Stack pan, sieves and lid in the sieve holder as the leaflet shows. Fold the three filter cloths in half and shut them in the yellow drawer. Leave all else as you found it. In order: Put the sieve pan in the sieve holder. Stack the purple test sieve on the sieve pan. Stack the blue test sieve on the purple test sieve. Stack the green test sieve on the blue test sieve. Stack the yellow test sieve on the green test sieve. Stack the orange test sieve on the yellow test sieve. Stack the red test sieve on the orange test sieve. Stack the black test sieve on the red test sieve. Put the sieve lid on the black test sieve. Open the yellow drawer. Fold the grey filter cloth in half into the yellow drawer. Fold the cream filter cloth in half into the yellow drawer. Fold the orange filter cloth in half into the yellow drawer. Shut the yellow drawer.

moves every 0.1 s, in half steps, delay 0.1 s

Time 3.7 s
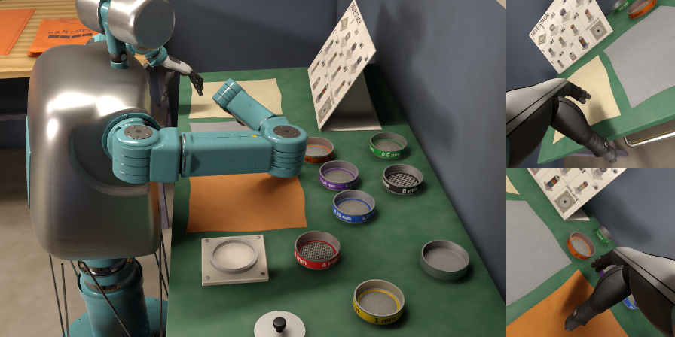C535 R506727594500600499595500532096t515488623i521606624m504606625e512676519 L438730684500600500405500468096t515512623i521394624m504394625e352707654

hold
R504496495
R509492488
R517484477
R525478467
R534470455
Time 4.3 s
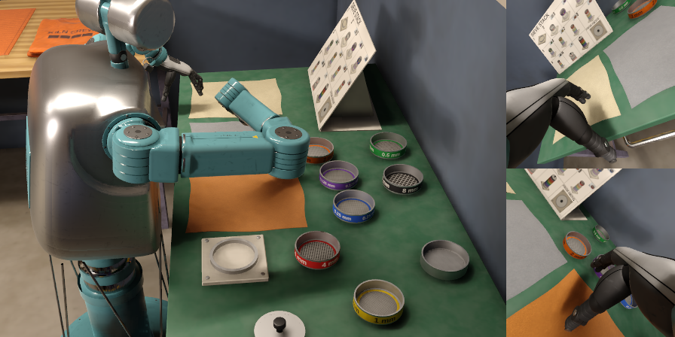C535 R509724589500600500595500532096t515488623i521606624m504606625e513674513 L438730684500600500405500468096t515512623i521394624m504394625e352707654

R540462445
R544458440
R546458440
R546458440
R544460440
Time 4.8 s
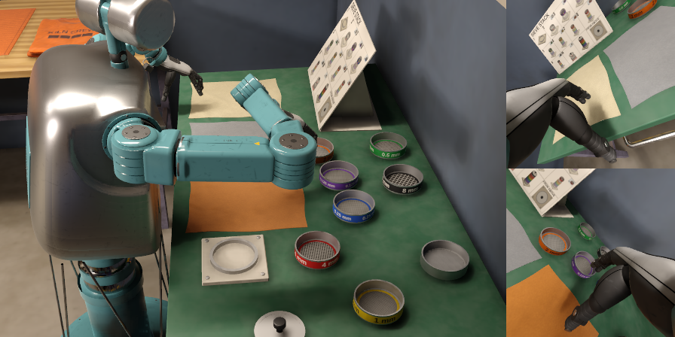C535 R520713574500600500595500532096t515488623i521606624m504606625e515668495 L438730684500600500405500468096t515512623i521394624m504394625e352707654

R543462444
R538468450
R529474462
R519482473
R510490485
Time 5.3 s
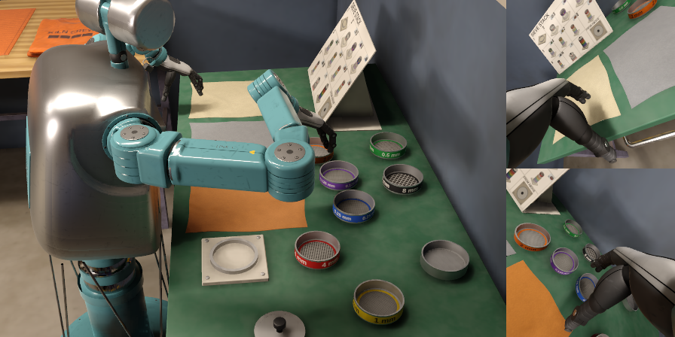C535 R528706563500600500595501532096t515488623i521606624m504606625e513664482 L438730684500600500405500468096t515512623i521394624m504394625e352707654

hold
R503498499
hold
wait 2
R497502503502500501500
R493506506506502507500
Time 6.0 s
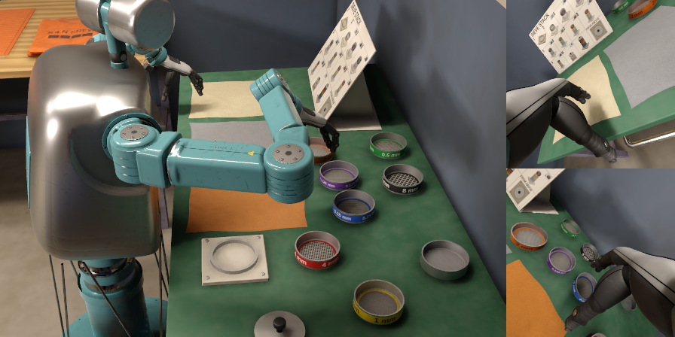C535 R529705562499600500595501532096t515488623i521606624m504606625e513663481 L438730684500600500405500468096t515512623i521394624m504394625e352707654

R489510513511504515500
R482514519519506524500e498510493
R475516527527510531500e497512490
R470514534532514540500e496516488
R465508540537518548500e496520488
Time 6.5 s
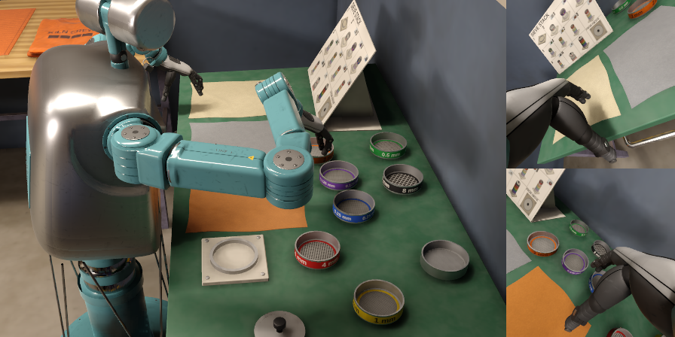C535 R523708569477595519595517526096t515488623i521606624m504606625e512667479 L438730684500600500405500468096t515512623i521394624m504394625e352707654

R464500544544524558500e494522483
R467488547550530566500e493524480
R475472550554536572500e491526479
R486456553558542580500e489528479
R506440547560550589500e488530476
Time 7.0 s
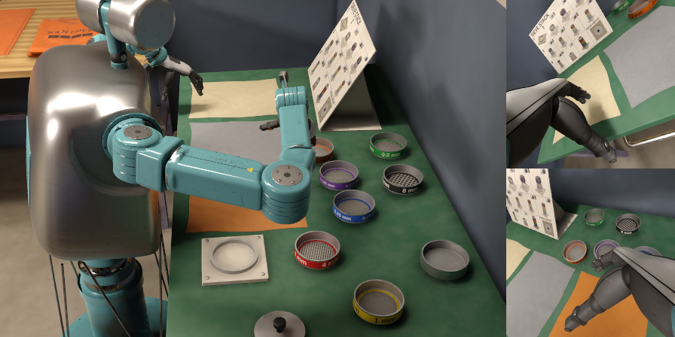C535 R514702583444551566577561519096t515488623i521606624m504606625e510673475 L438730684500600500405500468096t515512623i521394624m504394625e352707654

R533426536562558596500e487530473
R566418523565564604500e485532473
R600416502568568609500e482530474
R634424474571572612500e479530471
R663442442574576616500e479528471
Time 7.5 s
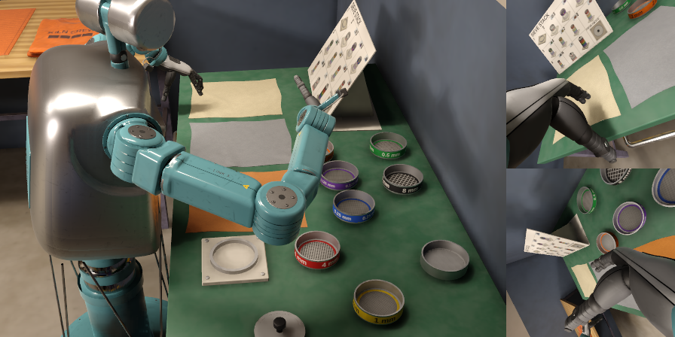C535 R536678588490462592516591539096t515488623i521606624m504606625e506680468 L438730684500600500405500468096t515512623i521394624m504394625e352707654

R684466409575580618500
R688484381579580618500
R672498368585576614500
R641502376588568606500
R609498398589556598500
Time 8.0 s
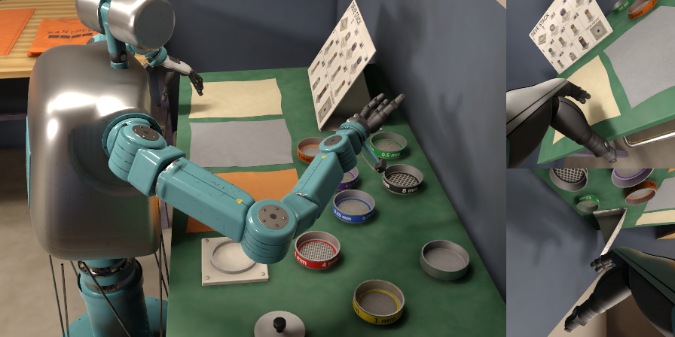C535 R584673557587458527488535593096t515488623i521606624m504606625e502684463 L438730684500600500405500468096t515512623i521394624m504394625e352707654

R578492423590546590500
R554486443588540583500e514480514
R536488456585536579500e514472514
R523500457582536576500e513472511
R512522451576540576500e508478507
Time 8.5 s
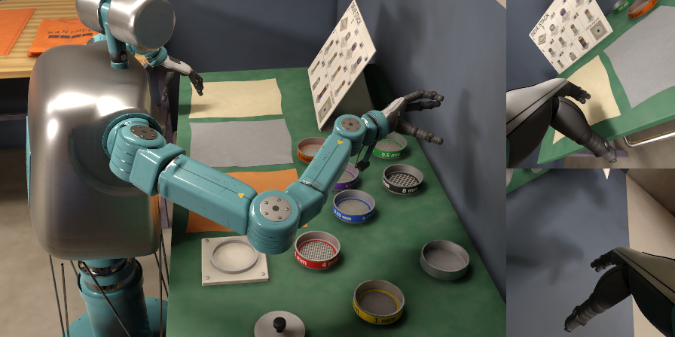C535 R598674539594530485526462589096t515488623i521606624m504606625e505679466 L438730684500600500405500468096t515512623i521394624m504394625e352707654

R505550442570544576500e504486501
R494568436562548575500e501492498
R483580432551550573500e498496493
R471580436544550570500e497498492
R464572443536548563500e495500492
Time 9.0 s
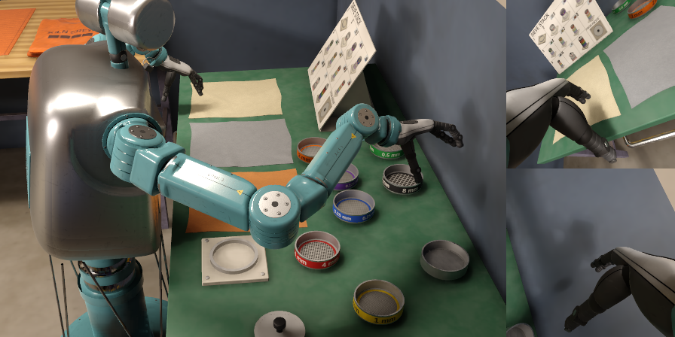C535 R593693523546588486583463541096t515488623i521606624m504606625e505677465 L438730684500600500405500468096t515512623i521394624m504394625e352707654

R459562455529542554500e496500494
R460550464523536545500e498500495
R464538471517530539500e498500495
R470528478512524530500e499500497
R477518487509516523500
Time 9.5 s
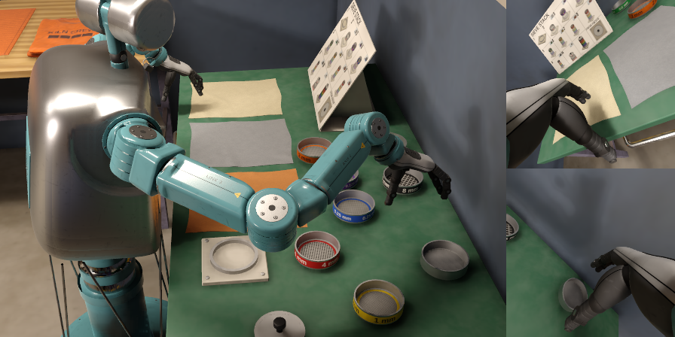C535 R582706514506600498600494507096t515488623i521606624m504606625e504678463 L438730684500600500405500468096t515512623i521394624m504394625e352707654

R486510492506508513500
R494504498502504505500
hold
hold
R500500500i500501500
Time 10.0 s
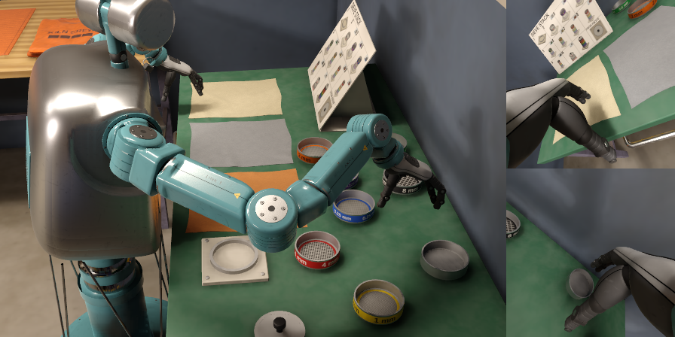C535 R580708513500600500600500503096t515488623i521606624m504606625e504678463 L438730684500600500405500468096t515512623i521394624m504394625e352707654

Rt500495498i500507497m500503498
Rt500487494i500513493m500511494
Rt500481488i500520487m500517489
Rt499482487i500519486m500516488
Rt498489490m500511491
Rt499494494i500506493m500508493
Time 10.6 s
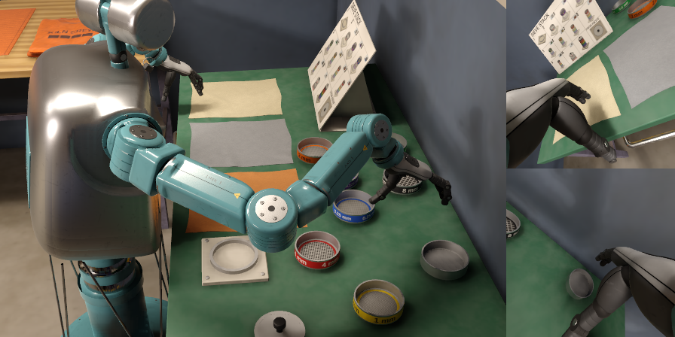C535 R580708513500600500600500503096t514466609i521628610m504625612e504678463 L438730684500600500405500468096t515512623i521394624m504394625e352707654

Rt501497497m500505496
hold
R503502499t501504503i500494505m500495504
R507506498t500510508i500489509m500489509
R513514494t500508507i500498501m500499500
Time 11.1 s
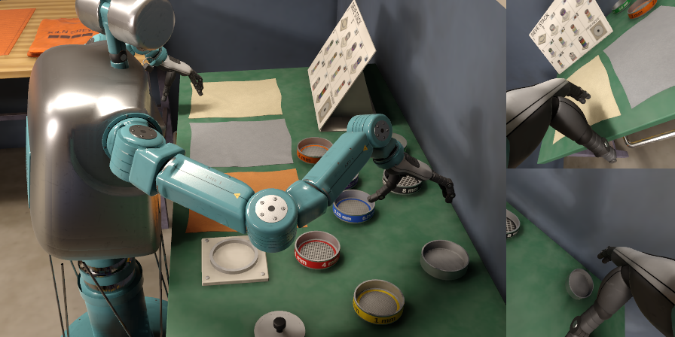C535 R580708513500600500600500503096t515468610i521624612m504625613e504678463 L438730684500600500405500468096t515512623i521394624m504394625e352707654

R521522491t500499498i500500501m500500501
R530528488t500501500i500496503m500496503
R537534486t500501501i500496504m500496504
R542540484500500500500t500501502i500495503m500495504
R545542483t500501501
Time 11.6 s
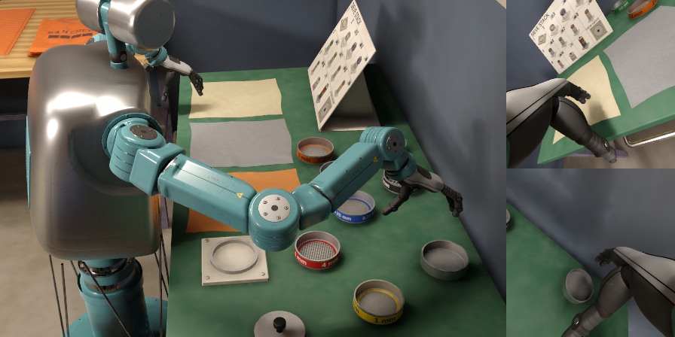C535 R588716510500600500600500503096t515472614i521620616m504621617e506680467 L438730684500600500405500468096t515512623i521394624m504394625e352707654

R543542482t500502501
R542540484t500504502
R540538485t500507504i500494503m500496501
R537534486t500499500i500501500m500500499
R530528488t500499500i500501500m500501500
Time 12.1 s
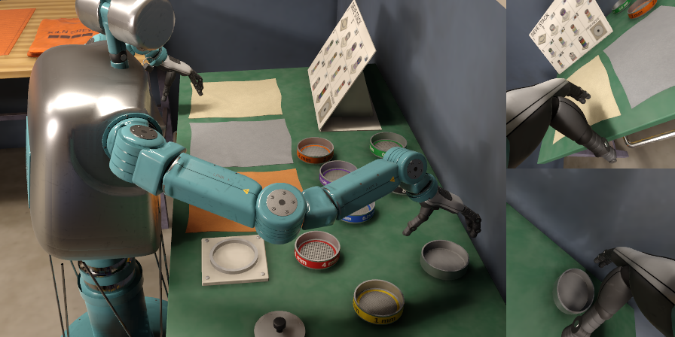C535 R599726506499600500600500503096t515476616i521616618m504617618e509682475 L438730684500600500405500468096t515512623i521394624m504394625e352707654

R523520491t500499499
R513512494
R505504498500500500500
hold
R502500501
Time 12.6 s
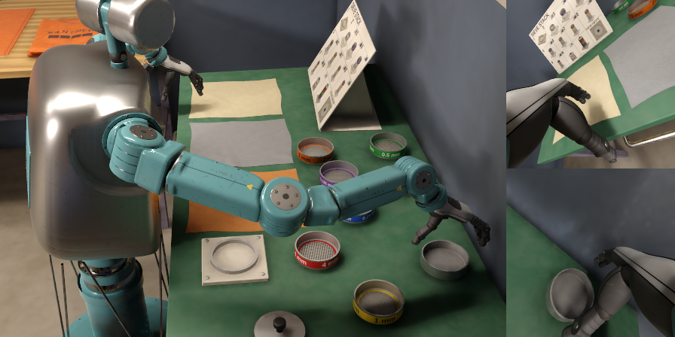C535 R602729504500600500600500503096t515476616i521618617m504619618e510682479 L438730684500600500405500468096t515512623i521394624m504394625e352707654

hold
R500500500
hold
hold
R500506500
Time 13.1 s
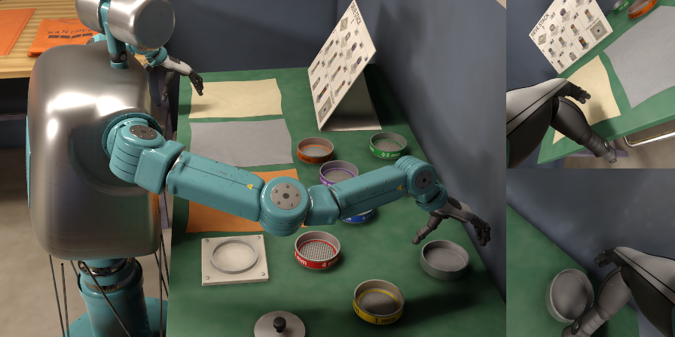C535 R602729504500600500600500503096t515476616i521618617m504619618e510682479 L438730684500600500405500468096t515512623i521394624m504394625e352707654

R500512500
R502520501
R502526501
R499528502
R499530502
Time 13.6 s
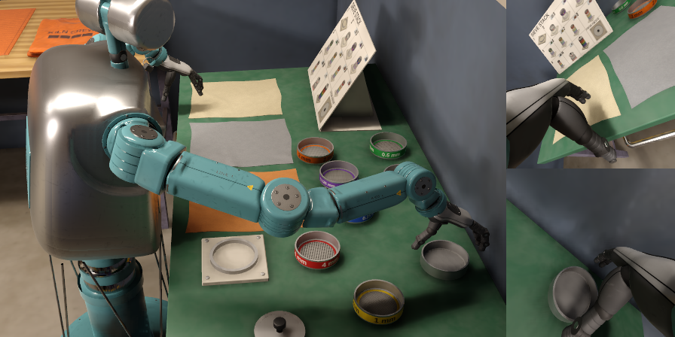C535 R603734505500600500600500503096t515476616i521618617m504619618e510684480 L438730684500600500405500468096t515512623i521394624m504394625e352707654

R502530501
R502530501
R501524503
R500518500
R500510500
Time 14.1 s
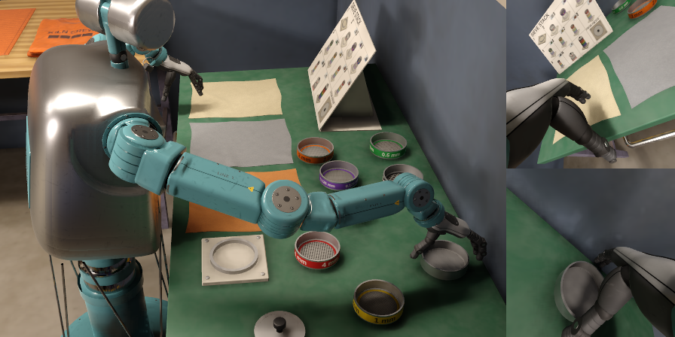C535 R603741505500600500600500503096t515476616i521618617m504619618e510687482 L438730684500600500405500468096t515512623i521394624m504394625e352707654

hold
R500502500
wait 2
Rt500502502i500495503m500494503
Rt500504503
Ri500495503m500494503
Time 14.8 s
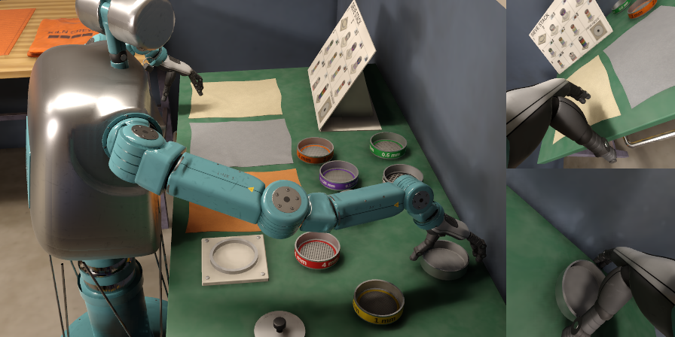C535 R603741505500600500600500503096t515476617i521616618m504616620e509687482 L438730684500600500405500468096t515512623i521394624m504394625e352707654

Rt500504502i500496503m500496503
Ri500496503m500496503
Rt500502501i500495503m500496503
Rt500502501i500493503m500495502
Rt500504503i500494503m500494502
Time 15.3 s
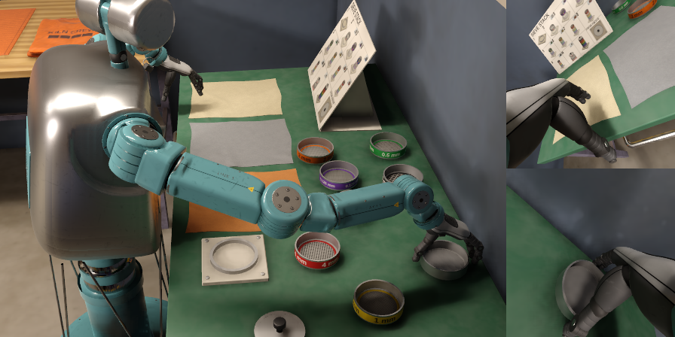C535 R603741505500600500600500503096t515482619i521609623m504609624e509687482 L438730684500600500405500468096t515512623i521394624m504394625e352707654

Rt500504503m500494501
Rt500505503i500501500
Rt500503501m500495500
Rm500495500
Rm500500499
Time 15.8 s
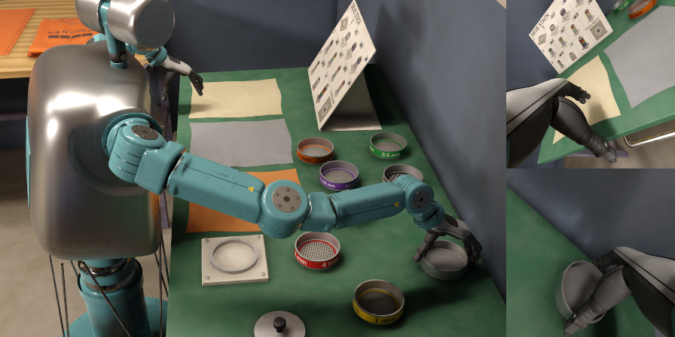C535 R603741505500600500600500503096t515483621i521607624m504601625e509687482 L438730684500600500405500468096t515512623i521394624m504394625e352707654

Rt500511504i500495502m500499500
Rt500519505i500490503m500496500
Rt500525506i500486504m500492501
hold
Rt501522506i499490503m500493501
Rt501516505i499494502m500495501
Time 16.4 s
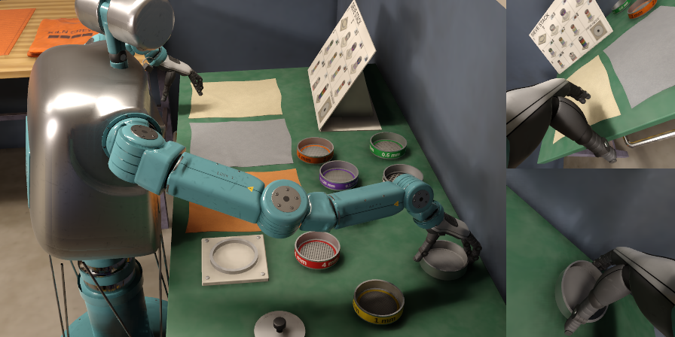C535 R603741505499600500600501503096t515485621i521605625m504601625e510687482 L438730684500600500405500468096t515512623i521394624m504394625e352707654

Rt501510504i500497501m500497500
hold
hold
R500500500
R500494500
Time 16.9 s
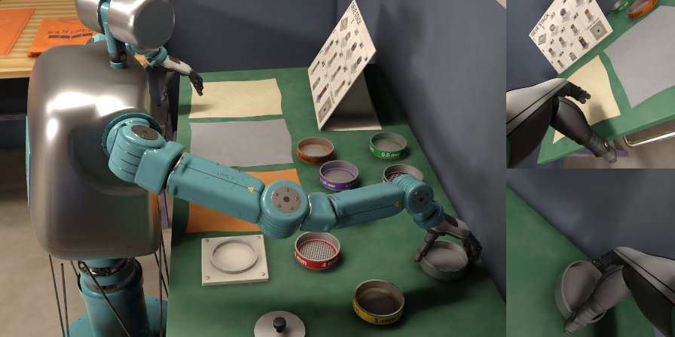C535 R603741505500600500600500503096t515485622i521605624m504601625e509687482 L438730684500600500405500468096t515512623i521394624m504394625e352707654

R500484500
R499472502t499509503i499497501
R493464502
R487462499e494484470
R483462500
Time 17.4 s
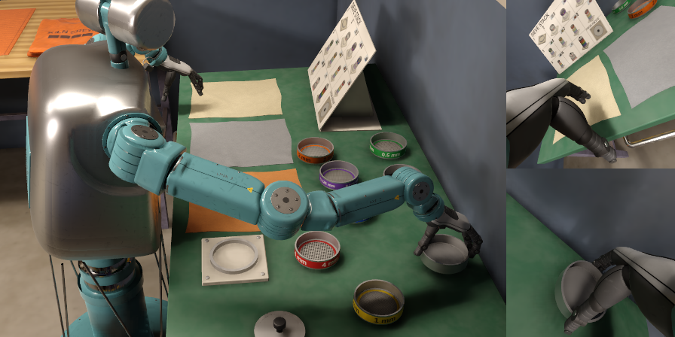C535 R601734505500600500600500503096t515486622i521606624m504602625e509685478 L438730684500600500405500468096t515512623i521394624m504394625e352707654

R480460501
R480466501500500500500
R482470502i500495502m501496501
R487478501t500509503
R491484501
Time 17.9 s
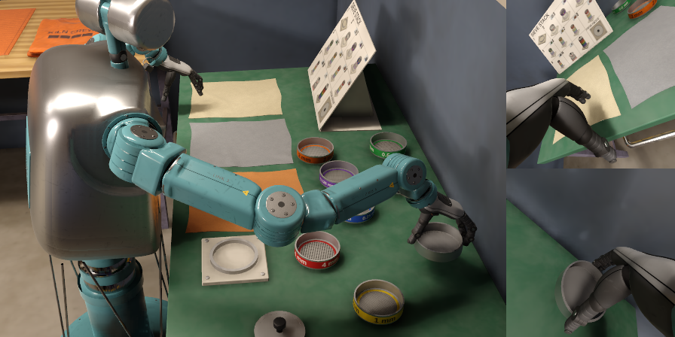C535 R597726505500600500600500503096t515486622i521606624m504602625e507683472 L438730684500600500405500468096t515512623i521394624m504394625e352707654

R494492500
R498496499
Rt500510503i499494502m500495500
Rt500511503m500494500
Rt500512503i499493502
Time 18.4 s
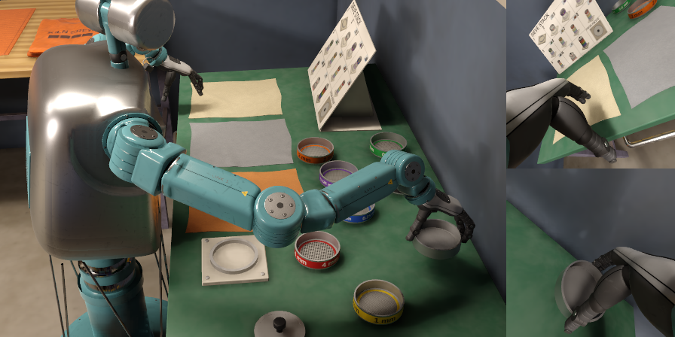C535 R596725505500600500600500503096t515486622i521605624m504602625e507682471 L438730684500600500405500468096t515512623i521394624m504394625e352707654

R497500501500498500500t501514503i499492502
R490500505500494500500t501515504m501494501
R479498511500490500500
R466498517500486500500t500516504i500492503m501492501
R455496522500480500500
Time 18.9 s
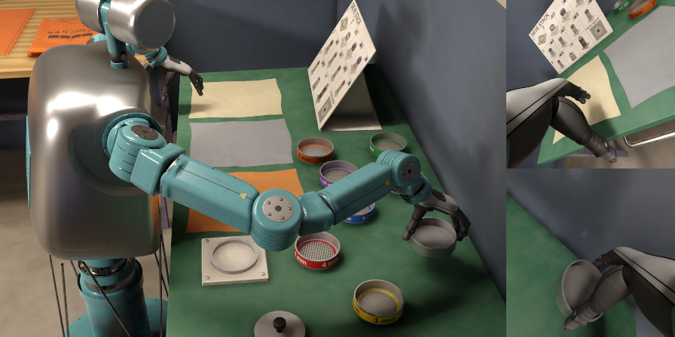C535 R592725507500600500600500510096t515488623i521605624m504602626e505683468 L438730684500600500405500468096t515512623i521394624m504394625e352707654

R445498526500474500500t499518504i500489503m500491500
R439496532502470501500
R436496533501468503500t499520504i499488503
R436496533501468503500
R436496533500470500500
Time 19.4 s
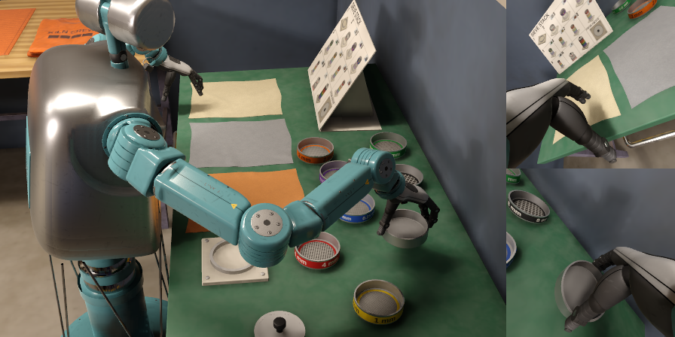C535 R577724515500600500594500535096t515488623i521604625m504602625e500684459 L438730684500600500405500468096t515512623i521394624m504394625e352707654

R436496533500470500500
R436496533501468503500
R437498532501468503500e488490481
R437498532500470500500
R436496533500470500500
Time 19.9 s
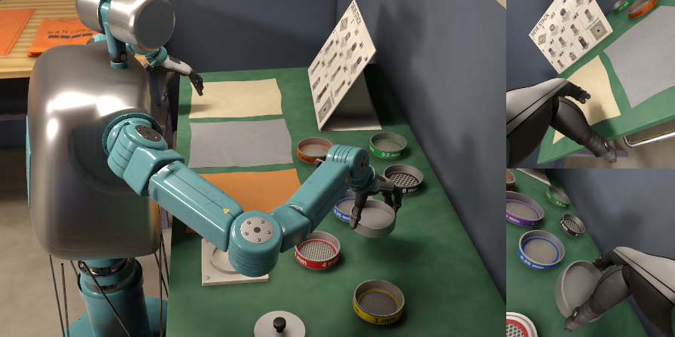C535 R560723524501600500581499559096t515488623i521604625m504602625e496683453 L438730684500600500405500468096t515512623i521394624m504394625e352707654

R436496533499468502500
R437496532499468502500
R437496532501470503500
R436496533502470501500
R436498533500470500500
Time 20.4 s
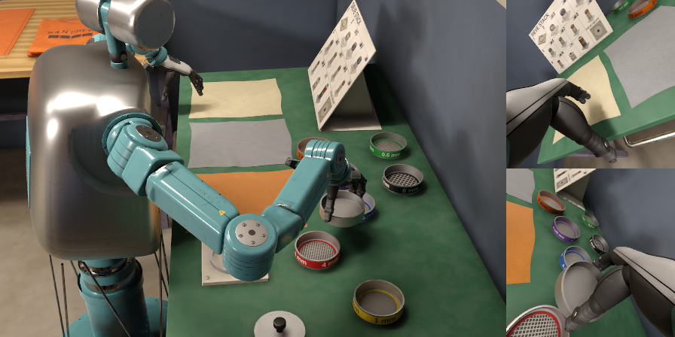C535 R543723533500600500561500579096t515488623i521604625m504602625e494682450 L438730684500600500405500468096t515512623i521394624m504394625e352707654

R436498533499470502500t500519504m501491501
R436496533501468503500
R436496533502468501500
R436496533500470500500
R436498533499470502500
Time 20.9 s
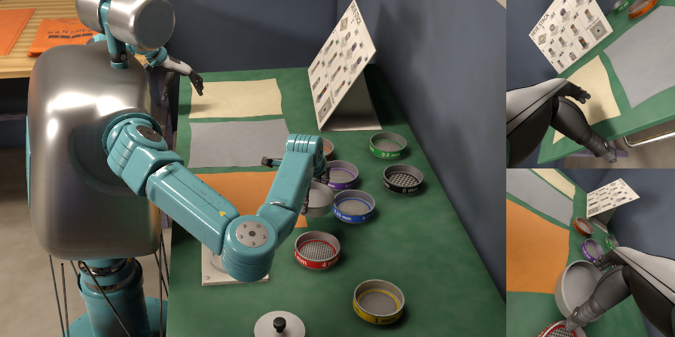C535 R527722541500600500537500593096t515488623i521604625m504602626e494684451 L438730684500600500405500468096t515512623i521394624m504394625e352707654

R437496532499470502500
R437496532500468500500
R436496533500468500500
R436496533500470500500
R438496534501470503500e518504526
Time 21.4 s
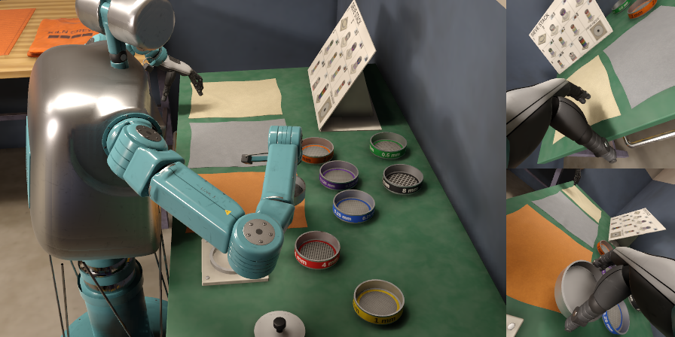C535 R510721550500600500510500599096t515488623i521604625m504602626e497686456 L438730684500600500405500468096t515512623i521394624m504394625e352707654

R436496533501470503500
R436496533500470500500
R439498532500470500500
R447498527500474500500
R457498522500478500500
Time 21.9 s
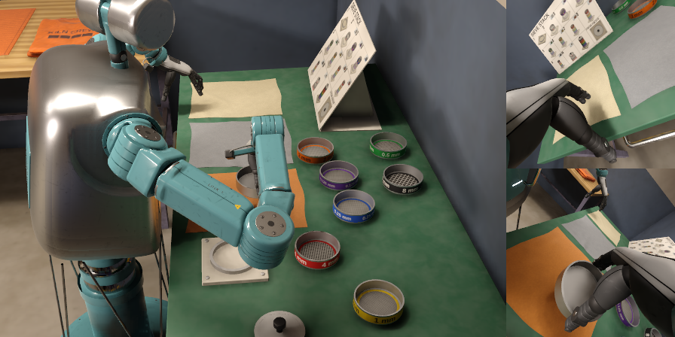C535 R494721558500600500484500599096t515488623i521604625m504602626e502688465 L438730684500600500405500468096t515512623i521394624m504394625e352707654

R468498516500484500500
R479498511501490503500
hold
hold
hold
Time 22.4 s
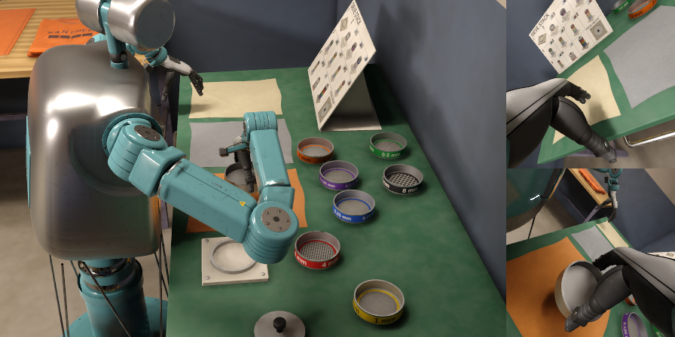C535 R490720560499600500476500597096t515488623i521604625m504602626e503689468 L438730684500600500405500468096t515512623i521394624m504394625e352707654

B500500498
Rt500518504m500490501 B500500489
B500500475
B500500461
B500500449
B500500439
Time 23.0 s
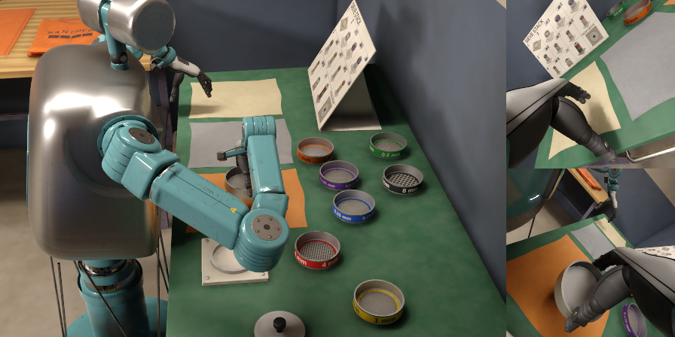C535 R490720552499600500485500599096t515487623i521604625m504601626e494689457 L450730680500600500403500476096t515512623i521394624m504394625e364707658

B500500432
B500500428
B500500428
R500498500498500499500 B500500431
B500500437
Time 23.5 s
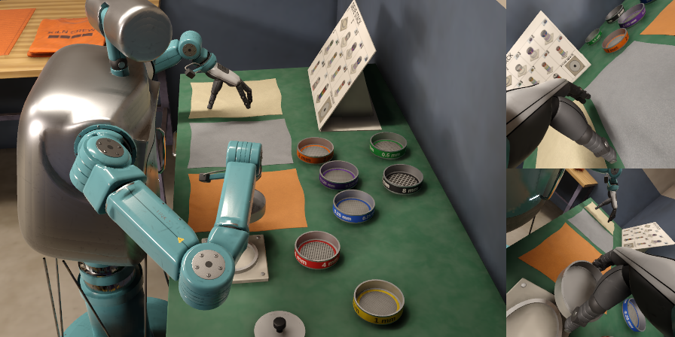C535 R488720528499600501511500599096t515487623i521604625m504601626e466689434 L482730662500600500400500503096t515512623i521394624m504394625e394707663

B500500445
B500500457
B500500470
R499500502 B500500485
hold
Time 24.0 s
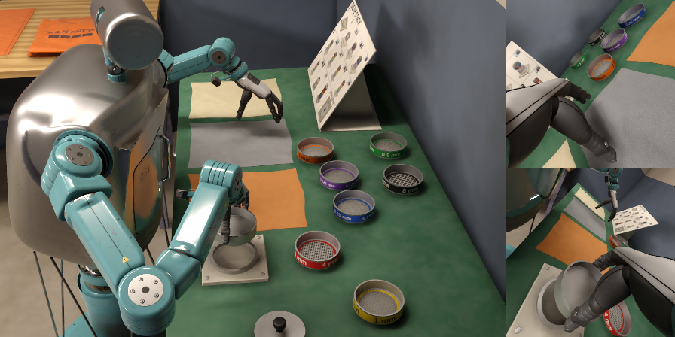C535 R483720512500600500528500596096t515487623i521604625m504601626e449689426 L500730645500600500402500519096t515512623i521394624m504394625e411707662

hold
hold
hold
R500500500
R500506500
R500514500
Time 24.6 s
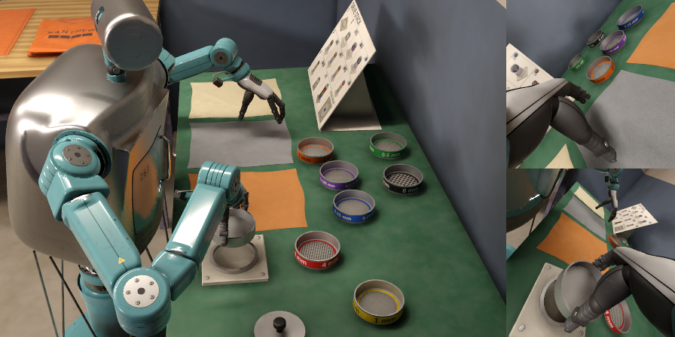C535 R483720513500600500528500596096t515487623i521604625m504601626e449689426 L500730646500600500402500519096t515512623i521394624m504394625e410707662

R500522500499500497500
R500528500
R498530499497500497500
R498532499
R498530499499500497500
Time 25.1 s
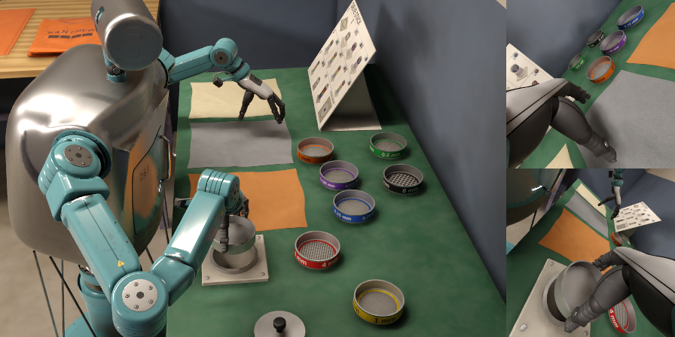C535 R483727512501600498528501596096t515487623i521604625m504601626e447693426 L500730645500600500402500519096t515512623i521394624m504394625e410707662

R500530500499500497500
R500524500499502497500
R500518500499502497500
R498510499499500497500
hold
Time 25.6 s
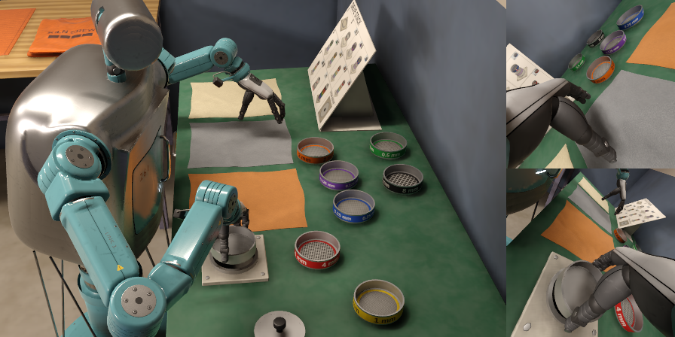C535 R483733512503600497529502596096t515487623i521604625m504601626e446695426 L500730645500600500402500519096t515512623i521394624m504394625e410707662

R500500500
Rt500517504i499490503
hold
hold
R500502500
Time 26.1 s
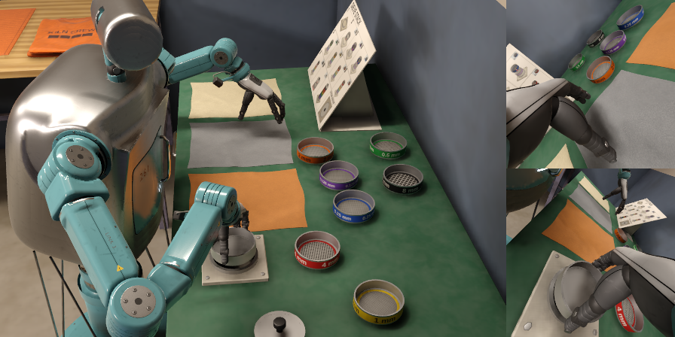C535 R483734512504600497528502596096t515486623i521604625m504600626e446695426 L500730645500600500402500519096t515512623i521394624m504394625e410707662

R502506501
R500508500
R499506502
R500506500
R500506500
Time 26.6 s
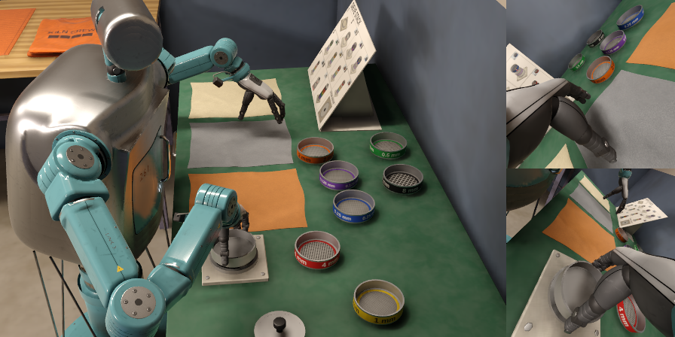C535 R483735512504600497528502596096t515486622i521604625m504600626e445696426 L500730645500600500402500519096t515512623i521394624m504394625e410707662

R500506500
R500506500
R500506500
R500506500
R500506500
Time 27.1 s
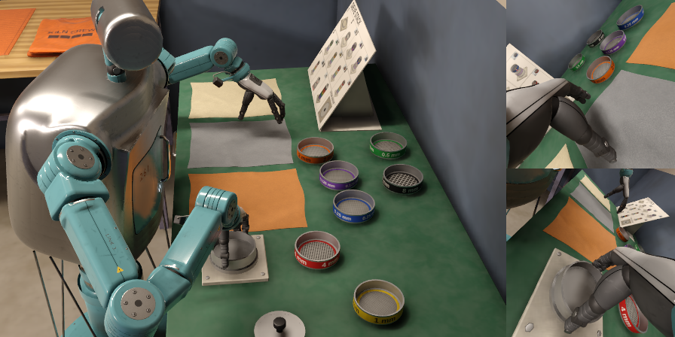C535 R483737512504600497528501596096t515486622i521604625m504600626e445697426 L500730645500600500402500519096t515512623i521394624m504394625e410707662

R500506500
R500500500
hold
hold
hold
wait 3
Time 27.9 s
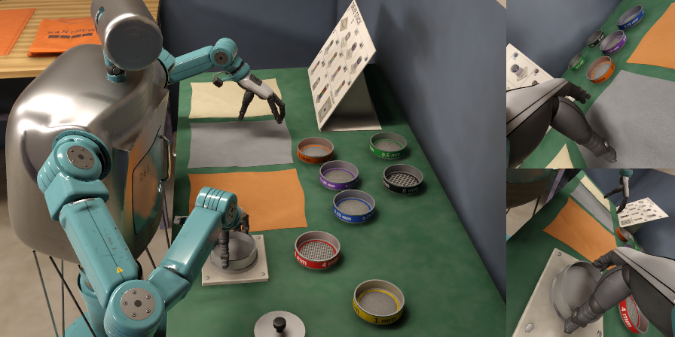C535 R483737513504600498528501596096t515486622i520604625m504600626e445697426 L500730645500600500402500519096t515512623i521394624m504394625e410707662

R500502500
R500504500
R500506500t499518504m501492500
R500508500
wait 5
R500500500500500500500
hold
hold
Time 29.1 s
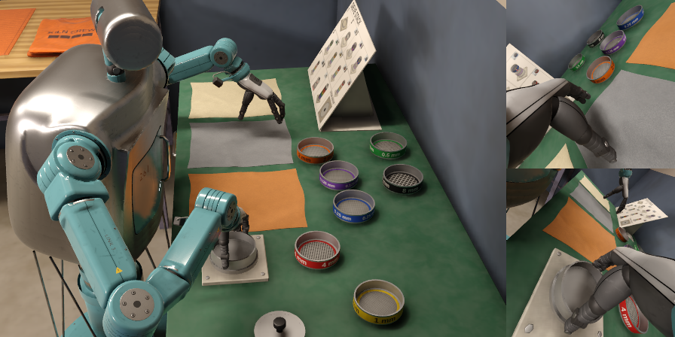C535 R483737513504600499528500596096t514486622i520603625m504600626e444697426 L500730645500600500402500519096t515512623i521394624m504394625e410707662

Ri500491502
R500500500500500500500
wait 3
Rt500516504i500494502m500493501
Rt500506502i500497501m500497500
Rt500499500i500499500m500500499
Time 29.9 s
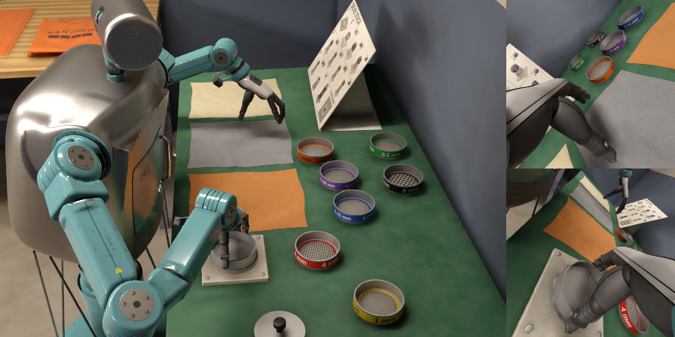C535 R483737513504600498528500596096t514486622i521604625m504601626e444697426 L500730645500600500402500519096t515512623i521394624m504394625e410707662

Rt500499499i500499500m500501500
Rt500499499i500501500m500503500
Ri500503499m500503500
Rt500498499i500506498m500505499
Rt500491495i500514492m500513494
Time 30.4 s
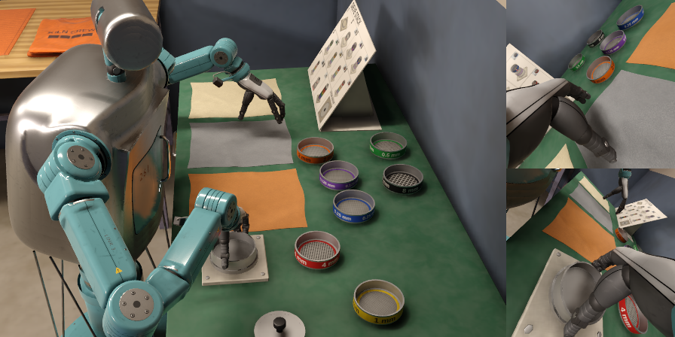C535 R483737513504600499528500596096t514481620i521604625m504603626e444697426 L500730645500600500402500519096t515512623i521394624m504394625e410707662

Rt502488491i500516490m500514493
Rt505493495i500510493m500511494
Rt501500500
Rt498502501
Rt498503501m500501499
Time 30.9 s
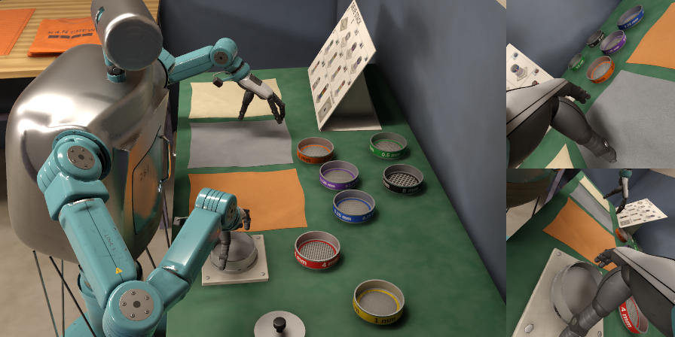C535 R483737513504600499528500596096t517473615i521619616m504619618e444697426 L500730645500600500402500519096t515512623i521394624m504394625e410707662

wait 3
Li500499500
Lt500505498i500493497m500497498
Lt500513494i500486493m500489494
Lt500519488i500480486m500485490
Lt500519487i500481485m500480486
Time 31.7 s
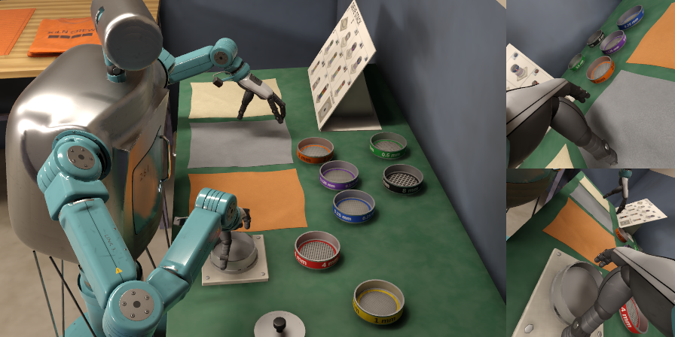C535 R483737513504600499528500596096t515475616i521619616m504619618e444697426 L500730645500600500402500519096t515520620i521386621m504387621e410707662

Lt498511490m500486489
Lt498506494
Lt500502497m500497497
hold
R500498500 L501500498t501496503i500505504m500505504
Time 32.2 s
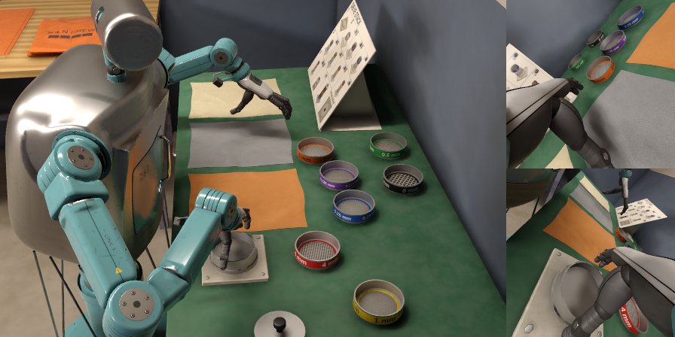C535 R483737513504600499528500596096t515475616i521619616m504619618e444697426 L500730645500600500402500519096t515536607i521371607m504370608e410707662

R500492500497500501500 L507498494t501490508i500511509m500511509
R501480498 L513496488t500492507i500503501m500501500
R501462498 L518494481t500502499i500501501m500500501
R503448497500502500500 L524492475500498500500t500500501i500504503m500504503
R510444495500506500500 L531488469i500503503m500504504
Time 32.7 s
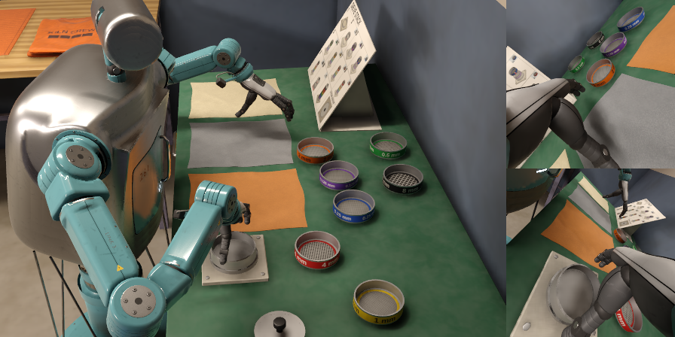C535 R483730512504600497529501596096t515475616i521619616m504619618e446694426 L504729642500600500402500519096t515531612i521377613m504376614e415706664

R521454489499512502500 L535488464500498500500t500496502i500504503m500505504
R535470481501520503500 L536488460t500497502
R544486474502526501500 L538488461500498500500t500497501
R549494472500530500500 L538488463i500501501
R552498470500530500500 L538488463498498499500t500498501i500503502m500503501
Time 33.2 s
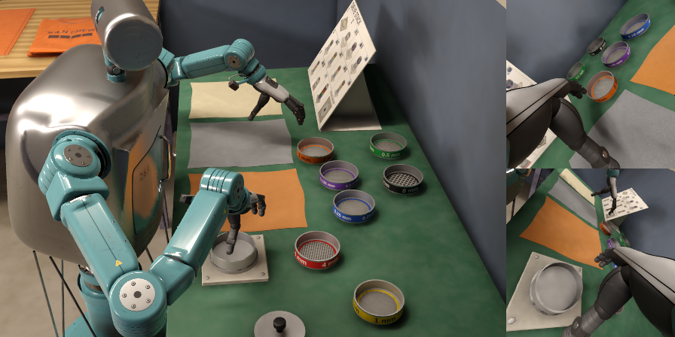C535 R492723507502600497546501589096t515475616i521619616m504619618e448690425 L513726632499600501401499517096t515525615i521381616m504381618e429702669

R554500471500530500500 L536490460t500488505i500510504m500506501
R552500470500530500500 L536494460t500500501i500499500m500500499
R551498472502530501500 L536496460501498498500t500503499m500498499
R552498470503532499500 L536500460
R552500470501532498500 L536502460i500499499
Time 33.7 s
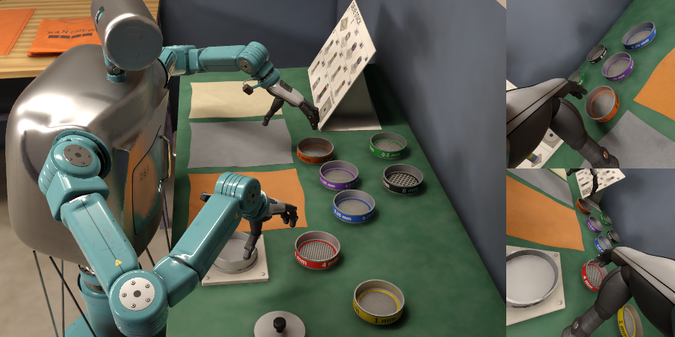C535 R506722500501600498568501573096t515475616i521619616m504619618e448690425 L523725622500600501401500515096t515524616i521382617m504382617e445693672

R552500470500530500500 L536504460498498499500m500499500
R551498472500530500500 L536504462
R551498472500530500500 L534504462498498499500
R552498470501530498500 L535504460
R552498470501530498500e514492508 L537504458
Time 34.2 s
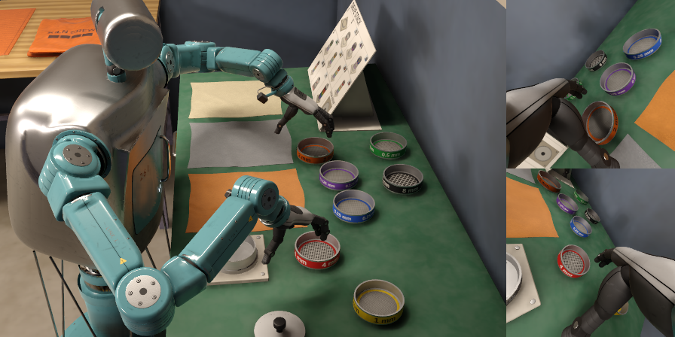C535 R519722492500600498586501552096t515475616i521619616m504619618e451690427 L532726612500600500401500514096t515525616i521382616m504381617e459694668

R552498470500530500500 L537504458500498500500
R552498470500530500500 L536504460
R552498470500532500500 L536506460
R551498472500532500500 L535506460
R549500472502530501500 L535504458501498498500
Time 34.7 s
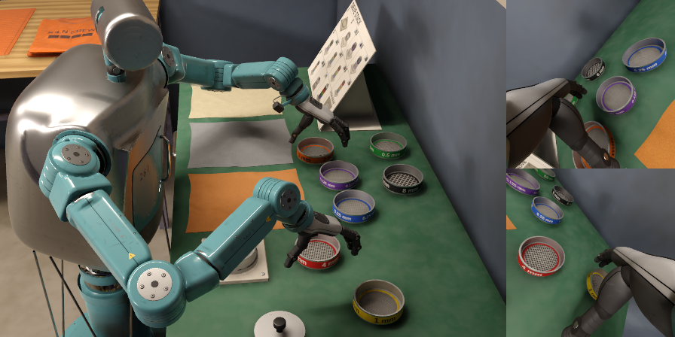C535 R533722484499600499597501526096t515475616i521619616m504619618e456689431 L541727601499600500401499513096t515525616i521382616m504381617e471703656

R552500470501530498500 L535502458
R552498470501530498500 L535504458
R549498472500530500500 L533504463
R543498476500526500500 L531504469500498500500
R535498481500520500500 L525502473
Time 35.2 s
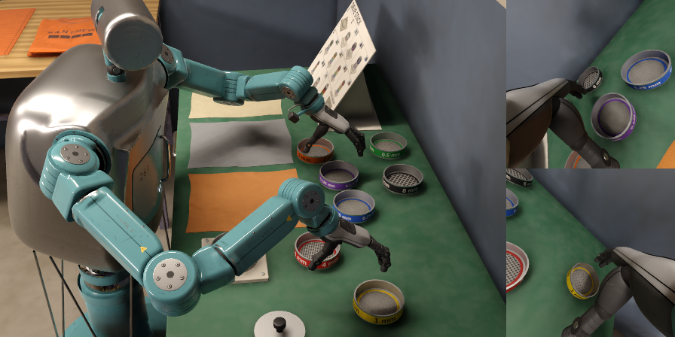C535 R545721477498600500600502500096t515475616i521619616m504619618e462688436 L550728591500600500401500511096t515525616i521382616m504381617e480706644

R525498486501514498500 L519502479
R516500491501510498500 L511500487
hold
hold
hold
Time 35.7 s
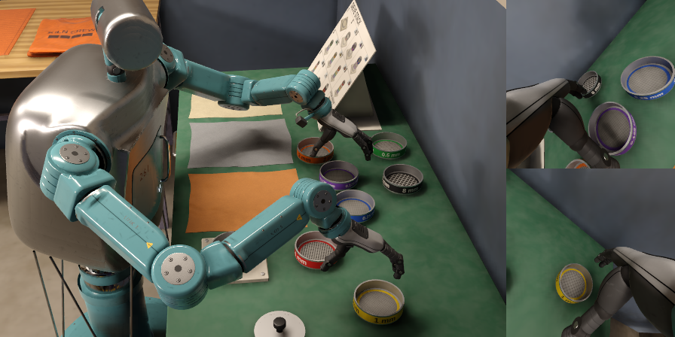C535 R549721475499600501600501492096t515475616i521619616m504619618e464688438 L553728588500600500401500511096t515525616i521382616m504381617e483707641

L500506500
L500514500
L498524499
L498528499498500499500
L498532499
L500530500
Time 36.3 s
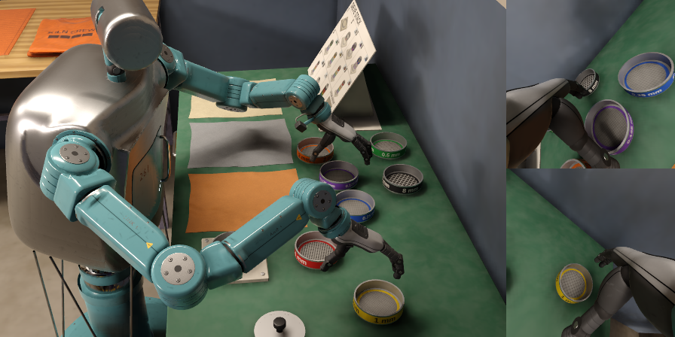C535 R549721475499600501600501493096t515475616i521619616m504619618e464688438 L552733588500600500401500511096t515525616i521382616m504381617e480709641

L500532500
L501530498
L498526499
L498518499
hold
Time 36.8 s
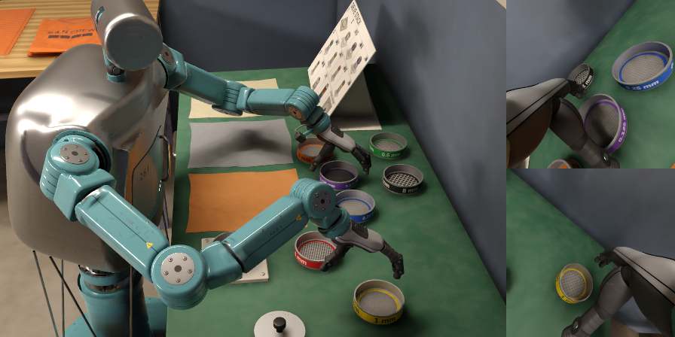C535 R549721475499600501600501493096t515475616i521619616m504619618e464688438 L552740588500600500401500511096t515525616i521382616m504381617e478711641

hold
hold
Lt500495502i500505503m500505503
Lt500495503
Li500504503m500505503
Lt500498501i500504502m500504503
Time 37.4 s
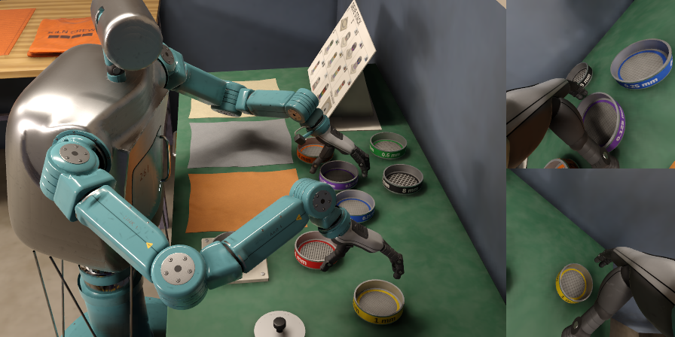C535 R549721475499600501600501493096t515475616i521619616m504619618e464688438 L552741588500600500401500511096t515521618i521386619m504385620e478711641

Lt500498501i500504503m500504503
Lt500498501i500504503m500504503
Lt500498501i500504503m500505503
Lt500496502i500507503m500505502
Lt500496503i500508503m500506501
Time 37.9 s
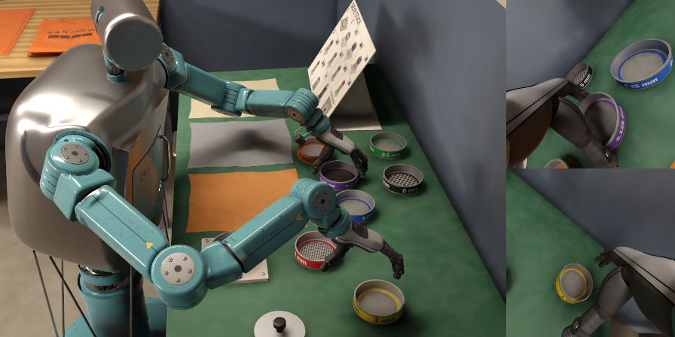C535 R549721475499600501600501493096t515475616i521619616m504619618e464688438 L552741588500600500401500511096t515518620i521391623m504392625e478711641

Lt500496502i500502500m500505500
Lt500495502m500505500
L500502500t500498501m500506500
Lm500506500
Lt500490503i500503501m500501500
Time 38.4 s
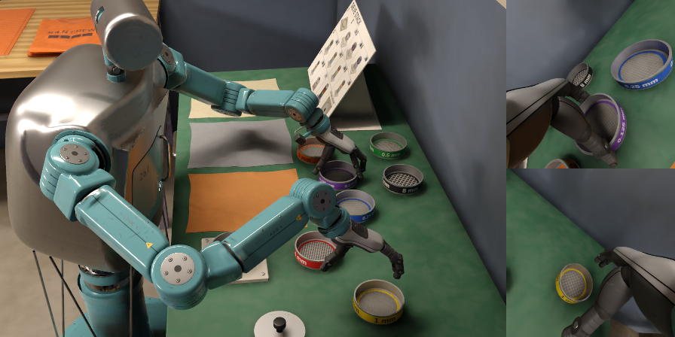C535 R549721475499600501600501493096t515475616i521619616m504619618e464688438 L552741588500600500401500511096t515516621i521395625m504399625e478711641

Lt501482505i500508502m500503501
Lt501475506i500513503m500506501
Lt501474505i500514503m500508500
Lm500507500
Li499513503
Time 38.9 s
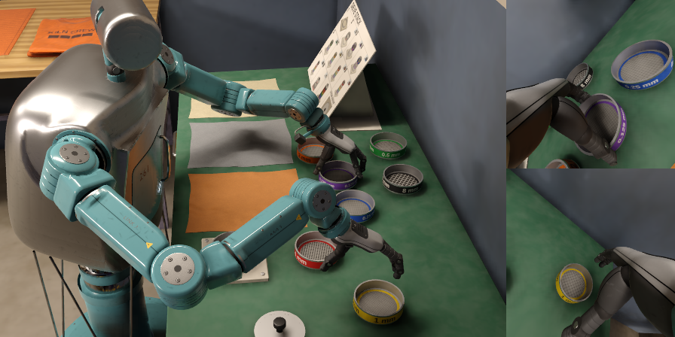C535 R549721475499600501600501493096t515475616i521619616m504619618e464688438 L552741588500600499401500511096t515514622i521397625m504400625e478711641

Lt501475505
hold
L500502500
L500494500
L500482500
L500462500
L498448499
L494440493500502500500
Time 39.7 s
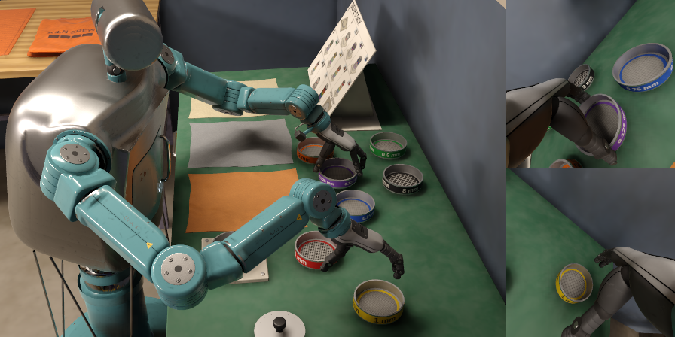C535 R549721475499600501600501493096t515475616i521619616m504619618e464688438 L552736588500600499401500511096t515514622i521397625m504400625e480709641

L487442484500508500500e519478501
L473458469500514500500e515484501
L459474455500520500500e508496497
L450486445500526500500
L445492441500528500500
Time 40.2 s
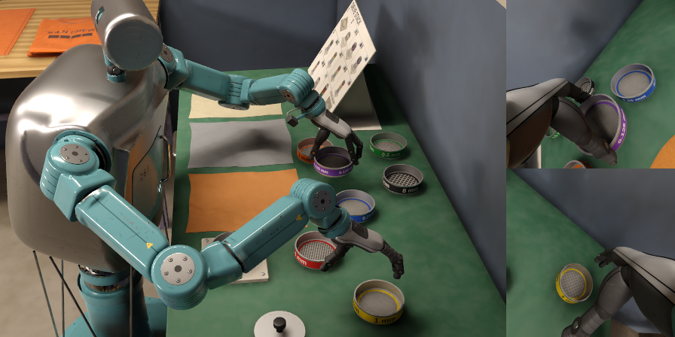C535 R549721475499600501600501493096t515475616i521619616m504619618e464688438 L546725580501600500403501522096t515514622i521397625m504400625e483707640

L445494441499528502500
L445494441499528502500
L446494439500528500500
L446494439500528500500
L446494439500528500500
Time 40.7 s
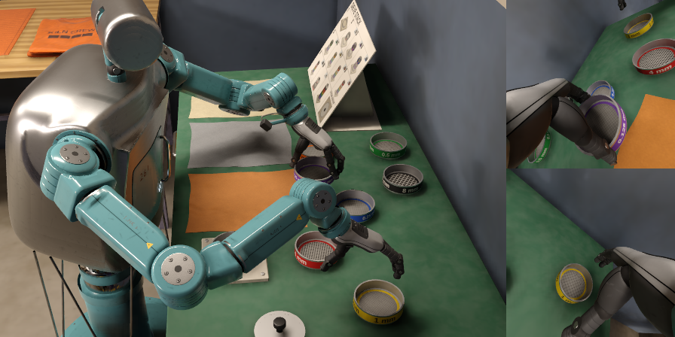C535 R549721475499600501600501493096t515475616i521619616m504619618e464688438 L531723565501600500411501546096t515514622i521397625m504400625e484709635

L445494441500528500500
L445494441499528502500
L445492441499528502500
L446492439500528500500
L446494439500528500500
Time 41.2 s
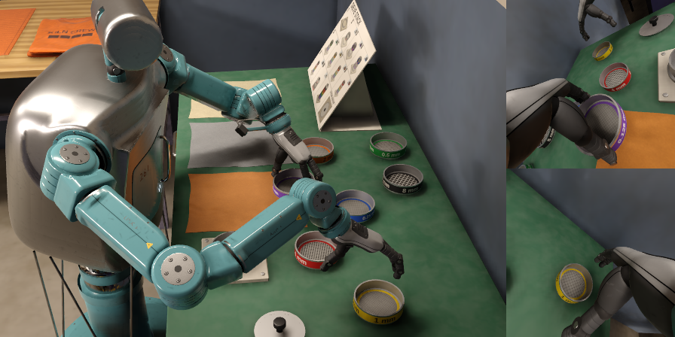C535 R549721475499600501600501493096t515475616i521619616m504619618e464688438 L517722550500600500426500567096t515514622i521397625m504400625e487711626

L445494441500528500500
L445494441500528500500
L445494441500528500500
L446494439499528502500
L446494439499528502500
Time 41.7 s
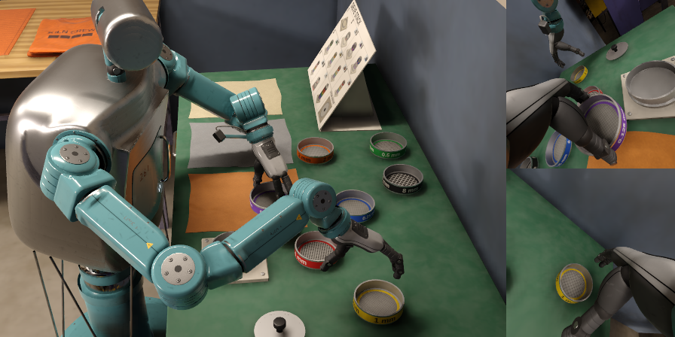C535 R549721475499600501600501493096t515475616i521619616m504619618e464688438 L503720534501600500445500583096t515514622i521397625m504400625e490712613

L445494441500528500500
L445492441500526500500
L447492442500526500500e515484450
L452494447500524500500e521472463
L459496457499522502500e521468472
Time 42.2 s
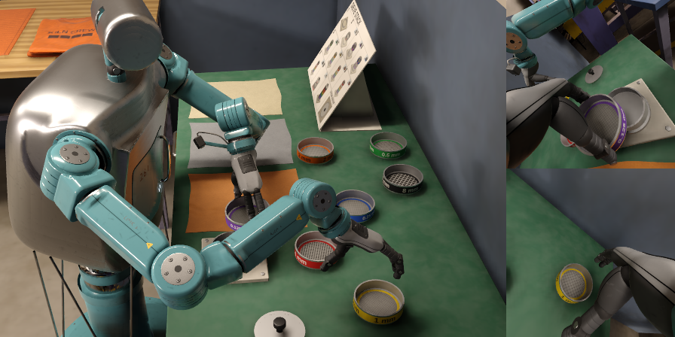C535 R549721475499600501600501493096t515475616i521619616m504619618e464688438 L489719519501600501466500594096t515514622i521397625m504400625e494709600

L470496467499516502500e518474481
L481496478499510502500t500476505m501507501e511480487
L491498490e507490494
hold
L500500500
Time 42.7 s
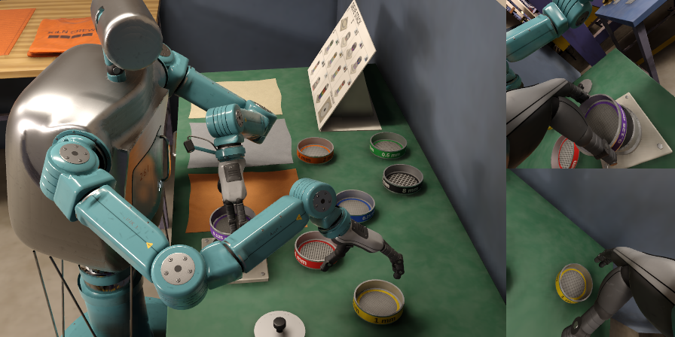C535 R549721475499600501600501493096t515475616i521619616m504619618e464688438 L483718513500600501476499597096t514515622i521398625m504400626e496705597

hold
hold
L501504498
L501512496498500499500
L500520496
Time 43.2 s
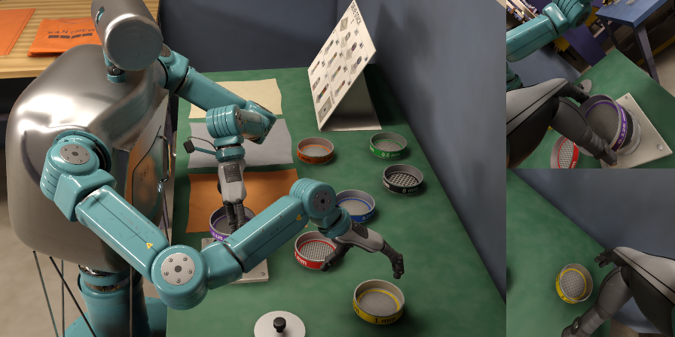C535 R549721475499600501600501493096t515475616i521619616m504619618e464688438 L483719512500600500476500597096t514515622i521398625m504401626e496706597

L498524495
L498528495
L498528493498500499500
L500522496
L499516497
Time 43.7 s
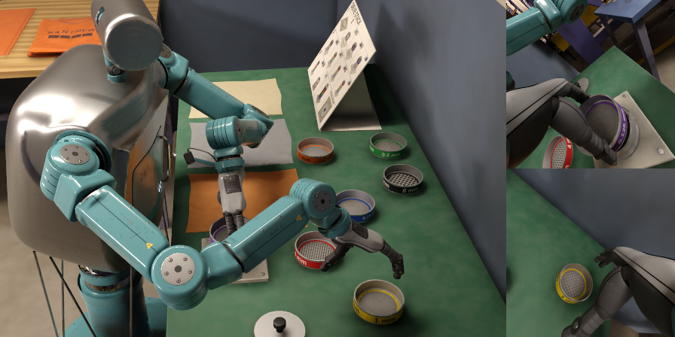C535 R549721475499600501600501493096t515475616i521619616m504619618e464688438 L483726511500600499476501597096t514515622i521398625m504401626e494709598

L499508497499500502500
hold
L500498500
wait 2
L500500500
L502504501
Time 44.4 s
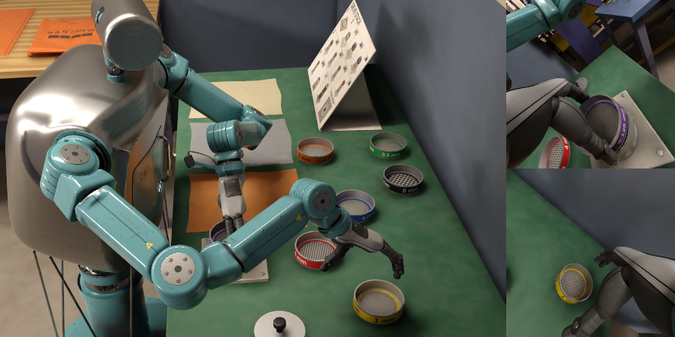C535 R549721475499600501600501493096t515475616i521619616m504619618e464688438 L483727510499600499476501597096t514515622i521398625m504401626e493710599

L502506501
L500506500t502475505i498511502m501506500
L500506500
L500508500
L500508500
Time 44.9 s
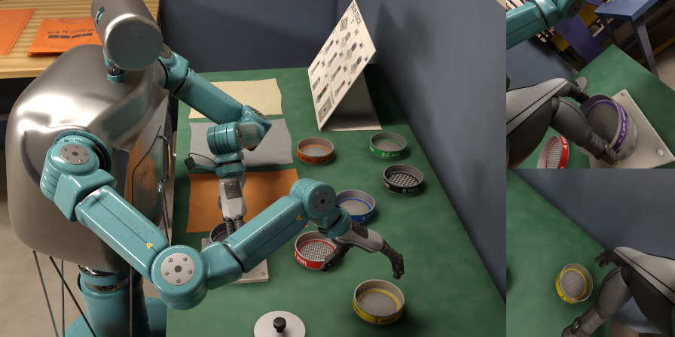C535 R549721475499600501600501493096t515475616i521619616m504619618e464688438 L483729510499600499476501597096t515514622i520398625m504400626e493711599

L500506500
L500506500
L500508500
L500508500
L500508500
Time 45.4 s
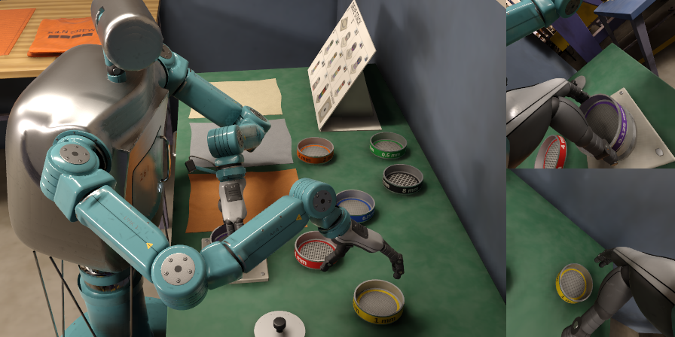C535 R549721475499600501600501493096t515475616i521619616m504619618e464688438 L483730510499600498476501597096t515515622i520398625m504401626e492711600

L500500500t500475505
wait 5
Lt499480504i500509502m501504500
Lt500493502i500503501m500502500
Lt500501500i500499500m500499500
Lt501501499i500498499
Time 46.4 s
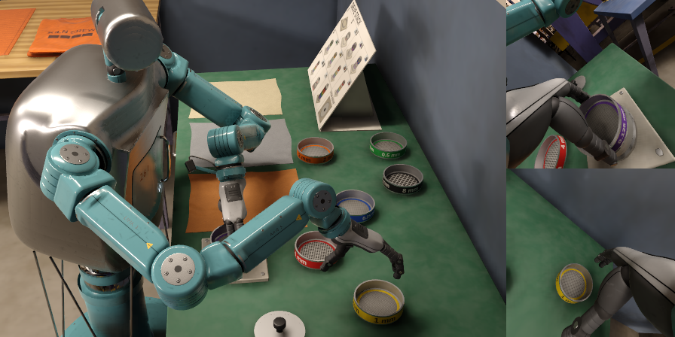C535 R549721475499600501600501493096t515475616i521619616m504619618e464688438 L483730510499600499476501597096t515516622i521398625m504400626e492711600

Lt500501499i500497499m500498500
Lt500502499i499497499m500497500
Lt500505497i500493497m500493499
Lt500508496i500488494m500485494
Lt502508495i501487493m500486493
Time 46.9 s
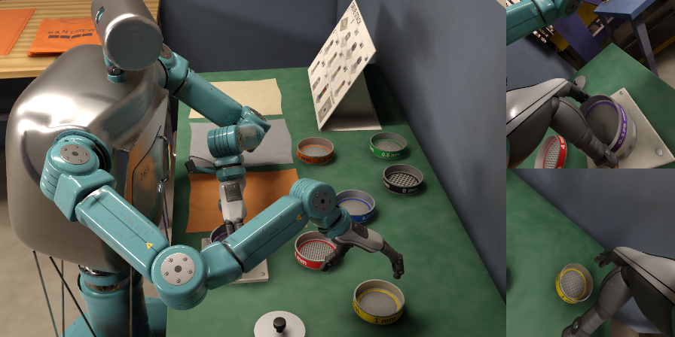C535 R549721475499600501600501493096t515475616i521619616m504619618e464688438 L483730510499600499476501597096t515520619i520394624m504394625e492711600

Lt498503497i501488493m500490493
Li501490494m500495497
Lt499499500i500492495m500498499
Lt501500500
Li500495496
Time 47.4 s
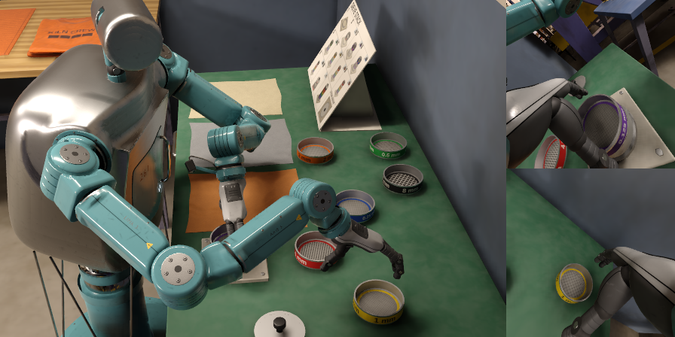C535 R549721475499600501600501493096t515475616i521619616m504619618e464688438 L483730510499600499476501597096t514525616i521382619m504381618e492711600

Li500496497
Li500496497
hold
hold
Li501496497
Li501496497
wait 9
L500490500
L499478502
L499460502
L505452504500498500500i500497497
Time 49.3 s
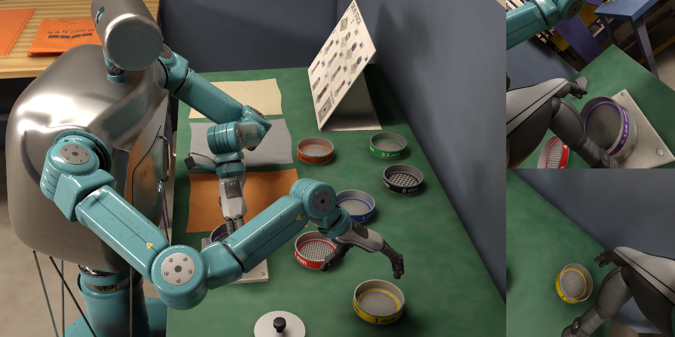C535 R549721475499600501600501493096t515475616i521619616m504619618e464688438 L483726511499600499476501597096t515525616i521382618m504381618e493710599

L523454513500492500500i500497497
L544468525500484500500i500497497
L561482536503476499500i500496497
L570492541503474499500i500496497
L575496545500472500500i500496497
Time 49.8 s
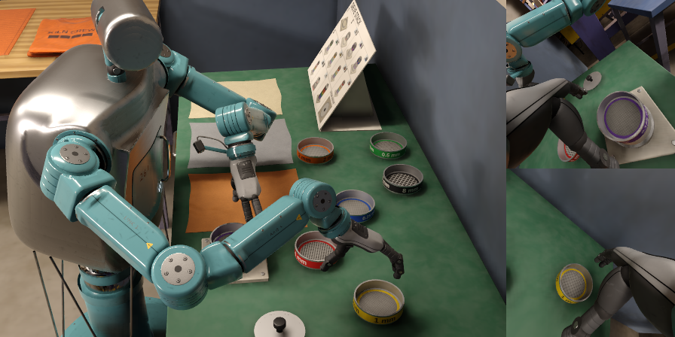C535 R549721475499600501600501493096t515475616i521619616m504619618e464688438 L494718517500600499462501592096t515525616i521382618m504381618e497705603

L575498545500472500500i500496497
L575498545503472499500
L575498545503470499500
L575500545500470500500
L573502545500472500500
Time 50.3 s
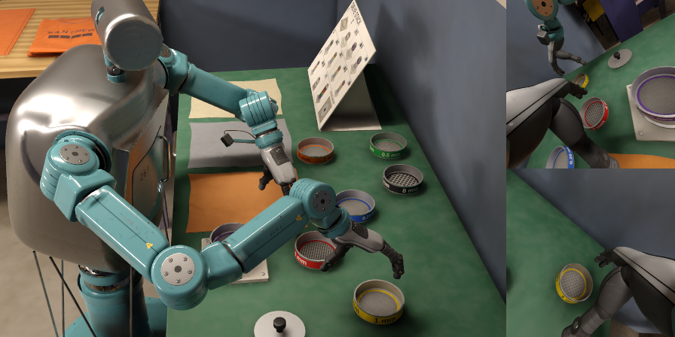C535 R549721475499600501600501493096t515475616i521619616m504619618e464688438 L514718529500600500439500579096t515525616i521382618m504381618e497703613

L574508543501472498500
L574514543501472498500
L572520542500472500500
L574520543500472500500
L574520543501472498500
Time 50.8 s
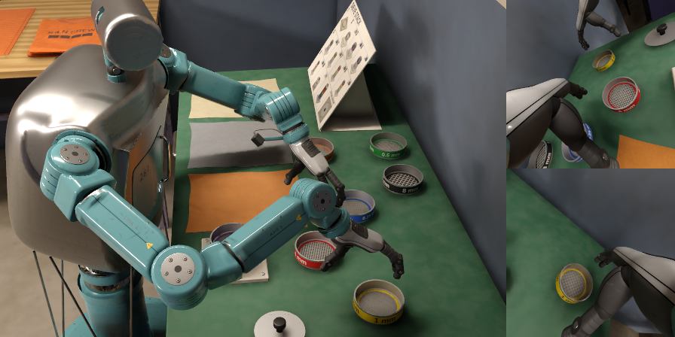C535 R549721475499600501600501493096t515475616i521619616m504619618e464688438 L533722540500600500421500562096t515525616i521382618m504381618e496703620

L574518543501472498500
L572520542500472500500
L572518540500472500500
L565516537501476498500
L554514531501480498500
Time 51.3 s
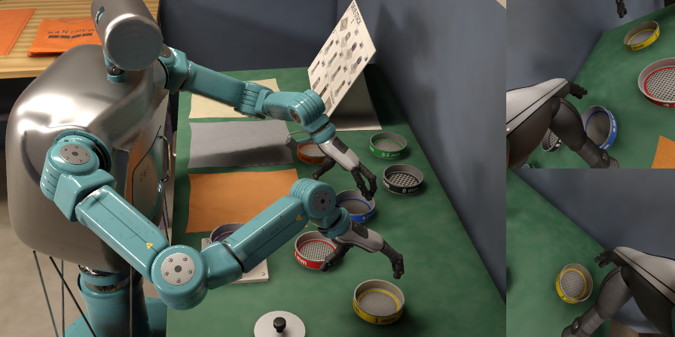C535 R549721475499600501600501493096t515475616i521619616m504619618e464688438 L552726551500600500409500541096t515525616i521382618m504381618e496702621

L538512523501486498500
L527508514501490498500
L512502507500494500500e503492503
L504500501
hold
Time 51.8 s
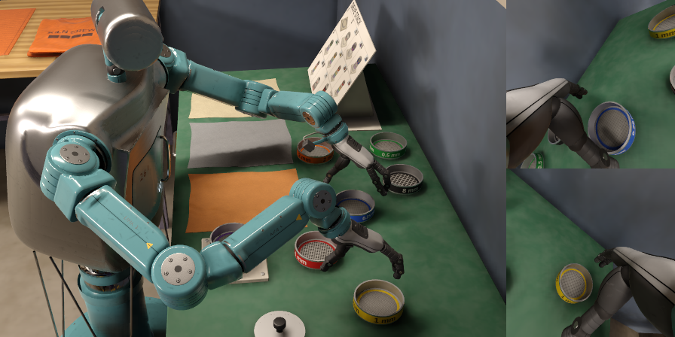C535 R549721475499600501600501493096t515475616i521619616m504619618e464688438 L558728554500600500406500533096t515525616i521382618m504381618e496701621

hold
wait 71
L500506500
L500514500
L500522500
L500528500
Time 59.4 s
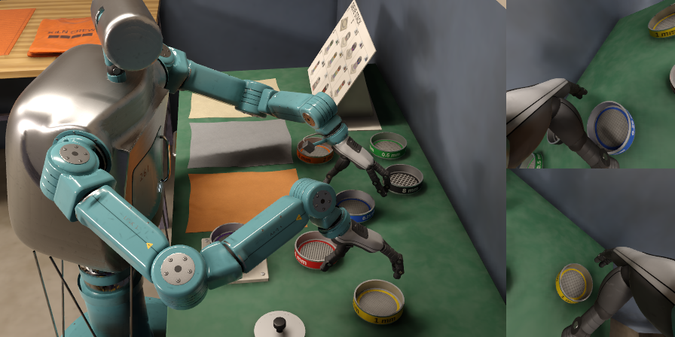C535 R549721475499600501600501493096t515475616i521619616m504619618e464688438 L558730554500600500406500533096t515525616i521381618m504381618e496702621

L501530498
L501532498501500498500
L500532500
L500530500
L500524500
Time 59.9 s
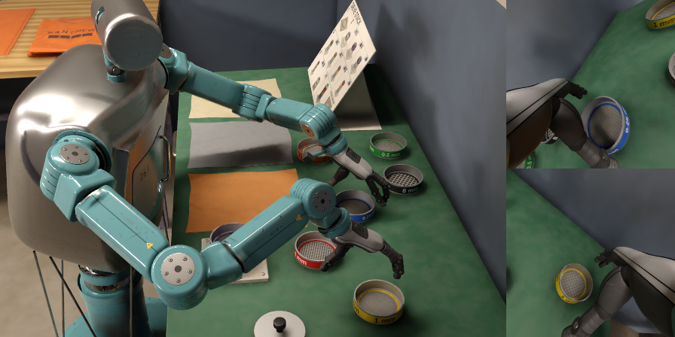C535 R549721475499600501600501493096t515475616i521619616m504619618e464688438 L558738554500600501406500533096t515525616i521381618m504381618e494705621

L499518497
L500510500
hold
L500500500
hold
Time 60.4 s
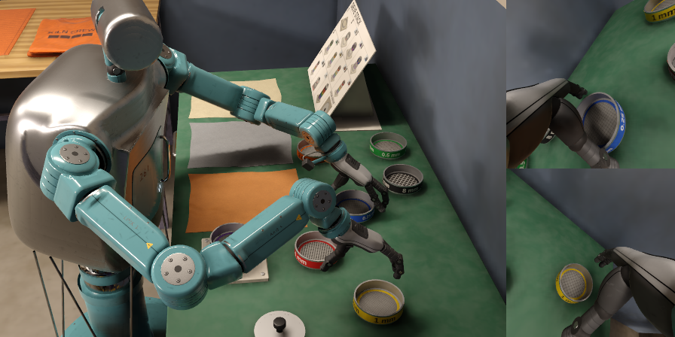C535 R549721475499600501600501493096t515475616i521619616m504619618e464688438 L558741554500600501406500533096t515525616i521381618m504381618e493706621

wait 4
Lt500499501i500507503m500503502
Lt500495503i500517507m500505503
Lm500505503
Li501505502m500505503
Lt500498501i501497499m500505503
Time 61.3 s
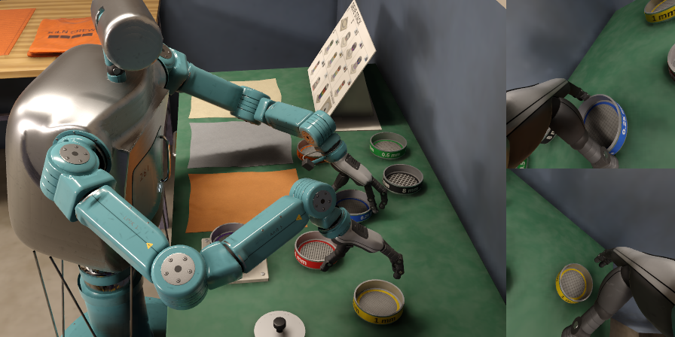C535 R549721475499600501600501493096t515475616i521619616m504619618e464688438 L558741554501600500406501533096t515520619i521399626m504387621e493706621

Lt500498501m500505503
Lt500498502m500505503
Lt500496503i500497499m500505502
Lt500494503m500505501
Lt500498500m500505500
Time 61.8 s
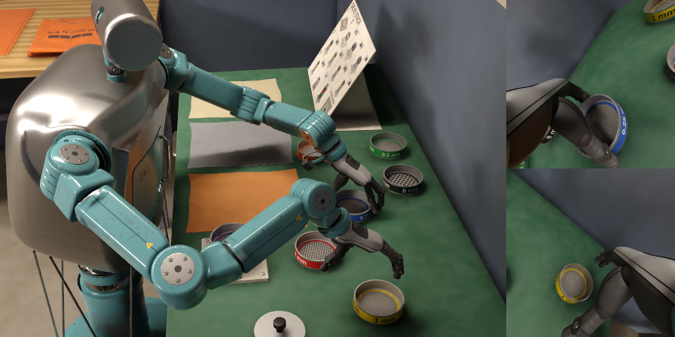C535 R549721475499600501600501493096t515475616i521619616m504619618e464688438 L558741554500600501406500533096t515518621i521396625m504395625e493706621

Lm500505500
Lm500505500
Lm500506500
Lt500501500m500505500
Lt500497501i500503501m500501500
Lt500489503i499508502m500503500
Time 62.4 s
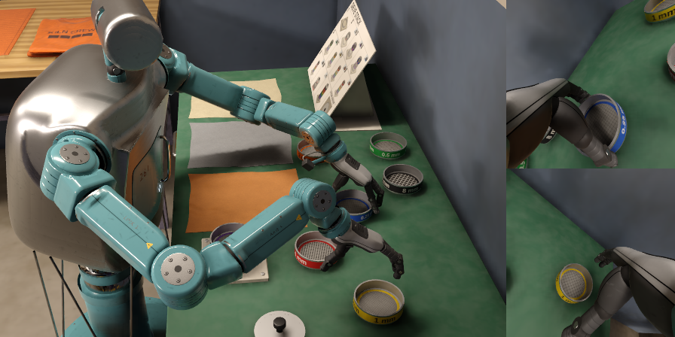C535 R549721475499600501600501493096t515475616i521619616m504619618e464688438 L558741554500600501406500533096t515517620i521395624m504402625e493706621

Lt500481504i499512503m500505500
Lt500481504i499511503m500507501
hold
hold
L502490501i500510502
L502478501
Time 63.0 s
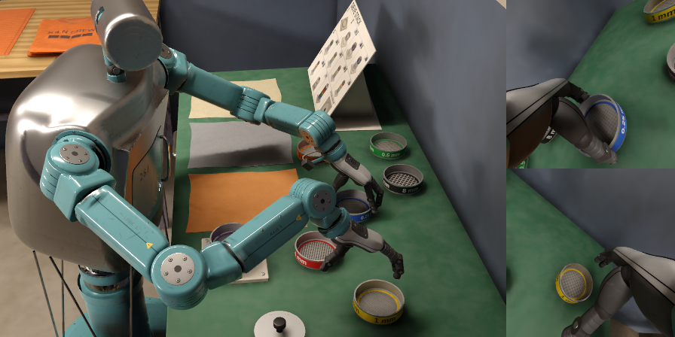C535 R549721475499600501600501493096t515475616i521619616m504619618e464688438 L558740554500600501406500533096t515513622i521399626m504401626e493706621

L500460500
L496448499t499484503m500509500
L491438495500504500500
L481438488500508500500
L464450478500514500500
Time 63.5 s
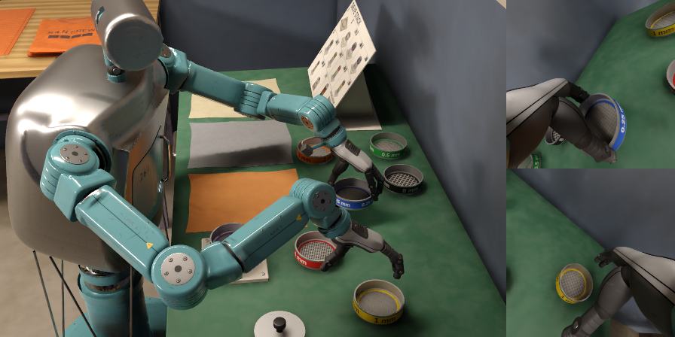C535 R549721475499600501600501493096t515475616i521619616m504619618e464688438 L556727553501600500407500536096t515513622i521399626m504401625e496702621

L446464467500520500500
L436474461499524502500
L432478459499526502500e503496499
L431478461499526502500
L431478461500526500500
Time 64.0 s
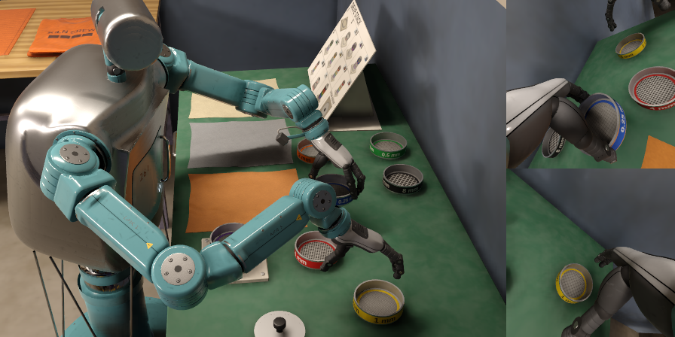C535 R549721475499600501600501493096t515475616i521619616m504619618e464688438 L540720544501600500416500554096t515512622i521398625m504400625e497701620

L430478459500526500500t498486502
L430478459499526502500
L430478459499526502500
L430482459499526502500i500513503m501511501
L430486459500528500500
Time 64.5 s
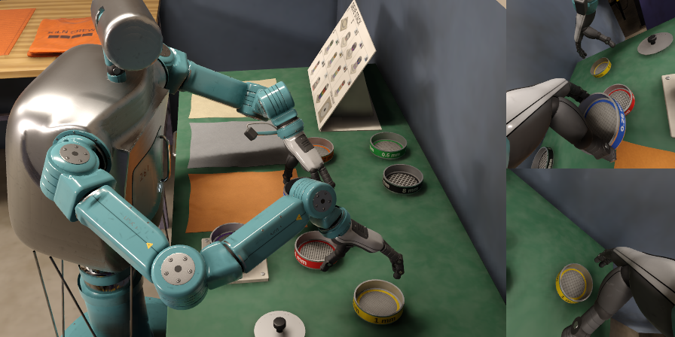C535 R549721475499600501600501493096t515475616i521619616m504619618e464688438 L522715533500600499431501572096t515511623i522397625m504399625e498701615

L430490459500528500500
L430494459499528502500
L430494459499528502500
L428494458500528500500
L428494458500528500500t498489501m500513500
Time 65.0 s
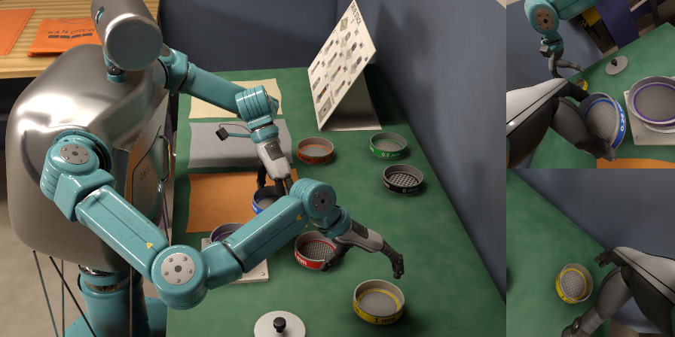C535 R549721475499600501600501493096t515475616i521619616m504619618e464688438 L503713522500600499451501587096t515511623i522397625m505398625e498702606

L428496458500528500500e507490460
L430494459500526500500e513476466
L437496463499524502500e510478468
L447496469499520502500
L462498477499516502500
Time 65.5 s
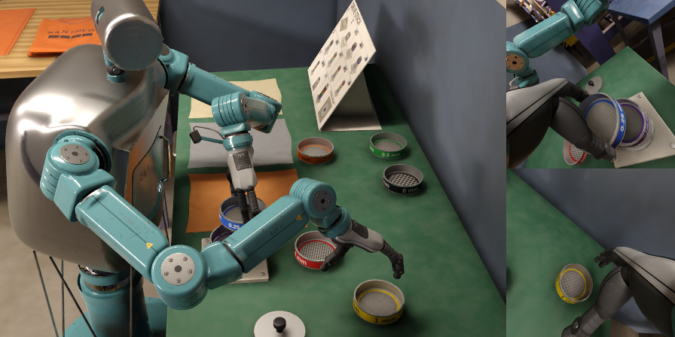C535 R549721475499600501600501493096t515475616i521619616m504619618e464688438 L486712513500600500472500596096t515511623i522397625m505399625e500698597

L474498484500510500500
L486498492i499515503
L494498498500502500500
hold
hold
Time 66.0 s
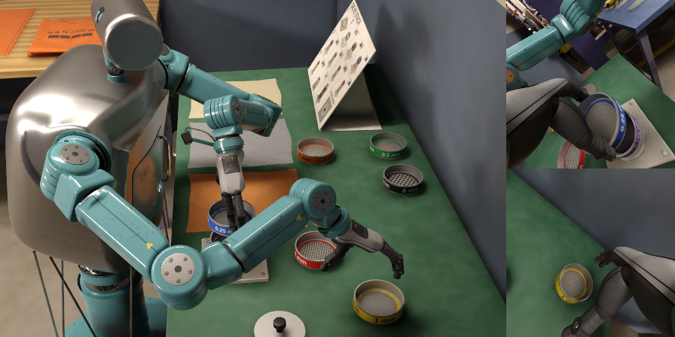C535 R549721475499600501600501493096t515475616i521619616m504619618e464688438 L483712511500600500477500597096t515511623i522398625m505399625e500698594

L502506501
L502512501501500498500
L500522500503500497500
L498526499504500495500
L497530501504500495500
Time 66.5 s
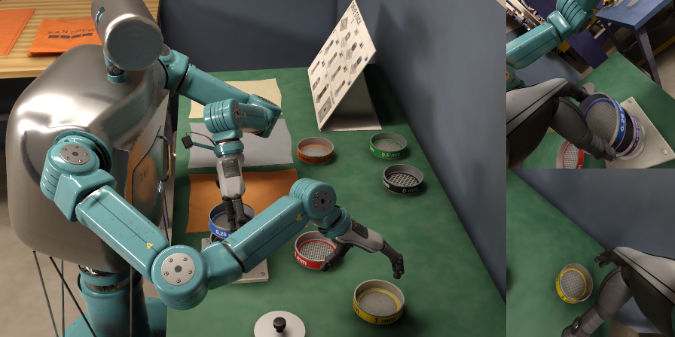C535 R549721475499600501600501493096t515475616i521619616m504619618e464688438 L483716511502600501477499597096t515511623i522398625m505399625e499700594

L499528502502500494500t498490501
L499524502501500496500
L500516500501500496500
L500508500
hold
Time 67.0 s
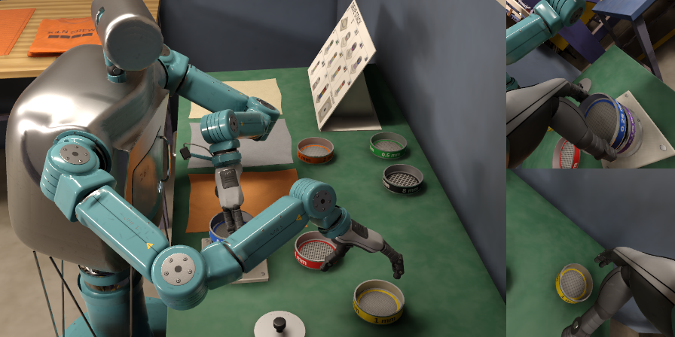C535 R549721475499600501600501493096t515475616i521619616m504619618e464688438 L483721511505600503477498597096t515511623i522398625m505399625e498702595

L500500500
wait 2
L498500499
L498504499
L498506499
L500506500
L500506500
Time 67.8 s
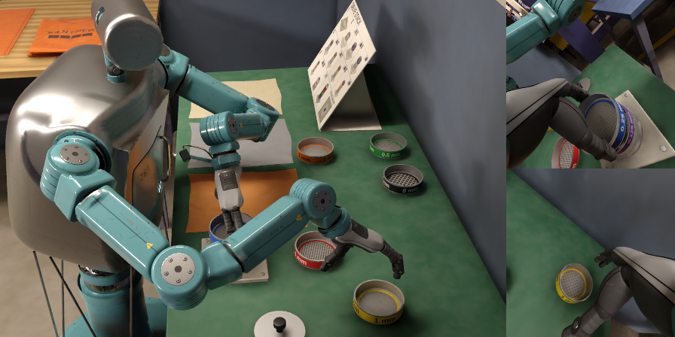C535 R549721475499600501600501493096t515475616i521619616m504619618e464688438 L483722511505600503477498597096t516511623i522398625m505399625e498702596

L500506500
L500506500
L500504500
L500504500
L500506500
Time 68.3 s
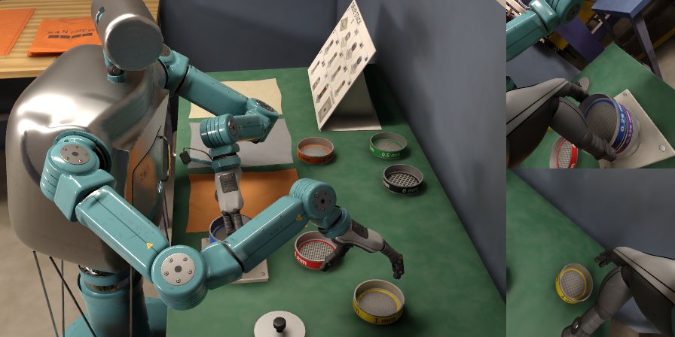C535 R549721475499600501600501493096t515475616i521619616m504619618e464688438 L483724511505600503477498597096t516511623i522398625m505399625e497703596

L500506500
L500506500
L500508500
L500500500
hold
hold
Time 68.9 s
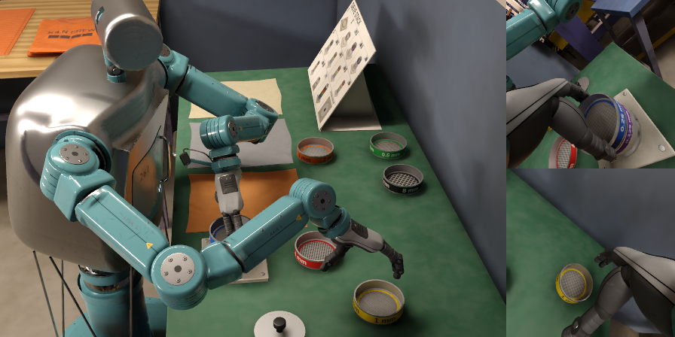C535 R549721475499600501600501493096t515475616i521619616m504619618e464688438 L483724511505600503477498597096t515511623i522398625m505399625e497703596

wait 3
Lt498491501m500511501
Lt499495501i500506502m500505501
Lt500501500i500499500m501500500
Lm500499500
Lt500501500i499500500m500498500
Lt500501500i500499500m500498500
Lt500501500i500498499m500497500
Lt500506497i500492495m500492497
Lt500510494i500485491m499487494
Lt500511492i500483488m499486492
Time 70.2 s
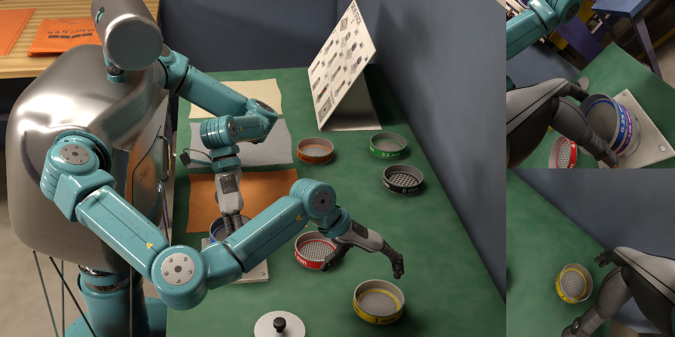C535 R549721475499600501600501493096t515475616i521619616m504619618e464688438 L483724511505600503477498597096t515522619i522388621m505389623e497704596

Lt501507495i500491494m500490494
Lt500503498
Lt501500500i499501501m500498499
Lt499499500
hold
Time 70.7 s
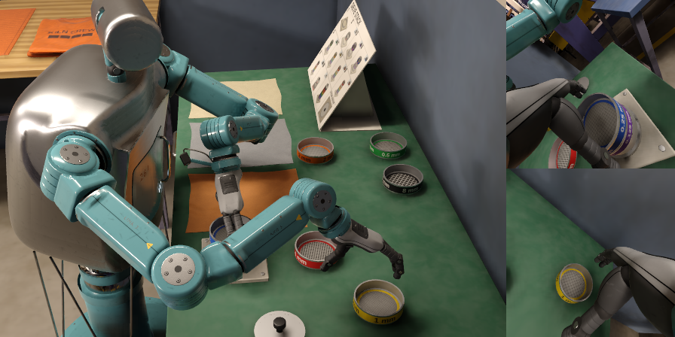C535 R549721475499600501600501493096t515475616i521619616m504619618e464688438 L483724511505600503477498597096t515527615i521380615m504380617e497704596

hold
L500490500
L499476502
L501460503
L506452507500496500500
L522458521499490502500
L538472540499484502500
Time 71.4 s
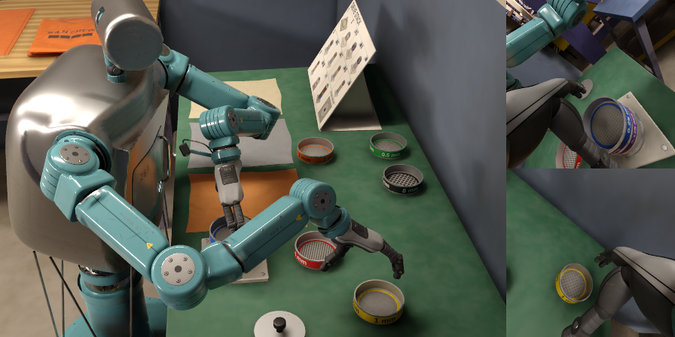C535 R549721475499600501600501493096t515475616i521619616m504619618e464688438 L483716512505600503475499597096t515527615i521380615m504380617e500699595

L553488557499480502500
L560498561499478502500
L561502564499476502500
L562502566500474500500
L562504566500474500500
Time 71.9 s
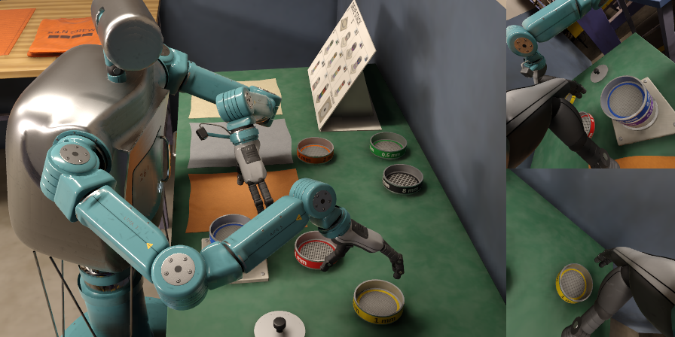C535 R549721475499600501600501493096t515475616i521619616m504619618e464688438 L498713526503600502457499590096t515527615i521380615m504380617e500699612

L562504566499476502500
L563502565499476502500
L563502565499474502500
L563502565498474499500
L564504567498476499500
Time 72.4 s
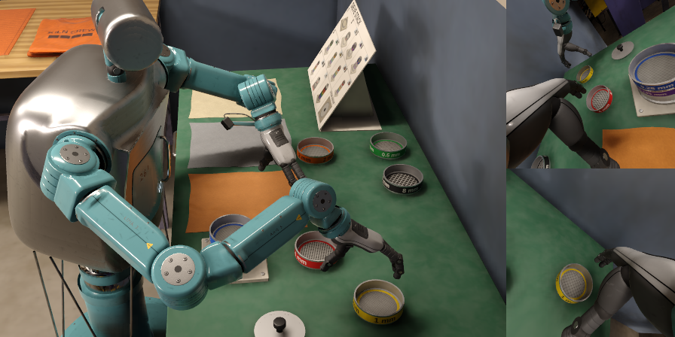C535 R549721475499600501600501493096t515475616i521619616m504619618e464688438 L514714543501600502438499578096t515527615i521380615m504380617e496698628

L564504567499476502500
L562502566499474502500
L562502566499474502500
L562504566498476499500
L562506566498476499500
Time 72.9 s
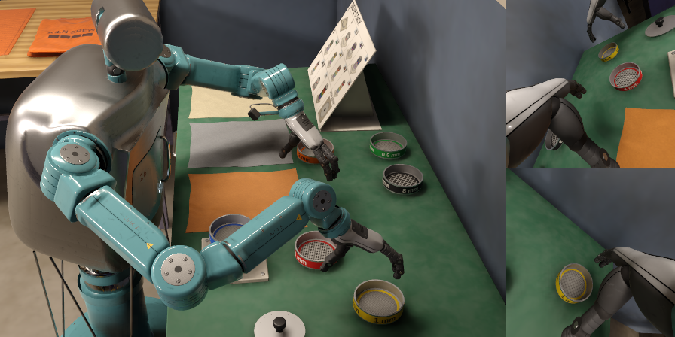C535 R549721475499600501600501493096t515475616i521619616m504619618e464688438 L531715561499600500422499562096t515527615i521380615m504380617e491696640

L561506564500476500500
L561510564500476500500e488486525
L561514564500476500500
L562516566500476500500
L561516564500478500500
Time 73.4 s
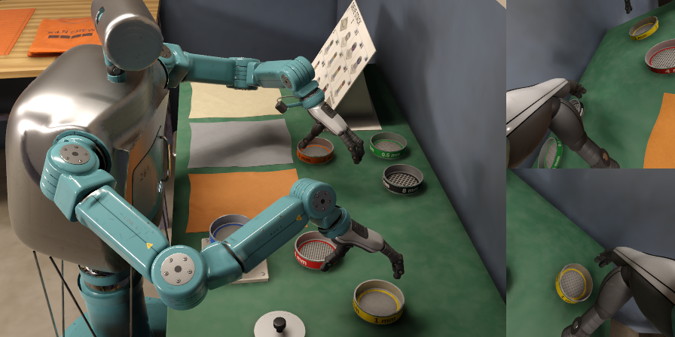C535 R549721475499600501600501493096t515475616i521619616m504619618e464688438 L547717577499600499410499544096t515527615i521380615m504380617e488694646

L561514564501478498500
L561514564501476498500
L562514566501476498500
L561514564501478498500
L561514564501478498500
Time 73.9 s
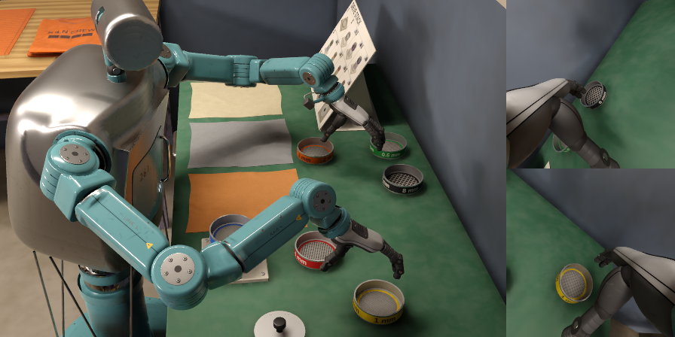C535 R549721475499600501600501493096t515475616i521619616m504619618e464688438 L563721594499600499403499525096t515527615i521380615m504380617e487693647

L561516564500476500500
L561514564500476500500
L561514564503476499500
L561514564501478498500
L561514564501478498500
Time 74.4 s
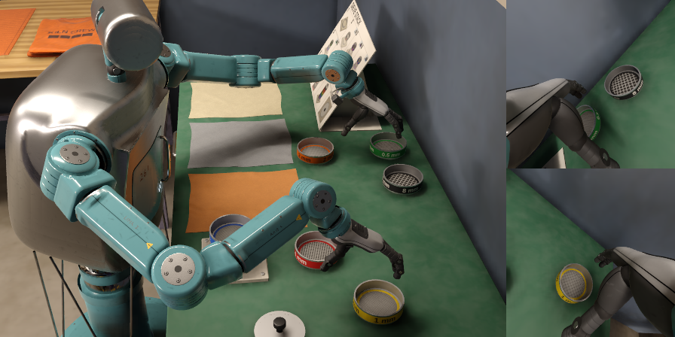C535 R549721475499600501600501493096t515475616i521619616m504619618e464688438 L579725611499600500400499505096t515527615i521380615m504380617e491691642

L555512557501480498500
L546510547501482498500
L534508534501488498500
L524504522501492498500
L513502511
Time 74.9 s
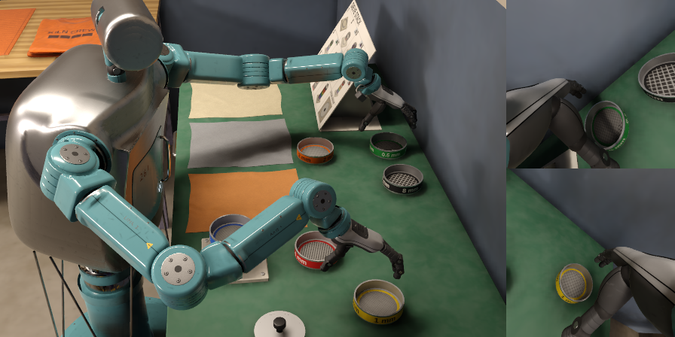C535 R549721475499600501600501493096t515475616i521619616m504619618e464688438 L591728623499600499401499490096t515527615i521380615m504380617e497688636

hold
hold
hold
L499506502
L500514500
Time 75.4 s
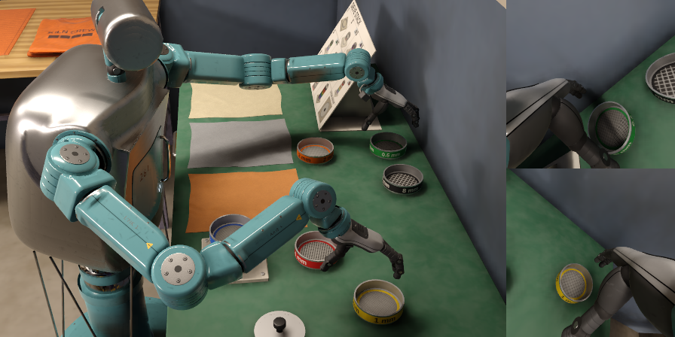C535 R549721475499600501600501493096t515475616i521619616m504619618e464688438 L592729624500600499401500489096t515527615i521380615m504380617e497688635

L500522500502498501500
L501526498
L501530498
L500532500
L500532500
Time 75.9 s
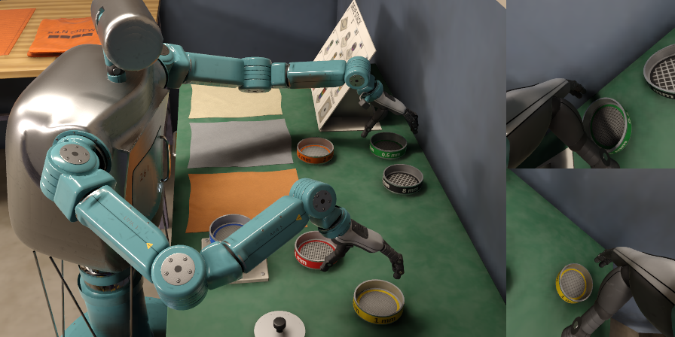C535 R549721475499600501600501493096t515475616i521619616m504619618e464688438 L592735624499600500401499488096t515527615i521380615m504380617e497691634

L500530500
L501524498
L501518498
hold
hold
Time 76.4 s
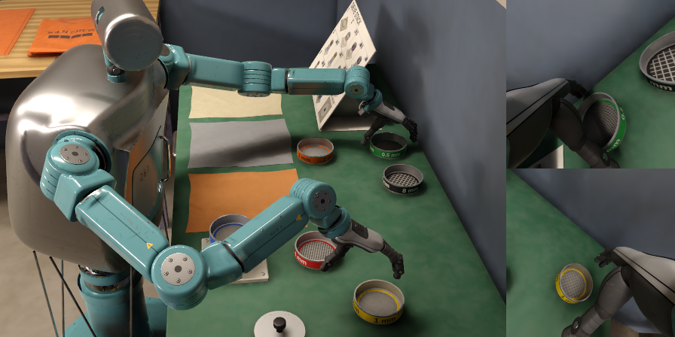C535 R549721475499600501600501493096t515475616i521619616m504619618e464688438 L592741624499600500401499488096t515527615i521380615m504380617e497692633

hold
Lt500497501i500503502m500503502
Lt500495503i500505504m500505504
Lm500505504
Li500506504m500506504
Lt500498501i500507504m500506503
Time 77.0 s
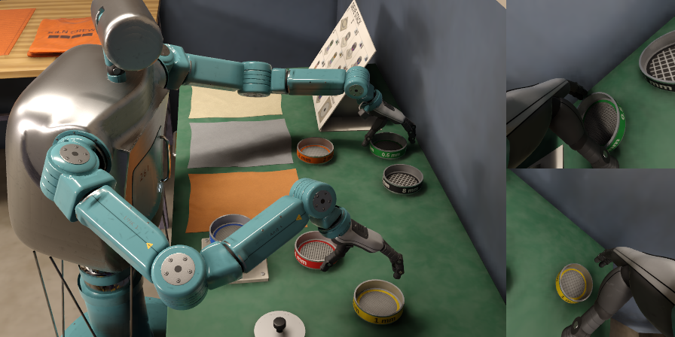C535 R549721475499600501600501493096t515475616i521619616m504619618e464688438 L592741624500600500401500488096t515522618i521385619m504385621e497692633

Lt500498501i500507504m500506503
Lt500497502i500506504m500506503
Lt500497502i500506503m500505502
Lt501497501i500506502m500505501
Lt501493503i500501500m500505500
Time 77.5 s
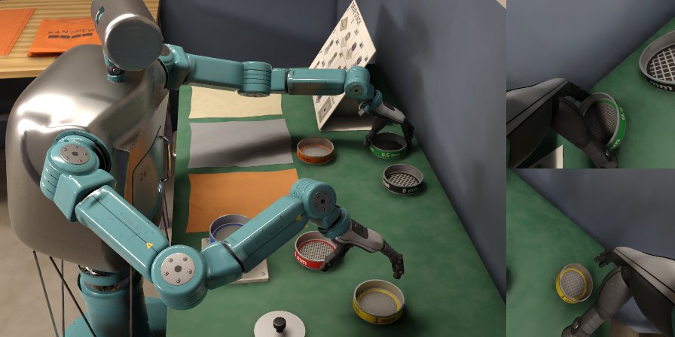C535 R549721475499600501600501493096t515475616i521619616m504619618e464688438 L592741624500600500401500488096t515518620i521394624m504394625e497692633

Lm500506500
Lt500496502m500506500
Lt500501500i500498499m500506500
Lt500497501i500501501m500502501
Lt500490503i500505502m500503501
Lt500483504i500510503m500505501
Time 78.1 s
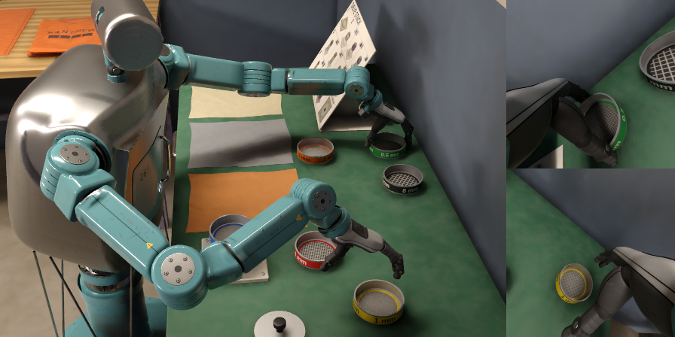C535 R549721475499600501600501493096t515475616i521619616m504619618e464688438 L592741624499600500401499488096t515514622i521393624m504399625e497692633

L500502500501500498500m500506500
Lt500479505i500512503m500512500
Lm500513500
Lm500512500
Li499510503
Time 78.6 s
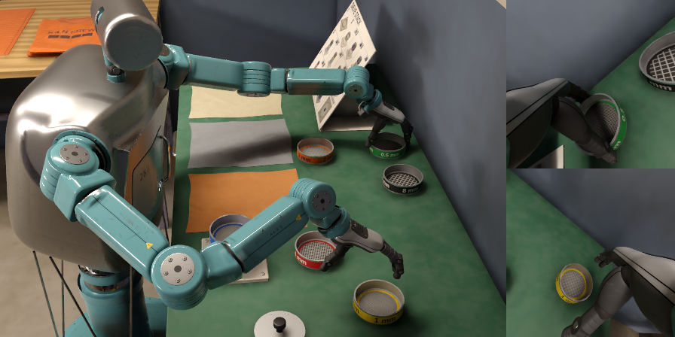C535 R549721475499600501600501493096t515475616i521619616m504619618e464688438 L592740624500600500401500488096t515514622i521398625m504400625e496692633

hold
L501498503
L501490503
L499472502
L500452500e501478513
L497438497500502500500e503474516
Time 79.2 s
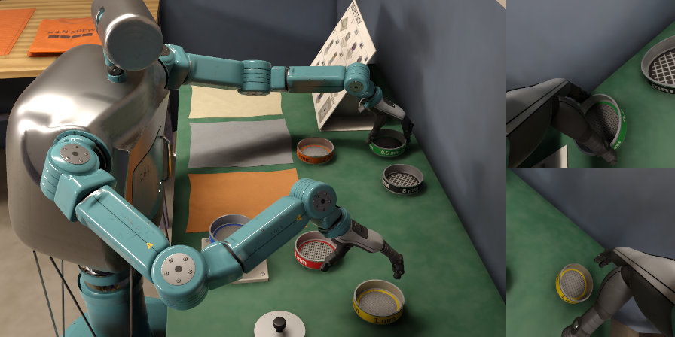C535 R549721475499600501600501493096t515475616i521619616m504619618e464688438 L592735624500600500401500488096t515513622i521397625m503400625e496690635

L493432491
L480442480500508500500
L467456464500514500500
L452472452499518502500
L447480443499520502500
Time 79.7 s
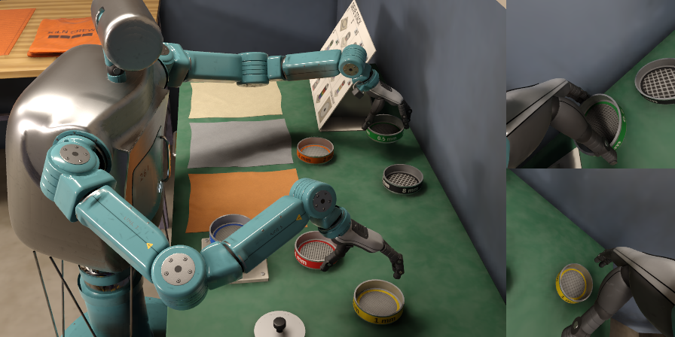C535 R549721475499600501600501493096t515475616i521619616m504619618e464688438 L586722617500600501400500497096t515513622i521397625m503400625e494689640

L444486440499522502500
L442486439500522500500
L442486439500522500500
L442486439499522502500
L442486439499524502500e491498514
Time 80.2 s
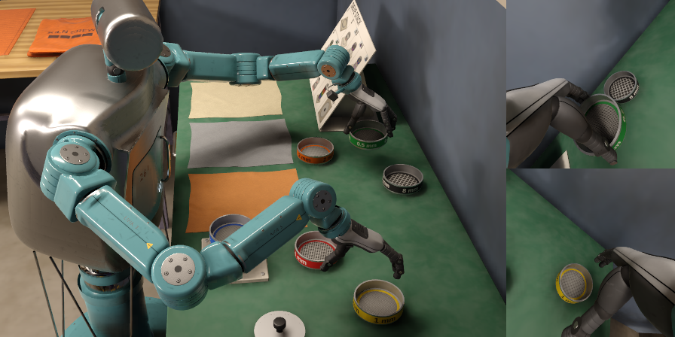C535 R549721475499600501600501493096t515475616i521619616m504619618e464688438 L571719602501600501401500516096t515513622i521397625m503400625e489691646

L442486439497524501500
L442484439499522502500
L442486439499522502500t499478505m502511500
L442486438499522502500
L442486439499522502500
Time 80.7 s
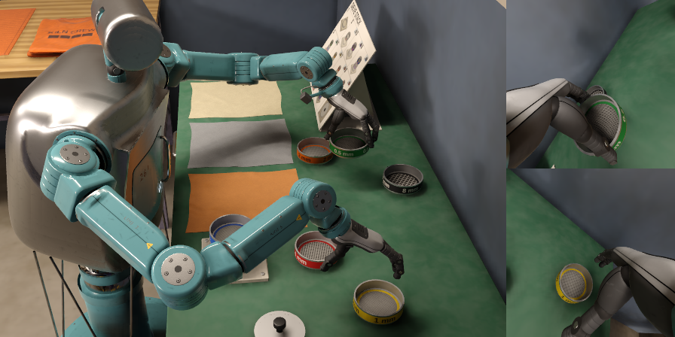C535 R549721475499600501600501493096t515475616i521619616m504619618e464688438 L555715586500600500407500535096t515511623i521399626m504401625e488692647

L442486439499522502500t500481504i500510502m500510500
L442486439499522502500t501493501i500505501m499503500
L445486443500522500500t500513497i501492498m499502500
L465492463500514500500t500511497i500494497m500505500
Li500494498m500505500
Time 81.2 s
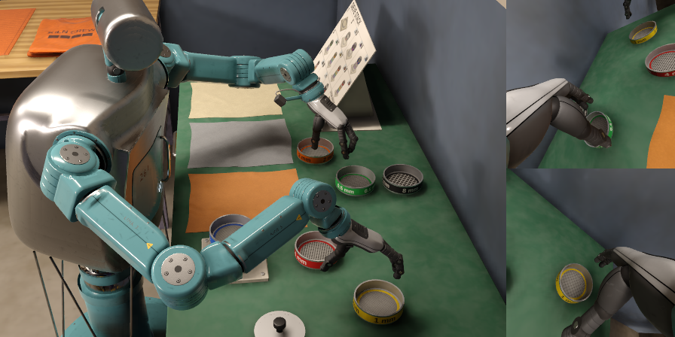C535 R549721475499600501600501493096t515475616i521619616m504619618e464688438 L542711572501600501414500551077t515500626i521404627m504413625e490693644

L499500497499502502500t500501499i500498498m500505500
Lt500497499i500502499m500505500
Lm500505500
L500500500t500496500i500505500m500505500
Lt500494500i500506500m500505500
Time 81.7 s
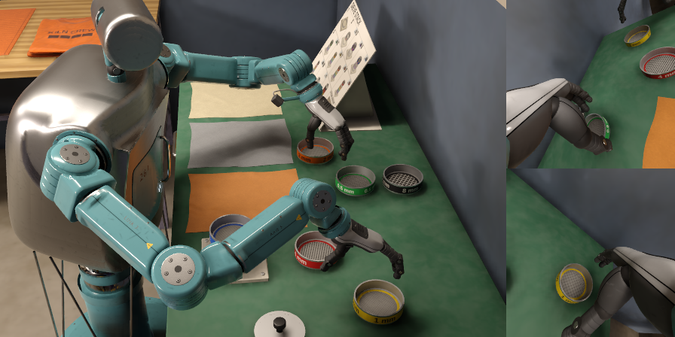C535 R549721475499600501600501493096t515475616i521619616m504619618e464688438 L542711572500600500415500552070t515499624i521406625m504421625e490693644

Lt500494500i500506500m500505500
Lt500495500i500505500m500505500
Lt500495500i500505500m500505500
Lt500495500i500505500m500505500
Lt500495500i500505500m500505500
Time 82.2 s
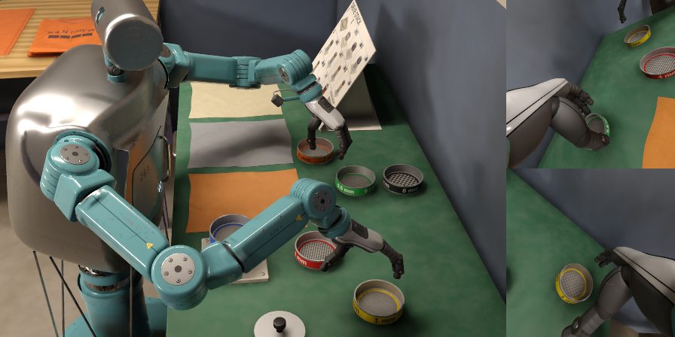C535 R549721475499600501600501493096t515475616i521619616m504619618e464688438 L541711572500600500415500552054t515490624i521415625m504429625e490693644

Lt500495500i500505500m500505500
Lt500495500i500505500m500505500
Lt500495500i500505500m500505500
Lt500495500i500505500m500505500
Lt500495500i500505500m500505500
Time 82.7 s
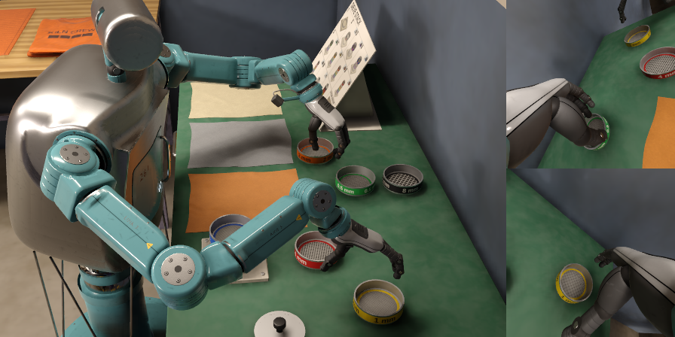C535 R549721475499600501600501493096t515475616i521619616m504619618e464688438 L541711572500600500415500552039t515483624i521423625m504437625e490693644

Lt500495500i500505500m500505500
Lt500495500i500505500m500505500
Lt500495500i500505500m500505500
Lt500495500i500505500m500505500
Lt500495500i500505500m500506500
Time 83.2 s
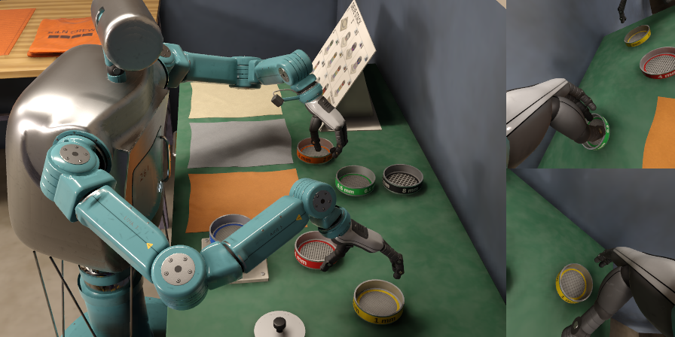C535 R549721475499600501600501493096t515475616i521619616m504619618e464688438 L541711572500600500415500552023t515476624i521430625m504445626e490693644

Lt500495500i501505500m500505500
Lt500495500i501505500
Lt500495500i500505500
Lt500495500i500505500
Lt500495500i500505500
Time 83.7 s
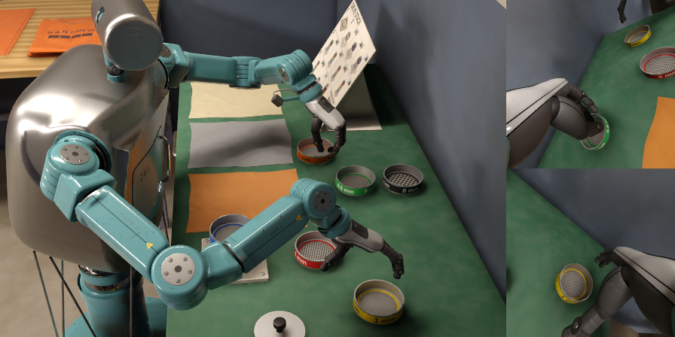C535 R549721475499600501600501493096t515475616i521619616m504619618e464688438 L541711572500600500415500552010t515469624i521438625m504449626e490693644

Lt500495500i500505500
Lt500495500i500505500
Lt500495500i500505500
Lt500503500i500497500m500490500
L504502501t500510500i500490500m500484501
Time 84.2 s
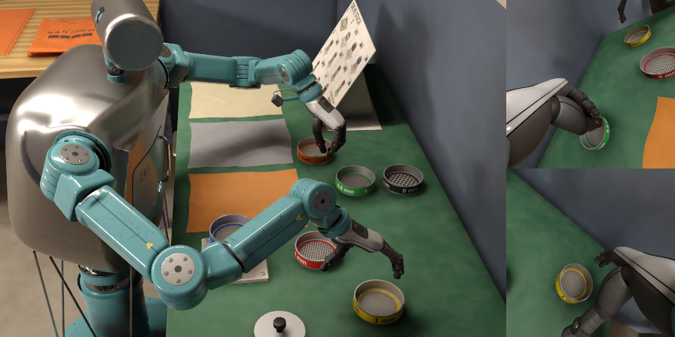C535 R549721475499600501600501493096t515475616i521619616m504619618e464688438 L541711572500600500415500552002t516463625i521444626m504447626e490693644

L507506503t500516500i500484500m500481500
L511508506500502500500t500518500i500482500m500483500
L514512508t500518500i500482500m500482499
L518514509500502500500t500518500i500482500m500482500
L518516509500502500500t500518500i500482500m500482500
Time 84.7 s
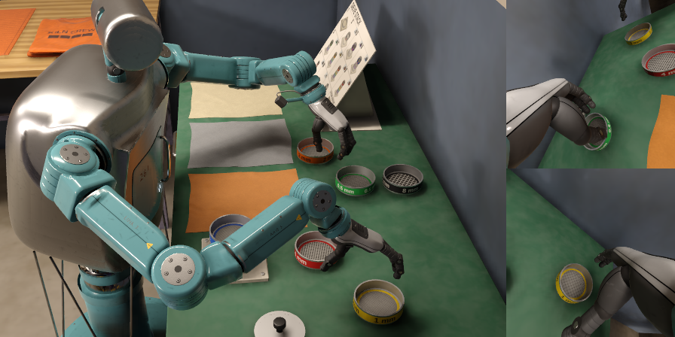C535 R549721475499600501600501493096t515475616i521619616m504619618e464688438 L545714573500600500415500553055t515488625i521418626m504418626e490693644

L520516510t500518500i500483500m500482500
L520514510500502500500t500517499i500487500m500482500
L520514510t500517496i500484496m500482497
L520516510500502500500t500517493i500483492m500484494
L520516510501502498500t500516492i500485492m500487493
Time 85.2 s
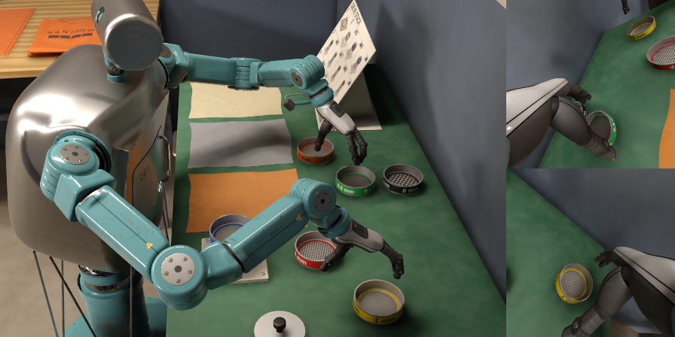C535 R549721475499600501600501493096t515475616i521619616m504619618e464688438 L550718576499600500416499555096t515516622i521391622m504389623e489694644

L521516508501504498500i500489493m500490493
L521516508t497505496
L520516510498502499500t499502498m500497498
L520516510t500501499
L522516510500502500500
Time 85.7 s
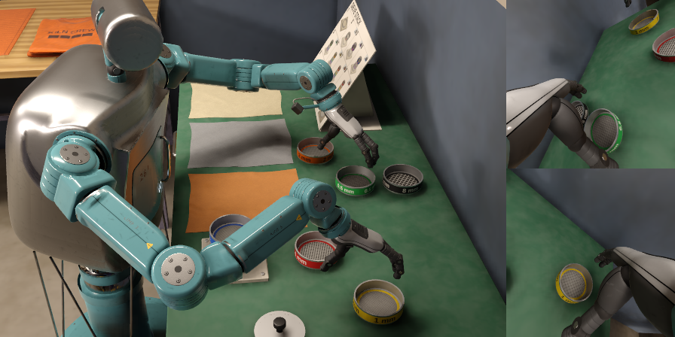C535 R549721475499600501600501493096t515475616i521619616m504619618e464688438 L555722578500600500417500556096t514526615i522380616m504379617e489695644

L520516510
L520514510500502500500
L520516510500502500500
L520514510500502500500
L517512506500502500500
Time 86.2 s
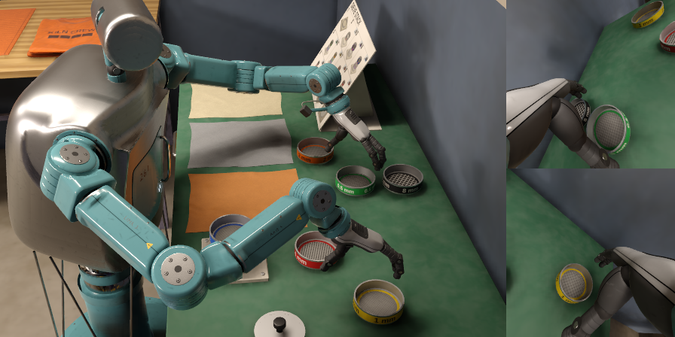C535 R549721475499600501600501493096t515475616i521619616m504619618e464688438 L560726581500600500419500558096t515526615i522380615m504379617e490696642

L513510505
L509508505500502500500
L507506505
hold
hold
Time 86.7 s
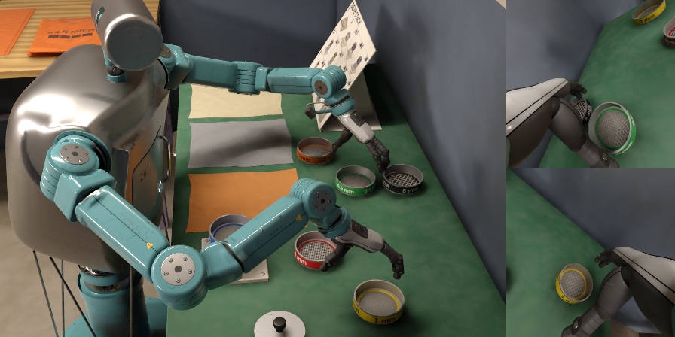C535 R549721475499600501600501493096t515475616i521619616m504619618e464688438 L563728582500600500419500559096t515526615i522380615m504379617e490696641

hold
L500506500
L500516500
L499526497
L499532497
L501534498
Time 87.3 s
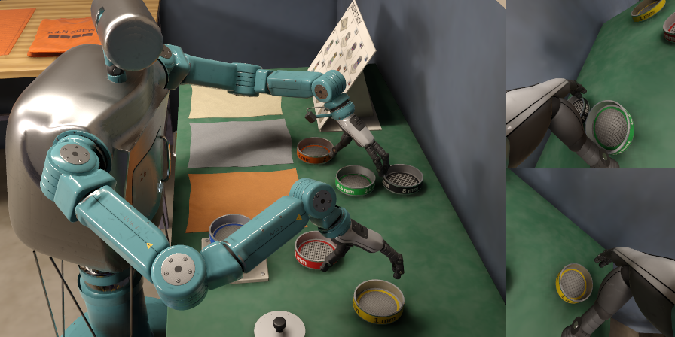C535 R549721475499600501600501493096t515475616i521619616m504619618e464688438 L563732582500600500419500559096t515526615i522380615m504379617e489698641

L500536500
L500536500501500498500
L498534499
L499528497
L501520498
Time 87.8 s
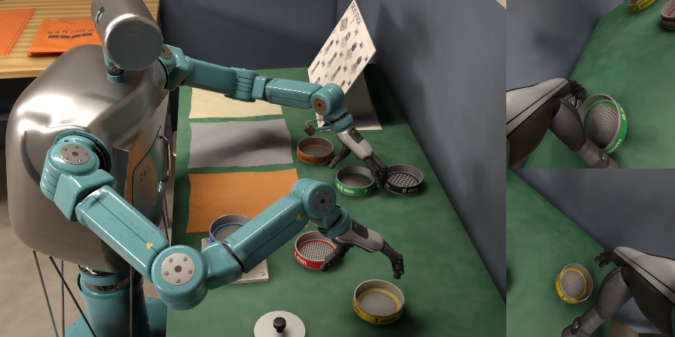C535 R549721475499600501600501493096t515475616i521619616m504619618e464688438 L562741581500600500419500559096t515526615i522380615m504379617e487701641

L500512500
hold
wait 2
Lt500496503i500506504m500505504
Lt500495503
Li500506504m500506504
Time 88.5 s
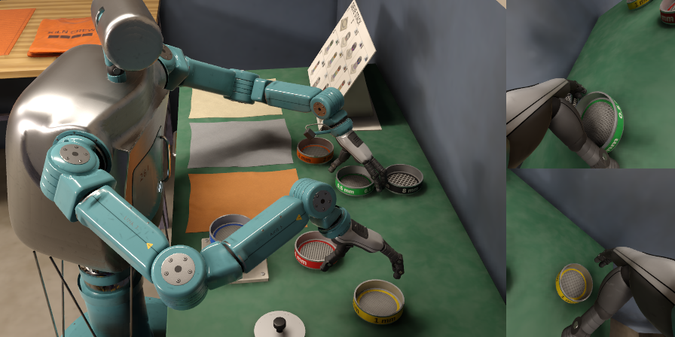C535 R549721475499600501600501493096t515475616i521619616m504619618e464688438 L562743581500600500419500559096t515524616i521383618m504382619e487702640

Li500506503m500506503
Li500506503m500506503
Lt501498501i500505503m500506503
Lt500497502i500504503m500505503
Lt500497502i500505502m500505502
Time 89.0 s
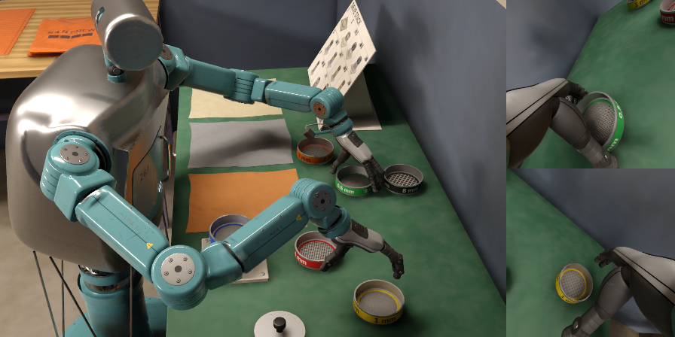C535 R549721475499600501600501493096t515475616i521619616m504619618e464688438 L562743581500600500419500559096t515520619i521391623m504391624e487702640

Lt500495503i500503501m500505501
Lt500494503i500501500m500505500
Lt500499500i500498499m500505500
Lm500505500
Lm500506500
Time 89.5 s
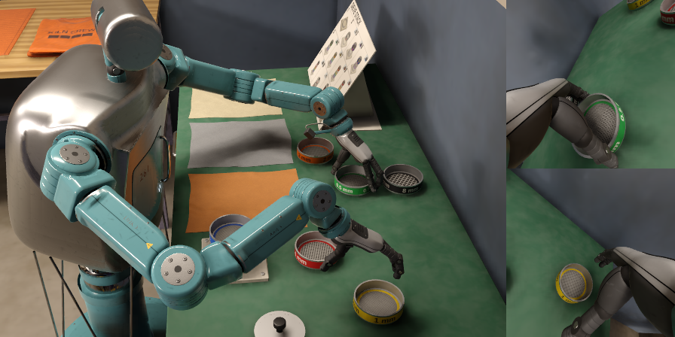C535 R549721475499600501600501493096t515475616i521619616m504619618e464688438 L563742581500600500419500559096t515518620i521395624m504400625e487702640

Lm500505500
Lm500505500
Lt500495502i500504501m500501500
Lt500487504i500509503m500503501
Lt500479505i499512503m500506500
Lt500479504i499512503m500507500
Lt500482504i499512503m500509500
Li499513503
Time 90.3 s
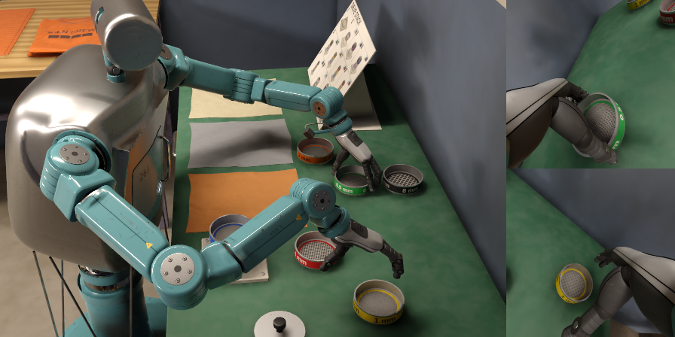C535 R549721475499600501600501493096t515475616i521619616m504619618e464688438 L562742581500600501419500559096t515514622i521397625m504402625e487702641

Lt499484503
L503502499498500499500
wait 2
L503500499
L503496499
L503488499
L501482498
L500480500
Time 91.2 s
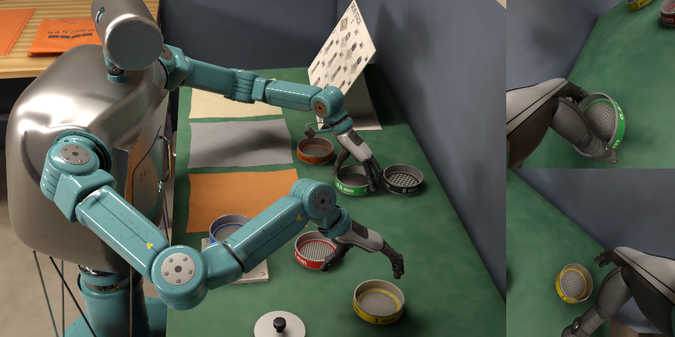C535 R549721475499600501600501493096t515475616i521619616m504619618e464688438 L563741581500600500419500559096t516513622i521396625m504401625e488701641

L500480500t497486502i500514503m501512500
L500484500
L501488498
hold
hold
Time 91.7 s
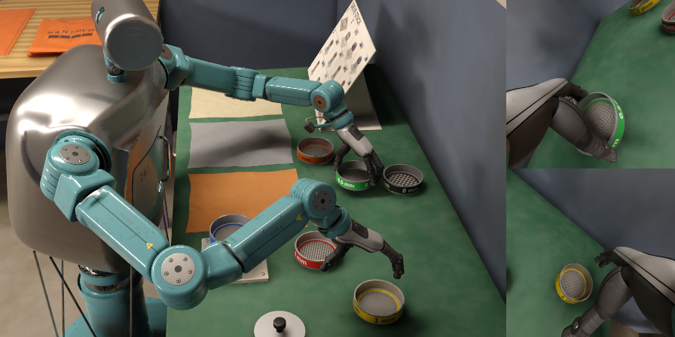C535 R549721475499600501600501493096t515475616i521619616m504619618e464688438 L563737581501600500419501559096t516512623i522396625m505399625e488700641

hold
L493498495
L483496487500502500500
L474492479500506500500
L463490473500506500500t497488502i499515504m500514501
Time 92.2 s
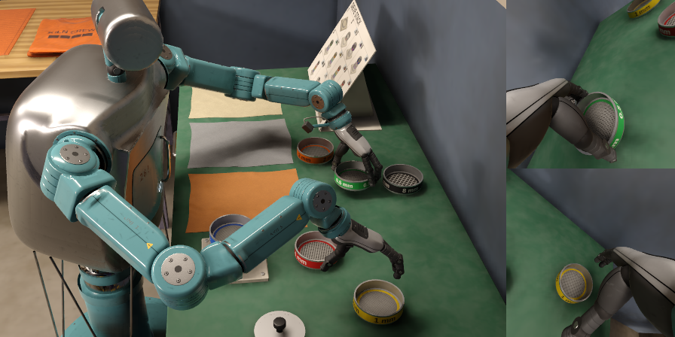C535 R549721475499600501600501493096t515475616i521619616m504619618e464688438 L560736579501600500420501561096t516512623i522396625m505399625e487700641

L455488466500508500500
L447488459500510500500
L444486455501510503500
L444486455501510503500
L446482456499510502500e503498497
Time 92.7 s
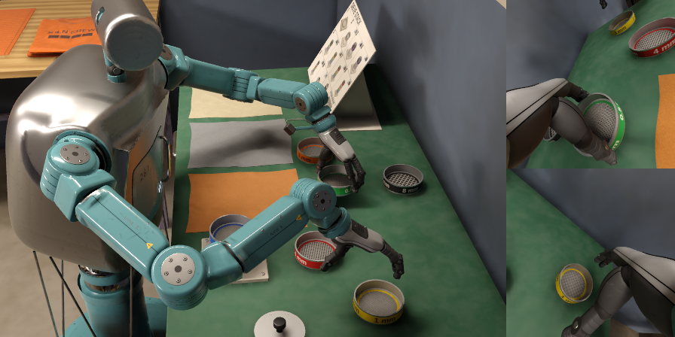C535 R549721475499600501600501493096t515475616i521619616m504619618e464688438 L546733569500600500426500567096t515514622i522396625m504401626e487702641

L446482456500512500500
L448476457500512500500
L449474455499514502500
L451470456499514502500
L452468456500516500500
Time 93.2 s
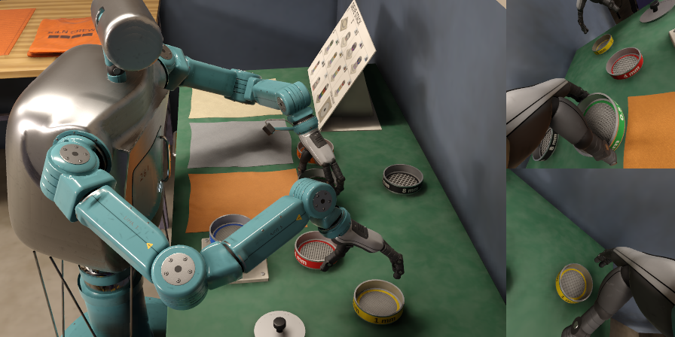C535 R549721475499600501600501493096t515475616i521619616m504619618e464688438 L533727557500600500434500575096t515514622i522396625m504401626e489701638

L452466456500516500500
L452466456500516500500
L452466456499516502500
L452466456499516502500t499487502i498516504m501511500
L454466457500516500500
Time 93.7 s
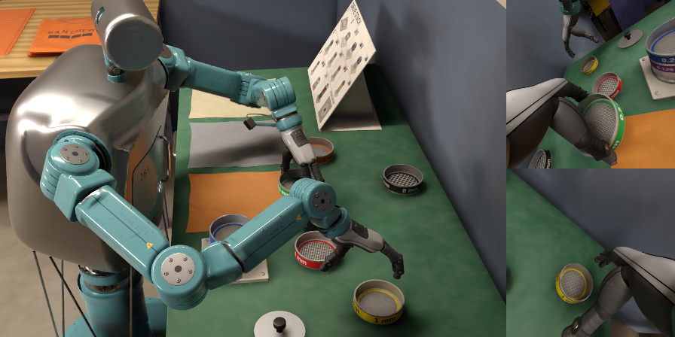C535 R549721475499600501600501493096t515475616i521619616m504619618e464688438 L520718546500600500445500583096t515514622i522396625m504401626e493700631

L452466456500516500500
L453468454500514500500
L453470454500514500500
L451474454499516502500
L449476453499514502500
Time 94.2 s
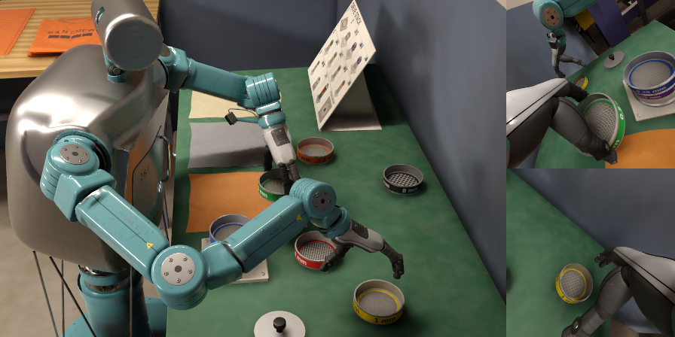C535 R549721475499600501600501493096t515475616i521619616m504619618e464688438 L508710535500600500457500590096t516514622i521396625m504401626e499698620

L448484452500514500500
L449488453500512500500
L448492450500512500500t497488502i499516504m500512500
L448494450500512500500
L448496450500512500500
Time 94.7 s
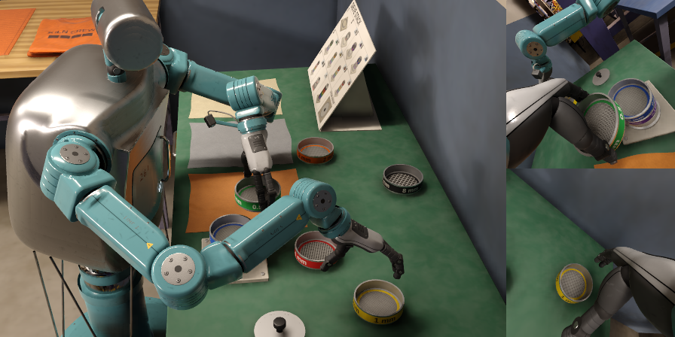C535 R549721475499600501600501493096t515475616i521619616m504619618e464688438 L494708522500600500467500594096t515514622i521396625m504401626e501697605

L448496450499512502500e508482452
L453496454499510502500e513470460
L460494464498508499500e509476465
L471496474498506499500e502490473
L481496482500506500500
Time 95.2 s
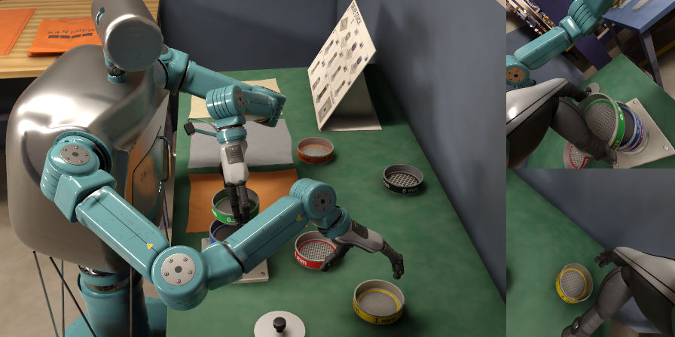C535 R549721475499600501600501493096t515475616i521619616m504619618e464688438 L483707512500600500475500597096t515514622i521396625m504401626e503692595

L491498490
hold
hold
hold
L500504500
L500512500
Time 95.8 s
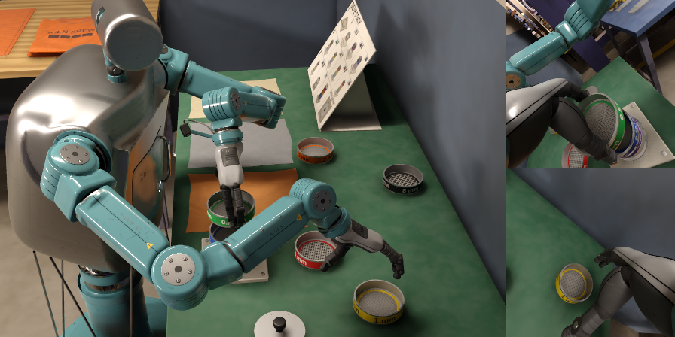C535 R549721475499600501600501493096t515475616i521619616m504619618e464688438 L482707510500600500477500597096t515514622i521396625m504401626e503692593

L500520500
L500524500501500498500
L500526500
L500526500503500499500
L500522500
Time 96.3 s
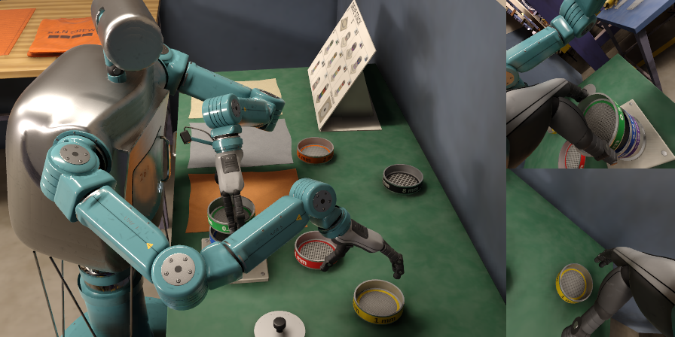C535 R549721475499600501600501493096t515475616i521619616m504619618e464688438 L482712510501600501477499597096t515514622i521396625m504401626e501696595

L502516501
hold
L500502500
hold
hold
hold
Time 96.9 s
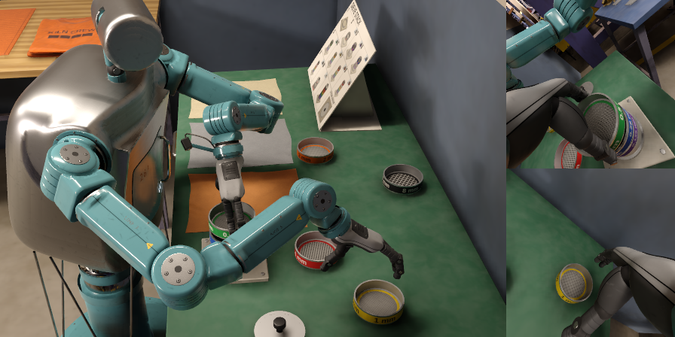C535 R549721475499600501600501493096t515475616i521619616m504619618e464688438 L482715510501600502477499597096t515514622i521396625m504401626e501697595

L500502500
L498504499
L498506499i499517504m501512500
L500504500
L500504500
L500506500
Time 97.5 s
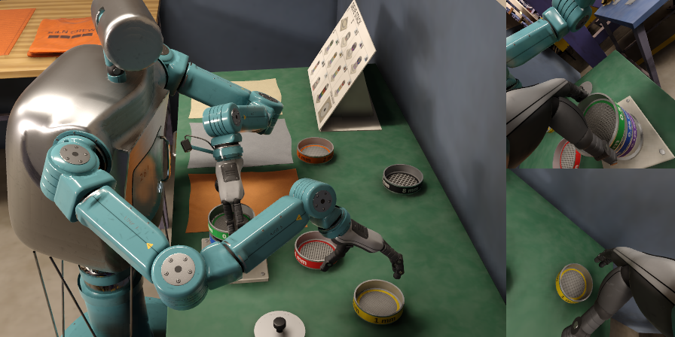C535 R549721475499600501600501493096t515475616i521619616m504619618e464688438 L482717510501600502477499597096t515514622i522396625m504401626e501697595

L500506500
L500506500
L500506500
L499506502
L499504502
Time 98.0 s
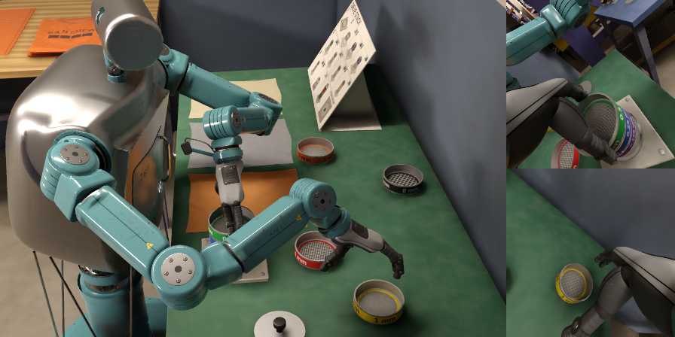C535 R549721475499600501600501493096t515475616i521619616m504619618e464688438 L482718510501600502477499597096t515514622i522396625m504401626e500698596

L500504500
L500506500
L500508500
hold
L500500500
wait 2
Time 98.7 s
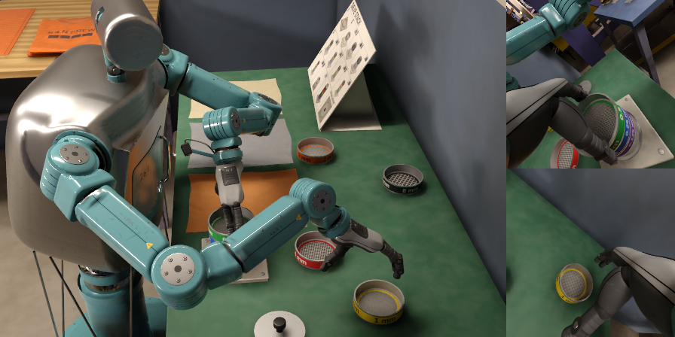C535 R549721475499600501600501493096t515475616i521619616m504619618e464688438 L482719510501600502477498597096t515514622i522396625m504401626e500699596

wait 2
Li498518504
Lt499493502i499511503m501507501
Lt500499500i500502500m500501500
L502500501t500501500i500499500m500499500
Li500498499m500498500
Lt500499500i500498499m500497500
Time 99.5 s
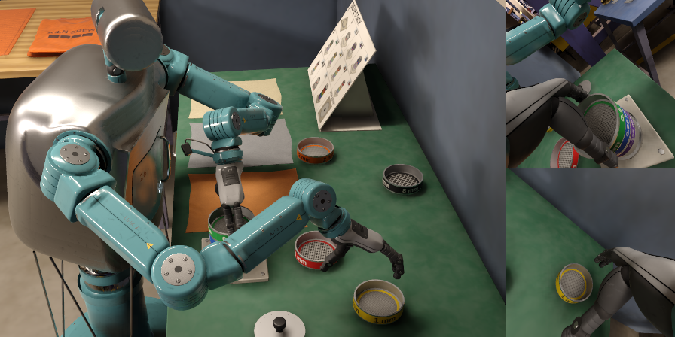C535 R549721475499600501600501493096t515475616i521619616m504619618e464688438 L482719510501600502477499597096t515519620i522395625m504400626e500699596

Lt500499500i500497498m500497500
Lt500502499i500491495m500491498
Lt500506496i499484490m500486494
Lt500510493i499480485m500486493
Lt502508494i500487490m500489493
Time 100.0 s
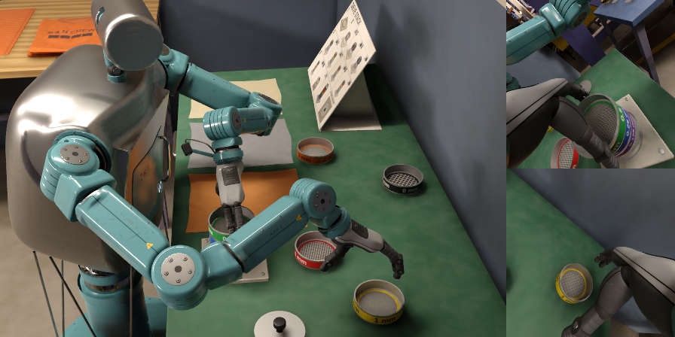C535 R549721475499600501600501493096t515475616i521619616m504619618e464688438 L482719510501600502477499597096t515526616i521381617m504386621e500699596

Lt502502498i500498498
Lt499499500i500503503
Lt499498500i500504503
Lt499498500
hold
hold
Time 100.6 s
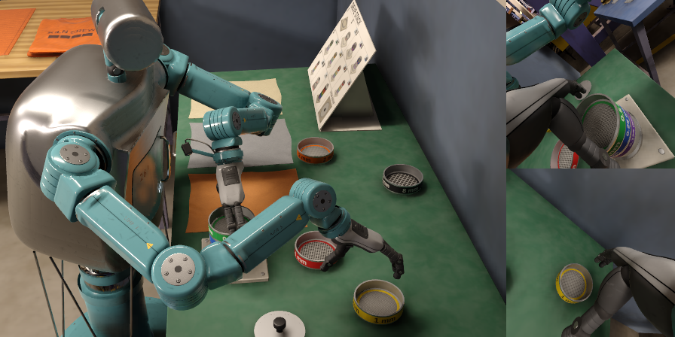C535 R549721475499600501600501493096t515475616i521619616m504619618e464688438 L482719510501600502477499597096t515526615i521380615m504380617e500699596

Rt500498499i500501499m500501499 L500490500t500501500
R502502501 L500478500
R504502500t500499499m500501499 L500460500
R504504500 L500448504500498500500
R504504500 L509452521500492500500
R506504500 L521464540500486500500e516468532
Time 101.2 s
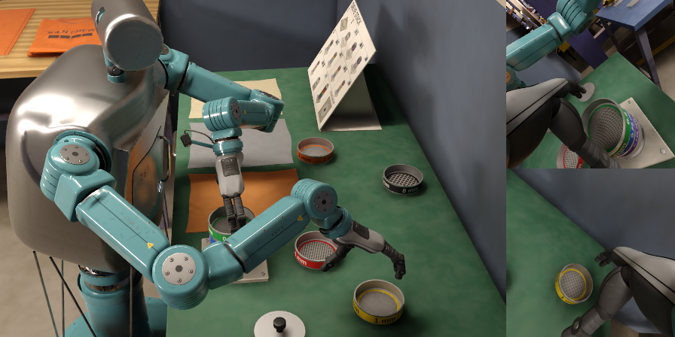C535 R550722475499600501600501493096t515474615i521620615m504620616e465688439 L482710511501600501475499597096t515527615i521380615m504380617e502694595

R508504501 L533482560500480500500e516466564
R509504499 L537496572500474500500e507480578
R507504498 L539504577500472500500
R507506498 L540506580500472500500
R507506498 L540506580500472500500
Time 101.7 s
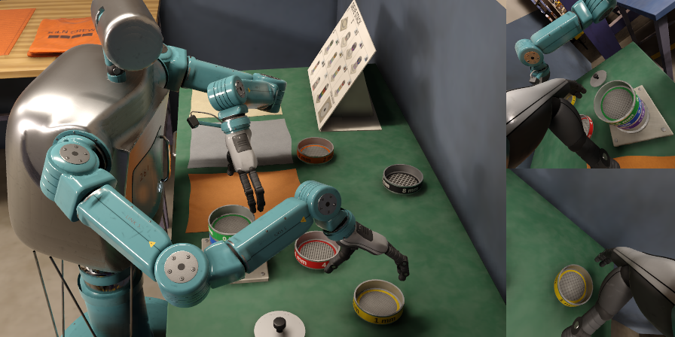C535 R552723475499600501600501493096t515474615i521620615m504620616e466688440 L491707528501600501456499590096t515527615i521380615m504380617e503690614

R507506498 L541506578500472500500
R506504500 L541504578500474500500
R508504501 L541504578500474500500
R508504501 L540504580500472500500
R507504498 L540506580500472500500
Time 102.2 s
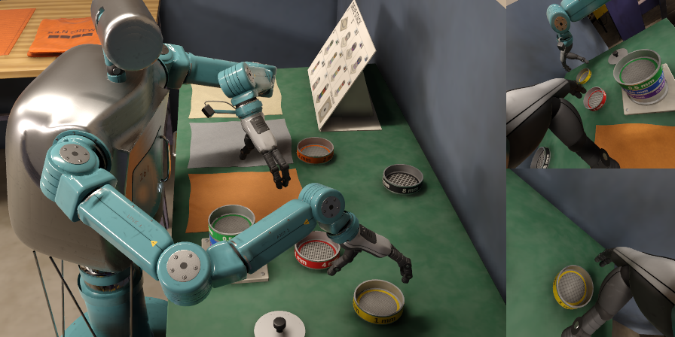C535 R554724475499600501600501493096t515474615i521620615m504620616e467688441 L502708548500600500436500576096t515527615i521380615m504380617e496690635

R507504498499500497500 L539508577500472500500
R507504498 L539512577500474500500
R507506498 L540518575500474500500
R507506498 L540522575502474501500
R508506501 L540524575502474501500
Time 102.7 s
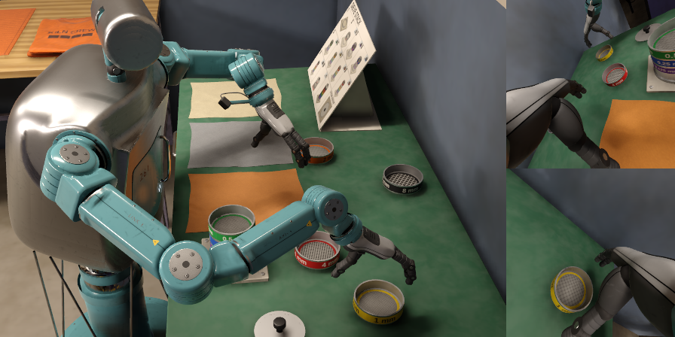C535 R556725474500600500600500493096t515474615i521620615m504620616e467689442 L512712568500600500419500559096t515527615i521380615m504380617e485688653

R508506501 L539524577500474500500
R507504498 L537524576500474500500
R507504498 L537524576501474498500
R507504498 L538524574501474498500
R507504498 L538524574500474500500
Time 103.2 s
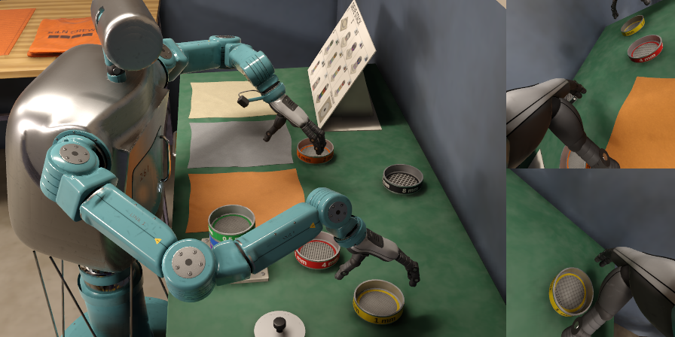C535 R557727474500600500600500493096t515474615i521620615m504620616e468689444 L523718588500600500408500538096t515527615i521380615m504380617e472683665

R506504500 L540524575500474500500
R508506501 L540524575500474500500
R509506499 L540524575500474500500
R507504498 L538524574500474500500
R505504498 L533522566501478498500
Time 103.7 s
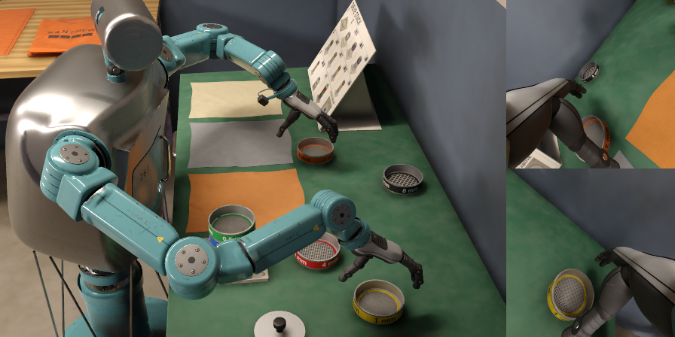C535 R559728474500600500600500493096t515474615i521620615m504620616e469689445 L533724607500600500401500516096t515527615i521380615m504380617e464678671

R504504500 L528518556503482499500
R504502500 L520512542502486501500
L515508529500490500500
R502500501 L508504514
hold
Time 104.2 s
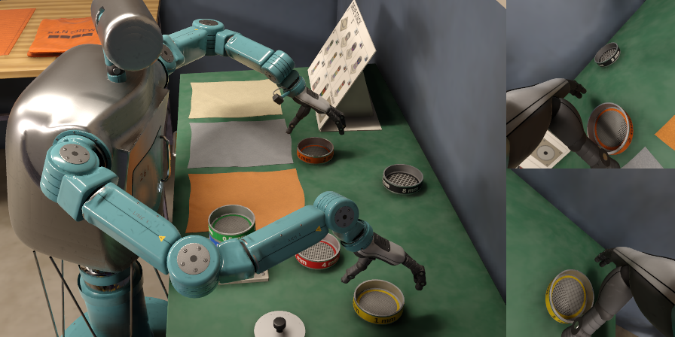C535 R560729474500600500600500493096t515474615i521620615m504620616e470689446 L539728619500600500400500503096t515527615i521380615m504380617e462677672

L500500500
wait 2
R500508500
R500516500
R500524500
R500530500
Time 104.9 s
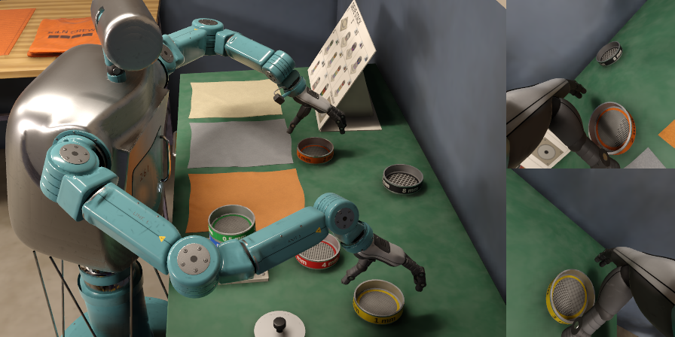C535 R561731474500600500600500493096t515474615i521620615m504620616e469690446 L539728619500600500400500503096t515527615i521380615m504380617e462677672

R499534502
R499534502
R498534499
R498534499
R500528500
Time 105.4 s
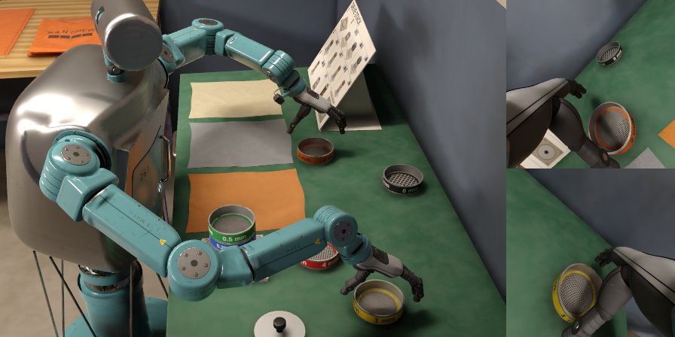C535 R560739474500600500600500493096t515474615i521620615m504620616e468694448 L539728619500600500400500503096t515527615i521380615m504380617e462677672

R500520500
R500510500498502499500
hold
hold
hold
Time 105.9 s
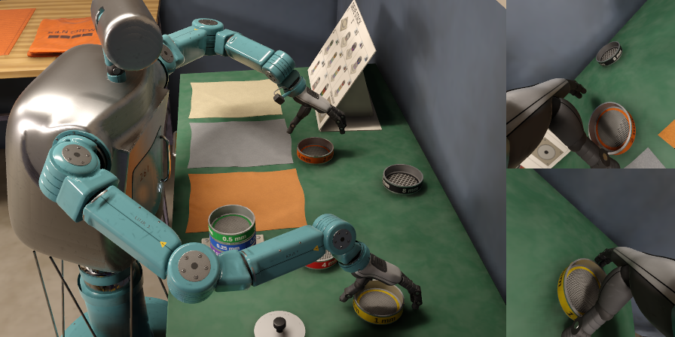C535 R560743474500600500600500492096t515474615i521620615m504620616e468695448 L539728619500600500400500503096t515527615i521380615m504380617e462677672

Rt500504503i500496503m500495504
Rt500505503
Ri500496503m500495503
Ri500496503m500494503
Rt500501501i500496503m500495503
Rt500501501i500495503m500496503
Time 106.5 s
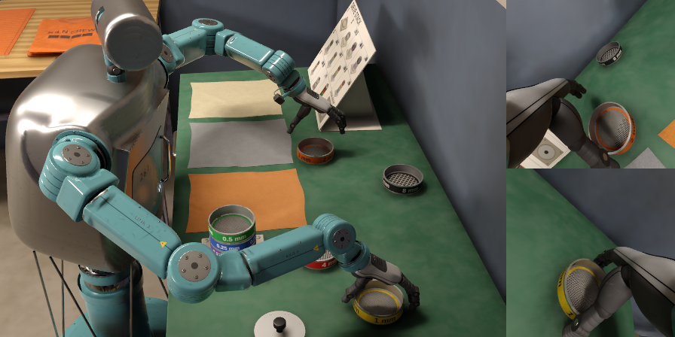C535 R560743474500600500600500492096t515479618i521615619m504613621e468695448 L539728619500600500400500503096t515527615i521380615m504380617e462677672

Rt500502502i500494504m500496503
Rt500503501i500494503m500495502
Rt500504502i500493503m500494502
Rt500506503i500498501m500494501
hold
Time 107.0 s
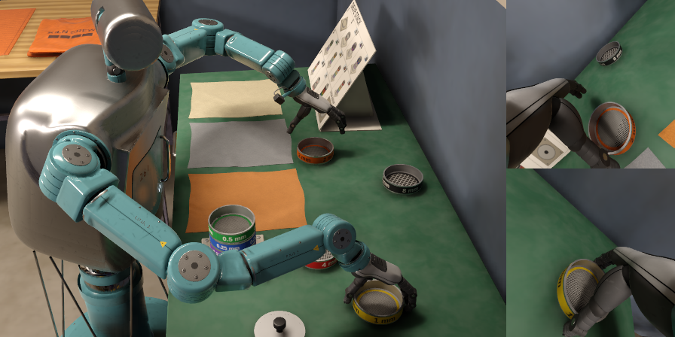C535 R561743474500600500600500492096t515483620i521607624m504605625e468695448 L539728619500600500400500503096t515527615i521380615m504380617e462677672

Rt500503502m500496500
Rt500500499m500496500
Rm500496499
Rt501513504i500493502m500499500
Rt501516506
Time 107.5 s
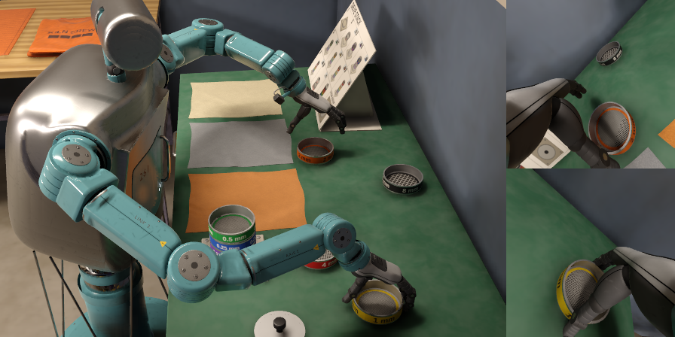C535 R560742474500600500600500492096t514479618i521609623m504601625e468695448 L539728619500600500400500503096t515527615i521380615m504380617e462677672

Ri500495502
Ri500498501
Rm500497500
Ri500494502
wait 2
R501502498t502515506i499495502m500499500
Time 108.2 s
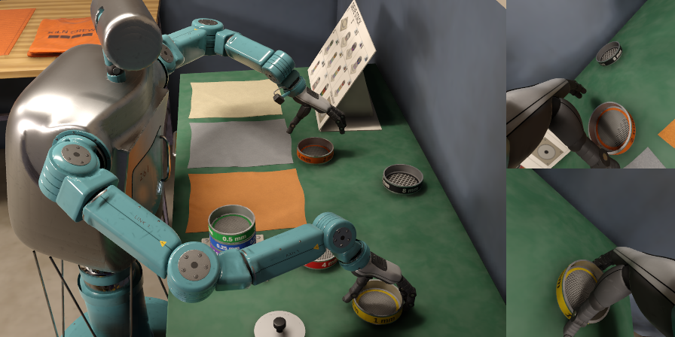C535 R560742474500600500600500492096t515481619i521608623m504602625e468695448 L539728619500600500400500503096t515527615i521380615m504380617e462677672

R501498498
R501490498
R500484500
R500480500t498510503i500493503m500496501
R500480500
R500482500t499510503i500492503m500494501
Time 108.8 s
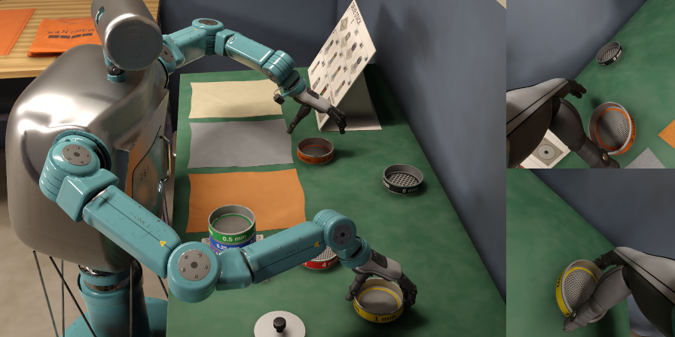C535 R560739474500600500600500492096t515486623i521608623m504603625e468694447 L539728619500600500400500503096t515527615i521380615m504380617e462677672

R500488500t500512503
R500492500
Rt500515504i500492503
Rt500516504i500491503m500494500
hold
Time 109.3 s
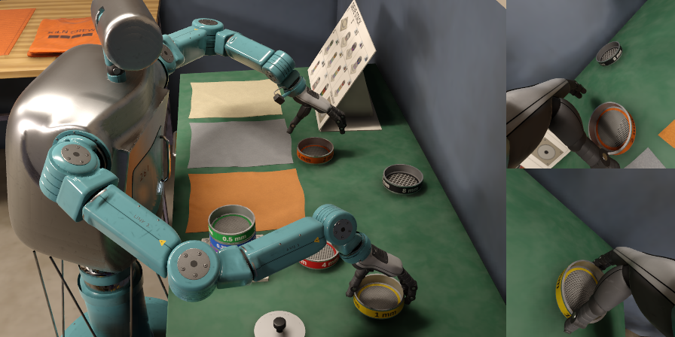C535 R560737474500600500600500492096t515486622i521607624m504602626e469693447 L539728619500600500400500503096t515527615i521380615m504380617e462677672

Rt500519504i499490503
R497498503500498500500
R492496505500494500500t500521504i499489503m501493500
R484490509500490500500
R476484512502486501500t500521505i500487504m501491501e488494476
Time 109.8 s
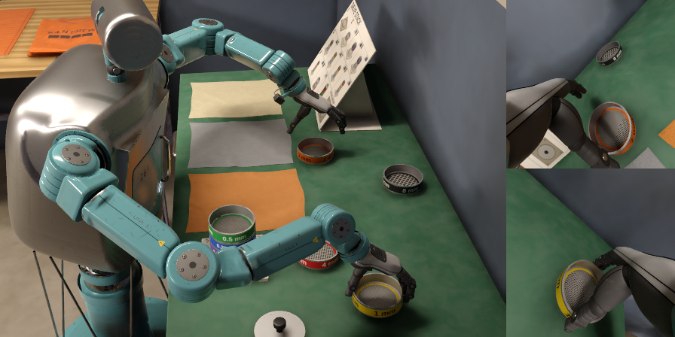C535 R559736475500600499600500496096t515487623i521606624m504602625e468693446 L539728619500600500400500503096t515527615i521380615m504380617e462677672

R466480515502480501500
R459476519500476500500
R455474522500474500500
R455472522499472502500t501523505i499489503m500492500
R455472522501472503500
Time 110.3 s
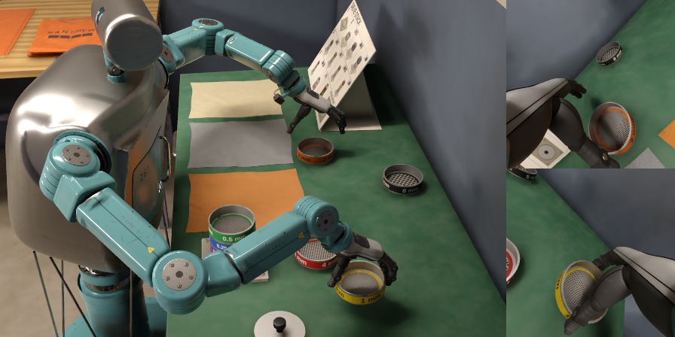C535 R548730480501600500599499517096t515486622i522606624m505601626e462692438 L539728619500600500400500503096t515527615i521380615m504380617e462677672

R455472522501474503500
R454472521502474501500
R454472521500472500500
R453470523499472502500
R453466523501472503500
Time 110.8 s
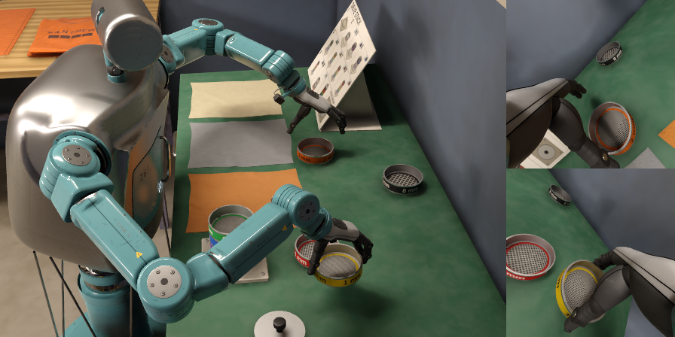C535 R536722485500600500592500540096t515487623i521606624m504602625e458690433 L539728619500600500400500503096t515527615i521380615m504380617e462677672

R453462523502474501500
R451460522500474500500
R451458522499474502500e491478484
R451458522499472502500e493476485
R450460524502472501500
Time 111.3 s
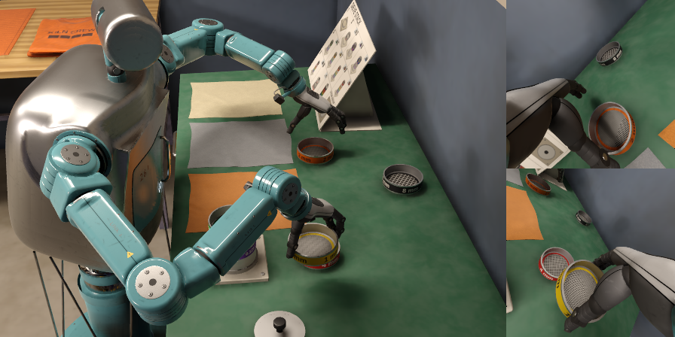C535 R524712491500600500579500561096t515487623i521606624m504602625e455685428 L539728619500600500400500503096t515527615i521380615m504380617e462677672

R450460524502472501500
R448462523499474502500
R448466525499474502500
R444474528499472502500t500520504m500490501
R441480531502472501500
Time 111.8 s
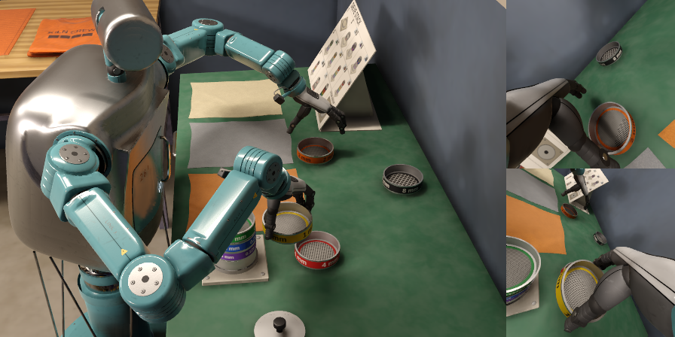C535 R510703498500600500562500579096t515487623i521606624m504602625e454682427 L539728619500600500400500503096t515527615i521380615m504380617e462677672

R436486533502474501500
R435492535499474502500
R435494537499474502500
R435494537500472500500
R438494534502474501500
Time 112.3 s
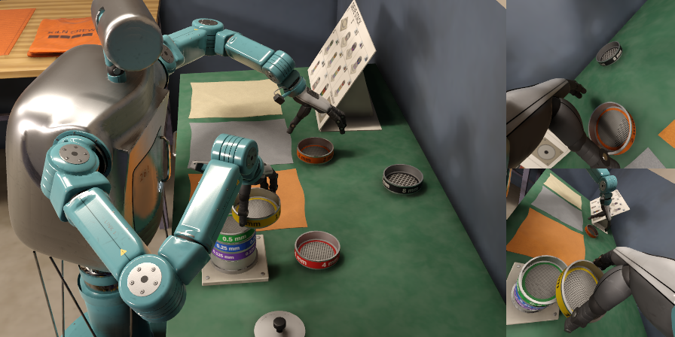C535 R493701507500600500541500591096t515487623i521606624m504602626e455683427 L539728619500600500400500503096t515527615i521380615m504380617e462677672

R446494529501478503500
R457494522499484502500
R470496517500488500500
R481498510500492500500
hold
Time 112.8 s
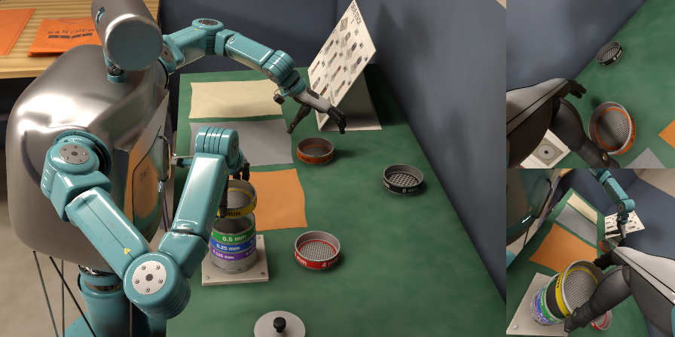C535 R483700513500600500528500596096t515487623i521606624m504602626e456683428 L539728619500600500400500503096t515527615i521380615m504380617e462677672

hold
hold
R499504502
R499510502
R499518502497500501500
R500524500
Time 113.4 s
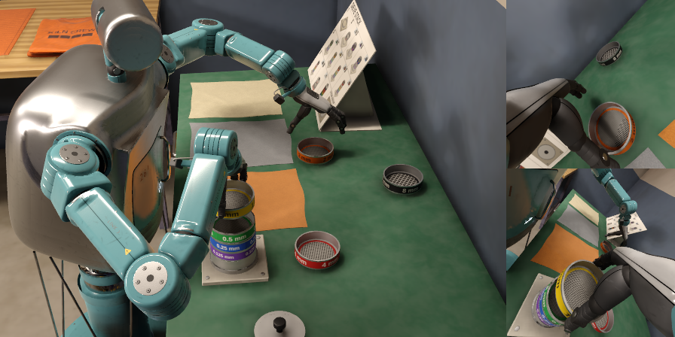C535 R483702513499600499528501596096t515487623i521606624m504602626e456684429 L539728619500600500400500503096t515527615i521380615m504380617e462677672

R500526500496500499500
R498526499496500499500t499519504
R498520499
R500514500497500501500
R500508500
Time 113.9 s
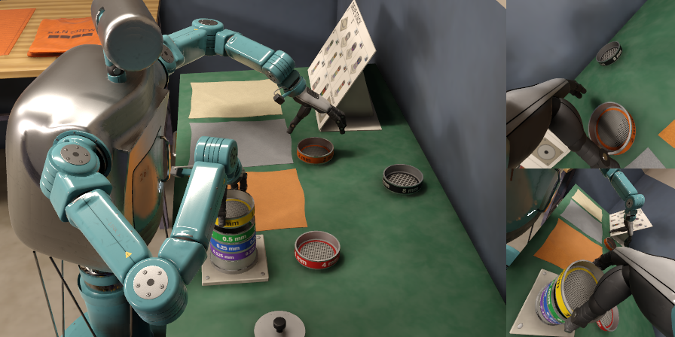C535 R483708513499600496528504596096t515487623i521606624m504602626e455686429 L539728619500600500400500503096t515527615i521380615m504380617e462677672

hold
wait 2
R500500500
R500502500
R500506500
R500506500
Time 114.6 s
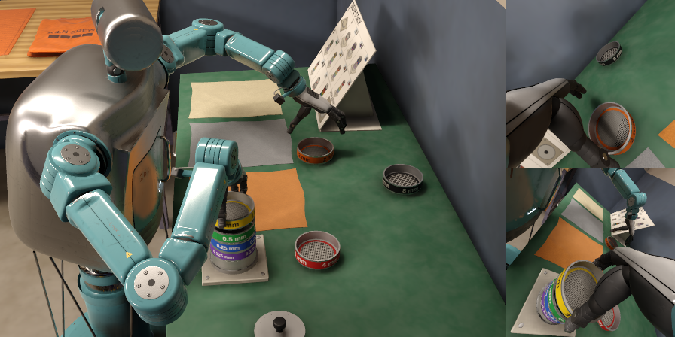C535 R483709513499600496528504596096t515487623i521606624m504602626e455687429 L539728619500600500400500503096t515527615i521380615m504380617e462677672

R500506500
R500506500
R500506500
R500506500
R500504500
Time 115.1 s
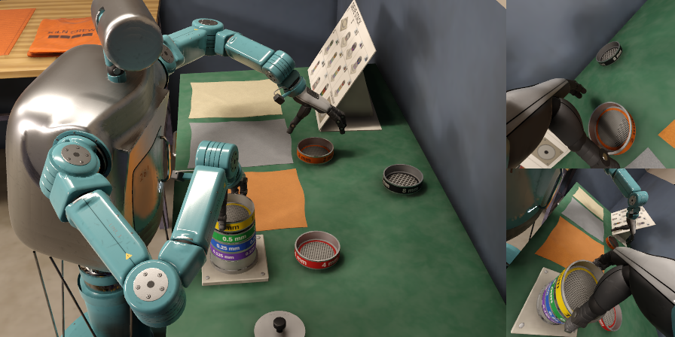C535 R483711513499600496528504596096t515487623i521606624m504602626e455688429 L539728619500600500400500503096t515527615i521380615m504380617e462677672

R500504500
R500506500
R500506500
R500506500
R500506500
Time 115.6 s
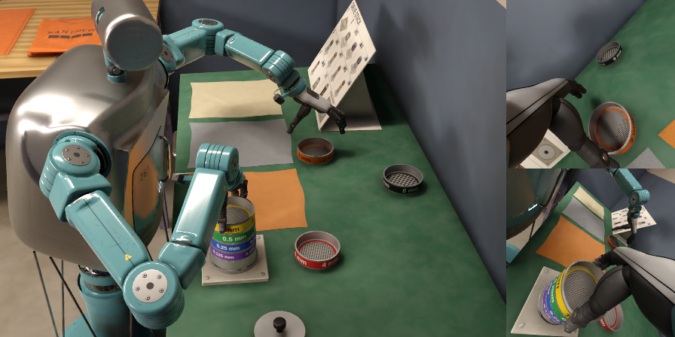C535 R483712513499600496528504596096t515487623i521606624m504602626e454688429 L539728619500600500400500503096t515527615i521380615m504380617e462677672

R500508500
R500500500
hold
hold
R500500500t501519504i499491503
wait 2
Rt500510503i499494502m500495501
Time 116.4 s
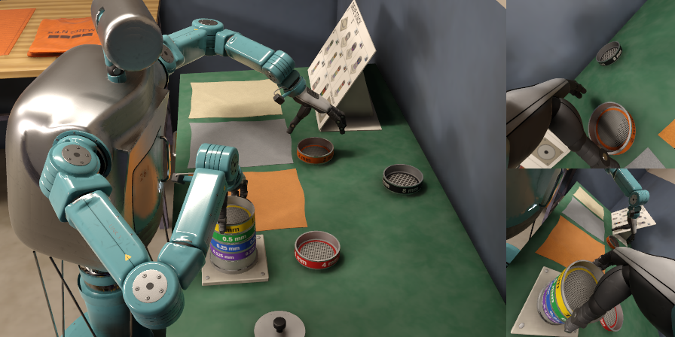C535 R483712513499600496528504596096t515487622i521607624m504602626e454688429 L539728619500600500400500503096t515527615i521380615m504380617e462677672

Rt500501500i500499500m500499500
Rt499500500i500501500m500501500
Rt500500499i500501499m500502500
Rt500499499i500505498m500503500
Ri500506497m500504500
Rt500493496i500509494m500512495
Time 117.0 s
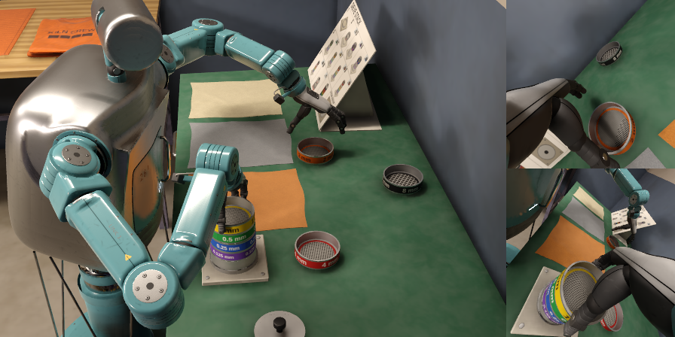C535 R483712513499600496528504596096t515483620i521609623m504604626e454688429 L539728619500600500400500503096t515527615i521380615m504380617e462677672

Rt500490494i500508494m500516491
Rt504491495i500508494m500512492
Rt500496498m500507495
Rt500499499
Ri500501499
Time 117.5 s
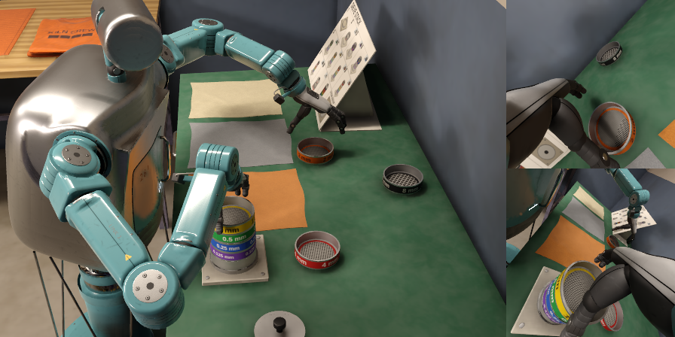C535 R483712513499600496528504596096t516473615i521619616m504620617e454688429 L539728619500600500400500503096t515527615i521380615m504380617e462677672

hold
Rt497501499
Rt500501500
hold
Rt501500500
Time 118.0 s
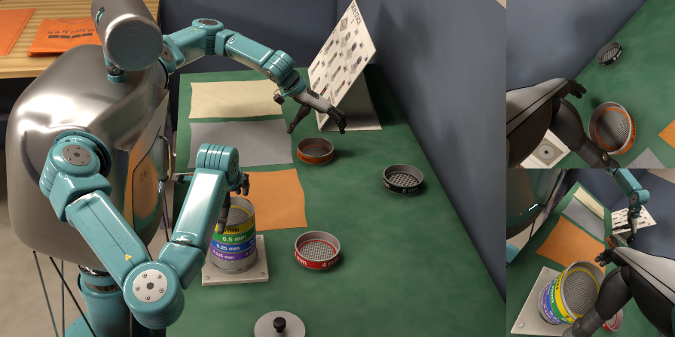C535 R483712513499600496528504596096t515474615i521620615m504621616e454688429 L539728619500600500400500503096t515527615i521380615m504380617e462677672

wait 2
R500490500
R500478500
R500462500
R502450494500502500500
R510452480500506500500
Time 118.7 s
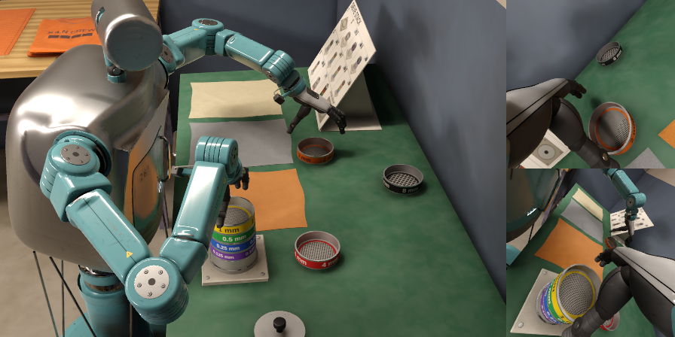C535 R483705512499600496528504596096t515474615i521620615m504621616e456685429 L539728619500600500400500503096t515527615i521380615m504380617e462677672

R517464461500510500500
R525482439503514499500
R530496426503518499500
R532504420503520499500
R533506418503520499500
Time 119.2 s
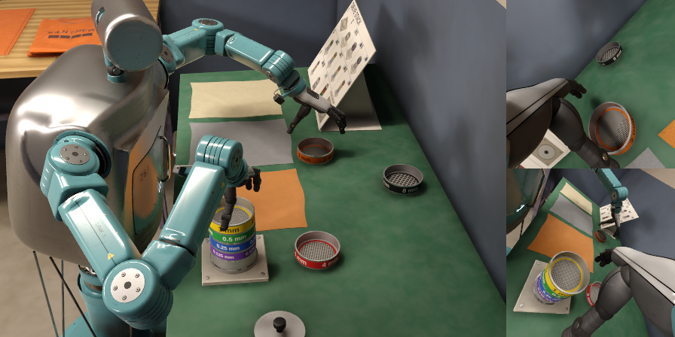C535 R489700497500600498541502591096t515474615i521620615m504621616e446681421 L539728619500600500400500503096t515527615i521380615m504380617e462677672

R533506418503520499500
R534508421500520500500
R533514425500520500500
R531524428500518500500
R531540435500518500500
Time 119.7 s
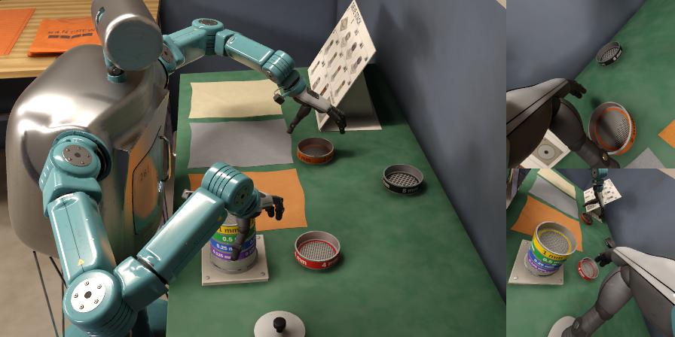C535 R498703477500600500556500583096t515474615i521620615m504621616e434680415 L539728619500600500400500503096t515527615i521380615m504380617e462677672

R531552441500518500500
R529560445498518499500
R527560446498518499500
R525554452498518499500
R520544458501514498500
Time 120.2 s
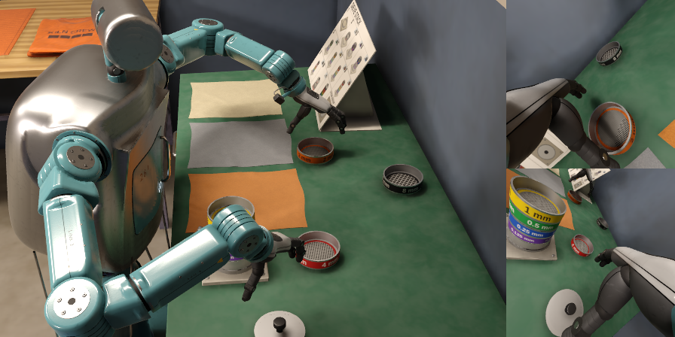C535 R505718463500600500569500573096t515474615i521620615m504621616e427683414 L539728619500600500400500503096t515527615i521380615m504380617e462677672

R515532472501510498500
R510522480498508499500
R506512489
hold
hold
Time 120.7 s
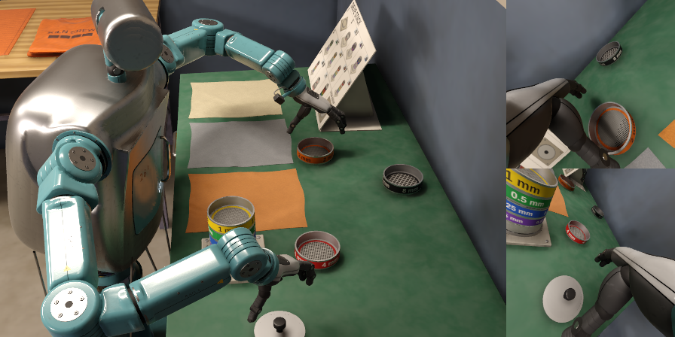C535 R508723458500600499573500569096t515474615i521620615m504621616e426684414 L539728619500600500400500503096t515527615i521380615m504380617e462677672

hold
L500504500
L500510500
L500518500
L500522500
L500528500
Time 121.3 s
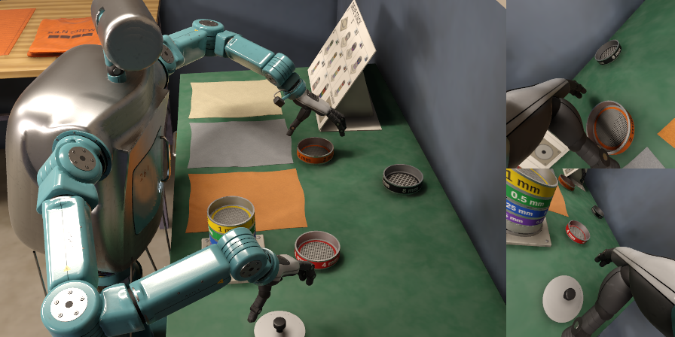C535 R508723458500600499573500569096t515474615i521620615m504621616e426684414 L539731619500600500400500503096t515527615i521380615m504380617e462678672

L500534500
L500538500
L500536500
L500532500
L500526500
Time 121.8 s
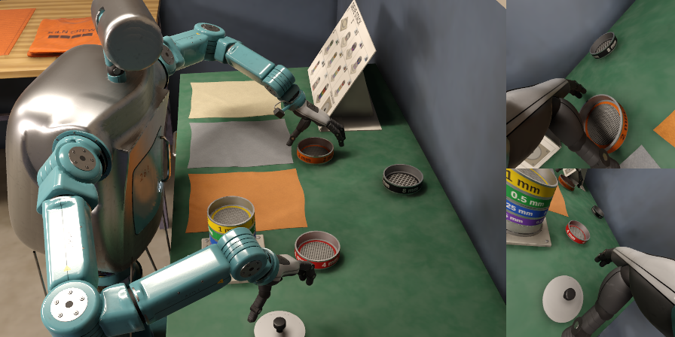C535 R508723458500600499573500569096t515474615i521620615m504621616e426684414 L539740619500600500400500503096t515527615i521380615m504380617e462681671

L500520500
L500512500
L500506500
hold
hold
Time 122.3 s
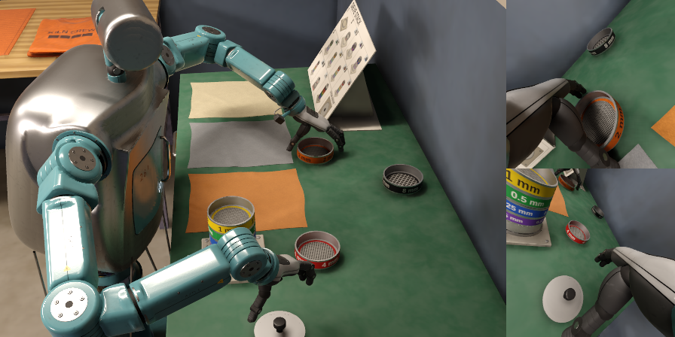C535 R508723458500600499573500569096t515474615i521620615m504621616e426684414 L539743619500600500400500503096t515527615i521380615m504380617e462682670

hold
Lt500496503i500505504m500505504
Lt500495503
Li500506504m500505504
Lt500497501i500507504m500506503
Li500507504m500506503
Lt500498501i500506503m500506503
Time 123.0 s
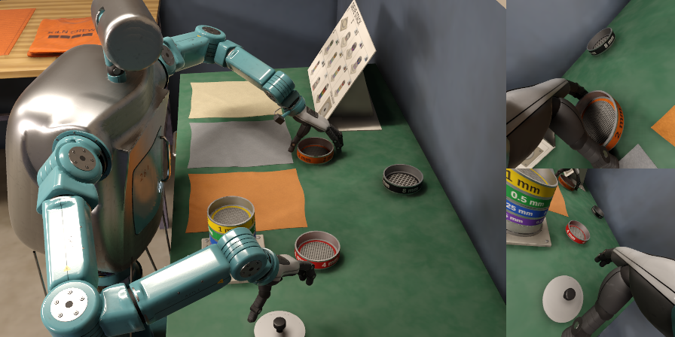C535 R508723458500600499573500569096t515474615i521620615m504621616e426684414 L539743619500600500400500503096t515521618i521388621m504387622e463682670

Lt500498502i500506503m500505503
Lt500497502i500505502m500505502
Lt500497502i501500500m500505501
Lt500494503i500499499m500505500
Lt500495503m500505500
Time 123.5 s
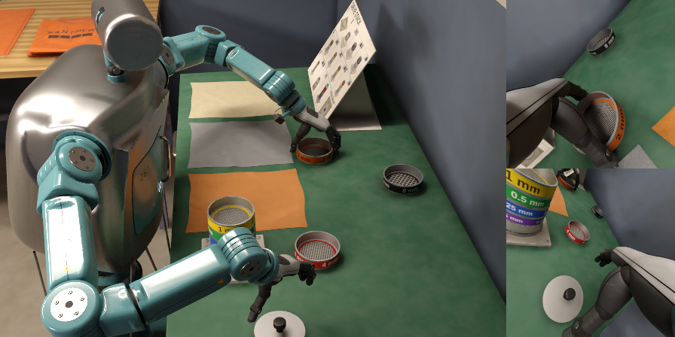C535 R508723458500600499573500569096t515474615i521620615m504621616e426684414 L539743619500600500400500503096t515517621i521393623m504396625e463682670

Lm500505500
Lt500498500m500501500
Lt500489503i500504501m500503500
Lt500482505i500509503m500506501
Lt500478505i500512504m500508501
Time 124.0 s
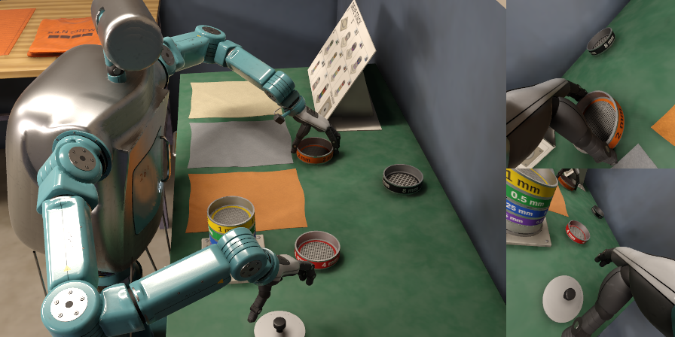C535 R508723458500600499573500569096t515474615i521620615m504621616e426684414 L539743619500600500400500503096t515513623i521394623m504398625e463682670

Lm500510501
Lt501480504
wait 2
L501498498
L501494498
L502488501
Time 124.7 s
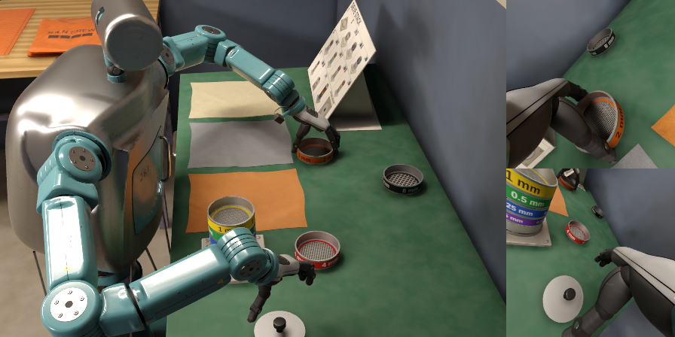C535 R508723458500600499573500569096t515474615i521620615m504621616e426684414 L539742619500600500400500503096t515512623i522394624m504398625e463682671

L500482500
L500478500
L500480500
L499484502
L500488500
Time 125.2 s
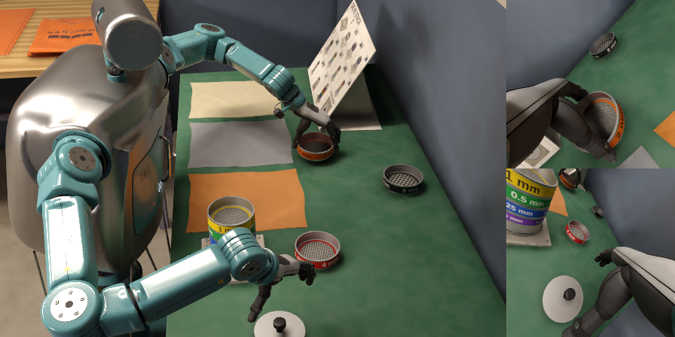C535 R508723458500600499573500569096t515474615i521620615m504621616e426684414 L539738619500600500400500503096t515512623i522394624m504398625e462680671

hold
Lt500482503i498511502
L500498500
hold
hold
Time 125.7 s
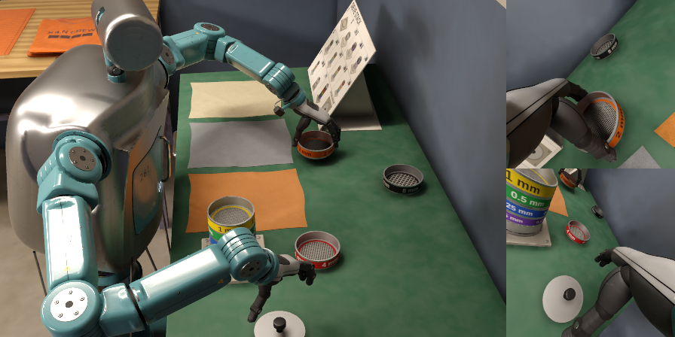C535 R508723458500600499573500569096t515474615i521620615m504621616e426684414 L539737619500600500400500503096t515511623i521396624m503398625e462680671

L497498492500502500500
L492496482500506500500
L486492469500510500500
L481490459500514500500
L476488446500518500500t499483504m502511501
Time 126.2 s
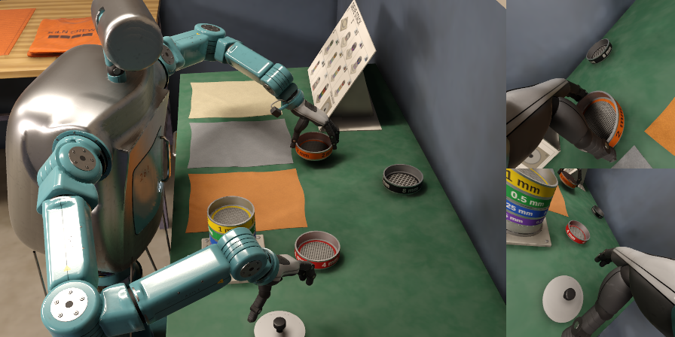C535 R508723458500600499573500569096t515474615i521620615m504621616e426684414 L536735613500600500400500509096t515511623i521396624m503397625e463681670

L471486436500522500500
L470486433500522500500
L470486433499522502500
L470486433499522502500
L470484433500524500500
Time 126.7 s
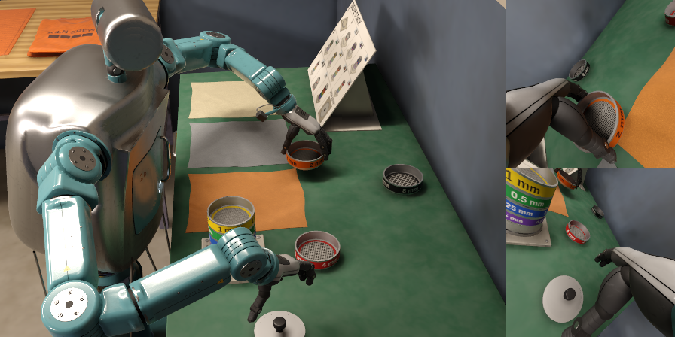C535 R508723458500600499573500569096t515474615i521620615m504621616e426684414 L529732596500600500404500528096t515512623i521396624m504398626e468686667

L470482433500524500500e527516478
L470482433500522500500
L471476436498522499500
L471470440499522502500
L473464443499520502500
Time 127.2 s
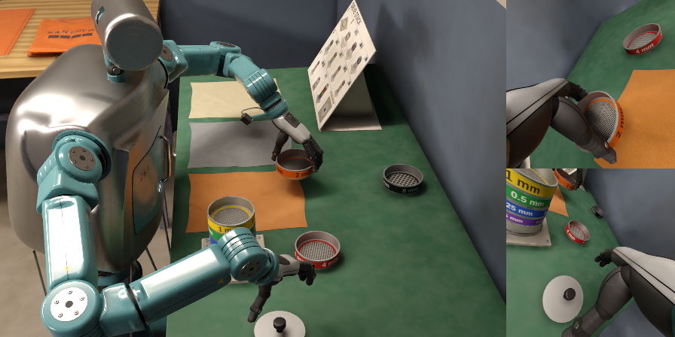C535 R508723458500600499573500569096t515474615i521620615m504621616e426684414 L521726580500600500412500547096t515512623i521396624m504398626e476691660

L473460443500520500500
L473458443500520500500
L472458444500520500500
L472458444500520500500
L472458444500520500500
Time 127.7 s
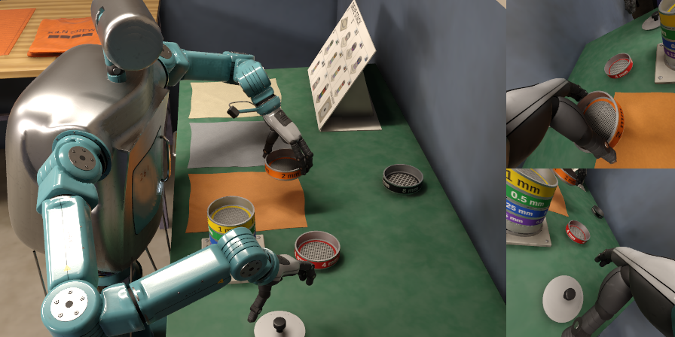C535 R508723458500600499573500569096t515474615i521620615m504621616e426684414 L514716565500600500422500562096t515512623i521396624m504398626e486693649

L473456443499520502500
L474456443499522502500
L474458445500522500500
L472458444498520499500
L472458444498520499500
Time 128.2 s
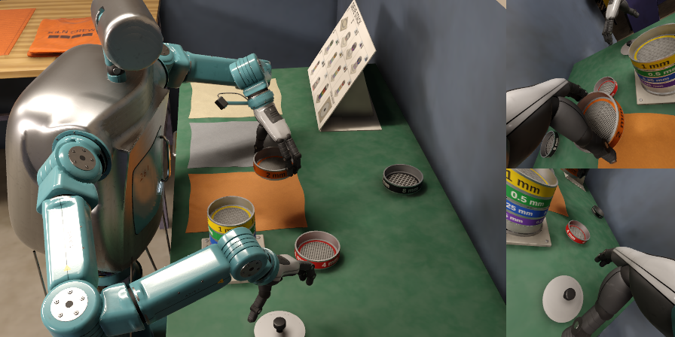C535 R508723458500600499573500569096t515474615i521620615m504621616e426684414 L506705551500600500435500576096t515512623i521396624m504397626e497690634

L473460443500520500500
L471466442500520500500t498482503i499509502
L469470441500520500500
L464478442500520500500
L461486438500520500500
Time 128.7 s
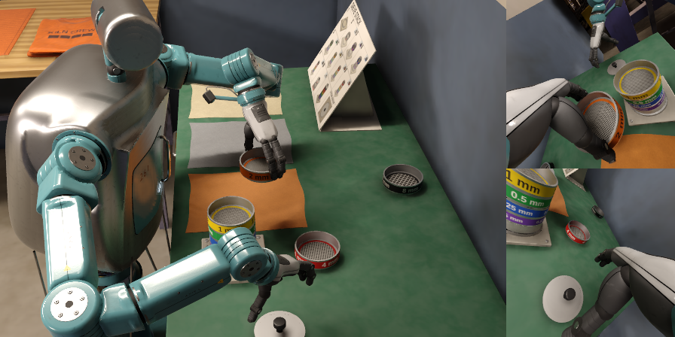C535 R508723458500600499573500569096t515474615i521620615m504621616e426684414 L498696536500600500449500586096t514512623i521396624m504398626e504685616

L460492436497522501500
L460494436497522501500t501483503
L461494438500522500500e508486439
L461494438500520500500e508472445
L466494444498518499500e506464457
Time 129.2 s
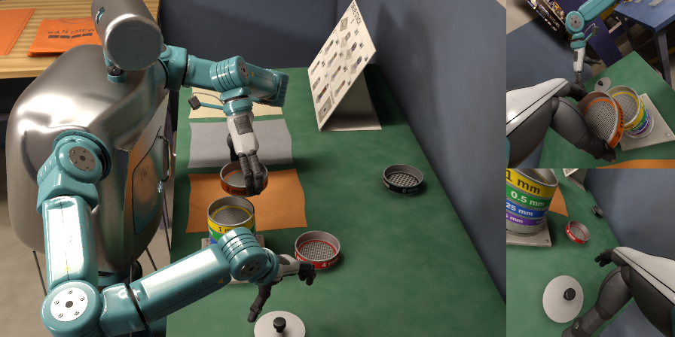C535 R508723458500600499573500569096t515474615i521620615m504621616e426684414 L488695519500600500467499594096t515511623i521396624m504397626e507682600

L470494454498516499500e503474465
L478496468500512500500e501488470
L485498477499508502500e498496478
L492498488
L497500497
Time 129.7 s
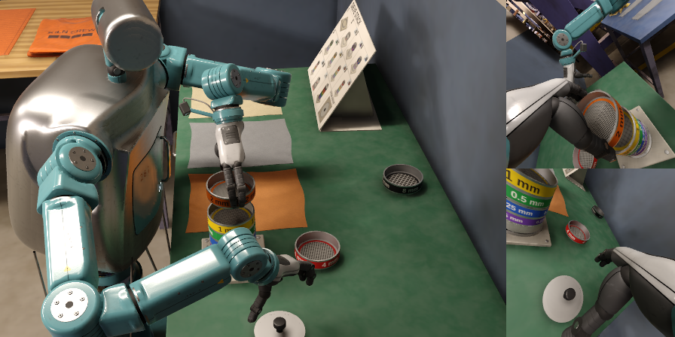C535 R508723458500600499573500569096t515474615i521620615m504621616e426684414 L483694511500600500476500597096t515511623i521396623m504397626e507678593

hold
hold
hold
L500504500
L500510500
L499518502501500498500
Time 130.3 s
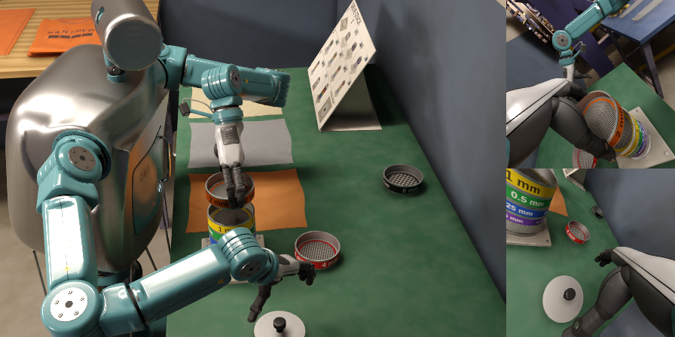C535 R508723458500600499573500569096t515474615i521620615m504621616e426684414 L483695511499600500476500597096t515511623i521396623m504397626e506679594

L499524502
L499526502503500499500
L499526504
L499522502
L499516502
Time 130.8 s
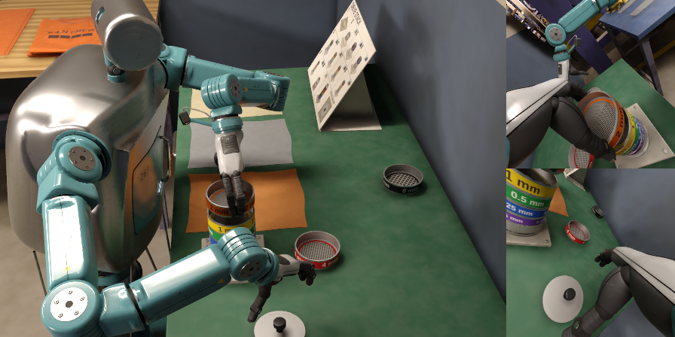C535 R508723458500600499573500569096t515474615i521620615m504621616e426684414 L483701512500600501476499597096t515511623i521396623m504397626e506682595

hold
hold
hold
L500502500
L500504500t499485503i499510503m501512500
L500506500
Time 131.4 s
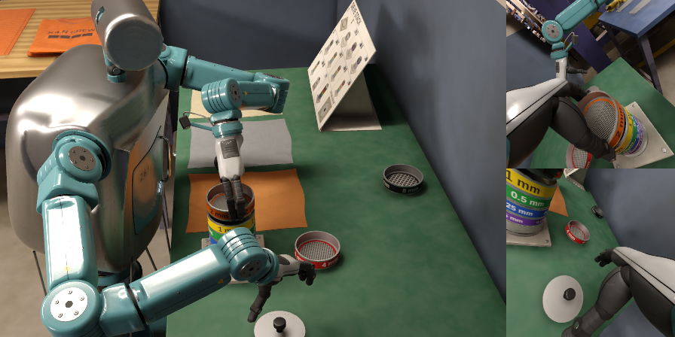C535 R508723458500600499573500569096t515474615i521620615m504621616e426684414 L482703512500600501476499597096t515511623i521396624m504397626e506683595

L500506500
L500506500
L500504500
L500504500
L500506500
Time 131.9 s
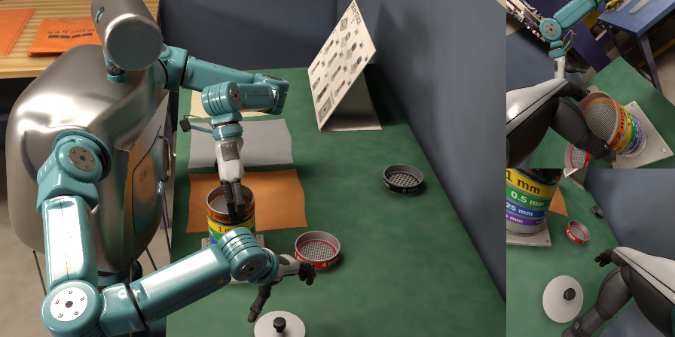C535 R508723458500600499573500569096t515474615i521620615m504621616e426684414 L482704512500600501476499597096t514512623i521396624m504398626e505684596

L500506500
L500506500
L500506500
L500506500
L500506500
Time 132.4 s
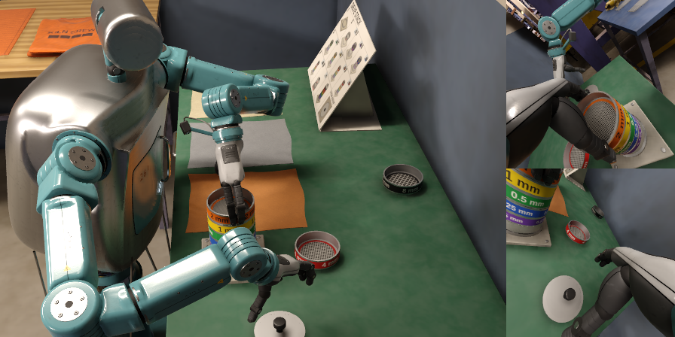C535 R508723458500600499573500569096t515474615i521620615m504621616e426684414 L483706512500600501476499597096t514512622i521396624m504398626e505685596

L500508500
L500510500
L500500500
hold
hold
hold
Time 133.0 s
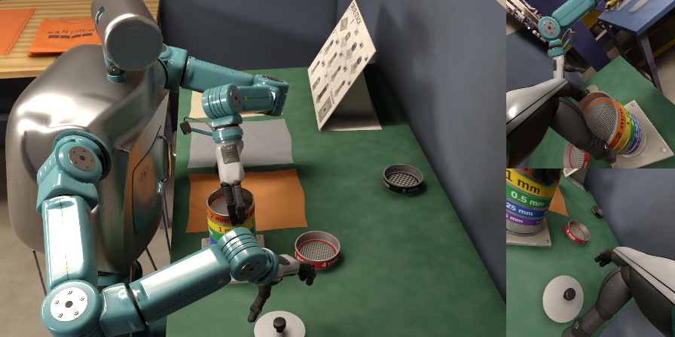C535 R508723458500600499573500569096t515474615i521620615m504621616e426684414 L483706512500600501476499597096t514513622i521396624m504398626e505685596

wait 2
Lt500491502i499505501m501505500
Lt500499500i500501500m500501500
Lt500501500i500499500m500499500
Lt500502499i500499500m500499500
Lt500502499m500498500
Lt500502500i500499500m500497500
Lt500505498i500494497m500492497
Lt500508495i500488493m500487493
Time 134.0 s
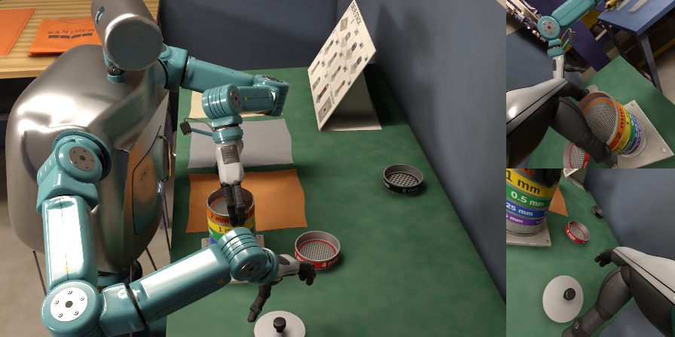C535 R508723458500600499573500569096t515474615i521620615m504621616e426684414 L483706512500600501476499597096t514518621i521392623m504393625e505685596

Lt501509494i500486491m500485491
Lt502507495i500491494m500491494
Li500497498
Lt499502498
Lt499500499
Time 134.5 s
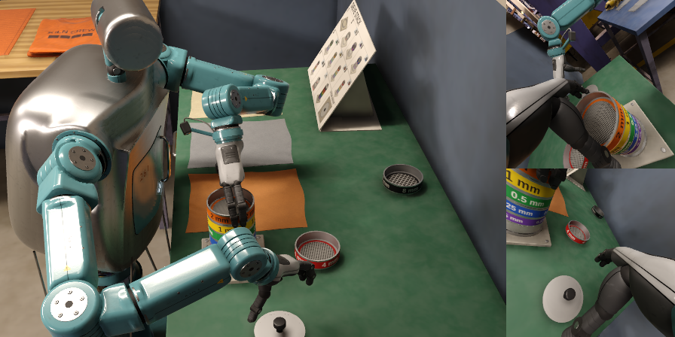C535 R508723458500600499573500569096t515474615i521620615m504621616e426684414 L483706512500600501476499597096t516527615i521379615m504379617e505685596

hold
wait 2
L500490500
L500476500
L500460500
L504450501
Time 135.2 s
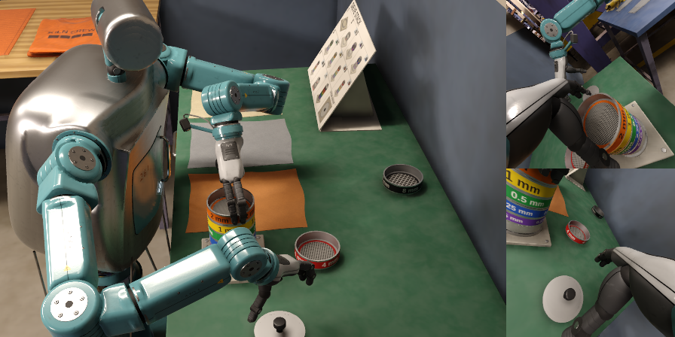C535 R508723458500600499573500569096t515474615i521620615m504621616e426684414 L483701512500600501476499597096t515526615i521380615m504379617e506683595

L525456503500498500500
L548466503500496500500
L570484503500496500500
L580496505500494500500
L586504505500494500500
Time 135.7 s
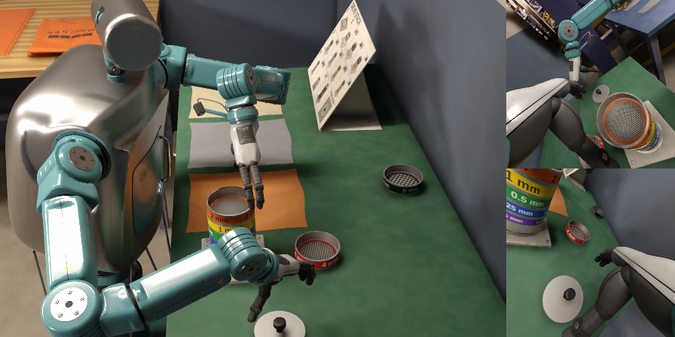C535 R508723458500600499573500569096t515474615i521620615m504621616e426684414 L495694512500600501473499596096t515526615i521380615m504379617e507678598

L588506505498494499500
L588508505498494499500
L581512505498494499500
L569530505
L554550503500496500500
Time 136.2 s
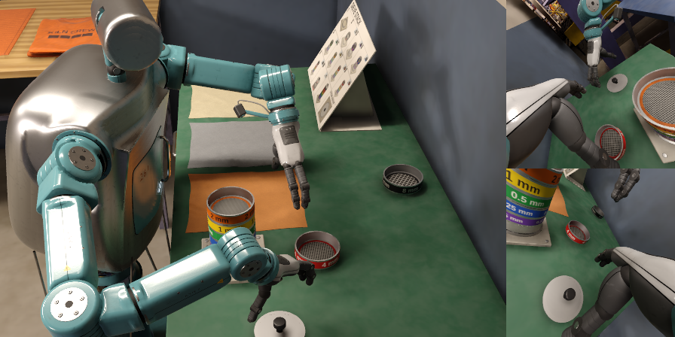C535 R508723458500600499573500569096t515474615i521620615m504621616e426684414 L517698514500600500469500595096t515526615i521380615m504379616e507680602

L544568502500496500500
L538576502
L533582502499498497500
L533580504499496497500
L529572502
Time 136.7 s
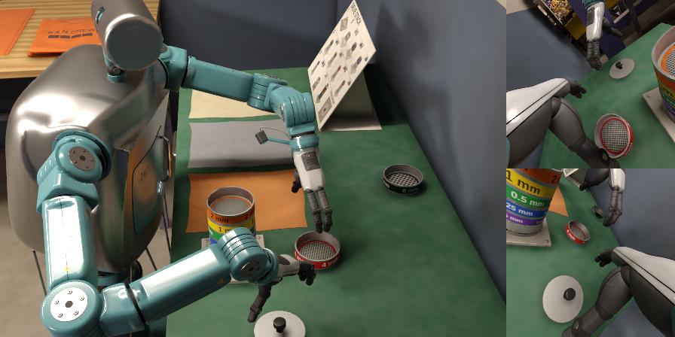C535 R508723458500600499573500569096t515474615i521620615m504621616e426684414 L527717514500600500466500594096t515526615i521380615m504379616e504690604

L525560501500498500500
L517544500
L511528500
L506514500
hold
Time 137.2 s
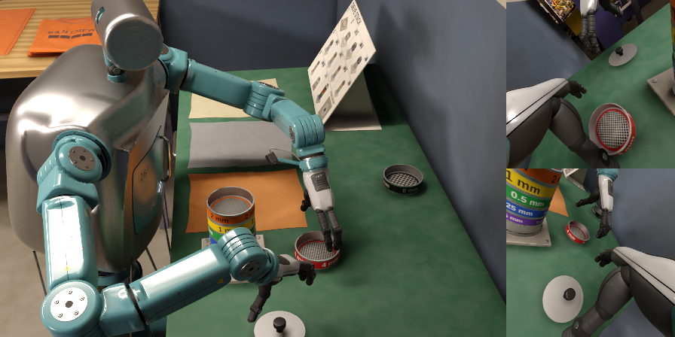C535 R508723458500600499573500569096t515474615i521620615m504621616e426684414 L531728514500600500465500594096t515526615i521380615m504379616e502694604

hold
L500500500
hold
L500502500
L500506500
L500514500e501500503
L500520500
L500524500500498500500
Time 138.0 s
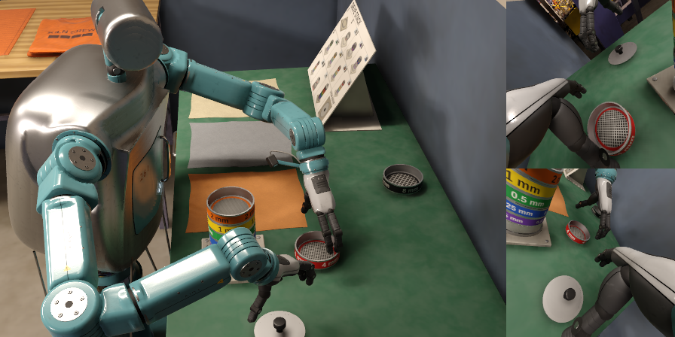C535 R508723458500600499573500569096t515474615i521620615m504621616e426684414 L531730514500600500465500594096t515526615i521380615m504379616e502695605

L498532499
L498536499
L498536499
L501532498
L498530499
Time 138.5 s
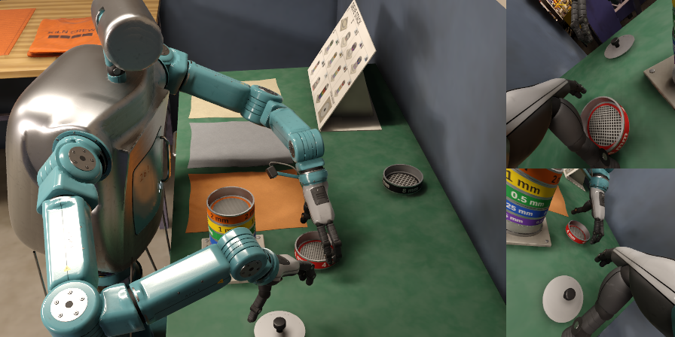C535 R508723458500600499573500569096t515474615i521620615m504621616e426684414 L531738514500600500464500593096t515526615i521380615m504379616e500699605

L498524499
L500516500
L500510500
hold
hold
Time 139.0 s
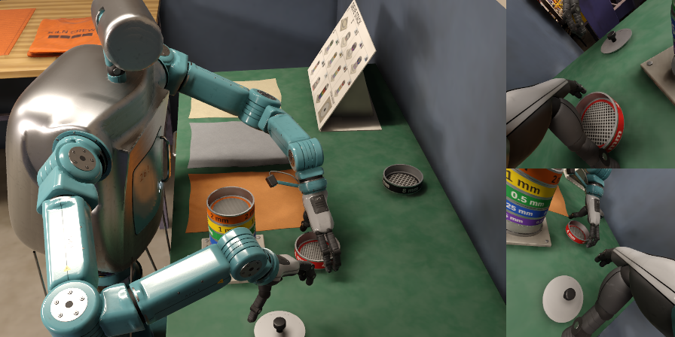C535 R508723458500600499573500569096t515474615i521620615m504621616e426684414 L531743514500600500464500593096t515526615i521380615m504379616e499701605

hold
Lt500496503i500506504m500505504
Lt500495503
Li500506504m500506504
Li500506503m500506503
Li500506503m500506503
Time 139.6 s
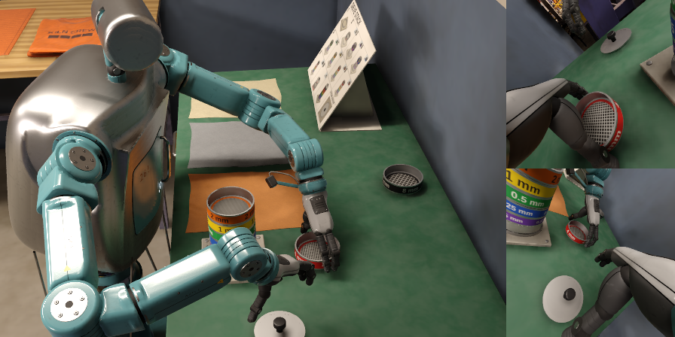C535 R508723458500600499573500569096t515474615i521620615m504621616e426684414 L531743514500600500464500593096t515521618i521387620m504386621e499701605

Lt500498501i500505503m500505503
Lt500497502i500504503m500505503
Lt500497502i500504502m500505502
Lt500497502m500505501
Lt500495503i500501500m500505500
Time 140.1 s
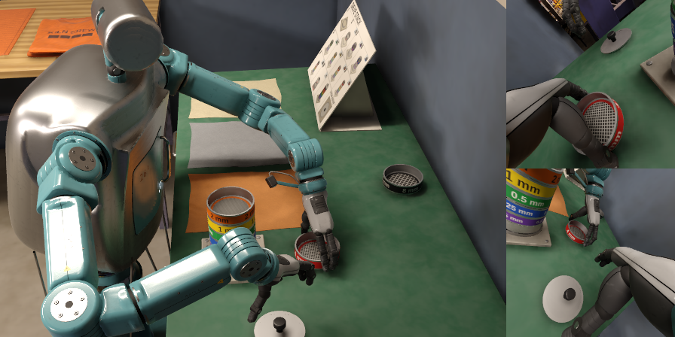C535 R508723458500600499573500569096t515474615i521620615m504621616e426684414 L531743514500600500464500593096t515518620i521393624m504395625e499701605

Lt500495503m500505500
Lt500494502m500505500
Lt500497501i500499500m500501500
Lt500489504i500504502m500503501
Lt501480506i500510503m500506501
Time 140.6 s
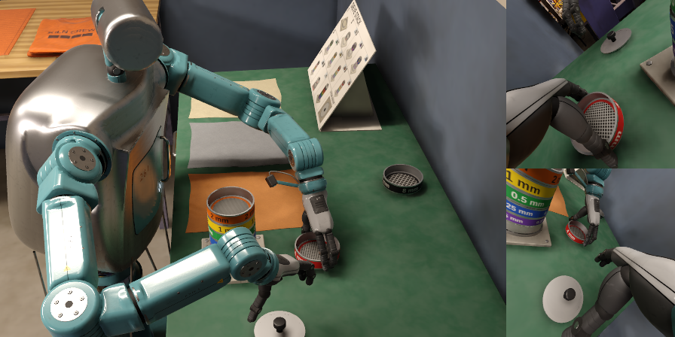C535 R507723458500600499573500569096t515474615i521620615m504621616e426684414 L531742514500600500464500593096t515517621i521391623m504397625e500700605

Lt501475506i500514504m500508501
Lm500508500
Lm500509501
Lt500479504m500509500
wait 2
L501498498
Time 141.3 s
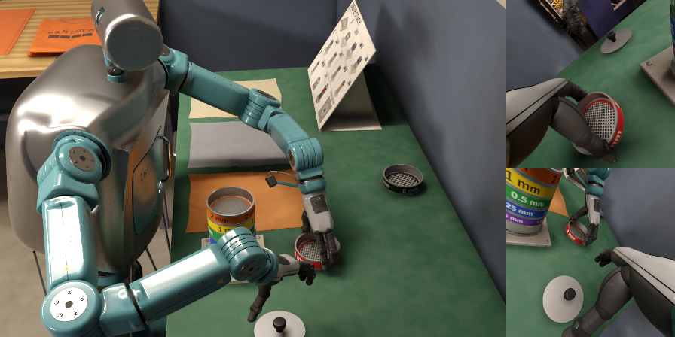C535 R507723458500600499573500569096t515474615i521620615m504621616e426684414 L531742514500600500464500593096t515513623i521394624m504398625e499701605

L501494498
L501488498
L500482500
L500478500
L500478500
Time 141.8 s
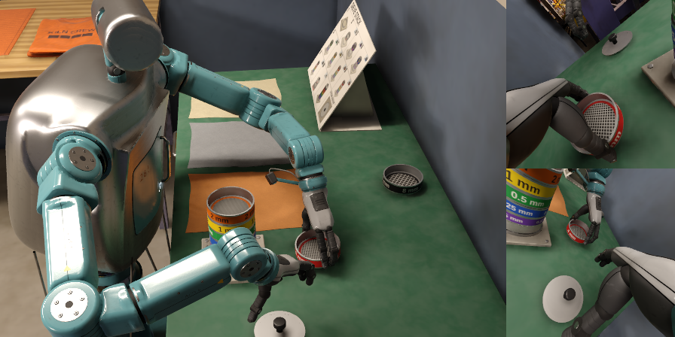C535 R508723458500600499573500569096t515474615i521620615m504621616e426684414 L531739514500600500464500593096t515512623i521395624m504397625e500699605

L500482500
L500488500
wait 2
L500498500
Lt499481504m501510501
hold
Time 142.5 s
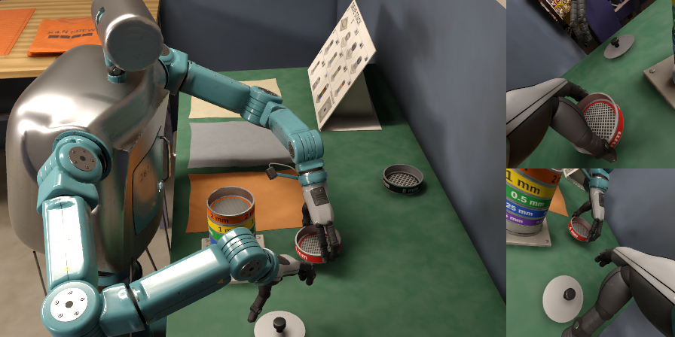C535 R508723458500600499573500569096t515474615i521620615m504621616e426684414 L531737514500600500464500593096t515512623i521395624m504397625e501698604

L500496500
L500488500
L497472501
L496458500
L494446500500502500500
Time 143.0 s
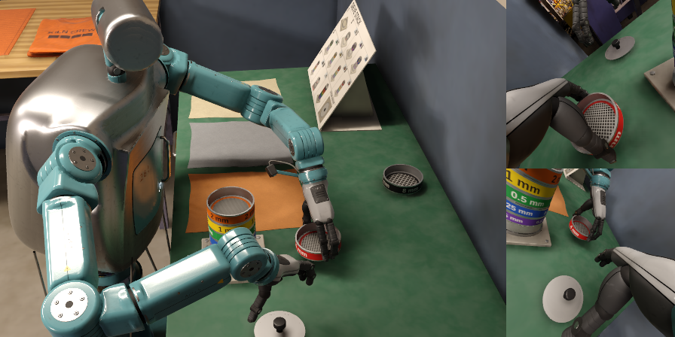C535 R508723458500600499573500569096t515474615i521620615m504621616e426684414 L530733514500600500464500593096t514512623i522395624m504397625e502696605

L492436499t501481504i498511503
L492428499500502500500
L492426499e514460497
L492426499500502500500e514458497
L491426501e513460494
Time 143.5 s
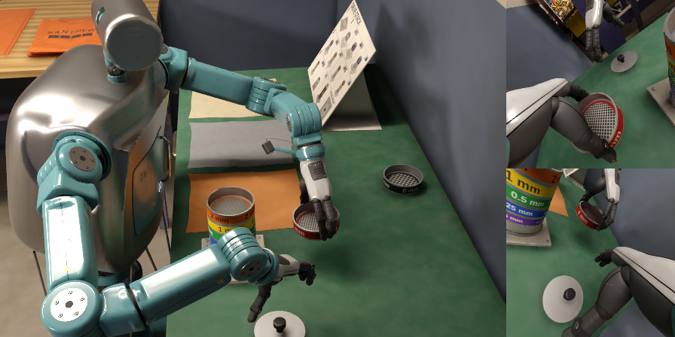C535 R508723458500600499573500569096t515474615i521620615m504621616e426684414 L528716514500600500466500594096t515512623i521394624m504397625e505687604

L491428501500502500500e509462493
L492428499e510460491
L490428498500502500500
L487434499
L477442500500502500500
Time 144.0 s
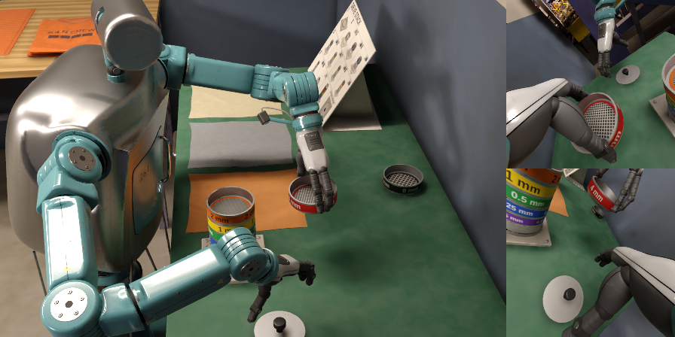C535 R508723458500600499573500569096t515474615i521620615m504621616e426684414 L526697514500600500467500594096t515512623i521394624m504397625e507677602

L464456499500504500500
L452470497
L442484495500504500500
L431492495500504500500
L427496496499504502500
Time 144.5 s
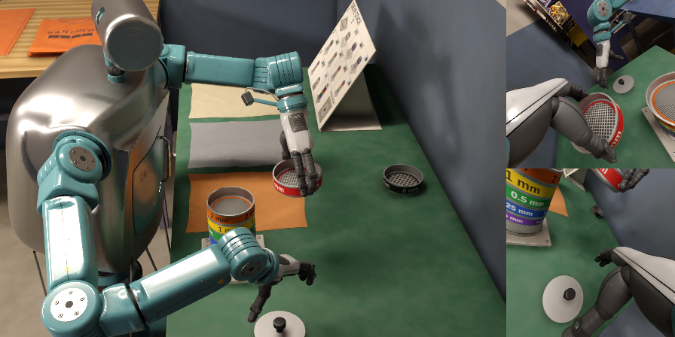C535 R508723458500600499573500569096t515474615i521620615m504621616e426684414 L514688513501600500470501595096t515512623i521394624m504397625e508675600

L427496496499504502500
L427496494502504501500
L427498494502504501500
L427498494500506500500
L433498496
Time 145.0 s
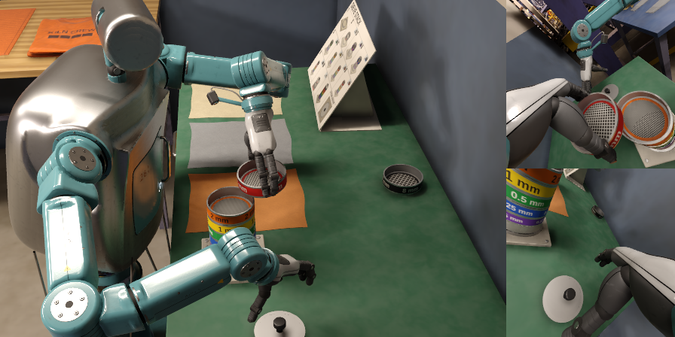C535 R508723458500600499573500569096t515474615i521620615m504621616e426684414 L495688512501600500473500596096t515512623i521394624m504397625e508674596

L439496496499504502500
L452498497t500482504i500511503m500511501
L467498498502502501500
L481498499
L492498499
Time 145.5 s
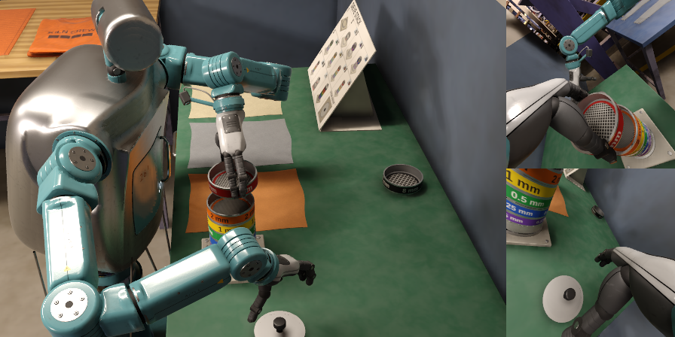C535 R508723458500600499573500569096t515474615i521620615m504621616e426684414 L483687511500600500476500597096t515513623i521395624m504398626e507673592

hold
hold
L500506500499502502500
L500512500
L499520502497500503500
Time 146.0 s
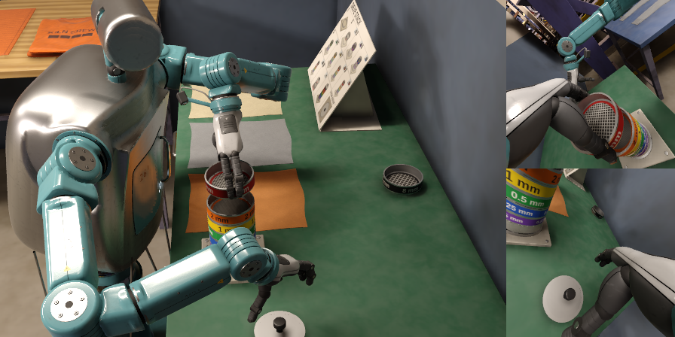C535 R508723458500600499573500569096t515474615i521620615m504621616e426684414 L482689511499600500477500597096t515513623i521395624m504398626e507675592

L499524502496498505500
L499528502496500505500
L500528500498500506500
L500524500499500504500
L500516500497500503500
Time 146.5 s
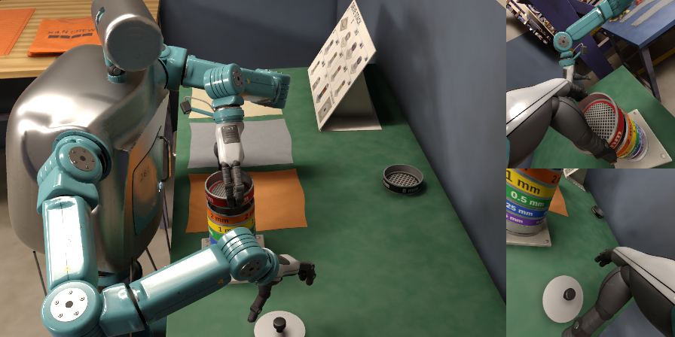C535 R508723458500600499573500569096t515474615i521620615m504621616e426684414 L482695512495600497476501597096t515513623i521395624m504398626e506681595

hold
L500502500
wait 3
L500500500
L500502500
L500506500
L500508500
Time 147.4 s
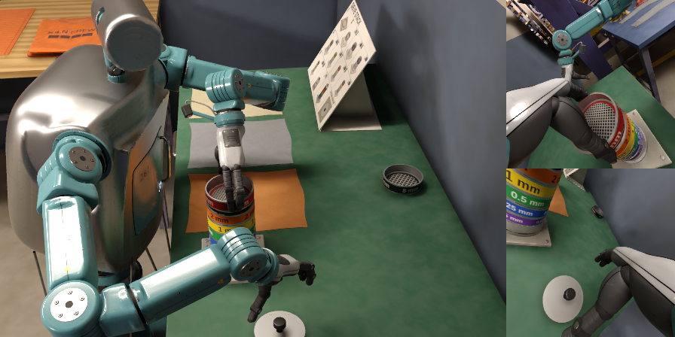C535 R508723458500600499573500569096t515474615i521620615m504621616e426684414 L482697511494600496476503597096t515513623i521395624m504398626e506683596

L500506500
L500506500
L500506500
L500506500
L500506500
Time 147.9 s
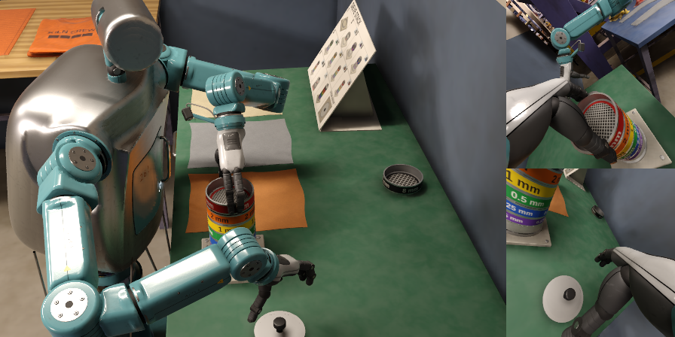C535 R508723458500600499573500569096t515474615i521620615m504621616e426684414 L482699511494600496476503597096t515513623i521395624m504398626e506684597

L500506500t499482503i499510502m501511500
L500506500
L500508500
L500508500
L500500500
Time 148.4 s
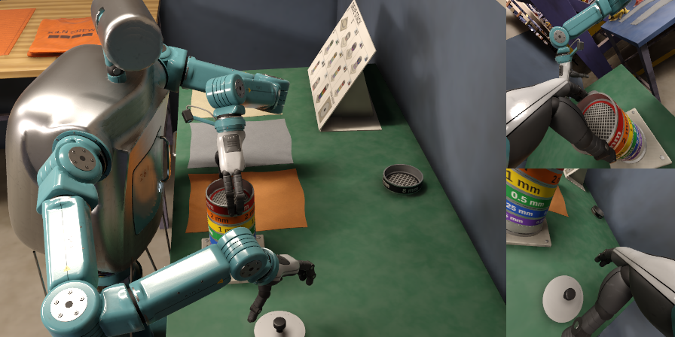C535 R507723458500600499573500569096t515474615i521620615m504621616e426684414 L482700511495600496476503597096t515512623i521396624m504398625e506684597

hold
hold
L500500500
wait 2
Lt500487503i500507502m501509501
Lt500495502i500503501m500503501
Lt500501500i500499500m500499500
Lm500499500
Lt500499500i500499500m500498500
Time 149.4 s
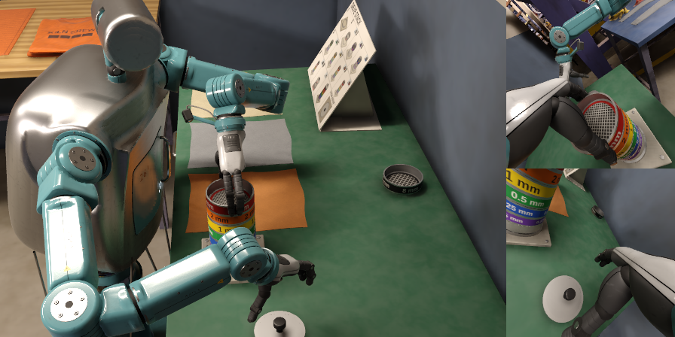C535 R508723458500600499573500569096t515474615i521620615m504621616e426684414 L482699511494600496476502597096t515514622i521393623m504396626e506684597

L500502500500500500500t500501500i500499500m500498500
Lt500503499i500496499m500495498
Lt500508496i500492496m500490495
Lt500511493i500488491m500486491
Lt502509494i500485489m500488492
Lt501505496i500489492m500494496
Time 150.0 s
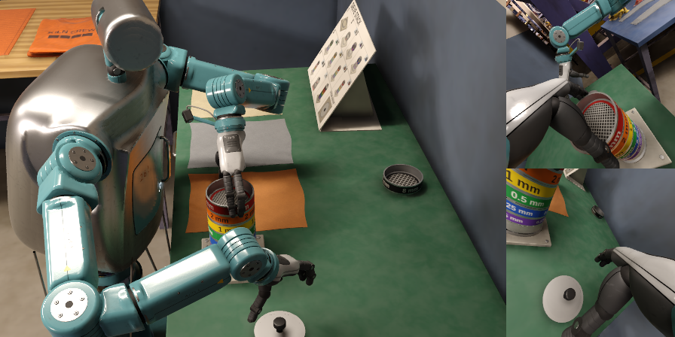C535 R508723458500600499573500569096t515474615i521620615m504621616e426684414 L482700511494600496476502597096t515526616i521381616m504381618e506684597

Lt497502498i500499499
Lt499500499
Li500504502
hold
hold
L500490500
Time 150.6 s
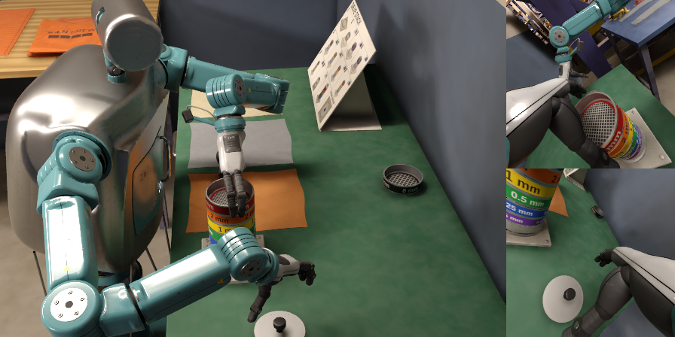C535 R508723458500600499573500569096t515474615i521620615m504621616e426684414 L482700511494600496476502597096t515527614i521380615m504380617e506684597

L500476500
L500460500
L505452504
L521454512501494498500
L538466523503490499500
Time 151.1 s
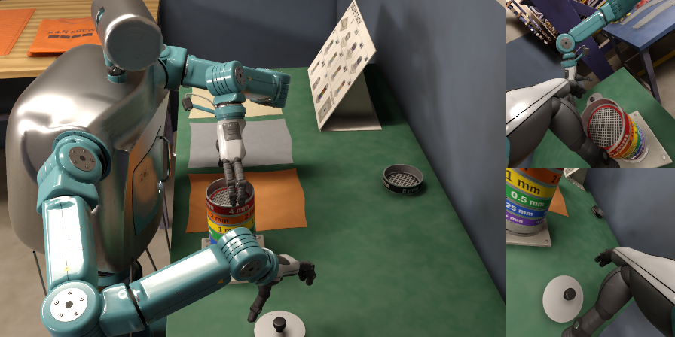C535 R507723458500600499573500569096t515474615i521620615m504621616e426684414 L484690512495600496475502597096t515527614i521380615m504380617e507678596

L557482535503486499500
L568496541503482497500
L574502543503480497500
L574504541503480497500
L574504543503482497500
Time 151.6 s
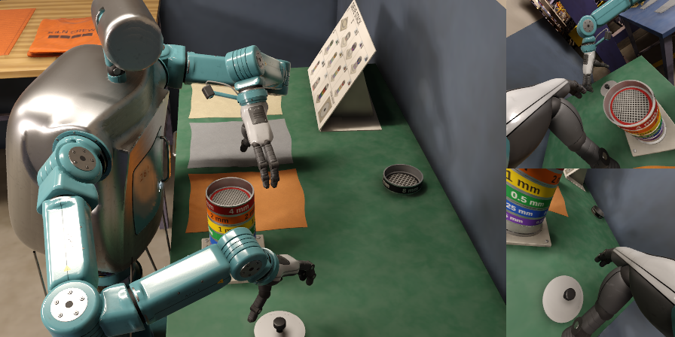C535 R508723458500600499573500569096t515474615i521620615m504621616e426684414 L501688522497600498460501592096t515527614i521380615m504380617e507677607

L574504543504482495500
L574506543503480497500
L572512542501480496500
L571522544501480498500
L568528545501478498500
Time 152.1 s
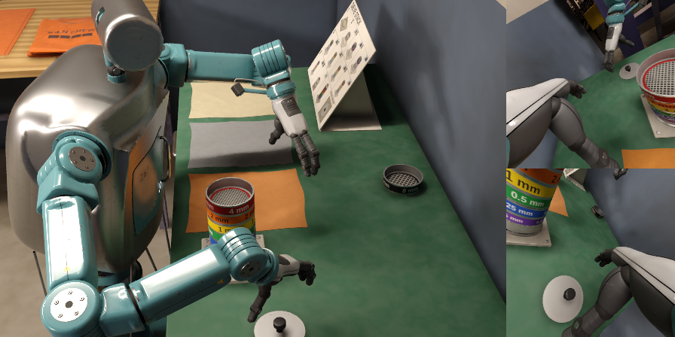C535 R508723458500600499573500569096t515474615i521620615m504621616e426684414 L520691533500600500445500584096t515527614i521380615m504380617e506678618

L567532544501478498500
L565532544500478500500
L565532544500478500500
L567532544500478500500
L567534544501478498500
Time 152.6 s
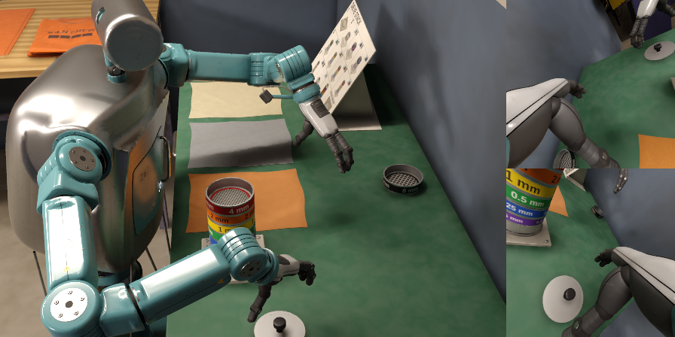C535 R508723458500600499573500569096t515474615i521620615m504621616e426684414 L537699545499600500430500571096t515527614i521380615m504380617e503682626

L567534543501478498500
L567534544500478500500
L565532544500478500500
L567532544501478498500
L567532544501478498500
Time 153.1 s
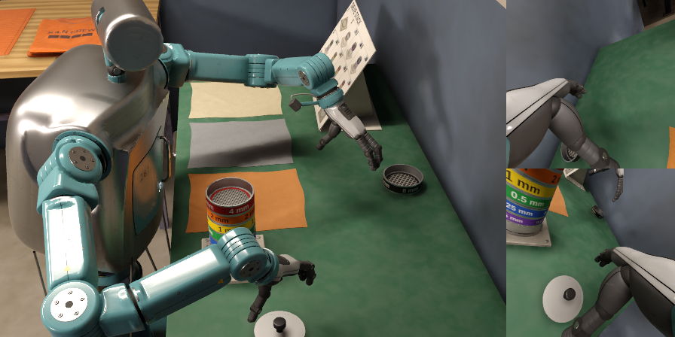C535 R508723458500600499573500569096t515474615i521620615m504621616e426684414 L554708556500600500417500556096t515527614i521380615m504380617e501685629

L567534544500478500500
L565534544500478500500e499500502
L565532542501480498500
L567532544501478498500
L567532544501478498500
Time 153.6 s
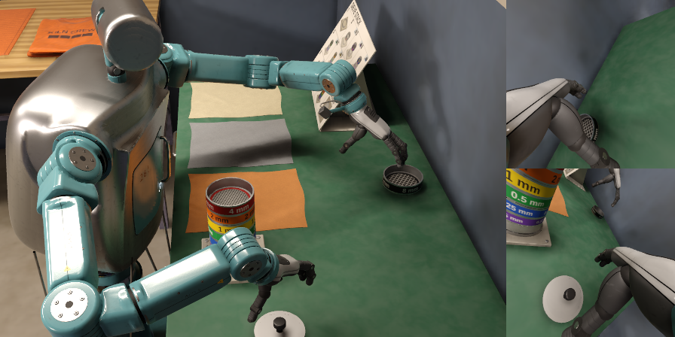C535 R508723458500600499573500569096t515474615i521620615m504621616e426684414 L572716568499600500408499539096t515527614i521380615m504380617e501685628

L567534544501478498500
L565532542501478498500
L564532541500478500500
L559528537499482497500
L550522532499484497500
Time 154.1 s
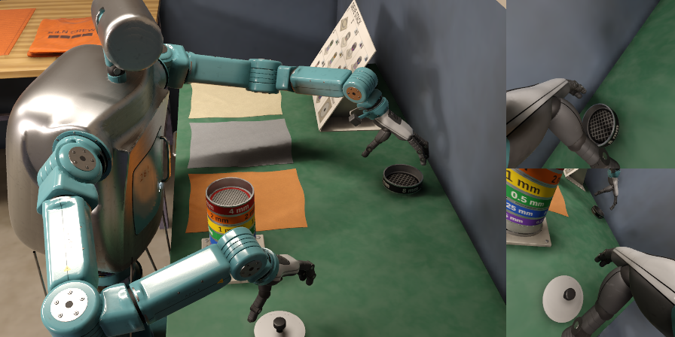C535 R508723458500600499573500569096t515474615i521620615m504621616e426684414 L588725579499600500402499521096t515527614i521380615m504380617e503685622

L538516523501488498500
L525510514501492498500
L512506507
hold
hold
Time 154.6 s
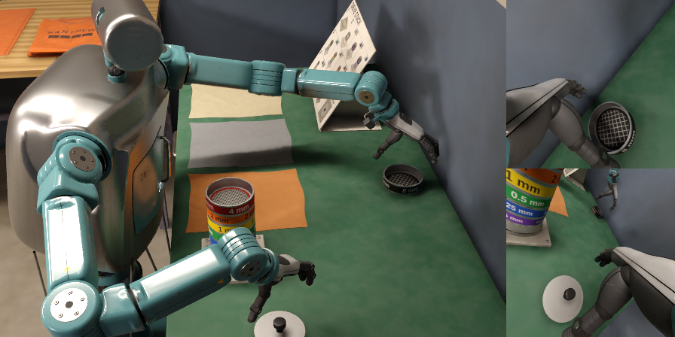C535 R508723458500600499573500569096t515474615i521620615m504621616e426684414 L594727582500600500401500515096t515527614i521380615m504380617e505684617

L500500500
hold
L500504500
L500508500
L500514500
L500520500
L500526500
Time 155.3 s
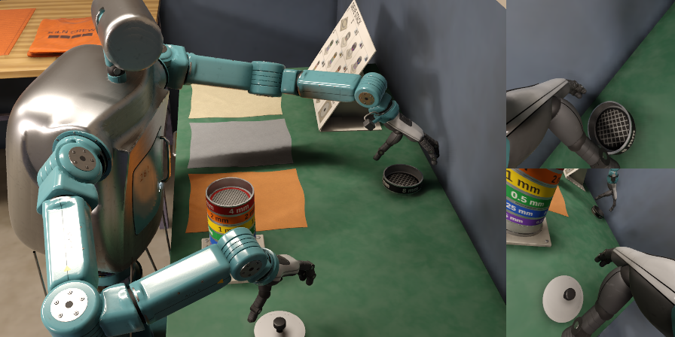C535 R508723458500600499573500569096t515474615i521620615m504621616e426684414 L594730582500600500401500515096t515527614i521380615m504380617e504685617

L499532497
L499536497500498500500
L501536498
L500534500
L500530500
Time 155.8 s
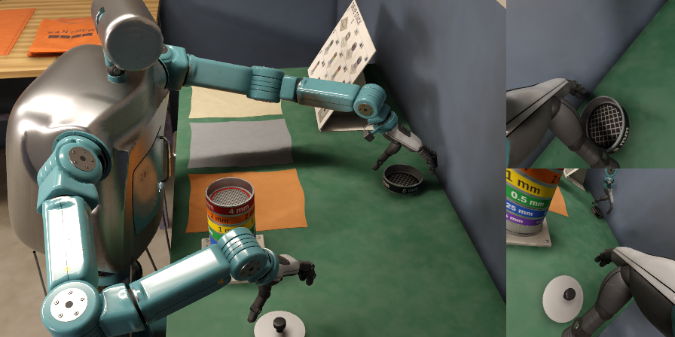C535 R508723458500600499573500569096t515474615i521620615m504621616e426684414 L594738582500600500401500514096t515527614i521380615m504380617e504689615

L500524500
L500518500
L500510500
L500504500
hold
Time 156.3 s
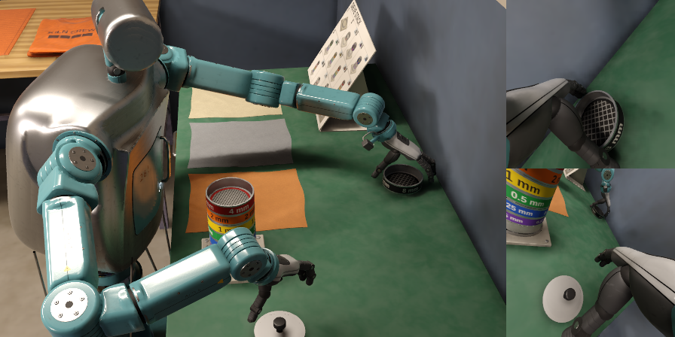C535 R508723458500600499573500569096t515474615i521620615m504621616e426684414 L594743582500600500401500514096t515527614i521380615m504380617e503690614

hold
Lt500496503i500505504m500505504
hold
Li500506504m500506504
Lt500497501i500507504m500506503
Li500507504m500506503
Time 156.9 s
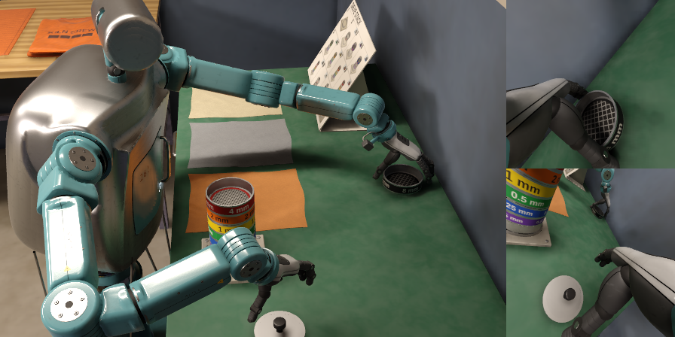C535 R508723458500600499573500569096t515474615i521620615m504621616e426684414 L594743582500600500401500514096t515522618i521387620m504387622e503690614

Lt500497501i500506503m500505503
Lt500497502i500506503m500505503
Lt500497502i500505502m500505502
Lt500497502i501500500m500506501
Lt500495503i500499499m500505500
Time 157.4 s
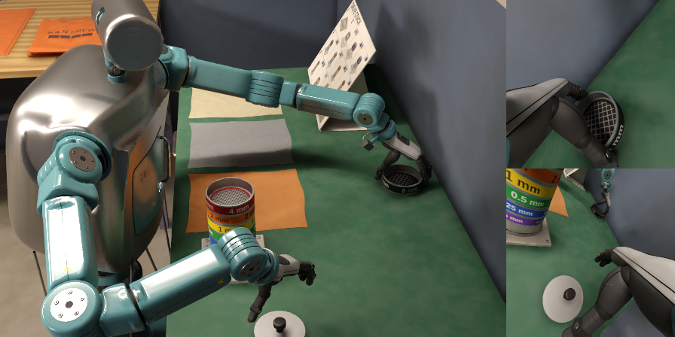C535 R508723458500600499573500569096t515474615i521620615m504621616e426684414 L594743582500600500401500514096t515518620i521393624m504395625e503690614

Lt500495503m500505500
Lt500495503m500505500
Lt500499500m500501500
Lt500490503i500504501m500503500
Lt500483505i500509503m500506501
Lt500477505i500512504m500508501
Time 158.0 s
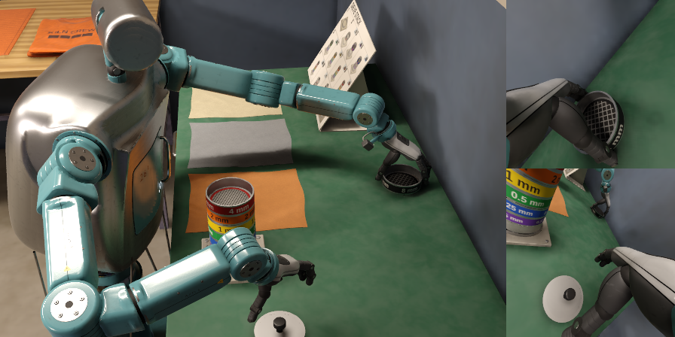C535 R508723458500600499573500569096t515474615i521620615m504621616e426684414 L594743582500600500401500514096t515514622i521394623m504398625e503690614

Li500510503m500509501
Lt500479504
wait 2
L500498500
L502494501
L502488501
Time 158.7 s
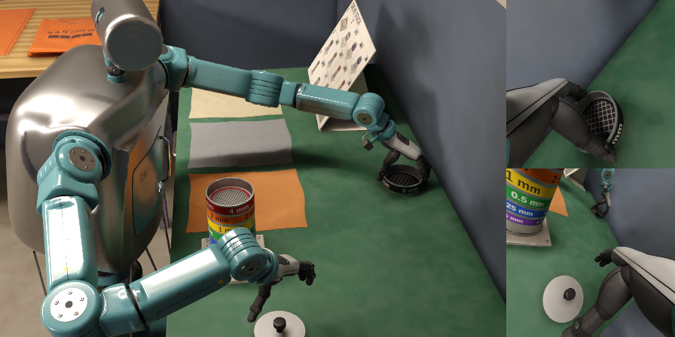C535 R508723458500600499573500569096t515474615i521620615m504621616e426684414 L594742582500600500401500514096t515512623i521395624m504398626e503690614

L501480498
L500478500t500482504m501511501
L500480500
L500484500
L500486500
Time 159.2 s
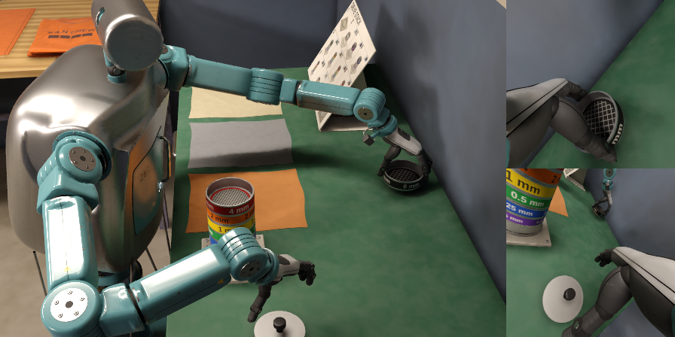C535 R508723458500600499573500569096t515474615i521620615m504621616e426684414 L594738582500600500401500514096t515513623i522395624m504398626e504688615

hold
L500496500
hold
hold
L493498495500502500500
L483496489500506500500
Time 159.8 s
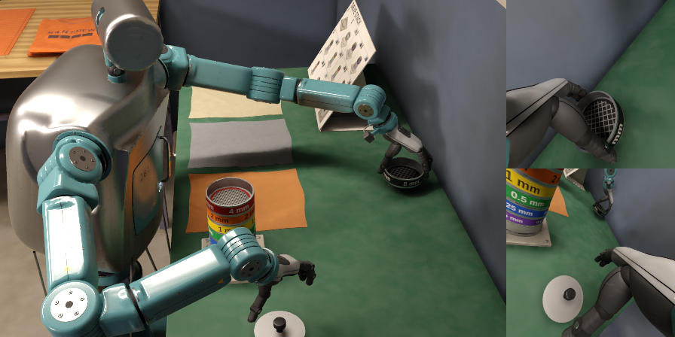C535 R508723458500600499573500569096t515474615i521620615m504621616e426684414 L594737582500600500401500514096t515513623i522395624m504398626e504688616

L471492480500510500500e492504527
L461488474500512500500e492504533
L448486467499516502500
L440486462499520502500
L436482459500522500500
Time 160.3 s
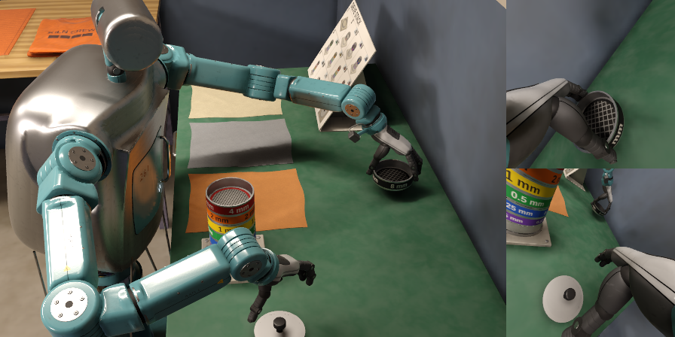C535 R508723458500600499573500569096t515474615i521620615m504621616e426684414 L583734575500600500404500527096t515513623i522395624m504398626e501691624

L436482459500520500500
L436482459499520502500
L436484459499520502500
L436482459499522502500i498510502
L438482459501520503500
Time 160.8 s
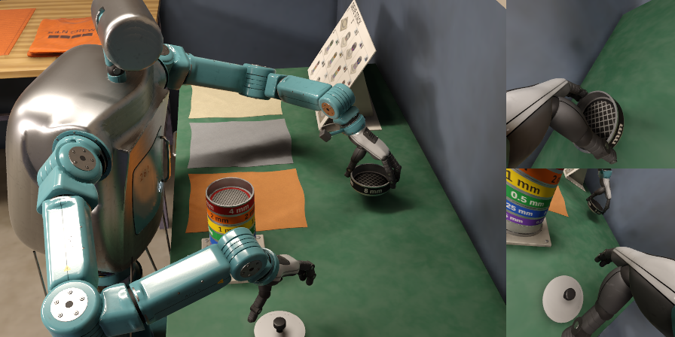C535 R508723458500600499573500569096t515474615i521620615m504621616e426684414 L566729564501600500410500544096t515513623i521395624m504398626e498693630

L438482459501520503500
L436482459499520502500
L440476462500520500500
L443470463500520500500e504488501
L450460464499518502500
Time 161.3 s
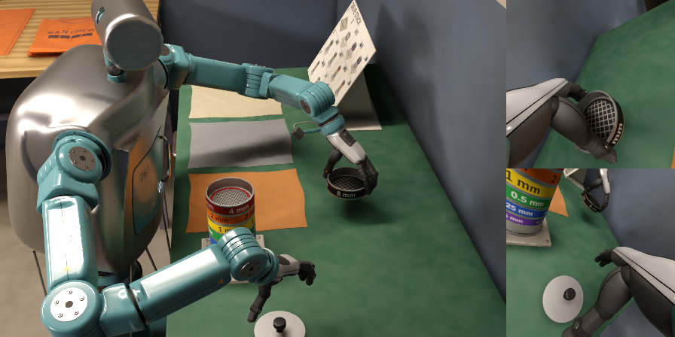C535 R508723458500600499573500569096t515474615i521620615m504621616e426684414 L550724554500600501419500559096t515513623i521396624m504398626e497692631

L453454467499516502500
L454448468500516500500
L454444468500516500500
L456442468499514502500
L456444470499514502500
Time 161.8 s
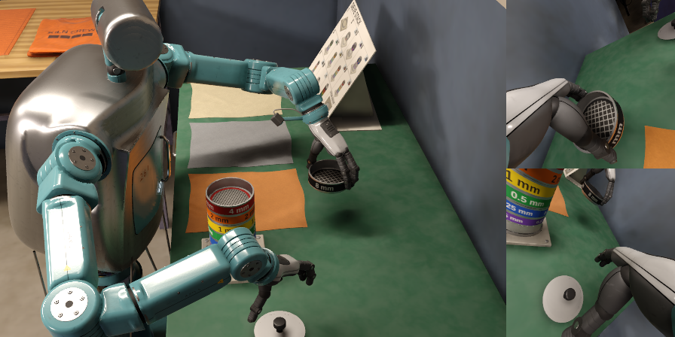C535 R508723458500600499573500569096t515474615i521620615m504621616e426684414 L538710546500600500428500570096t515513623i521396624m504398626e500687628

L456444470500516500500
L456444470500516500500
L456444470500514500500
L456446468499514502500
L456444468500516500500
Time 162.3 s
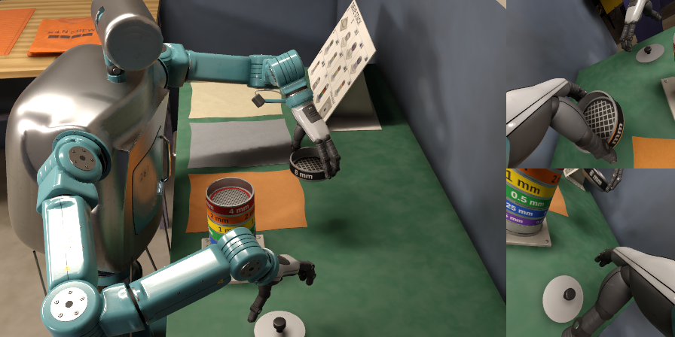C535 R508723458500600499573500569096t515474615i521620615m504621616e426684414 L527696538500600500438500579096t515513623i521396624m504398626e504681622

L456446470500516500500
L454448470500514500500
L453454467499514502500
L449464466500516500500
L443476465500516500500e508476467
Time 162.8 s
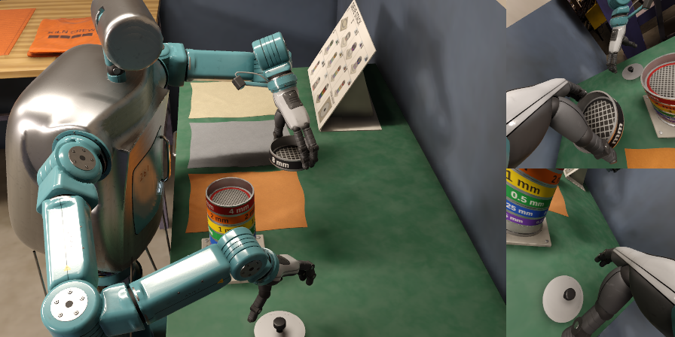C535 R508723458500600499573500569096t515474615i521620615m504621616e426684414 L514684530500600500450500586096t515513623i521396624m504398626e507674613

L439486464500516500500
L436492461499518502500t499482503i500509502
L434494460499518502500
L433496462500516500500
L435496463500516500500e500484460
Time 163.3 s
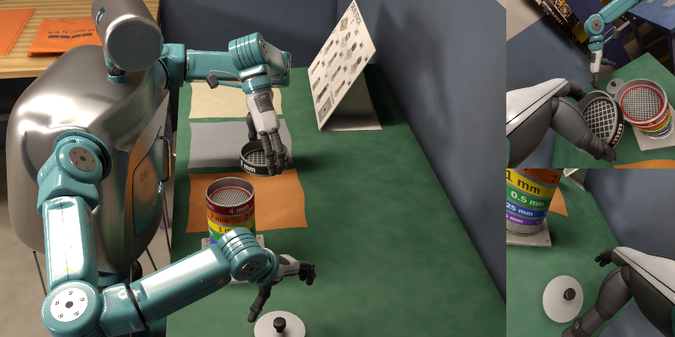C535 R508723458500600499573500569096t515474615i521620615m504621616e426684414 L498682520500600500463500593096t515511623i521396624m504398626e508671602

L436498461500518500500e500470466
L443498465500516500500e499472468
L450498473500512500500e498484467
L465498480499508502500
L475498486499506502500
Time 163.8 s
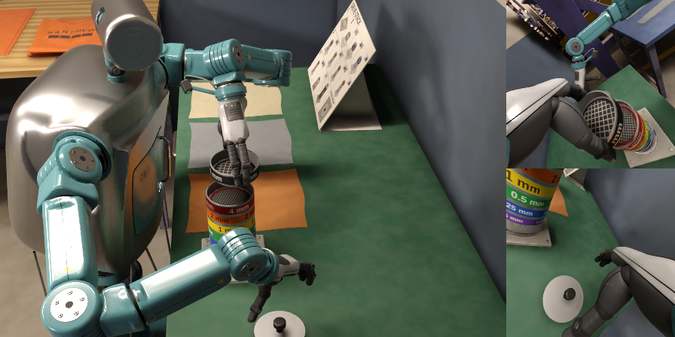C535 R508723458500600499573500569096t515474615i521620615m504621616e426684414 L484681512500600501475500597096t515511623i521396623m504397626e508666594

L488498491
L497498497
hold
hold
L500506500
L500512500501500498500
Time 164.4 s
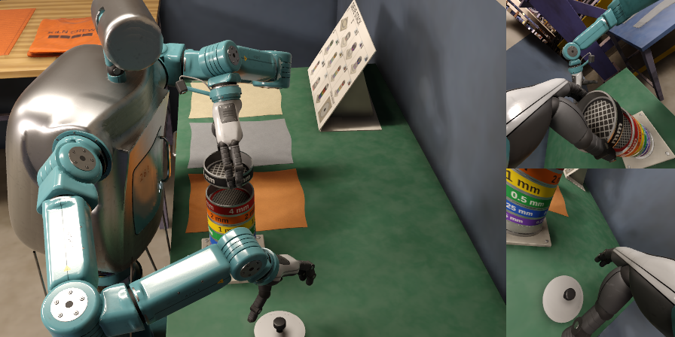C535 R508723458500600499573500569096t515474615i521620615m504621616e426684414 L482681511500600500476500597096t515511623i521396623m504397626e508666592

L499520502
L499524502499500497500t500484503i499510503
L499528502500500496500
L499526502
L499522502
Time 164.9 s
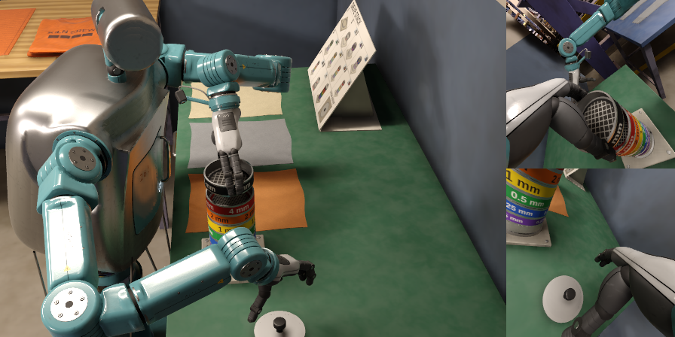C535 R508723458500600499573500569096t515474615i521620615m504621616e426684414 L482688512502600500476500597096t515511623i521395624m504398626e508669593

L499516502501500498500
L500508500
L500502500
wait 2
L500500500
L501502498
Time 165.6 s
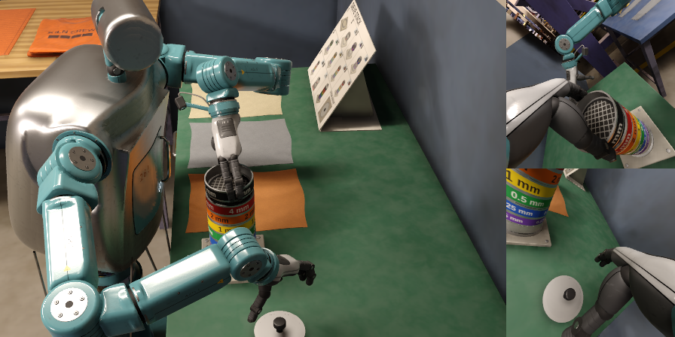C535 R508723458500600499573500569096t515474615i521620615m504621616e426684414 L482690512503600501476500597096t515511623i521395624m504398626e508671594

L501506498
L500506500t499485503i500511503
L500506500
L500506500
L500506500
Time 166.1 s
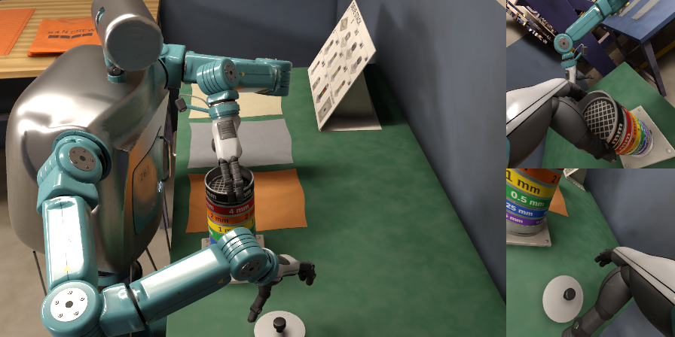C535 R508723458500600499573500569096t515474615i521620615m504621616e426684414 L482691512503600501476500597096t515512623i522396624m504398626e508672594

L500506500
L500506500
L500506500
L500508500
L500510500
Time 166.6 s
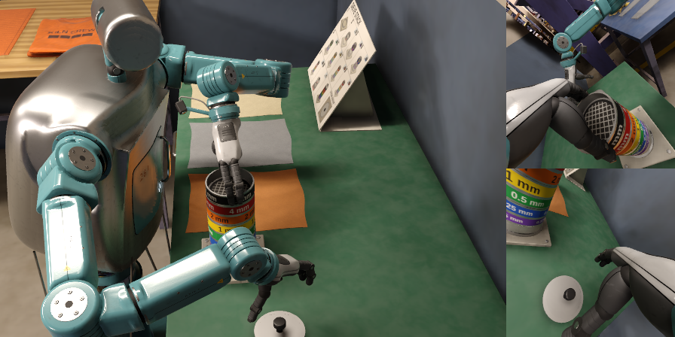C535 R507723458500600499573500569096t515474615i521620615m504621616e426684414 L482692511503600500476501597096t515512623i522397624m504398626e508673595

L500498500
L500498500502500501500
hold
Li498508502
hold
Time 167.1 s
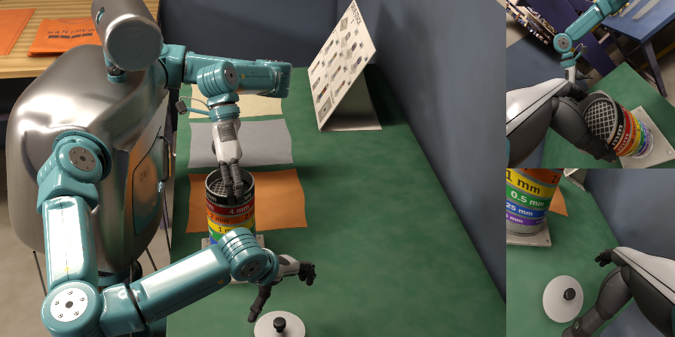C535 R508723458500600499573500569096t515474615i521620615m504621616e426684414 L482692511503600500476501597096t515512623i521397624m504398626e508673594

hold
Lt500491502i499505501m501506500
L501500503t500499500i500501500m500501500
Lt500501500i500499500m500499500
Lt500502499i500499500m500499500
L500500500t500502500i500499500m500498500
Lt500502500i500498500m500497500
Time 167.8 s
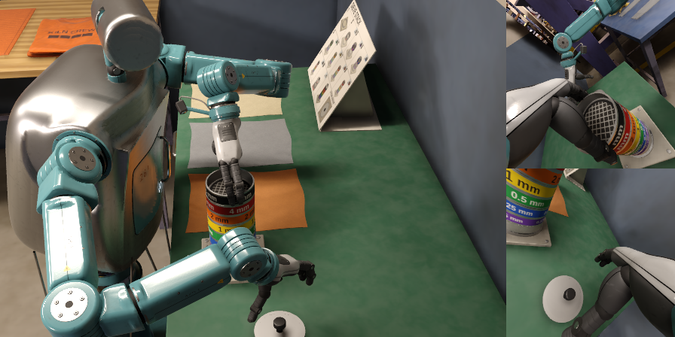C535 R508723458500600499573500569096t515474615i521620615m504621616e426684414 L482692512503600500476501597096t515514622i521394624m504396626e508673595

Lt500506497i500493497m500492496
Lt500510495i500490494m500487492
Lt500510494i500488492m500484490
Lt501508495m500490494
Lt499503497m500497498
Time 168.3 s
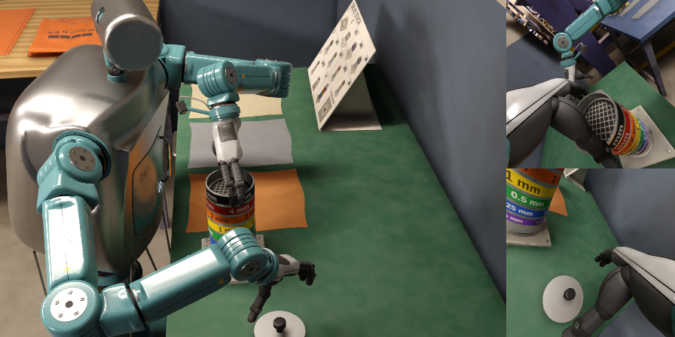C535 R508723458500600499573500569096t515474615i521620615m504621616e426684414 L482692512503600500476501597096t515526616i521381616m504379616e508673595

Lt499501498i500499499
Lt500500499
Lt501500500
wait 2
L500490500
L500478500
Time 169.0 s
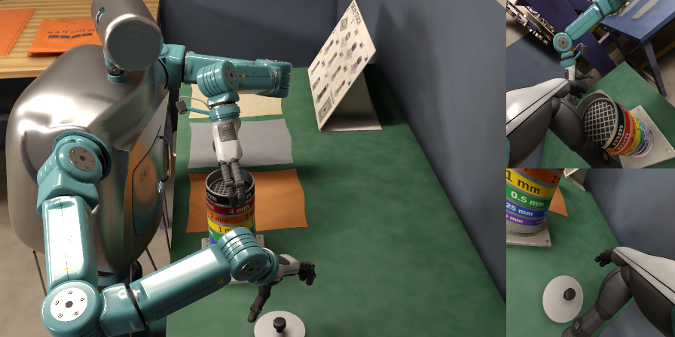C535 R508723458500600499573500569096t515474615i521620615m504621616e426684414 L482692512503600500476500597096t515527615i521380615m504380616e508672594

L500462500
L503452503
L512454519500494500500
L523464536500488500500
L537482555499484502500
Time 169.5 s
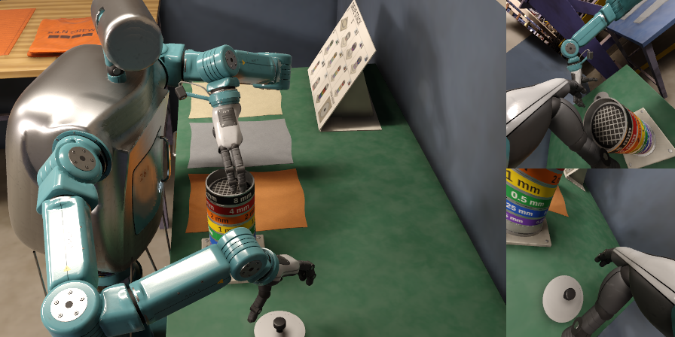C535 R507723458500600499573500569096t515474615i521620615m504621616e426684414 L484682514503600500474501596096t515527615i521380615m504380616e508666596

L544496564499480502500
L548502570501478503500
L548502572501478503500
L548502572499478502500
L546504571499476502500
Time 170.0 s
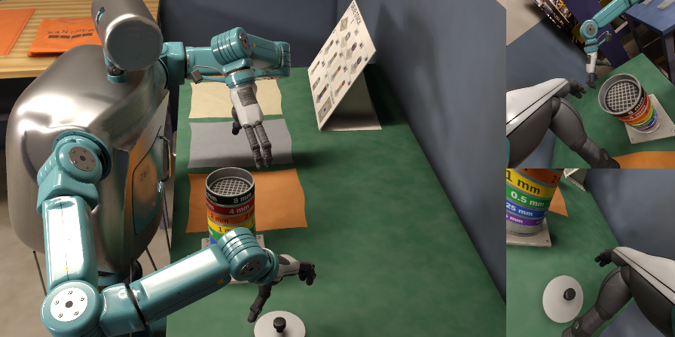C535 R508723458500600499573500569096t515474615i521620615m504621616e426684414 L496681531501600500457501590096t515527615i521380615m504380616e507669615

L544508570501476503500
L540516571502476501500
L533528570500476500500
L527536570500474500500
L523540569502472501500
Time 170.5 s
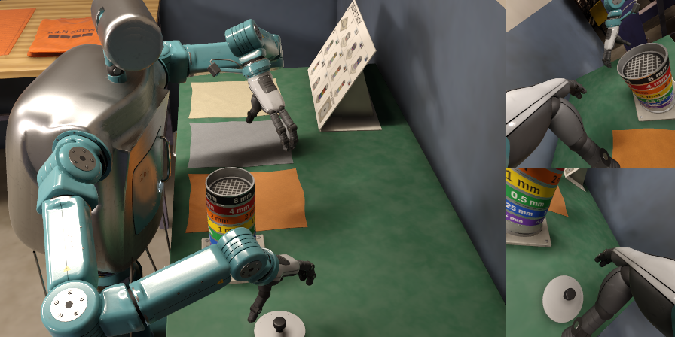C535 R508723458500600499573500569096t515474615i521620615m504621616e426684414 L506685549500600499438501579096t515527615i521380615m504380616e501673634

L523542569502472501500
L523544569500474500500
L524544571500474500500
L524542571500472500500
L523540569502474501500
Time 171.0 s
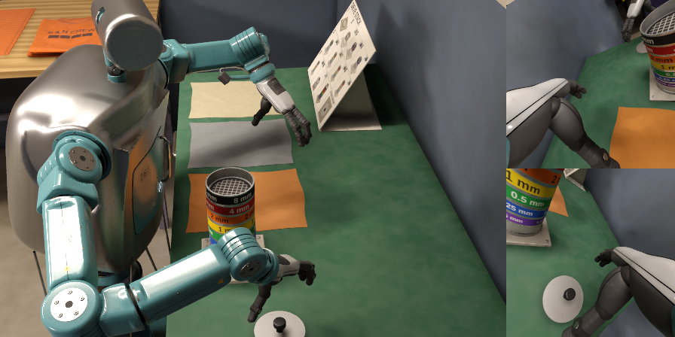C535 R508723458500600499573500569096t515474615i521620615m504621616e426684414 L512697568500600500421500561096t515527615i521380615m504380616e489678651

L520536561502476501500
L517532551501480498500
L512524537501486498500
L508516524500490500500
L506508513
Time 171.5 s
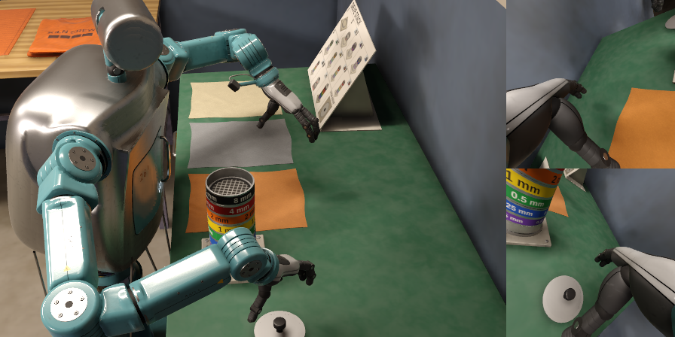C535 R507723458500600499573500569096t515474615i521620615m504621616e426684414 L516704581500600500411500546096t515527615i521380615m504380617e479679661

hold
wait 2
Ri500499501
Rt500503502i500496503m500497501
Rt500507506i500491507m500493505
Rt501511507i500490507m500489508
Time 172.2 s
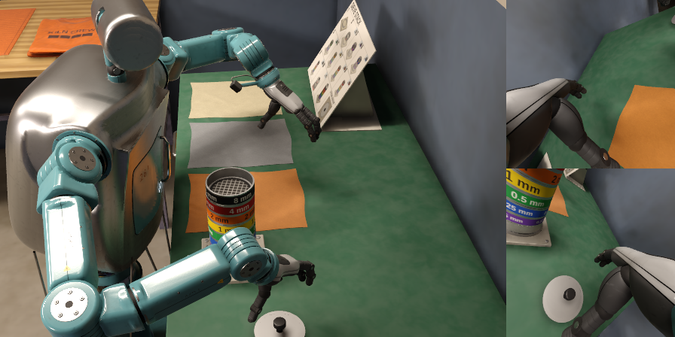C535 R508723458500600499573500569096t515477617i521617619m504618618e426684414 L517705582500600500411500545096t515527615i521380615m504380617e479679661

Rt502511505i500489505m500489507
Rt500507503i500493503m500492504
hold
hold
hold
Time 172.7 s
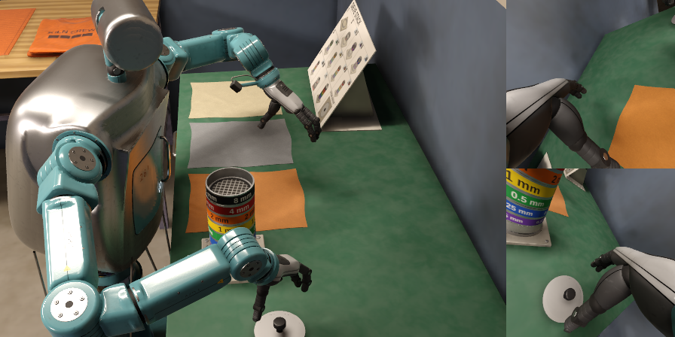C535 R508723458500600499573500569096t515487623i521606624m504607625e426684414 L517705582500600500411500545096t515527615i521380615m504380617e479679661

R500502500t500506501i500490501m500494500
R500504500t500511501i500488501m500488500
R500506500t500514501i500487500m500488500
R500508500t500514500i500488500m500488500
R499510502t500513500i500487500m500488500
R499512502t500513500i500487500m500488500
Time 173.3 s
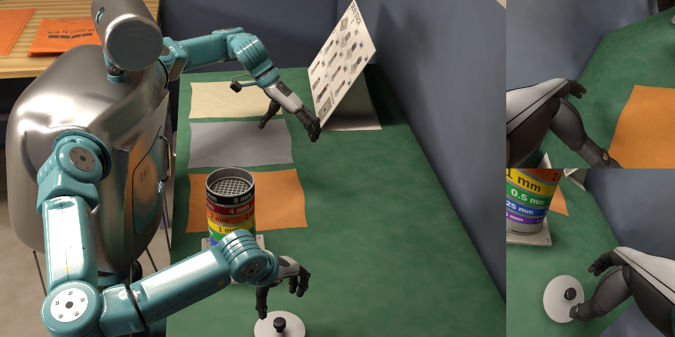C535 R508724458500600499573500569066t515506624i521585625m504589625e426685414 L517705582500600500411500545096t515527615i521380615m504380617e479679661

R499514502t500506500i500495500m500488500
R500514500t500504500i500496500m500495500
R500512500t500503500m500496500
R500512500t500501500i500499500m500499500
R499512502t500507500i500495500m500497500
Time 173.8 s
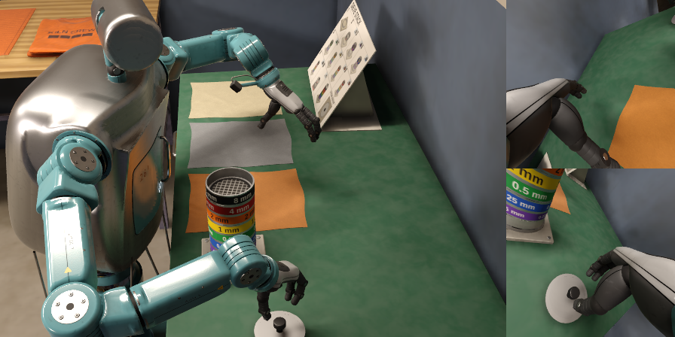C535 R507728458500600499573500569049t515515624i521578625m504578625e425686414 L517705582500600500411500545096t515527615i521380615m504380617e479679661

R499512502t500501500i500499500m500499500
R500512500t500507499i500495499m500497499
R500512500t500499500i500502500m500501500
R502512501m500501500
R502510501502498501500
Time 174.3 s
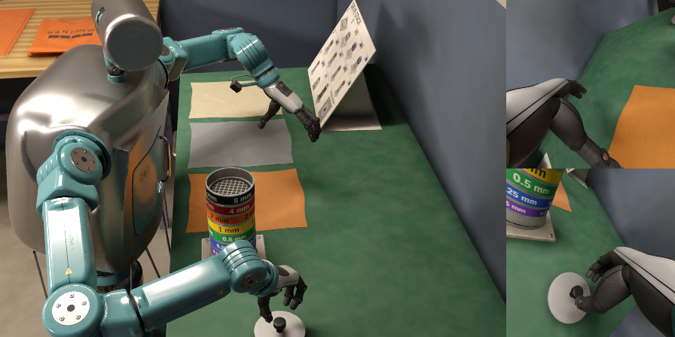C535 R507731459500600499573500569044t515518624i521576625m504577625e425687414 L517705582500600500411500545096t515527615i521380615m504380617e479679661

R500508500
R500504500500500500500
hold
hold
R500504500
R500508500
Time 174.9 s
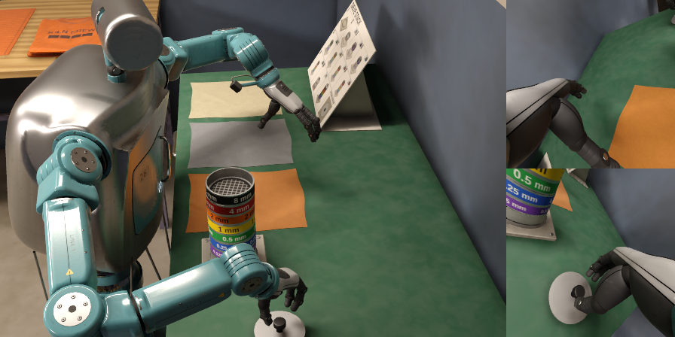C535 R508732459500600500572500569045t515517624i521577625m504577625e425687414 L517705582500600500411500545096t515527615i521380615m504380617e479679661

R500514500
R500516500
R500518500
R499518502
R499518502
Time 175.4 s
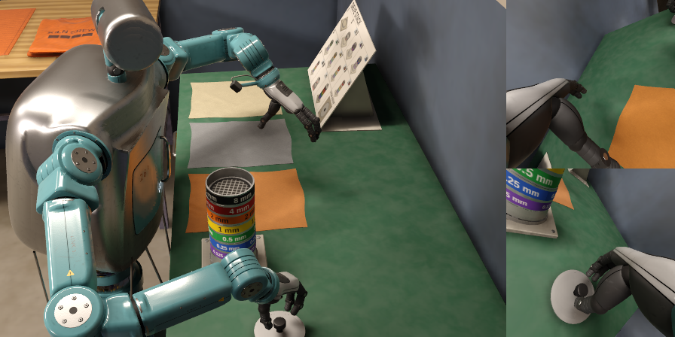C535 R508736459500600500572500569045t515517624i521577625m504577625e425689415 L517705582500600500411500545096t515527615i521380615m504380617e479679661

R500518500
R500516500
R498512499
hold
hold
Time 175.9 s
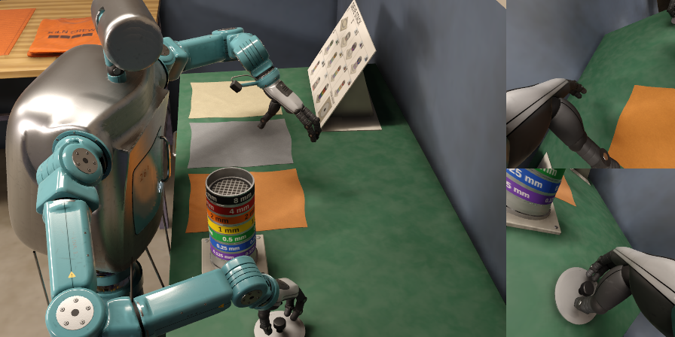C535 R507740459500600500572500569045t515517624i521577625m504577625e425690415 L517705582500600500411500545096t515527615i521380615m504380617e479679661

hold
Rt500505500i500495500m500496500
hold
Rt500505500i500495500m500496500
Rt500504500i500496500m500496500
Rt500504500i500496500m500496500
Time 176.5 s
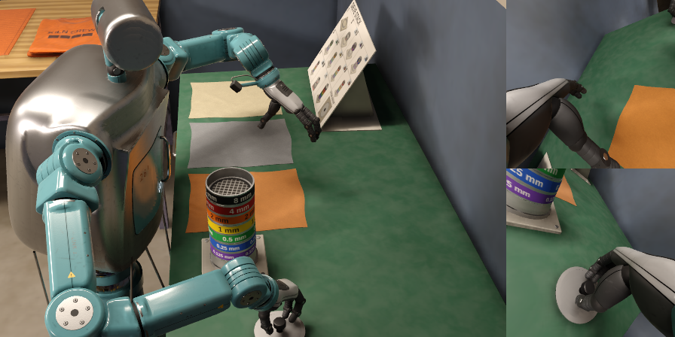C535 R507740459500600500572500569034t515522624i521571625m504572625e425690415 L517705582500600500411500545096t515527615i521380615m504380617e479679661

Rt500504500i500496500m500496500
Rt500504500i500496500m500496500
Rt500504500i500496500m500496500
Rt500504500i500495500m500496500
Rt499500500i500495500m500496500
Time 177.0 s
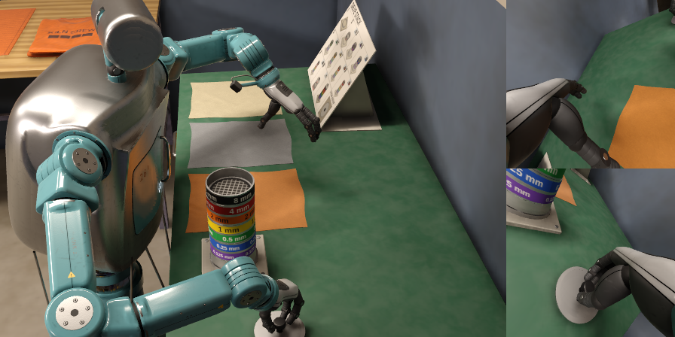C535 R507740459500600500572500569023t516527625i521564625m504566625e425690415 L517705582500600500411500545096t515527615i521380615m504380617e479679661

Ri500495500m500496500
Rt500499500i500501500m500496500
Rm500495500
Rt500505499i500496499m500500499
Rt501511498i500492498m500499499
Ri500492498
Rt501511497m500497499
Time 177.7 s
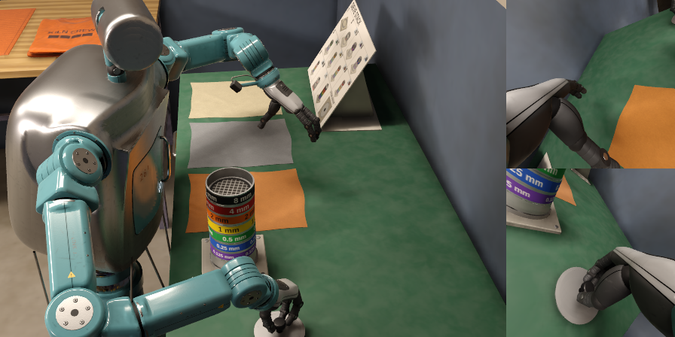C535 R507740459500600500572500569019t515528625i521561625m504563625e425690415 L517705582500600500411500545096t515527615i521380615m504380617e479679661

R502500501t500511497i499493498
hold
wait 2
R500496500
R500492500
R500486500
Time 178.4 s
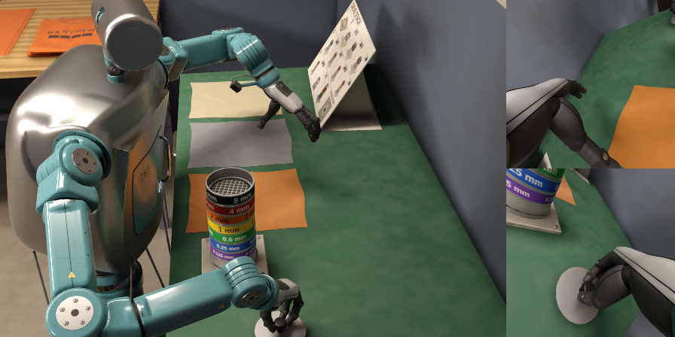C535 R507739459500600500572500569019t515528624i521561625m504563625e425690415 L517705582500600500411500545096t515527615i521380615m504380617e479679661

R500482500
R500480500
R500480500t501511497i500492497m500496498
R500484500t501513496i500491497
R500488500t501514496i500490497m501495498
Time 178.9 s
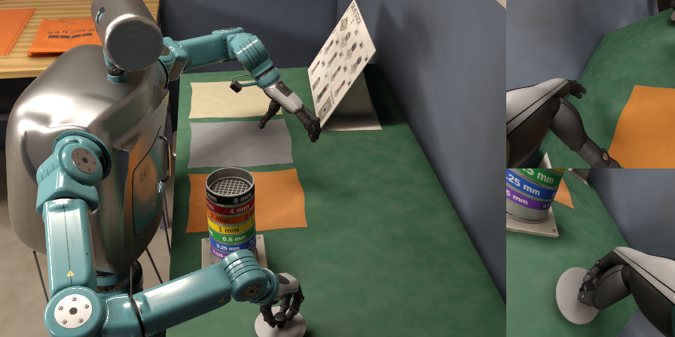C535 R507735459500600500572500569019t515528624i521561625m504563625e425688415 L517705582500600500411500545096t515527615i521380615m504380617e479679661

Rt501515496
hold
hold
R499490502
R498480506500498500500
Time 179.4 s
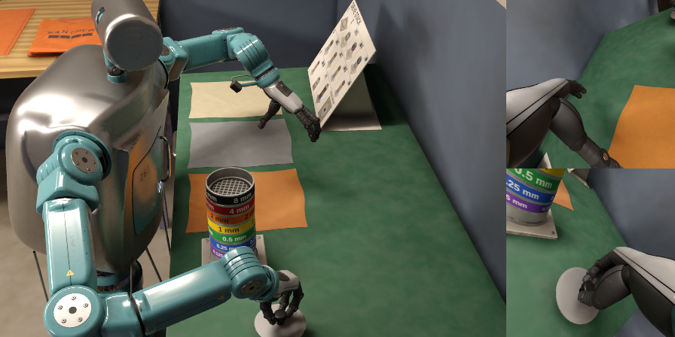C535 R507734459500600500572500569018t515529624i522560625m505563625e425688415 L517705582500600500411500545096t515527615i521380615m504380617e479679661

R496466511500496500500
R494456515500496500500
R493442519500494500500
R490432520500494500500
R490428522500494500500
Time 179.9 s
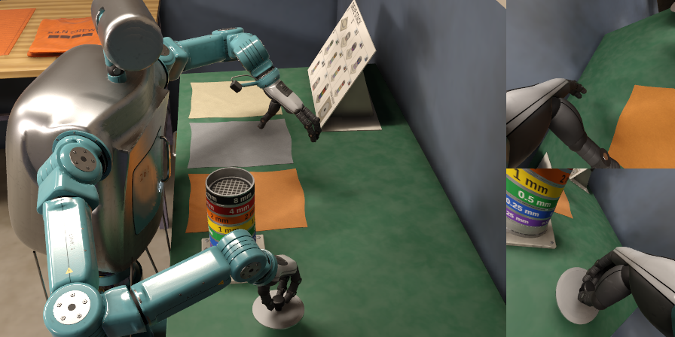C535 R506722462500600500570500572018t515529624i522560625m505563625e427685414 L517705582500600500411500545096t515527615i521380615m504380617e479679661

R490428522502494501500t503515496m500495498
R491430522502492501500
R491428522500492500500
R491428524500494500500e525476503
R491428524500494500500
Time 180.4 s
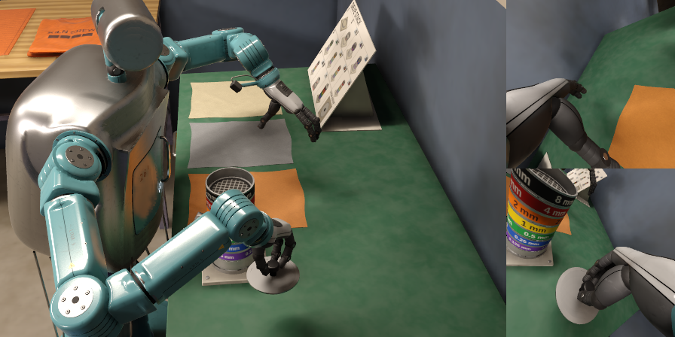C535 R503704468500600500565500576018t516529624i522560625m504563625e432680414 L517705582500600500411500545096t515527615i521380615m504380617e479679661

R490428522500494500500
R492430521500494500500
R491430522502494501500
R489432524502492501500
R487440529500492500500
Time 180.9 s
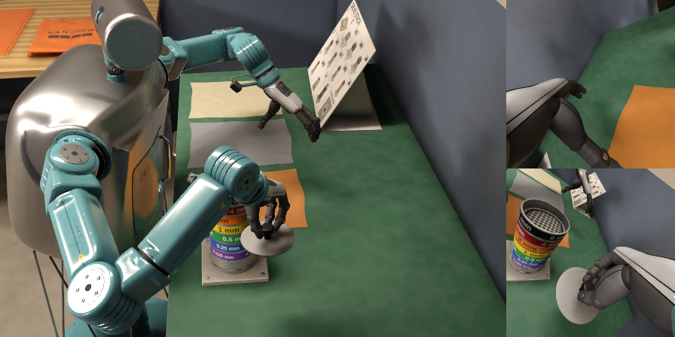C535 R501685474500600501561499579018t516529624i522560625m504563625e441674417 L517705582500600500411500545096t515527615i521380615m504380617e479678661

R484448537500490500500
R479462545499488502500
R474474552500488500500
R471486560500486500500
R467492564502486501500
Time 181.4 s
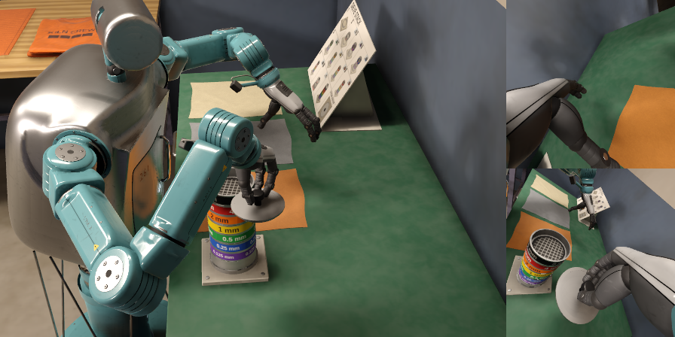C535 R496675485501600500553500585018t516529624i522560625m504563625e449670421 L517705582500600500411500545096t515527615i521380615m504380617e479678661

R466496566502486501500
R466496566500486500500
R466496568500484500500
R468498567502484501500
R471498560502486501500e531488525
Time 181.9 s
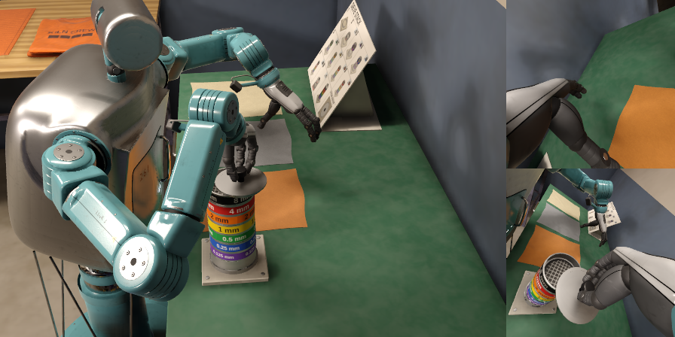C535 R487674502500600500541500591018t516529624i522560625m504563625e459669428 L517705582500600500411500545096t515527615i521380615m504380617e479678661

R475498550500488500500 Le500494500
R482496536500492500500
R486498525502494501500
R493500512
hold
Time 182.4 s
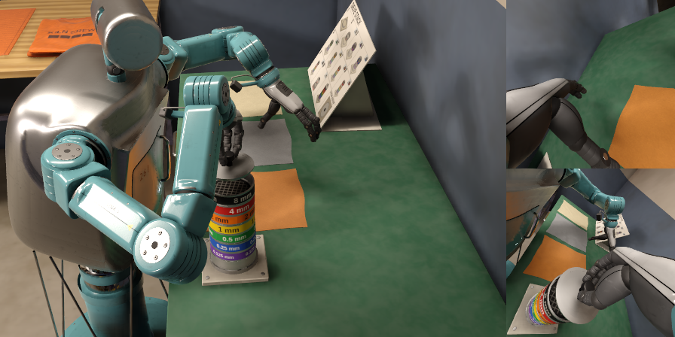C535 R482673513500600500533500594018t516529624i522560625m504563625e463667432 L517705582500600500411500545096t515527615i521380615m504380617e479678662

hold
hold
R500504500
R501508498
R501516498501500498500
R501520498
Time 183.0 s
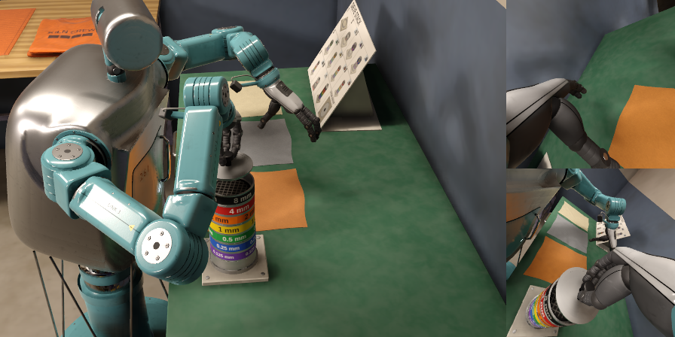C535 R482675513500600501533499594018t516529624i522560625m504563625e463668431 L517705582500600500411500545096t515527615i521380615m504380617e479678662

R500522500
R502522501503500499500
R503518499
R501512498
R500506500t501515496i499490496
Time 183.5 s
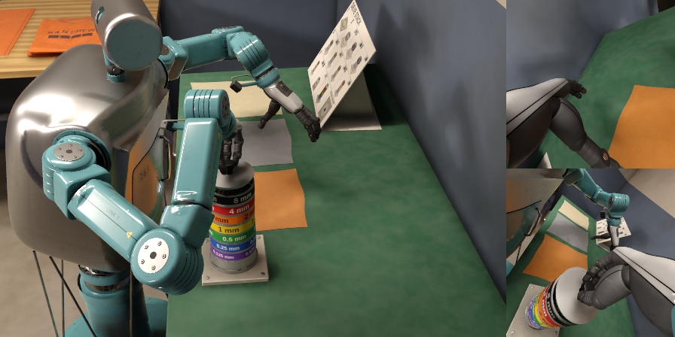C535 R482680512501600502533498594018t516529624i522560625m504563625e461672430 L517705582500600500411500545096t515527615i521380615m504380617e479678662

hold
R500500500
hold
hold
R500502500
R498504499
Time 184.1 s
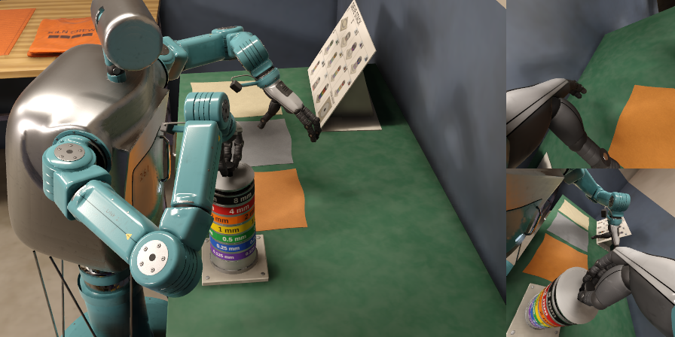C535 R482681513501600502533498594018t515529624i522560625m504563625e461672430 L517705582500600500411500545096t515527615i521380615m504380617e479678662

R497506501
R500506500
R500506500
R500508500
R500508500
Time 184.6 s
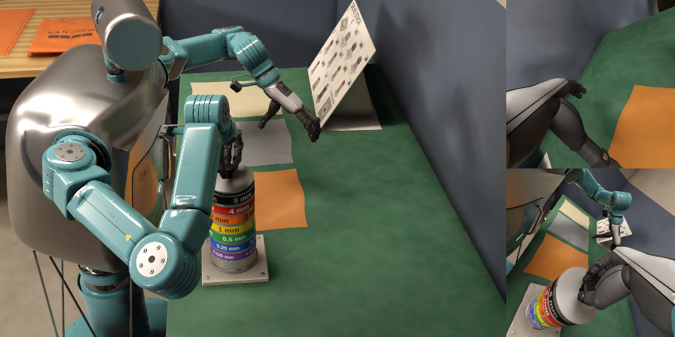C535 R482682513501600502533498594018t515529624i522560625m504563625e460673429 L517705582500600500411500545096t515527615i521380615m504380617e479678662

R500506500
R500506500
R500508500
R500508500
R500506500
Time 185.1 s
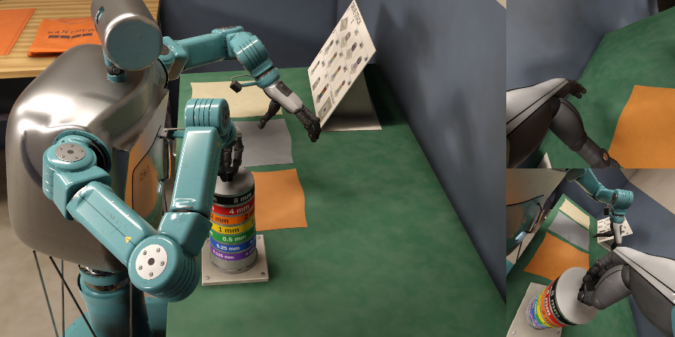C535 R482684513501600502533498594018t515529624i522560625m504563625e460674429 L517705582500600500411500545096t515527615i521380615m504380617e479678662

R500508500
R500500500
hold
hold
hold
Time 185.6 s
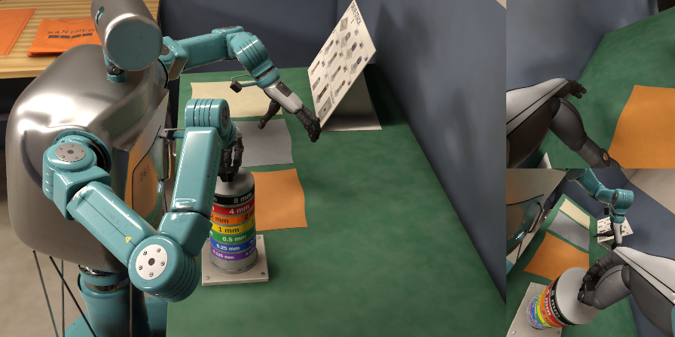C535 R482684513501600502533498594019t515528624i521561625m504563625e460674429 L517705582500600500411500545096t515527615i521380615m504380617e479678662

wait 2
Rt502514496i499491497
Rt501507499i499496499m500498500
Rt500499500i500501500m500501500
hold
Rt500499500i500501500m500502500
Rt500498500i500502500m500502500
Rt500497500i500503500m500503500
Rt500491500i500512500m500509500
Rt500487500i500516500m500514500
Rt500490500
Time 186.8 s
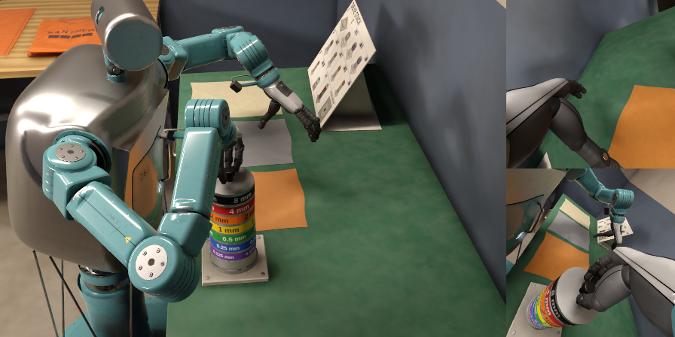C535 R482684513501600502533498594040t515519625i521573625m504574625e460674429 L517705582500600500411500545096t515527615i521380615m504380617e479678662

Ri500507500
hold
Rm500501500
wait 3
R500494500
R500488500
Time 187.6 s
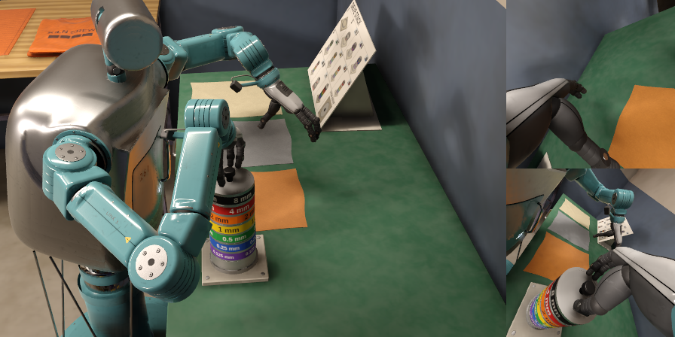C535 R482684513501600502533498594052t515513624i522580625m504580625e460674429 L517705582500600500411500545096t515527615i521380615m504380617e479678662

R500482500
R500478500
R500474500
R500472500
R500472500
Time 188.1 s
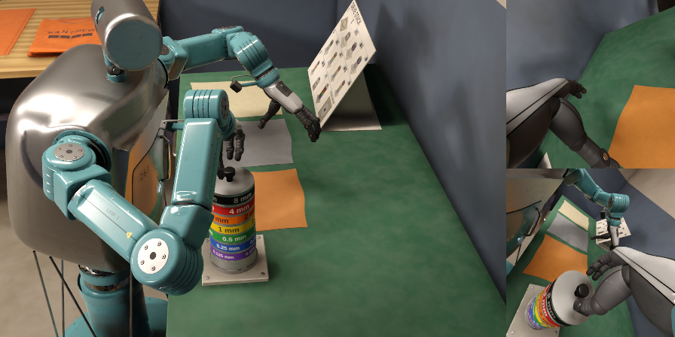C535 R482678513501600502533498594052t515513624i522580625m504580625e462670430 L517705582500600500411500545096t515527615i521380615m504380617e479678662

R500474500
R500478500
R500484500
hold
R500498500
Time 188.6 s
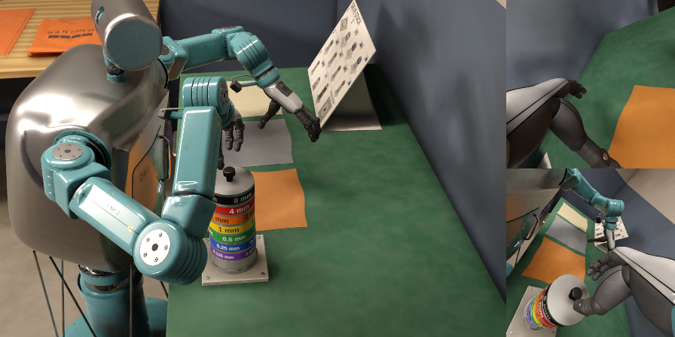C535 R482673513501600502533498594052t515513624i522580625m504580625e463667431 L517705582500600500411500545096t515527615i521380615m504380617e479678662

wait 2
B498501501
B493503502
B485506505
B476509508
B468512510
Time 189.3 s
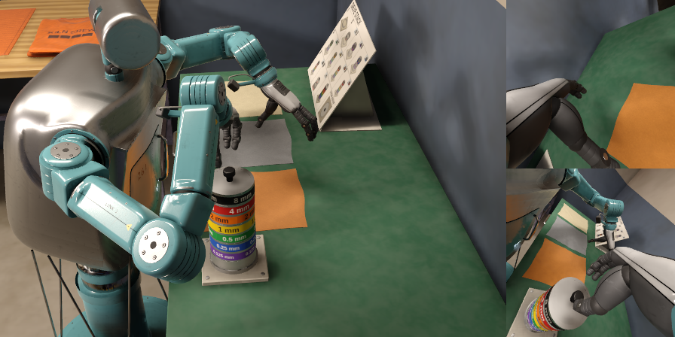C535 R479673516501600502532498595052t515513624i522580625m504580625e459667436 L513705586500600500410500544096t515527615i521380615m504380617e472678666

B461515512
B455517515
B449519517
B444520518
B440522519
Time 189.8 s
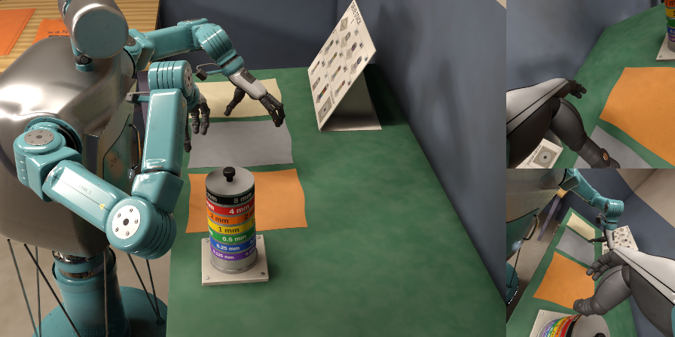C535 R458673534501600502527498596052t515513624i522580625m504580625e442667454 L489705605500600500408500539096t515527615i521380615m504380617e441678684

B437523520
B436524521
B435524522
B435524522
B436523521
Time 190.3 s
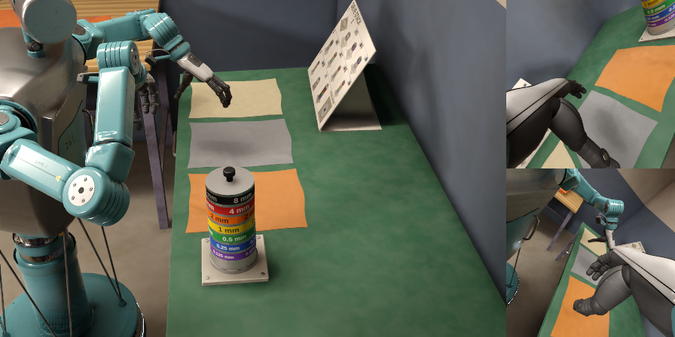C535 R427673557501600502519498598052t515513624i522580625m504580625e417667476 L452705631500600500405500532096t515527615i521380615m504380617e398678706

B438522520
B442522519
B446520517
B451518516
B457516514
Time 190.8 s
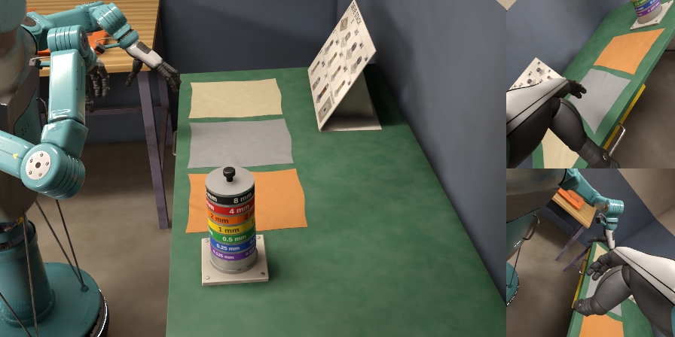C535 R397673577501600502512498599052t515513624i522580625m504580625e394667495 L416705652500600500403500525096t515527615i521380615m504380617e358678723

B464514512
B471511509
B479508507
B487505504
hold
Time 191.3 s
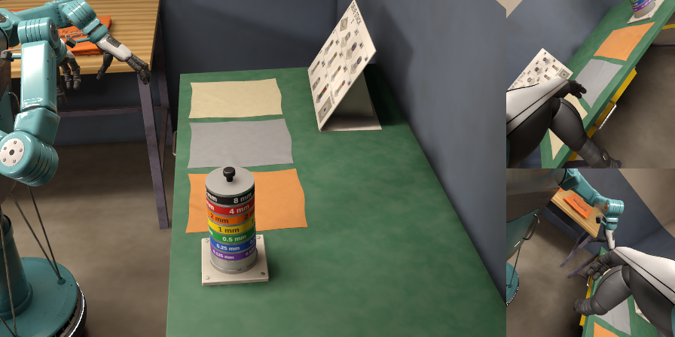C535 R380673586501600502508498600052t515513624i522580625m504580625e382667503 L397705662500600500402500521096t515527615i521380615m504380617e340678729

hold
hold
hold
hold
hold
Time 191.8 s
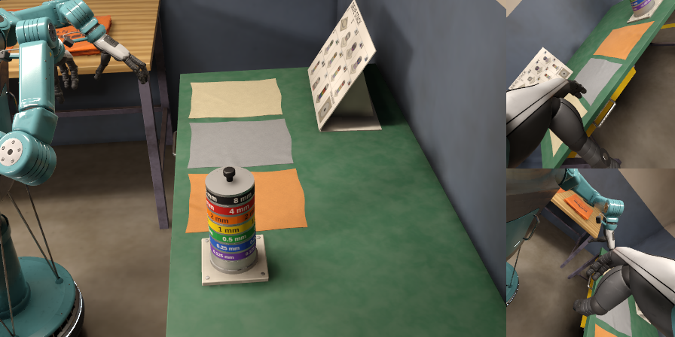C535 R380673586500600502508498600052t515513624i522580625m504580625e382667503 L397705662500600500402500521096t515527615i521380615m504380617e340678729

hold
Lt500499500i500501501
Lt500497502i500504503m500502501
Lt501492505i500509506m500506504
Lt500489507i500515508m500511507
Lt500489506i500510506m500511507
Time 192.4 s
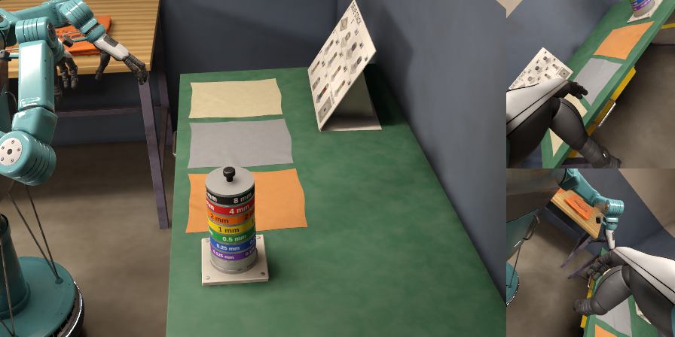C535 R380673586500600502508498600052t515513624i522580625m504580625e382667503 L397705662500600500402500521096t516520620i521389621m504386621e340678729

hold
Lm500504502
hold
hold
L500510500501500498500t500494501i500505501m500506500
L502522501500498496500t500489501i500511501m500512500
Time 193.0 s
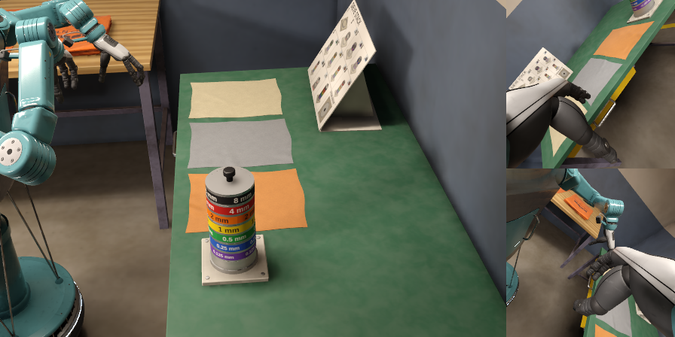C535 R380673586500600502508498600052t515513624i522580625m504580625e382667503 L397705662500600500402500521096t516512623i521394624m504394625e339678729

L503538503498496493500t499485501i500512501m500513500
L505550504499494491500t499486500i500512500m500513500
L505566504498494489500t500487500i500512500m500512500
L507576503499494487500t500487500i500511500m500512500
L507582505499492487500t500487500i500511500m500512500
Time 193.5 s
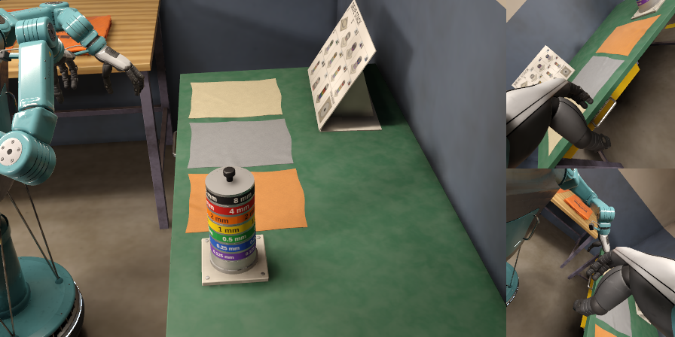C535 R380673586500600502508498600052t515513624i522580625m504580625e382667503 L398718663508600499402508517062t515492624i521414626m504414625e333683731

L505582504497492484500t500488500i500512500m500512500
L505580504497492484500t500499500i500501500m501500500
L507574505497494484500t501494499i500505499m500502500
L507568503498494482500t500499500i500504500m500504500
L507560503499494480500t500497500m500505500
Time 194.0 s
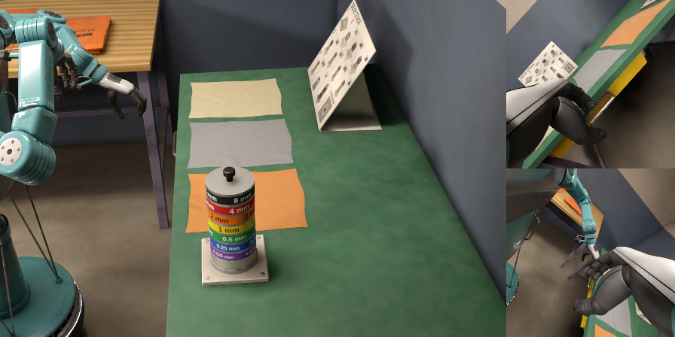C535 R380673586500600502508498600052t515513624i522580625m504580625e382667503 L400738664521598498403521510040t515479624i521425625m504424625e327692730

L507550503500494478500t500501500i500500501m501500500
L508540501500494477500t500492499i500505499m500502500e486528491
L508532501499496474500t500499500i500501500
L508522501500496472500t500497500i500504499
L508516501500496472500t500502501i500499500
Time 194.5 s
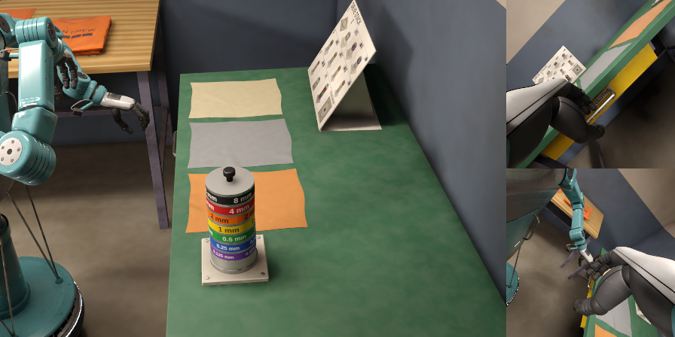C535 R380673586500600502508498600052t515513624i522580625m504580625e382667503 L403749664541591498409541506031t515475624i521430625m504429625e323700727

L510514502501496470500i500499500
L510514502501496470500t500502500
L510514502501496470500
L511514500501496470500
L511514500501496470500
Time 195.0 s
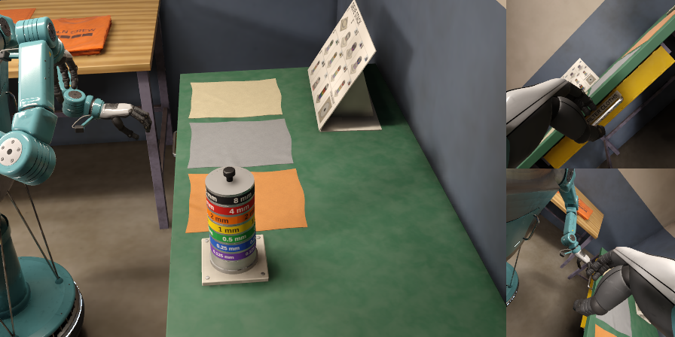C535 R380673586500600502508498600052t515513624i522580625m504580625e382667503 L406752664563578500422563502033t515477624i521429625m504429625e318708722

L510514502501496470500
L510514502501496470500
L511514500501498470500
L511514500501498470500
L511514500501496470500e511530470
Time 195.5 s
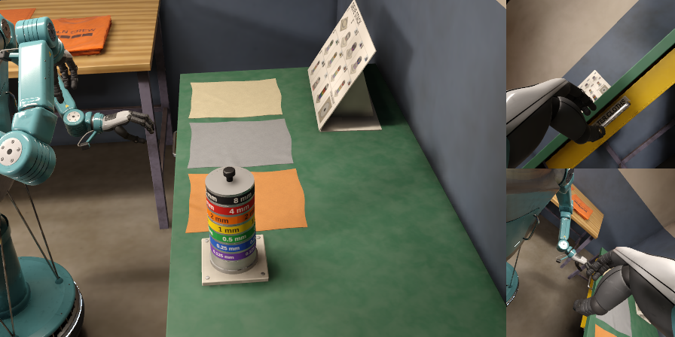C535 R380673586500600502508498600052t515513624i522580625m504580625e382667503 L410755664581559502441581501033t515478624i521429625m504429625e317717715

L511516500500496472500
L513514501500496472500
L510516502500496472500
L511514500499496474500
L509512499500498478500
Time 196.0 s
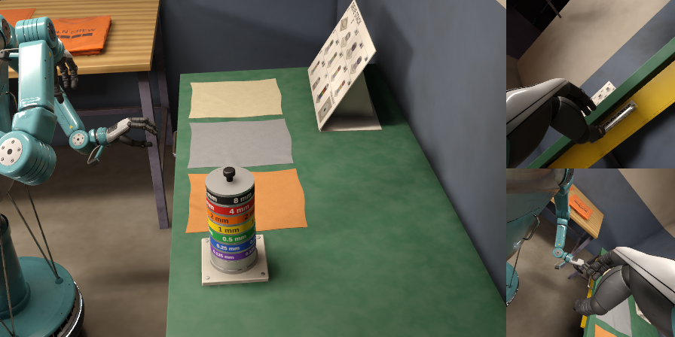C535 R380673586500600502508498600052t515513624i522580625m504580625e382667503 L413759665593536505464593499033t515478624i521429625m504429625e320724706

L506508500500498483500
L504504500500498489500
L503502499
L500502500501500498500
hold
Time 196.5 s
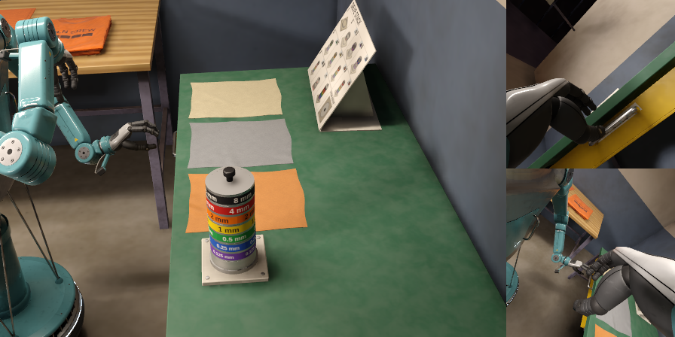C535 R380673586500600502508498600052t515513624i522580625m504580625e382667503 L415759665596526506474597498033t515478624i521429625m504429625e322727702

L500500500
hold
hold
L506502500
L515504501
L523506502
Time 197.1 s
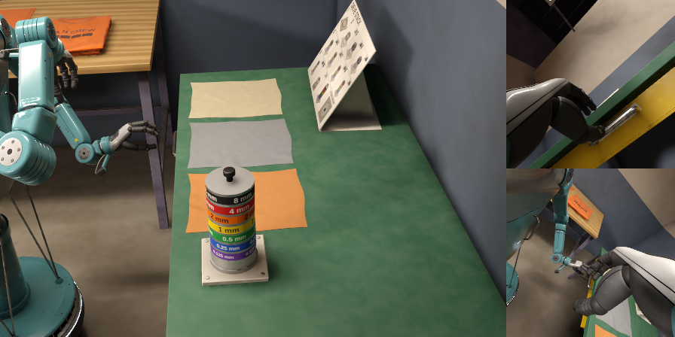C535 R380673586500600502508498600052t515513624i522580625m504580625e382667503 L415760665597525506475597498033t515478624i521429625m504429625e323727701

L529506502499500502500
L529506502
L531508503
L532508501
L530508501
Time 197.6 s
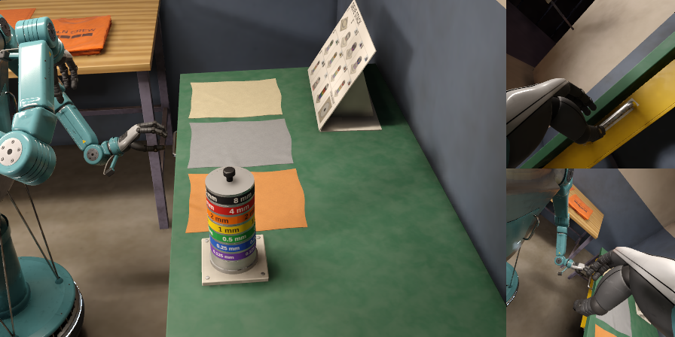C535 R380673586500600502508498600052t515513624i522580625m504580625e382667503 L423762665596526506474597498033t515478624i521429625m504429625e328728698

L525506503
L516504502
L508502501
hold
L501500498
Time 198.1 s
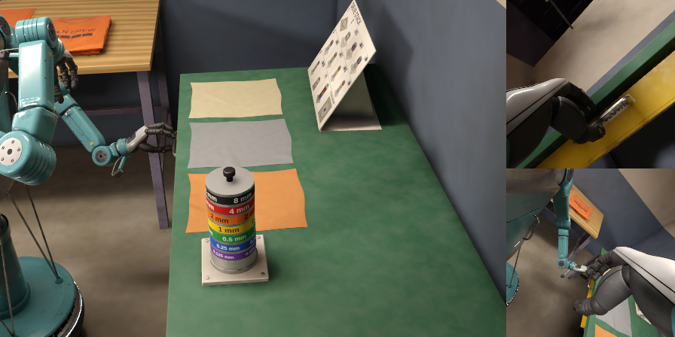C535 R380673586500600502508498600052t515513624i522580625m504580625e382667503 L427763666596526506474597498033t515478624i521429625m504429625e331728696

hold
hold
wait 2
L502500501
L504502501
L506502500
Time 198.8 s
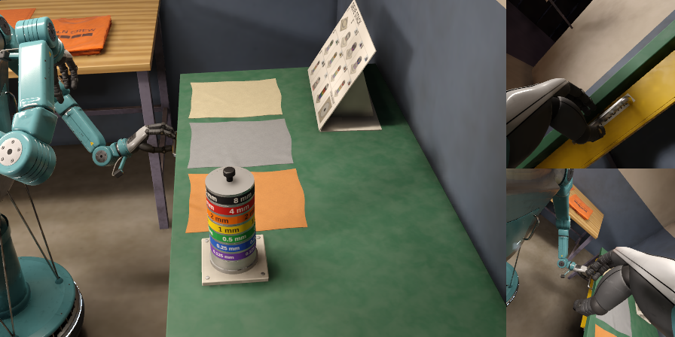C535 R380673586500600502508498600052t515513624i522580625m504580625e382667503 L428763666596526506474596498033t515478624i521429625m504429625e331728696

L506502500
L508502501
L510504502
L513504501
L513502501
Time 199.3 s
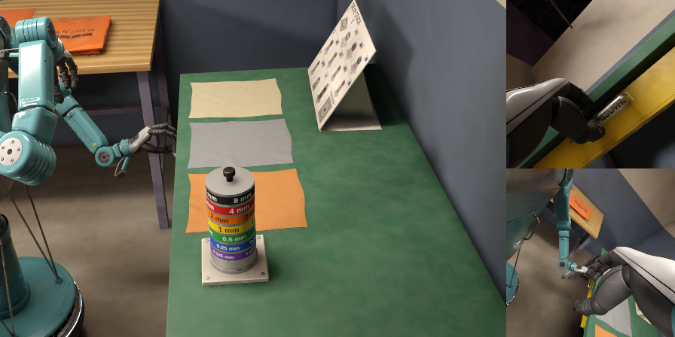C535 R380673586500600502508498600052t515513624i522580625m504580625e382667503 L430764666596526506474596498033t515478624i521429625m504429625e333729694

L511502500
L500500500
hold
Lm500498501
hold
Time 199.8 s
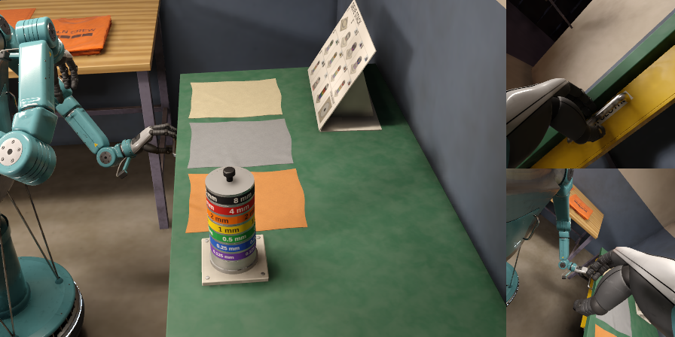C535 R380673586500600502508498600052t515513624i522580625m504580625e382667503 L431764666596526506474597498032t515477624i521430625m504430625e333729694

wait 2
Lt500499500i500501500m500501500
Lm500500501
L500502500t500494499i500504499m500502499
L502504501t501487497i500508498m500504498
L503506499t501481495i500512497m500507498
L504504500t501485496
L504502500t499509503i500495502m500499502
L506498500t500510503m500497502
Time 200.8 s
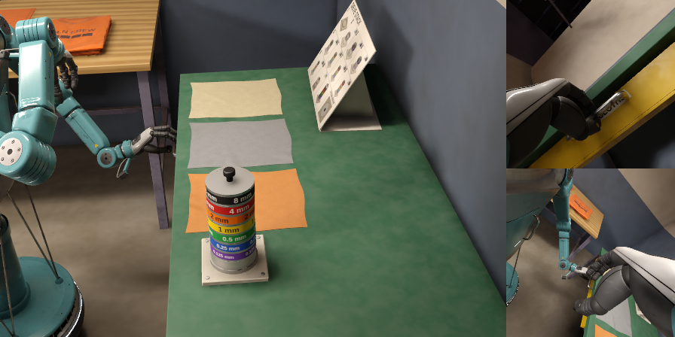C535 R380673586500600502508498600052t515513624i522580625m504580625e382667503 L431765666596526506474596498010t516464621i521441623m504437624e334729693

L508500501t500511503
L508502501t500504501m500497501
L500500500t500501500
L500500500t500499500m500496501
hold
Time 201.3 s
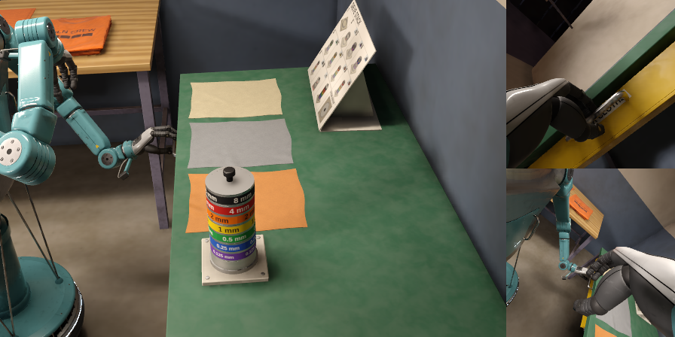C535 R380673586500600502508498600052t515513624i522580625m504580625e382667503 L431765666596526506474597498025t515474625i521433625m504435625e334729692

Lm500496501
hold
Lm500495501
Lt500497500i500501500m500499501
Lt500494500i500505500m500503501
Lt500494500m500504500
Lt500494500i500505500m500505500
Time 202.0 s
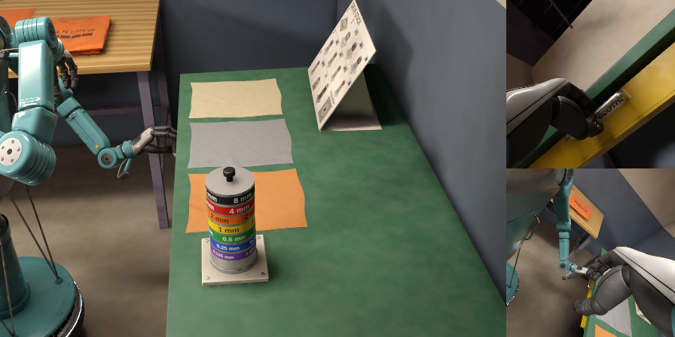C535 R380673586500600502508498600052t515513624i522580625m504580625e382667503 L432764666596526506474597498017t515469625i521437625m504437626e334729692

Lt500495500i500505500m500506500
Lt500495500i500505500m500505500
Lt500495500i500505500m500505500
Lt500495500i500505500m500506500
Lt500500499i500505500m500505500
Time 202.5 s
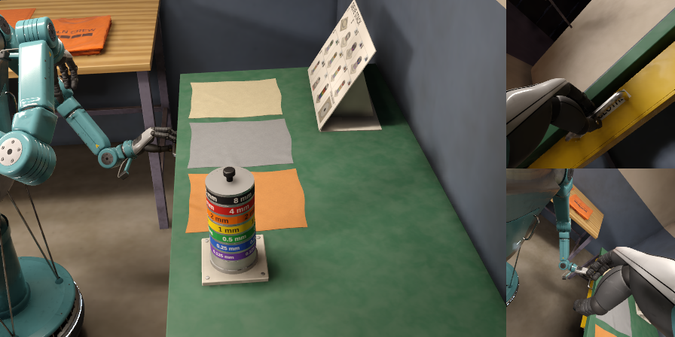C535 R380673586500600502508498600052t515513624i522580625m504580625e382667503 L432765666596526506474596498004t516463625i521444626m504445626e334729692

Li500506499m500505499
Lt500488496i500505497m500502498
Lt502478492i499510495m500504497
Lt503470488i498514493m501506496
Lt503473489i498515493m501507496
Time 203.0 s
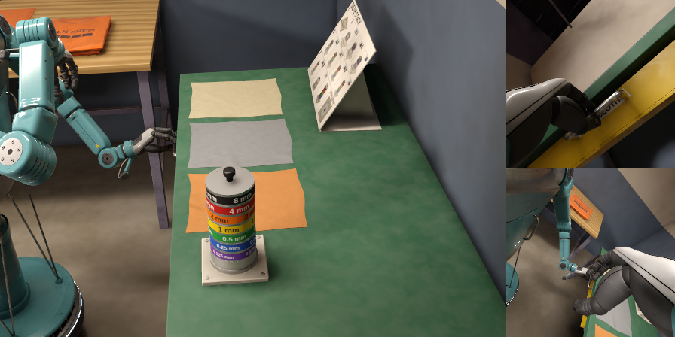C535 R380673586500600502508498600052t515513624i522580625m504580625e382667503 L432765666596527506473596498000t516459624i520446625m504448625e334729692

Lt503475489i499516493
hold
hold
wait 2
L493494502
L489494500
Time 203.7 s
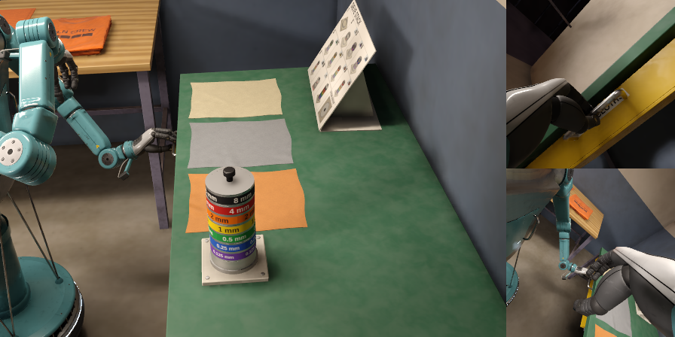C535 R380673586500600502508498600052t515513624i522580625m504580625e382667503 L432765665596527506473596498000t515458624i517447624m505449624e334729692

L485494501
L480494501
L474494501
L466494500
L460494500
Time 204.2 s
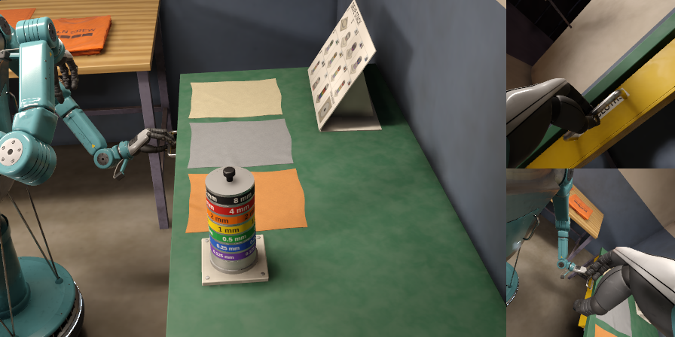C535 R380673586500600502508498600052t515513624i522580625m504580625e382667503 L427765665596527506473596498000t515458624i517447624m505449624e331729694

L453494499
L451494499
L456494498
L472494500
hold
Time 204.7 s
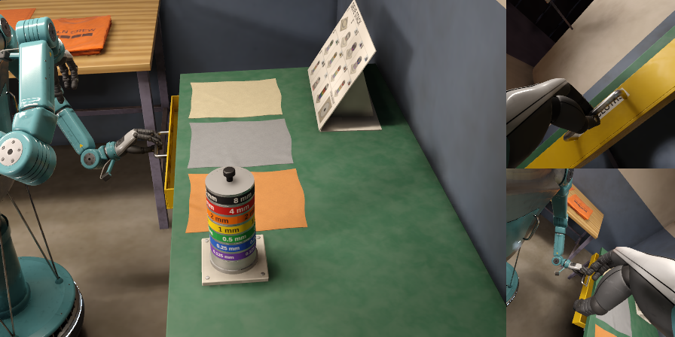C535 R380673586500600502508498600052t515513624i522580625m504580625e382667503 L417765664596527506473596498000t515458624i517447624m505449624e324729698

hold
hold
L493494502
L485494501
L470494499
L460494500
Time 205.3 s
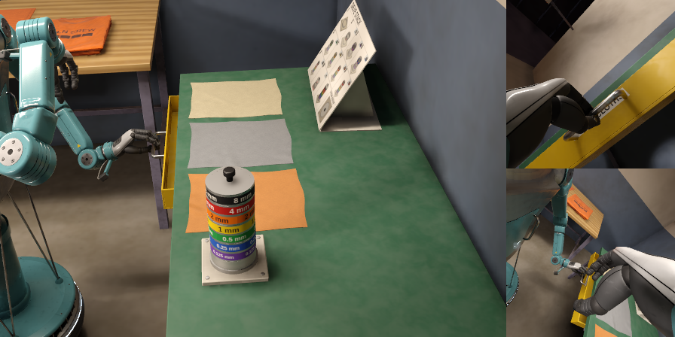C535 R380673586500600502508498600052t515513624i522580625m504580625e382667503 L414765664596527506473596498000t515458624i517447624m505449624e323729699

L449494500
L441494499
L439496498
L439494498
L441494499
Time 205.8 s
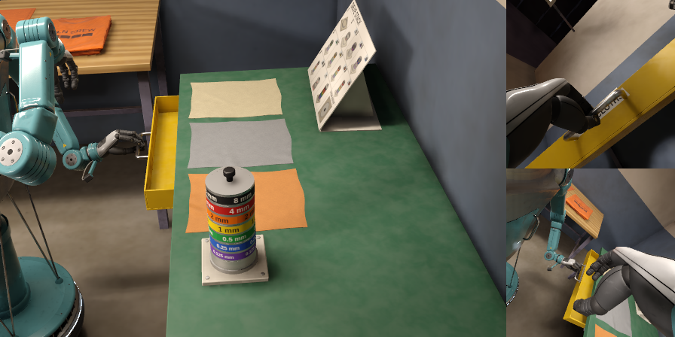C535 R380673586500600502508498600052t515513624i522580625m504580625e382667503 L401765663596527506473596498000t515458624i517447624m505449624e315728702

L445496498
L453496499
L461494500
L470494501
L478494502
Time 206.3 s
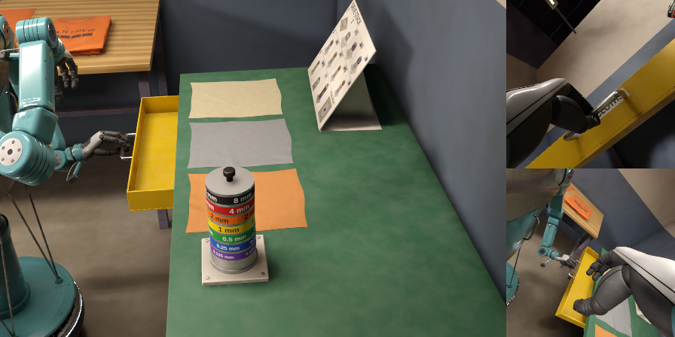C535 R380673586500600502508498600052t515513624i522580625m504580625e382667503 L390765663596527506473596498000t515458624i517447624m505449624e309727704

hold
L493496502
hold
L497494503
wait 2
L495494502
L490494503
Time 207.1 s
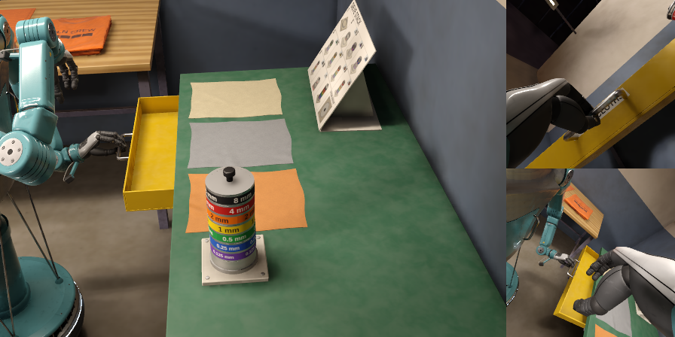C535 R380673586500600502508498600052t515513624i522580625m504580625e382667503 L389765663596527506473596498000t515458624i517447624m505449624e309727704

L487494501
L486494503
L486494503
L484496503
L484496503
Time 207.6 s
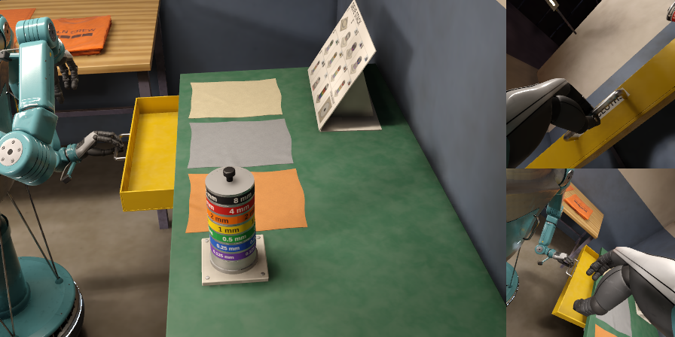C535 R380673586500600502508498600052t515513624i522580625m504580625e382667503 L386765662596527506473596498000t515458624i517447624m505449624e307727704

L484494503
L484494503
L484494503
L484494503
L484496503
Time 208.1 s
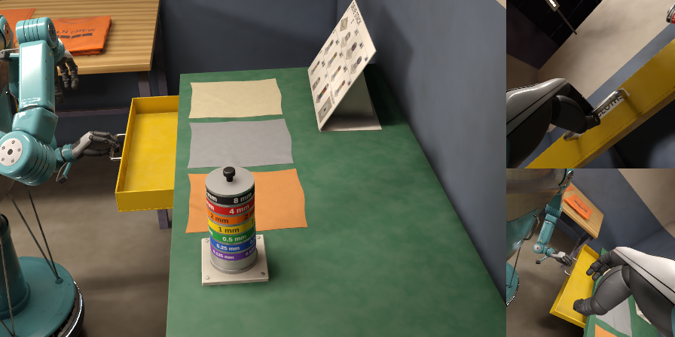C535 R380673586500600502508498600052t515513624i522580625m504580625e382667503 L383765662596527506473596498000t515458624i517447624m505449624e306726705

L484496503
L484494503
L484494503
L484496503
L486496503
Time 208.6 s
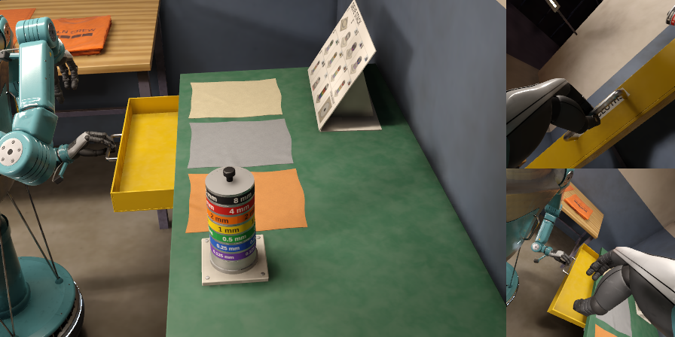C535 R380673586500600502508498600052t515513624i522580625m504580625e382667503 L380765662596527506473596498000t515458624i517447624m505449624e304726705

L484494503
L484494503
L484496503
L484496503
L484494503
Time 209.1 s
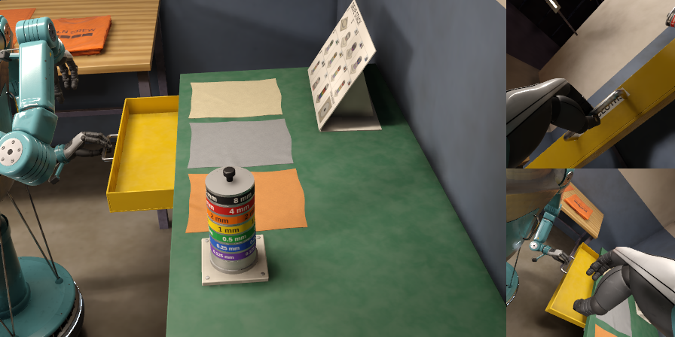C535 R380673586500600502508498600052t515513624i522580625m504580625e382667503 L377765662596527506473596498000t515458624i517447624m505449624e303726705

L484494503
L484496503
L484496503
L484494503
L484494503
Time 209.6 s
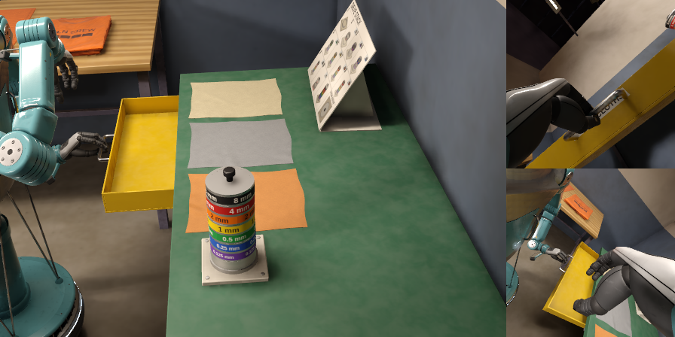C535 R380673586500600502508498600052t515513624i522580625m504580625e382667503 L374765662596527506473596498000t515458624i517447624m505449624e301725705

L484496503
L486496503
L486494503
L484494503
L484496503
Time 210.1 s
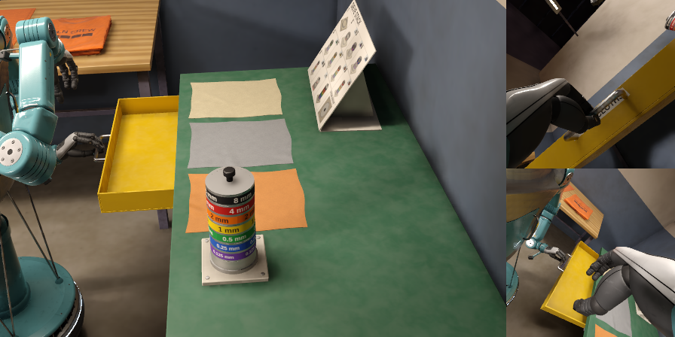C535 R380673586500600502508498600052t515513624i522580625m504580625e382667503 L371765661596527506473596498000t516458624i517447624m505449624e300725705

L484496503
L484496503
L484494503
L484494503
L484496503
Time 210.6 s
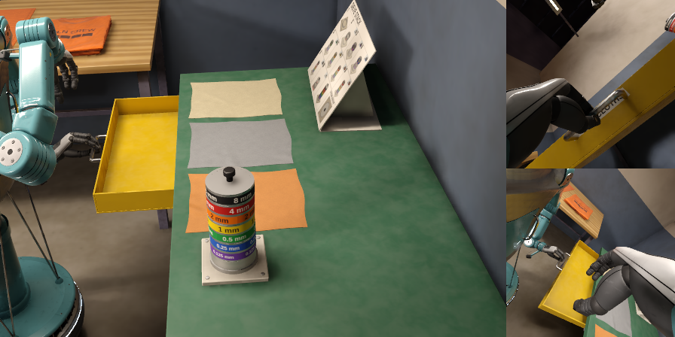C535 R380673586500600502508498600052t515513624i522580625m504580625e382667503 L368765661596527506473596498000t516458624i517447624m505449624e298725705

L484496503
L484496503
L484494503
L484494503
L484496503
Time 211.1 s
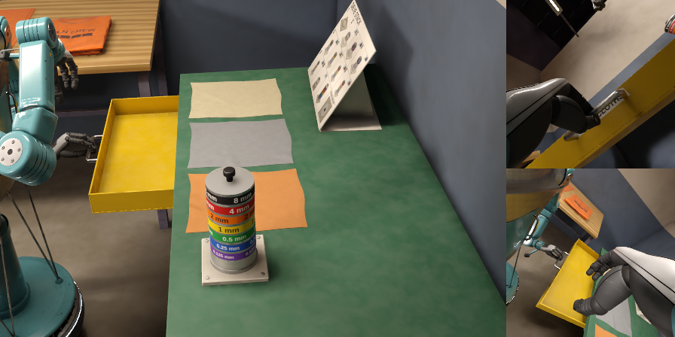C535 R380673586500600502508498600052t515513624i522580625m504580625e382667503 L365765661596527506473596498000t516458624i517447624m505449624e297725705

L484496503
L484496503
L484494503
L484494503
L484496503
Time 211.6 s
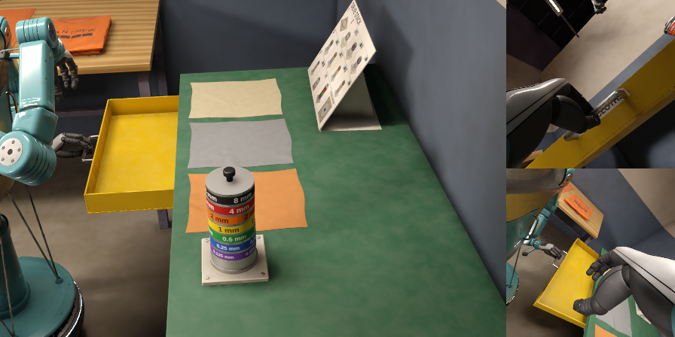C535 R380673586500600502508498600052t515513624i522580625m504580625e382667503 L361765661596527506473596498000t516458624i517447624m505449624e296724705

L484496503
L484496503
L483496504
L483496504
L484494503
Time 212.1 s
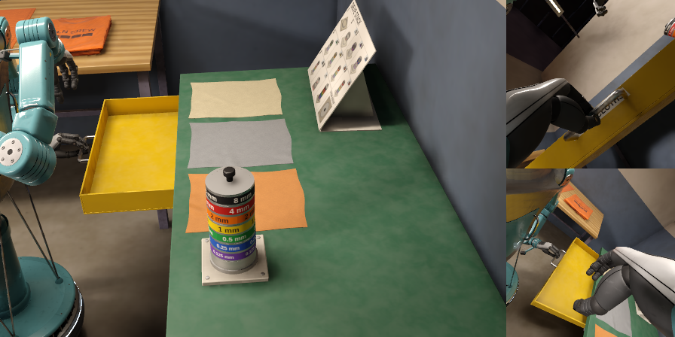C535 R380673586500600502508498600052t515513624i522580625m504580625e382667503 L358765661596527506473596498000t516458624i517447624m505449624e294724705

L484494503
L484496503t502476489i503514494
L484496503
L484496503
L483494500
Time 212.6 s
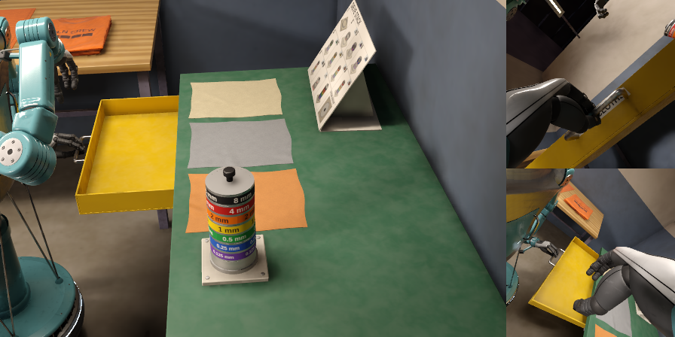C535 R380673586500600502508498600052t515513624i522580625m504580625e382667503 L355765661596527506473596498000t517458624i522448625m505450624e293724705

L483494500
L483494500
L483496500
L485496499
hold
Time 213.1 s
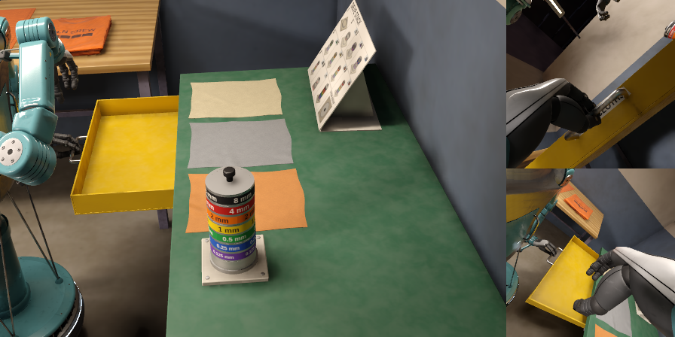C535 R380673586500600502508498600052t515513624i522580625m504580625e382667503 L352765661596527506474596498000t517458624i522448624m505450624e292723705

L494494500t500476489i497515493m500504498
hold
hold
Lt502476489i503513494
L500500500500500500500
hold
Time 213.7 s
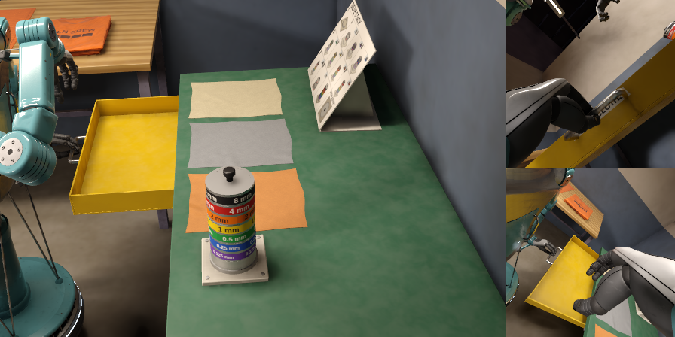C535 R380673586500600502508498600052t515513624i522580625m504580625e382667503 L352765660596527506473596498000t516458624i518448624m505450624e292724705

L498498499
Li500515493
L500500500
hold
hold
Lt502479489i503513494m500504498
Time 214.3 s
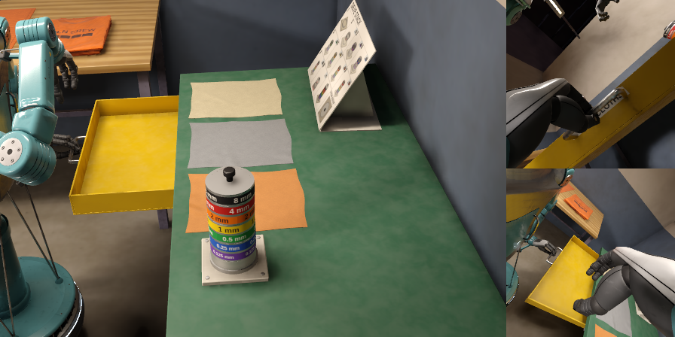C535 R380673586500600502508498600052t515513624i522580625m504580625e382667503 L352766660596527506473596498000t515457623i517447624m505451623e292724705

hold
Lt501489495i501506498m500502499
Lt499502500i497499500m501500500
Lt499504500i497497500m500499500
Lt499504500i498496500m500498500
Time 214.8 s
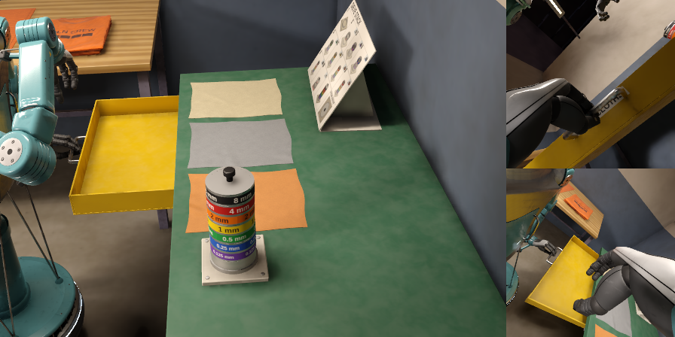C535 R380673586500600502508498600052t515513624i522580625m504580625e382667503 L352766660596527506473596498000t516459623i518446624m505450623e292724705

Lt499503500m500497500
Lt500503500i499496500m500497500
Lt500508501i499491501m500489501
Lt500514501i500485501m500487501
Lt500517501i500483501m500485501
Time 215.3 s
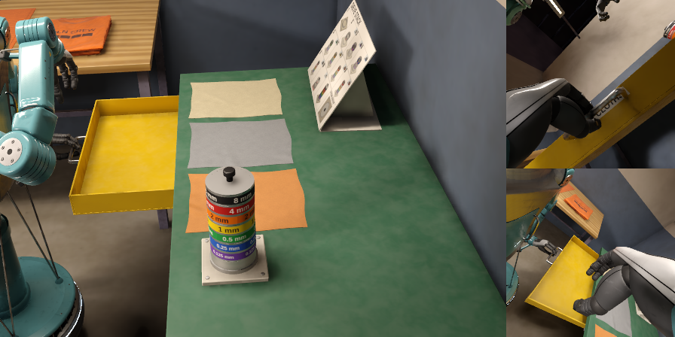C535 R380673586500600502508498600052t515513624i522580625m504580625e382667503 L352766660596527506473596498016t515468624i517435625m504440624e292724705

Li503489501m500489501
Lm500491500
Li502499500m500495500
Li501500499
hold
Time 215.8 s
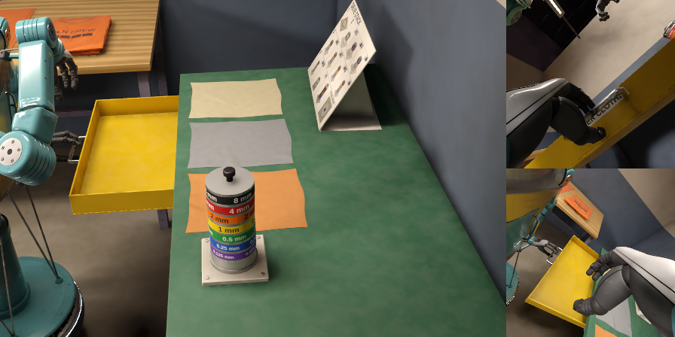C535 R380673586500600502508498600052t515513624i522580625m504580625e382667503 L352766660596527506473596498040t515481624i521425625m504426625e292724705

Li501501500
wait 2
R504502500500502500500t500495500i500505500m500505500 L487494499t500506500i500495500m500494500
R511506498500506500500t500490500i500511500m500511500 L474486501501500498500t500511501i500489500m500488501
R520512499500512500500 L464478499t500515501i500485500m500484501
R529518498500516500500 L464468499t500511500m500489500
R535522498500518500500 L477446498
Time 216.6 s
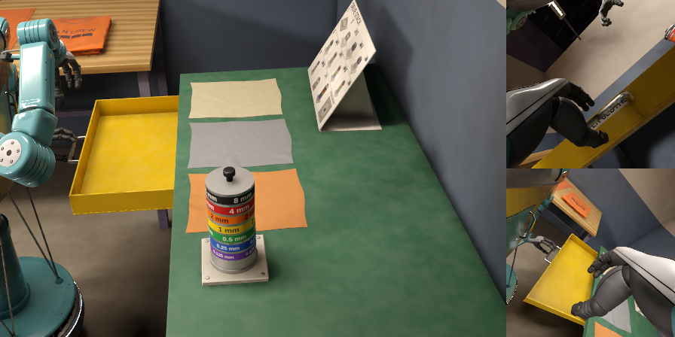C535 R383675586500600502514498599071t515504625i522590625m504590625e382669502 L347762660596526506474597499066t515493625i521412626m504412626e289721707

R541524499500522500500 L496426499
R544526497500524500500 L509420499
R544528497498522499500 L519424501500500500500
R542528497498522499500 L537438499499500504500
R544526497500524500500 L555454497500500506500
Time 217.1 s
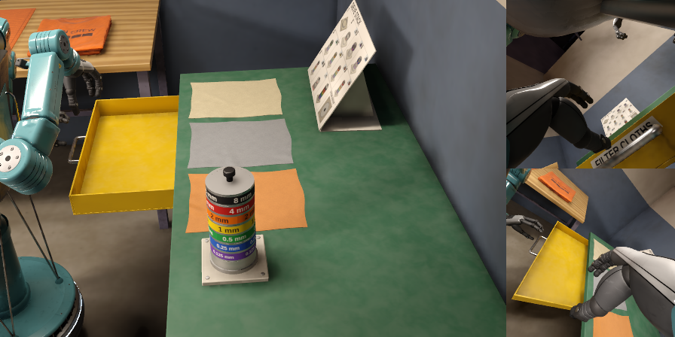C535 R394681585500600501533499595073t515503624i522591625m504591625e380672500 L347744660596527506473596498072t515497624i521409626m504409625e289712716

R544526497500524500500 L572470495501500509500
R544528497500522500500 L583480495499500513500
R543526499500522500500 L587484497499500515500
R542526497498524499500 L587484497499500515500
R542526497498524499500 L589486495499500515500
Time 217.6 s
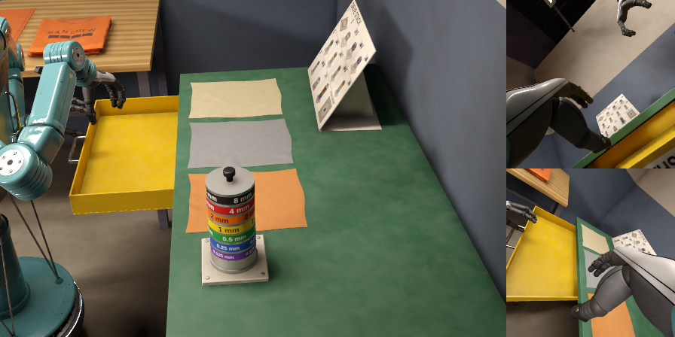C535 R405688585500600501551499586073t515503624i522591625m504591625e380674500 L367738659592537507463593498072t515497624i521409626m504409625e296712719

R544528497500524500500 L589486495499500515500
R543528499500524500500 L589486495499500515500e545508500
R543526499501522498500 L589486495498500516500
R543526499499522497500 L588486495497500518500
R544528497500522500500 L584484493499500521500
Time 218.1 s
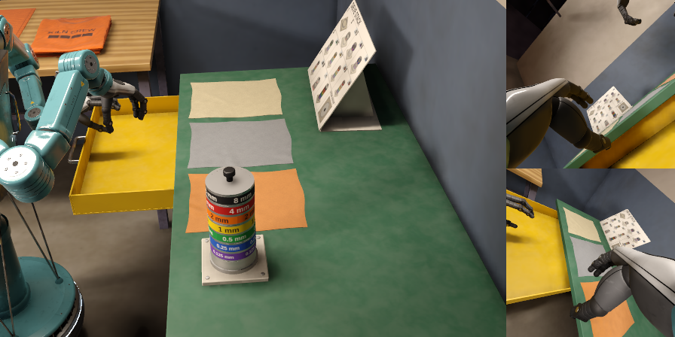C535 R416695584500600501568500573073t515503624i522591625m504591625e381677502 L390734658587550506450587497072t515497624i521409626m504409625e307714718

R544528497500524500500 L579484489498500523500
R546528498500522500500 L576484486497500525500e561512487
R549532501498522499500 L573484483498500529500
R551536502500522500500 L571482482499500532500
R552536503501520498500 L569480481497502531500
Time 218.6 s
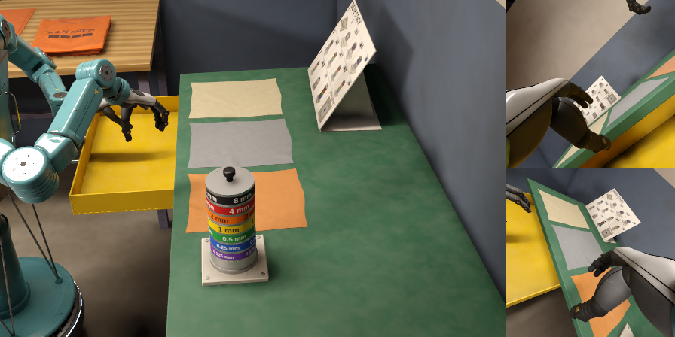C535 R429703584499600500582501558073t515503624i522591625m504591625e383680507 L410731654573568506432573495072t515497624i521409626m504409625e323718714

R553536501501520498500 L567482481497502531500
R552536503501520498500e509506523 L567484481498500533500
R552536503500520500500 L570482479498500533500
R554534503501520498500 L570482479496500533500e591478464
R552536503499520497500 L570484479497500531500
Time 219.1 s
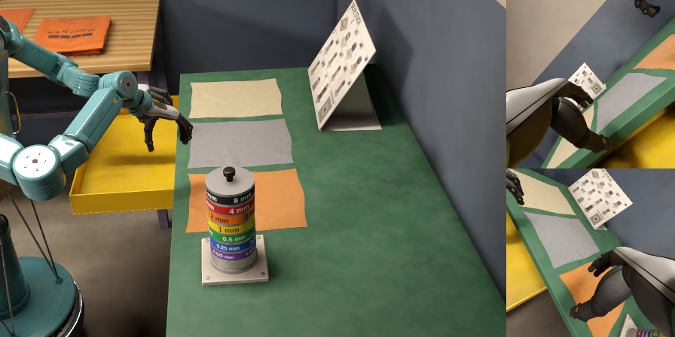C535 R442712584499600500591501542073t515503624i522591625m504591625e385683513 L427727649551586504414551495072t515497624i521409626m504409625e345716705

R552538503498520499500 L571490478497500531500
R552538503500520500500 L572494478497500531500
R552536503501520498500 L577500478497500531500
R552536503501520498500 L581506477498500529500
R552536503501520498500 L584512476498500527500
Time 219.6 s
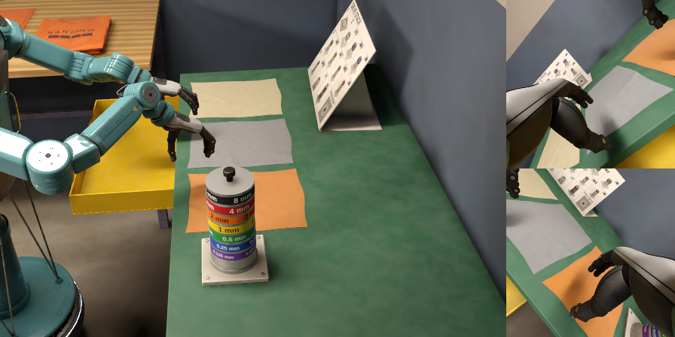C535 R456722585499600500597501525073t515503624i522591625m504591625e388686523 L445726643525597502403525494072t515497624i521409626m504409625e364708691

R552536503501520498500 L586514477499500525500
R549530501501518498500 L577516478498500523500
R540526502498516499500 L565514482497500518500
R529518502498512499500 L547510488499500515500
R519512501501508498500 L533508491499500508500
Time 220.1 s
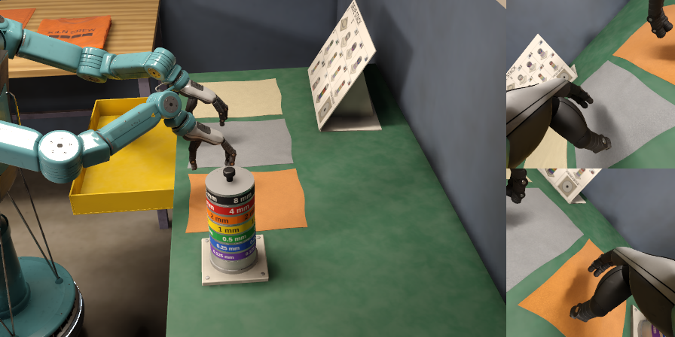C535 R468730585499600500600501509073t515503624i522591625m504591625e389686535 L463730637503600501400503494072t515497624i521409626m504409625e378696673

R511506500501504498500 L519506496
L506502500500500500500
hold
hold
hold
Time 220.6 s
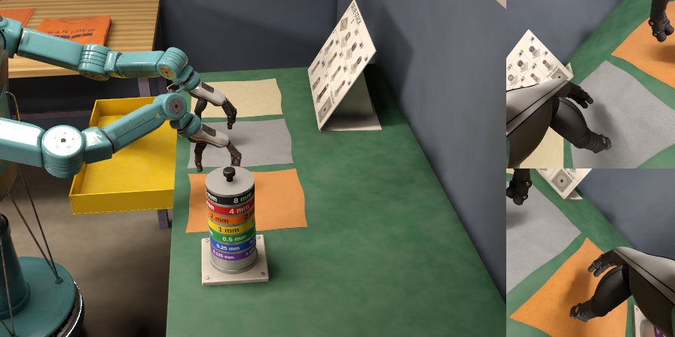C535 R470731585500600500600500506073t515503624i522591625m504591625e390686537 L466730636500600500400500494072t515497624i521409626m504409625e379694670

B502503500
B509513500
B518526501
B525537501
B529543501
L500500500 B529542501
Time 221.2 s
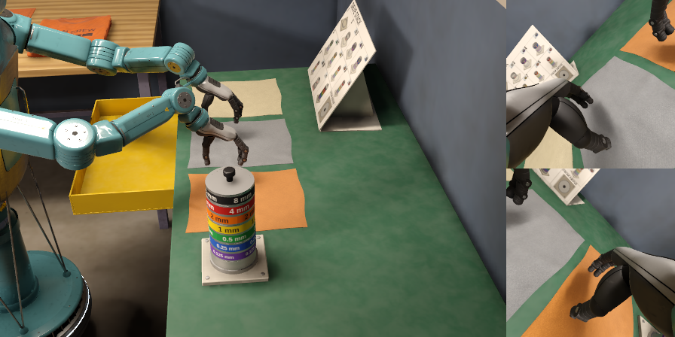C535 R478732598500600500600500506073t515503624i522591625m504591625e399686552 L474730650500600500400500494072t515497624i521409626m504409625e388694686

B525536501
B518526501
B509513500
hold
hold
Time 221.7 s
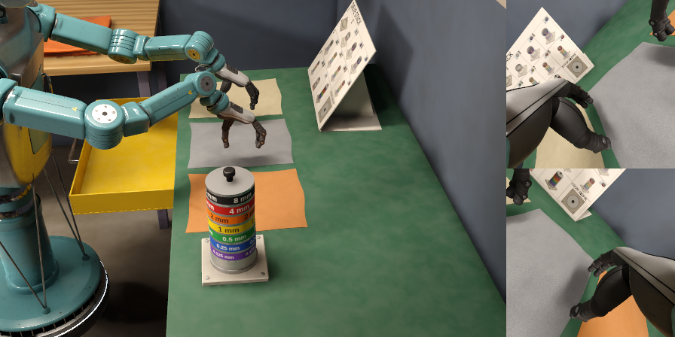C535 R487732615500600500600500507073t515503624i522591625m504591625e406686565 L483731666500600500400500493072t515497624i521409626m504409625e395694698

hold
hold
hold
hold
R500506500 L500506500
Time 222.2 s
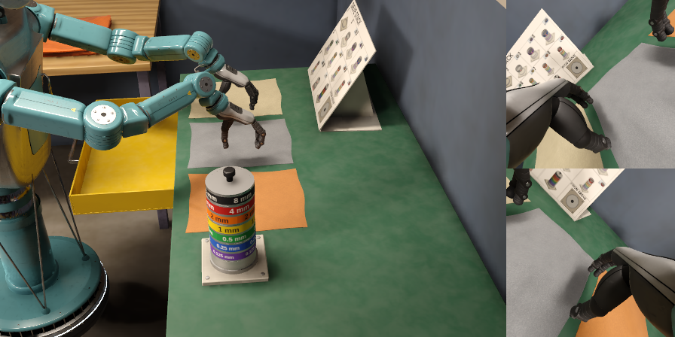C535 R487731613500600500600500507073t515503624i522591625m504591625e406686564 L483730664500600500400500493072t515497624i521409626m504409625e395694698

R500512500 L500512500
R498518499 L501522498
R498522499 L501526498
R498526499 L503528499
R498528499 L503528499
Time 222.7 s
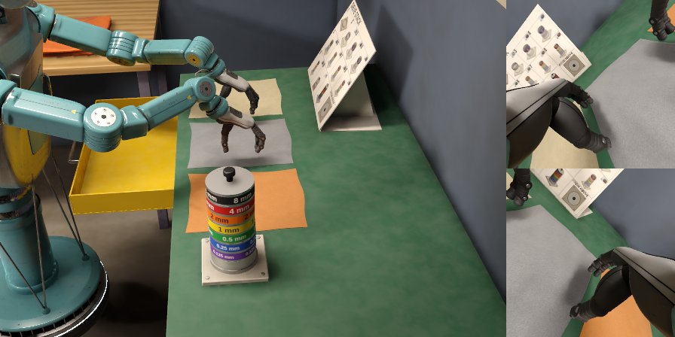C535 R486736613500600500600500507073t515503624i522591625m504591625e406688565 L483736664500600500400500493072t515497624i521409626m504409625e394696697

R498526499 L503528499
R498524499 L501528498
R498520499 L500524500
R500516500 L500518500
R500508500
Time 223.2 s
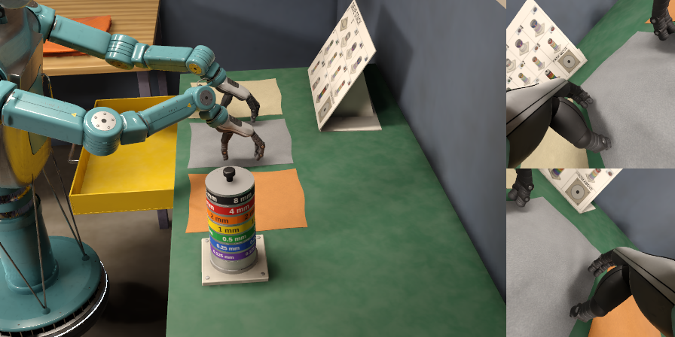C535 R486742613500600500600500507073t515503624i522591625m504591625e405691565 L483742664500600500400500493072t515497624i521409626m504409625e394698696

R500504500
hold
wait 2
R500502500 L500504500
R500508500 L500508500
R500512500501500498500 L500514500
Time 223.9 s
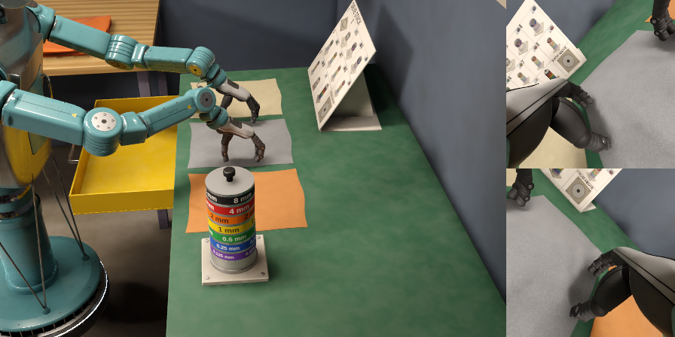C535 R486743613500600500600500507073t515503624i522591625m504591625e404691565 L483743664500600500400500493072t515497624i521409626m504409625e393698695

R500514500 L500514500
R500512500 L500514500501500498500
R498512499 L500510500
L500512500
Rt501500500 Lt501500500
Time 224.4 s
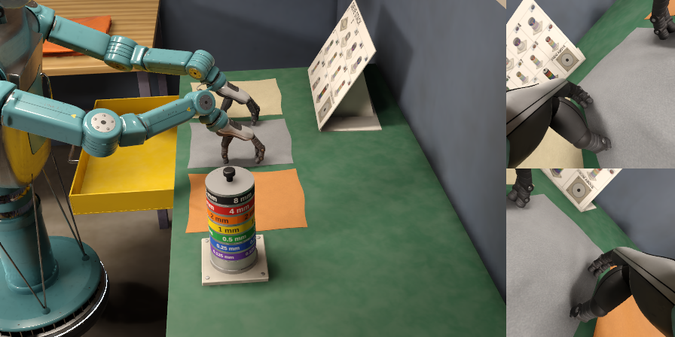C535 R486744613501600500600499507073t514503624i522591625m504591625e404692566 L483745664501600500400501493073t514497624i521409626m504409625e393699695

R500510500m500500501 L500510500
hold
Rm500499501
L500508500
Rt502501500 Lm500499501
R498508499
hold
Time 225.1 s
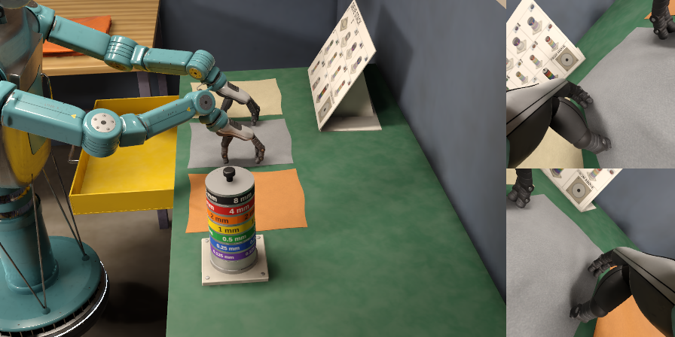C535 R486744613501600500600499507073t514502624i522591625m504590625e404692565 L483745664501600501400501493073t514497624i521409626m504410625e393699695

Lt502500501
hold
Lt502499500
Rm501500500 Lt501500500m500499500
Lt501496500i500502500m500502500
Rt502501501 Lt501491500i500506500m500504499
R500508500t501504501i500497500m500497500 Lt501488500i500508500m500505499
Rt500506500i500494500m500495500 Lt502476499i500514500m500509499
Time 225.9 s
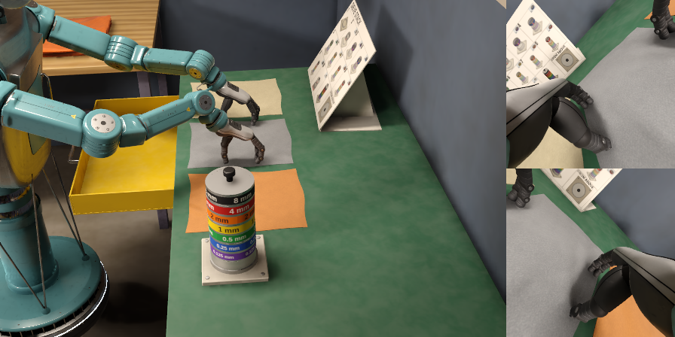C535 R486744613501600500600499507073t515503624i522591625m505591625e404692565 L483745664501600501400501493069t514496624i521413626m504411625e393699695

R500510500t500504500 Lt503465495i499520498m500513499
Ri500494500m500495500 Lt503465494i499520497m500513499
Rt500505500i500494500m500495500 Lt503470491i500519495m500515498
Ri500495500m500495500 Lt501482493i500517495m500515497
R498508499i500495500 L497506501t501489496i500513497m500514498
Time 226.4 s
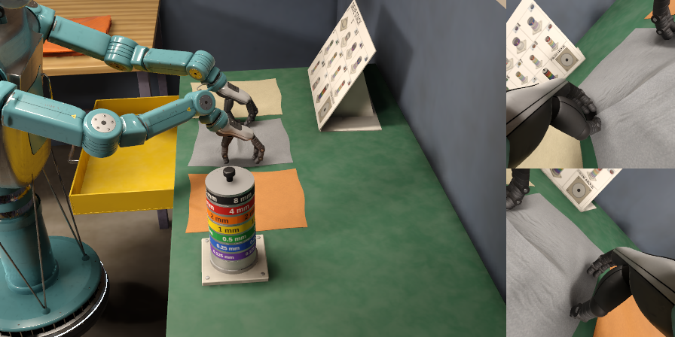C535 R486744613501600500600499507066t515504624i521581625m504589625e404692565 L484745664501600501400501493006t518456618i521439622m504430623e393699695

Ri500495500m500495500 L500506500t500493499i500508499m500510499
Rt501506500i500495500m500495500 L500506500t501493498i500509497m500508499
Ri500495500m500495500 Lt501490496i499511496m500507499
R501510498t501506500i500495500m500495500 L498508499t501489495i499512496m500506499
Rt501506500i500495500 L498510499t501489496i499513496m500504500
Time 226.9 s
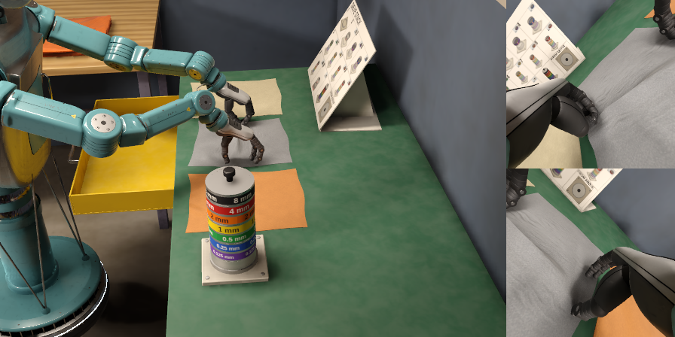C535 R486744613501600500600499507059t515506624i521574625m504586625e404692565 L483745664502600500400502493000t517452617i520444622m504445621e393699695

Rt500502500i500495500m500495500 L499510502499500502500t502488495i500514495m500504500
Ri500495500m500495500 Lt502487494i500515494m500504499
Ri500495500m500495500 Lt502486494i499516494m501505499
Ri500495500m500499500
Ri500495500 Lt503485493i499516493
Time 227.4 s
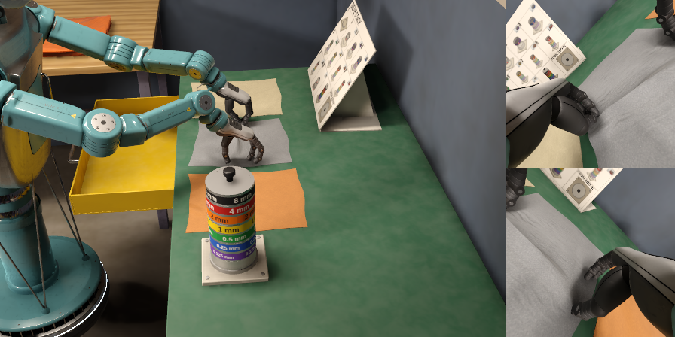C535 R486744613502600500600498507054t515506624i521567625m504585626e404692566 L484745664502600500400502493000t516451619i520445623m504449622e393699695

Ri500494500 L499512502t503484492i500517492m500505498
Ri500493500
Rt501509500i499494498m500497499 L498510499t503484492
Rt501522498i499486495m500492499 Li503518493
Rt502533494i498478491m500488498
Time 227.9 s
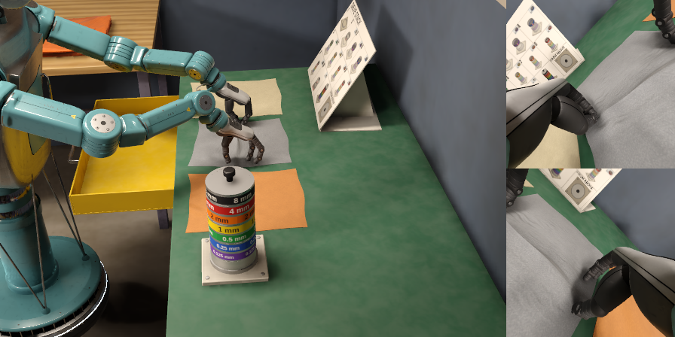C535 R486744613502600501600498507048t515510624i521562626m504583625e404692565 L483745663502600500400502494000t515452619i517445624m504450622e393699695

Rt503535492i499481492m500488498 L500510506
Rt503527492i499486495m500489498 Lt503483492i501519492m500505498
Rt502518494i500489497m500490499
Rt502519494i499487496m500491499 Li500519491
R500508500t502521492i498485494m500493499 Lt504482491m501506498
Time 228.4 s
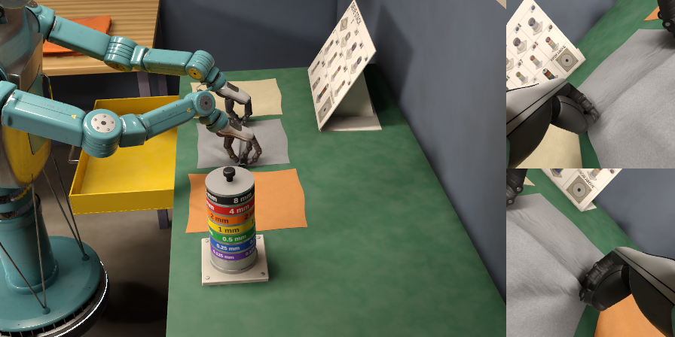C535 R486745613501600500600499507008t515533622i520546621m504566623e404692566 L483745664502600500400502494000t515451620i519445625m504451623e393699695

R499510497t503524491i500483493m500493499 Lt504482490i499519491m501506497
Rt504525490i499482492m500494499 L498508495t503483491
Rt504527489m500494499 Lt503483491
R502502501500500500500t504529488m500495499 L502502501500500500500
Rt504531488i498484491m500495500 Li497519491
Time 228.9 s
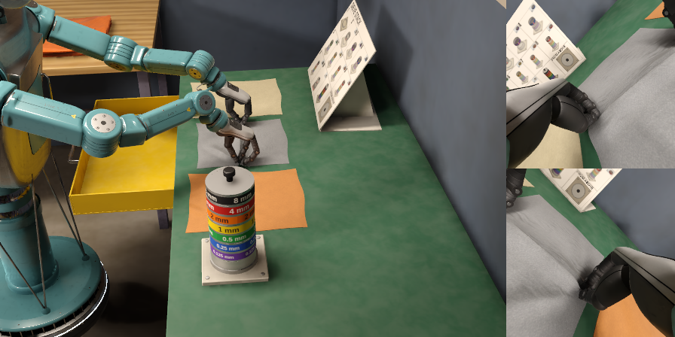C535 R487744613502600501600498507003t514531623i520542623m504557621e404692566 L484745664502600500400502493000t515449620i522447624m504451623e393699695

Rm500496500
Rt504531488 Lm501506497
R499506497t505529488m500497499
Rm500496499 Lt503483491m500506497
hold
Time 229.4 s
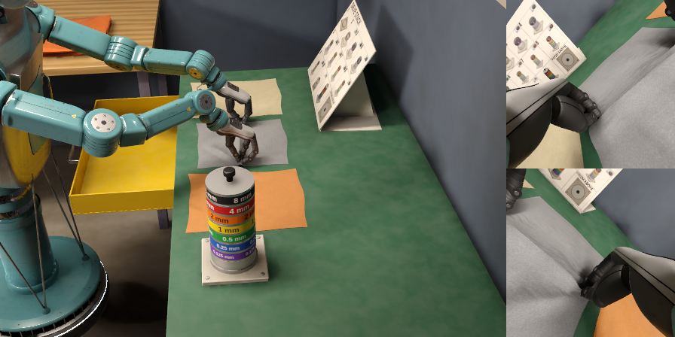C535 R487744614502600501600498507000t513536623i521544623m504554622e404692565 L484745665502600500400502493000t516449620i524448624m505451623e393699695

R499506497t506528487
R499504497 L500498500t504482491m501506497
R499500497m501496498 L500496500
R499494497 L502490501
R499490497 L502486501t503483490
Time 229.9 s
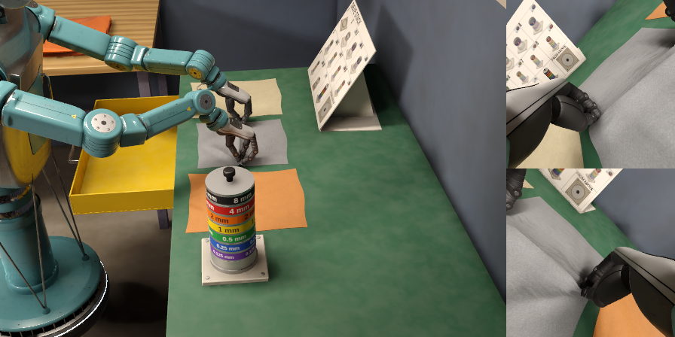C535 R487743613502600501600498507000t512538623i521544624m504553623e404692565 L484744664502600500400502493000t515448620i524448624m505451623e393699696

R500486500 L500484500t503482490
R500486500t506517492 L500484500
R500486500 L500486500m500507496
R500490500 L500490500
Lt503484491i496517492m500507497
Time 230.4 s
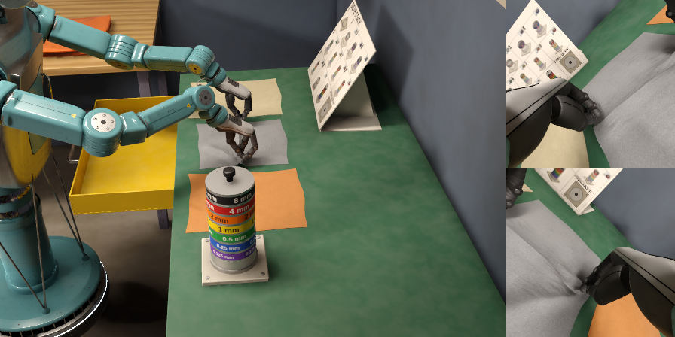C535 R486740613502600501600498507000t511547619i520539621m505554623e405691564 L484740664502600500400502493000t515448620i524448624m505451623e393698696

R500498500i499491494 Lt502491494i497512495m500504498
Lt501499498i499508498m500501500
Lt500506501i500503499m500498501
R500500500t507513495i499493496m500496498 L500500500t499510502i499499501m500497502
Rt505503499i501503501m500503501 Lt498515504i500494502m499490504
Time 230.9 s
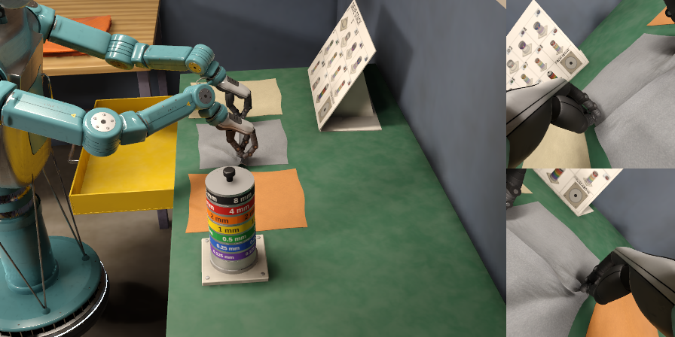C535 R486739613502600501600498507000t511548619i520539621m505555623e405691564 L484740664502600500400502493000t515452620i523447625m504452623e394698696

Rt502479505i504528507m499516503 Lt498531504i501478503m498473504
Rt500459505i505543507m499529503 Lt498540502i500466501m499464502
Rt501459504i504543504m500531501 Lt500533500i500474499m501474499
Rt502472500i500522499 Lt501519499i498482497m501484498
Ri497512498 Lm501491498
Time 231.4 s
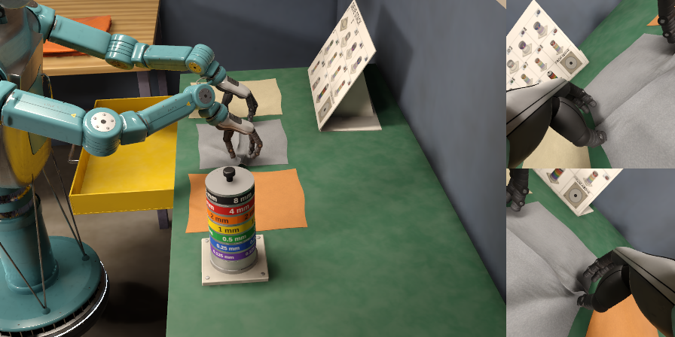C535 R486739613502600501600498507058t512511625i525583628m504586626e405691564 L484740664502600500400502493064t513494624i523415627m503416627e394698696

Lt501502500
Rt501498500i498504499 Li499499500
hold
Lt501499501i499501500
Rt501500500 Lm500501500
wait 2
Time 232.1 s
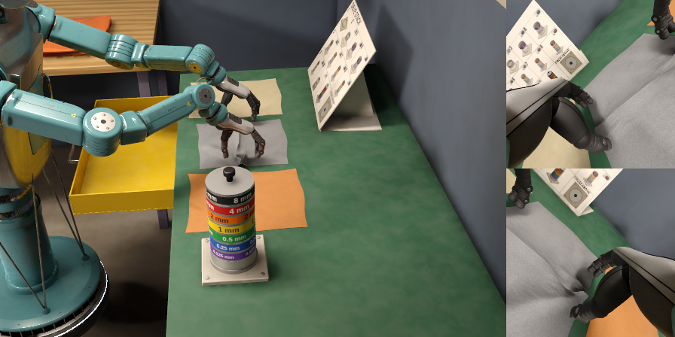C535 R486739613502600501600498507073t515503624i522591626m504591626e405691564 L484740664502600500400502493073t515497624i521409626m504409625e394698696

R502502501 L500502500
R502506501 L500504500
R504510501 L501508498
R504512501 L500510496
R504512501 L500512496
R503512503 L499510497
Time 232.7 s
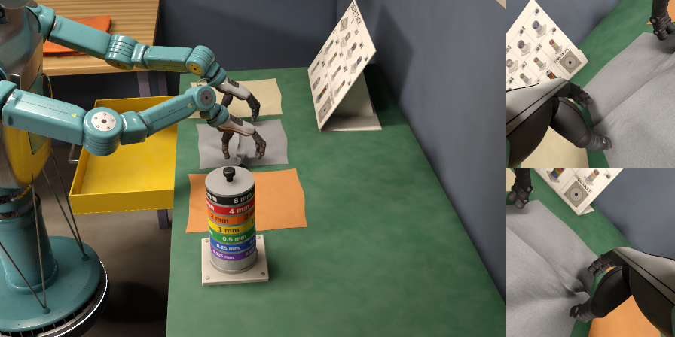C535 R487741613502600501600498507073t515503624i522591626m504591626e405691566 L484742664502600500400502493073t515497625i521409626m504409625e393698695

R503510503 L501508498
R504508501 L501506498
L500504500
hold
hold
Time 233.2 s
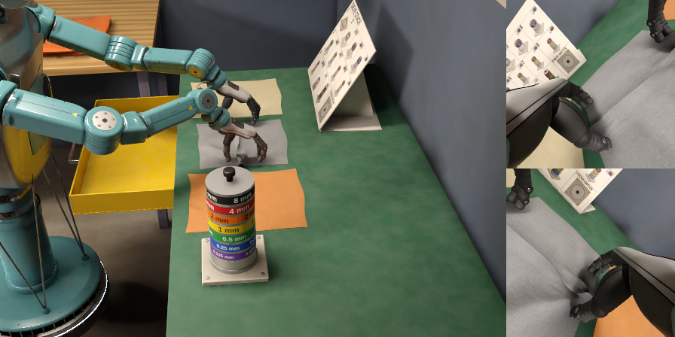C535 R488743614502600501600498507073t515503624i522591626m504591626e404691567 L484743664502600500400502493073t515497625i521409626m504409625e393699695

hold
R500502500 L500502500
R500504500 L500504500
R500506500 L500506500
R500506500 L501508498
R500508500 L501508498
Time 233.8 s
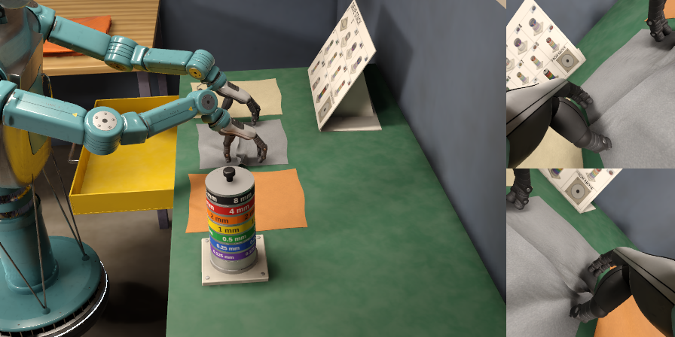C535 R488744614502600501600498507073t515503624i522591626m504591626e404692567 L484744664502600500400502493073t515497625i521409626m504409625e393699695

R500508500 L500506500
R500508500499500502500t500500501 L500508500
L500510500499500502500
Rt500501501
hold
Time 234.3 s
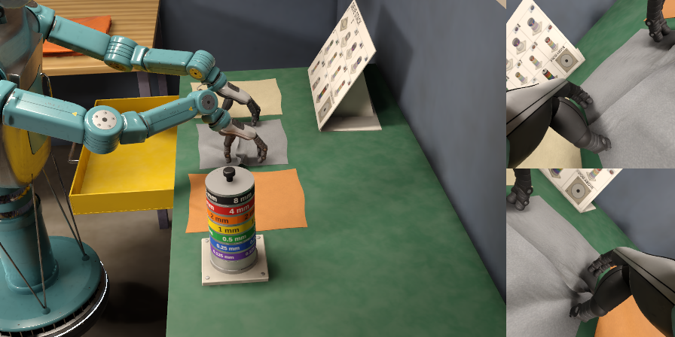C535 R488744614501600500600499507073t515503625i522591626m504591625e404691568 L484745663501600500400501494073t514497624i521409626m504409625e393699694

Rt500502500i499500500m500499500 L499508502
Rt501508500i499497500m500497500 Lt502500500
Rt501514500i499493500m500495500
Rt501515500i500492500m500494500
Rt501512500i500496500 Lm501500501
Rt501508500m500496500
Rt501506500m500496500 Lt502500500m501500500
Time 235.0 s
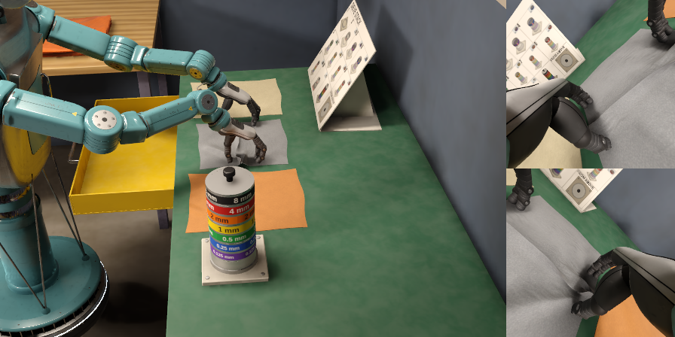C535 R488744614501600500600499507062t515508625i521583626m504587625e404691568 L484745664502600500400502494073t515497624i521409626m504409626e393699694

Rt500504500i500501500m500497500
Lt501497500m500502500
Rt501509499i500498499m500496499 Lt500491500i500506499m500508500
L500510500t500487500i500510499m500512500
Rt501510500i500497500m500496500 Lt500487500i500510500m500512500
R503506499t501511499i500497500m500495500 Lt501500500i500512500m500512500
Rt501511499i500496500 Lt501502500i500512500m500512500
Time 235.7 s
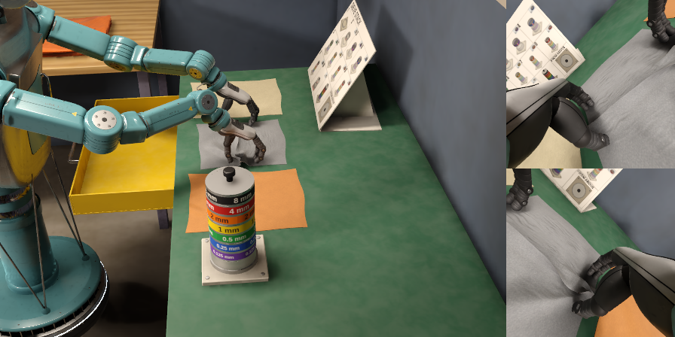C535 R488744614501600500600499507056t515511624i521580625m504582625e404691568 L484745663502600500400502494057t514492624i521422625m504419626e393699694

R503508499t500511500i500496500m500495500 Lt501497500i501500500m500501500
Rt500510500i500496500m500495500 L497510501t501490500i500500499m500501499
Ri500496500m500495500 Lt501485500i500502500m500502499
Rt501510499i500496500m500496500
Rt501510499i500496500m500496500 Li500503500m500504500
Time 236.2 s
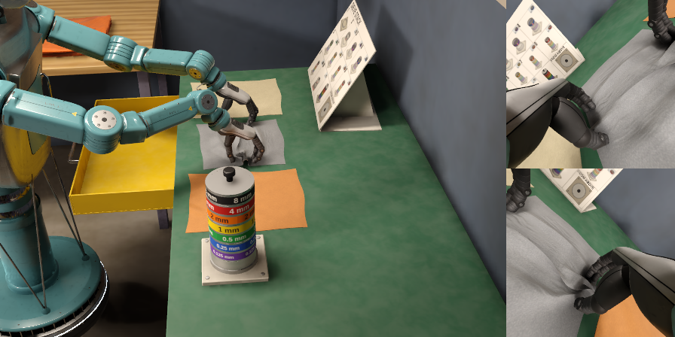C535 R487744614501600500600499507043t515517624i521574625m504576625e404692568 L483745663501600500400501494049t514489625i521428625m505422625e393699694

Rt501511498i500497499 Lt501488499i500503499m500504499
Ri500497499m500496499 Lt501488499
Rt500509499i500497500m500496500 Li500502500m500503500
R502508501i500498500m500496500 L503508503501500498500t501488499i500502500m500503500
Rt500506500i500498500 Li500502500
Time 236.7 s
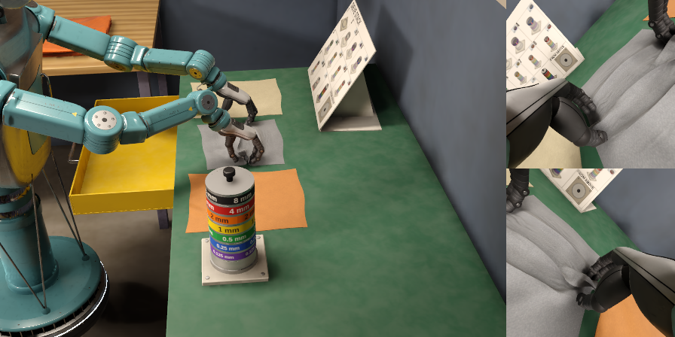C535 R488744614501600500600499507031t515525623i521569625m504572625e404692568 L483745663501600500400501494040t514484624i521431625m505427625e393699694

R501510498t500506499i500497499m500496499 Lt501489499i500503500m500503500
R501510498t501507499m500496500 Lt501490499i500503500m500503500
Ri500498500 Lt501490499i500503500
R503510499m500498500 Lt501490499i500503500m500503500
Rt500504500
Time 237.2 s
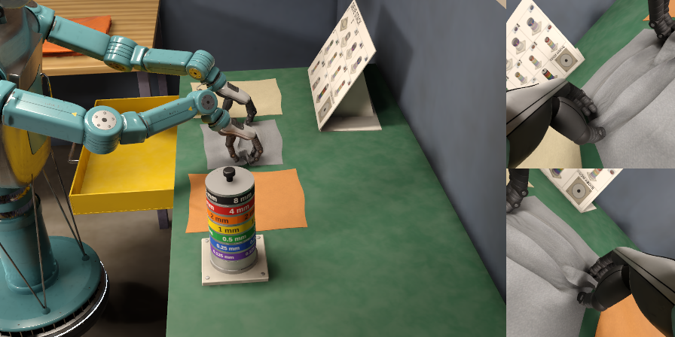C535 R488744614501600501600499507025t515527624i521566624m504568625e404692568 L483745663501600500400501494031t515479624i521436625m505431624e393699694

Rt500503500 Lt501490499i500503500m500503500
Rt500502500i500501501 Lt501493499
Rt500501500 Lt501495499i500501500
Rm500499500 Lm500501500
Lt500497500i500499501
Rm500499500 Li500499500
Rt500506499i500498499m500497500 Lt501492499i500502499m500502500
R501508498t501508499i500496499 Lt501490498i500504499m500503500
R501506498t501509498m500497499 L502506501
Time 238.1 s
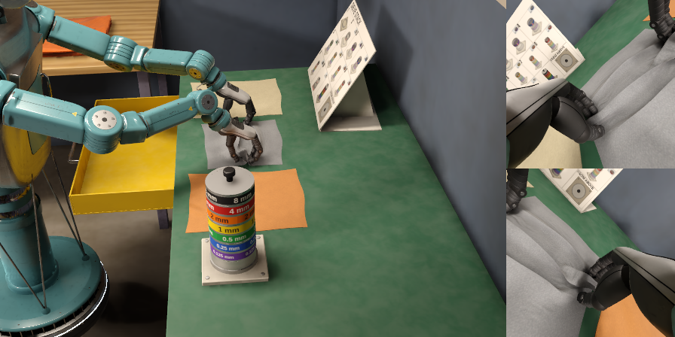C535 R488744614501600501600499507023t515528624i521565625m504566625e404692568 L483745663501600500400501494022t515475624i521440624m505436625e393699694

Ri500497499m500497499
Rt500507499i500498500 Lt501493499i500502500m500502500
Rm500498500 L501504503
Ri500499500m500498500 Li500502500m500502500
Rt500504499i500498500m500497500 L499506502t500496500i500502500m500503500
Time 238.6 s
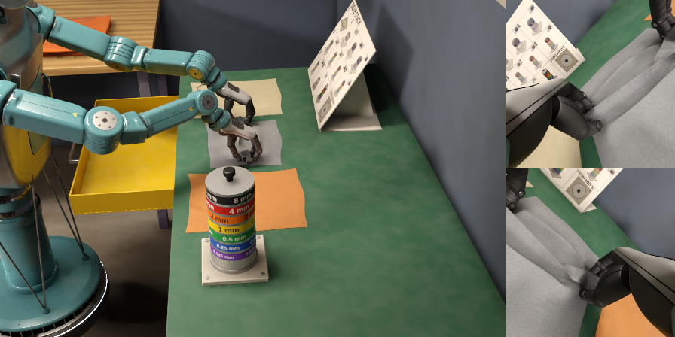C535 R488744614501600501600499507013t516534623i521562624m504563624e404692568 L484745663502600500400502494011t516466623i521443624m505438624e393699694

Rt500504499i500497500 Lt500496499i500503499
Rt500504499m500497500 Lm500503499
Rt500504499 Lt500496499i500502499m500503499
Ri500498499m500497499
Ri500498499 Li500501500
Rt500502500m500497500
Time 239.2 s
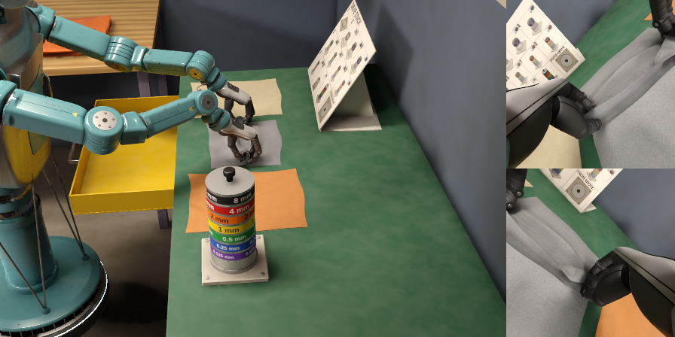C535 R488744614501600500600499507006t516539622i521559624m504561624e404692568 L484745663502600500400502494006t516464623i521445623m505440624e393699695

Rm500498500 Lt500497499m500502500
Ri500499500 Li500502500
Ri500498500m500497500
Rt500501500 Lm500503500
Rt500502500 Lt500497500
Rm500497499
Rt500502499i500498500 Li500502499
R500504500t500503499m500496499 L500504500t500496499i500503499m500503499
R500500500 L500502500
R500498500 L499498502
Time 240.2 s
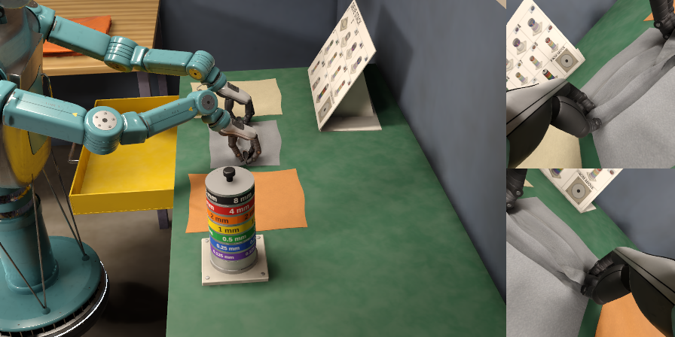C535 R488744614501600500600499507002t516541622i521556624m504559625e404692568 L484745663502600500400502494004t516463623i521446624m505442625e393699694

R500494500i500498499 L499494502t500496499
R500488500 L500490500m500501500
R500484500 L501486498t500496499
R500482500 L501484498
R500482500 L500482500m500501500
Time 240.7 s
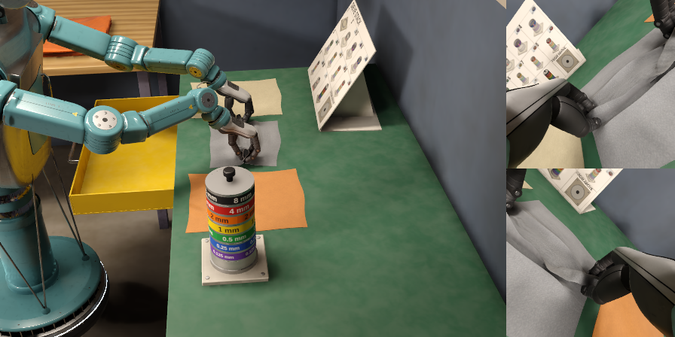C535 R488742614501600500600499507000t516541622i521556624m504557624e405691567 L484743663501600500400501494002t516462623i521447624m505444624e393698695

R500480500 L500478500
R500478500 L500476500t500496499i499503500
R500474500 L500474500
R501472498 L500474500i500504499m500501500
R501472498 L500472500t500495499m500502500
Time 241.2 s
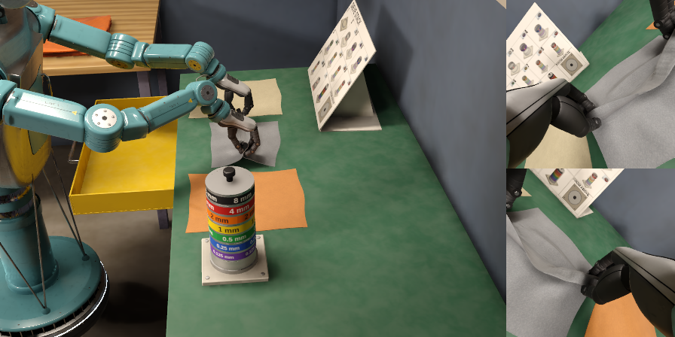C535 R488736614501600500600499507000t516541622i521556624m504557624e406688566 L484736663502600500400502494001t516462623i520447625m505445624e394696696

R500472500 L500472500
R499476502 L500476500i500504498
R500484500 L501482503t500494498m500502499
R500492500
R500496500 L500498500i499505499
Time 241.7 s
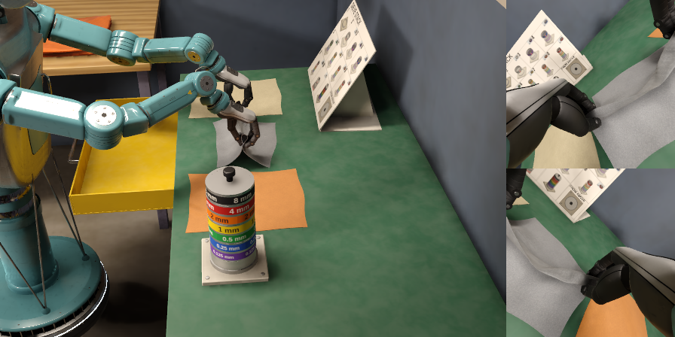C535 R488730614501600500600499507000t516541622i521556624m504556624e406686565 L484730664502600500400502494000t516462623i522447624m505445625e395694696

hold
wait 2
L500500500
hold
R500502500 L498504499
R500506500 L496508500
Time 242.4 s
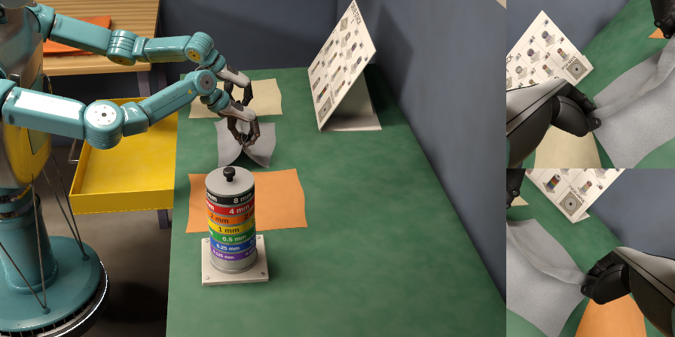C535 R488730614501600500600499507000t516541622i521556624m504556624e406686566 L484731663501600500400501494000t515462623i521448625m505446624e395695696

R497508501 L494512500
R497510501 L491512501
R497512501 L487516499
R496512499 L487520499
R496512500 L488522498
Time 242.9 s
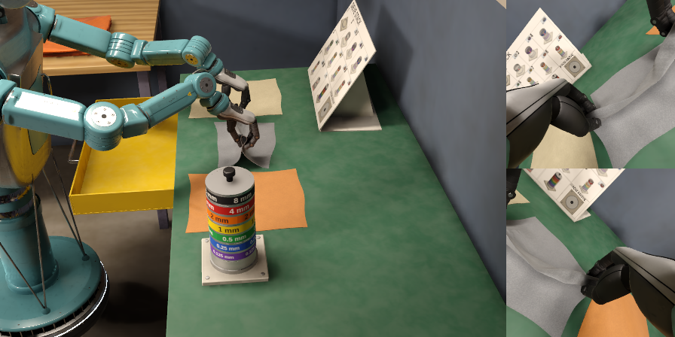C535 R487732614501600500600499507000t516541622i521556624m504556624e406688565 L481735663501600500400501493000t515462623i521448625m505446624e393698698

R496514500 L488520498
R497514501498502499500 L489520500501500503500
R497512501 L491520501
R497512501m500499500 L492522499
R496512500 L492522499
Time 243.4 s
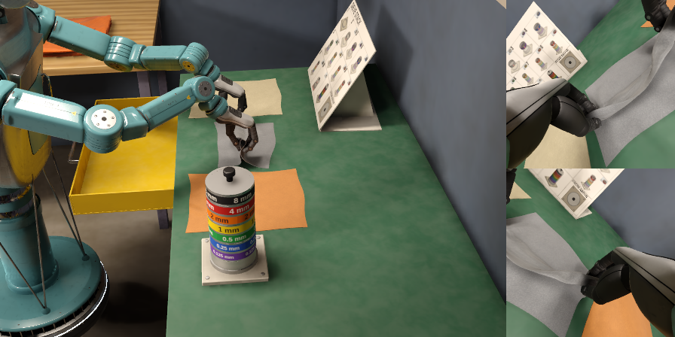C535 R486736614501600500600499506000t516541622i521556624m504556624e405689565 L478740663500600500400500493000t515462623i521448625m505446624e391701698

R496512500 L494518500
R498510499t500503499 L496514500499500502500
R498506499 L496512499
R500504500 L498508499
R500502500
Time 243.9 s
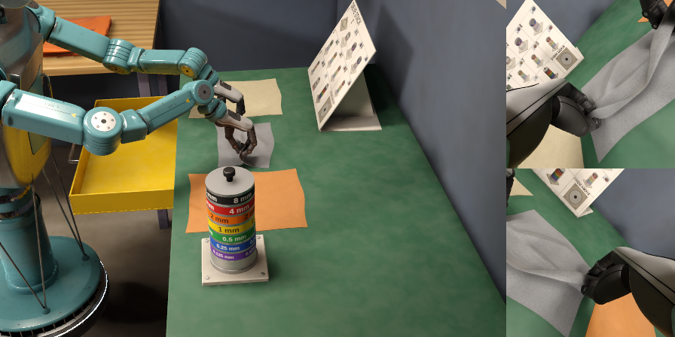C535 R486738614501600500600499506000t516541622i521556624m504556625e405691565 L477743663500600500400500493000t515462623i521448625m505446624e390703699

hold
hold
hold
hold
hold
hold
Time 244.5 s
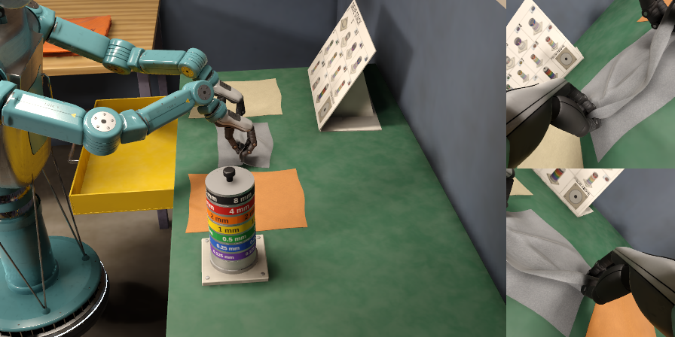C535 R486738614501600500600499506000t516541622i521556624m504556625e405691565 L477743663500600500400500493001t515463624i521448625m505446624e390703699

L506502500
L513502501t500499499i500498500m499497501
L516502502t500510501i500486501m499486502
L517500500t500519501i500482501m500483501
L517498500t500519501i500480500m500485500
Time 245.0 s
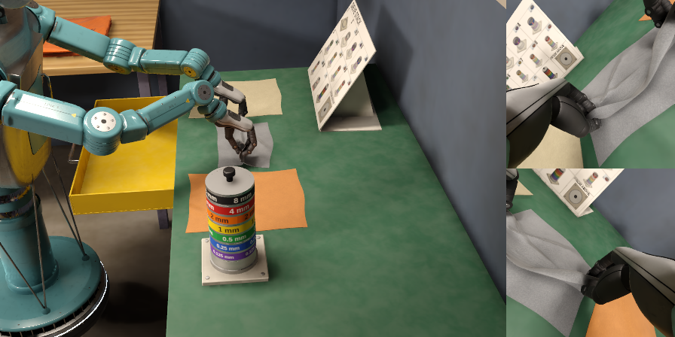C535 R486738614501600500600499506000t516541622i521556624m504556625e405691565 L480744663499600500400499493013t515467624i521440625m504438625e392701696

L515498499i500487500m500489500
L511500500t500505500m500493500
L506500500i500497500
L504500501
hold
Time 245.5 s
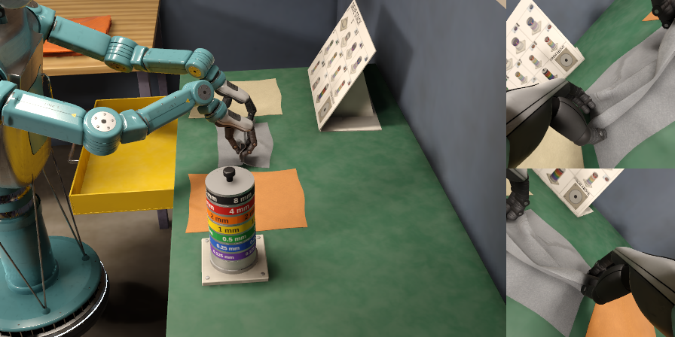C535 R486738614501600500600499506000t516541622i521556624m504556625e405691565 L483743663499600500400499493045t515483624i521424625m504423625e393699694

hold
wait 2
L500502500
L500504500
L500506500
L500506500
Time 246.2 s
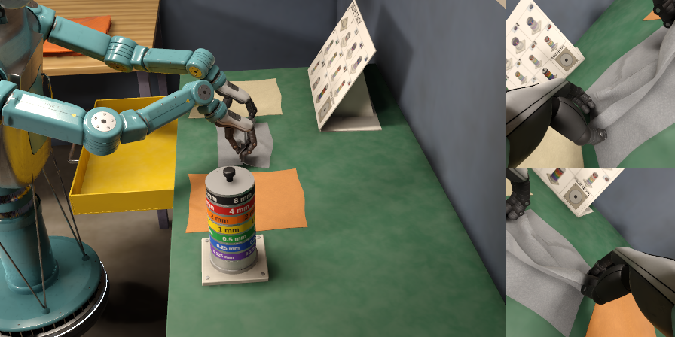C535 R486738614501600500600499506000t516541622i521556624m504556625e405691565 L483744663499600500400499493045t515483625i521423625m504423625e393699694

L500506500
hold
L500506500
hold
L498506499
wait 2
Lt500494500i500505500m500505500
L496506500
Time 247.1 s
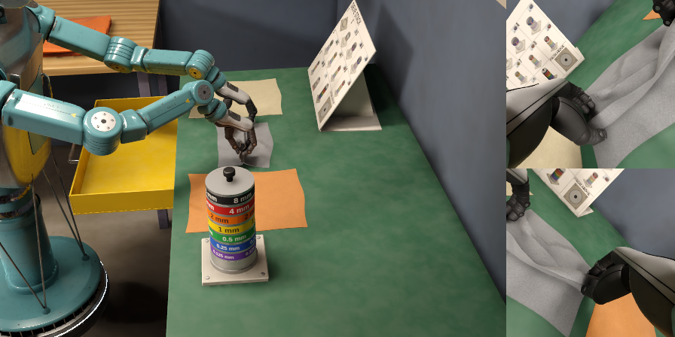C535 R486738614501600500600499506000t516541622i521556624m504556625e405691565 L483744663500600500400500493045t515483625i521424625m504424625e393699694

L494506500t500494500m500505500
L492506499t500495500i500505500m500505500
L494506500t500495500i500501500m500505500
L494506500t500495500m500505500
L491506501t500494500m500505500
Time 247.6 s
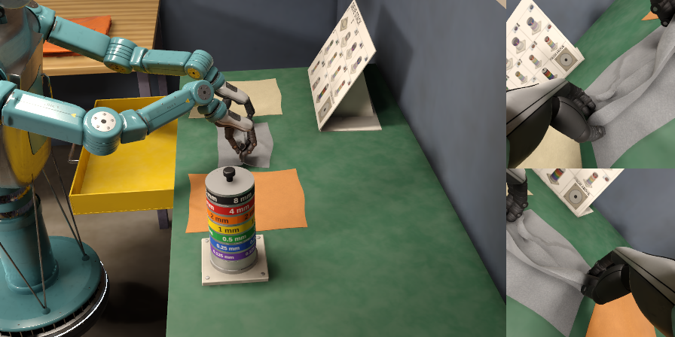C535 R486738614501600500600499506000t516541622i521556624m504556625e405691565 L482744663500600500400500493033t515476625i521424626m504432625e392700695

L491506501t500494500m500505500
L493506502t500494500i500501500m500505500
L494508500t500494500m500506500
L491508501t500494500m500506500
L491508501t500494499m500501499
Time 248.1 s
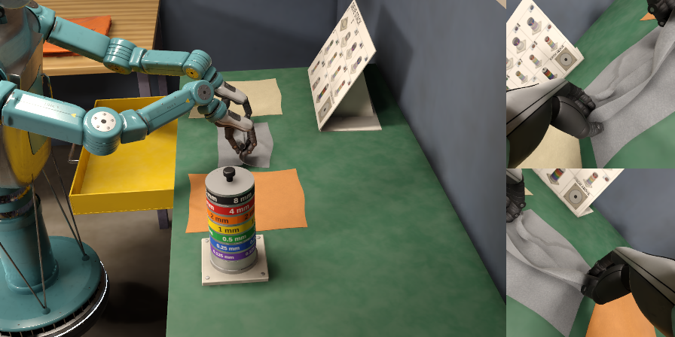C535 R486738614501600500600499506000t516541622i521556624m504556625e405691565 L481744663501600500400501494024t515469625i521425626m504436626e392702696

L491508501499500502500t500493499
L491508501
L491506501t500496500m500501500
L491506501t500497500m500501500
L491506501t500497500
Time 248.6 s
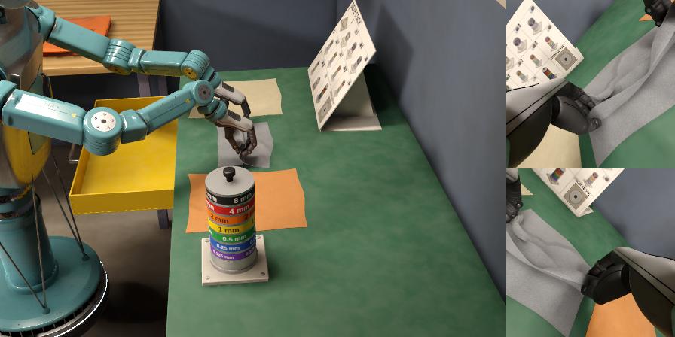C535 R486738614501600500600499506000t516541622i521556624m504556625e405691565 L479744663501600500400501494018t515461624i521424626m504434626e391703698

L491508501t500496500
Lt500496500m500502499
Lt500495500
L496506500m500502500
L496506500t500496500m500501500
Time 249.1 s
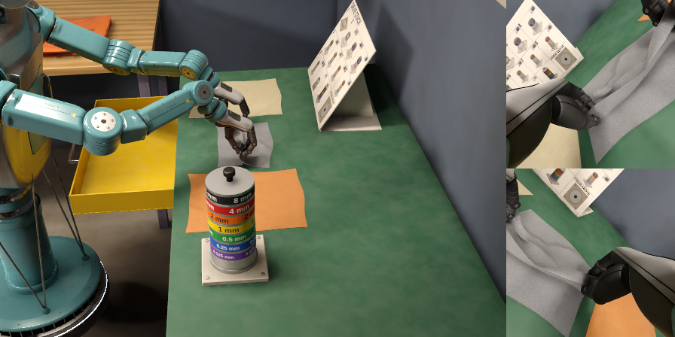C535 R486738614501600500600499506000t516541622i521556624m504556625e405691565 L478744663501600500400501494014t515457625i521425626m504431626e390703698

Lt500499499i500503499m500502499
L497508501t500495498i500508499m500506499
Lt501491496i500509498m500508498
Li500507499
Lt500494498
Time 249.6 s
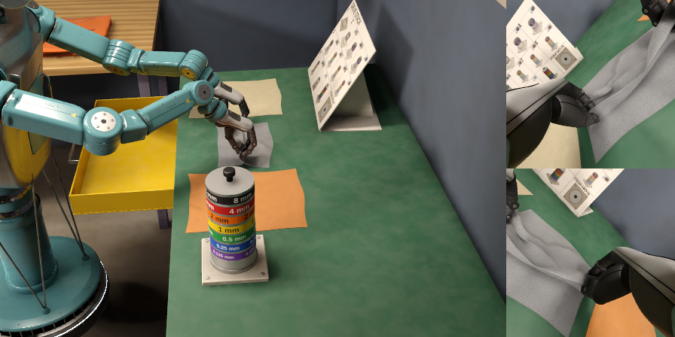C535 R486738614501600500600499506000t516541622i521556624m504556625e405691565 L478744663501600500400501494002t516450623i521432624m504433625e390703698

hold
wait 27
R500498500 L497502501
R498494499 L497498501
R496486499 L499490502
R496482499 L502480501
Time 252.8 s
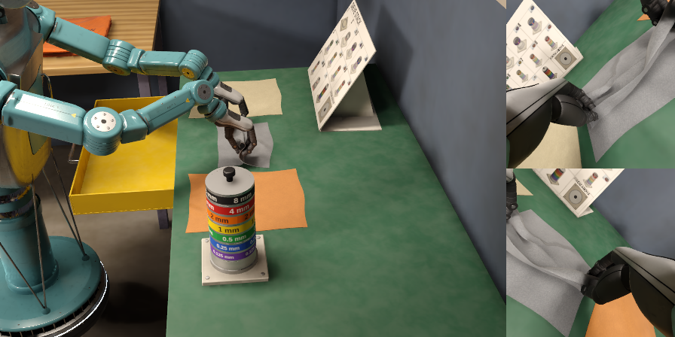C535 R485737614501600499600499506000t516541622i521556624m504556625e405690565 L478744663500600500400500494000t516449623i521433624m504436625e390703698

R494478498500498500500 L502472501
R493476497 L502468501
R494474498e503486486 L499466502
R496472499502500501500 L499466502
R495472496 L499468502
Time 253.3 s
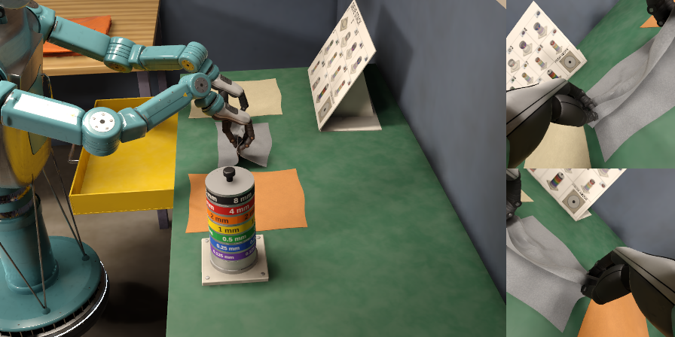C535 R484731614502600500600499507000t516541622i521556624m504556625e405688562 L478736663500600500400500494000t516449623i521433624m504436625e392701699

R494472498 L498466499
R494474498 L498466499
R496472500 L498466499
R496472499 L497468501
R496472499 L497468501
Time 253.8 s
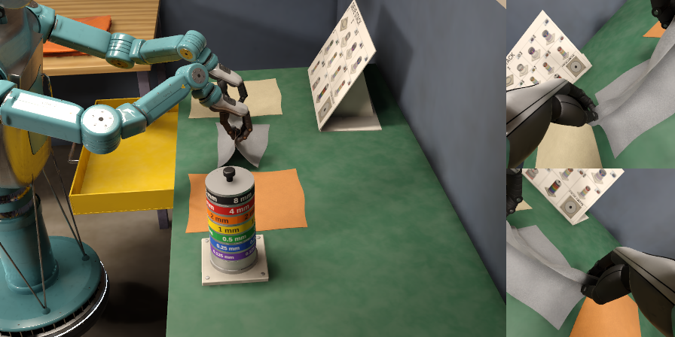C535 R483723613501600500600499507000t516541622i521556624m504556625e406685560 L477728663500600500400500494000t516449623i521433624m504436625e393698700

R496474499 L498466499
R494474498 L498466499
R494472498 L498468499
R496472500 L497468501
R496472500 L498466499
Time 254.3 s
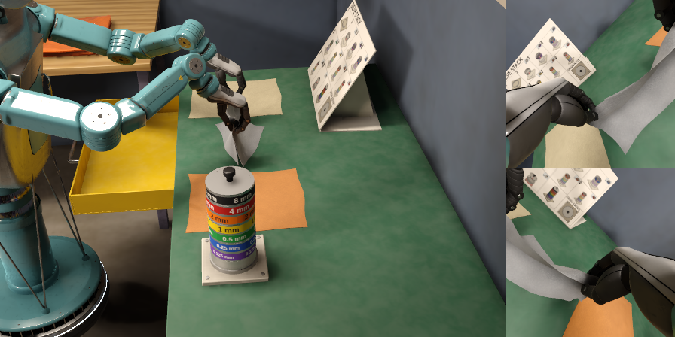C535 R481716613501600500600499507000t516541622i521556624m504556625e407683559 L477719664500600500400500494000t516449623i521433624m504436625e395694700

R494474500 L498468499
R494472498 L498466499
R496472499 L497466501
R496476499m500499499 L497472501
R496482499 L500476500
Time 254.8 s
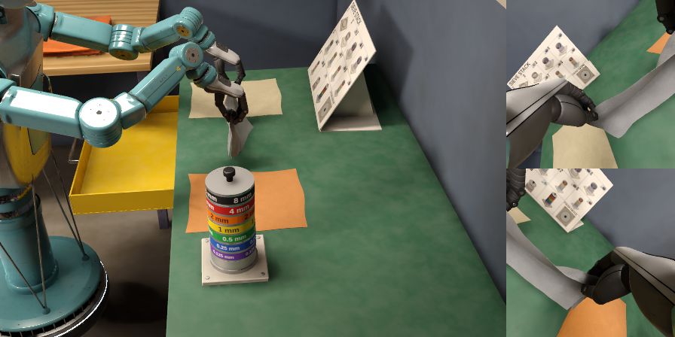C535 R480709613501600500600499507000t516541622i521556624m504556625e407680558 L476711664500600500400500494000t516449623i521433624m504436625e396691700

R498486499 L500482500
R498490499i500497500 L500488500
R499494502
L500498500
Rm500498500
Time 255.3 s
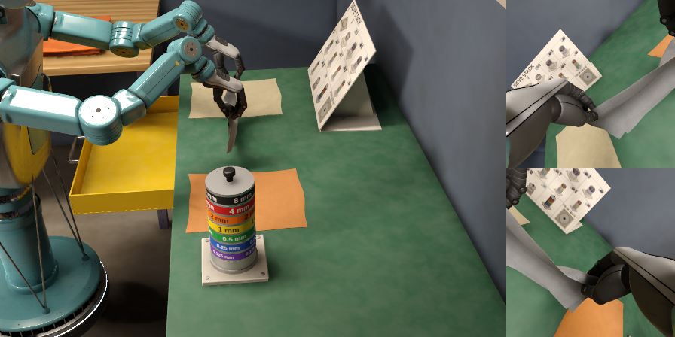C535 R480706613501600500600499507000t516541622i521556625m504556624e407679558 L476707664500600500400500494000t516449623i521433624m504436625e397689699

hold
Rt500504499i500497499
hold
hold
hold
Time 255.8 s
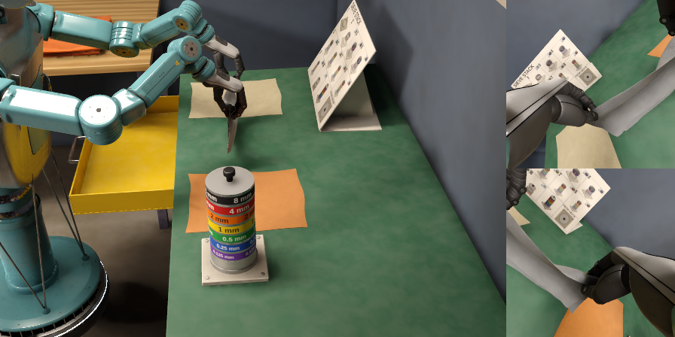C535 R480706613501600500600499507000t516541623i521556625m504555625e407679558 L476707664500600500400500494000t516449623i521433624m504436625e397689700

hold
hold
hold
hold
hold
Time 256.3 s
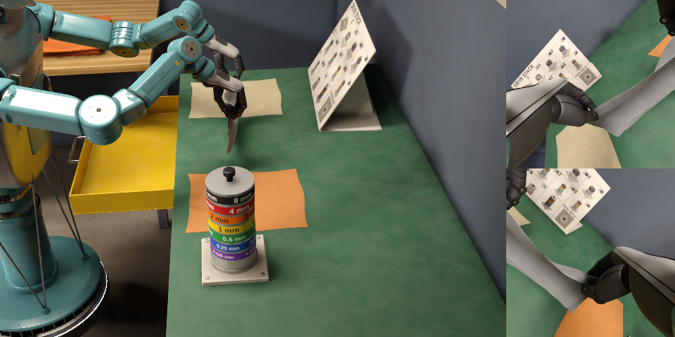C535 R480706613501600500600499507000t516541623i521556625m504555625e407679558 L476707664500600500400500494000t516449623i521433624m504436625e397689700

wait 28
R494500500 L494500500
R485500499 L485500499501500498500
R475500497e495502479 L475500499
R467500496 L467500498
R457500494 L459500495e490516522
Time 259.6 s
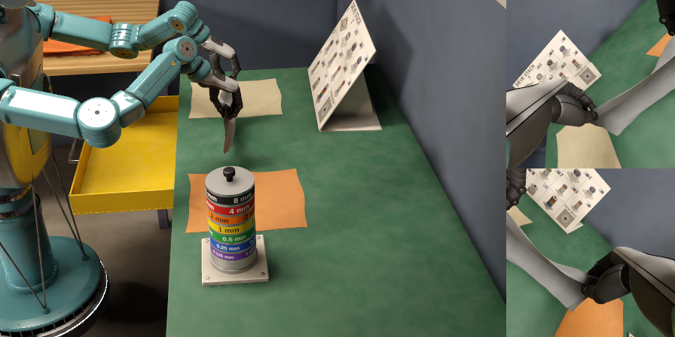C535 R475706612501600500600499507000t516541623i521556625m504555625e407679555 L472707663501600500400501494000t516449623i521433624m504436625e395692702

R451502494 L451502494
R448502495 L446500495
R448500495 L448500495
R448500495 L448500495
R448500495 L448500495
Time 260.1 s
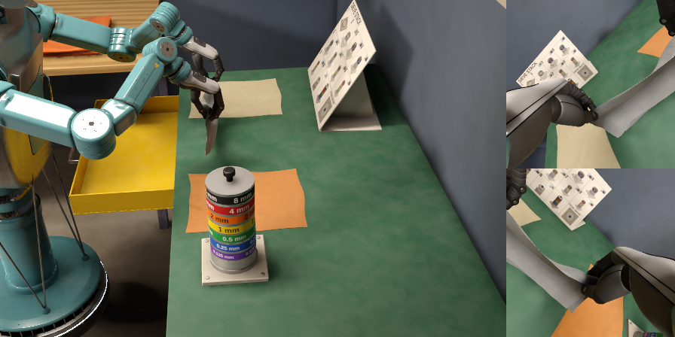C535 R462707611501600500600498507000t516541623i521556625m504555625e404683548 L458707662501600500400501494000t516448623i521433624m504437625e392698707

R448500495 L448500495
R448502495e493502480 L448500495
R448502495 L448500495
R448500495 L448500495
R448500495 L448500495e492504516
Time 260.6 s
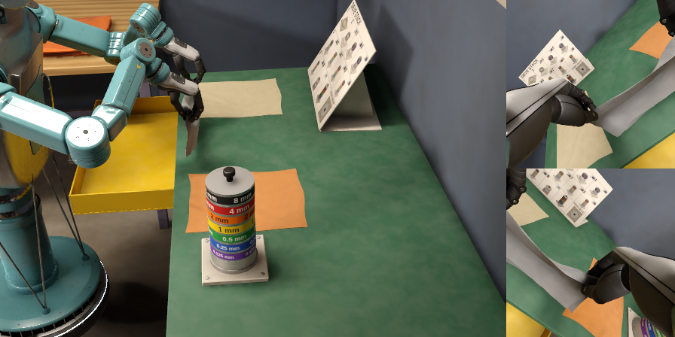C535 R448707610501600500600499507000t516541623i521556625m504555625e402685542 L445707661501600500400501494000t516448623i521433624m504437625e388702709

R448500495 L449500493e495492524
R450502496 L450500496e496488526
R453506495499502502500 L453504495e496488526
R461514496 L461514496e495490526
R473524498499500502500 L473524498e492492527
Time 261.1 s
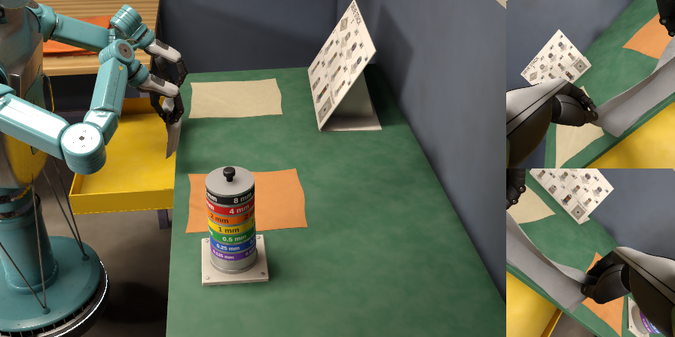C535 R436708609501600500600499506000t516541623i521556625m504555625e400687540 L433708660501600500400501494000t516448623i521433624m504437625e387700716

R485538501 L485538499e490496526
R494546500 L494546498e488498525
R498552499 L498552499e484508520
R500552500 L500552500
R500552500 L500552500
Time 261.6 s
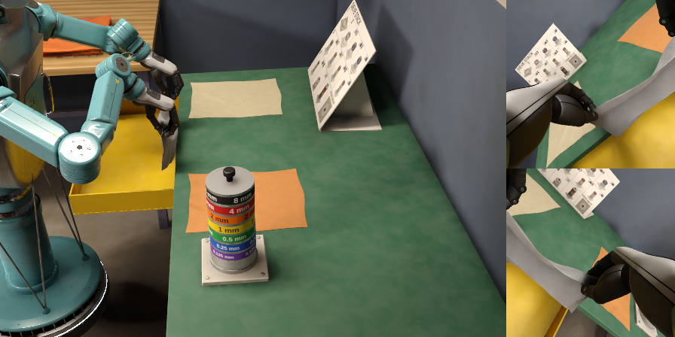C535 R434720609500600500600500506000t516541623i521556625m504555625e397693538 L430720660501600500400501494000t516448623i521433624m504437625e383701722

R500552500 L500550500
R500546500 L500546500
R500538500 L502540501
R500528500 L500530500
R500520500 L500518500
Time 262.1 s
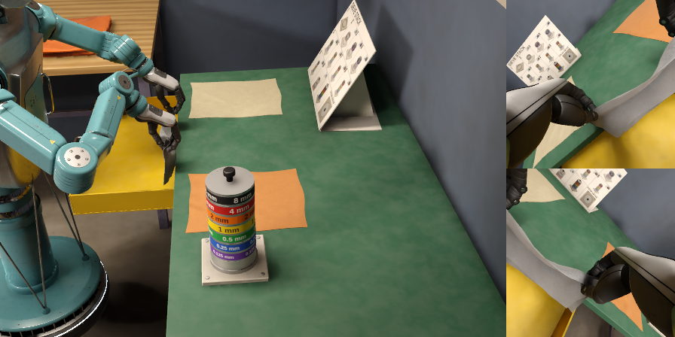C535 R434731609500600500600500506000t516541623i521556625m504555625e394698537 L431731660501600500400501494000t516448623i521433624m504437625e379706723

L500508500
hold
hold
L500500500
hold
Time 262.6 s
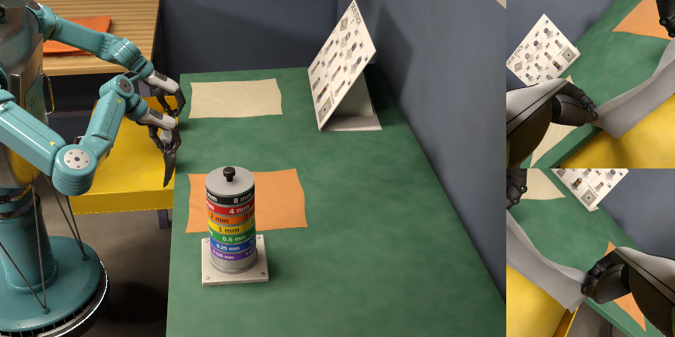C535 R434732609500600500600500506000t516541623i521556625m504555625e393699537 L431732660501600500400501494000t516448623i521433624m504437625e379707723

hold
hold
hold
hold
R500504500 L500504500
R500508500 L497508501
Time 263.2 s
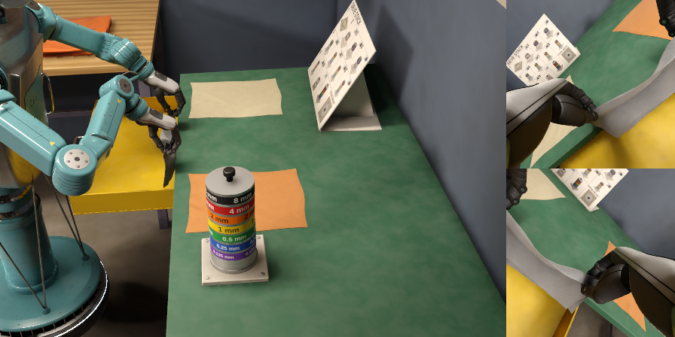C535 R434732609500600500600500506000t516541623i521556625m504555625e393699537 L431732660501600500400501494000t516448623i521433624m504437625e379707723

R498516499 L496516500
R498520499 L494520500
R498526499 L492526499
R496530499 L489528500
R494530500 L485528499501500498500
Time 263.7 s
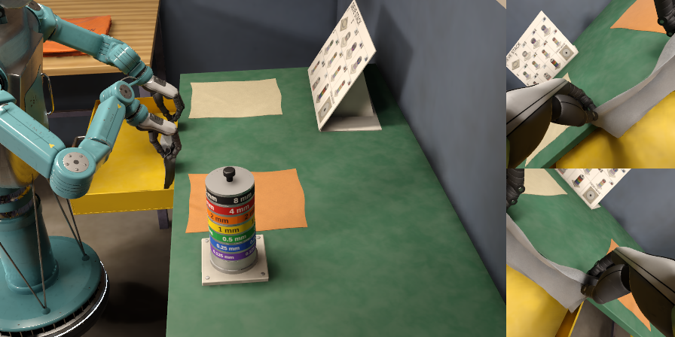C535 R433738609500600500600500506000t516541623i521556625m504555625e391701536 L429738660501600500400501494000t516448623i521433624m504437625e376709723

R492528499501500498500 L482528497500500496500
R487528499501500496500e490508492 L479526499500500496500e484510509
R485528499501498496500 L477526500500500496500e485508511
R483526500501500496500 L477524500500500496500
R481524499500500496500 L477524498500500494500
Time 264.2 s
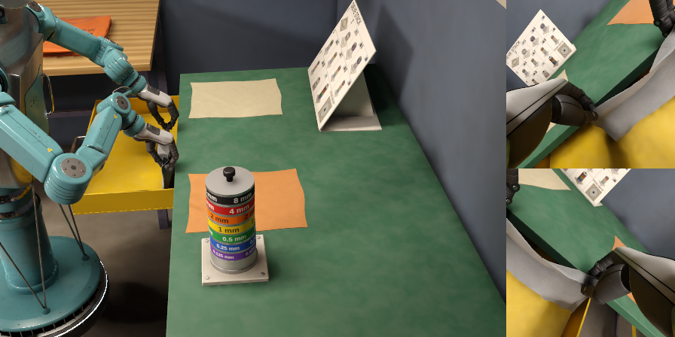C535 R430745608503600501600497506000t516541623i521556625m504555625e389704535 L424745659504600500400504494000t516448623i521433624m504437625e372712726

R479524499500500494500 L477524498502500494500
R479524499500500494500 L475524497502500494500
R477526498500500494500 L475524499500500494500
R477524498500500494500 L475524499500500494500
R477522498500500494500 L475524499500500494500
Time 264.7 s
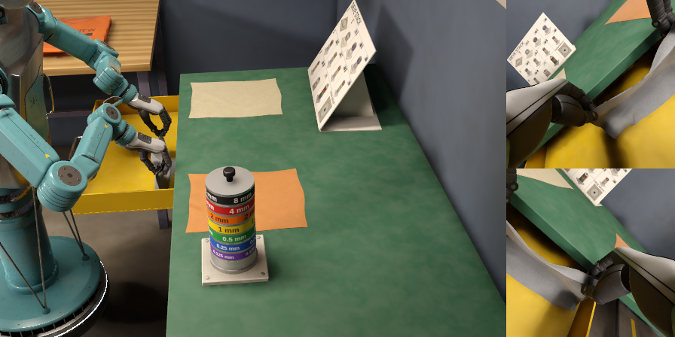C535 R425751608508600501599491506000t516541623i521556625m504555625e384708533 L417751659510599501401510494000t516448623i521433624m504437625e366716727

R477522500501500492500 L475522497500500494500
R477522500501500492500 L475522499500500494500
R475524499501500492500 L473522498501500492500
R477522498501500492500 L473522498501500492500
R475522497501500492500 L474522496500500494500
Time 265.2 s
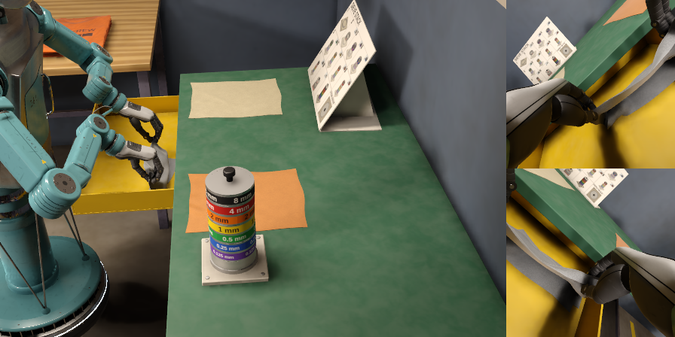C535 R419757608516599501599484506000t516541623i521556625m504555625e379713532 L411757658517599501402517494000t516448623i521433624m504437625e360720728

R475520499500500494500 L475522499500500494500
R473520498500500494500e486510497 L473522498500500494500
R473518498501500492500 L471520498500500494500
R474518496501500492500 L471518498500500494500e484506503
R473518498500500494500 L471518498500500494500
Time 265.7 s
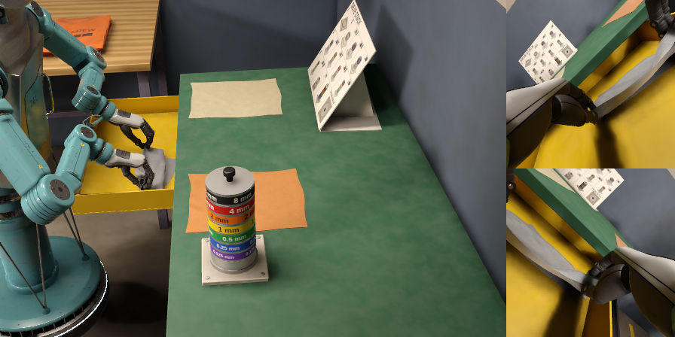C535 R413762607522597502597478506000t516541623i521556625m504555625e375716531 L404762658522597501403522494000t516448623i521433624m504437625e355722728

R473516498500500494500 L473518498500500494500
R475514499500500494500 L475518499500500494500
R479512499500500496500 L479514499
R485510501499500497500 L485512499501500496500
R489508500501500498500 L489508500
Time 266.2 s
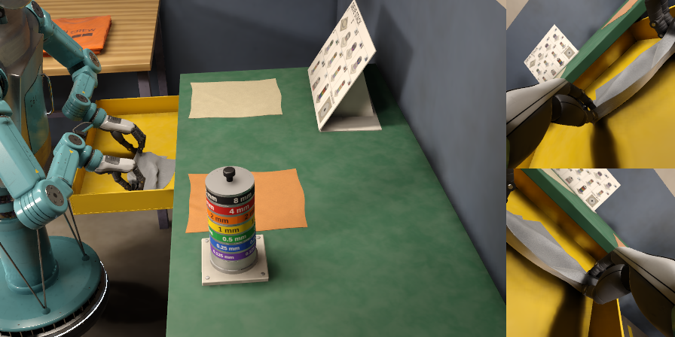C535 R407766607527596502596473506000t516541623i521556625m504555625e371719531 L398766658527596502404527494000t516448622i521433624m504437625e351724728

R496504499501500498500
hold
R500500500
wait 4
R497498501 L498500499
R496496500
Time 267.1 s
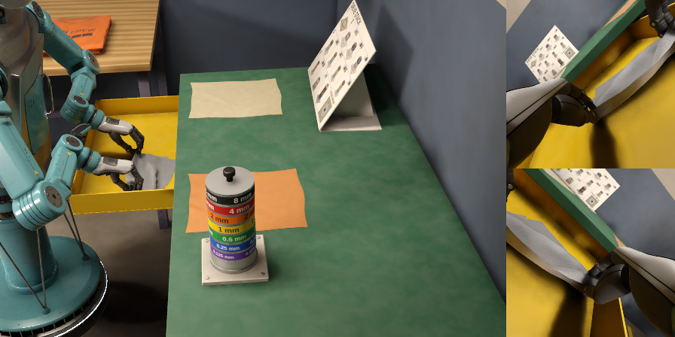C535 R406766607527596502596472506000t516541623i521556625m504555625e370719531 L398766658527596502404527494000t516448622i521433624m504437625e350724728

R492494499 L494498500
R489492500499500502500 L492496499499500502500
R485490501 L489496500
R485488501499500502500 L491496501499500502500
R483488500499500504500e504498501 L489498500499500502500
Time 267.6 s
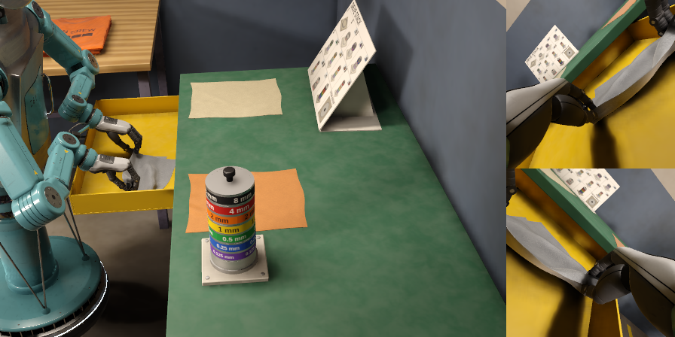C535 R403764607526596502596474507000t516541623i521556625m504555625e369720531 L396765658526596502404526494000t516448622i521433624m504437625e349725728

R483490500 L489496500499500504500
R483492500501500503500 L487496499
R481494499 L489498500
R481496499 L487498499502500501500
R478498500 L487498499
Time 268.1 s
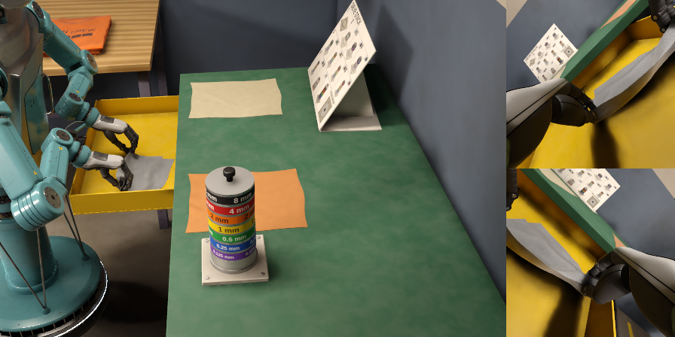C535 R398762607525597502597475506000t516541623i521556625m504555625e369720531 L393765658525597501403525494000t516448622i521433624m504437625e348725729

R478502500 L488498498
R479504499 L488498498
R482504497 L489498500
R484502498 L491500501
R487502499 L494500500e504498501
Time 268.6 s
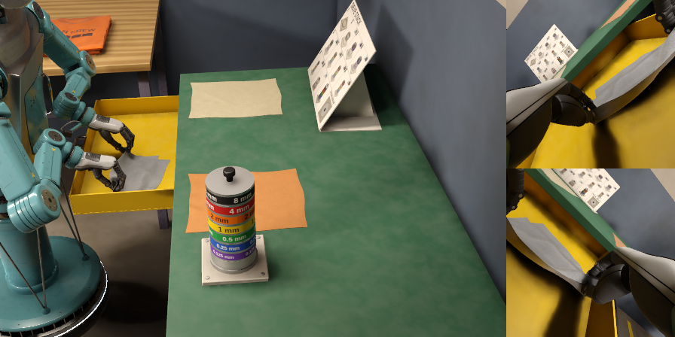C535 R393762607525597502597475506000t516541623i521556625m504555625e366722531 L390764658525597502403525494000t516448622i521433624m504437625e346725729

L496500499
hold
R498500499
hold
hold
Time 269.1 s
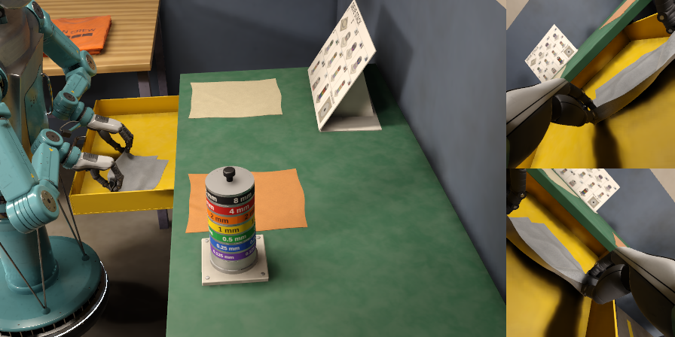C535 R392763607525597502597475506000t516541623i521556625m504555625e366722531 L389764657525597502403525494000t516448622i521433624m504437625e347725728

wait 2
R502500501
R506500500 L504500500 B498500500
R513500501e512496502 L510500502 B495500500
R517500500e515494501 L516498502 B492500500
R521500501e512494502 L521500501 B489500500
R525500501e510492502 L525500501 B488500500
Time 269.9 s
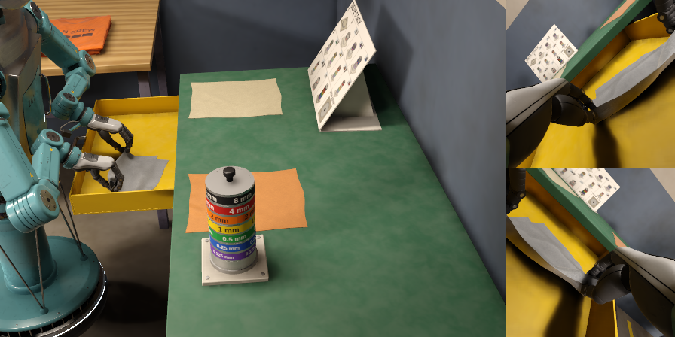C535 R392763607525597502597475506000t516541623i521556625m504555625e365721531 L389764657524597502403525494000t516448622i521433624m504437625e346725728

R527500502 L527500502 B487500500
R529500502 L531500503 B486500500
R531500503 L531500503 B485500500
R531498503 L531498503 B485500500
R529500502 L530498501 B485500500
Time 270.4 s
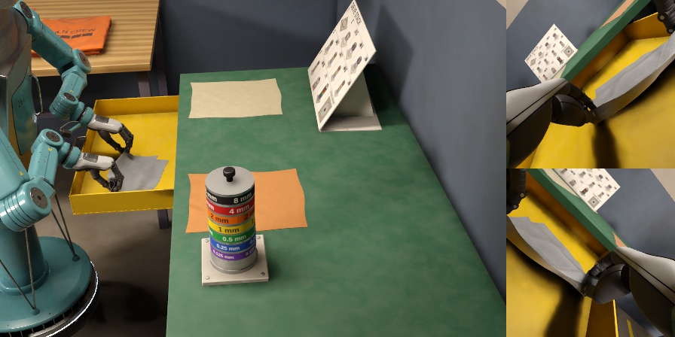C535 R392763607525597502597475506000t516541623i521556625m504555625e360719531 L389764658524597502403525494000t516448622i521433624m504437625e341723728

R527500502 L527500502 B487500500
R525500501 L525500503 B489500500
R521500501 L521500501 B490500500
R515500501 L517500500 B492500500
R509498499 L510500502e510494502 B495500500
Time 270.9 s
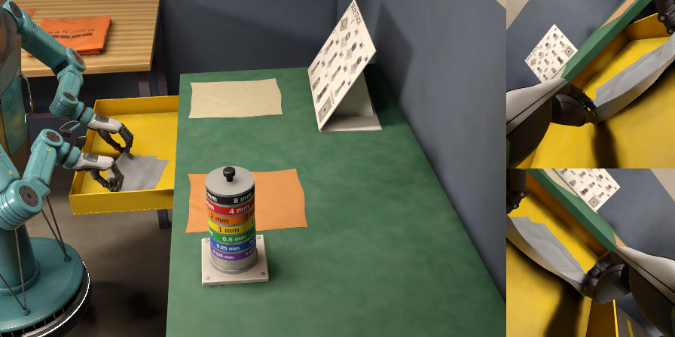C535 R392763607524597502597475506000t516541623i521556625m504555625e355718530 L389764657524597502403525494000t516448622i521433624m504437625e337723727

R506500500
hold
hold
hold
L498502499
L496504500501500498500
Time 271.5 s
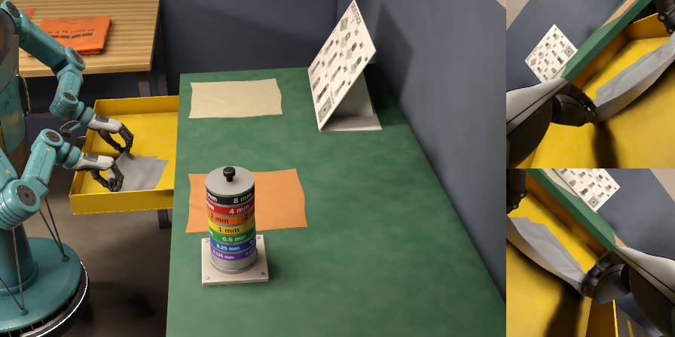C535 R392762607525597502597475506000t516541623i521556625m504555625e355718530 L389764657525597502403525494000t516448622i521433624m504437625e338722727

L494506500
R497500501 L491506501499500497500
L491508501500500496500
R497498501 L489510502500500494500
R497498501 L487510501500500494500
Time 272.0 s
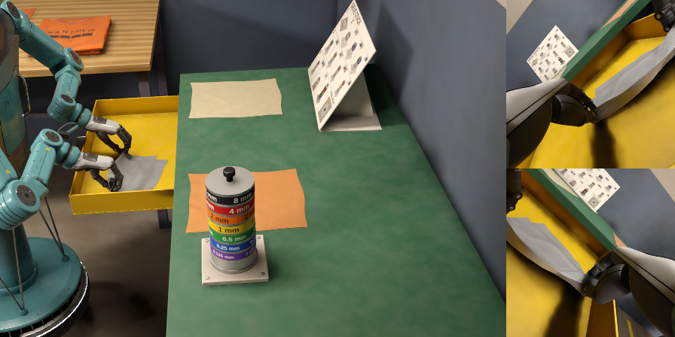C535 R392762607525597502597475506000t516541623i521556625m504555625e355718531 L387766658527596502404527494000t516448622i521433624m504437625e335723728

R497500501499502502500 L485510501500500494500
R497500501 L485510501
R497500501 L487508501501500496500
R497498503 L489506500500500494500
L489504500
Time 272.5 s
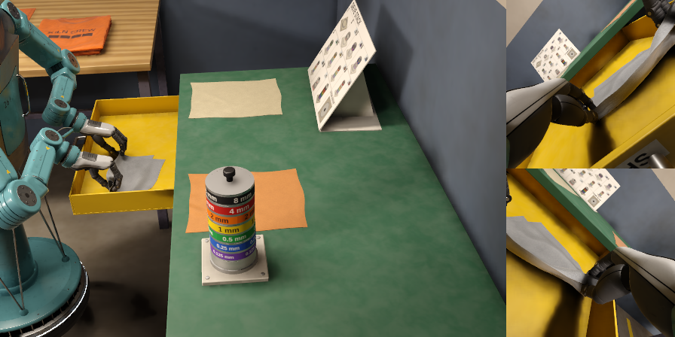C535 R391762607524597502597476506000t516541623i521556625m504555625e355719531 L384768658532595502405532494000t516448622i521433624m504437625e332724728

R497500501 L491504501501500498500
L496502500501500498500
L498502499
hold
hold
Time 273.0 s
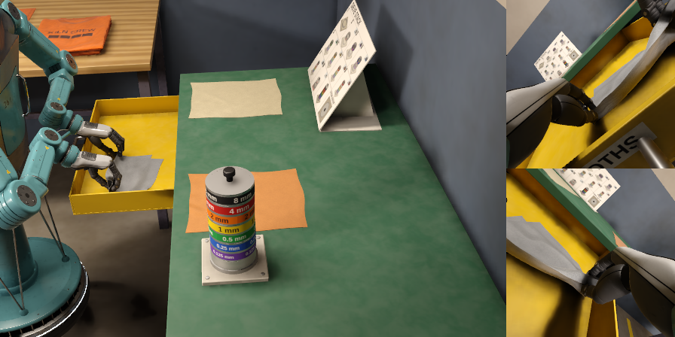C535 R391762607524597502597476506000t516541623i521556625m504555625e355719531 L382769658534594502406534494000t516448622i521433624m504437625e331725728

Rt500502499i500499499m500500499 Lt500500499m501501500
Rt500492501i500507500m500508500 Lt499511502i500500501m501498500
Rt499481502i500516501m500515501 Lt499522503i500499501m500496501
Rt499478502i500518501m500518501 Lt499523502i500498501m500495501
Lt500517500
Lm500498500
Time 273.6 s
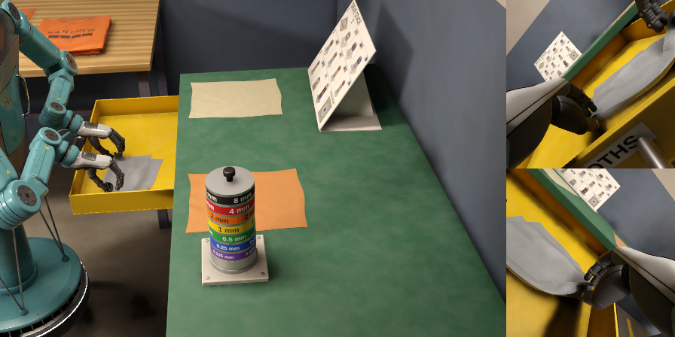C535 R391762607524597502597476506034t515523625i521572625m504572625e355719531 L382769658534594502406534494022t515469625i521432625m504432625e331725728

hold
hold
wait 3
R497502501
R494502500 L500498500499500502500
R492504499498498499500 L502496501
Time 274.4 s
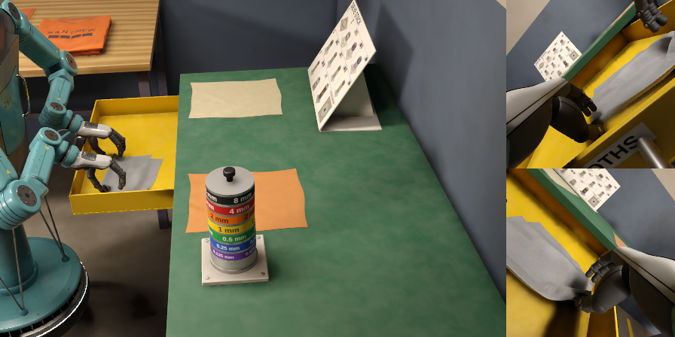C535 R391762608524597502597476506042t515518625i521575625m504575625e355719532 L382769658534594502406534494028t515475624i521432626m504431625e331724728

R490506498 L502494501500500504500
R489506500 L502496501500500504500
R487506499 L503494499500500504500
R485506499 L502494501499500504500
R485508499501500503500 L502494501498500506500
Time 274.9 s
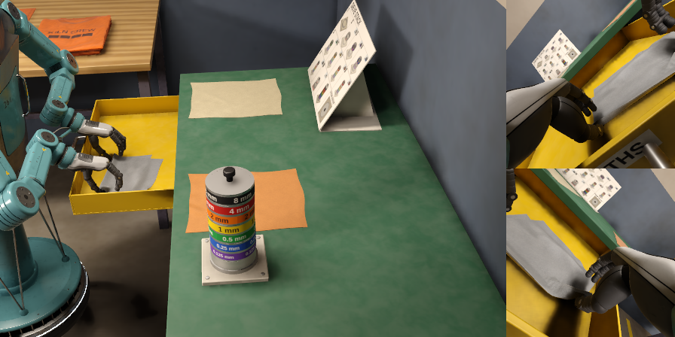C535 R388764607524597501597476507042t515518625i521575625m504575625e353720531 L383767658530595502405531494028t515475624i521432626m504431625e332724728

R485506499 L502494501500500506500
R485506499500500504500 L503494499500500504500
R485506499499500504500 L503494499500500504500
R487506499499500504500 L502494501500500504500
R487504499500500504500 L502496501
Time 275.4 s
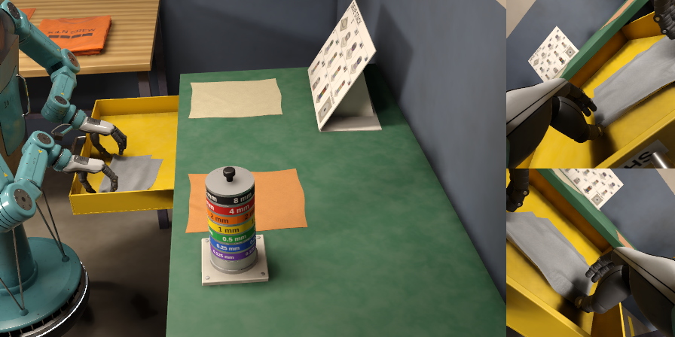C535 R384765607521598501597479507042t515518625i521575625m504575625e352721531 L383766658526596502404526494028t515475624i521432626m504431625e333723728

R489502500 L502496501499500502500
R494502500 L502496501499500502500
R497502501 L500498500499500502500
L500500500
hold
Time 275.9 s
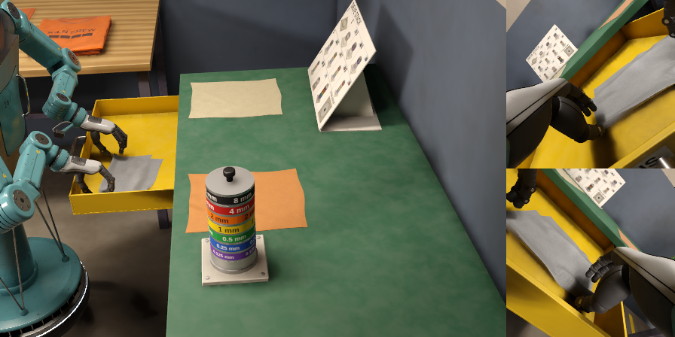C535 R382766607520598501598480507042t515518625i521575625m504575625e351721531 L383765658524597501403524494028t515475624i521432626m504431625e334723728

hold
R500496500499500502500 L500496500499500502500e508496501
R500490500499500504500 L502492501
R504482500500500504500e515490501 L504484501500500504500
R504476500500500506500 L506478500502500507500
R506470500499500508500 L506472500499500508500
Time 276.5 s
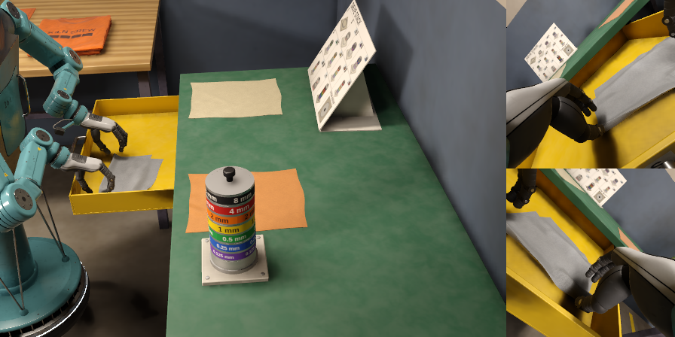C535 R382763607517599501598483507042t515518625i521575625m504575625e353720531 L384762658521598502403521494028t515475624i521432626m504431625e336722729

R506466500499500508500 L506470500498500510500
R511466500499500508500 L510470502500500511500
R515468499499500508500 L515470499501500509500
R521472501499500508500 L517472500499500508500
R523474502500500506500 L521474501499500508500
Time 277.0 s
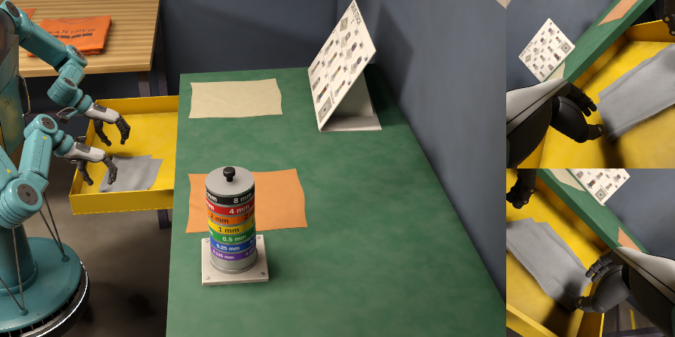C535 R385755607509600500599491507042t515518625i521575625m504575625e357717532 L387755658513599501401513494028t515475624i521432626m504431625e341720728

R527476502500500506500 L525478503499500508500
R530478501500500506500 L527478502499500508500e529484498
R533478502 L527478502499500508500
R531478503499500504500e523482507 L527478502500500506500
R531478503500500506500e523480507 L527478502502500507500
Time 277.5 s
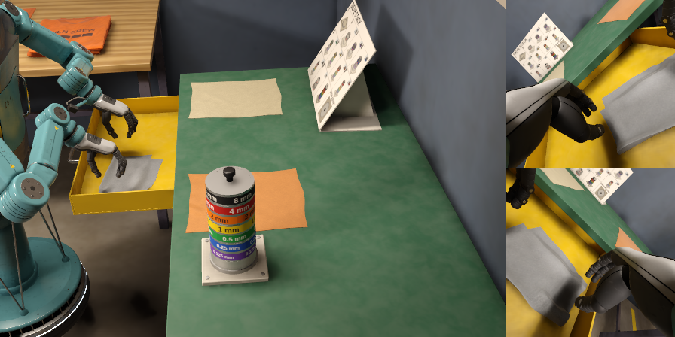C535 R393749608504600500600496507042t515518625i521575625m504575625e363714533 L393749659506600500400506494028t515475624i521432626m504431625e347716727

R532480501500500506500e521482506 L527480502499500508500
R527482502500500504500 L523482500500500506500
R523484502499500504500 L519484501500500506500
R517488500 L515486501
R513492501499500502500 L510492502
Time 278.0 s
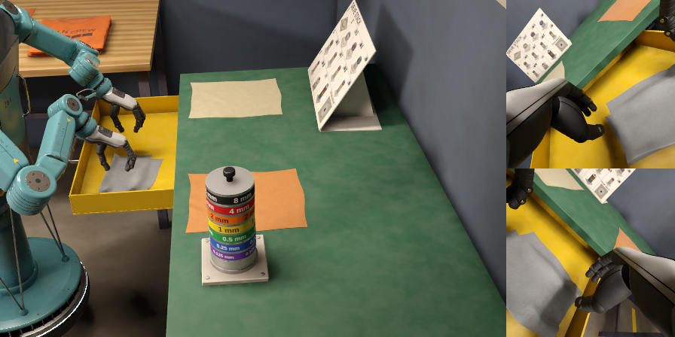C535 R399744608500600499600500507042t515518625i521575625m504575625e367710534 L398744659500600500400500494028t515475624i521432626m504431625e352714726

hold
hold
L500500500499500502500
hold
L500500500500500500500
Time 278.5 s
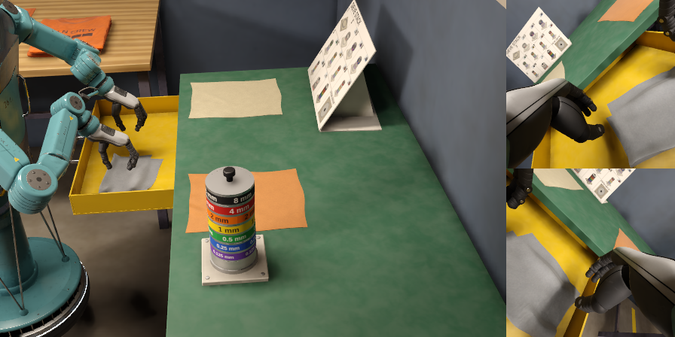C535 R400744608500600499600500507042t515518625i521575625m504575625e367710535 L399744659499600500400499494028t515475624i521432626m504431625e352714726

L501502498t500495500i500506500m500506500
L499506497t500489500i500512500m500511500
L498512495t500497499i500503499m500501499
L495516492t500493498i500505498m500502499
L493522489t500498500i500503500m500505500
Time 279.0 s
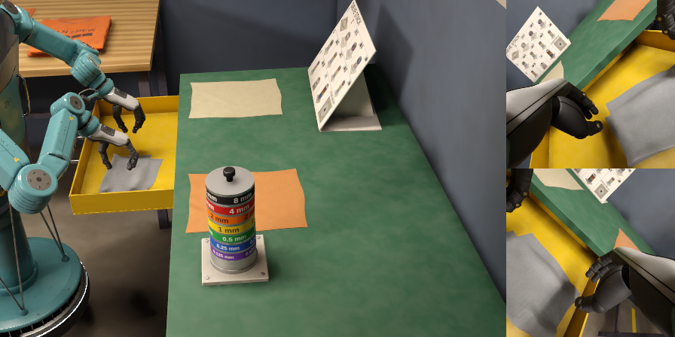C535 R400744608500600499600500507042t515518625i521575625m504575625e367710535 L399746658500600500400500494015t515468623i521439625m504437625e352715725

L492526486t500499501i500503501m500504501
L493530485t500500501i500502500m500504500
L493530485t500497501i500501500m500502500
L493530485t500497499i500503499m500502499
L492532486t500499500i500501500m500501500
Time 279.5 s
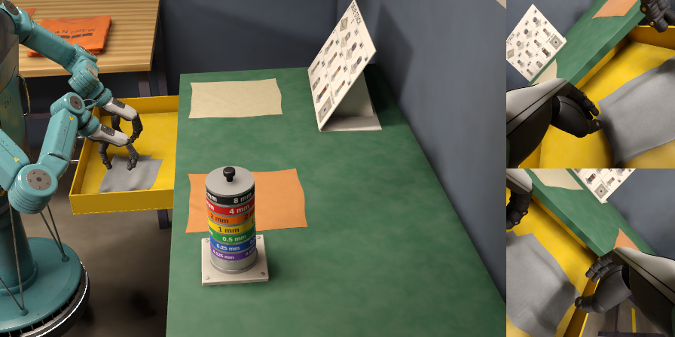C535 R400744608500600499600500507042t515518625i521575625m504575625e367710535 L397753654500600500400500494006t515464624i521443625m504443625e350718722

L493532489t500499500
L495532492e495506496
L497532492i500499500
L500532496
L499532497
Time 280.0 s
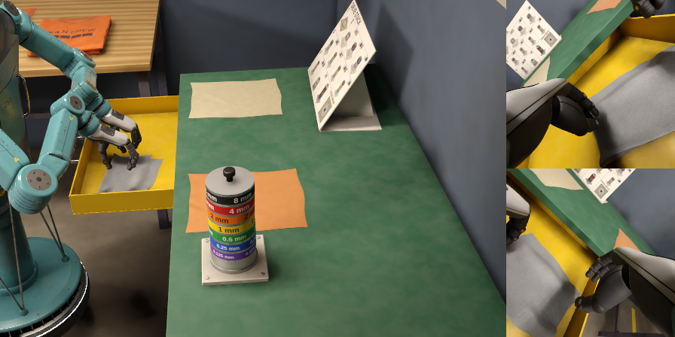C535 R400744608500600499600500507042t515518625i521575625m504575625e367710535 L396762652500600500400500494005t515463624i521443625m504443625e348721720

L500528500
L500522500
L500516500
L500510500
hold
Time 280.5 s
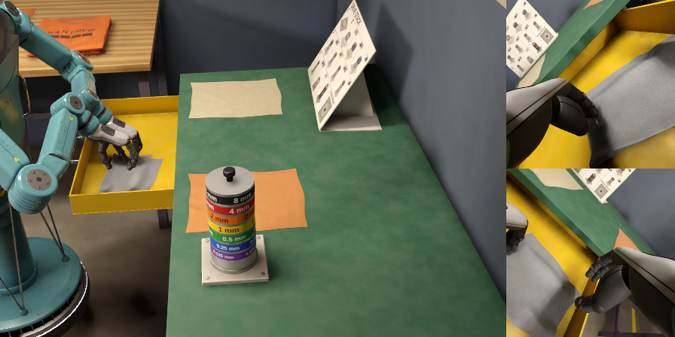C535 R400744608500600499600500507042t515518625i521575625m504575625e367710535 L396767652500600500400500494005t515463624i521443625m504443625e346722720

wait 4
L500502500
hold
L500504500
hold
L500502500
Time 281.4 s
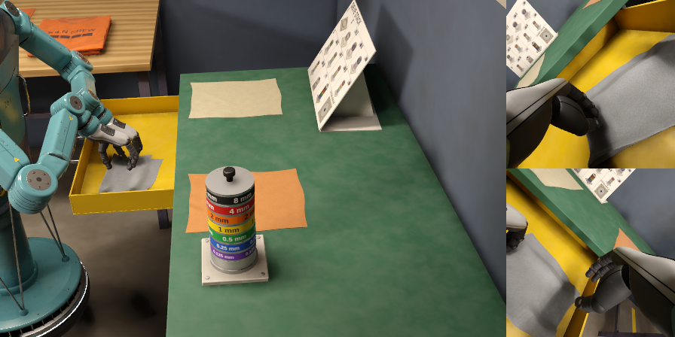C535 R400744608500600499600500507042t515518625i521575625m504575625e367710535 L396768652500600500400500494005t515463624i521443625m504443625e346722720

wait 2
L497502501
L495502502
L492502503
L490502503
L490502503
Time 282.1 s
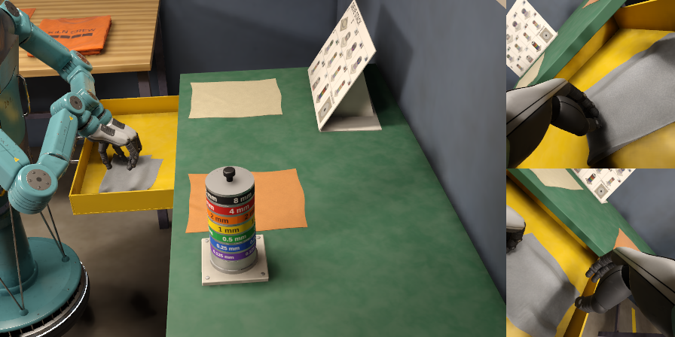C535 R400744608500600499600500507042t515518625i521575625m504575625e367710535 L395768653500600500400500494005t515463624i521443625m504443625e345722721

L490502503
L492502503
L492504503
L493504502
L491502501
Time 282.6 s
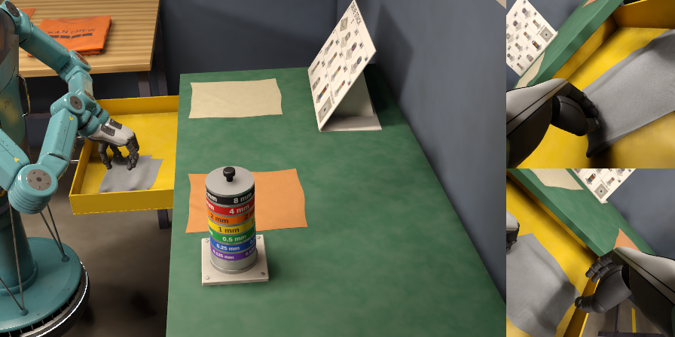C535 R400744608500600499600500507042t515518625i521575625m504575625e367710535 L392769653500600500400500494005t515463624i521443625m504443625e343723722

L493502502
hold
hold
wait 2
L500502500
L500504500
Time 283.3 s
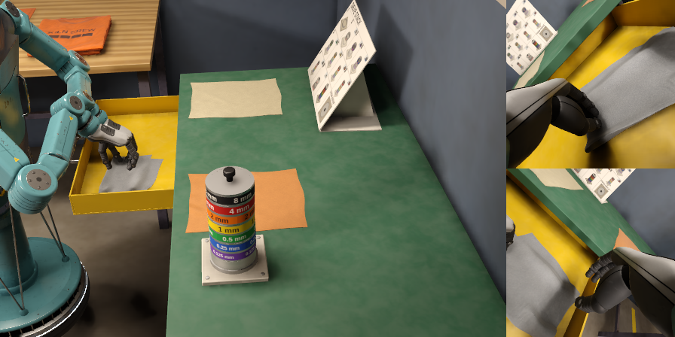C535 R400744608500600499600500507042t515518625i521575625m504575625e367710535 L391769653500600500400500494005t515463624i521443625m504443625e343723722

L498504499
L500504500
L500504500
L500504500
L500504500
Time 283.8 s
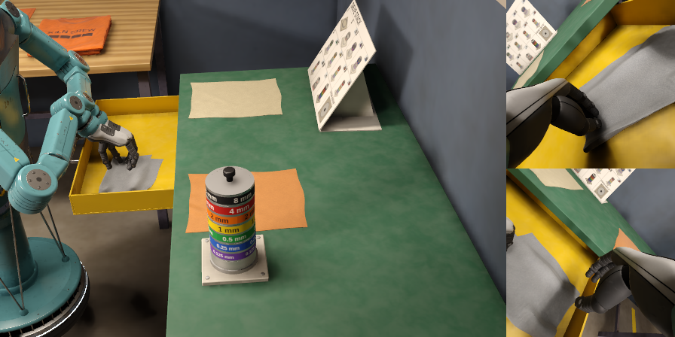C535 R400744608500600499600500507042t515518625i521575625m504575625e367710535 L391770653500600500400500494005t515463624i521443625m504443625e342723722

L500504500
L500506500
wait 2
Lm500499501
Li501500501
hold
L497504501m500498501
hold
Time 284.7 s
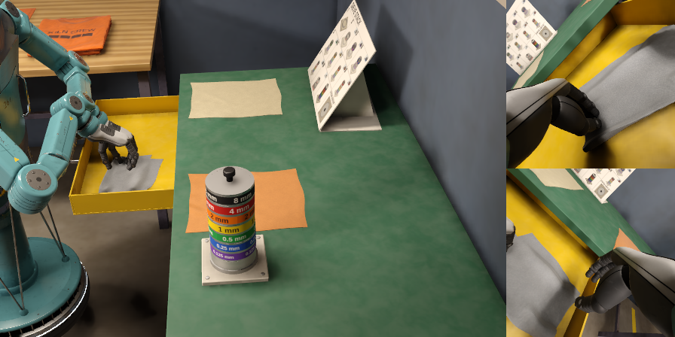C535 R400744608500600499600500507042t515518625i521575625m504575625e367710535 L391771653500600500400500494004t515463624i522444626m504444625e342723722

Li500499500
L496504500i500499500
L493504502
L490504503i500499500
L490504505
L490502505i499499500
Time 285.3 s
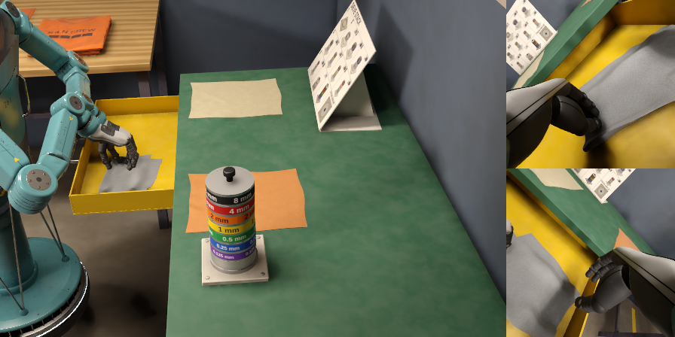C535 R400744608500600499600500507042t515518625i521575625m504575625e367710535 L390771654500600500400500494005t515463624i521443625m504443625e341723722

L490502503
L490504503
L492504503
L492502503
L490502503i500501500
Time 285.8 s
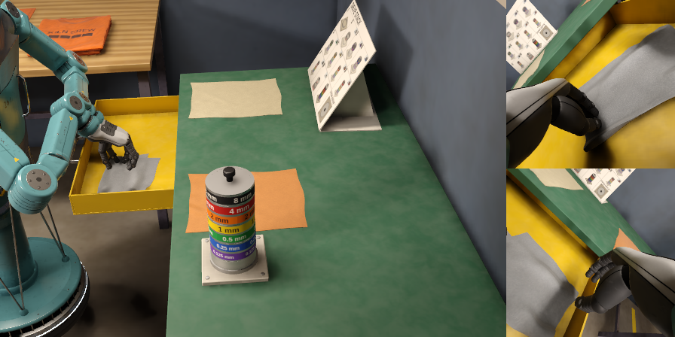C535 R400744608500600499600500507042t515518625i521575625m504575625e367710535 L388771654500600500400500494006t515463624i521442625m504443625e340723723

hold
Li501501500
hold
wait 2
L500492500
L499482502m499500500
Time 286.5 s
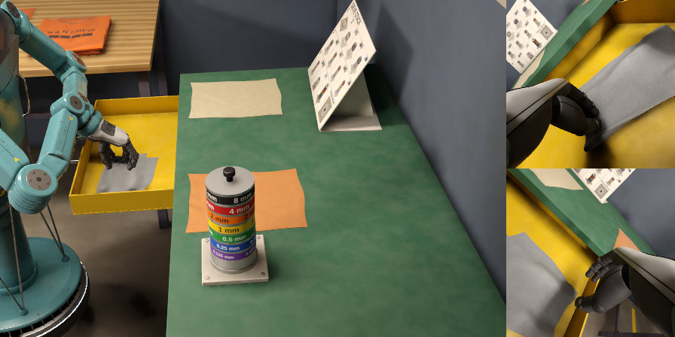C535 R400744608500600499600500507042t515518625i521575625m504575625e367710535 L387770655500600500400500494005t515463624i522443626m504443625e340723723

L504474501m500501500
L504472500
L503480499
hold
hold
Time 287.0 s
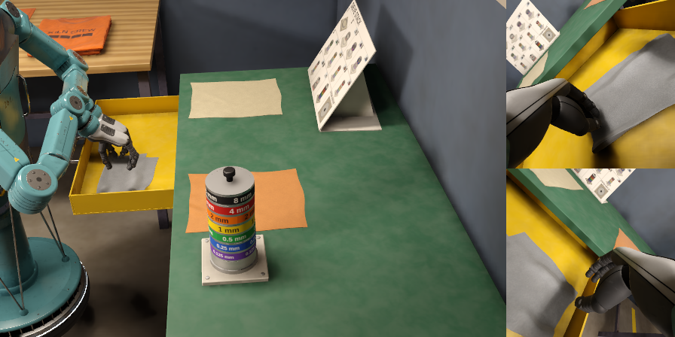C535 R400744608500600499600500507042t515518625i521575625m504575625e367710535 L387765655500600500400500494005t515463624i522443626m504443626e341723724

L502500501
hold
hold
L502498501500504500500t500503500i500497500m500497500
L504498500500508500500t500508500i500492500m500492500
L508496497500514500500t500513500i500487500m500487500
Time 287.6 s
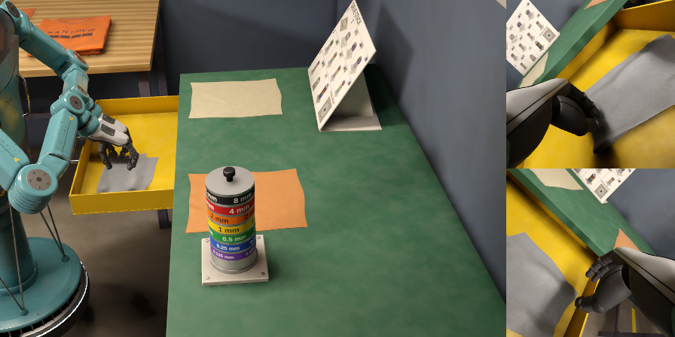C535 R400744608500600499600500507042t515518625i521575625m504575625e367710535 L388765655500600500400500496008t515465624i522442625m504442626e342722724

L510496497500518500500t500517500i500484500m500485500
L514494497500524500500t500518500i500482500m500484500
L516494497500528500500t500515500i500485500m500485500
L519492496498530499500
L519492496498530499500e516472521
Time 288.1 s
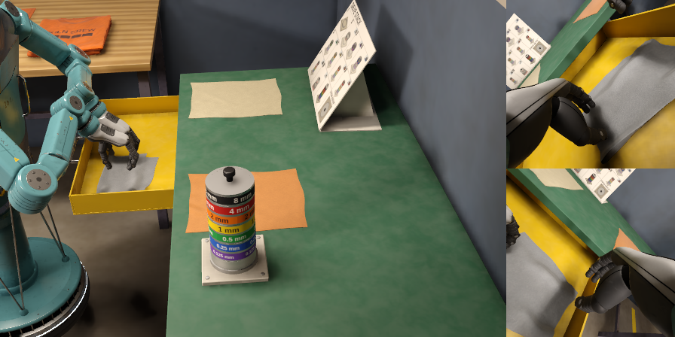C535 R400744608500600499600500507042t515518625i521575625m504575625e367710535 L391763654500600500401500515055t515488625i522418626m504418626e344718728

L519492496500530500500
L518494498500530500500
L518494498500530500500
L517492496500530500500
L519492496500530500500
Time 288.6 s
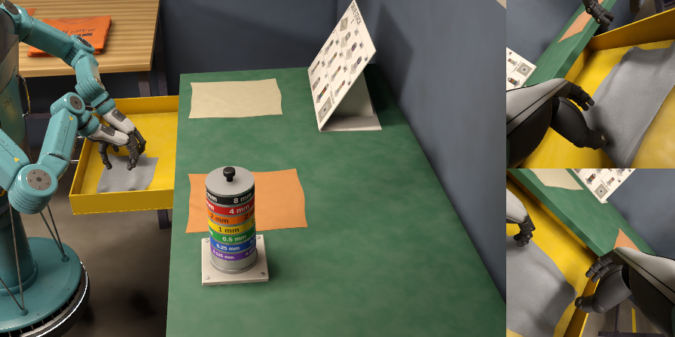C535 R400744608500600499600500507042t515518625i521575625m504575625e367710535 L396761653500600500409500542060t515491624i522416626m504416626e348711732

L519492496498530499500
L516492497498530499500
L517492496500530500500
L519494496500530500500
L519496496499530502500
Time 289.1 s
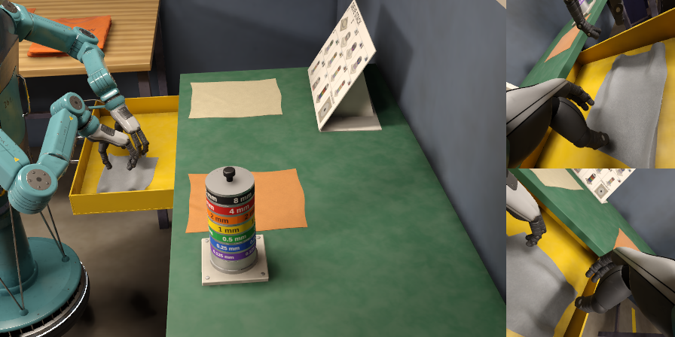C535 R400744608500600499600500507042t515518625i521575625m504575625e367710535 L400760652501600500424500565060t515491624i522416626m504416626e352705734

L516500497499530502500
L517502496500530500500
L517504494500530500500e526476495
L517504494500530500500
L517504494500530500500
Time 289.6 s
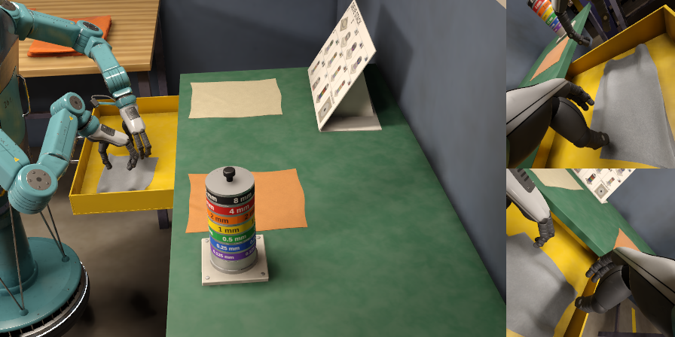C535 R400744608500600499600500507042t515518625i521575625m504575625e367710535 L405760651500600500444500583060t515491624i522416626m504416626e358699733

L517506494500530500500
L519506496500530500500
L517506496500530500500
L517504494500530500500
L517504494500530500500
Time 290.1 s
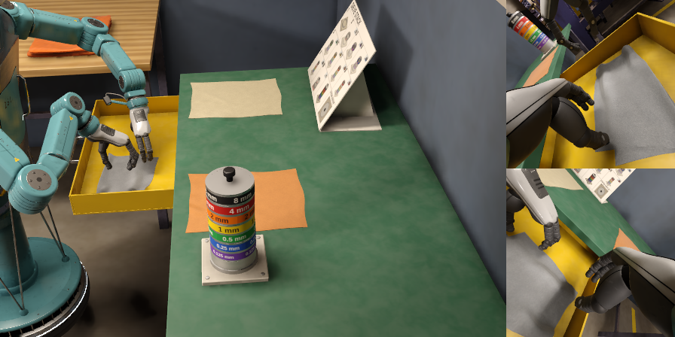C535 R400744608500600499600500507042t515518625i521575625m504575625e367710535 L409761649500600500468500595060t515491624i522416626m504416626e363697729

L517504494500530500500
L515508495500528500500
L512516496500522500500
L508522497500516500500
L505526498
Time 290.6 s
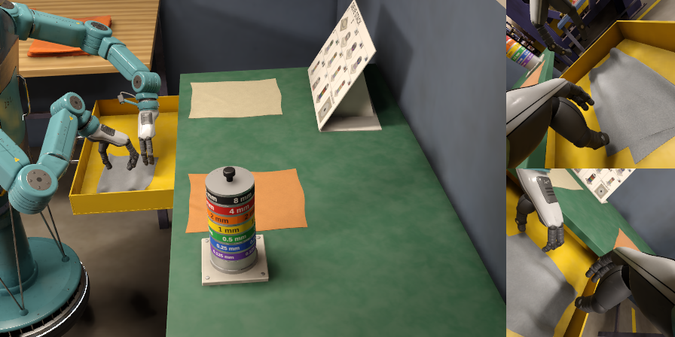C535 R400744608500600499600500507042t515518625i521575625m504575625e367710535 L413764648500600500491500600060t515491624i522416626m504416626e367699722

L502524501
L500516500
hold
hold
hold
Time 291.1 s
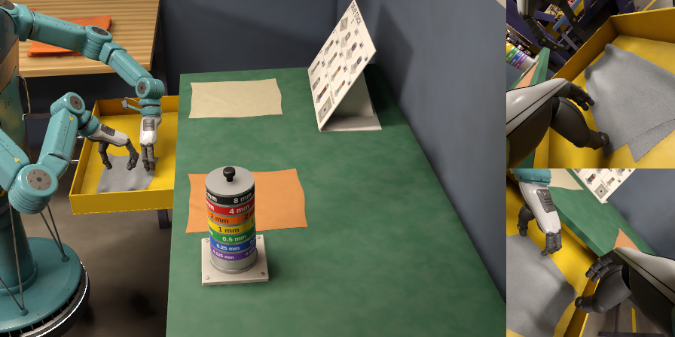C535 R400744608500600499600500507042t515518625i521575625m504575625e367710535 L413768648500600500493500600060t515491624i522416626m504416626e367700721

L499500502
L497502501
L498504499
L496506499500502500500
L496506499
L496504500
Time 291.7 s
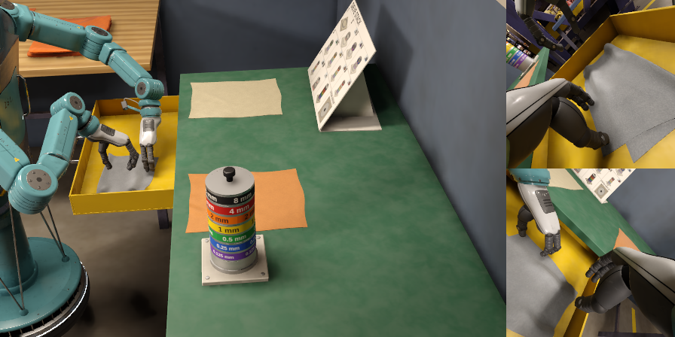C535 R400744608500600499600500507042t515518625i521575625m504575625e367710535 L413769648500600500494500600060t515491624i522416626m504416626e366701721

L497504501
L498504499
L498502499
hold
hold
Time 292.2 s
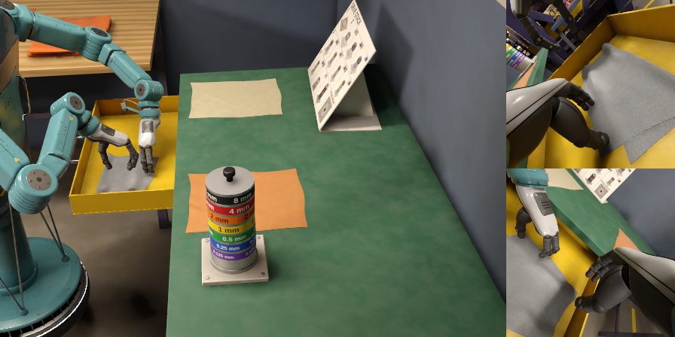C535 R400744608500600499600500507042t515518625i521575625m504575625e367710535 L412770648500600500494500600060t515491624i522416626m504416626e366701721

hold
L500502500
L500504500
L500506500
L500506500
L500506500
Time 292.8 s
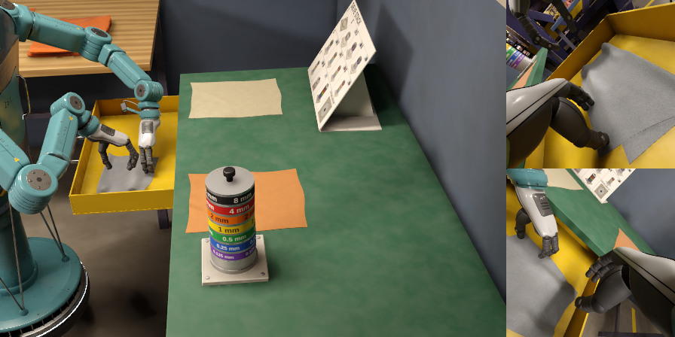C535 R400744608500600499600500507042t515518625i521575625m504575625e367710535 L412771648500600500494500600060t515491624i522416626m504416626e366702721

L500506500
hold
Lm500499500
hold
L500506500
hold
Lm500498500
L499506502i499500500
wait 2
Lm500499501
Lt500494500i500505500m500505501
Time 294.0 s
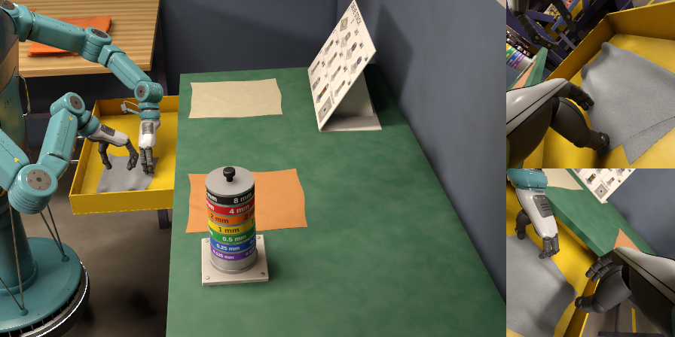C535 R400744608500600499600500507042t515518625i521575625m504575625e367710535 L412771648500600500494500600061t515491624i521416625m504415625e366702720

L500506500t500489500i500511500m500511501
L501506498t500488500i500512500m500512500
L499506497t500489500i500512500m500512500
Lt500491500i500506500m500505500
L498506499t500497500i500505500m500505500
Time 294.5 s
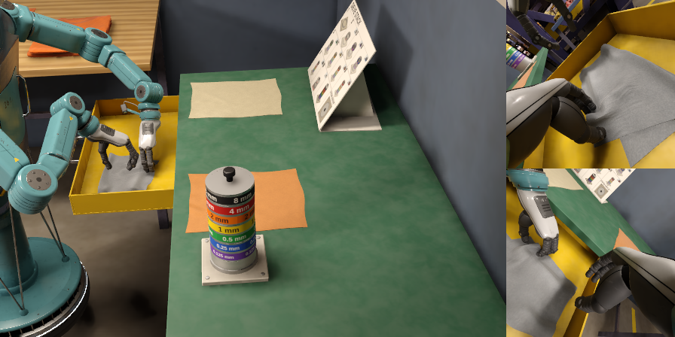C535 R400744608500600499600500507042t515518625i521575625m504575625e367710535 L412771647500600499494501600032t515477625i521430626m504430625e366702720

L499506497t500497500
Lt500498499i500503499m500501499
L499506497t501493499i500506499m500502500
L499506497t501491498i500507498m500503499
L499506497
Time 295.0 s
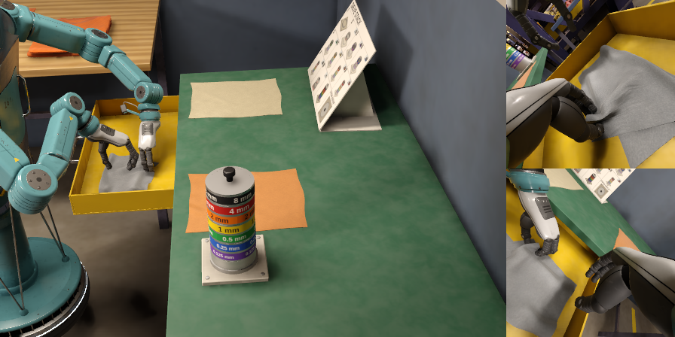C535 R400744608500600499600500507042t515518625i521575625m504575625e367710535 L412771646500600500494500600020t515471623i521437625m504434625e366702719

L501506498i500503500m500502500
L501506498t500500501i500500501m500500501
L499506497t500503501
L499506497m500500501
L499506497
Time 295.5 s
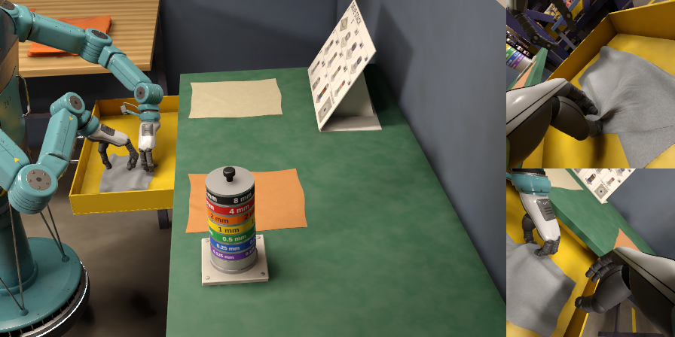C535 R400744608500600499600500507042t515518625i521575625m504575625e367710535 L412771645500600499494501600015t516469623i521440624m504437624e367702719

L501506498
hold
Lt499501501
Lt499502501i500498501
hold
Lt499501501i500499501
Lt500499500i501500500
Lt500495499i500503499m500502500
L497506501t500492498i500505499m500503500
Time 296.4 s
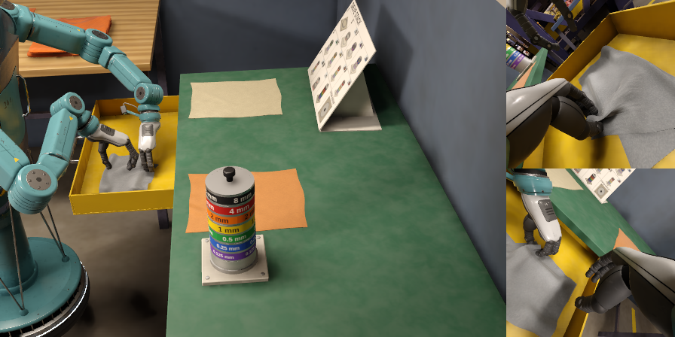C535 R400744608500600499600500507042t515518625i521575625m504575625e367710535 L412771645500600500494500600016t516469624i521440625m504437625e367702718

L497504501
Lt500495499m500502500
L499504502t500496499i500503499
Lm500501500
Lm500501500
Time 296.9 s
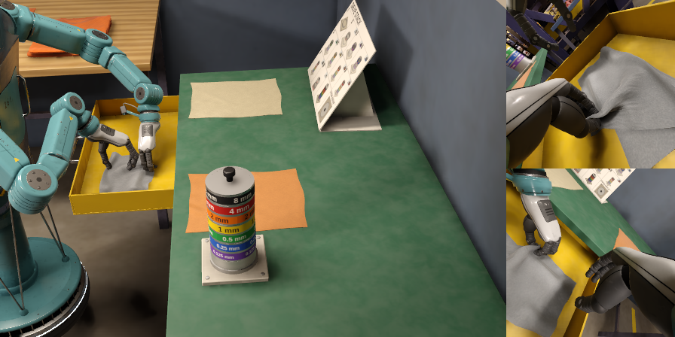C535 R400744608500600499600500507042t515518625i521575625m504575625e367710535 L412771645500600500494500600003t515462622i521444624m504442624e367702718

hold
Li500503500m500501500
hold
L499506502t500497499m500501500
hold
L499506502t501496499i500503499m500501500
hold
Lm500501500
L500500500500500500500
L499502502m500501500
L499500504
L499494504503500499500
L499488504t500496499m500501500
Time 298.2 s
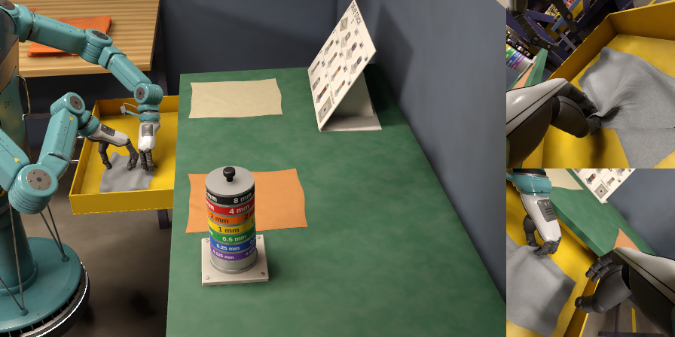C535 R400744608500600499600500507042t515518625i521575625m504575625e367710535 L412771645500600499494501600002t516462623i521446624m504443624e366702719

L499484504
L497482503
L497482503i499503499m500502499
L497482503
L495484502
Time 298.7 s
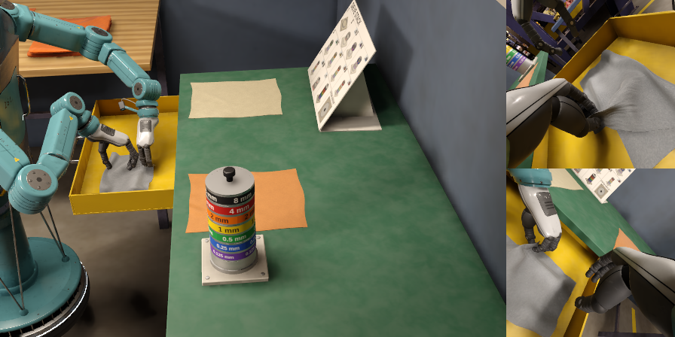C535 R400744608500600499600500507042t515518625i521575625m504575625e367710535 L411767646501600500494500600002t515461623i521446624m504444624e366700721

L493484502t501496499
L490486503
L490486503
L490486503
L491484501
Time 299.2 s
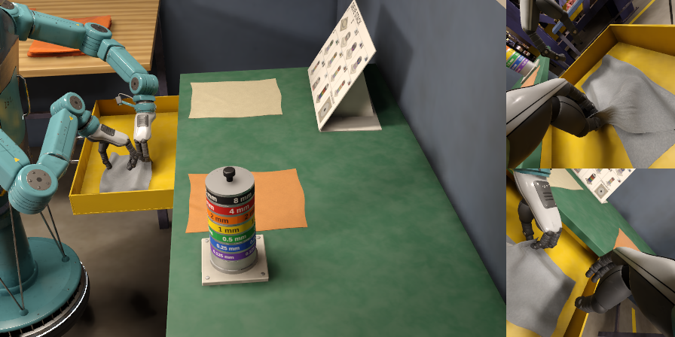C535 R400744608500600499600500507042t515518625i521575625m504575625e367710535 L409763647501600500494500600001t515461623i520445624m504444624e366698724

L490484503
L490486503
L490486503
L489486500
L489484502
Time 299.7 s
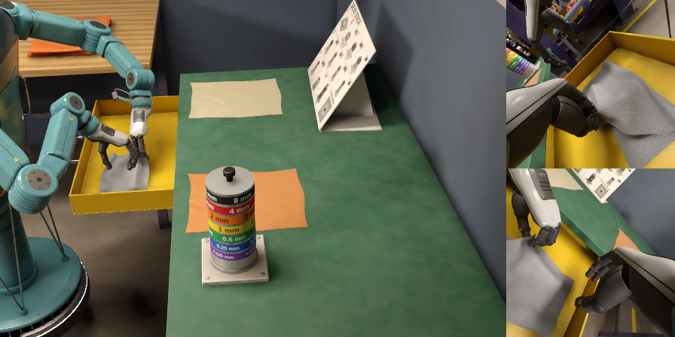C535 R400744608500600499600500507042t515518625i521575625m504575625e367710535 L407759647501600500494500600001t515461623i520445624m504444624e365697727

L490486503
L490486503
L489486502
L489484502
L491486501
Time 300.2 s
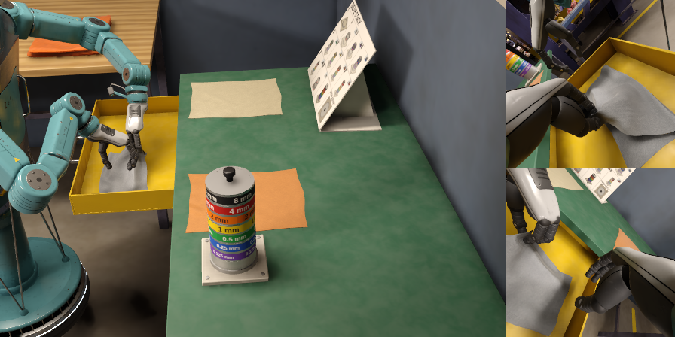C535 R400744608500600499600500507042t515518625i521575625m504575625e367710535 L404755648501600500494500600001t515461623i520445624m504444624e364695729

L493488502
L495490502
L496492500
hold
hold
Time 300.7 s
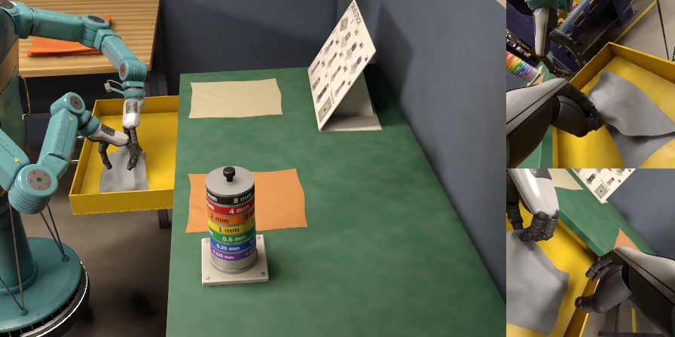C535 R400744608500600499600500507042t515518625i521575625m504575625e367710535 L402752648501600500494500600001t515461623i520445624m504444624e364694730

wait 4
L498498499
L496496499
L494492498
L491488496e503488503
L489486496499500502500
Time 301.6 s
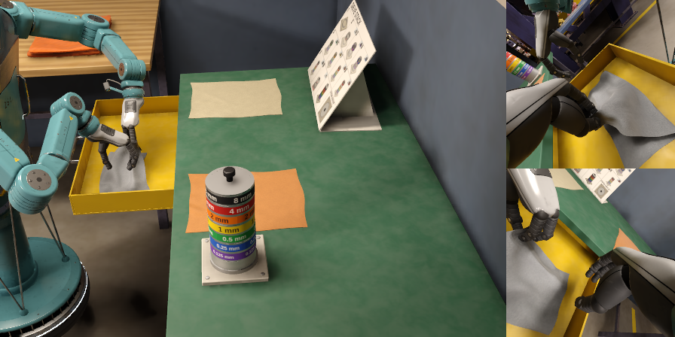C535 R400744608500600499600500507042t515518625i521575625m504575625e367710535 L401751647501600500494500600001t515461623i520445624m504444624e364693731

L487486495
L487484495
L487482495
L487482495
L487484495
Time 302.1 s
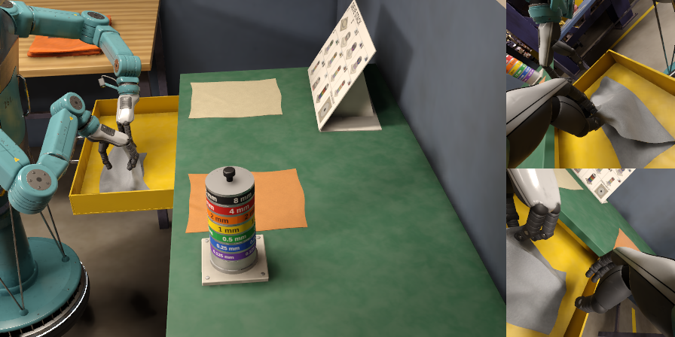C535 R400744608500600499600500507042t515518625i521575625m504575625e367710535 L398747646500600500494500600001t515461623i520445624m504444624e364691732

L485486494
L485486494
L482486495
L482488495
L482488495
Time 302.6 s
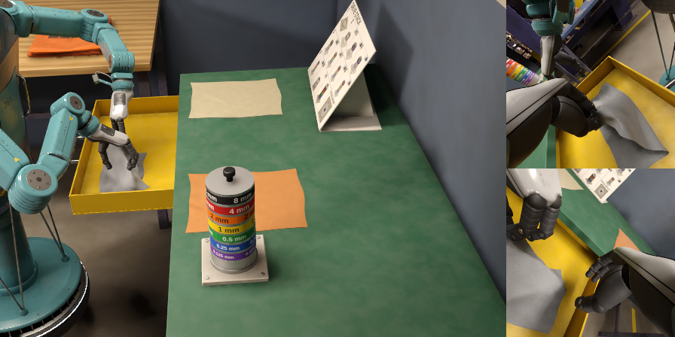C535 R400744608500600499600500507042t515518625i521575625m504575625e367710535 L394743645500600500494500600001t515461623i520445624m504444624e363690733

L482488495
L482488497
L482488497
L484490496i500504499
L486492497
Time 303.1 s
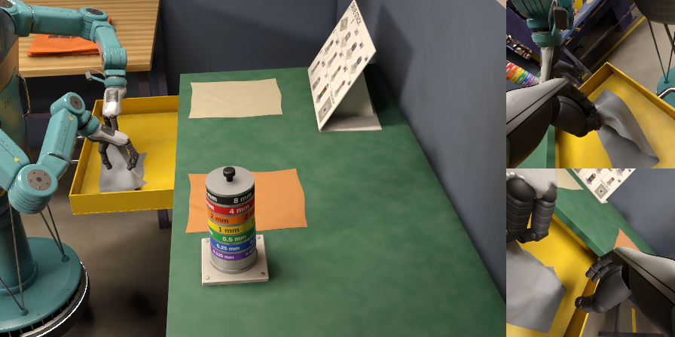C535 R400744608500600499600500507042t515518625i521575625m504575625e367710535 L389740644500600500494500600001t515461623i520445624m504444624e363689734

L490494498
L494494498t501495499
hold
hold
Lm500502500
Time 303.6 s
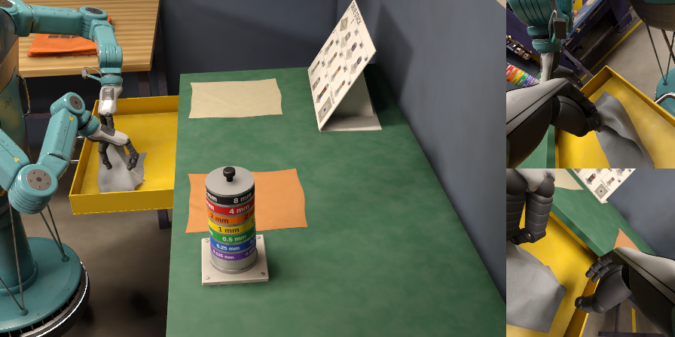C535 R400744608500600499600500507042t515518625i521575625m504575625e367710535 L388739644500600500494500600001t515461623i521446625m504444625e363689734

hold
Li500505498
Lt501494498m500502499
R501500498502500501500
R501498498504500501500 L499496502
R501496496506500500500 L501490503
R502496494509500499500 L506484502
R502496490513500501500 L507480503
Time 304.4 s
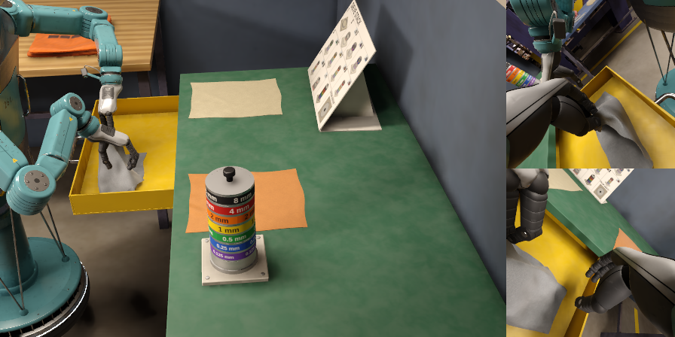C535 R400743607499600504600500507042t515518625i521575625m504575625e366710532 L388737644500600500494500600001t516461623i521446625m504445625e363688735

R502494488515500501500 L509476504
R502492488515500501500 L509474504
R502492488516500502500 L509474504
R502492488517500500500 L509472504
R502492488517500500500 L509472504
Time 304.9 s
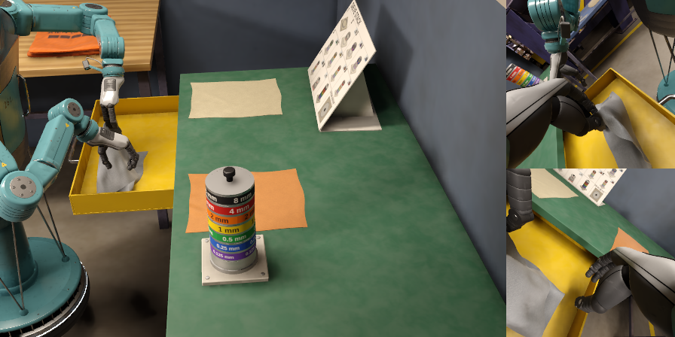C535 R401741605498598517600500507042t515518625i521575625m504575625e361708524 L390730645500600500494500600001t516461623i521446625m504445625e364685735

R502492488516500502500 L509472504
R503492486516500502500 L509474504
R503494486517500500500 L509474504e506480500
R502494488517500500500 L509474505
R502492488517500500500 L509472505
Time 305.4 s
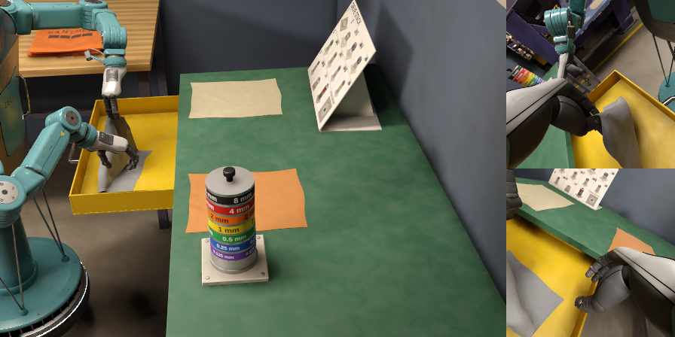C535 R401739602498595532600500507042t515518625i521575625m504575625e354705516 L393723646500600500494500600001t516461623i521446625m504445625e365681735

R502492488516500502500 L509472504
R504494491516500502500 L510474502
R503496493516500502500 L507474503
R503496493517500500500 L507472503
R502496494517500500500 L507472503
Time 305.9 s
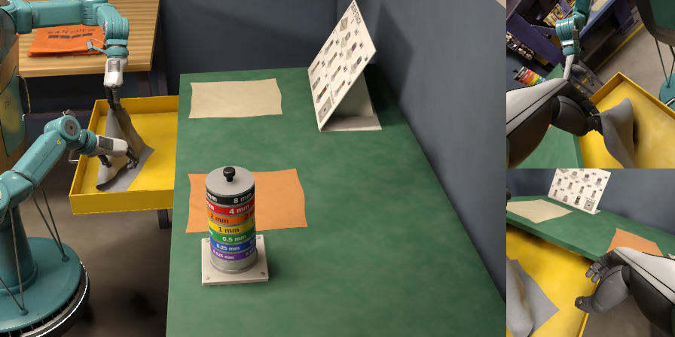C535 R402737600497589546600500507042t515518625i521575625m504575625e349701510 L395716647500600500494500600001t516461623i521446625m504445625e366678735

R504496495516500502500 L507474503
R503496497516500502500 L509474504
R503496497516500502500 L510472502
R503496497517500500500 L508472501
R503496497517500500500 L507472503
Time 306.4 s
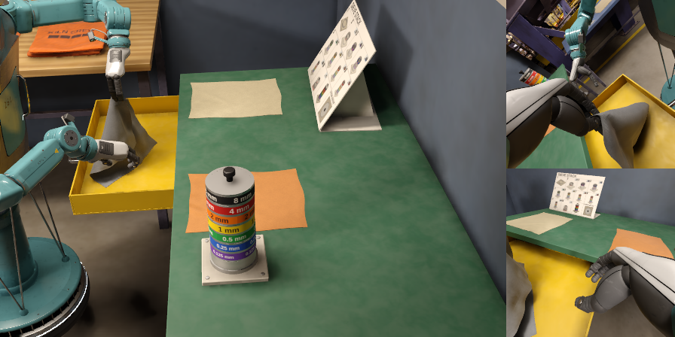C535 R403736600496581558600500507042t515518625i521575625m504575625e344699506 L397709647500600500494500600001t516461623i521446625m504445625e367674734

R503498497516500502500 L507472503
R503498497516500502500 L509472504
R503498497517500500500 L508474501
R503496499517500500500 L507474503
R503496497516500502500 L507472503
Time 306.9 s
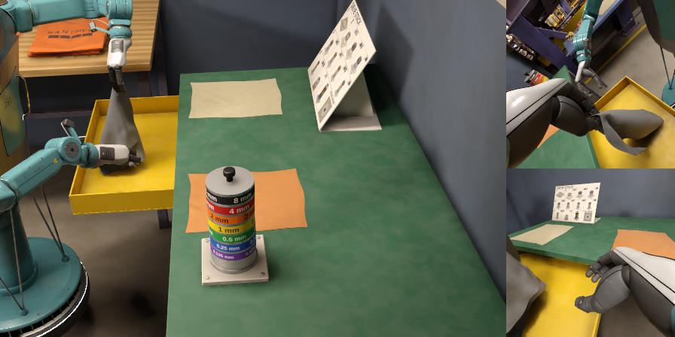C535 R403735600495571570600500507042t515518625i521575625m504575625e341697504 L399702648500600500494500600001t516461623i521446625m504445625e369671733

R503498497516500502500 L509472504
R503498499516500502500 L510474502
R503498497516500502500 L507474503e503480497
R503496497516500502500 L507472503
R501498496517500500500 L507472503
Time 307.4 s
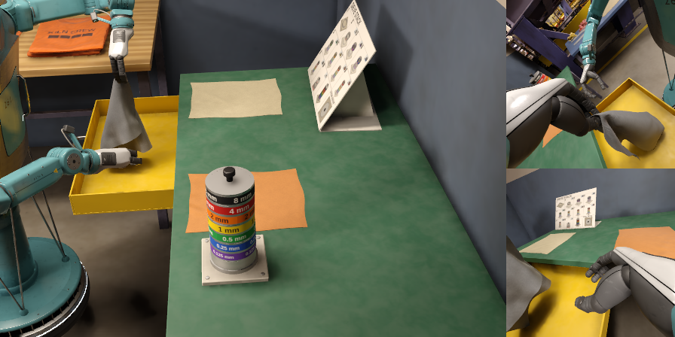C535 R404733599494560580600501507042t515518625i521575625m504575625e339696502 L401695649500600500494500600001t516461623i521446625m504445625e369667733

R503498499517500500500 L508472501
R503498499516500502500 L508472501
R503496499516500502500 L509472504
R503498499515500501500 L507474503
R503498497513500501500 L507478503
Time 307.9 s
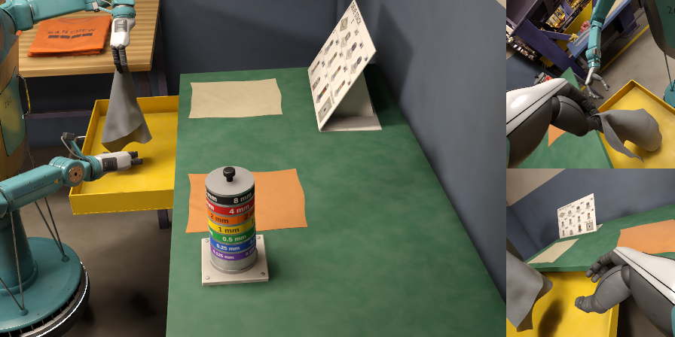C535 R405732599494548588600500507042t515518625i521575625m504575625e338695501 L404688649500600500494500600001t516461623i521446625m504445625e371664731

R503498499511500500500 L506484502
R503498499508502501500 L504488501
L502492501
R500500500502500501500
R500500500
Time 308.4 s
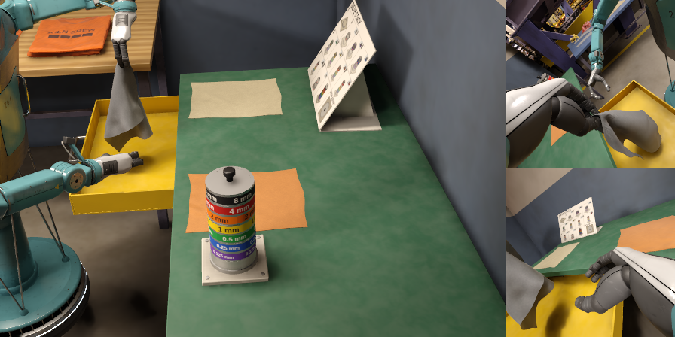C535 R405732599494542590600500506042t515518625i521575625m504575625e338694501 L404685650500600500494500600001t516461623i521446625m504445625e371662730

hold
hold
hold
hold
hold
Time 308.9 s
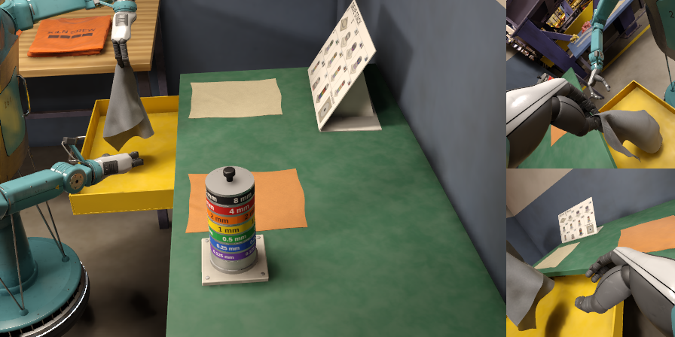C535 R405732599494542590600500506042t515518625i521575625m504575625e339694501 L404685650500600500494500600001t516461623i521446625m504445625e371663730

hold
hold
hold
hold
hold
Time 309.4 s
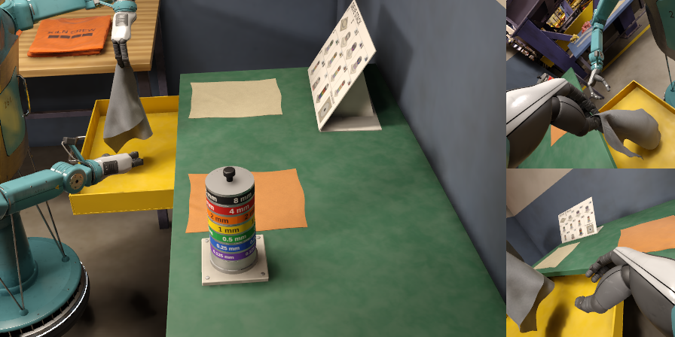C535 R405732599494542590600500506042t515518625i521575625m504575625e339694501 L404685650500600500494500600001t516461623i521446625m504445625e371663730

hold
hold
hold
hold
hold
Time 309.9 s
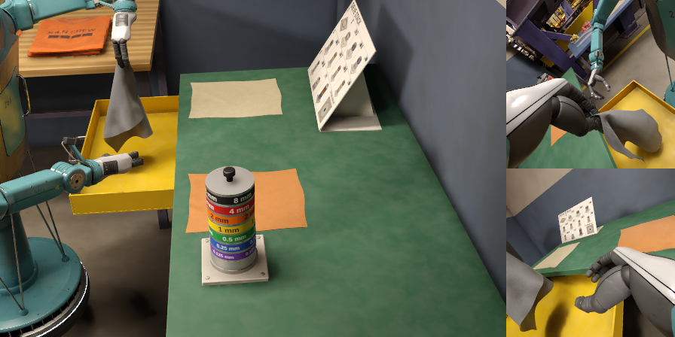C535 R405732599494542590600500506042t515518625i521575625m504575625e339694501 L404685650500600500494500600001t516461623i521446625m504445625e371663730

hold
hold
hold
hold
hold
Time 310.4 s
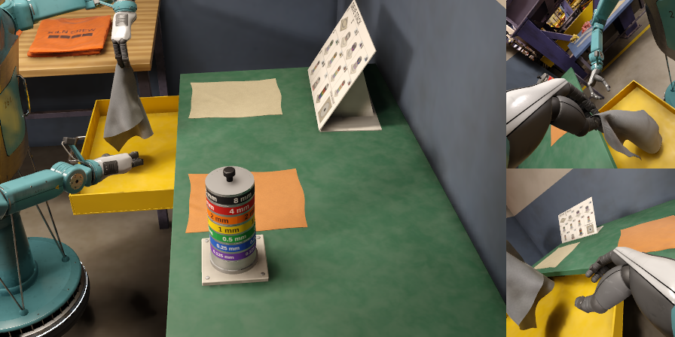C535 R405732599494542590600500506042t515518625i521575625m504575625e339694501 L404685650500600500494500600001t516461623i521446625m504445625e371663730

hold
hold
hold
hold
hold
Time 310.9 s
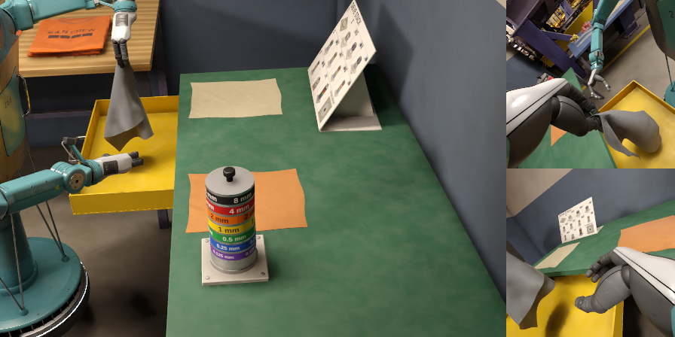C535 R405732599494542590600500506042t515518625i521575625m504575625e339694501 L404685650500600500494500600001t516461623i521446625m504445625e371663730

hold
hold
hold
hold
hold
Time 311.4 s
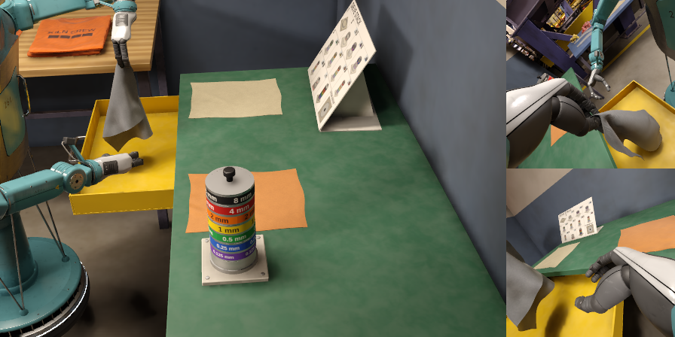C535 R405732599494542590600500506042t515518625i521575625m504575625e339694501 L404685650500600500494500600001t516461623i521446625m504445625e371663730

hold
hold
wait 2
L500500500500502500500
R501498498500498500500 L500500500499504497500
R503498499498498499500 L499500502500508496500
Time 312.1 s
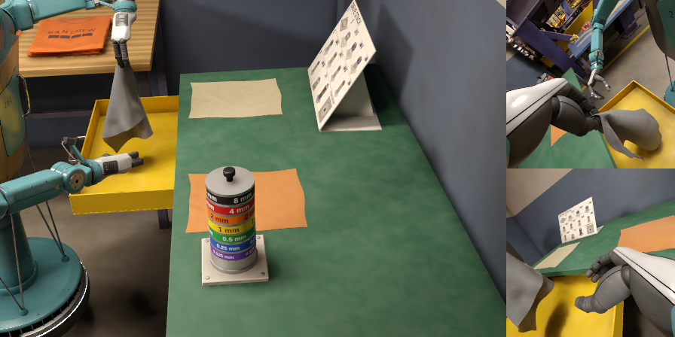C535 R405732599494542590600500507042t515518625i521575625m504575625e339693501 L404685650500600500495500600001t516461623i521446625m504445625e371663730

R503496499496496499500 L499500502499510491500
R503498499 L499498502499514491500
R503496497496496499500 L499498504498516489500
R503498497496494500500 L499500504498516489500
R503496497496494500500 L499500504498516489500
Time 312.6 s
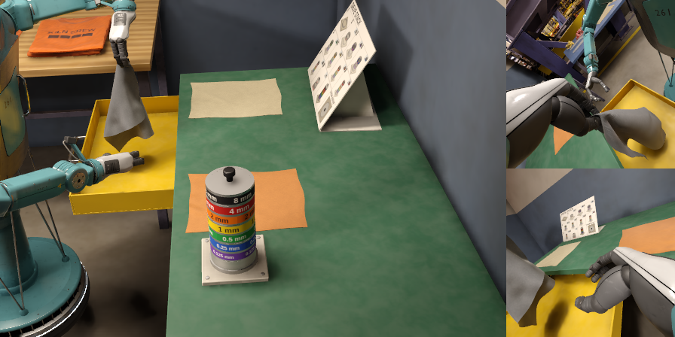C535 R406731599491545589600500510042t515518625i521575625m504575625e343688500 L405685650508600498506501600001t516461623i521446625m504445625e371664731

R505496498496496499500 L499500504498518489500
R503496497496496499500 L497500503498518489500
R503496497496496499500 L497500503498518489500
R503496497496496500500 L499500504498516489500
R503496499496494500500 L500500504498516489500
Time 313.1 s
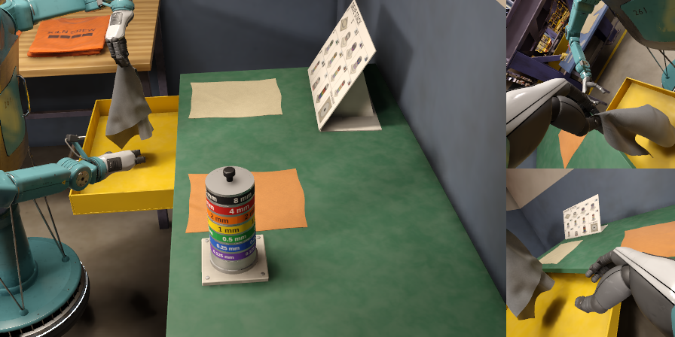C535 R407730598488548587599500514042t515518625i521575625m504575625e348680500 L404685651518598494522502598001t516461623i521446625m504445625e370666732

R504496500496494500500 L499500504497516490500e495500507
R504496500496494499500 L498500506497518490500
R503498499496494499500 L499500504498518489500
R503496497496496499500 L499500504498518489500
R503496497496496500500 L499500504498516489500
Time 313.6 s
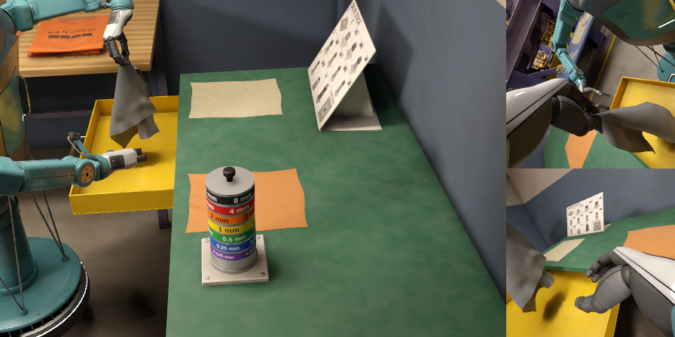C535 R408729597484551585598499519042t515518625i521575625m504575625e353672502 L404685652526596489536501593001t516461623i521446625m504445625e369667733

R503496499496496500500 L499500504497516490500
R504496500496494499500 L499500504495518490500
R503498499496494499500 L499500504493518491500
R503496499496494499500 L498500506493516491500
R503496499496496500500 L500500506493516491500
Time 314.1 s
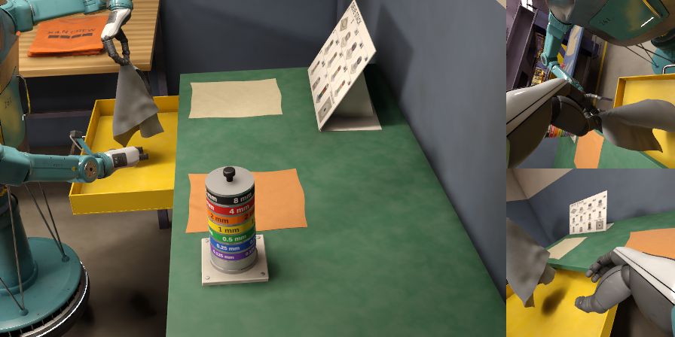C535 R408729597481554582597499523042t515518625i521575625m504575625e357665504 L404685652532592480550501586001t516461623i521445625m504445625e368669735

R504496500496496500500 L500500504492518493500
R504496501496496499500 L500500504492518493500
R502496501496494499500 L499500504492518493500
R503496499496494499500 L499502504492516493500
R503496499496494499500 L500500504493516491500
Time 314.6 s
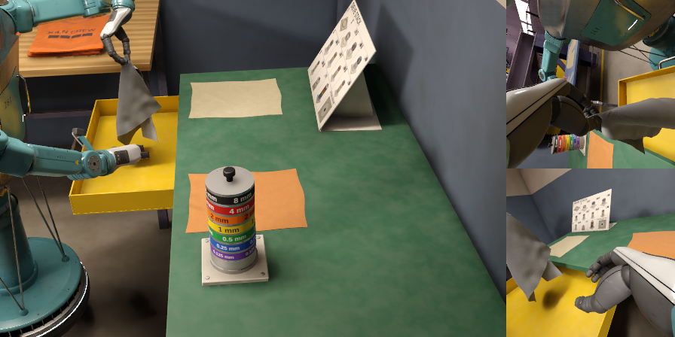C535 R409728596478557579596500527042t515518625i521575625m504575625e360660506 L404684653535588468563503577001t516461623i521445625m504445625e367673735

R503496499496496499500e503490503 L500500504495518492500
R503496499496496499500e503490503 L500500504494518493500
R503496499496496499500e506490507 L500500504492518493500
R504496500494494500500e508484507 L500502504492518493500
R504496500 L500502504493516491500
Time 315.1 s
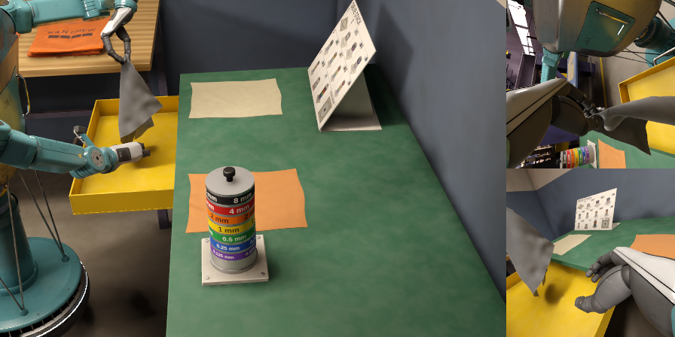C535 R410727596475560576595499531042t515518625i521575625m504575625e362657508 L404684654535583457575503566001t516461623i521445625m504445625e366675735

R503496499496496499500 L499502504493516491500
R502496501496494499500 L499498504492518493500
R502494501496494499500 L500500504492518493500e498502499
R503498499496496499500e501492503 L502502505494514493500
R503496499496496499500 L500502504494512493500
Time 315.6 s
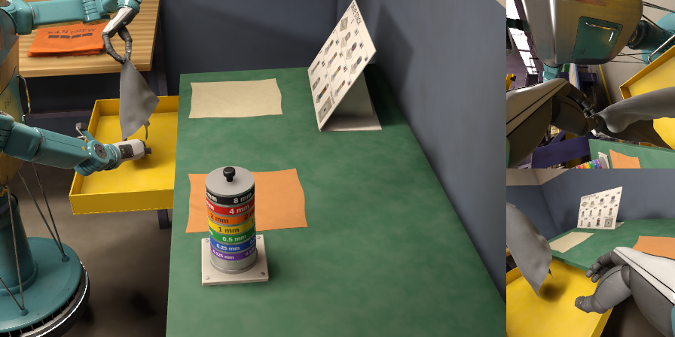C535 R410726596473563573594500535042t515518625i521575625m504575625e364653509 L404684655533577446584501554001t516461623i521445625m504445625e366677735

L499500502495510496500
Re500500500 L500500500497506497500
R502500501 L500500500
hold
hold
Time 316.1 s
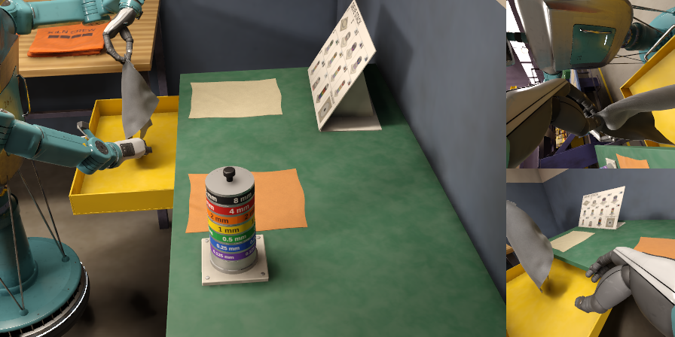C535 R411725596472564571593500537042t515518625i521575625m504575625e364653510 L404684655533574442587500549001t516461623i521445625m504445625e366678735

hold
hold
L500500500500502500500
hold
hold
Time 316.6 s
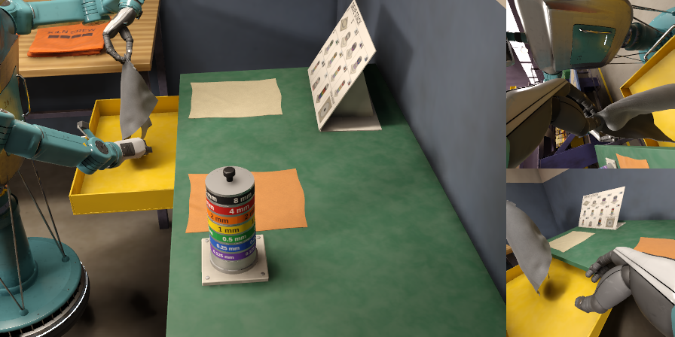C535 R411725596472564571593500537042t515518625i521575625m504575625e364653510 L404684655532574441588500548001t516461623i521445625m504445625e366678735

hold
hold
hold
hold
hold
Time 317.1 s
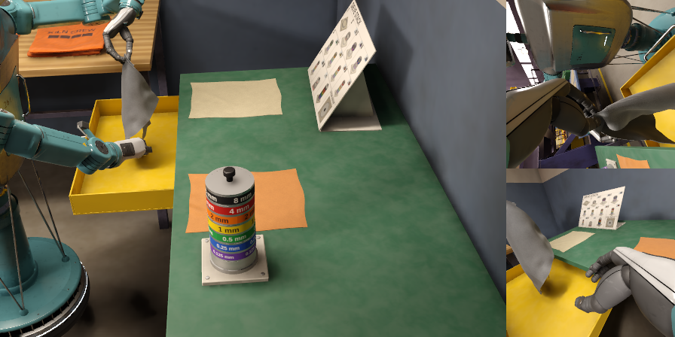C535 R411725596472564572593500537042t515518625i521575625m504575625e364653510 L404684655532574441588500548001t516461623i521445625m504445625e366678735

hold
hold
hold
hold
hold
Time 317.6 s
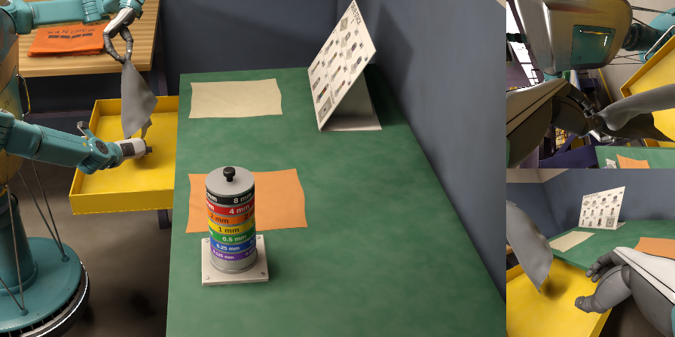C535 R411725596472564572593500537042t515518625i521575625m504575625e364653510 L404684655532574441588500548001t516461623i521445625m504445625e366678735

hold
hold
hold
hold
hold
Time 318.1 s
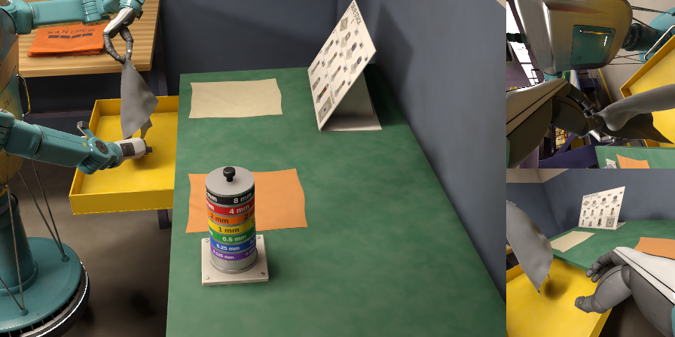C535 R411725596472564572593500537042t515518625i521575625m504575625e364653510 L404684655532574441588500548001t516461623i521445625m504445625e366678735

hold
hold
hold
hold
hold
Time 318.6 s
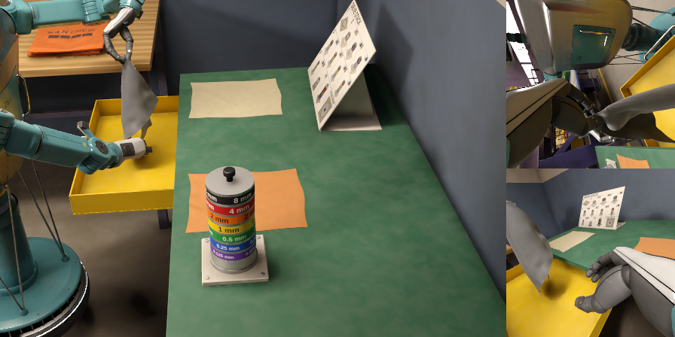C535 R411725596472564572593500537042t515518625i521575625m504575625e364653510 L404684655532574441588500548001t516461623i521445625m504445625e366678735

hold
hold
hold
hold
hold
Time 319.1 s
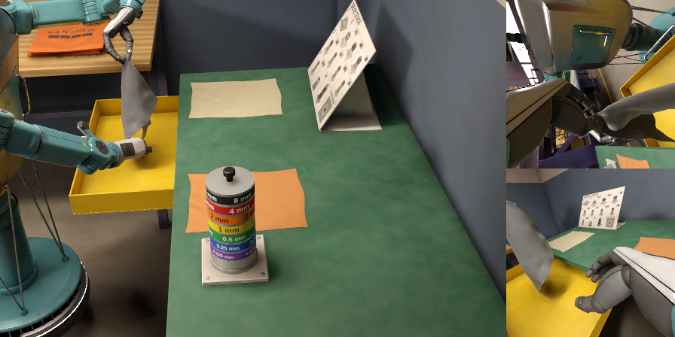C535 R411725596472564572593500537042t515518625i521575625m504575625e364653510 L404684655532574441588500548001t516461623i521445625m504445625e366678735

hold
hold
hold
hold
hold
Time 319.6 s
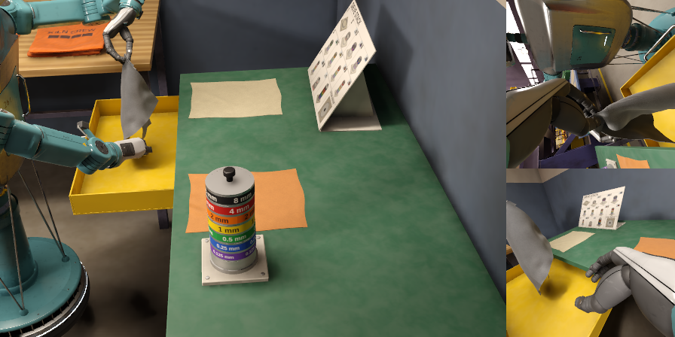C535 R411725596472564572593500537042t515518625i521575625m504575625e364653510 L404684655532574441588500548001t516461623i521445625m504445625e366678735

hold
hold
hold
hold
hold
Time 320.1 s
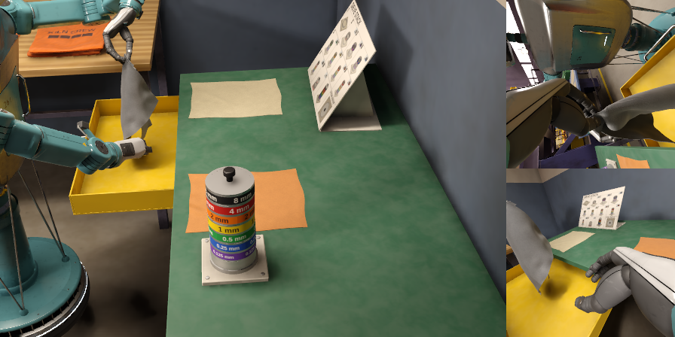C535 R411725596472564572593500537042t515518625i521575625m504575625e364653510 L404684655532574441588500548001t516461623i521445625m504445625e366678735

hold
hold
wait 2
R504498501499500497500
R516498504498502495500
R531496508495504490500
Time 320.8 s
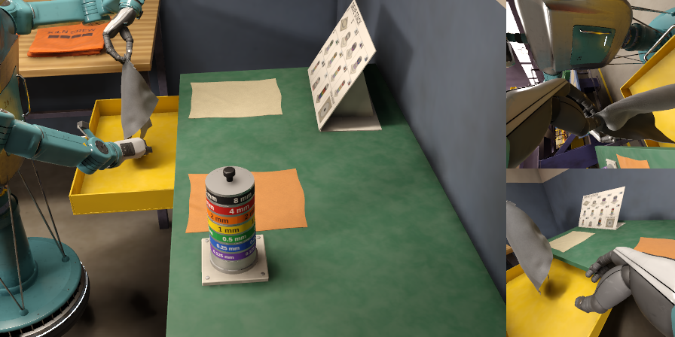C535 R411725596473565571593499537042t515518625i521575625m504575625e364653510 L404684655532574441588500548001t516461623i521445625m504445625e366678735

R544492513491506484500
R556488517489508479500
R568484519486510475500
R576482520481512476500
R577478523479512477500e526516523
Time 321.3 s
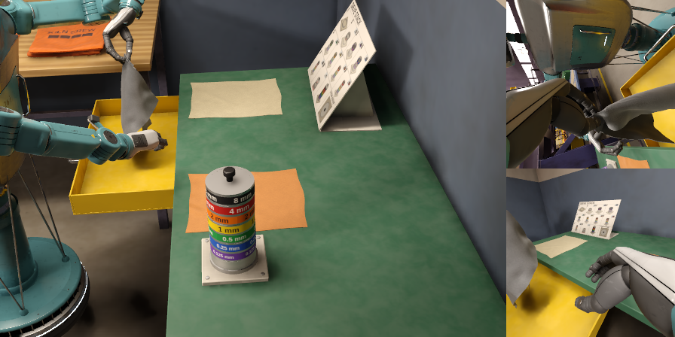C535 R426723599489575566594487531042t515518625i521575625m504575625e369655514 L404684655532574441588500548001t516461623i521445625m504445625e366678735

R574476524477512481500e526526523
R564478522475512486500e524532522
R556476521476510491500e526532527
R543478523477504498500e524536526
R526482523476498506500e524540528
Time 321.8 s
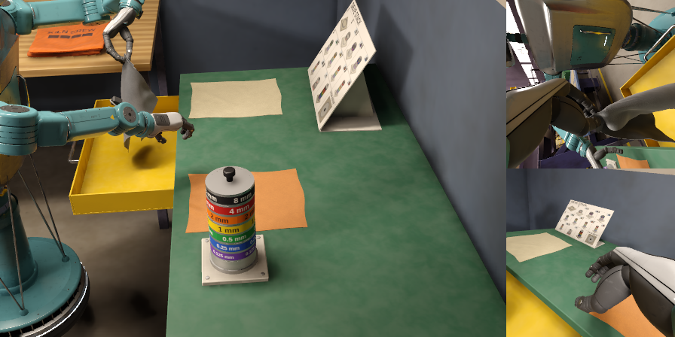C535 R443717605504587549595481526042t515518625i521575625m504575625e376662520 L404684655532574441588500548001t516461623i521445625m504445625e366678735

R506482524478492513500e521540529
R488480525482484519500e517540528
R472480524489476524500e515540527 L500500500
R459478523495468526500e513542527
R448472519501460526500e510542525
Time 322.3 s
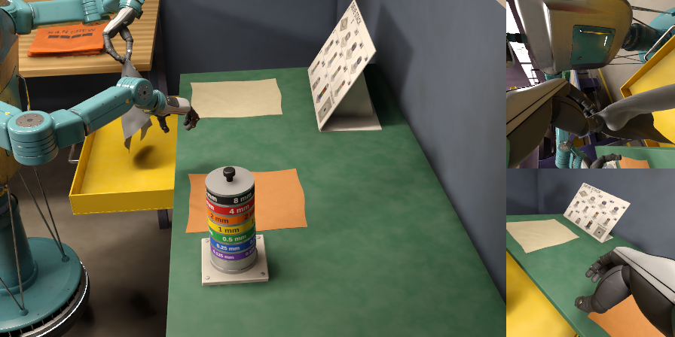C535 R441713610484593534591501541042t515518625i521575625m504575625e380673528 L404684655532574441588500548001t516461623i521445625m504445625e366678735

R443468515505454526500e506542524
R441464508513452522500e504540523
R444464502516454519500e503538520
R448464495518456513500e502532518
R456466492520460510500e501528515
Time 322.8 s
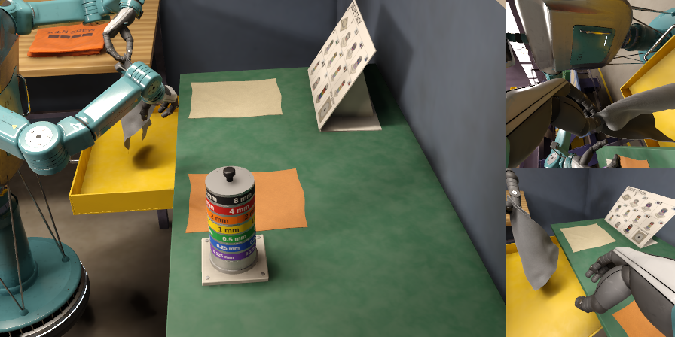C535 R425704613454584530567510574042t515518625i521575625m504575625e381683533 L404684655532574441588500548001t516461623i521445625m504445625e366678735

R465470491521466508500e501524515
R472476489517472506500e499520513
R480484490514480503500e501514509
R489490494507488503500
R494496498
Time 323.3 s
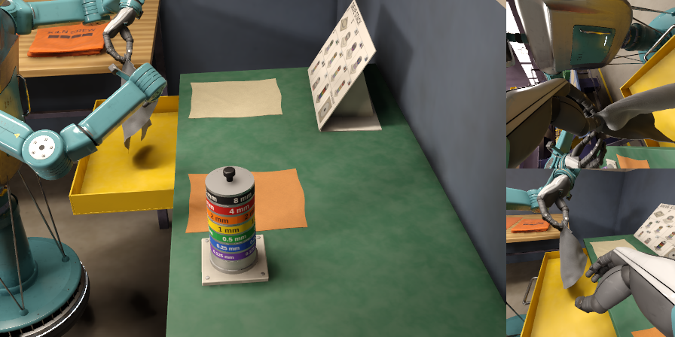C535 R417697610443577529545500589042t515518625i521575625m504575625e381687535 L404684655532574441588500548001t516461623i521445625m504445625e366678735

hold
R500500500500500500500
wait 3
Rt501496500i500505500m500505500 L498500499500502500500
R499500502t501490500i500510500m500510500 L498498499500504500500
Rt500488500i500512500m500512500 L496498499500508500500
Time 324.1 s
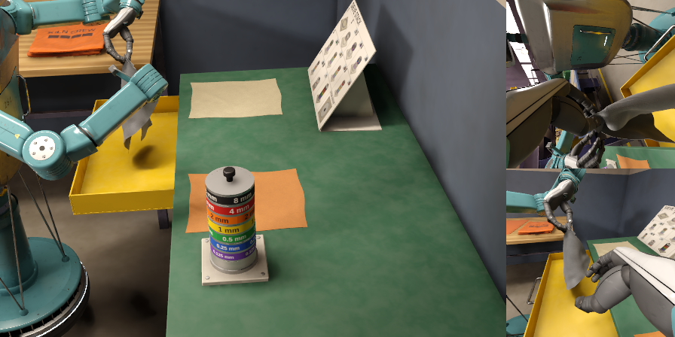C535 R416697610442576529544500590047t515516625i521578625m504578625e381687535 L404684655532574441588500547001t516461623i521445625m504445625e367678734

L495496496500510500500
L493496495502514501500
R499502502 L491496495502516501500
L489496494500516500500
L491494495500516500500
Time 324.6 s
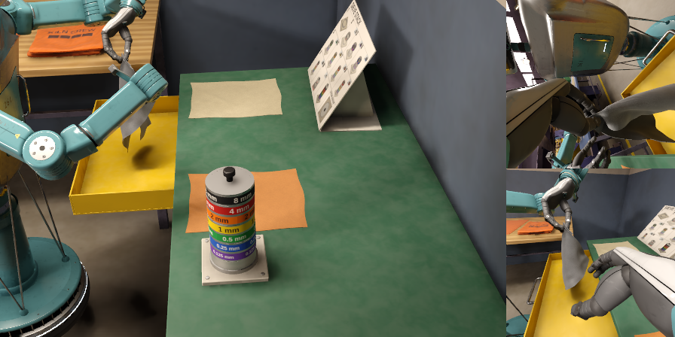C535 R416697610442576528544500590067t515506625i521588625m504588625e381688535 L402683654525575438593500537001t516461623i521445625m504445625e369677731

L491494495500518500500
R501500503 L491496495502518501500
L491496495502516501500
L491496495500516500500
L489496494500518500500
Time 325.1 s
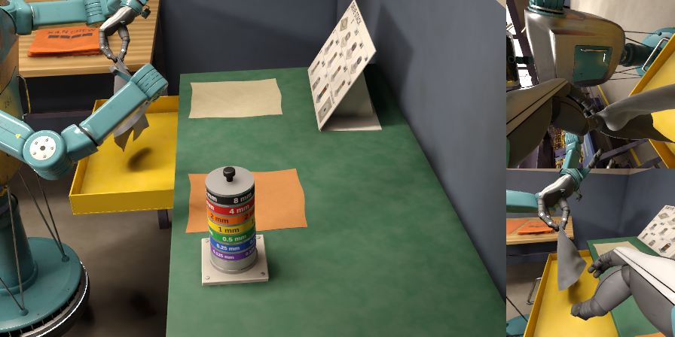C535 R416697611442576528544500590067t515506625i521588625m504588625e381688536 L399682652515575436597500523001t516461623i521445625m504445625e372677727

R499502502 L489494494500518500500
L491494495502516501500
L491496495502516501500
L491496495502518501500
R499500502501500498500 L489496494500518500500
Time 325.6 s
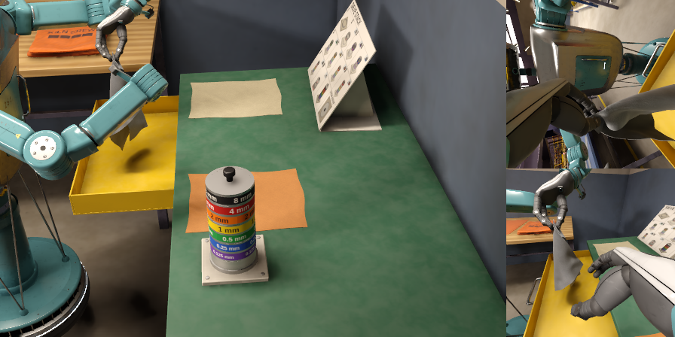C535 R416697611442576528544500590067t515506625i521588625m504588625e381688536 L396681651505576435600500507001t516461623i521445625m504445625e375675722

L491496495500516500500e509490486
R499502502 L491496495500516500500e509488486
L492496493500518500500e508488484
L492498493500518500500e508486486
R499500502 L492498493503516499500e507484488
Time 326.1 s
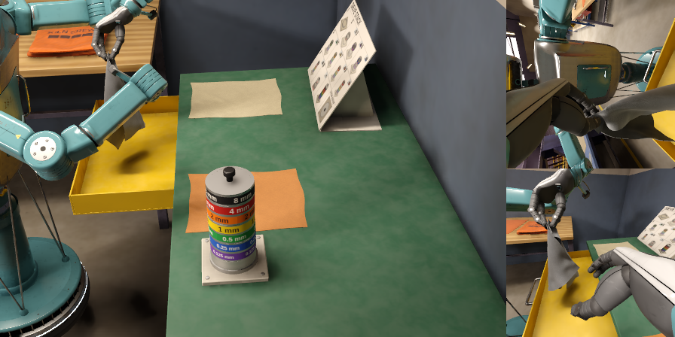C535 R416697612443577529544500590067t515506625i521588625m504588625e381688536 L394680649494576435600500491001t516461623i521445625m504445625e377673718

L493496495503516499500e507484488
R499500502 L493496495500516500500e508488486
L491496495500518500500e509490482
R499502502 L491498495500518500500e508488484
L492498493500516500500e508482486
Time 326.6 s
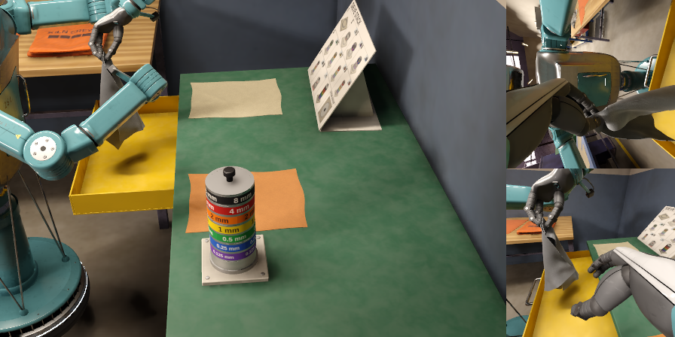C535 R416697612443577529544500590067t515506625i521588625m504588625e381688536 L391679648485576437597500476001t516461623i521445625m504445625e379669715

R499500502 L492498493500516500500e507474488
L492496493500518500500e504466491
R497500501 L492496493501518498500e503460493
L491496495501516498500e504460491
R499502502 L491498495502516501500e502460490
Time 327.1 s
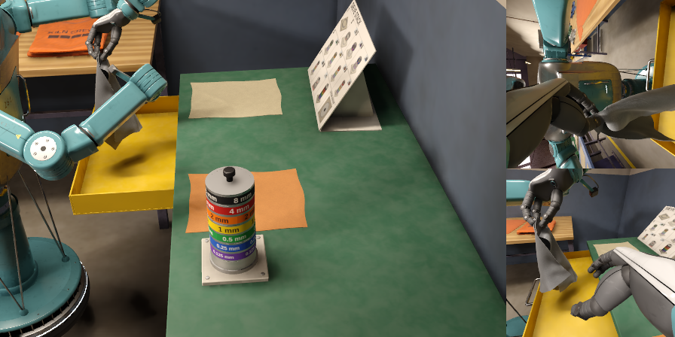C535 R416698612443577529544500590067t515506625i521588625m504588625e381688536 L389679646476576440592500462001t516461623i521445625m504445625e380661712

L493498495502516501500e501458487
L494498493500514500500e501462487
R499500502 L495496496500512500500e501470487
L495498496500510500500e499476491
Le497480497
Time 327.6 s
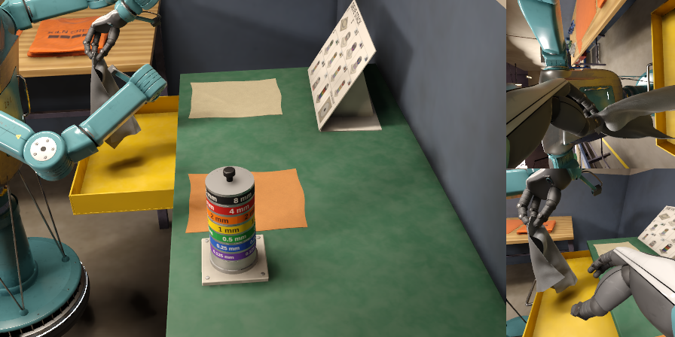C535 R416698613443577529544500590067t515506625i521588625m504588625e381688536 L387678645468577445587500450001t516461623i521445625m504445625e380652709

L498500499500502500500
hold
hold
hold
hold
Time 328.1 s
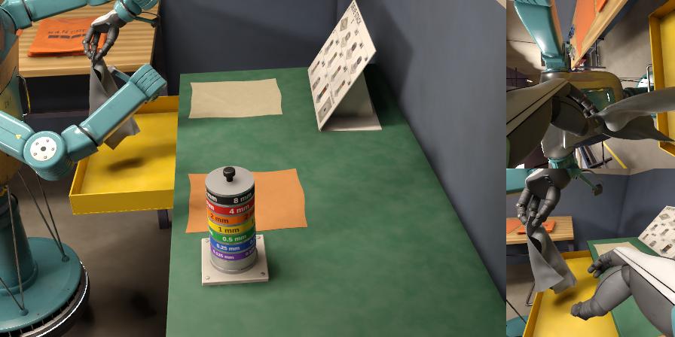C535 R416698613443577529544500590067t515506625i521588625m504588625e381688536 L387678645467577445586500449001t516461623i521445625m504445625e380651709

hold
hold
hold
hold
hold
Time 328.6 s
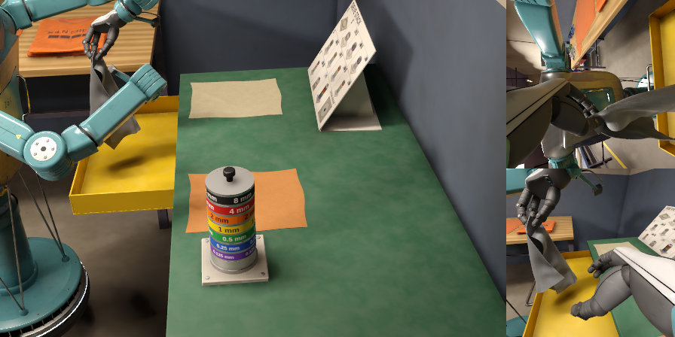C535 R416698613443577529544500590067t515506625i521588625m504588625e381688536 L387678645467577445586500449001t516461623i521445625m504445625e380651709

hold
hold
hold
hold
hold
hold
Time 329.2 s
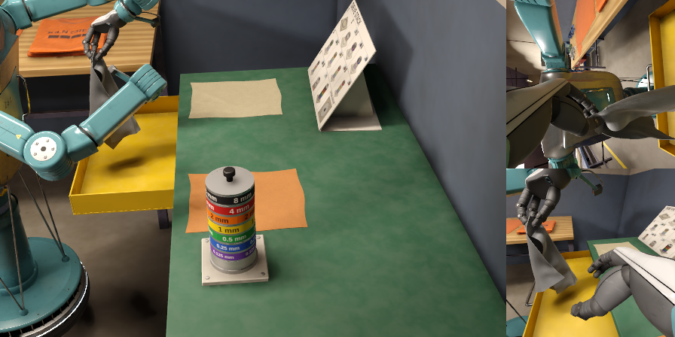C535 R416698613443577529544500590067t515506625i521588625m504588625e381688536 L387678645467577445586500449001t516461623i521445625m504445625e380651709

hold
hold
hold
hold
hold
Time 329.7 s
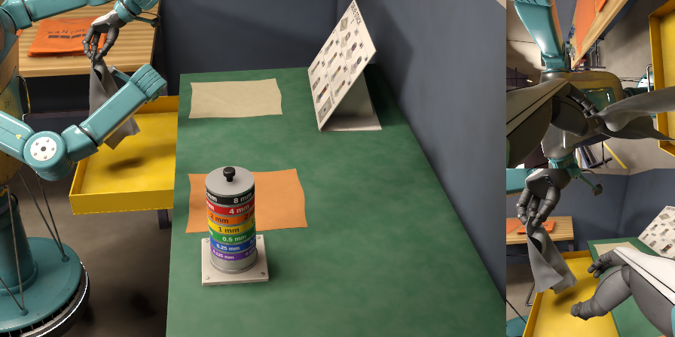C535 R416698613443577529544500590067t515506625i521588625m504588625e381688536 L387678645467577445586500449001t516461623i521445625m504445625e380651709

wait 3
R499500502499498502500t500504500i500495500m500496500
R498500506501496503500m500495500
R496502511500494504500t500504500i500495500m500495500
R494502515500492504500t500504500i500497500m500496500
R490502520502488507500t500502500m500499500
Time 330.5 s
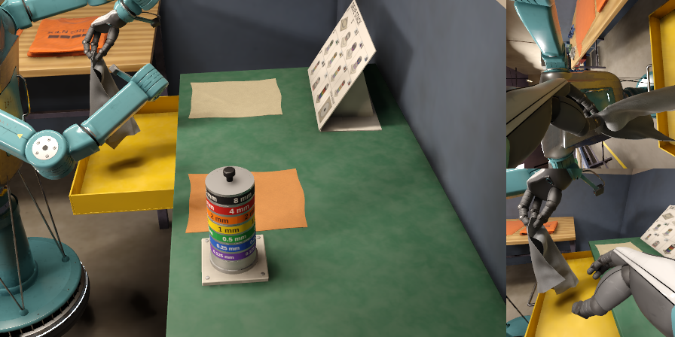C535 R415698614440575527542500591058t515510625i521583625m504583625e382688539 L387678645467577445586500449001t516461623i521445625m504445625e380651709

R490504522503486508500t501506500i500495500m500498500
R489504524503486508500t500499500i500499500m500499500
R491504524502486507500t500504500i500498500m500498500
R491504524501486509500t500499500i500502500m501500500
R490504526501486509500m500501500
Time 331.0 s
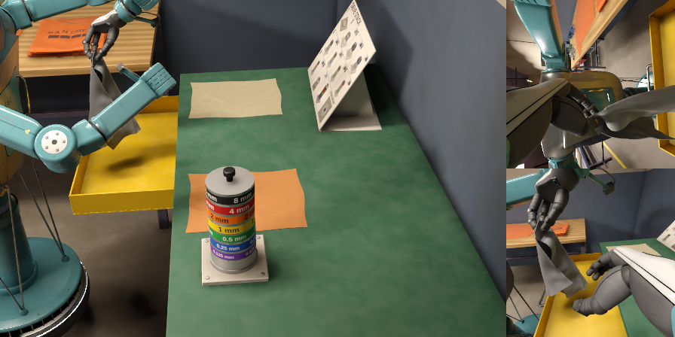C535 R412698620432571521530501595052t515514625i521579625m504581625e385689547 L387678645467577445586500449001t516461623i521445625m504445625e380651709

R489502524502486507500m500501500
R489502524503488508500
R491504524503488508500
R491504524501486509500
R489504524502486507500
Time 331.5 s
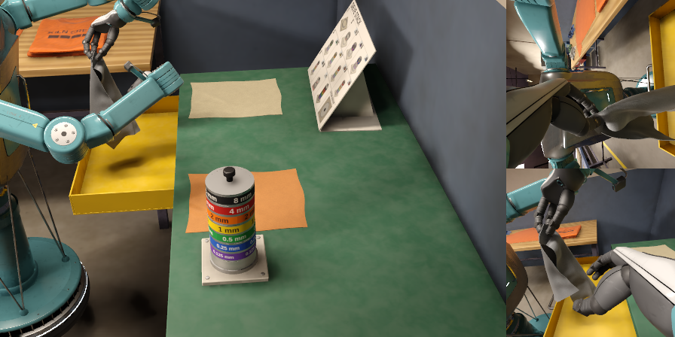C535 R409699626425565514518500598054t515513625i521581625m504581625e387688556 L387678645467577445586500449001t516461623i521445625m504445625e380651709

R483508521502488507500
R477516517
R472522511501496503500
R469524508
R465526508
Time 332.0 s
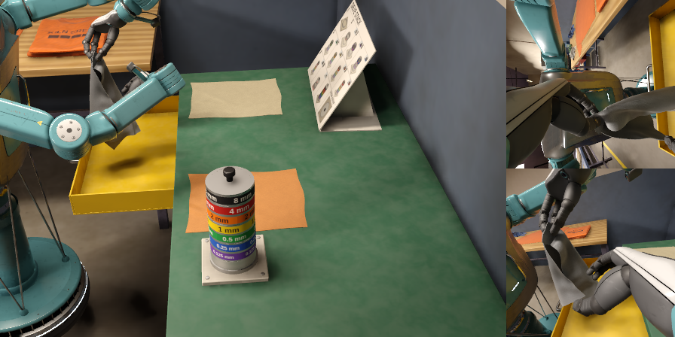C535 R404703630422562508511500599054t515513625i521581625m504581625e386692558 L387678645467577445586500449001t516461623i521445625m504445625e380651709

R465528508
R466528506
R470524506
R474520505
R481514504
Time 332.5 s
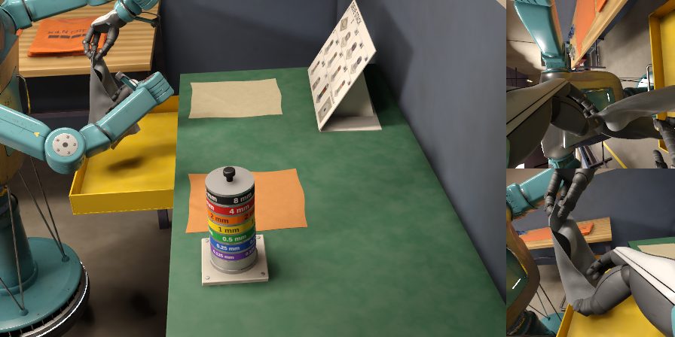C535 R395709632422561508511500599054t515513625i521581625m504581625e383699555 L387678645467577445586500449001t516461623i521445625m504445625e380651709

R487510501
hold
R497502501
hold
hold
hold
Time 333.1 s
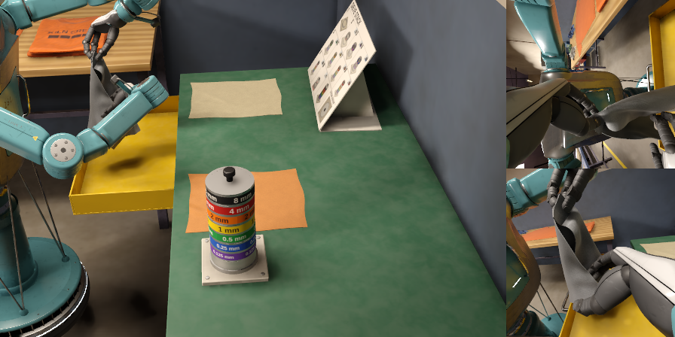C535 R393711632422561508511500599054t515513625i521581625m504581625e382701554 L387678645467577445586500449001t516461623i521445625m504445625e380651709

hold
Rt500505500i500495500m500495500
hold
Rt500505500i500495500m500495500
Rt500504500i500495500m500495500
Rt500504500i500495500m500495500
Rt500505500i500495500m500495500
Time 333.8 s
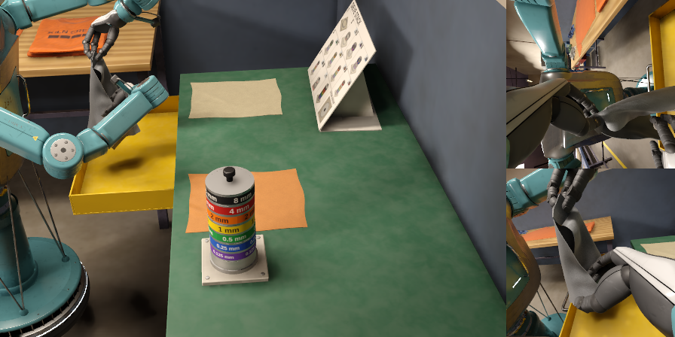C535 R393711632422561508511500599039t515519625i521573625m504573625e382701554 L387678645467577445586500449001t516461623i521445625m504445625e380651709

Rt500505500i500495500m500495500
Rt500505500i500495500m500495500
Rt500505500i500495500m500495500
Rt500505500i500495500m500495500
Rt500506500i500495500m500495500
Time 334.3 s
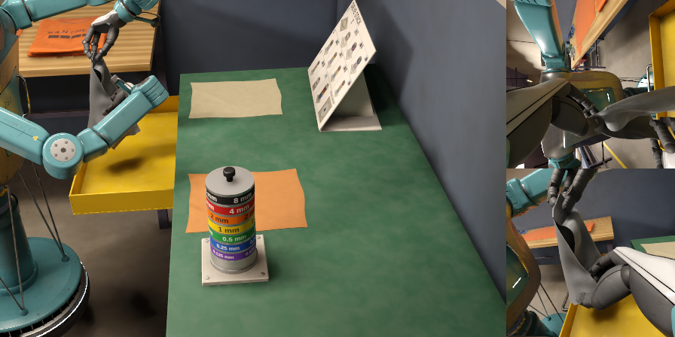C535 R393711632422561508511500599024t516526625i521565625m504566625e382701554 L387678645467577445586500449001t516461623i521445625m504445625e380651709

Rt500506500i500495500m500495500
Rt500505500i500495500m500495500
Rt499506500i500495500m500495500
Rt499506500i500494500m500495500
Rt500506500i500494500m500495500
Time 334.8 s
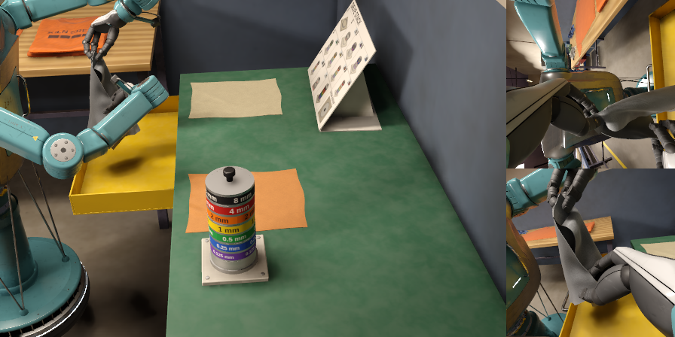C535 R393711632422561508511500599008t515535625i521557626m504558625e382701554 L387678645467577445586500449001t516461623i521445625m504445625e380651709

Rt500506500i500494500m500495500
Rt500506500i500495500m500495500
Rt500505499i500496499m500498500
Rt501510496i499493497m500496498
Rt501514495i499490496m500495497
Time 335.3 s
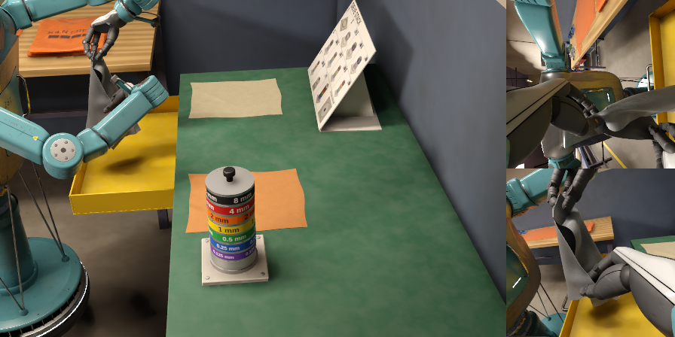C535 R393711632422561508511500599000t515539625i521553626m504554626e382701554 L387678645467577445586500449001t516461623i521445625m504445625e380651709

Rm500495498
hold
hold
hold
hold
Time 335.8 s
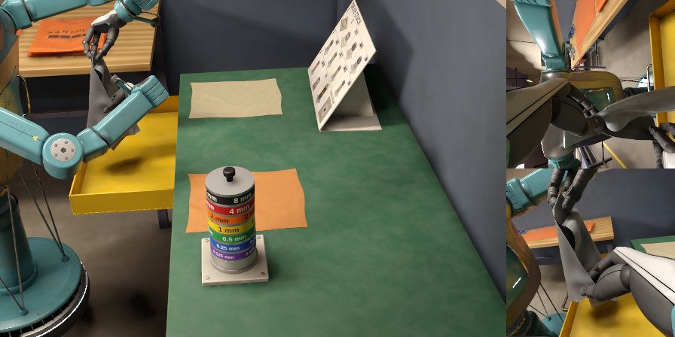C535 R393711632422561508511500599000t515539625i521553626m504553626e382701554 L387678645467577445586500449001t516461623i521445625m504445625e380651709

hold
hold
hold
hold
hold
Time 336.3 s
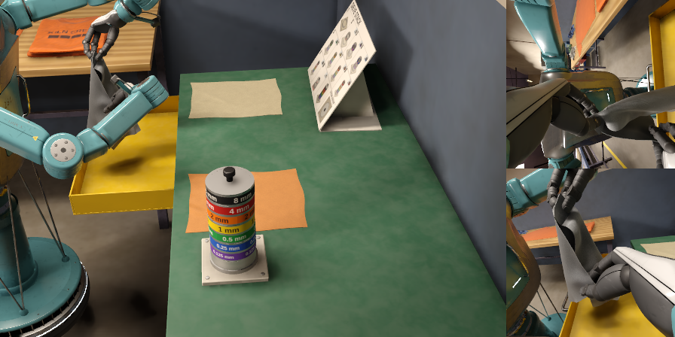C535 R393711632422561508511500599000t515539625i521553626m504553626e382701554 L387678645467577445586500449001t516461623i521445625m504445625e380651709

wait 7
R501500498498502499500e502494490 L500500500501498498500
R501498496499506497500 L502500501503494499500
R503496493500508496500 L504502501503490499500
R504496491500510496500 L504502501502484501500
R504496489498514495500 L506504502503480499500
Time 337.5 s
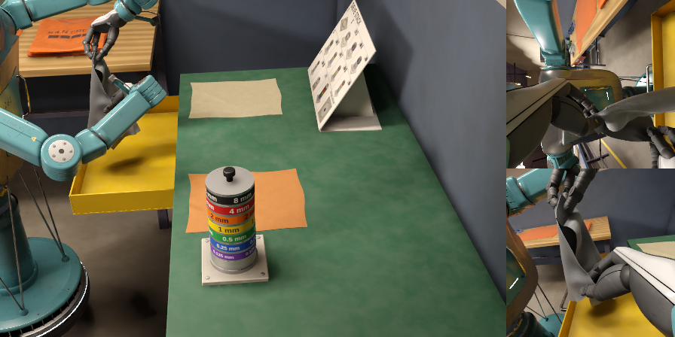C535 R393711631424563512516500599000t515539625i521553626m504553626e381700550 L387678645471578444589500455001t516461623i521445625m504445625e379651711

R505494487498516493500 L506504502504478500500
R506494485498516493500 L506504502505476498500
R506494485498516493500 L506504502504474500500
R504494484498516493500 L507506505504474500500e489492524
R504494484498518493500 L507506503504476500500
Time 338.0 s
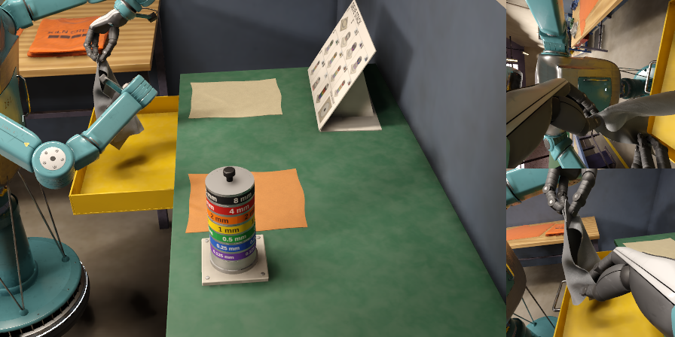C535 R395709628430568521530501595000t515539625i521553626m504553626e379700542 L389680646484580443597501475001t516461623i521445625m504445625e377651717

R506494485498518493500i499491497 L506504502505476498500
R506494485498516493500 L506504502505476498500
R505494487497516492500 L507504503505474498500
R505494487497516492500 L506504500504474500500
R505494487497516492500 L506504500504476500500
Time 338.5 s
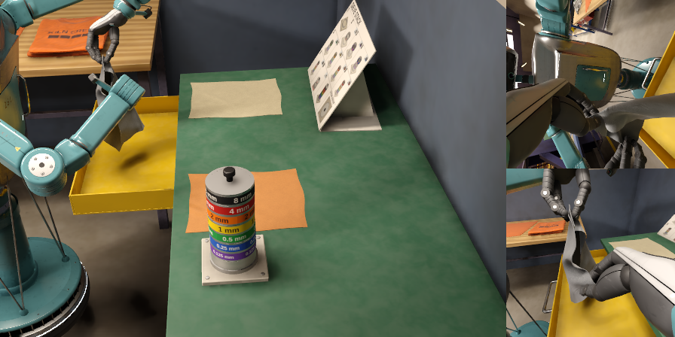C535 R396708625439573530544500590000t516539625i521553626m504552626e375699534 L392681646498583444600500498001t516461623i521445625m504445625e374650723

R507492488497516492500 L507504503504476500500
R509490488495516492500 L510504502506476502500
R508490490494516493500 L510504502507476503500
R508490490494516493500 L511504500507476503500
R509490488494516493500 L508504501507476503500e496508509
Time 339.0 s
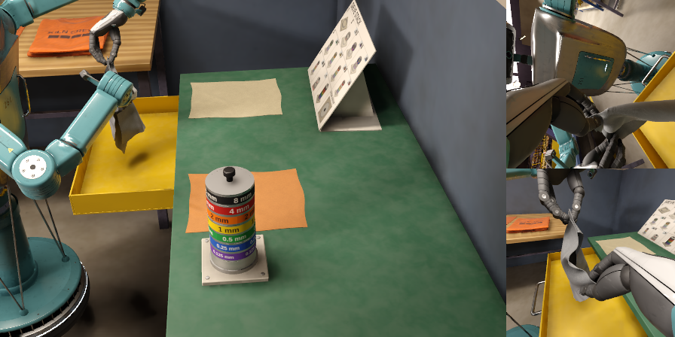C535 R399706622449579534557501582000t516539625i521553626m504552626e374696529 L394682647509586450598501519001t516461623i521445625m504445625e372649726

R508490490493514491500 L511504500507476503500e494504511
R508490490493514491500 L511504500507476503500
R508490490494516493500 L511502500507476503500
R508490490494516493500 L511504500507476503500
R508490490493516491500 L511504500506476502500
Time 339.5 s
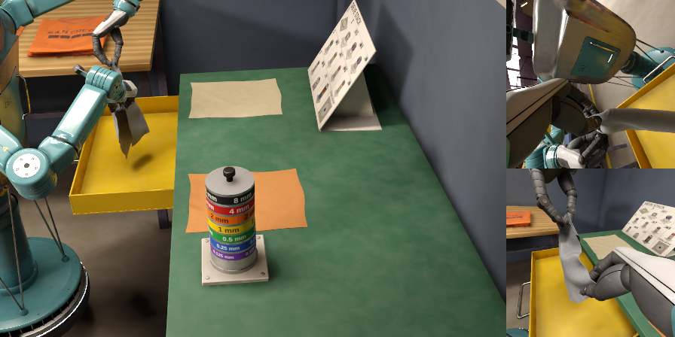C535 R401704619459584536568502573000t515539625i521553626m504552626e373693525 L397683647516590459592502540001t516461623i521445625m504445625e371649728

R510490491493516491500 L511504500506476502500
R508490490494514493500 L511504500507476505500
R508490490494514493500e500482489 L511504500507476505500
R508490490492516493500 L511504500507476503500
R507490492492516493500 L511502500507478503500e493480502
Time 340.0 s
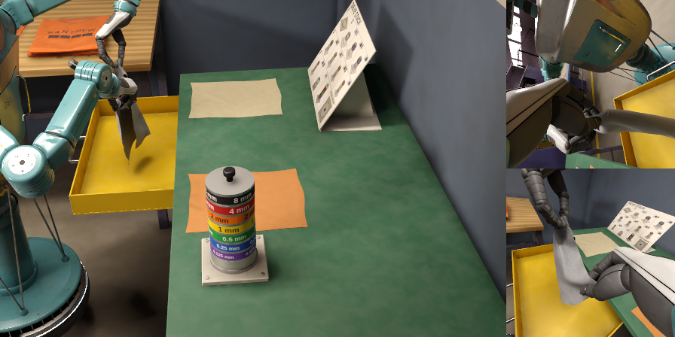C535 R404701617470589535577501563000t515540625i521553626m504552626e373689523 L400685647521593469581501559001t516461623i521445625m504445625e370648729

R509492493492514493500 L511502500507476505500e493482502
R512490492492514493500 L513504501507476505500
R511488493489514494500 L513504501504476506500
R510488495489516496500 L513502499503478508500
R512486496489514496500 L515500499503478508500
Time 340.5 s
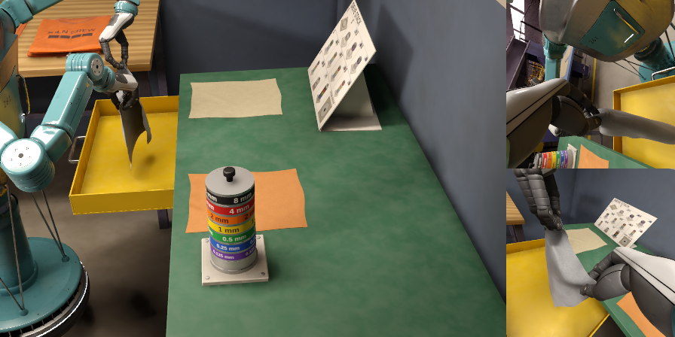C535 R407699615480593531585501552000t515540625i521553626m504552626e375685524 L404685648522595478567502575001t515461623i521445625m504445625e369645729

R512488496489514496500 L516500497503476508500
R512488496489514496500 L515500499503476508500
R512488496491514496500 L515500499503476510500
R512488496491514496500 L513500499503478510500e500486494
R512488496489514496500 L514500497503478510500
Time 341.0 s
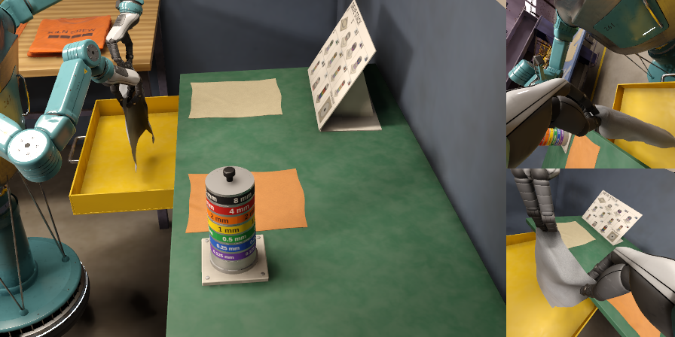C535 R410696614486596524591503541000t515540625i521553626m504552626e378681527 L407686648518597485549504587001t515461623i521445625m504445625e369643728

R513488494489516496500 L516500497503476508500
R512488496489514496500 L515502499503476508500
R512488496489514496500 L515500499503476508500
R512488496489514496500 L515500499505478510500
R514488497489514496500 L515502499503478510500
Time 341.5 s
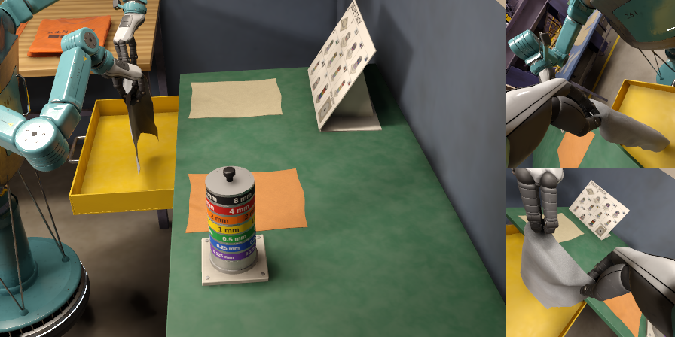C535 R414693612492598516596503528000t515540625i521553626m504552626e382676532 L411686647512599492530504595001t515461623i521445625m504445625e369641726

R514488497489514496500 L515502499503476508500
R512488496489516496500 L515500499503476508500
R513488494489516496500 L515500499503476508500e500484489
R512490496489514496500e511472517 L515502499503476510500
R512490496489514496500e508464514 L517502500503478510500
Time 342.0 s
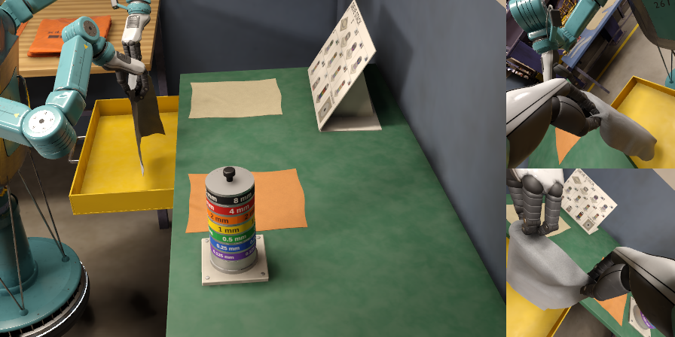C535 R418690610497600507599502515000t515540625i521553626m504552626e386671537 L415687647505600497509502600001t515461623i521446625m504445625e369638724

R510486497491512496500e505462510 L513498499503480508500
R508492497493510497500e505472510 L509502499504484506500
R510494497494508498500e503476508 L510500502503488503500
R505496498496506499500e502480505 L506500500501492503500
Re501488503 L503500499499494502500
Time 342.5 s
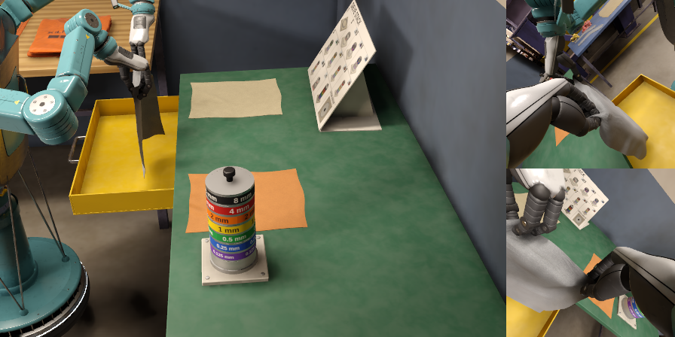C535 R420688609500600500600500506000t515540625i521553626m504552626e386664539 L417686648500600500495500600001t515461623i521446625m504445625e369636722

R502498501
L500500500500500500500
hold
hold
hold
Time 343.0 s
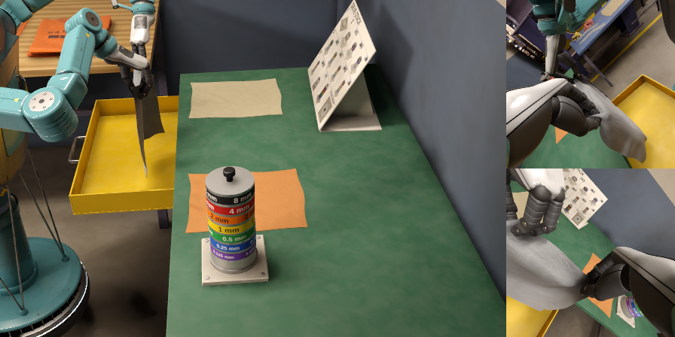C535 R420688610500600500600500506000t515540625i521553626m504552626e387663539 L418686647500600500494500600001t515461623i521446625m504445625e369636722

hold
hold
hold
hold
hold
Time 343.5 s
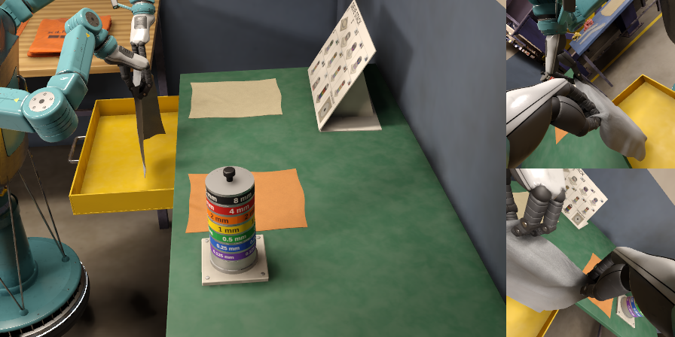C535 R420688610500600500600500506000t515540625i521553626m504552626e387663539 L418686647500600500494500600001t515461623i521446625m504445625e369636722

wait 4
R503502497 L503502499
R508504497 L508504497
R514506492 L513508494
R519506490 L518512492
R526508488498500499500 L523514490
R528512487 L527518487
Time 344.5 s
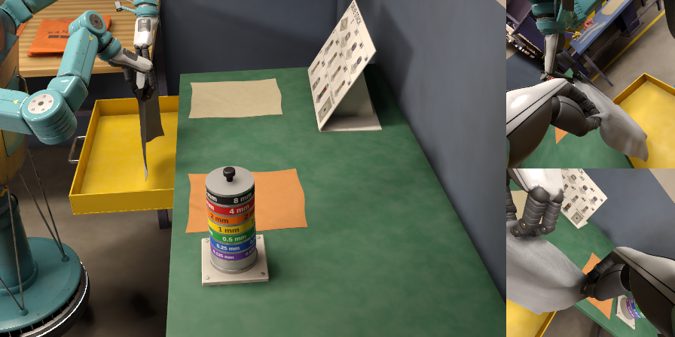C535 R424689608500600500600500506000t515540625i521553626m504552626e386664537 L421689646500600500494500600001t515461623i521446625m504445625e372638719

R528514487 L528520487
R527516487 L528520489
R523520490 L523522491
R517524494 L518526492
R511528498 L514530497
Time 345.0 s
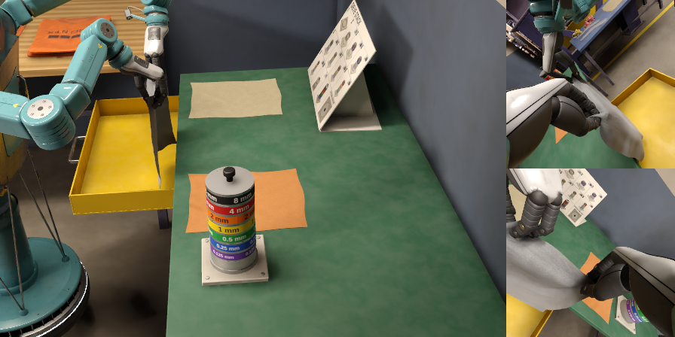C535 R430694605500600500600500506000t515540625i521553626m504552626e385667536 L427694643500600500494500600001t515461623i521446625m504445625e376643714

R507532498 L511532500
R500532500 L503532499
R494528500 L496530499e502506501
R483524500 L487528499
R477520500 L478524500
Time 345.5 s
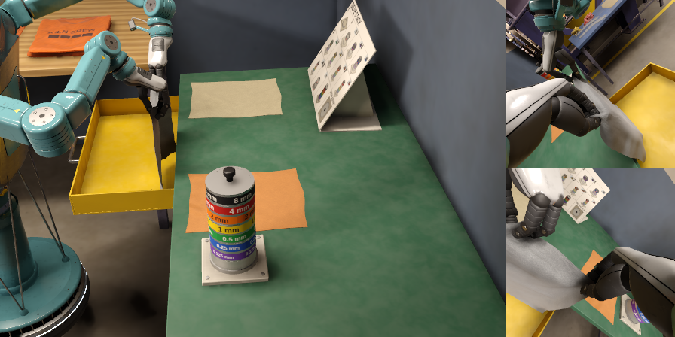C535 R430701605500600500600500506000t515540625i521553626m504552626e384671535 L428702643500600500494500600001t515461623i521446625m504445625e377646714

R473520498 L472522500
R471520498 L471520498
R469520497 L469518497
R469520497 L468518499
R471520498e493504489 L470520499
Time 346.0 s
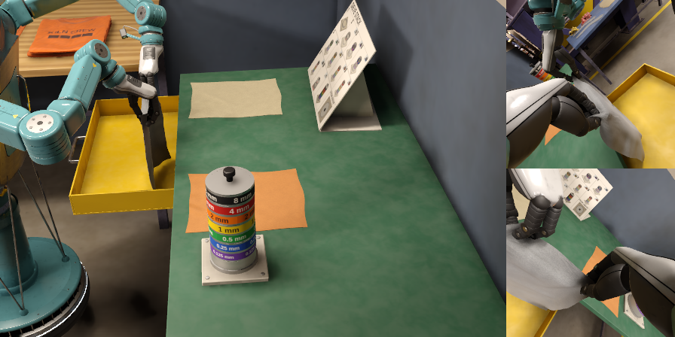C535 R422707604501600500600500506000t515540625i521553626m504552626e383674532 L420708642500600500494500600001t515461623i521446625m504445625e375646719

R471520498 L471522498
R471520498 L471522498
R470522499 L471522498e495496509
R473522498 L471522498e496494505
R473522498 L471522498
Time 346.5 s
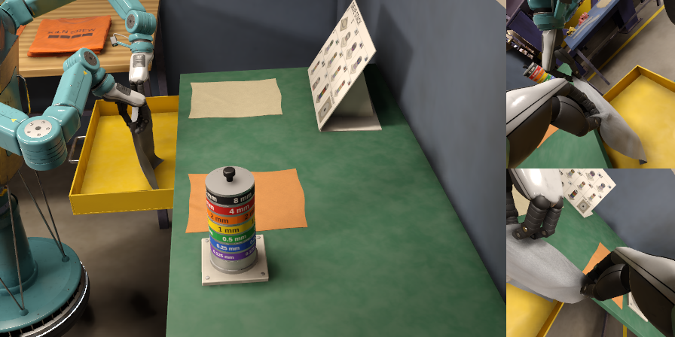C535 R415712604501600500600500506000t515540625i521553626m504552626e381677530 L413713642500600500494500600001t515461623i521446625m504445625e374645721

R473522498 L472522500
R473522498 L472522500
R471522498 L471522498
R473520498 L471522498
R475520499 L475518499
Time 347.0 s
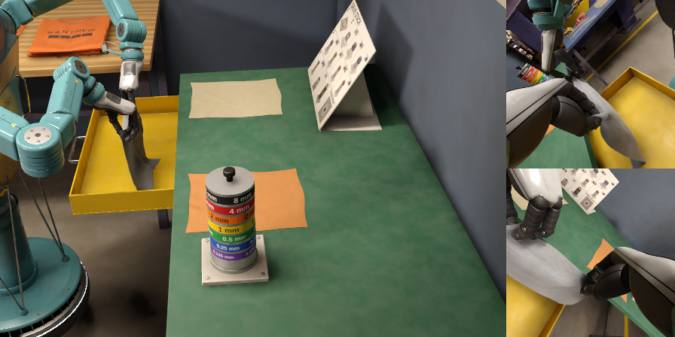C535 R407718603500600500600500506000t515540625i521553626m504552626e380680529 L405719641500600500494500600001t515461623i521446625m504445625e373646723

R479516499 L478516500
R485512499 L485512499
R490508498 L490508498
hold
L498502499502500501500
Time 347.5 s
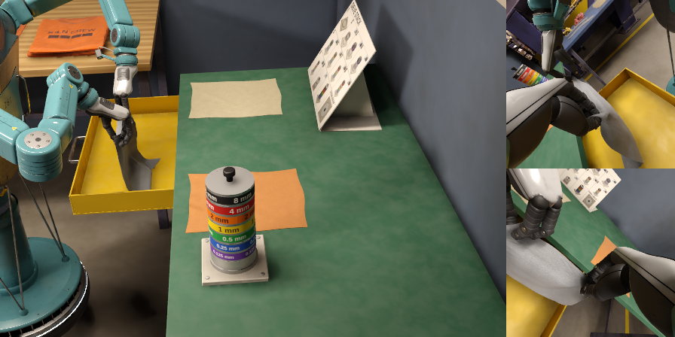C535 R404721603500600499600500506000t515540625i521553626m504552626e379682529 L401722641500600500494500600001t515461623i521446625m504445625e372645723

R500500500
hold
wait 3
R497502501 L497502501
R496506500 L495506502
R491510501 L490510503e499492497
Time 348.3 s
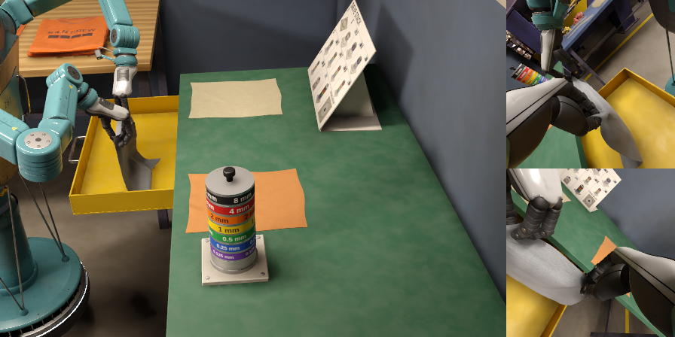C535 R403721603500600499600500506000t515540625i521553626m504552626e379683529 L401723641500600501494499600001t515461623i521446625m504445625e373645723

R487514499 L487514501e497492501
R483518500502498501500 L483518500
R480520501 L480520501
R480520501 L480522503498498499500
R480522501 L480520503
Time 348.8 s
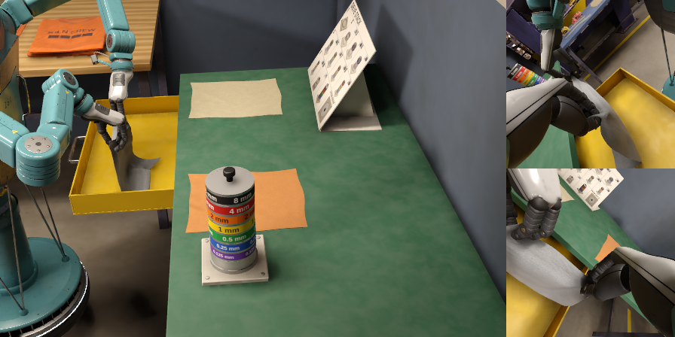C535 R399726603500600500600500507000t515540625i521553626m504552626e378686528 L397727641500600500494500600001t515461623i521446625m504445625e372645723

R480522501 L481522504
R478522500e497508501 L480522501
R479520499 L480522501
R479520499 L478518500
R477520498 L479520499e503502497
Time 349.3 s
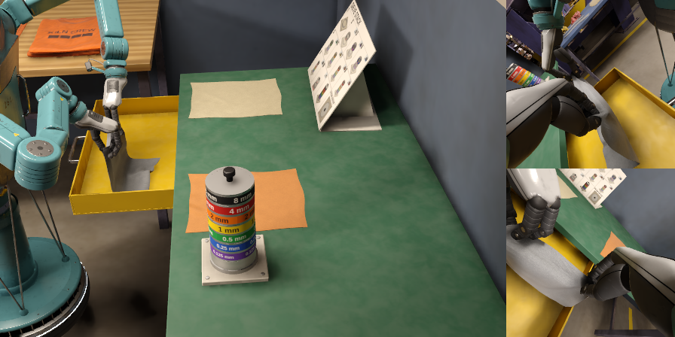C535 R394731603500600500600500507000t515540625i521553626m504552626e377689528 L392733642500600500493501600001t515461623i521446625m504444625e373644722

R477518498 L477520498
R479520499 L478520500
R479518499 L479516499e504496489
R481516499e493508502 L479516499e504498489
R485514501e494504500 L483516500e505496487
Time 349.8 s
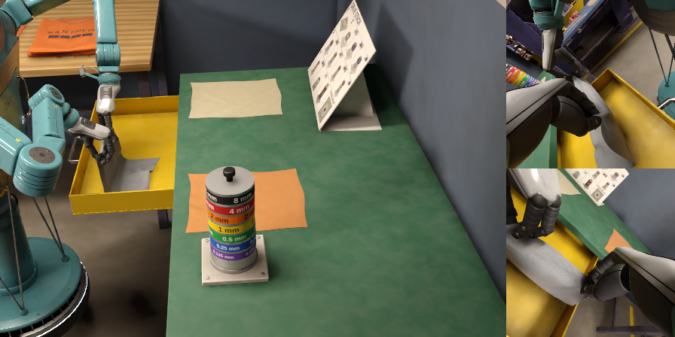C535 R388736603500600500600500507000t515540625i521553626m504552626e376693529 L386738642500600500493500600001t515461623i521446625m504444625e374643719

R487512499 L487510499e504498491
R492510499 L490508498e503502499
Re497502501 Le501500498
hold
hold
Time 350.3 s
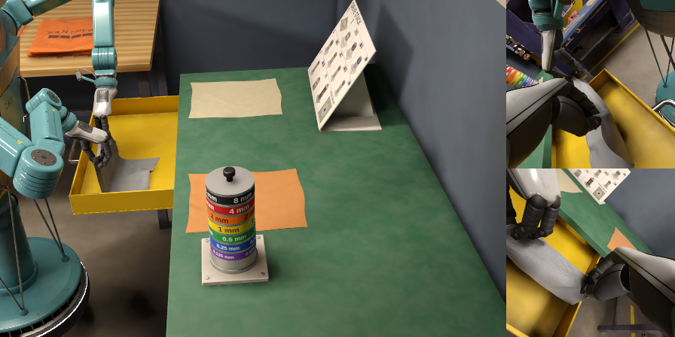C535 R387737603500600500600500507000t515540625i521553626m504552626e375694529 L384739641500600500493500600001t515461623i521446625m504444625e374643718

hold
hold
L499500502
hold
hold
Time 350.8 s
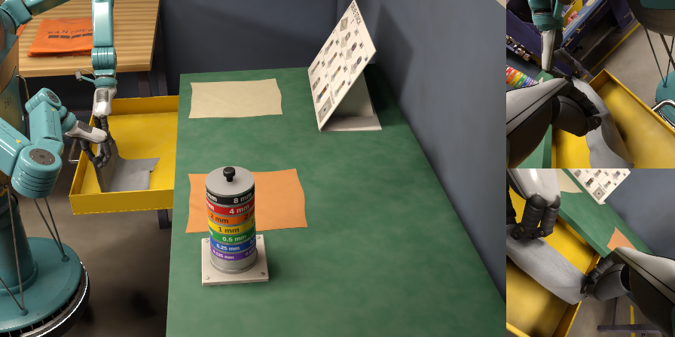C535 R387738603500600500600500507000t515540625i521553626m504552626e375694529 L384739641500600500493500600001t515461623i521446625m504444625e374643718

R502496501 L504496500
R506490500 L509492499
R513484501 L515486501e493528529
R519480501 L521482501e492530533
R527474502 L528478504e493520525
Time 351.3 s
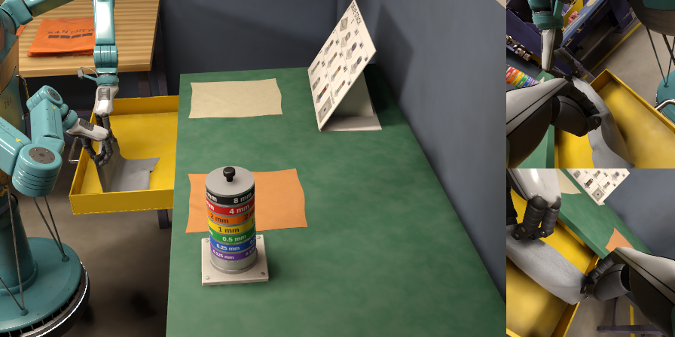C535 R389735603500600500600500507000t515540625i521553626m504552626e376692529 L387737642500600500493500600001t515461623i521446625m504444625e373647723

R530470501 L531474503e494514517
R532468501 L533472502e495512513
R531466503 L533472502e496508509
R532468501 L533474504e499506504
R532468501 L533472502e499504502
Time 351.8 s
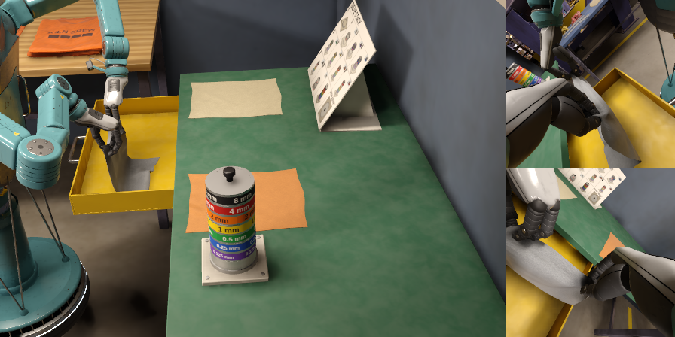C535 R397727604500600500600500507000t515540625i521553626m504552626e378686529 L395730642500600500493500600001t515461623i521446625m504444625e372650726

R532468501500502500500 L533470502e500504500
R529468502 L533472504e500502500
R531466503 L533470504500500500500
R530468501 L529470502
R530466501 L529468502
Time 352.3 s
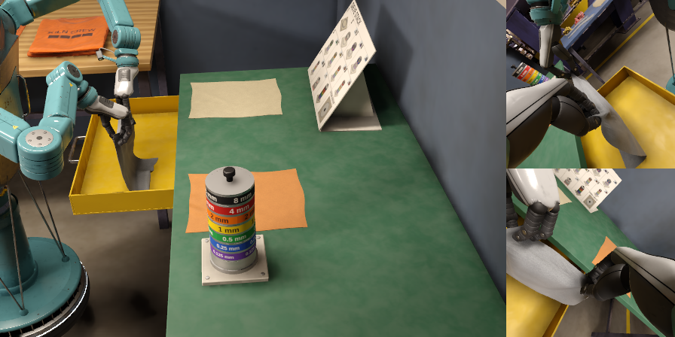C535 R405718604500600500600500506000t515540625i521553626m504552626e380681530 L403722643500600500493500600001t515461623i521446625m504444625e372650726

R530466501 L527468502
R529464502 L527468502
R527466502 L527466502
R527464502 L527466502
R527464502 L529466502e504490489
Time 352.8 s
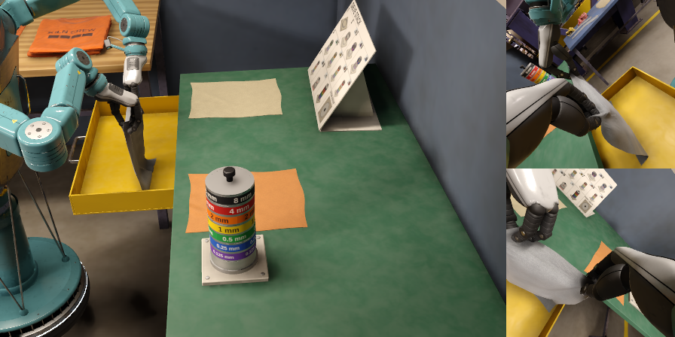C535 R412709605500600500600500506000t515540625i521553626m504552626e382676531 L410713643500600500494500600001t515461623i521446625m504444625e373649725

R527464502 L527466502e505488487
R530466501 L527468502e506488485
R532470501 L529472502
R533474502 L533474504
R536480501 L535482503
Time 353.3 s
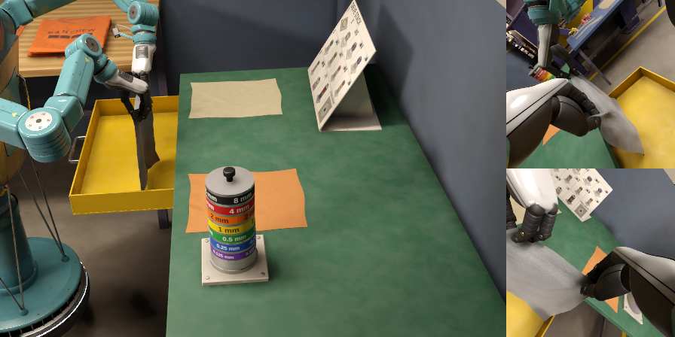C535 R420701605500600500600500506000t515540625i521553626m504552626e384672533 L418705644500600500494500600001t515461623i521446625m504444625e374647722

R540484502 L540486502
R542488503e505486508 L542490503
R542490503 L541492505
R538492502 L537492503
R532492501 L532494501
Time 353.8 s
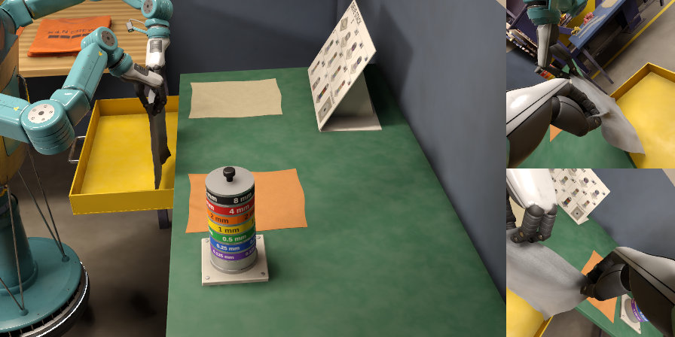C535 R430698606500600500600500506000t515540625i521553626m504552626e385669536 L428702644500600500494500600001t515461623i521446625m504444625e377649716

R523494500 L523496502
R517496500 L516496502
hold
hold
R500500500
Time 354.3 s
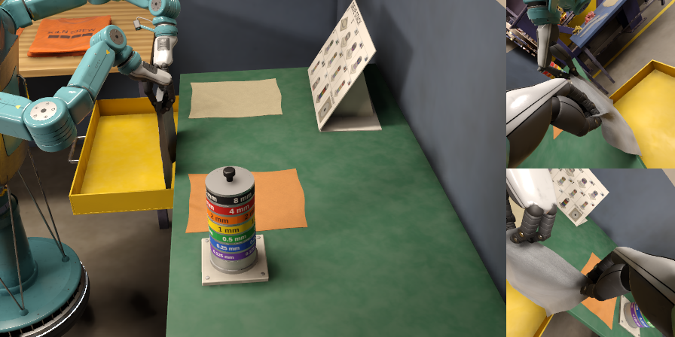C535 R434697606500600500600500506000t515540625i521553626m504552626e386669537 L432702644500600500494500600001t515461623i521446625m504444625e378650713

hold
hold
hold
hold
hold
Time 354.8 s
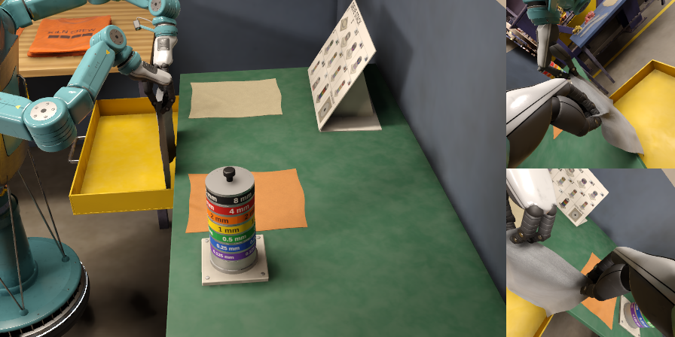C535 R434697606500600500600500506000t515540625i521553626m504552626e386669537 L432702644500600500493500600001t515461623i521446625m504444625e378650713

hold
hold
hold
hold
hold
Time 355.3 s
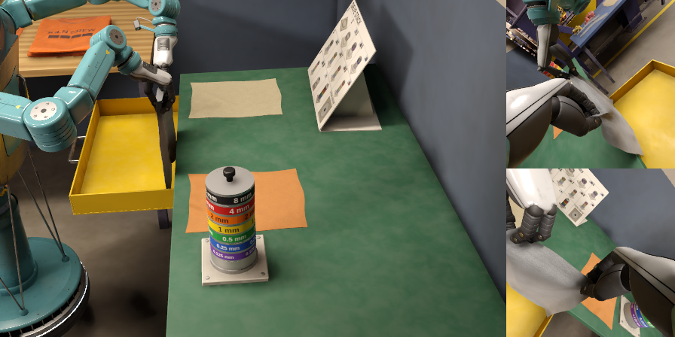C535 R434697606500600500600500506000t515540625i521553626m504552626e386669537 L432702645500600500493500600001t515461623i521446625m504444625e378650713

hold
hold
hold
hold
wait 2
R502506501 L501506503
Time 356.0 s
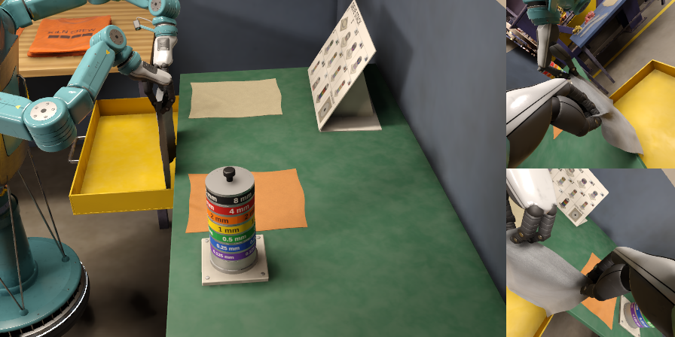C535 R434697606500600500600500506000t515540625i521553626m504552626e386669537 L432702644500600500493500600001t515461623i521446625m504444625e378650713

R499510502 L499512502502500501500
R490516503 L492516503
R480516503 L480518503e495494513
R468516501 L467518502
R459516501 L458516503
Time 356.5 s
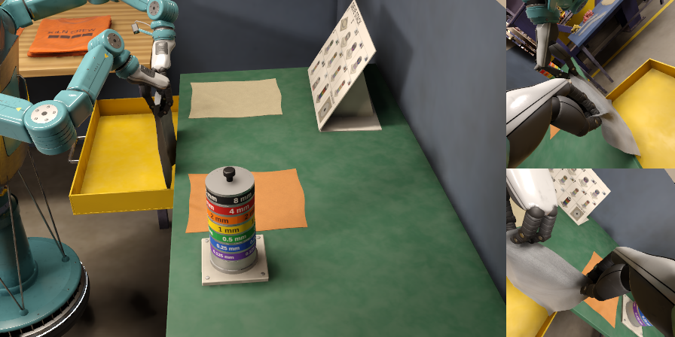C535 R430701607500600500600500506000t515540625i521553626m504552626e385671536 L428706645500600500494500600001t515461623i521446625m504444625e377650716

R457518501 L454516502
R455518500 L454518502
R454518502 L454520502
R454520502 L454520502
R455520500e496506494 L454520502e486492520
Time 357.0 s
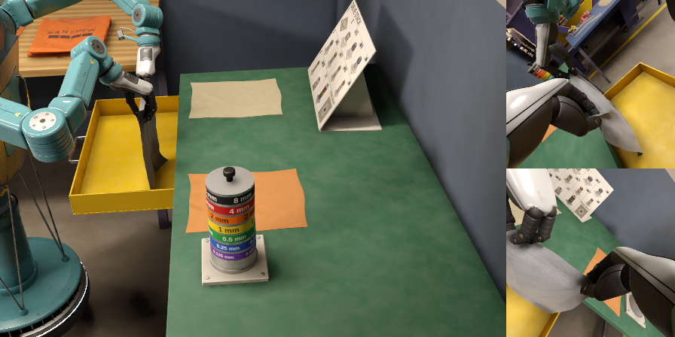C535 R419705607500600500600500506000t515540625i521553626m504552626e384674534 L416710646500600500493500600001t515461623i521446625m504444625e373649724

R458520499e496504494 L457522501e487490518
R458522499 L457522501
R457524501 L459524501
R461522500 L463522501
R470518499 L468518499
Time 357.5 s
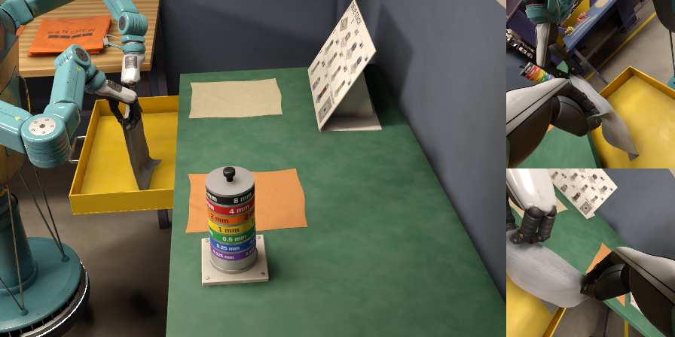C535 R408711607500600500600500506000t515540625i521553626m504552626e383677533 L406716646500600500493500600001t515461623i521446625m504444625e371648728

R479514499 L477514500
R485510499 L485510501
R492506499
hold
L500500500
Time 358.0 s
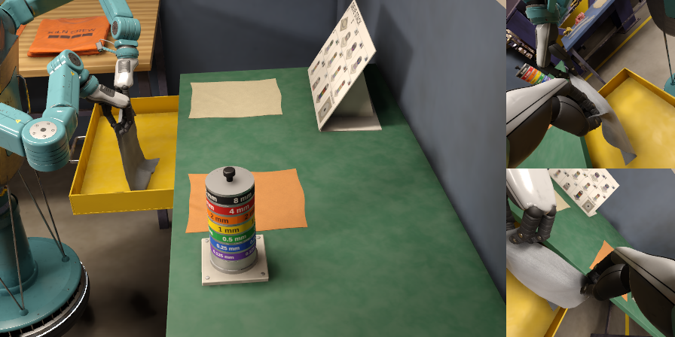C535 R404714607500600500600500506000t515540625i521553626m504552626e382679533 L402718646500600500493500600001t515461623i521446625m504444625e370648729

R500498500
hold
hold
R500500500
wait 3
R497498501 L497502501
R497496503
R494492504 L496502500
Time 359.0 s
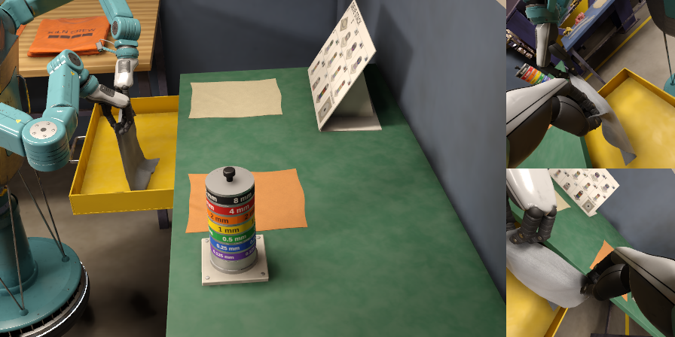C535 R404713607500600500600500506000t515540625i521553626m504552626e383678533 L402718646500600500494500600001t515461623i521446625m504444625e370648729

R492488503 L493504502
R490486505e507482505 L489506500
R487484506e508474507 L489506500
R487482506e508474507 L489506502
R487482506e506474507 L489506502
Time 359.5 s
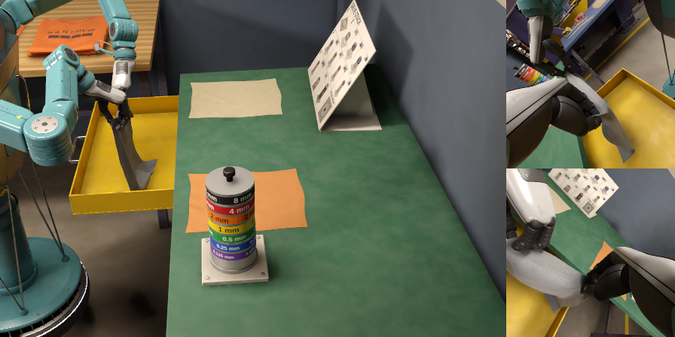C535 R402710609500600500600500506000t515540625i521553626m504552626e384674535 L400719646500600500493500600001t515461623i521446625m504444625e369648730

R486482508e507474511 L489506502
R486482508e505474508 L489506502
R489484507e505474508 L489506502
R492486503e503474503 L491504501
R493490502e502478501 L494504500
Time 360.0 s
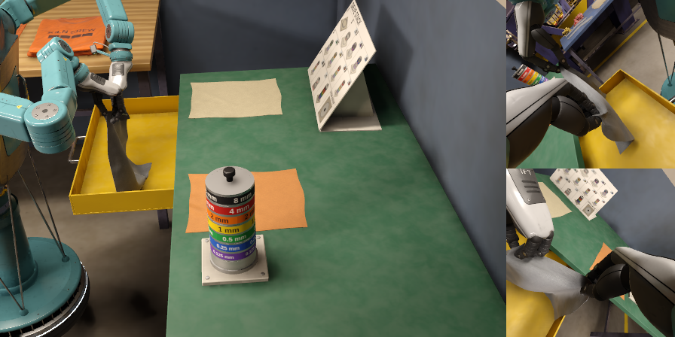C535 R399706610500600500600500506000t515540625i521553626m504552626e386667537 L397721646500600500493500600001t515461623i521446625m504444625e369648731

R495492502e502480501
Re501488503 L497502501
hold
hold
hold
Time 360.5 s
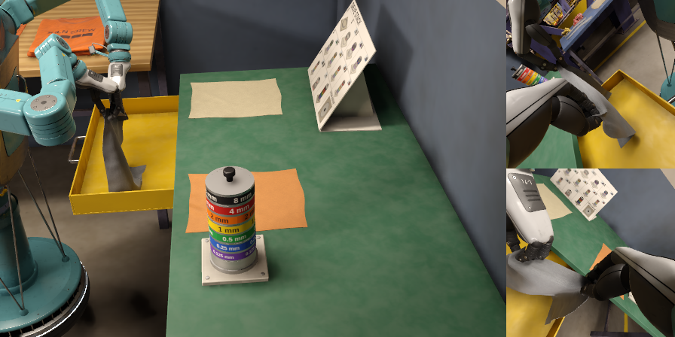C535 R398705611500600500600500506000t515540625i521553626m504552626e386665538 L396721646500600500493500600001t515461623i521446625m504444625e369648731

hold
hold
hold
hold
hold
hold
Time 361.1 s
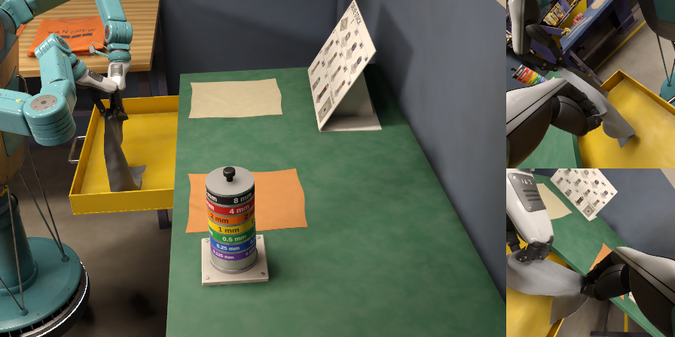C535 R398705611500600500600500506000t515540625i521553626m504552626e386665538 L396721646500600500493500600001t515461623i521446625m504444625e369648731

hold
hold
hold
R503498499e498490493 L502496501
R505494498e498482495 L502490501
R508492497e497480492 L504480501
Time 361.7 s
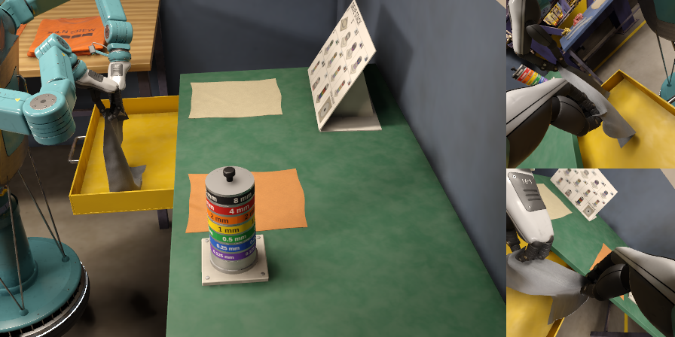C535 R398704611500600500600500506000t515540625i521553626m504552626e386663537 L396720646500600500493500600001t515461623i521446625m504444625e368647731

R511490498e497480492 L506472500
R514486497 L508462501499500497500
R516484497 L508458501e493484502
R516484497 L510456502e494482500
R518486498 L513456501e494480500
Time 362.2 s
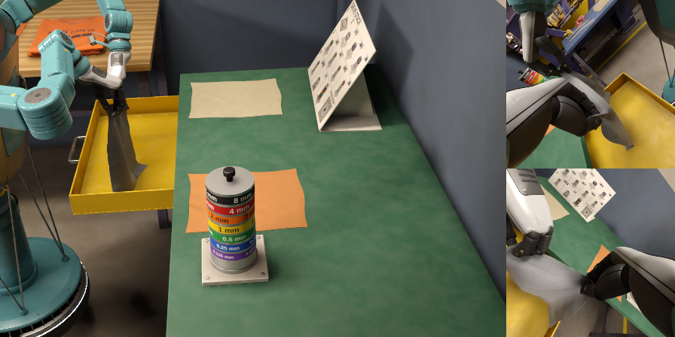C535 R401701610500600500600500506000t515540625i521552626m504552626e385660536 L398711646501600500494500600001t515461623i521446625m504444625e367644731

R518486498 L513456501
R518486498 L515456501
R518486498 L519460501
R520488499 L523462500
R517488500 L523466502
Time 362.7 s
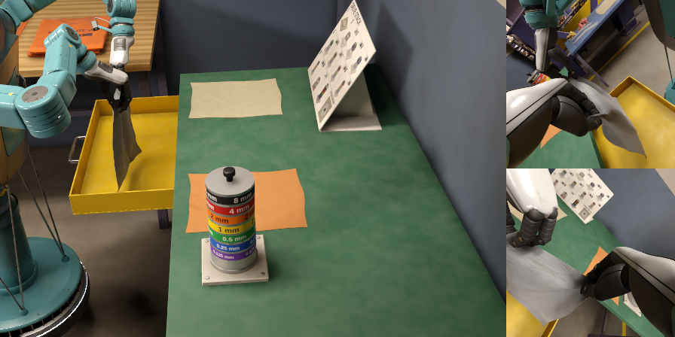C535 R406697610500600500600500506000t515540625i521552626m504552626e385658535 L403700647501600500493500600001t515461623i521446625m504444625e366641731

R513490501 L519472501
R508492501 L513478501
R506496500 L509486499
R504498500 L506492500
L502498501
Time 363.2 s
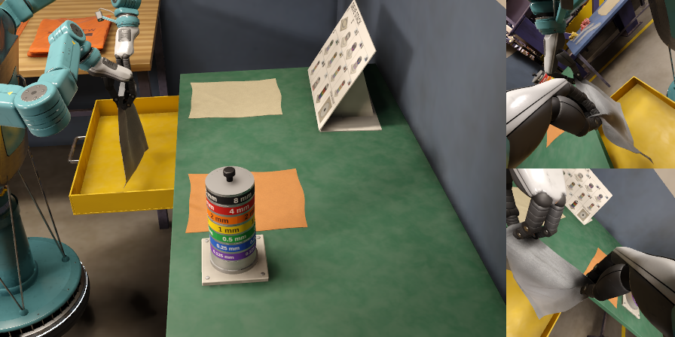C535 R409696610500600500600500506000t515540625i521552626m504552626e384657535 L406695647501600500493500600001t515461623i521446625m504444625e367640729

hold
hold
hold
hold
hold
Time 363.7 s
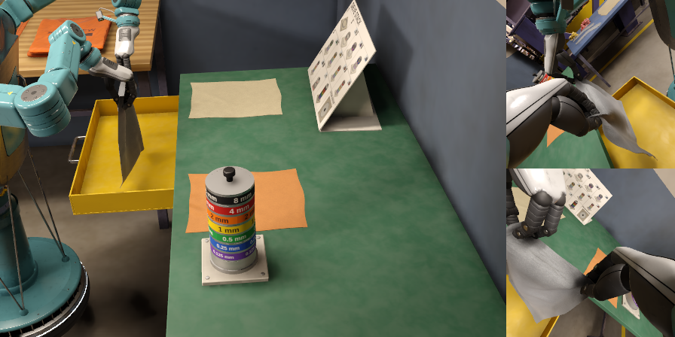C535 R409696610500600500600500506000t515540625i521552626m504552626e384658535 L406695647501600500493500600001t515461623i521446625m504444625e367640730

hold
hold
B509500500
B523500500
B536500500
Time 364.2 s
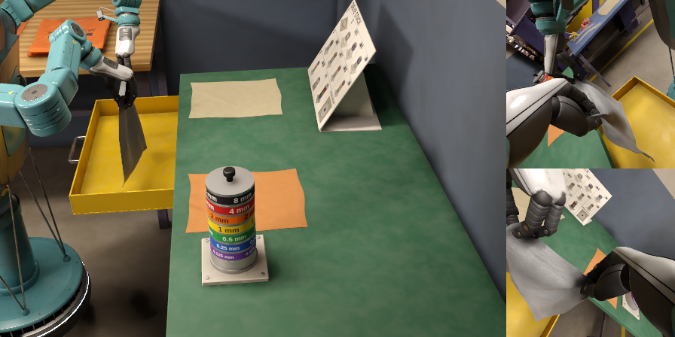C535 R412695610500600500600500506000t515540625i521552626m504552626e389657535 L409694647501600500493500600001t515461623i521446625m504444625e371640730

B540499500
B534499500
B518500500
hold
hold
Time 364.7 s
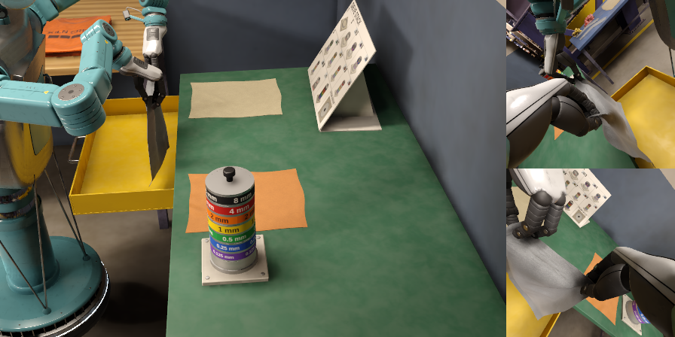C535 R427696611500600500600500506000t515540625i521552626m504552626e403658536 L424695648500600500493500600001t515461623i521446625m504444625e385640731

hold
hold
hold
hold
hold
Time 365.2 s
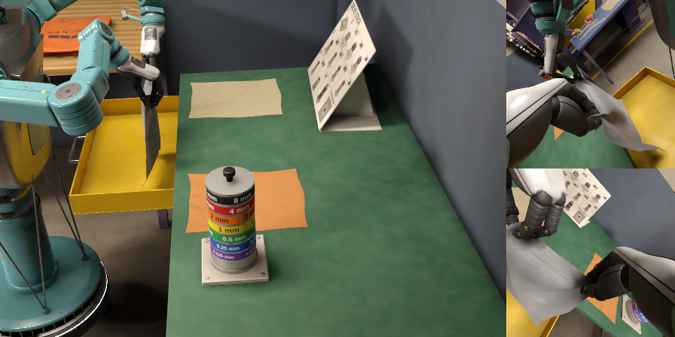C535 R426695611500600500600500506000t515540625i521552626m504552626e402658536 L423695648501600500493500600001t515461623i521446625m504444625e384640731

hold
hold
hold
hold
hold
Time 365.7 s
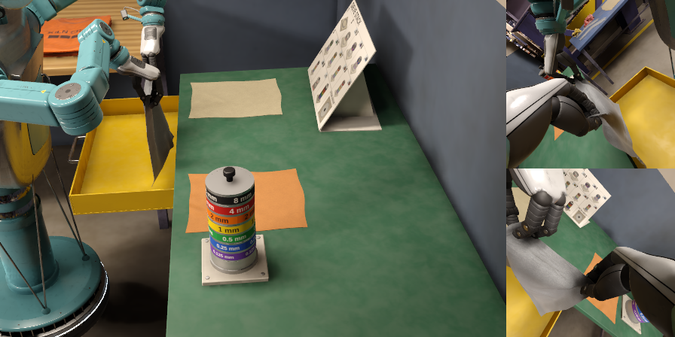C535 R426696611500600500600500506000t515540625i521552626m504552626e402658536 L424695648501600500493500600001t515461623i521446625m504444625e384640731

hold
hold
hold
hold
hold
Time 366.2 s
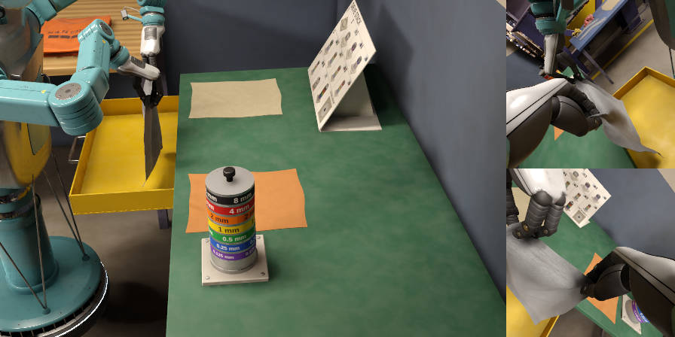C535 R426696611500600500600500506000t515540625i521552626m504552626e402658536 L424695648501600500493500600001t515461623i521446625m504444625e384640731

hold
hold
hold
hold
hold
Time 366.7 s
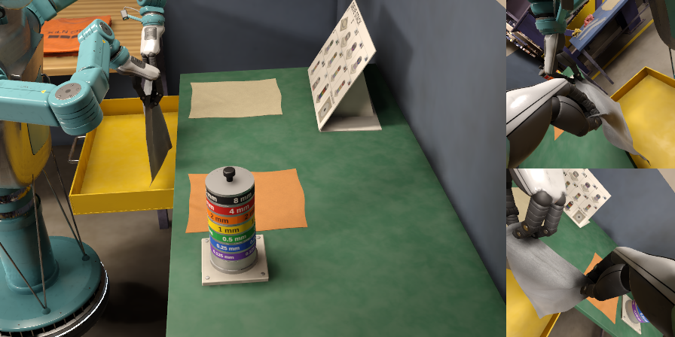C535 R426696611500600500600500506000t515540625i521552626m504552626e402658536 L424695648501600500493500600001t515461623i521446625m504444625e384640731

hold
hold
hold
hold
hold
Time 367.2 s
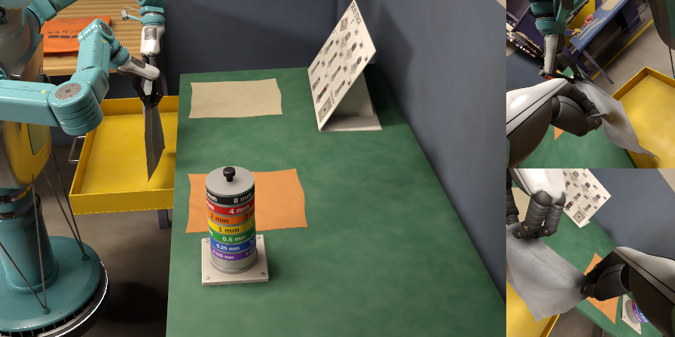C535 R426696611500600500600500506000t515540625i521552626m504552626e402658536 L424695648501600500493500600001t515461623i521446625m504444625e384640731

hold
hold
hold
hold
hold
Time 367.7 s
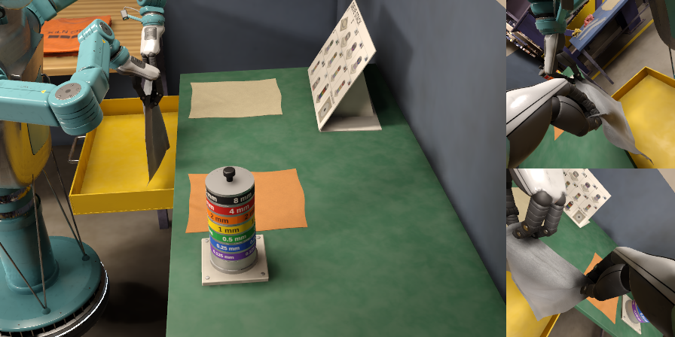C535 R426696611500600500600500506000t515540625i521552626m504552626e402658536 L424695648501600500493500600001t515461623i521446625m504444625e384640731

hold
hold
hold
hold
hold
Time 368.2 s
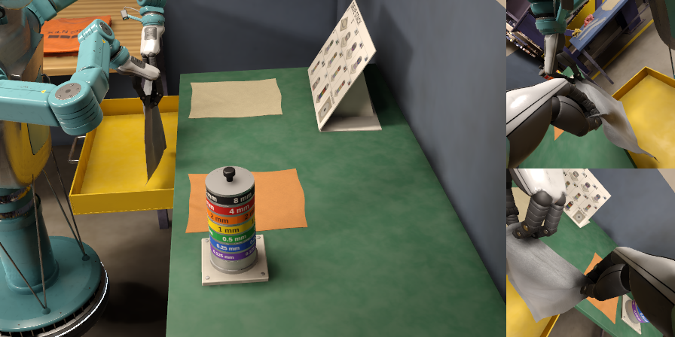C535 R426696611500600500600500506000t515540625i521552626m504552626e402658536 L424695648501600500493500600001t515461623i521446625m504444625e384640731

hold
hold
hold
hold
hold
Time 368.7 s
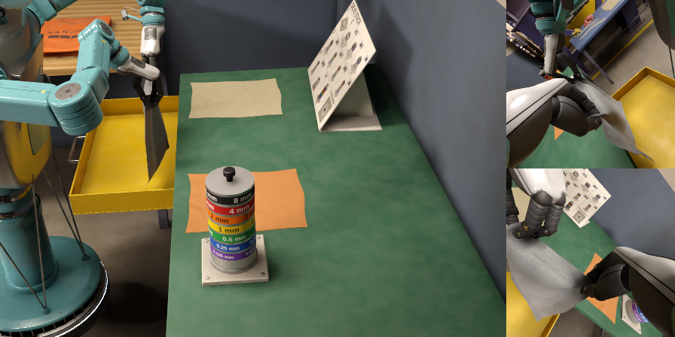C535 R426696611500600500600500506000t515540625i521552626m504552626e402658536 L424695648501600500493500600001t515461623i521446625m504444625e384640731

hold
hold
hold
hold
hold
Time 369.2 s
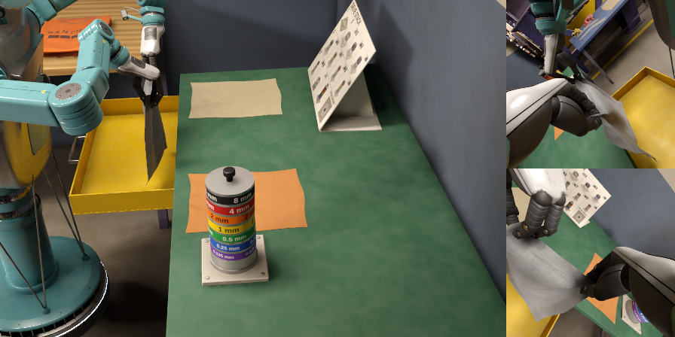C535 R426696611500600500600500506000t515540625i521552626m504552626e402658536 L424695648501600500493500600001t515461623i521446625m504444625e384640731

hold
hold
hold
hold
R504504500 L504504500
R508510501 L508510501501500498500
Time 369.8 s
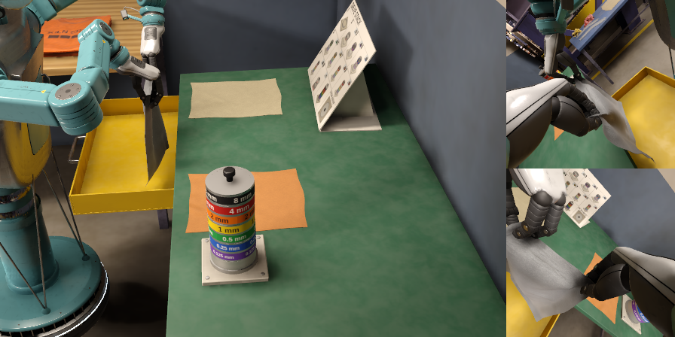C535 R426696611500600500600500506000t515540625i521552626m504552626e402658536 L424695648501600500493500600001t515461623i521446625m504444625e384640731

R516518502 L516518502500500496500
R523524502 L523524502500500494500
R529530502 L529530502500500494500
R533534502 L532534501501500492500
R535536503 L533536502501500492500
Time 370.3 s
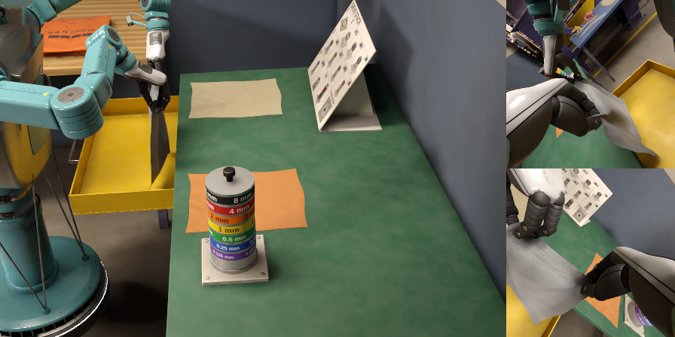C535 R432701611500600500600500506000t515540625i521552626m504552626e403662536 L429701648505600500494500600001t515461623i521446625m504444625e387644729

R535536503 L535536503502500490500
R535536503 L535536503502500490500e510514491
R535536503 L535536503500500489500e511512489
R538534502 L537534503500498489500e510516491
R540532502499500497500 L538532502502498488500
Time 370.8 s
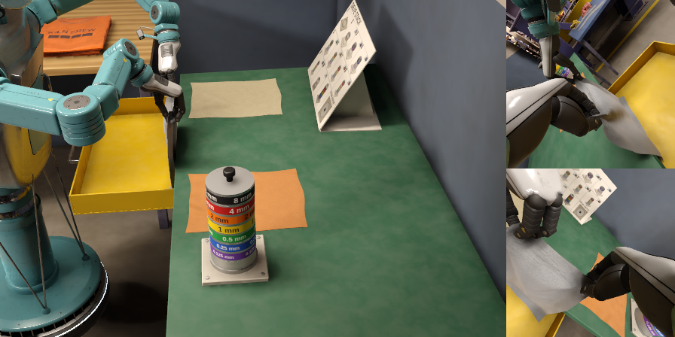C535 R441711612500600500600500506000t515540625i521552626m504552626e403667538 L439710649513599501494500600001t515461623i521446625m504444625e390649727

R542528503500500496500 L540528502501498485500
R542528503 L542528503501498485500
R542526503501500496500 L542528503501496485500
R542526501500500496500e503508510 L542526503501496485500
R542526501500500494500e504508512 L540526502502496484500
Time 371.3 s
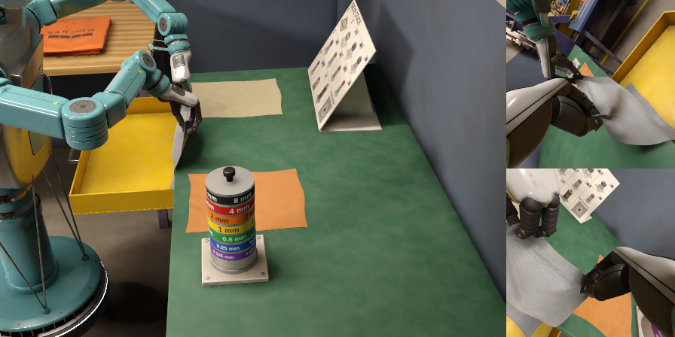C535 R452718612502600500600498506000t515540625i521552626m504552626e404671541 L450717650525597502491500600001t515461623i521446625m504444625e392653724

R544526504 L540526502502496484500
R542528503501500496500 L542528503502496484500
R544526504501500496500 L544528504501496485500e508512486
R544524504500500496500 L542526503502496484500
R544524504500500494500 L542524501502496484500
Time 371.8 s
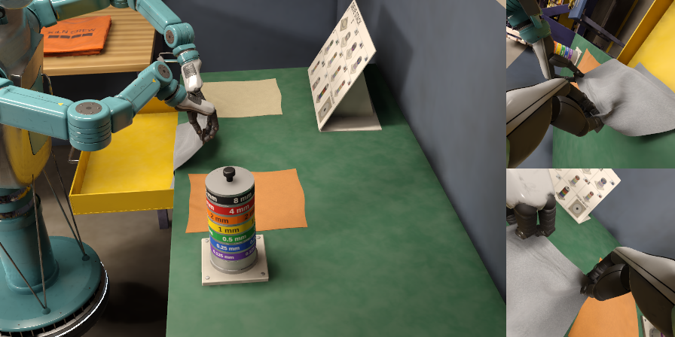C535 R464725613505600500600495506000t515540625i521552626m504552626e405674545 L461724650538592505488500599001t515461623i521446625m504444625e395657720

R542524503 L542524501502496484500
R544524502500500494500 L544524502502494484500
R544522502500500494500 L544522504503494482500
R544522504500500494500 L544522502505494482500
R545522504500500494500e503508525 L546522503505494482500e512508468
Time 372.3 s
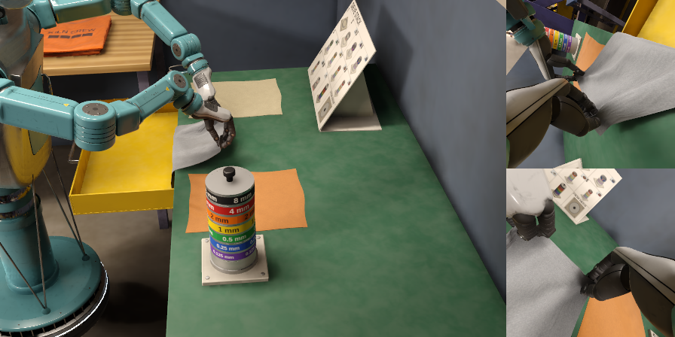C535 R475731614510600500599490506000t515540625i521552626m504552626e406678551 L473730651551586509483500599001t515461623i521446625m504444625e397661714

R546522503501500492500e505508527 L546522503502494484500e510512468
R546522503501500492500 L545522504502494484500e509520471
R544522502500500494500 L544522504505494482500e508532473
R544522504500500494500 L544522502505494482500e508540473
R545522504500500494500 L547522501502494484500e504546472
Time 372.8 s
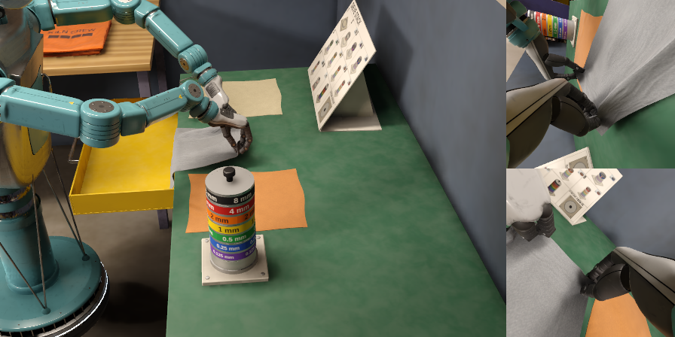C535 R487737615515599500599485506000t515540625i521552626m504552626e407681559 L485736652562577514478500598001t515461623i521446625m504444625e400668707

R545522504501500492500 L548520503503496486500e503550469
R544520504 L548518503503496486500e501554464
R540518502500500494500 L544516504502496488500
R533514502500500494500 L537514503502496490500
R525510501500500494500 L527510502503498493500
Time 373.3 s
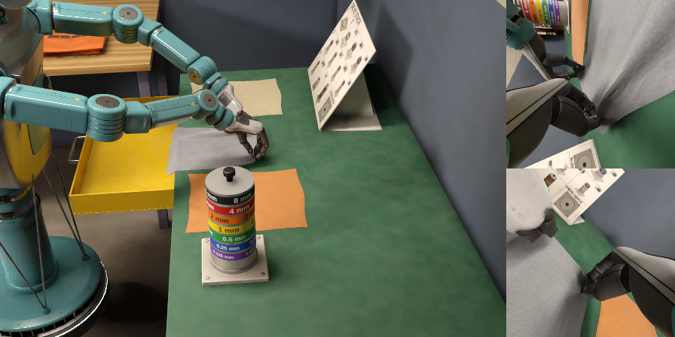C535 R498742615520598501598480506000t515540625i521552626m504552626e407684572 L496740652570569518474500597001t515461623i521446625m504444625e400680698

R517508500501500496500 L519508501502498494500
R508504501
hold
hold
hold
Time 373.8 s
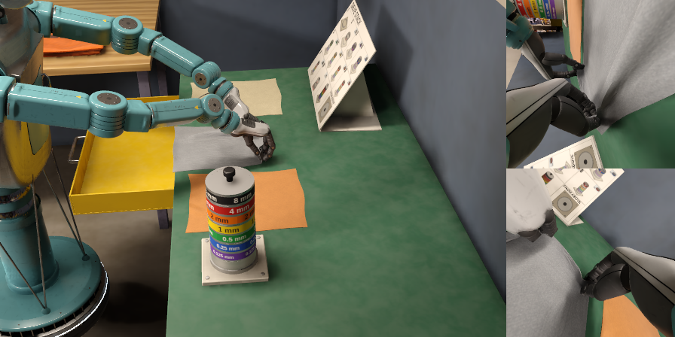C535 R501743616522597501597478506000t515540625i521552626m504552626e407685575 L500741653572567520473500596001t515461623i521446625m504444625e399683694

L501500503t501495499
L500500506t500501500i500499500m500497500
L501502509t500511501i500488501m500488501
L501500509t500519501i500481501m500485500
L500500506t500517501m500486500
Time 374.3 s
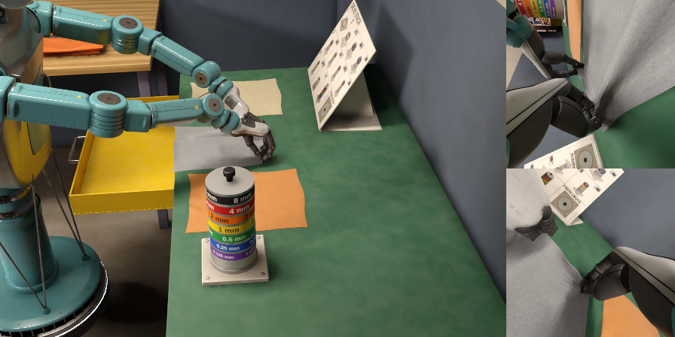C535 R501743616522597501597478506000t515540625i521552626m504552626e407685575 L500741654572567520473500596020t515470624i521435625m504434625e399684695

L500500506i500491500
L500500506
L500500506
L500500506i500499500
L499500508
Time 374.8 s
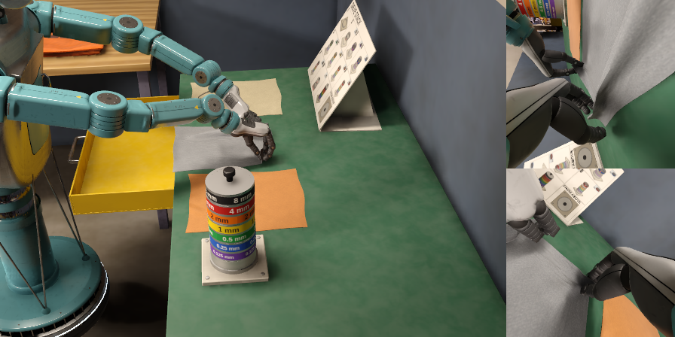C535 R501743616522597501597478506000t515540625i521552626m504552626e407685575 L500741656572567520473500596039t515480624i521426625m504426625e399684697

L499500508
L500500506
hold
L499500502
hold
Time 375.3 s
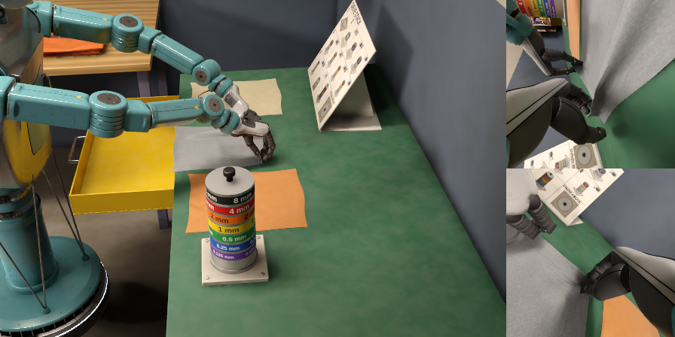C535 R501743616522597501597478506000t515540625i521552626m504552626e407685575 L500741657572567520473500596039t515480624i521426626m504426625e399683698

hold
hold
L500498500
L500494500
L500488500
L499484502501500503500
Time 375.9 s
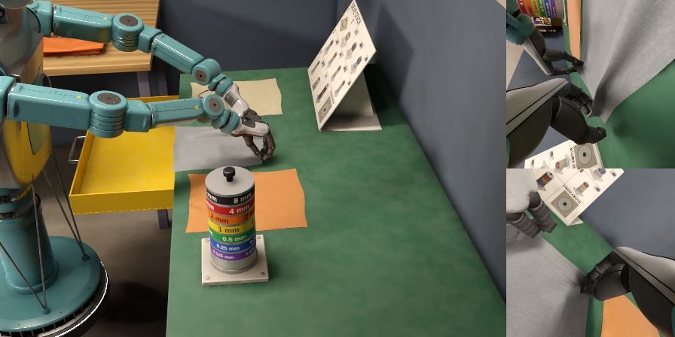C535 R501743616522597501597478506000t515540625i521552626m504552626e407685575 L500740657572567520473500596039t515480624i521426626m504426625e399682699

L497478503
L497476503499500504500
L495480509499500504500
L491484512498500506500
L488490515498500506500
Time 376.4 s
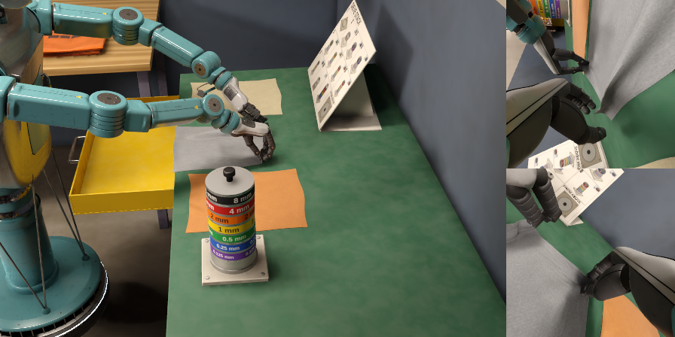C535 R501743616522597501597478506000t515540625i521552626m504552626e407685575 L499735658570569520473500596039t515480624i521426626m504426625e399678703

L489494513498500506500
L493496512
L495498507499500504500
hold
L499502502
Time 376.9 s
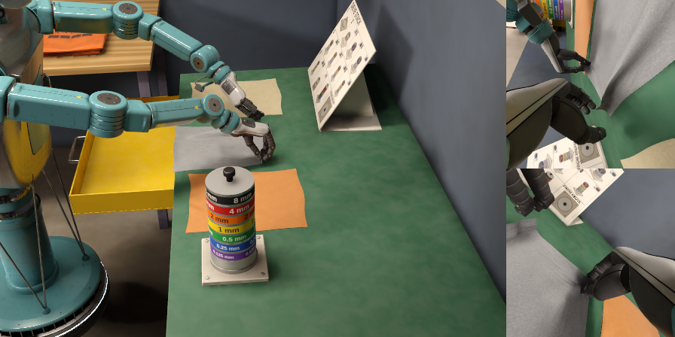C535 R501743616522597501597478506000t515540625i521552626m504552626e407685575 L496734661567572519473500596039t515480624i521426626m504426625e399676707

hold
hold
hold
L500502500t500494500i500506500m500505500
L498504499t500488500i500512500m500511500
L498508499t500488500i500513500m500511500
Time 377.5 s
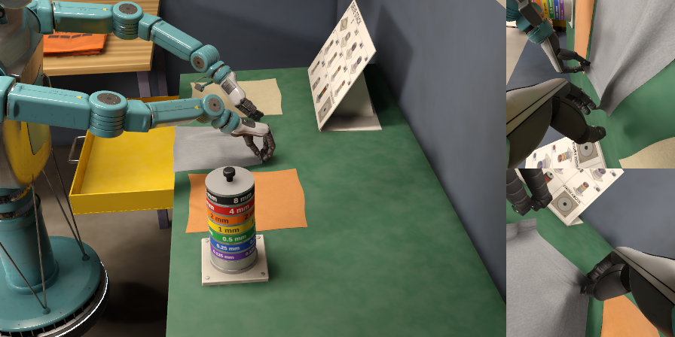C535 R501743616522597501597478506000t515540625i521552626m504552626e407685575 L496735661567572519473500596029t515475624i521432626m504431625e399677707

L498510499t500489500i500512500m500512500
L498514499t500496500i500506500m500505500
L498516499t500496500i500504500m500505500
L499518497t500498499i500503499m500501500
L501518498t501494498i499505498m500502499
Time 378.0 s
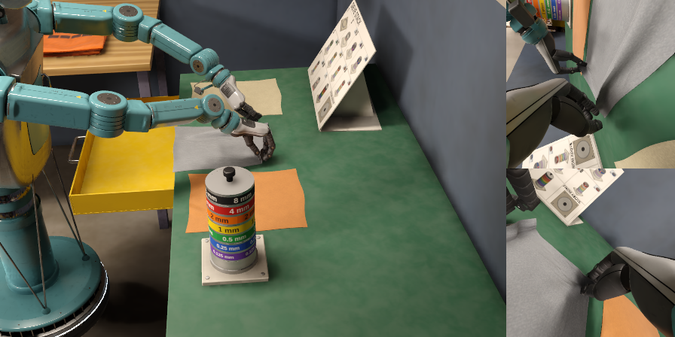C535 R501743616522597501597478506000t515540625i521552626m504552626e407685575 L496738661567572519473500596007t515465624i521443626m504442625e398679706

L501518496t500499500i500501500m500501500
L500516496t500497499i500501499
L499516497t500494499i500503499m500502500
L501512498t500501500i500498500m500500501
L501510498t500503501m500499500
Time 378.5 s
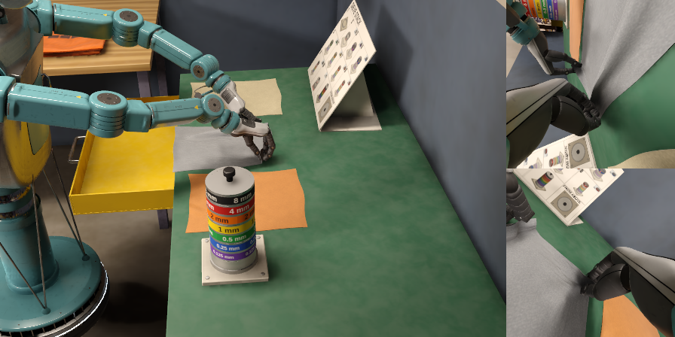C535 R501743616522597501597478506000t515540625i521552626m504552626e407685575 L496742660567572519473500596000t516460623i521446624m504444625e398682704

Li500497501m500499500
L500504500
hold
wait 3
L500502500
L500504500
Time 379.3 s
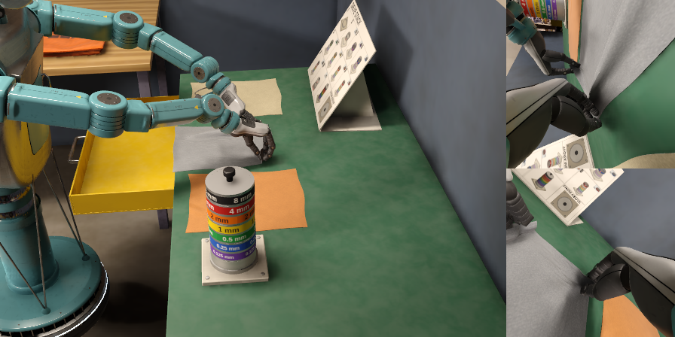C535 R501743616522597501597478506000t515540625i521552626m504552626e407685575 L496743660567572519473500596005t515463624i521443625m504443625e398683704

L500506500
L500506500
hold
L500504500
hold
L500504500502502501500
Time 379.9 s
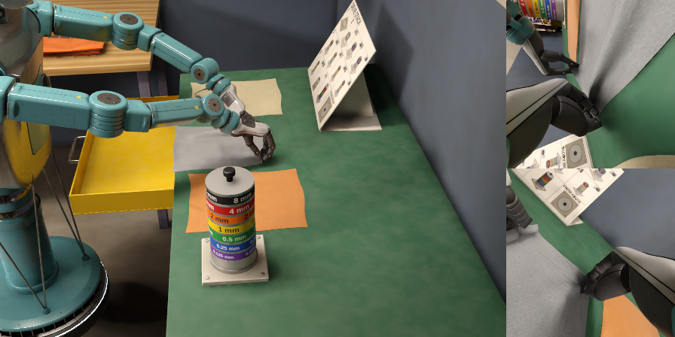C535 R501743616522597501597478506000t515540625i521552626m504552626e407685575 L496744660567572519473500596005t515463624i521444625m504443625e398684703

Li500499500
hold
Li501498501
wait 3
L500498500
L500496500
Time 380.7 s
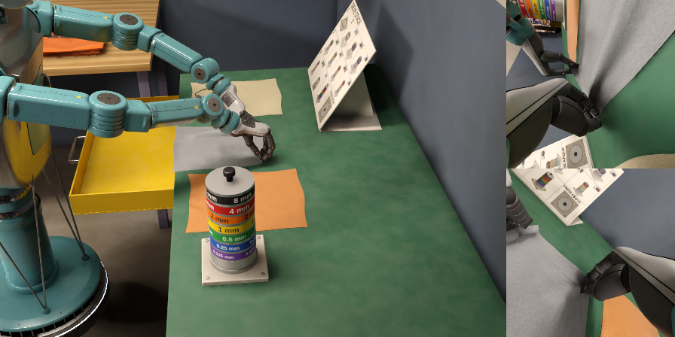C535 R501743616522597501597478506000t515540625i521552626m504552626e407685575 L496744660567572519474500596005t515463624i521444625m504443625e398684703

L498496495i500498501
L497496492i499500500
L495500490
L497504490i500501499
L498502493
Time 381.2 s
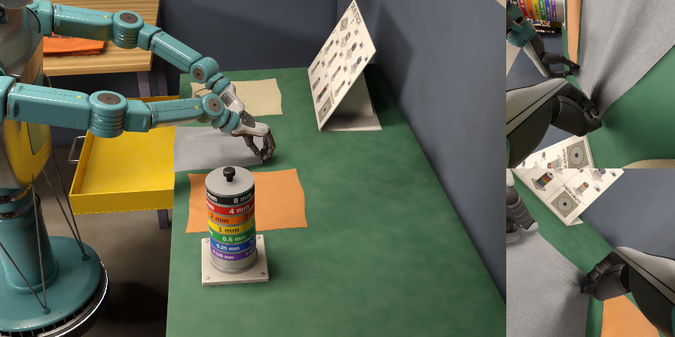C535 R501743616522597501597478506000t515540625i521552626m504552626e407685575 L495743659567572519474499597006t515463624i521443626m504443625e398683703

L499502497
hold
hold
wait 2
L500502500
L500504500
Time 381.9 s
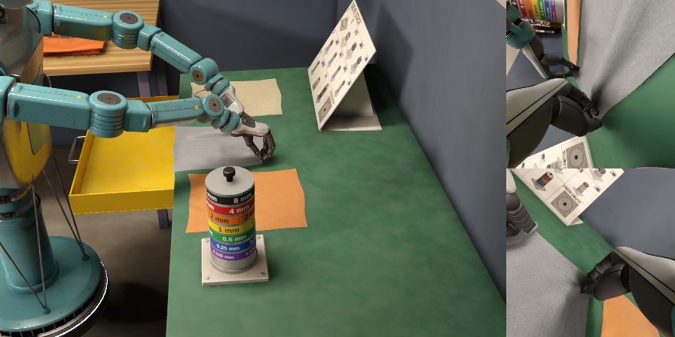C535 R501743616522597501597478506000t515540625i521552626m504552626e407685575 L495744658567572519474499596005t515463624i521443625m504443625e398683703

L500504500
L500506500
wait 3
Li500499501
hold
L499506502
hold
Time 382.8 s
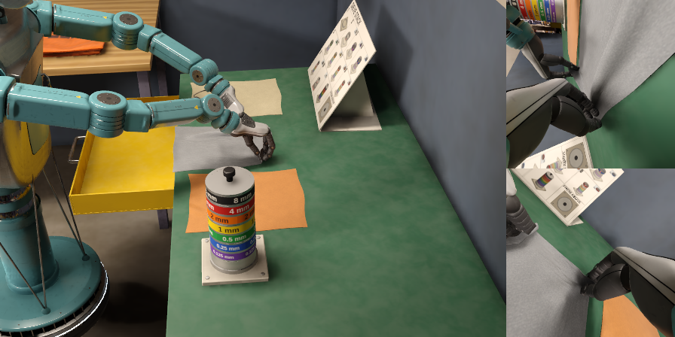C535 R501743616522597501597477506000t515540625i521552626m504552626e407685575 L495744658567572518474500597005t515463624i521444625m504443625e398683702

hold
L500506504i501498501
L501504509
L499504513i501497501
L500506517
L502506518
L502506518i500501499
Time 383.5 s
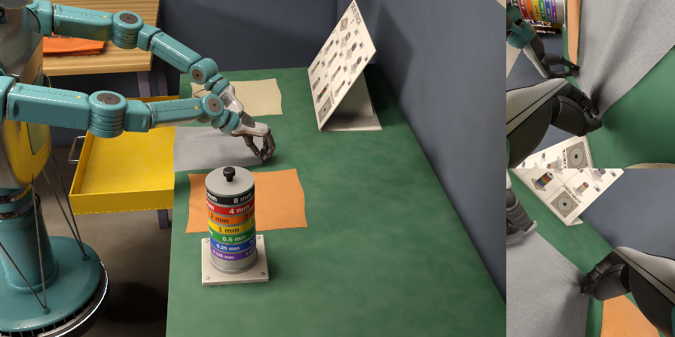C535 R501743616522597501597477506000t515540625i521552626m504552626e407685575 L495744659567572518474500597007t515463624i522440627m504443625e398683704

L501506520i500503499
L501504520i500505498
L500504517
L501504515i499505498
L501502515i499504499
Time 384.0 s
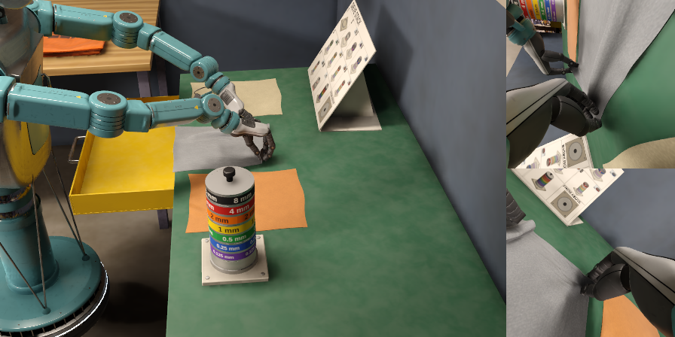C535 R501743616522597501597478506000t515540625i521552626m504552626e407685575 L495744663567572518474500597006t516463624i522442625m504443625e397684707

L501502515
L499502513
L500502511
L499502513
L501504515i500500501
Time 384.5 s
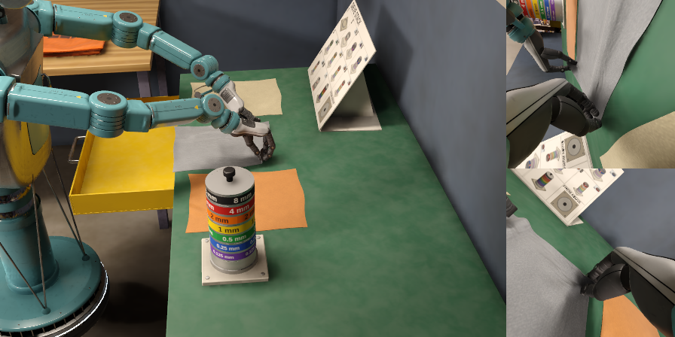C535 R501743616522597501597478506000t515540625i521552626m504552626e407685575 L495744666567572518474500597005t515463624i521445625m504443625e396685709

L499506515
L501506515500498500500i501500500
L501506513
R502502501
hold
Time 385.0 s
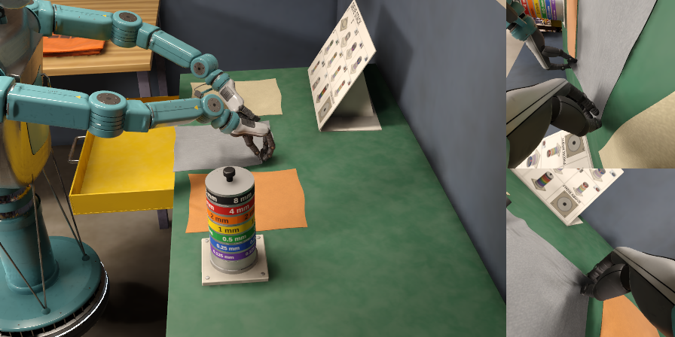C535 R501743615522597501597477506000t515540625i521552626m504552626e407685575 L495744668567572518473500596006t515463624i521441626m504443625e396685710

Li500504499
hold
Rt501511496 Li500505498
Rt501506498i500497498m500501499
Rt501495499i500506499m500508499 Li500505498
Rt500488500i500513500m500513500 L500506504
Rt500486500i500513499
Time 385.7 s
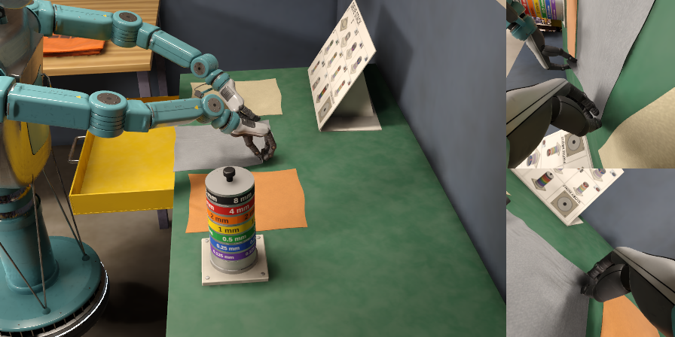C535 R501743616522597501597478506007t515536624i521558625m504559625e407685576 L495744669567572518473500596005t516463624i521443625m504443625e396685710

Rt500491500i500508500
hold
hold
hold
R502500501501500498500 L500504504i499504500
R504500501500500496500 L500500504
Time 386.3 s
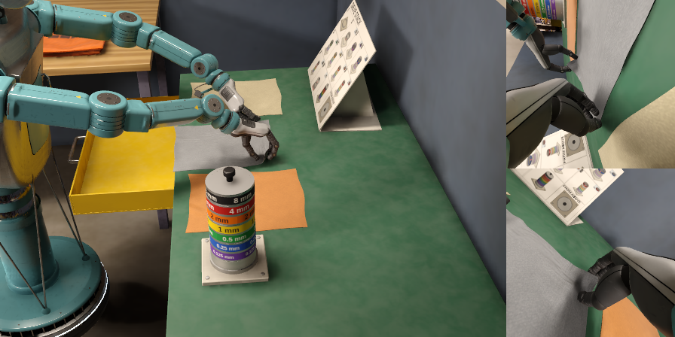C535 R502743616523597501597477506023t515528624i521566625m504565625e407685575 L495744669567572518473500596005t516463624i521443625m504443625e396685710

R508502501500500494500 L500496504
R510500502499500491500 L500490500i500502499
R513500501501500487500 L499484497i500498500
R515502501501500485500t500501500 L499482497502500501500i501497500
R516502502501500485500 L498482499i501497501
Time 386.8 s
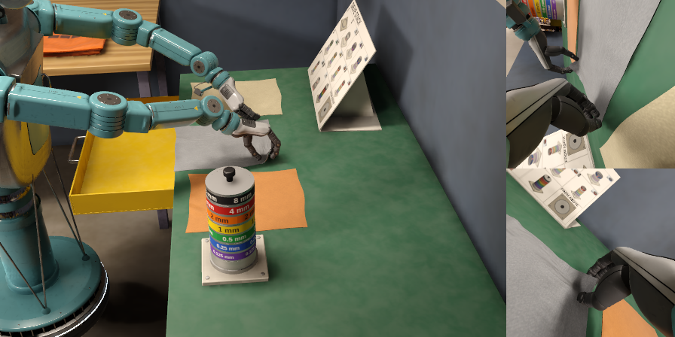C535 R504742616530595502595470506024t515527624i521566625m504565625e406686576 L494742669567572519473500596004t515463624i521446625m504443625e396682712

R516502502501500485500t500502500 L497480497
R517502500501500485500 L496482499i500499500
R515502499501500485500 L499482497
R515502501501500487500t501502500 L498484499
R513502501501500487500 L498486499
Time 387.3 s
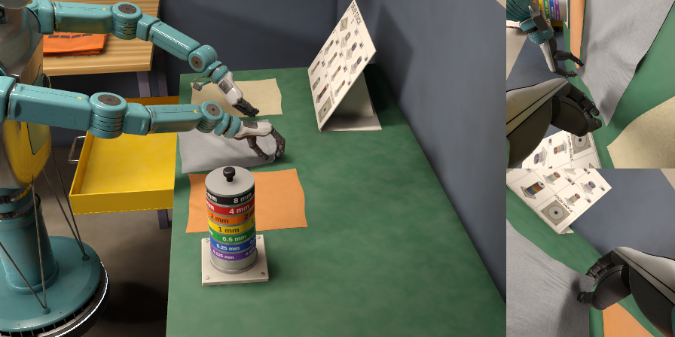C535 R508742616542591503591458506023t515528624i521566625m504565625e405688580 L494737669567572519473499596005t516463624i521443625m504443625e396678714

R508502501 L498490499
R504502500500500494500 L498494499
R504502500
hold
hold
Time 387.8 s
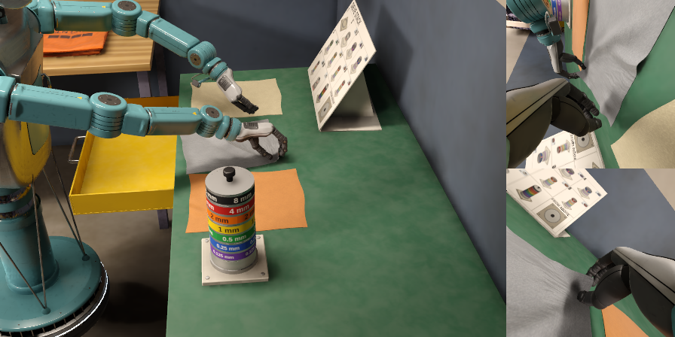C535 R510742616547588503588453506022t516529624i521566625m504565625e404689583 L493735669567572520473499596005t516463624i521443625m504443625e396677714

hold
hold
R501494498t499500500
R501484498
R500476500t500499500
R497474501t500499500
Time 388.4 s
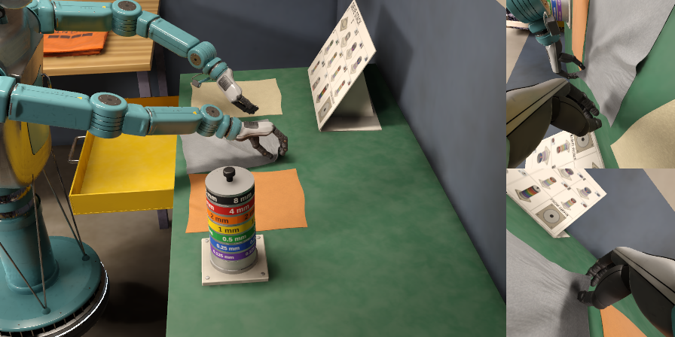C535 R510740616547588503588453506022t515529624i521566625m504565626e405688579 L493735669567572519473499596005t516463624i521443625m504443625e396677714

R498482499
hold
R500500500
hold
hold
R500498500t500495500i500505500m500506500 L498496499499498502500t500506500i500494500m500494500
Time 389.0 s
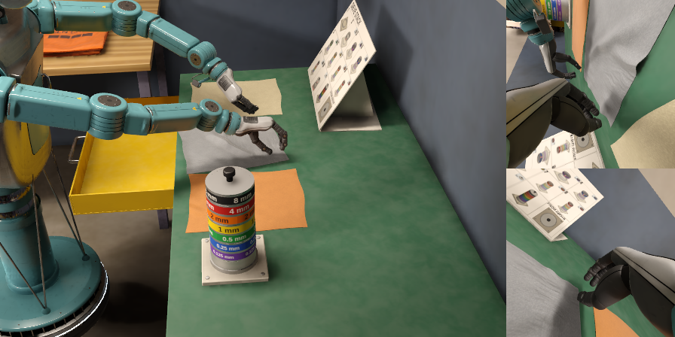C535 R510737616547588503588453506023t515528624i521566625m504565625e406687577 L493735669567572519473499596005t516463624i521443625m504443625e396677714

R498494499499500502500t500489500i500511500m500511500 L496492499498494506500t500512500i500488500m500488500
R496488499t500484500i500515500m500516500 L494486498495488507500t500516500i500484500m500485500
R494486498500500504500t500482500i500517500m501517500 L491482495494486511500t500518500i500482500m500484500e504468500
R490486498500498506500t500485500i500515500m501515500 L488478493493482512500t500518500i500482500m500483500
R487486495499498508500i500509500 L488476493492478514500t500518500i500483500m500482500
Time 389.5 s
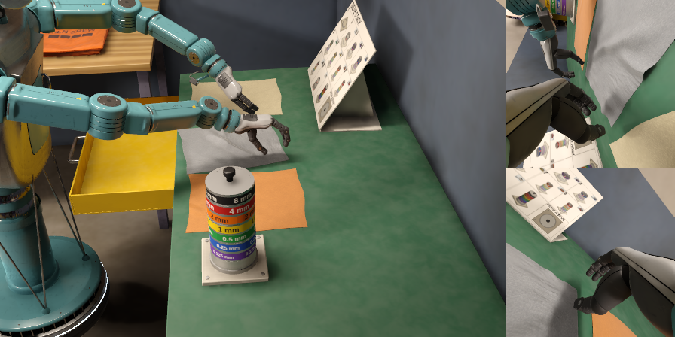C535 R509735616545589503589455506060t515510625i521584626m504584626e407685573 L492732668560577522465500594043t515482624i521424625m504425625e397671715

R484488496501498509500 L486480492492476514500
R484492496501498509500 L486486492491476514500
R484492496499498508500 L487490495491476512500
R484492496498498510500e505482482 L487492495489474511500
R484492496498498510500e504480484 L488494493490474509500
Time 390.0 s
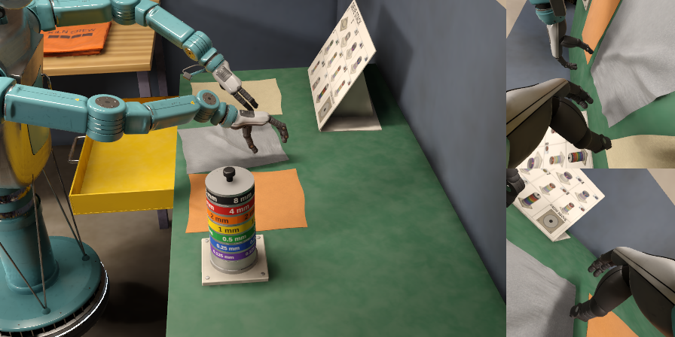C535 R505732615538592503592462508073t515503624i521590626m505591626e408682567 L488728667546585528446502584072t515497624i521410625m504409625e397667714

R484492496499498508500 L488494493490474509500
R484492496499498508500 L488494493489474511500
R482492495498498510500 L488494493489476511500
R482492497498498510500 L489494494490476509500
R484492498501498509500 L489494496492474510500
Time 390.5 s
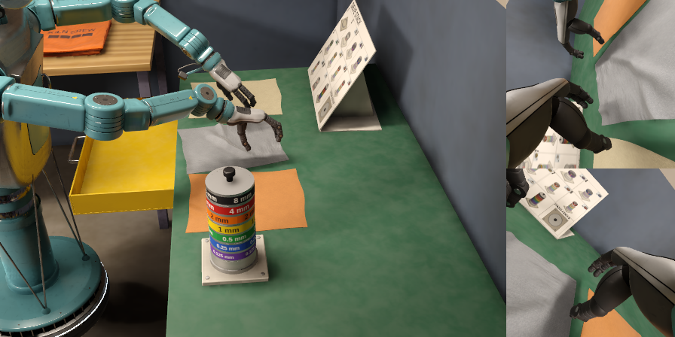C535 R500730614530595502595470510073t515503624i521590626m505591626e408678562 L484727665531591528428503569073t515497624i521410625m504409625e398665713

R484492496501498509500 L487494495492474510500
R484492496499498508500 L488494493490474509500
R484494496499498508500 L488494493490476509500
R484498496498498510500 L487496495490476509500e504490491
R484500496498498510500 L489500496490474509500
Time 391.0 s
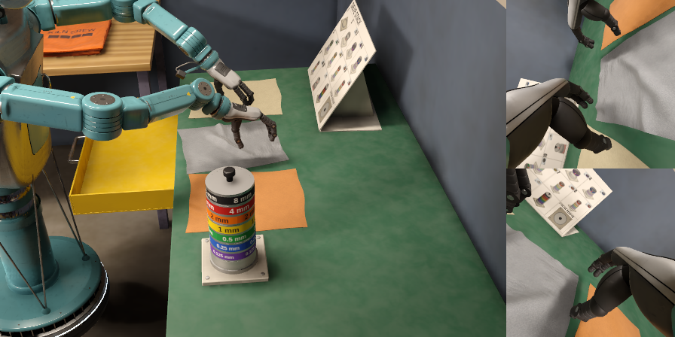C535 R496729613523597503597477511073t515503624i521590626m505591626e408676559 L480725664517595526414502551073t515497624i521410625m504409625e398664711

R486500497499498508500 L491504496489474507500
R486504497499498508500 L491508496488474504500
R486506497499498508500 L491512496489474502500
R484506496499498508500 L492514499489474502500
R484508496499498508500 L491514496489474502500
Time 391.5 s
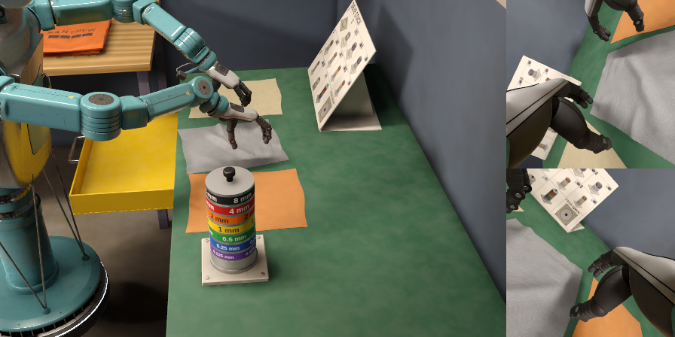C535 R492729612516599502598484513073t515503624i521590626m505591626e408676557 L477727663508598519404502529073t515497624i521410625m504409625e399665710

R486508497499496508500 L491512496489474500500
R486510497498496510500 L491512496489474500500
R486508497498498510500 L492512499489474502500
R486508497499498508500 L493512497489474502500e501504496
R484508498499496508500 L491512496489474502500e502502494
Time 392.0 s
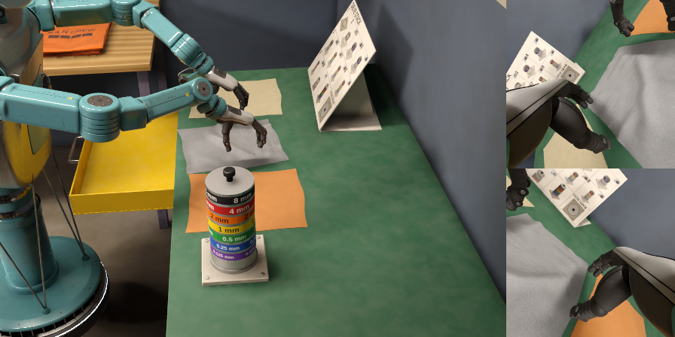C535 R488732612508600501598492516073t515503624i521590626m505591626e408676556 L475731662503600510400502505073t515497624i521410625m504409625e399667710

R484508496499498508500 L491512496489474502500
R488506498497498507500 L492510499491476501500
R490508498498498506500 L494510500491480501500
R492506499500498504500 L494508498494486500500
R494504498 L496506499496490500500
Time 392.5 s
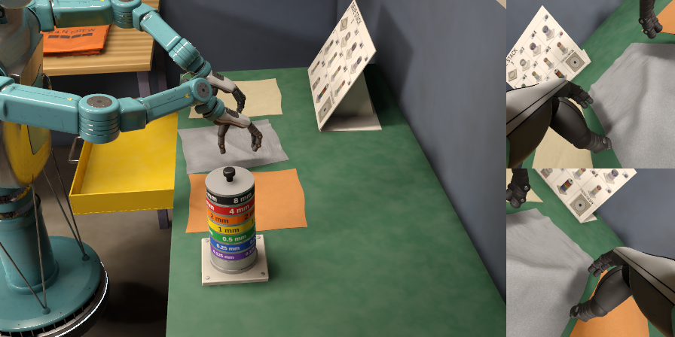C535 R484734611502600500598498518073t515503624i521590626m505591626e407676555 L473733661500600501401501484073t515497624i521410625m504409625e399669709

R498500499499500502500 L498502499
hold
hold
hold
R500504500 L500504500
R500510500 L502510501
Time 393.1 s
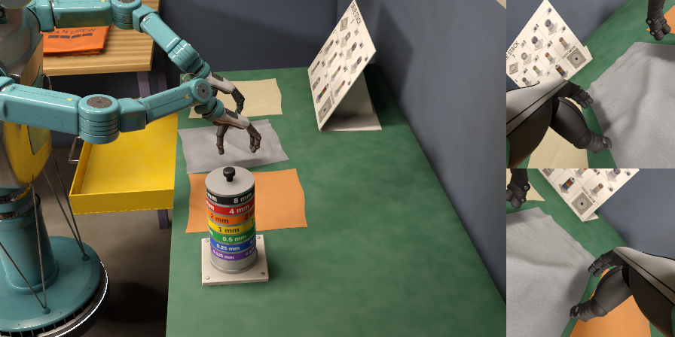C535 R483734611500600500598500518073t515503624i521590626m505591626e407676555 L472734660500600500402500481073t515497624i521410625m504409625e399669709

R500518500 L502516501
R502520501 L503520499
R502522501499498502500 L503522499
R501522503 L504522500
R502522501 L504520501502498501500
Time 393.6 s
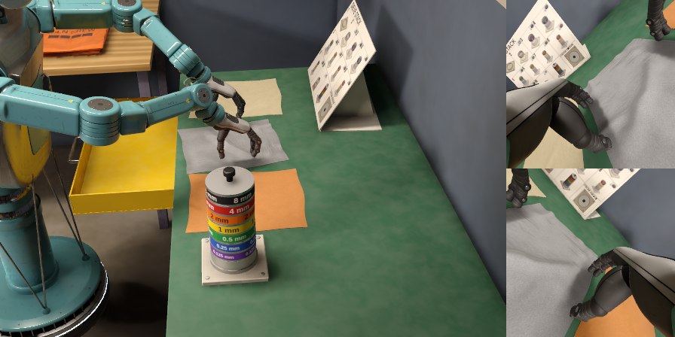C535 R484738611500600500598500519073t515503624i521590626m505591626e407679557 L473739660500600500402500481073t515497624i521410625m504409625e399672708

R502522501 L503520499
R502518501 L503518499
R501512503 L502514501
hold
hold
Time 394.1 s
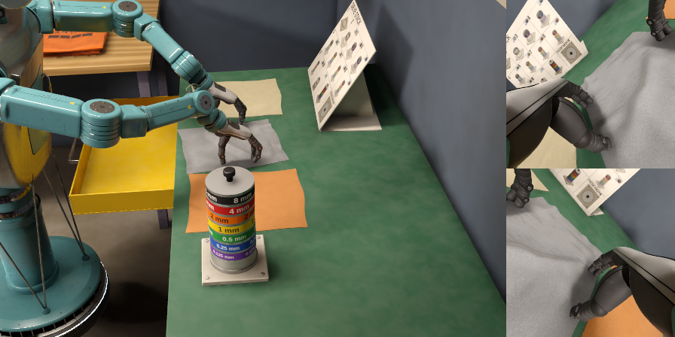C535 R484743611500600500598500519073t515503624i521590626m505591626e407681558 L473743660500600500402500481073t515497624i521410625m504409625e399675706

hold
R499502497 L500502500
R501506498 L500504500
R500508500 L500506500
R499506502 L500508500
R500506500 L500508500
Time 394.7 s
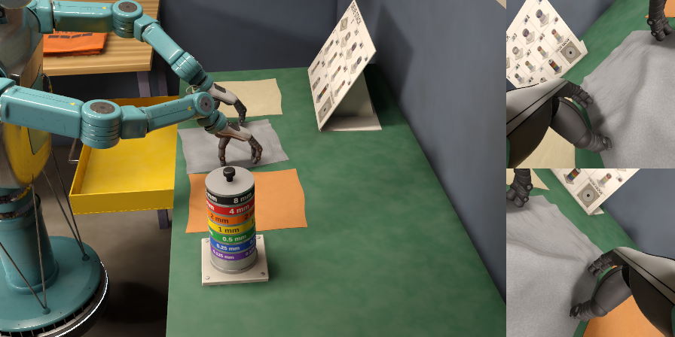C535 R484744611500600500598500519073t515503624i521590626m504591626e407681558 L473744661500600500402500481073t515497624i521410625m504409625e399675706

R500508500 L500508500
R500510500 L500508500
L500508500499500502500
R498508499m499500500 L500508500
L500510500
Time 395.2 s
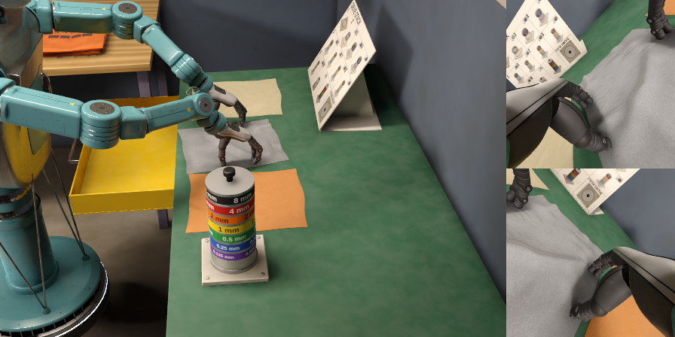C535 R484744611501600500598499519073t515503624i521590626m504591625e407682558 L474745661500600500402500480073t515497624i521410625m504410625e399676705

hold
Rt501500500 Lm500499501
hold
Rt501499500m500500501
Lt500499500
Rt501502500i500498500m500497501 Lt500496500i500503500m500502501
Rt501508500i500492500m500491500 L498508499t500490500i500509500m500508500
R500510500t500512500i500489500m500488500 Lt500495500i500503500m500505500
Rt500507500i500495500m500496500 Lt500494500i500503500m500503500
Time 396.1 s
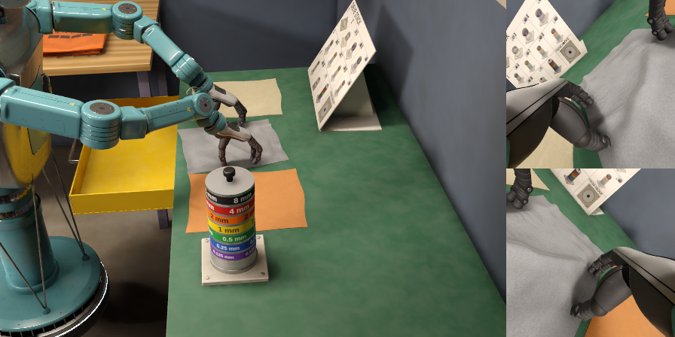C535 R484744611501600500598499519064t515507624i521584626m504588625e407682558 L474745661500600501402501480065t515493624i521415625m504411625e399676705

Lt500491500i500505500m500505500
Rt501509500i500497500m501496500 L498510499t500490500i500506500m500506500
R499508497t501510500i500495500 Lt500491500i500506500m500507500
Lt500492500i500506500m500507500
Rt500509499i500495499m500494499 Lt501492500m500507500
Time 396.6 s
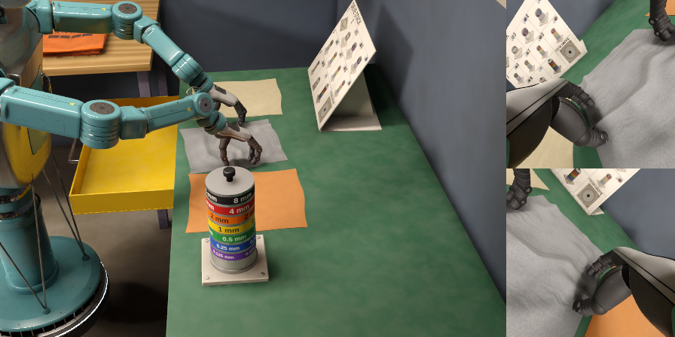C535 R484744611500600500598500519054t515514625i521580626m504586625e407682558 L474745661500600500402500480055t515486624i521419625m504414625e399676705

R498510499t500508499i500495499m500493499 Li500506500m500507500
Rt500508499i500495500m500493500 L498508499t501493499i500506500m500507500
Rt501508499i500496500m500495500 Lt501493499i500506500m500506500
Rt501508499i500495500m500496500 L498510499t500493499i500506499m500506499
Rm500496500
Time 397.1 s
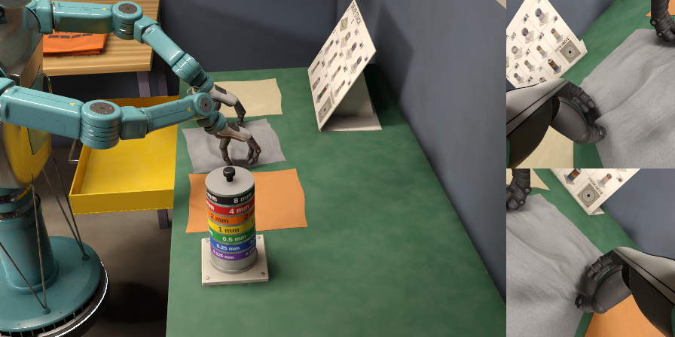C535 R484744611500600500598500519041t516522624i521575625m504579625e407682558 L474745661500600500402500480040t516478624i521423625m504422625e399676705

R498508499t500502500 Lt500499500m500504500
Rt500500501m500497500 Lt500501501
Rt500499501i500498500 Lt500502501i500504500m500501501
hold
Rm500498500 Li500502500m500502500
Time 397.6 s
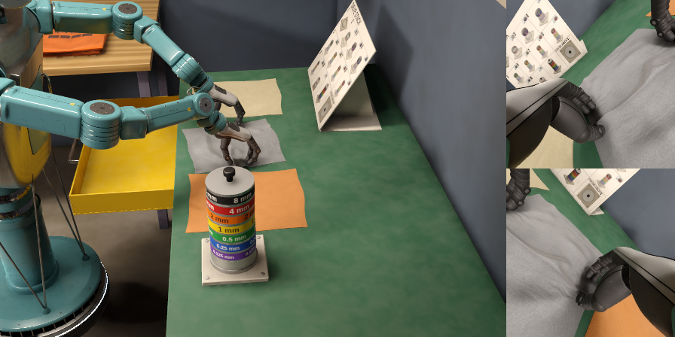C535 R484744611500600500598500519037t516523624i521574625m504576625e407682558 L474745661500600500402500480036t516476624i521426625m504425625e399676705

Rm500498500
Rt500498500
hold
Rt500501500i500496500m500497500 Lt500499500i500504500m500503500
Rt500506499i500494499m500496500 Lt500495499i500506500m500505500
Ri500493499m500495500 Lt500494498i499507499
R499510497t500507499 Lt500494499m500505499
Ri500497499m500495499 Lt500496499i500507499m500504499
Rt500504500i500497500m500494500
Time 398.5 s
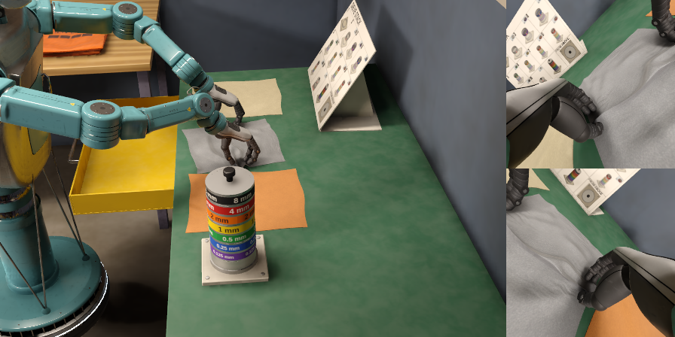C535 R484744611501600500598499519027t516529623i521567624m504575625e407682558 L474745661500600500402500480025t516470623i521433624m504428625e399676705

Lt500498500i500503500m500504500
Rt500503499i500498500 Lt500498500m500503500
Rt500503499i500498500m500493499 Lt500498500i500504499m500503500
Rt500503499i500498500m500493499 L496510499t500498500i500505499m500504500
Lt500498500
Rm500494499 Lt500498500i500504500
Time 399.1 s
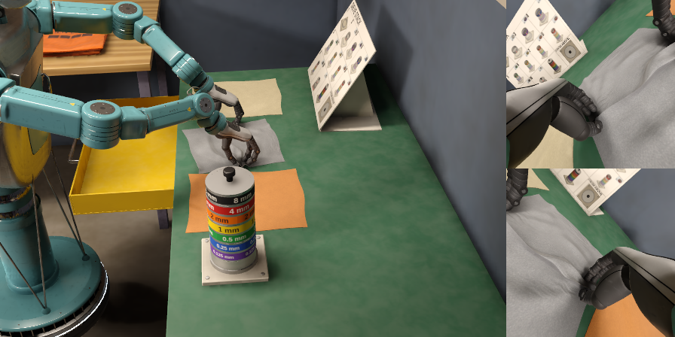C535 R485744611501600500598499519020t516533622i521563624m504572625e407682558 L474745661500600500402500480019t516467623i521436624m504431625e399676705

R496510499t500502500i500498500m500494499 Lt500498500m500504500
Li500502500m500505500
Lt500498499
Rt500502500m500495500 Lt500498499i500502499m501506499
Rt500503500i500497500 Li500502500
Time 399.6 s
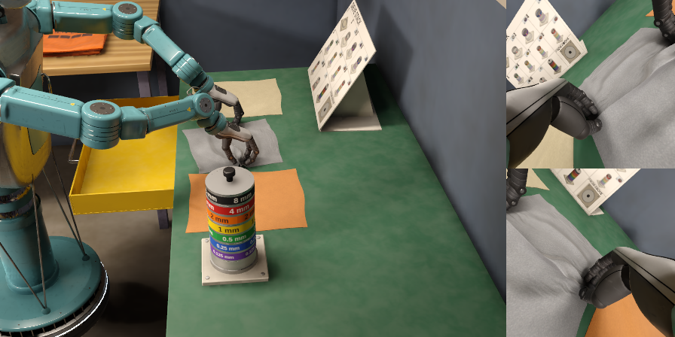C535 R484744611501600500598499519016t516534623i521562625m504568625e407682558 L474745661501600501402501481014t516465622i521439624m504431625e399676705

Ri500497499
Rm500496499
Rt499501500i500499500
Rt499499500i500501501m500497500 Lt499500501
Rt499497501
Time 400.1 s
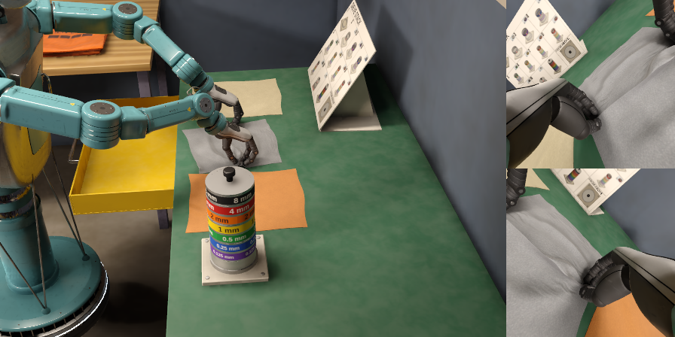C535 R484744611500600500598500519011t516536623i521560624m504565624e407682558 L474745661500600501402501480012t516464622i521441624m504433625e399676705

Ri500502501 Lt499501501i500499500
Rt499497501 Lt499502501m500504500
Rt500499500i500501500
R498508499t500503499i500498499m500497500 Lt500498500i500501500m500506500
Rt500504499i500497499 L494508498t500497499i500502500m500506499
R498506499t500504499 L494508498
Rm500497500 L496508499t500497499i500502499m500506498
Ri500499500 L496506499
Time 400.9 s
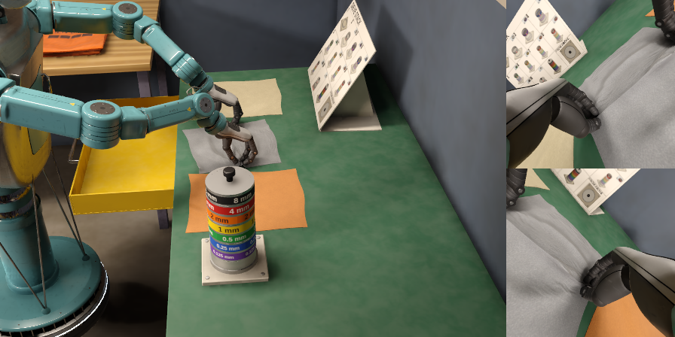C535 R484744611500600500598500519007t516538622i521557624m504563624e407682558 L474745661500600500402500480009t516462622i521442624m504435625e399676705

R499504497t500502500 Li500501500m500505499
Ri500499500m500498500
Rt500502500
R498506499t500503500i500498500m500498500 Li500501500m500504499
Rt500503499m500498500 Lt500498500
Ri500497500m500497500 Lm500504499
Rt500504499
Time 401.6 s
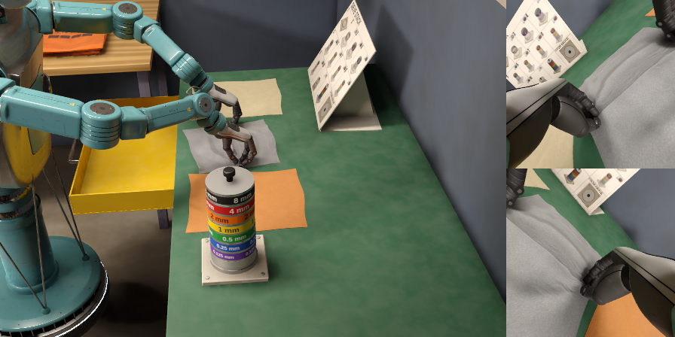C535 R484744611500600500598500519005t516539623i521557624m504561625e407682558 L474744660500600500402500480006t516461623i521444624m504437625e399676705

Ri500497499 Lt500497499i500501500m500504499
Ri500497499m500497499
Ri500496499
Rm500497499 Li500501500m500504499
hold
Rt500505499
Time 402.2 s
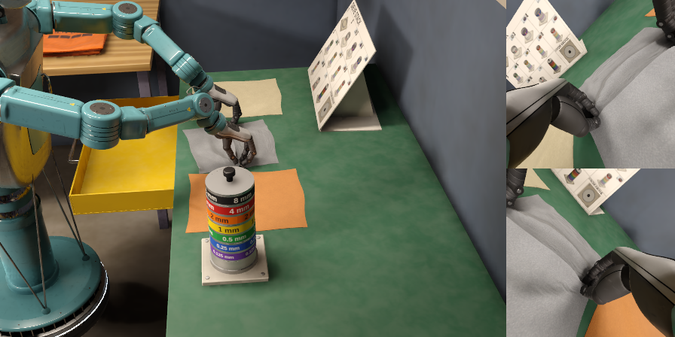C535 R484744611500600500598500519003t516540623i521556625m504560625e407682558 L474744660500600500402500480004t516460622i521445624m504438625e399676705

Rm500497500
R500504500 L498504499
R500500500t500505498i500495498 L498500499
R500496500m500496499 L498496499m501504499
R500494500 L500494500t500498500
R500490500 L500492500t500498500i500501500
R500490500i499496499 L500490500
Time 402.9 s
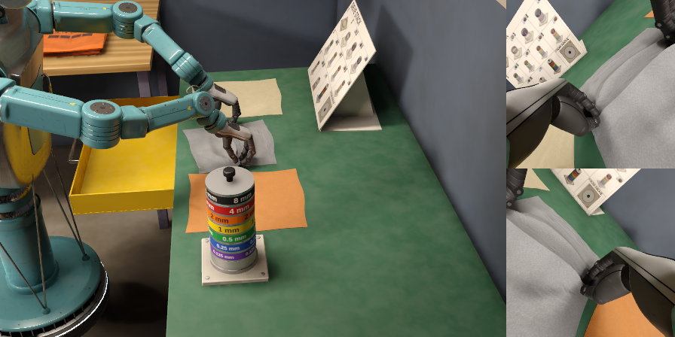C535 R484743611500600500598500519002t516540623i522555624m504558625e407681558 L473743660499600500402499481000t516458622i521445624m504442624e399675706

R500490500 L500490500t500498500i500502500m500502500
R500490500 L500490500
R500490500 L500490500
R500492500 L500492500t499502502i500501501m500502501
Lt499501502i500502501m500503501
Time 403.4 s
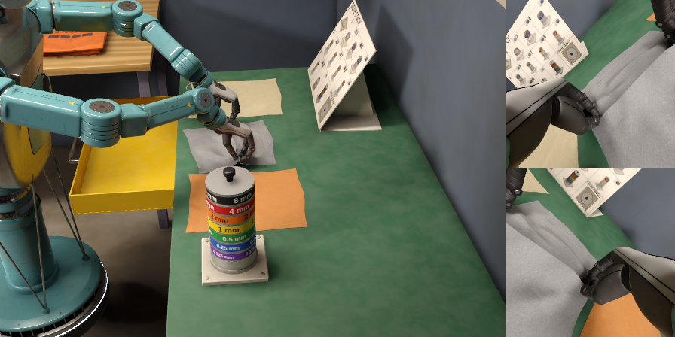C535 R484740611500600500598500519002t516540623i521555625m504557625e407680557 L473741660499600500402499481000t516458623i521446625m504444625e399674706

Lt500499502i500503501m500503501
R500500500 L500500500t500496501i500505500m500505500
Lt500497499i500502499m500501500
L500498500t500503500i500496500m499494501
L500496500t500518501i501483502m499482502
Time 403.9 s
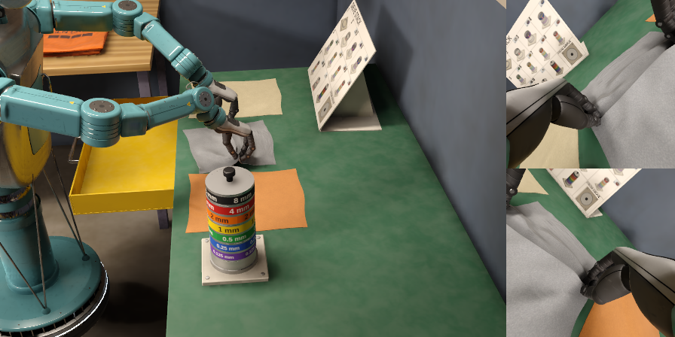C535 R484740611500600500598500519002t516540623i521555625m504557625e407680557 L473740660499600500402499481000t515459625i521447626m504446626e399674706

L500492500501500498500t500530501i500468501m500472501
L500488500t500531499i499474499m500472499
L500488500t500522498i499480497
L500490500t500511498i500490498m500490498
L500496500498500499500m500496499
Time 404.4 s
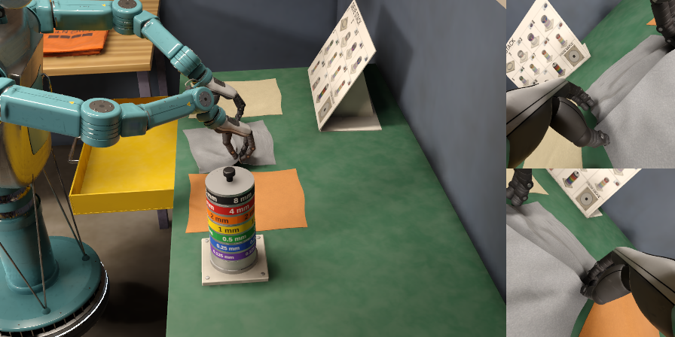C535 R484740611500600500598500519002t516540623i521555625m504557625e407680557 L473738660500600501402500481066t515494625i521413625m504413625e399673707

hold
hold
hold
hold
L500500500
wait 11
L500502500
L500506500
L500510500
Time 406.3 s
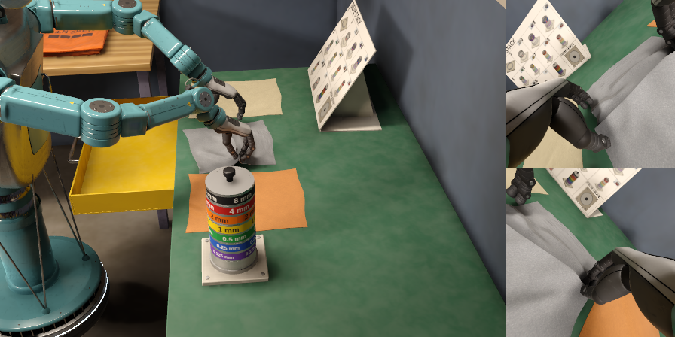C535 R484740611500600500598500519002t516540623i521555625m504557625e407680557 L473738660500600500402500481069t515495624i521411625m504411625e399673707

L500514500
L500514500501500498500
L500514500
L500514500
L500514500
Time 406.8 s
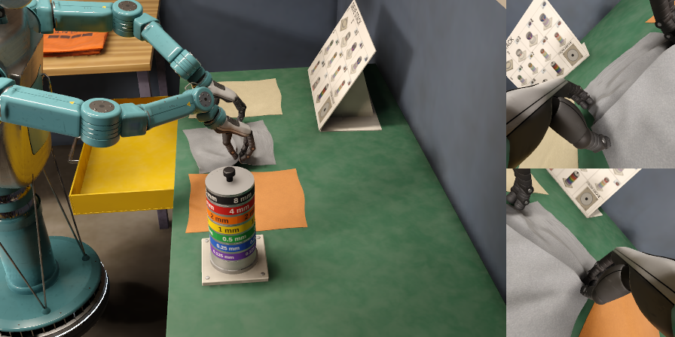C535 R484740611500600500598500519002t516540623i521555625m504557625e407680557 L473742660501600500402501481069t515495624i521411625m504411625e399675707

L500512500
L500508500
hold
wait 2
L500502500
L500504500
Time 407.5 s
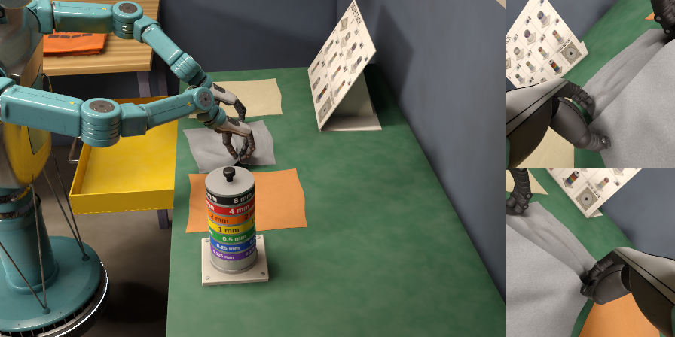C535 R484740611500600500598500519002t516540623i521555625m504557625e407680557 L473743660501600500402501481069t515495624i521411625m504411625e399676706

L500508500
L500508500
L500508500
L500508500
hold
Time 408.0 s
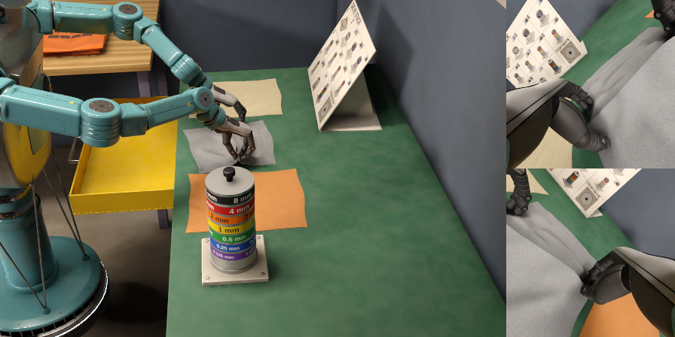C535 R484740611500600500598500519002t516540623i521555625m504557625e407680557 L474745660501600500402501481070t515496624i521411625m504411625e399677706

L498510499
Lm501499501
L498508499502500501500t501500501
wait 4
Lt500497499i500507500m500505500
Lt500491500i500512501m500511500
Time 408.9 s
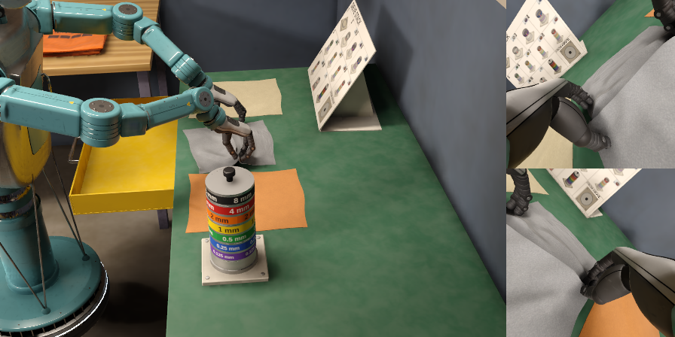C535 R484740611500600500598500519002t516540623i521555625m504557625e407680557 L474745660501600501402501480068t515495625i521412625m504412625e399677705

Lt500490500i500513500m500512500
Lt500488500i500505500m500499500
Lt501501500i500505500
Lt501497500i500502500m500503500
Lt501494499i500505499m500506499
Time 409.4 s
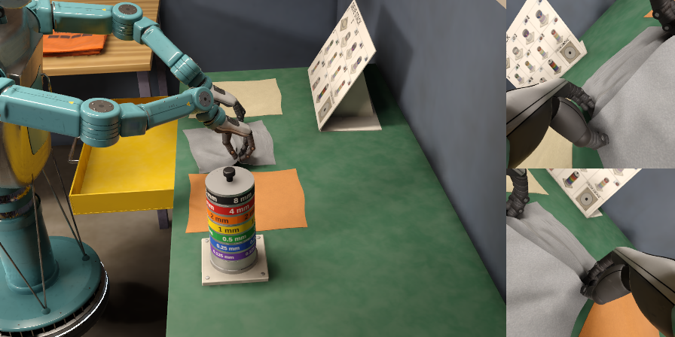C535 R484740611500600500598500519002t516540623i521555625m504557625e407680557 L473745660501600501402501481057t514491625i521423626m504415625e399677705

Lt501491499i500506499
Lt501490499m500506499
Lt501490500i500505500m500505500
Lt501491500i500506499m500505500
L499510502t501491500i500507499m500504500
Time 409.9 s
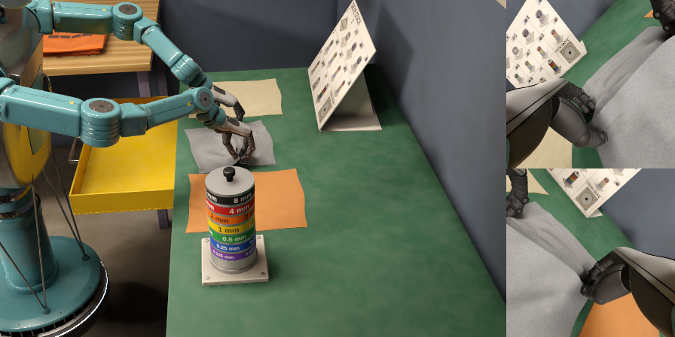C535 R484740611500600500598500519002t516540623i521555625m504557625e407680557 L473745660501600501402501481045t515486624i521428625m504424625e399677705

Lt501491499i500506499m500504500
Lt501491499i500504500
L501508503t501491499i500503500m500503500
Lt501490499i500504500m500503500
Lt501492500
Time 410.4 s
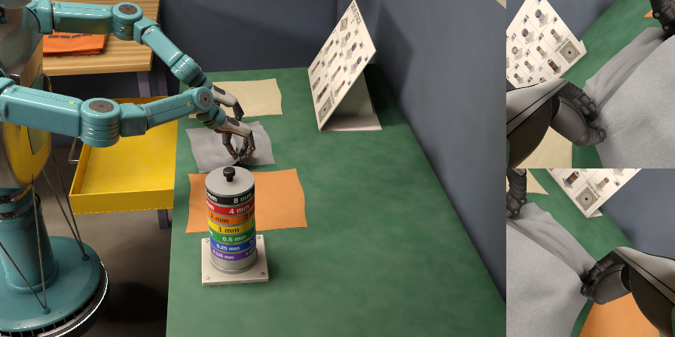C535 R484740611500600500598500519002t516540623i521555625m504557625e407680557 L473745660501600500402501481035t515481624i521434625m504428625e399677706

Lt501496500m500502500
Lm500502500
Lt500499500i500501500
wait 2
Lt501496500i499503500m500502500
Lt501492499i499505499m500503500
Li500506499m500504500
Lt501491499
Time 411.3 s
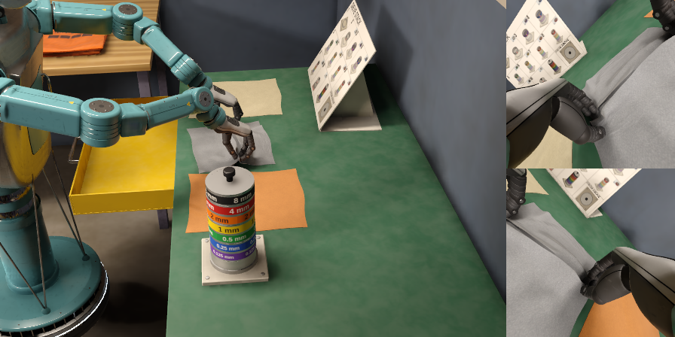C535 R484740611500600500598500519002t516540623i521555625m504557625e407680557 L473745660501600500402501481028t515478624i521438624m504432625e399677706

L501506503i500504499m500503499
Lt501491499
Lt501491499i500503500m500503500
hold
Lt501491498i500503499m500502500
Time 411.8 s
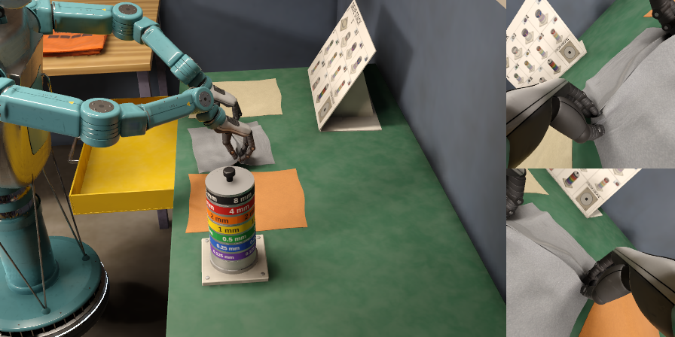C535 R484740611500600500598500519002t516540623i521555625m504557625e407680557 L473745660500600500402501481020t515475624i521442624m504436625e399677706

Lt501491498i500504499m500502499
Lm500502500
Lt500494499i500502500
Lt500495499
Lm500501500
Lt500493499i500503500m500502500
Lt500492499
Li500504499
L502504501t501491499i499504499m500502500
Lt501491498i499505499m500502500
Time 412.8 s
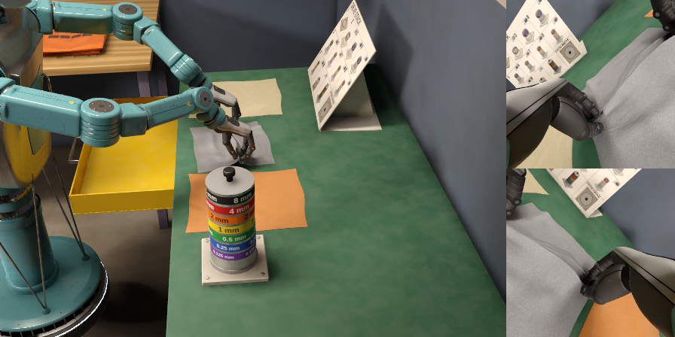C535 R484740611500600500598500519002t516540623i521555625m504557625e407680557 L473745660501600501402501481014t515471624i521445625m504440625e399677706

Lm500502500
Lt501491498i500505499m500502500
L499504502i500505498
Lm500502499
Lt500492498i500506498
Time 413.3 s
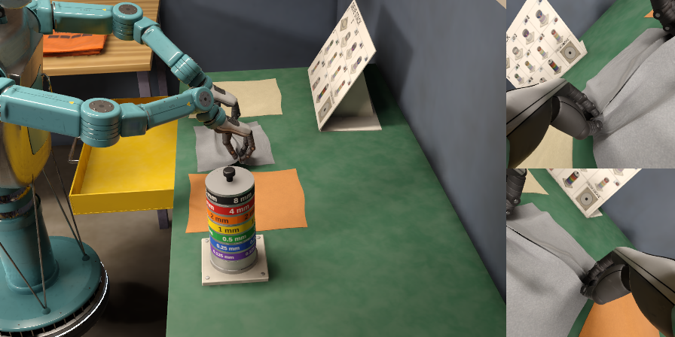C535 R484740611500600500598500519002t516540623i521555625m504557625e407680557 L473744660501600501402501481008t516467624i521446625m504443625e399677706

hold
Lm500501500
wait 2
L500504500
R500498500 L500500500i499506498m500501500
R500496500 L500496500
R500494500 L500492500
R500492500 L500488500
R500492500 L500486500t501494499m500501500
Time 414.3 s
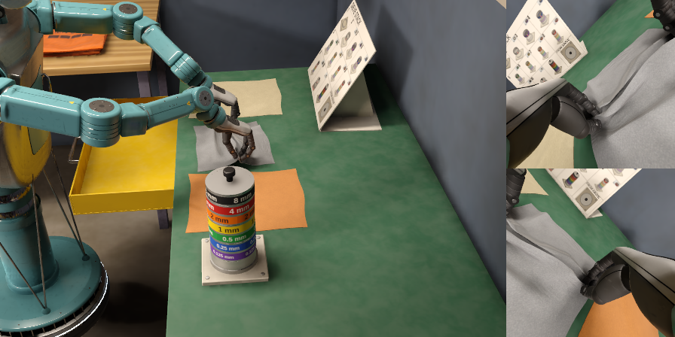C535 R484739611500600500598500519002t516540623i521555625m504557625e407679557 L473743660501600501402501481003t515464623i521449625m504444624e399676706

R500492500 L500486500
R500492500 L500486500i500505499m500502500
R500490500 L500484500t501494498
R500490500 L500484500499500502500i499506498m500502499
R500490500 L502484501t501494498i499506498m500502499
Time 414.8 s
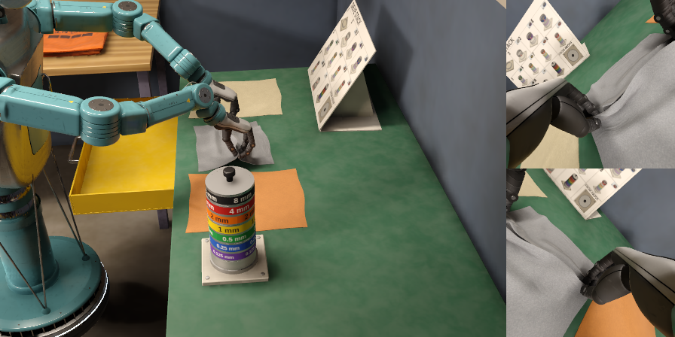C535 R484737611500600500598500519002t516540623i521555625m504557625e407678557 L473739660501600501402501481001t515463623i521449625m504446625e399674707

R500492500 L502486501
R502492501 L500484500
R502490501 L500484500
R500490500 L500484500
R500490500 L500486500
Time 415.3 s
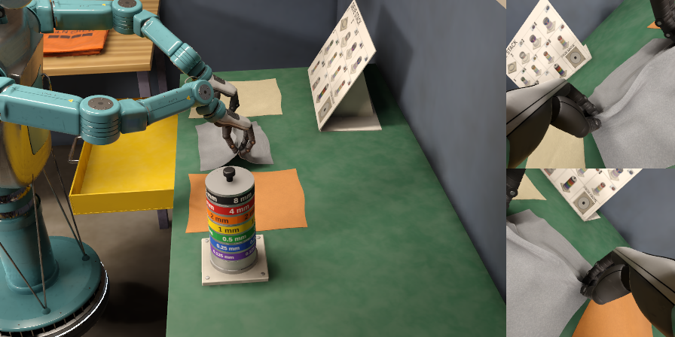C535 R484734612500600500598500519002t516540623i521555625m504557625e408677556 L474735660500600500402500481001t515463623i521449625m504446624e399672708

R500492500 L500486500499500502500
R500492500 L500486500
R500492500 L500486500
R500492500 L500488500
L500492500
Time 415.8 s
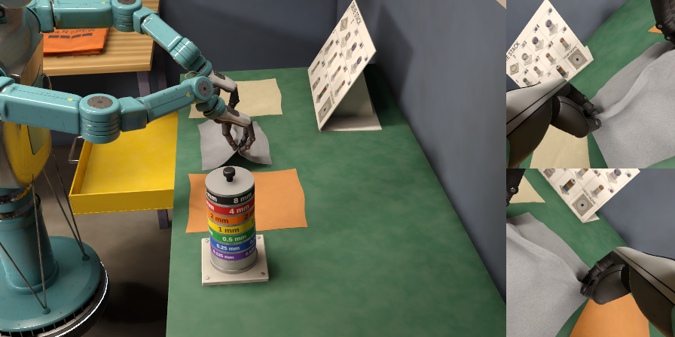C535 R484732612500600500598500519002t516540623i521555625m504557625e408676556 L473732660499600500402499481001t515463623i521449625m504446624e399670708

R500498500 L500496500
L500498500
hold
hold
R498496499 L500496500
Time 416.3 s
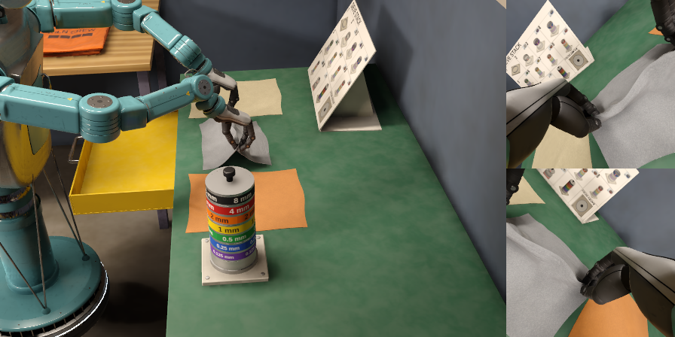C535 R484732612500600500598500519002t516540623i521555625m504557625e408676556 L473731660499600500402499481001t515463623i521449625m504446624e399670708

R498492499 L500492500
R498486499 L500486500
R498480499 L500482500
R498474499 L502476501e499482504
R496470499 L502472501e499478502
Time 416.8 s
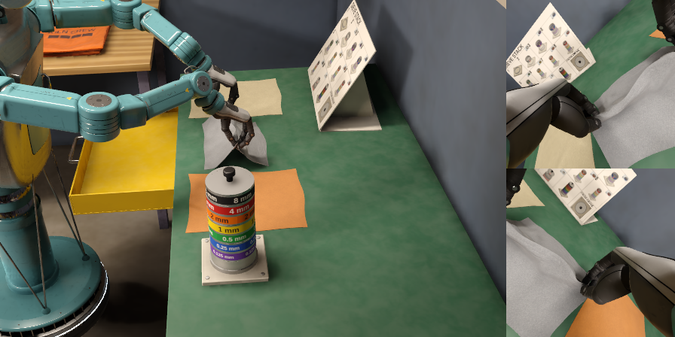C535 R483727611500600500598500519002t516540623i521555625m504557625e408674555 L474727660499600500402499480001t515463623i521449625m504446624e399668708

R496468499 L502470501
R496468500 L502470501
R496468500 L502470501
R496468500500502500500 L500472500500502500500
R494470498 L500472500
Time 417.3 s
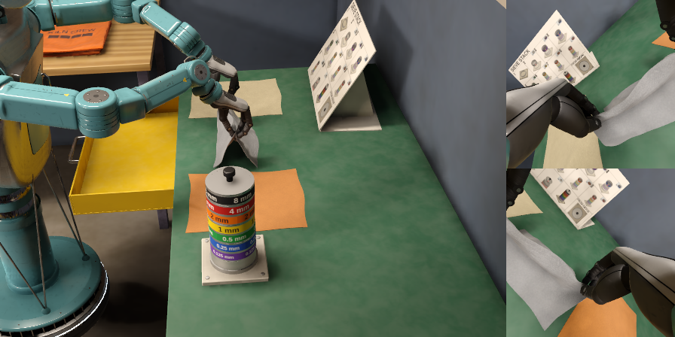C535 R482719611500600500598500519002t516540623i521555625m504557625e408670553 L474719660499600500402499481001t515463623i521449625m504446624e399664709

R494470500500504500500 L499470502500504500500
R492468499500504500500e500478494 L497470501500504500500
R491468501500504500500e501476496 L497472501500504500500
R489470500500506500500 L496472499500506500500
R487474499500506500500 L496472499500506500500
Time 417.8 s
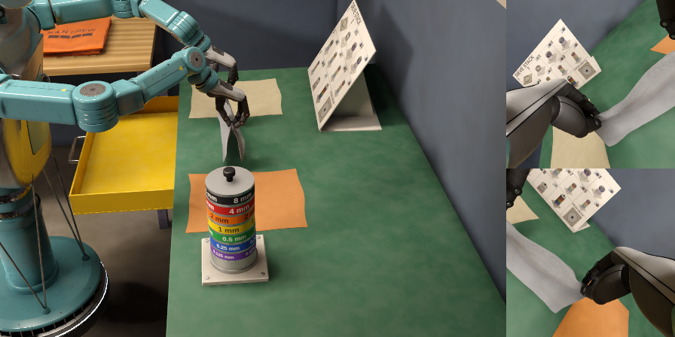C535 R480711611500600500599500515002t516540623i521555625m504557625e408665552 L473712660500600500401500485001t515463623i521449625m504446624e399660710

R485476499500506500500 L491476501500506500500
R484480498 L489480500
R479486499500504500500 L485484501500504500500
R475490499 L481486499
R472494500500502500500 L477492500500502500500e494490515
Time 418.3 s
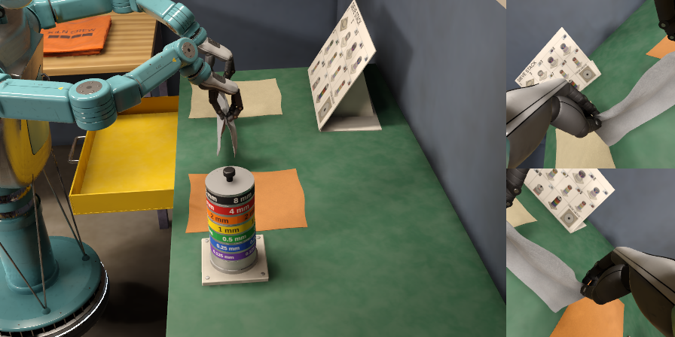C535 R475707611500600500599500511002t516540623i521555625m504557625e407663549 L470707660500600500401500489001t515463623i521449625m504446624e397658714

R471498498499502502500 L475496499500502500500e491488518
R469500497 L473498498
R468500499500502500500 L471496498500502500500
R468500499 L471498498
R468500499500502500500 L471498498499502502500
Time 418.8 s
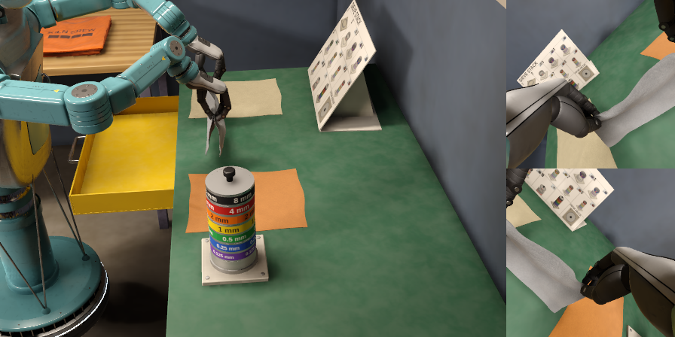C535 R467706611500600500600500510002t516540623i521555625m504557625e406663544 L463706660500600500400500490001t515463623i521449625m504446624e395656718

R468500499499504502500 L470498499499504502500
R468500499 L470498499
R468500499500502500500 L472500500500502500500
R469500497e495494485 L473500498
R473500498502502501500e495492490 L475498497500502500500
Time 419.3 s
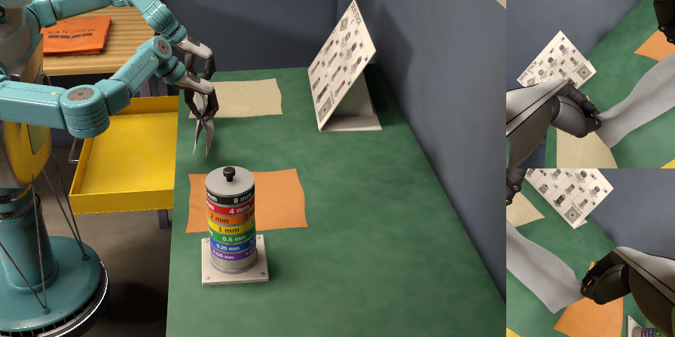C535 R459707610500600500600500507002t516540623i521555625m504557625e404663541 L455705660500600500400500493001t515463623i521449625m504446624e394656722

R477498500 L479498499
R483500500 L483498500
R489502500 L487502499
hold
R498500499
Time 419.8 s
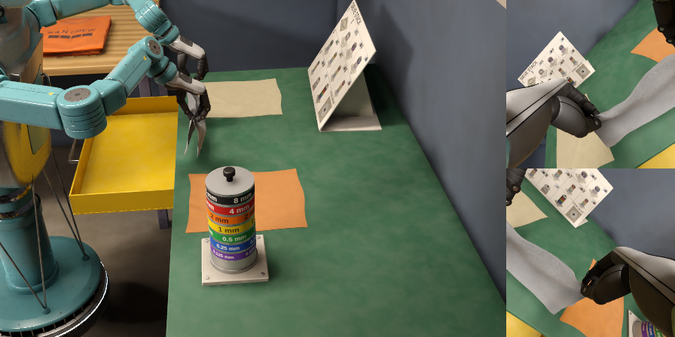C535 R455707610500600500600500507002t516540623i521555625m504557625e404662539 L452705659500600500400500493001t515463623i521449625m504446624e393656724

hold
hold
hold
hold
hold
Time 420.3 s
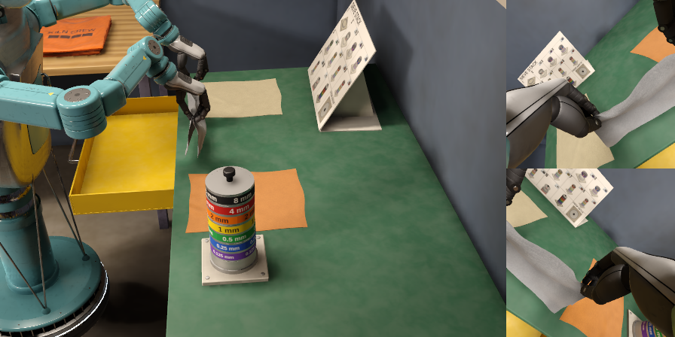C535 R455707610500600500600500507002t516540623i521555625m504557625e404662539 L452705660500600500400500493001t515463623i521449625m504446624e393656724

hold
hold
B494500500
B483500500
L496496499 B469499500
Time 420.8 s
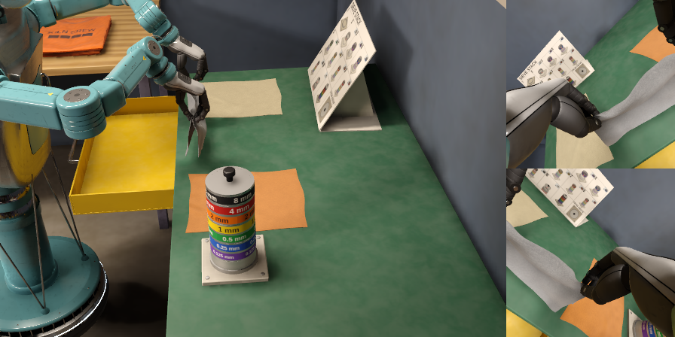C535 R452707610499600500600501507002t516540623i521555625m504557625e401662539 L449706659500600500400500493001t515463623i521449625m504446624e390656723

B457499500
B448499500
B442499500
B438499500
B438499500
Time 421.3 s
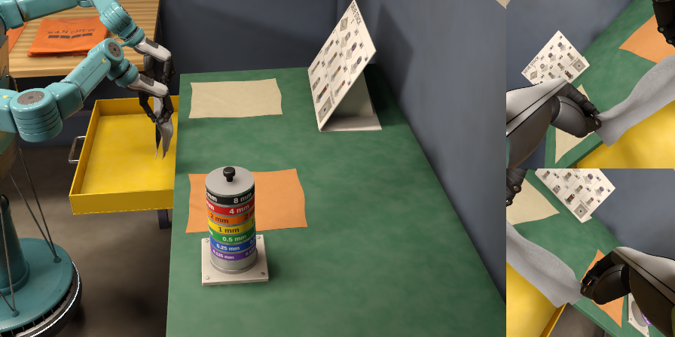C535 R424707607500600500600500507002t516540623i521555625m504557625e372662537 L420705657500600500400500493001t515463623i521449625m504446624e361656721

B440499500
B446500500
B455500500
B466499500
B478499500
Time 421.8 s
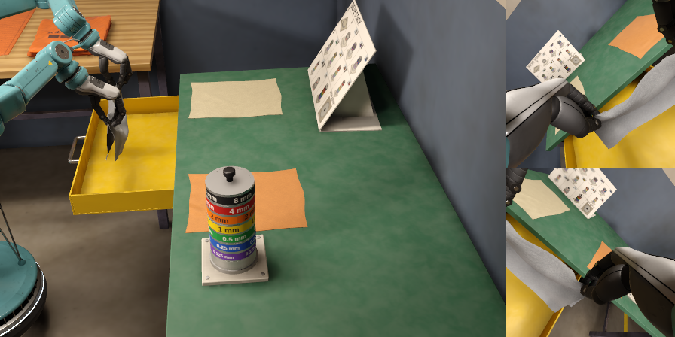C535 R396706605500600500600500507002t516540623i521555625m504557625e345662535 L393705655500600500400500493001t515463623i521449625m504446624e334656719

B490500500
hold
hold
hold
hold
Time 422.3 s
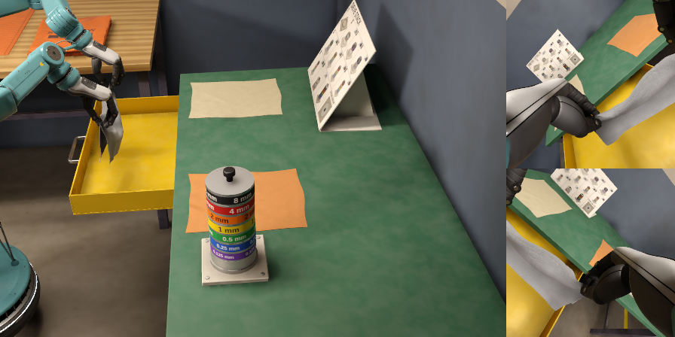C535 R394707605500600500600500507002t516540623i521555625m504557625e343662534 L391705655500600500400500493001t515463623i521449625m504446624e332656719

hold
hold
hold
hold
hold
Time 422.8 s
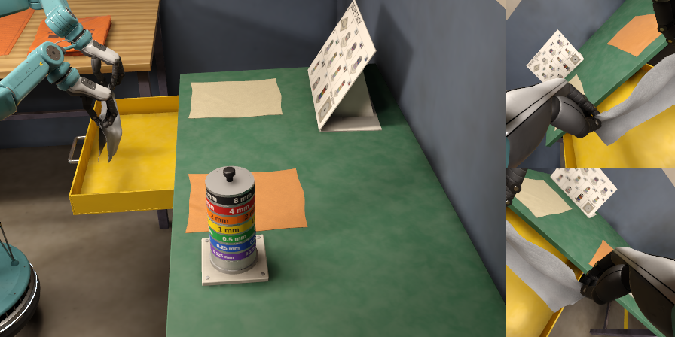C535 R394706605500600500600500507002t516540623i521555625m504557625e343662534 L391705654500600500400500493001t515463623i521449625m504446624e332656719

hold
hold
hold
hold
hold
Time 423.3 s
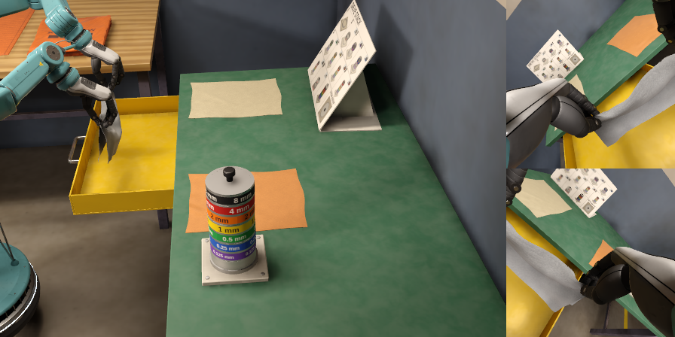C535 R394706605500600500600500507002t516540623i521555625m504557625e343662534 L391705654500600500400500493001t515463623i521449625m504446624e332656719

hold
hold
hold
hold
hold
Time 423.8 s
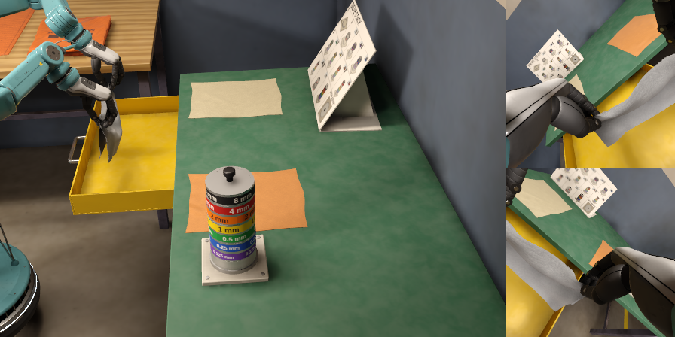C535 R394707605500600500600500507002t516540623i521555625m504557625e343662534 L391705654500600500400500493001t515463623i521449625m504446624e332656719

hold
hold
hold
R494500500 L494500500
R487500499 L487502499
R478502500 L478504500
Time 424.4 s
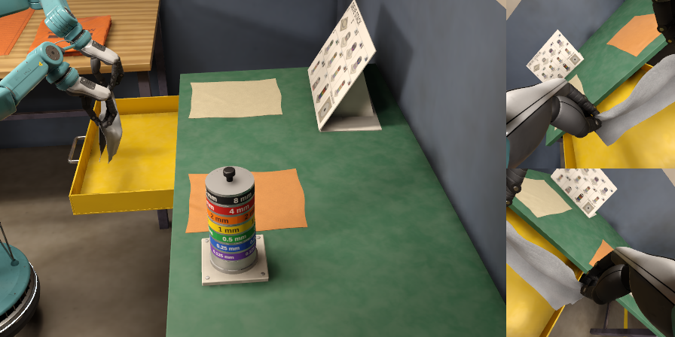C535 R393707605500600500600500507002t516540623i521555625m504557625e342662534 L389705654500600500400500493001t515463623i521449625m504446624e331656719

R470504499 L472504500
R462504498 L463506501
R458504499 L456508498
R453504499 L453508499
R453504499 L453508499
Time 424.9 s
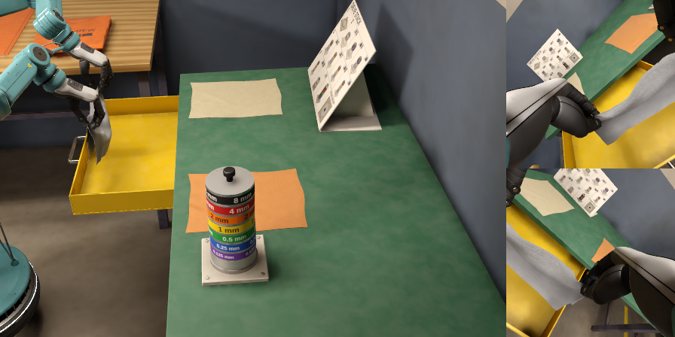C535 R383708605500600500600500507002t516540623i521555625m504557625e341663531 L380707654500600500400500493001t515463623i521449625m504446624e329656722

R453504499 L453508499
R455506500e498496495 L453508499e493494508
R455508500 L455508500
R455510500 L456512498
R458516499 L458518497
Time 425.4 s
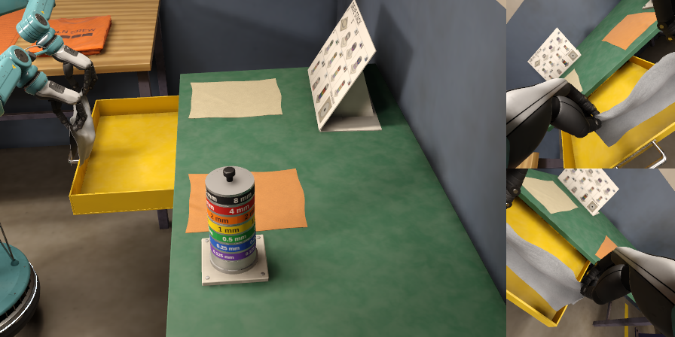C535 R371709605500600500600500507002t515540623i521555625m504557625e340664529 L368709654501600500400501493001t515463623i521449625m504446624e328656725

R460520498 L462522498
R461524496 L462526498
R463528497 L462528498
R462530498 L463528497
R464528499 L463528497
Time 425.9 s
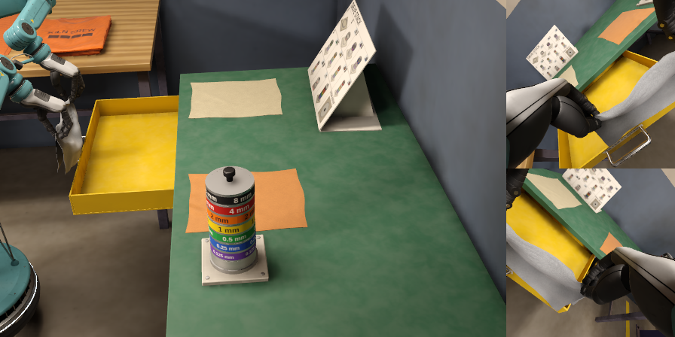C535 R361716604500600500600500507002t515540623i521555625m504557625e340668529 L358716654500600500400500493001t515463623i521449625m504446624e328660726

R468530499e501512503 L467530496
R473534498e501514503 L473534498e504514495
R481538499e499520502 L483538500
R490542498e497524501 L490542498
R496546499 L496546499
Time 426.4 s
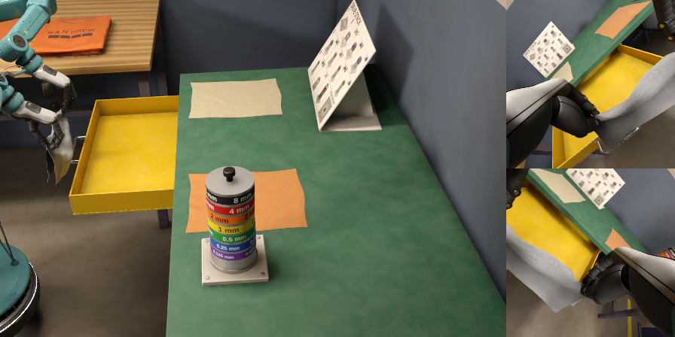C535 R355725604500600500600500507002t515540623i521555625m504557625e340672529 L352725653500600500400500493001t515463623i521449625m504446624e329665724

R500546500 L500546500
R504542501 L504544501
R510538502 L511538500
R523530500 L523530502
R535522503 L533522502
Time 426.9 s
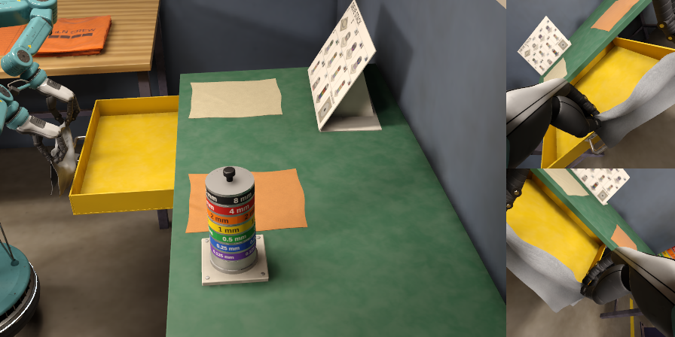C535 R357735604500600500600500507002t515540623i521555625m504557625e339678529 L354735653500600500400500493001t515463623i521449625m504446624e329672724

R542518503e501500503 L542518503
R542518503e502498505 L544518504
R542518501 L544518504
R540520502 L540520502e503500493
R538526502 L537526503
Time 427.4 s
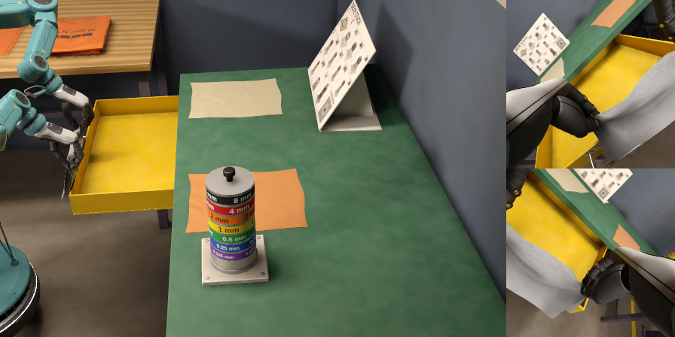C535 R368740605499600500600501507002t515540623i521555625m504557625e339679530 L365740654500600500400500493001t515463623i521449625m504446624e329673723

R535530503 L535530503
R532534501 L531534503
R531534503 L532534501500500500500
R532534501 L531534503
R532534501 L533532502
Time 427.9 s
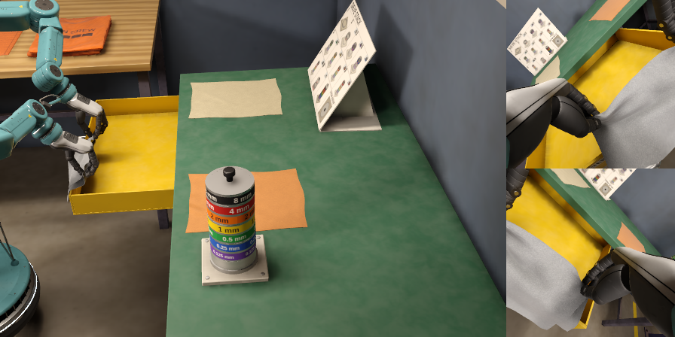C535 R376749605499600500600501507002t515540623i521555625m504557625e339683533 L373749655499600500400499493001t515463623i521449625m504446624e330677720

R533532502 L533532502
R535530503 L535530503
R535530503e506508517 L535530503e508510486
R535528503 L535528503e508508484
R537526503 L537526503
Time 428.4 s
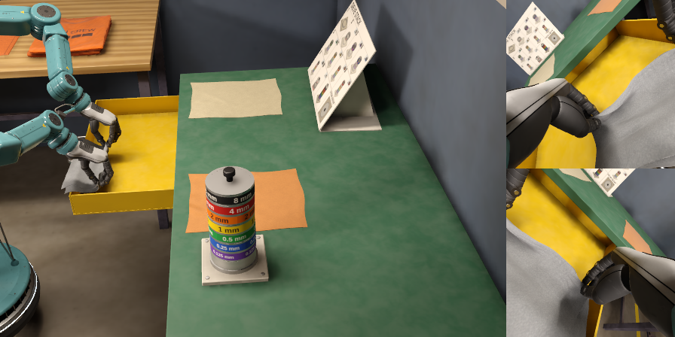C535 R386757606500600500600500507002t515540623i521555625m504557625e340686537 L382757655499600500400499493000t515463623i521449625m504446624e331681717

R538526502 L537526503
R538526502 L538524502501500498500
R540522502499500497500 L540522502
R541520505500500496500 L542520503500500496500
R542518503 L542518503500500496500
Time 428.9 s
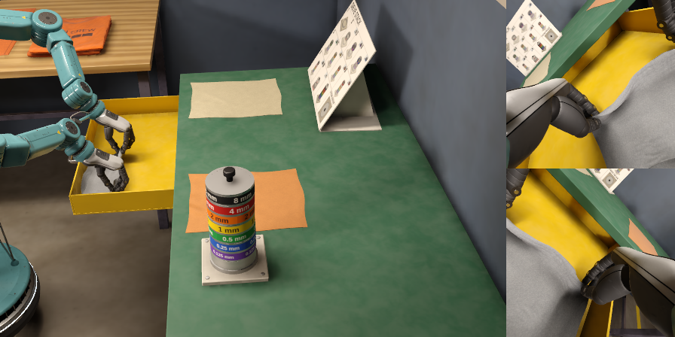C535 R396763606501600500600499507002t515540623i521555625m504557625e341689543 L393763656501600500400501493000t515463623i521449625m504446624e333684711

R538516502501500496500 L538516502500500496500
R532512501501500496500 L532512501e505504481
R523508502 L523508502e506500485
R515506501499500497500 L516504502501500498500
L508504501
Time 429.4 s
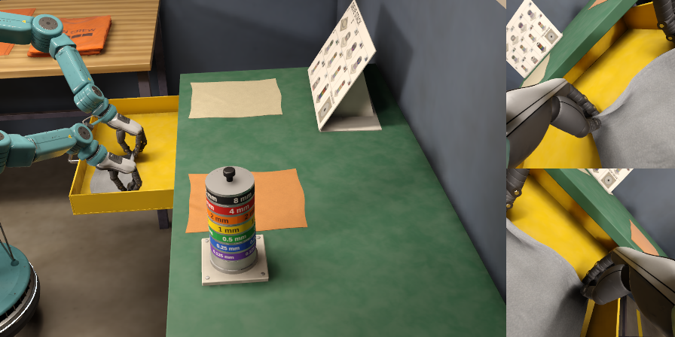C535 R403766607503600500600497507002t515540623i521555625m504557625e342691547 L400766656503600500400503493000t515463623i521449625m504446624e334686707

R502502501501500498500
hold
hold
Lt501493498
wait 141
R502500501 L502500501
R506502500 L506500500501502498500
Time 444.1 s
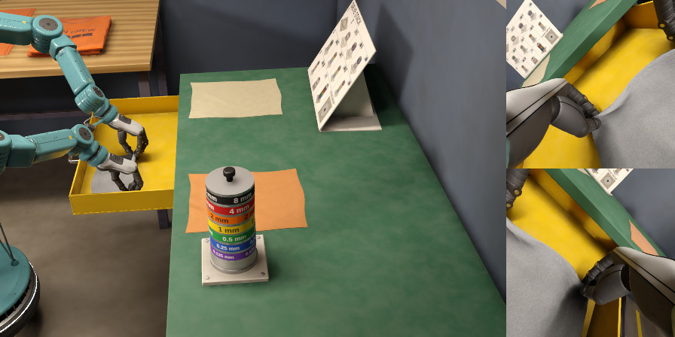C535 R404766607504600500600496507002t515540623i521555625m504557625e342691547 L401766657503600500400503493000t515463623i521449625m504447624e334686707

R512502502 L512502502
R514502503e505496515 L516504504499500497500
R518502505499500497500e504496519 L518504505
R521504506e503500520 L519502505
R523506507501500498500 L521504506501500498500
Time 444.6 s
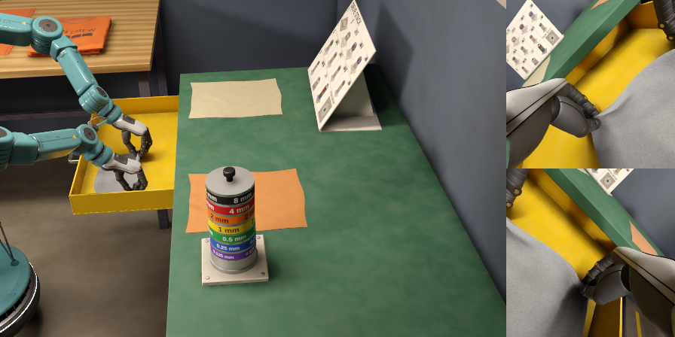C535 R408767608505600500600495507002t515540623i521555625m504557625e342691551 L405767657504600500400504494000t515463623i521449625m504447624e334687705

R524506505 L524504505
R524502505501500498500 L524504505501500496500
R523502502 L524502505
R522502504499500497500 L522504504
R522504504 L524502505499500497500
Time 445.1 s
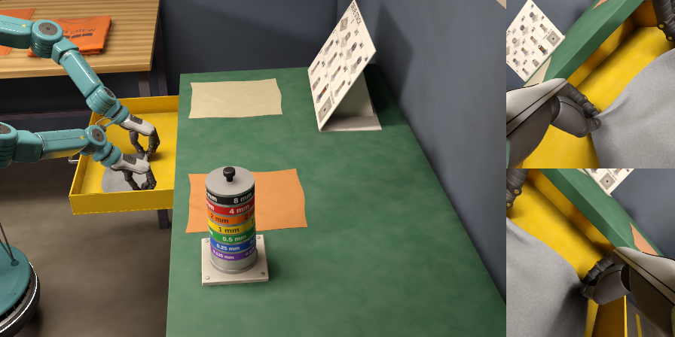C535 R414768609506600500600494507002t515540623i521555625m504557625e343692556 L411768659506600501400506494000t515463623i521449625m504447624e335688701

R520502503501500498500 L520502503
R518502503 L518502503
R515502501501500498500 L513502501
R510502502 L508500501
R504500500 L504500500
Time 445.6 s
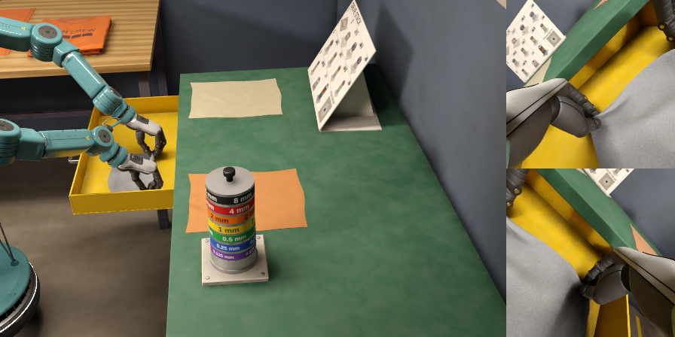C535 R418768610507600500600493507002t515540623i521555625m504557625e343693560 L415768659507600500400507494000t515463623i521449625m504447624e335689698

hold
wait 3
Rt500504499i500497499m500500499 Lt501495499i500504498m500500501
Rt500497500i500503500m500504500 Lt500502500i500496500m500494501
Rt500489501i500510500m500509500 Lt500509501i500485501m500488501
Rt500486502i500512501m500509501 Lt500512501i500483500m500487500
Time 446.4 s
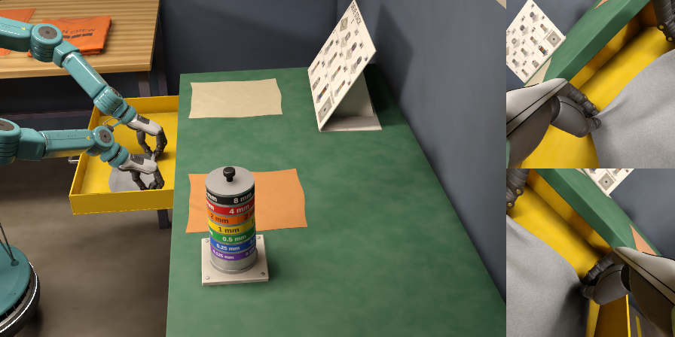C535 R418768610507600500600493506009t515536623i521559625m504561625e343693560 L415768659507600500400507494008t515465624i521444626m504441625e335689698

Rt500489501 Li500488500
Lm500496500
Ri500501500m500501500
hold
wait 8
R504498501 L502498501
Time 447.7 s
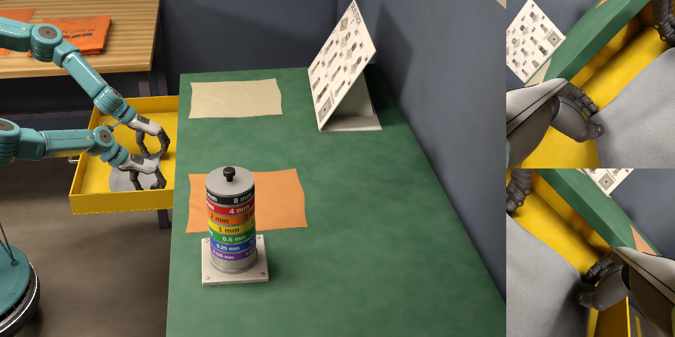C535 R418768610507600500600493506027t515526624i521568626m504568625e343693560 L415768659507600500400507494027t515475624i521432626m504432625e335689698

R508496501501500498500 L506494500
R515494501500500496500 L511488500502500501500
R518490503500500494500 L511484500
R514482503 L506478500
R506472500 L502472501
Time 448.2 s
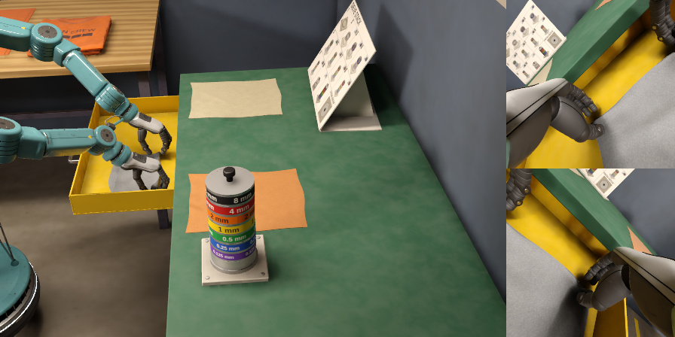C535 R422766610510599501599490506027t515526624i521568626m504568625e343692562 L417765659507600501400507494027t515475624i521432626m504432625e336688697

R501466498 L499468502e505474515
R496464499 L497470501
R492466499e508474479 L496470499
R489468502 L494472500
R480474503499500502500 L487474501
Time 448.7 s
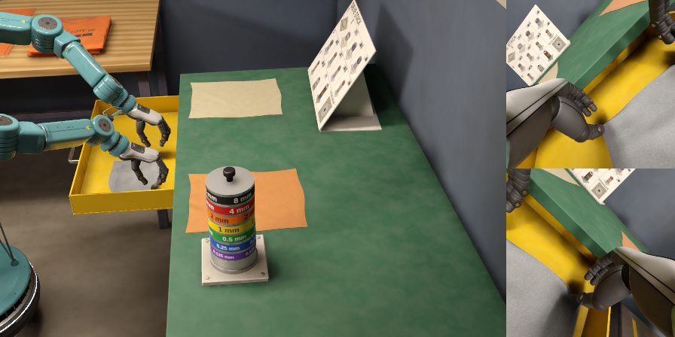C535 R420757610510599501599490506027t515526624i521568626m504568625e345687557 L416757659507600501400507494027t515475624i521432626m504432625e336682701

R473480505 L478480500499500502500
R468482505500500504500 L477484500499500504500
R468484505 L475484499
R468484505500500504500 L475486499500500504500
R468486505500500506500 L472484500
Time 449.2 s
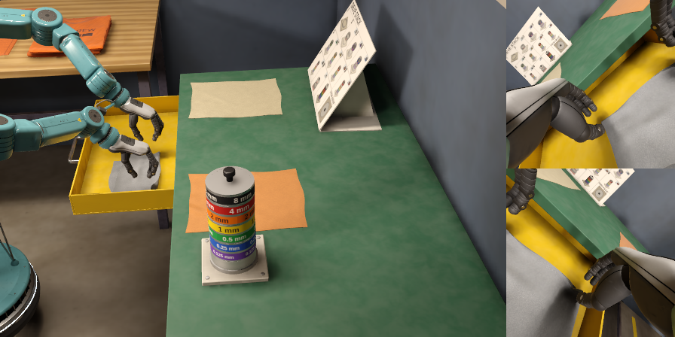C535 R412753611508600501600492506027t515526624i521568626m504568625e345684551 L410753659505600501400505494027t515475624i521432626m504432625e335679707

R467484507 L474484501
R466486506499500504500 L472484500499500504500
R466484506499500504500e502484490 L472486500500500504500
R468484505500500506500 L473486498500500504500
R468484505 L474486501e497482514
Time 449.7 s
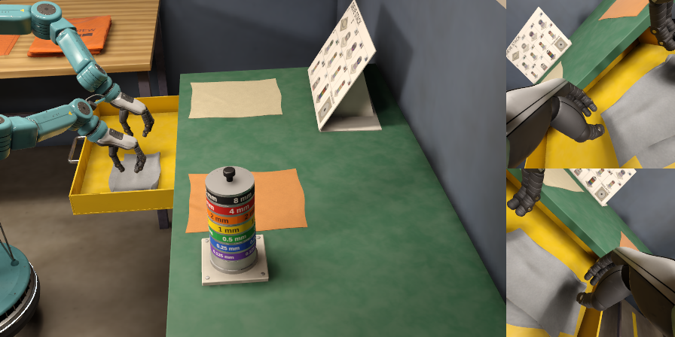C535 R404748613504600500600496506027t515526624i521568626m504568625e345681548 L403749659502600501400502494027t515475624i521432626m504432625e334676712

R468486505500500504500 L475486499499500504500
R470486506500500504500 L477486500
R475488503499500504500 L481488499
R482492502 L485492499501500503500
R489496502499500502500 L489494500
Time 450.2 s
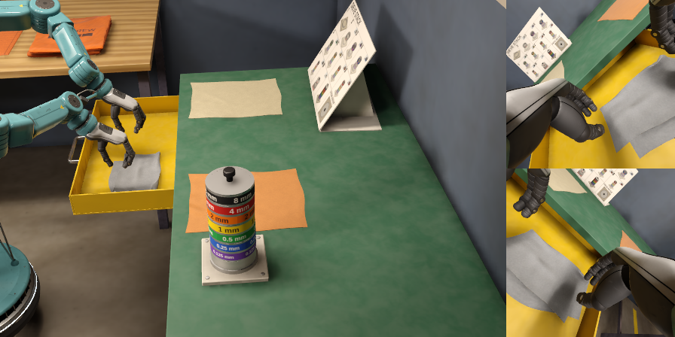C535 R396745614501600500600499506027t515526624i521568626m504568625e345680546 L397745659501600500400501494027t515475624i521432626m504432625e333673715

hold
hold
R500500500
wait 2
Rt500499500i500502500
Rt499491502i499511502m500492494
Rt499478502i497524502m501481478
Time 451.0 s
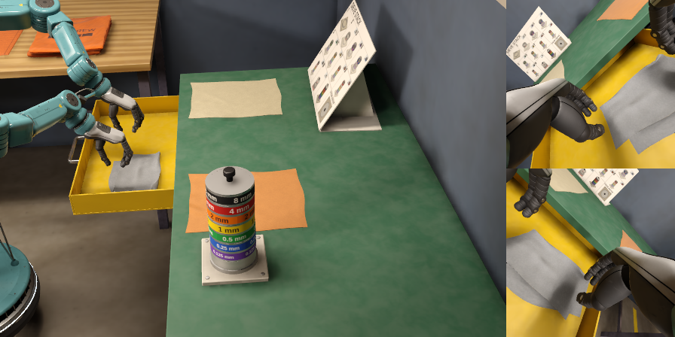C535 R396745614500600500600500506028t515525624i521569626m504567625e345680546 L397745659500600501400500494027t515475624i521432626m504432625e333673715

Rt500469500i495531499m502479463
Rt501472497i496525496m502488462
Ri497514496m501495474
Rt500492498m500499488
Rm500499494
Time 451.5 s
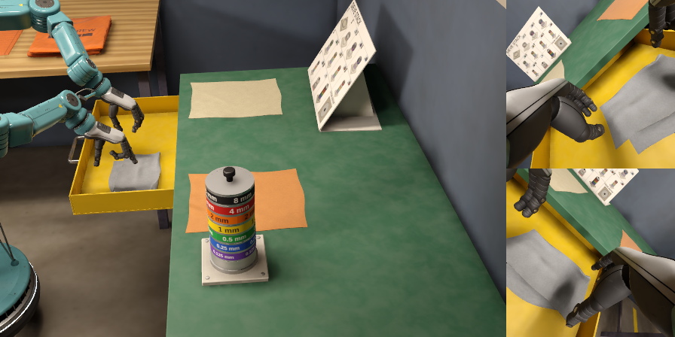C535 R396745614500600500600500506069t515490624i516603625m506544578e345680546 L397745659500600501400500494027t515475624i521432626m504432625e333673715

hold
R499500502t500506501i500493501 L499498502
R499500508500496500500t500512501i500488501 L500496506
R496500516500492500500t500515501i500488501 L501492515
R495502524500486500500t500513500i500492499 L502490524
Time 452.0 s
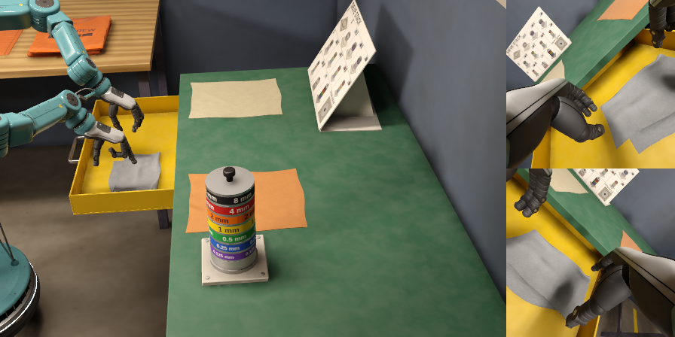C535 R396745615500600500600500508057t515497624i515594626m506544574e345680546 L397745660500600501400500493027t515475624i521432626m504432625e333672717

R494502532500482500500t500512500i500492499 L501486530
R491502540500478500500t500513500i500490500 L501482537
R490502543500476500500t500506500i500490500 L500478540498500499500
R491502541500476500500t500504500i500495500e505496521 L501480543
R492502544502476501500t500502500i500497500e506494524 L503482542
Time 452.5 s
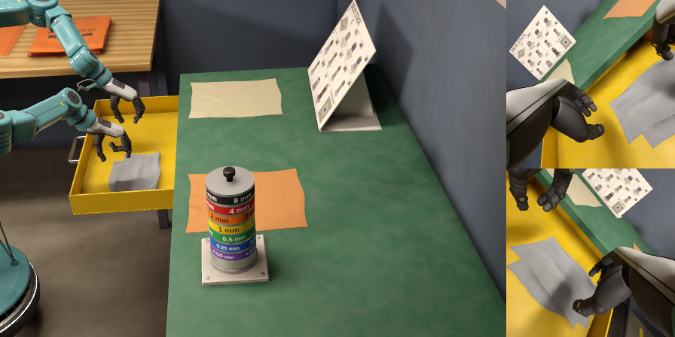C535 R394746624500600500597500526034t515513624i515580626m506544574e346680551 L397740669500600500400500493027t515475624i521432626m504432625e329670724

R492502544502476501500t500503500i500497500 L503482542e484482526
R492506544500476500500t500499500i500499500 L503482542e484482524
R492512544500476500500t500501500i500497500 L505486544e482486525
R492518548500476500500i499500500 L508486546
R492522550500476500500i500501500 L509488544
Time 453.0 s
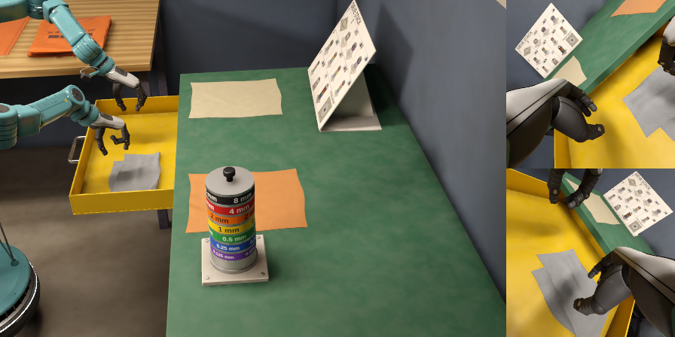C535 R392748636500600500589500546030t515515624i515577626m506544574e347680559 L398736680500600500400500494027t515475624i521432626m504432625e324666731

R492524550500476500500i500501500 L507486543
R492526548500476500500 L507486543
R493526551502476501500 L509486544
R493528551502476501500 L509488544
R493524547501478498500 L508488541
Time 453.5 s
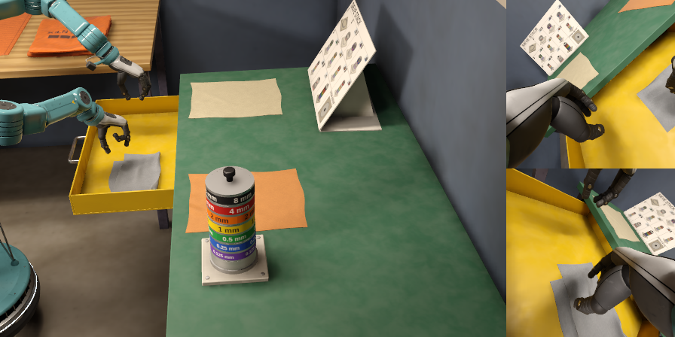C535 R390754649499600500577501564030t515516624i515578626m506544574e345685570 L400732692500600500400500494027t515475624i521432626m504432625e320665736

R493522540501480498500 L505490536
R496516533500486500500 L504492529
R497512525500490500500 L503494520
R497506514500494500500 L502496511e497492503
R499504504
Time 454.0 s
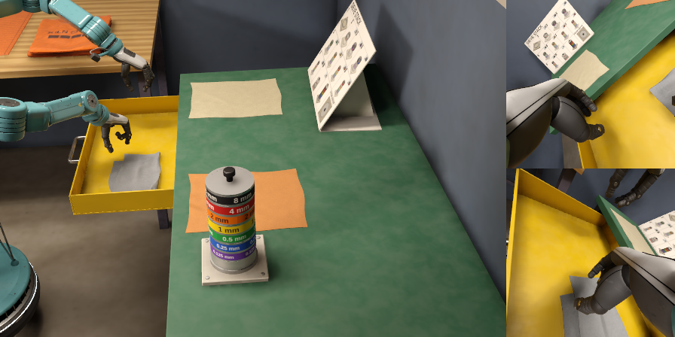C535 R389759658500600500567500574030t515516624i515578626m506544574e343687577 L401730699500600500400500494027t515475624i521432626m504432625e318664738

hold
hold
hold
R501506503
R501514503e492518503
R501522503502498501500e487530506
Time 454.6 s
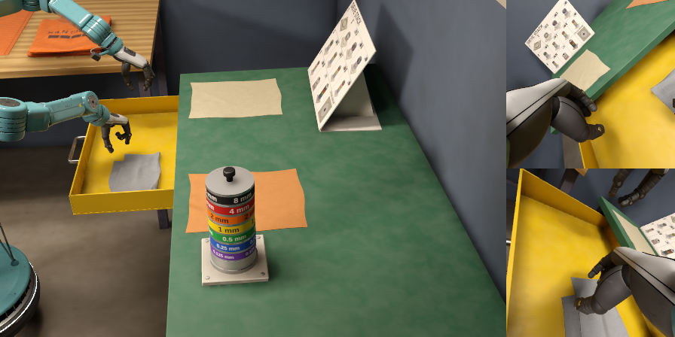C535 R389760658500600500567500575030t515516624i515578626m506544574e343689578 L401730700500600500400500493027t515475624i521432626m504432625e318663738

R504528501e484536509
R504532501e482534513
R503534503e485528516
R503526503
R501518503
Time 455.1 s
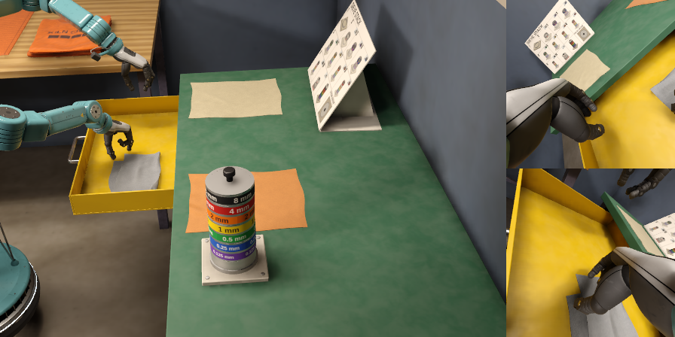C535 R389767659499600500566500575030t515516624i515578626m506544574e339696581 L401730699500600500400500494027t515475624i521432626m504432625e318664738

R502510501
hold
hold
hold
hold
R500504500
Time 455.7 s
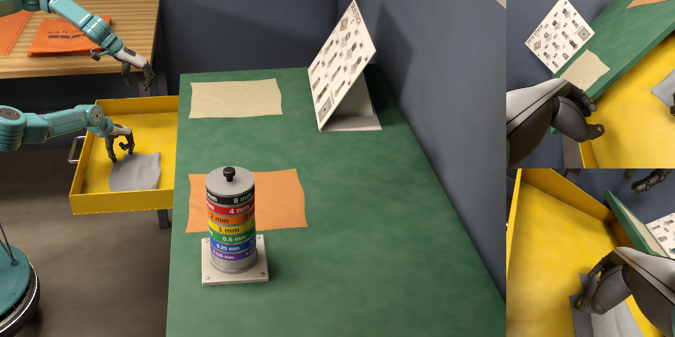C535 R390769659500600500566500575030t515516624i515578626m506544574e338697582 L401730700500600500400500493027t515475624i521432626m504432625e318663738

R500506500
R498506499
R500506500
R500506500
R500506500
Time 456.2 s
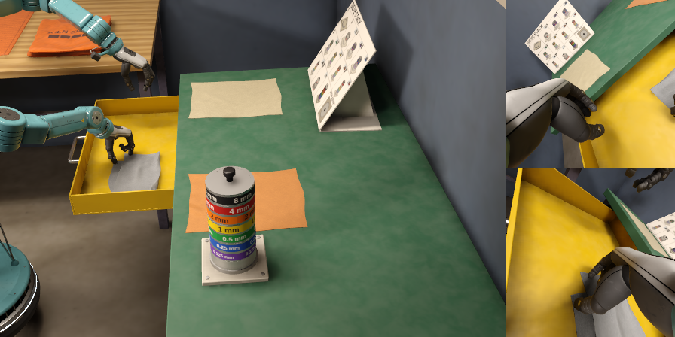C535 R389770659500600501566500575030t515516624i515578626m506544574e338698583 L401730699500600500400500494027t515475624i521432626m504432625e318663738

R501508498
hold
R501506498
hold
Rt500501500
R499504497
hold
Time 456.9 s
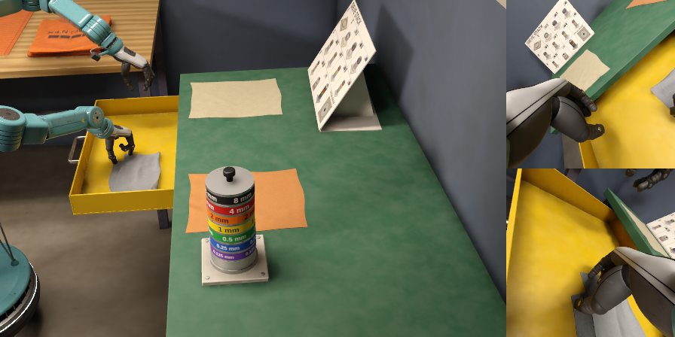C535 R390770659500600501566500575030t515515624i515577625m506544574e338698583 L401730699500600500400500494027t515475624i521432626m504432625e318663738

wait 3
R501506498
hold
R501508498
hold
Rt501501500
R501506498498500499500
hold
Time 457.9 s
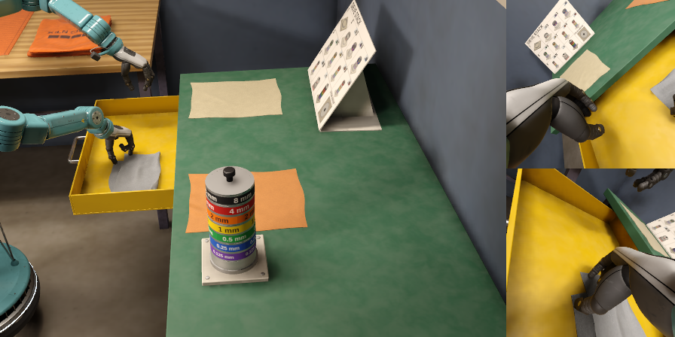C535 R389770659500600500566500575030t515516624i515577625m506544574e338698583 L401730699500600500400500493027t515475624i521432626m504432625e318663738

Ri500501499
hold
Ri500501500
hold
hold
Rt500505500i500495500
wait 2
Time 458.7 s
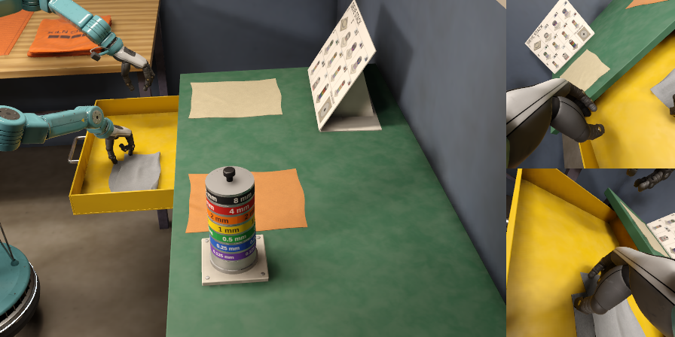C535 R390770659500600500566500575027t515518624i515575625m506544574e338698583 L401730699500600500400500494027t515475624i521432626m504432625e318663738

Rt500504500i500496500
Rt500504500i500496500
Ri500496500
Rt500504500i500497500
Rt500502500i500499500
Rt500506499i500495499m500500498
Rt501509498i501491498m500500497
Rm500500497
Rt501506499m500500497
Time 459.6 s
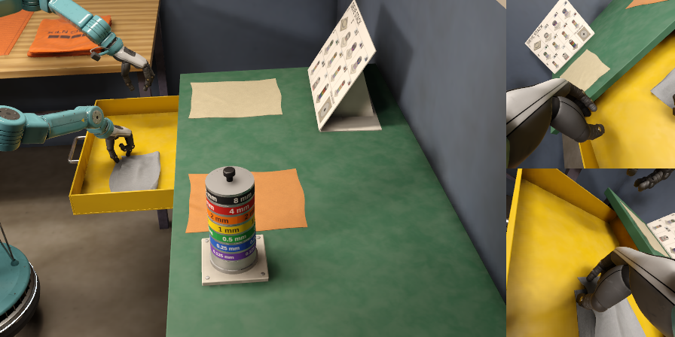C535 R390771659500600500566500575012t515527623i516564624m506544572e338698583 L401730699500600500400500494027t515475624i521432626m504432625e318663738

R500506500t500504500i500497500m500500497
Rm500500497
Rt500501500m500500497
Rt500500501i500501501m500500497
Rt500498501m500501498
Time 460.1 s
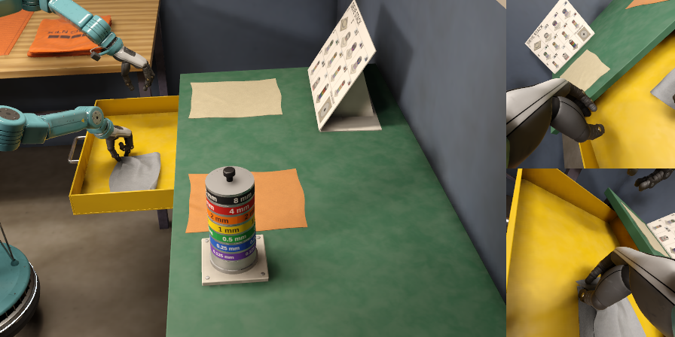C535 R390771659500600500566500575005t516532623i516560624m506544567e338698584 L401730699500600500400500494027t515475624i521432626m504432625e318663738

Ri499502501m500500501
R501508498m500500502
Rm500499503
Rt500498501m500500503
Ri500502501m500500503
Rm500500503
hold
R499508497m500500502
hold
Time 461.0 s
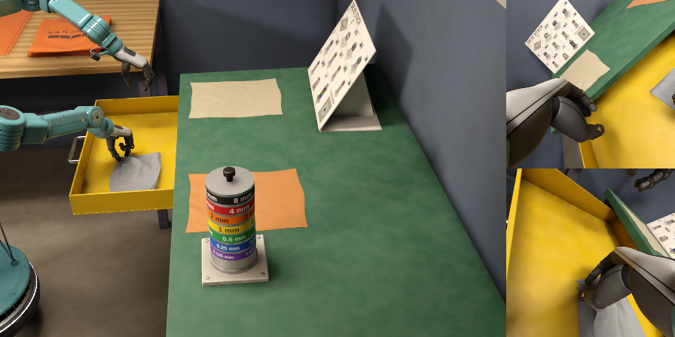C535 R390770660500600500566500575006t515531624i516562625m506543572e338698584 L401730699500600500400500494027t515475624i521432626m504432625e318663738

hold
R501500498
R501498498m500500501
R501492498
R501484498
R501474498t500497500i500503500m500500501
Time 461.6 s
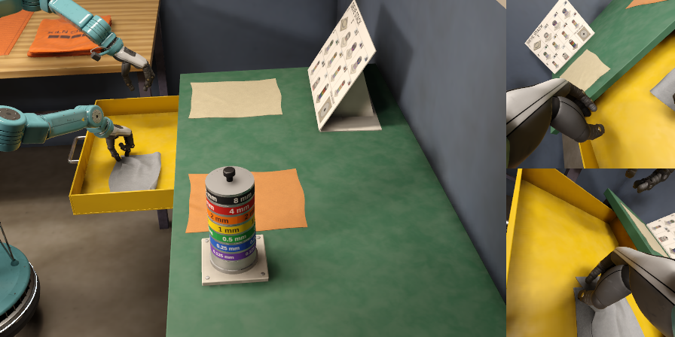C535 R390769659500600500566500575008t515530624i516563625m507543573e339697582 L401730700500600500400500494027t515475624i521432626m504432625e318663738

R500468500t500495500i500506500
R500468500i499505500m500500501
R500480500
R500494500
hold
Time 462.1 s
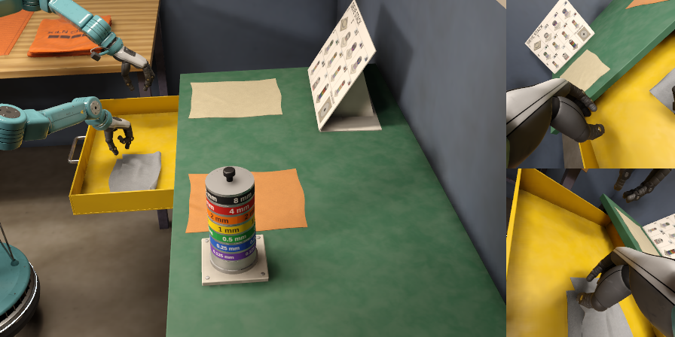C535 R390763659500600500566500575016t515525624i515569625m507543574e340694580 L401730700500600500400500493027t515475624i521432626m504432625e318663738

R500498500 L500500500
R500488500
R500478500
R501466498500502500500
R500460494500506500500
R501464487500514500500
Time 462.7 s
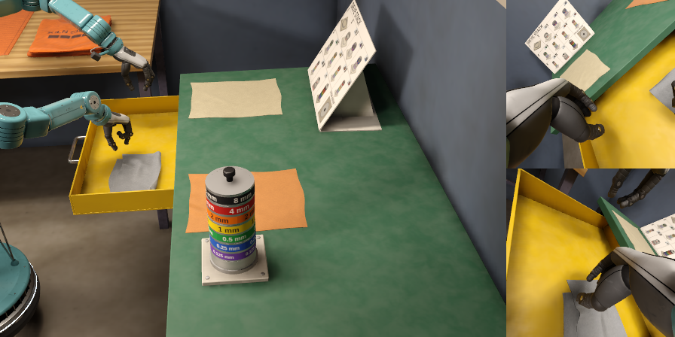C535 R390757659500600500567500574016t515525624i515569625m507543574e342692577 L401730700500600500400500494027t515475624i521432626m504432625e318663738

R501472481500520500500
R502478477500524500500
R500482477500526500500
R500484477500528500500
R500482477500528500500
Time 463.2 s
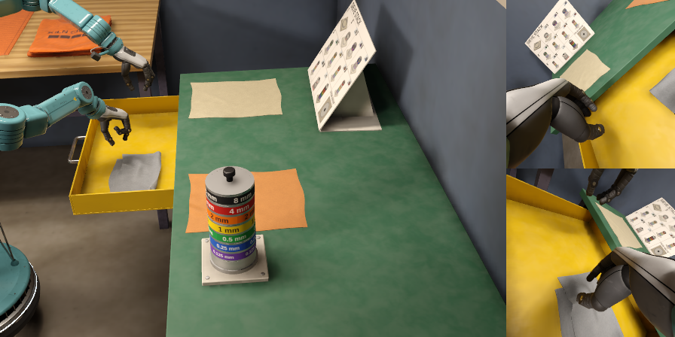C535 R390751653500600500581500558016t515525624i515569625m507543574e344690571 L401730700500600500400500494027t515475624i521432626m504432625e318663738

R501482475500528500500e506490485
R501482475500526500500
R503482475500526500500
R502482477500528500500
R500482477500528500500
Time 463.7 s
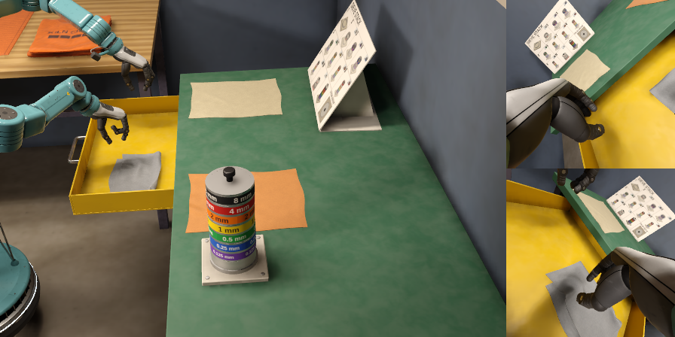C535 R390746647500600500593500536016t515525624i515569625m507543574e344688568 L401730700500600500400500494027t515475624i521432626m504432625e318663738

R500484477499526502500
R501484475499526502500
R500482477498526499500
R501484479498524499500
R502488484500520500500
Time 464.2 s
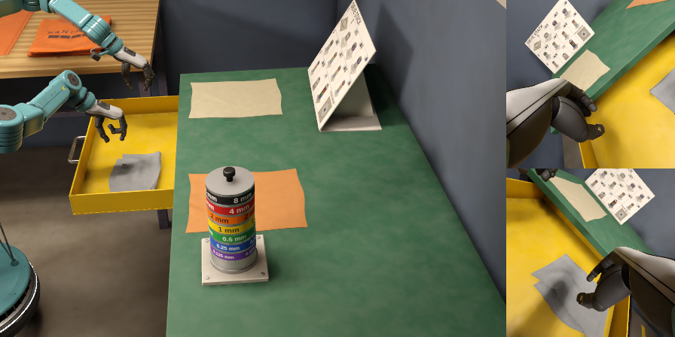C535 R390741641500600500599500514016t515525624i515569625m507543574e345688566 L401730700500600500400500494027t515475624i521432626m504432625e318663738

R501492487500514500500
R499494491500508500500e503490499
hold
hold
hold
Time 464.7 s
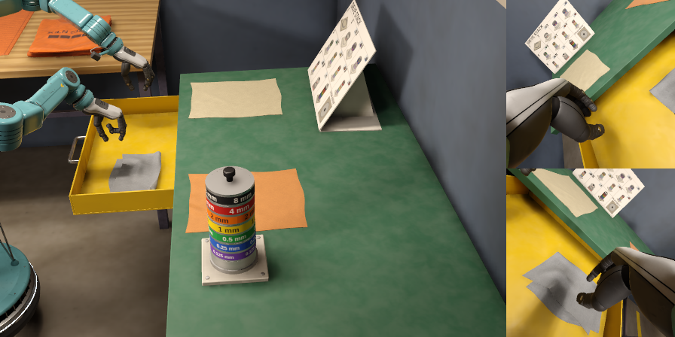C535 R390740639500600500600500507016t515525624i515569625m507543574e345686566 L401730700500600500400500494027t515475624i521432626m504432625e318663738

R500502496497500501500 L497504492500502500500
R497504490 L492508482499506502500
R494508481495500502500 L486514469501510503500
R494512472494500504500 L481518459501512503500
R493514463492502505500 L475524448500514504500
R490516460491502507500 L471528440500518506500
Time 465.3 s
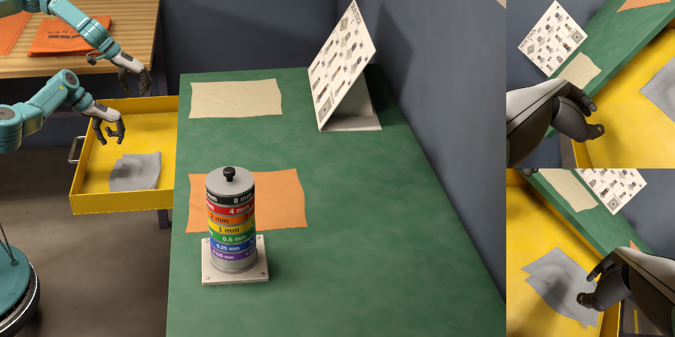C535 R389742634498600496600502506016t515525624i515569625m507543574e345687563 L398733693499600500400499501027t515475624i521432626m504432625e319665736

R488518459491500507500 L470530437500518506500
R488518457491500507500 L471530436500518504500e518506481
R488518457491500507500 L471530436502518505500
R488518457491502507500 L469530435502520505500
R488518457489502507500 L468530437500520506500
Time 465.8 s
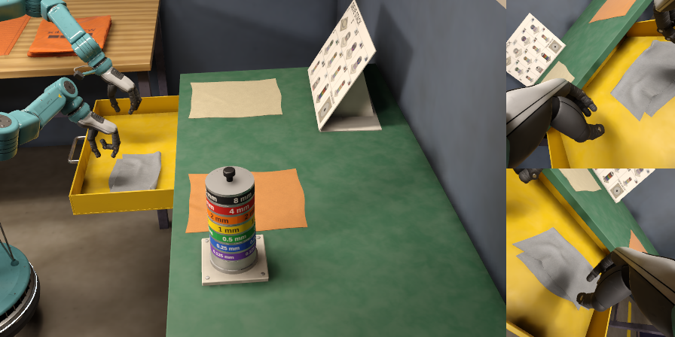C535 R386746623492599488599509505016t515525624i515569625m507543574e344688556 L390741676494600502402494517027t515475624i521432626m504432625e324668731

R490520460491500507500e498498478 L468530437500520506500
R493526463493500506500e497500480 L471530436500518506500
R495530468495500502500 L473532436500518504500
R495538473 L478538440500514504500
R498540478497500501500 L485544443501510503500
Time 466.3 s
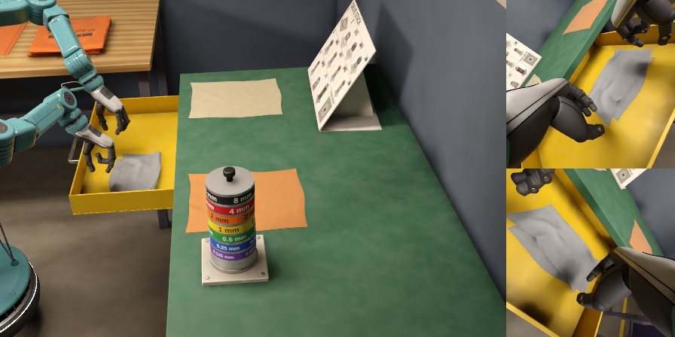C535 R383753613488598482599513504016t515525624i515569625m507543574e343690551 L382749660490599504406489533027t515475624i521432626m504432625e329673723

R499544480 L495550447e521530455
R499546487 L497556452e518532453
R498542493 L500556466
R499536497 L501548481
R500526500 L500538494
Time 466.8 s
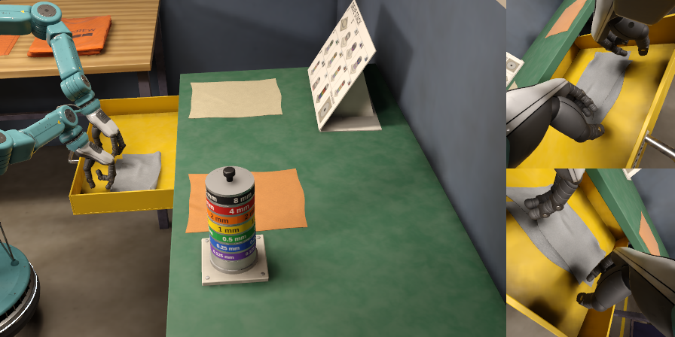C535 R383764609487597481599514504016t515525624i515569625m507543574e341695550 L381762648489599505408488536027t515475624i521432626m504432625e333681713

R500518500 L499528497
R500508500 L500514500
hold
hold
L500500500
hold
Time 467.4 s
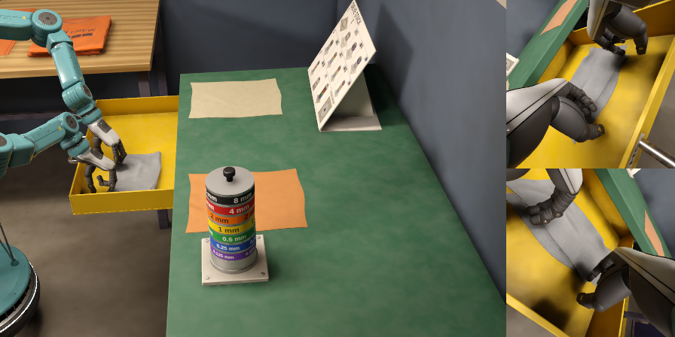C535 R383767609487597481599514504016t515525624i515569625m507543574e340696551 L381767648489599505407488536027t515475624i521432626m504432625e332684712

R502502501 L500502500
R504508501 L500506500
R502512501 L500510500
R500512500 L500512500
R500510500 L500510500
R500506500 L500506500
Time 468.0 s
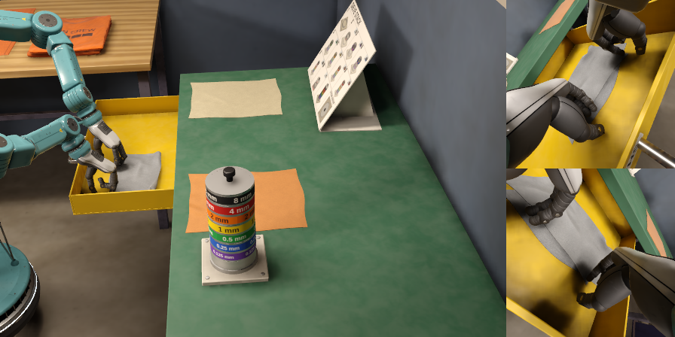C535 R383770609487597481599514504016t515525624i515569625m507543574e340697551 L381770648489599505407488536027t515475624i521432626m504432625e332685711

R500504500 L500504500
R500506500 L500504500
R500504500 L500504500
L500506500
L500504500
hold
Ri501502500
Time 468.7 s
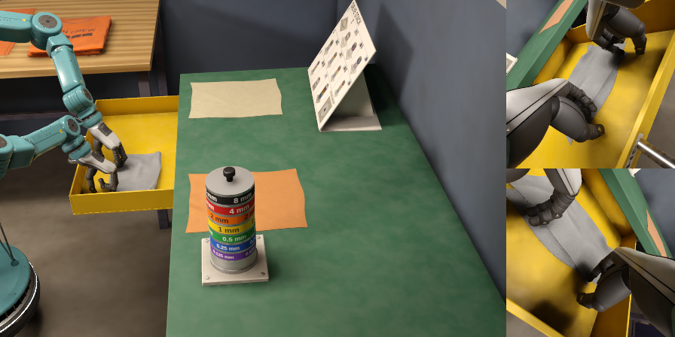C535 R384770609488597481599513504016t515525624i516568625m507543574e340697552 L381770648489599504407488536027t515475624i521433625m504432625e332686711

R498504499
Ri500502501 Li500498500
Ri500502501
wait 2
R501504496
R500504494 Li500498501
R501504492 L500504500
R502504490i499502500
R502504490
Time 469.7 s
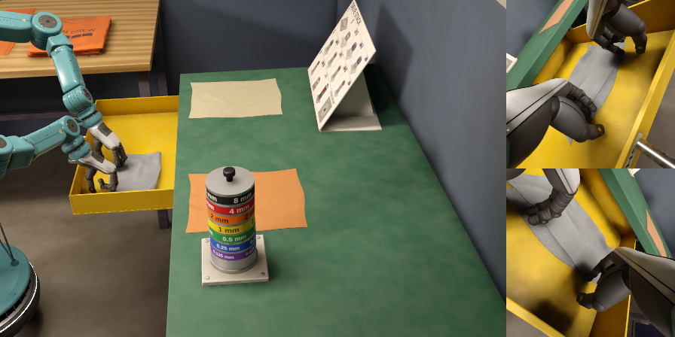C535 R384770609488597481599513504016t515525624i516568625m507543574e340697550 L381770647489599504407489536027t515475624i521433625m504432625e332686711

R502504490
R502504490 L499504502i501498501
R502504488
R502504488i499503501
R502504490 L499504502i500497500
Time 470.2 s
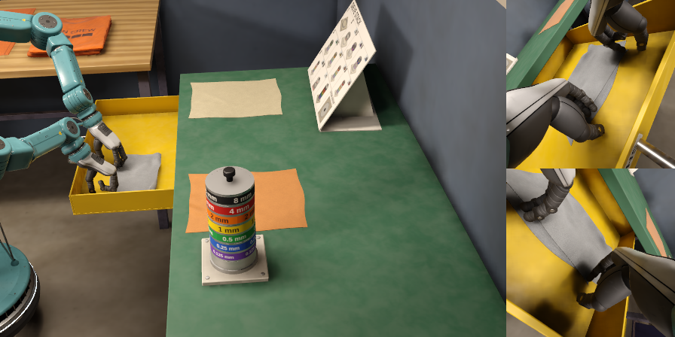C535 R384770606488597482599513504016t515525624i515568625m507543574e339697549 L381770647489599504407489536027t515475624i522433626m504432625e332686711

R502504490
R502504488
R502504488
R502504488 Li500499500
R502504488i500502500
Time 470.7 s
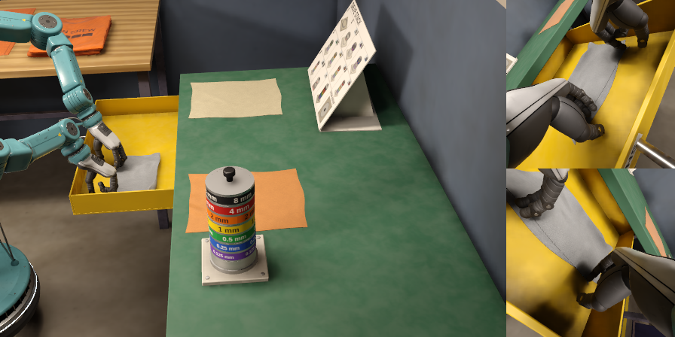C535 R384770605488598482599513504016t515525624i515569626m507543574e339697547 L381770647489599504407489536028t515475624i522431625m504432625e332686711

R502504488 Li499499500
R501504492
L499502502
Li500500501
hold
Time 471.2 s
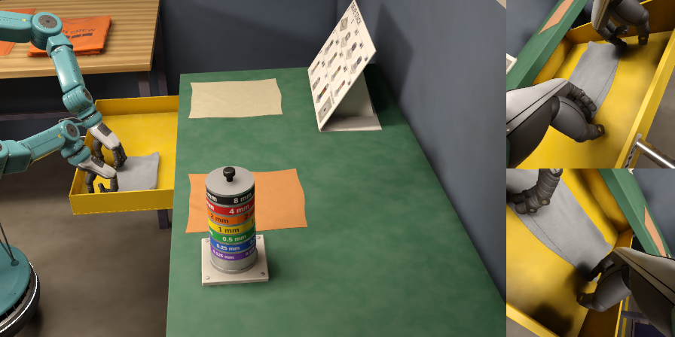C535 R385770603488597482599513504016t515525624i515569625m507543574e339697546 L381770647489599504407488536028t515475624i521431626m504432625e332686711

hold
R499498497 L501494503
R499490497 L501484503
R501478498 L500468500499500502500
R503468499i500499500 L500454500i500501499
R502460501 L503444508
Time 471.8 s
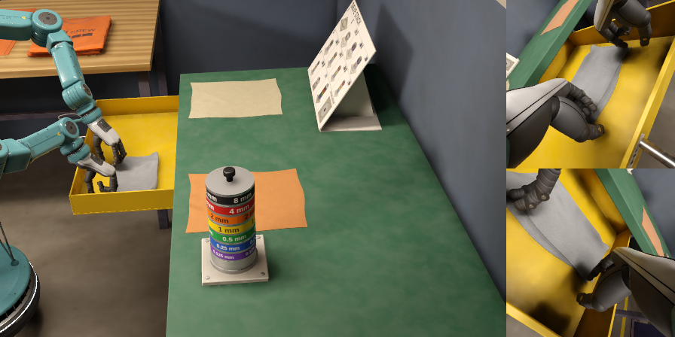C535 R385766603487597482599514504017t515525624i515571626m507543574e339695545 L381764648488599504408488536028t515475624i521432626m504432625e332682713

R501454503502500501500i500498500 L506440517
R503452510 L508438529e496454528
R503454514 L510440536
R506454519 L511442538
R507454522e515474516 L512446541500498500500
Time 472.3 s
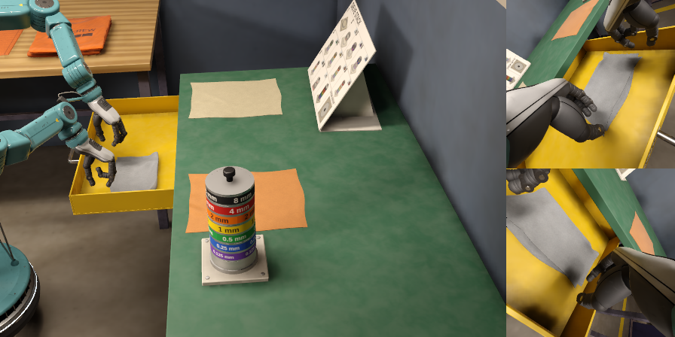C535 R385754605487598482599514504016t515525624i515569626m507543574e341690545 L383748655489599504408488536028t515475624i521432625m504432625e331672721

R509456523 L510456540501492498500
R509458523 L509468540501484496500
R508460524503500499500 L507476537500478496500
R508462531506500496500 L507482537498476493500
R508468535509500493500 L507484539498476493500
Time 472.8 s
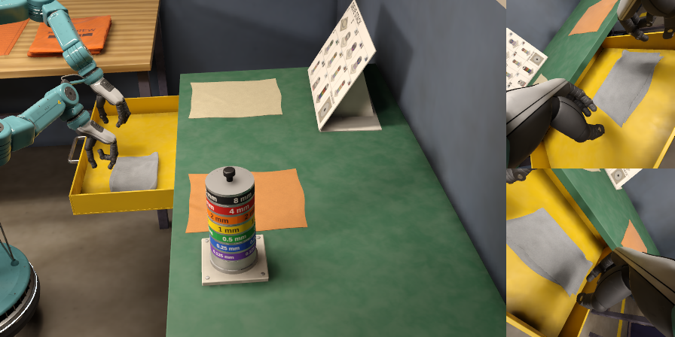C535 R387743612488598484599513504016t515525624i515569626m507543574e344685549 L386740665492600502403492523028t515475624i521432625m504432625e326668728

R509474538512500492500 L507484539498474493500
R509476540514500490500 L505482536500474494500e487490517
R511476538514498490500 L505482536500476494500e488488515
R508478535514498490500 L505484532500480494500
R508482531512500492500 L504490529500482496500
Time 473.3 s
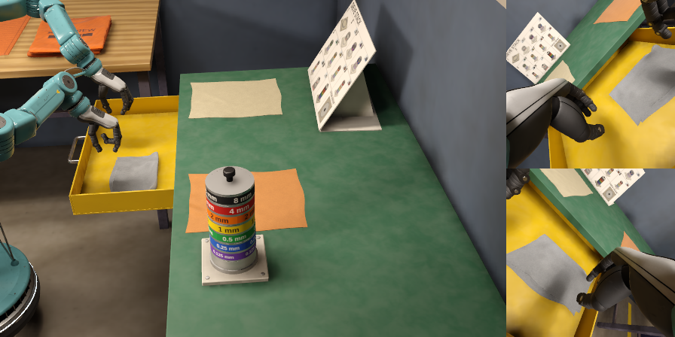C535 R390736622496600496600504506016t515525624i515569626m507543574e345685552 L387735674498600500400498501028t515475624i521432625m504432625e323666732

R504488523508500495500 L503492520499486497500
R503492514506500496500 L503494514499490497500
R502496507
hold
R500500500
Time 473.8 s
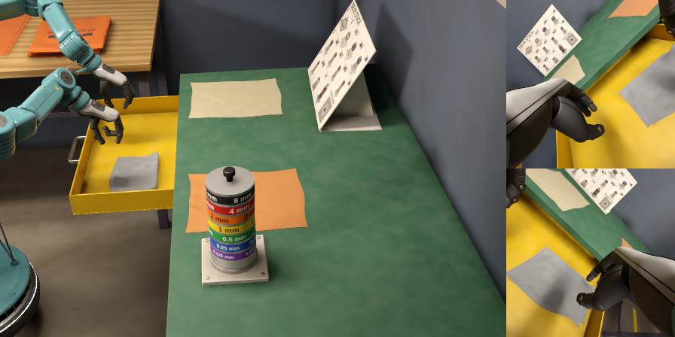C535 R391734626500600500600500506016t515525624i515569626m507543574e345685554 L388734677500600499400500494028t515475624i521432625m504432625e322666734

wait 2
Rt500499501i500502500m500500501
Rt500491502i500509501m499499509
Rt500480502i500521502m498511532
Rt500470499i503526500m497540547
Rt501475498i504521498m498560538
Ri505516497m500551517
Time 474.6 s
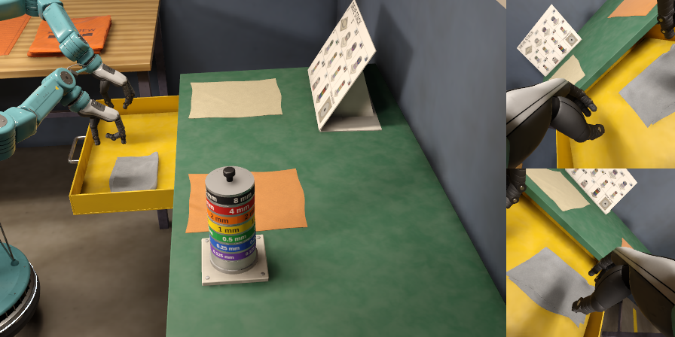C535 R391734626500600500600500506064t515501626i517593627m504566618e345685554 L388734677500600500400500494028t515475624i521432625m504432625e322666734

Rt500491498
Rm500510499
hold
Rm500501500
B502502500
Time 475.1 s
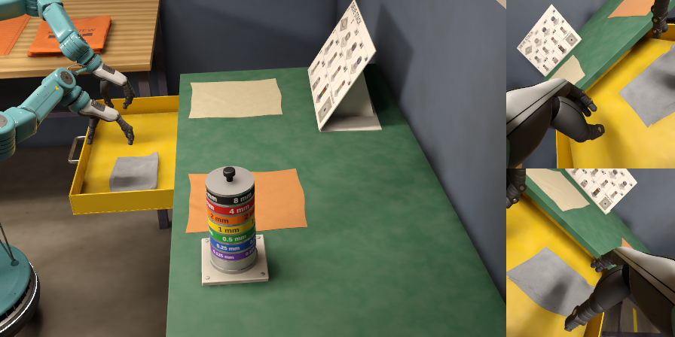C535 R391734626500600500600500506096t515488623i521605624m504606625e345685553 L388734677500600500400500494028t515475624i521432625m504432625e322666734

B508507500
B516514500
B524521500
B532527500
B539533500
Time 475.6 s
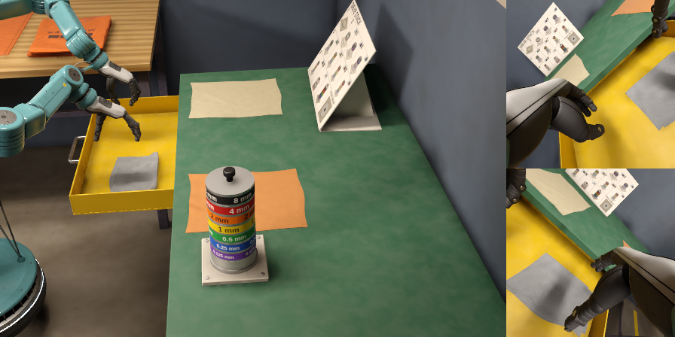C535 R398734633500600500600500506096t515488623i521605624m504606625e354685563 L395734685500600500400500494028t515475624i521432625m504432625e331666743

B544538500
L501502503 B547541500
B549542500
B549543500
B549542499
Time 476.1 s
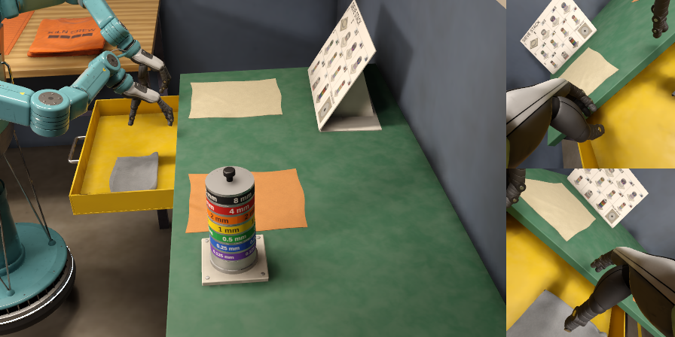C535 R422734656500600500600500506096t515488623i521605624m504606625e378685587 L419734708500600500400500494028t515475624i521432625m504432625e355666767

B547540499
B543537500
B537533500
B531527500
B524521500
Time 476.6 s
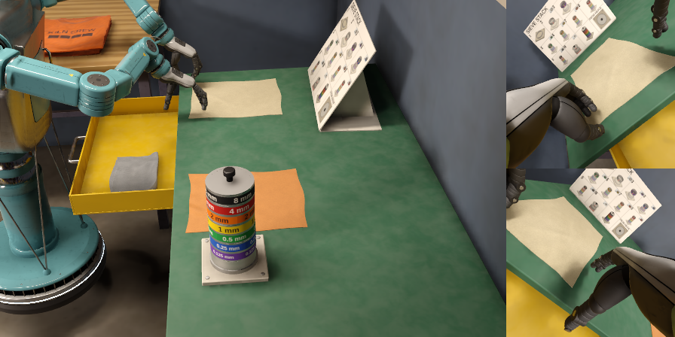C535 R444735678500600500600500506096t515488623i521605624m504606625e399685607 L441734730499600499400499494028t515475624i521432625m504432625e376666787

B516514500
B508506500
hold
hold
hold
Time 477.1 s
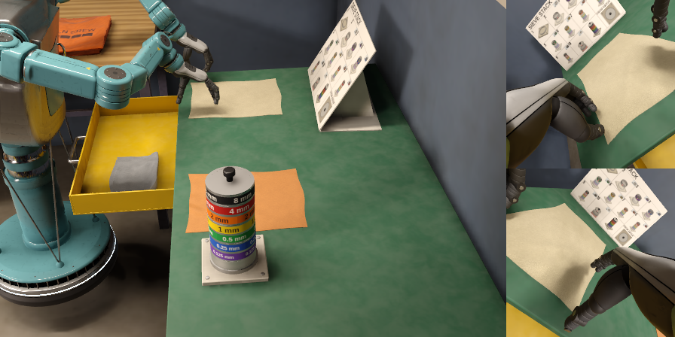C535 R450734683500600500600500506096t515488623i521605624m504606625e403685611 L447734735500600500400499494028t515475624i521432625m504432625e380666791

hold
hold
hold
R506500500t500503501i500493501m500496500 L508500501t500504500i500495500m500495500
R517500500t500509501i500487501m500490500 L517500500t500510500i500490500m500490500
R530502501t500511501i500488500m500488500 L529502498t500515500i500485500m500485500
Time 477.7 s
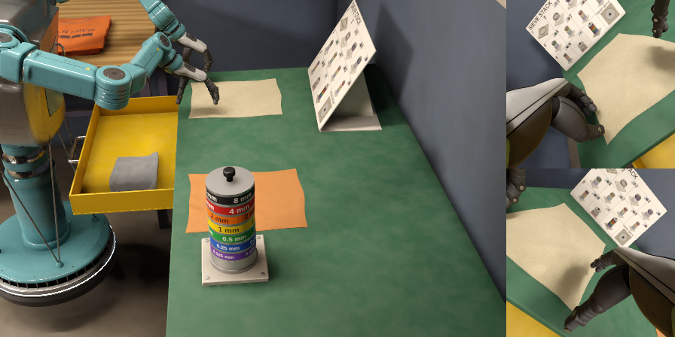C535 R451734683500600500600500506096t515489624i521600625m504604625e404685611 L448734735500600500400500494032t515477624i521430625m504429625e381666791

R540502500t500512500i500496500m500489500 L539502500t500517500i500483500m500483500
R549502499t500505500i500498500m500495500 L551502500t500514500i500487500m500487500
R558502500i500498500m500499500 L560502499t500508500
R561502502t500505500i500495500m500498500 L563502498501500498500
R562502500t500502500i501500500m500499500 L562502500e525502462
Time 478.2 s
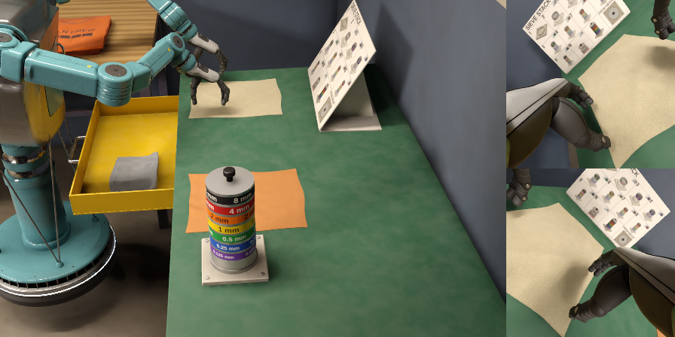C535 R463735683499600500600501506075t516501624i521591625m504592625e404684617 L460735734499600499400499494072t515496624i521410625m504410625e387668783

R562502500 L562502500e526502459
R560502499 L562502500e525506456
R558508500 L556508500e523512455
R549514501499498497500 L549514499
R530524501 L532524499
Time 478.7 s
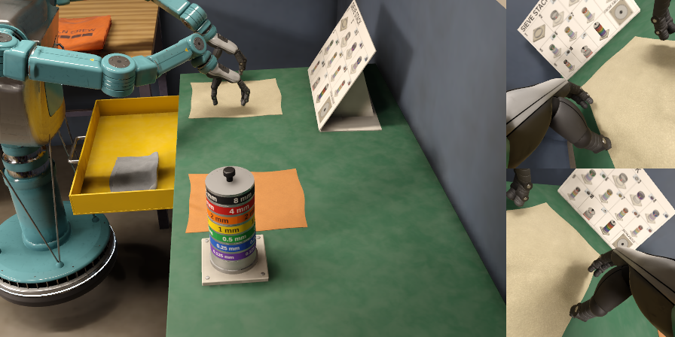C535 R478736683499600500600501506073t516504624i522591625m504591625e405682628 L475736734499600500400499494072t515497624i521410625m504410625e393670772

R513532499 L515532499
R504532500 L504530500
R501522503 L502522501
R500512500
hold
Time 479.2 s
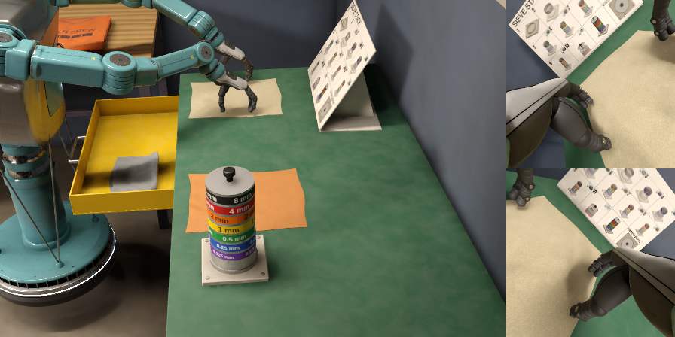C535 R481743683500600500600500507073t516504624i522591625m504591625e403685632 L479743734500600500400500494072t515497624i521410625m504410625e393674769

hold
L500500500
hold
L500502500
R500504500 L500504500
R500506500 L500506500
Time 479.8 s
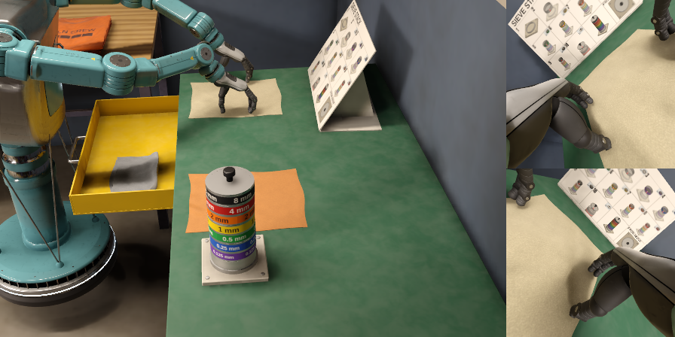C535 R481743683500600500600500507073t516504624i522591625m504591625e403685632 L479743734500600500400500494072t515497624i521410625m504410625e393674769

R499508502 L500508500
R500506500 L500508500
R500506500 L498508499
R500508500 L500508500
L500508500
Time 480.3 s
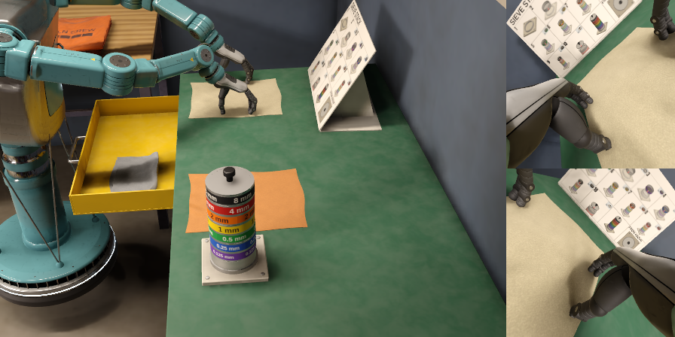C535 R481744683501600500600499507073t516503624i522591625m504591625e403686632 L479745734500600500400500494073t515497624i521410625m504409625e393675768

R500508500t499499500 L500510500
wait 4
Rm500500501
Lt501499500m501499501
hold
hold
Rt500505500i500494500m500494500 Lt500494500i500506500m500506500
R500510500t500511500i500489500m500489500 Lt500489500i500512500m500511500
Rt500512500i500488500m500488500 L500508500t500487500i500511500m500512500
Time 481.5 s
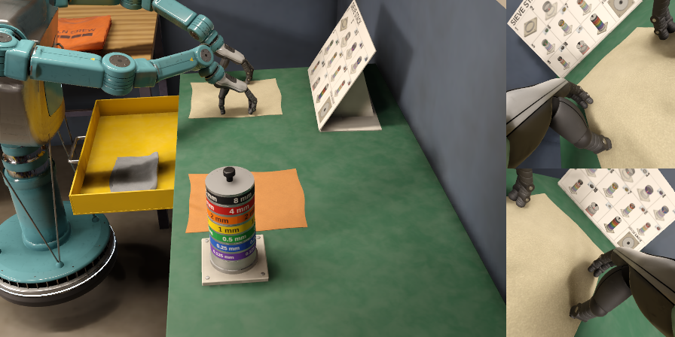C535 R481744683501600500600499507070t515504624i521588625m504590625e403686632 L479745734501600500400501494070t515496624i521413625m504410625e394675768

Rt499500500i500495500m500501500 Li500505500m500499500
R498508499t500501500m500499500 Lt500495500i500503500
Rt500506500i500498500m500498500 Lt500496500
Rt500509500i499495500m500495500 Lt501498500m500502500
Rt500510500i499494500 Lt501494500i500505500m500505500
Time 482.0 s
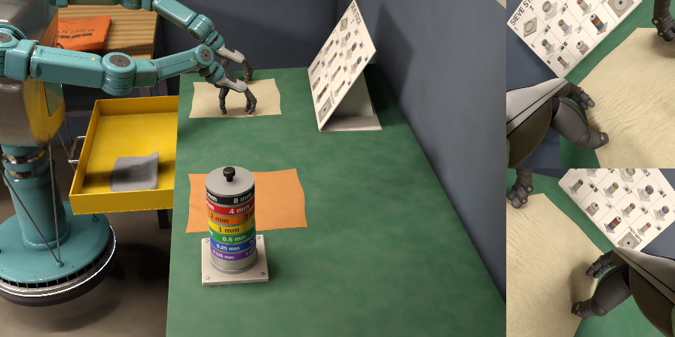C535 R481744683501600500600499507060t515509624i521579625m504587625e403686632 L479745734501600500400501494058t515489624i521420625m504413625e394675768

Rt501510499i500495499m501494499 Lt501491499i500507499
Rt501510499i500496499m501493499 Lm500505500
Rt501509499i500496499m500494499 Lt501491499i500506499m500505500
Rt501509499i500497500m500495500 Lt500493500i500504500m500506500
Rt501509499i500497500m500495500 Lt500494500i500504500m500507500
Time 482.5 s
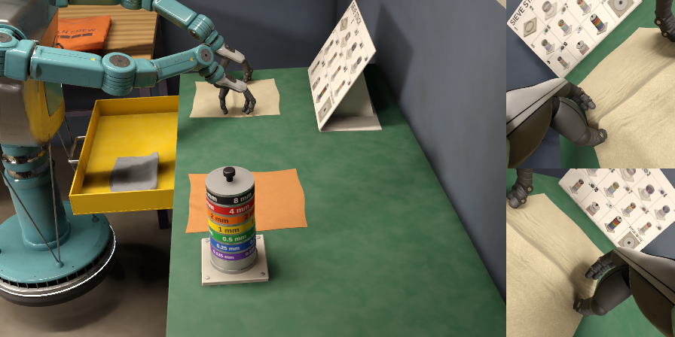C535 R481744683500600500600500507047t515514624i521571624m504581624e403686632 L479745734501600500400501494045t516482624i521427624m504416625e394676768

Rt501509499 L497510501t500495500i500503500m500507500
Rt500506500m500496500 Lt500496500
Rt500503500m500496500 Lt500498500
Rt500501500
Lt500499500i500500501m500504500
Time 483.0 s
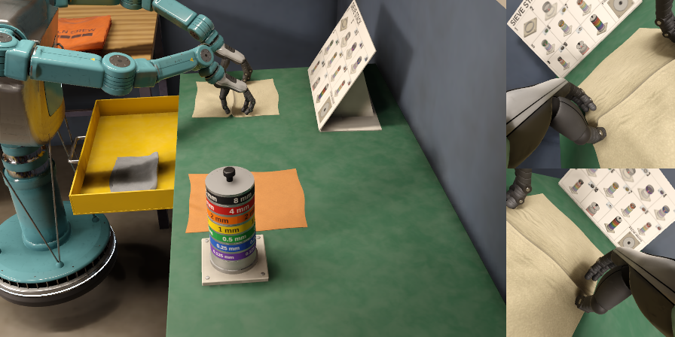C535 R481744683501600500600499507039t515520624i521569624m504578625e403686632 L479745734501600500400501494041t515480624i521430624m504420625e394675768

Rt500500501i500501501 Lt500499500
Rt500499501 Lt500501500i500499500
Lt500499500
Rt499500500m500498500 Lt499500500
Lt499500500
Lt500501500
Ri500499500
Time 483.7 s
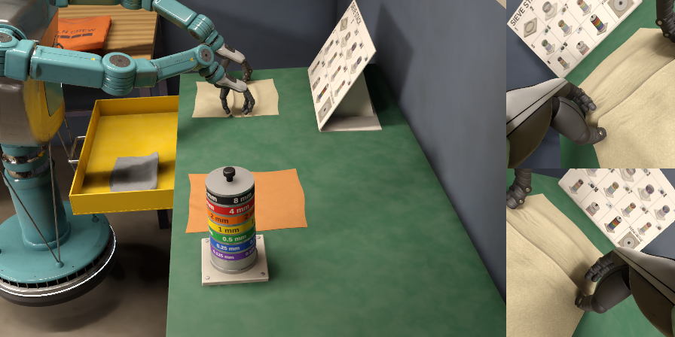C535 R481744683500600500600500507037t515520624i521569625m504575625e403686632 L479745734501600500400501494041t515481624i521429625m504420625e394676768

Rt500503499i500497499m500498500 Lt500497500i500502500m500505500
Rt500508499i500495499m500497500 L497510501t500492499i500505499m500506499
Rt500509499i500495499m500497500 Lt500491499m500507499
R501510498m500497500
Rt500507499i500497500m500496500 Lt501493499i500502500
Rt500507499 Lt501493499i500502500m500503500
Ri500498500m500495500 Lt501493499i500503500m500503500
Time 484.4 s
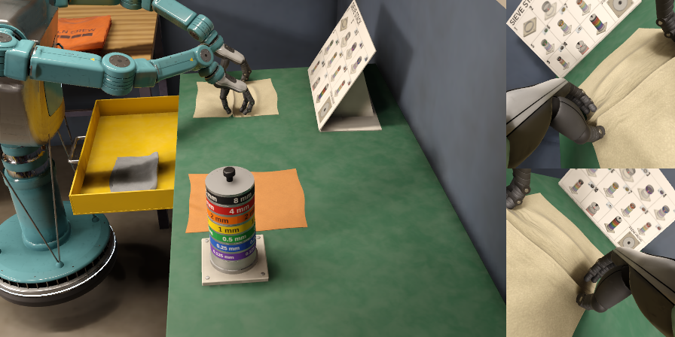C535 R481744683501600500600499507028t515525624i521563624m504574625e403686632 L478745734500600500400500494032t515477624i521434624m504425625e394676768

Rt500505499i500498499m500495499 Lm500503500
Rt500505499i500498499 Lt500495499i500503500m500504500
Ri500498500m500495500 Lt500496499m500504500
Rm500496500
R500508500i500499500m500496500 L497512501t500497500i500502500m500504500
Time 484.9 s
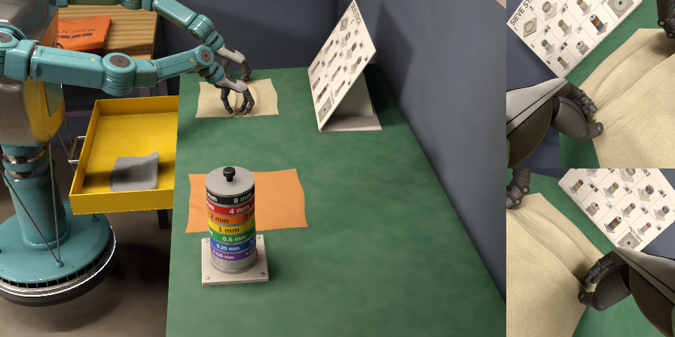C535 R481744683501600500600499507021t515530623i521560624m504571625e403686632 L479745734501600500400501494023t516470623i521437624m504427625e394676768

Rt500503500i500498500m500495500 Li500502500
R498508499 Lt500497500i500502500m500505500
L497512503i500503500
Rt500503500i500498500m500495500 Lt500497499m500505499
Rm500494499 Lt500497499i500503499m500506499
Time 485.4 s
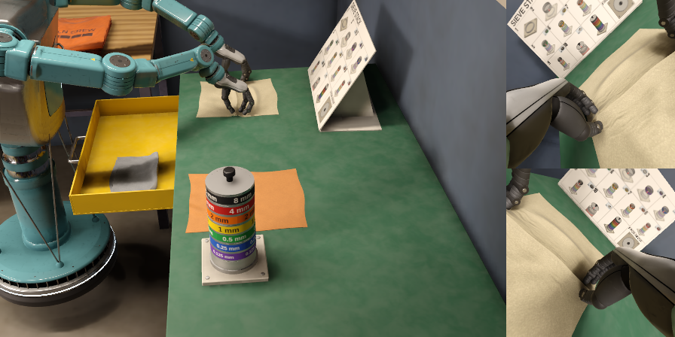C535 R482744683501600500600499507016t515533623i521558624m504570625e403686632 L479745734501600500400501494019t516468623i521440624m504429625e394676768

Ri500498500
Rm500494499 Lt500498500
Rt500499500
Rt500498501i500501501m500496500
Rt500497501i500502501 Li500501500
Rt500496501m500497500 Lt500499500m500505500
Rt500497501
L495510502501498503500i500501500
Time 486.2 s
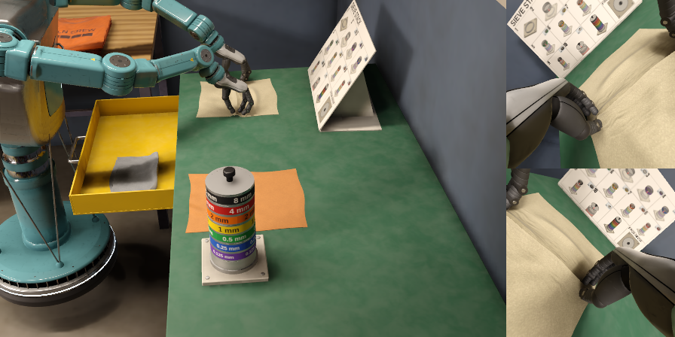C535 R482744683501600500600499507014t516533623i521557625m504567625e403686632 L479745734501600500400501494015t516466623i521442624m504430625e394676768

Rt500497501 Lt500498499i500502500m500506499
Lt500498500
Rt499500500i500499500m500496500
R498506499t500504499i500497499m500495499
Rt500505499i500496499m500494499 L497508501t500498500i499502500m500504500
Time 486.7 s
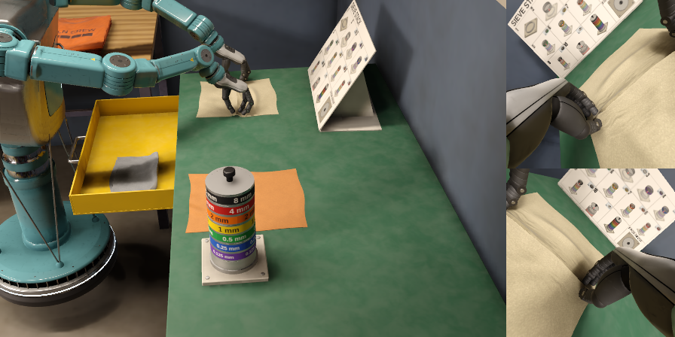C535 R482744683501600500600499507013t515534623i521557625m504567625e403686632 L479745734501600500400501494011t516464623i521443624m504433625e394676768

Lm500504500
R497504501t500504499i500497499m500495499 Lt500498499m500505499
Lt500497499i500503499
R498504499t500504499
Ri500497499m500498500 L496506500
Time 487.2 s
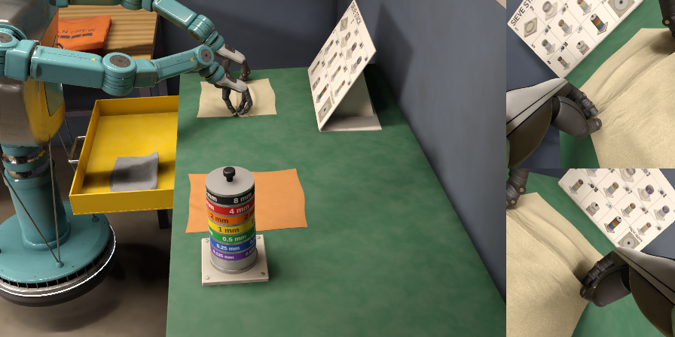C535 R481744683501600500600499507006t515537623i521554624m504561624e403686632 L479745734501600500400501494009t516464623i521444624m504435624e394676768

hold
R500506500t500504499m500498500 L497506501
Ri500496499
R500504500
hold
Rt500505499 L497508501
Ri499496499
Rm500498500 L497506501
hold
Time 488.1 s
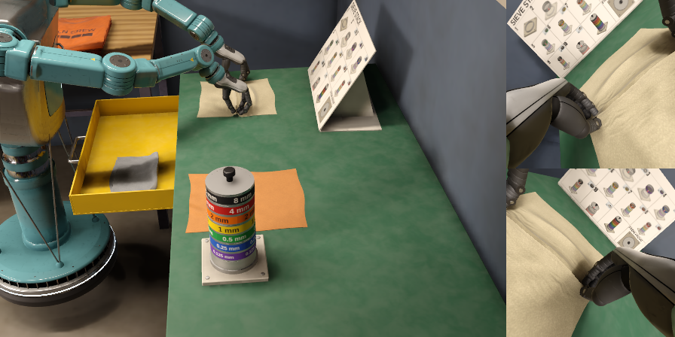C535 R481744683501600500600499507004t516537623i521553624m504558625e403686632 L479745734501600500400501494008t516463623i521445624m504436624e394676768

Rt501506498i500495498
Rm500498499
Ri500495499
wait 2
R498506499
hold
Rt501507498i499494498m500498500 Lt500496499i500503500m501503500
R498504499t501509497i499493497 Lt500494498i500504499m501504499
Rt501509497i499492497 L497504501i500505498
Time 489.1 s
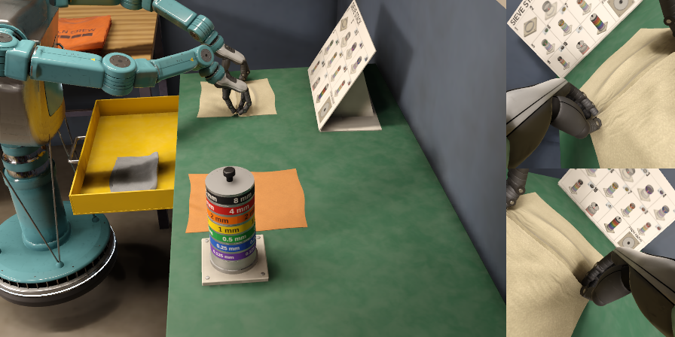C535 R481744683501600500600499507002t515538623i521553625m504558625e403686632 L479745734501600500400501493008t516463623i521445624m504436625e394676768

R500504500t501509497m501497499 Lt500493498i500505498m500504499
hold
R500502500
Ri500492497 L499502502m500503500
Lt500494498i499505499m500502500
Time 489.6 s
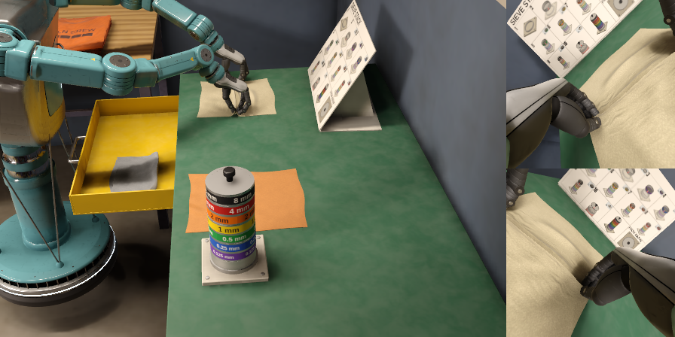C535 R481744683500600500600500507001t515539623i521552625m505556624e403685632 L478745734500600500400500493003t516461622i521446624m504440624e393675768

R500502500
Lt500493498i500506498
Li500506498m500501500
hold
Lm500501500
Lt500492498m500501500
R501502498
R501500498 L500502500i499507498m500501500
R500498500 L500500500m500501500
R500496500 L500498500t500492497i500508498m500501500
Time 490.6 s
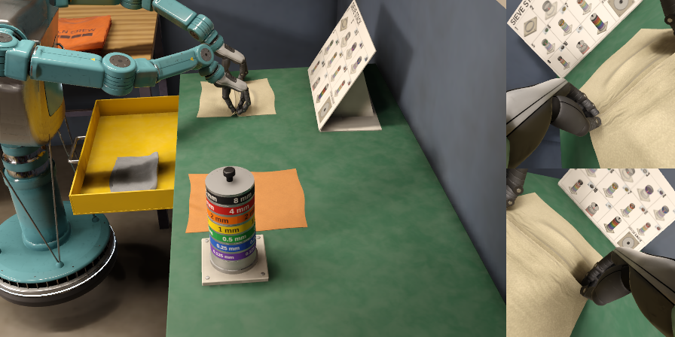C535 R481743683500600500600500507000t516539623i521552625m505556624e403685632 L478744734500600500400500493001t516461623i520446625m504443624e394675768

R500494500 L499494502t500491497i500508497m500501500
R500490500t501509497 L500492500i500508497m500501500
R500488500 L500490500i499508497m500501500
R500488500 L500488500
R500486500 L500484500t500490497
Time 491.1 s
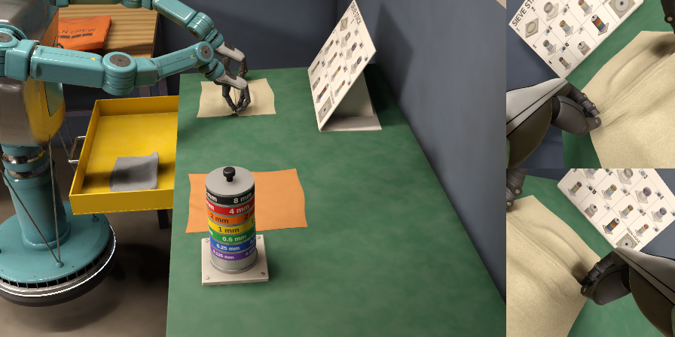C535 R481741683500600500600500507000t515540623i521552625m505555624e404684631 L478742734500600500400500493001t516461623i521446625m504444624e393674769

R500484500t501509497 L500482500
R500480500i499492497 L502480501i500509497m500501500
R500478500 L502478501
R502476501m500499500 L500476500m500502499
R500476500 L498476499t500490496
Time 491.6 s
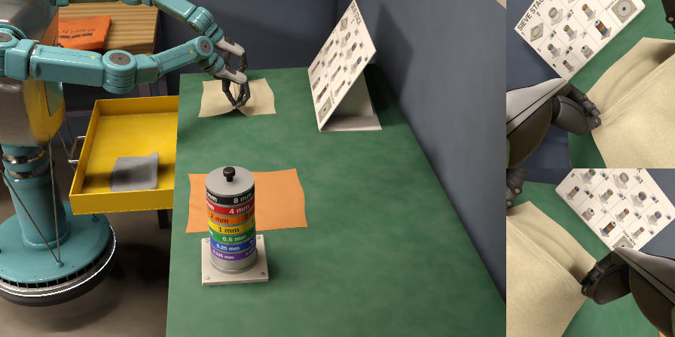C535 R481736683500600500600500507000t515541622i521552625m505554624e404682630 L479737734500600500400500493000t516461623i522447625m504444624e393672770

R500476500 L500476500i498509496
R500476500 L500476500
R500482500 L500482500
R500490500 L500490500
hold
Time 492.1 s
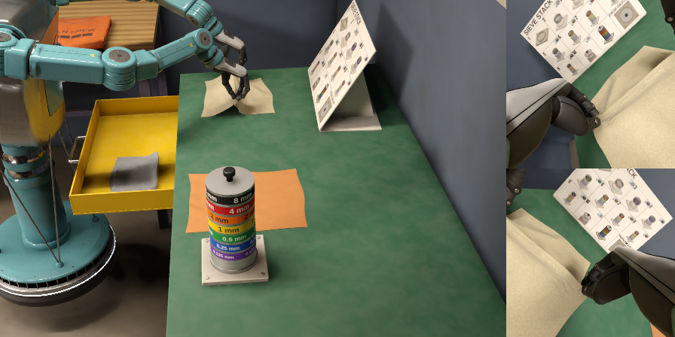C535 R481731683500600500600500507000t514542622i521552625m505554624e405680629 L478732734500600500400500493000t515460623i520446625m504445624e393669771

Li500510497
Lt501490497
hold
hold
Lt501489496m500502500
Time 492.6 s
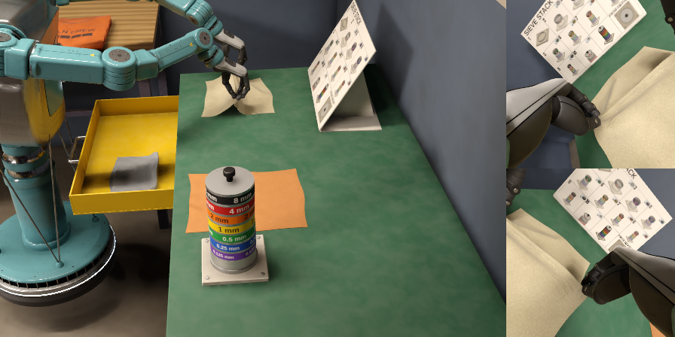C535 R481731683500600500600500507000t514544622i521550624m505554624e405680629 L479732734500600500400500493000t515460624i521447626m504445624e393669771

hold
hold
Rt501497503i500497500m499498501 Li499510496
Ri500500501
Rt502499502m500497501
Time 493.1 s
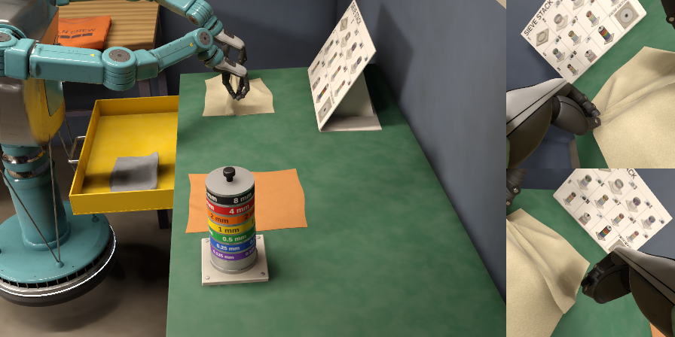C535 R481731683500600500600500507000t514541624i521551626m504553625e405680629 L478732734500600500400500493000t515460624i521447626m504446624e393669771

Ri500498499m501500500
Rt501499500i501500500m500503501
R496500500501500496500t501484502i501515502m499516502
R490500503500502494500t501471502i501531502m499534502
R484502503502502490500t500463499i499538499m500535499
R479502505501500487500
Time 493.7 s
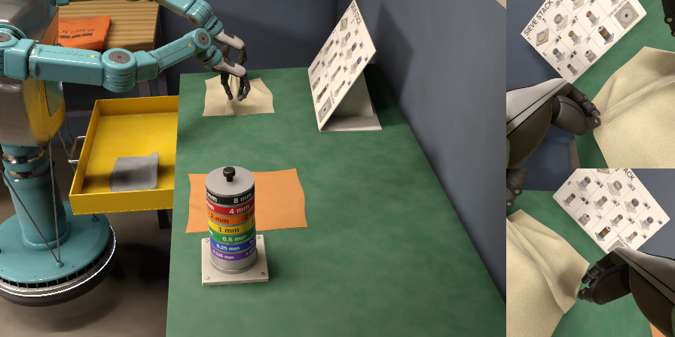C535 R480731684503600500600497506039t515521627i522573628m503576628e405681626 L479732734500600500400500493000t515460624i521447626m504446624e393669771

R474502505501500485500i499514498m501511498
R472502506502500484500t500495499i500505499e499510468
R472504506503500482500m500502500e498510471
R474510505502500484500
R479520505500500489500 L500500500
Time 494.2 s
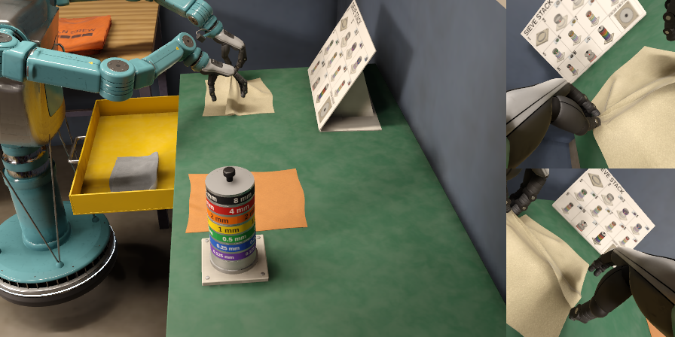C535 R474731685518598501598482506078t515500624i521593625m504593625e404685618 L479732734500600500400500493000t515460624i521447626m504446624e393669771

R486532503500500494500
R493536502
R496532500
R498524499
R500516500
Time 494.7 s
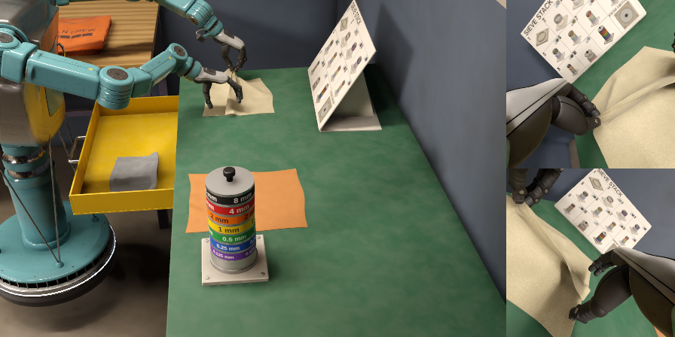C535 R471739686522597502597478506078t515500624i521593625m504593625e403690618 L478732734500600500400500493000t515460624i521447626m504446624e393669771

hold
hold
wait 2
R500502500
hold
R500504500
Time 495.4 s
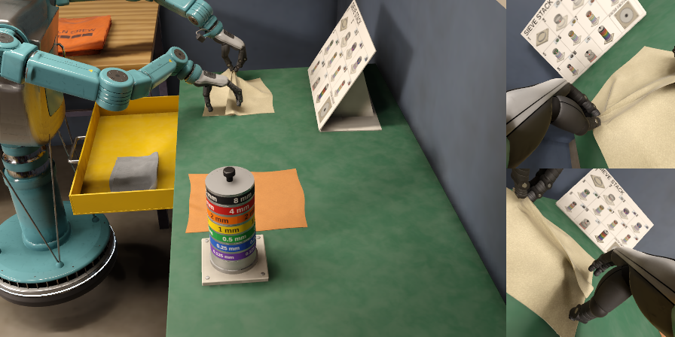C535 R471741686522597502597478506078t515500624i521593625m504593625e402690618 L478732734500600500400500493000t515460624i521447626m504446624e393669771

hold
hold
R500502500
hold
R500502500
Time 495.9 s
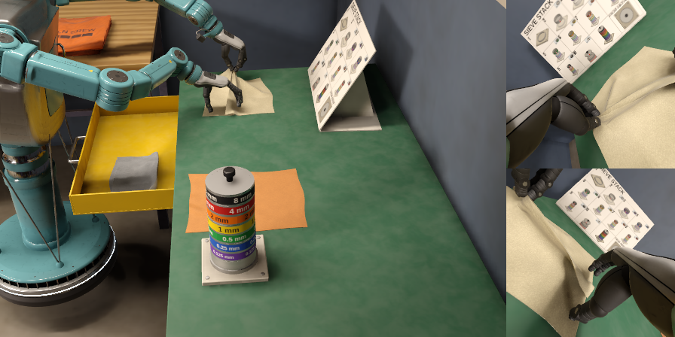C535 R471741686522597502597478506078t515500624i521593625m504593625e402690618 L478732734500600500400500493000t515460624i521447626m504446624e393669771

R500502500
hold
R500502500
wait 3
R500502500
hold
R500504500
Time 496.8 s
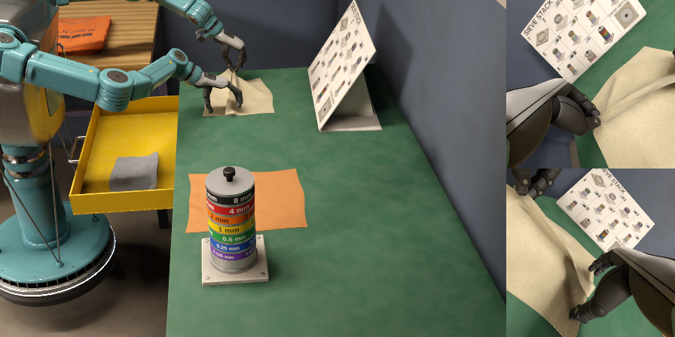C535 R471742686522598502597478506078t515500624i521593625m504593625e402691619 L478732734500600500400500493000t515460624i521447626m504446624e393669771

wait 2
R498504499
R494504500
R489504500t501499501
R485504499
R484504498t501496500
R484506498t501494499
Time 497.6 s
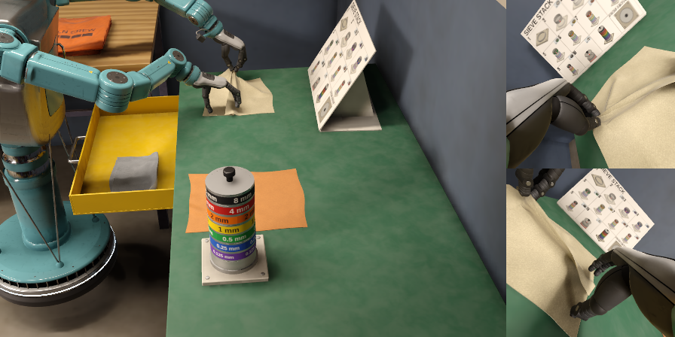C535 R469742686522597502597478506074t515505625i521593625m504593625e402691617 L478732734500600500400500493000t515460624i521447626m504446624e393669771

R484506498t501493499
R483506500t501492499
R484506498
R484506498t500491499
R484506498t500491498
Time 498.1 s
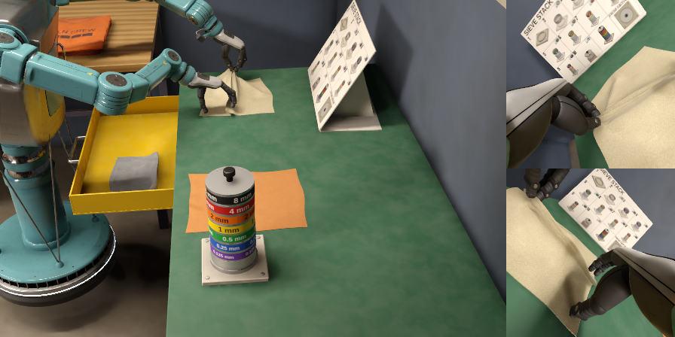C535 R466742685522597502597478506075t516503625i521593625m504593625e402692615 L478732734500600500400500493000t515460624i521447626m504446624e393669771

R481506499
R482506497t500492498
R484506498
R484504498t499493499
R483506500
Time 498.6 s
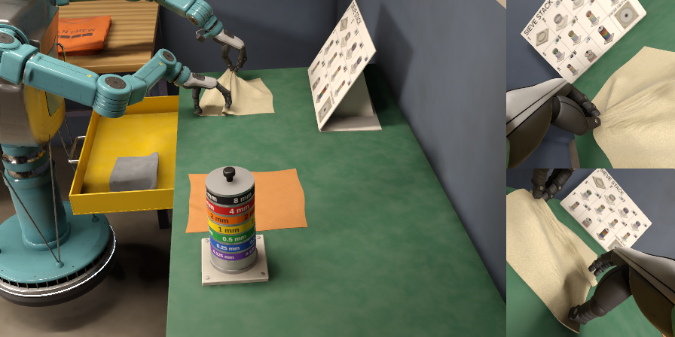C535 R462742685522597502597478506078t516500624i521593625m504593625e401693614 L478732734500600500400500493000t515460624i521447626m504446624e393669771

R484506498
R484506498
R484506498t499495499
R484506498
R482506497
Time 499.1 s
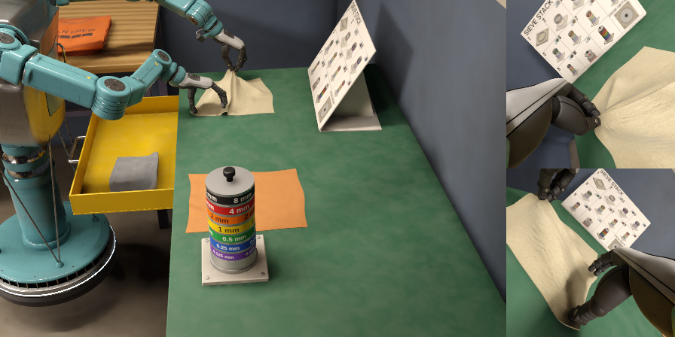C535 R458742685522597502597478506079t515499624i521593625m504593625e400694613 L478732734500600500400500493000t515460624i521447626m504446624e393669771

R482506497
R484506498
R488506498t499496500
hold
Rt499496500
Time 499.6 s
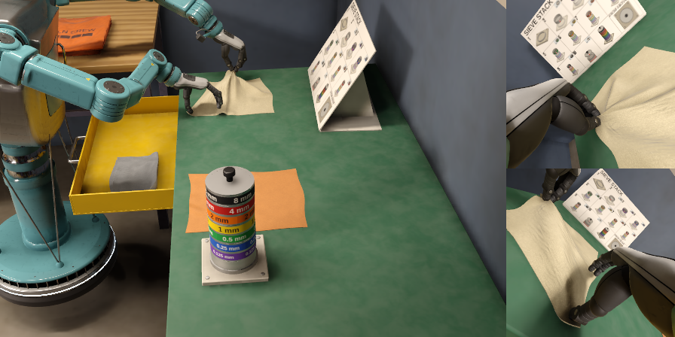C535 R455742685522597502597478506077t516501624i521593625m504593625e400695611 L478732734500600500400500493000t515460623i521447626m504446624e393669771

R498506499
hold
R498504499t498495499
R498498499
R498490499t498494499 L497500501
R501480498 L496500500
R508474501499498502500t501501500 L494500500
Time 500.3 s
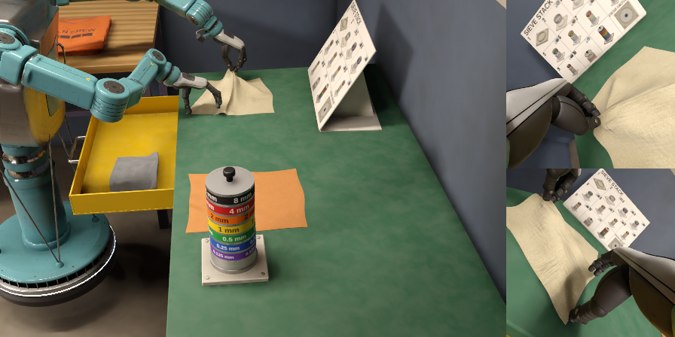C535 R455741685522598502597478506081t514497624i521593625m504593625e400694611 L478732734500600500400500493000t515460623i521447626m504446624e393669772

R519476501498498506500t501503501 L492502499
R527480502498500510500t501503501 L492502499
R536486501499500513500t501502500 L491502501
R540490502499500515500 L491502501
R542496501499500513500 L490502498
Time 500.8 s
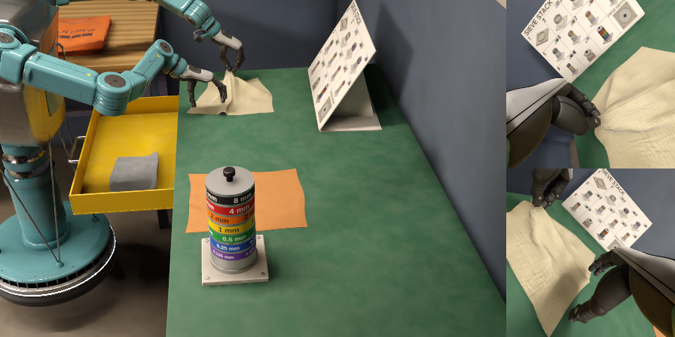C535 R461736685514599501599486507079t515500624i521593625m504593625e402689615 L476732734500600500400500493000t515460623i521447626m504446624e392669774

R542500503499500513500 L490504498
R542506501499500513500 L491504501
R542506503500500511500e506482534 L491504501
R537508503499500508500 L494502500
R529506502500500506500 L494502498
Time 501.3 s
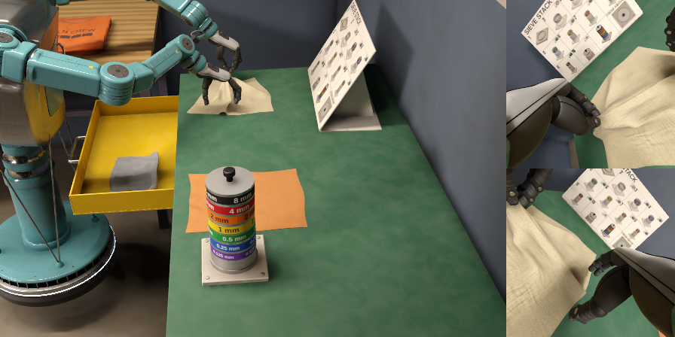C535 R471736685503600500600497507078t515500624i521593625m504593625e404685623 L474733734500600500400500493000t515460623i521447626m504446624e391669775

R521504501 L496502499
R513502499499500502500
R504502500
hold
L500500500
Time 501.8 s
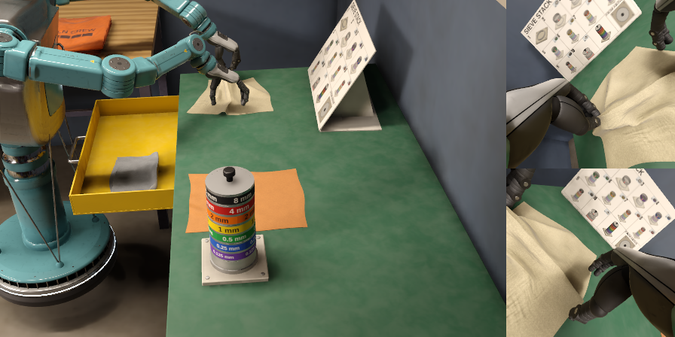C535 R475737686500600500600500507078t515500624i521593625m504593625e404685627 L473733734500600500400500493000t515460623i521447626m504446624e391669775

hold
Rt500504500i500498500m500498500
R501502503i500499500m500499500
R505504504t500508501i500495501m500497500
R507508505t500502500i500499500m500499500
R507512505t500506500i500496500m500498500
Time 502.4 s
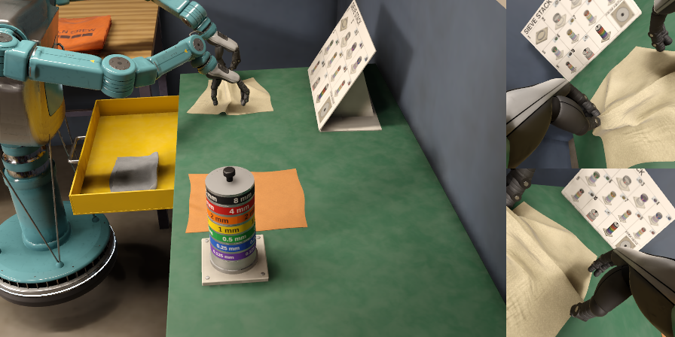C535 R476738686500600500600500507069t515506625i521590626m504591625e404685628 L473733734500600500400500493000t515460623i521447626m504446624e391669775

R504514506t500498500i500501500
R501516503501502498500i500499500m500498500
R500516500
R501516498i500499500
R500514500
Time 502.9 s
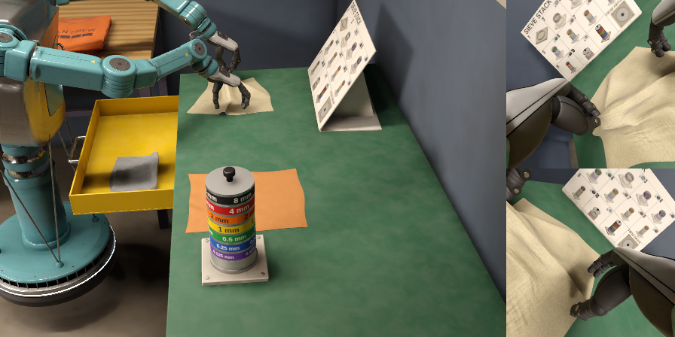C535 R476742687501600500600499506069t515505625i521589626m504589625e403687630 L473733734500600500400500493000t515460623i521447626m504446624e391669775

R500512500
hold
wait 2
R499500502
R500504500
R500508500
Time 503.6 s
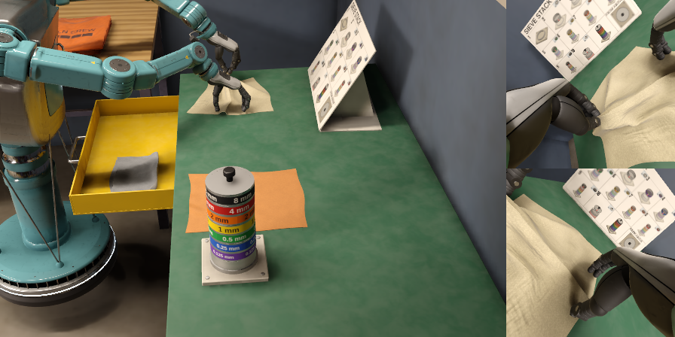C535 R476743687501600500600499506070t515505625i521589626m504589625e403688630 L473733734500600500400500493000t515460623i521447626m504446624e391669775

R500508500
R500506500
R500508500
hold
hold
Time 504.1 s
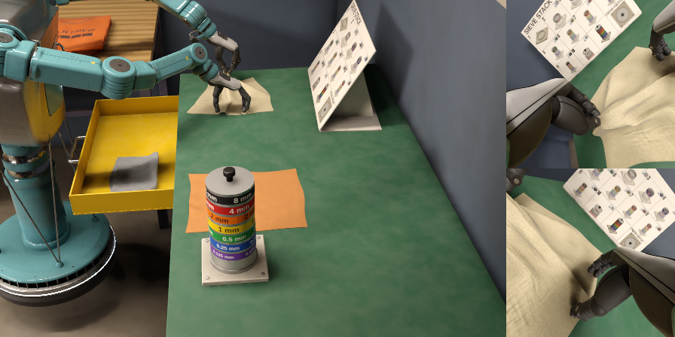C535 R476744687501600500600499506070t515504625i521589626m504589625e403688631 L473733734500600500400500493000t515460623i521447626m504446624e391669775

hold
Rt500501500m500501500 L500500500
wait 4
Rt500505500i500497500m500495501
R500510500t500510500i500491500m500489500
R500510500499500502500t500512500i500490500m500488500
R498510499t501500500i500490500m501500500
Rt501504500i500499500m501499500
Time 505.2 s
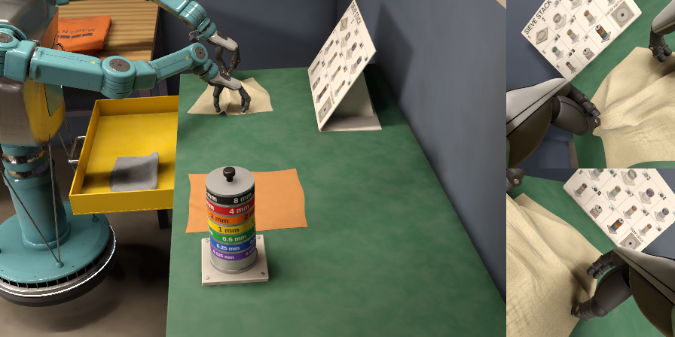C535 R477744687501600500600500506058t514509624i521580626m504584626e403688632 L473733734500600500400500493000t515460623i521447626m504446624e391669776

Rt501510499i500496499m501496499
Rt501517499i500492499m500493499
Rt501518498i500490498m500493499
R501508498500500500500t502517498i500491498m500493499
Rt502516498i500493499m500493500
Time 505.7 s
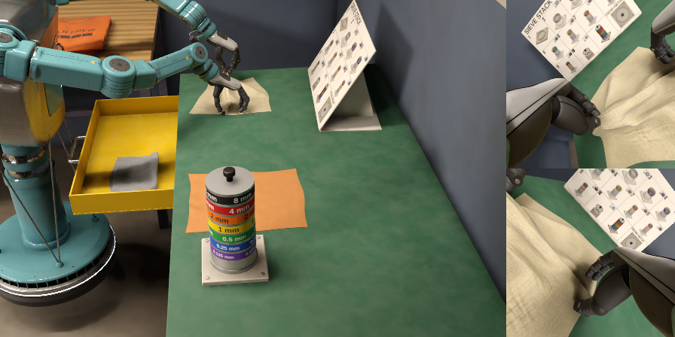C535 R476744687500600500600500506043t514516624i521572624m504578624e403688631 L473733734500600500400500493000t515460623i521447626m504446624e391669776

Rt502514498i500495500m500493500
R501508496t501512498i500495500m500494500
Rt500506500m500495500
Rt500500501i500499500
Rt500497501i500500501m500496500
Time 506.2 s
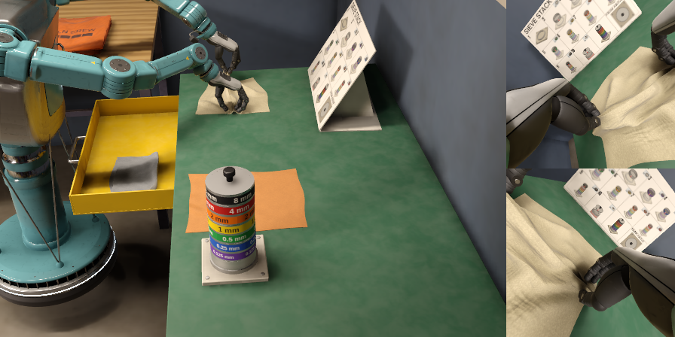C535 R477744687501600500600499506022t516531623i521564624m504572625e403688631 L473733734500600500400500493000t515460623i521447626m504446624e391669776

Rm500496500
Rt499496501i500500501
Rt499496501i500501500
hold
Ri500501500m500497500
Rt499496501
Ri500501501
Rt500499500i500499500m500496500
Rt500505499i500495499m500495499
Rt501511498i500492498m500492499
Rt501511497i499492498m500492498
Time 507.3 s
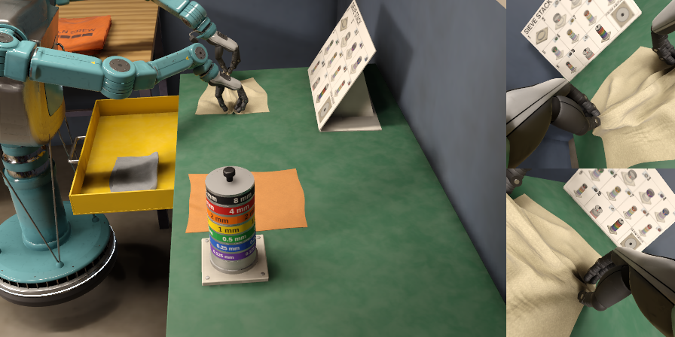C535 R477744687501600500600499506019t516532623i521562624m504568625e403688631 L473733734500600500400500493000t515460623i521447626m504446624e391669776

Rt501509498m500493499
R498506499t500507498i500495499m500494499
R498506499
Rt500505499i500496499m500495499
Rt500505499i500495499m500495499
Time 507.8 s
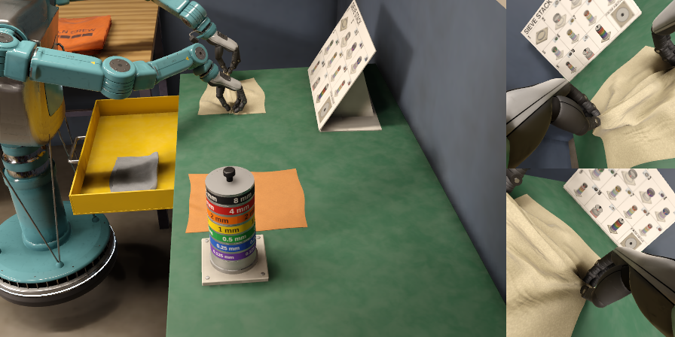C535 R477744687501600500600499506006t517539621i521557623m504562624e403688631 L473733734500600500400500493000t515460623i521447626m504446624e391669776

R498508499t500505499
Rt500506498i500494498
Rt500507498m500496499
hold
hold
R498506499
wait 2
Rm500496499
R499508497
Ri499494499
hold
Rt500508498m501496499
Ri500494498m501495499
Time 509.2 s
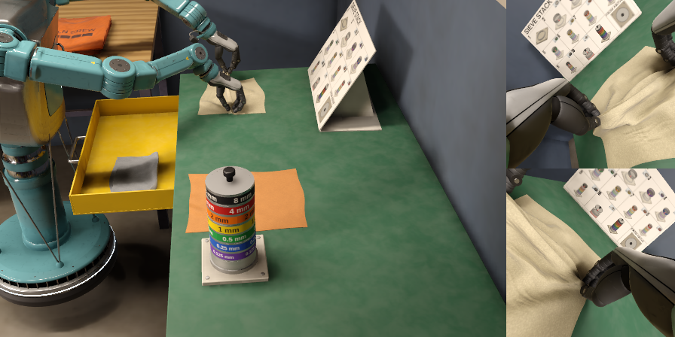C535 R477744687501600500600499506004t516538622i521555624m504559624e403688631 L473733734500600500400500493000t515460623i521447626m504446624e391669776

Rt500509497i500493497
R498508499
R498506499t500510497m500495498
hold
R498504499
hold
R498502499
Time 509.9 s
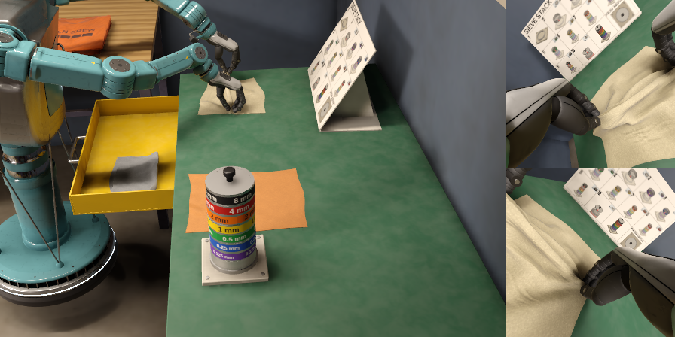C535 R476744687500600500600500506002t516540622i521556624m504558625e403688631 L473733734500600500400500493000t515460623i521447626m504446624e391669776

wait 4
R501500498
R499498497
R499496497i499492498
R501494498
R501492498i499491497m500496499
R501490498t500510497m500496499
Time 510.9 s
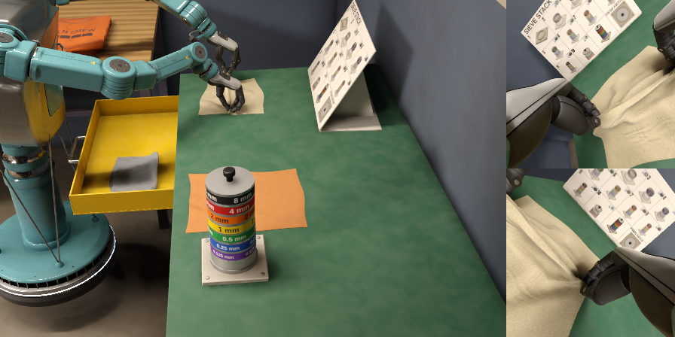C535 R476743687500600500600500506002t516540623i520555625m504557624e403687630 L473733734500600500400500493000t515460623i521447626m504446624e391669776

R501488498m500496499
R501486496i500491497m500496498
R500484496t501511496m500495498
R500482496
R500478496i500490496
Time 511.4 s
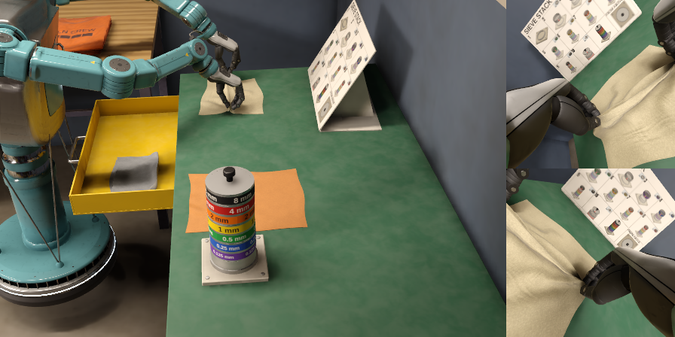C535 R476740686500600500600500506001t516539623i521555625m504556625e404686628 L473733734500600500400500493000t515460623i521447626m504446624e391669776

R501476496
R501476496
R500478496
R500486496
hold
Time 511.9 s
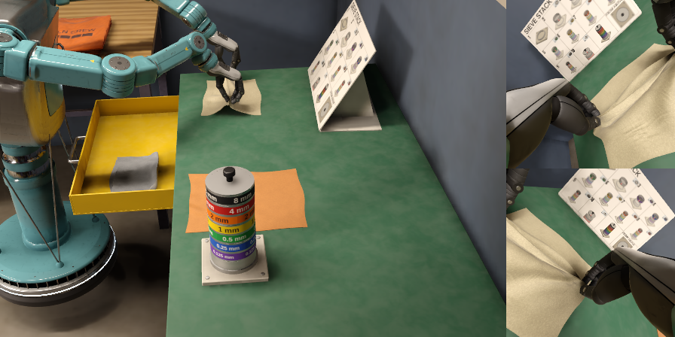C535 R476734685500600500600500506001t517539623i522555625m504556625e404684626 L473733734500600500400500493000t515460623i521447626m504446624e391669776

hold
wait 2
R500496500 L500496500
R500492500 L500492500
R500484500 L500486500
R500480500 L500480500
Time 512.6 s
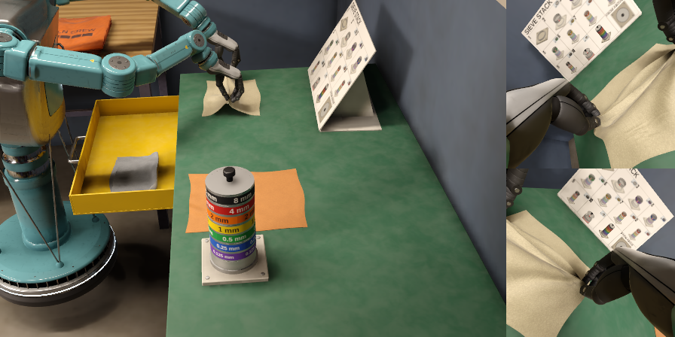C535 R476732685500600500600500506001t517539623i522555625m504556625e404683626 L473732734500600500400500493000t515460623i521447626m504446624e391669776

R500474500 L499474502
R501470498 L499470502
R501468498 L500468500
R501468498 L500466500
R500468500 L499468502
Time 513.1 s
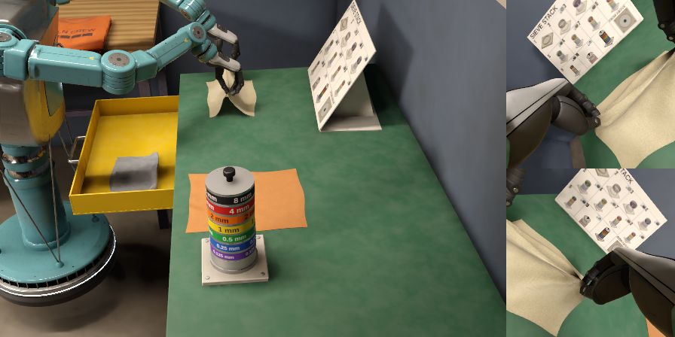C535 R476725684500600500600500506001t517539623i522555625m504556625e405680625 L473725734500600500400500493000t515460623i521447626m504446624e391665777

R500466500 L499470502
R499468497 L498468499
R499468497e505478493 L498468499
R497470497 L496470499
R493472497 L493472497e496480505
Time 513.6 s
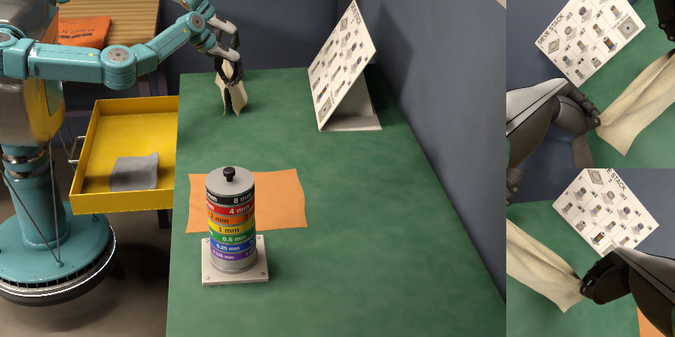C535 R476717684500600500600500506001t517539623i522555625m504556625e406675624 L473717734500600500400500493000t515460623i521447626m504446624e390662778

R491472496 L491472496e497478503
R488472493 L487474495
R484474492 L483474494
R481478493 L481478493
R479480492 L479480492
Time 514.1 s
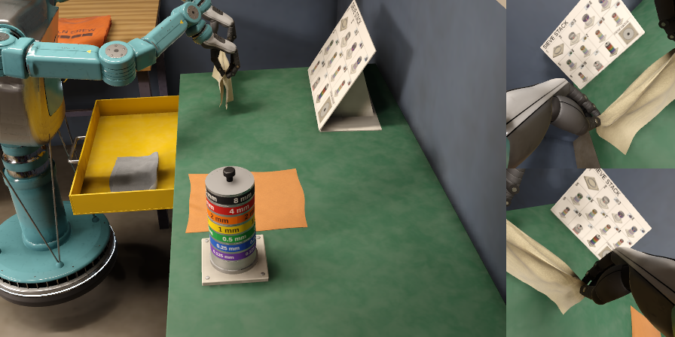C535 R473710683500600500600500506001t517539623i522555625m504556625e407673621 L469710733500600500400500493000t515460623i521447626m504446624e389657779

R478482491 L478484491
R476486489 L474488490
R474492490 L473492492
R472496489 L471496491
R469498491 L472498489
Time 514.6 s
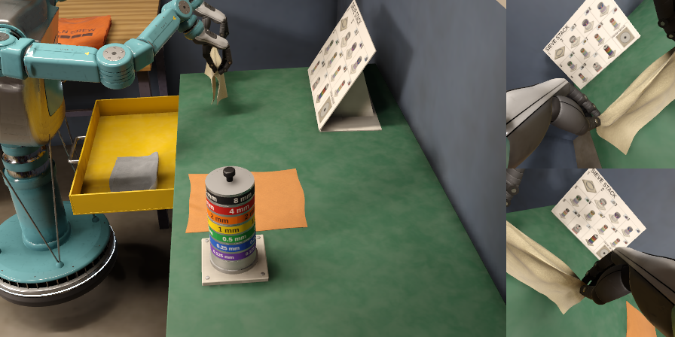C535 R466706680500600500600500506001t517539623i522555625m504556625e406673615 L463706731500600500400500493000t515460623i521447626m504446624e387656782

R470498489 L470498489
R469498491 L469498491
R469498491 L469498491
R469500491 L471498491e493490508
R470500489 L471498491
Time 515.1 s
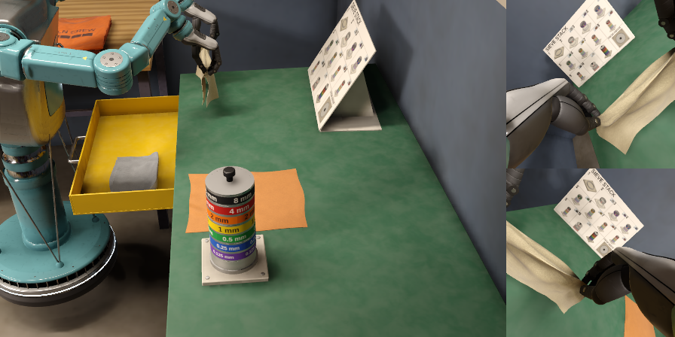C535 R459706678500600500600500506001t517539623i522555625m504556625e405674609 L455706728501600500400501493000t515460623i521447626m504446624e385655785

R470500489 L471500491
R474498490 L474500490
R479498492 L478500491
R484500496 L483500494
R489500496 L488500498
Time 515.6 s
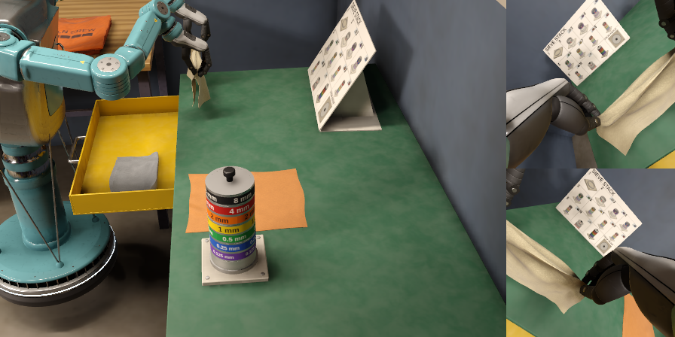C535 R452706675500600500600500506001t517539623i522555625m504556625e405675606 L448706726501600500400501493000t515460623i521447626m504446624e384654786

R494500498
L498500499
R500500500
hold
hold
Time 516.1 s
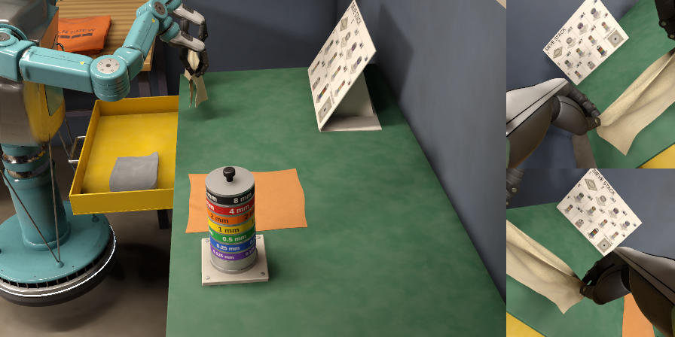C535 R451706675500600500600500506001t517539623i522555625m504556625e404675605 L447706725500600500400500493000t515460623i521447626m504446624e384654786

hold
hold
hold
hold
hold
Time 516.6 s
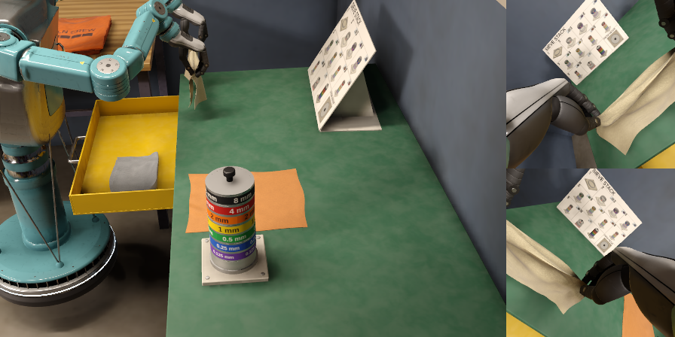C535 R451706675500600500600500506001t517539623i522555625m504556625e404675605 L447706725500600500400500493000t515460623i521447626m504446624e384654786

hold
hold
hold
hold
hold
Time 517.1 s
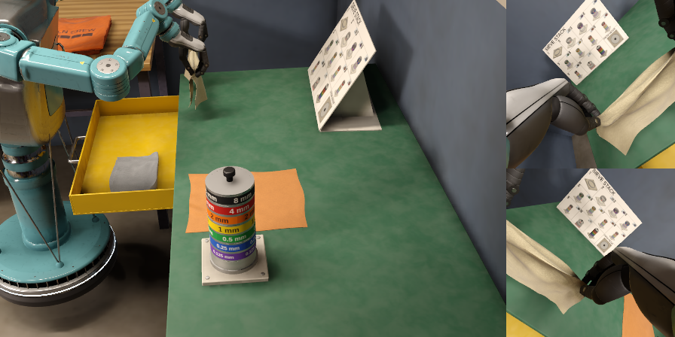C535 R451706675500600500600500506001t517539623i522555625m504556625e405675605 L447706725500600500400500493000t515460623i521447626m504446624e384654786

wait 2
B499500500
B492500500
B480500500
B467500500
B456500500
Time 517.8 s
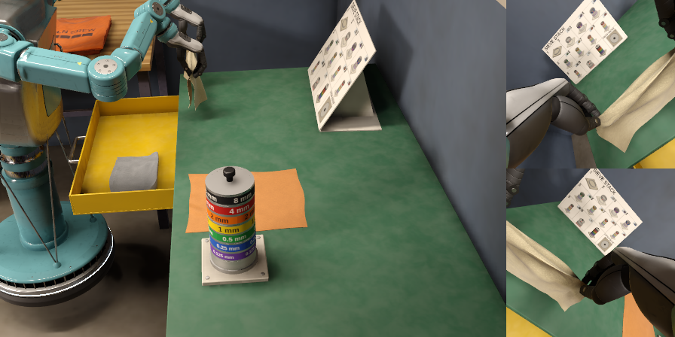C535 R446706675500600500600500506001t517539623i522555625m504556625e397675605 L442706725500600500400500493000t515460623i521447626m504446624e376654786

B447500500
B441500500
B437499500
B437499500
B440500500
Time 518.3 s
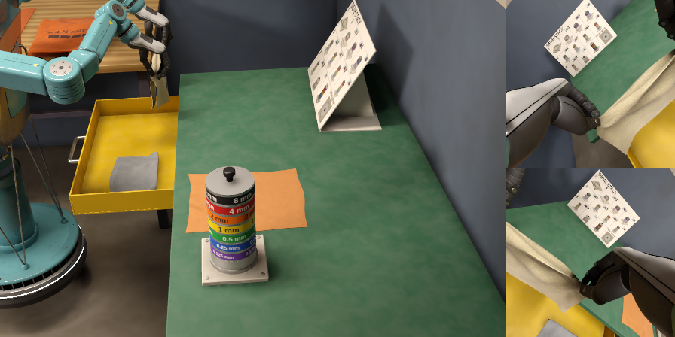C535 R414706673500600500600500506001t517539623i522555625m504556625e365675602 L411706723500600500400500493000t515460623i521447626m504446624e344654784

B446500500
B454500500
B464500500
B476500500
B490500500
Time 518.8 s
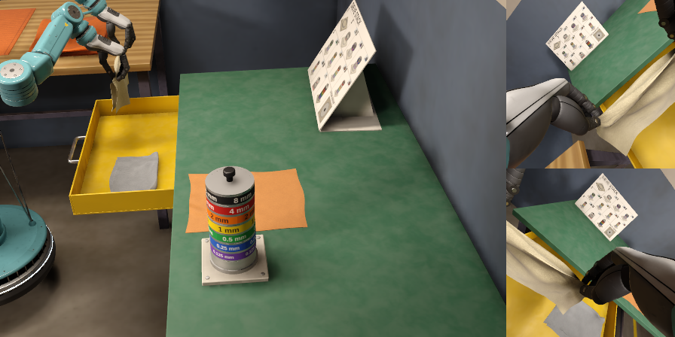C535 R389705671500600500600500506001t517539623i522555625m504556625e342675601 L385705721500600500400500493000t515460623i521447626m504446624e321654782

hold
hold
hold
hold
hold
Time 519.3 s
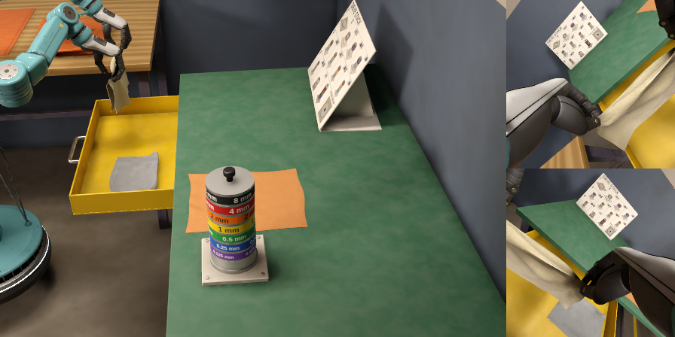C535 R388706671500600500600500506001t517539623i522555625m504556625e342675601 L385706721500600500400500493000t515460623i521447626m504446624e321654782

hold
hold
hold
hold
hold
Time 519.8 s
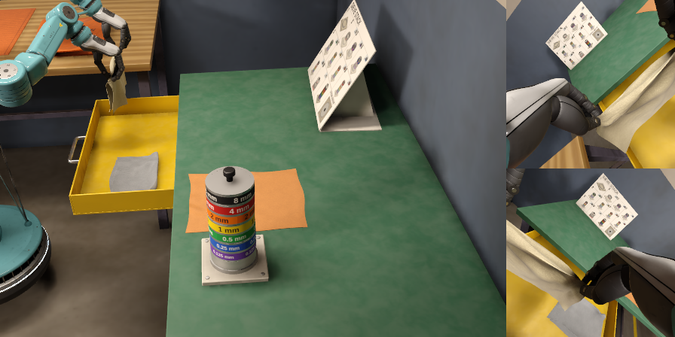C535 R388706671500600500600500506001t517539623i522555625m504556625e342675601 L384706721500600500400500493000t515460623i521447626m504446624e321654782

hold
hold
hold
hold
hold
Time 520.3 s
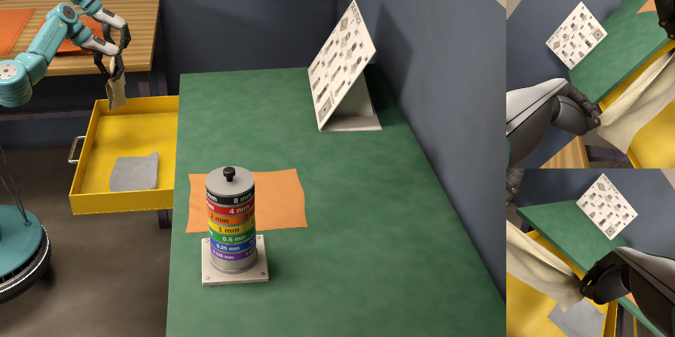C535 R388706671500600500600500506001t517539623i522555625m504556625e342675601 L384706721500600500400500493000t515460623i521447626m504446624e321654782

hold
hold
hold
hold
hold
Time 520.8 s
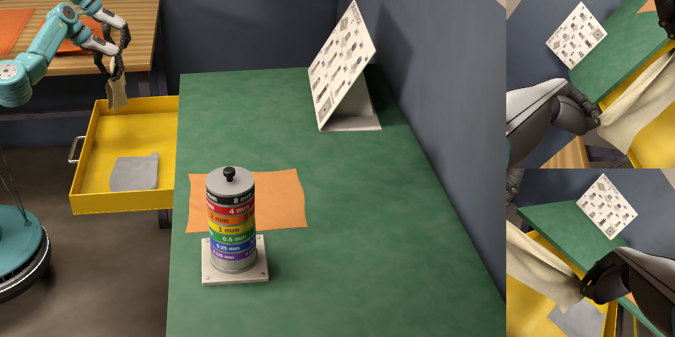C535 R388706671500600500600500506001t517539623i522555625m504556625e342675601 L384706721500600500400500493000t515460623i521447626m504446624e321654782

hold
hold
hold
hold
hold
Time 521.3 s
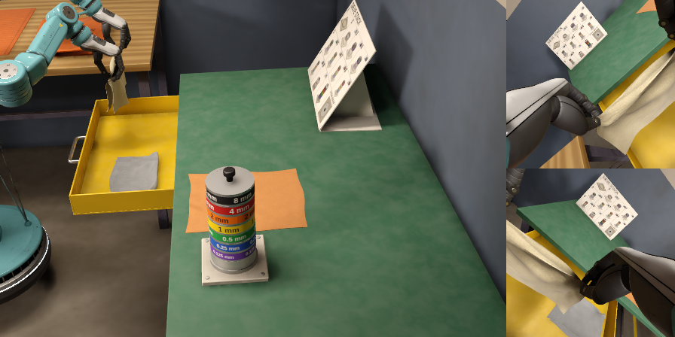C535 R388706671500600500600500506001t517539623i522555625m504556625e342675601 L384706721500600500400500493000t515460623i521447626m504446624e321654782

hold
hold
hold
R496500500 L496500500
R490502498 L490502498
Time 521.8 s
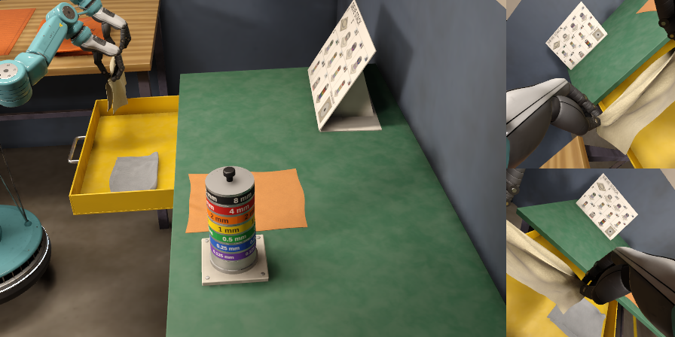C535 R387706671500600500600500506001t517539623i522555625m504556625e342675601 L384706721500600500400500493000t515460623i521447626m504446624e320654782

R482502497 L484502498
R475504497 L477504498
R471504498 L468504499
R467506498 L465504497
R463504497 L463504497
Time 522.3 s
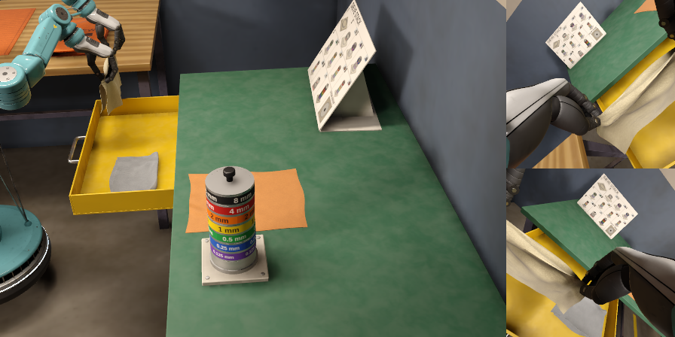C535 R381707670500600500600500506001t517539623i522555625m504556625e341677599 L378707721500600500400500493000t515460623i521447626m504446624e319655785

R463506497 L463506497
R463506497 L463506497
R462506498 L465506497
R462506498 L465506497
R465506497 L465508497e493496508
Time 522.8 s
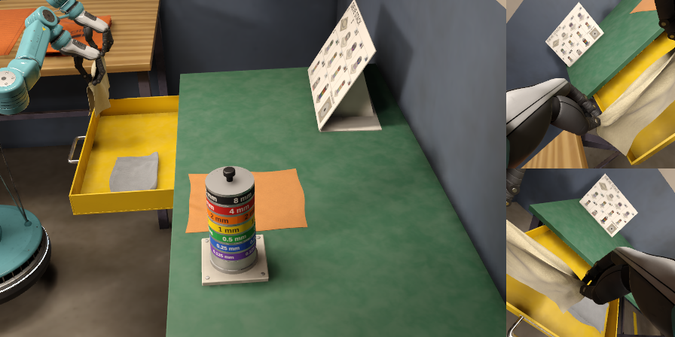C535 R371708670500600500600500506001t517539623i522555625m504556625e340679597 L368708720501600500400501493000t515460623i521447626m504446624e317655787

R465510497 L465510497
R465512497e498502493 L465512497
R467514498e499492491 L465514497499500502500
R467514498e501484492 L467516498
R467516498e500492494 L468518499
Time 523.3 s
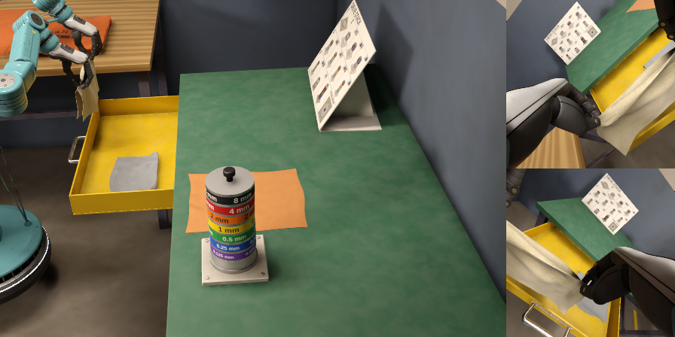C535 R362711669500600500600500506001t517539623i522555625m504556625e339679596 L359711719500600500400500493000t515460623i521447626m504446624e315656789

R468518499e500492494 L467520498
R468520499e501488496 L467520496
R468520499e501494496 L469518497
R469520497e499504497 L471520498
R471520498e501500498 L471520498
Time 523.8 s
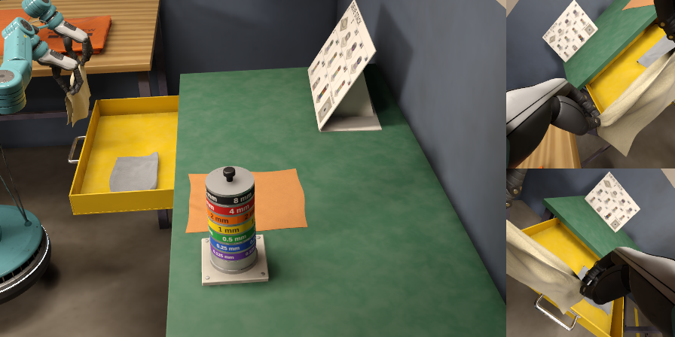C535 R354716669500600499600500506001t517539623i522555625m504556625e339677595 L351716719500600500400500493000t515460623i521447626m504446624e315658789

R473522498502500501500e501492498 L473524498
R477526500e501496498 L477526500
R484530498 L483528500
R487532499 L487532499
R494534500 L492534499
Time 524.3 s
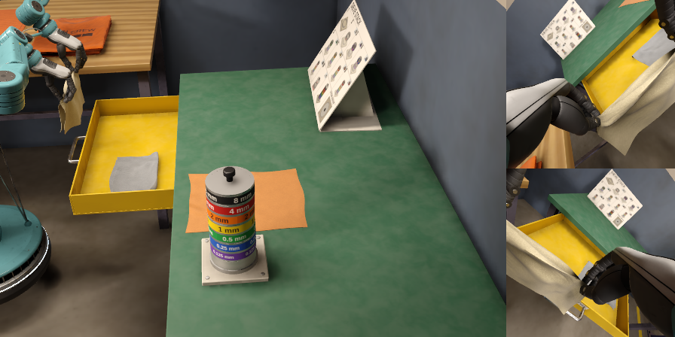C535 R349723668500600500600500506001t517539623i522555625m504556625e339678595 L345723718500600500400500493000t515460623i521447626m504446624e315663789

R496536500 L496536499
R498536499 L498536499
R498536499 L498536499
R498532499 L498532499
R498528499 L500528500e501512496
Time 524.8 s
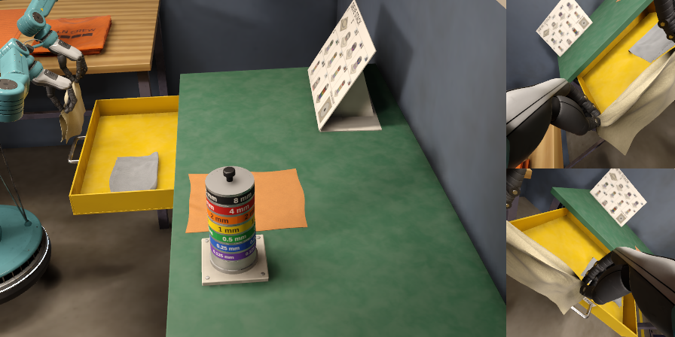C535 R348733668500600500600500506001t517539623i522555625m504556625e338684594 L345732718500600500400500494000t515460623i521447626m504446624e316669789

R500520500 L500520500e503504499
R500514500 L500514500
R500508500 L500508500
hold
hold
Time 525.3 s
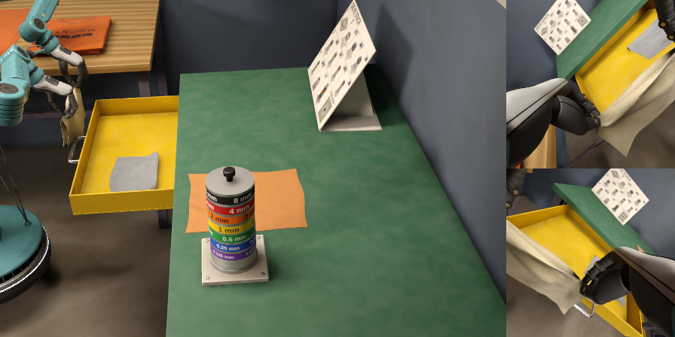C535 R348736668500600500600500506001t517539623i522555625m504556625e337686594 L345736718500600500400500493000t515460623i521447626m504446624e316670788

hold
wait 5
R502500501 L504500501
R506502500 L506500500
R510502502 L510502502
R515504501 L515504501
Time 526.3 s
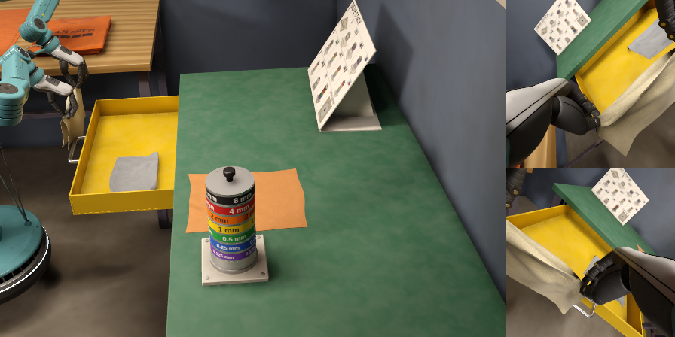C535 R349736668500600500600500506001t517539623i522555625m504556625e337686594 L345736718500600500400500493000t515460623i521447626m504446624e316670788

R519506501 L520506503
R523506500e503492499 L521506501
R523506500 L523506500
R523506500 L523506500
R521506501 L523506502
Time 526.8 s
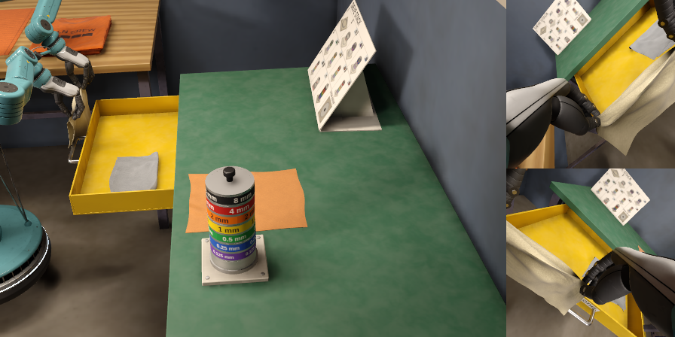C535 R354737668500600500600500506001t517539623i522555625m504556625e338685594 L351737719500600500400500493000t515460623i521447626m504446624e317670788

R523506502 L523506502
R523506502 L523506502
R523508502 L523506502
R521508501 L521508501
R521508501 L521508501e505496493
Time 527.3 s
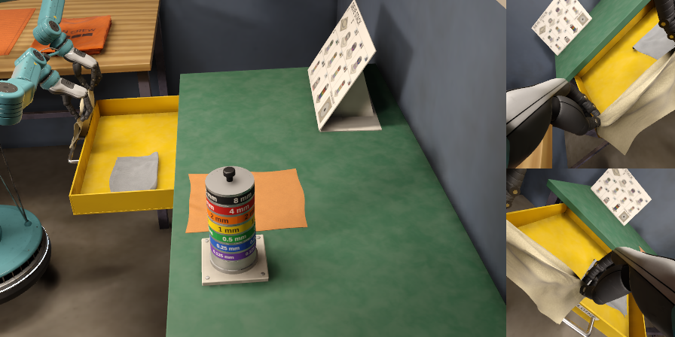C535 R360739669500600500600500506001t517539623i522555625m504556625e337685594 L357739719500600500400500493000t515460623i521447626m504446624e317671787

R521508501 L521508501
R521510501 L523508502501500498500
R521512501 L519512501
R519512501 L519512501
R517512500 L518514503
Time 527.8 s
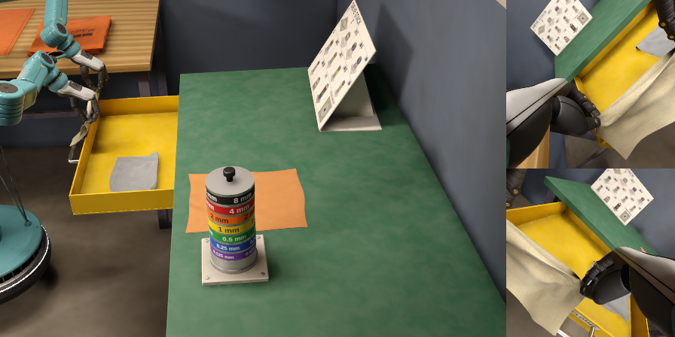C535 R365742669500600500600500506001t517539623i522555625m504556625e337686594 L362742719500600500400500493000t515460623i521447626m504446624e318671785

R517514500 L516514502
R517516500 L516516502
R516518502 L517518500
R516518502 L516518502
R516518502 L516516502
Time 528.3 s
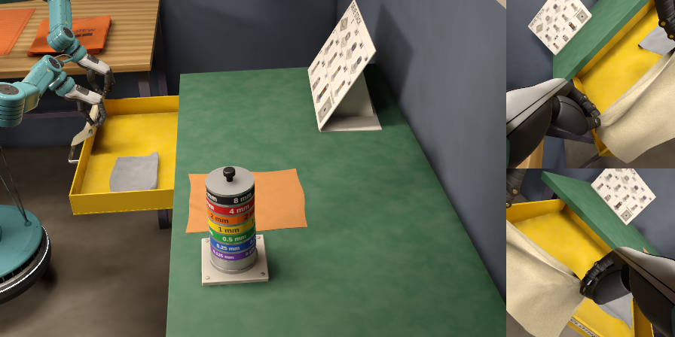C535 R370746670500600500600500506001t517539623i522555625m504556625e337687595 L366746720500600500400500494000t515460623i521447626m504446624e319674784

R515516499e502500505 L515516501
R517516500 L516518502
R517516500 L516518502
R516518502 L517516500
R516516502 L517514500
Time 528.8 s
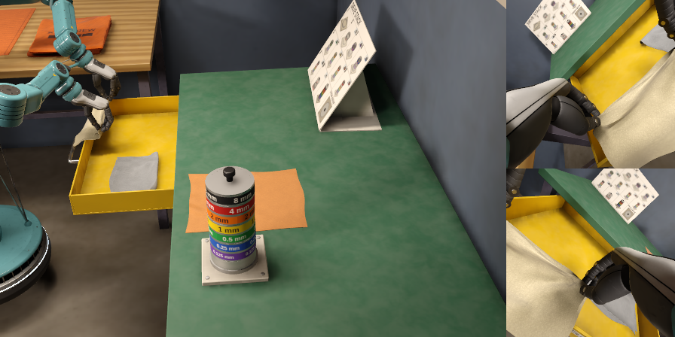C535 R374750670500600500600500506001t517539623i522555625m504556625e337688597 L371750720500600500400500494000t515460623i521447626m504446624e320676782

R516516502 L519516501e505500491
R519514501 L518516503
R519514501 L518514503
R519516501 L516514502
R519516501 L519514501
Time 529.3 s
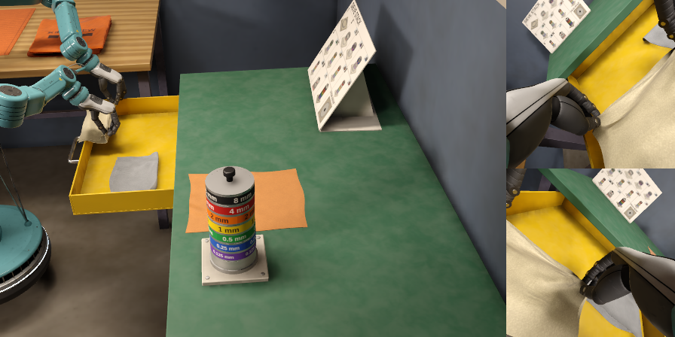C535 R379754670500600500600500506001t517539623i522555625m504556625e337690598 L375754721500600500400500493000t515460623i521447626m504446624e321677780

R519514501 L519514501
R517514500498500499500 L519514501
R518514503 L518514503
R518514503 L518514503
R519514501 L519514501
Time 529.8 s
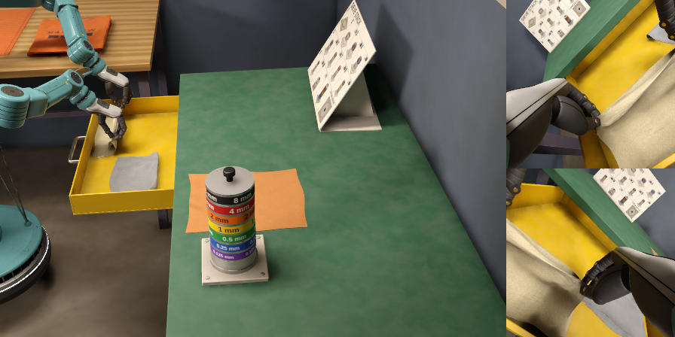C535 R383758670500600499600500506001t517539623i522555625m504556625e337691601 L380758721500600500400500493000t515460623i521447626m504446624e323679777

R519514501 L519514501
R519512501501500498500 L521512501
R519510501 L521512501
R521510501 L519512501
R521510501501500498500 L519510501499500497500
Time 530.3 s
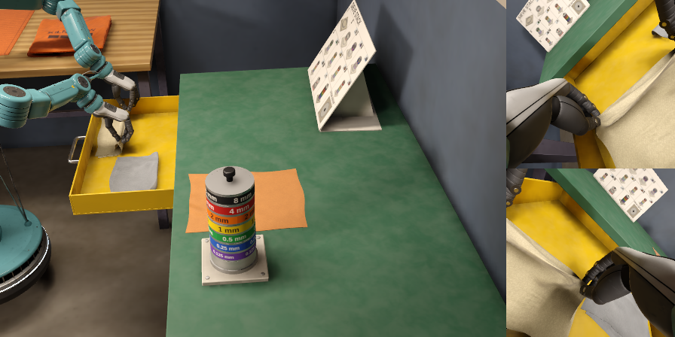C535 R388761671501600500600499506001t517539623i522555625m504556625e337693604 L385761721500600500400500494000t515460623i521447626m504446624e324681774

R521510501e505498510 L521510501
R521510501 L523508502501500498500e509500488
R523508502501500498500 L523508502501500498500e509498486
R521508501 L523506502
R522508500499500497500 L521510501501500498500
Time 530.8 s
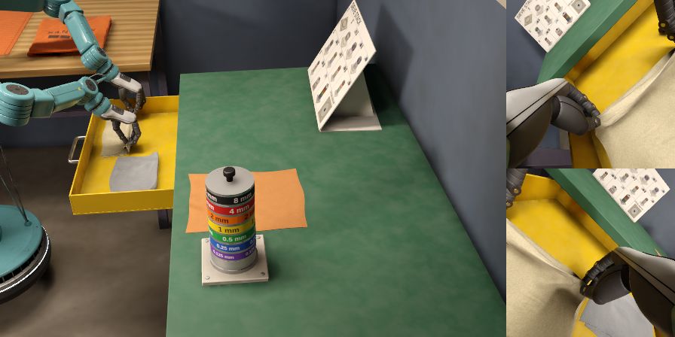C535 R394764671502600500600498506001t517539623i522555625m504556625e338693607 L391764721502600500400502494000t515460623i521447626m504446624e326682771

R521510501 L521510501501500498500
R521510501501500498500 L521508501499500497500
R521508501501500496500 L523506502499500497500
R523506500 L523506502501500498500
R523506500 L523506502501500498500
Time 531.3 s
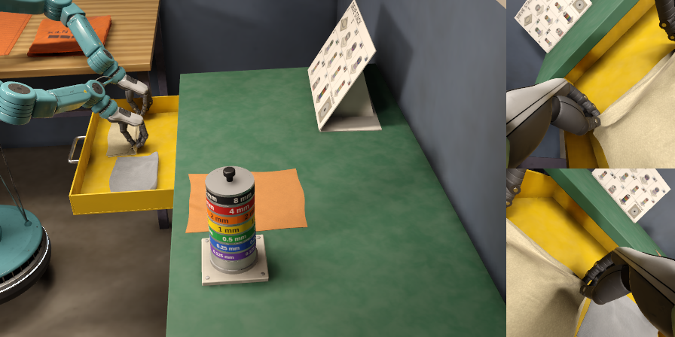C535 R400766671504600500600496506001t517539623i522555625m504556625e338694611 L397766722503600500400503494000t515460623i521447626m504446624e327684768

R523506500 L521506501
R523504502501500498500 L522506500501500498500
R523504502 L523504502501500496500
R523504502499500497500 L525504503
R523504502499500497500 L523502502
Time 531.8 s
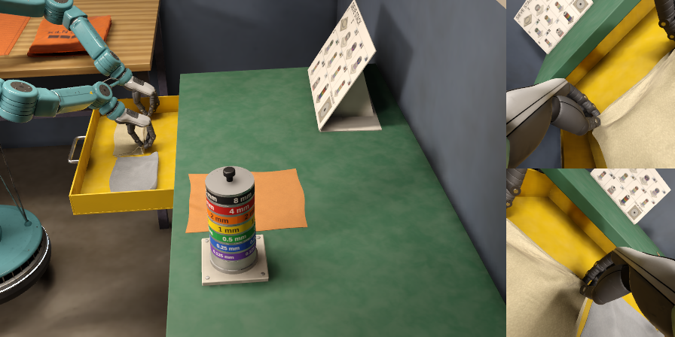C535 R406767672505600500600495506001t517539623i522555625m504556625e338695615 L402767722505600501400505494000t515460623i521447626m504446624e328686764

R523504502 L523502502499500497500
R523504500501500498500 L523502500
R521502501 L523504502
R519502501501500498500 L521502501501500498500
R517502500 L517502500
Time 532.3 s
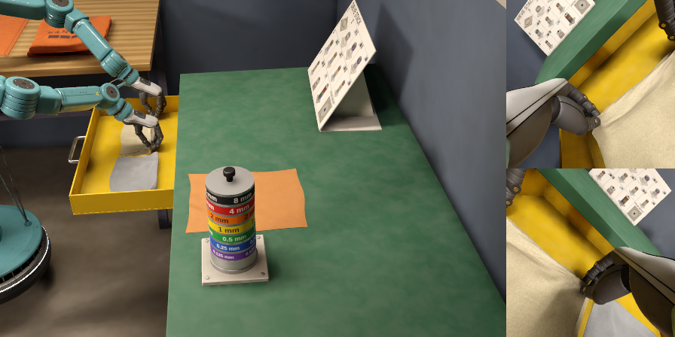C535 R412768672506600501600494506001t517539623i522555625m504556625e337695621 L409768723506600500400506494000t515460623i521447626m504446624e329687759

R513502501 L513502501e506498485
R510502502501500498500 L508502501
hold
L502500501
hold
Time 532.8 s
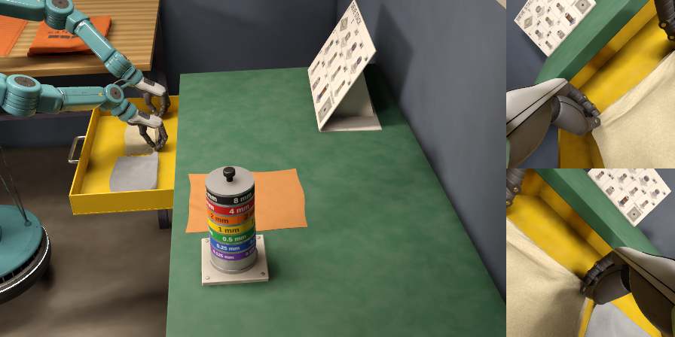C535 R414768672507600501600493506001t517539623i522555625m504556625e337696623 L411768723507600501400507494000t515460623i521447626m504446624e330687757

L500500500
hold
Rt500509497i499492497m501497499 Lt501491497i499508497m500500499
Rt499500499i499501499m500503500 Lt500500499i500499499m500494500
Rt498490501i499510500m500509500 Lt500510500i500488500m500488501
Rt498487501i500513500m500511500 Lt500514501i500485500m500487502
Rt499487502i500511501 Lt500513501
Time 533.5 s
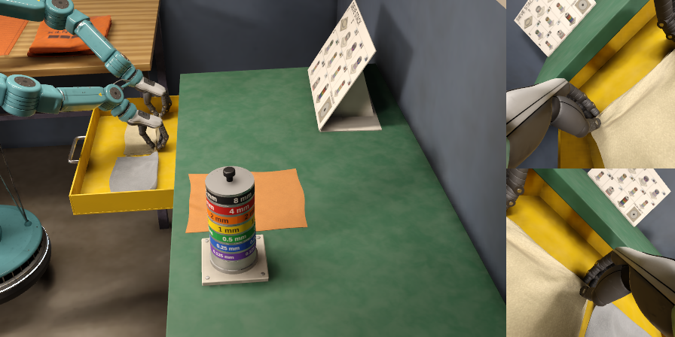C535 R414768672507600501600493506017t515532624i521563625m504564625e337696623 L411768723507600501400507494016t515468624i521438626m504436625e330687757

Rt500493501 Lt500507501i500494500
Rt500498500i500501500 Li500499500
hold
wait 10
R502500501499500497500 L502500501501500498500
R502498501 L502500501500500496500
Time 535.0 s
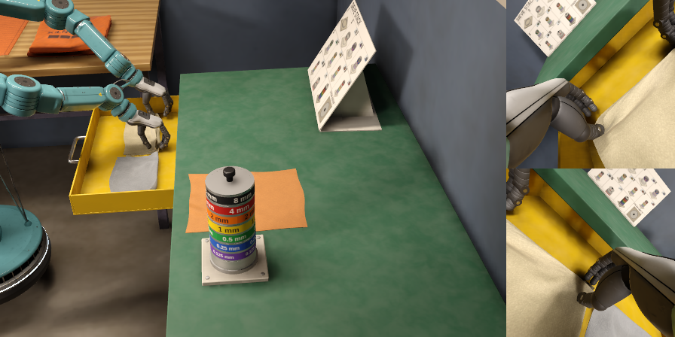C535 R415768672508600501600492506027t515526624i521568625m504568625e337696623 L411768723507600501400507494028t515475624i521432626m504432625e330687757

R502498501500500496500 L503500499500500496500
R504498500 L504500500500500496500
R504500500500500496500 L504500500500500496500
R504500500500500496500 L504500501500500494500t500499500
R502500501500500494500 L504498501
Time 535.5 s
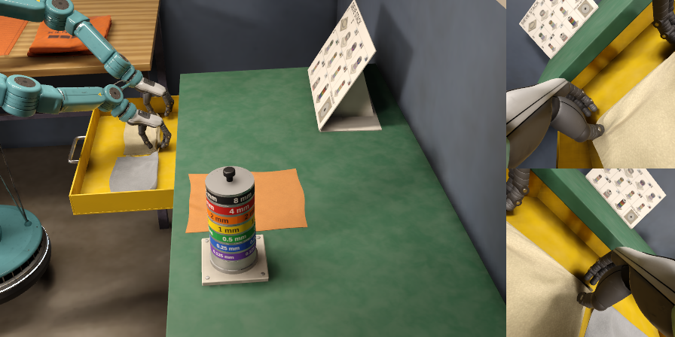C535 R416768673511599500599489506027t515526624i521568625m504568625e337696623 L412768723512599501401512494028t515475625i521432626m504432625e329688758

R504500500 L504498500501500496500
R504500500500500496500 L504498500500500494500
R504498500500500494500 L504500500500500494500
R504498501 L504500501500500496500
R504500500501500496500 L503500499500500496500
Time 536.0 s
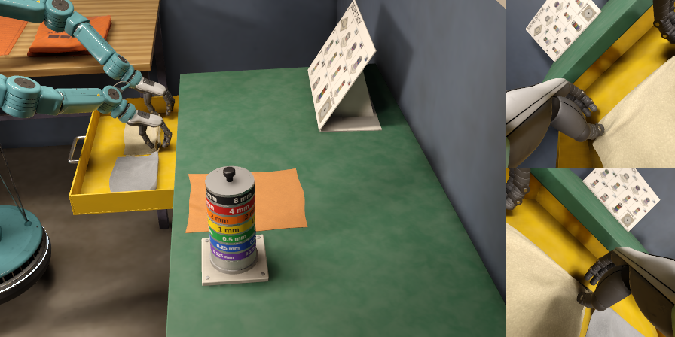C535 R417768672516599500599484506027t515526624i521568625m504568625e337696623 L414768723516599501401516494027t515474625i521432626m504432625e329689758

R504500501500500494500 L504500500500500494500
R504500501500500494500
R504500500500500496500 L504500500502500494500
R504500500500500496500e499496502 L504500500500500494500
R504500501500500494500e500496500 L504500500500498494500
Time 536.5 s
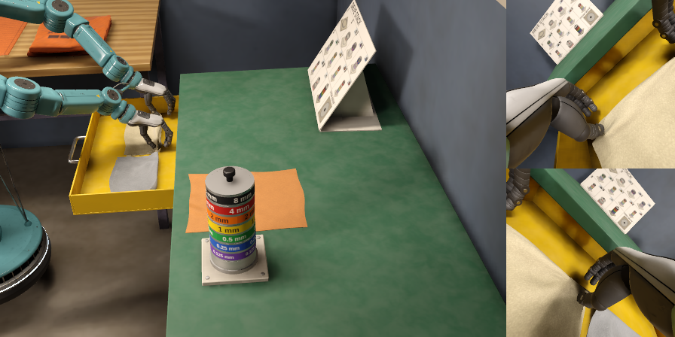C535 R418768672520598500598480506027t515526624i521568625m504568625e336697623 L415768723521598501402521494027t515474625i521432626m504432625e329691758

R504498501502500494500e500498500 L504498501
R504498500501500496500 L504500500500500496500
R504498500500500496500 L504498500500500494500
R504500501500500494500 L504500501500500494500
R504500501 L506500502500500496500
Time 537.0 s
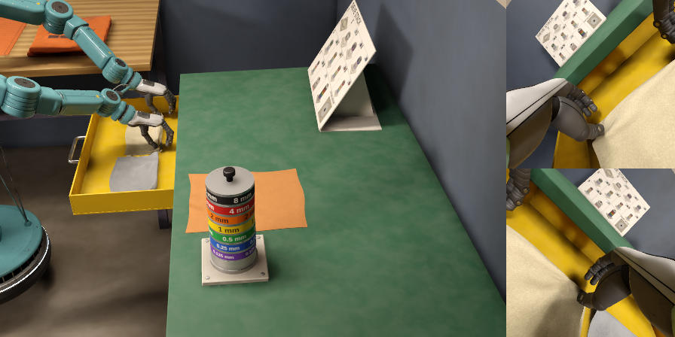C535 R419767673525597501597475506027t515526624i521568625m504568625e336697623 L416767723525597502404526493027t515474625i521432626m504432625e328692758

R504500500500500496500 L506500500500500496500
R506498500500500494500 L504498500502500494500
L504498501502500494500
R504498501501500496500 L504498501500500494500
R506500502500500494500 L506500500500500496500
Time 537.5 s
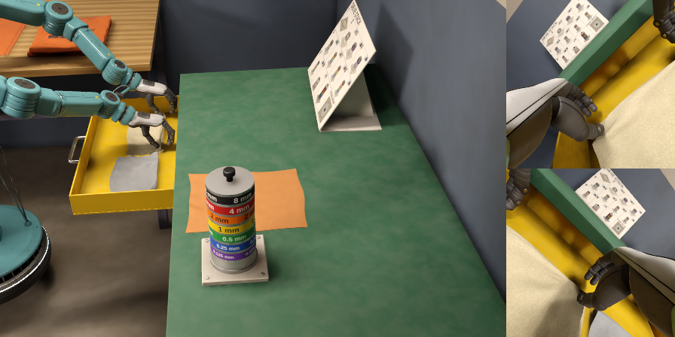C535 R421767673529596501596471506027t515526624i521568625m504568625e336698624 L417767723530595502405530494027t515474625i521432626m504432625e328693758

R506500502500500494500 L506500500500500496500
R504500500500500496500 L504500500500500494500
R505498498500500496500 L504500501500500494500
R504498500500500494500 L504498500
R506498500 L506498500500500496500
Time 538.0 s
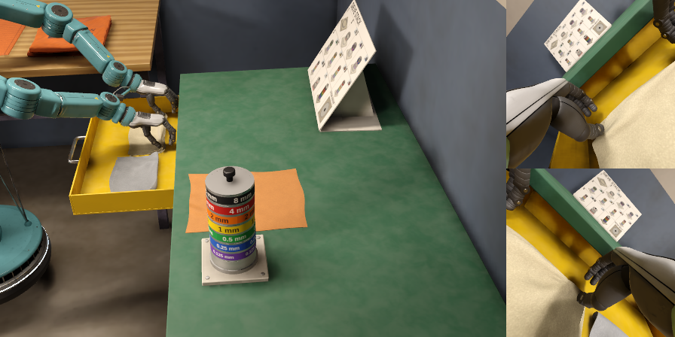C535 R422767673534594501594466506027t515526624i521568625m504568625e335699624 L419767723534594502406534494027t515474625i521432626m504432625e327694757

R506500500501500496500 L504500500500500494500
R504500501501500496500 L504500501
R502500501500500496500 L504500501501500496500
hold
R502500501501500498500
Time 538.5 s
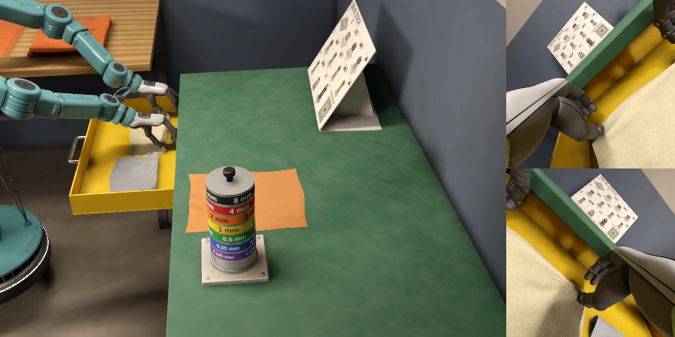C535 R423766673537593501593463506027t515526624i521568625m504568625e335699625 L420767723537593503407537494027t515474625i521432626m504432625e327696756

hold
R500500500
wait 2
R500496500 L500494500
R498488499 L500488500
R498478499 L498478499
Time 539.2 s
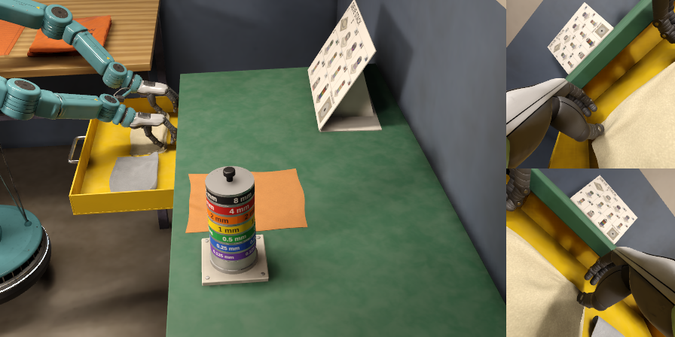C535 R423766673537593502593463506027t515526624i521568625m504568625e335699624 L420766723537593503407538494027t515474625i521432626m504432625e327695757

R496472499499500502500 L494472500499500502500e506476519
R487468499500500506500 L487468499498500506500e505468526
R480466497498500510500 L479466499498500510500e504464529
R473466498499500513500 L474466496499500513500e502464529
R469468497501500515500 L469468497499500515500e502462529
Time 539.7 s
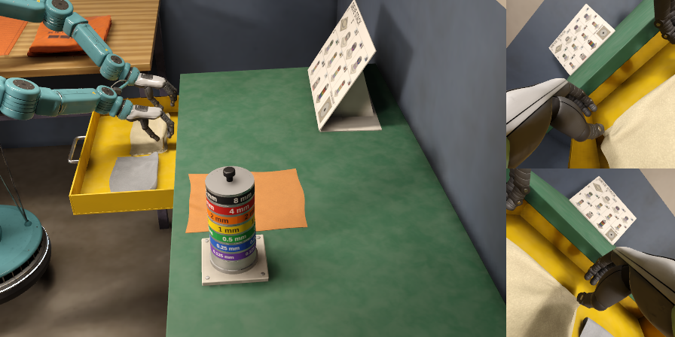C535 R420758673533594501594467506027t515526624i521568625m504568625e338694616 L417758723533594502406533494027t515474625i521432626m504432625e328687764

R467470496500500517500 L467470498498500516500
R467470496498498516500 L467470498500500517500
R467470498499498515500 L468470499501500515500
R467470498499500513500e507472477 L467470496499500515500
R467470496498500510500 L467470498498500512500
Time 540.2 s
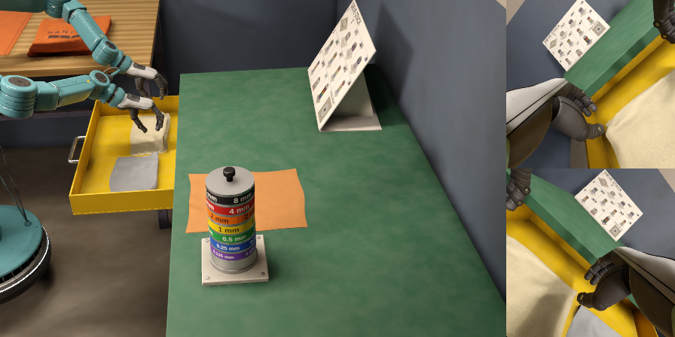C535 R411751672520598501598480507027t515526624i521568625m504568625e340688608 L408751722521598502402521494027t515474625i521432626m504432625e327679770

R467470496498500510500 L467470498498500510500
R467472496500500511500 L467470498500500511500
R467472496500500511500 L467472496500500511500
R467470496498500510500 L467472498500500511500
R467470496498500512500 L467472498498500510500
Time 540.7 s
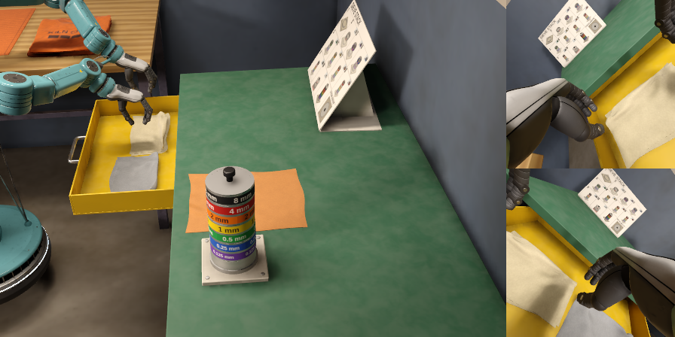C535 R402743671511599501599489507027t515526624i521568625m504568625e340683603 L398743722511599501401511493027t515474625i521432626m504432625e326673775

R467470496499500513500 L468470499498500510500e495470513
R468472494500500511500 L467472496500500511500
R472476496499502508500 L471474498500500511500
R475478497499500508500 L475478499499500508500
R483484500500500506500 L483484500500500506500
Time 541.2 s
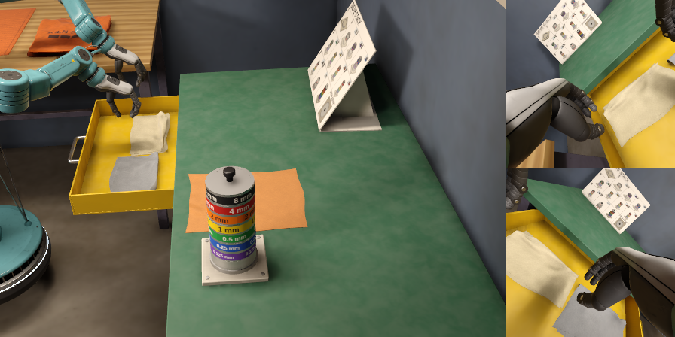C535 R393736670503600500600497507027t515526624i521568625m504568625e341679600 L390736721503600500400503493027t515474625i521432626m504432625e324667778

R488490498499500504500 L488490498500500504500
R494496498e503490499 L494494500
R498498499 L497498501
hold
hold
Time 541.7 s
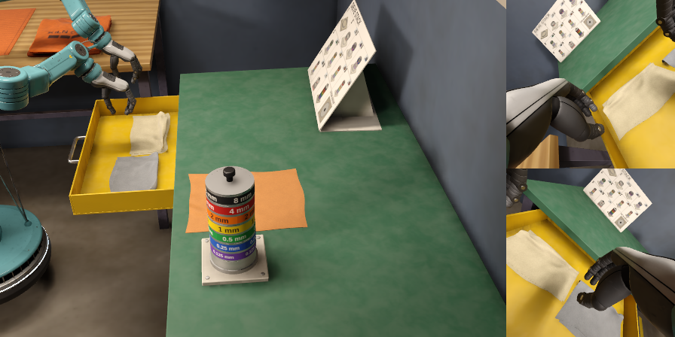C535 R391734670500600499600500507027t515526624i521568625m504568625e341677599 L388734721501600500400501493027t515474625i521432626m504432625e324666779

B501500500
B502496500
B505490500
B509483500
B513476500
B516469500
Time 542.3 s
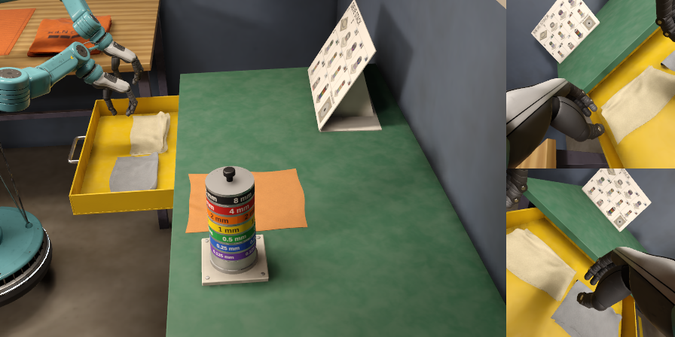C535 R394734665500600499600500507027t515526624i521568625m504568625e345677593 L391734716501600500400501493027t515474625i521432626m504432625e328666772

B519463500
B522457500
B525452500
B527448500
B529445500
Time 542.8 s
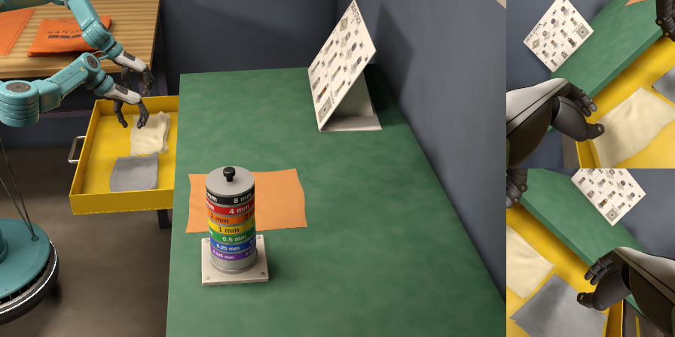C535 R407734643500600499600500507027t515526624i521568625m504568625e359677569 L404734694501600500400501493027t515474625i521432626m504432625e342666749

B531442500
B532439500
B532437500
B532437500
B533437500
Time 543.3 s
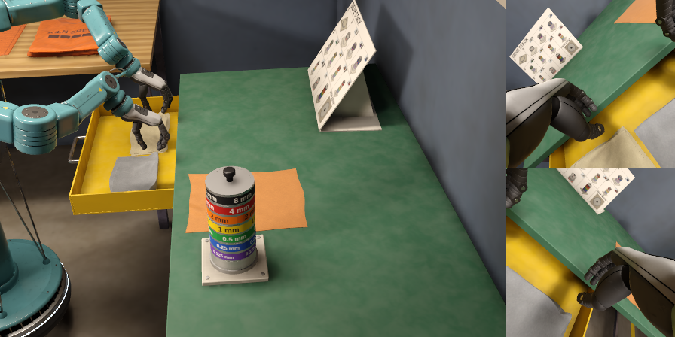C535 R426734611500600499600500507027t515526624i521568625m504568625e378677537 L423734662500600500400501493027t515474625i521432626m504432625e361666717

B532438500
B531440500
B530443500
B528447500
B526451500
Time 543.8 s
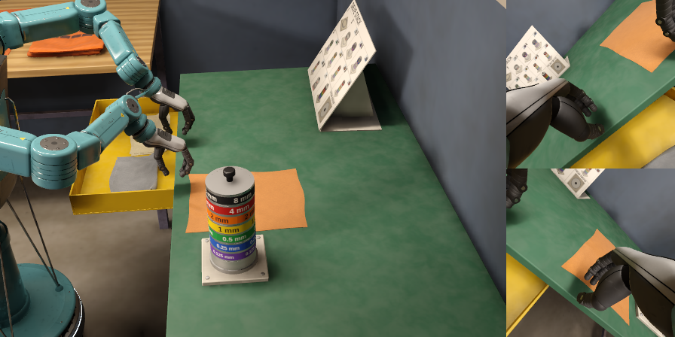C535 R445734579500600500600500507027t515526624i521568625m504568625e397677506 L442734631501600500400501493027t515474625i521432626m504432625e380666686

B523455500
B520460500
L500500500 B517467500
B514473500
B511480501
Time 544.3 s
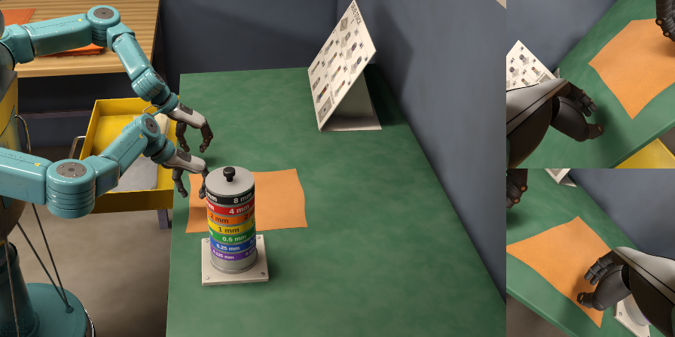C535 R458734558500600500600500507027t515526624i521568625m504568625e409677486 L455734609500600500400500493027t515474625i521432626m504432625e392666666

B507486501
B504493500
hold
hold
hold
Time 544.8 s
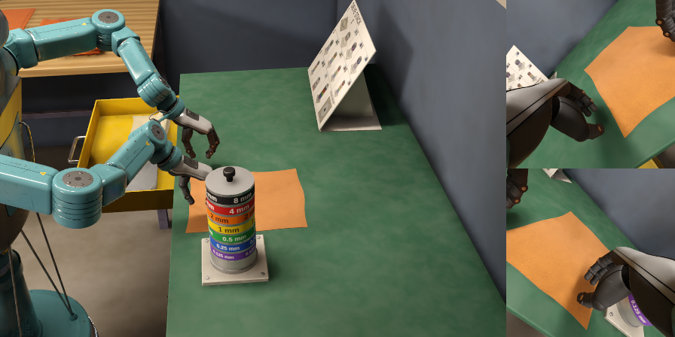C535 R461734553500600500600500507027t515526624i521568625m504568625e411677483 L458734605500600500400500493027t515474625i521432626m504432625e394666663

hold
R507500498t500498500i500502500m500502500 L505500498t500501500
R514500497t500493500i500507500m500507500 L514502497t500506500i500494500m500494500
R522502493t500488500i500512500m500512500 L524502492t500512500i500488500m500488500
R531504491t500484500i500516500m500516500 L533502487t500516500i500484500m500484500
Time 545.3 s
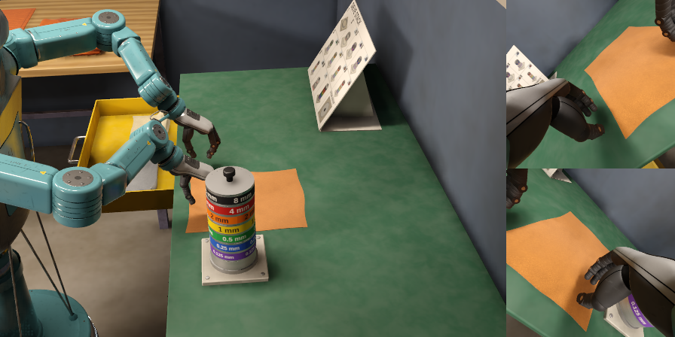C535 R463734553500600499600500507035t515522624i521572625m504572625e411677483 L460734604500600500400500493033t515477625i521429626m504429626e395667661

R540504490t500482500i500517500m500517500 L540502485t500518500i500483500m500483500
R545504487 L547504484t500514500i500487500m500487500
R548504486 L549504482
R548504486i500502500 L549504482
R550502487 L549504482
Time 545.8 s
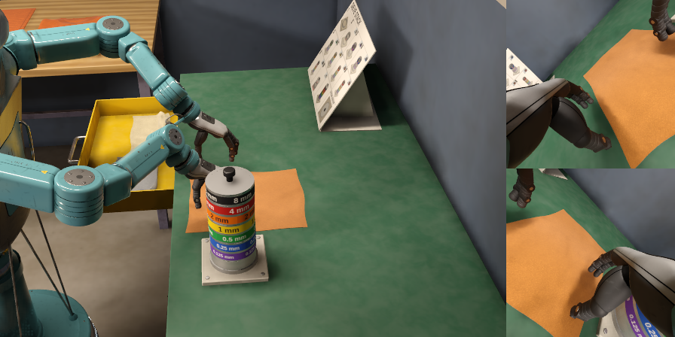C535 R474735550500600500600500507074t515502624i521591625m504591625e412678486 L471735600500600500400500493075t515498625i522409626m504408626e400669651

R548504486 L549502482e518502453
R548504486 L549502482
R548506486 L549502484
R544510487 L544510485500502500500
R535516487 L537516486
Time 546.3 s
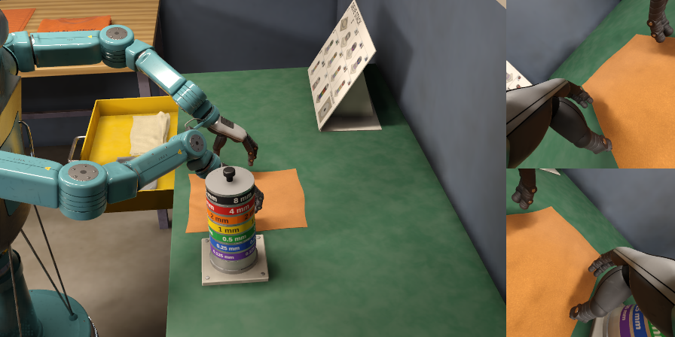C535 R487736546500600500600500507075t515502624i521592625m504591625e413679492 L484736596500600500400500493076t515499625i522408626m504408626e404671638

R521524491 L524526492
R509530493500502500500 L511528498
R503526497e500506506 L503526499
R501518498 L500518500
R501508498 L500512500
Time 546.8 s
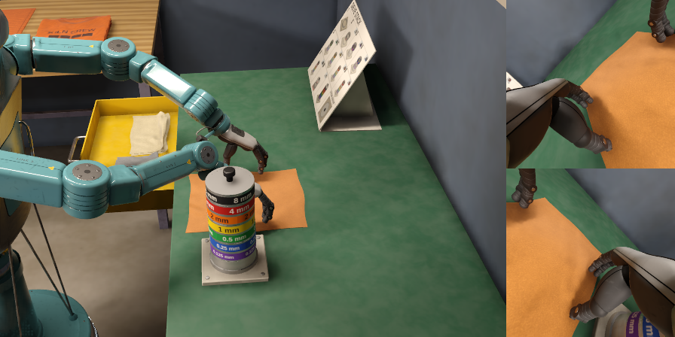C535 R491742544500600500600500506075t515502624i521592625m504591625e413681494 L488742594500600500400500494076t515499625i522408626m504408626e405676633

hold
hold
hold
R500502500
R500504500 L500504500
R499508502 L500506500
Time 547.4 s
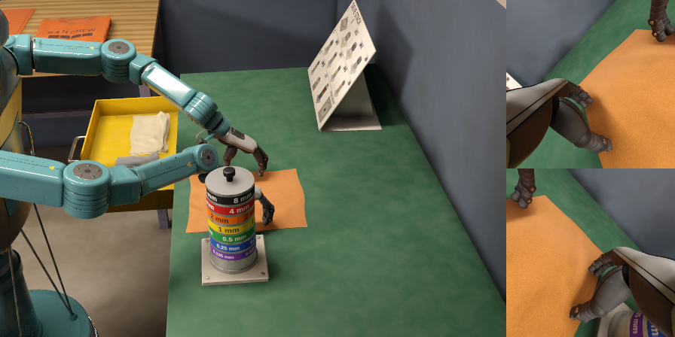C535 R491743544500600500600500506075t515502624i521592625m504591625e412681494 L488743594500600500400500494076t515499625i522408626m504408626e405676633

R500508500 L500508500
R500508500 L500508500
R500508500 L500508500
R500508500 L500510500
Rm500501501 L500510500i500499500
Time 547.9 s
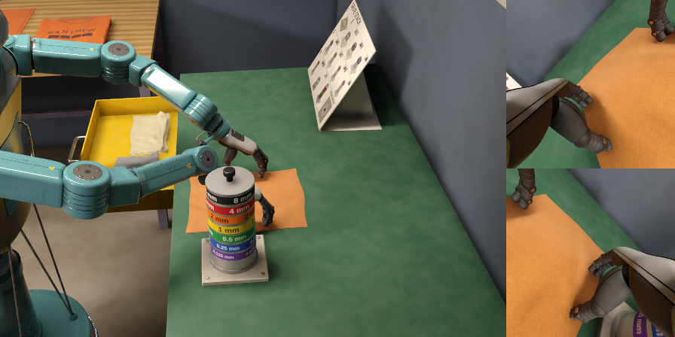C535 R491744544501600500600499506075t515502624i521592625m504591625e412682495 L488745594501600500400501494076t515499625i522408626m504408625e405677632

R500510500 Lt500494500i499502500m500502500
Rt501500500 L500510500t501489500i499506500m500504500
Lt501487500i500507500m500505500
Rt501501500m500502501 Lt501490500
Lt500493500m500506500
Lt500496500
Lt500497500i500501500
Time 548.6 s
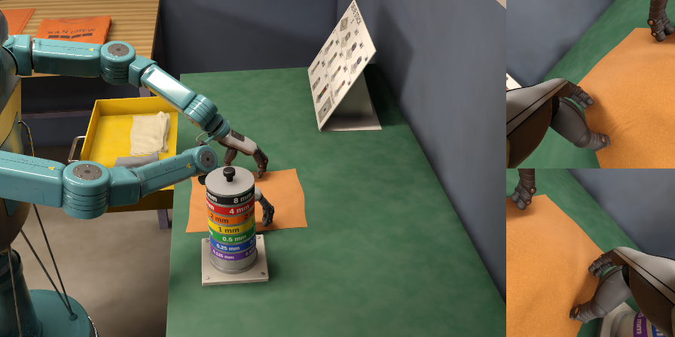C535 R491744544501600500600499506075t515501624i521592625m504591625e412682495 L488745594501600500400501494066t515494624i521413626m504411625e405677632

Lt500498500
Rt502501501m501503501 Lt500499500m500503500
Li500500499
Li500499500
R500510500t501503500i500496500m500498500 Lt500497500i500501500m500504500
R500508500t500508500i500491500m500492500 Lt501492500i500504500m500506500
Rt500510500i500487500m500488500 Lt501486500i500508500m500508500
Rt500511500i500488500m500488500 Lt501483499i500510500m500509500
R498510499t500511500i500495500m500502500 Lt501483499i500509500m500509500
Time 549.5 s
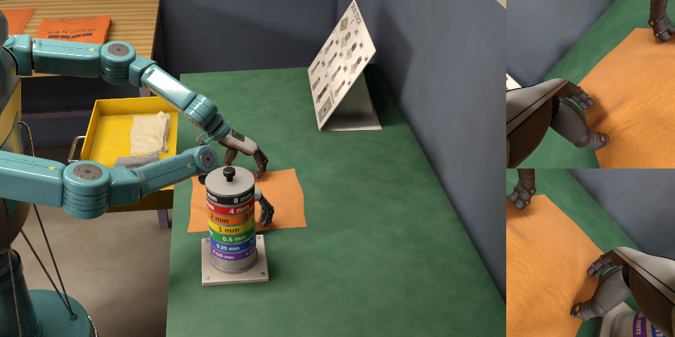C535 R491744544501600500600499506060t515507625i521579625m504585626e412682495 L488745594500600500400500494056t515488625i521419626m504415625e405677632

Rt500510500i500496500 Lt501484498i500508499m500509499
Rt500501500i500499500m500498500 Lt501487498i500510499m500510499
Rt501506500i500495500m500494500 Lt501490498i500510498m500510499
R503508499t501513499i500491499m500492500 L497510501t500493499i500510499m500508500
Rt501516498i500491498m500492499 L497512501t500498500i500508499
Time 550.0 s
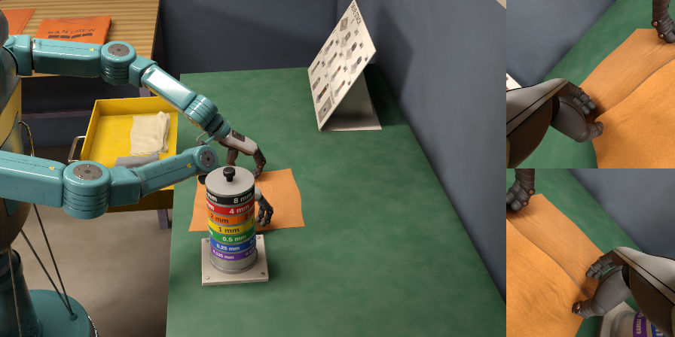C535 R491744544500600500600500506052t515511625i521572625m504584625e412682495 L489745594501600500400501494026t516469622i521428624m504428624e405677632

Rt501516498i500492498m500491499 Lt499502501i500504500m500504500
Rt501514498i500493499m500490499 Lt499504501
R501508498i500494499m500492499 Lt499504501
R501510498t501507499i500496500m500493500 Lt500504501i500500501
Rt500501500m500494500 Lt500504501
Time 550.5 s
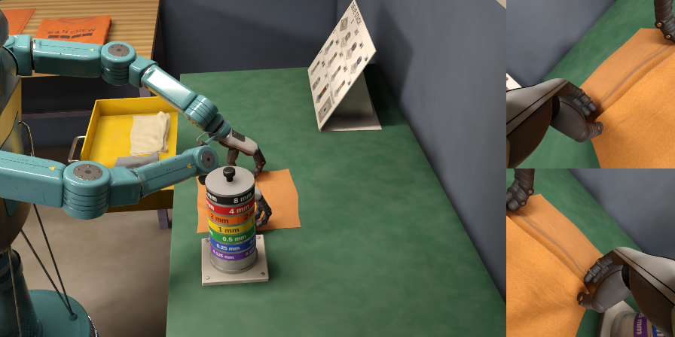C535 R491744544500600500600500506026t516526623i521561623m504574624e412682495 L489745594501600500400501494026t516471623i521431625m504429625e405677632

Rt500499500i500500501 L496512500
Rt500498501i500501501m500496500 Lm500501501
Rt500498501
R498510499t500497501i500501501
L497512501t500502501
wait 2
L496510500i500501500m500501500
hold
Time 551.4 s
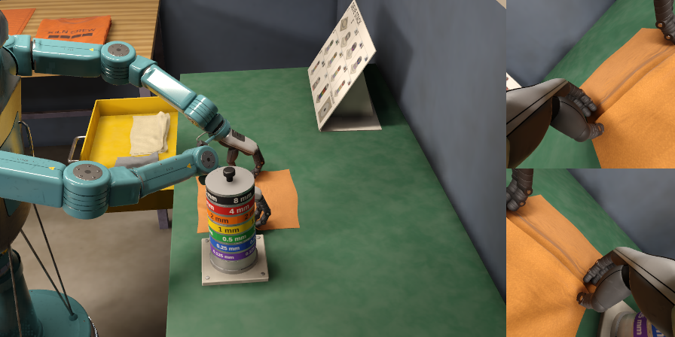C535 R491744544501600500600499506026t516526623i521562625m504572625e412682495 L489745594501600500400501494027t515473624i521430626m504431625e405677632

Rm500497501
Rt499496501
hold
Rt499498501
Rt500502500i500498500m500496500 Lt500498499i500504499m500503499
Rt500507499i500494499m500494499 Lt500492498i500507498m500504499
R496510499t501513497i499490497m500492498 Lt501487497i500511498m501506499
Rt501514497m500491498 Li500511498
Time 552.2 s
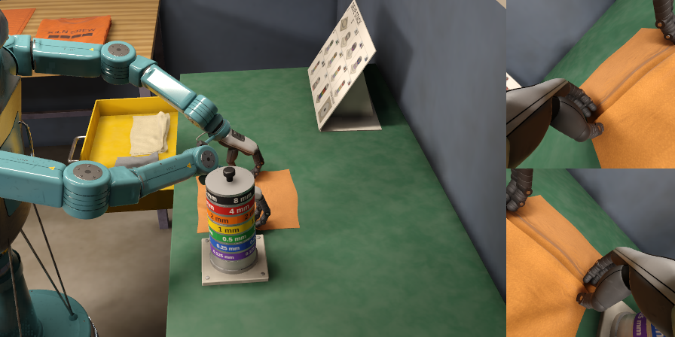C535 R491744544501600500600499506022t516527624i521558624m504570626e412682495 L488745594501600500400501494021t516468623i521431625m504435624e405677632

Ri500494498m500492498 Lt501492498i499511498m500503499
Rt500506499m500493499 Lt500495499i499510498m500503500
Ri500496499 Lt500496499m500503499
Rt500506498i499495499m500495499 Li500507498m500503499
Ri499494499m501494499 Lt500497499i500507498m500503499
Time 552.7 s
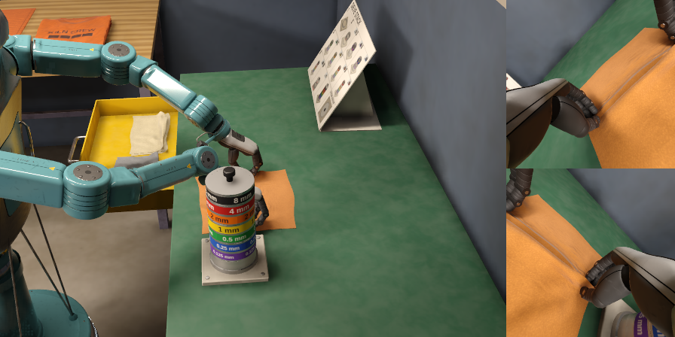C535 R491744544501600500600499506006t516537622i521553623m504563624e412682495 L488745594501600500400501494003t517457620i521439624m504440623e405677632

Rt500507498 L497510501i500507498
R499508497t501507498i500494498
Rt501508498i500493498m500495499 Lt500497500m500501501
Li500506499
R499510497 Lt500497499i500507498m500502500
R499510497t501509497i499492497m500495499 Lt500496498i500508498m500503499
Lt500496499
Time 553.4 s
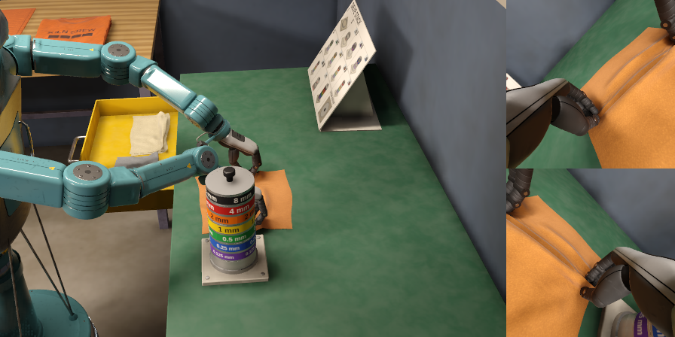C535 R491744545501600500600499506004t516537622i521551624m504560624e412682495 L488745594501600500400501494000t517456621i521441624m504444623e405677632

Rt501510497
R499508497 Li499506498m500501500
Rm500495498 Lt500497499i499507498m500501500
R502502501500500500500i500492497 L502502501500500500500t499506504i500495502m500500503
Lm500501503
Rm500495499 L500502500t499504503i500495501m500502501
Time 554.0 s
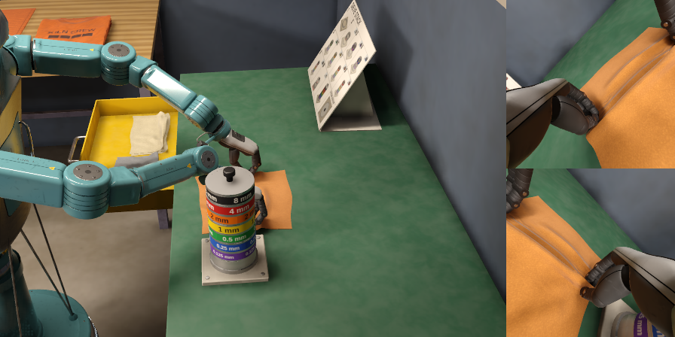C535 R491744545501600500600499507003t515536623i521551624m504558624e412682495 L489745594501600500400501494000t516457623i521443624m504446624e405677632

R501502498t501511497i499492497 Lt500498501m500504500
Lt500497500m500505500
Rt501512497i499491497m500496499 Lt500496500
Rt501512496 Lt500496500m500504500
Rt501513496i499490496m500495498 Lt500498499i500501500m500501499
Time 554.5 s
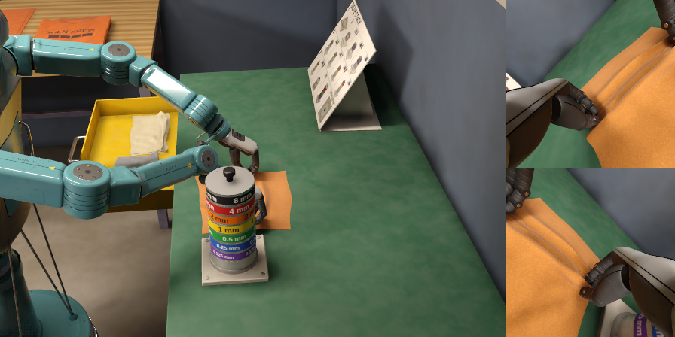C535 R491744545501600500600499507002t515536623i521551625m504557625e412682495 L489744594501600500400501494000t515456625i521439625m504450626e405677632

Ri499490496 Lt500492497i500506499m500504498
L499504502t501486494i500509497m500506497
L501500503t501486494i500509497
L502496501
Rt501514495 L504490501m501504498
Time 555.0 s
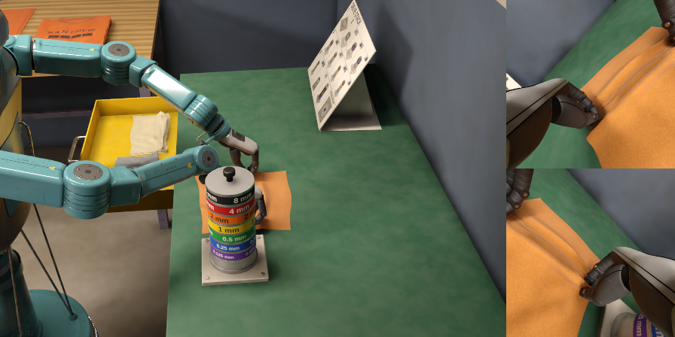C535 R491744545501600500600499506002t516536624i522550625m504556625e412682495 L489744594501600500400501494000t516451623i521442624m504453625e405677632

L503484499
L502478501
L500476500
L500476500m500501498
L501484498
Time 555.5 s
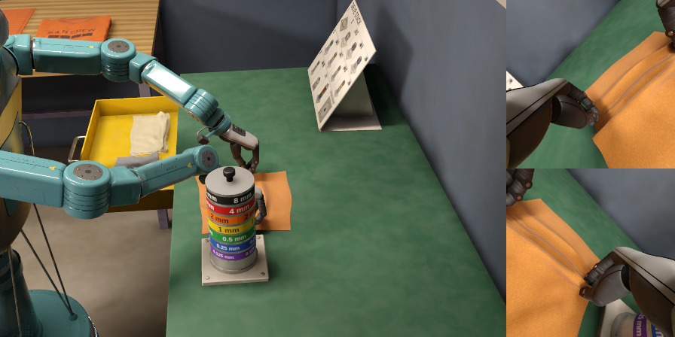C535 R491744545501600500600499506002t516536624i522550625m504556625e412682495 L489739594501600500400501494000t516451623i522442625m505454624e405674633

L502492501
Lt499498499i499502499m500499500
Lt499503500i499499500m500498501
Li500499500
Lt499503500m500498501
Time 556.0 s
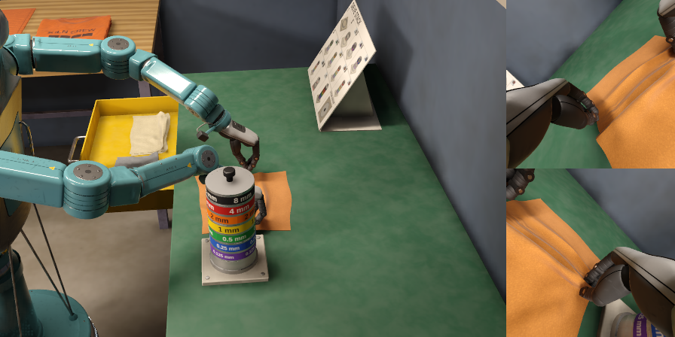C535 R491744545501600500600499506002t516536624i522550625m504556625e412682495 L489738594501600500400501494000t516452623i521440625m504452624e405674633

L498500499t499511502i500495501m499490502
Lt498525503i500486501m499477503
L496500499t499529502i500482501m500475502
L494500498t499524500i500486500m500479499
L494500498t500513499
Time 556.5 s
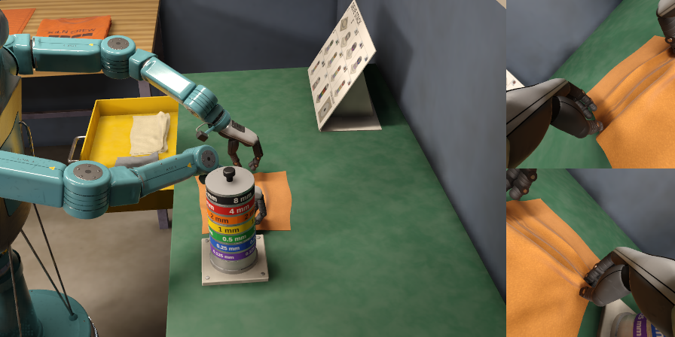C535 R491744545501600500600499506002t516536624i522550625m504556625e412682495 L488738594501600500400501494035t515477625i521425626m504429627e405674634

L494500498
L494500498499500502500
L494500498
L494500498
hold
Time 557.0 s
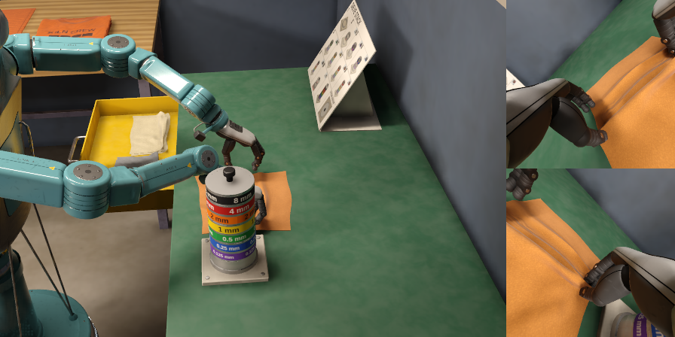C535 R491744545501600500600499506002t516536624i522550625m504556625e412682495 L487737593500600500400500494050t515486624i521421626m504421625e405673635

hold
L501500498
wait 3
L500504500
L500508500
L500512500502500501500
L500514500
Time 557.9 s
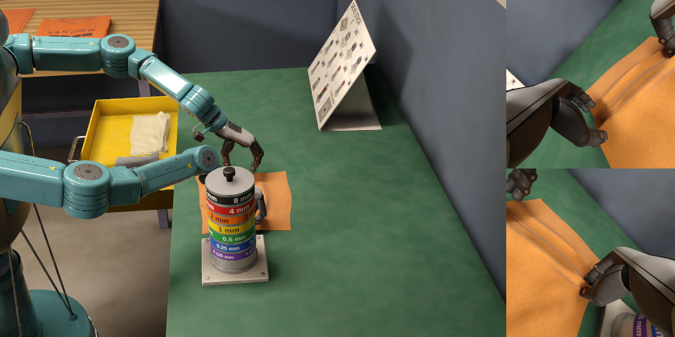C535 R491744545501600500600499506002t516536624i522550625m504556625e412682495 L486738593500600500400500494050t515486624i521421626m504421625e405674635

L500514500
L499516502
L499516502
L500516500
L500512500
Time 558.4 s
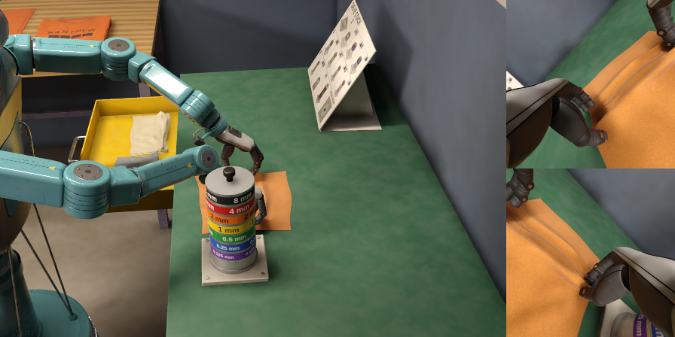C535 R491744545501600500600499506002t516536624i522550625m504556625e412682495 L486742593500600501400500494050t515486624i521421626m504421625e405676634

L500510500
hold
hold
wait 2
L500504500
L500508500
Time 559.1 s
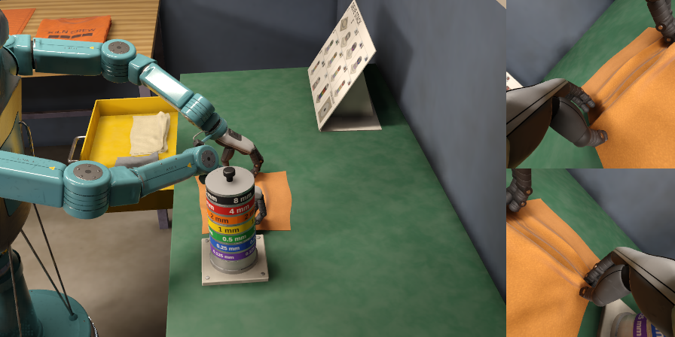C535 R491744545501600500600499506002t516536624i522550625m504556625e412682495 L486743593500600500400500494050t515486624i521421626m504421625e405677634

L500510500
L502508501
L500508500
L500510500
L500510500
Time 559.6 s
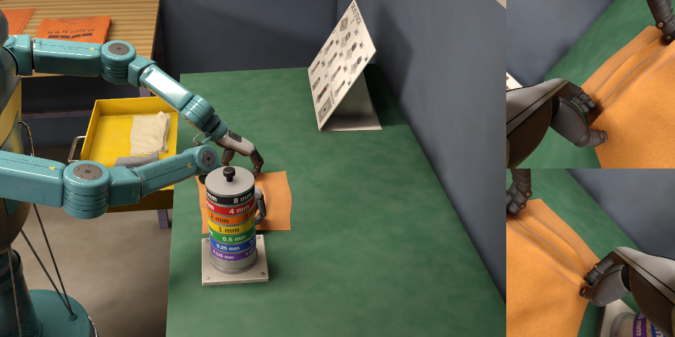C535 R491744545501600500600499506002t516536624i522550625m504556625e412682495 L486745593501600500400501494050t515486624i521421626m504421625e404678634

Lm501500501
Li500499500m501499501
hold
Lt500499501
hold
Lt501498501
Li500498500
Lt501499500
hold
Lt500496499i500503500m500502500
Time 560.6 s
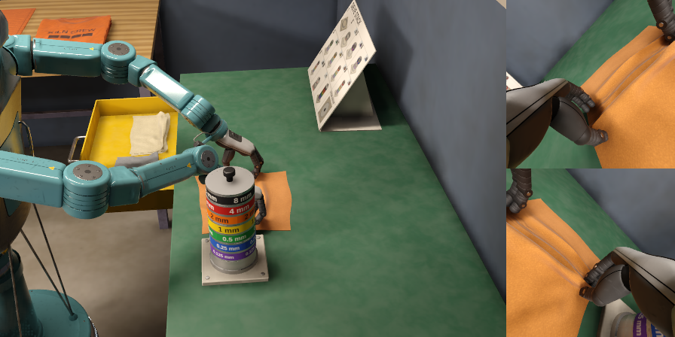C535 R491744545501600500600499506002t516536624i522550625m504556625e412682495 L486744593500600500400500494051t515486625i521420625m504421625e405678634

Lt500491499i500509500m500505500
Lt500489500i500511500
Lt500495500i500505500m500505500
Lt501500500i500506500m500505500
Lt501501500m500505500
Lt501497499i500503499m500501499
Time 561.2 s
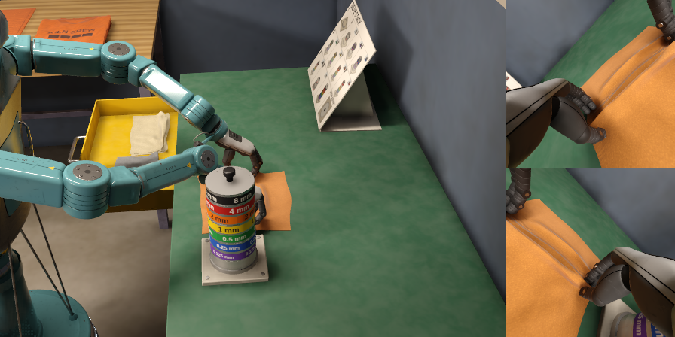C535 R491744545501600500600499506002t516536624i522550625m504556624e412682495 L487744593501600500400501494039t515482625i521428626m504428625e405678634

Lt501489498i500507498m500502499
Lt501483497i499511498m500503499
Lt502482497i499512498m500504499
Lt502485497m500504499
Li500507498m500504499
L497510501t500498500i500505499m500503500
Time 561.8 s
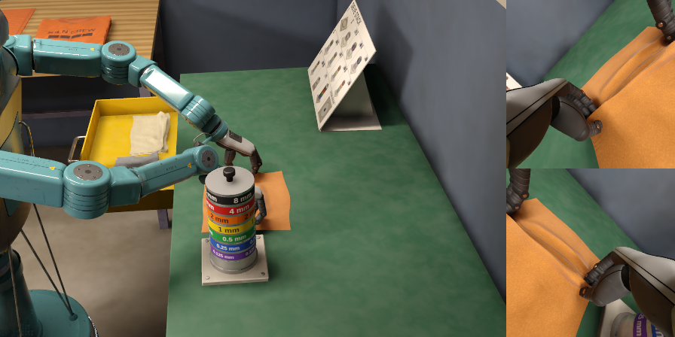C535 R491744545501600500600499506002t516536624i522550625m504555624e412682495 L487745593501600500400501494015t516465621i521436624m504433624e405678634

Lt499503501i500502500m500501501
Lt499504502
L497510501t499505502i500500501
L497512501
Lm500500501
L497512501t499504501
hold
hold
Lt500503501
Li500499501
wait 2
Lm500501500
L497512501t500498500i500502500m500502500
L497510501500498500500t500493498i500505498m500503499
Lt501487496i500509497m500505498
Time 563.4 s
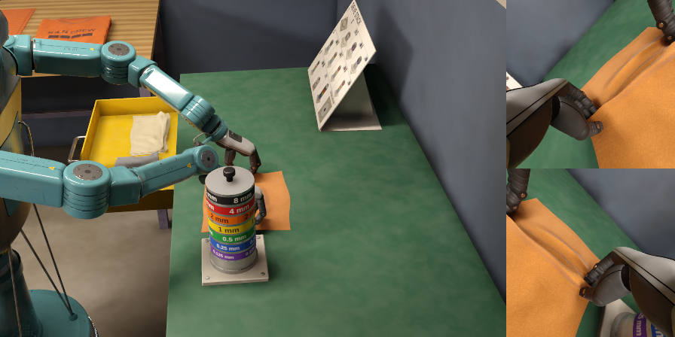C535 R491744545501600500600499506002t516536624i522550625m504556624e412682495 L487745593501600500400501494016t515468624i521439625m504436625e404678634

L496510500500500500500t501487496m500505498
L499508502
hold
Li500505499
Lt501492498
Lm500502500
Lt501491497i499506498
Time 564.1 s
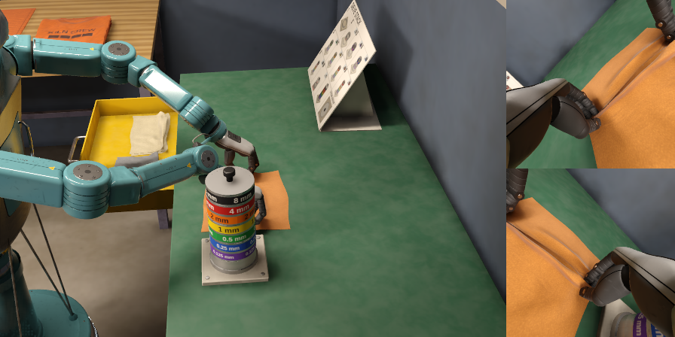C535 R491744545501600500600499506002t516536624i522550625m504555624e412682495 L486745593502600500400502493004t515462622i521445624m504442623e404678634

Lm500502500
Lt501490497m500502500
hold
L499510502i500507498m500502500
hold
Lt501490497
Lm500503499
Lt501489496i499507497
Li499508497
hold
hold
L499510502
L499508502
L499506502
L499504502
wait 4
R501502498 L497502501
R501500498 L499500502
R500498500 L499498502
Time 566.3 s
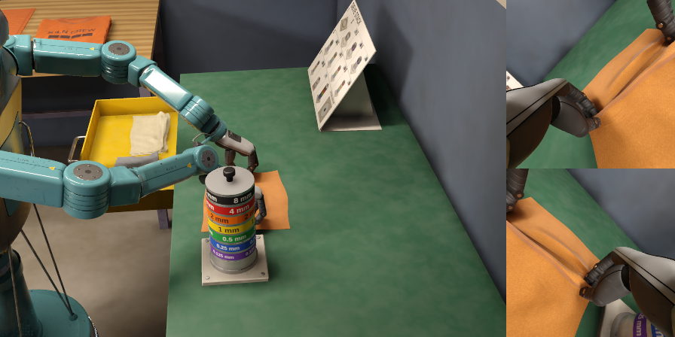C535 R491744545501600500600499506002t516536624i522550625m504555624e412682495 L486745593502600500400502494001t515461622i521445624m504443624e404678635

R500496500 L500494500
R500492500i498490496 L500492500
R500490500m500496499 L500490500
R500488500 L502488501
R498486499i500489496 L502486501
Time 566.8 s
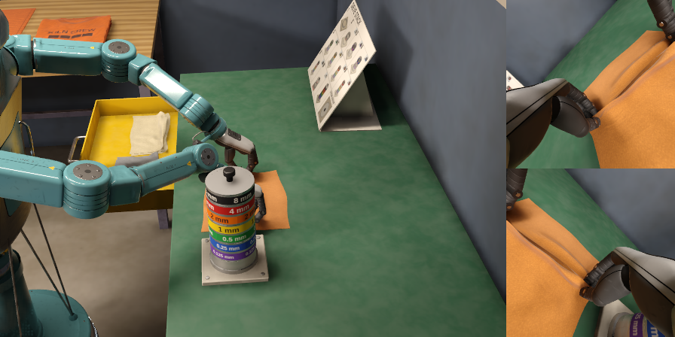C535 R491742545501600500600499506001t515536624i520550625m504554624e412681494 L486743593501600500400501493001t515461622i520446624m504444624e404676635

R498484499t502515495 L502482501
R500482500m501496498 L500480500
R500480500i498489495 L500478500
R499478502 L501478503
R497476501 L501476503
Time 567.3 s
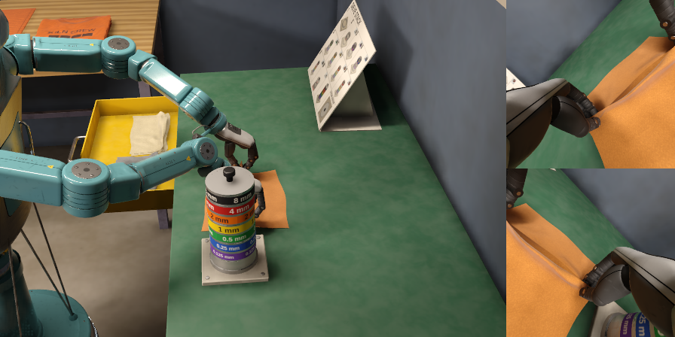C535 R491737545501600500600499506001t515535624i521550625m505554624e413679493 L486738594502600500400502494001t515461622i520446624m504444624e405674636

R500476500t502516495 L501476503
R501476498 L502474501
R500478500 L502476501
R498486499
L500496500
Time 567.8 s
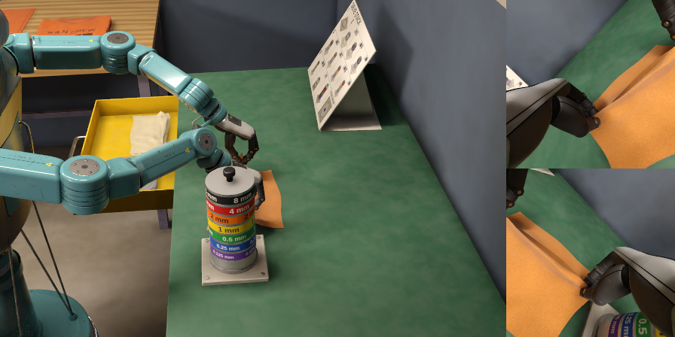C535 R490731545501600500600499506001t515536624i520551626m505554624e413676492 L487731594502600500400502494001t515461622i520446624m504444624e405671637

L500500500
hold
hold
R500496500 L500496500
R500492500 L502492501
R500484500 L502484501
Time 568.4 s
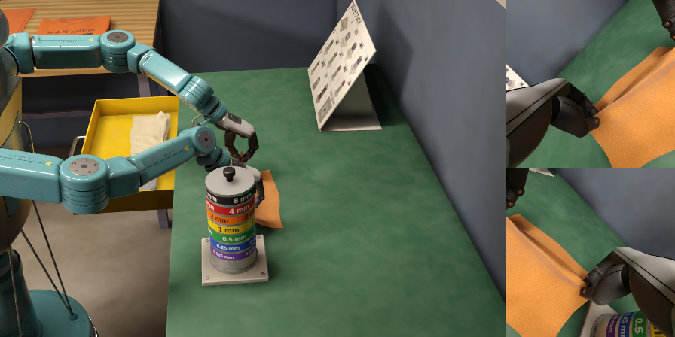C535 R490730544501600500600499506001t515536624i520551626m505554624e413676491 L487730594502600500400502494001t515461622i520446624m504444624e405671637

R499478502 L499478502
R499472502 L499472502
R499468502 L499470502
R500468500 L499468502e504476500
R500468500 L499466502
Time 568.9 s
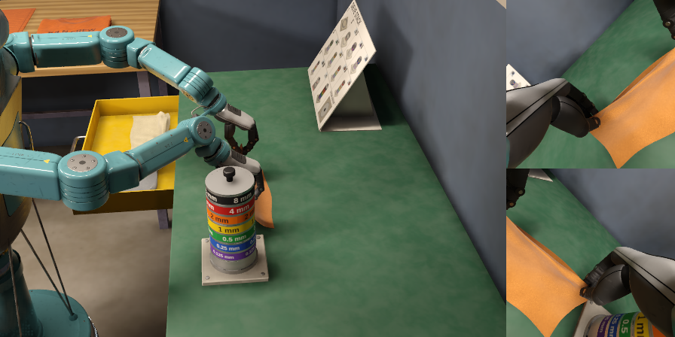C535 R490723545501600500600499507001t515536624i520551626m505554624e413672491 L487724594501600500400501494001t515461622i520446624m504444624e405667639

R499468502e503476499 L499466504501500503500
R497468503 L497470503
R492470503 L494472504
R488472504 L490472505
R485474505 L485474507
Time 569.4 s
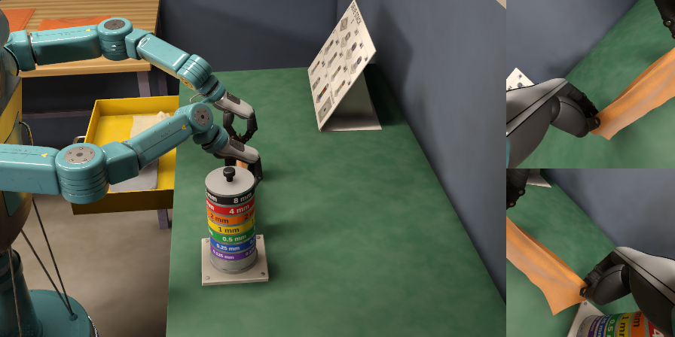C535 R489715546501600500600499506001t515536624i520551626m505554624e414668490 L486716595500600501400500494001t515461622i520446624m504444624e404662640

R484476509 L482476508
R479478509 L481476510
R477480510 L477480510
R475482510 L474482512
R475484510 L474484512
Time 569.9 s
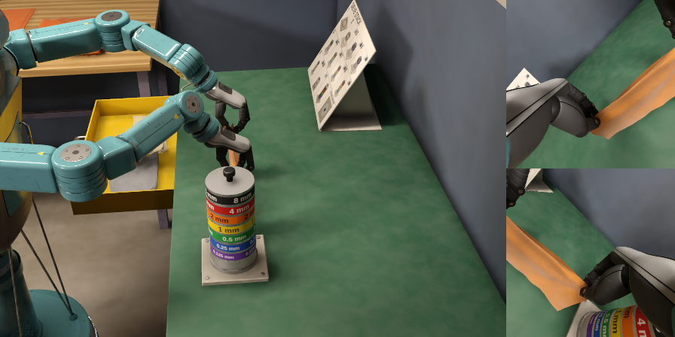C535 R483710548501600500600499506001t515536624i520551626m505554624e414665488 L480710598501600501400501494001t515461622i520446624m504444624e402659647

R473486509 L473486509
R473488509 L473488509
R471492508 L470490510
R470494510 L470494510e486488525
R469496509 L469496509
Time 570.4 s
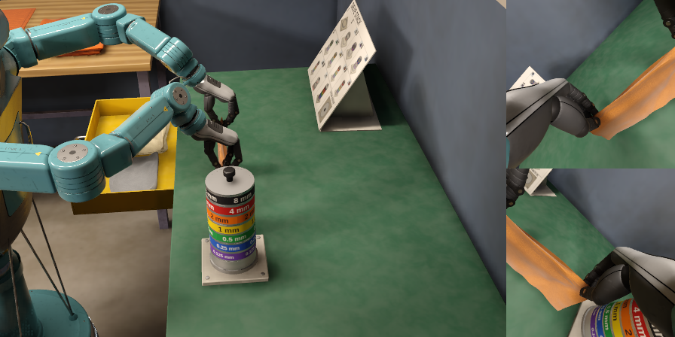C535 R476707551501600500600499506001t515536624i520551626m505554624e413664486 L473707600501600501400501493001t515461622i520446624m504444624e399657654

R467498509 L469498509
R467500507 L467500509
R469498508 L469498509
R469498509e500492496 L467498509
R469498509e500490496 L467498509
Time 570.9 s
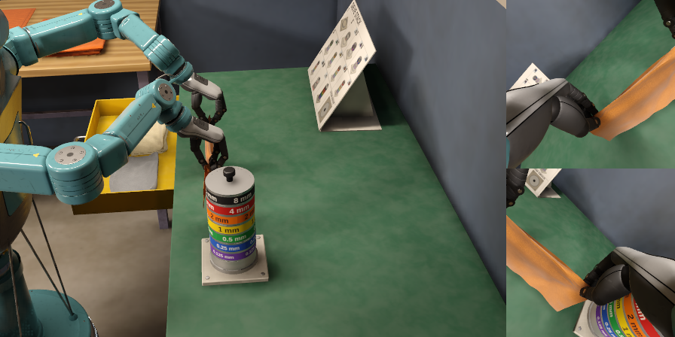C535 R468707553501600500600499507001t515536624i520551626m505554624e413663484 L464706603501600501400501494001t515461622i520446624m504444624e395656660

R467498507 L469498509
R467498507 L469498508
R472498506 L472498506
R476500506 L476500506
R483500504 L483500506
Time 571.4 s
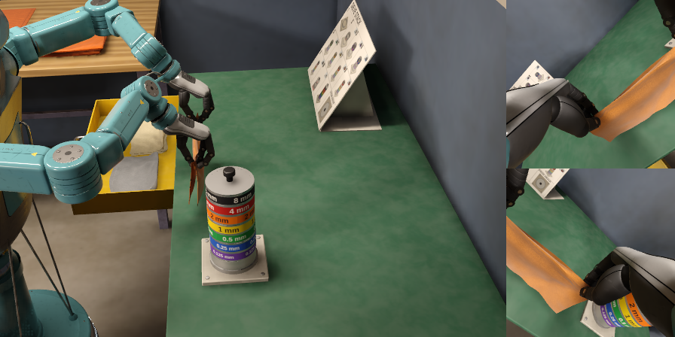C535 R460706555501600500600499507001t515536624i520551626m505554624e412662483 L457706605501600501400501494001t515461622i520446624m504444624e392656665

R488500504 L488500504
hold
hold
hold
hold
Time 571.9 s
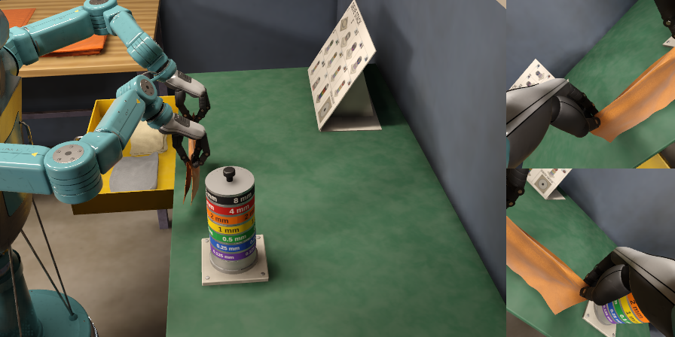C535 R458706555501600500600500506001t515536624i520551626m505554624e412662483 L455706605500600501400500493001t515461622i520446624m504444624e391656666

hold
hold
hold
hold
hold
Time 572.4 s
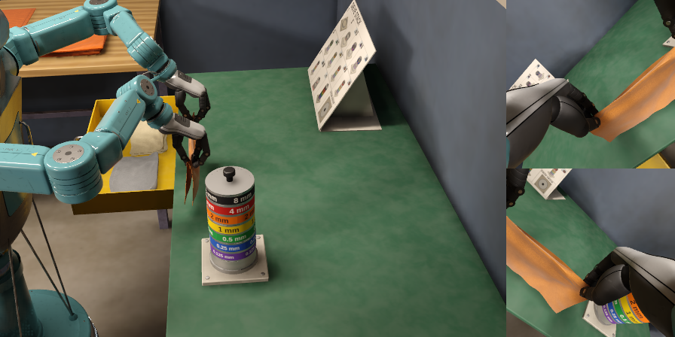C535 R458706555500600500600500507001t515536624i520551626m505554624e412662483 L455706605500600501400500494001t515461622i520446624m504444624e391656666

hold
hold
hold
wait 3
B498504500
B495511500
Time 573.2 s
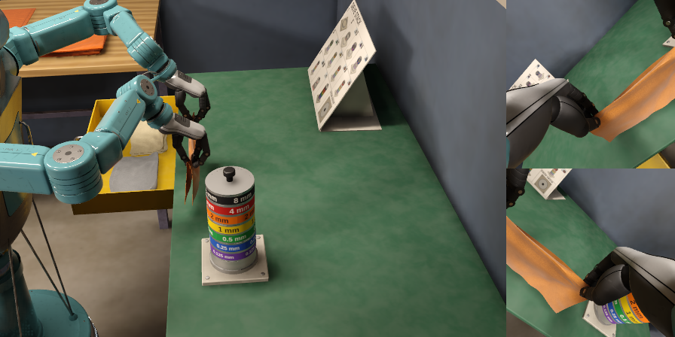C535 R458706555500600500600500507001t515536624i520551626m505554624e412662483 L455706605500600501400500494001t515461622i520446624m504444624e391656666

B491518500
B487525500
B483532500
B480538500
B478544500
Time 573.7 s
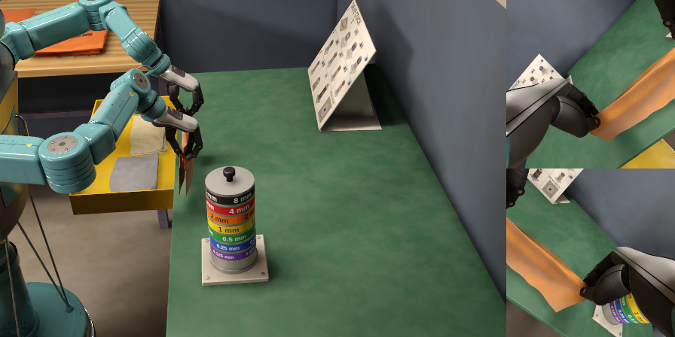C535 R451706567500600500600500507001t515536624i520551626m505554624e404662498 L448706617500600501400500494001t515461622i520446624m504444624e383656681

B476549500
L499500502 B473553499
B471556499
B470559500
B469561500
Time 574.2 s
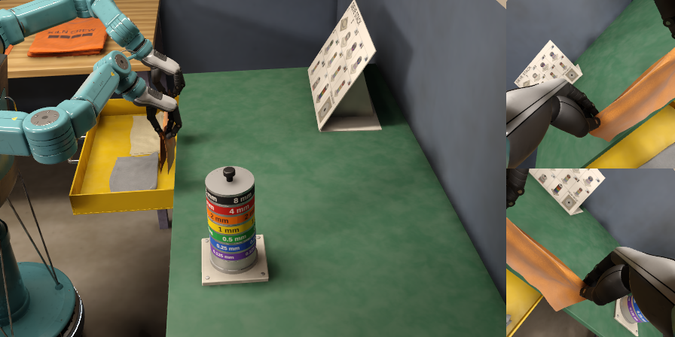C535 R435706595500600500600500506001t515536624i520551626m505554624e387662526 L432706645500600501400500494001t515461622i520446624m504444624e366656709

B468563500
B468563500
B468563500
B469561500
B470559499
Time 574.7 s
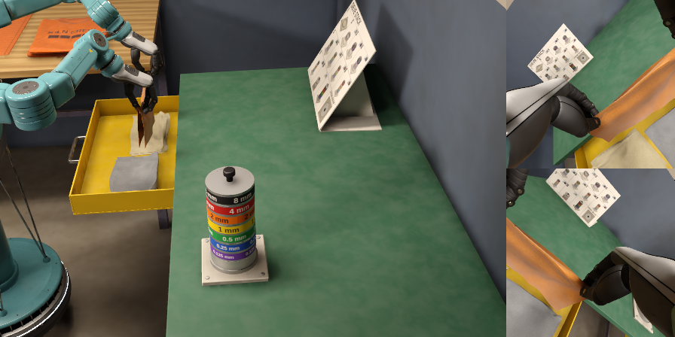C535 R415706628500600500600500506001t515536624i520551626m505554624e367662559 L412706678500600501400500494001t515461622i520446624m504444624e346656742

B471557499
B473553500
B475549500
B478544500
B481538500
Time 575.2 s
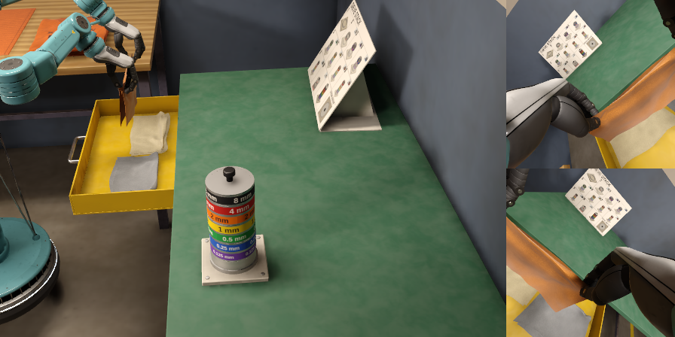C535 R399706656501600500600499506001t515536624i520551626m505554624e351662586 L395706706500600501400500494001t515461622i520446624m504444624e331656769

B484531500
B487525500
B490519500
B494512500
hold
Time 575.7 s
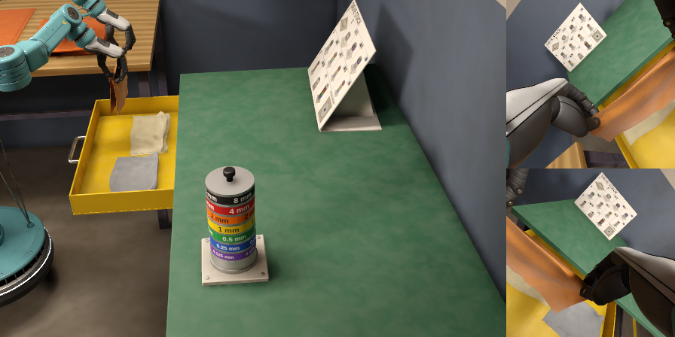C535 R390706670501600500600499506001t515536624i520551626m505554624e344662598 L387706720500600501400500494001t515461622i520446624m504444624e323656781

hold
hold
hold
hold
hold
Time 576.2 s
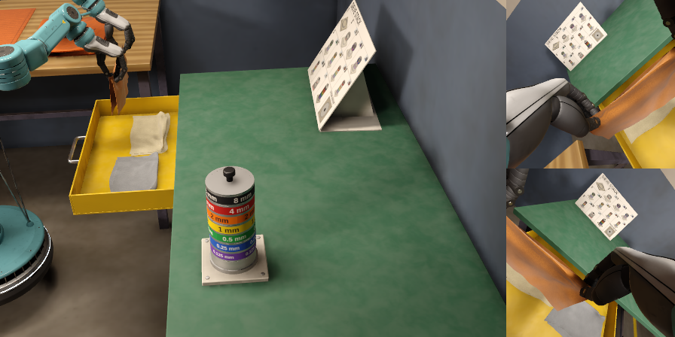C535 R390706671500600500600500506001t515536624i520551626m505554624e344662598 L387706720500600501400500494001t515461622i520446624m504444624e323656781

hold
hold
hold
hold
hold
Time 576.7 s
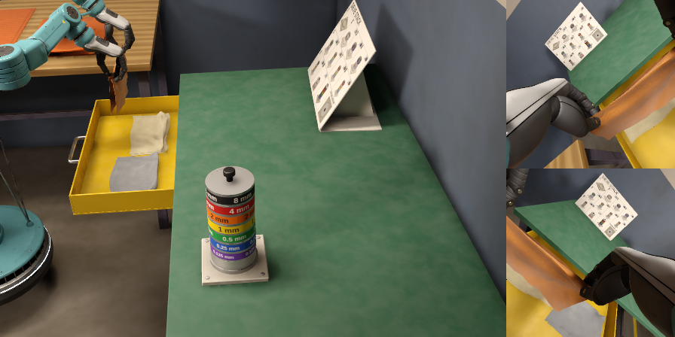C535 R390706671500600500600500506001t515536624i520551626m505554624e344662598 L387706720500600501400500494001t515461622i520446624m504444624e323656781

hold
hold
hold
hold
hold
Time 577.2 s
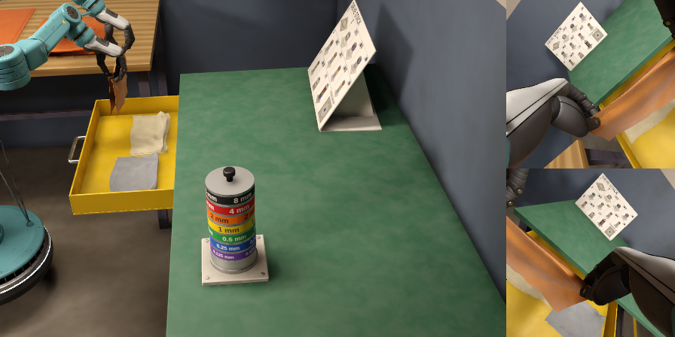C535 R390706671500600500600500506001t515536624i520551626m505554624e344662598 L387706720500600501400500494001t515461622i520446624m504444624e323656781

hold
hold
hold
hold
R496500500 L496500500
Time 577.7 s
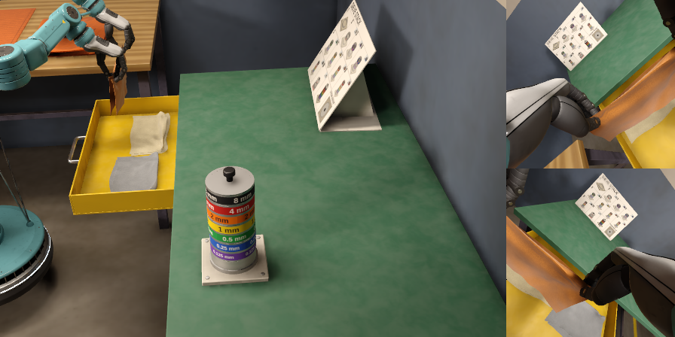C535 R390706671500600500600500506001t515536624i520551626m505554624e344662598 L387706720500600501400500494001t515461622i520446624m504444624e323656781

R490500498 L490500498
R484502498 L484502498
R478502496 L477502498
R472504496 L471504498
R467504496 L465504495
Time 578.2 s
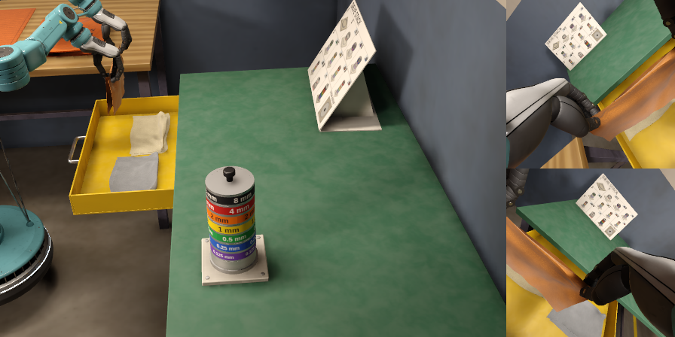C535 R386707670501600500600499506001t515536624i520551626m505554624e343663597 L383706720501600501400501494001t515461622i520446624m504444624e322656783

R465504495 L464504495
R464504495 L465504495
R464504495 L465504495
R465504495 L465504495
R465504495 L464504495499500502500
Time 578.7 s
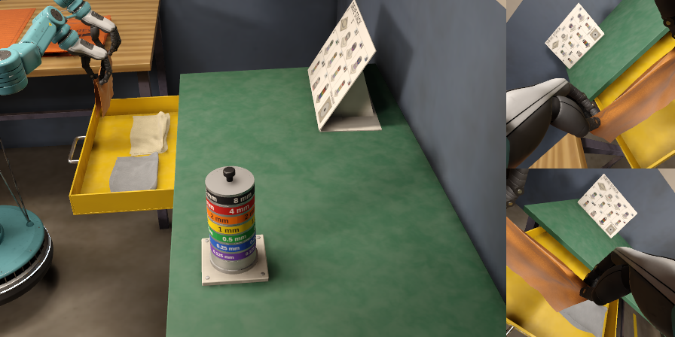C535 R377708669501600500600499506001t515536624i520551626m505554624e343664594 L374708719501600501400501494001t515461622i520446624m504444624e320657785

R465504495e498496493 L464504495e493494508
R464504495e498496493 L465506495
R465506497e499498497 L465506495500500500500
R465508497 L465510497
R467510496 L467512498
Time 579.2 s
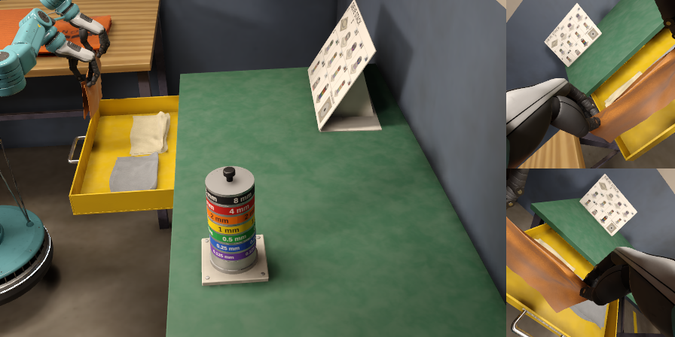C535 R368709668501600500600499506001t515536624i520551626m505554624e342664593 L365709718500600500400500494001t515461622i520446624m504444624e319656787

R467514496501500503500 L467514496
R469516497 L469514497
R469518497 L469516497
R470518499 L468518499
R470518499 L468520499
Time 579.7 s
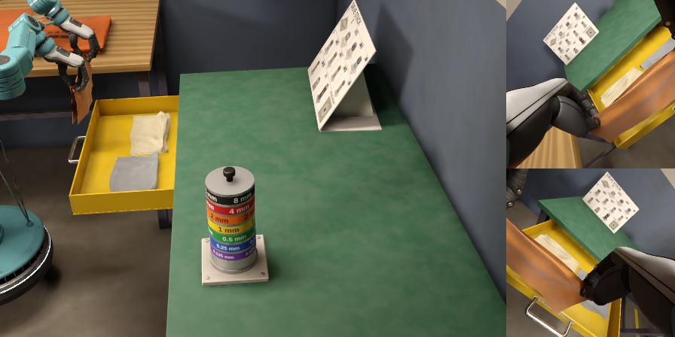C535 R360713667500600500600500506001t515536624i520551625m505554624e342667592 L356713717500600500400500494001t515461622i520446624m504444624e318659788

R468520499 L471520498
R469520497 L471520498
R473520498 L473522498
R477522500e500508504 L475524497
R479526499e500510504 L479526499
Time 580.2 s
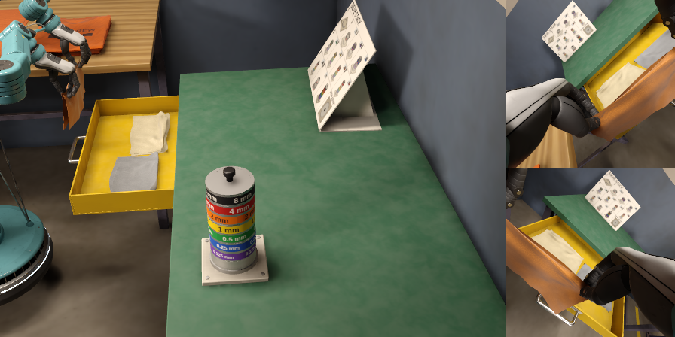C535 R352718667500600500600500506001t515536624i520551626m505554624e342670593 L349718717500600500400500494001t515461622i520446624m504444624e318662788

R484528498e500514500 L484528498
R487530499 L489530500
R494532500 L494532500e502514501
R496536500 L496534500e503512499
R498536499 L498536499
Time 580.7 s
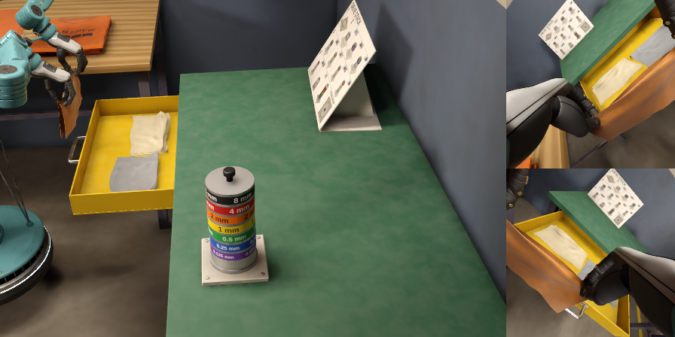C535 R349726666500600500600500506001t515536624i520551625m505554624e342675594 L346726716500600500400500494001t515461622i520446624m504444624e319666787

R498534499 L498534499
R500530500 L498532499
R500526500 L500526500
R498520499 L500520500
R500514500 L500514500
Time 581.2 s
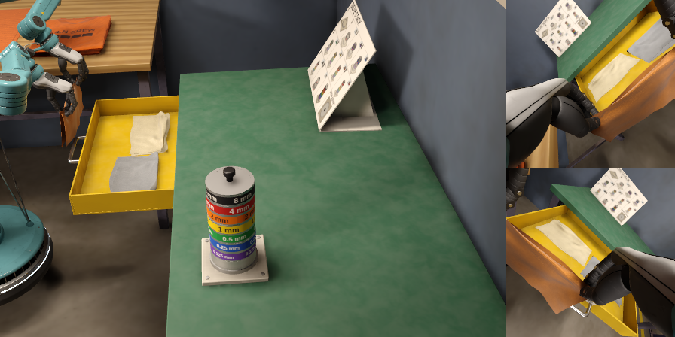C535 R349734666500600500600500506001t515536624i520551625m505554624e341679594 L345734716500600500400500494001t515461622i520446624m504444624e319671787

hold
hold
hold
hold
hold
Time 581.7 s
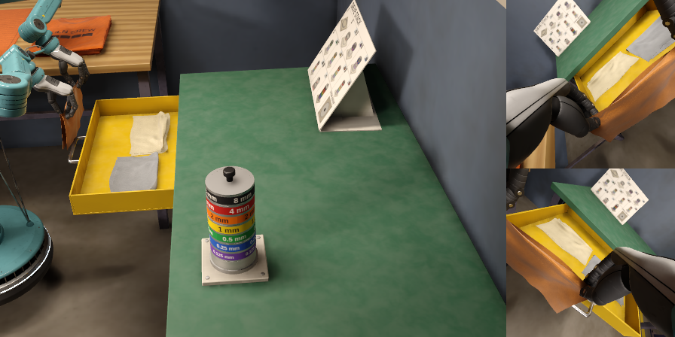C535 R349735666500600500600500506001t515536624i520551625m505554624e341680594 L345735716500600500400500494001t515461622i520446624m504444624e319672787

hold
hold
R502502501 L502500501
R506502500 L506502502
R511504500 L510504502
R515504501 L515506501
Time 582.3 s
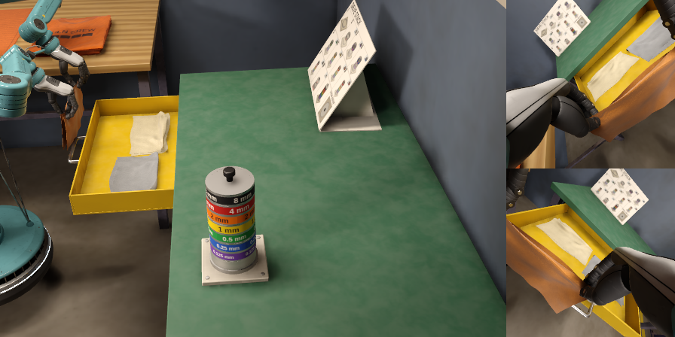C535 R349735667500600500600500506001t515536624i520551625m505554624e341680594 L346735716500600500400500494001t515461622i520446624m504444624e319672787

R517506500 L517506500
R521506501e501494498 L521506501
R523508502e501492498 L523508502
R523508502 L523508502
R521508501 L521508501
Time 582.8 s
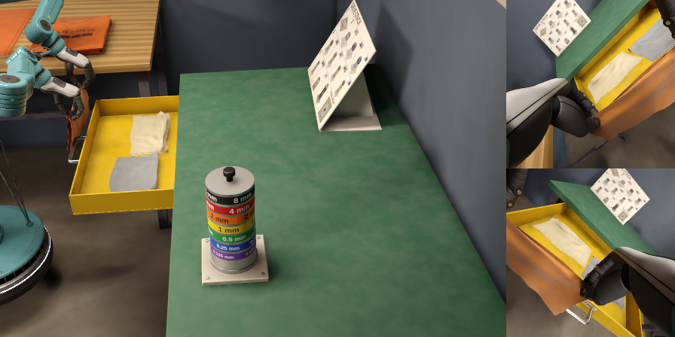C535 R354737667500600500600500506001t515536624i520551625m505554624e341679593 L351737717500600500400500494001t515461622i520446624m504444624e319672787

R522508500 L522508500
R523508500 L523508500
R523506502501498498500 L523506502
R521508501 L521506501
R521508501 L520508503e503496497
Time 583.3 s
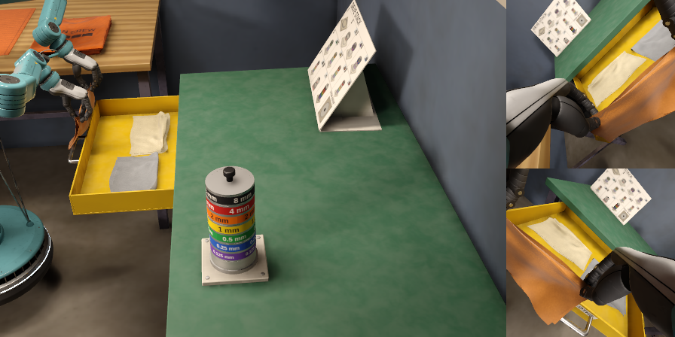C535 R360739667500600500600500507001t515536624i520551626m505554624e341680593 L357739717500600500400500494001t515461622i520446624m504444624e320673786

R521510501 L521510501
R521510501 L521510501
R519512501 L519514501498500499500
R519514501 L518514503
R516514502 L518514503
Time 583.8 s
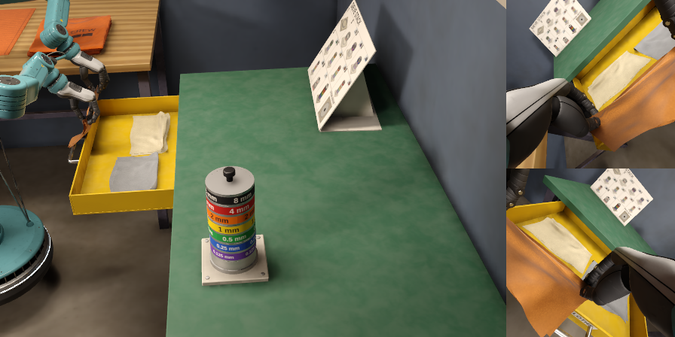C535 R365742667500600500600500507001t515536624i520551626m505554624e341681593 L362742717500600500400500494001t515461622i520446624m504444624e320674785

R516516502 L516514502
R517516500 L516516502
R517518500 L516518502
R515518501 L516518502
R515518501e502502507 L516518502
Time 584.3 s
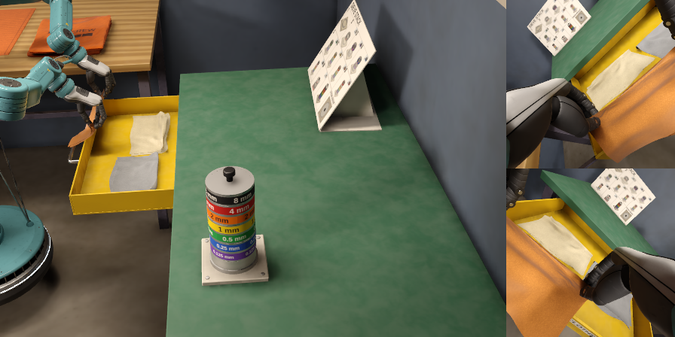C535 R370746668500600500600500507001t515536624i520551626m505554624e340683594 L367746718500600499400500494001t515461622i520446624m504444624e321676784

R517516500 L515516499
R517516500 L517516500
R516516502 L517516500
R516516502 L516516502
R516514502 L516516502
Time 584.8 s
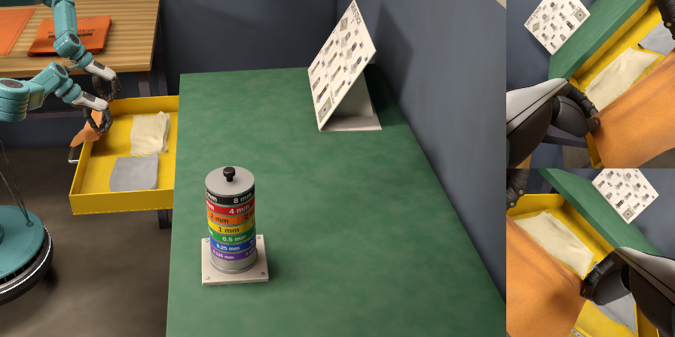C535 R374750668500600500600500507001t515536624i520551626m505554624e341684595 L371750718500600499400500494001t515461622i520446624m504444624e322678782

R517516500 L516516502e508500490
R519516501 L518514503e508500490
R519514501 L519512501
R519512501 L519514501
R519514501 L519514501
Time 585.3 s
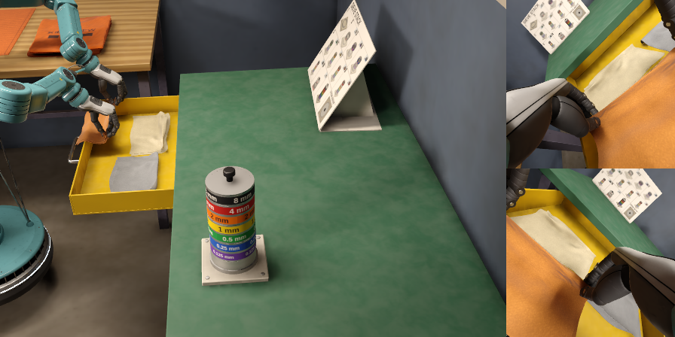C535 R379754668500600500600500507001t515536624i520551626m505554624e341686597 L376754718500600499400500494001t515461622i520446624m504444624e324679780

R519514501500500500500 L519514501
R519514501 L519514501
R518514503 L519514501
R518514503 L520512503
R519512501 L520512503501500498500
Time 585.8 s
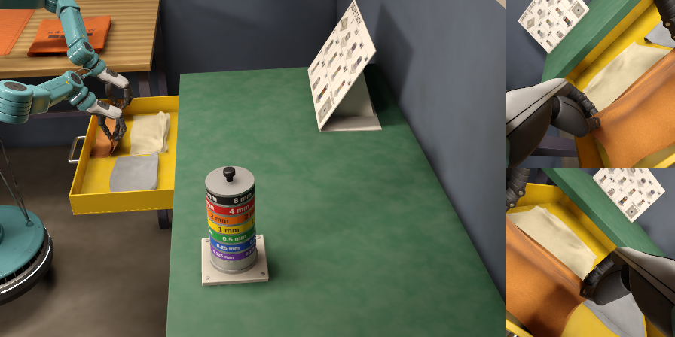C535 R384758669500600500600500507001t515536624i520551626m505554624e341688599 L380758718500600499400500494001t515461622i520446624m504444624e325681777

R519512501 L519512501
R519512501499500497500e502500511 L519512501
R521512501e502500511 L519512501499500497500
R521510501501500496500e500502511 L521512501
R521512501501500496500 L521512501501500496500
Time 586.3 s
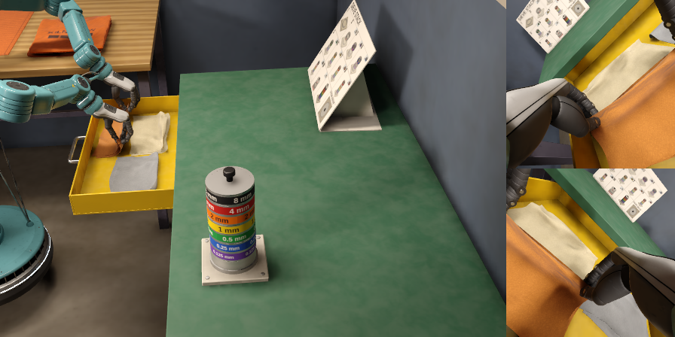C535 R389761669501600500600499507001t515536624i520551626m505554624e341688602 L386761719502600499400501494001t515461622i520446624m504444624e326683775

R519512501 L521510501501500496500
R519514501499500497500 L518512503
R519514501500500496500 L518514503500500496500
R517514500502500494500 L516514502
R515512501 L515512501500500496500
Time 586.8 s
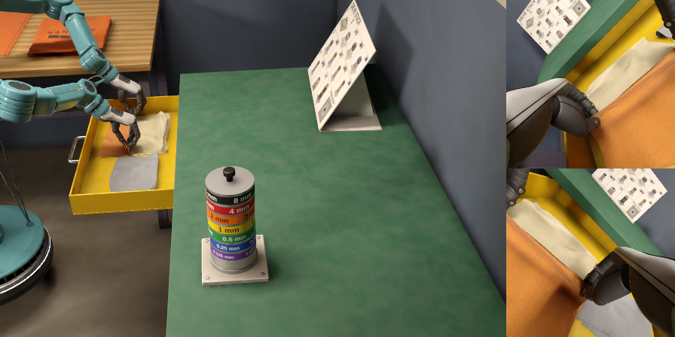C535 R394765669504600500600496507001t515536624i520551626m505554624e340691605 L391765719504600500400504494001t515461622i520446624m504444624e326685772

R513510501500500496500 L513510501500500496500
R510508502 L508510501
R506508500 L506506500501500498500
L504502500
hold
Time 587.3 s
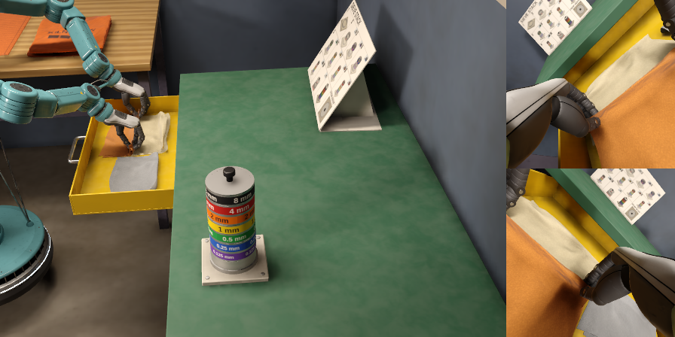C535 R397767669507600500600493507001t515536624i520551626m505554624e340692606 L394767719507600500400507494001t515461622i520446624m504444624e327687771

hold
hold
L500500500499500502500
R500500500500500504500 L500500500500500504500
R502498501500500506500 L502500501500500504500
R504498501500500506500 L502500501500500506500e509488493
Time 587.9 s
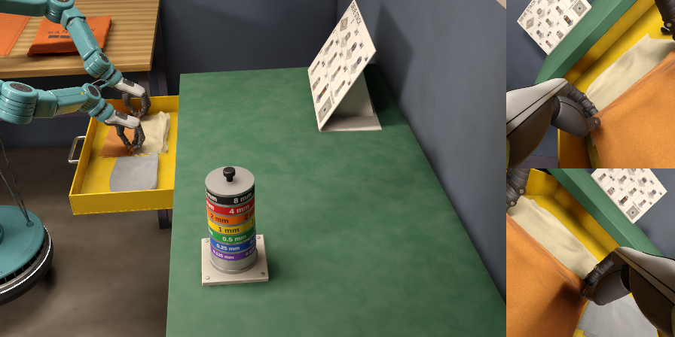C535 R397767670504600500600496507001t515536624i520551626m505554624e340692606 L394767719505600500400505494001t515461622i520446624m504444624e327687770

R502500501499500508500 L502500501499500508500
R503500499501500509500 L504498500499500508500
R502498501501500509500 L503500499499500508500
R503500499499500508500 L503500499499500508500
R502500501499500508500 L502500501501500509500
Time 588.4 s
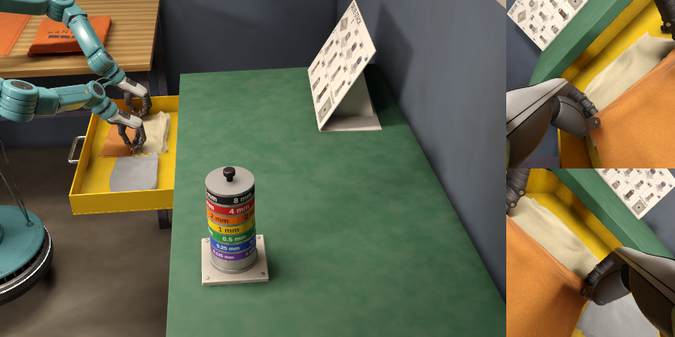C535 R397767670497600500600503507001t515536624i520551626m505554624e341691608 L394767719498600499400497494001t515461622i520446624m504444624e329684768

R503500499499502508500 L502498501501500509500
R503498499499502508500 L502500501499500508500
R502498501499500508500 L502500501499500508500
R504500501499500508500 L504500501499500508500
R502500501499500508500 L504498500501500509500
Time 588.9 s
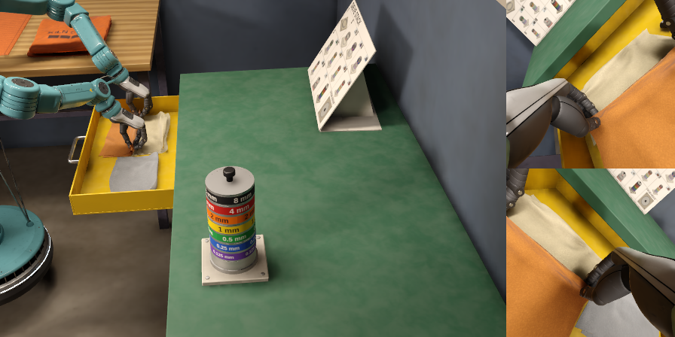C535 R397767670489599500599511506001t515536624i520550625m505554624e341690610 L394767719490599499401490494001t515461622i520446624m504444624e330683766

R503500499499500508500 L503498499499500508500
R503500499499500508500 L502500501499500508500
R502500501499500508500 L502500501499500508500
R502500501501500509500 L502500501501500509500
R503500499501500509500 L502500501501500509500
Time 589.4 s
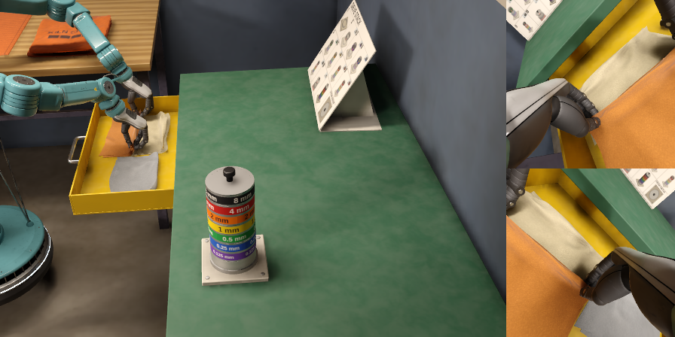C535 R398766670482598499598518506001t515536624i520550625m505554624e342690612 L395767719482598499402482494001t515461622i520446624m504444624e331683764

R503500499499500508500 L503500499499500508500
R502500501499500508500 L502500501499498508500
R502500501499500508500 L502500501499500508500
R502500501499500508500 L502500501499500508500
R502500501499500508500 L503500499499500508500
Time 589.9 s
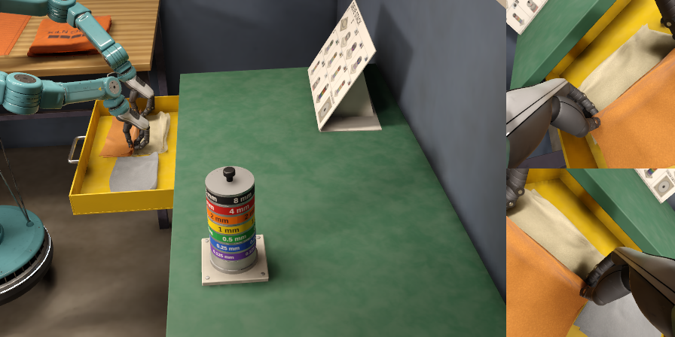C535 R398766670475597499597525506001t515536624i520550625m505554624e342690615 L395767719475597498403475494001t515461622i520446624m504444624e332683762

R503500499499500508500 L503500499499500508500
R503500499499500508500 L502500501501500509500
R502500501499500508500 L502500501501500509500
R502500501499500508500 L502500501499500508500
R503500499499500508500 L504500501499500508500
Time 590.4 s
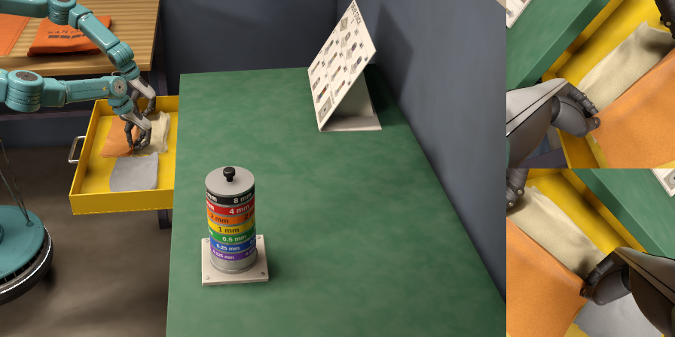C535 R398766670467595498594533506001t515536624i520550625m505554624e342690619 L395766719467594498406467494001t515461622i520446624m504444624e333684758

R503500499499500508500 L502500501499500508500
R503500499499500508500 L502500501501500509500
R502500501499500508500 L502500501501500509500
R502500501499500508500 L502500501499500508500
R500500500499500508500 L502500501499500508500
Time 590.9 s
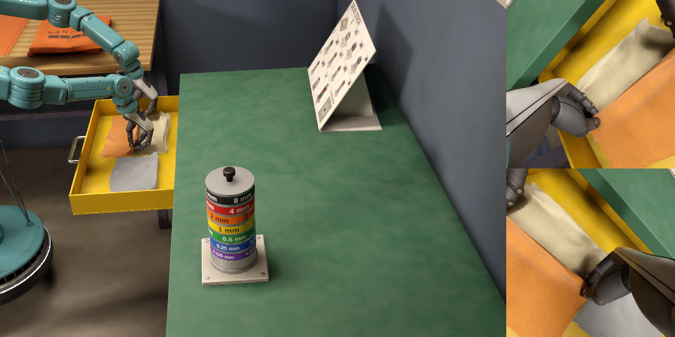C535 R399766670460592498592540506001t515536624i520550625m505554624e341690625 L395766719460592498409460494001t515461622i520446624m504444624e334685754

R500500500500500506500 L502500501500500506500
R503500499500500504500 L501500498500500504500
hold
R500500500499500502500
hold
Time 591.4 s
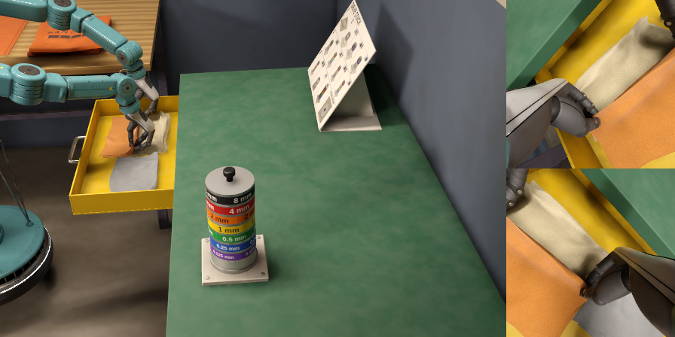C535 R399766670457590498590543506001t515536624i520550625m505554624e341690629 L395766719457590498410457494001t515461622i520446624m504444624e334686751

hold
hold
Rt502513495i500490496m500498499 L502498501t501492498i500505498m500501500
R503498499t501504498i501501499m499504500 L502498501499500502500t501500500i500498500m500496501
R504496500t501493500i501512500m499511501 L502498501t500510501i501490501m500491501
Rt500489501m500513501 L502498501t500514502i500487501m500490501
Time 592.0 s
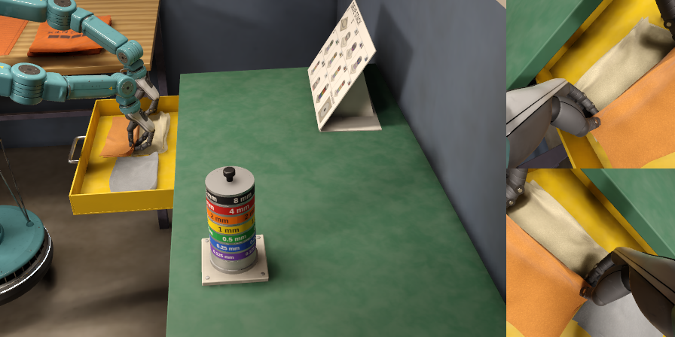C535 R399766669457590498590544506005t515536623i521553625m504558625e341690630 L396766719456590497410456494007t516462623i521442624m504440625e334686751

R502498501i500516500
R502498501i500509500 L503496499
R504496501t500498500 L503496499i500499500
L504498500m500499500
hold
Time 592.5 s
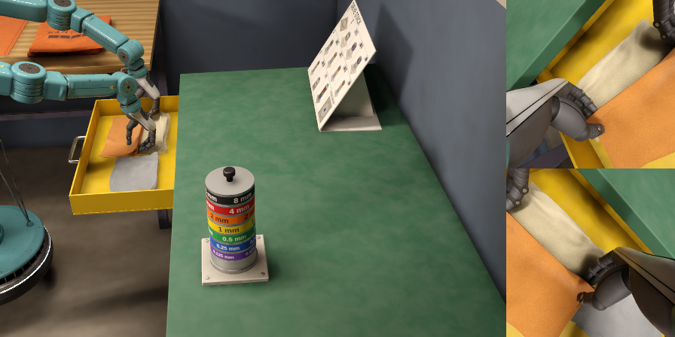C535 R400765670457590498590544506027t515526624i521568625m504568625e340689631 L396765720456590497410456494027t515474625i521432625m504433625e334685750

L500500500
hold
hold
hold
R504498500501500498500 L504498500501500498500
R509494499500500496500 L508494501500500496500
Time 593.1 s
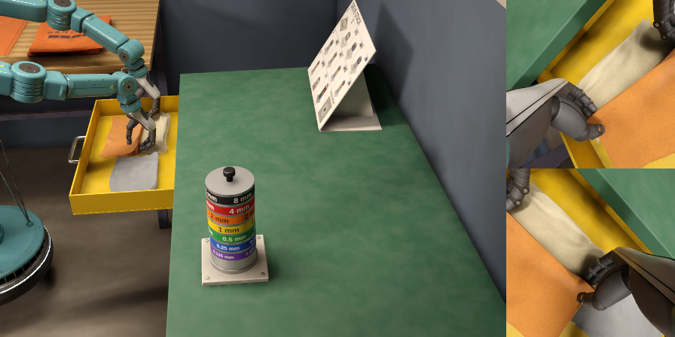C535 R400765670457590498590543506027t515526624i521568625m504568625e340689631 L397765720457590497410457494028t515475625i521432625m504432625e335685750

R513488501500500494500 L511488500500500494500
R512482502500500494500 L511482500499500491500
R510472502500500489500 L509474499500500489500
R506466500501500487500e515476450 L506466502501500487500e500468534
R501462498501500485500e514472446 L500462500501500485500
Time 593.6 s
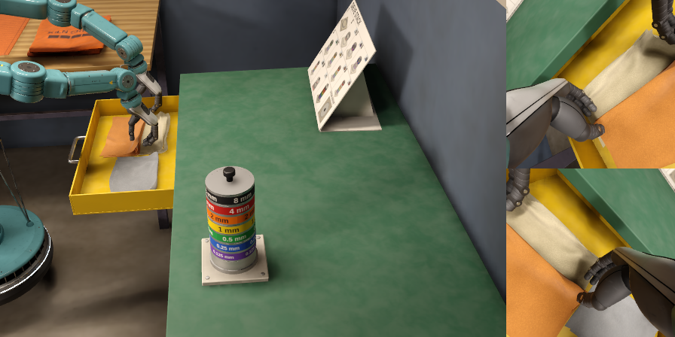C535 R403759670465593497593536506027t515526624i521568625m504568625e343686625 L400760720464593497407464494028t515475625i521432625m504432625e335681755

R494464498501500487500 L494462500501500485500
R487466495501500487500 L487464499501500487500
R479468492502500488500 L479470499500500489500
R473470492502500488500 L475472499500500489500
R471470491502500490500 L471472498502500490500
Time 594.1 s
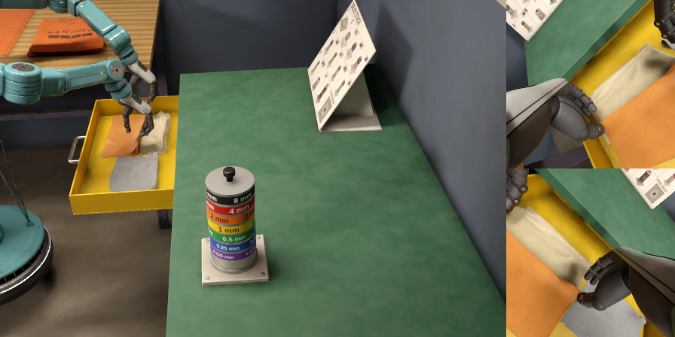C535 R399751668476597499597524506027t515526624i521568625m504568625e344680610 L396751719476597498403476494028t515475625i521432625m504432625e332674765

R471470491500498489500 L471470498502500488500
R473472492500500489500 L471470498501500487500
R473472492501500487500 L473470498500500489500
R473472492502500488500e498480467 L472472500500500489500
R474472490502500490500 L473472498502500490500
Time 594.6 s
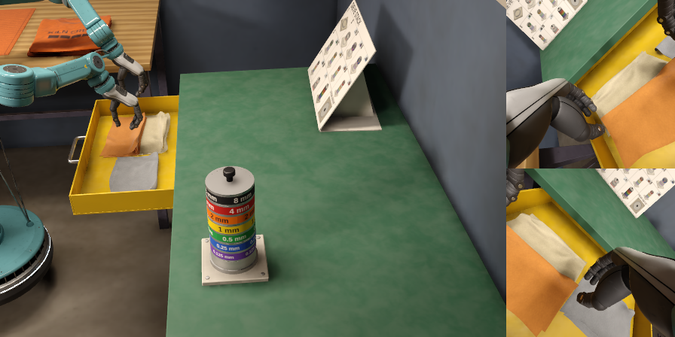C535 R393743666487599499599513506027t515526624i521568625m504568625e343676600 L389743719487599499401487493028t515475625i521432625m504432625e329669774

R474470490500500489500 L471472498502500490500
R471472491500500489500 L473472498500500489500
R473472492502500490500 L473472498501500487500
R477474493502500490500 L475476497502500490500e490484515
R481478495501500492500 L479480499501500492500
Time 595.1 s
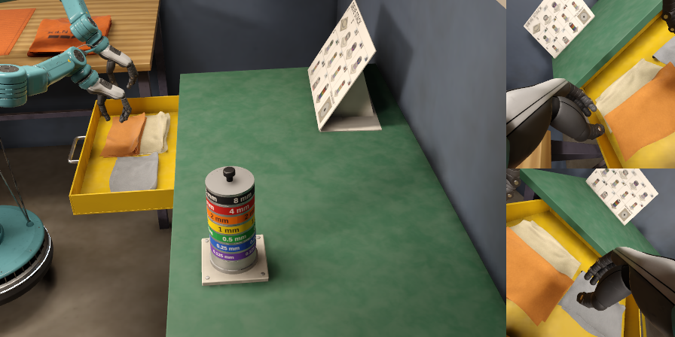C535 R386736664497600500600503506027t515526624i521568625m504568625e342672593 L382736719497600500400497493028t515475625i521432625m504432625e325666779

R485486494500500494500 L485484499500500494500
R491492496 L489490500
R494496498
hold
hold
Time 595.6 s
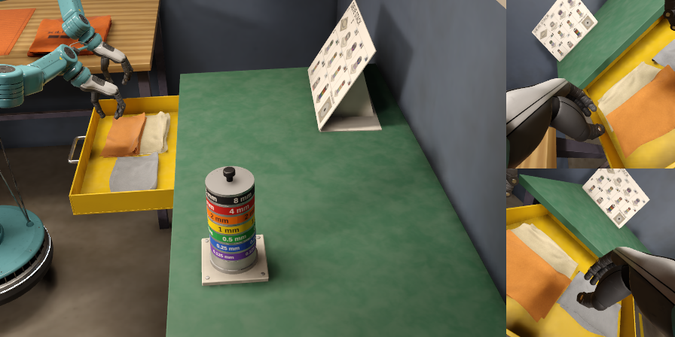C535 R384734663500600500600500506027t515526624i521568625m504568625e341672591 L380734719500600500400500493028t515475625i521432625m504432625e324665781

hold
R492500499499500497500t500506500i500496500m500495500
R481502499500500494500
R468504499501500492500t500506500i500496500m500495500
R456506496500500489500t500505500i500495500m500495500e496504488
R445506494501500485500m500495500e496508488
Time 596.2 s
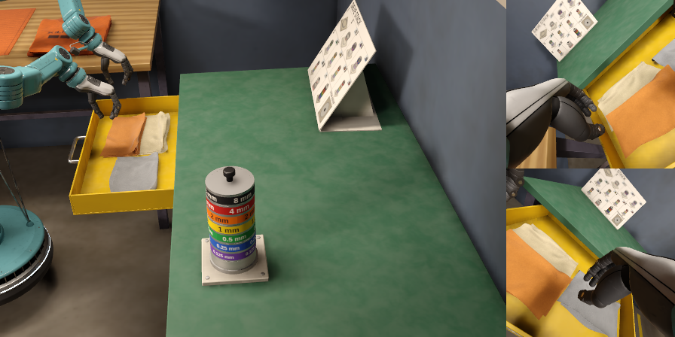C535 R379734663504600500600496506016t515532624i521564625m504563626e341673590 L380734718500600500400500493028t515475625i521432625m504432625e324665781

R436506495503500482500t500501500m500499500e495514490
R432508493501500481500t500504499i500497499m500498499
R429508495500500483500t500501500i500498500m500499500
R429510495500500483500t500503499m500498499
R434510494501500481500t500507498i499496499m500497499e499530515
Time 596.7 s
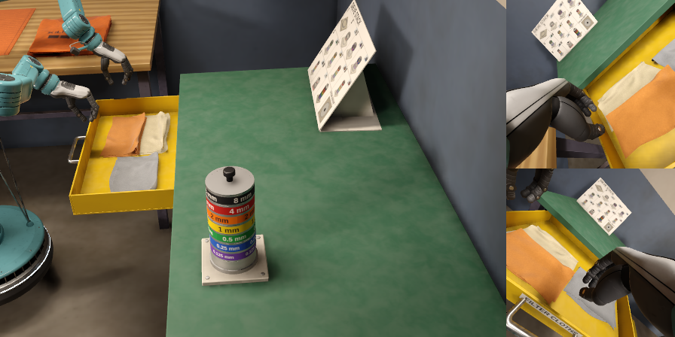C535 R363736661520598501598480506008t515536624i521559625m505559625e340679589 L380734719500600500400500493028t515475625i521432625m504432625e324665781

R440514494501500481500t500499500i499500500m499500500e500530522
R446518497501500481500i500501501m500501501
R458524497501500479500i501502501
R468528499501500479500
R475532499500500477500
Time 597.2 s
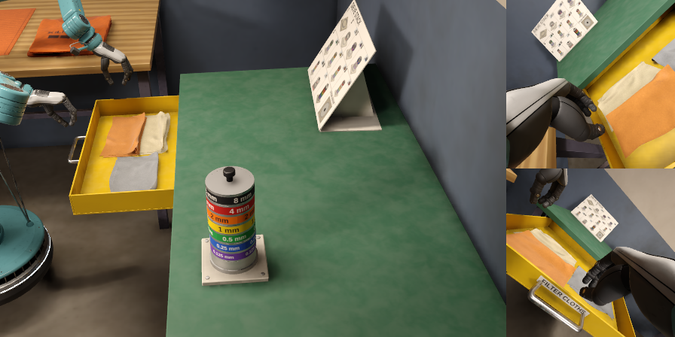C535 R350740660538593503592462506008t515536624i521559626m504558625e339688595 L380734719500600500400500493028t515475625i521432625m504432625e324665781

R477534500500500477500e485554522
R479534499502500477500e464576499
R480534497502500477500e448588485
R480534497501502475500e444582483
R480532497501500475500e448568491
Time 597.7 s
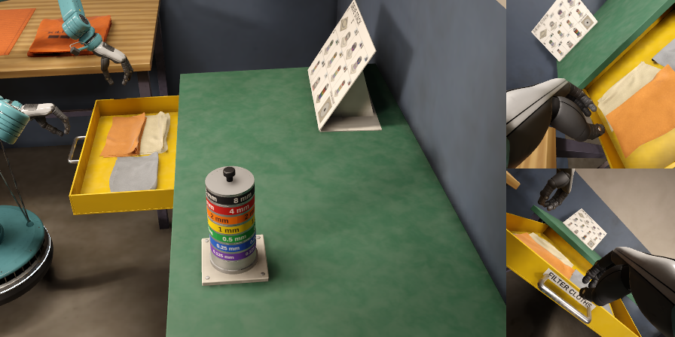C535 R345749660556583503583444505008t515535624i521559626m504558625e330707595 L380734718500600500400500493028t515475625i521432625m504432625e325665781

R481534499503500475500e453554495
R487538499502500477500e456546498
R500538500501500479500e461538496
R511536500501500485500e468530494
R513530501502498490500e475520493
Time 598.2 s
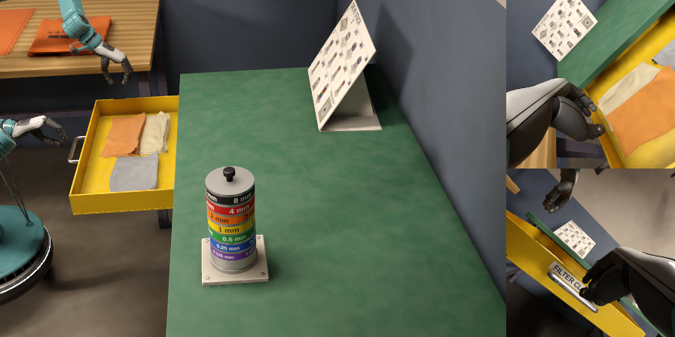C535 R343757660572570504570428505008t515535624i521559626m504558625e319718594 L380734718500600500400500493028t515475625i521432625m504432625e324665781

R511522500500498494500e482514495
R506512500e490508498
L500500500
R500500500500500500500
hold
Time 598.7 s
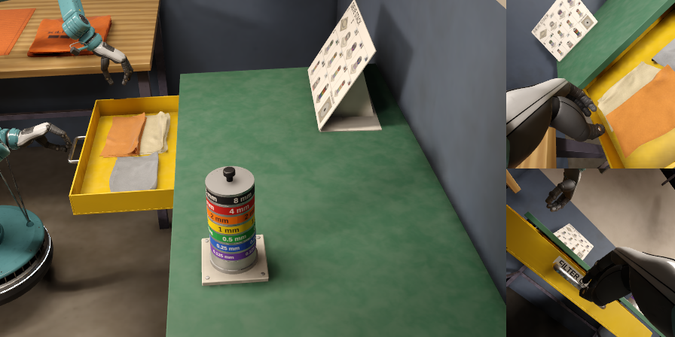C535 R345761660574567505567426505008t515535624i521559626m504558625e316720594 L380734718500600500400500493028t515475625i521432625m504432625e324665781

hold
R504502500
R508504501e491504495
R511506500e488506493
R508506501e488506493
R510502502e489506494
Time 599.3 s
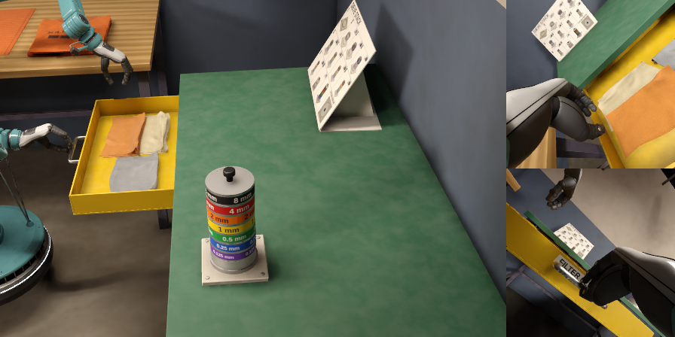C535 R347762660574567504567426505008t515535624i521559626m504558625e314721592 L380734718500600500400500493028t515475625i521432625m504432625e324665781

R510500502e489506494
R511500500e490504492
R511500500e491504495
R513500501e491502495
R517500500e493502495
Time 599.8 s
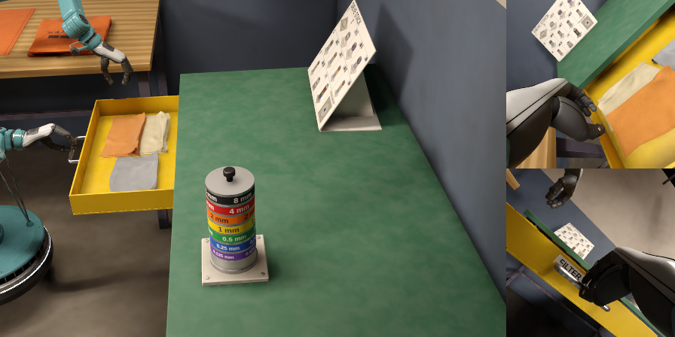C535 R349762660574567505567426505010t515534624i521559626m504558625e312722591 L380734718500600500400500493028t515475625i521432625m504432625e324665781

R523500500t500502500e495502496
R530500501e499500497
R535500503t500503500
R538500502t500504500
R540500502t500505499
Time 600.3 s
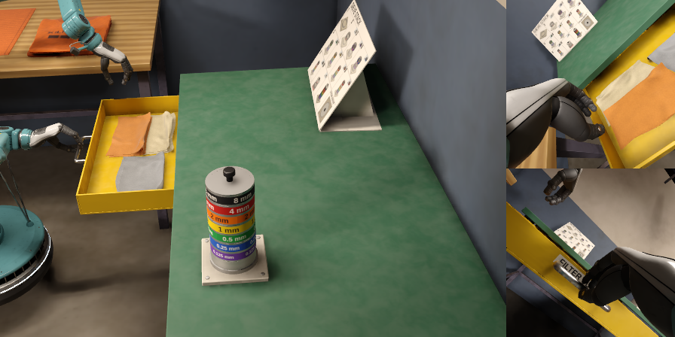C535 R356762661574567505567426505011t515532625i521559626m504558625e312722590 L380734718500600500400500493028t515475625i521432625m504432625e324665781

R542498501t500506499
R542498503
R540498502t500507498
R540498502t500507498
R542498503t500507498e519488507
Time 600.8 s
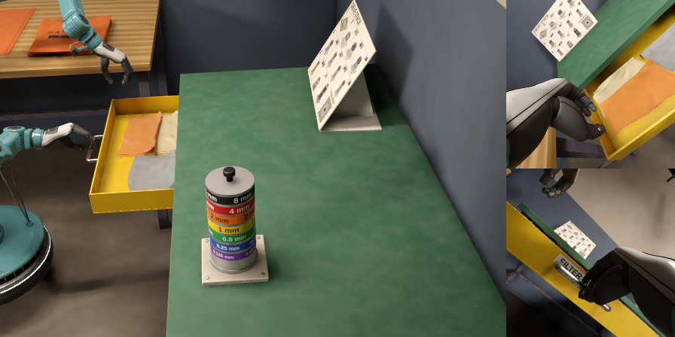C535 R365763661574567505567426505011t515533625i521559626m504558625e315720591 L380734718500600500400500493028t515475625i521432625m504432625e324665781

R542496503t500508498
R542496503
R540496502
R540496502
R542496503t500509497
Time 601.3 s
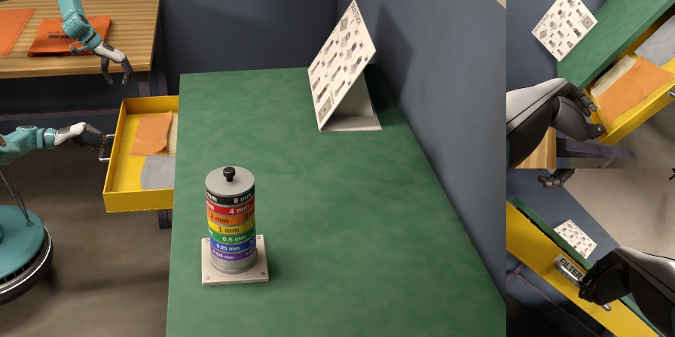C535 R374763662574567505567426505010t515533625i521559626m504558625e318718592 L380734718500600500400500493028t515475625i521432625m504432625e324665781

R542496501
R542496501
R540496502e517488511
R535496503
R532494501
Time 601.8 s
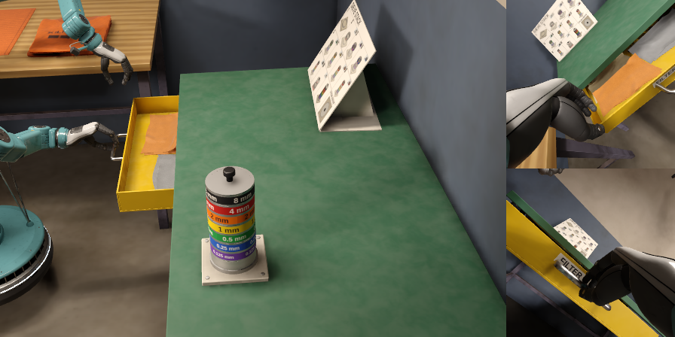C535 R384763663574567505567426505009t515534624i521559626m504558626e321716594 L380734718500600500400500493028t515475625i521432625m504432625e324665781

R525494501t500509498
R521496501
R513496501t500509497
hold
hold
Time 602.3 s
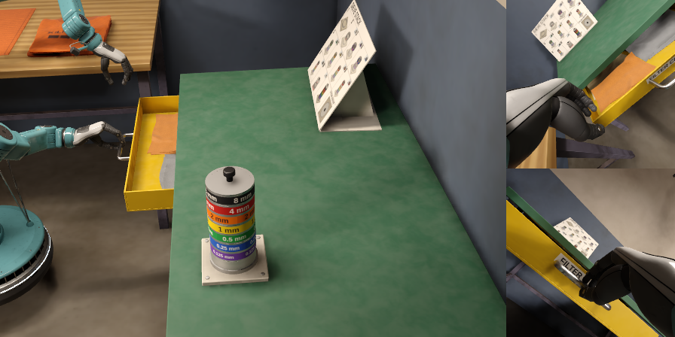C535 R387763663574567505567426505009t515535624i522559626m504559626e322716595 L380734718500600500400500493028t515475625i521432625m504432625e324665781

hold
R509494499
R517494500
R525494501
R530494501
R535494503t500509498
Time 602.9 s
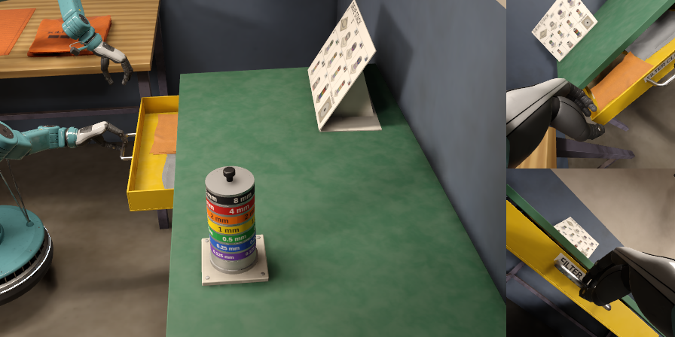C535 R391763663574567505567426505009t515535624i522559626m504559626e323715596 L380734718500600500400500493028t515475625i521432625m504432625e324665781

R540494502
R542496503e515490516
R540496502e515488516
R540494502e513490516
R540494502e513492516
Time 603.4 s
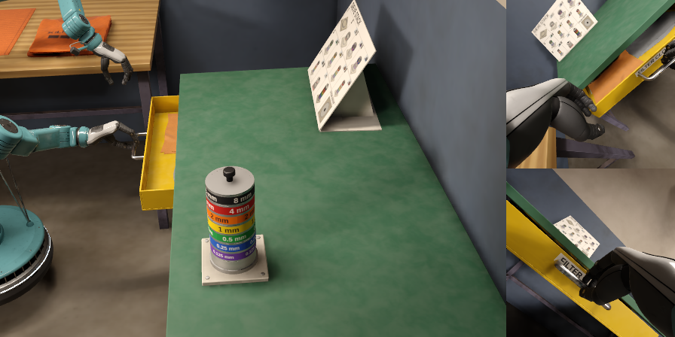C535 R400763664574567505567426505009t515535625i522559626m504559626e325714600 L380734718500600500400500493028t515475625i521432625m504432625e324665781

R542496501
R542496501
R540494500
R540496502m499499499
R540496502
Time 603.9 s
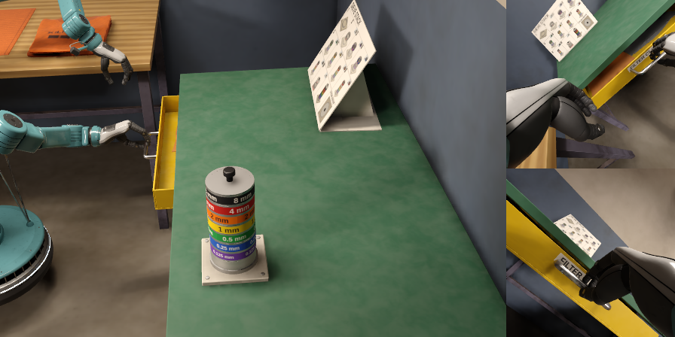C535 R409763664574567505567426505009t515536624i522559626m504559626e328713605 L380734718500600500400500493028t515475625i521432625m504432625e324665781

R542496501
R540496500i499499499
R540496500t500508497
R540496500
R540494500i500499500m501499500
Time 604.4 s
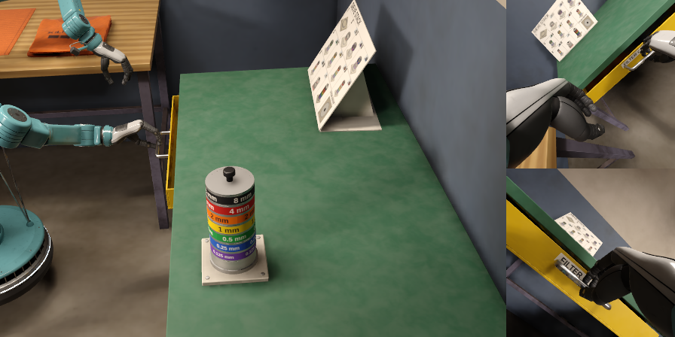C535 R418763665574567505567426504008t515536624i521559625m503559625e329712611 L380734718500600500400500493028t515475625i521432625m504432625e324665781

R536494501t500507498
R532496501
R525496501
R520496499i500499500
R513496499
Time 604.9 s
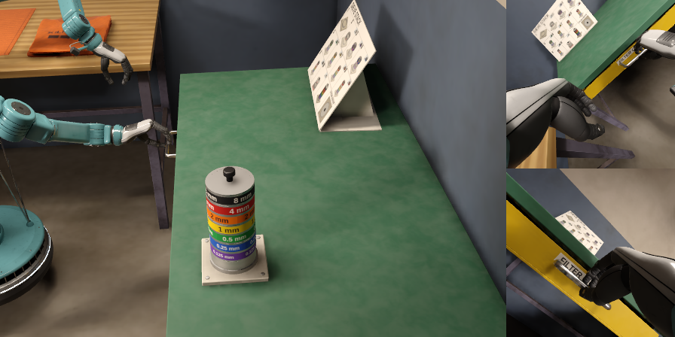C535 R425763665574567505567426504008t515535624i521559625m504559625e330711617 L380734718500600500400500493028t515475625i521432625m504432625e325665781

Rt499507498
Ri500498500
hold
Rm500498499
hold
R507496498i500499499
R509496499
R509496499
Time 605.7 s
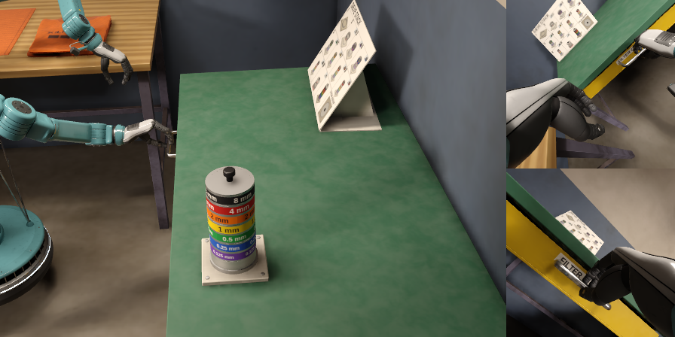C535 R426763665574567505567426504008t515535624i521558625m504558625e330711618 L380734718500600500400500493028t515475625i521432625m504432625e324665781

R509496499m499499500
R509496499
R509496499
R509496499
R509496499
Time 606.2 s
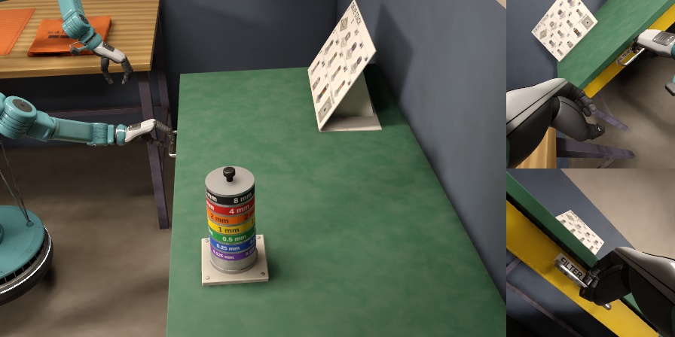C535 R427763666574567505567426504008t515535624i521558625m503559625e330711619 L380734718500600500400500493028t515475625i521432625m504432625e324665781

R509496499t499507499
R509496499m501499500
hold
R507498498m501498499
R509498499t499506498
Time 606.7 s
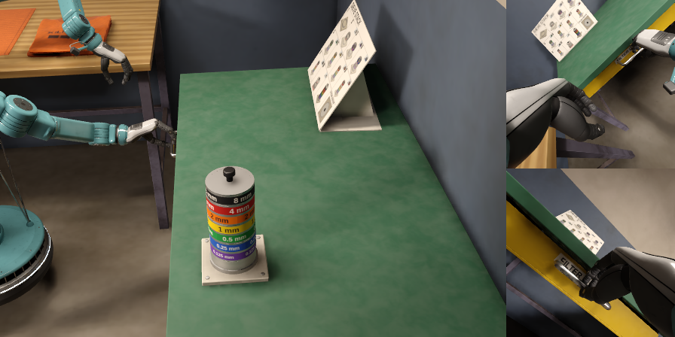C535 R428763666574567505567426504008t515536625i521559625m504559626e330710621 L380734718500600500400500493028t515475625i521432625m504432625e325665781

R509496499
R509496499
R509498499t499506497
R509498499
R507498498
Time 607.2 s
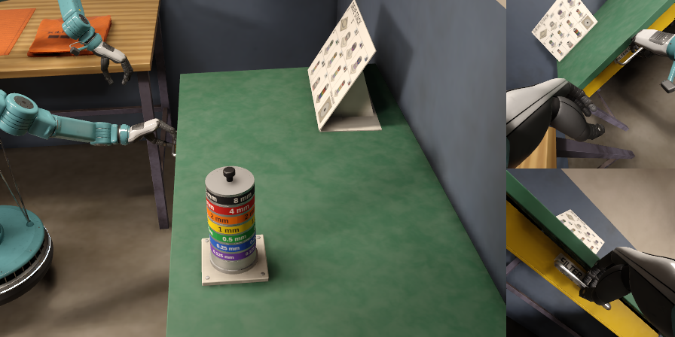C535 R430763666574567505567426504008t515535624i521558625m504558625e330710623 L380734718500600500400500493028t515475625i521432625m504432625e324665781

R507496498i501499500
R509496499498500499500
R509498499m499500500
R500500500500500500500t499508498
R499500497i499501500m500502500
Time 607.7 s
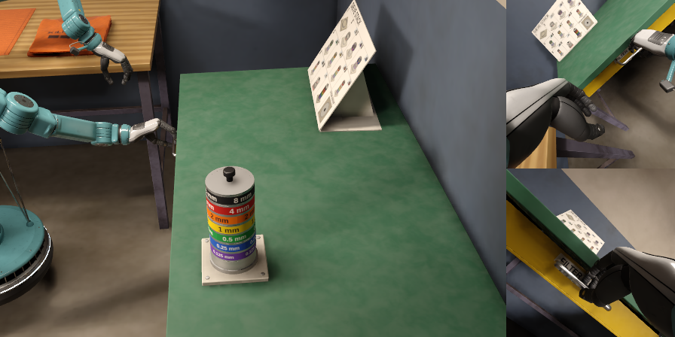C535 R430763666574567505567426505008t514535624i522558625m504558625e330710624 L380734718500600500400500493028t515475625i521432625m504432625e324665781

Rt500508499m500501500
hold
Rt500506499
Ri500499500
R503496497i500498500
R501492496
R497490497t500505498
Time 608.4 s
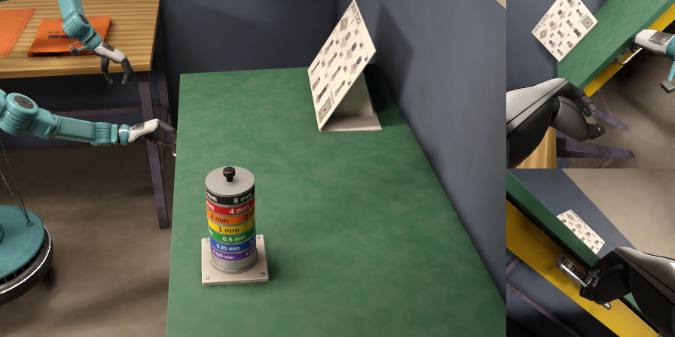C535 R429763666574567505567426505008t515536625i521559626m504559625e331710622 L380734719500600500400500493028t515475625i521432625m504432625e324665781

R493488497t500505498m501499500
R486488497
R481490499
R475492499t500497501
R473492498t500495502i500501500m499500500
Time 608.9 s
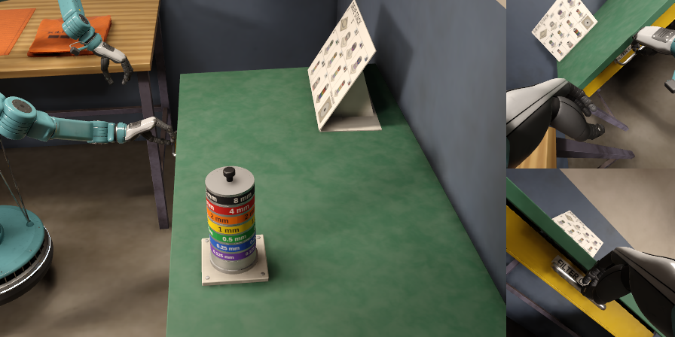C535 R426760665574567505567426504003t515540623i521558626m505558625e331710615 L380734718500600500400500493028t515475625i521432625m504432625e324665781

R473494498
R475494499
R475494499
R477494498
R482496497
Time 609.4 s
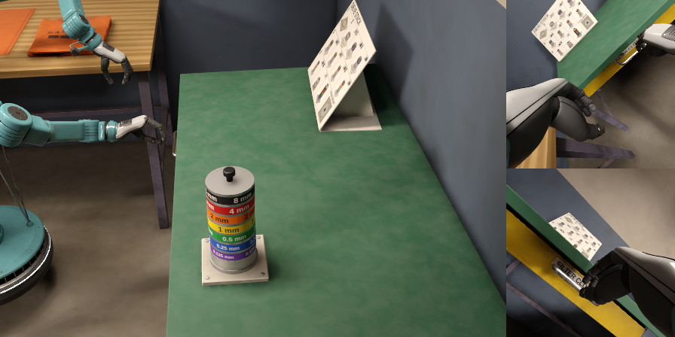C535 R419759665574567505567426505008t515535625i521559626m504558625e330711608 L380734718500600500400500493028t515475625i521432625m504432625e324665781

R487498499
R492498499
hold
hold
hold
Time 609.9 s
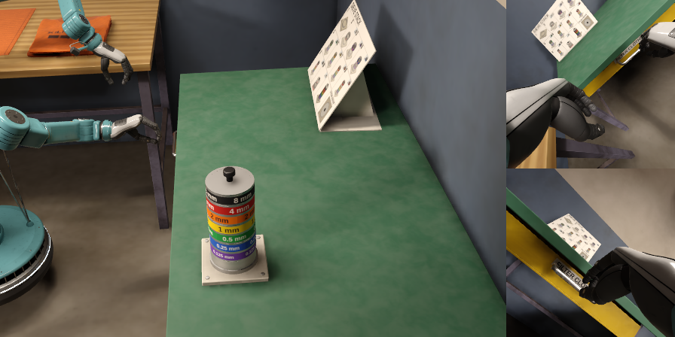C535 R417758664574567505567426505008t515535625i521559626m504558625e329711606 L380734718500600500400500493028t515475625i521432625m504432625e324665781

R496498500t500497500i500503500m500503500 Lt500503500i500496500m500496500
R490492498499500504500t500491500i500508500m500509500 Lt500509500i500491500m500491500
R484486498499500508500t500486500i500513500m500514500 L498498499t500514500i500486500m500486500
R480480497499500513500t500483500i500516500m500516500e506482472 L496496499t500517500i500484500m500484500
R474478495499500515500t500482500i500517500m500517500e508480467 L496496500t500518500i500483500m500483500
R471474493498502516500t500482500i500518500m500517500e507480464 L496496500t500518500i500484500m500483500
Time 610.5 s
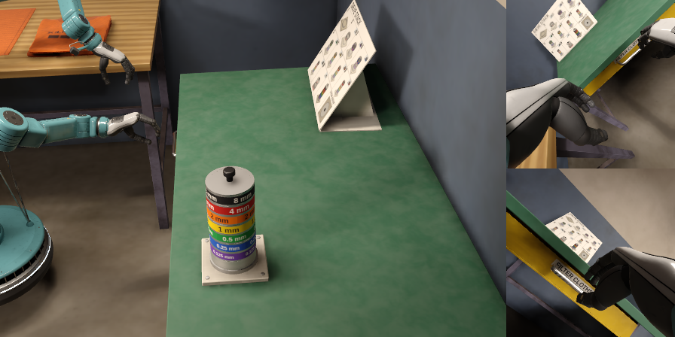C535 R413755664570572504572430505040t515520625i521574626m504575625e330708600 L380733718500600500400500493060t515491625i521415625m504415625e324664781

R468474494499502519500t500482500i500518500m500518500e505482465 L496498500t500518498i500483499m500482500
R465472495499500519500t500482500i500518500m500518500e503478469 L496496499t500513498i500488499m500487500
R466472494497498518500t501482498i500516499m500518500 L494496498
R467472492497500518500i500510498 L494496498i500498499
R467472492499500519500 L494498500
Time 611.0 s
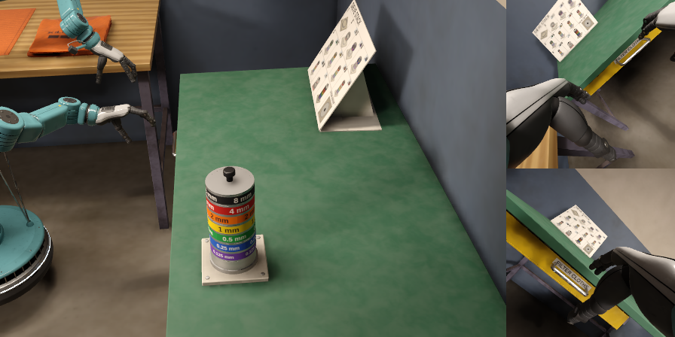C535 R403748662557582503582443506096t515491624i521603625m504603626e331703592 L379733718500600500400500493096t515512623i521395624m504394626e324664781

R467470492499500519500 L496496500
R467472492499500519500 L496496500
R467472492499500519500 L496496499
R468472490497500518500 L496496500
R468472490497500518500e506474483 L494496500
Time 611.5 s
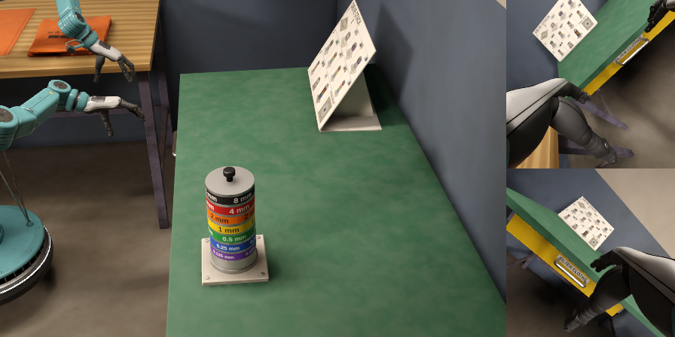C535 R394741660543590503590457506096t516488623i521605625m504606625e331698586 L377732718500600500400500493096t515513623i521398625m504394626e324664782

R468472488499502519500e506474483 L494496500
R466472489499502519500e506476485 L496496500
R466472489497500518500 L496496500
R468472490497500518500 L496496499
R471476491498500516500 L496496499
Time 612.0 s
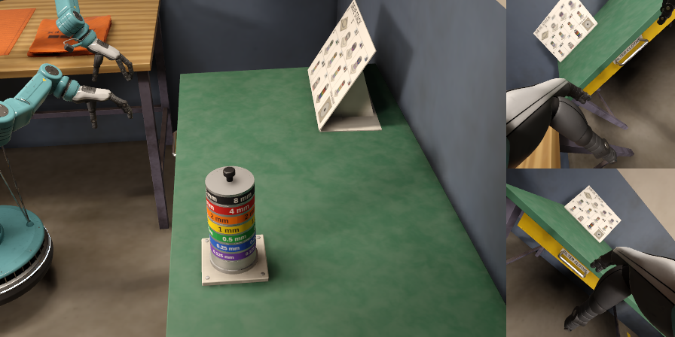C535 R385734657528596501596472507096t516488623i521605625m504606625e332692582 L376731718500600500400500493096t515513623i521398625m504394626e323663782

R476480491499500515500 L496498499
R483486494500500511500
R488490498500500506500 L497500501
R494494498
R498498499499500502500 L500500500
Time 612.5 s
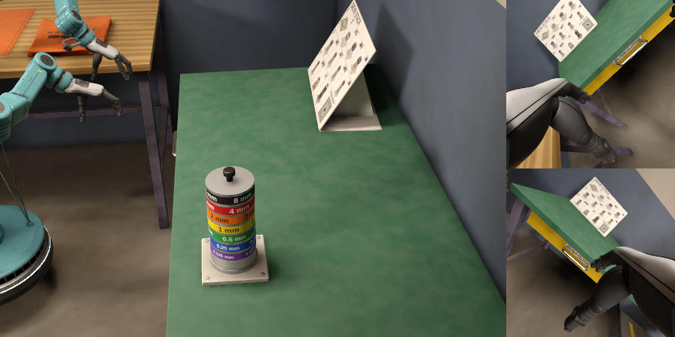C535 R379730656518598501598482507096t516488623i521605625m504606625e332690581 L375730718500600500400500493096t515513623i521398625m504394626e323663783

R500500500
hold
hold
hold
hold
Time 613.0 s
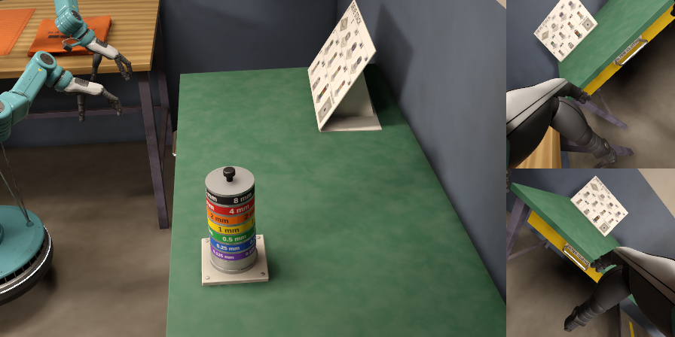C535 R379730656518598501598482507096t516488623i521605625m504606625e333690581 L375730718500600500400500493096t515513623i521398625m504394626e323663782

hold
hold
hold
hold
hold
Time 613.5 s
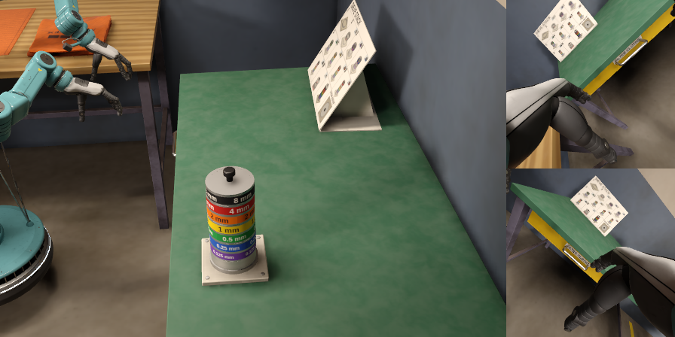C535 R379730656518598501598482507096t516488623i521605625m504606625e333690581 L375730718500600500400500493096t515513623i521398625m504394626e323663782

done
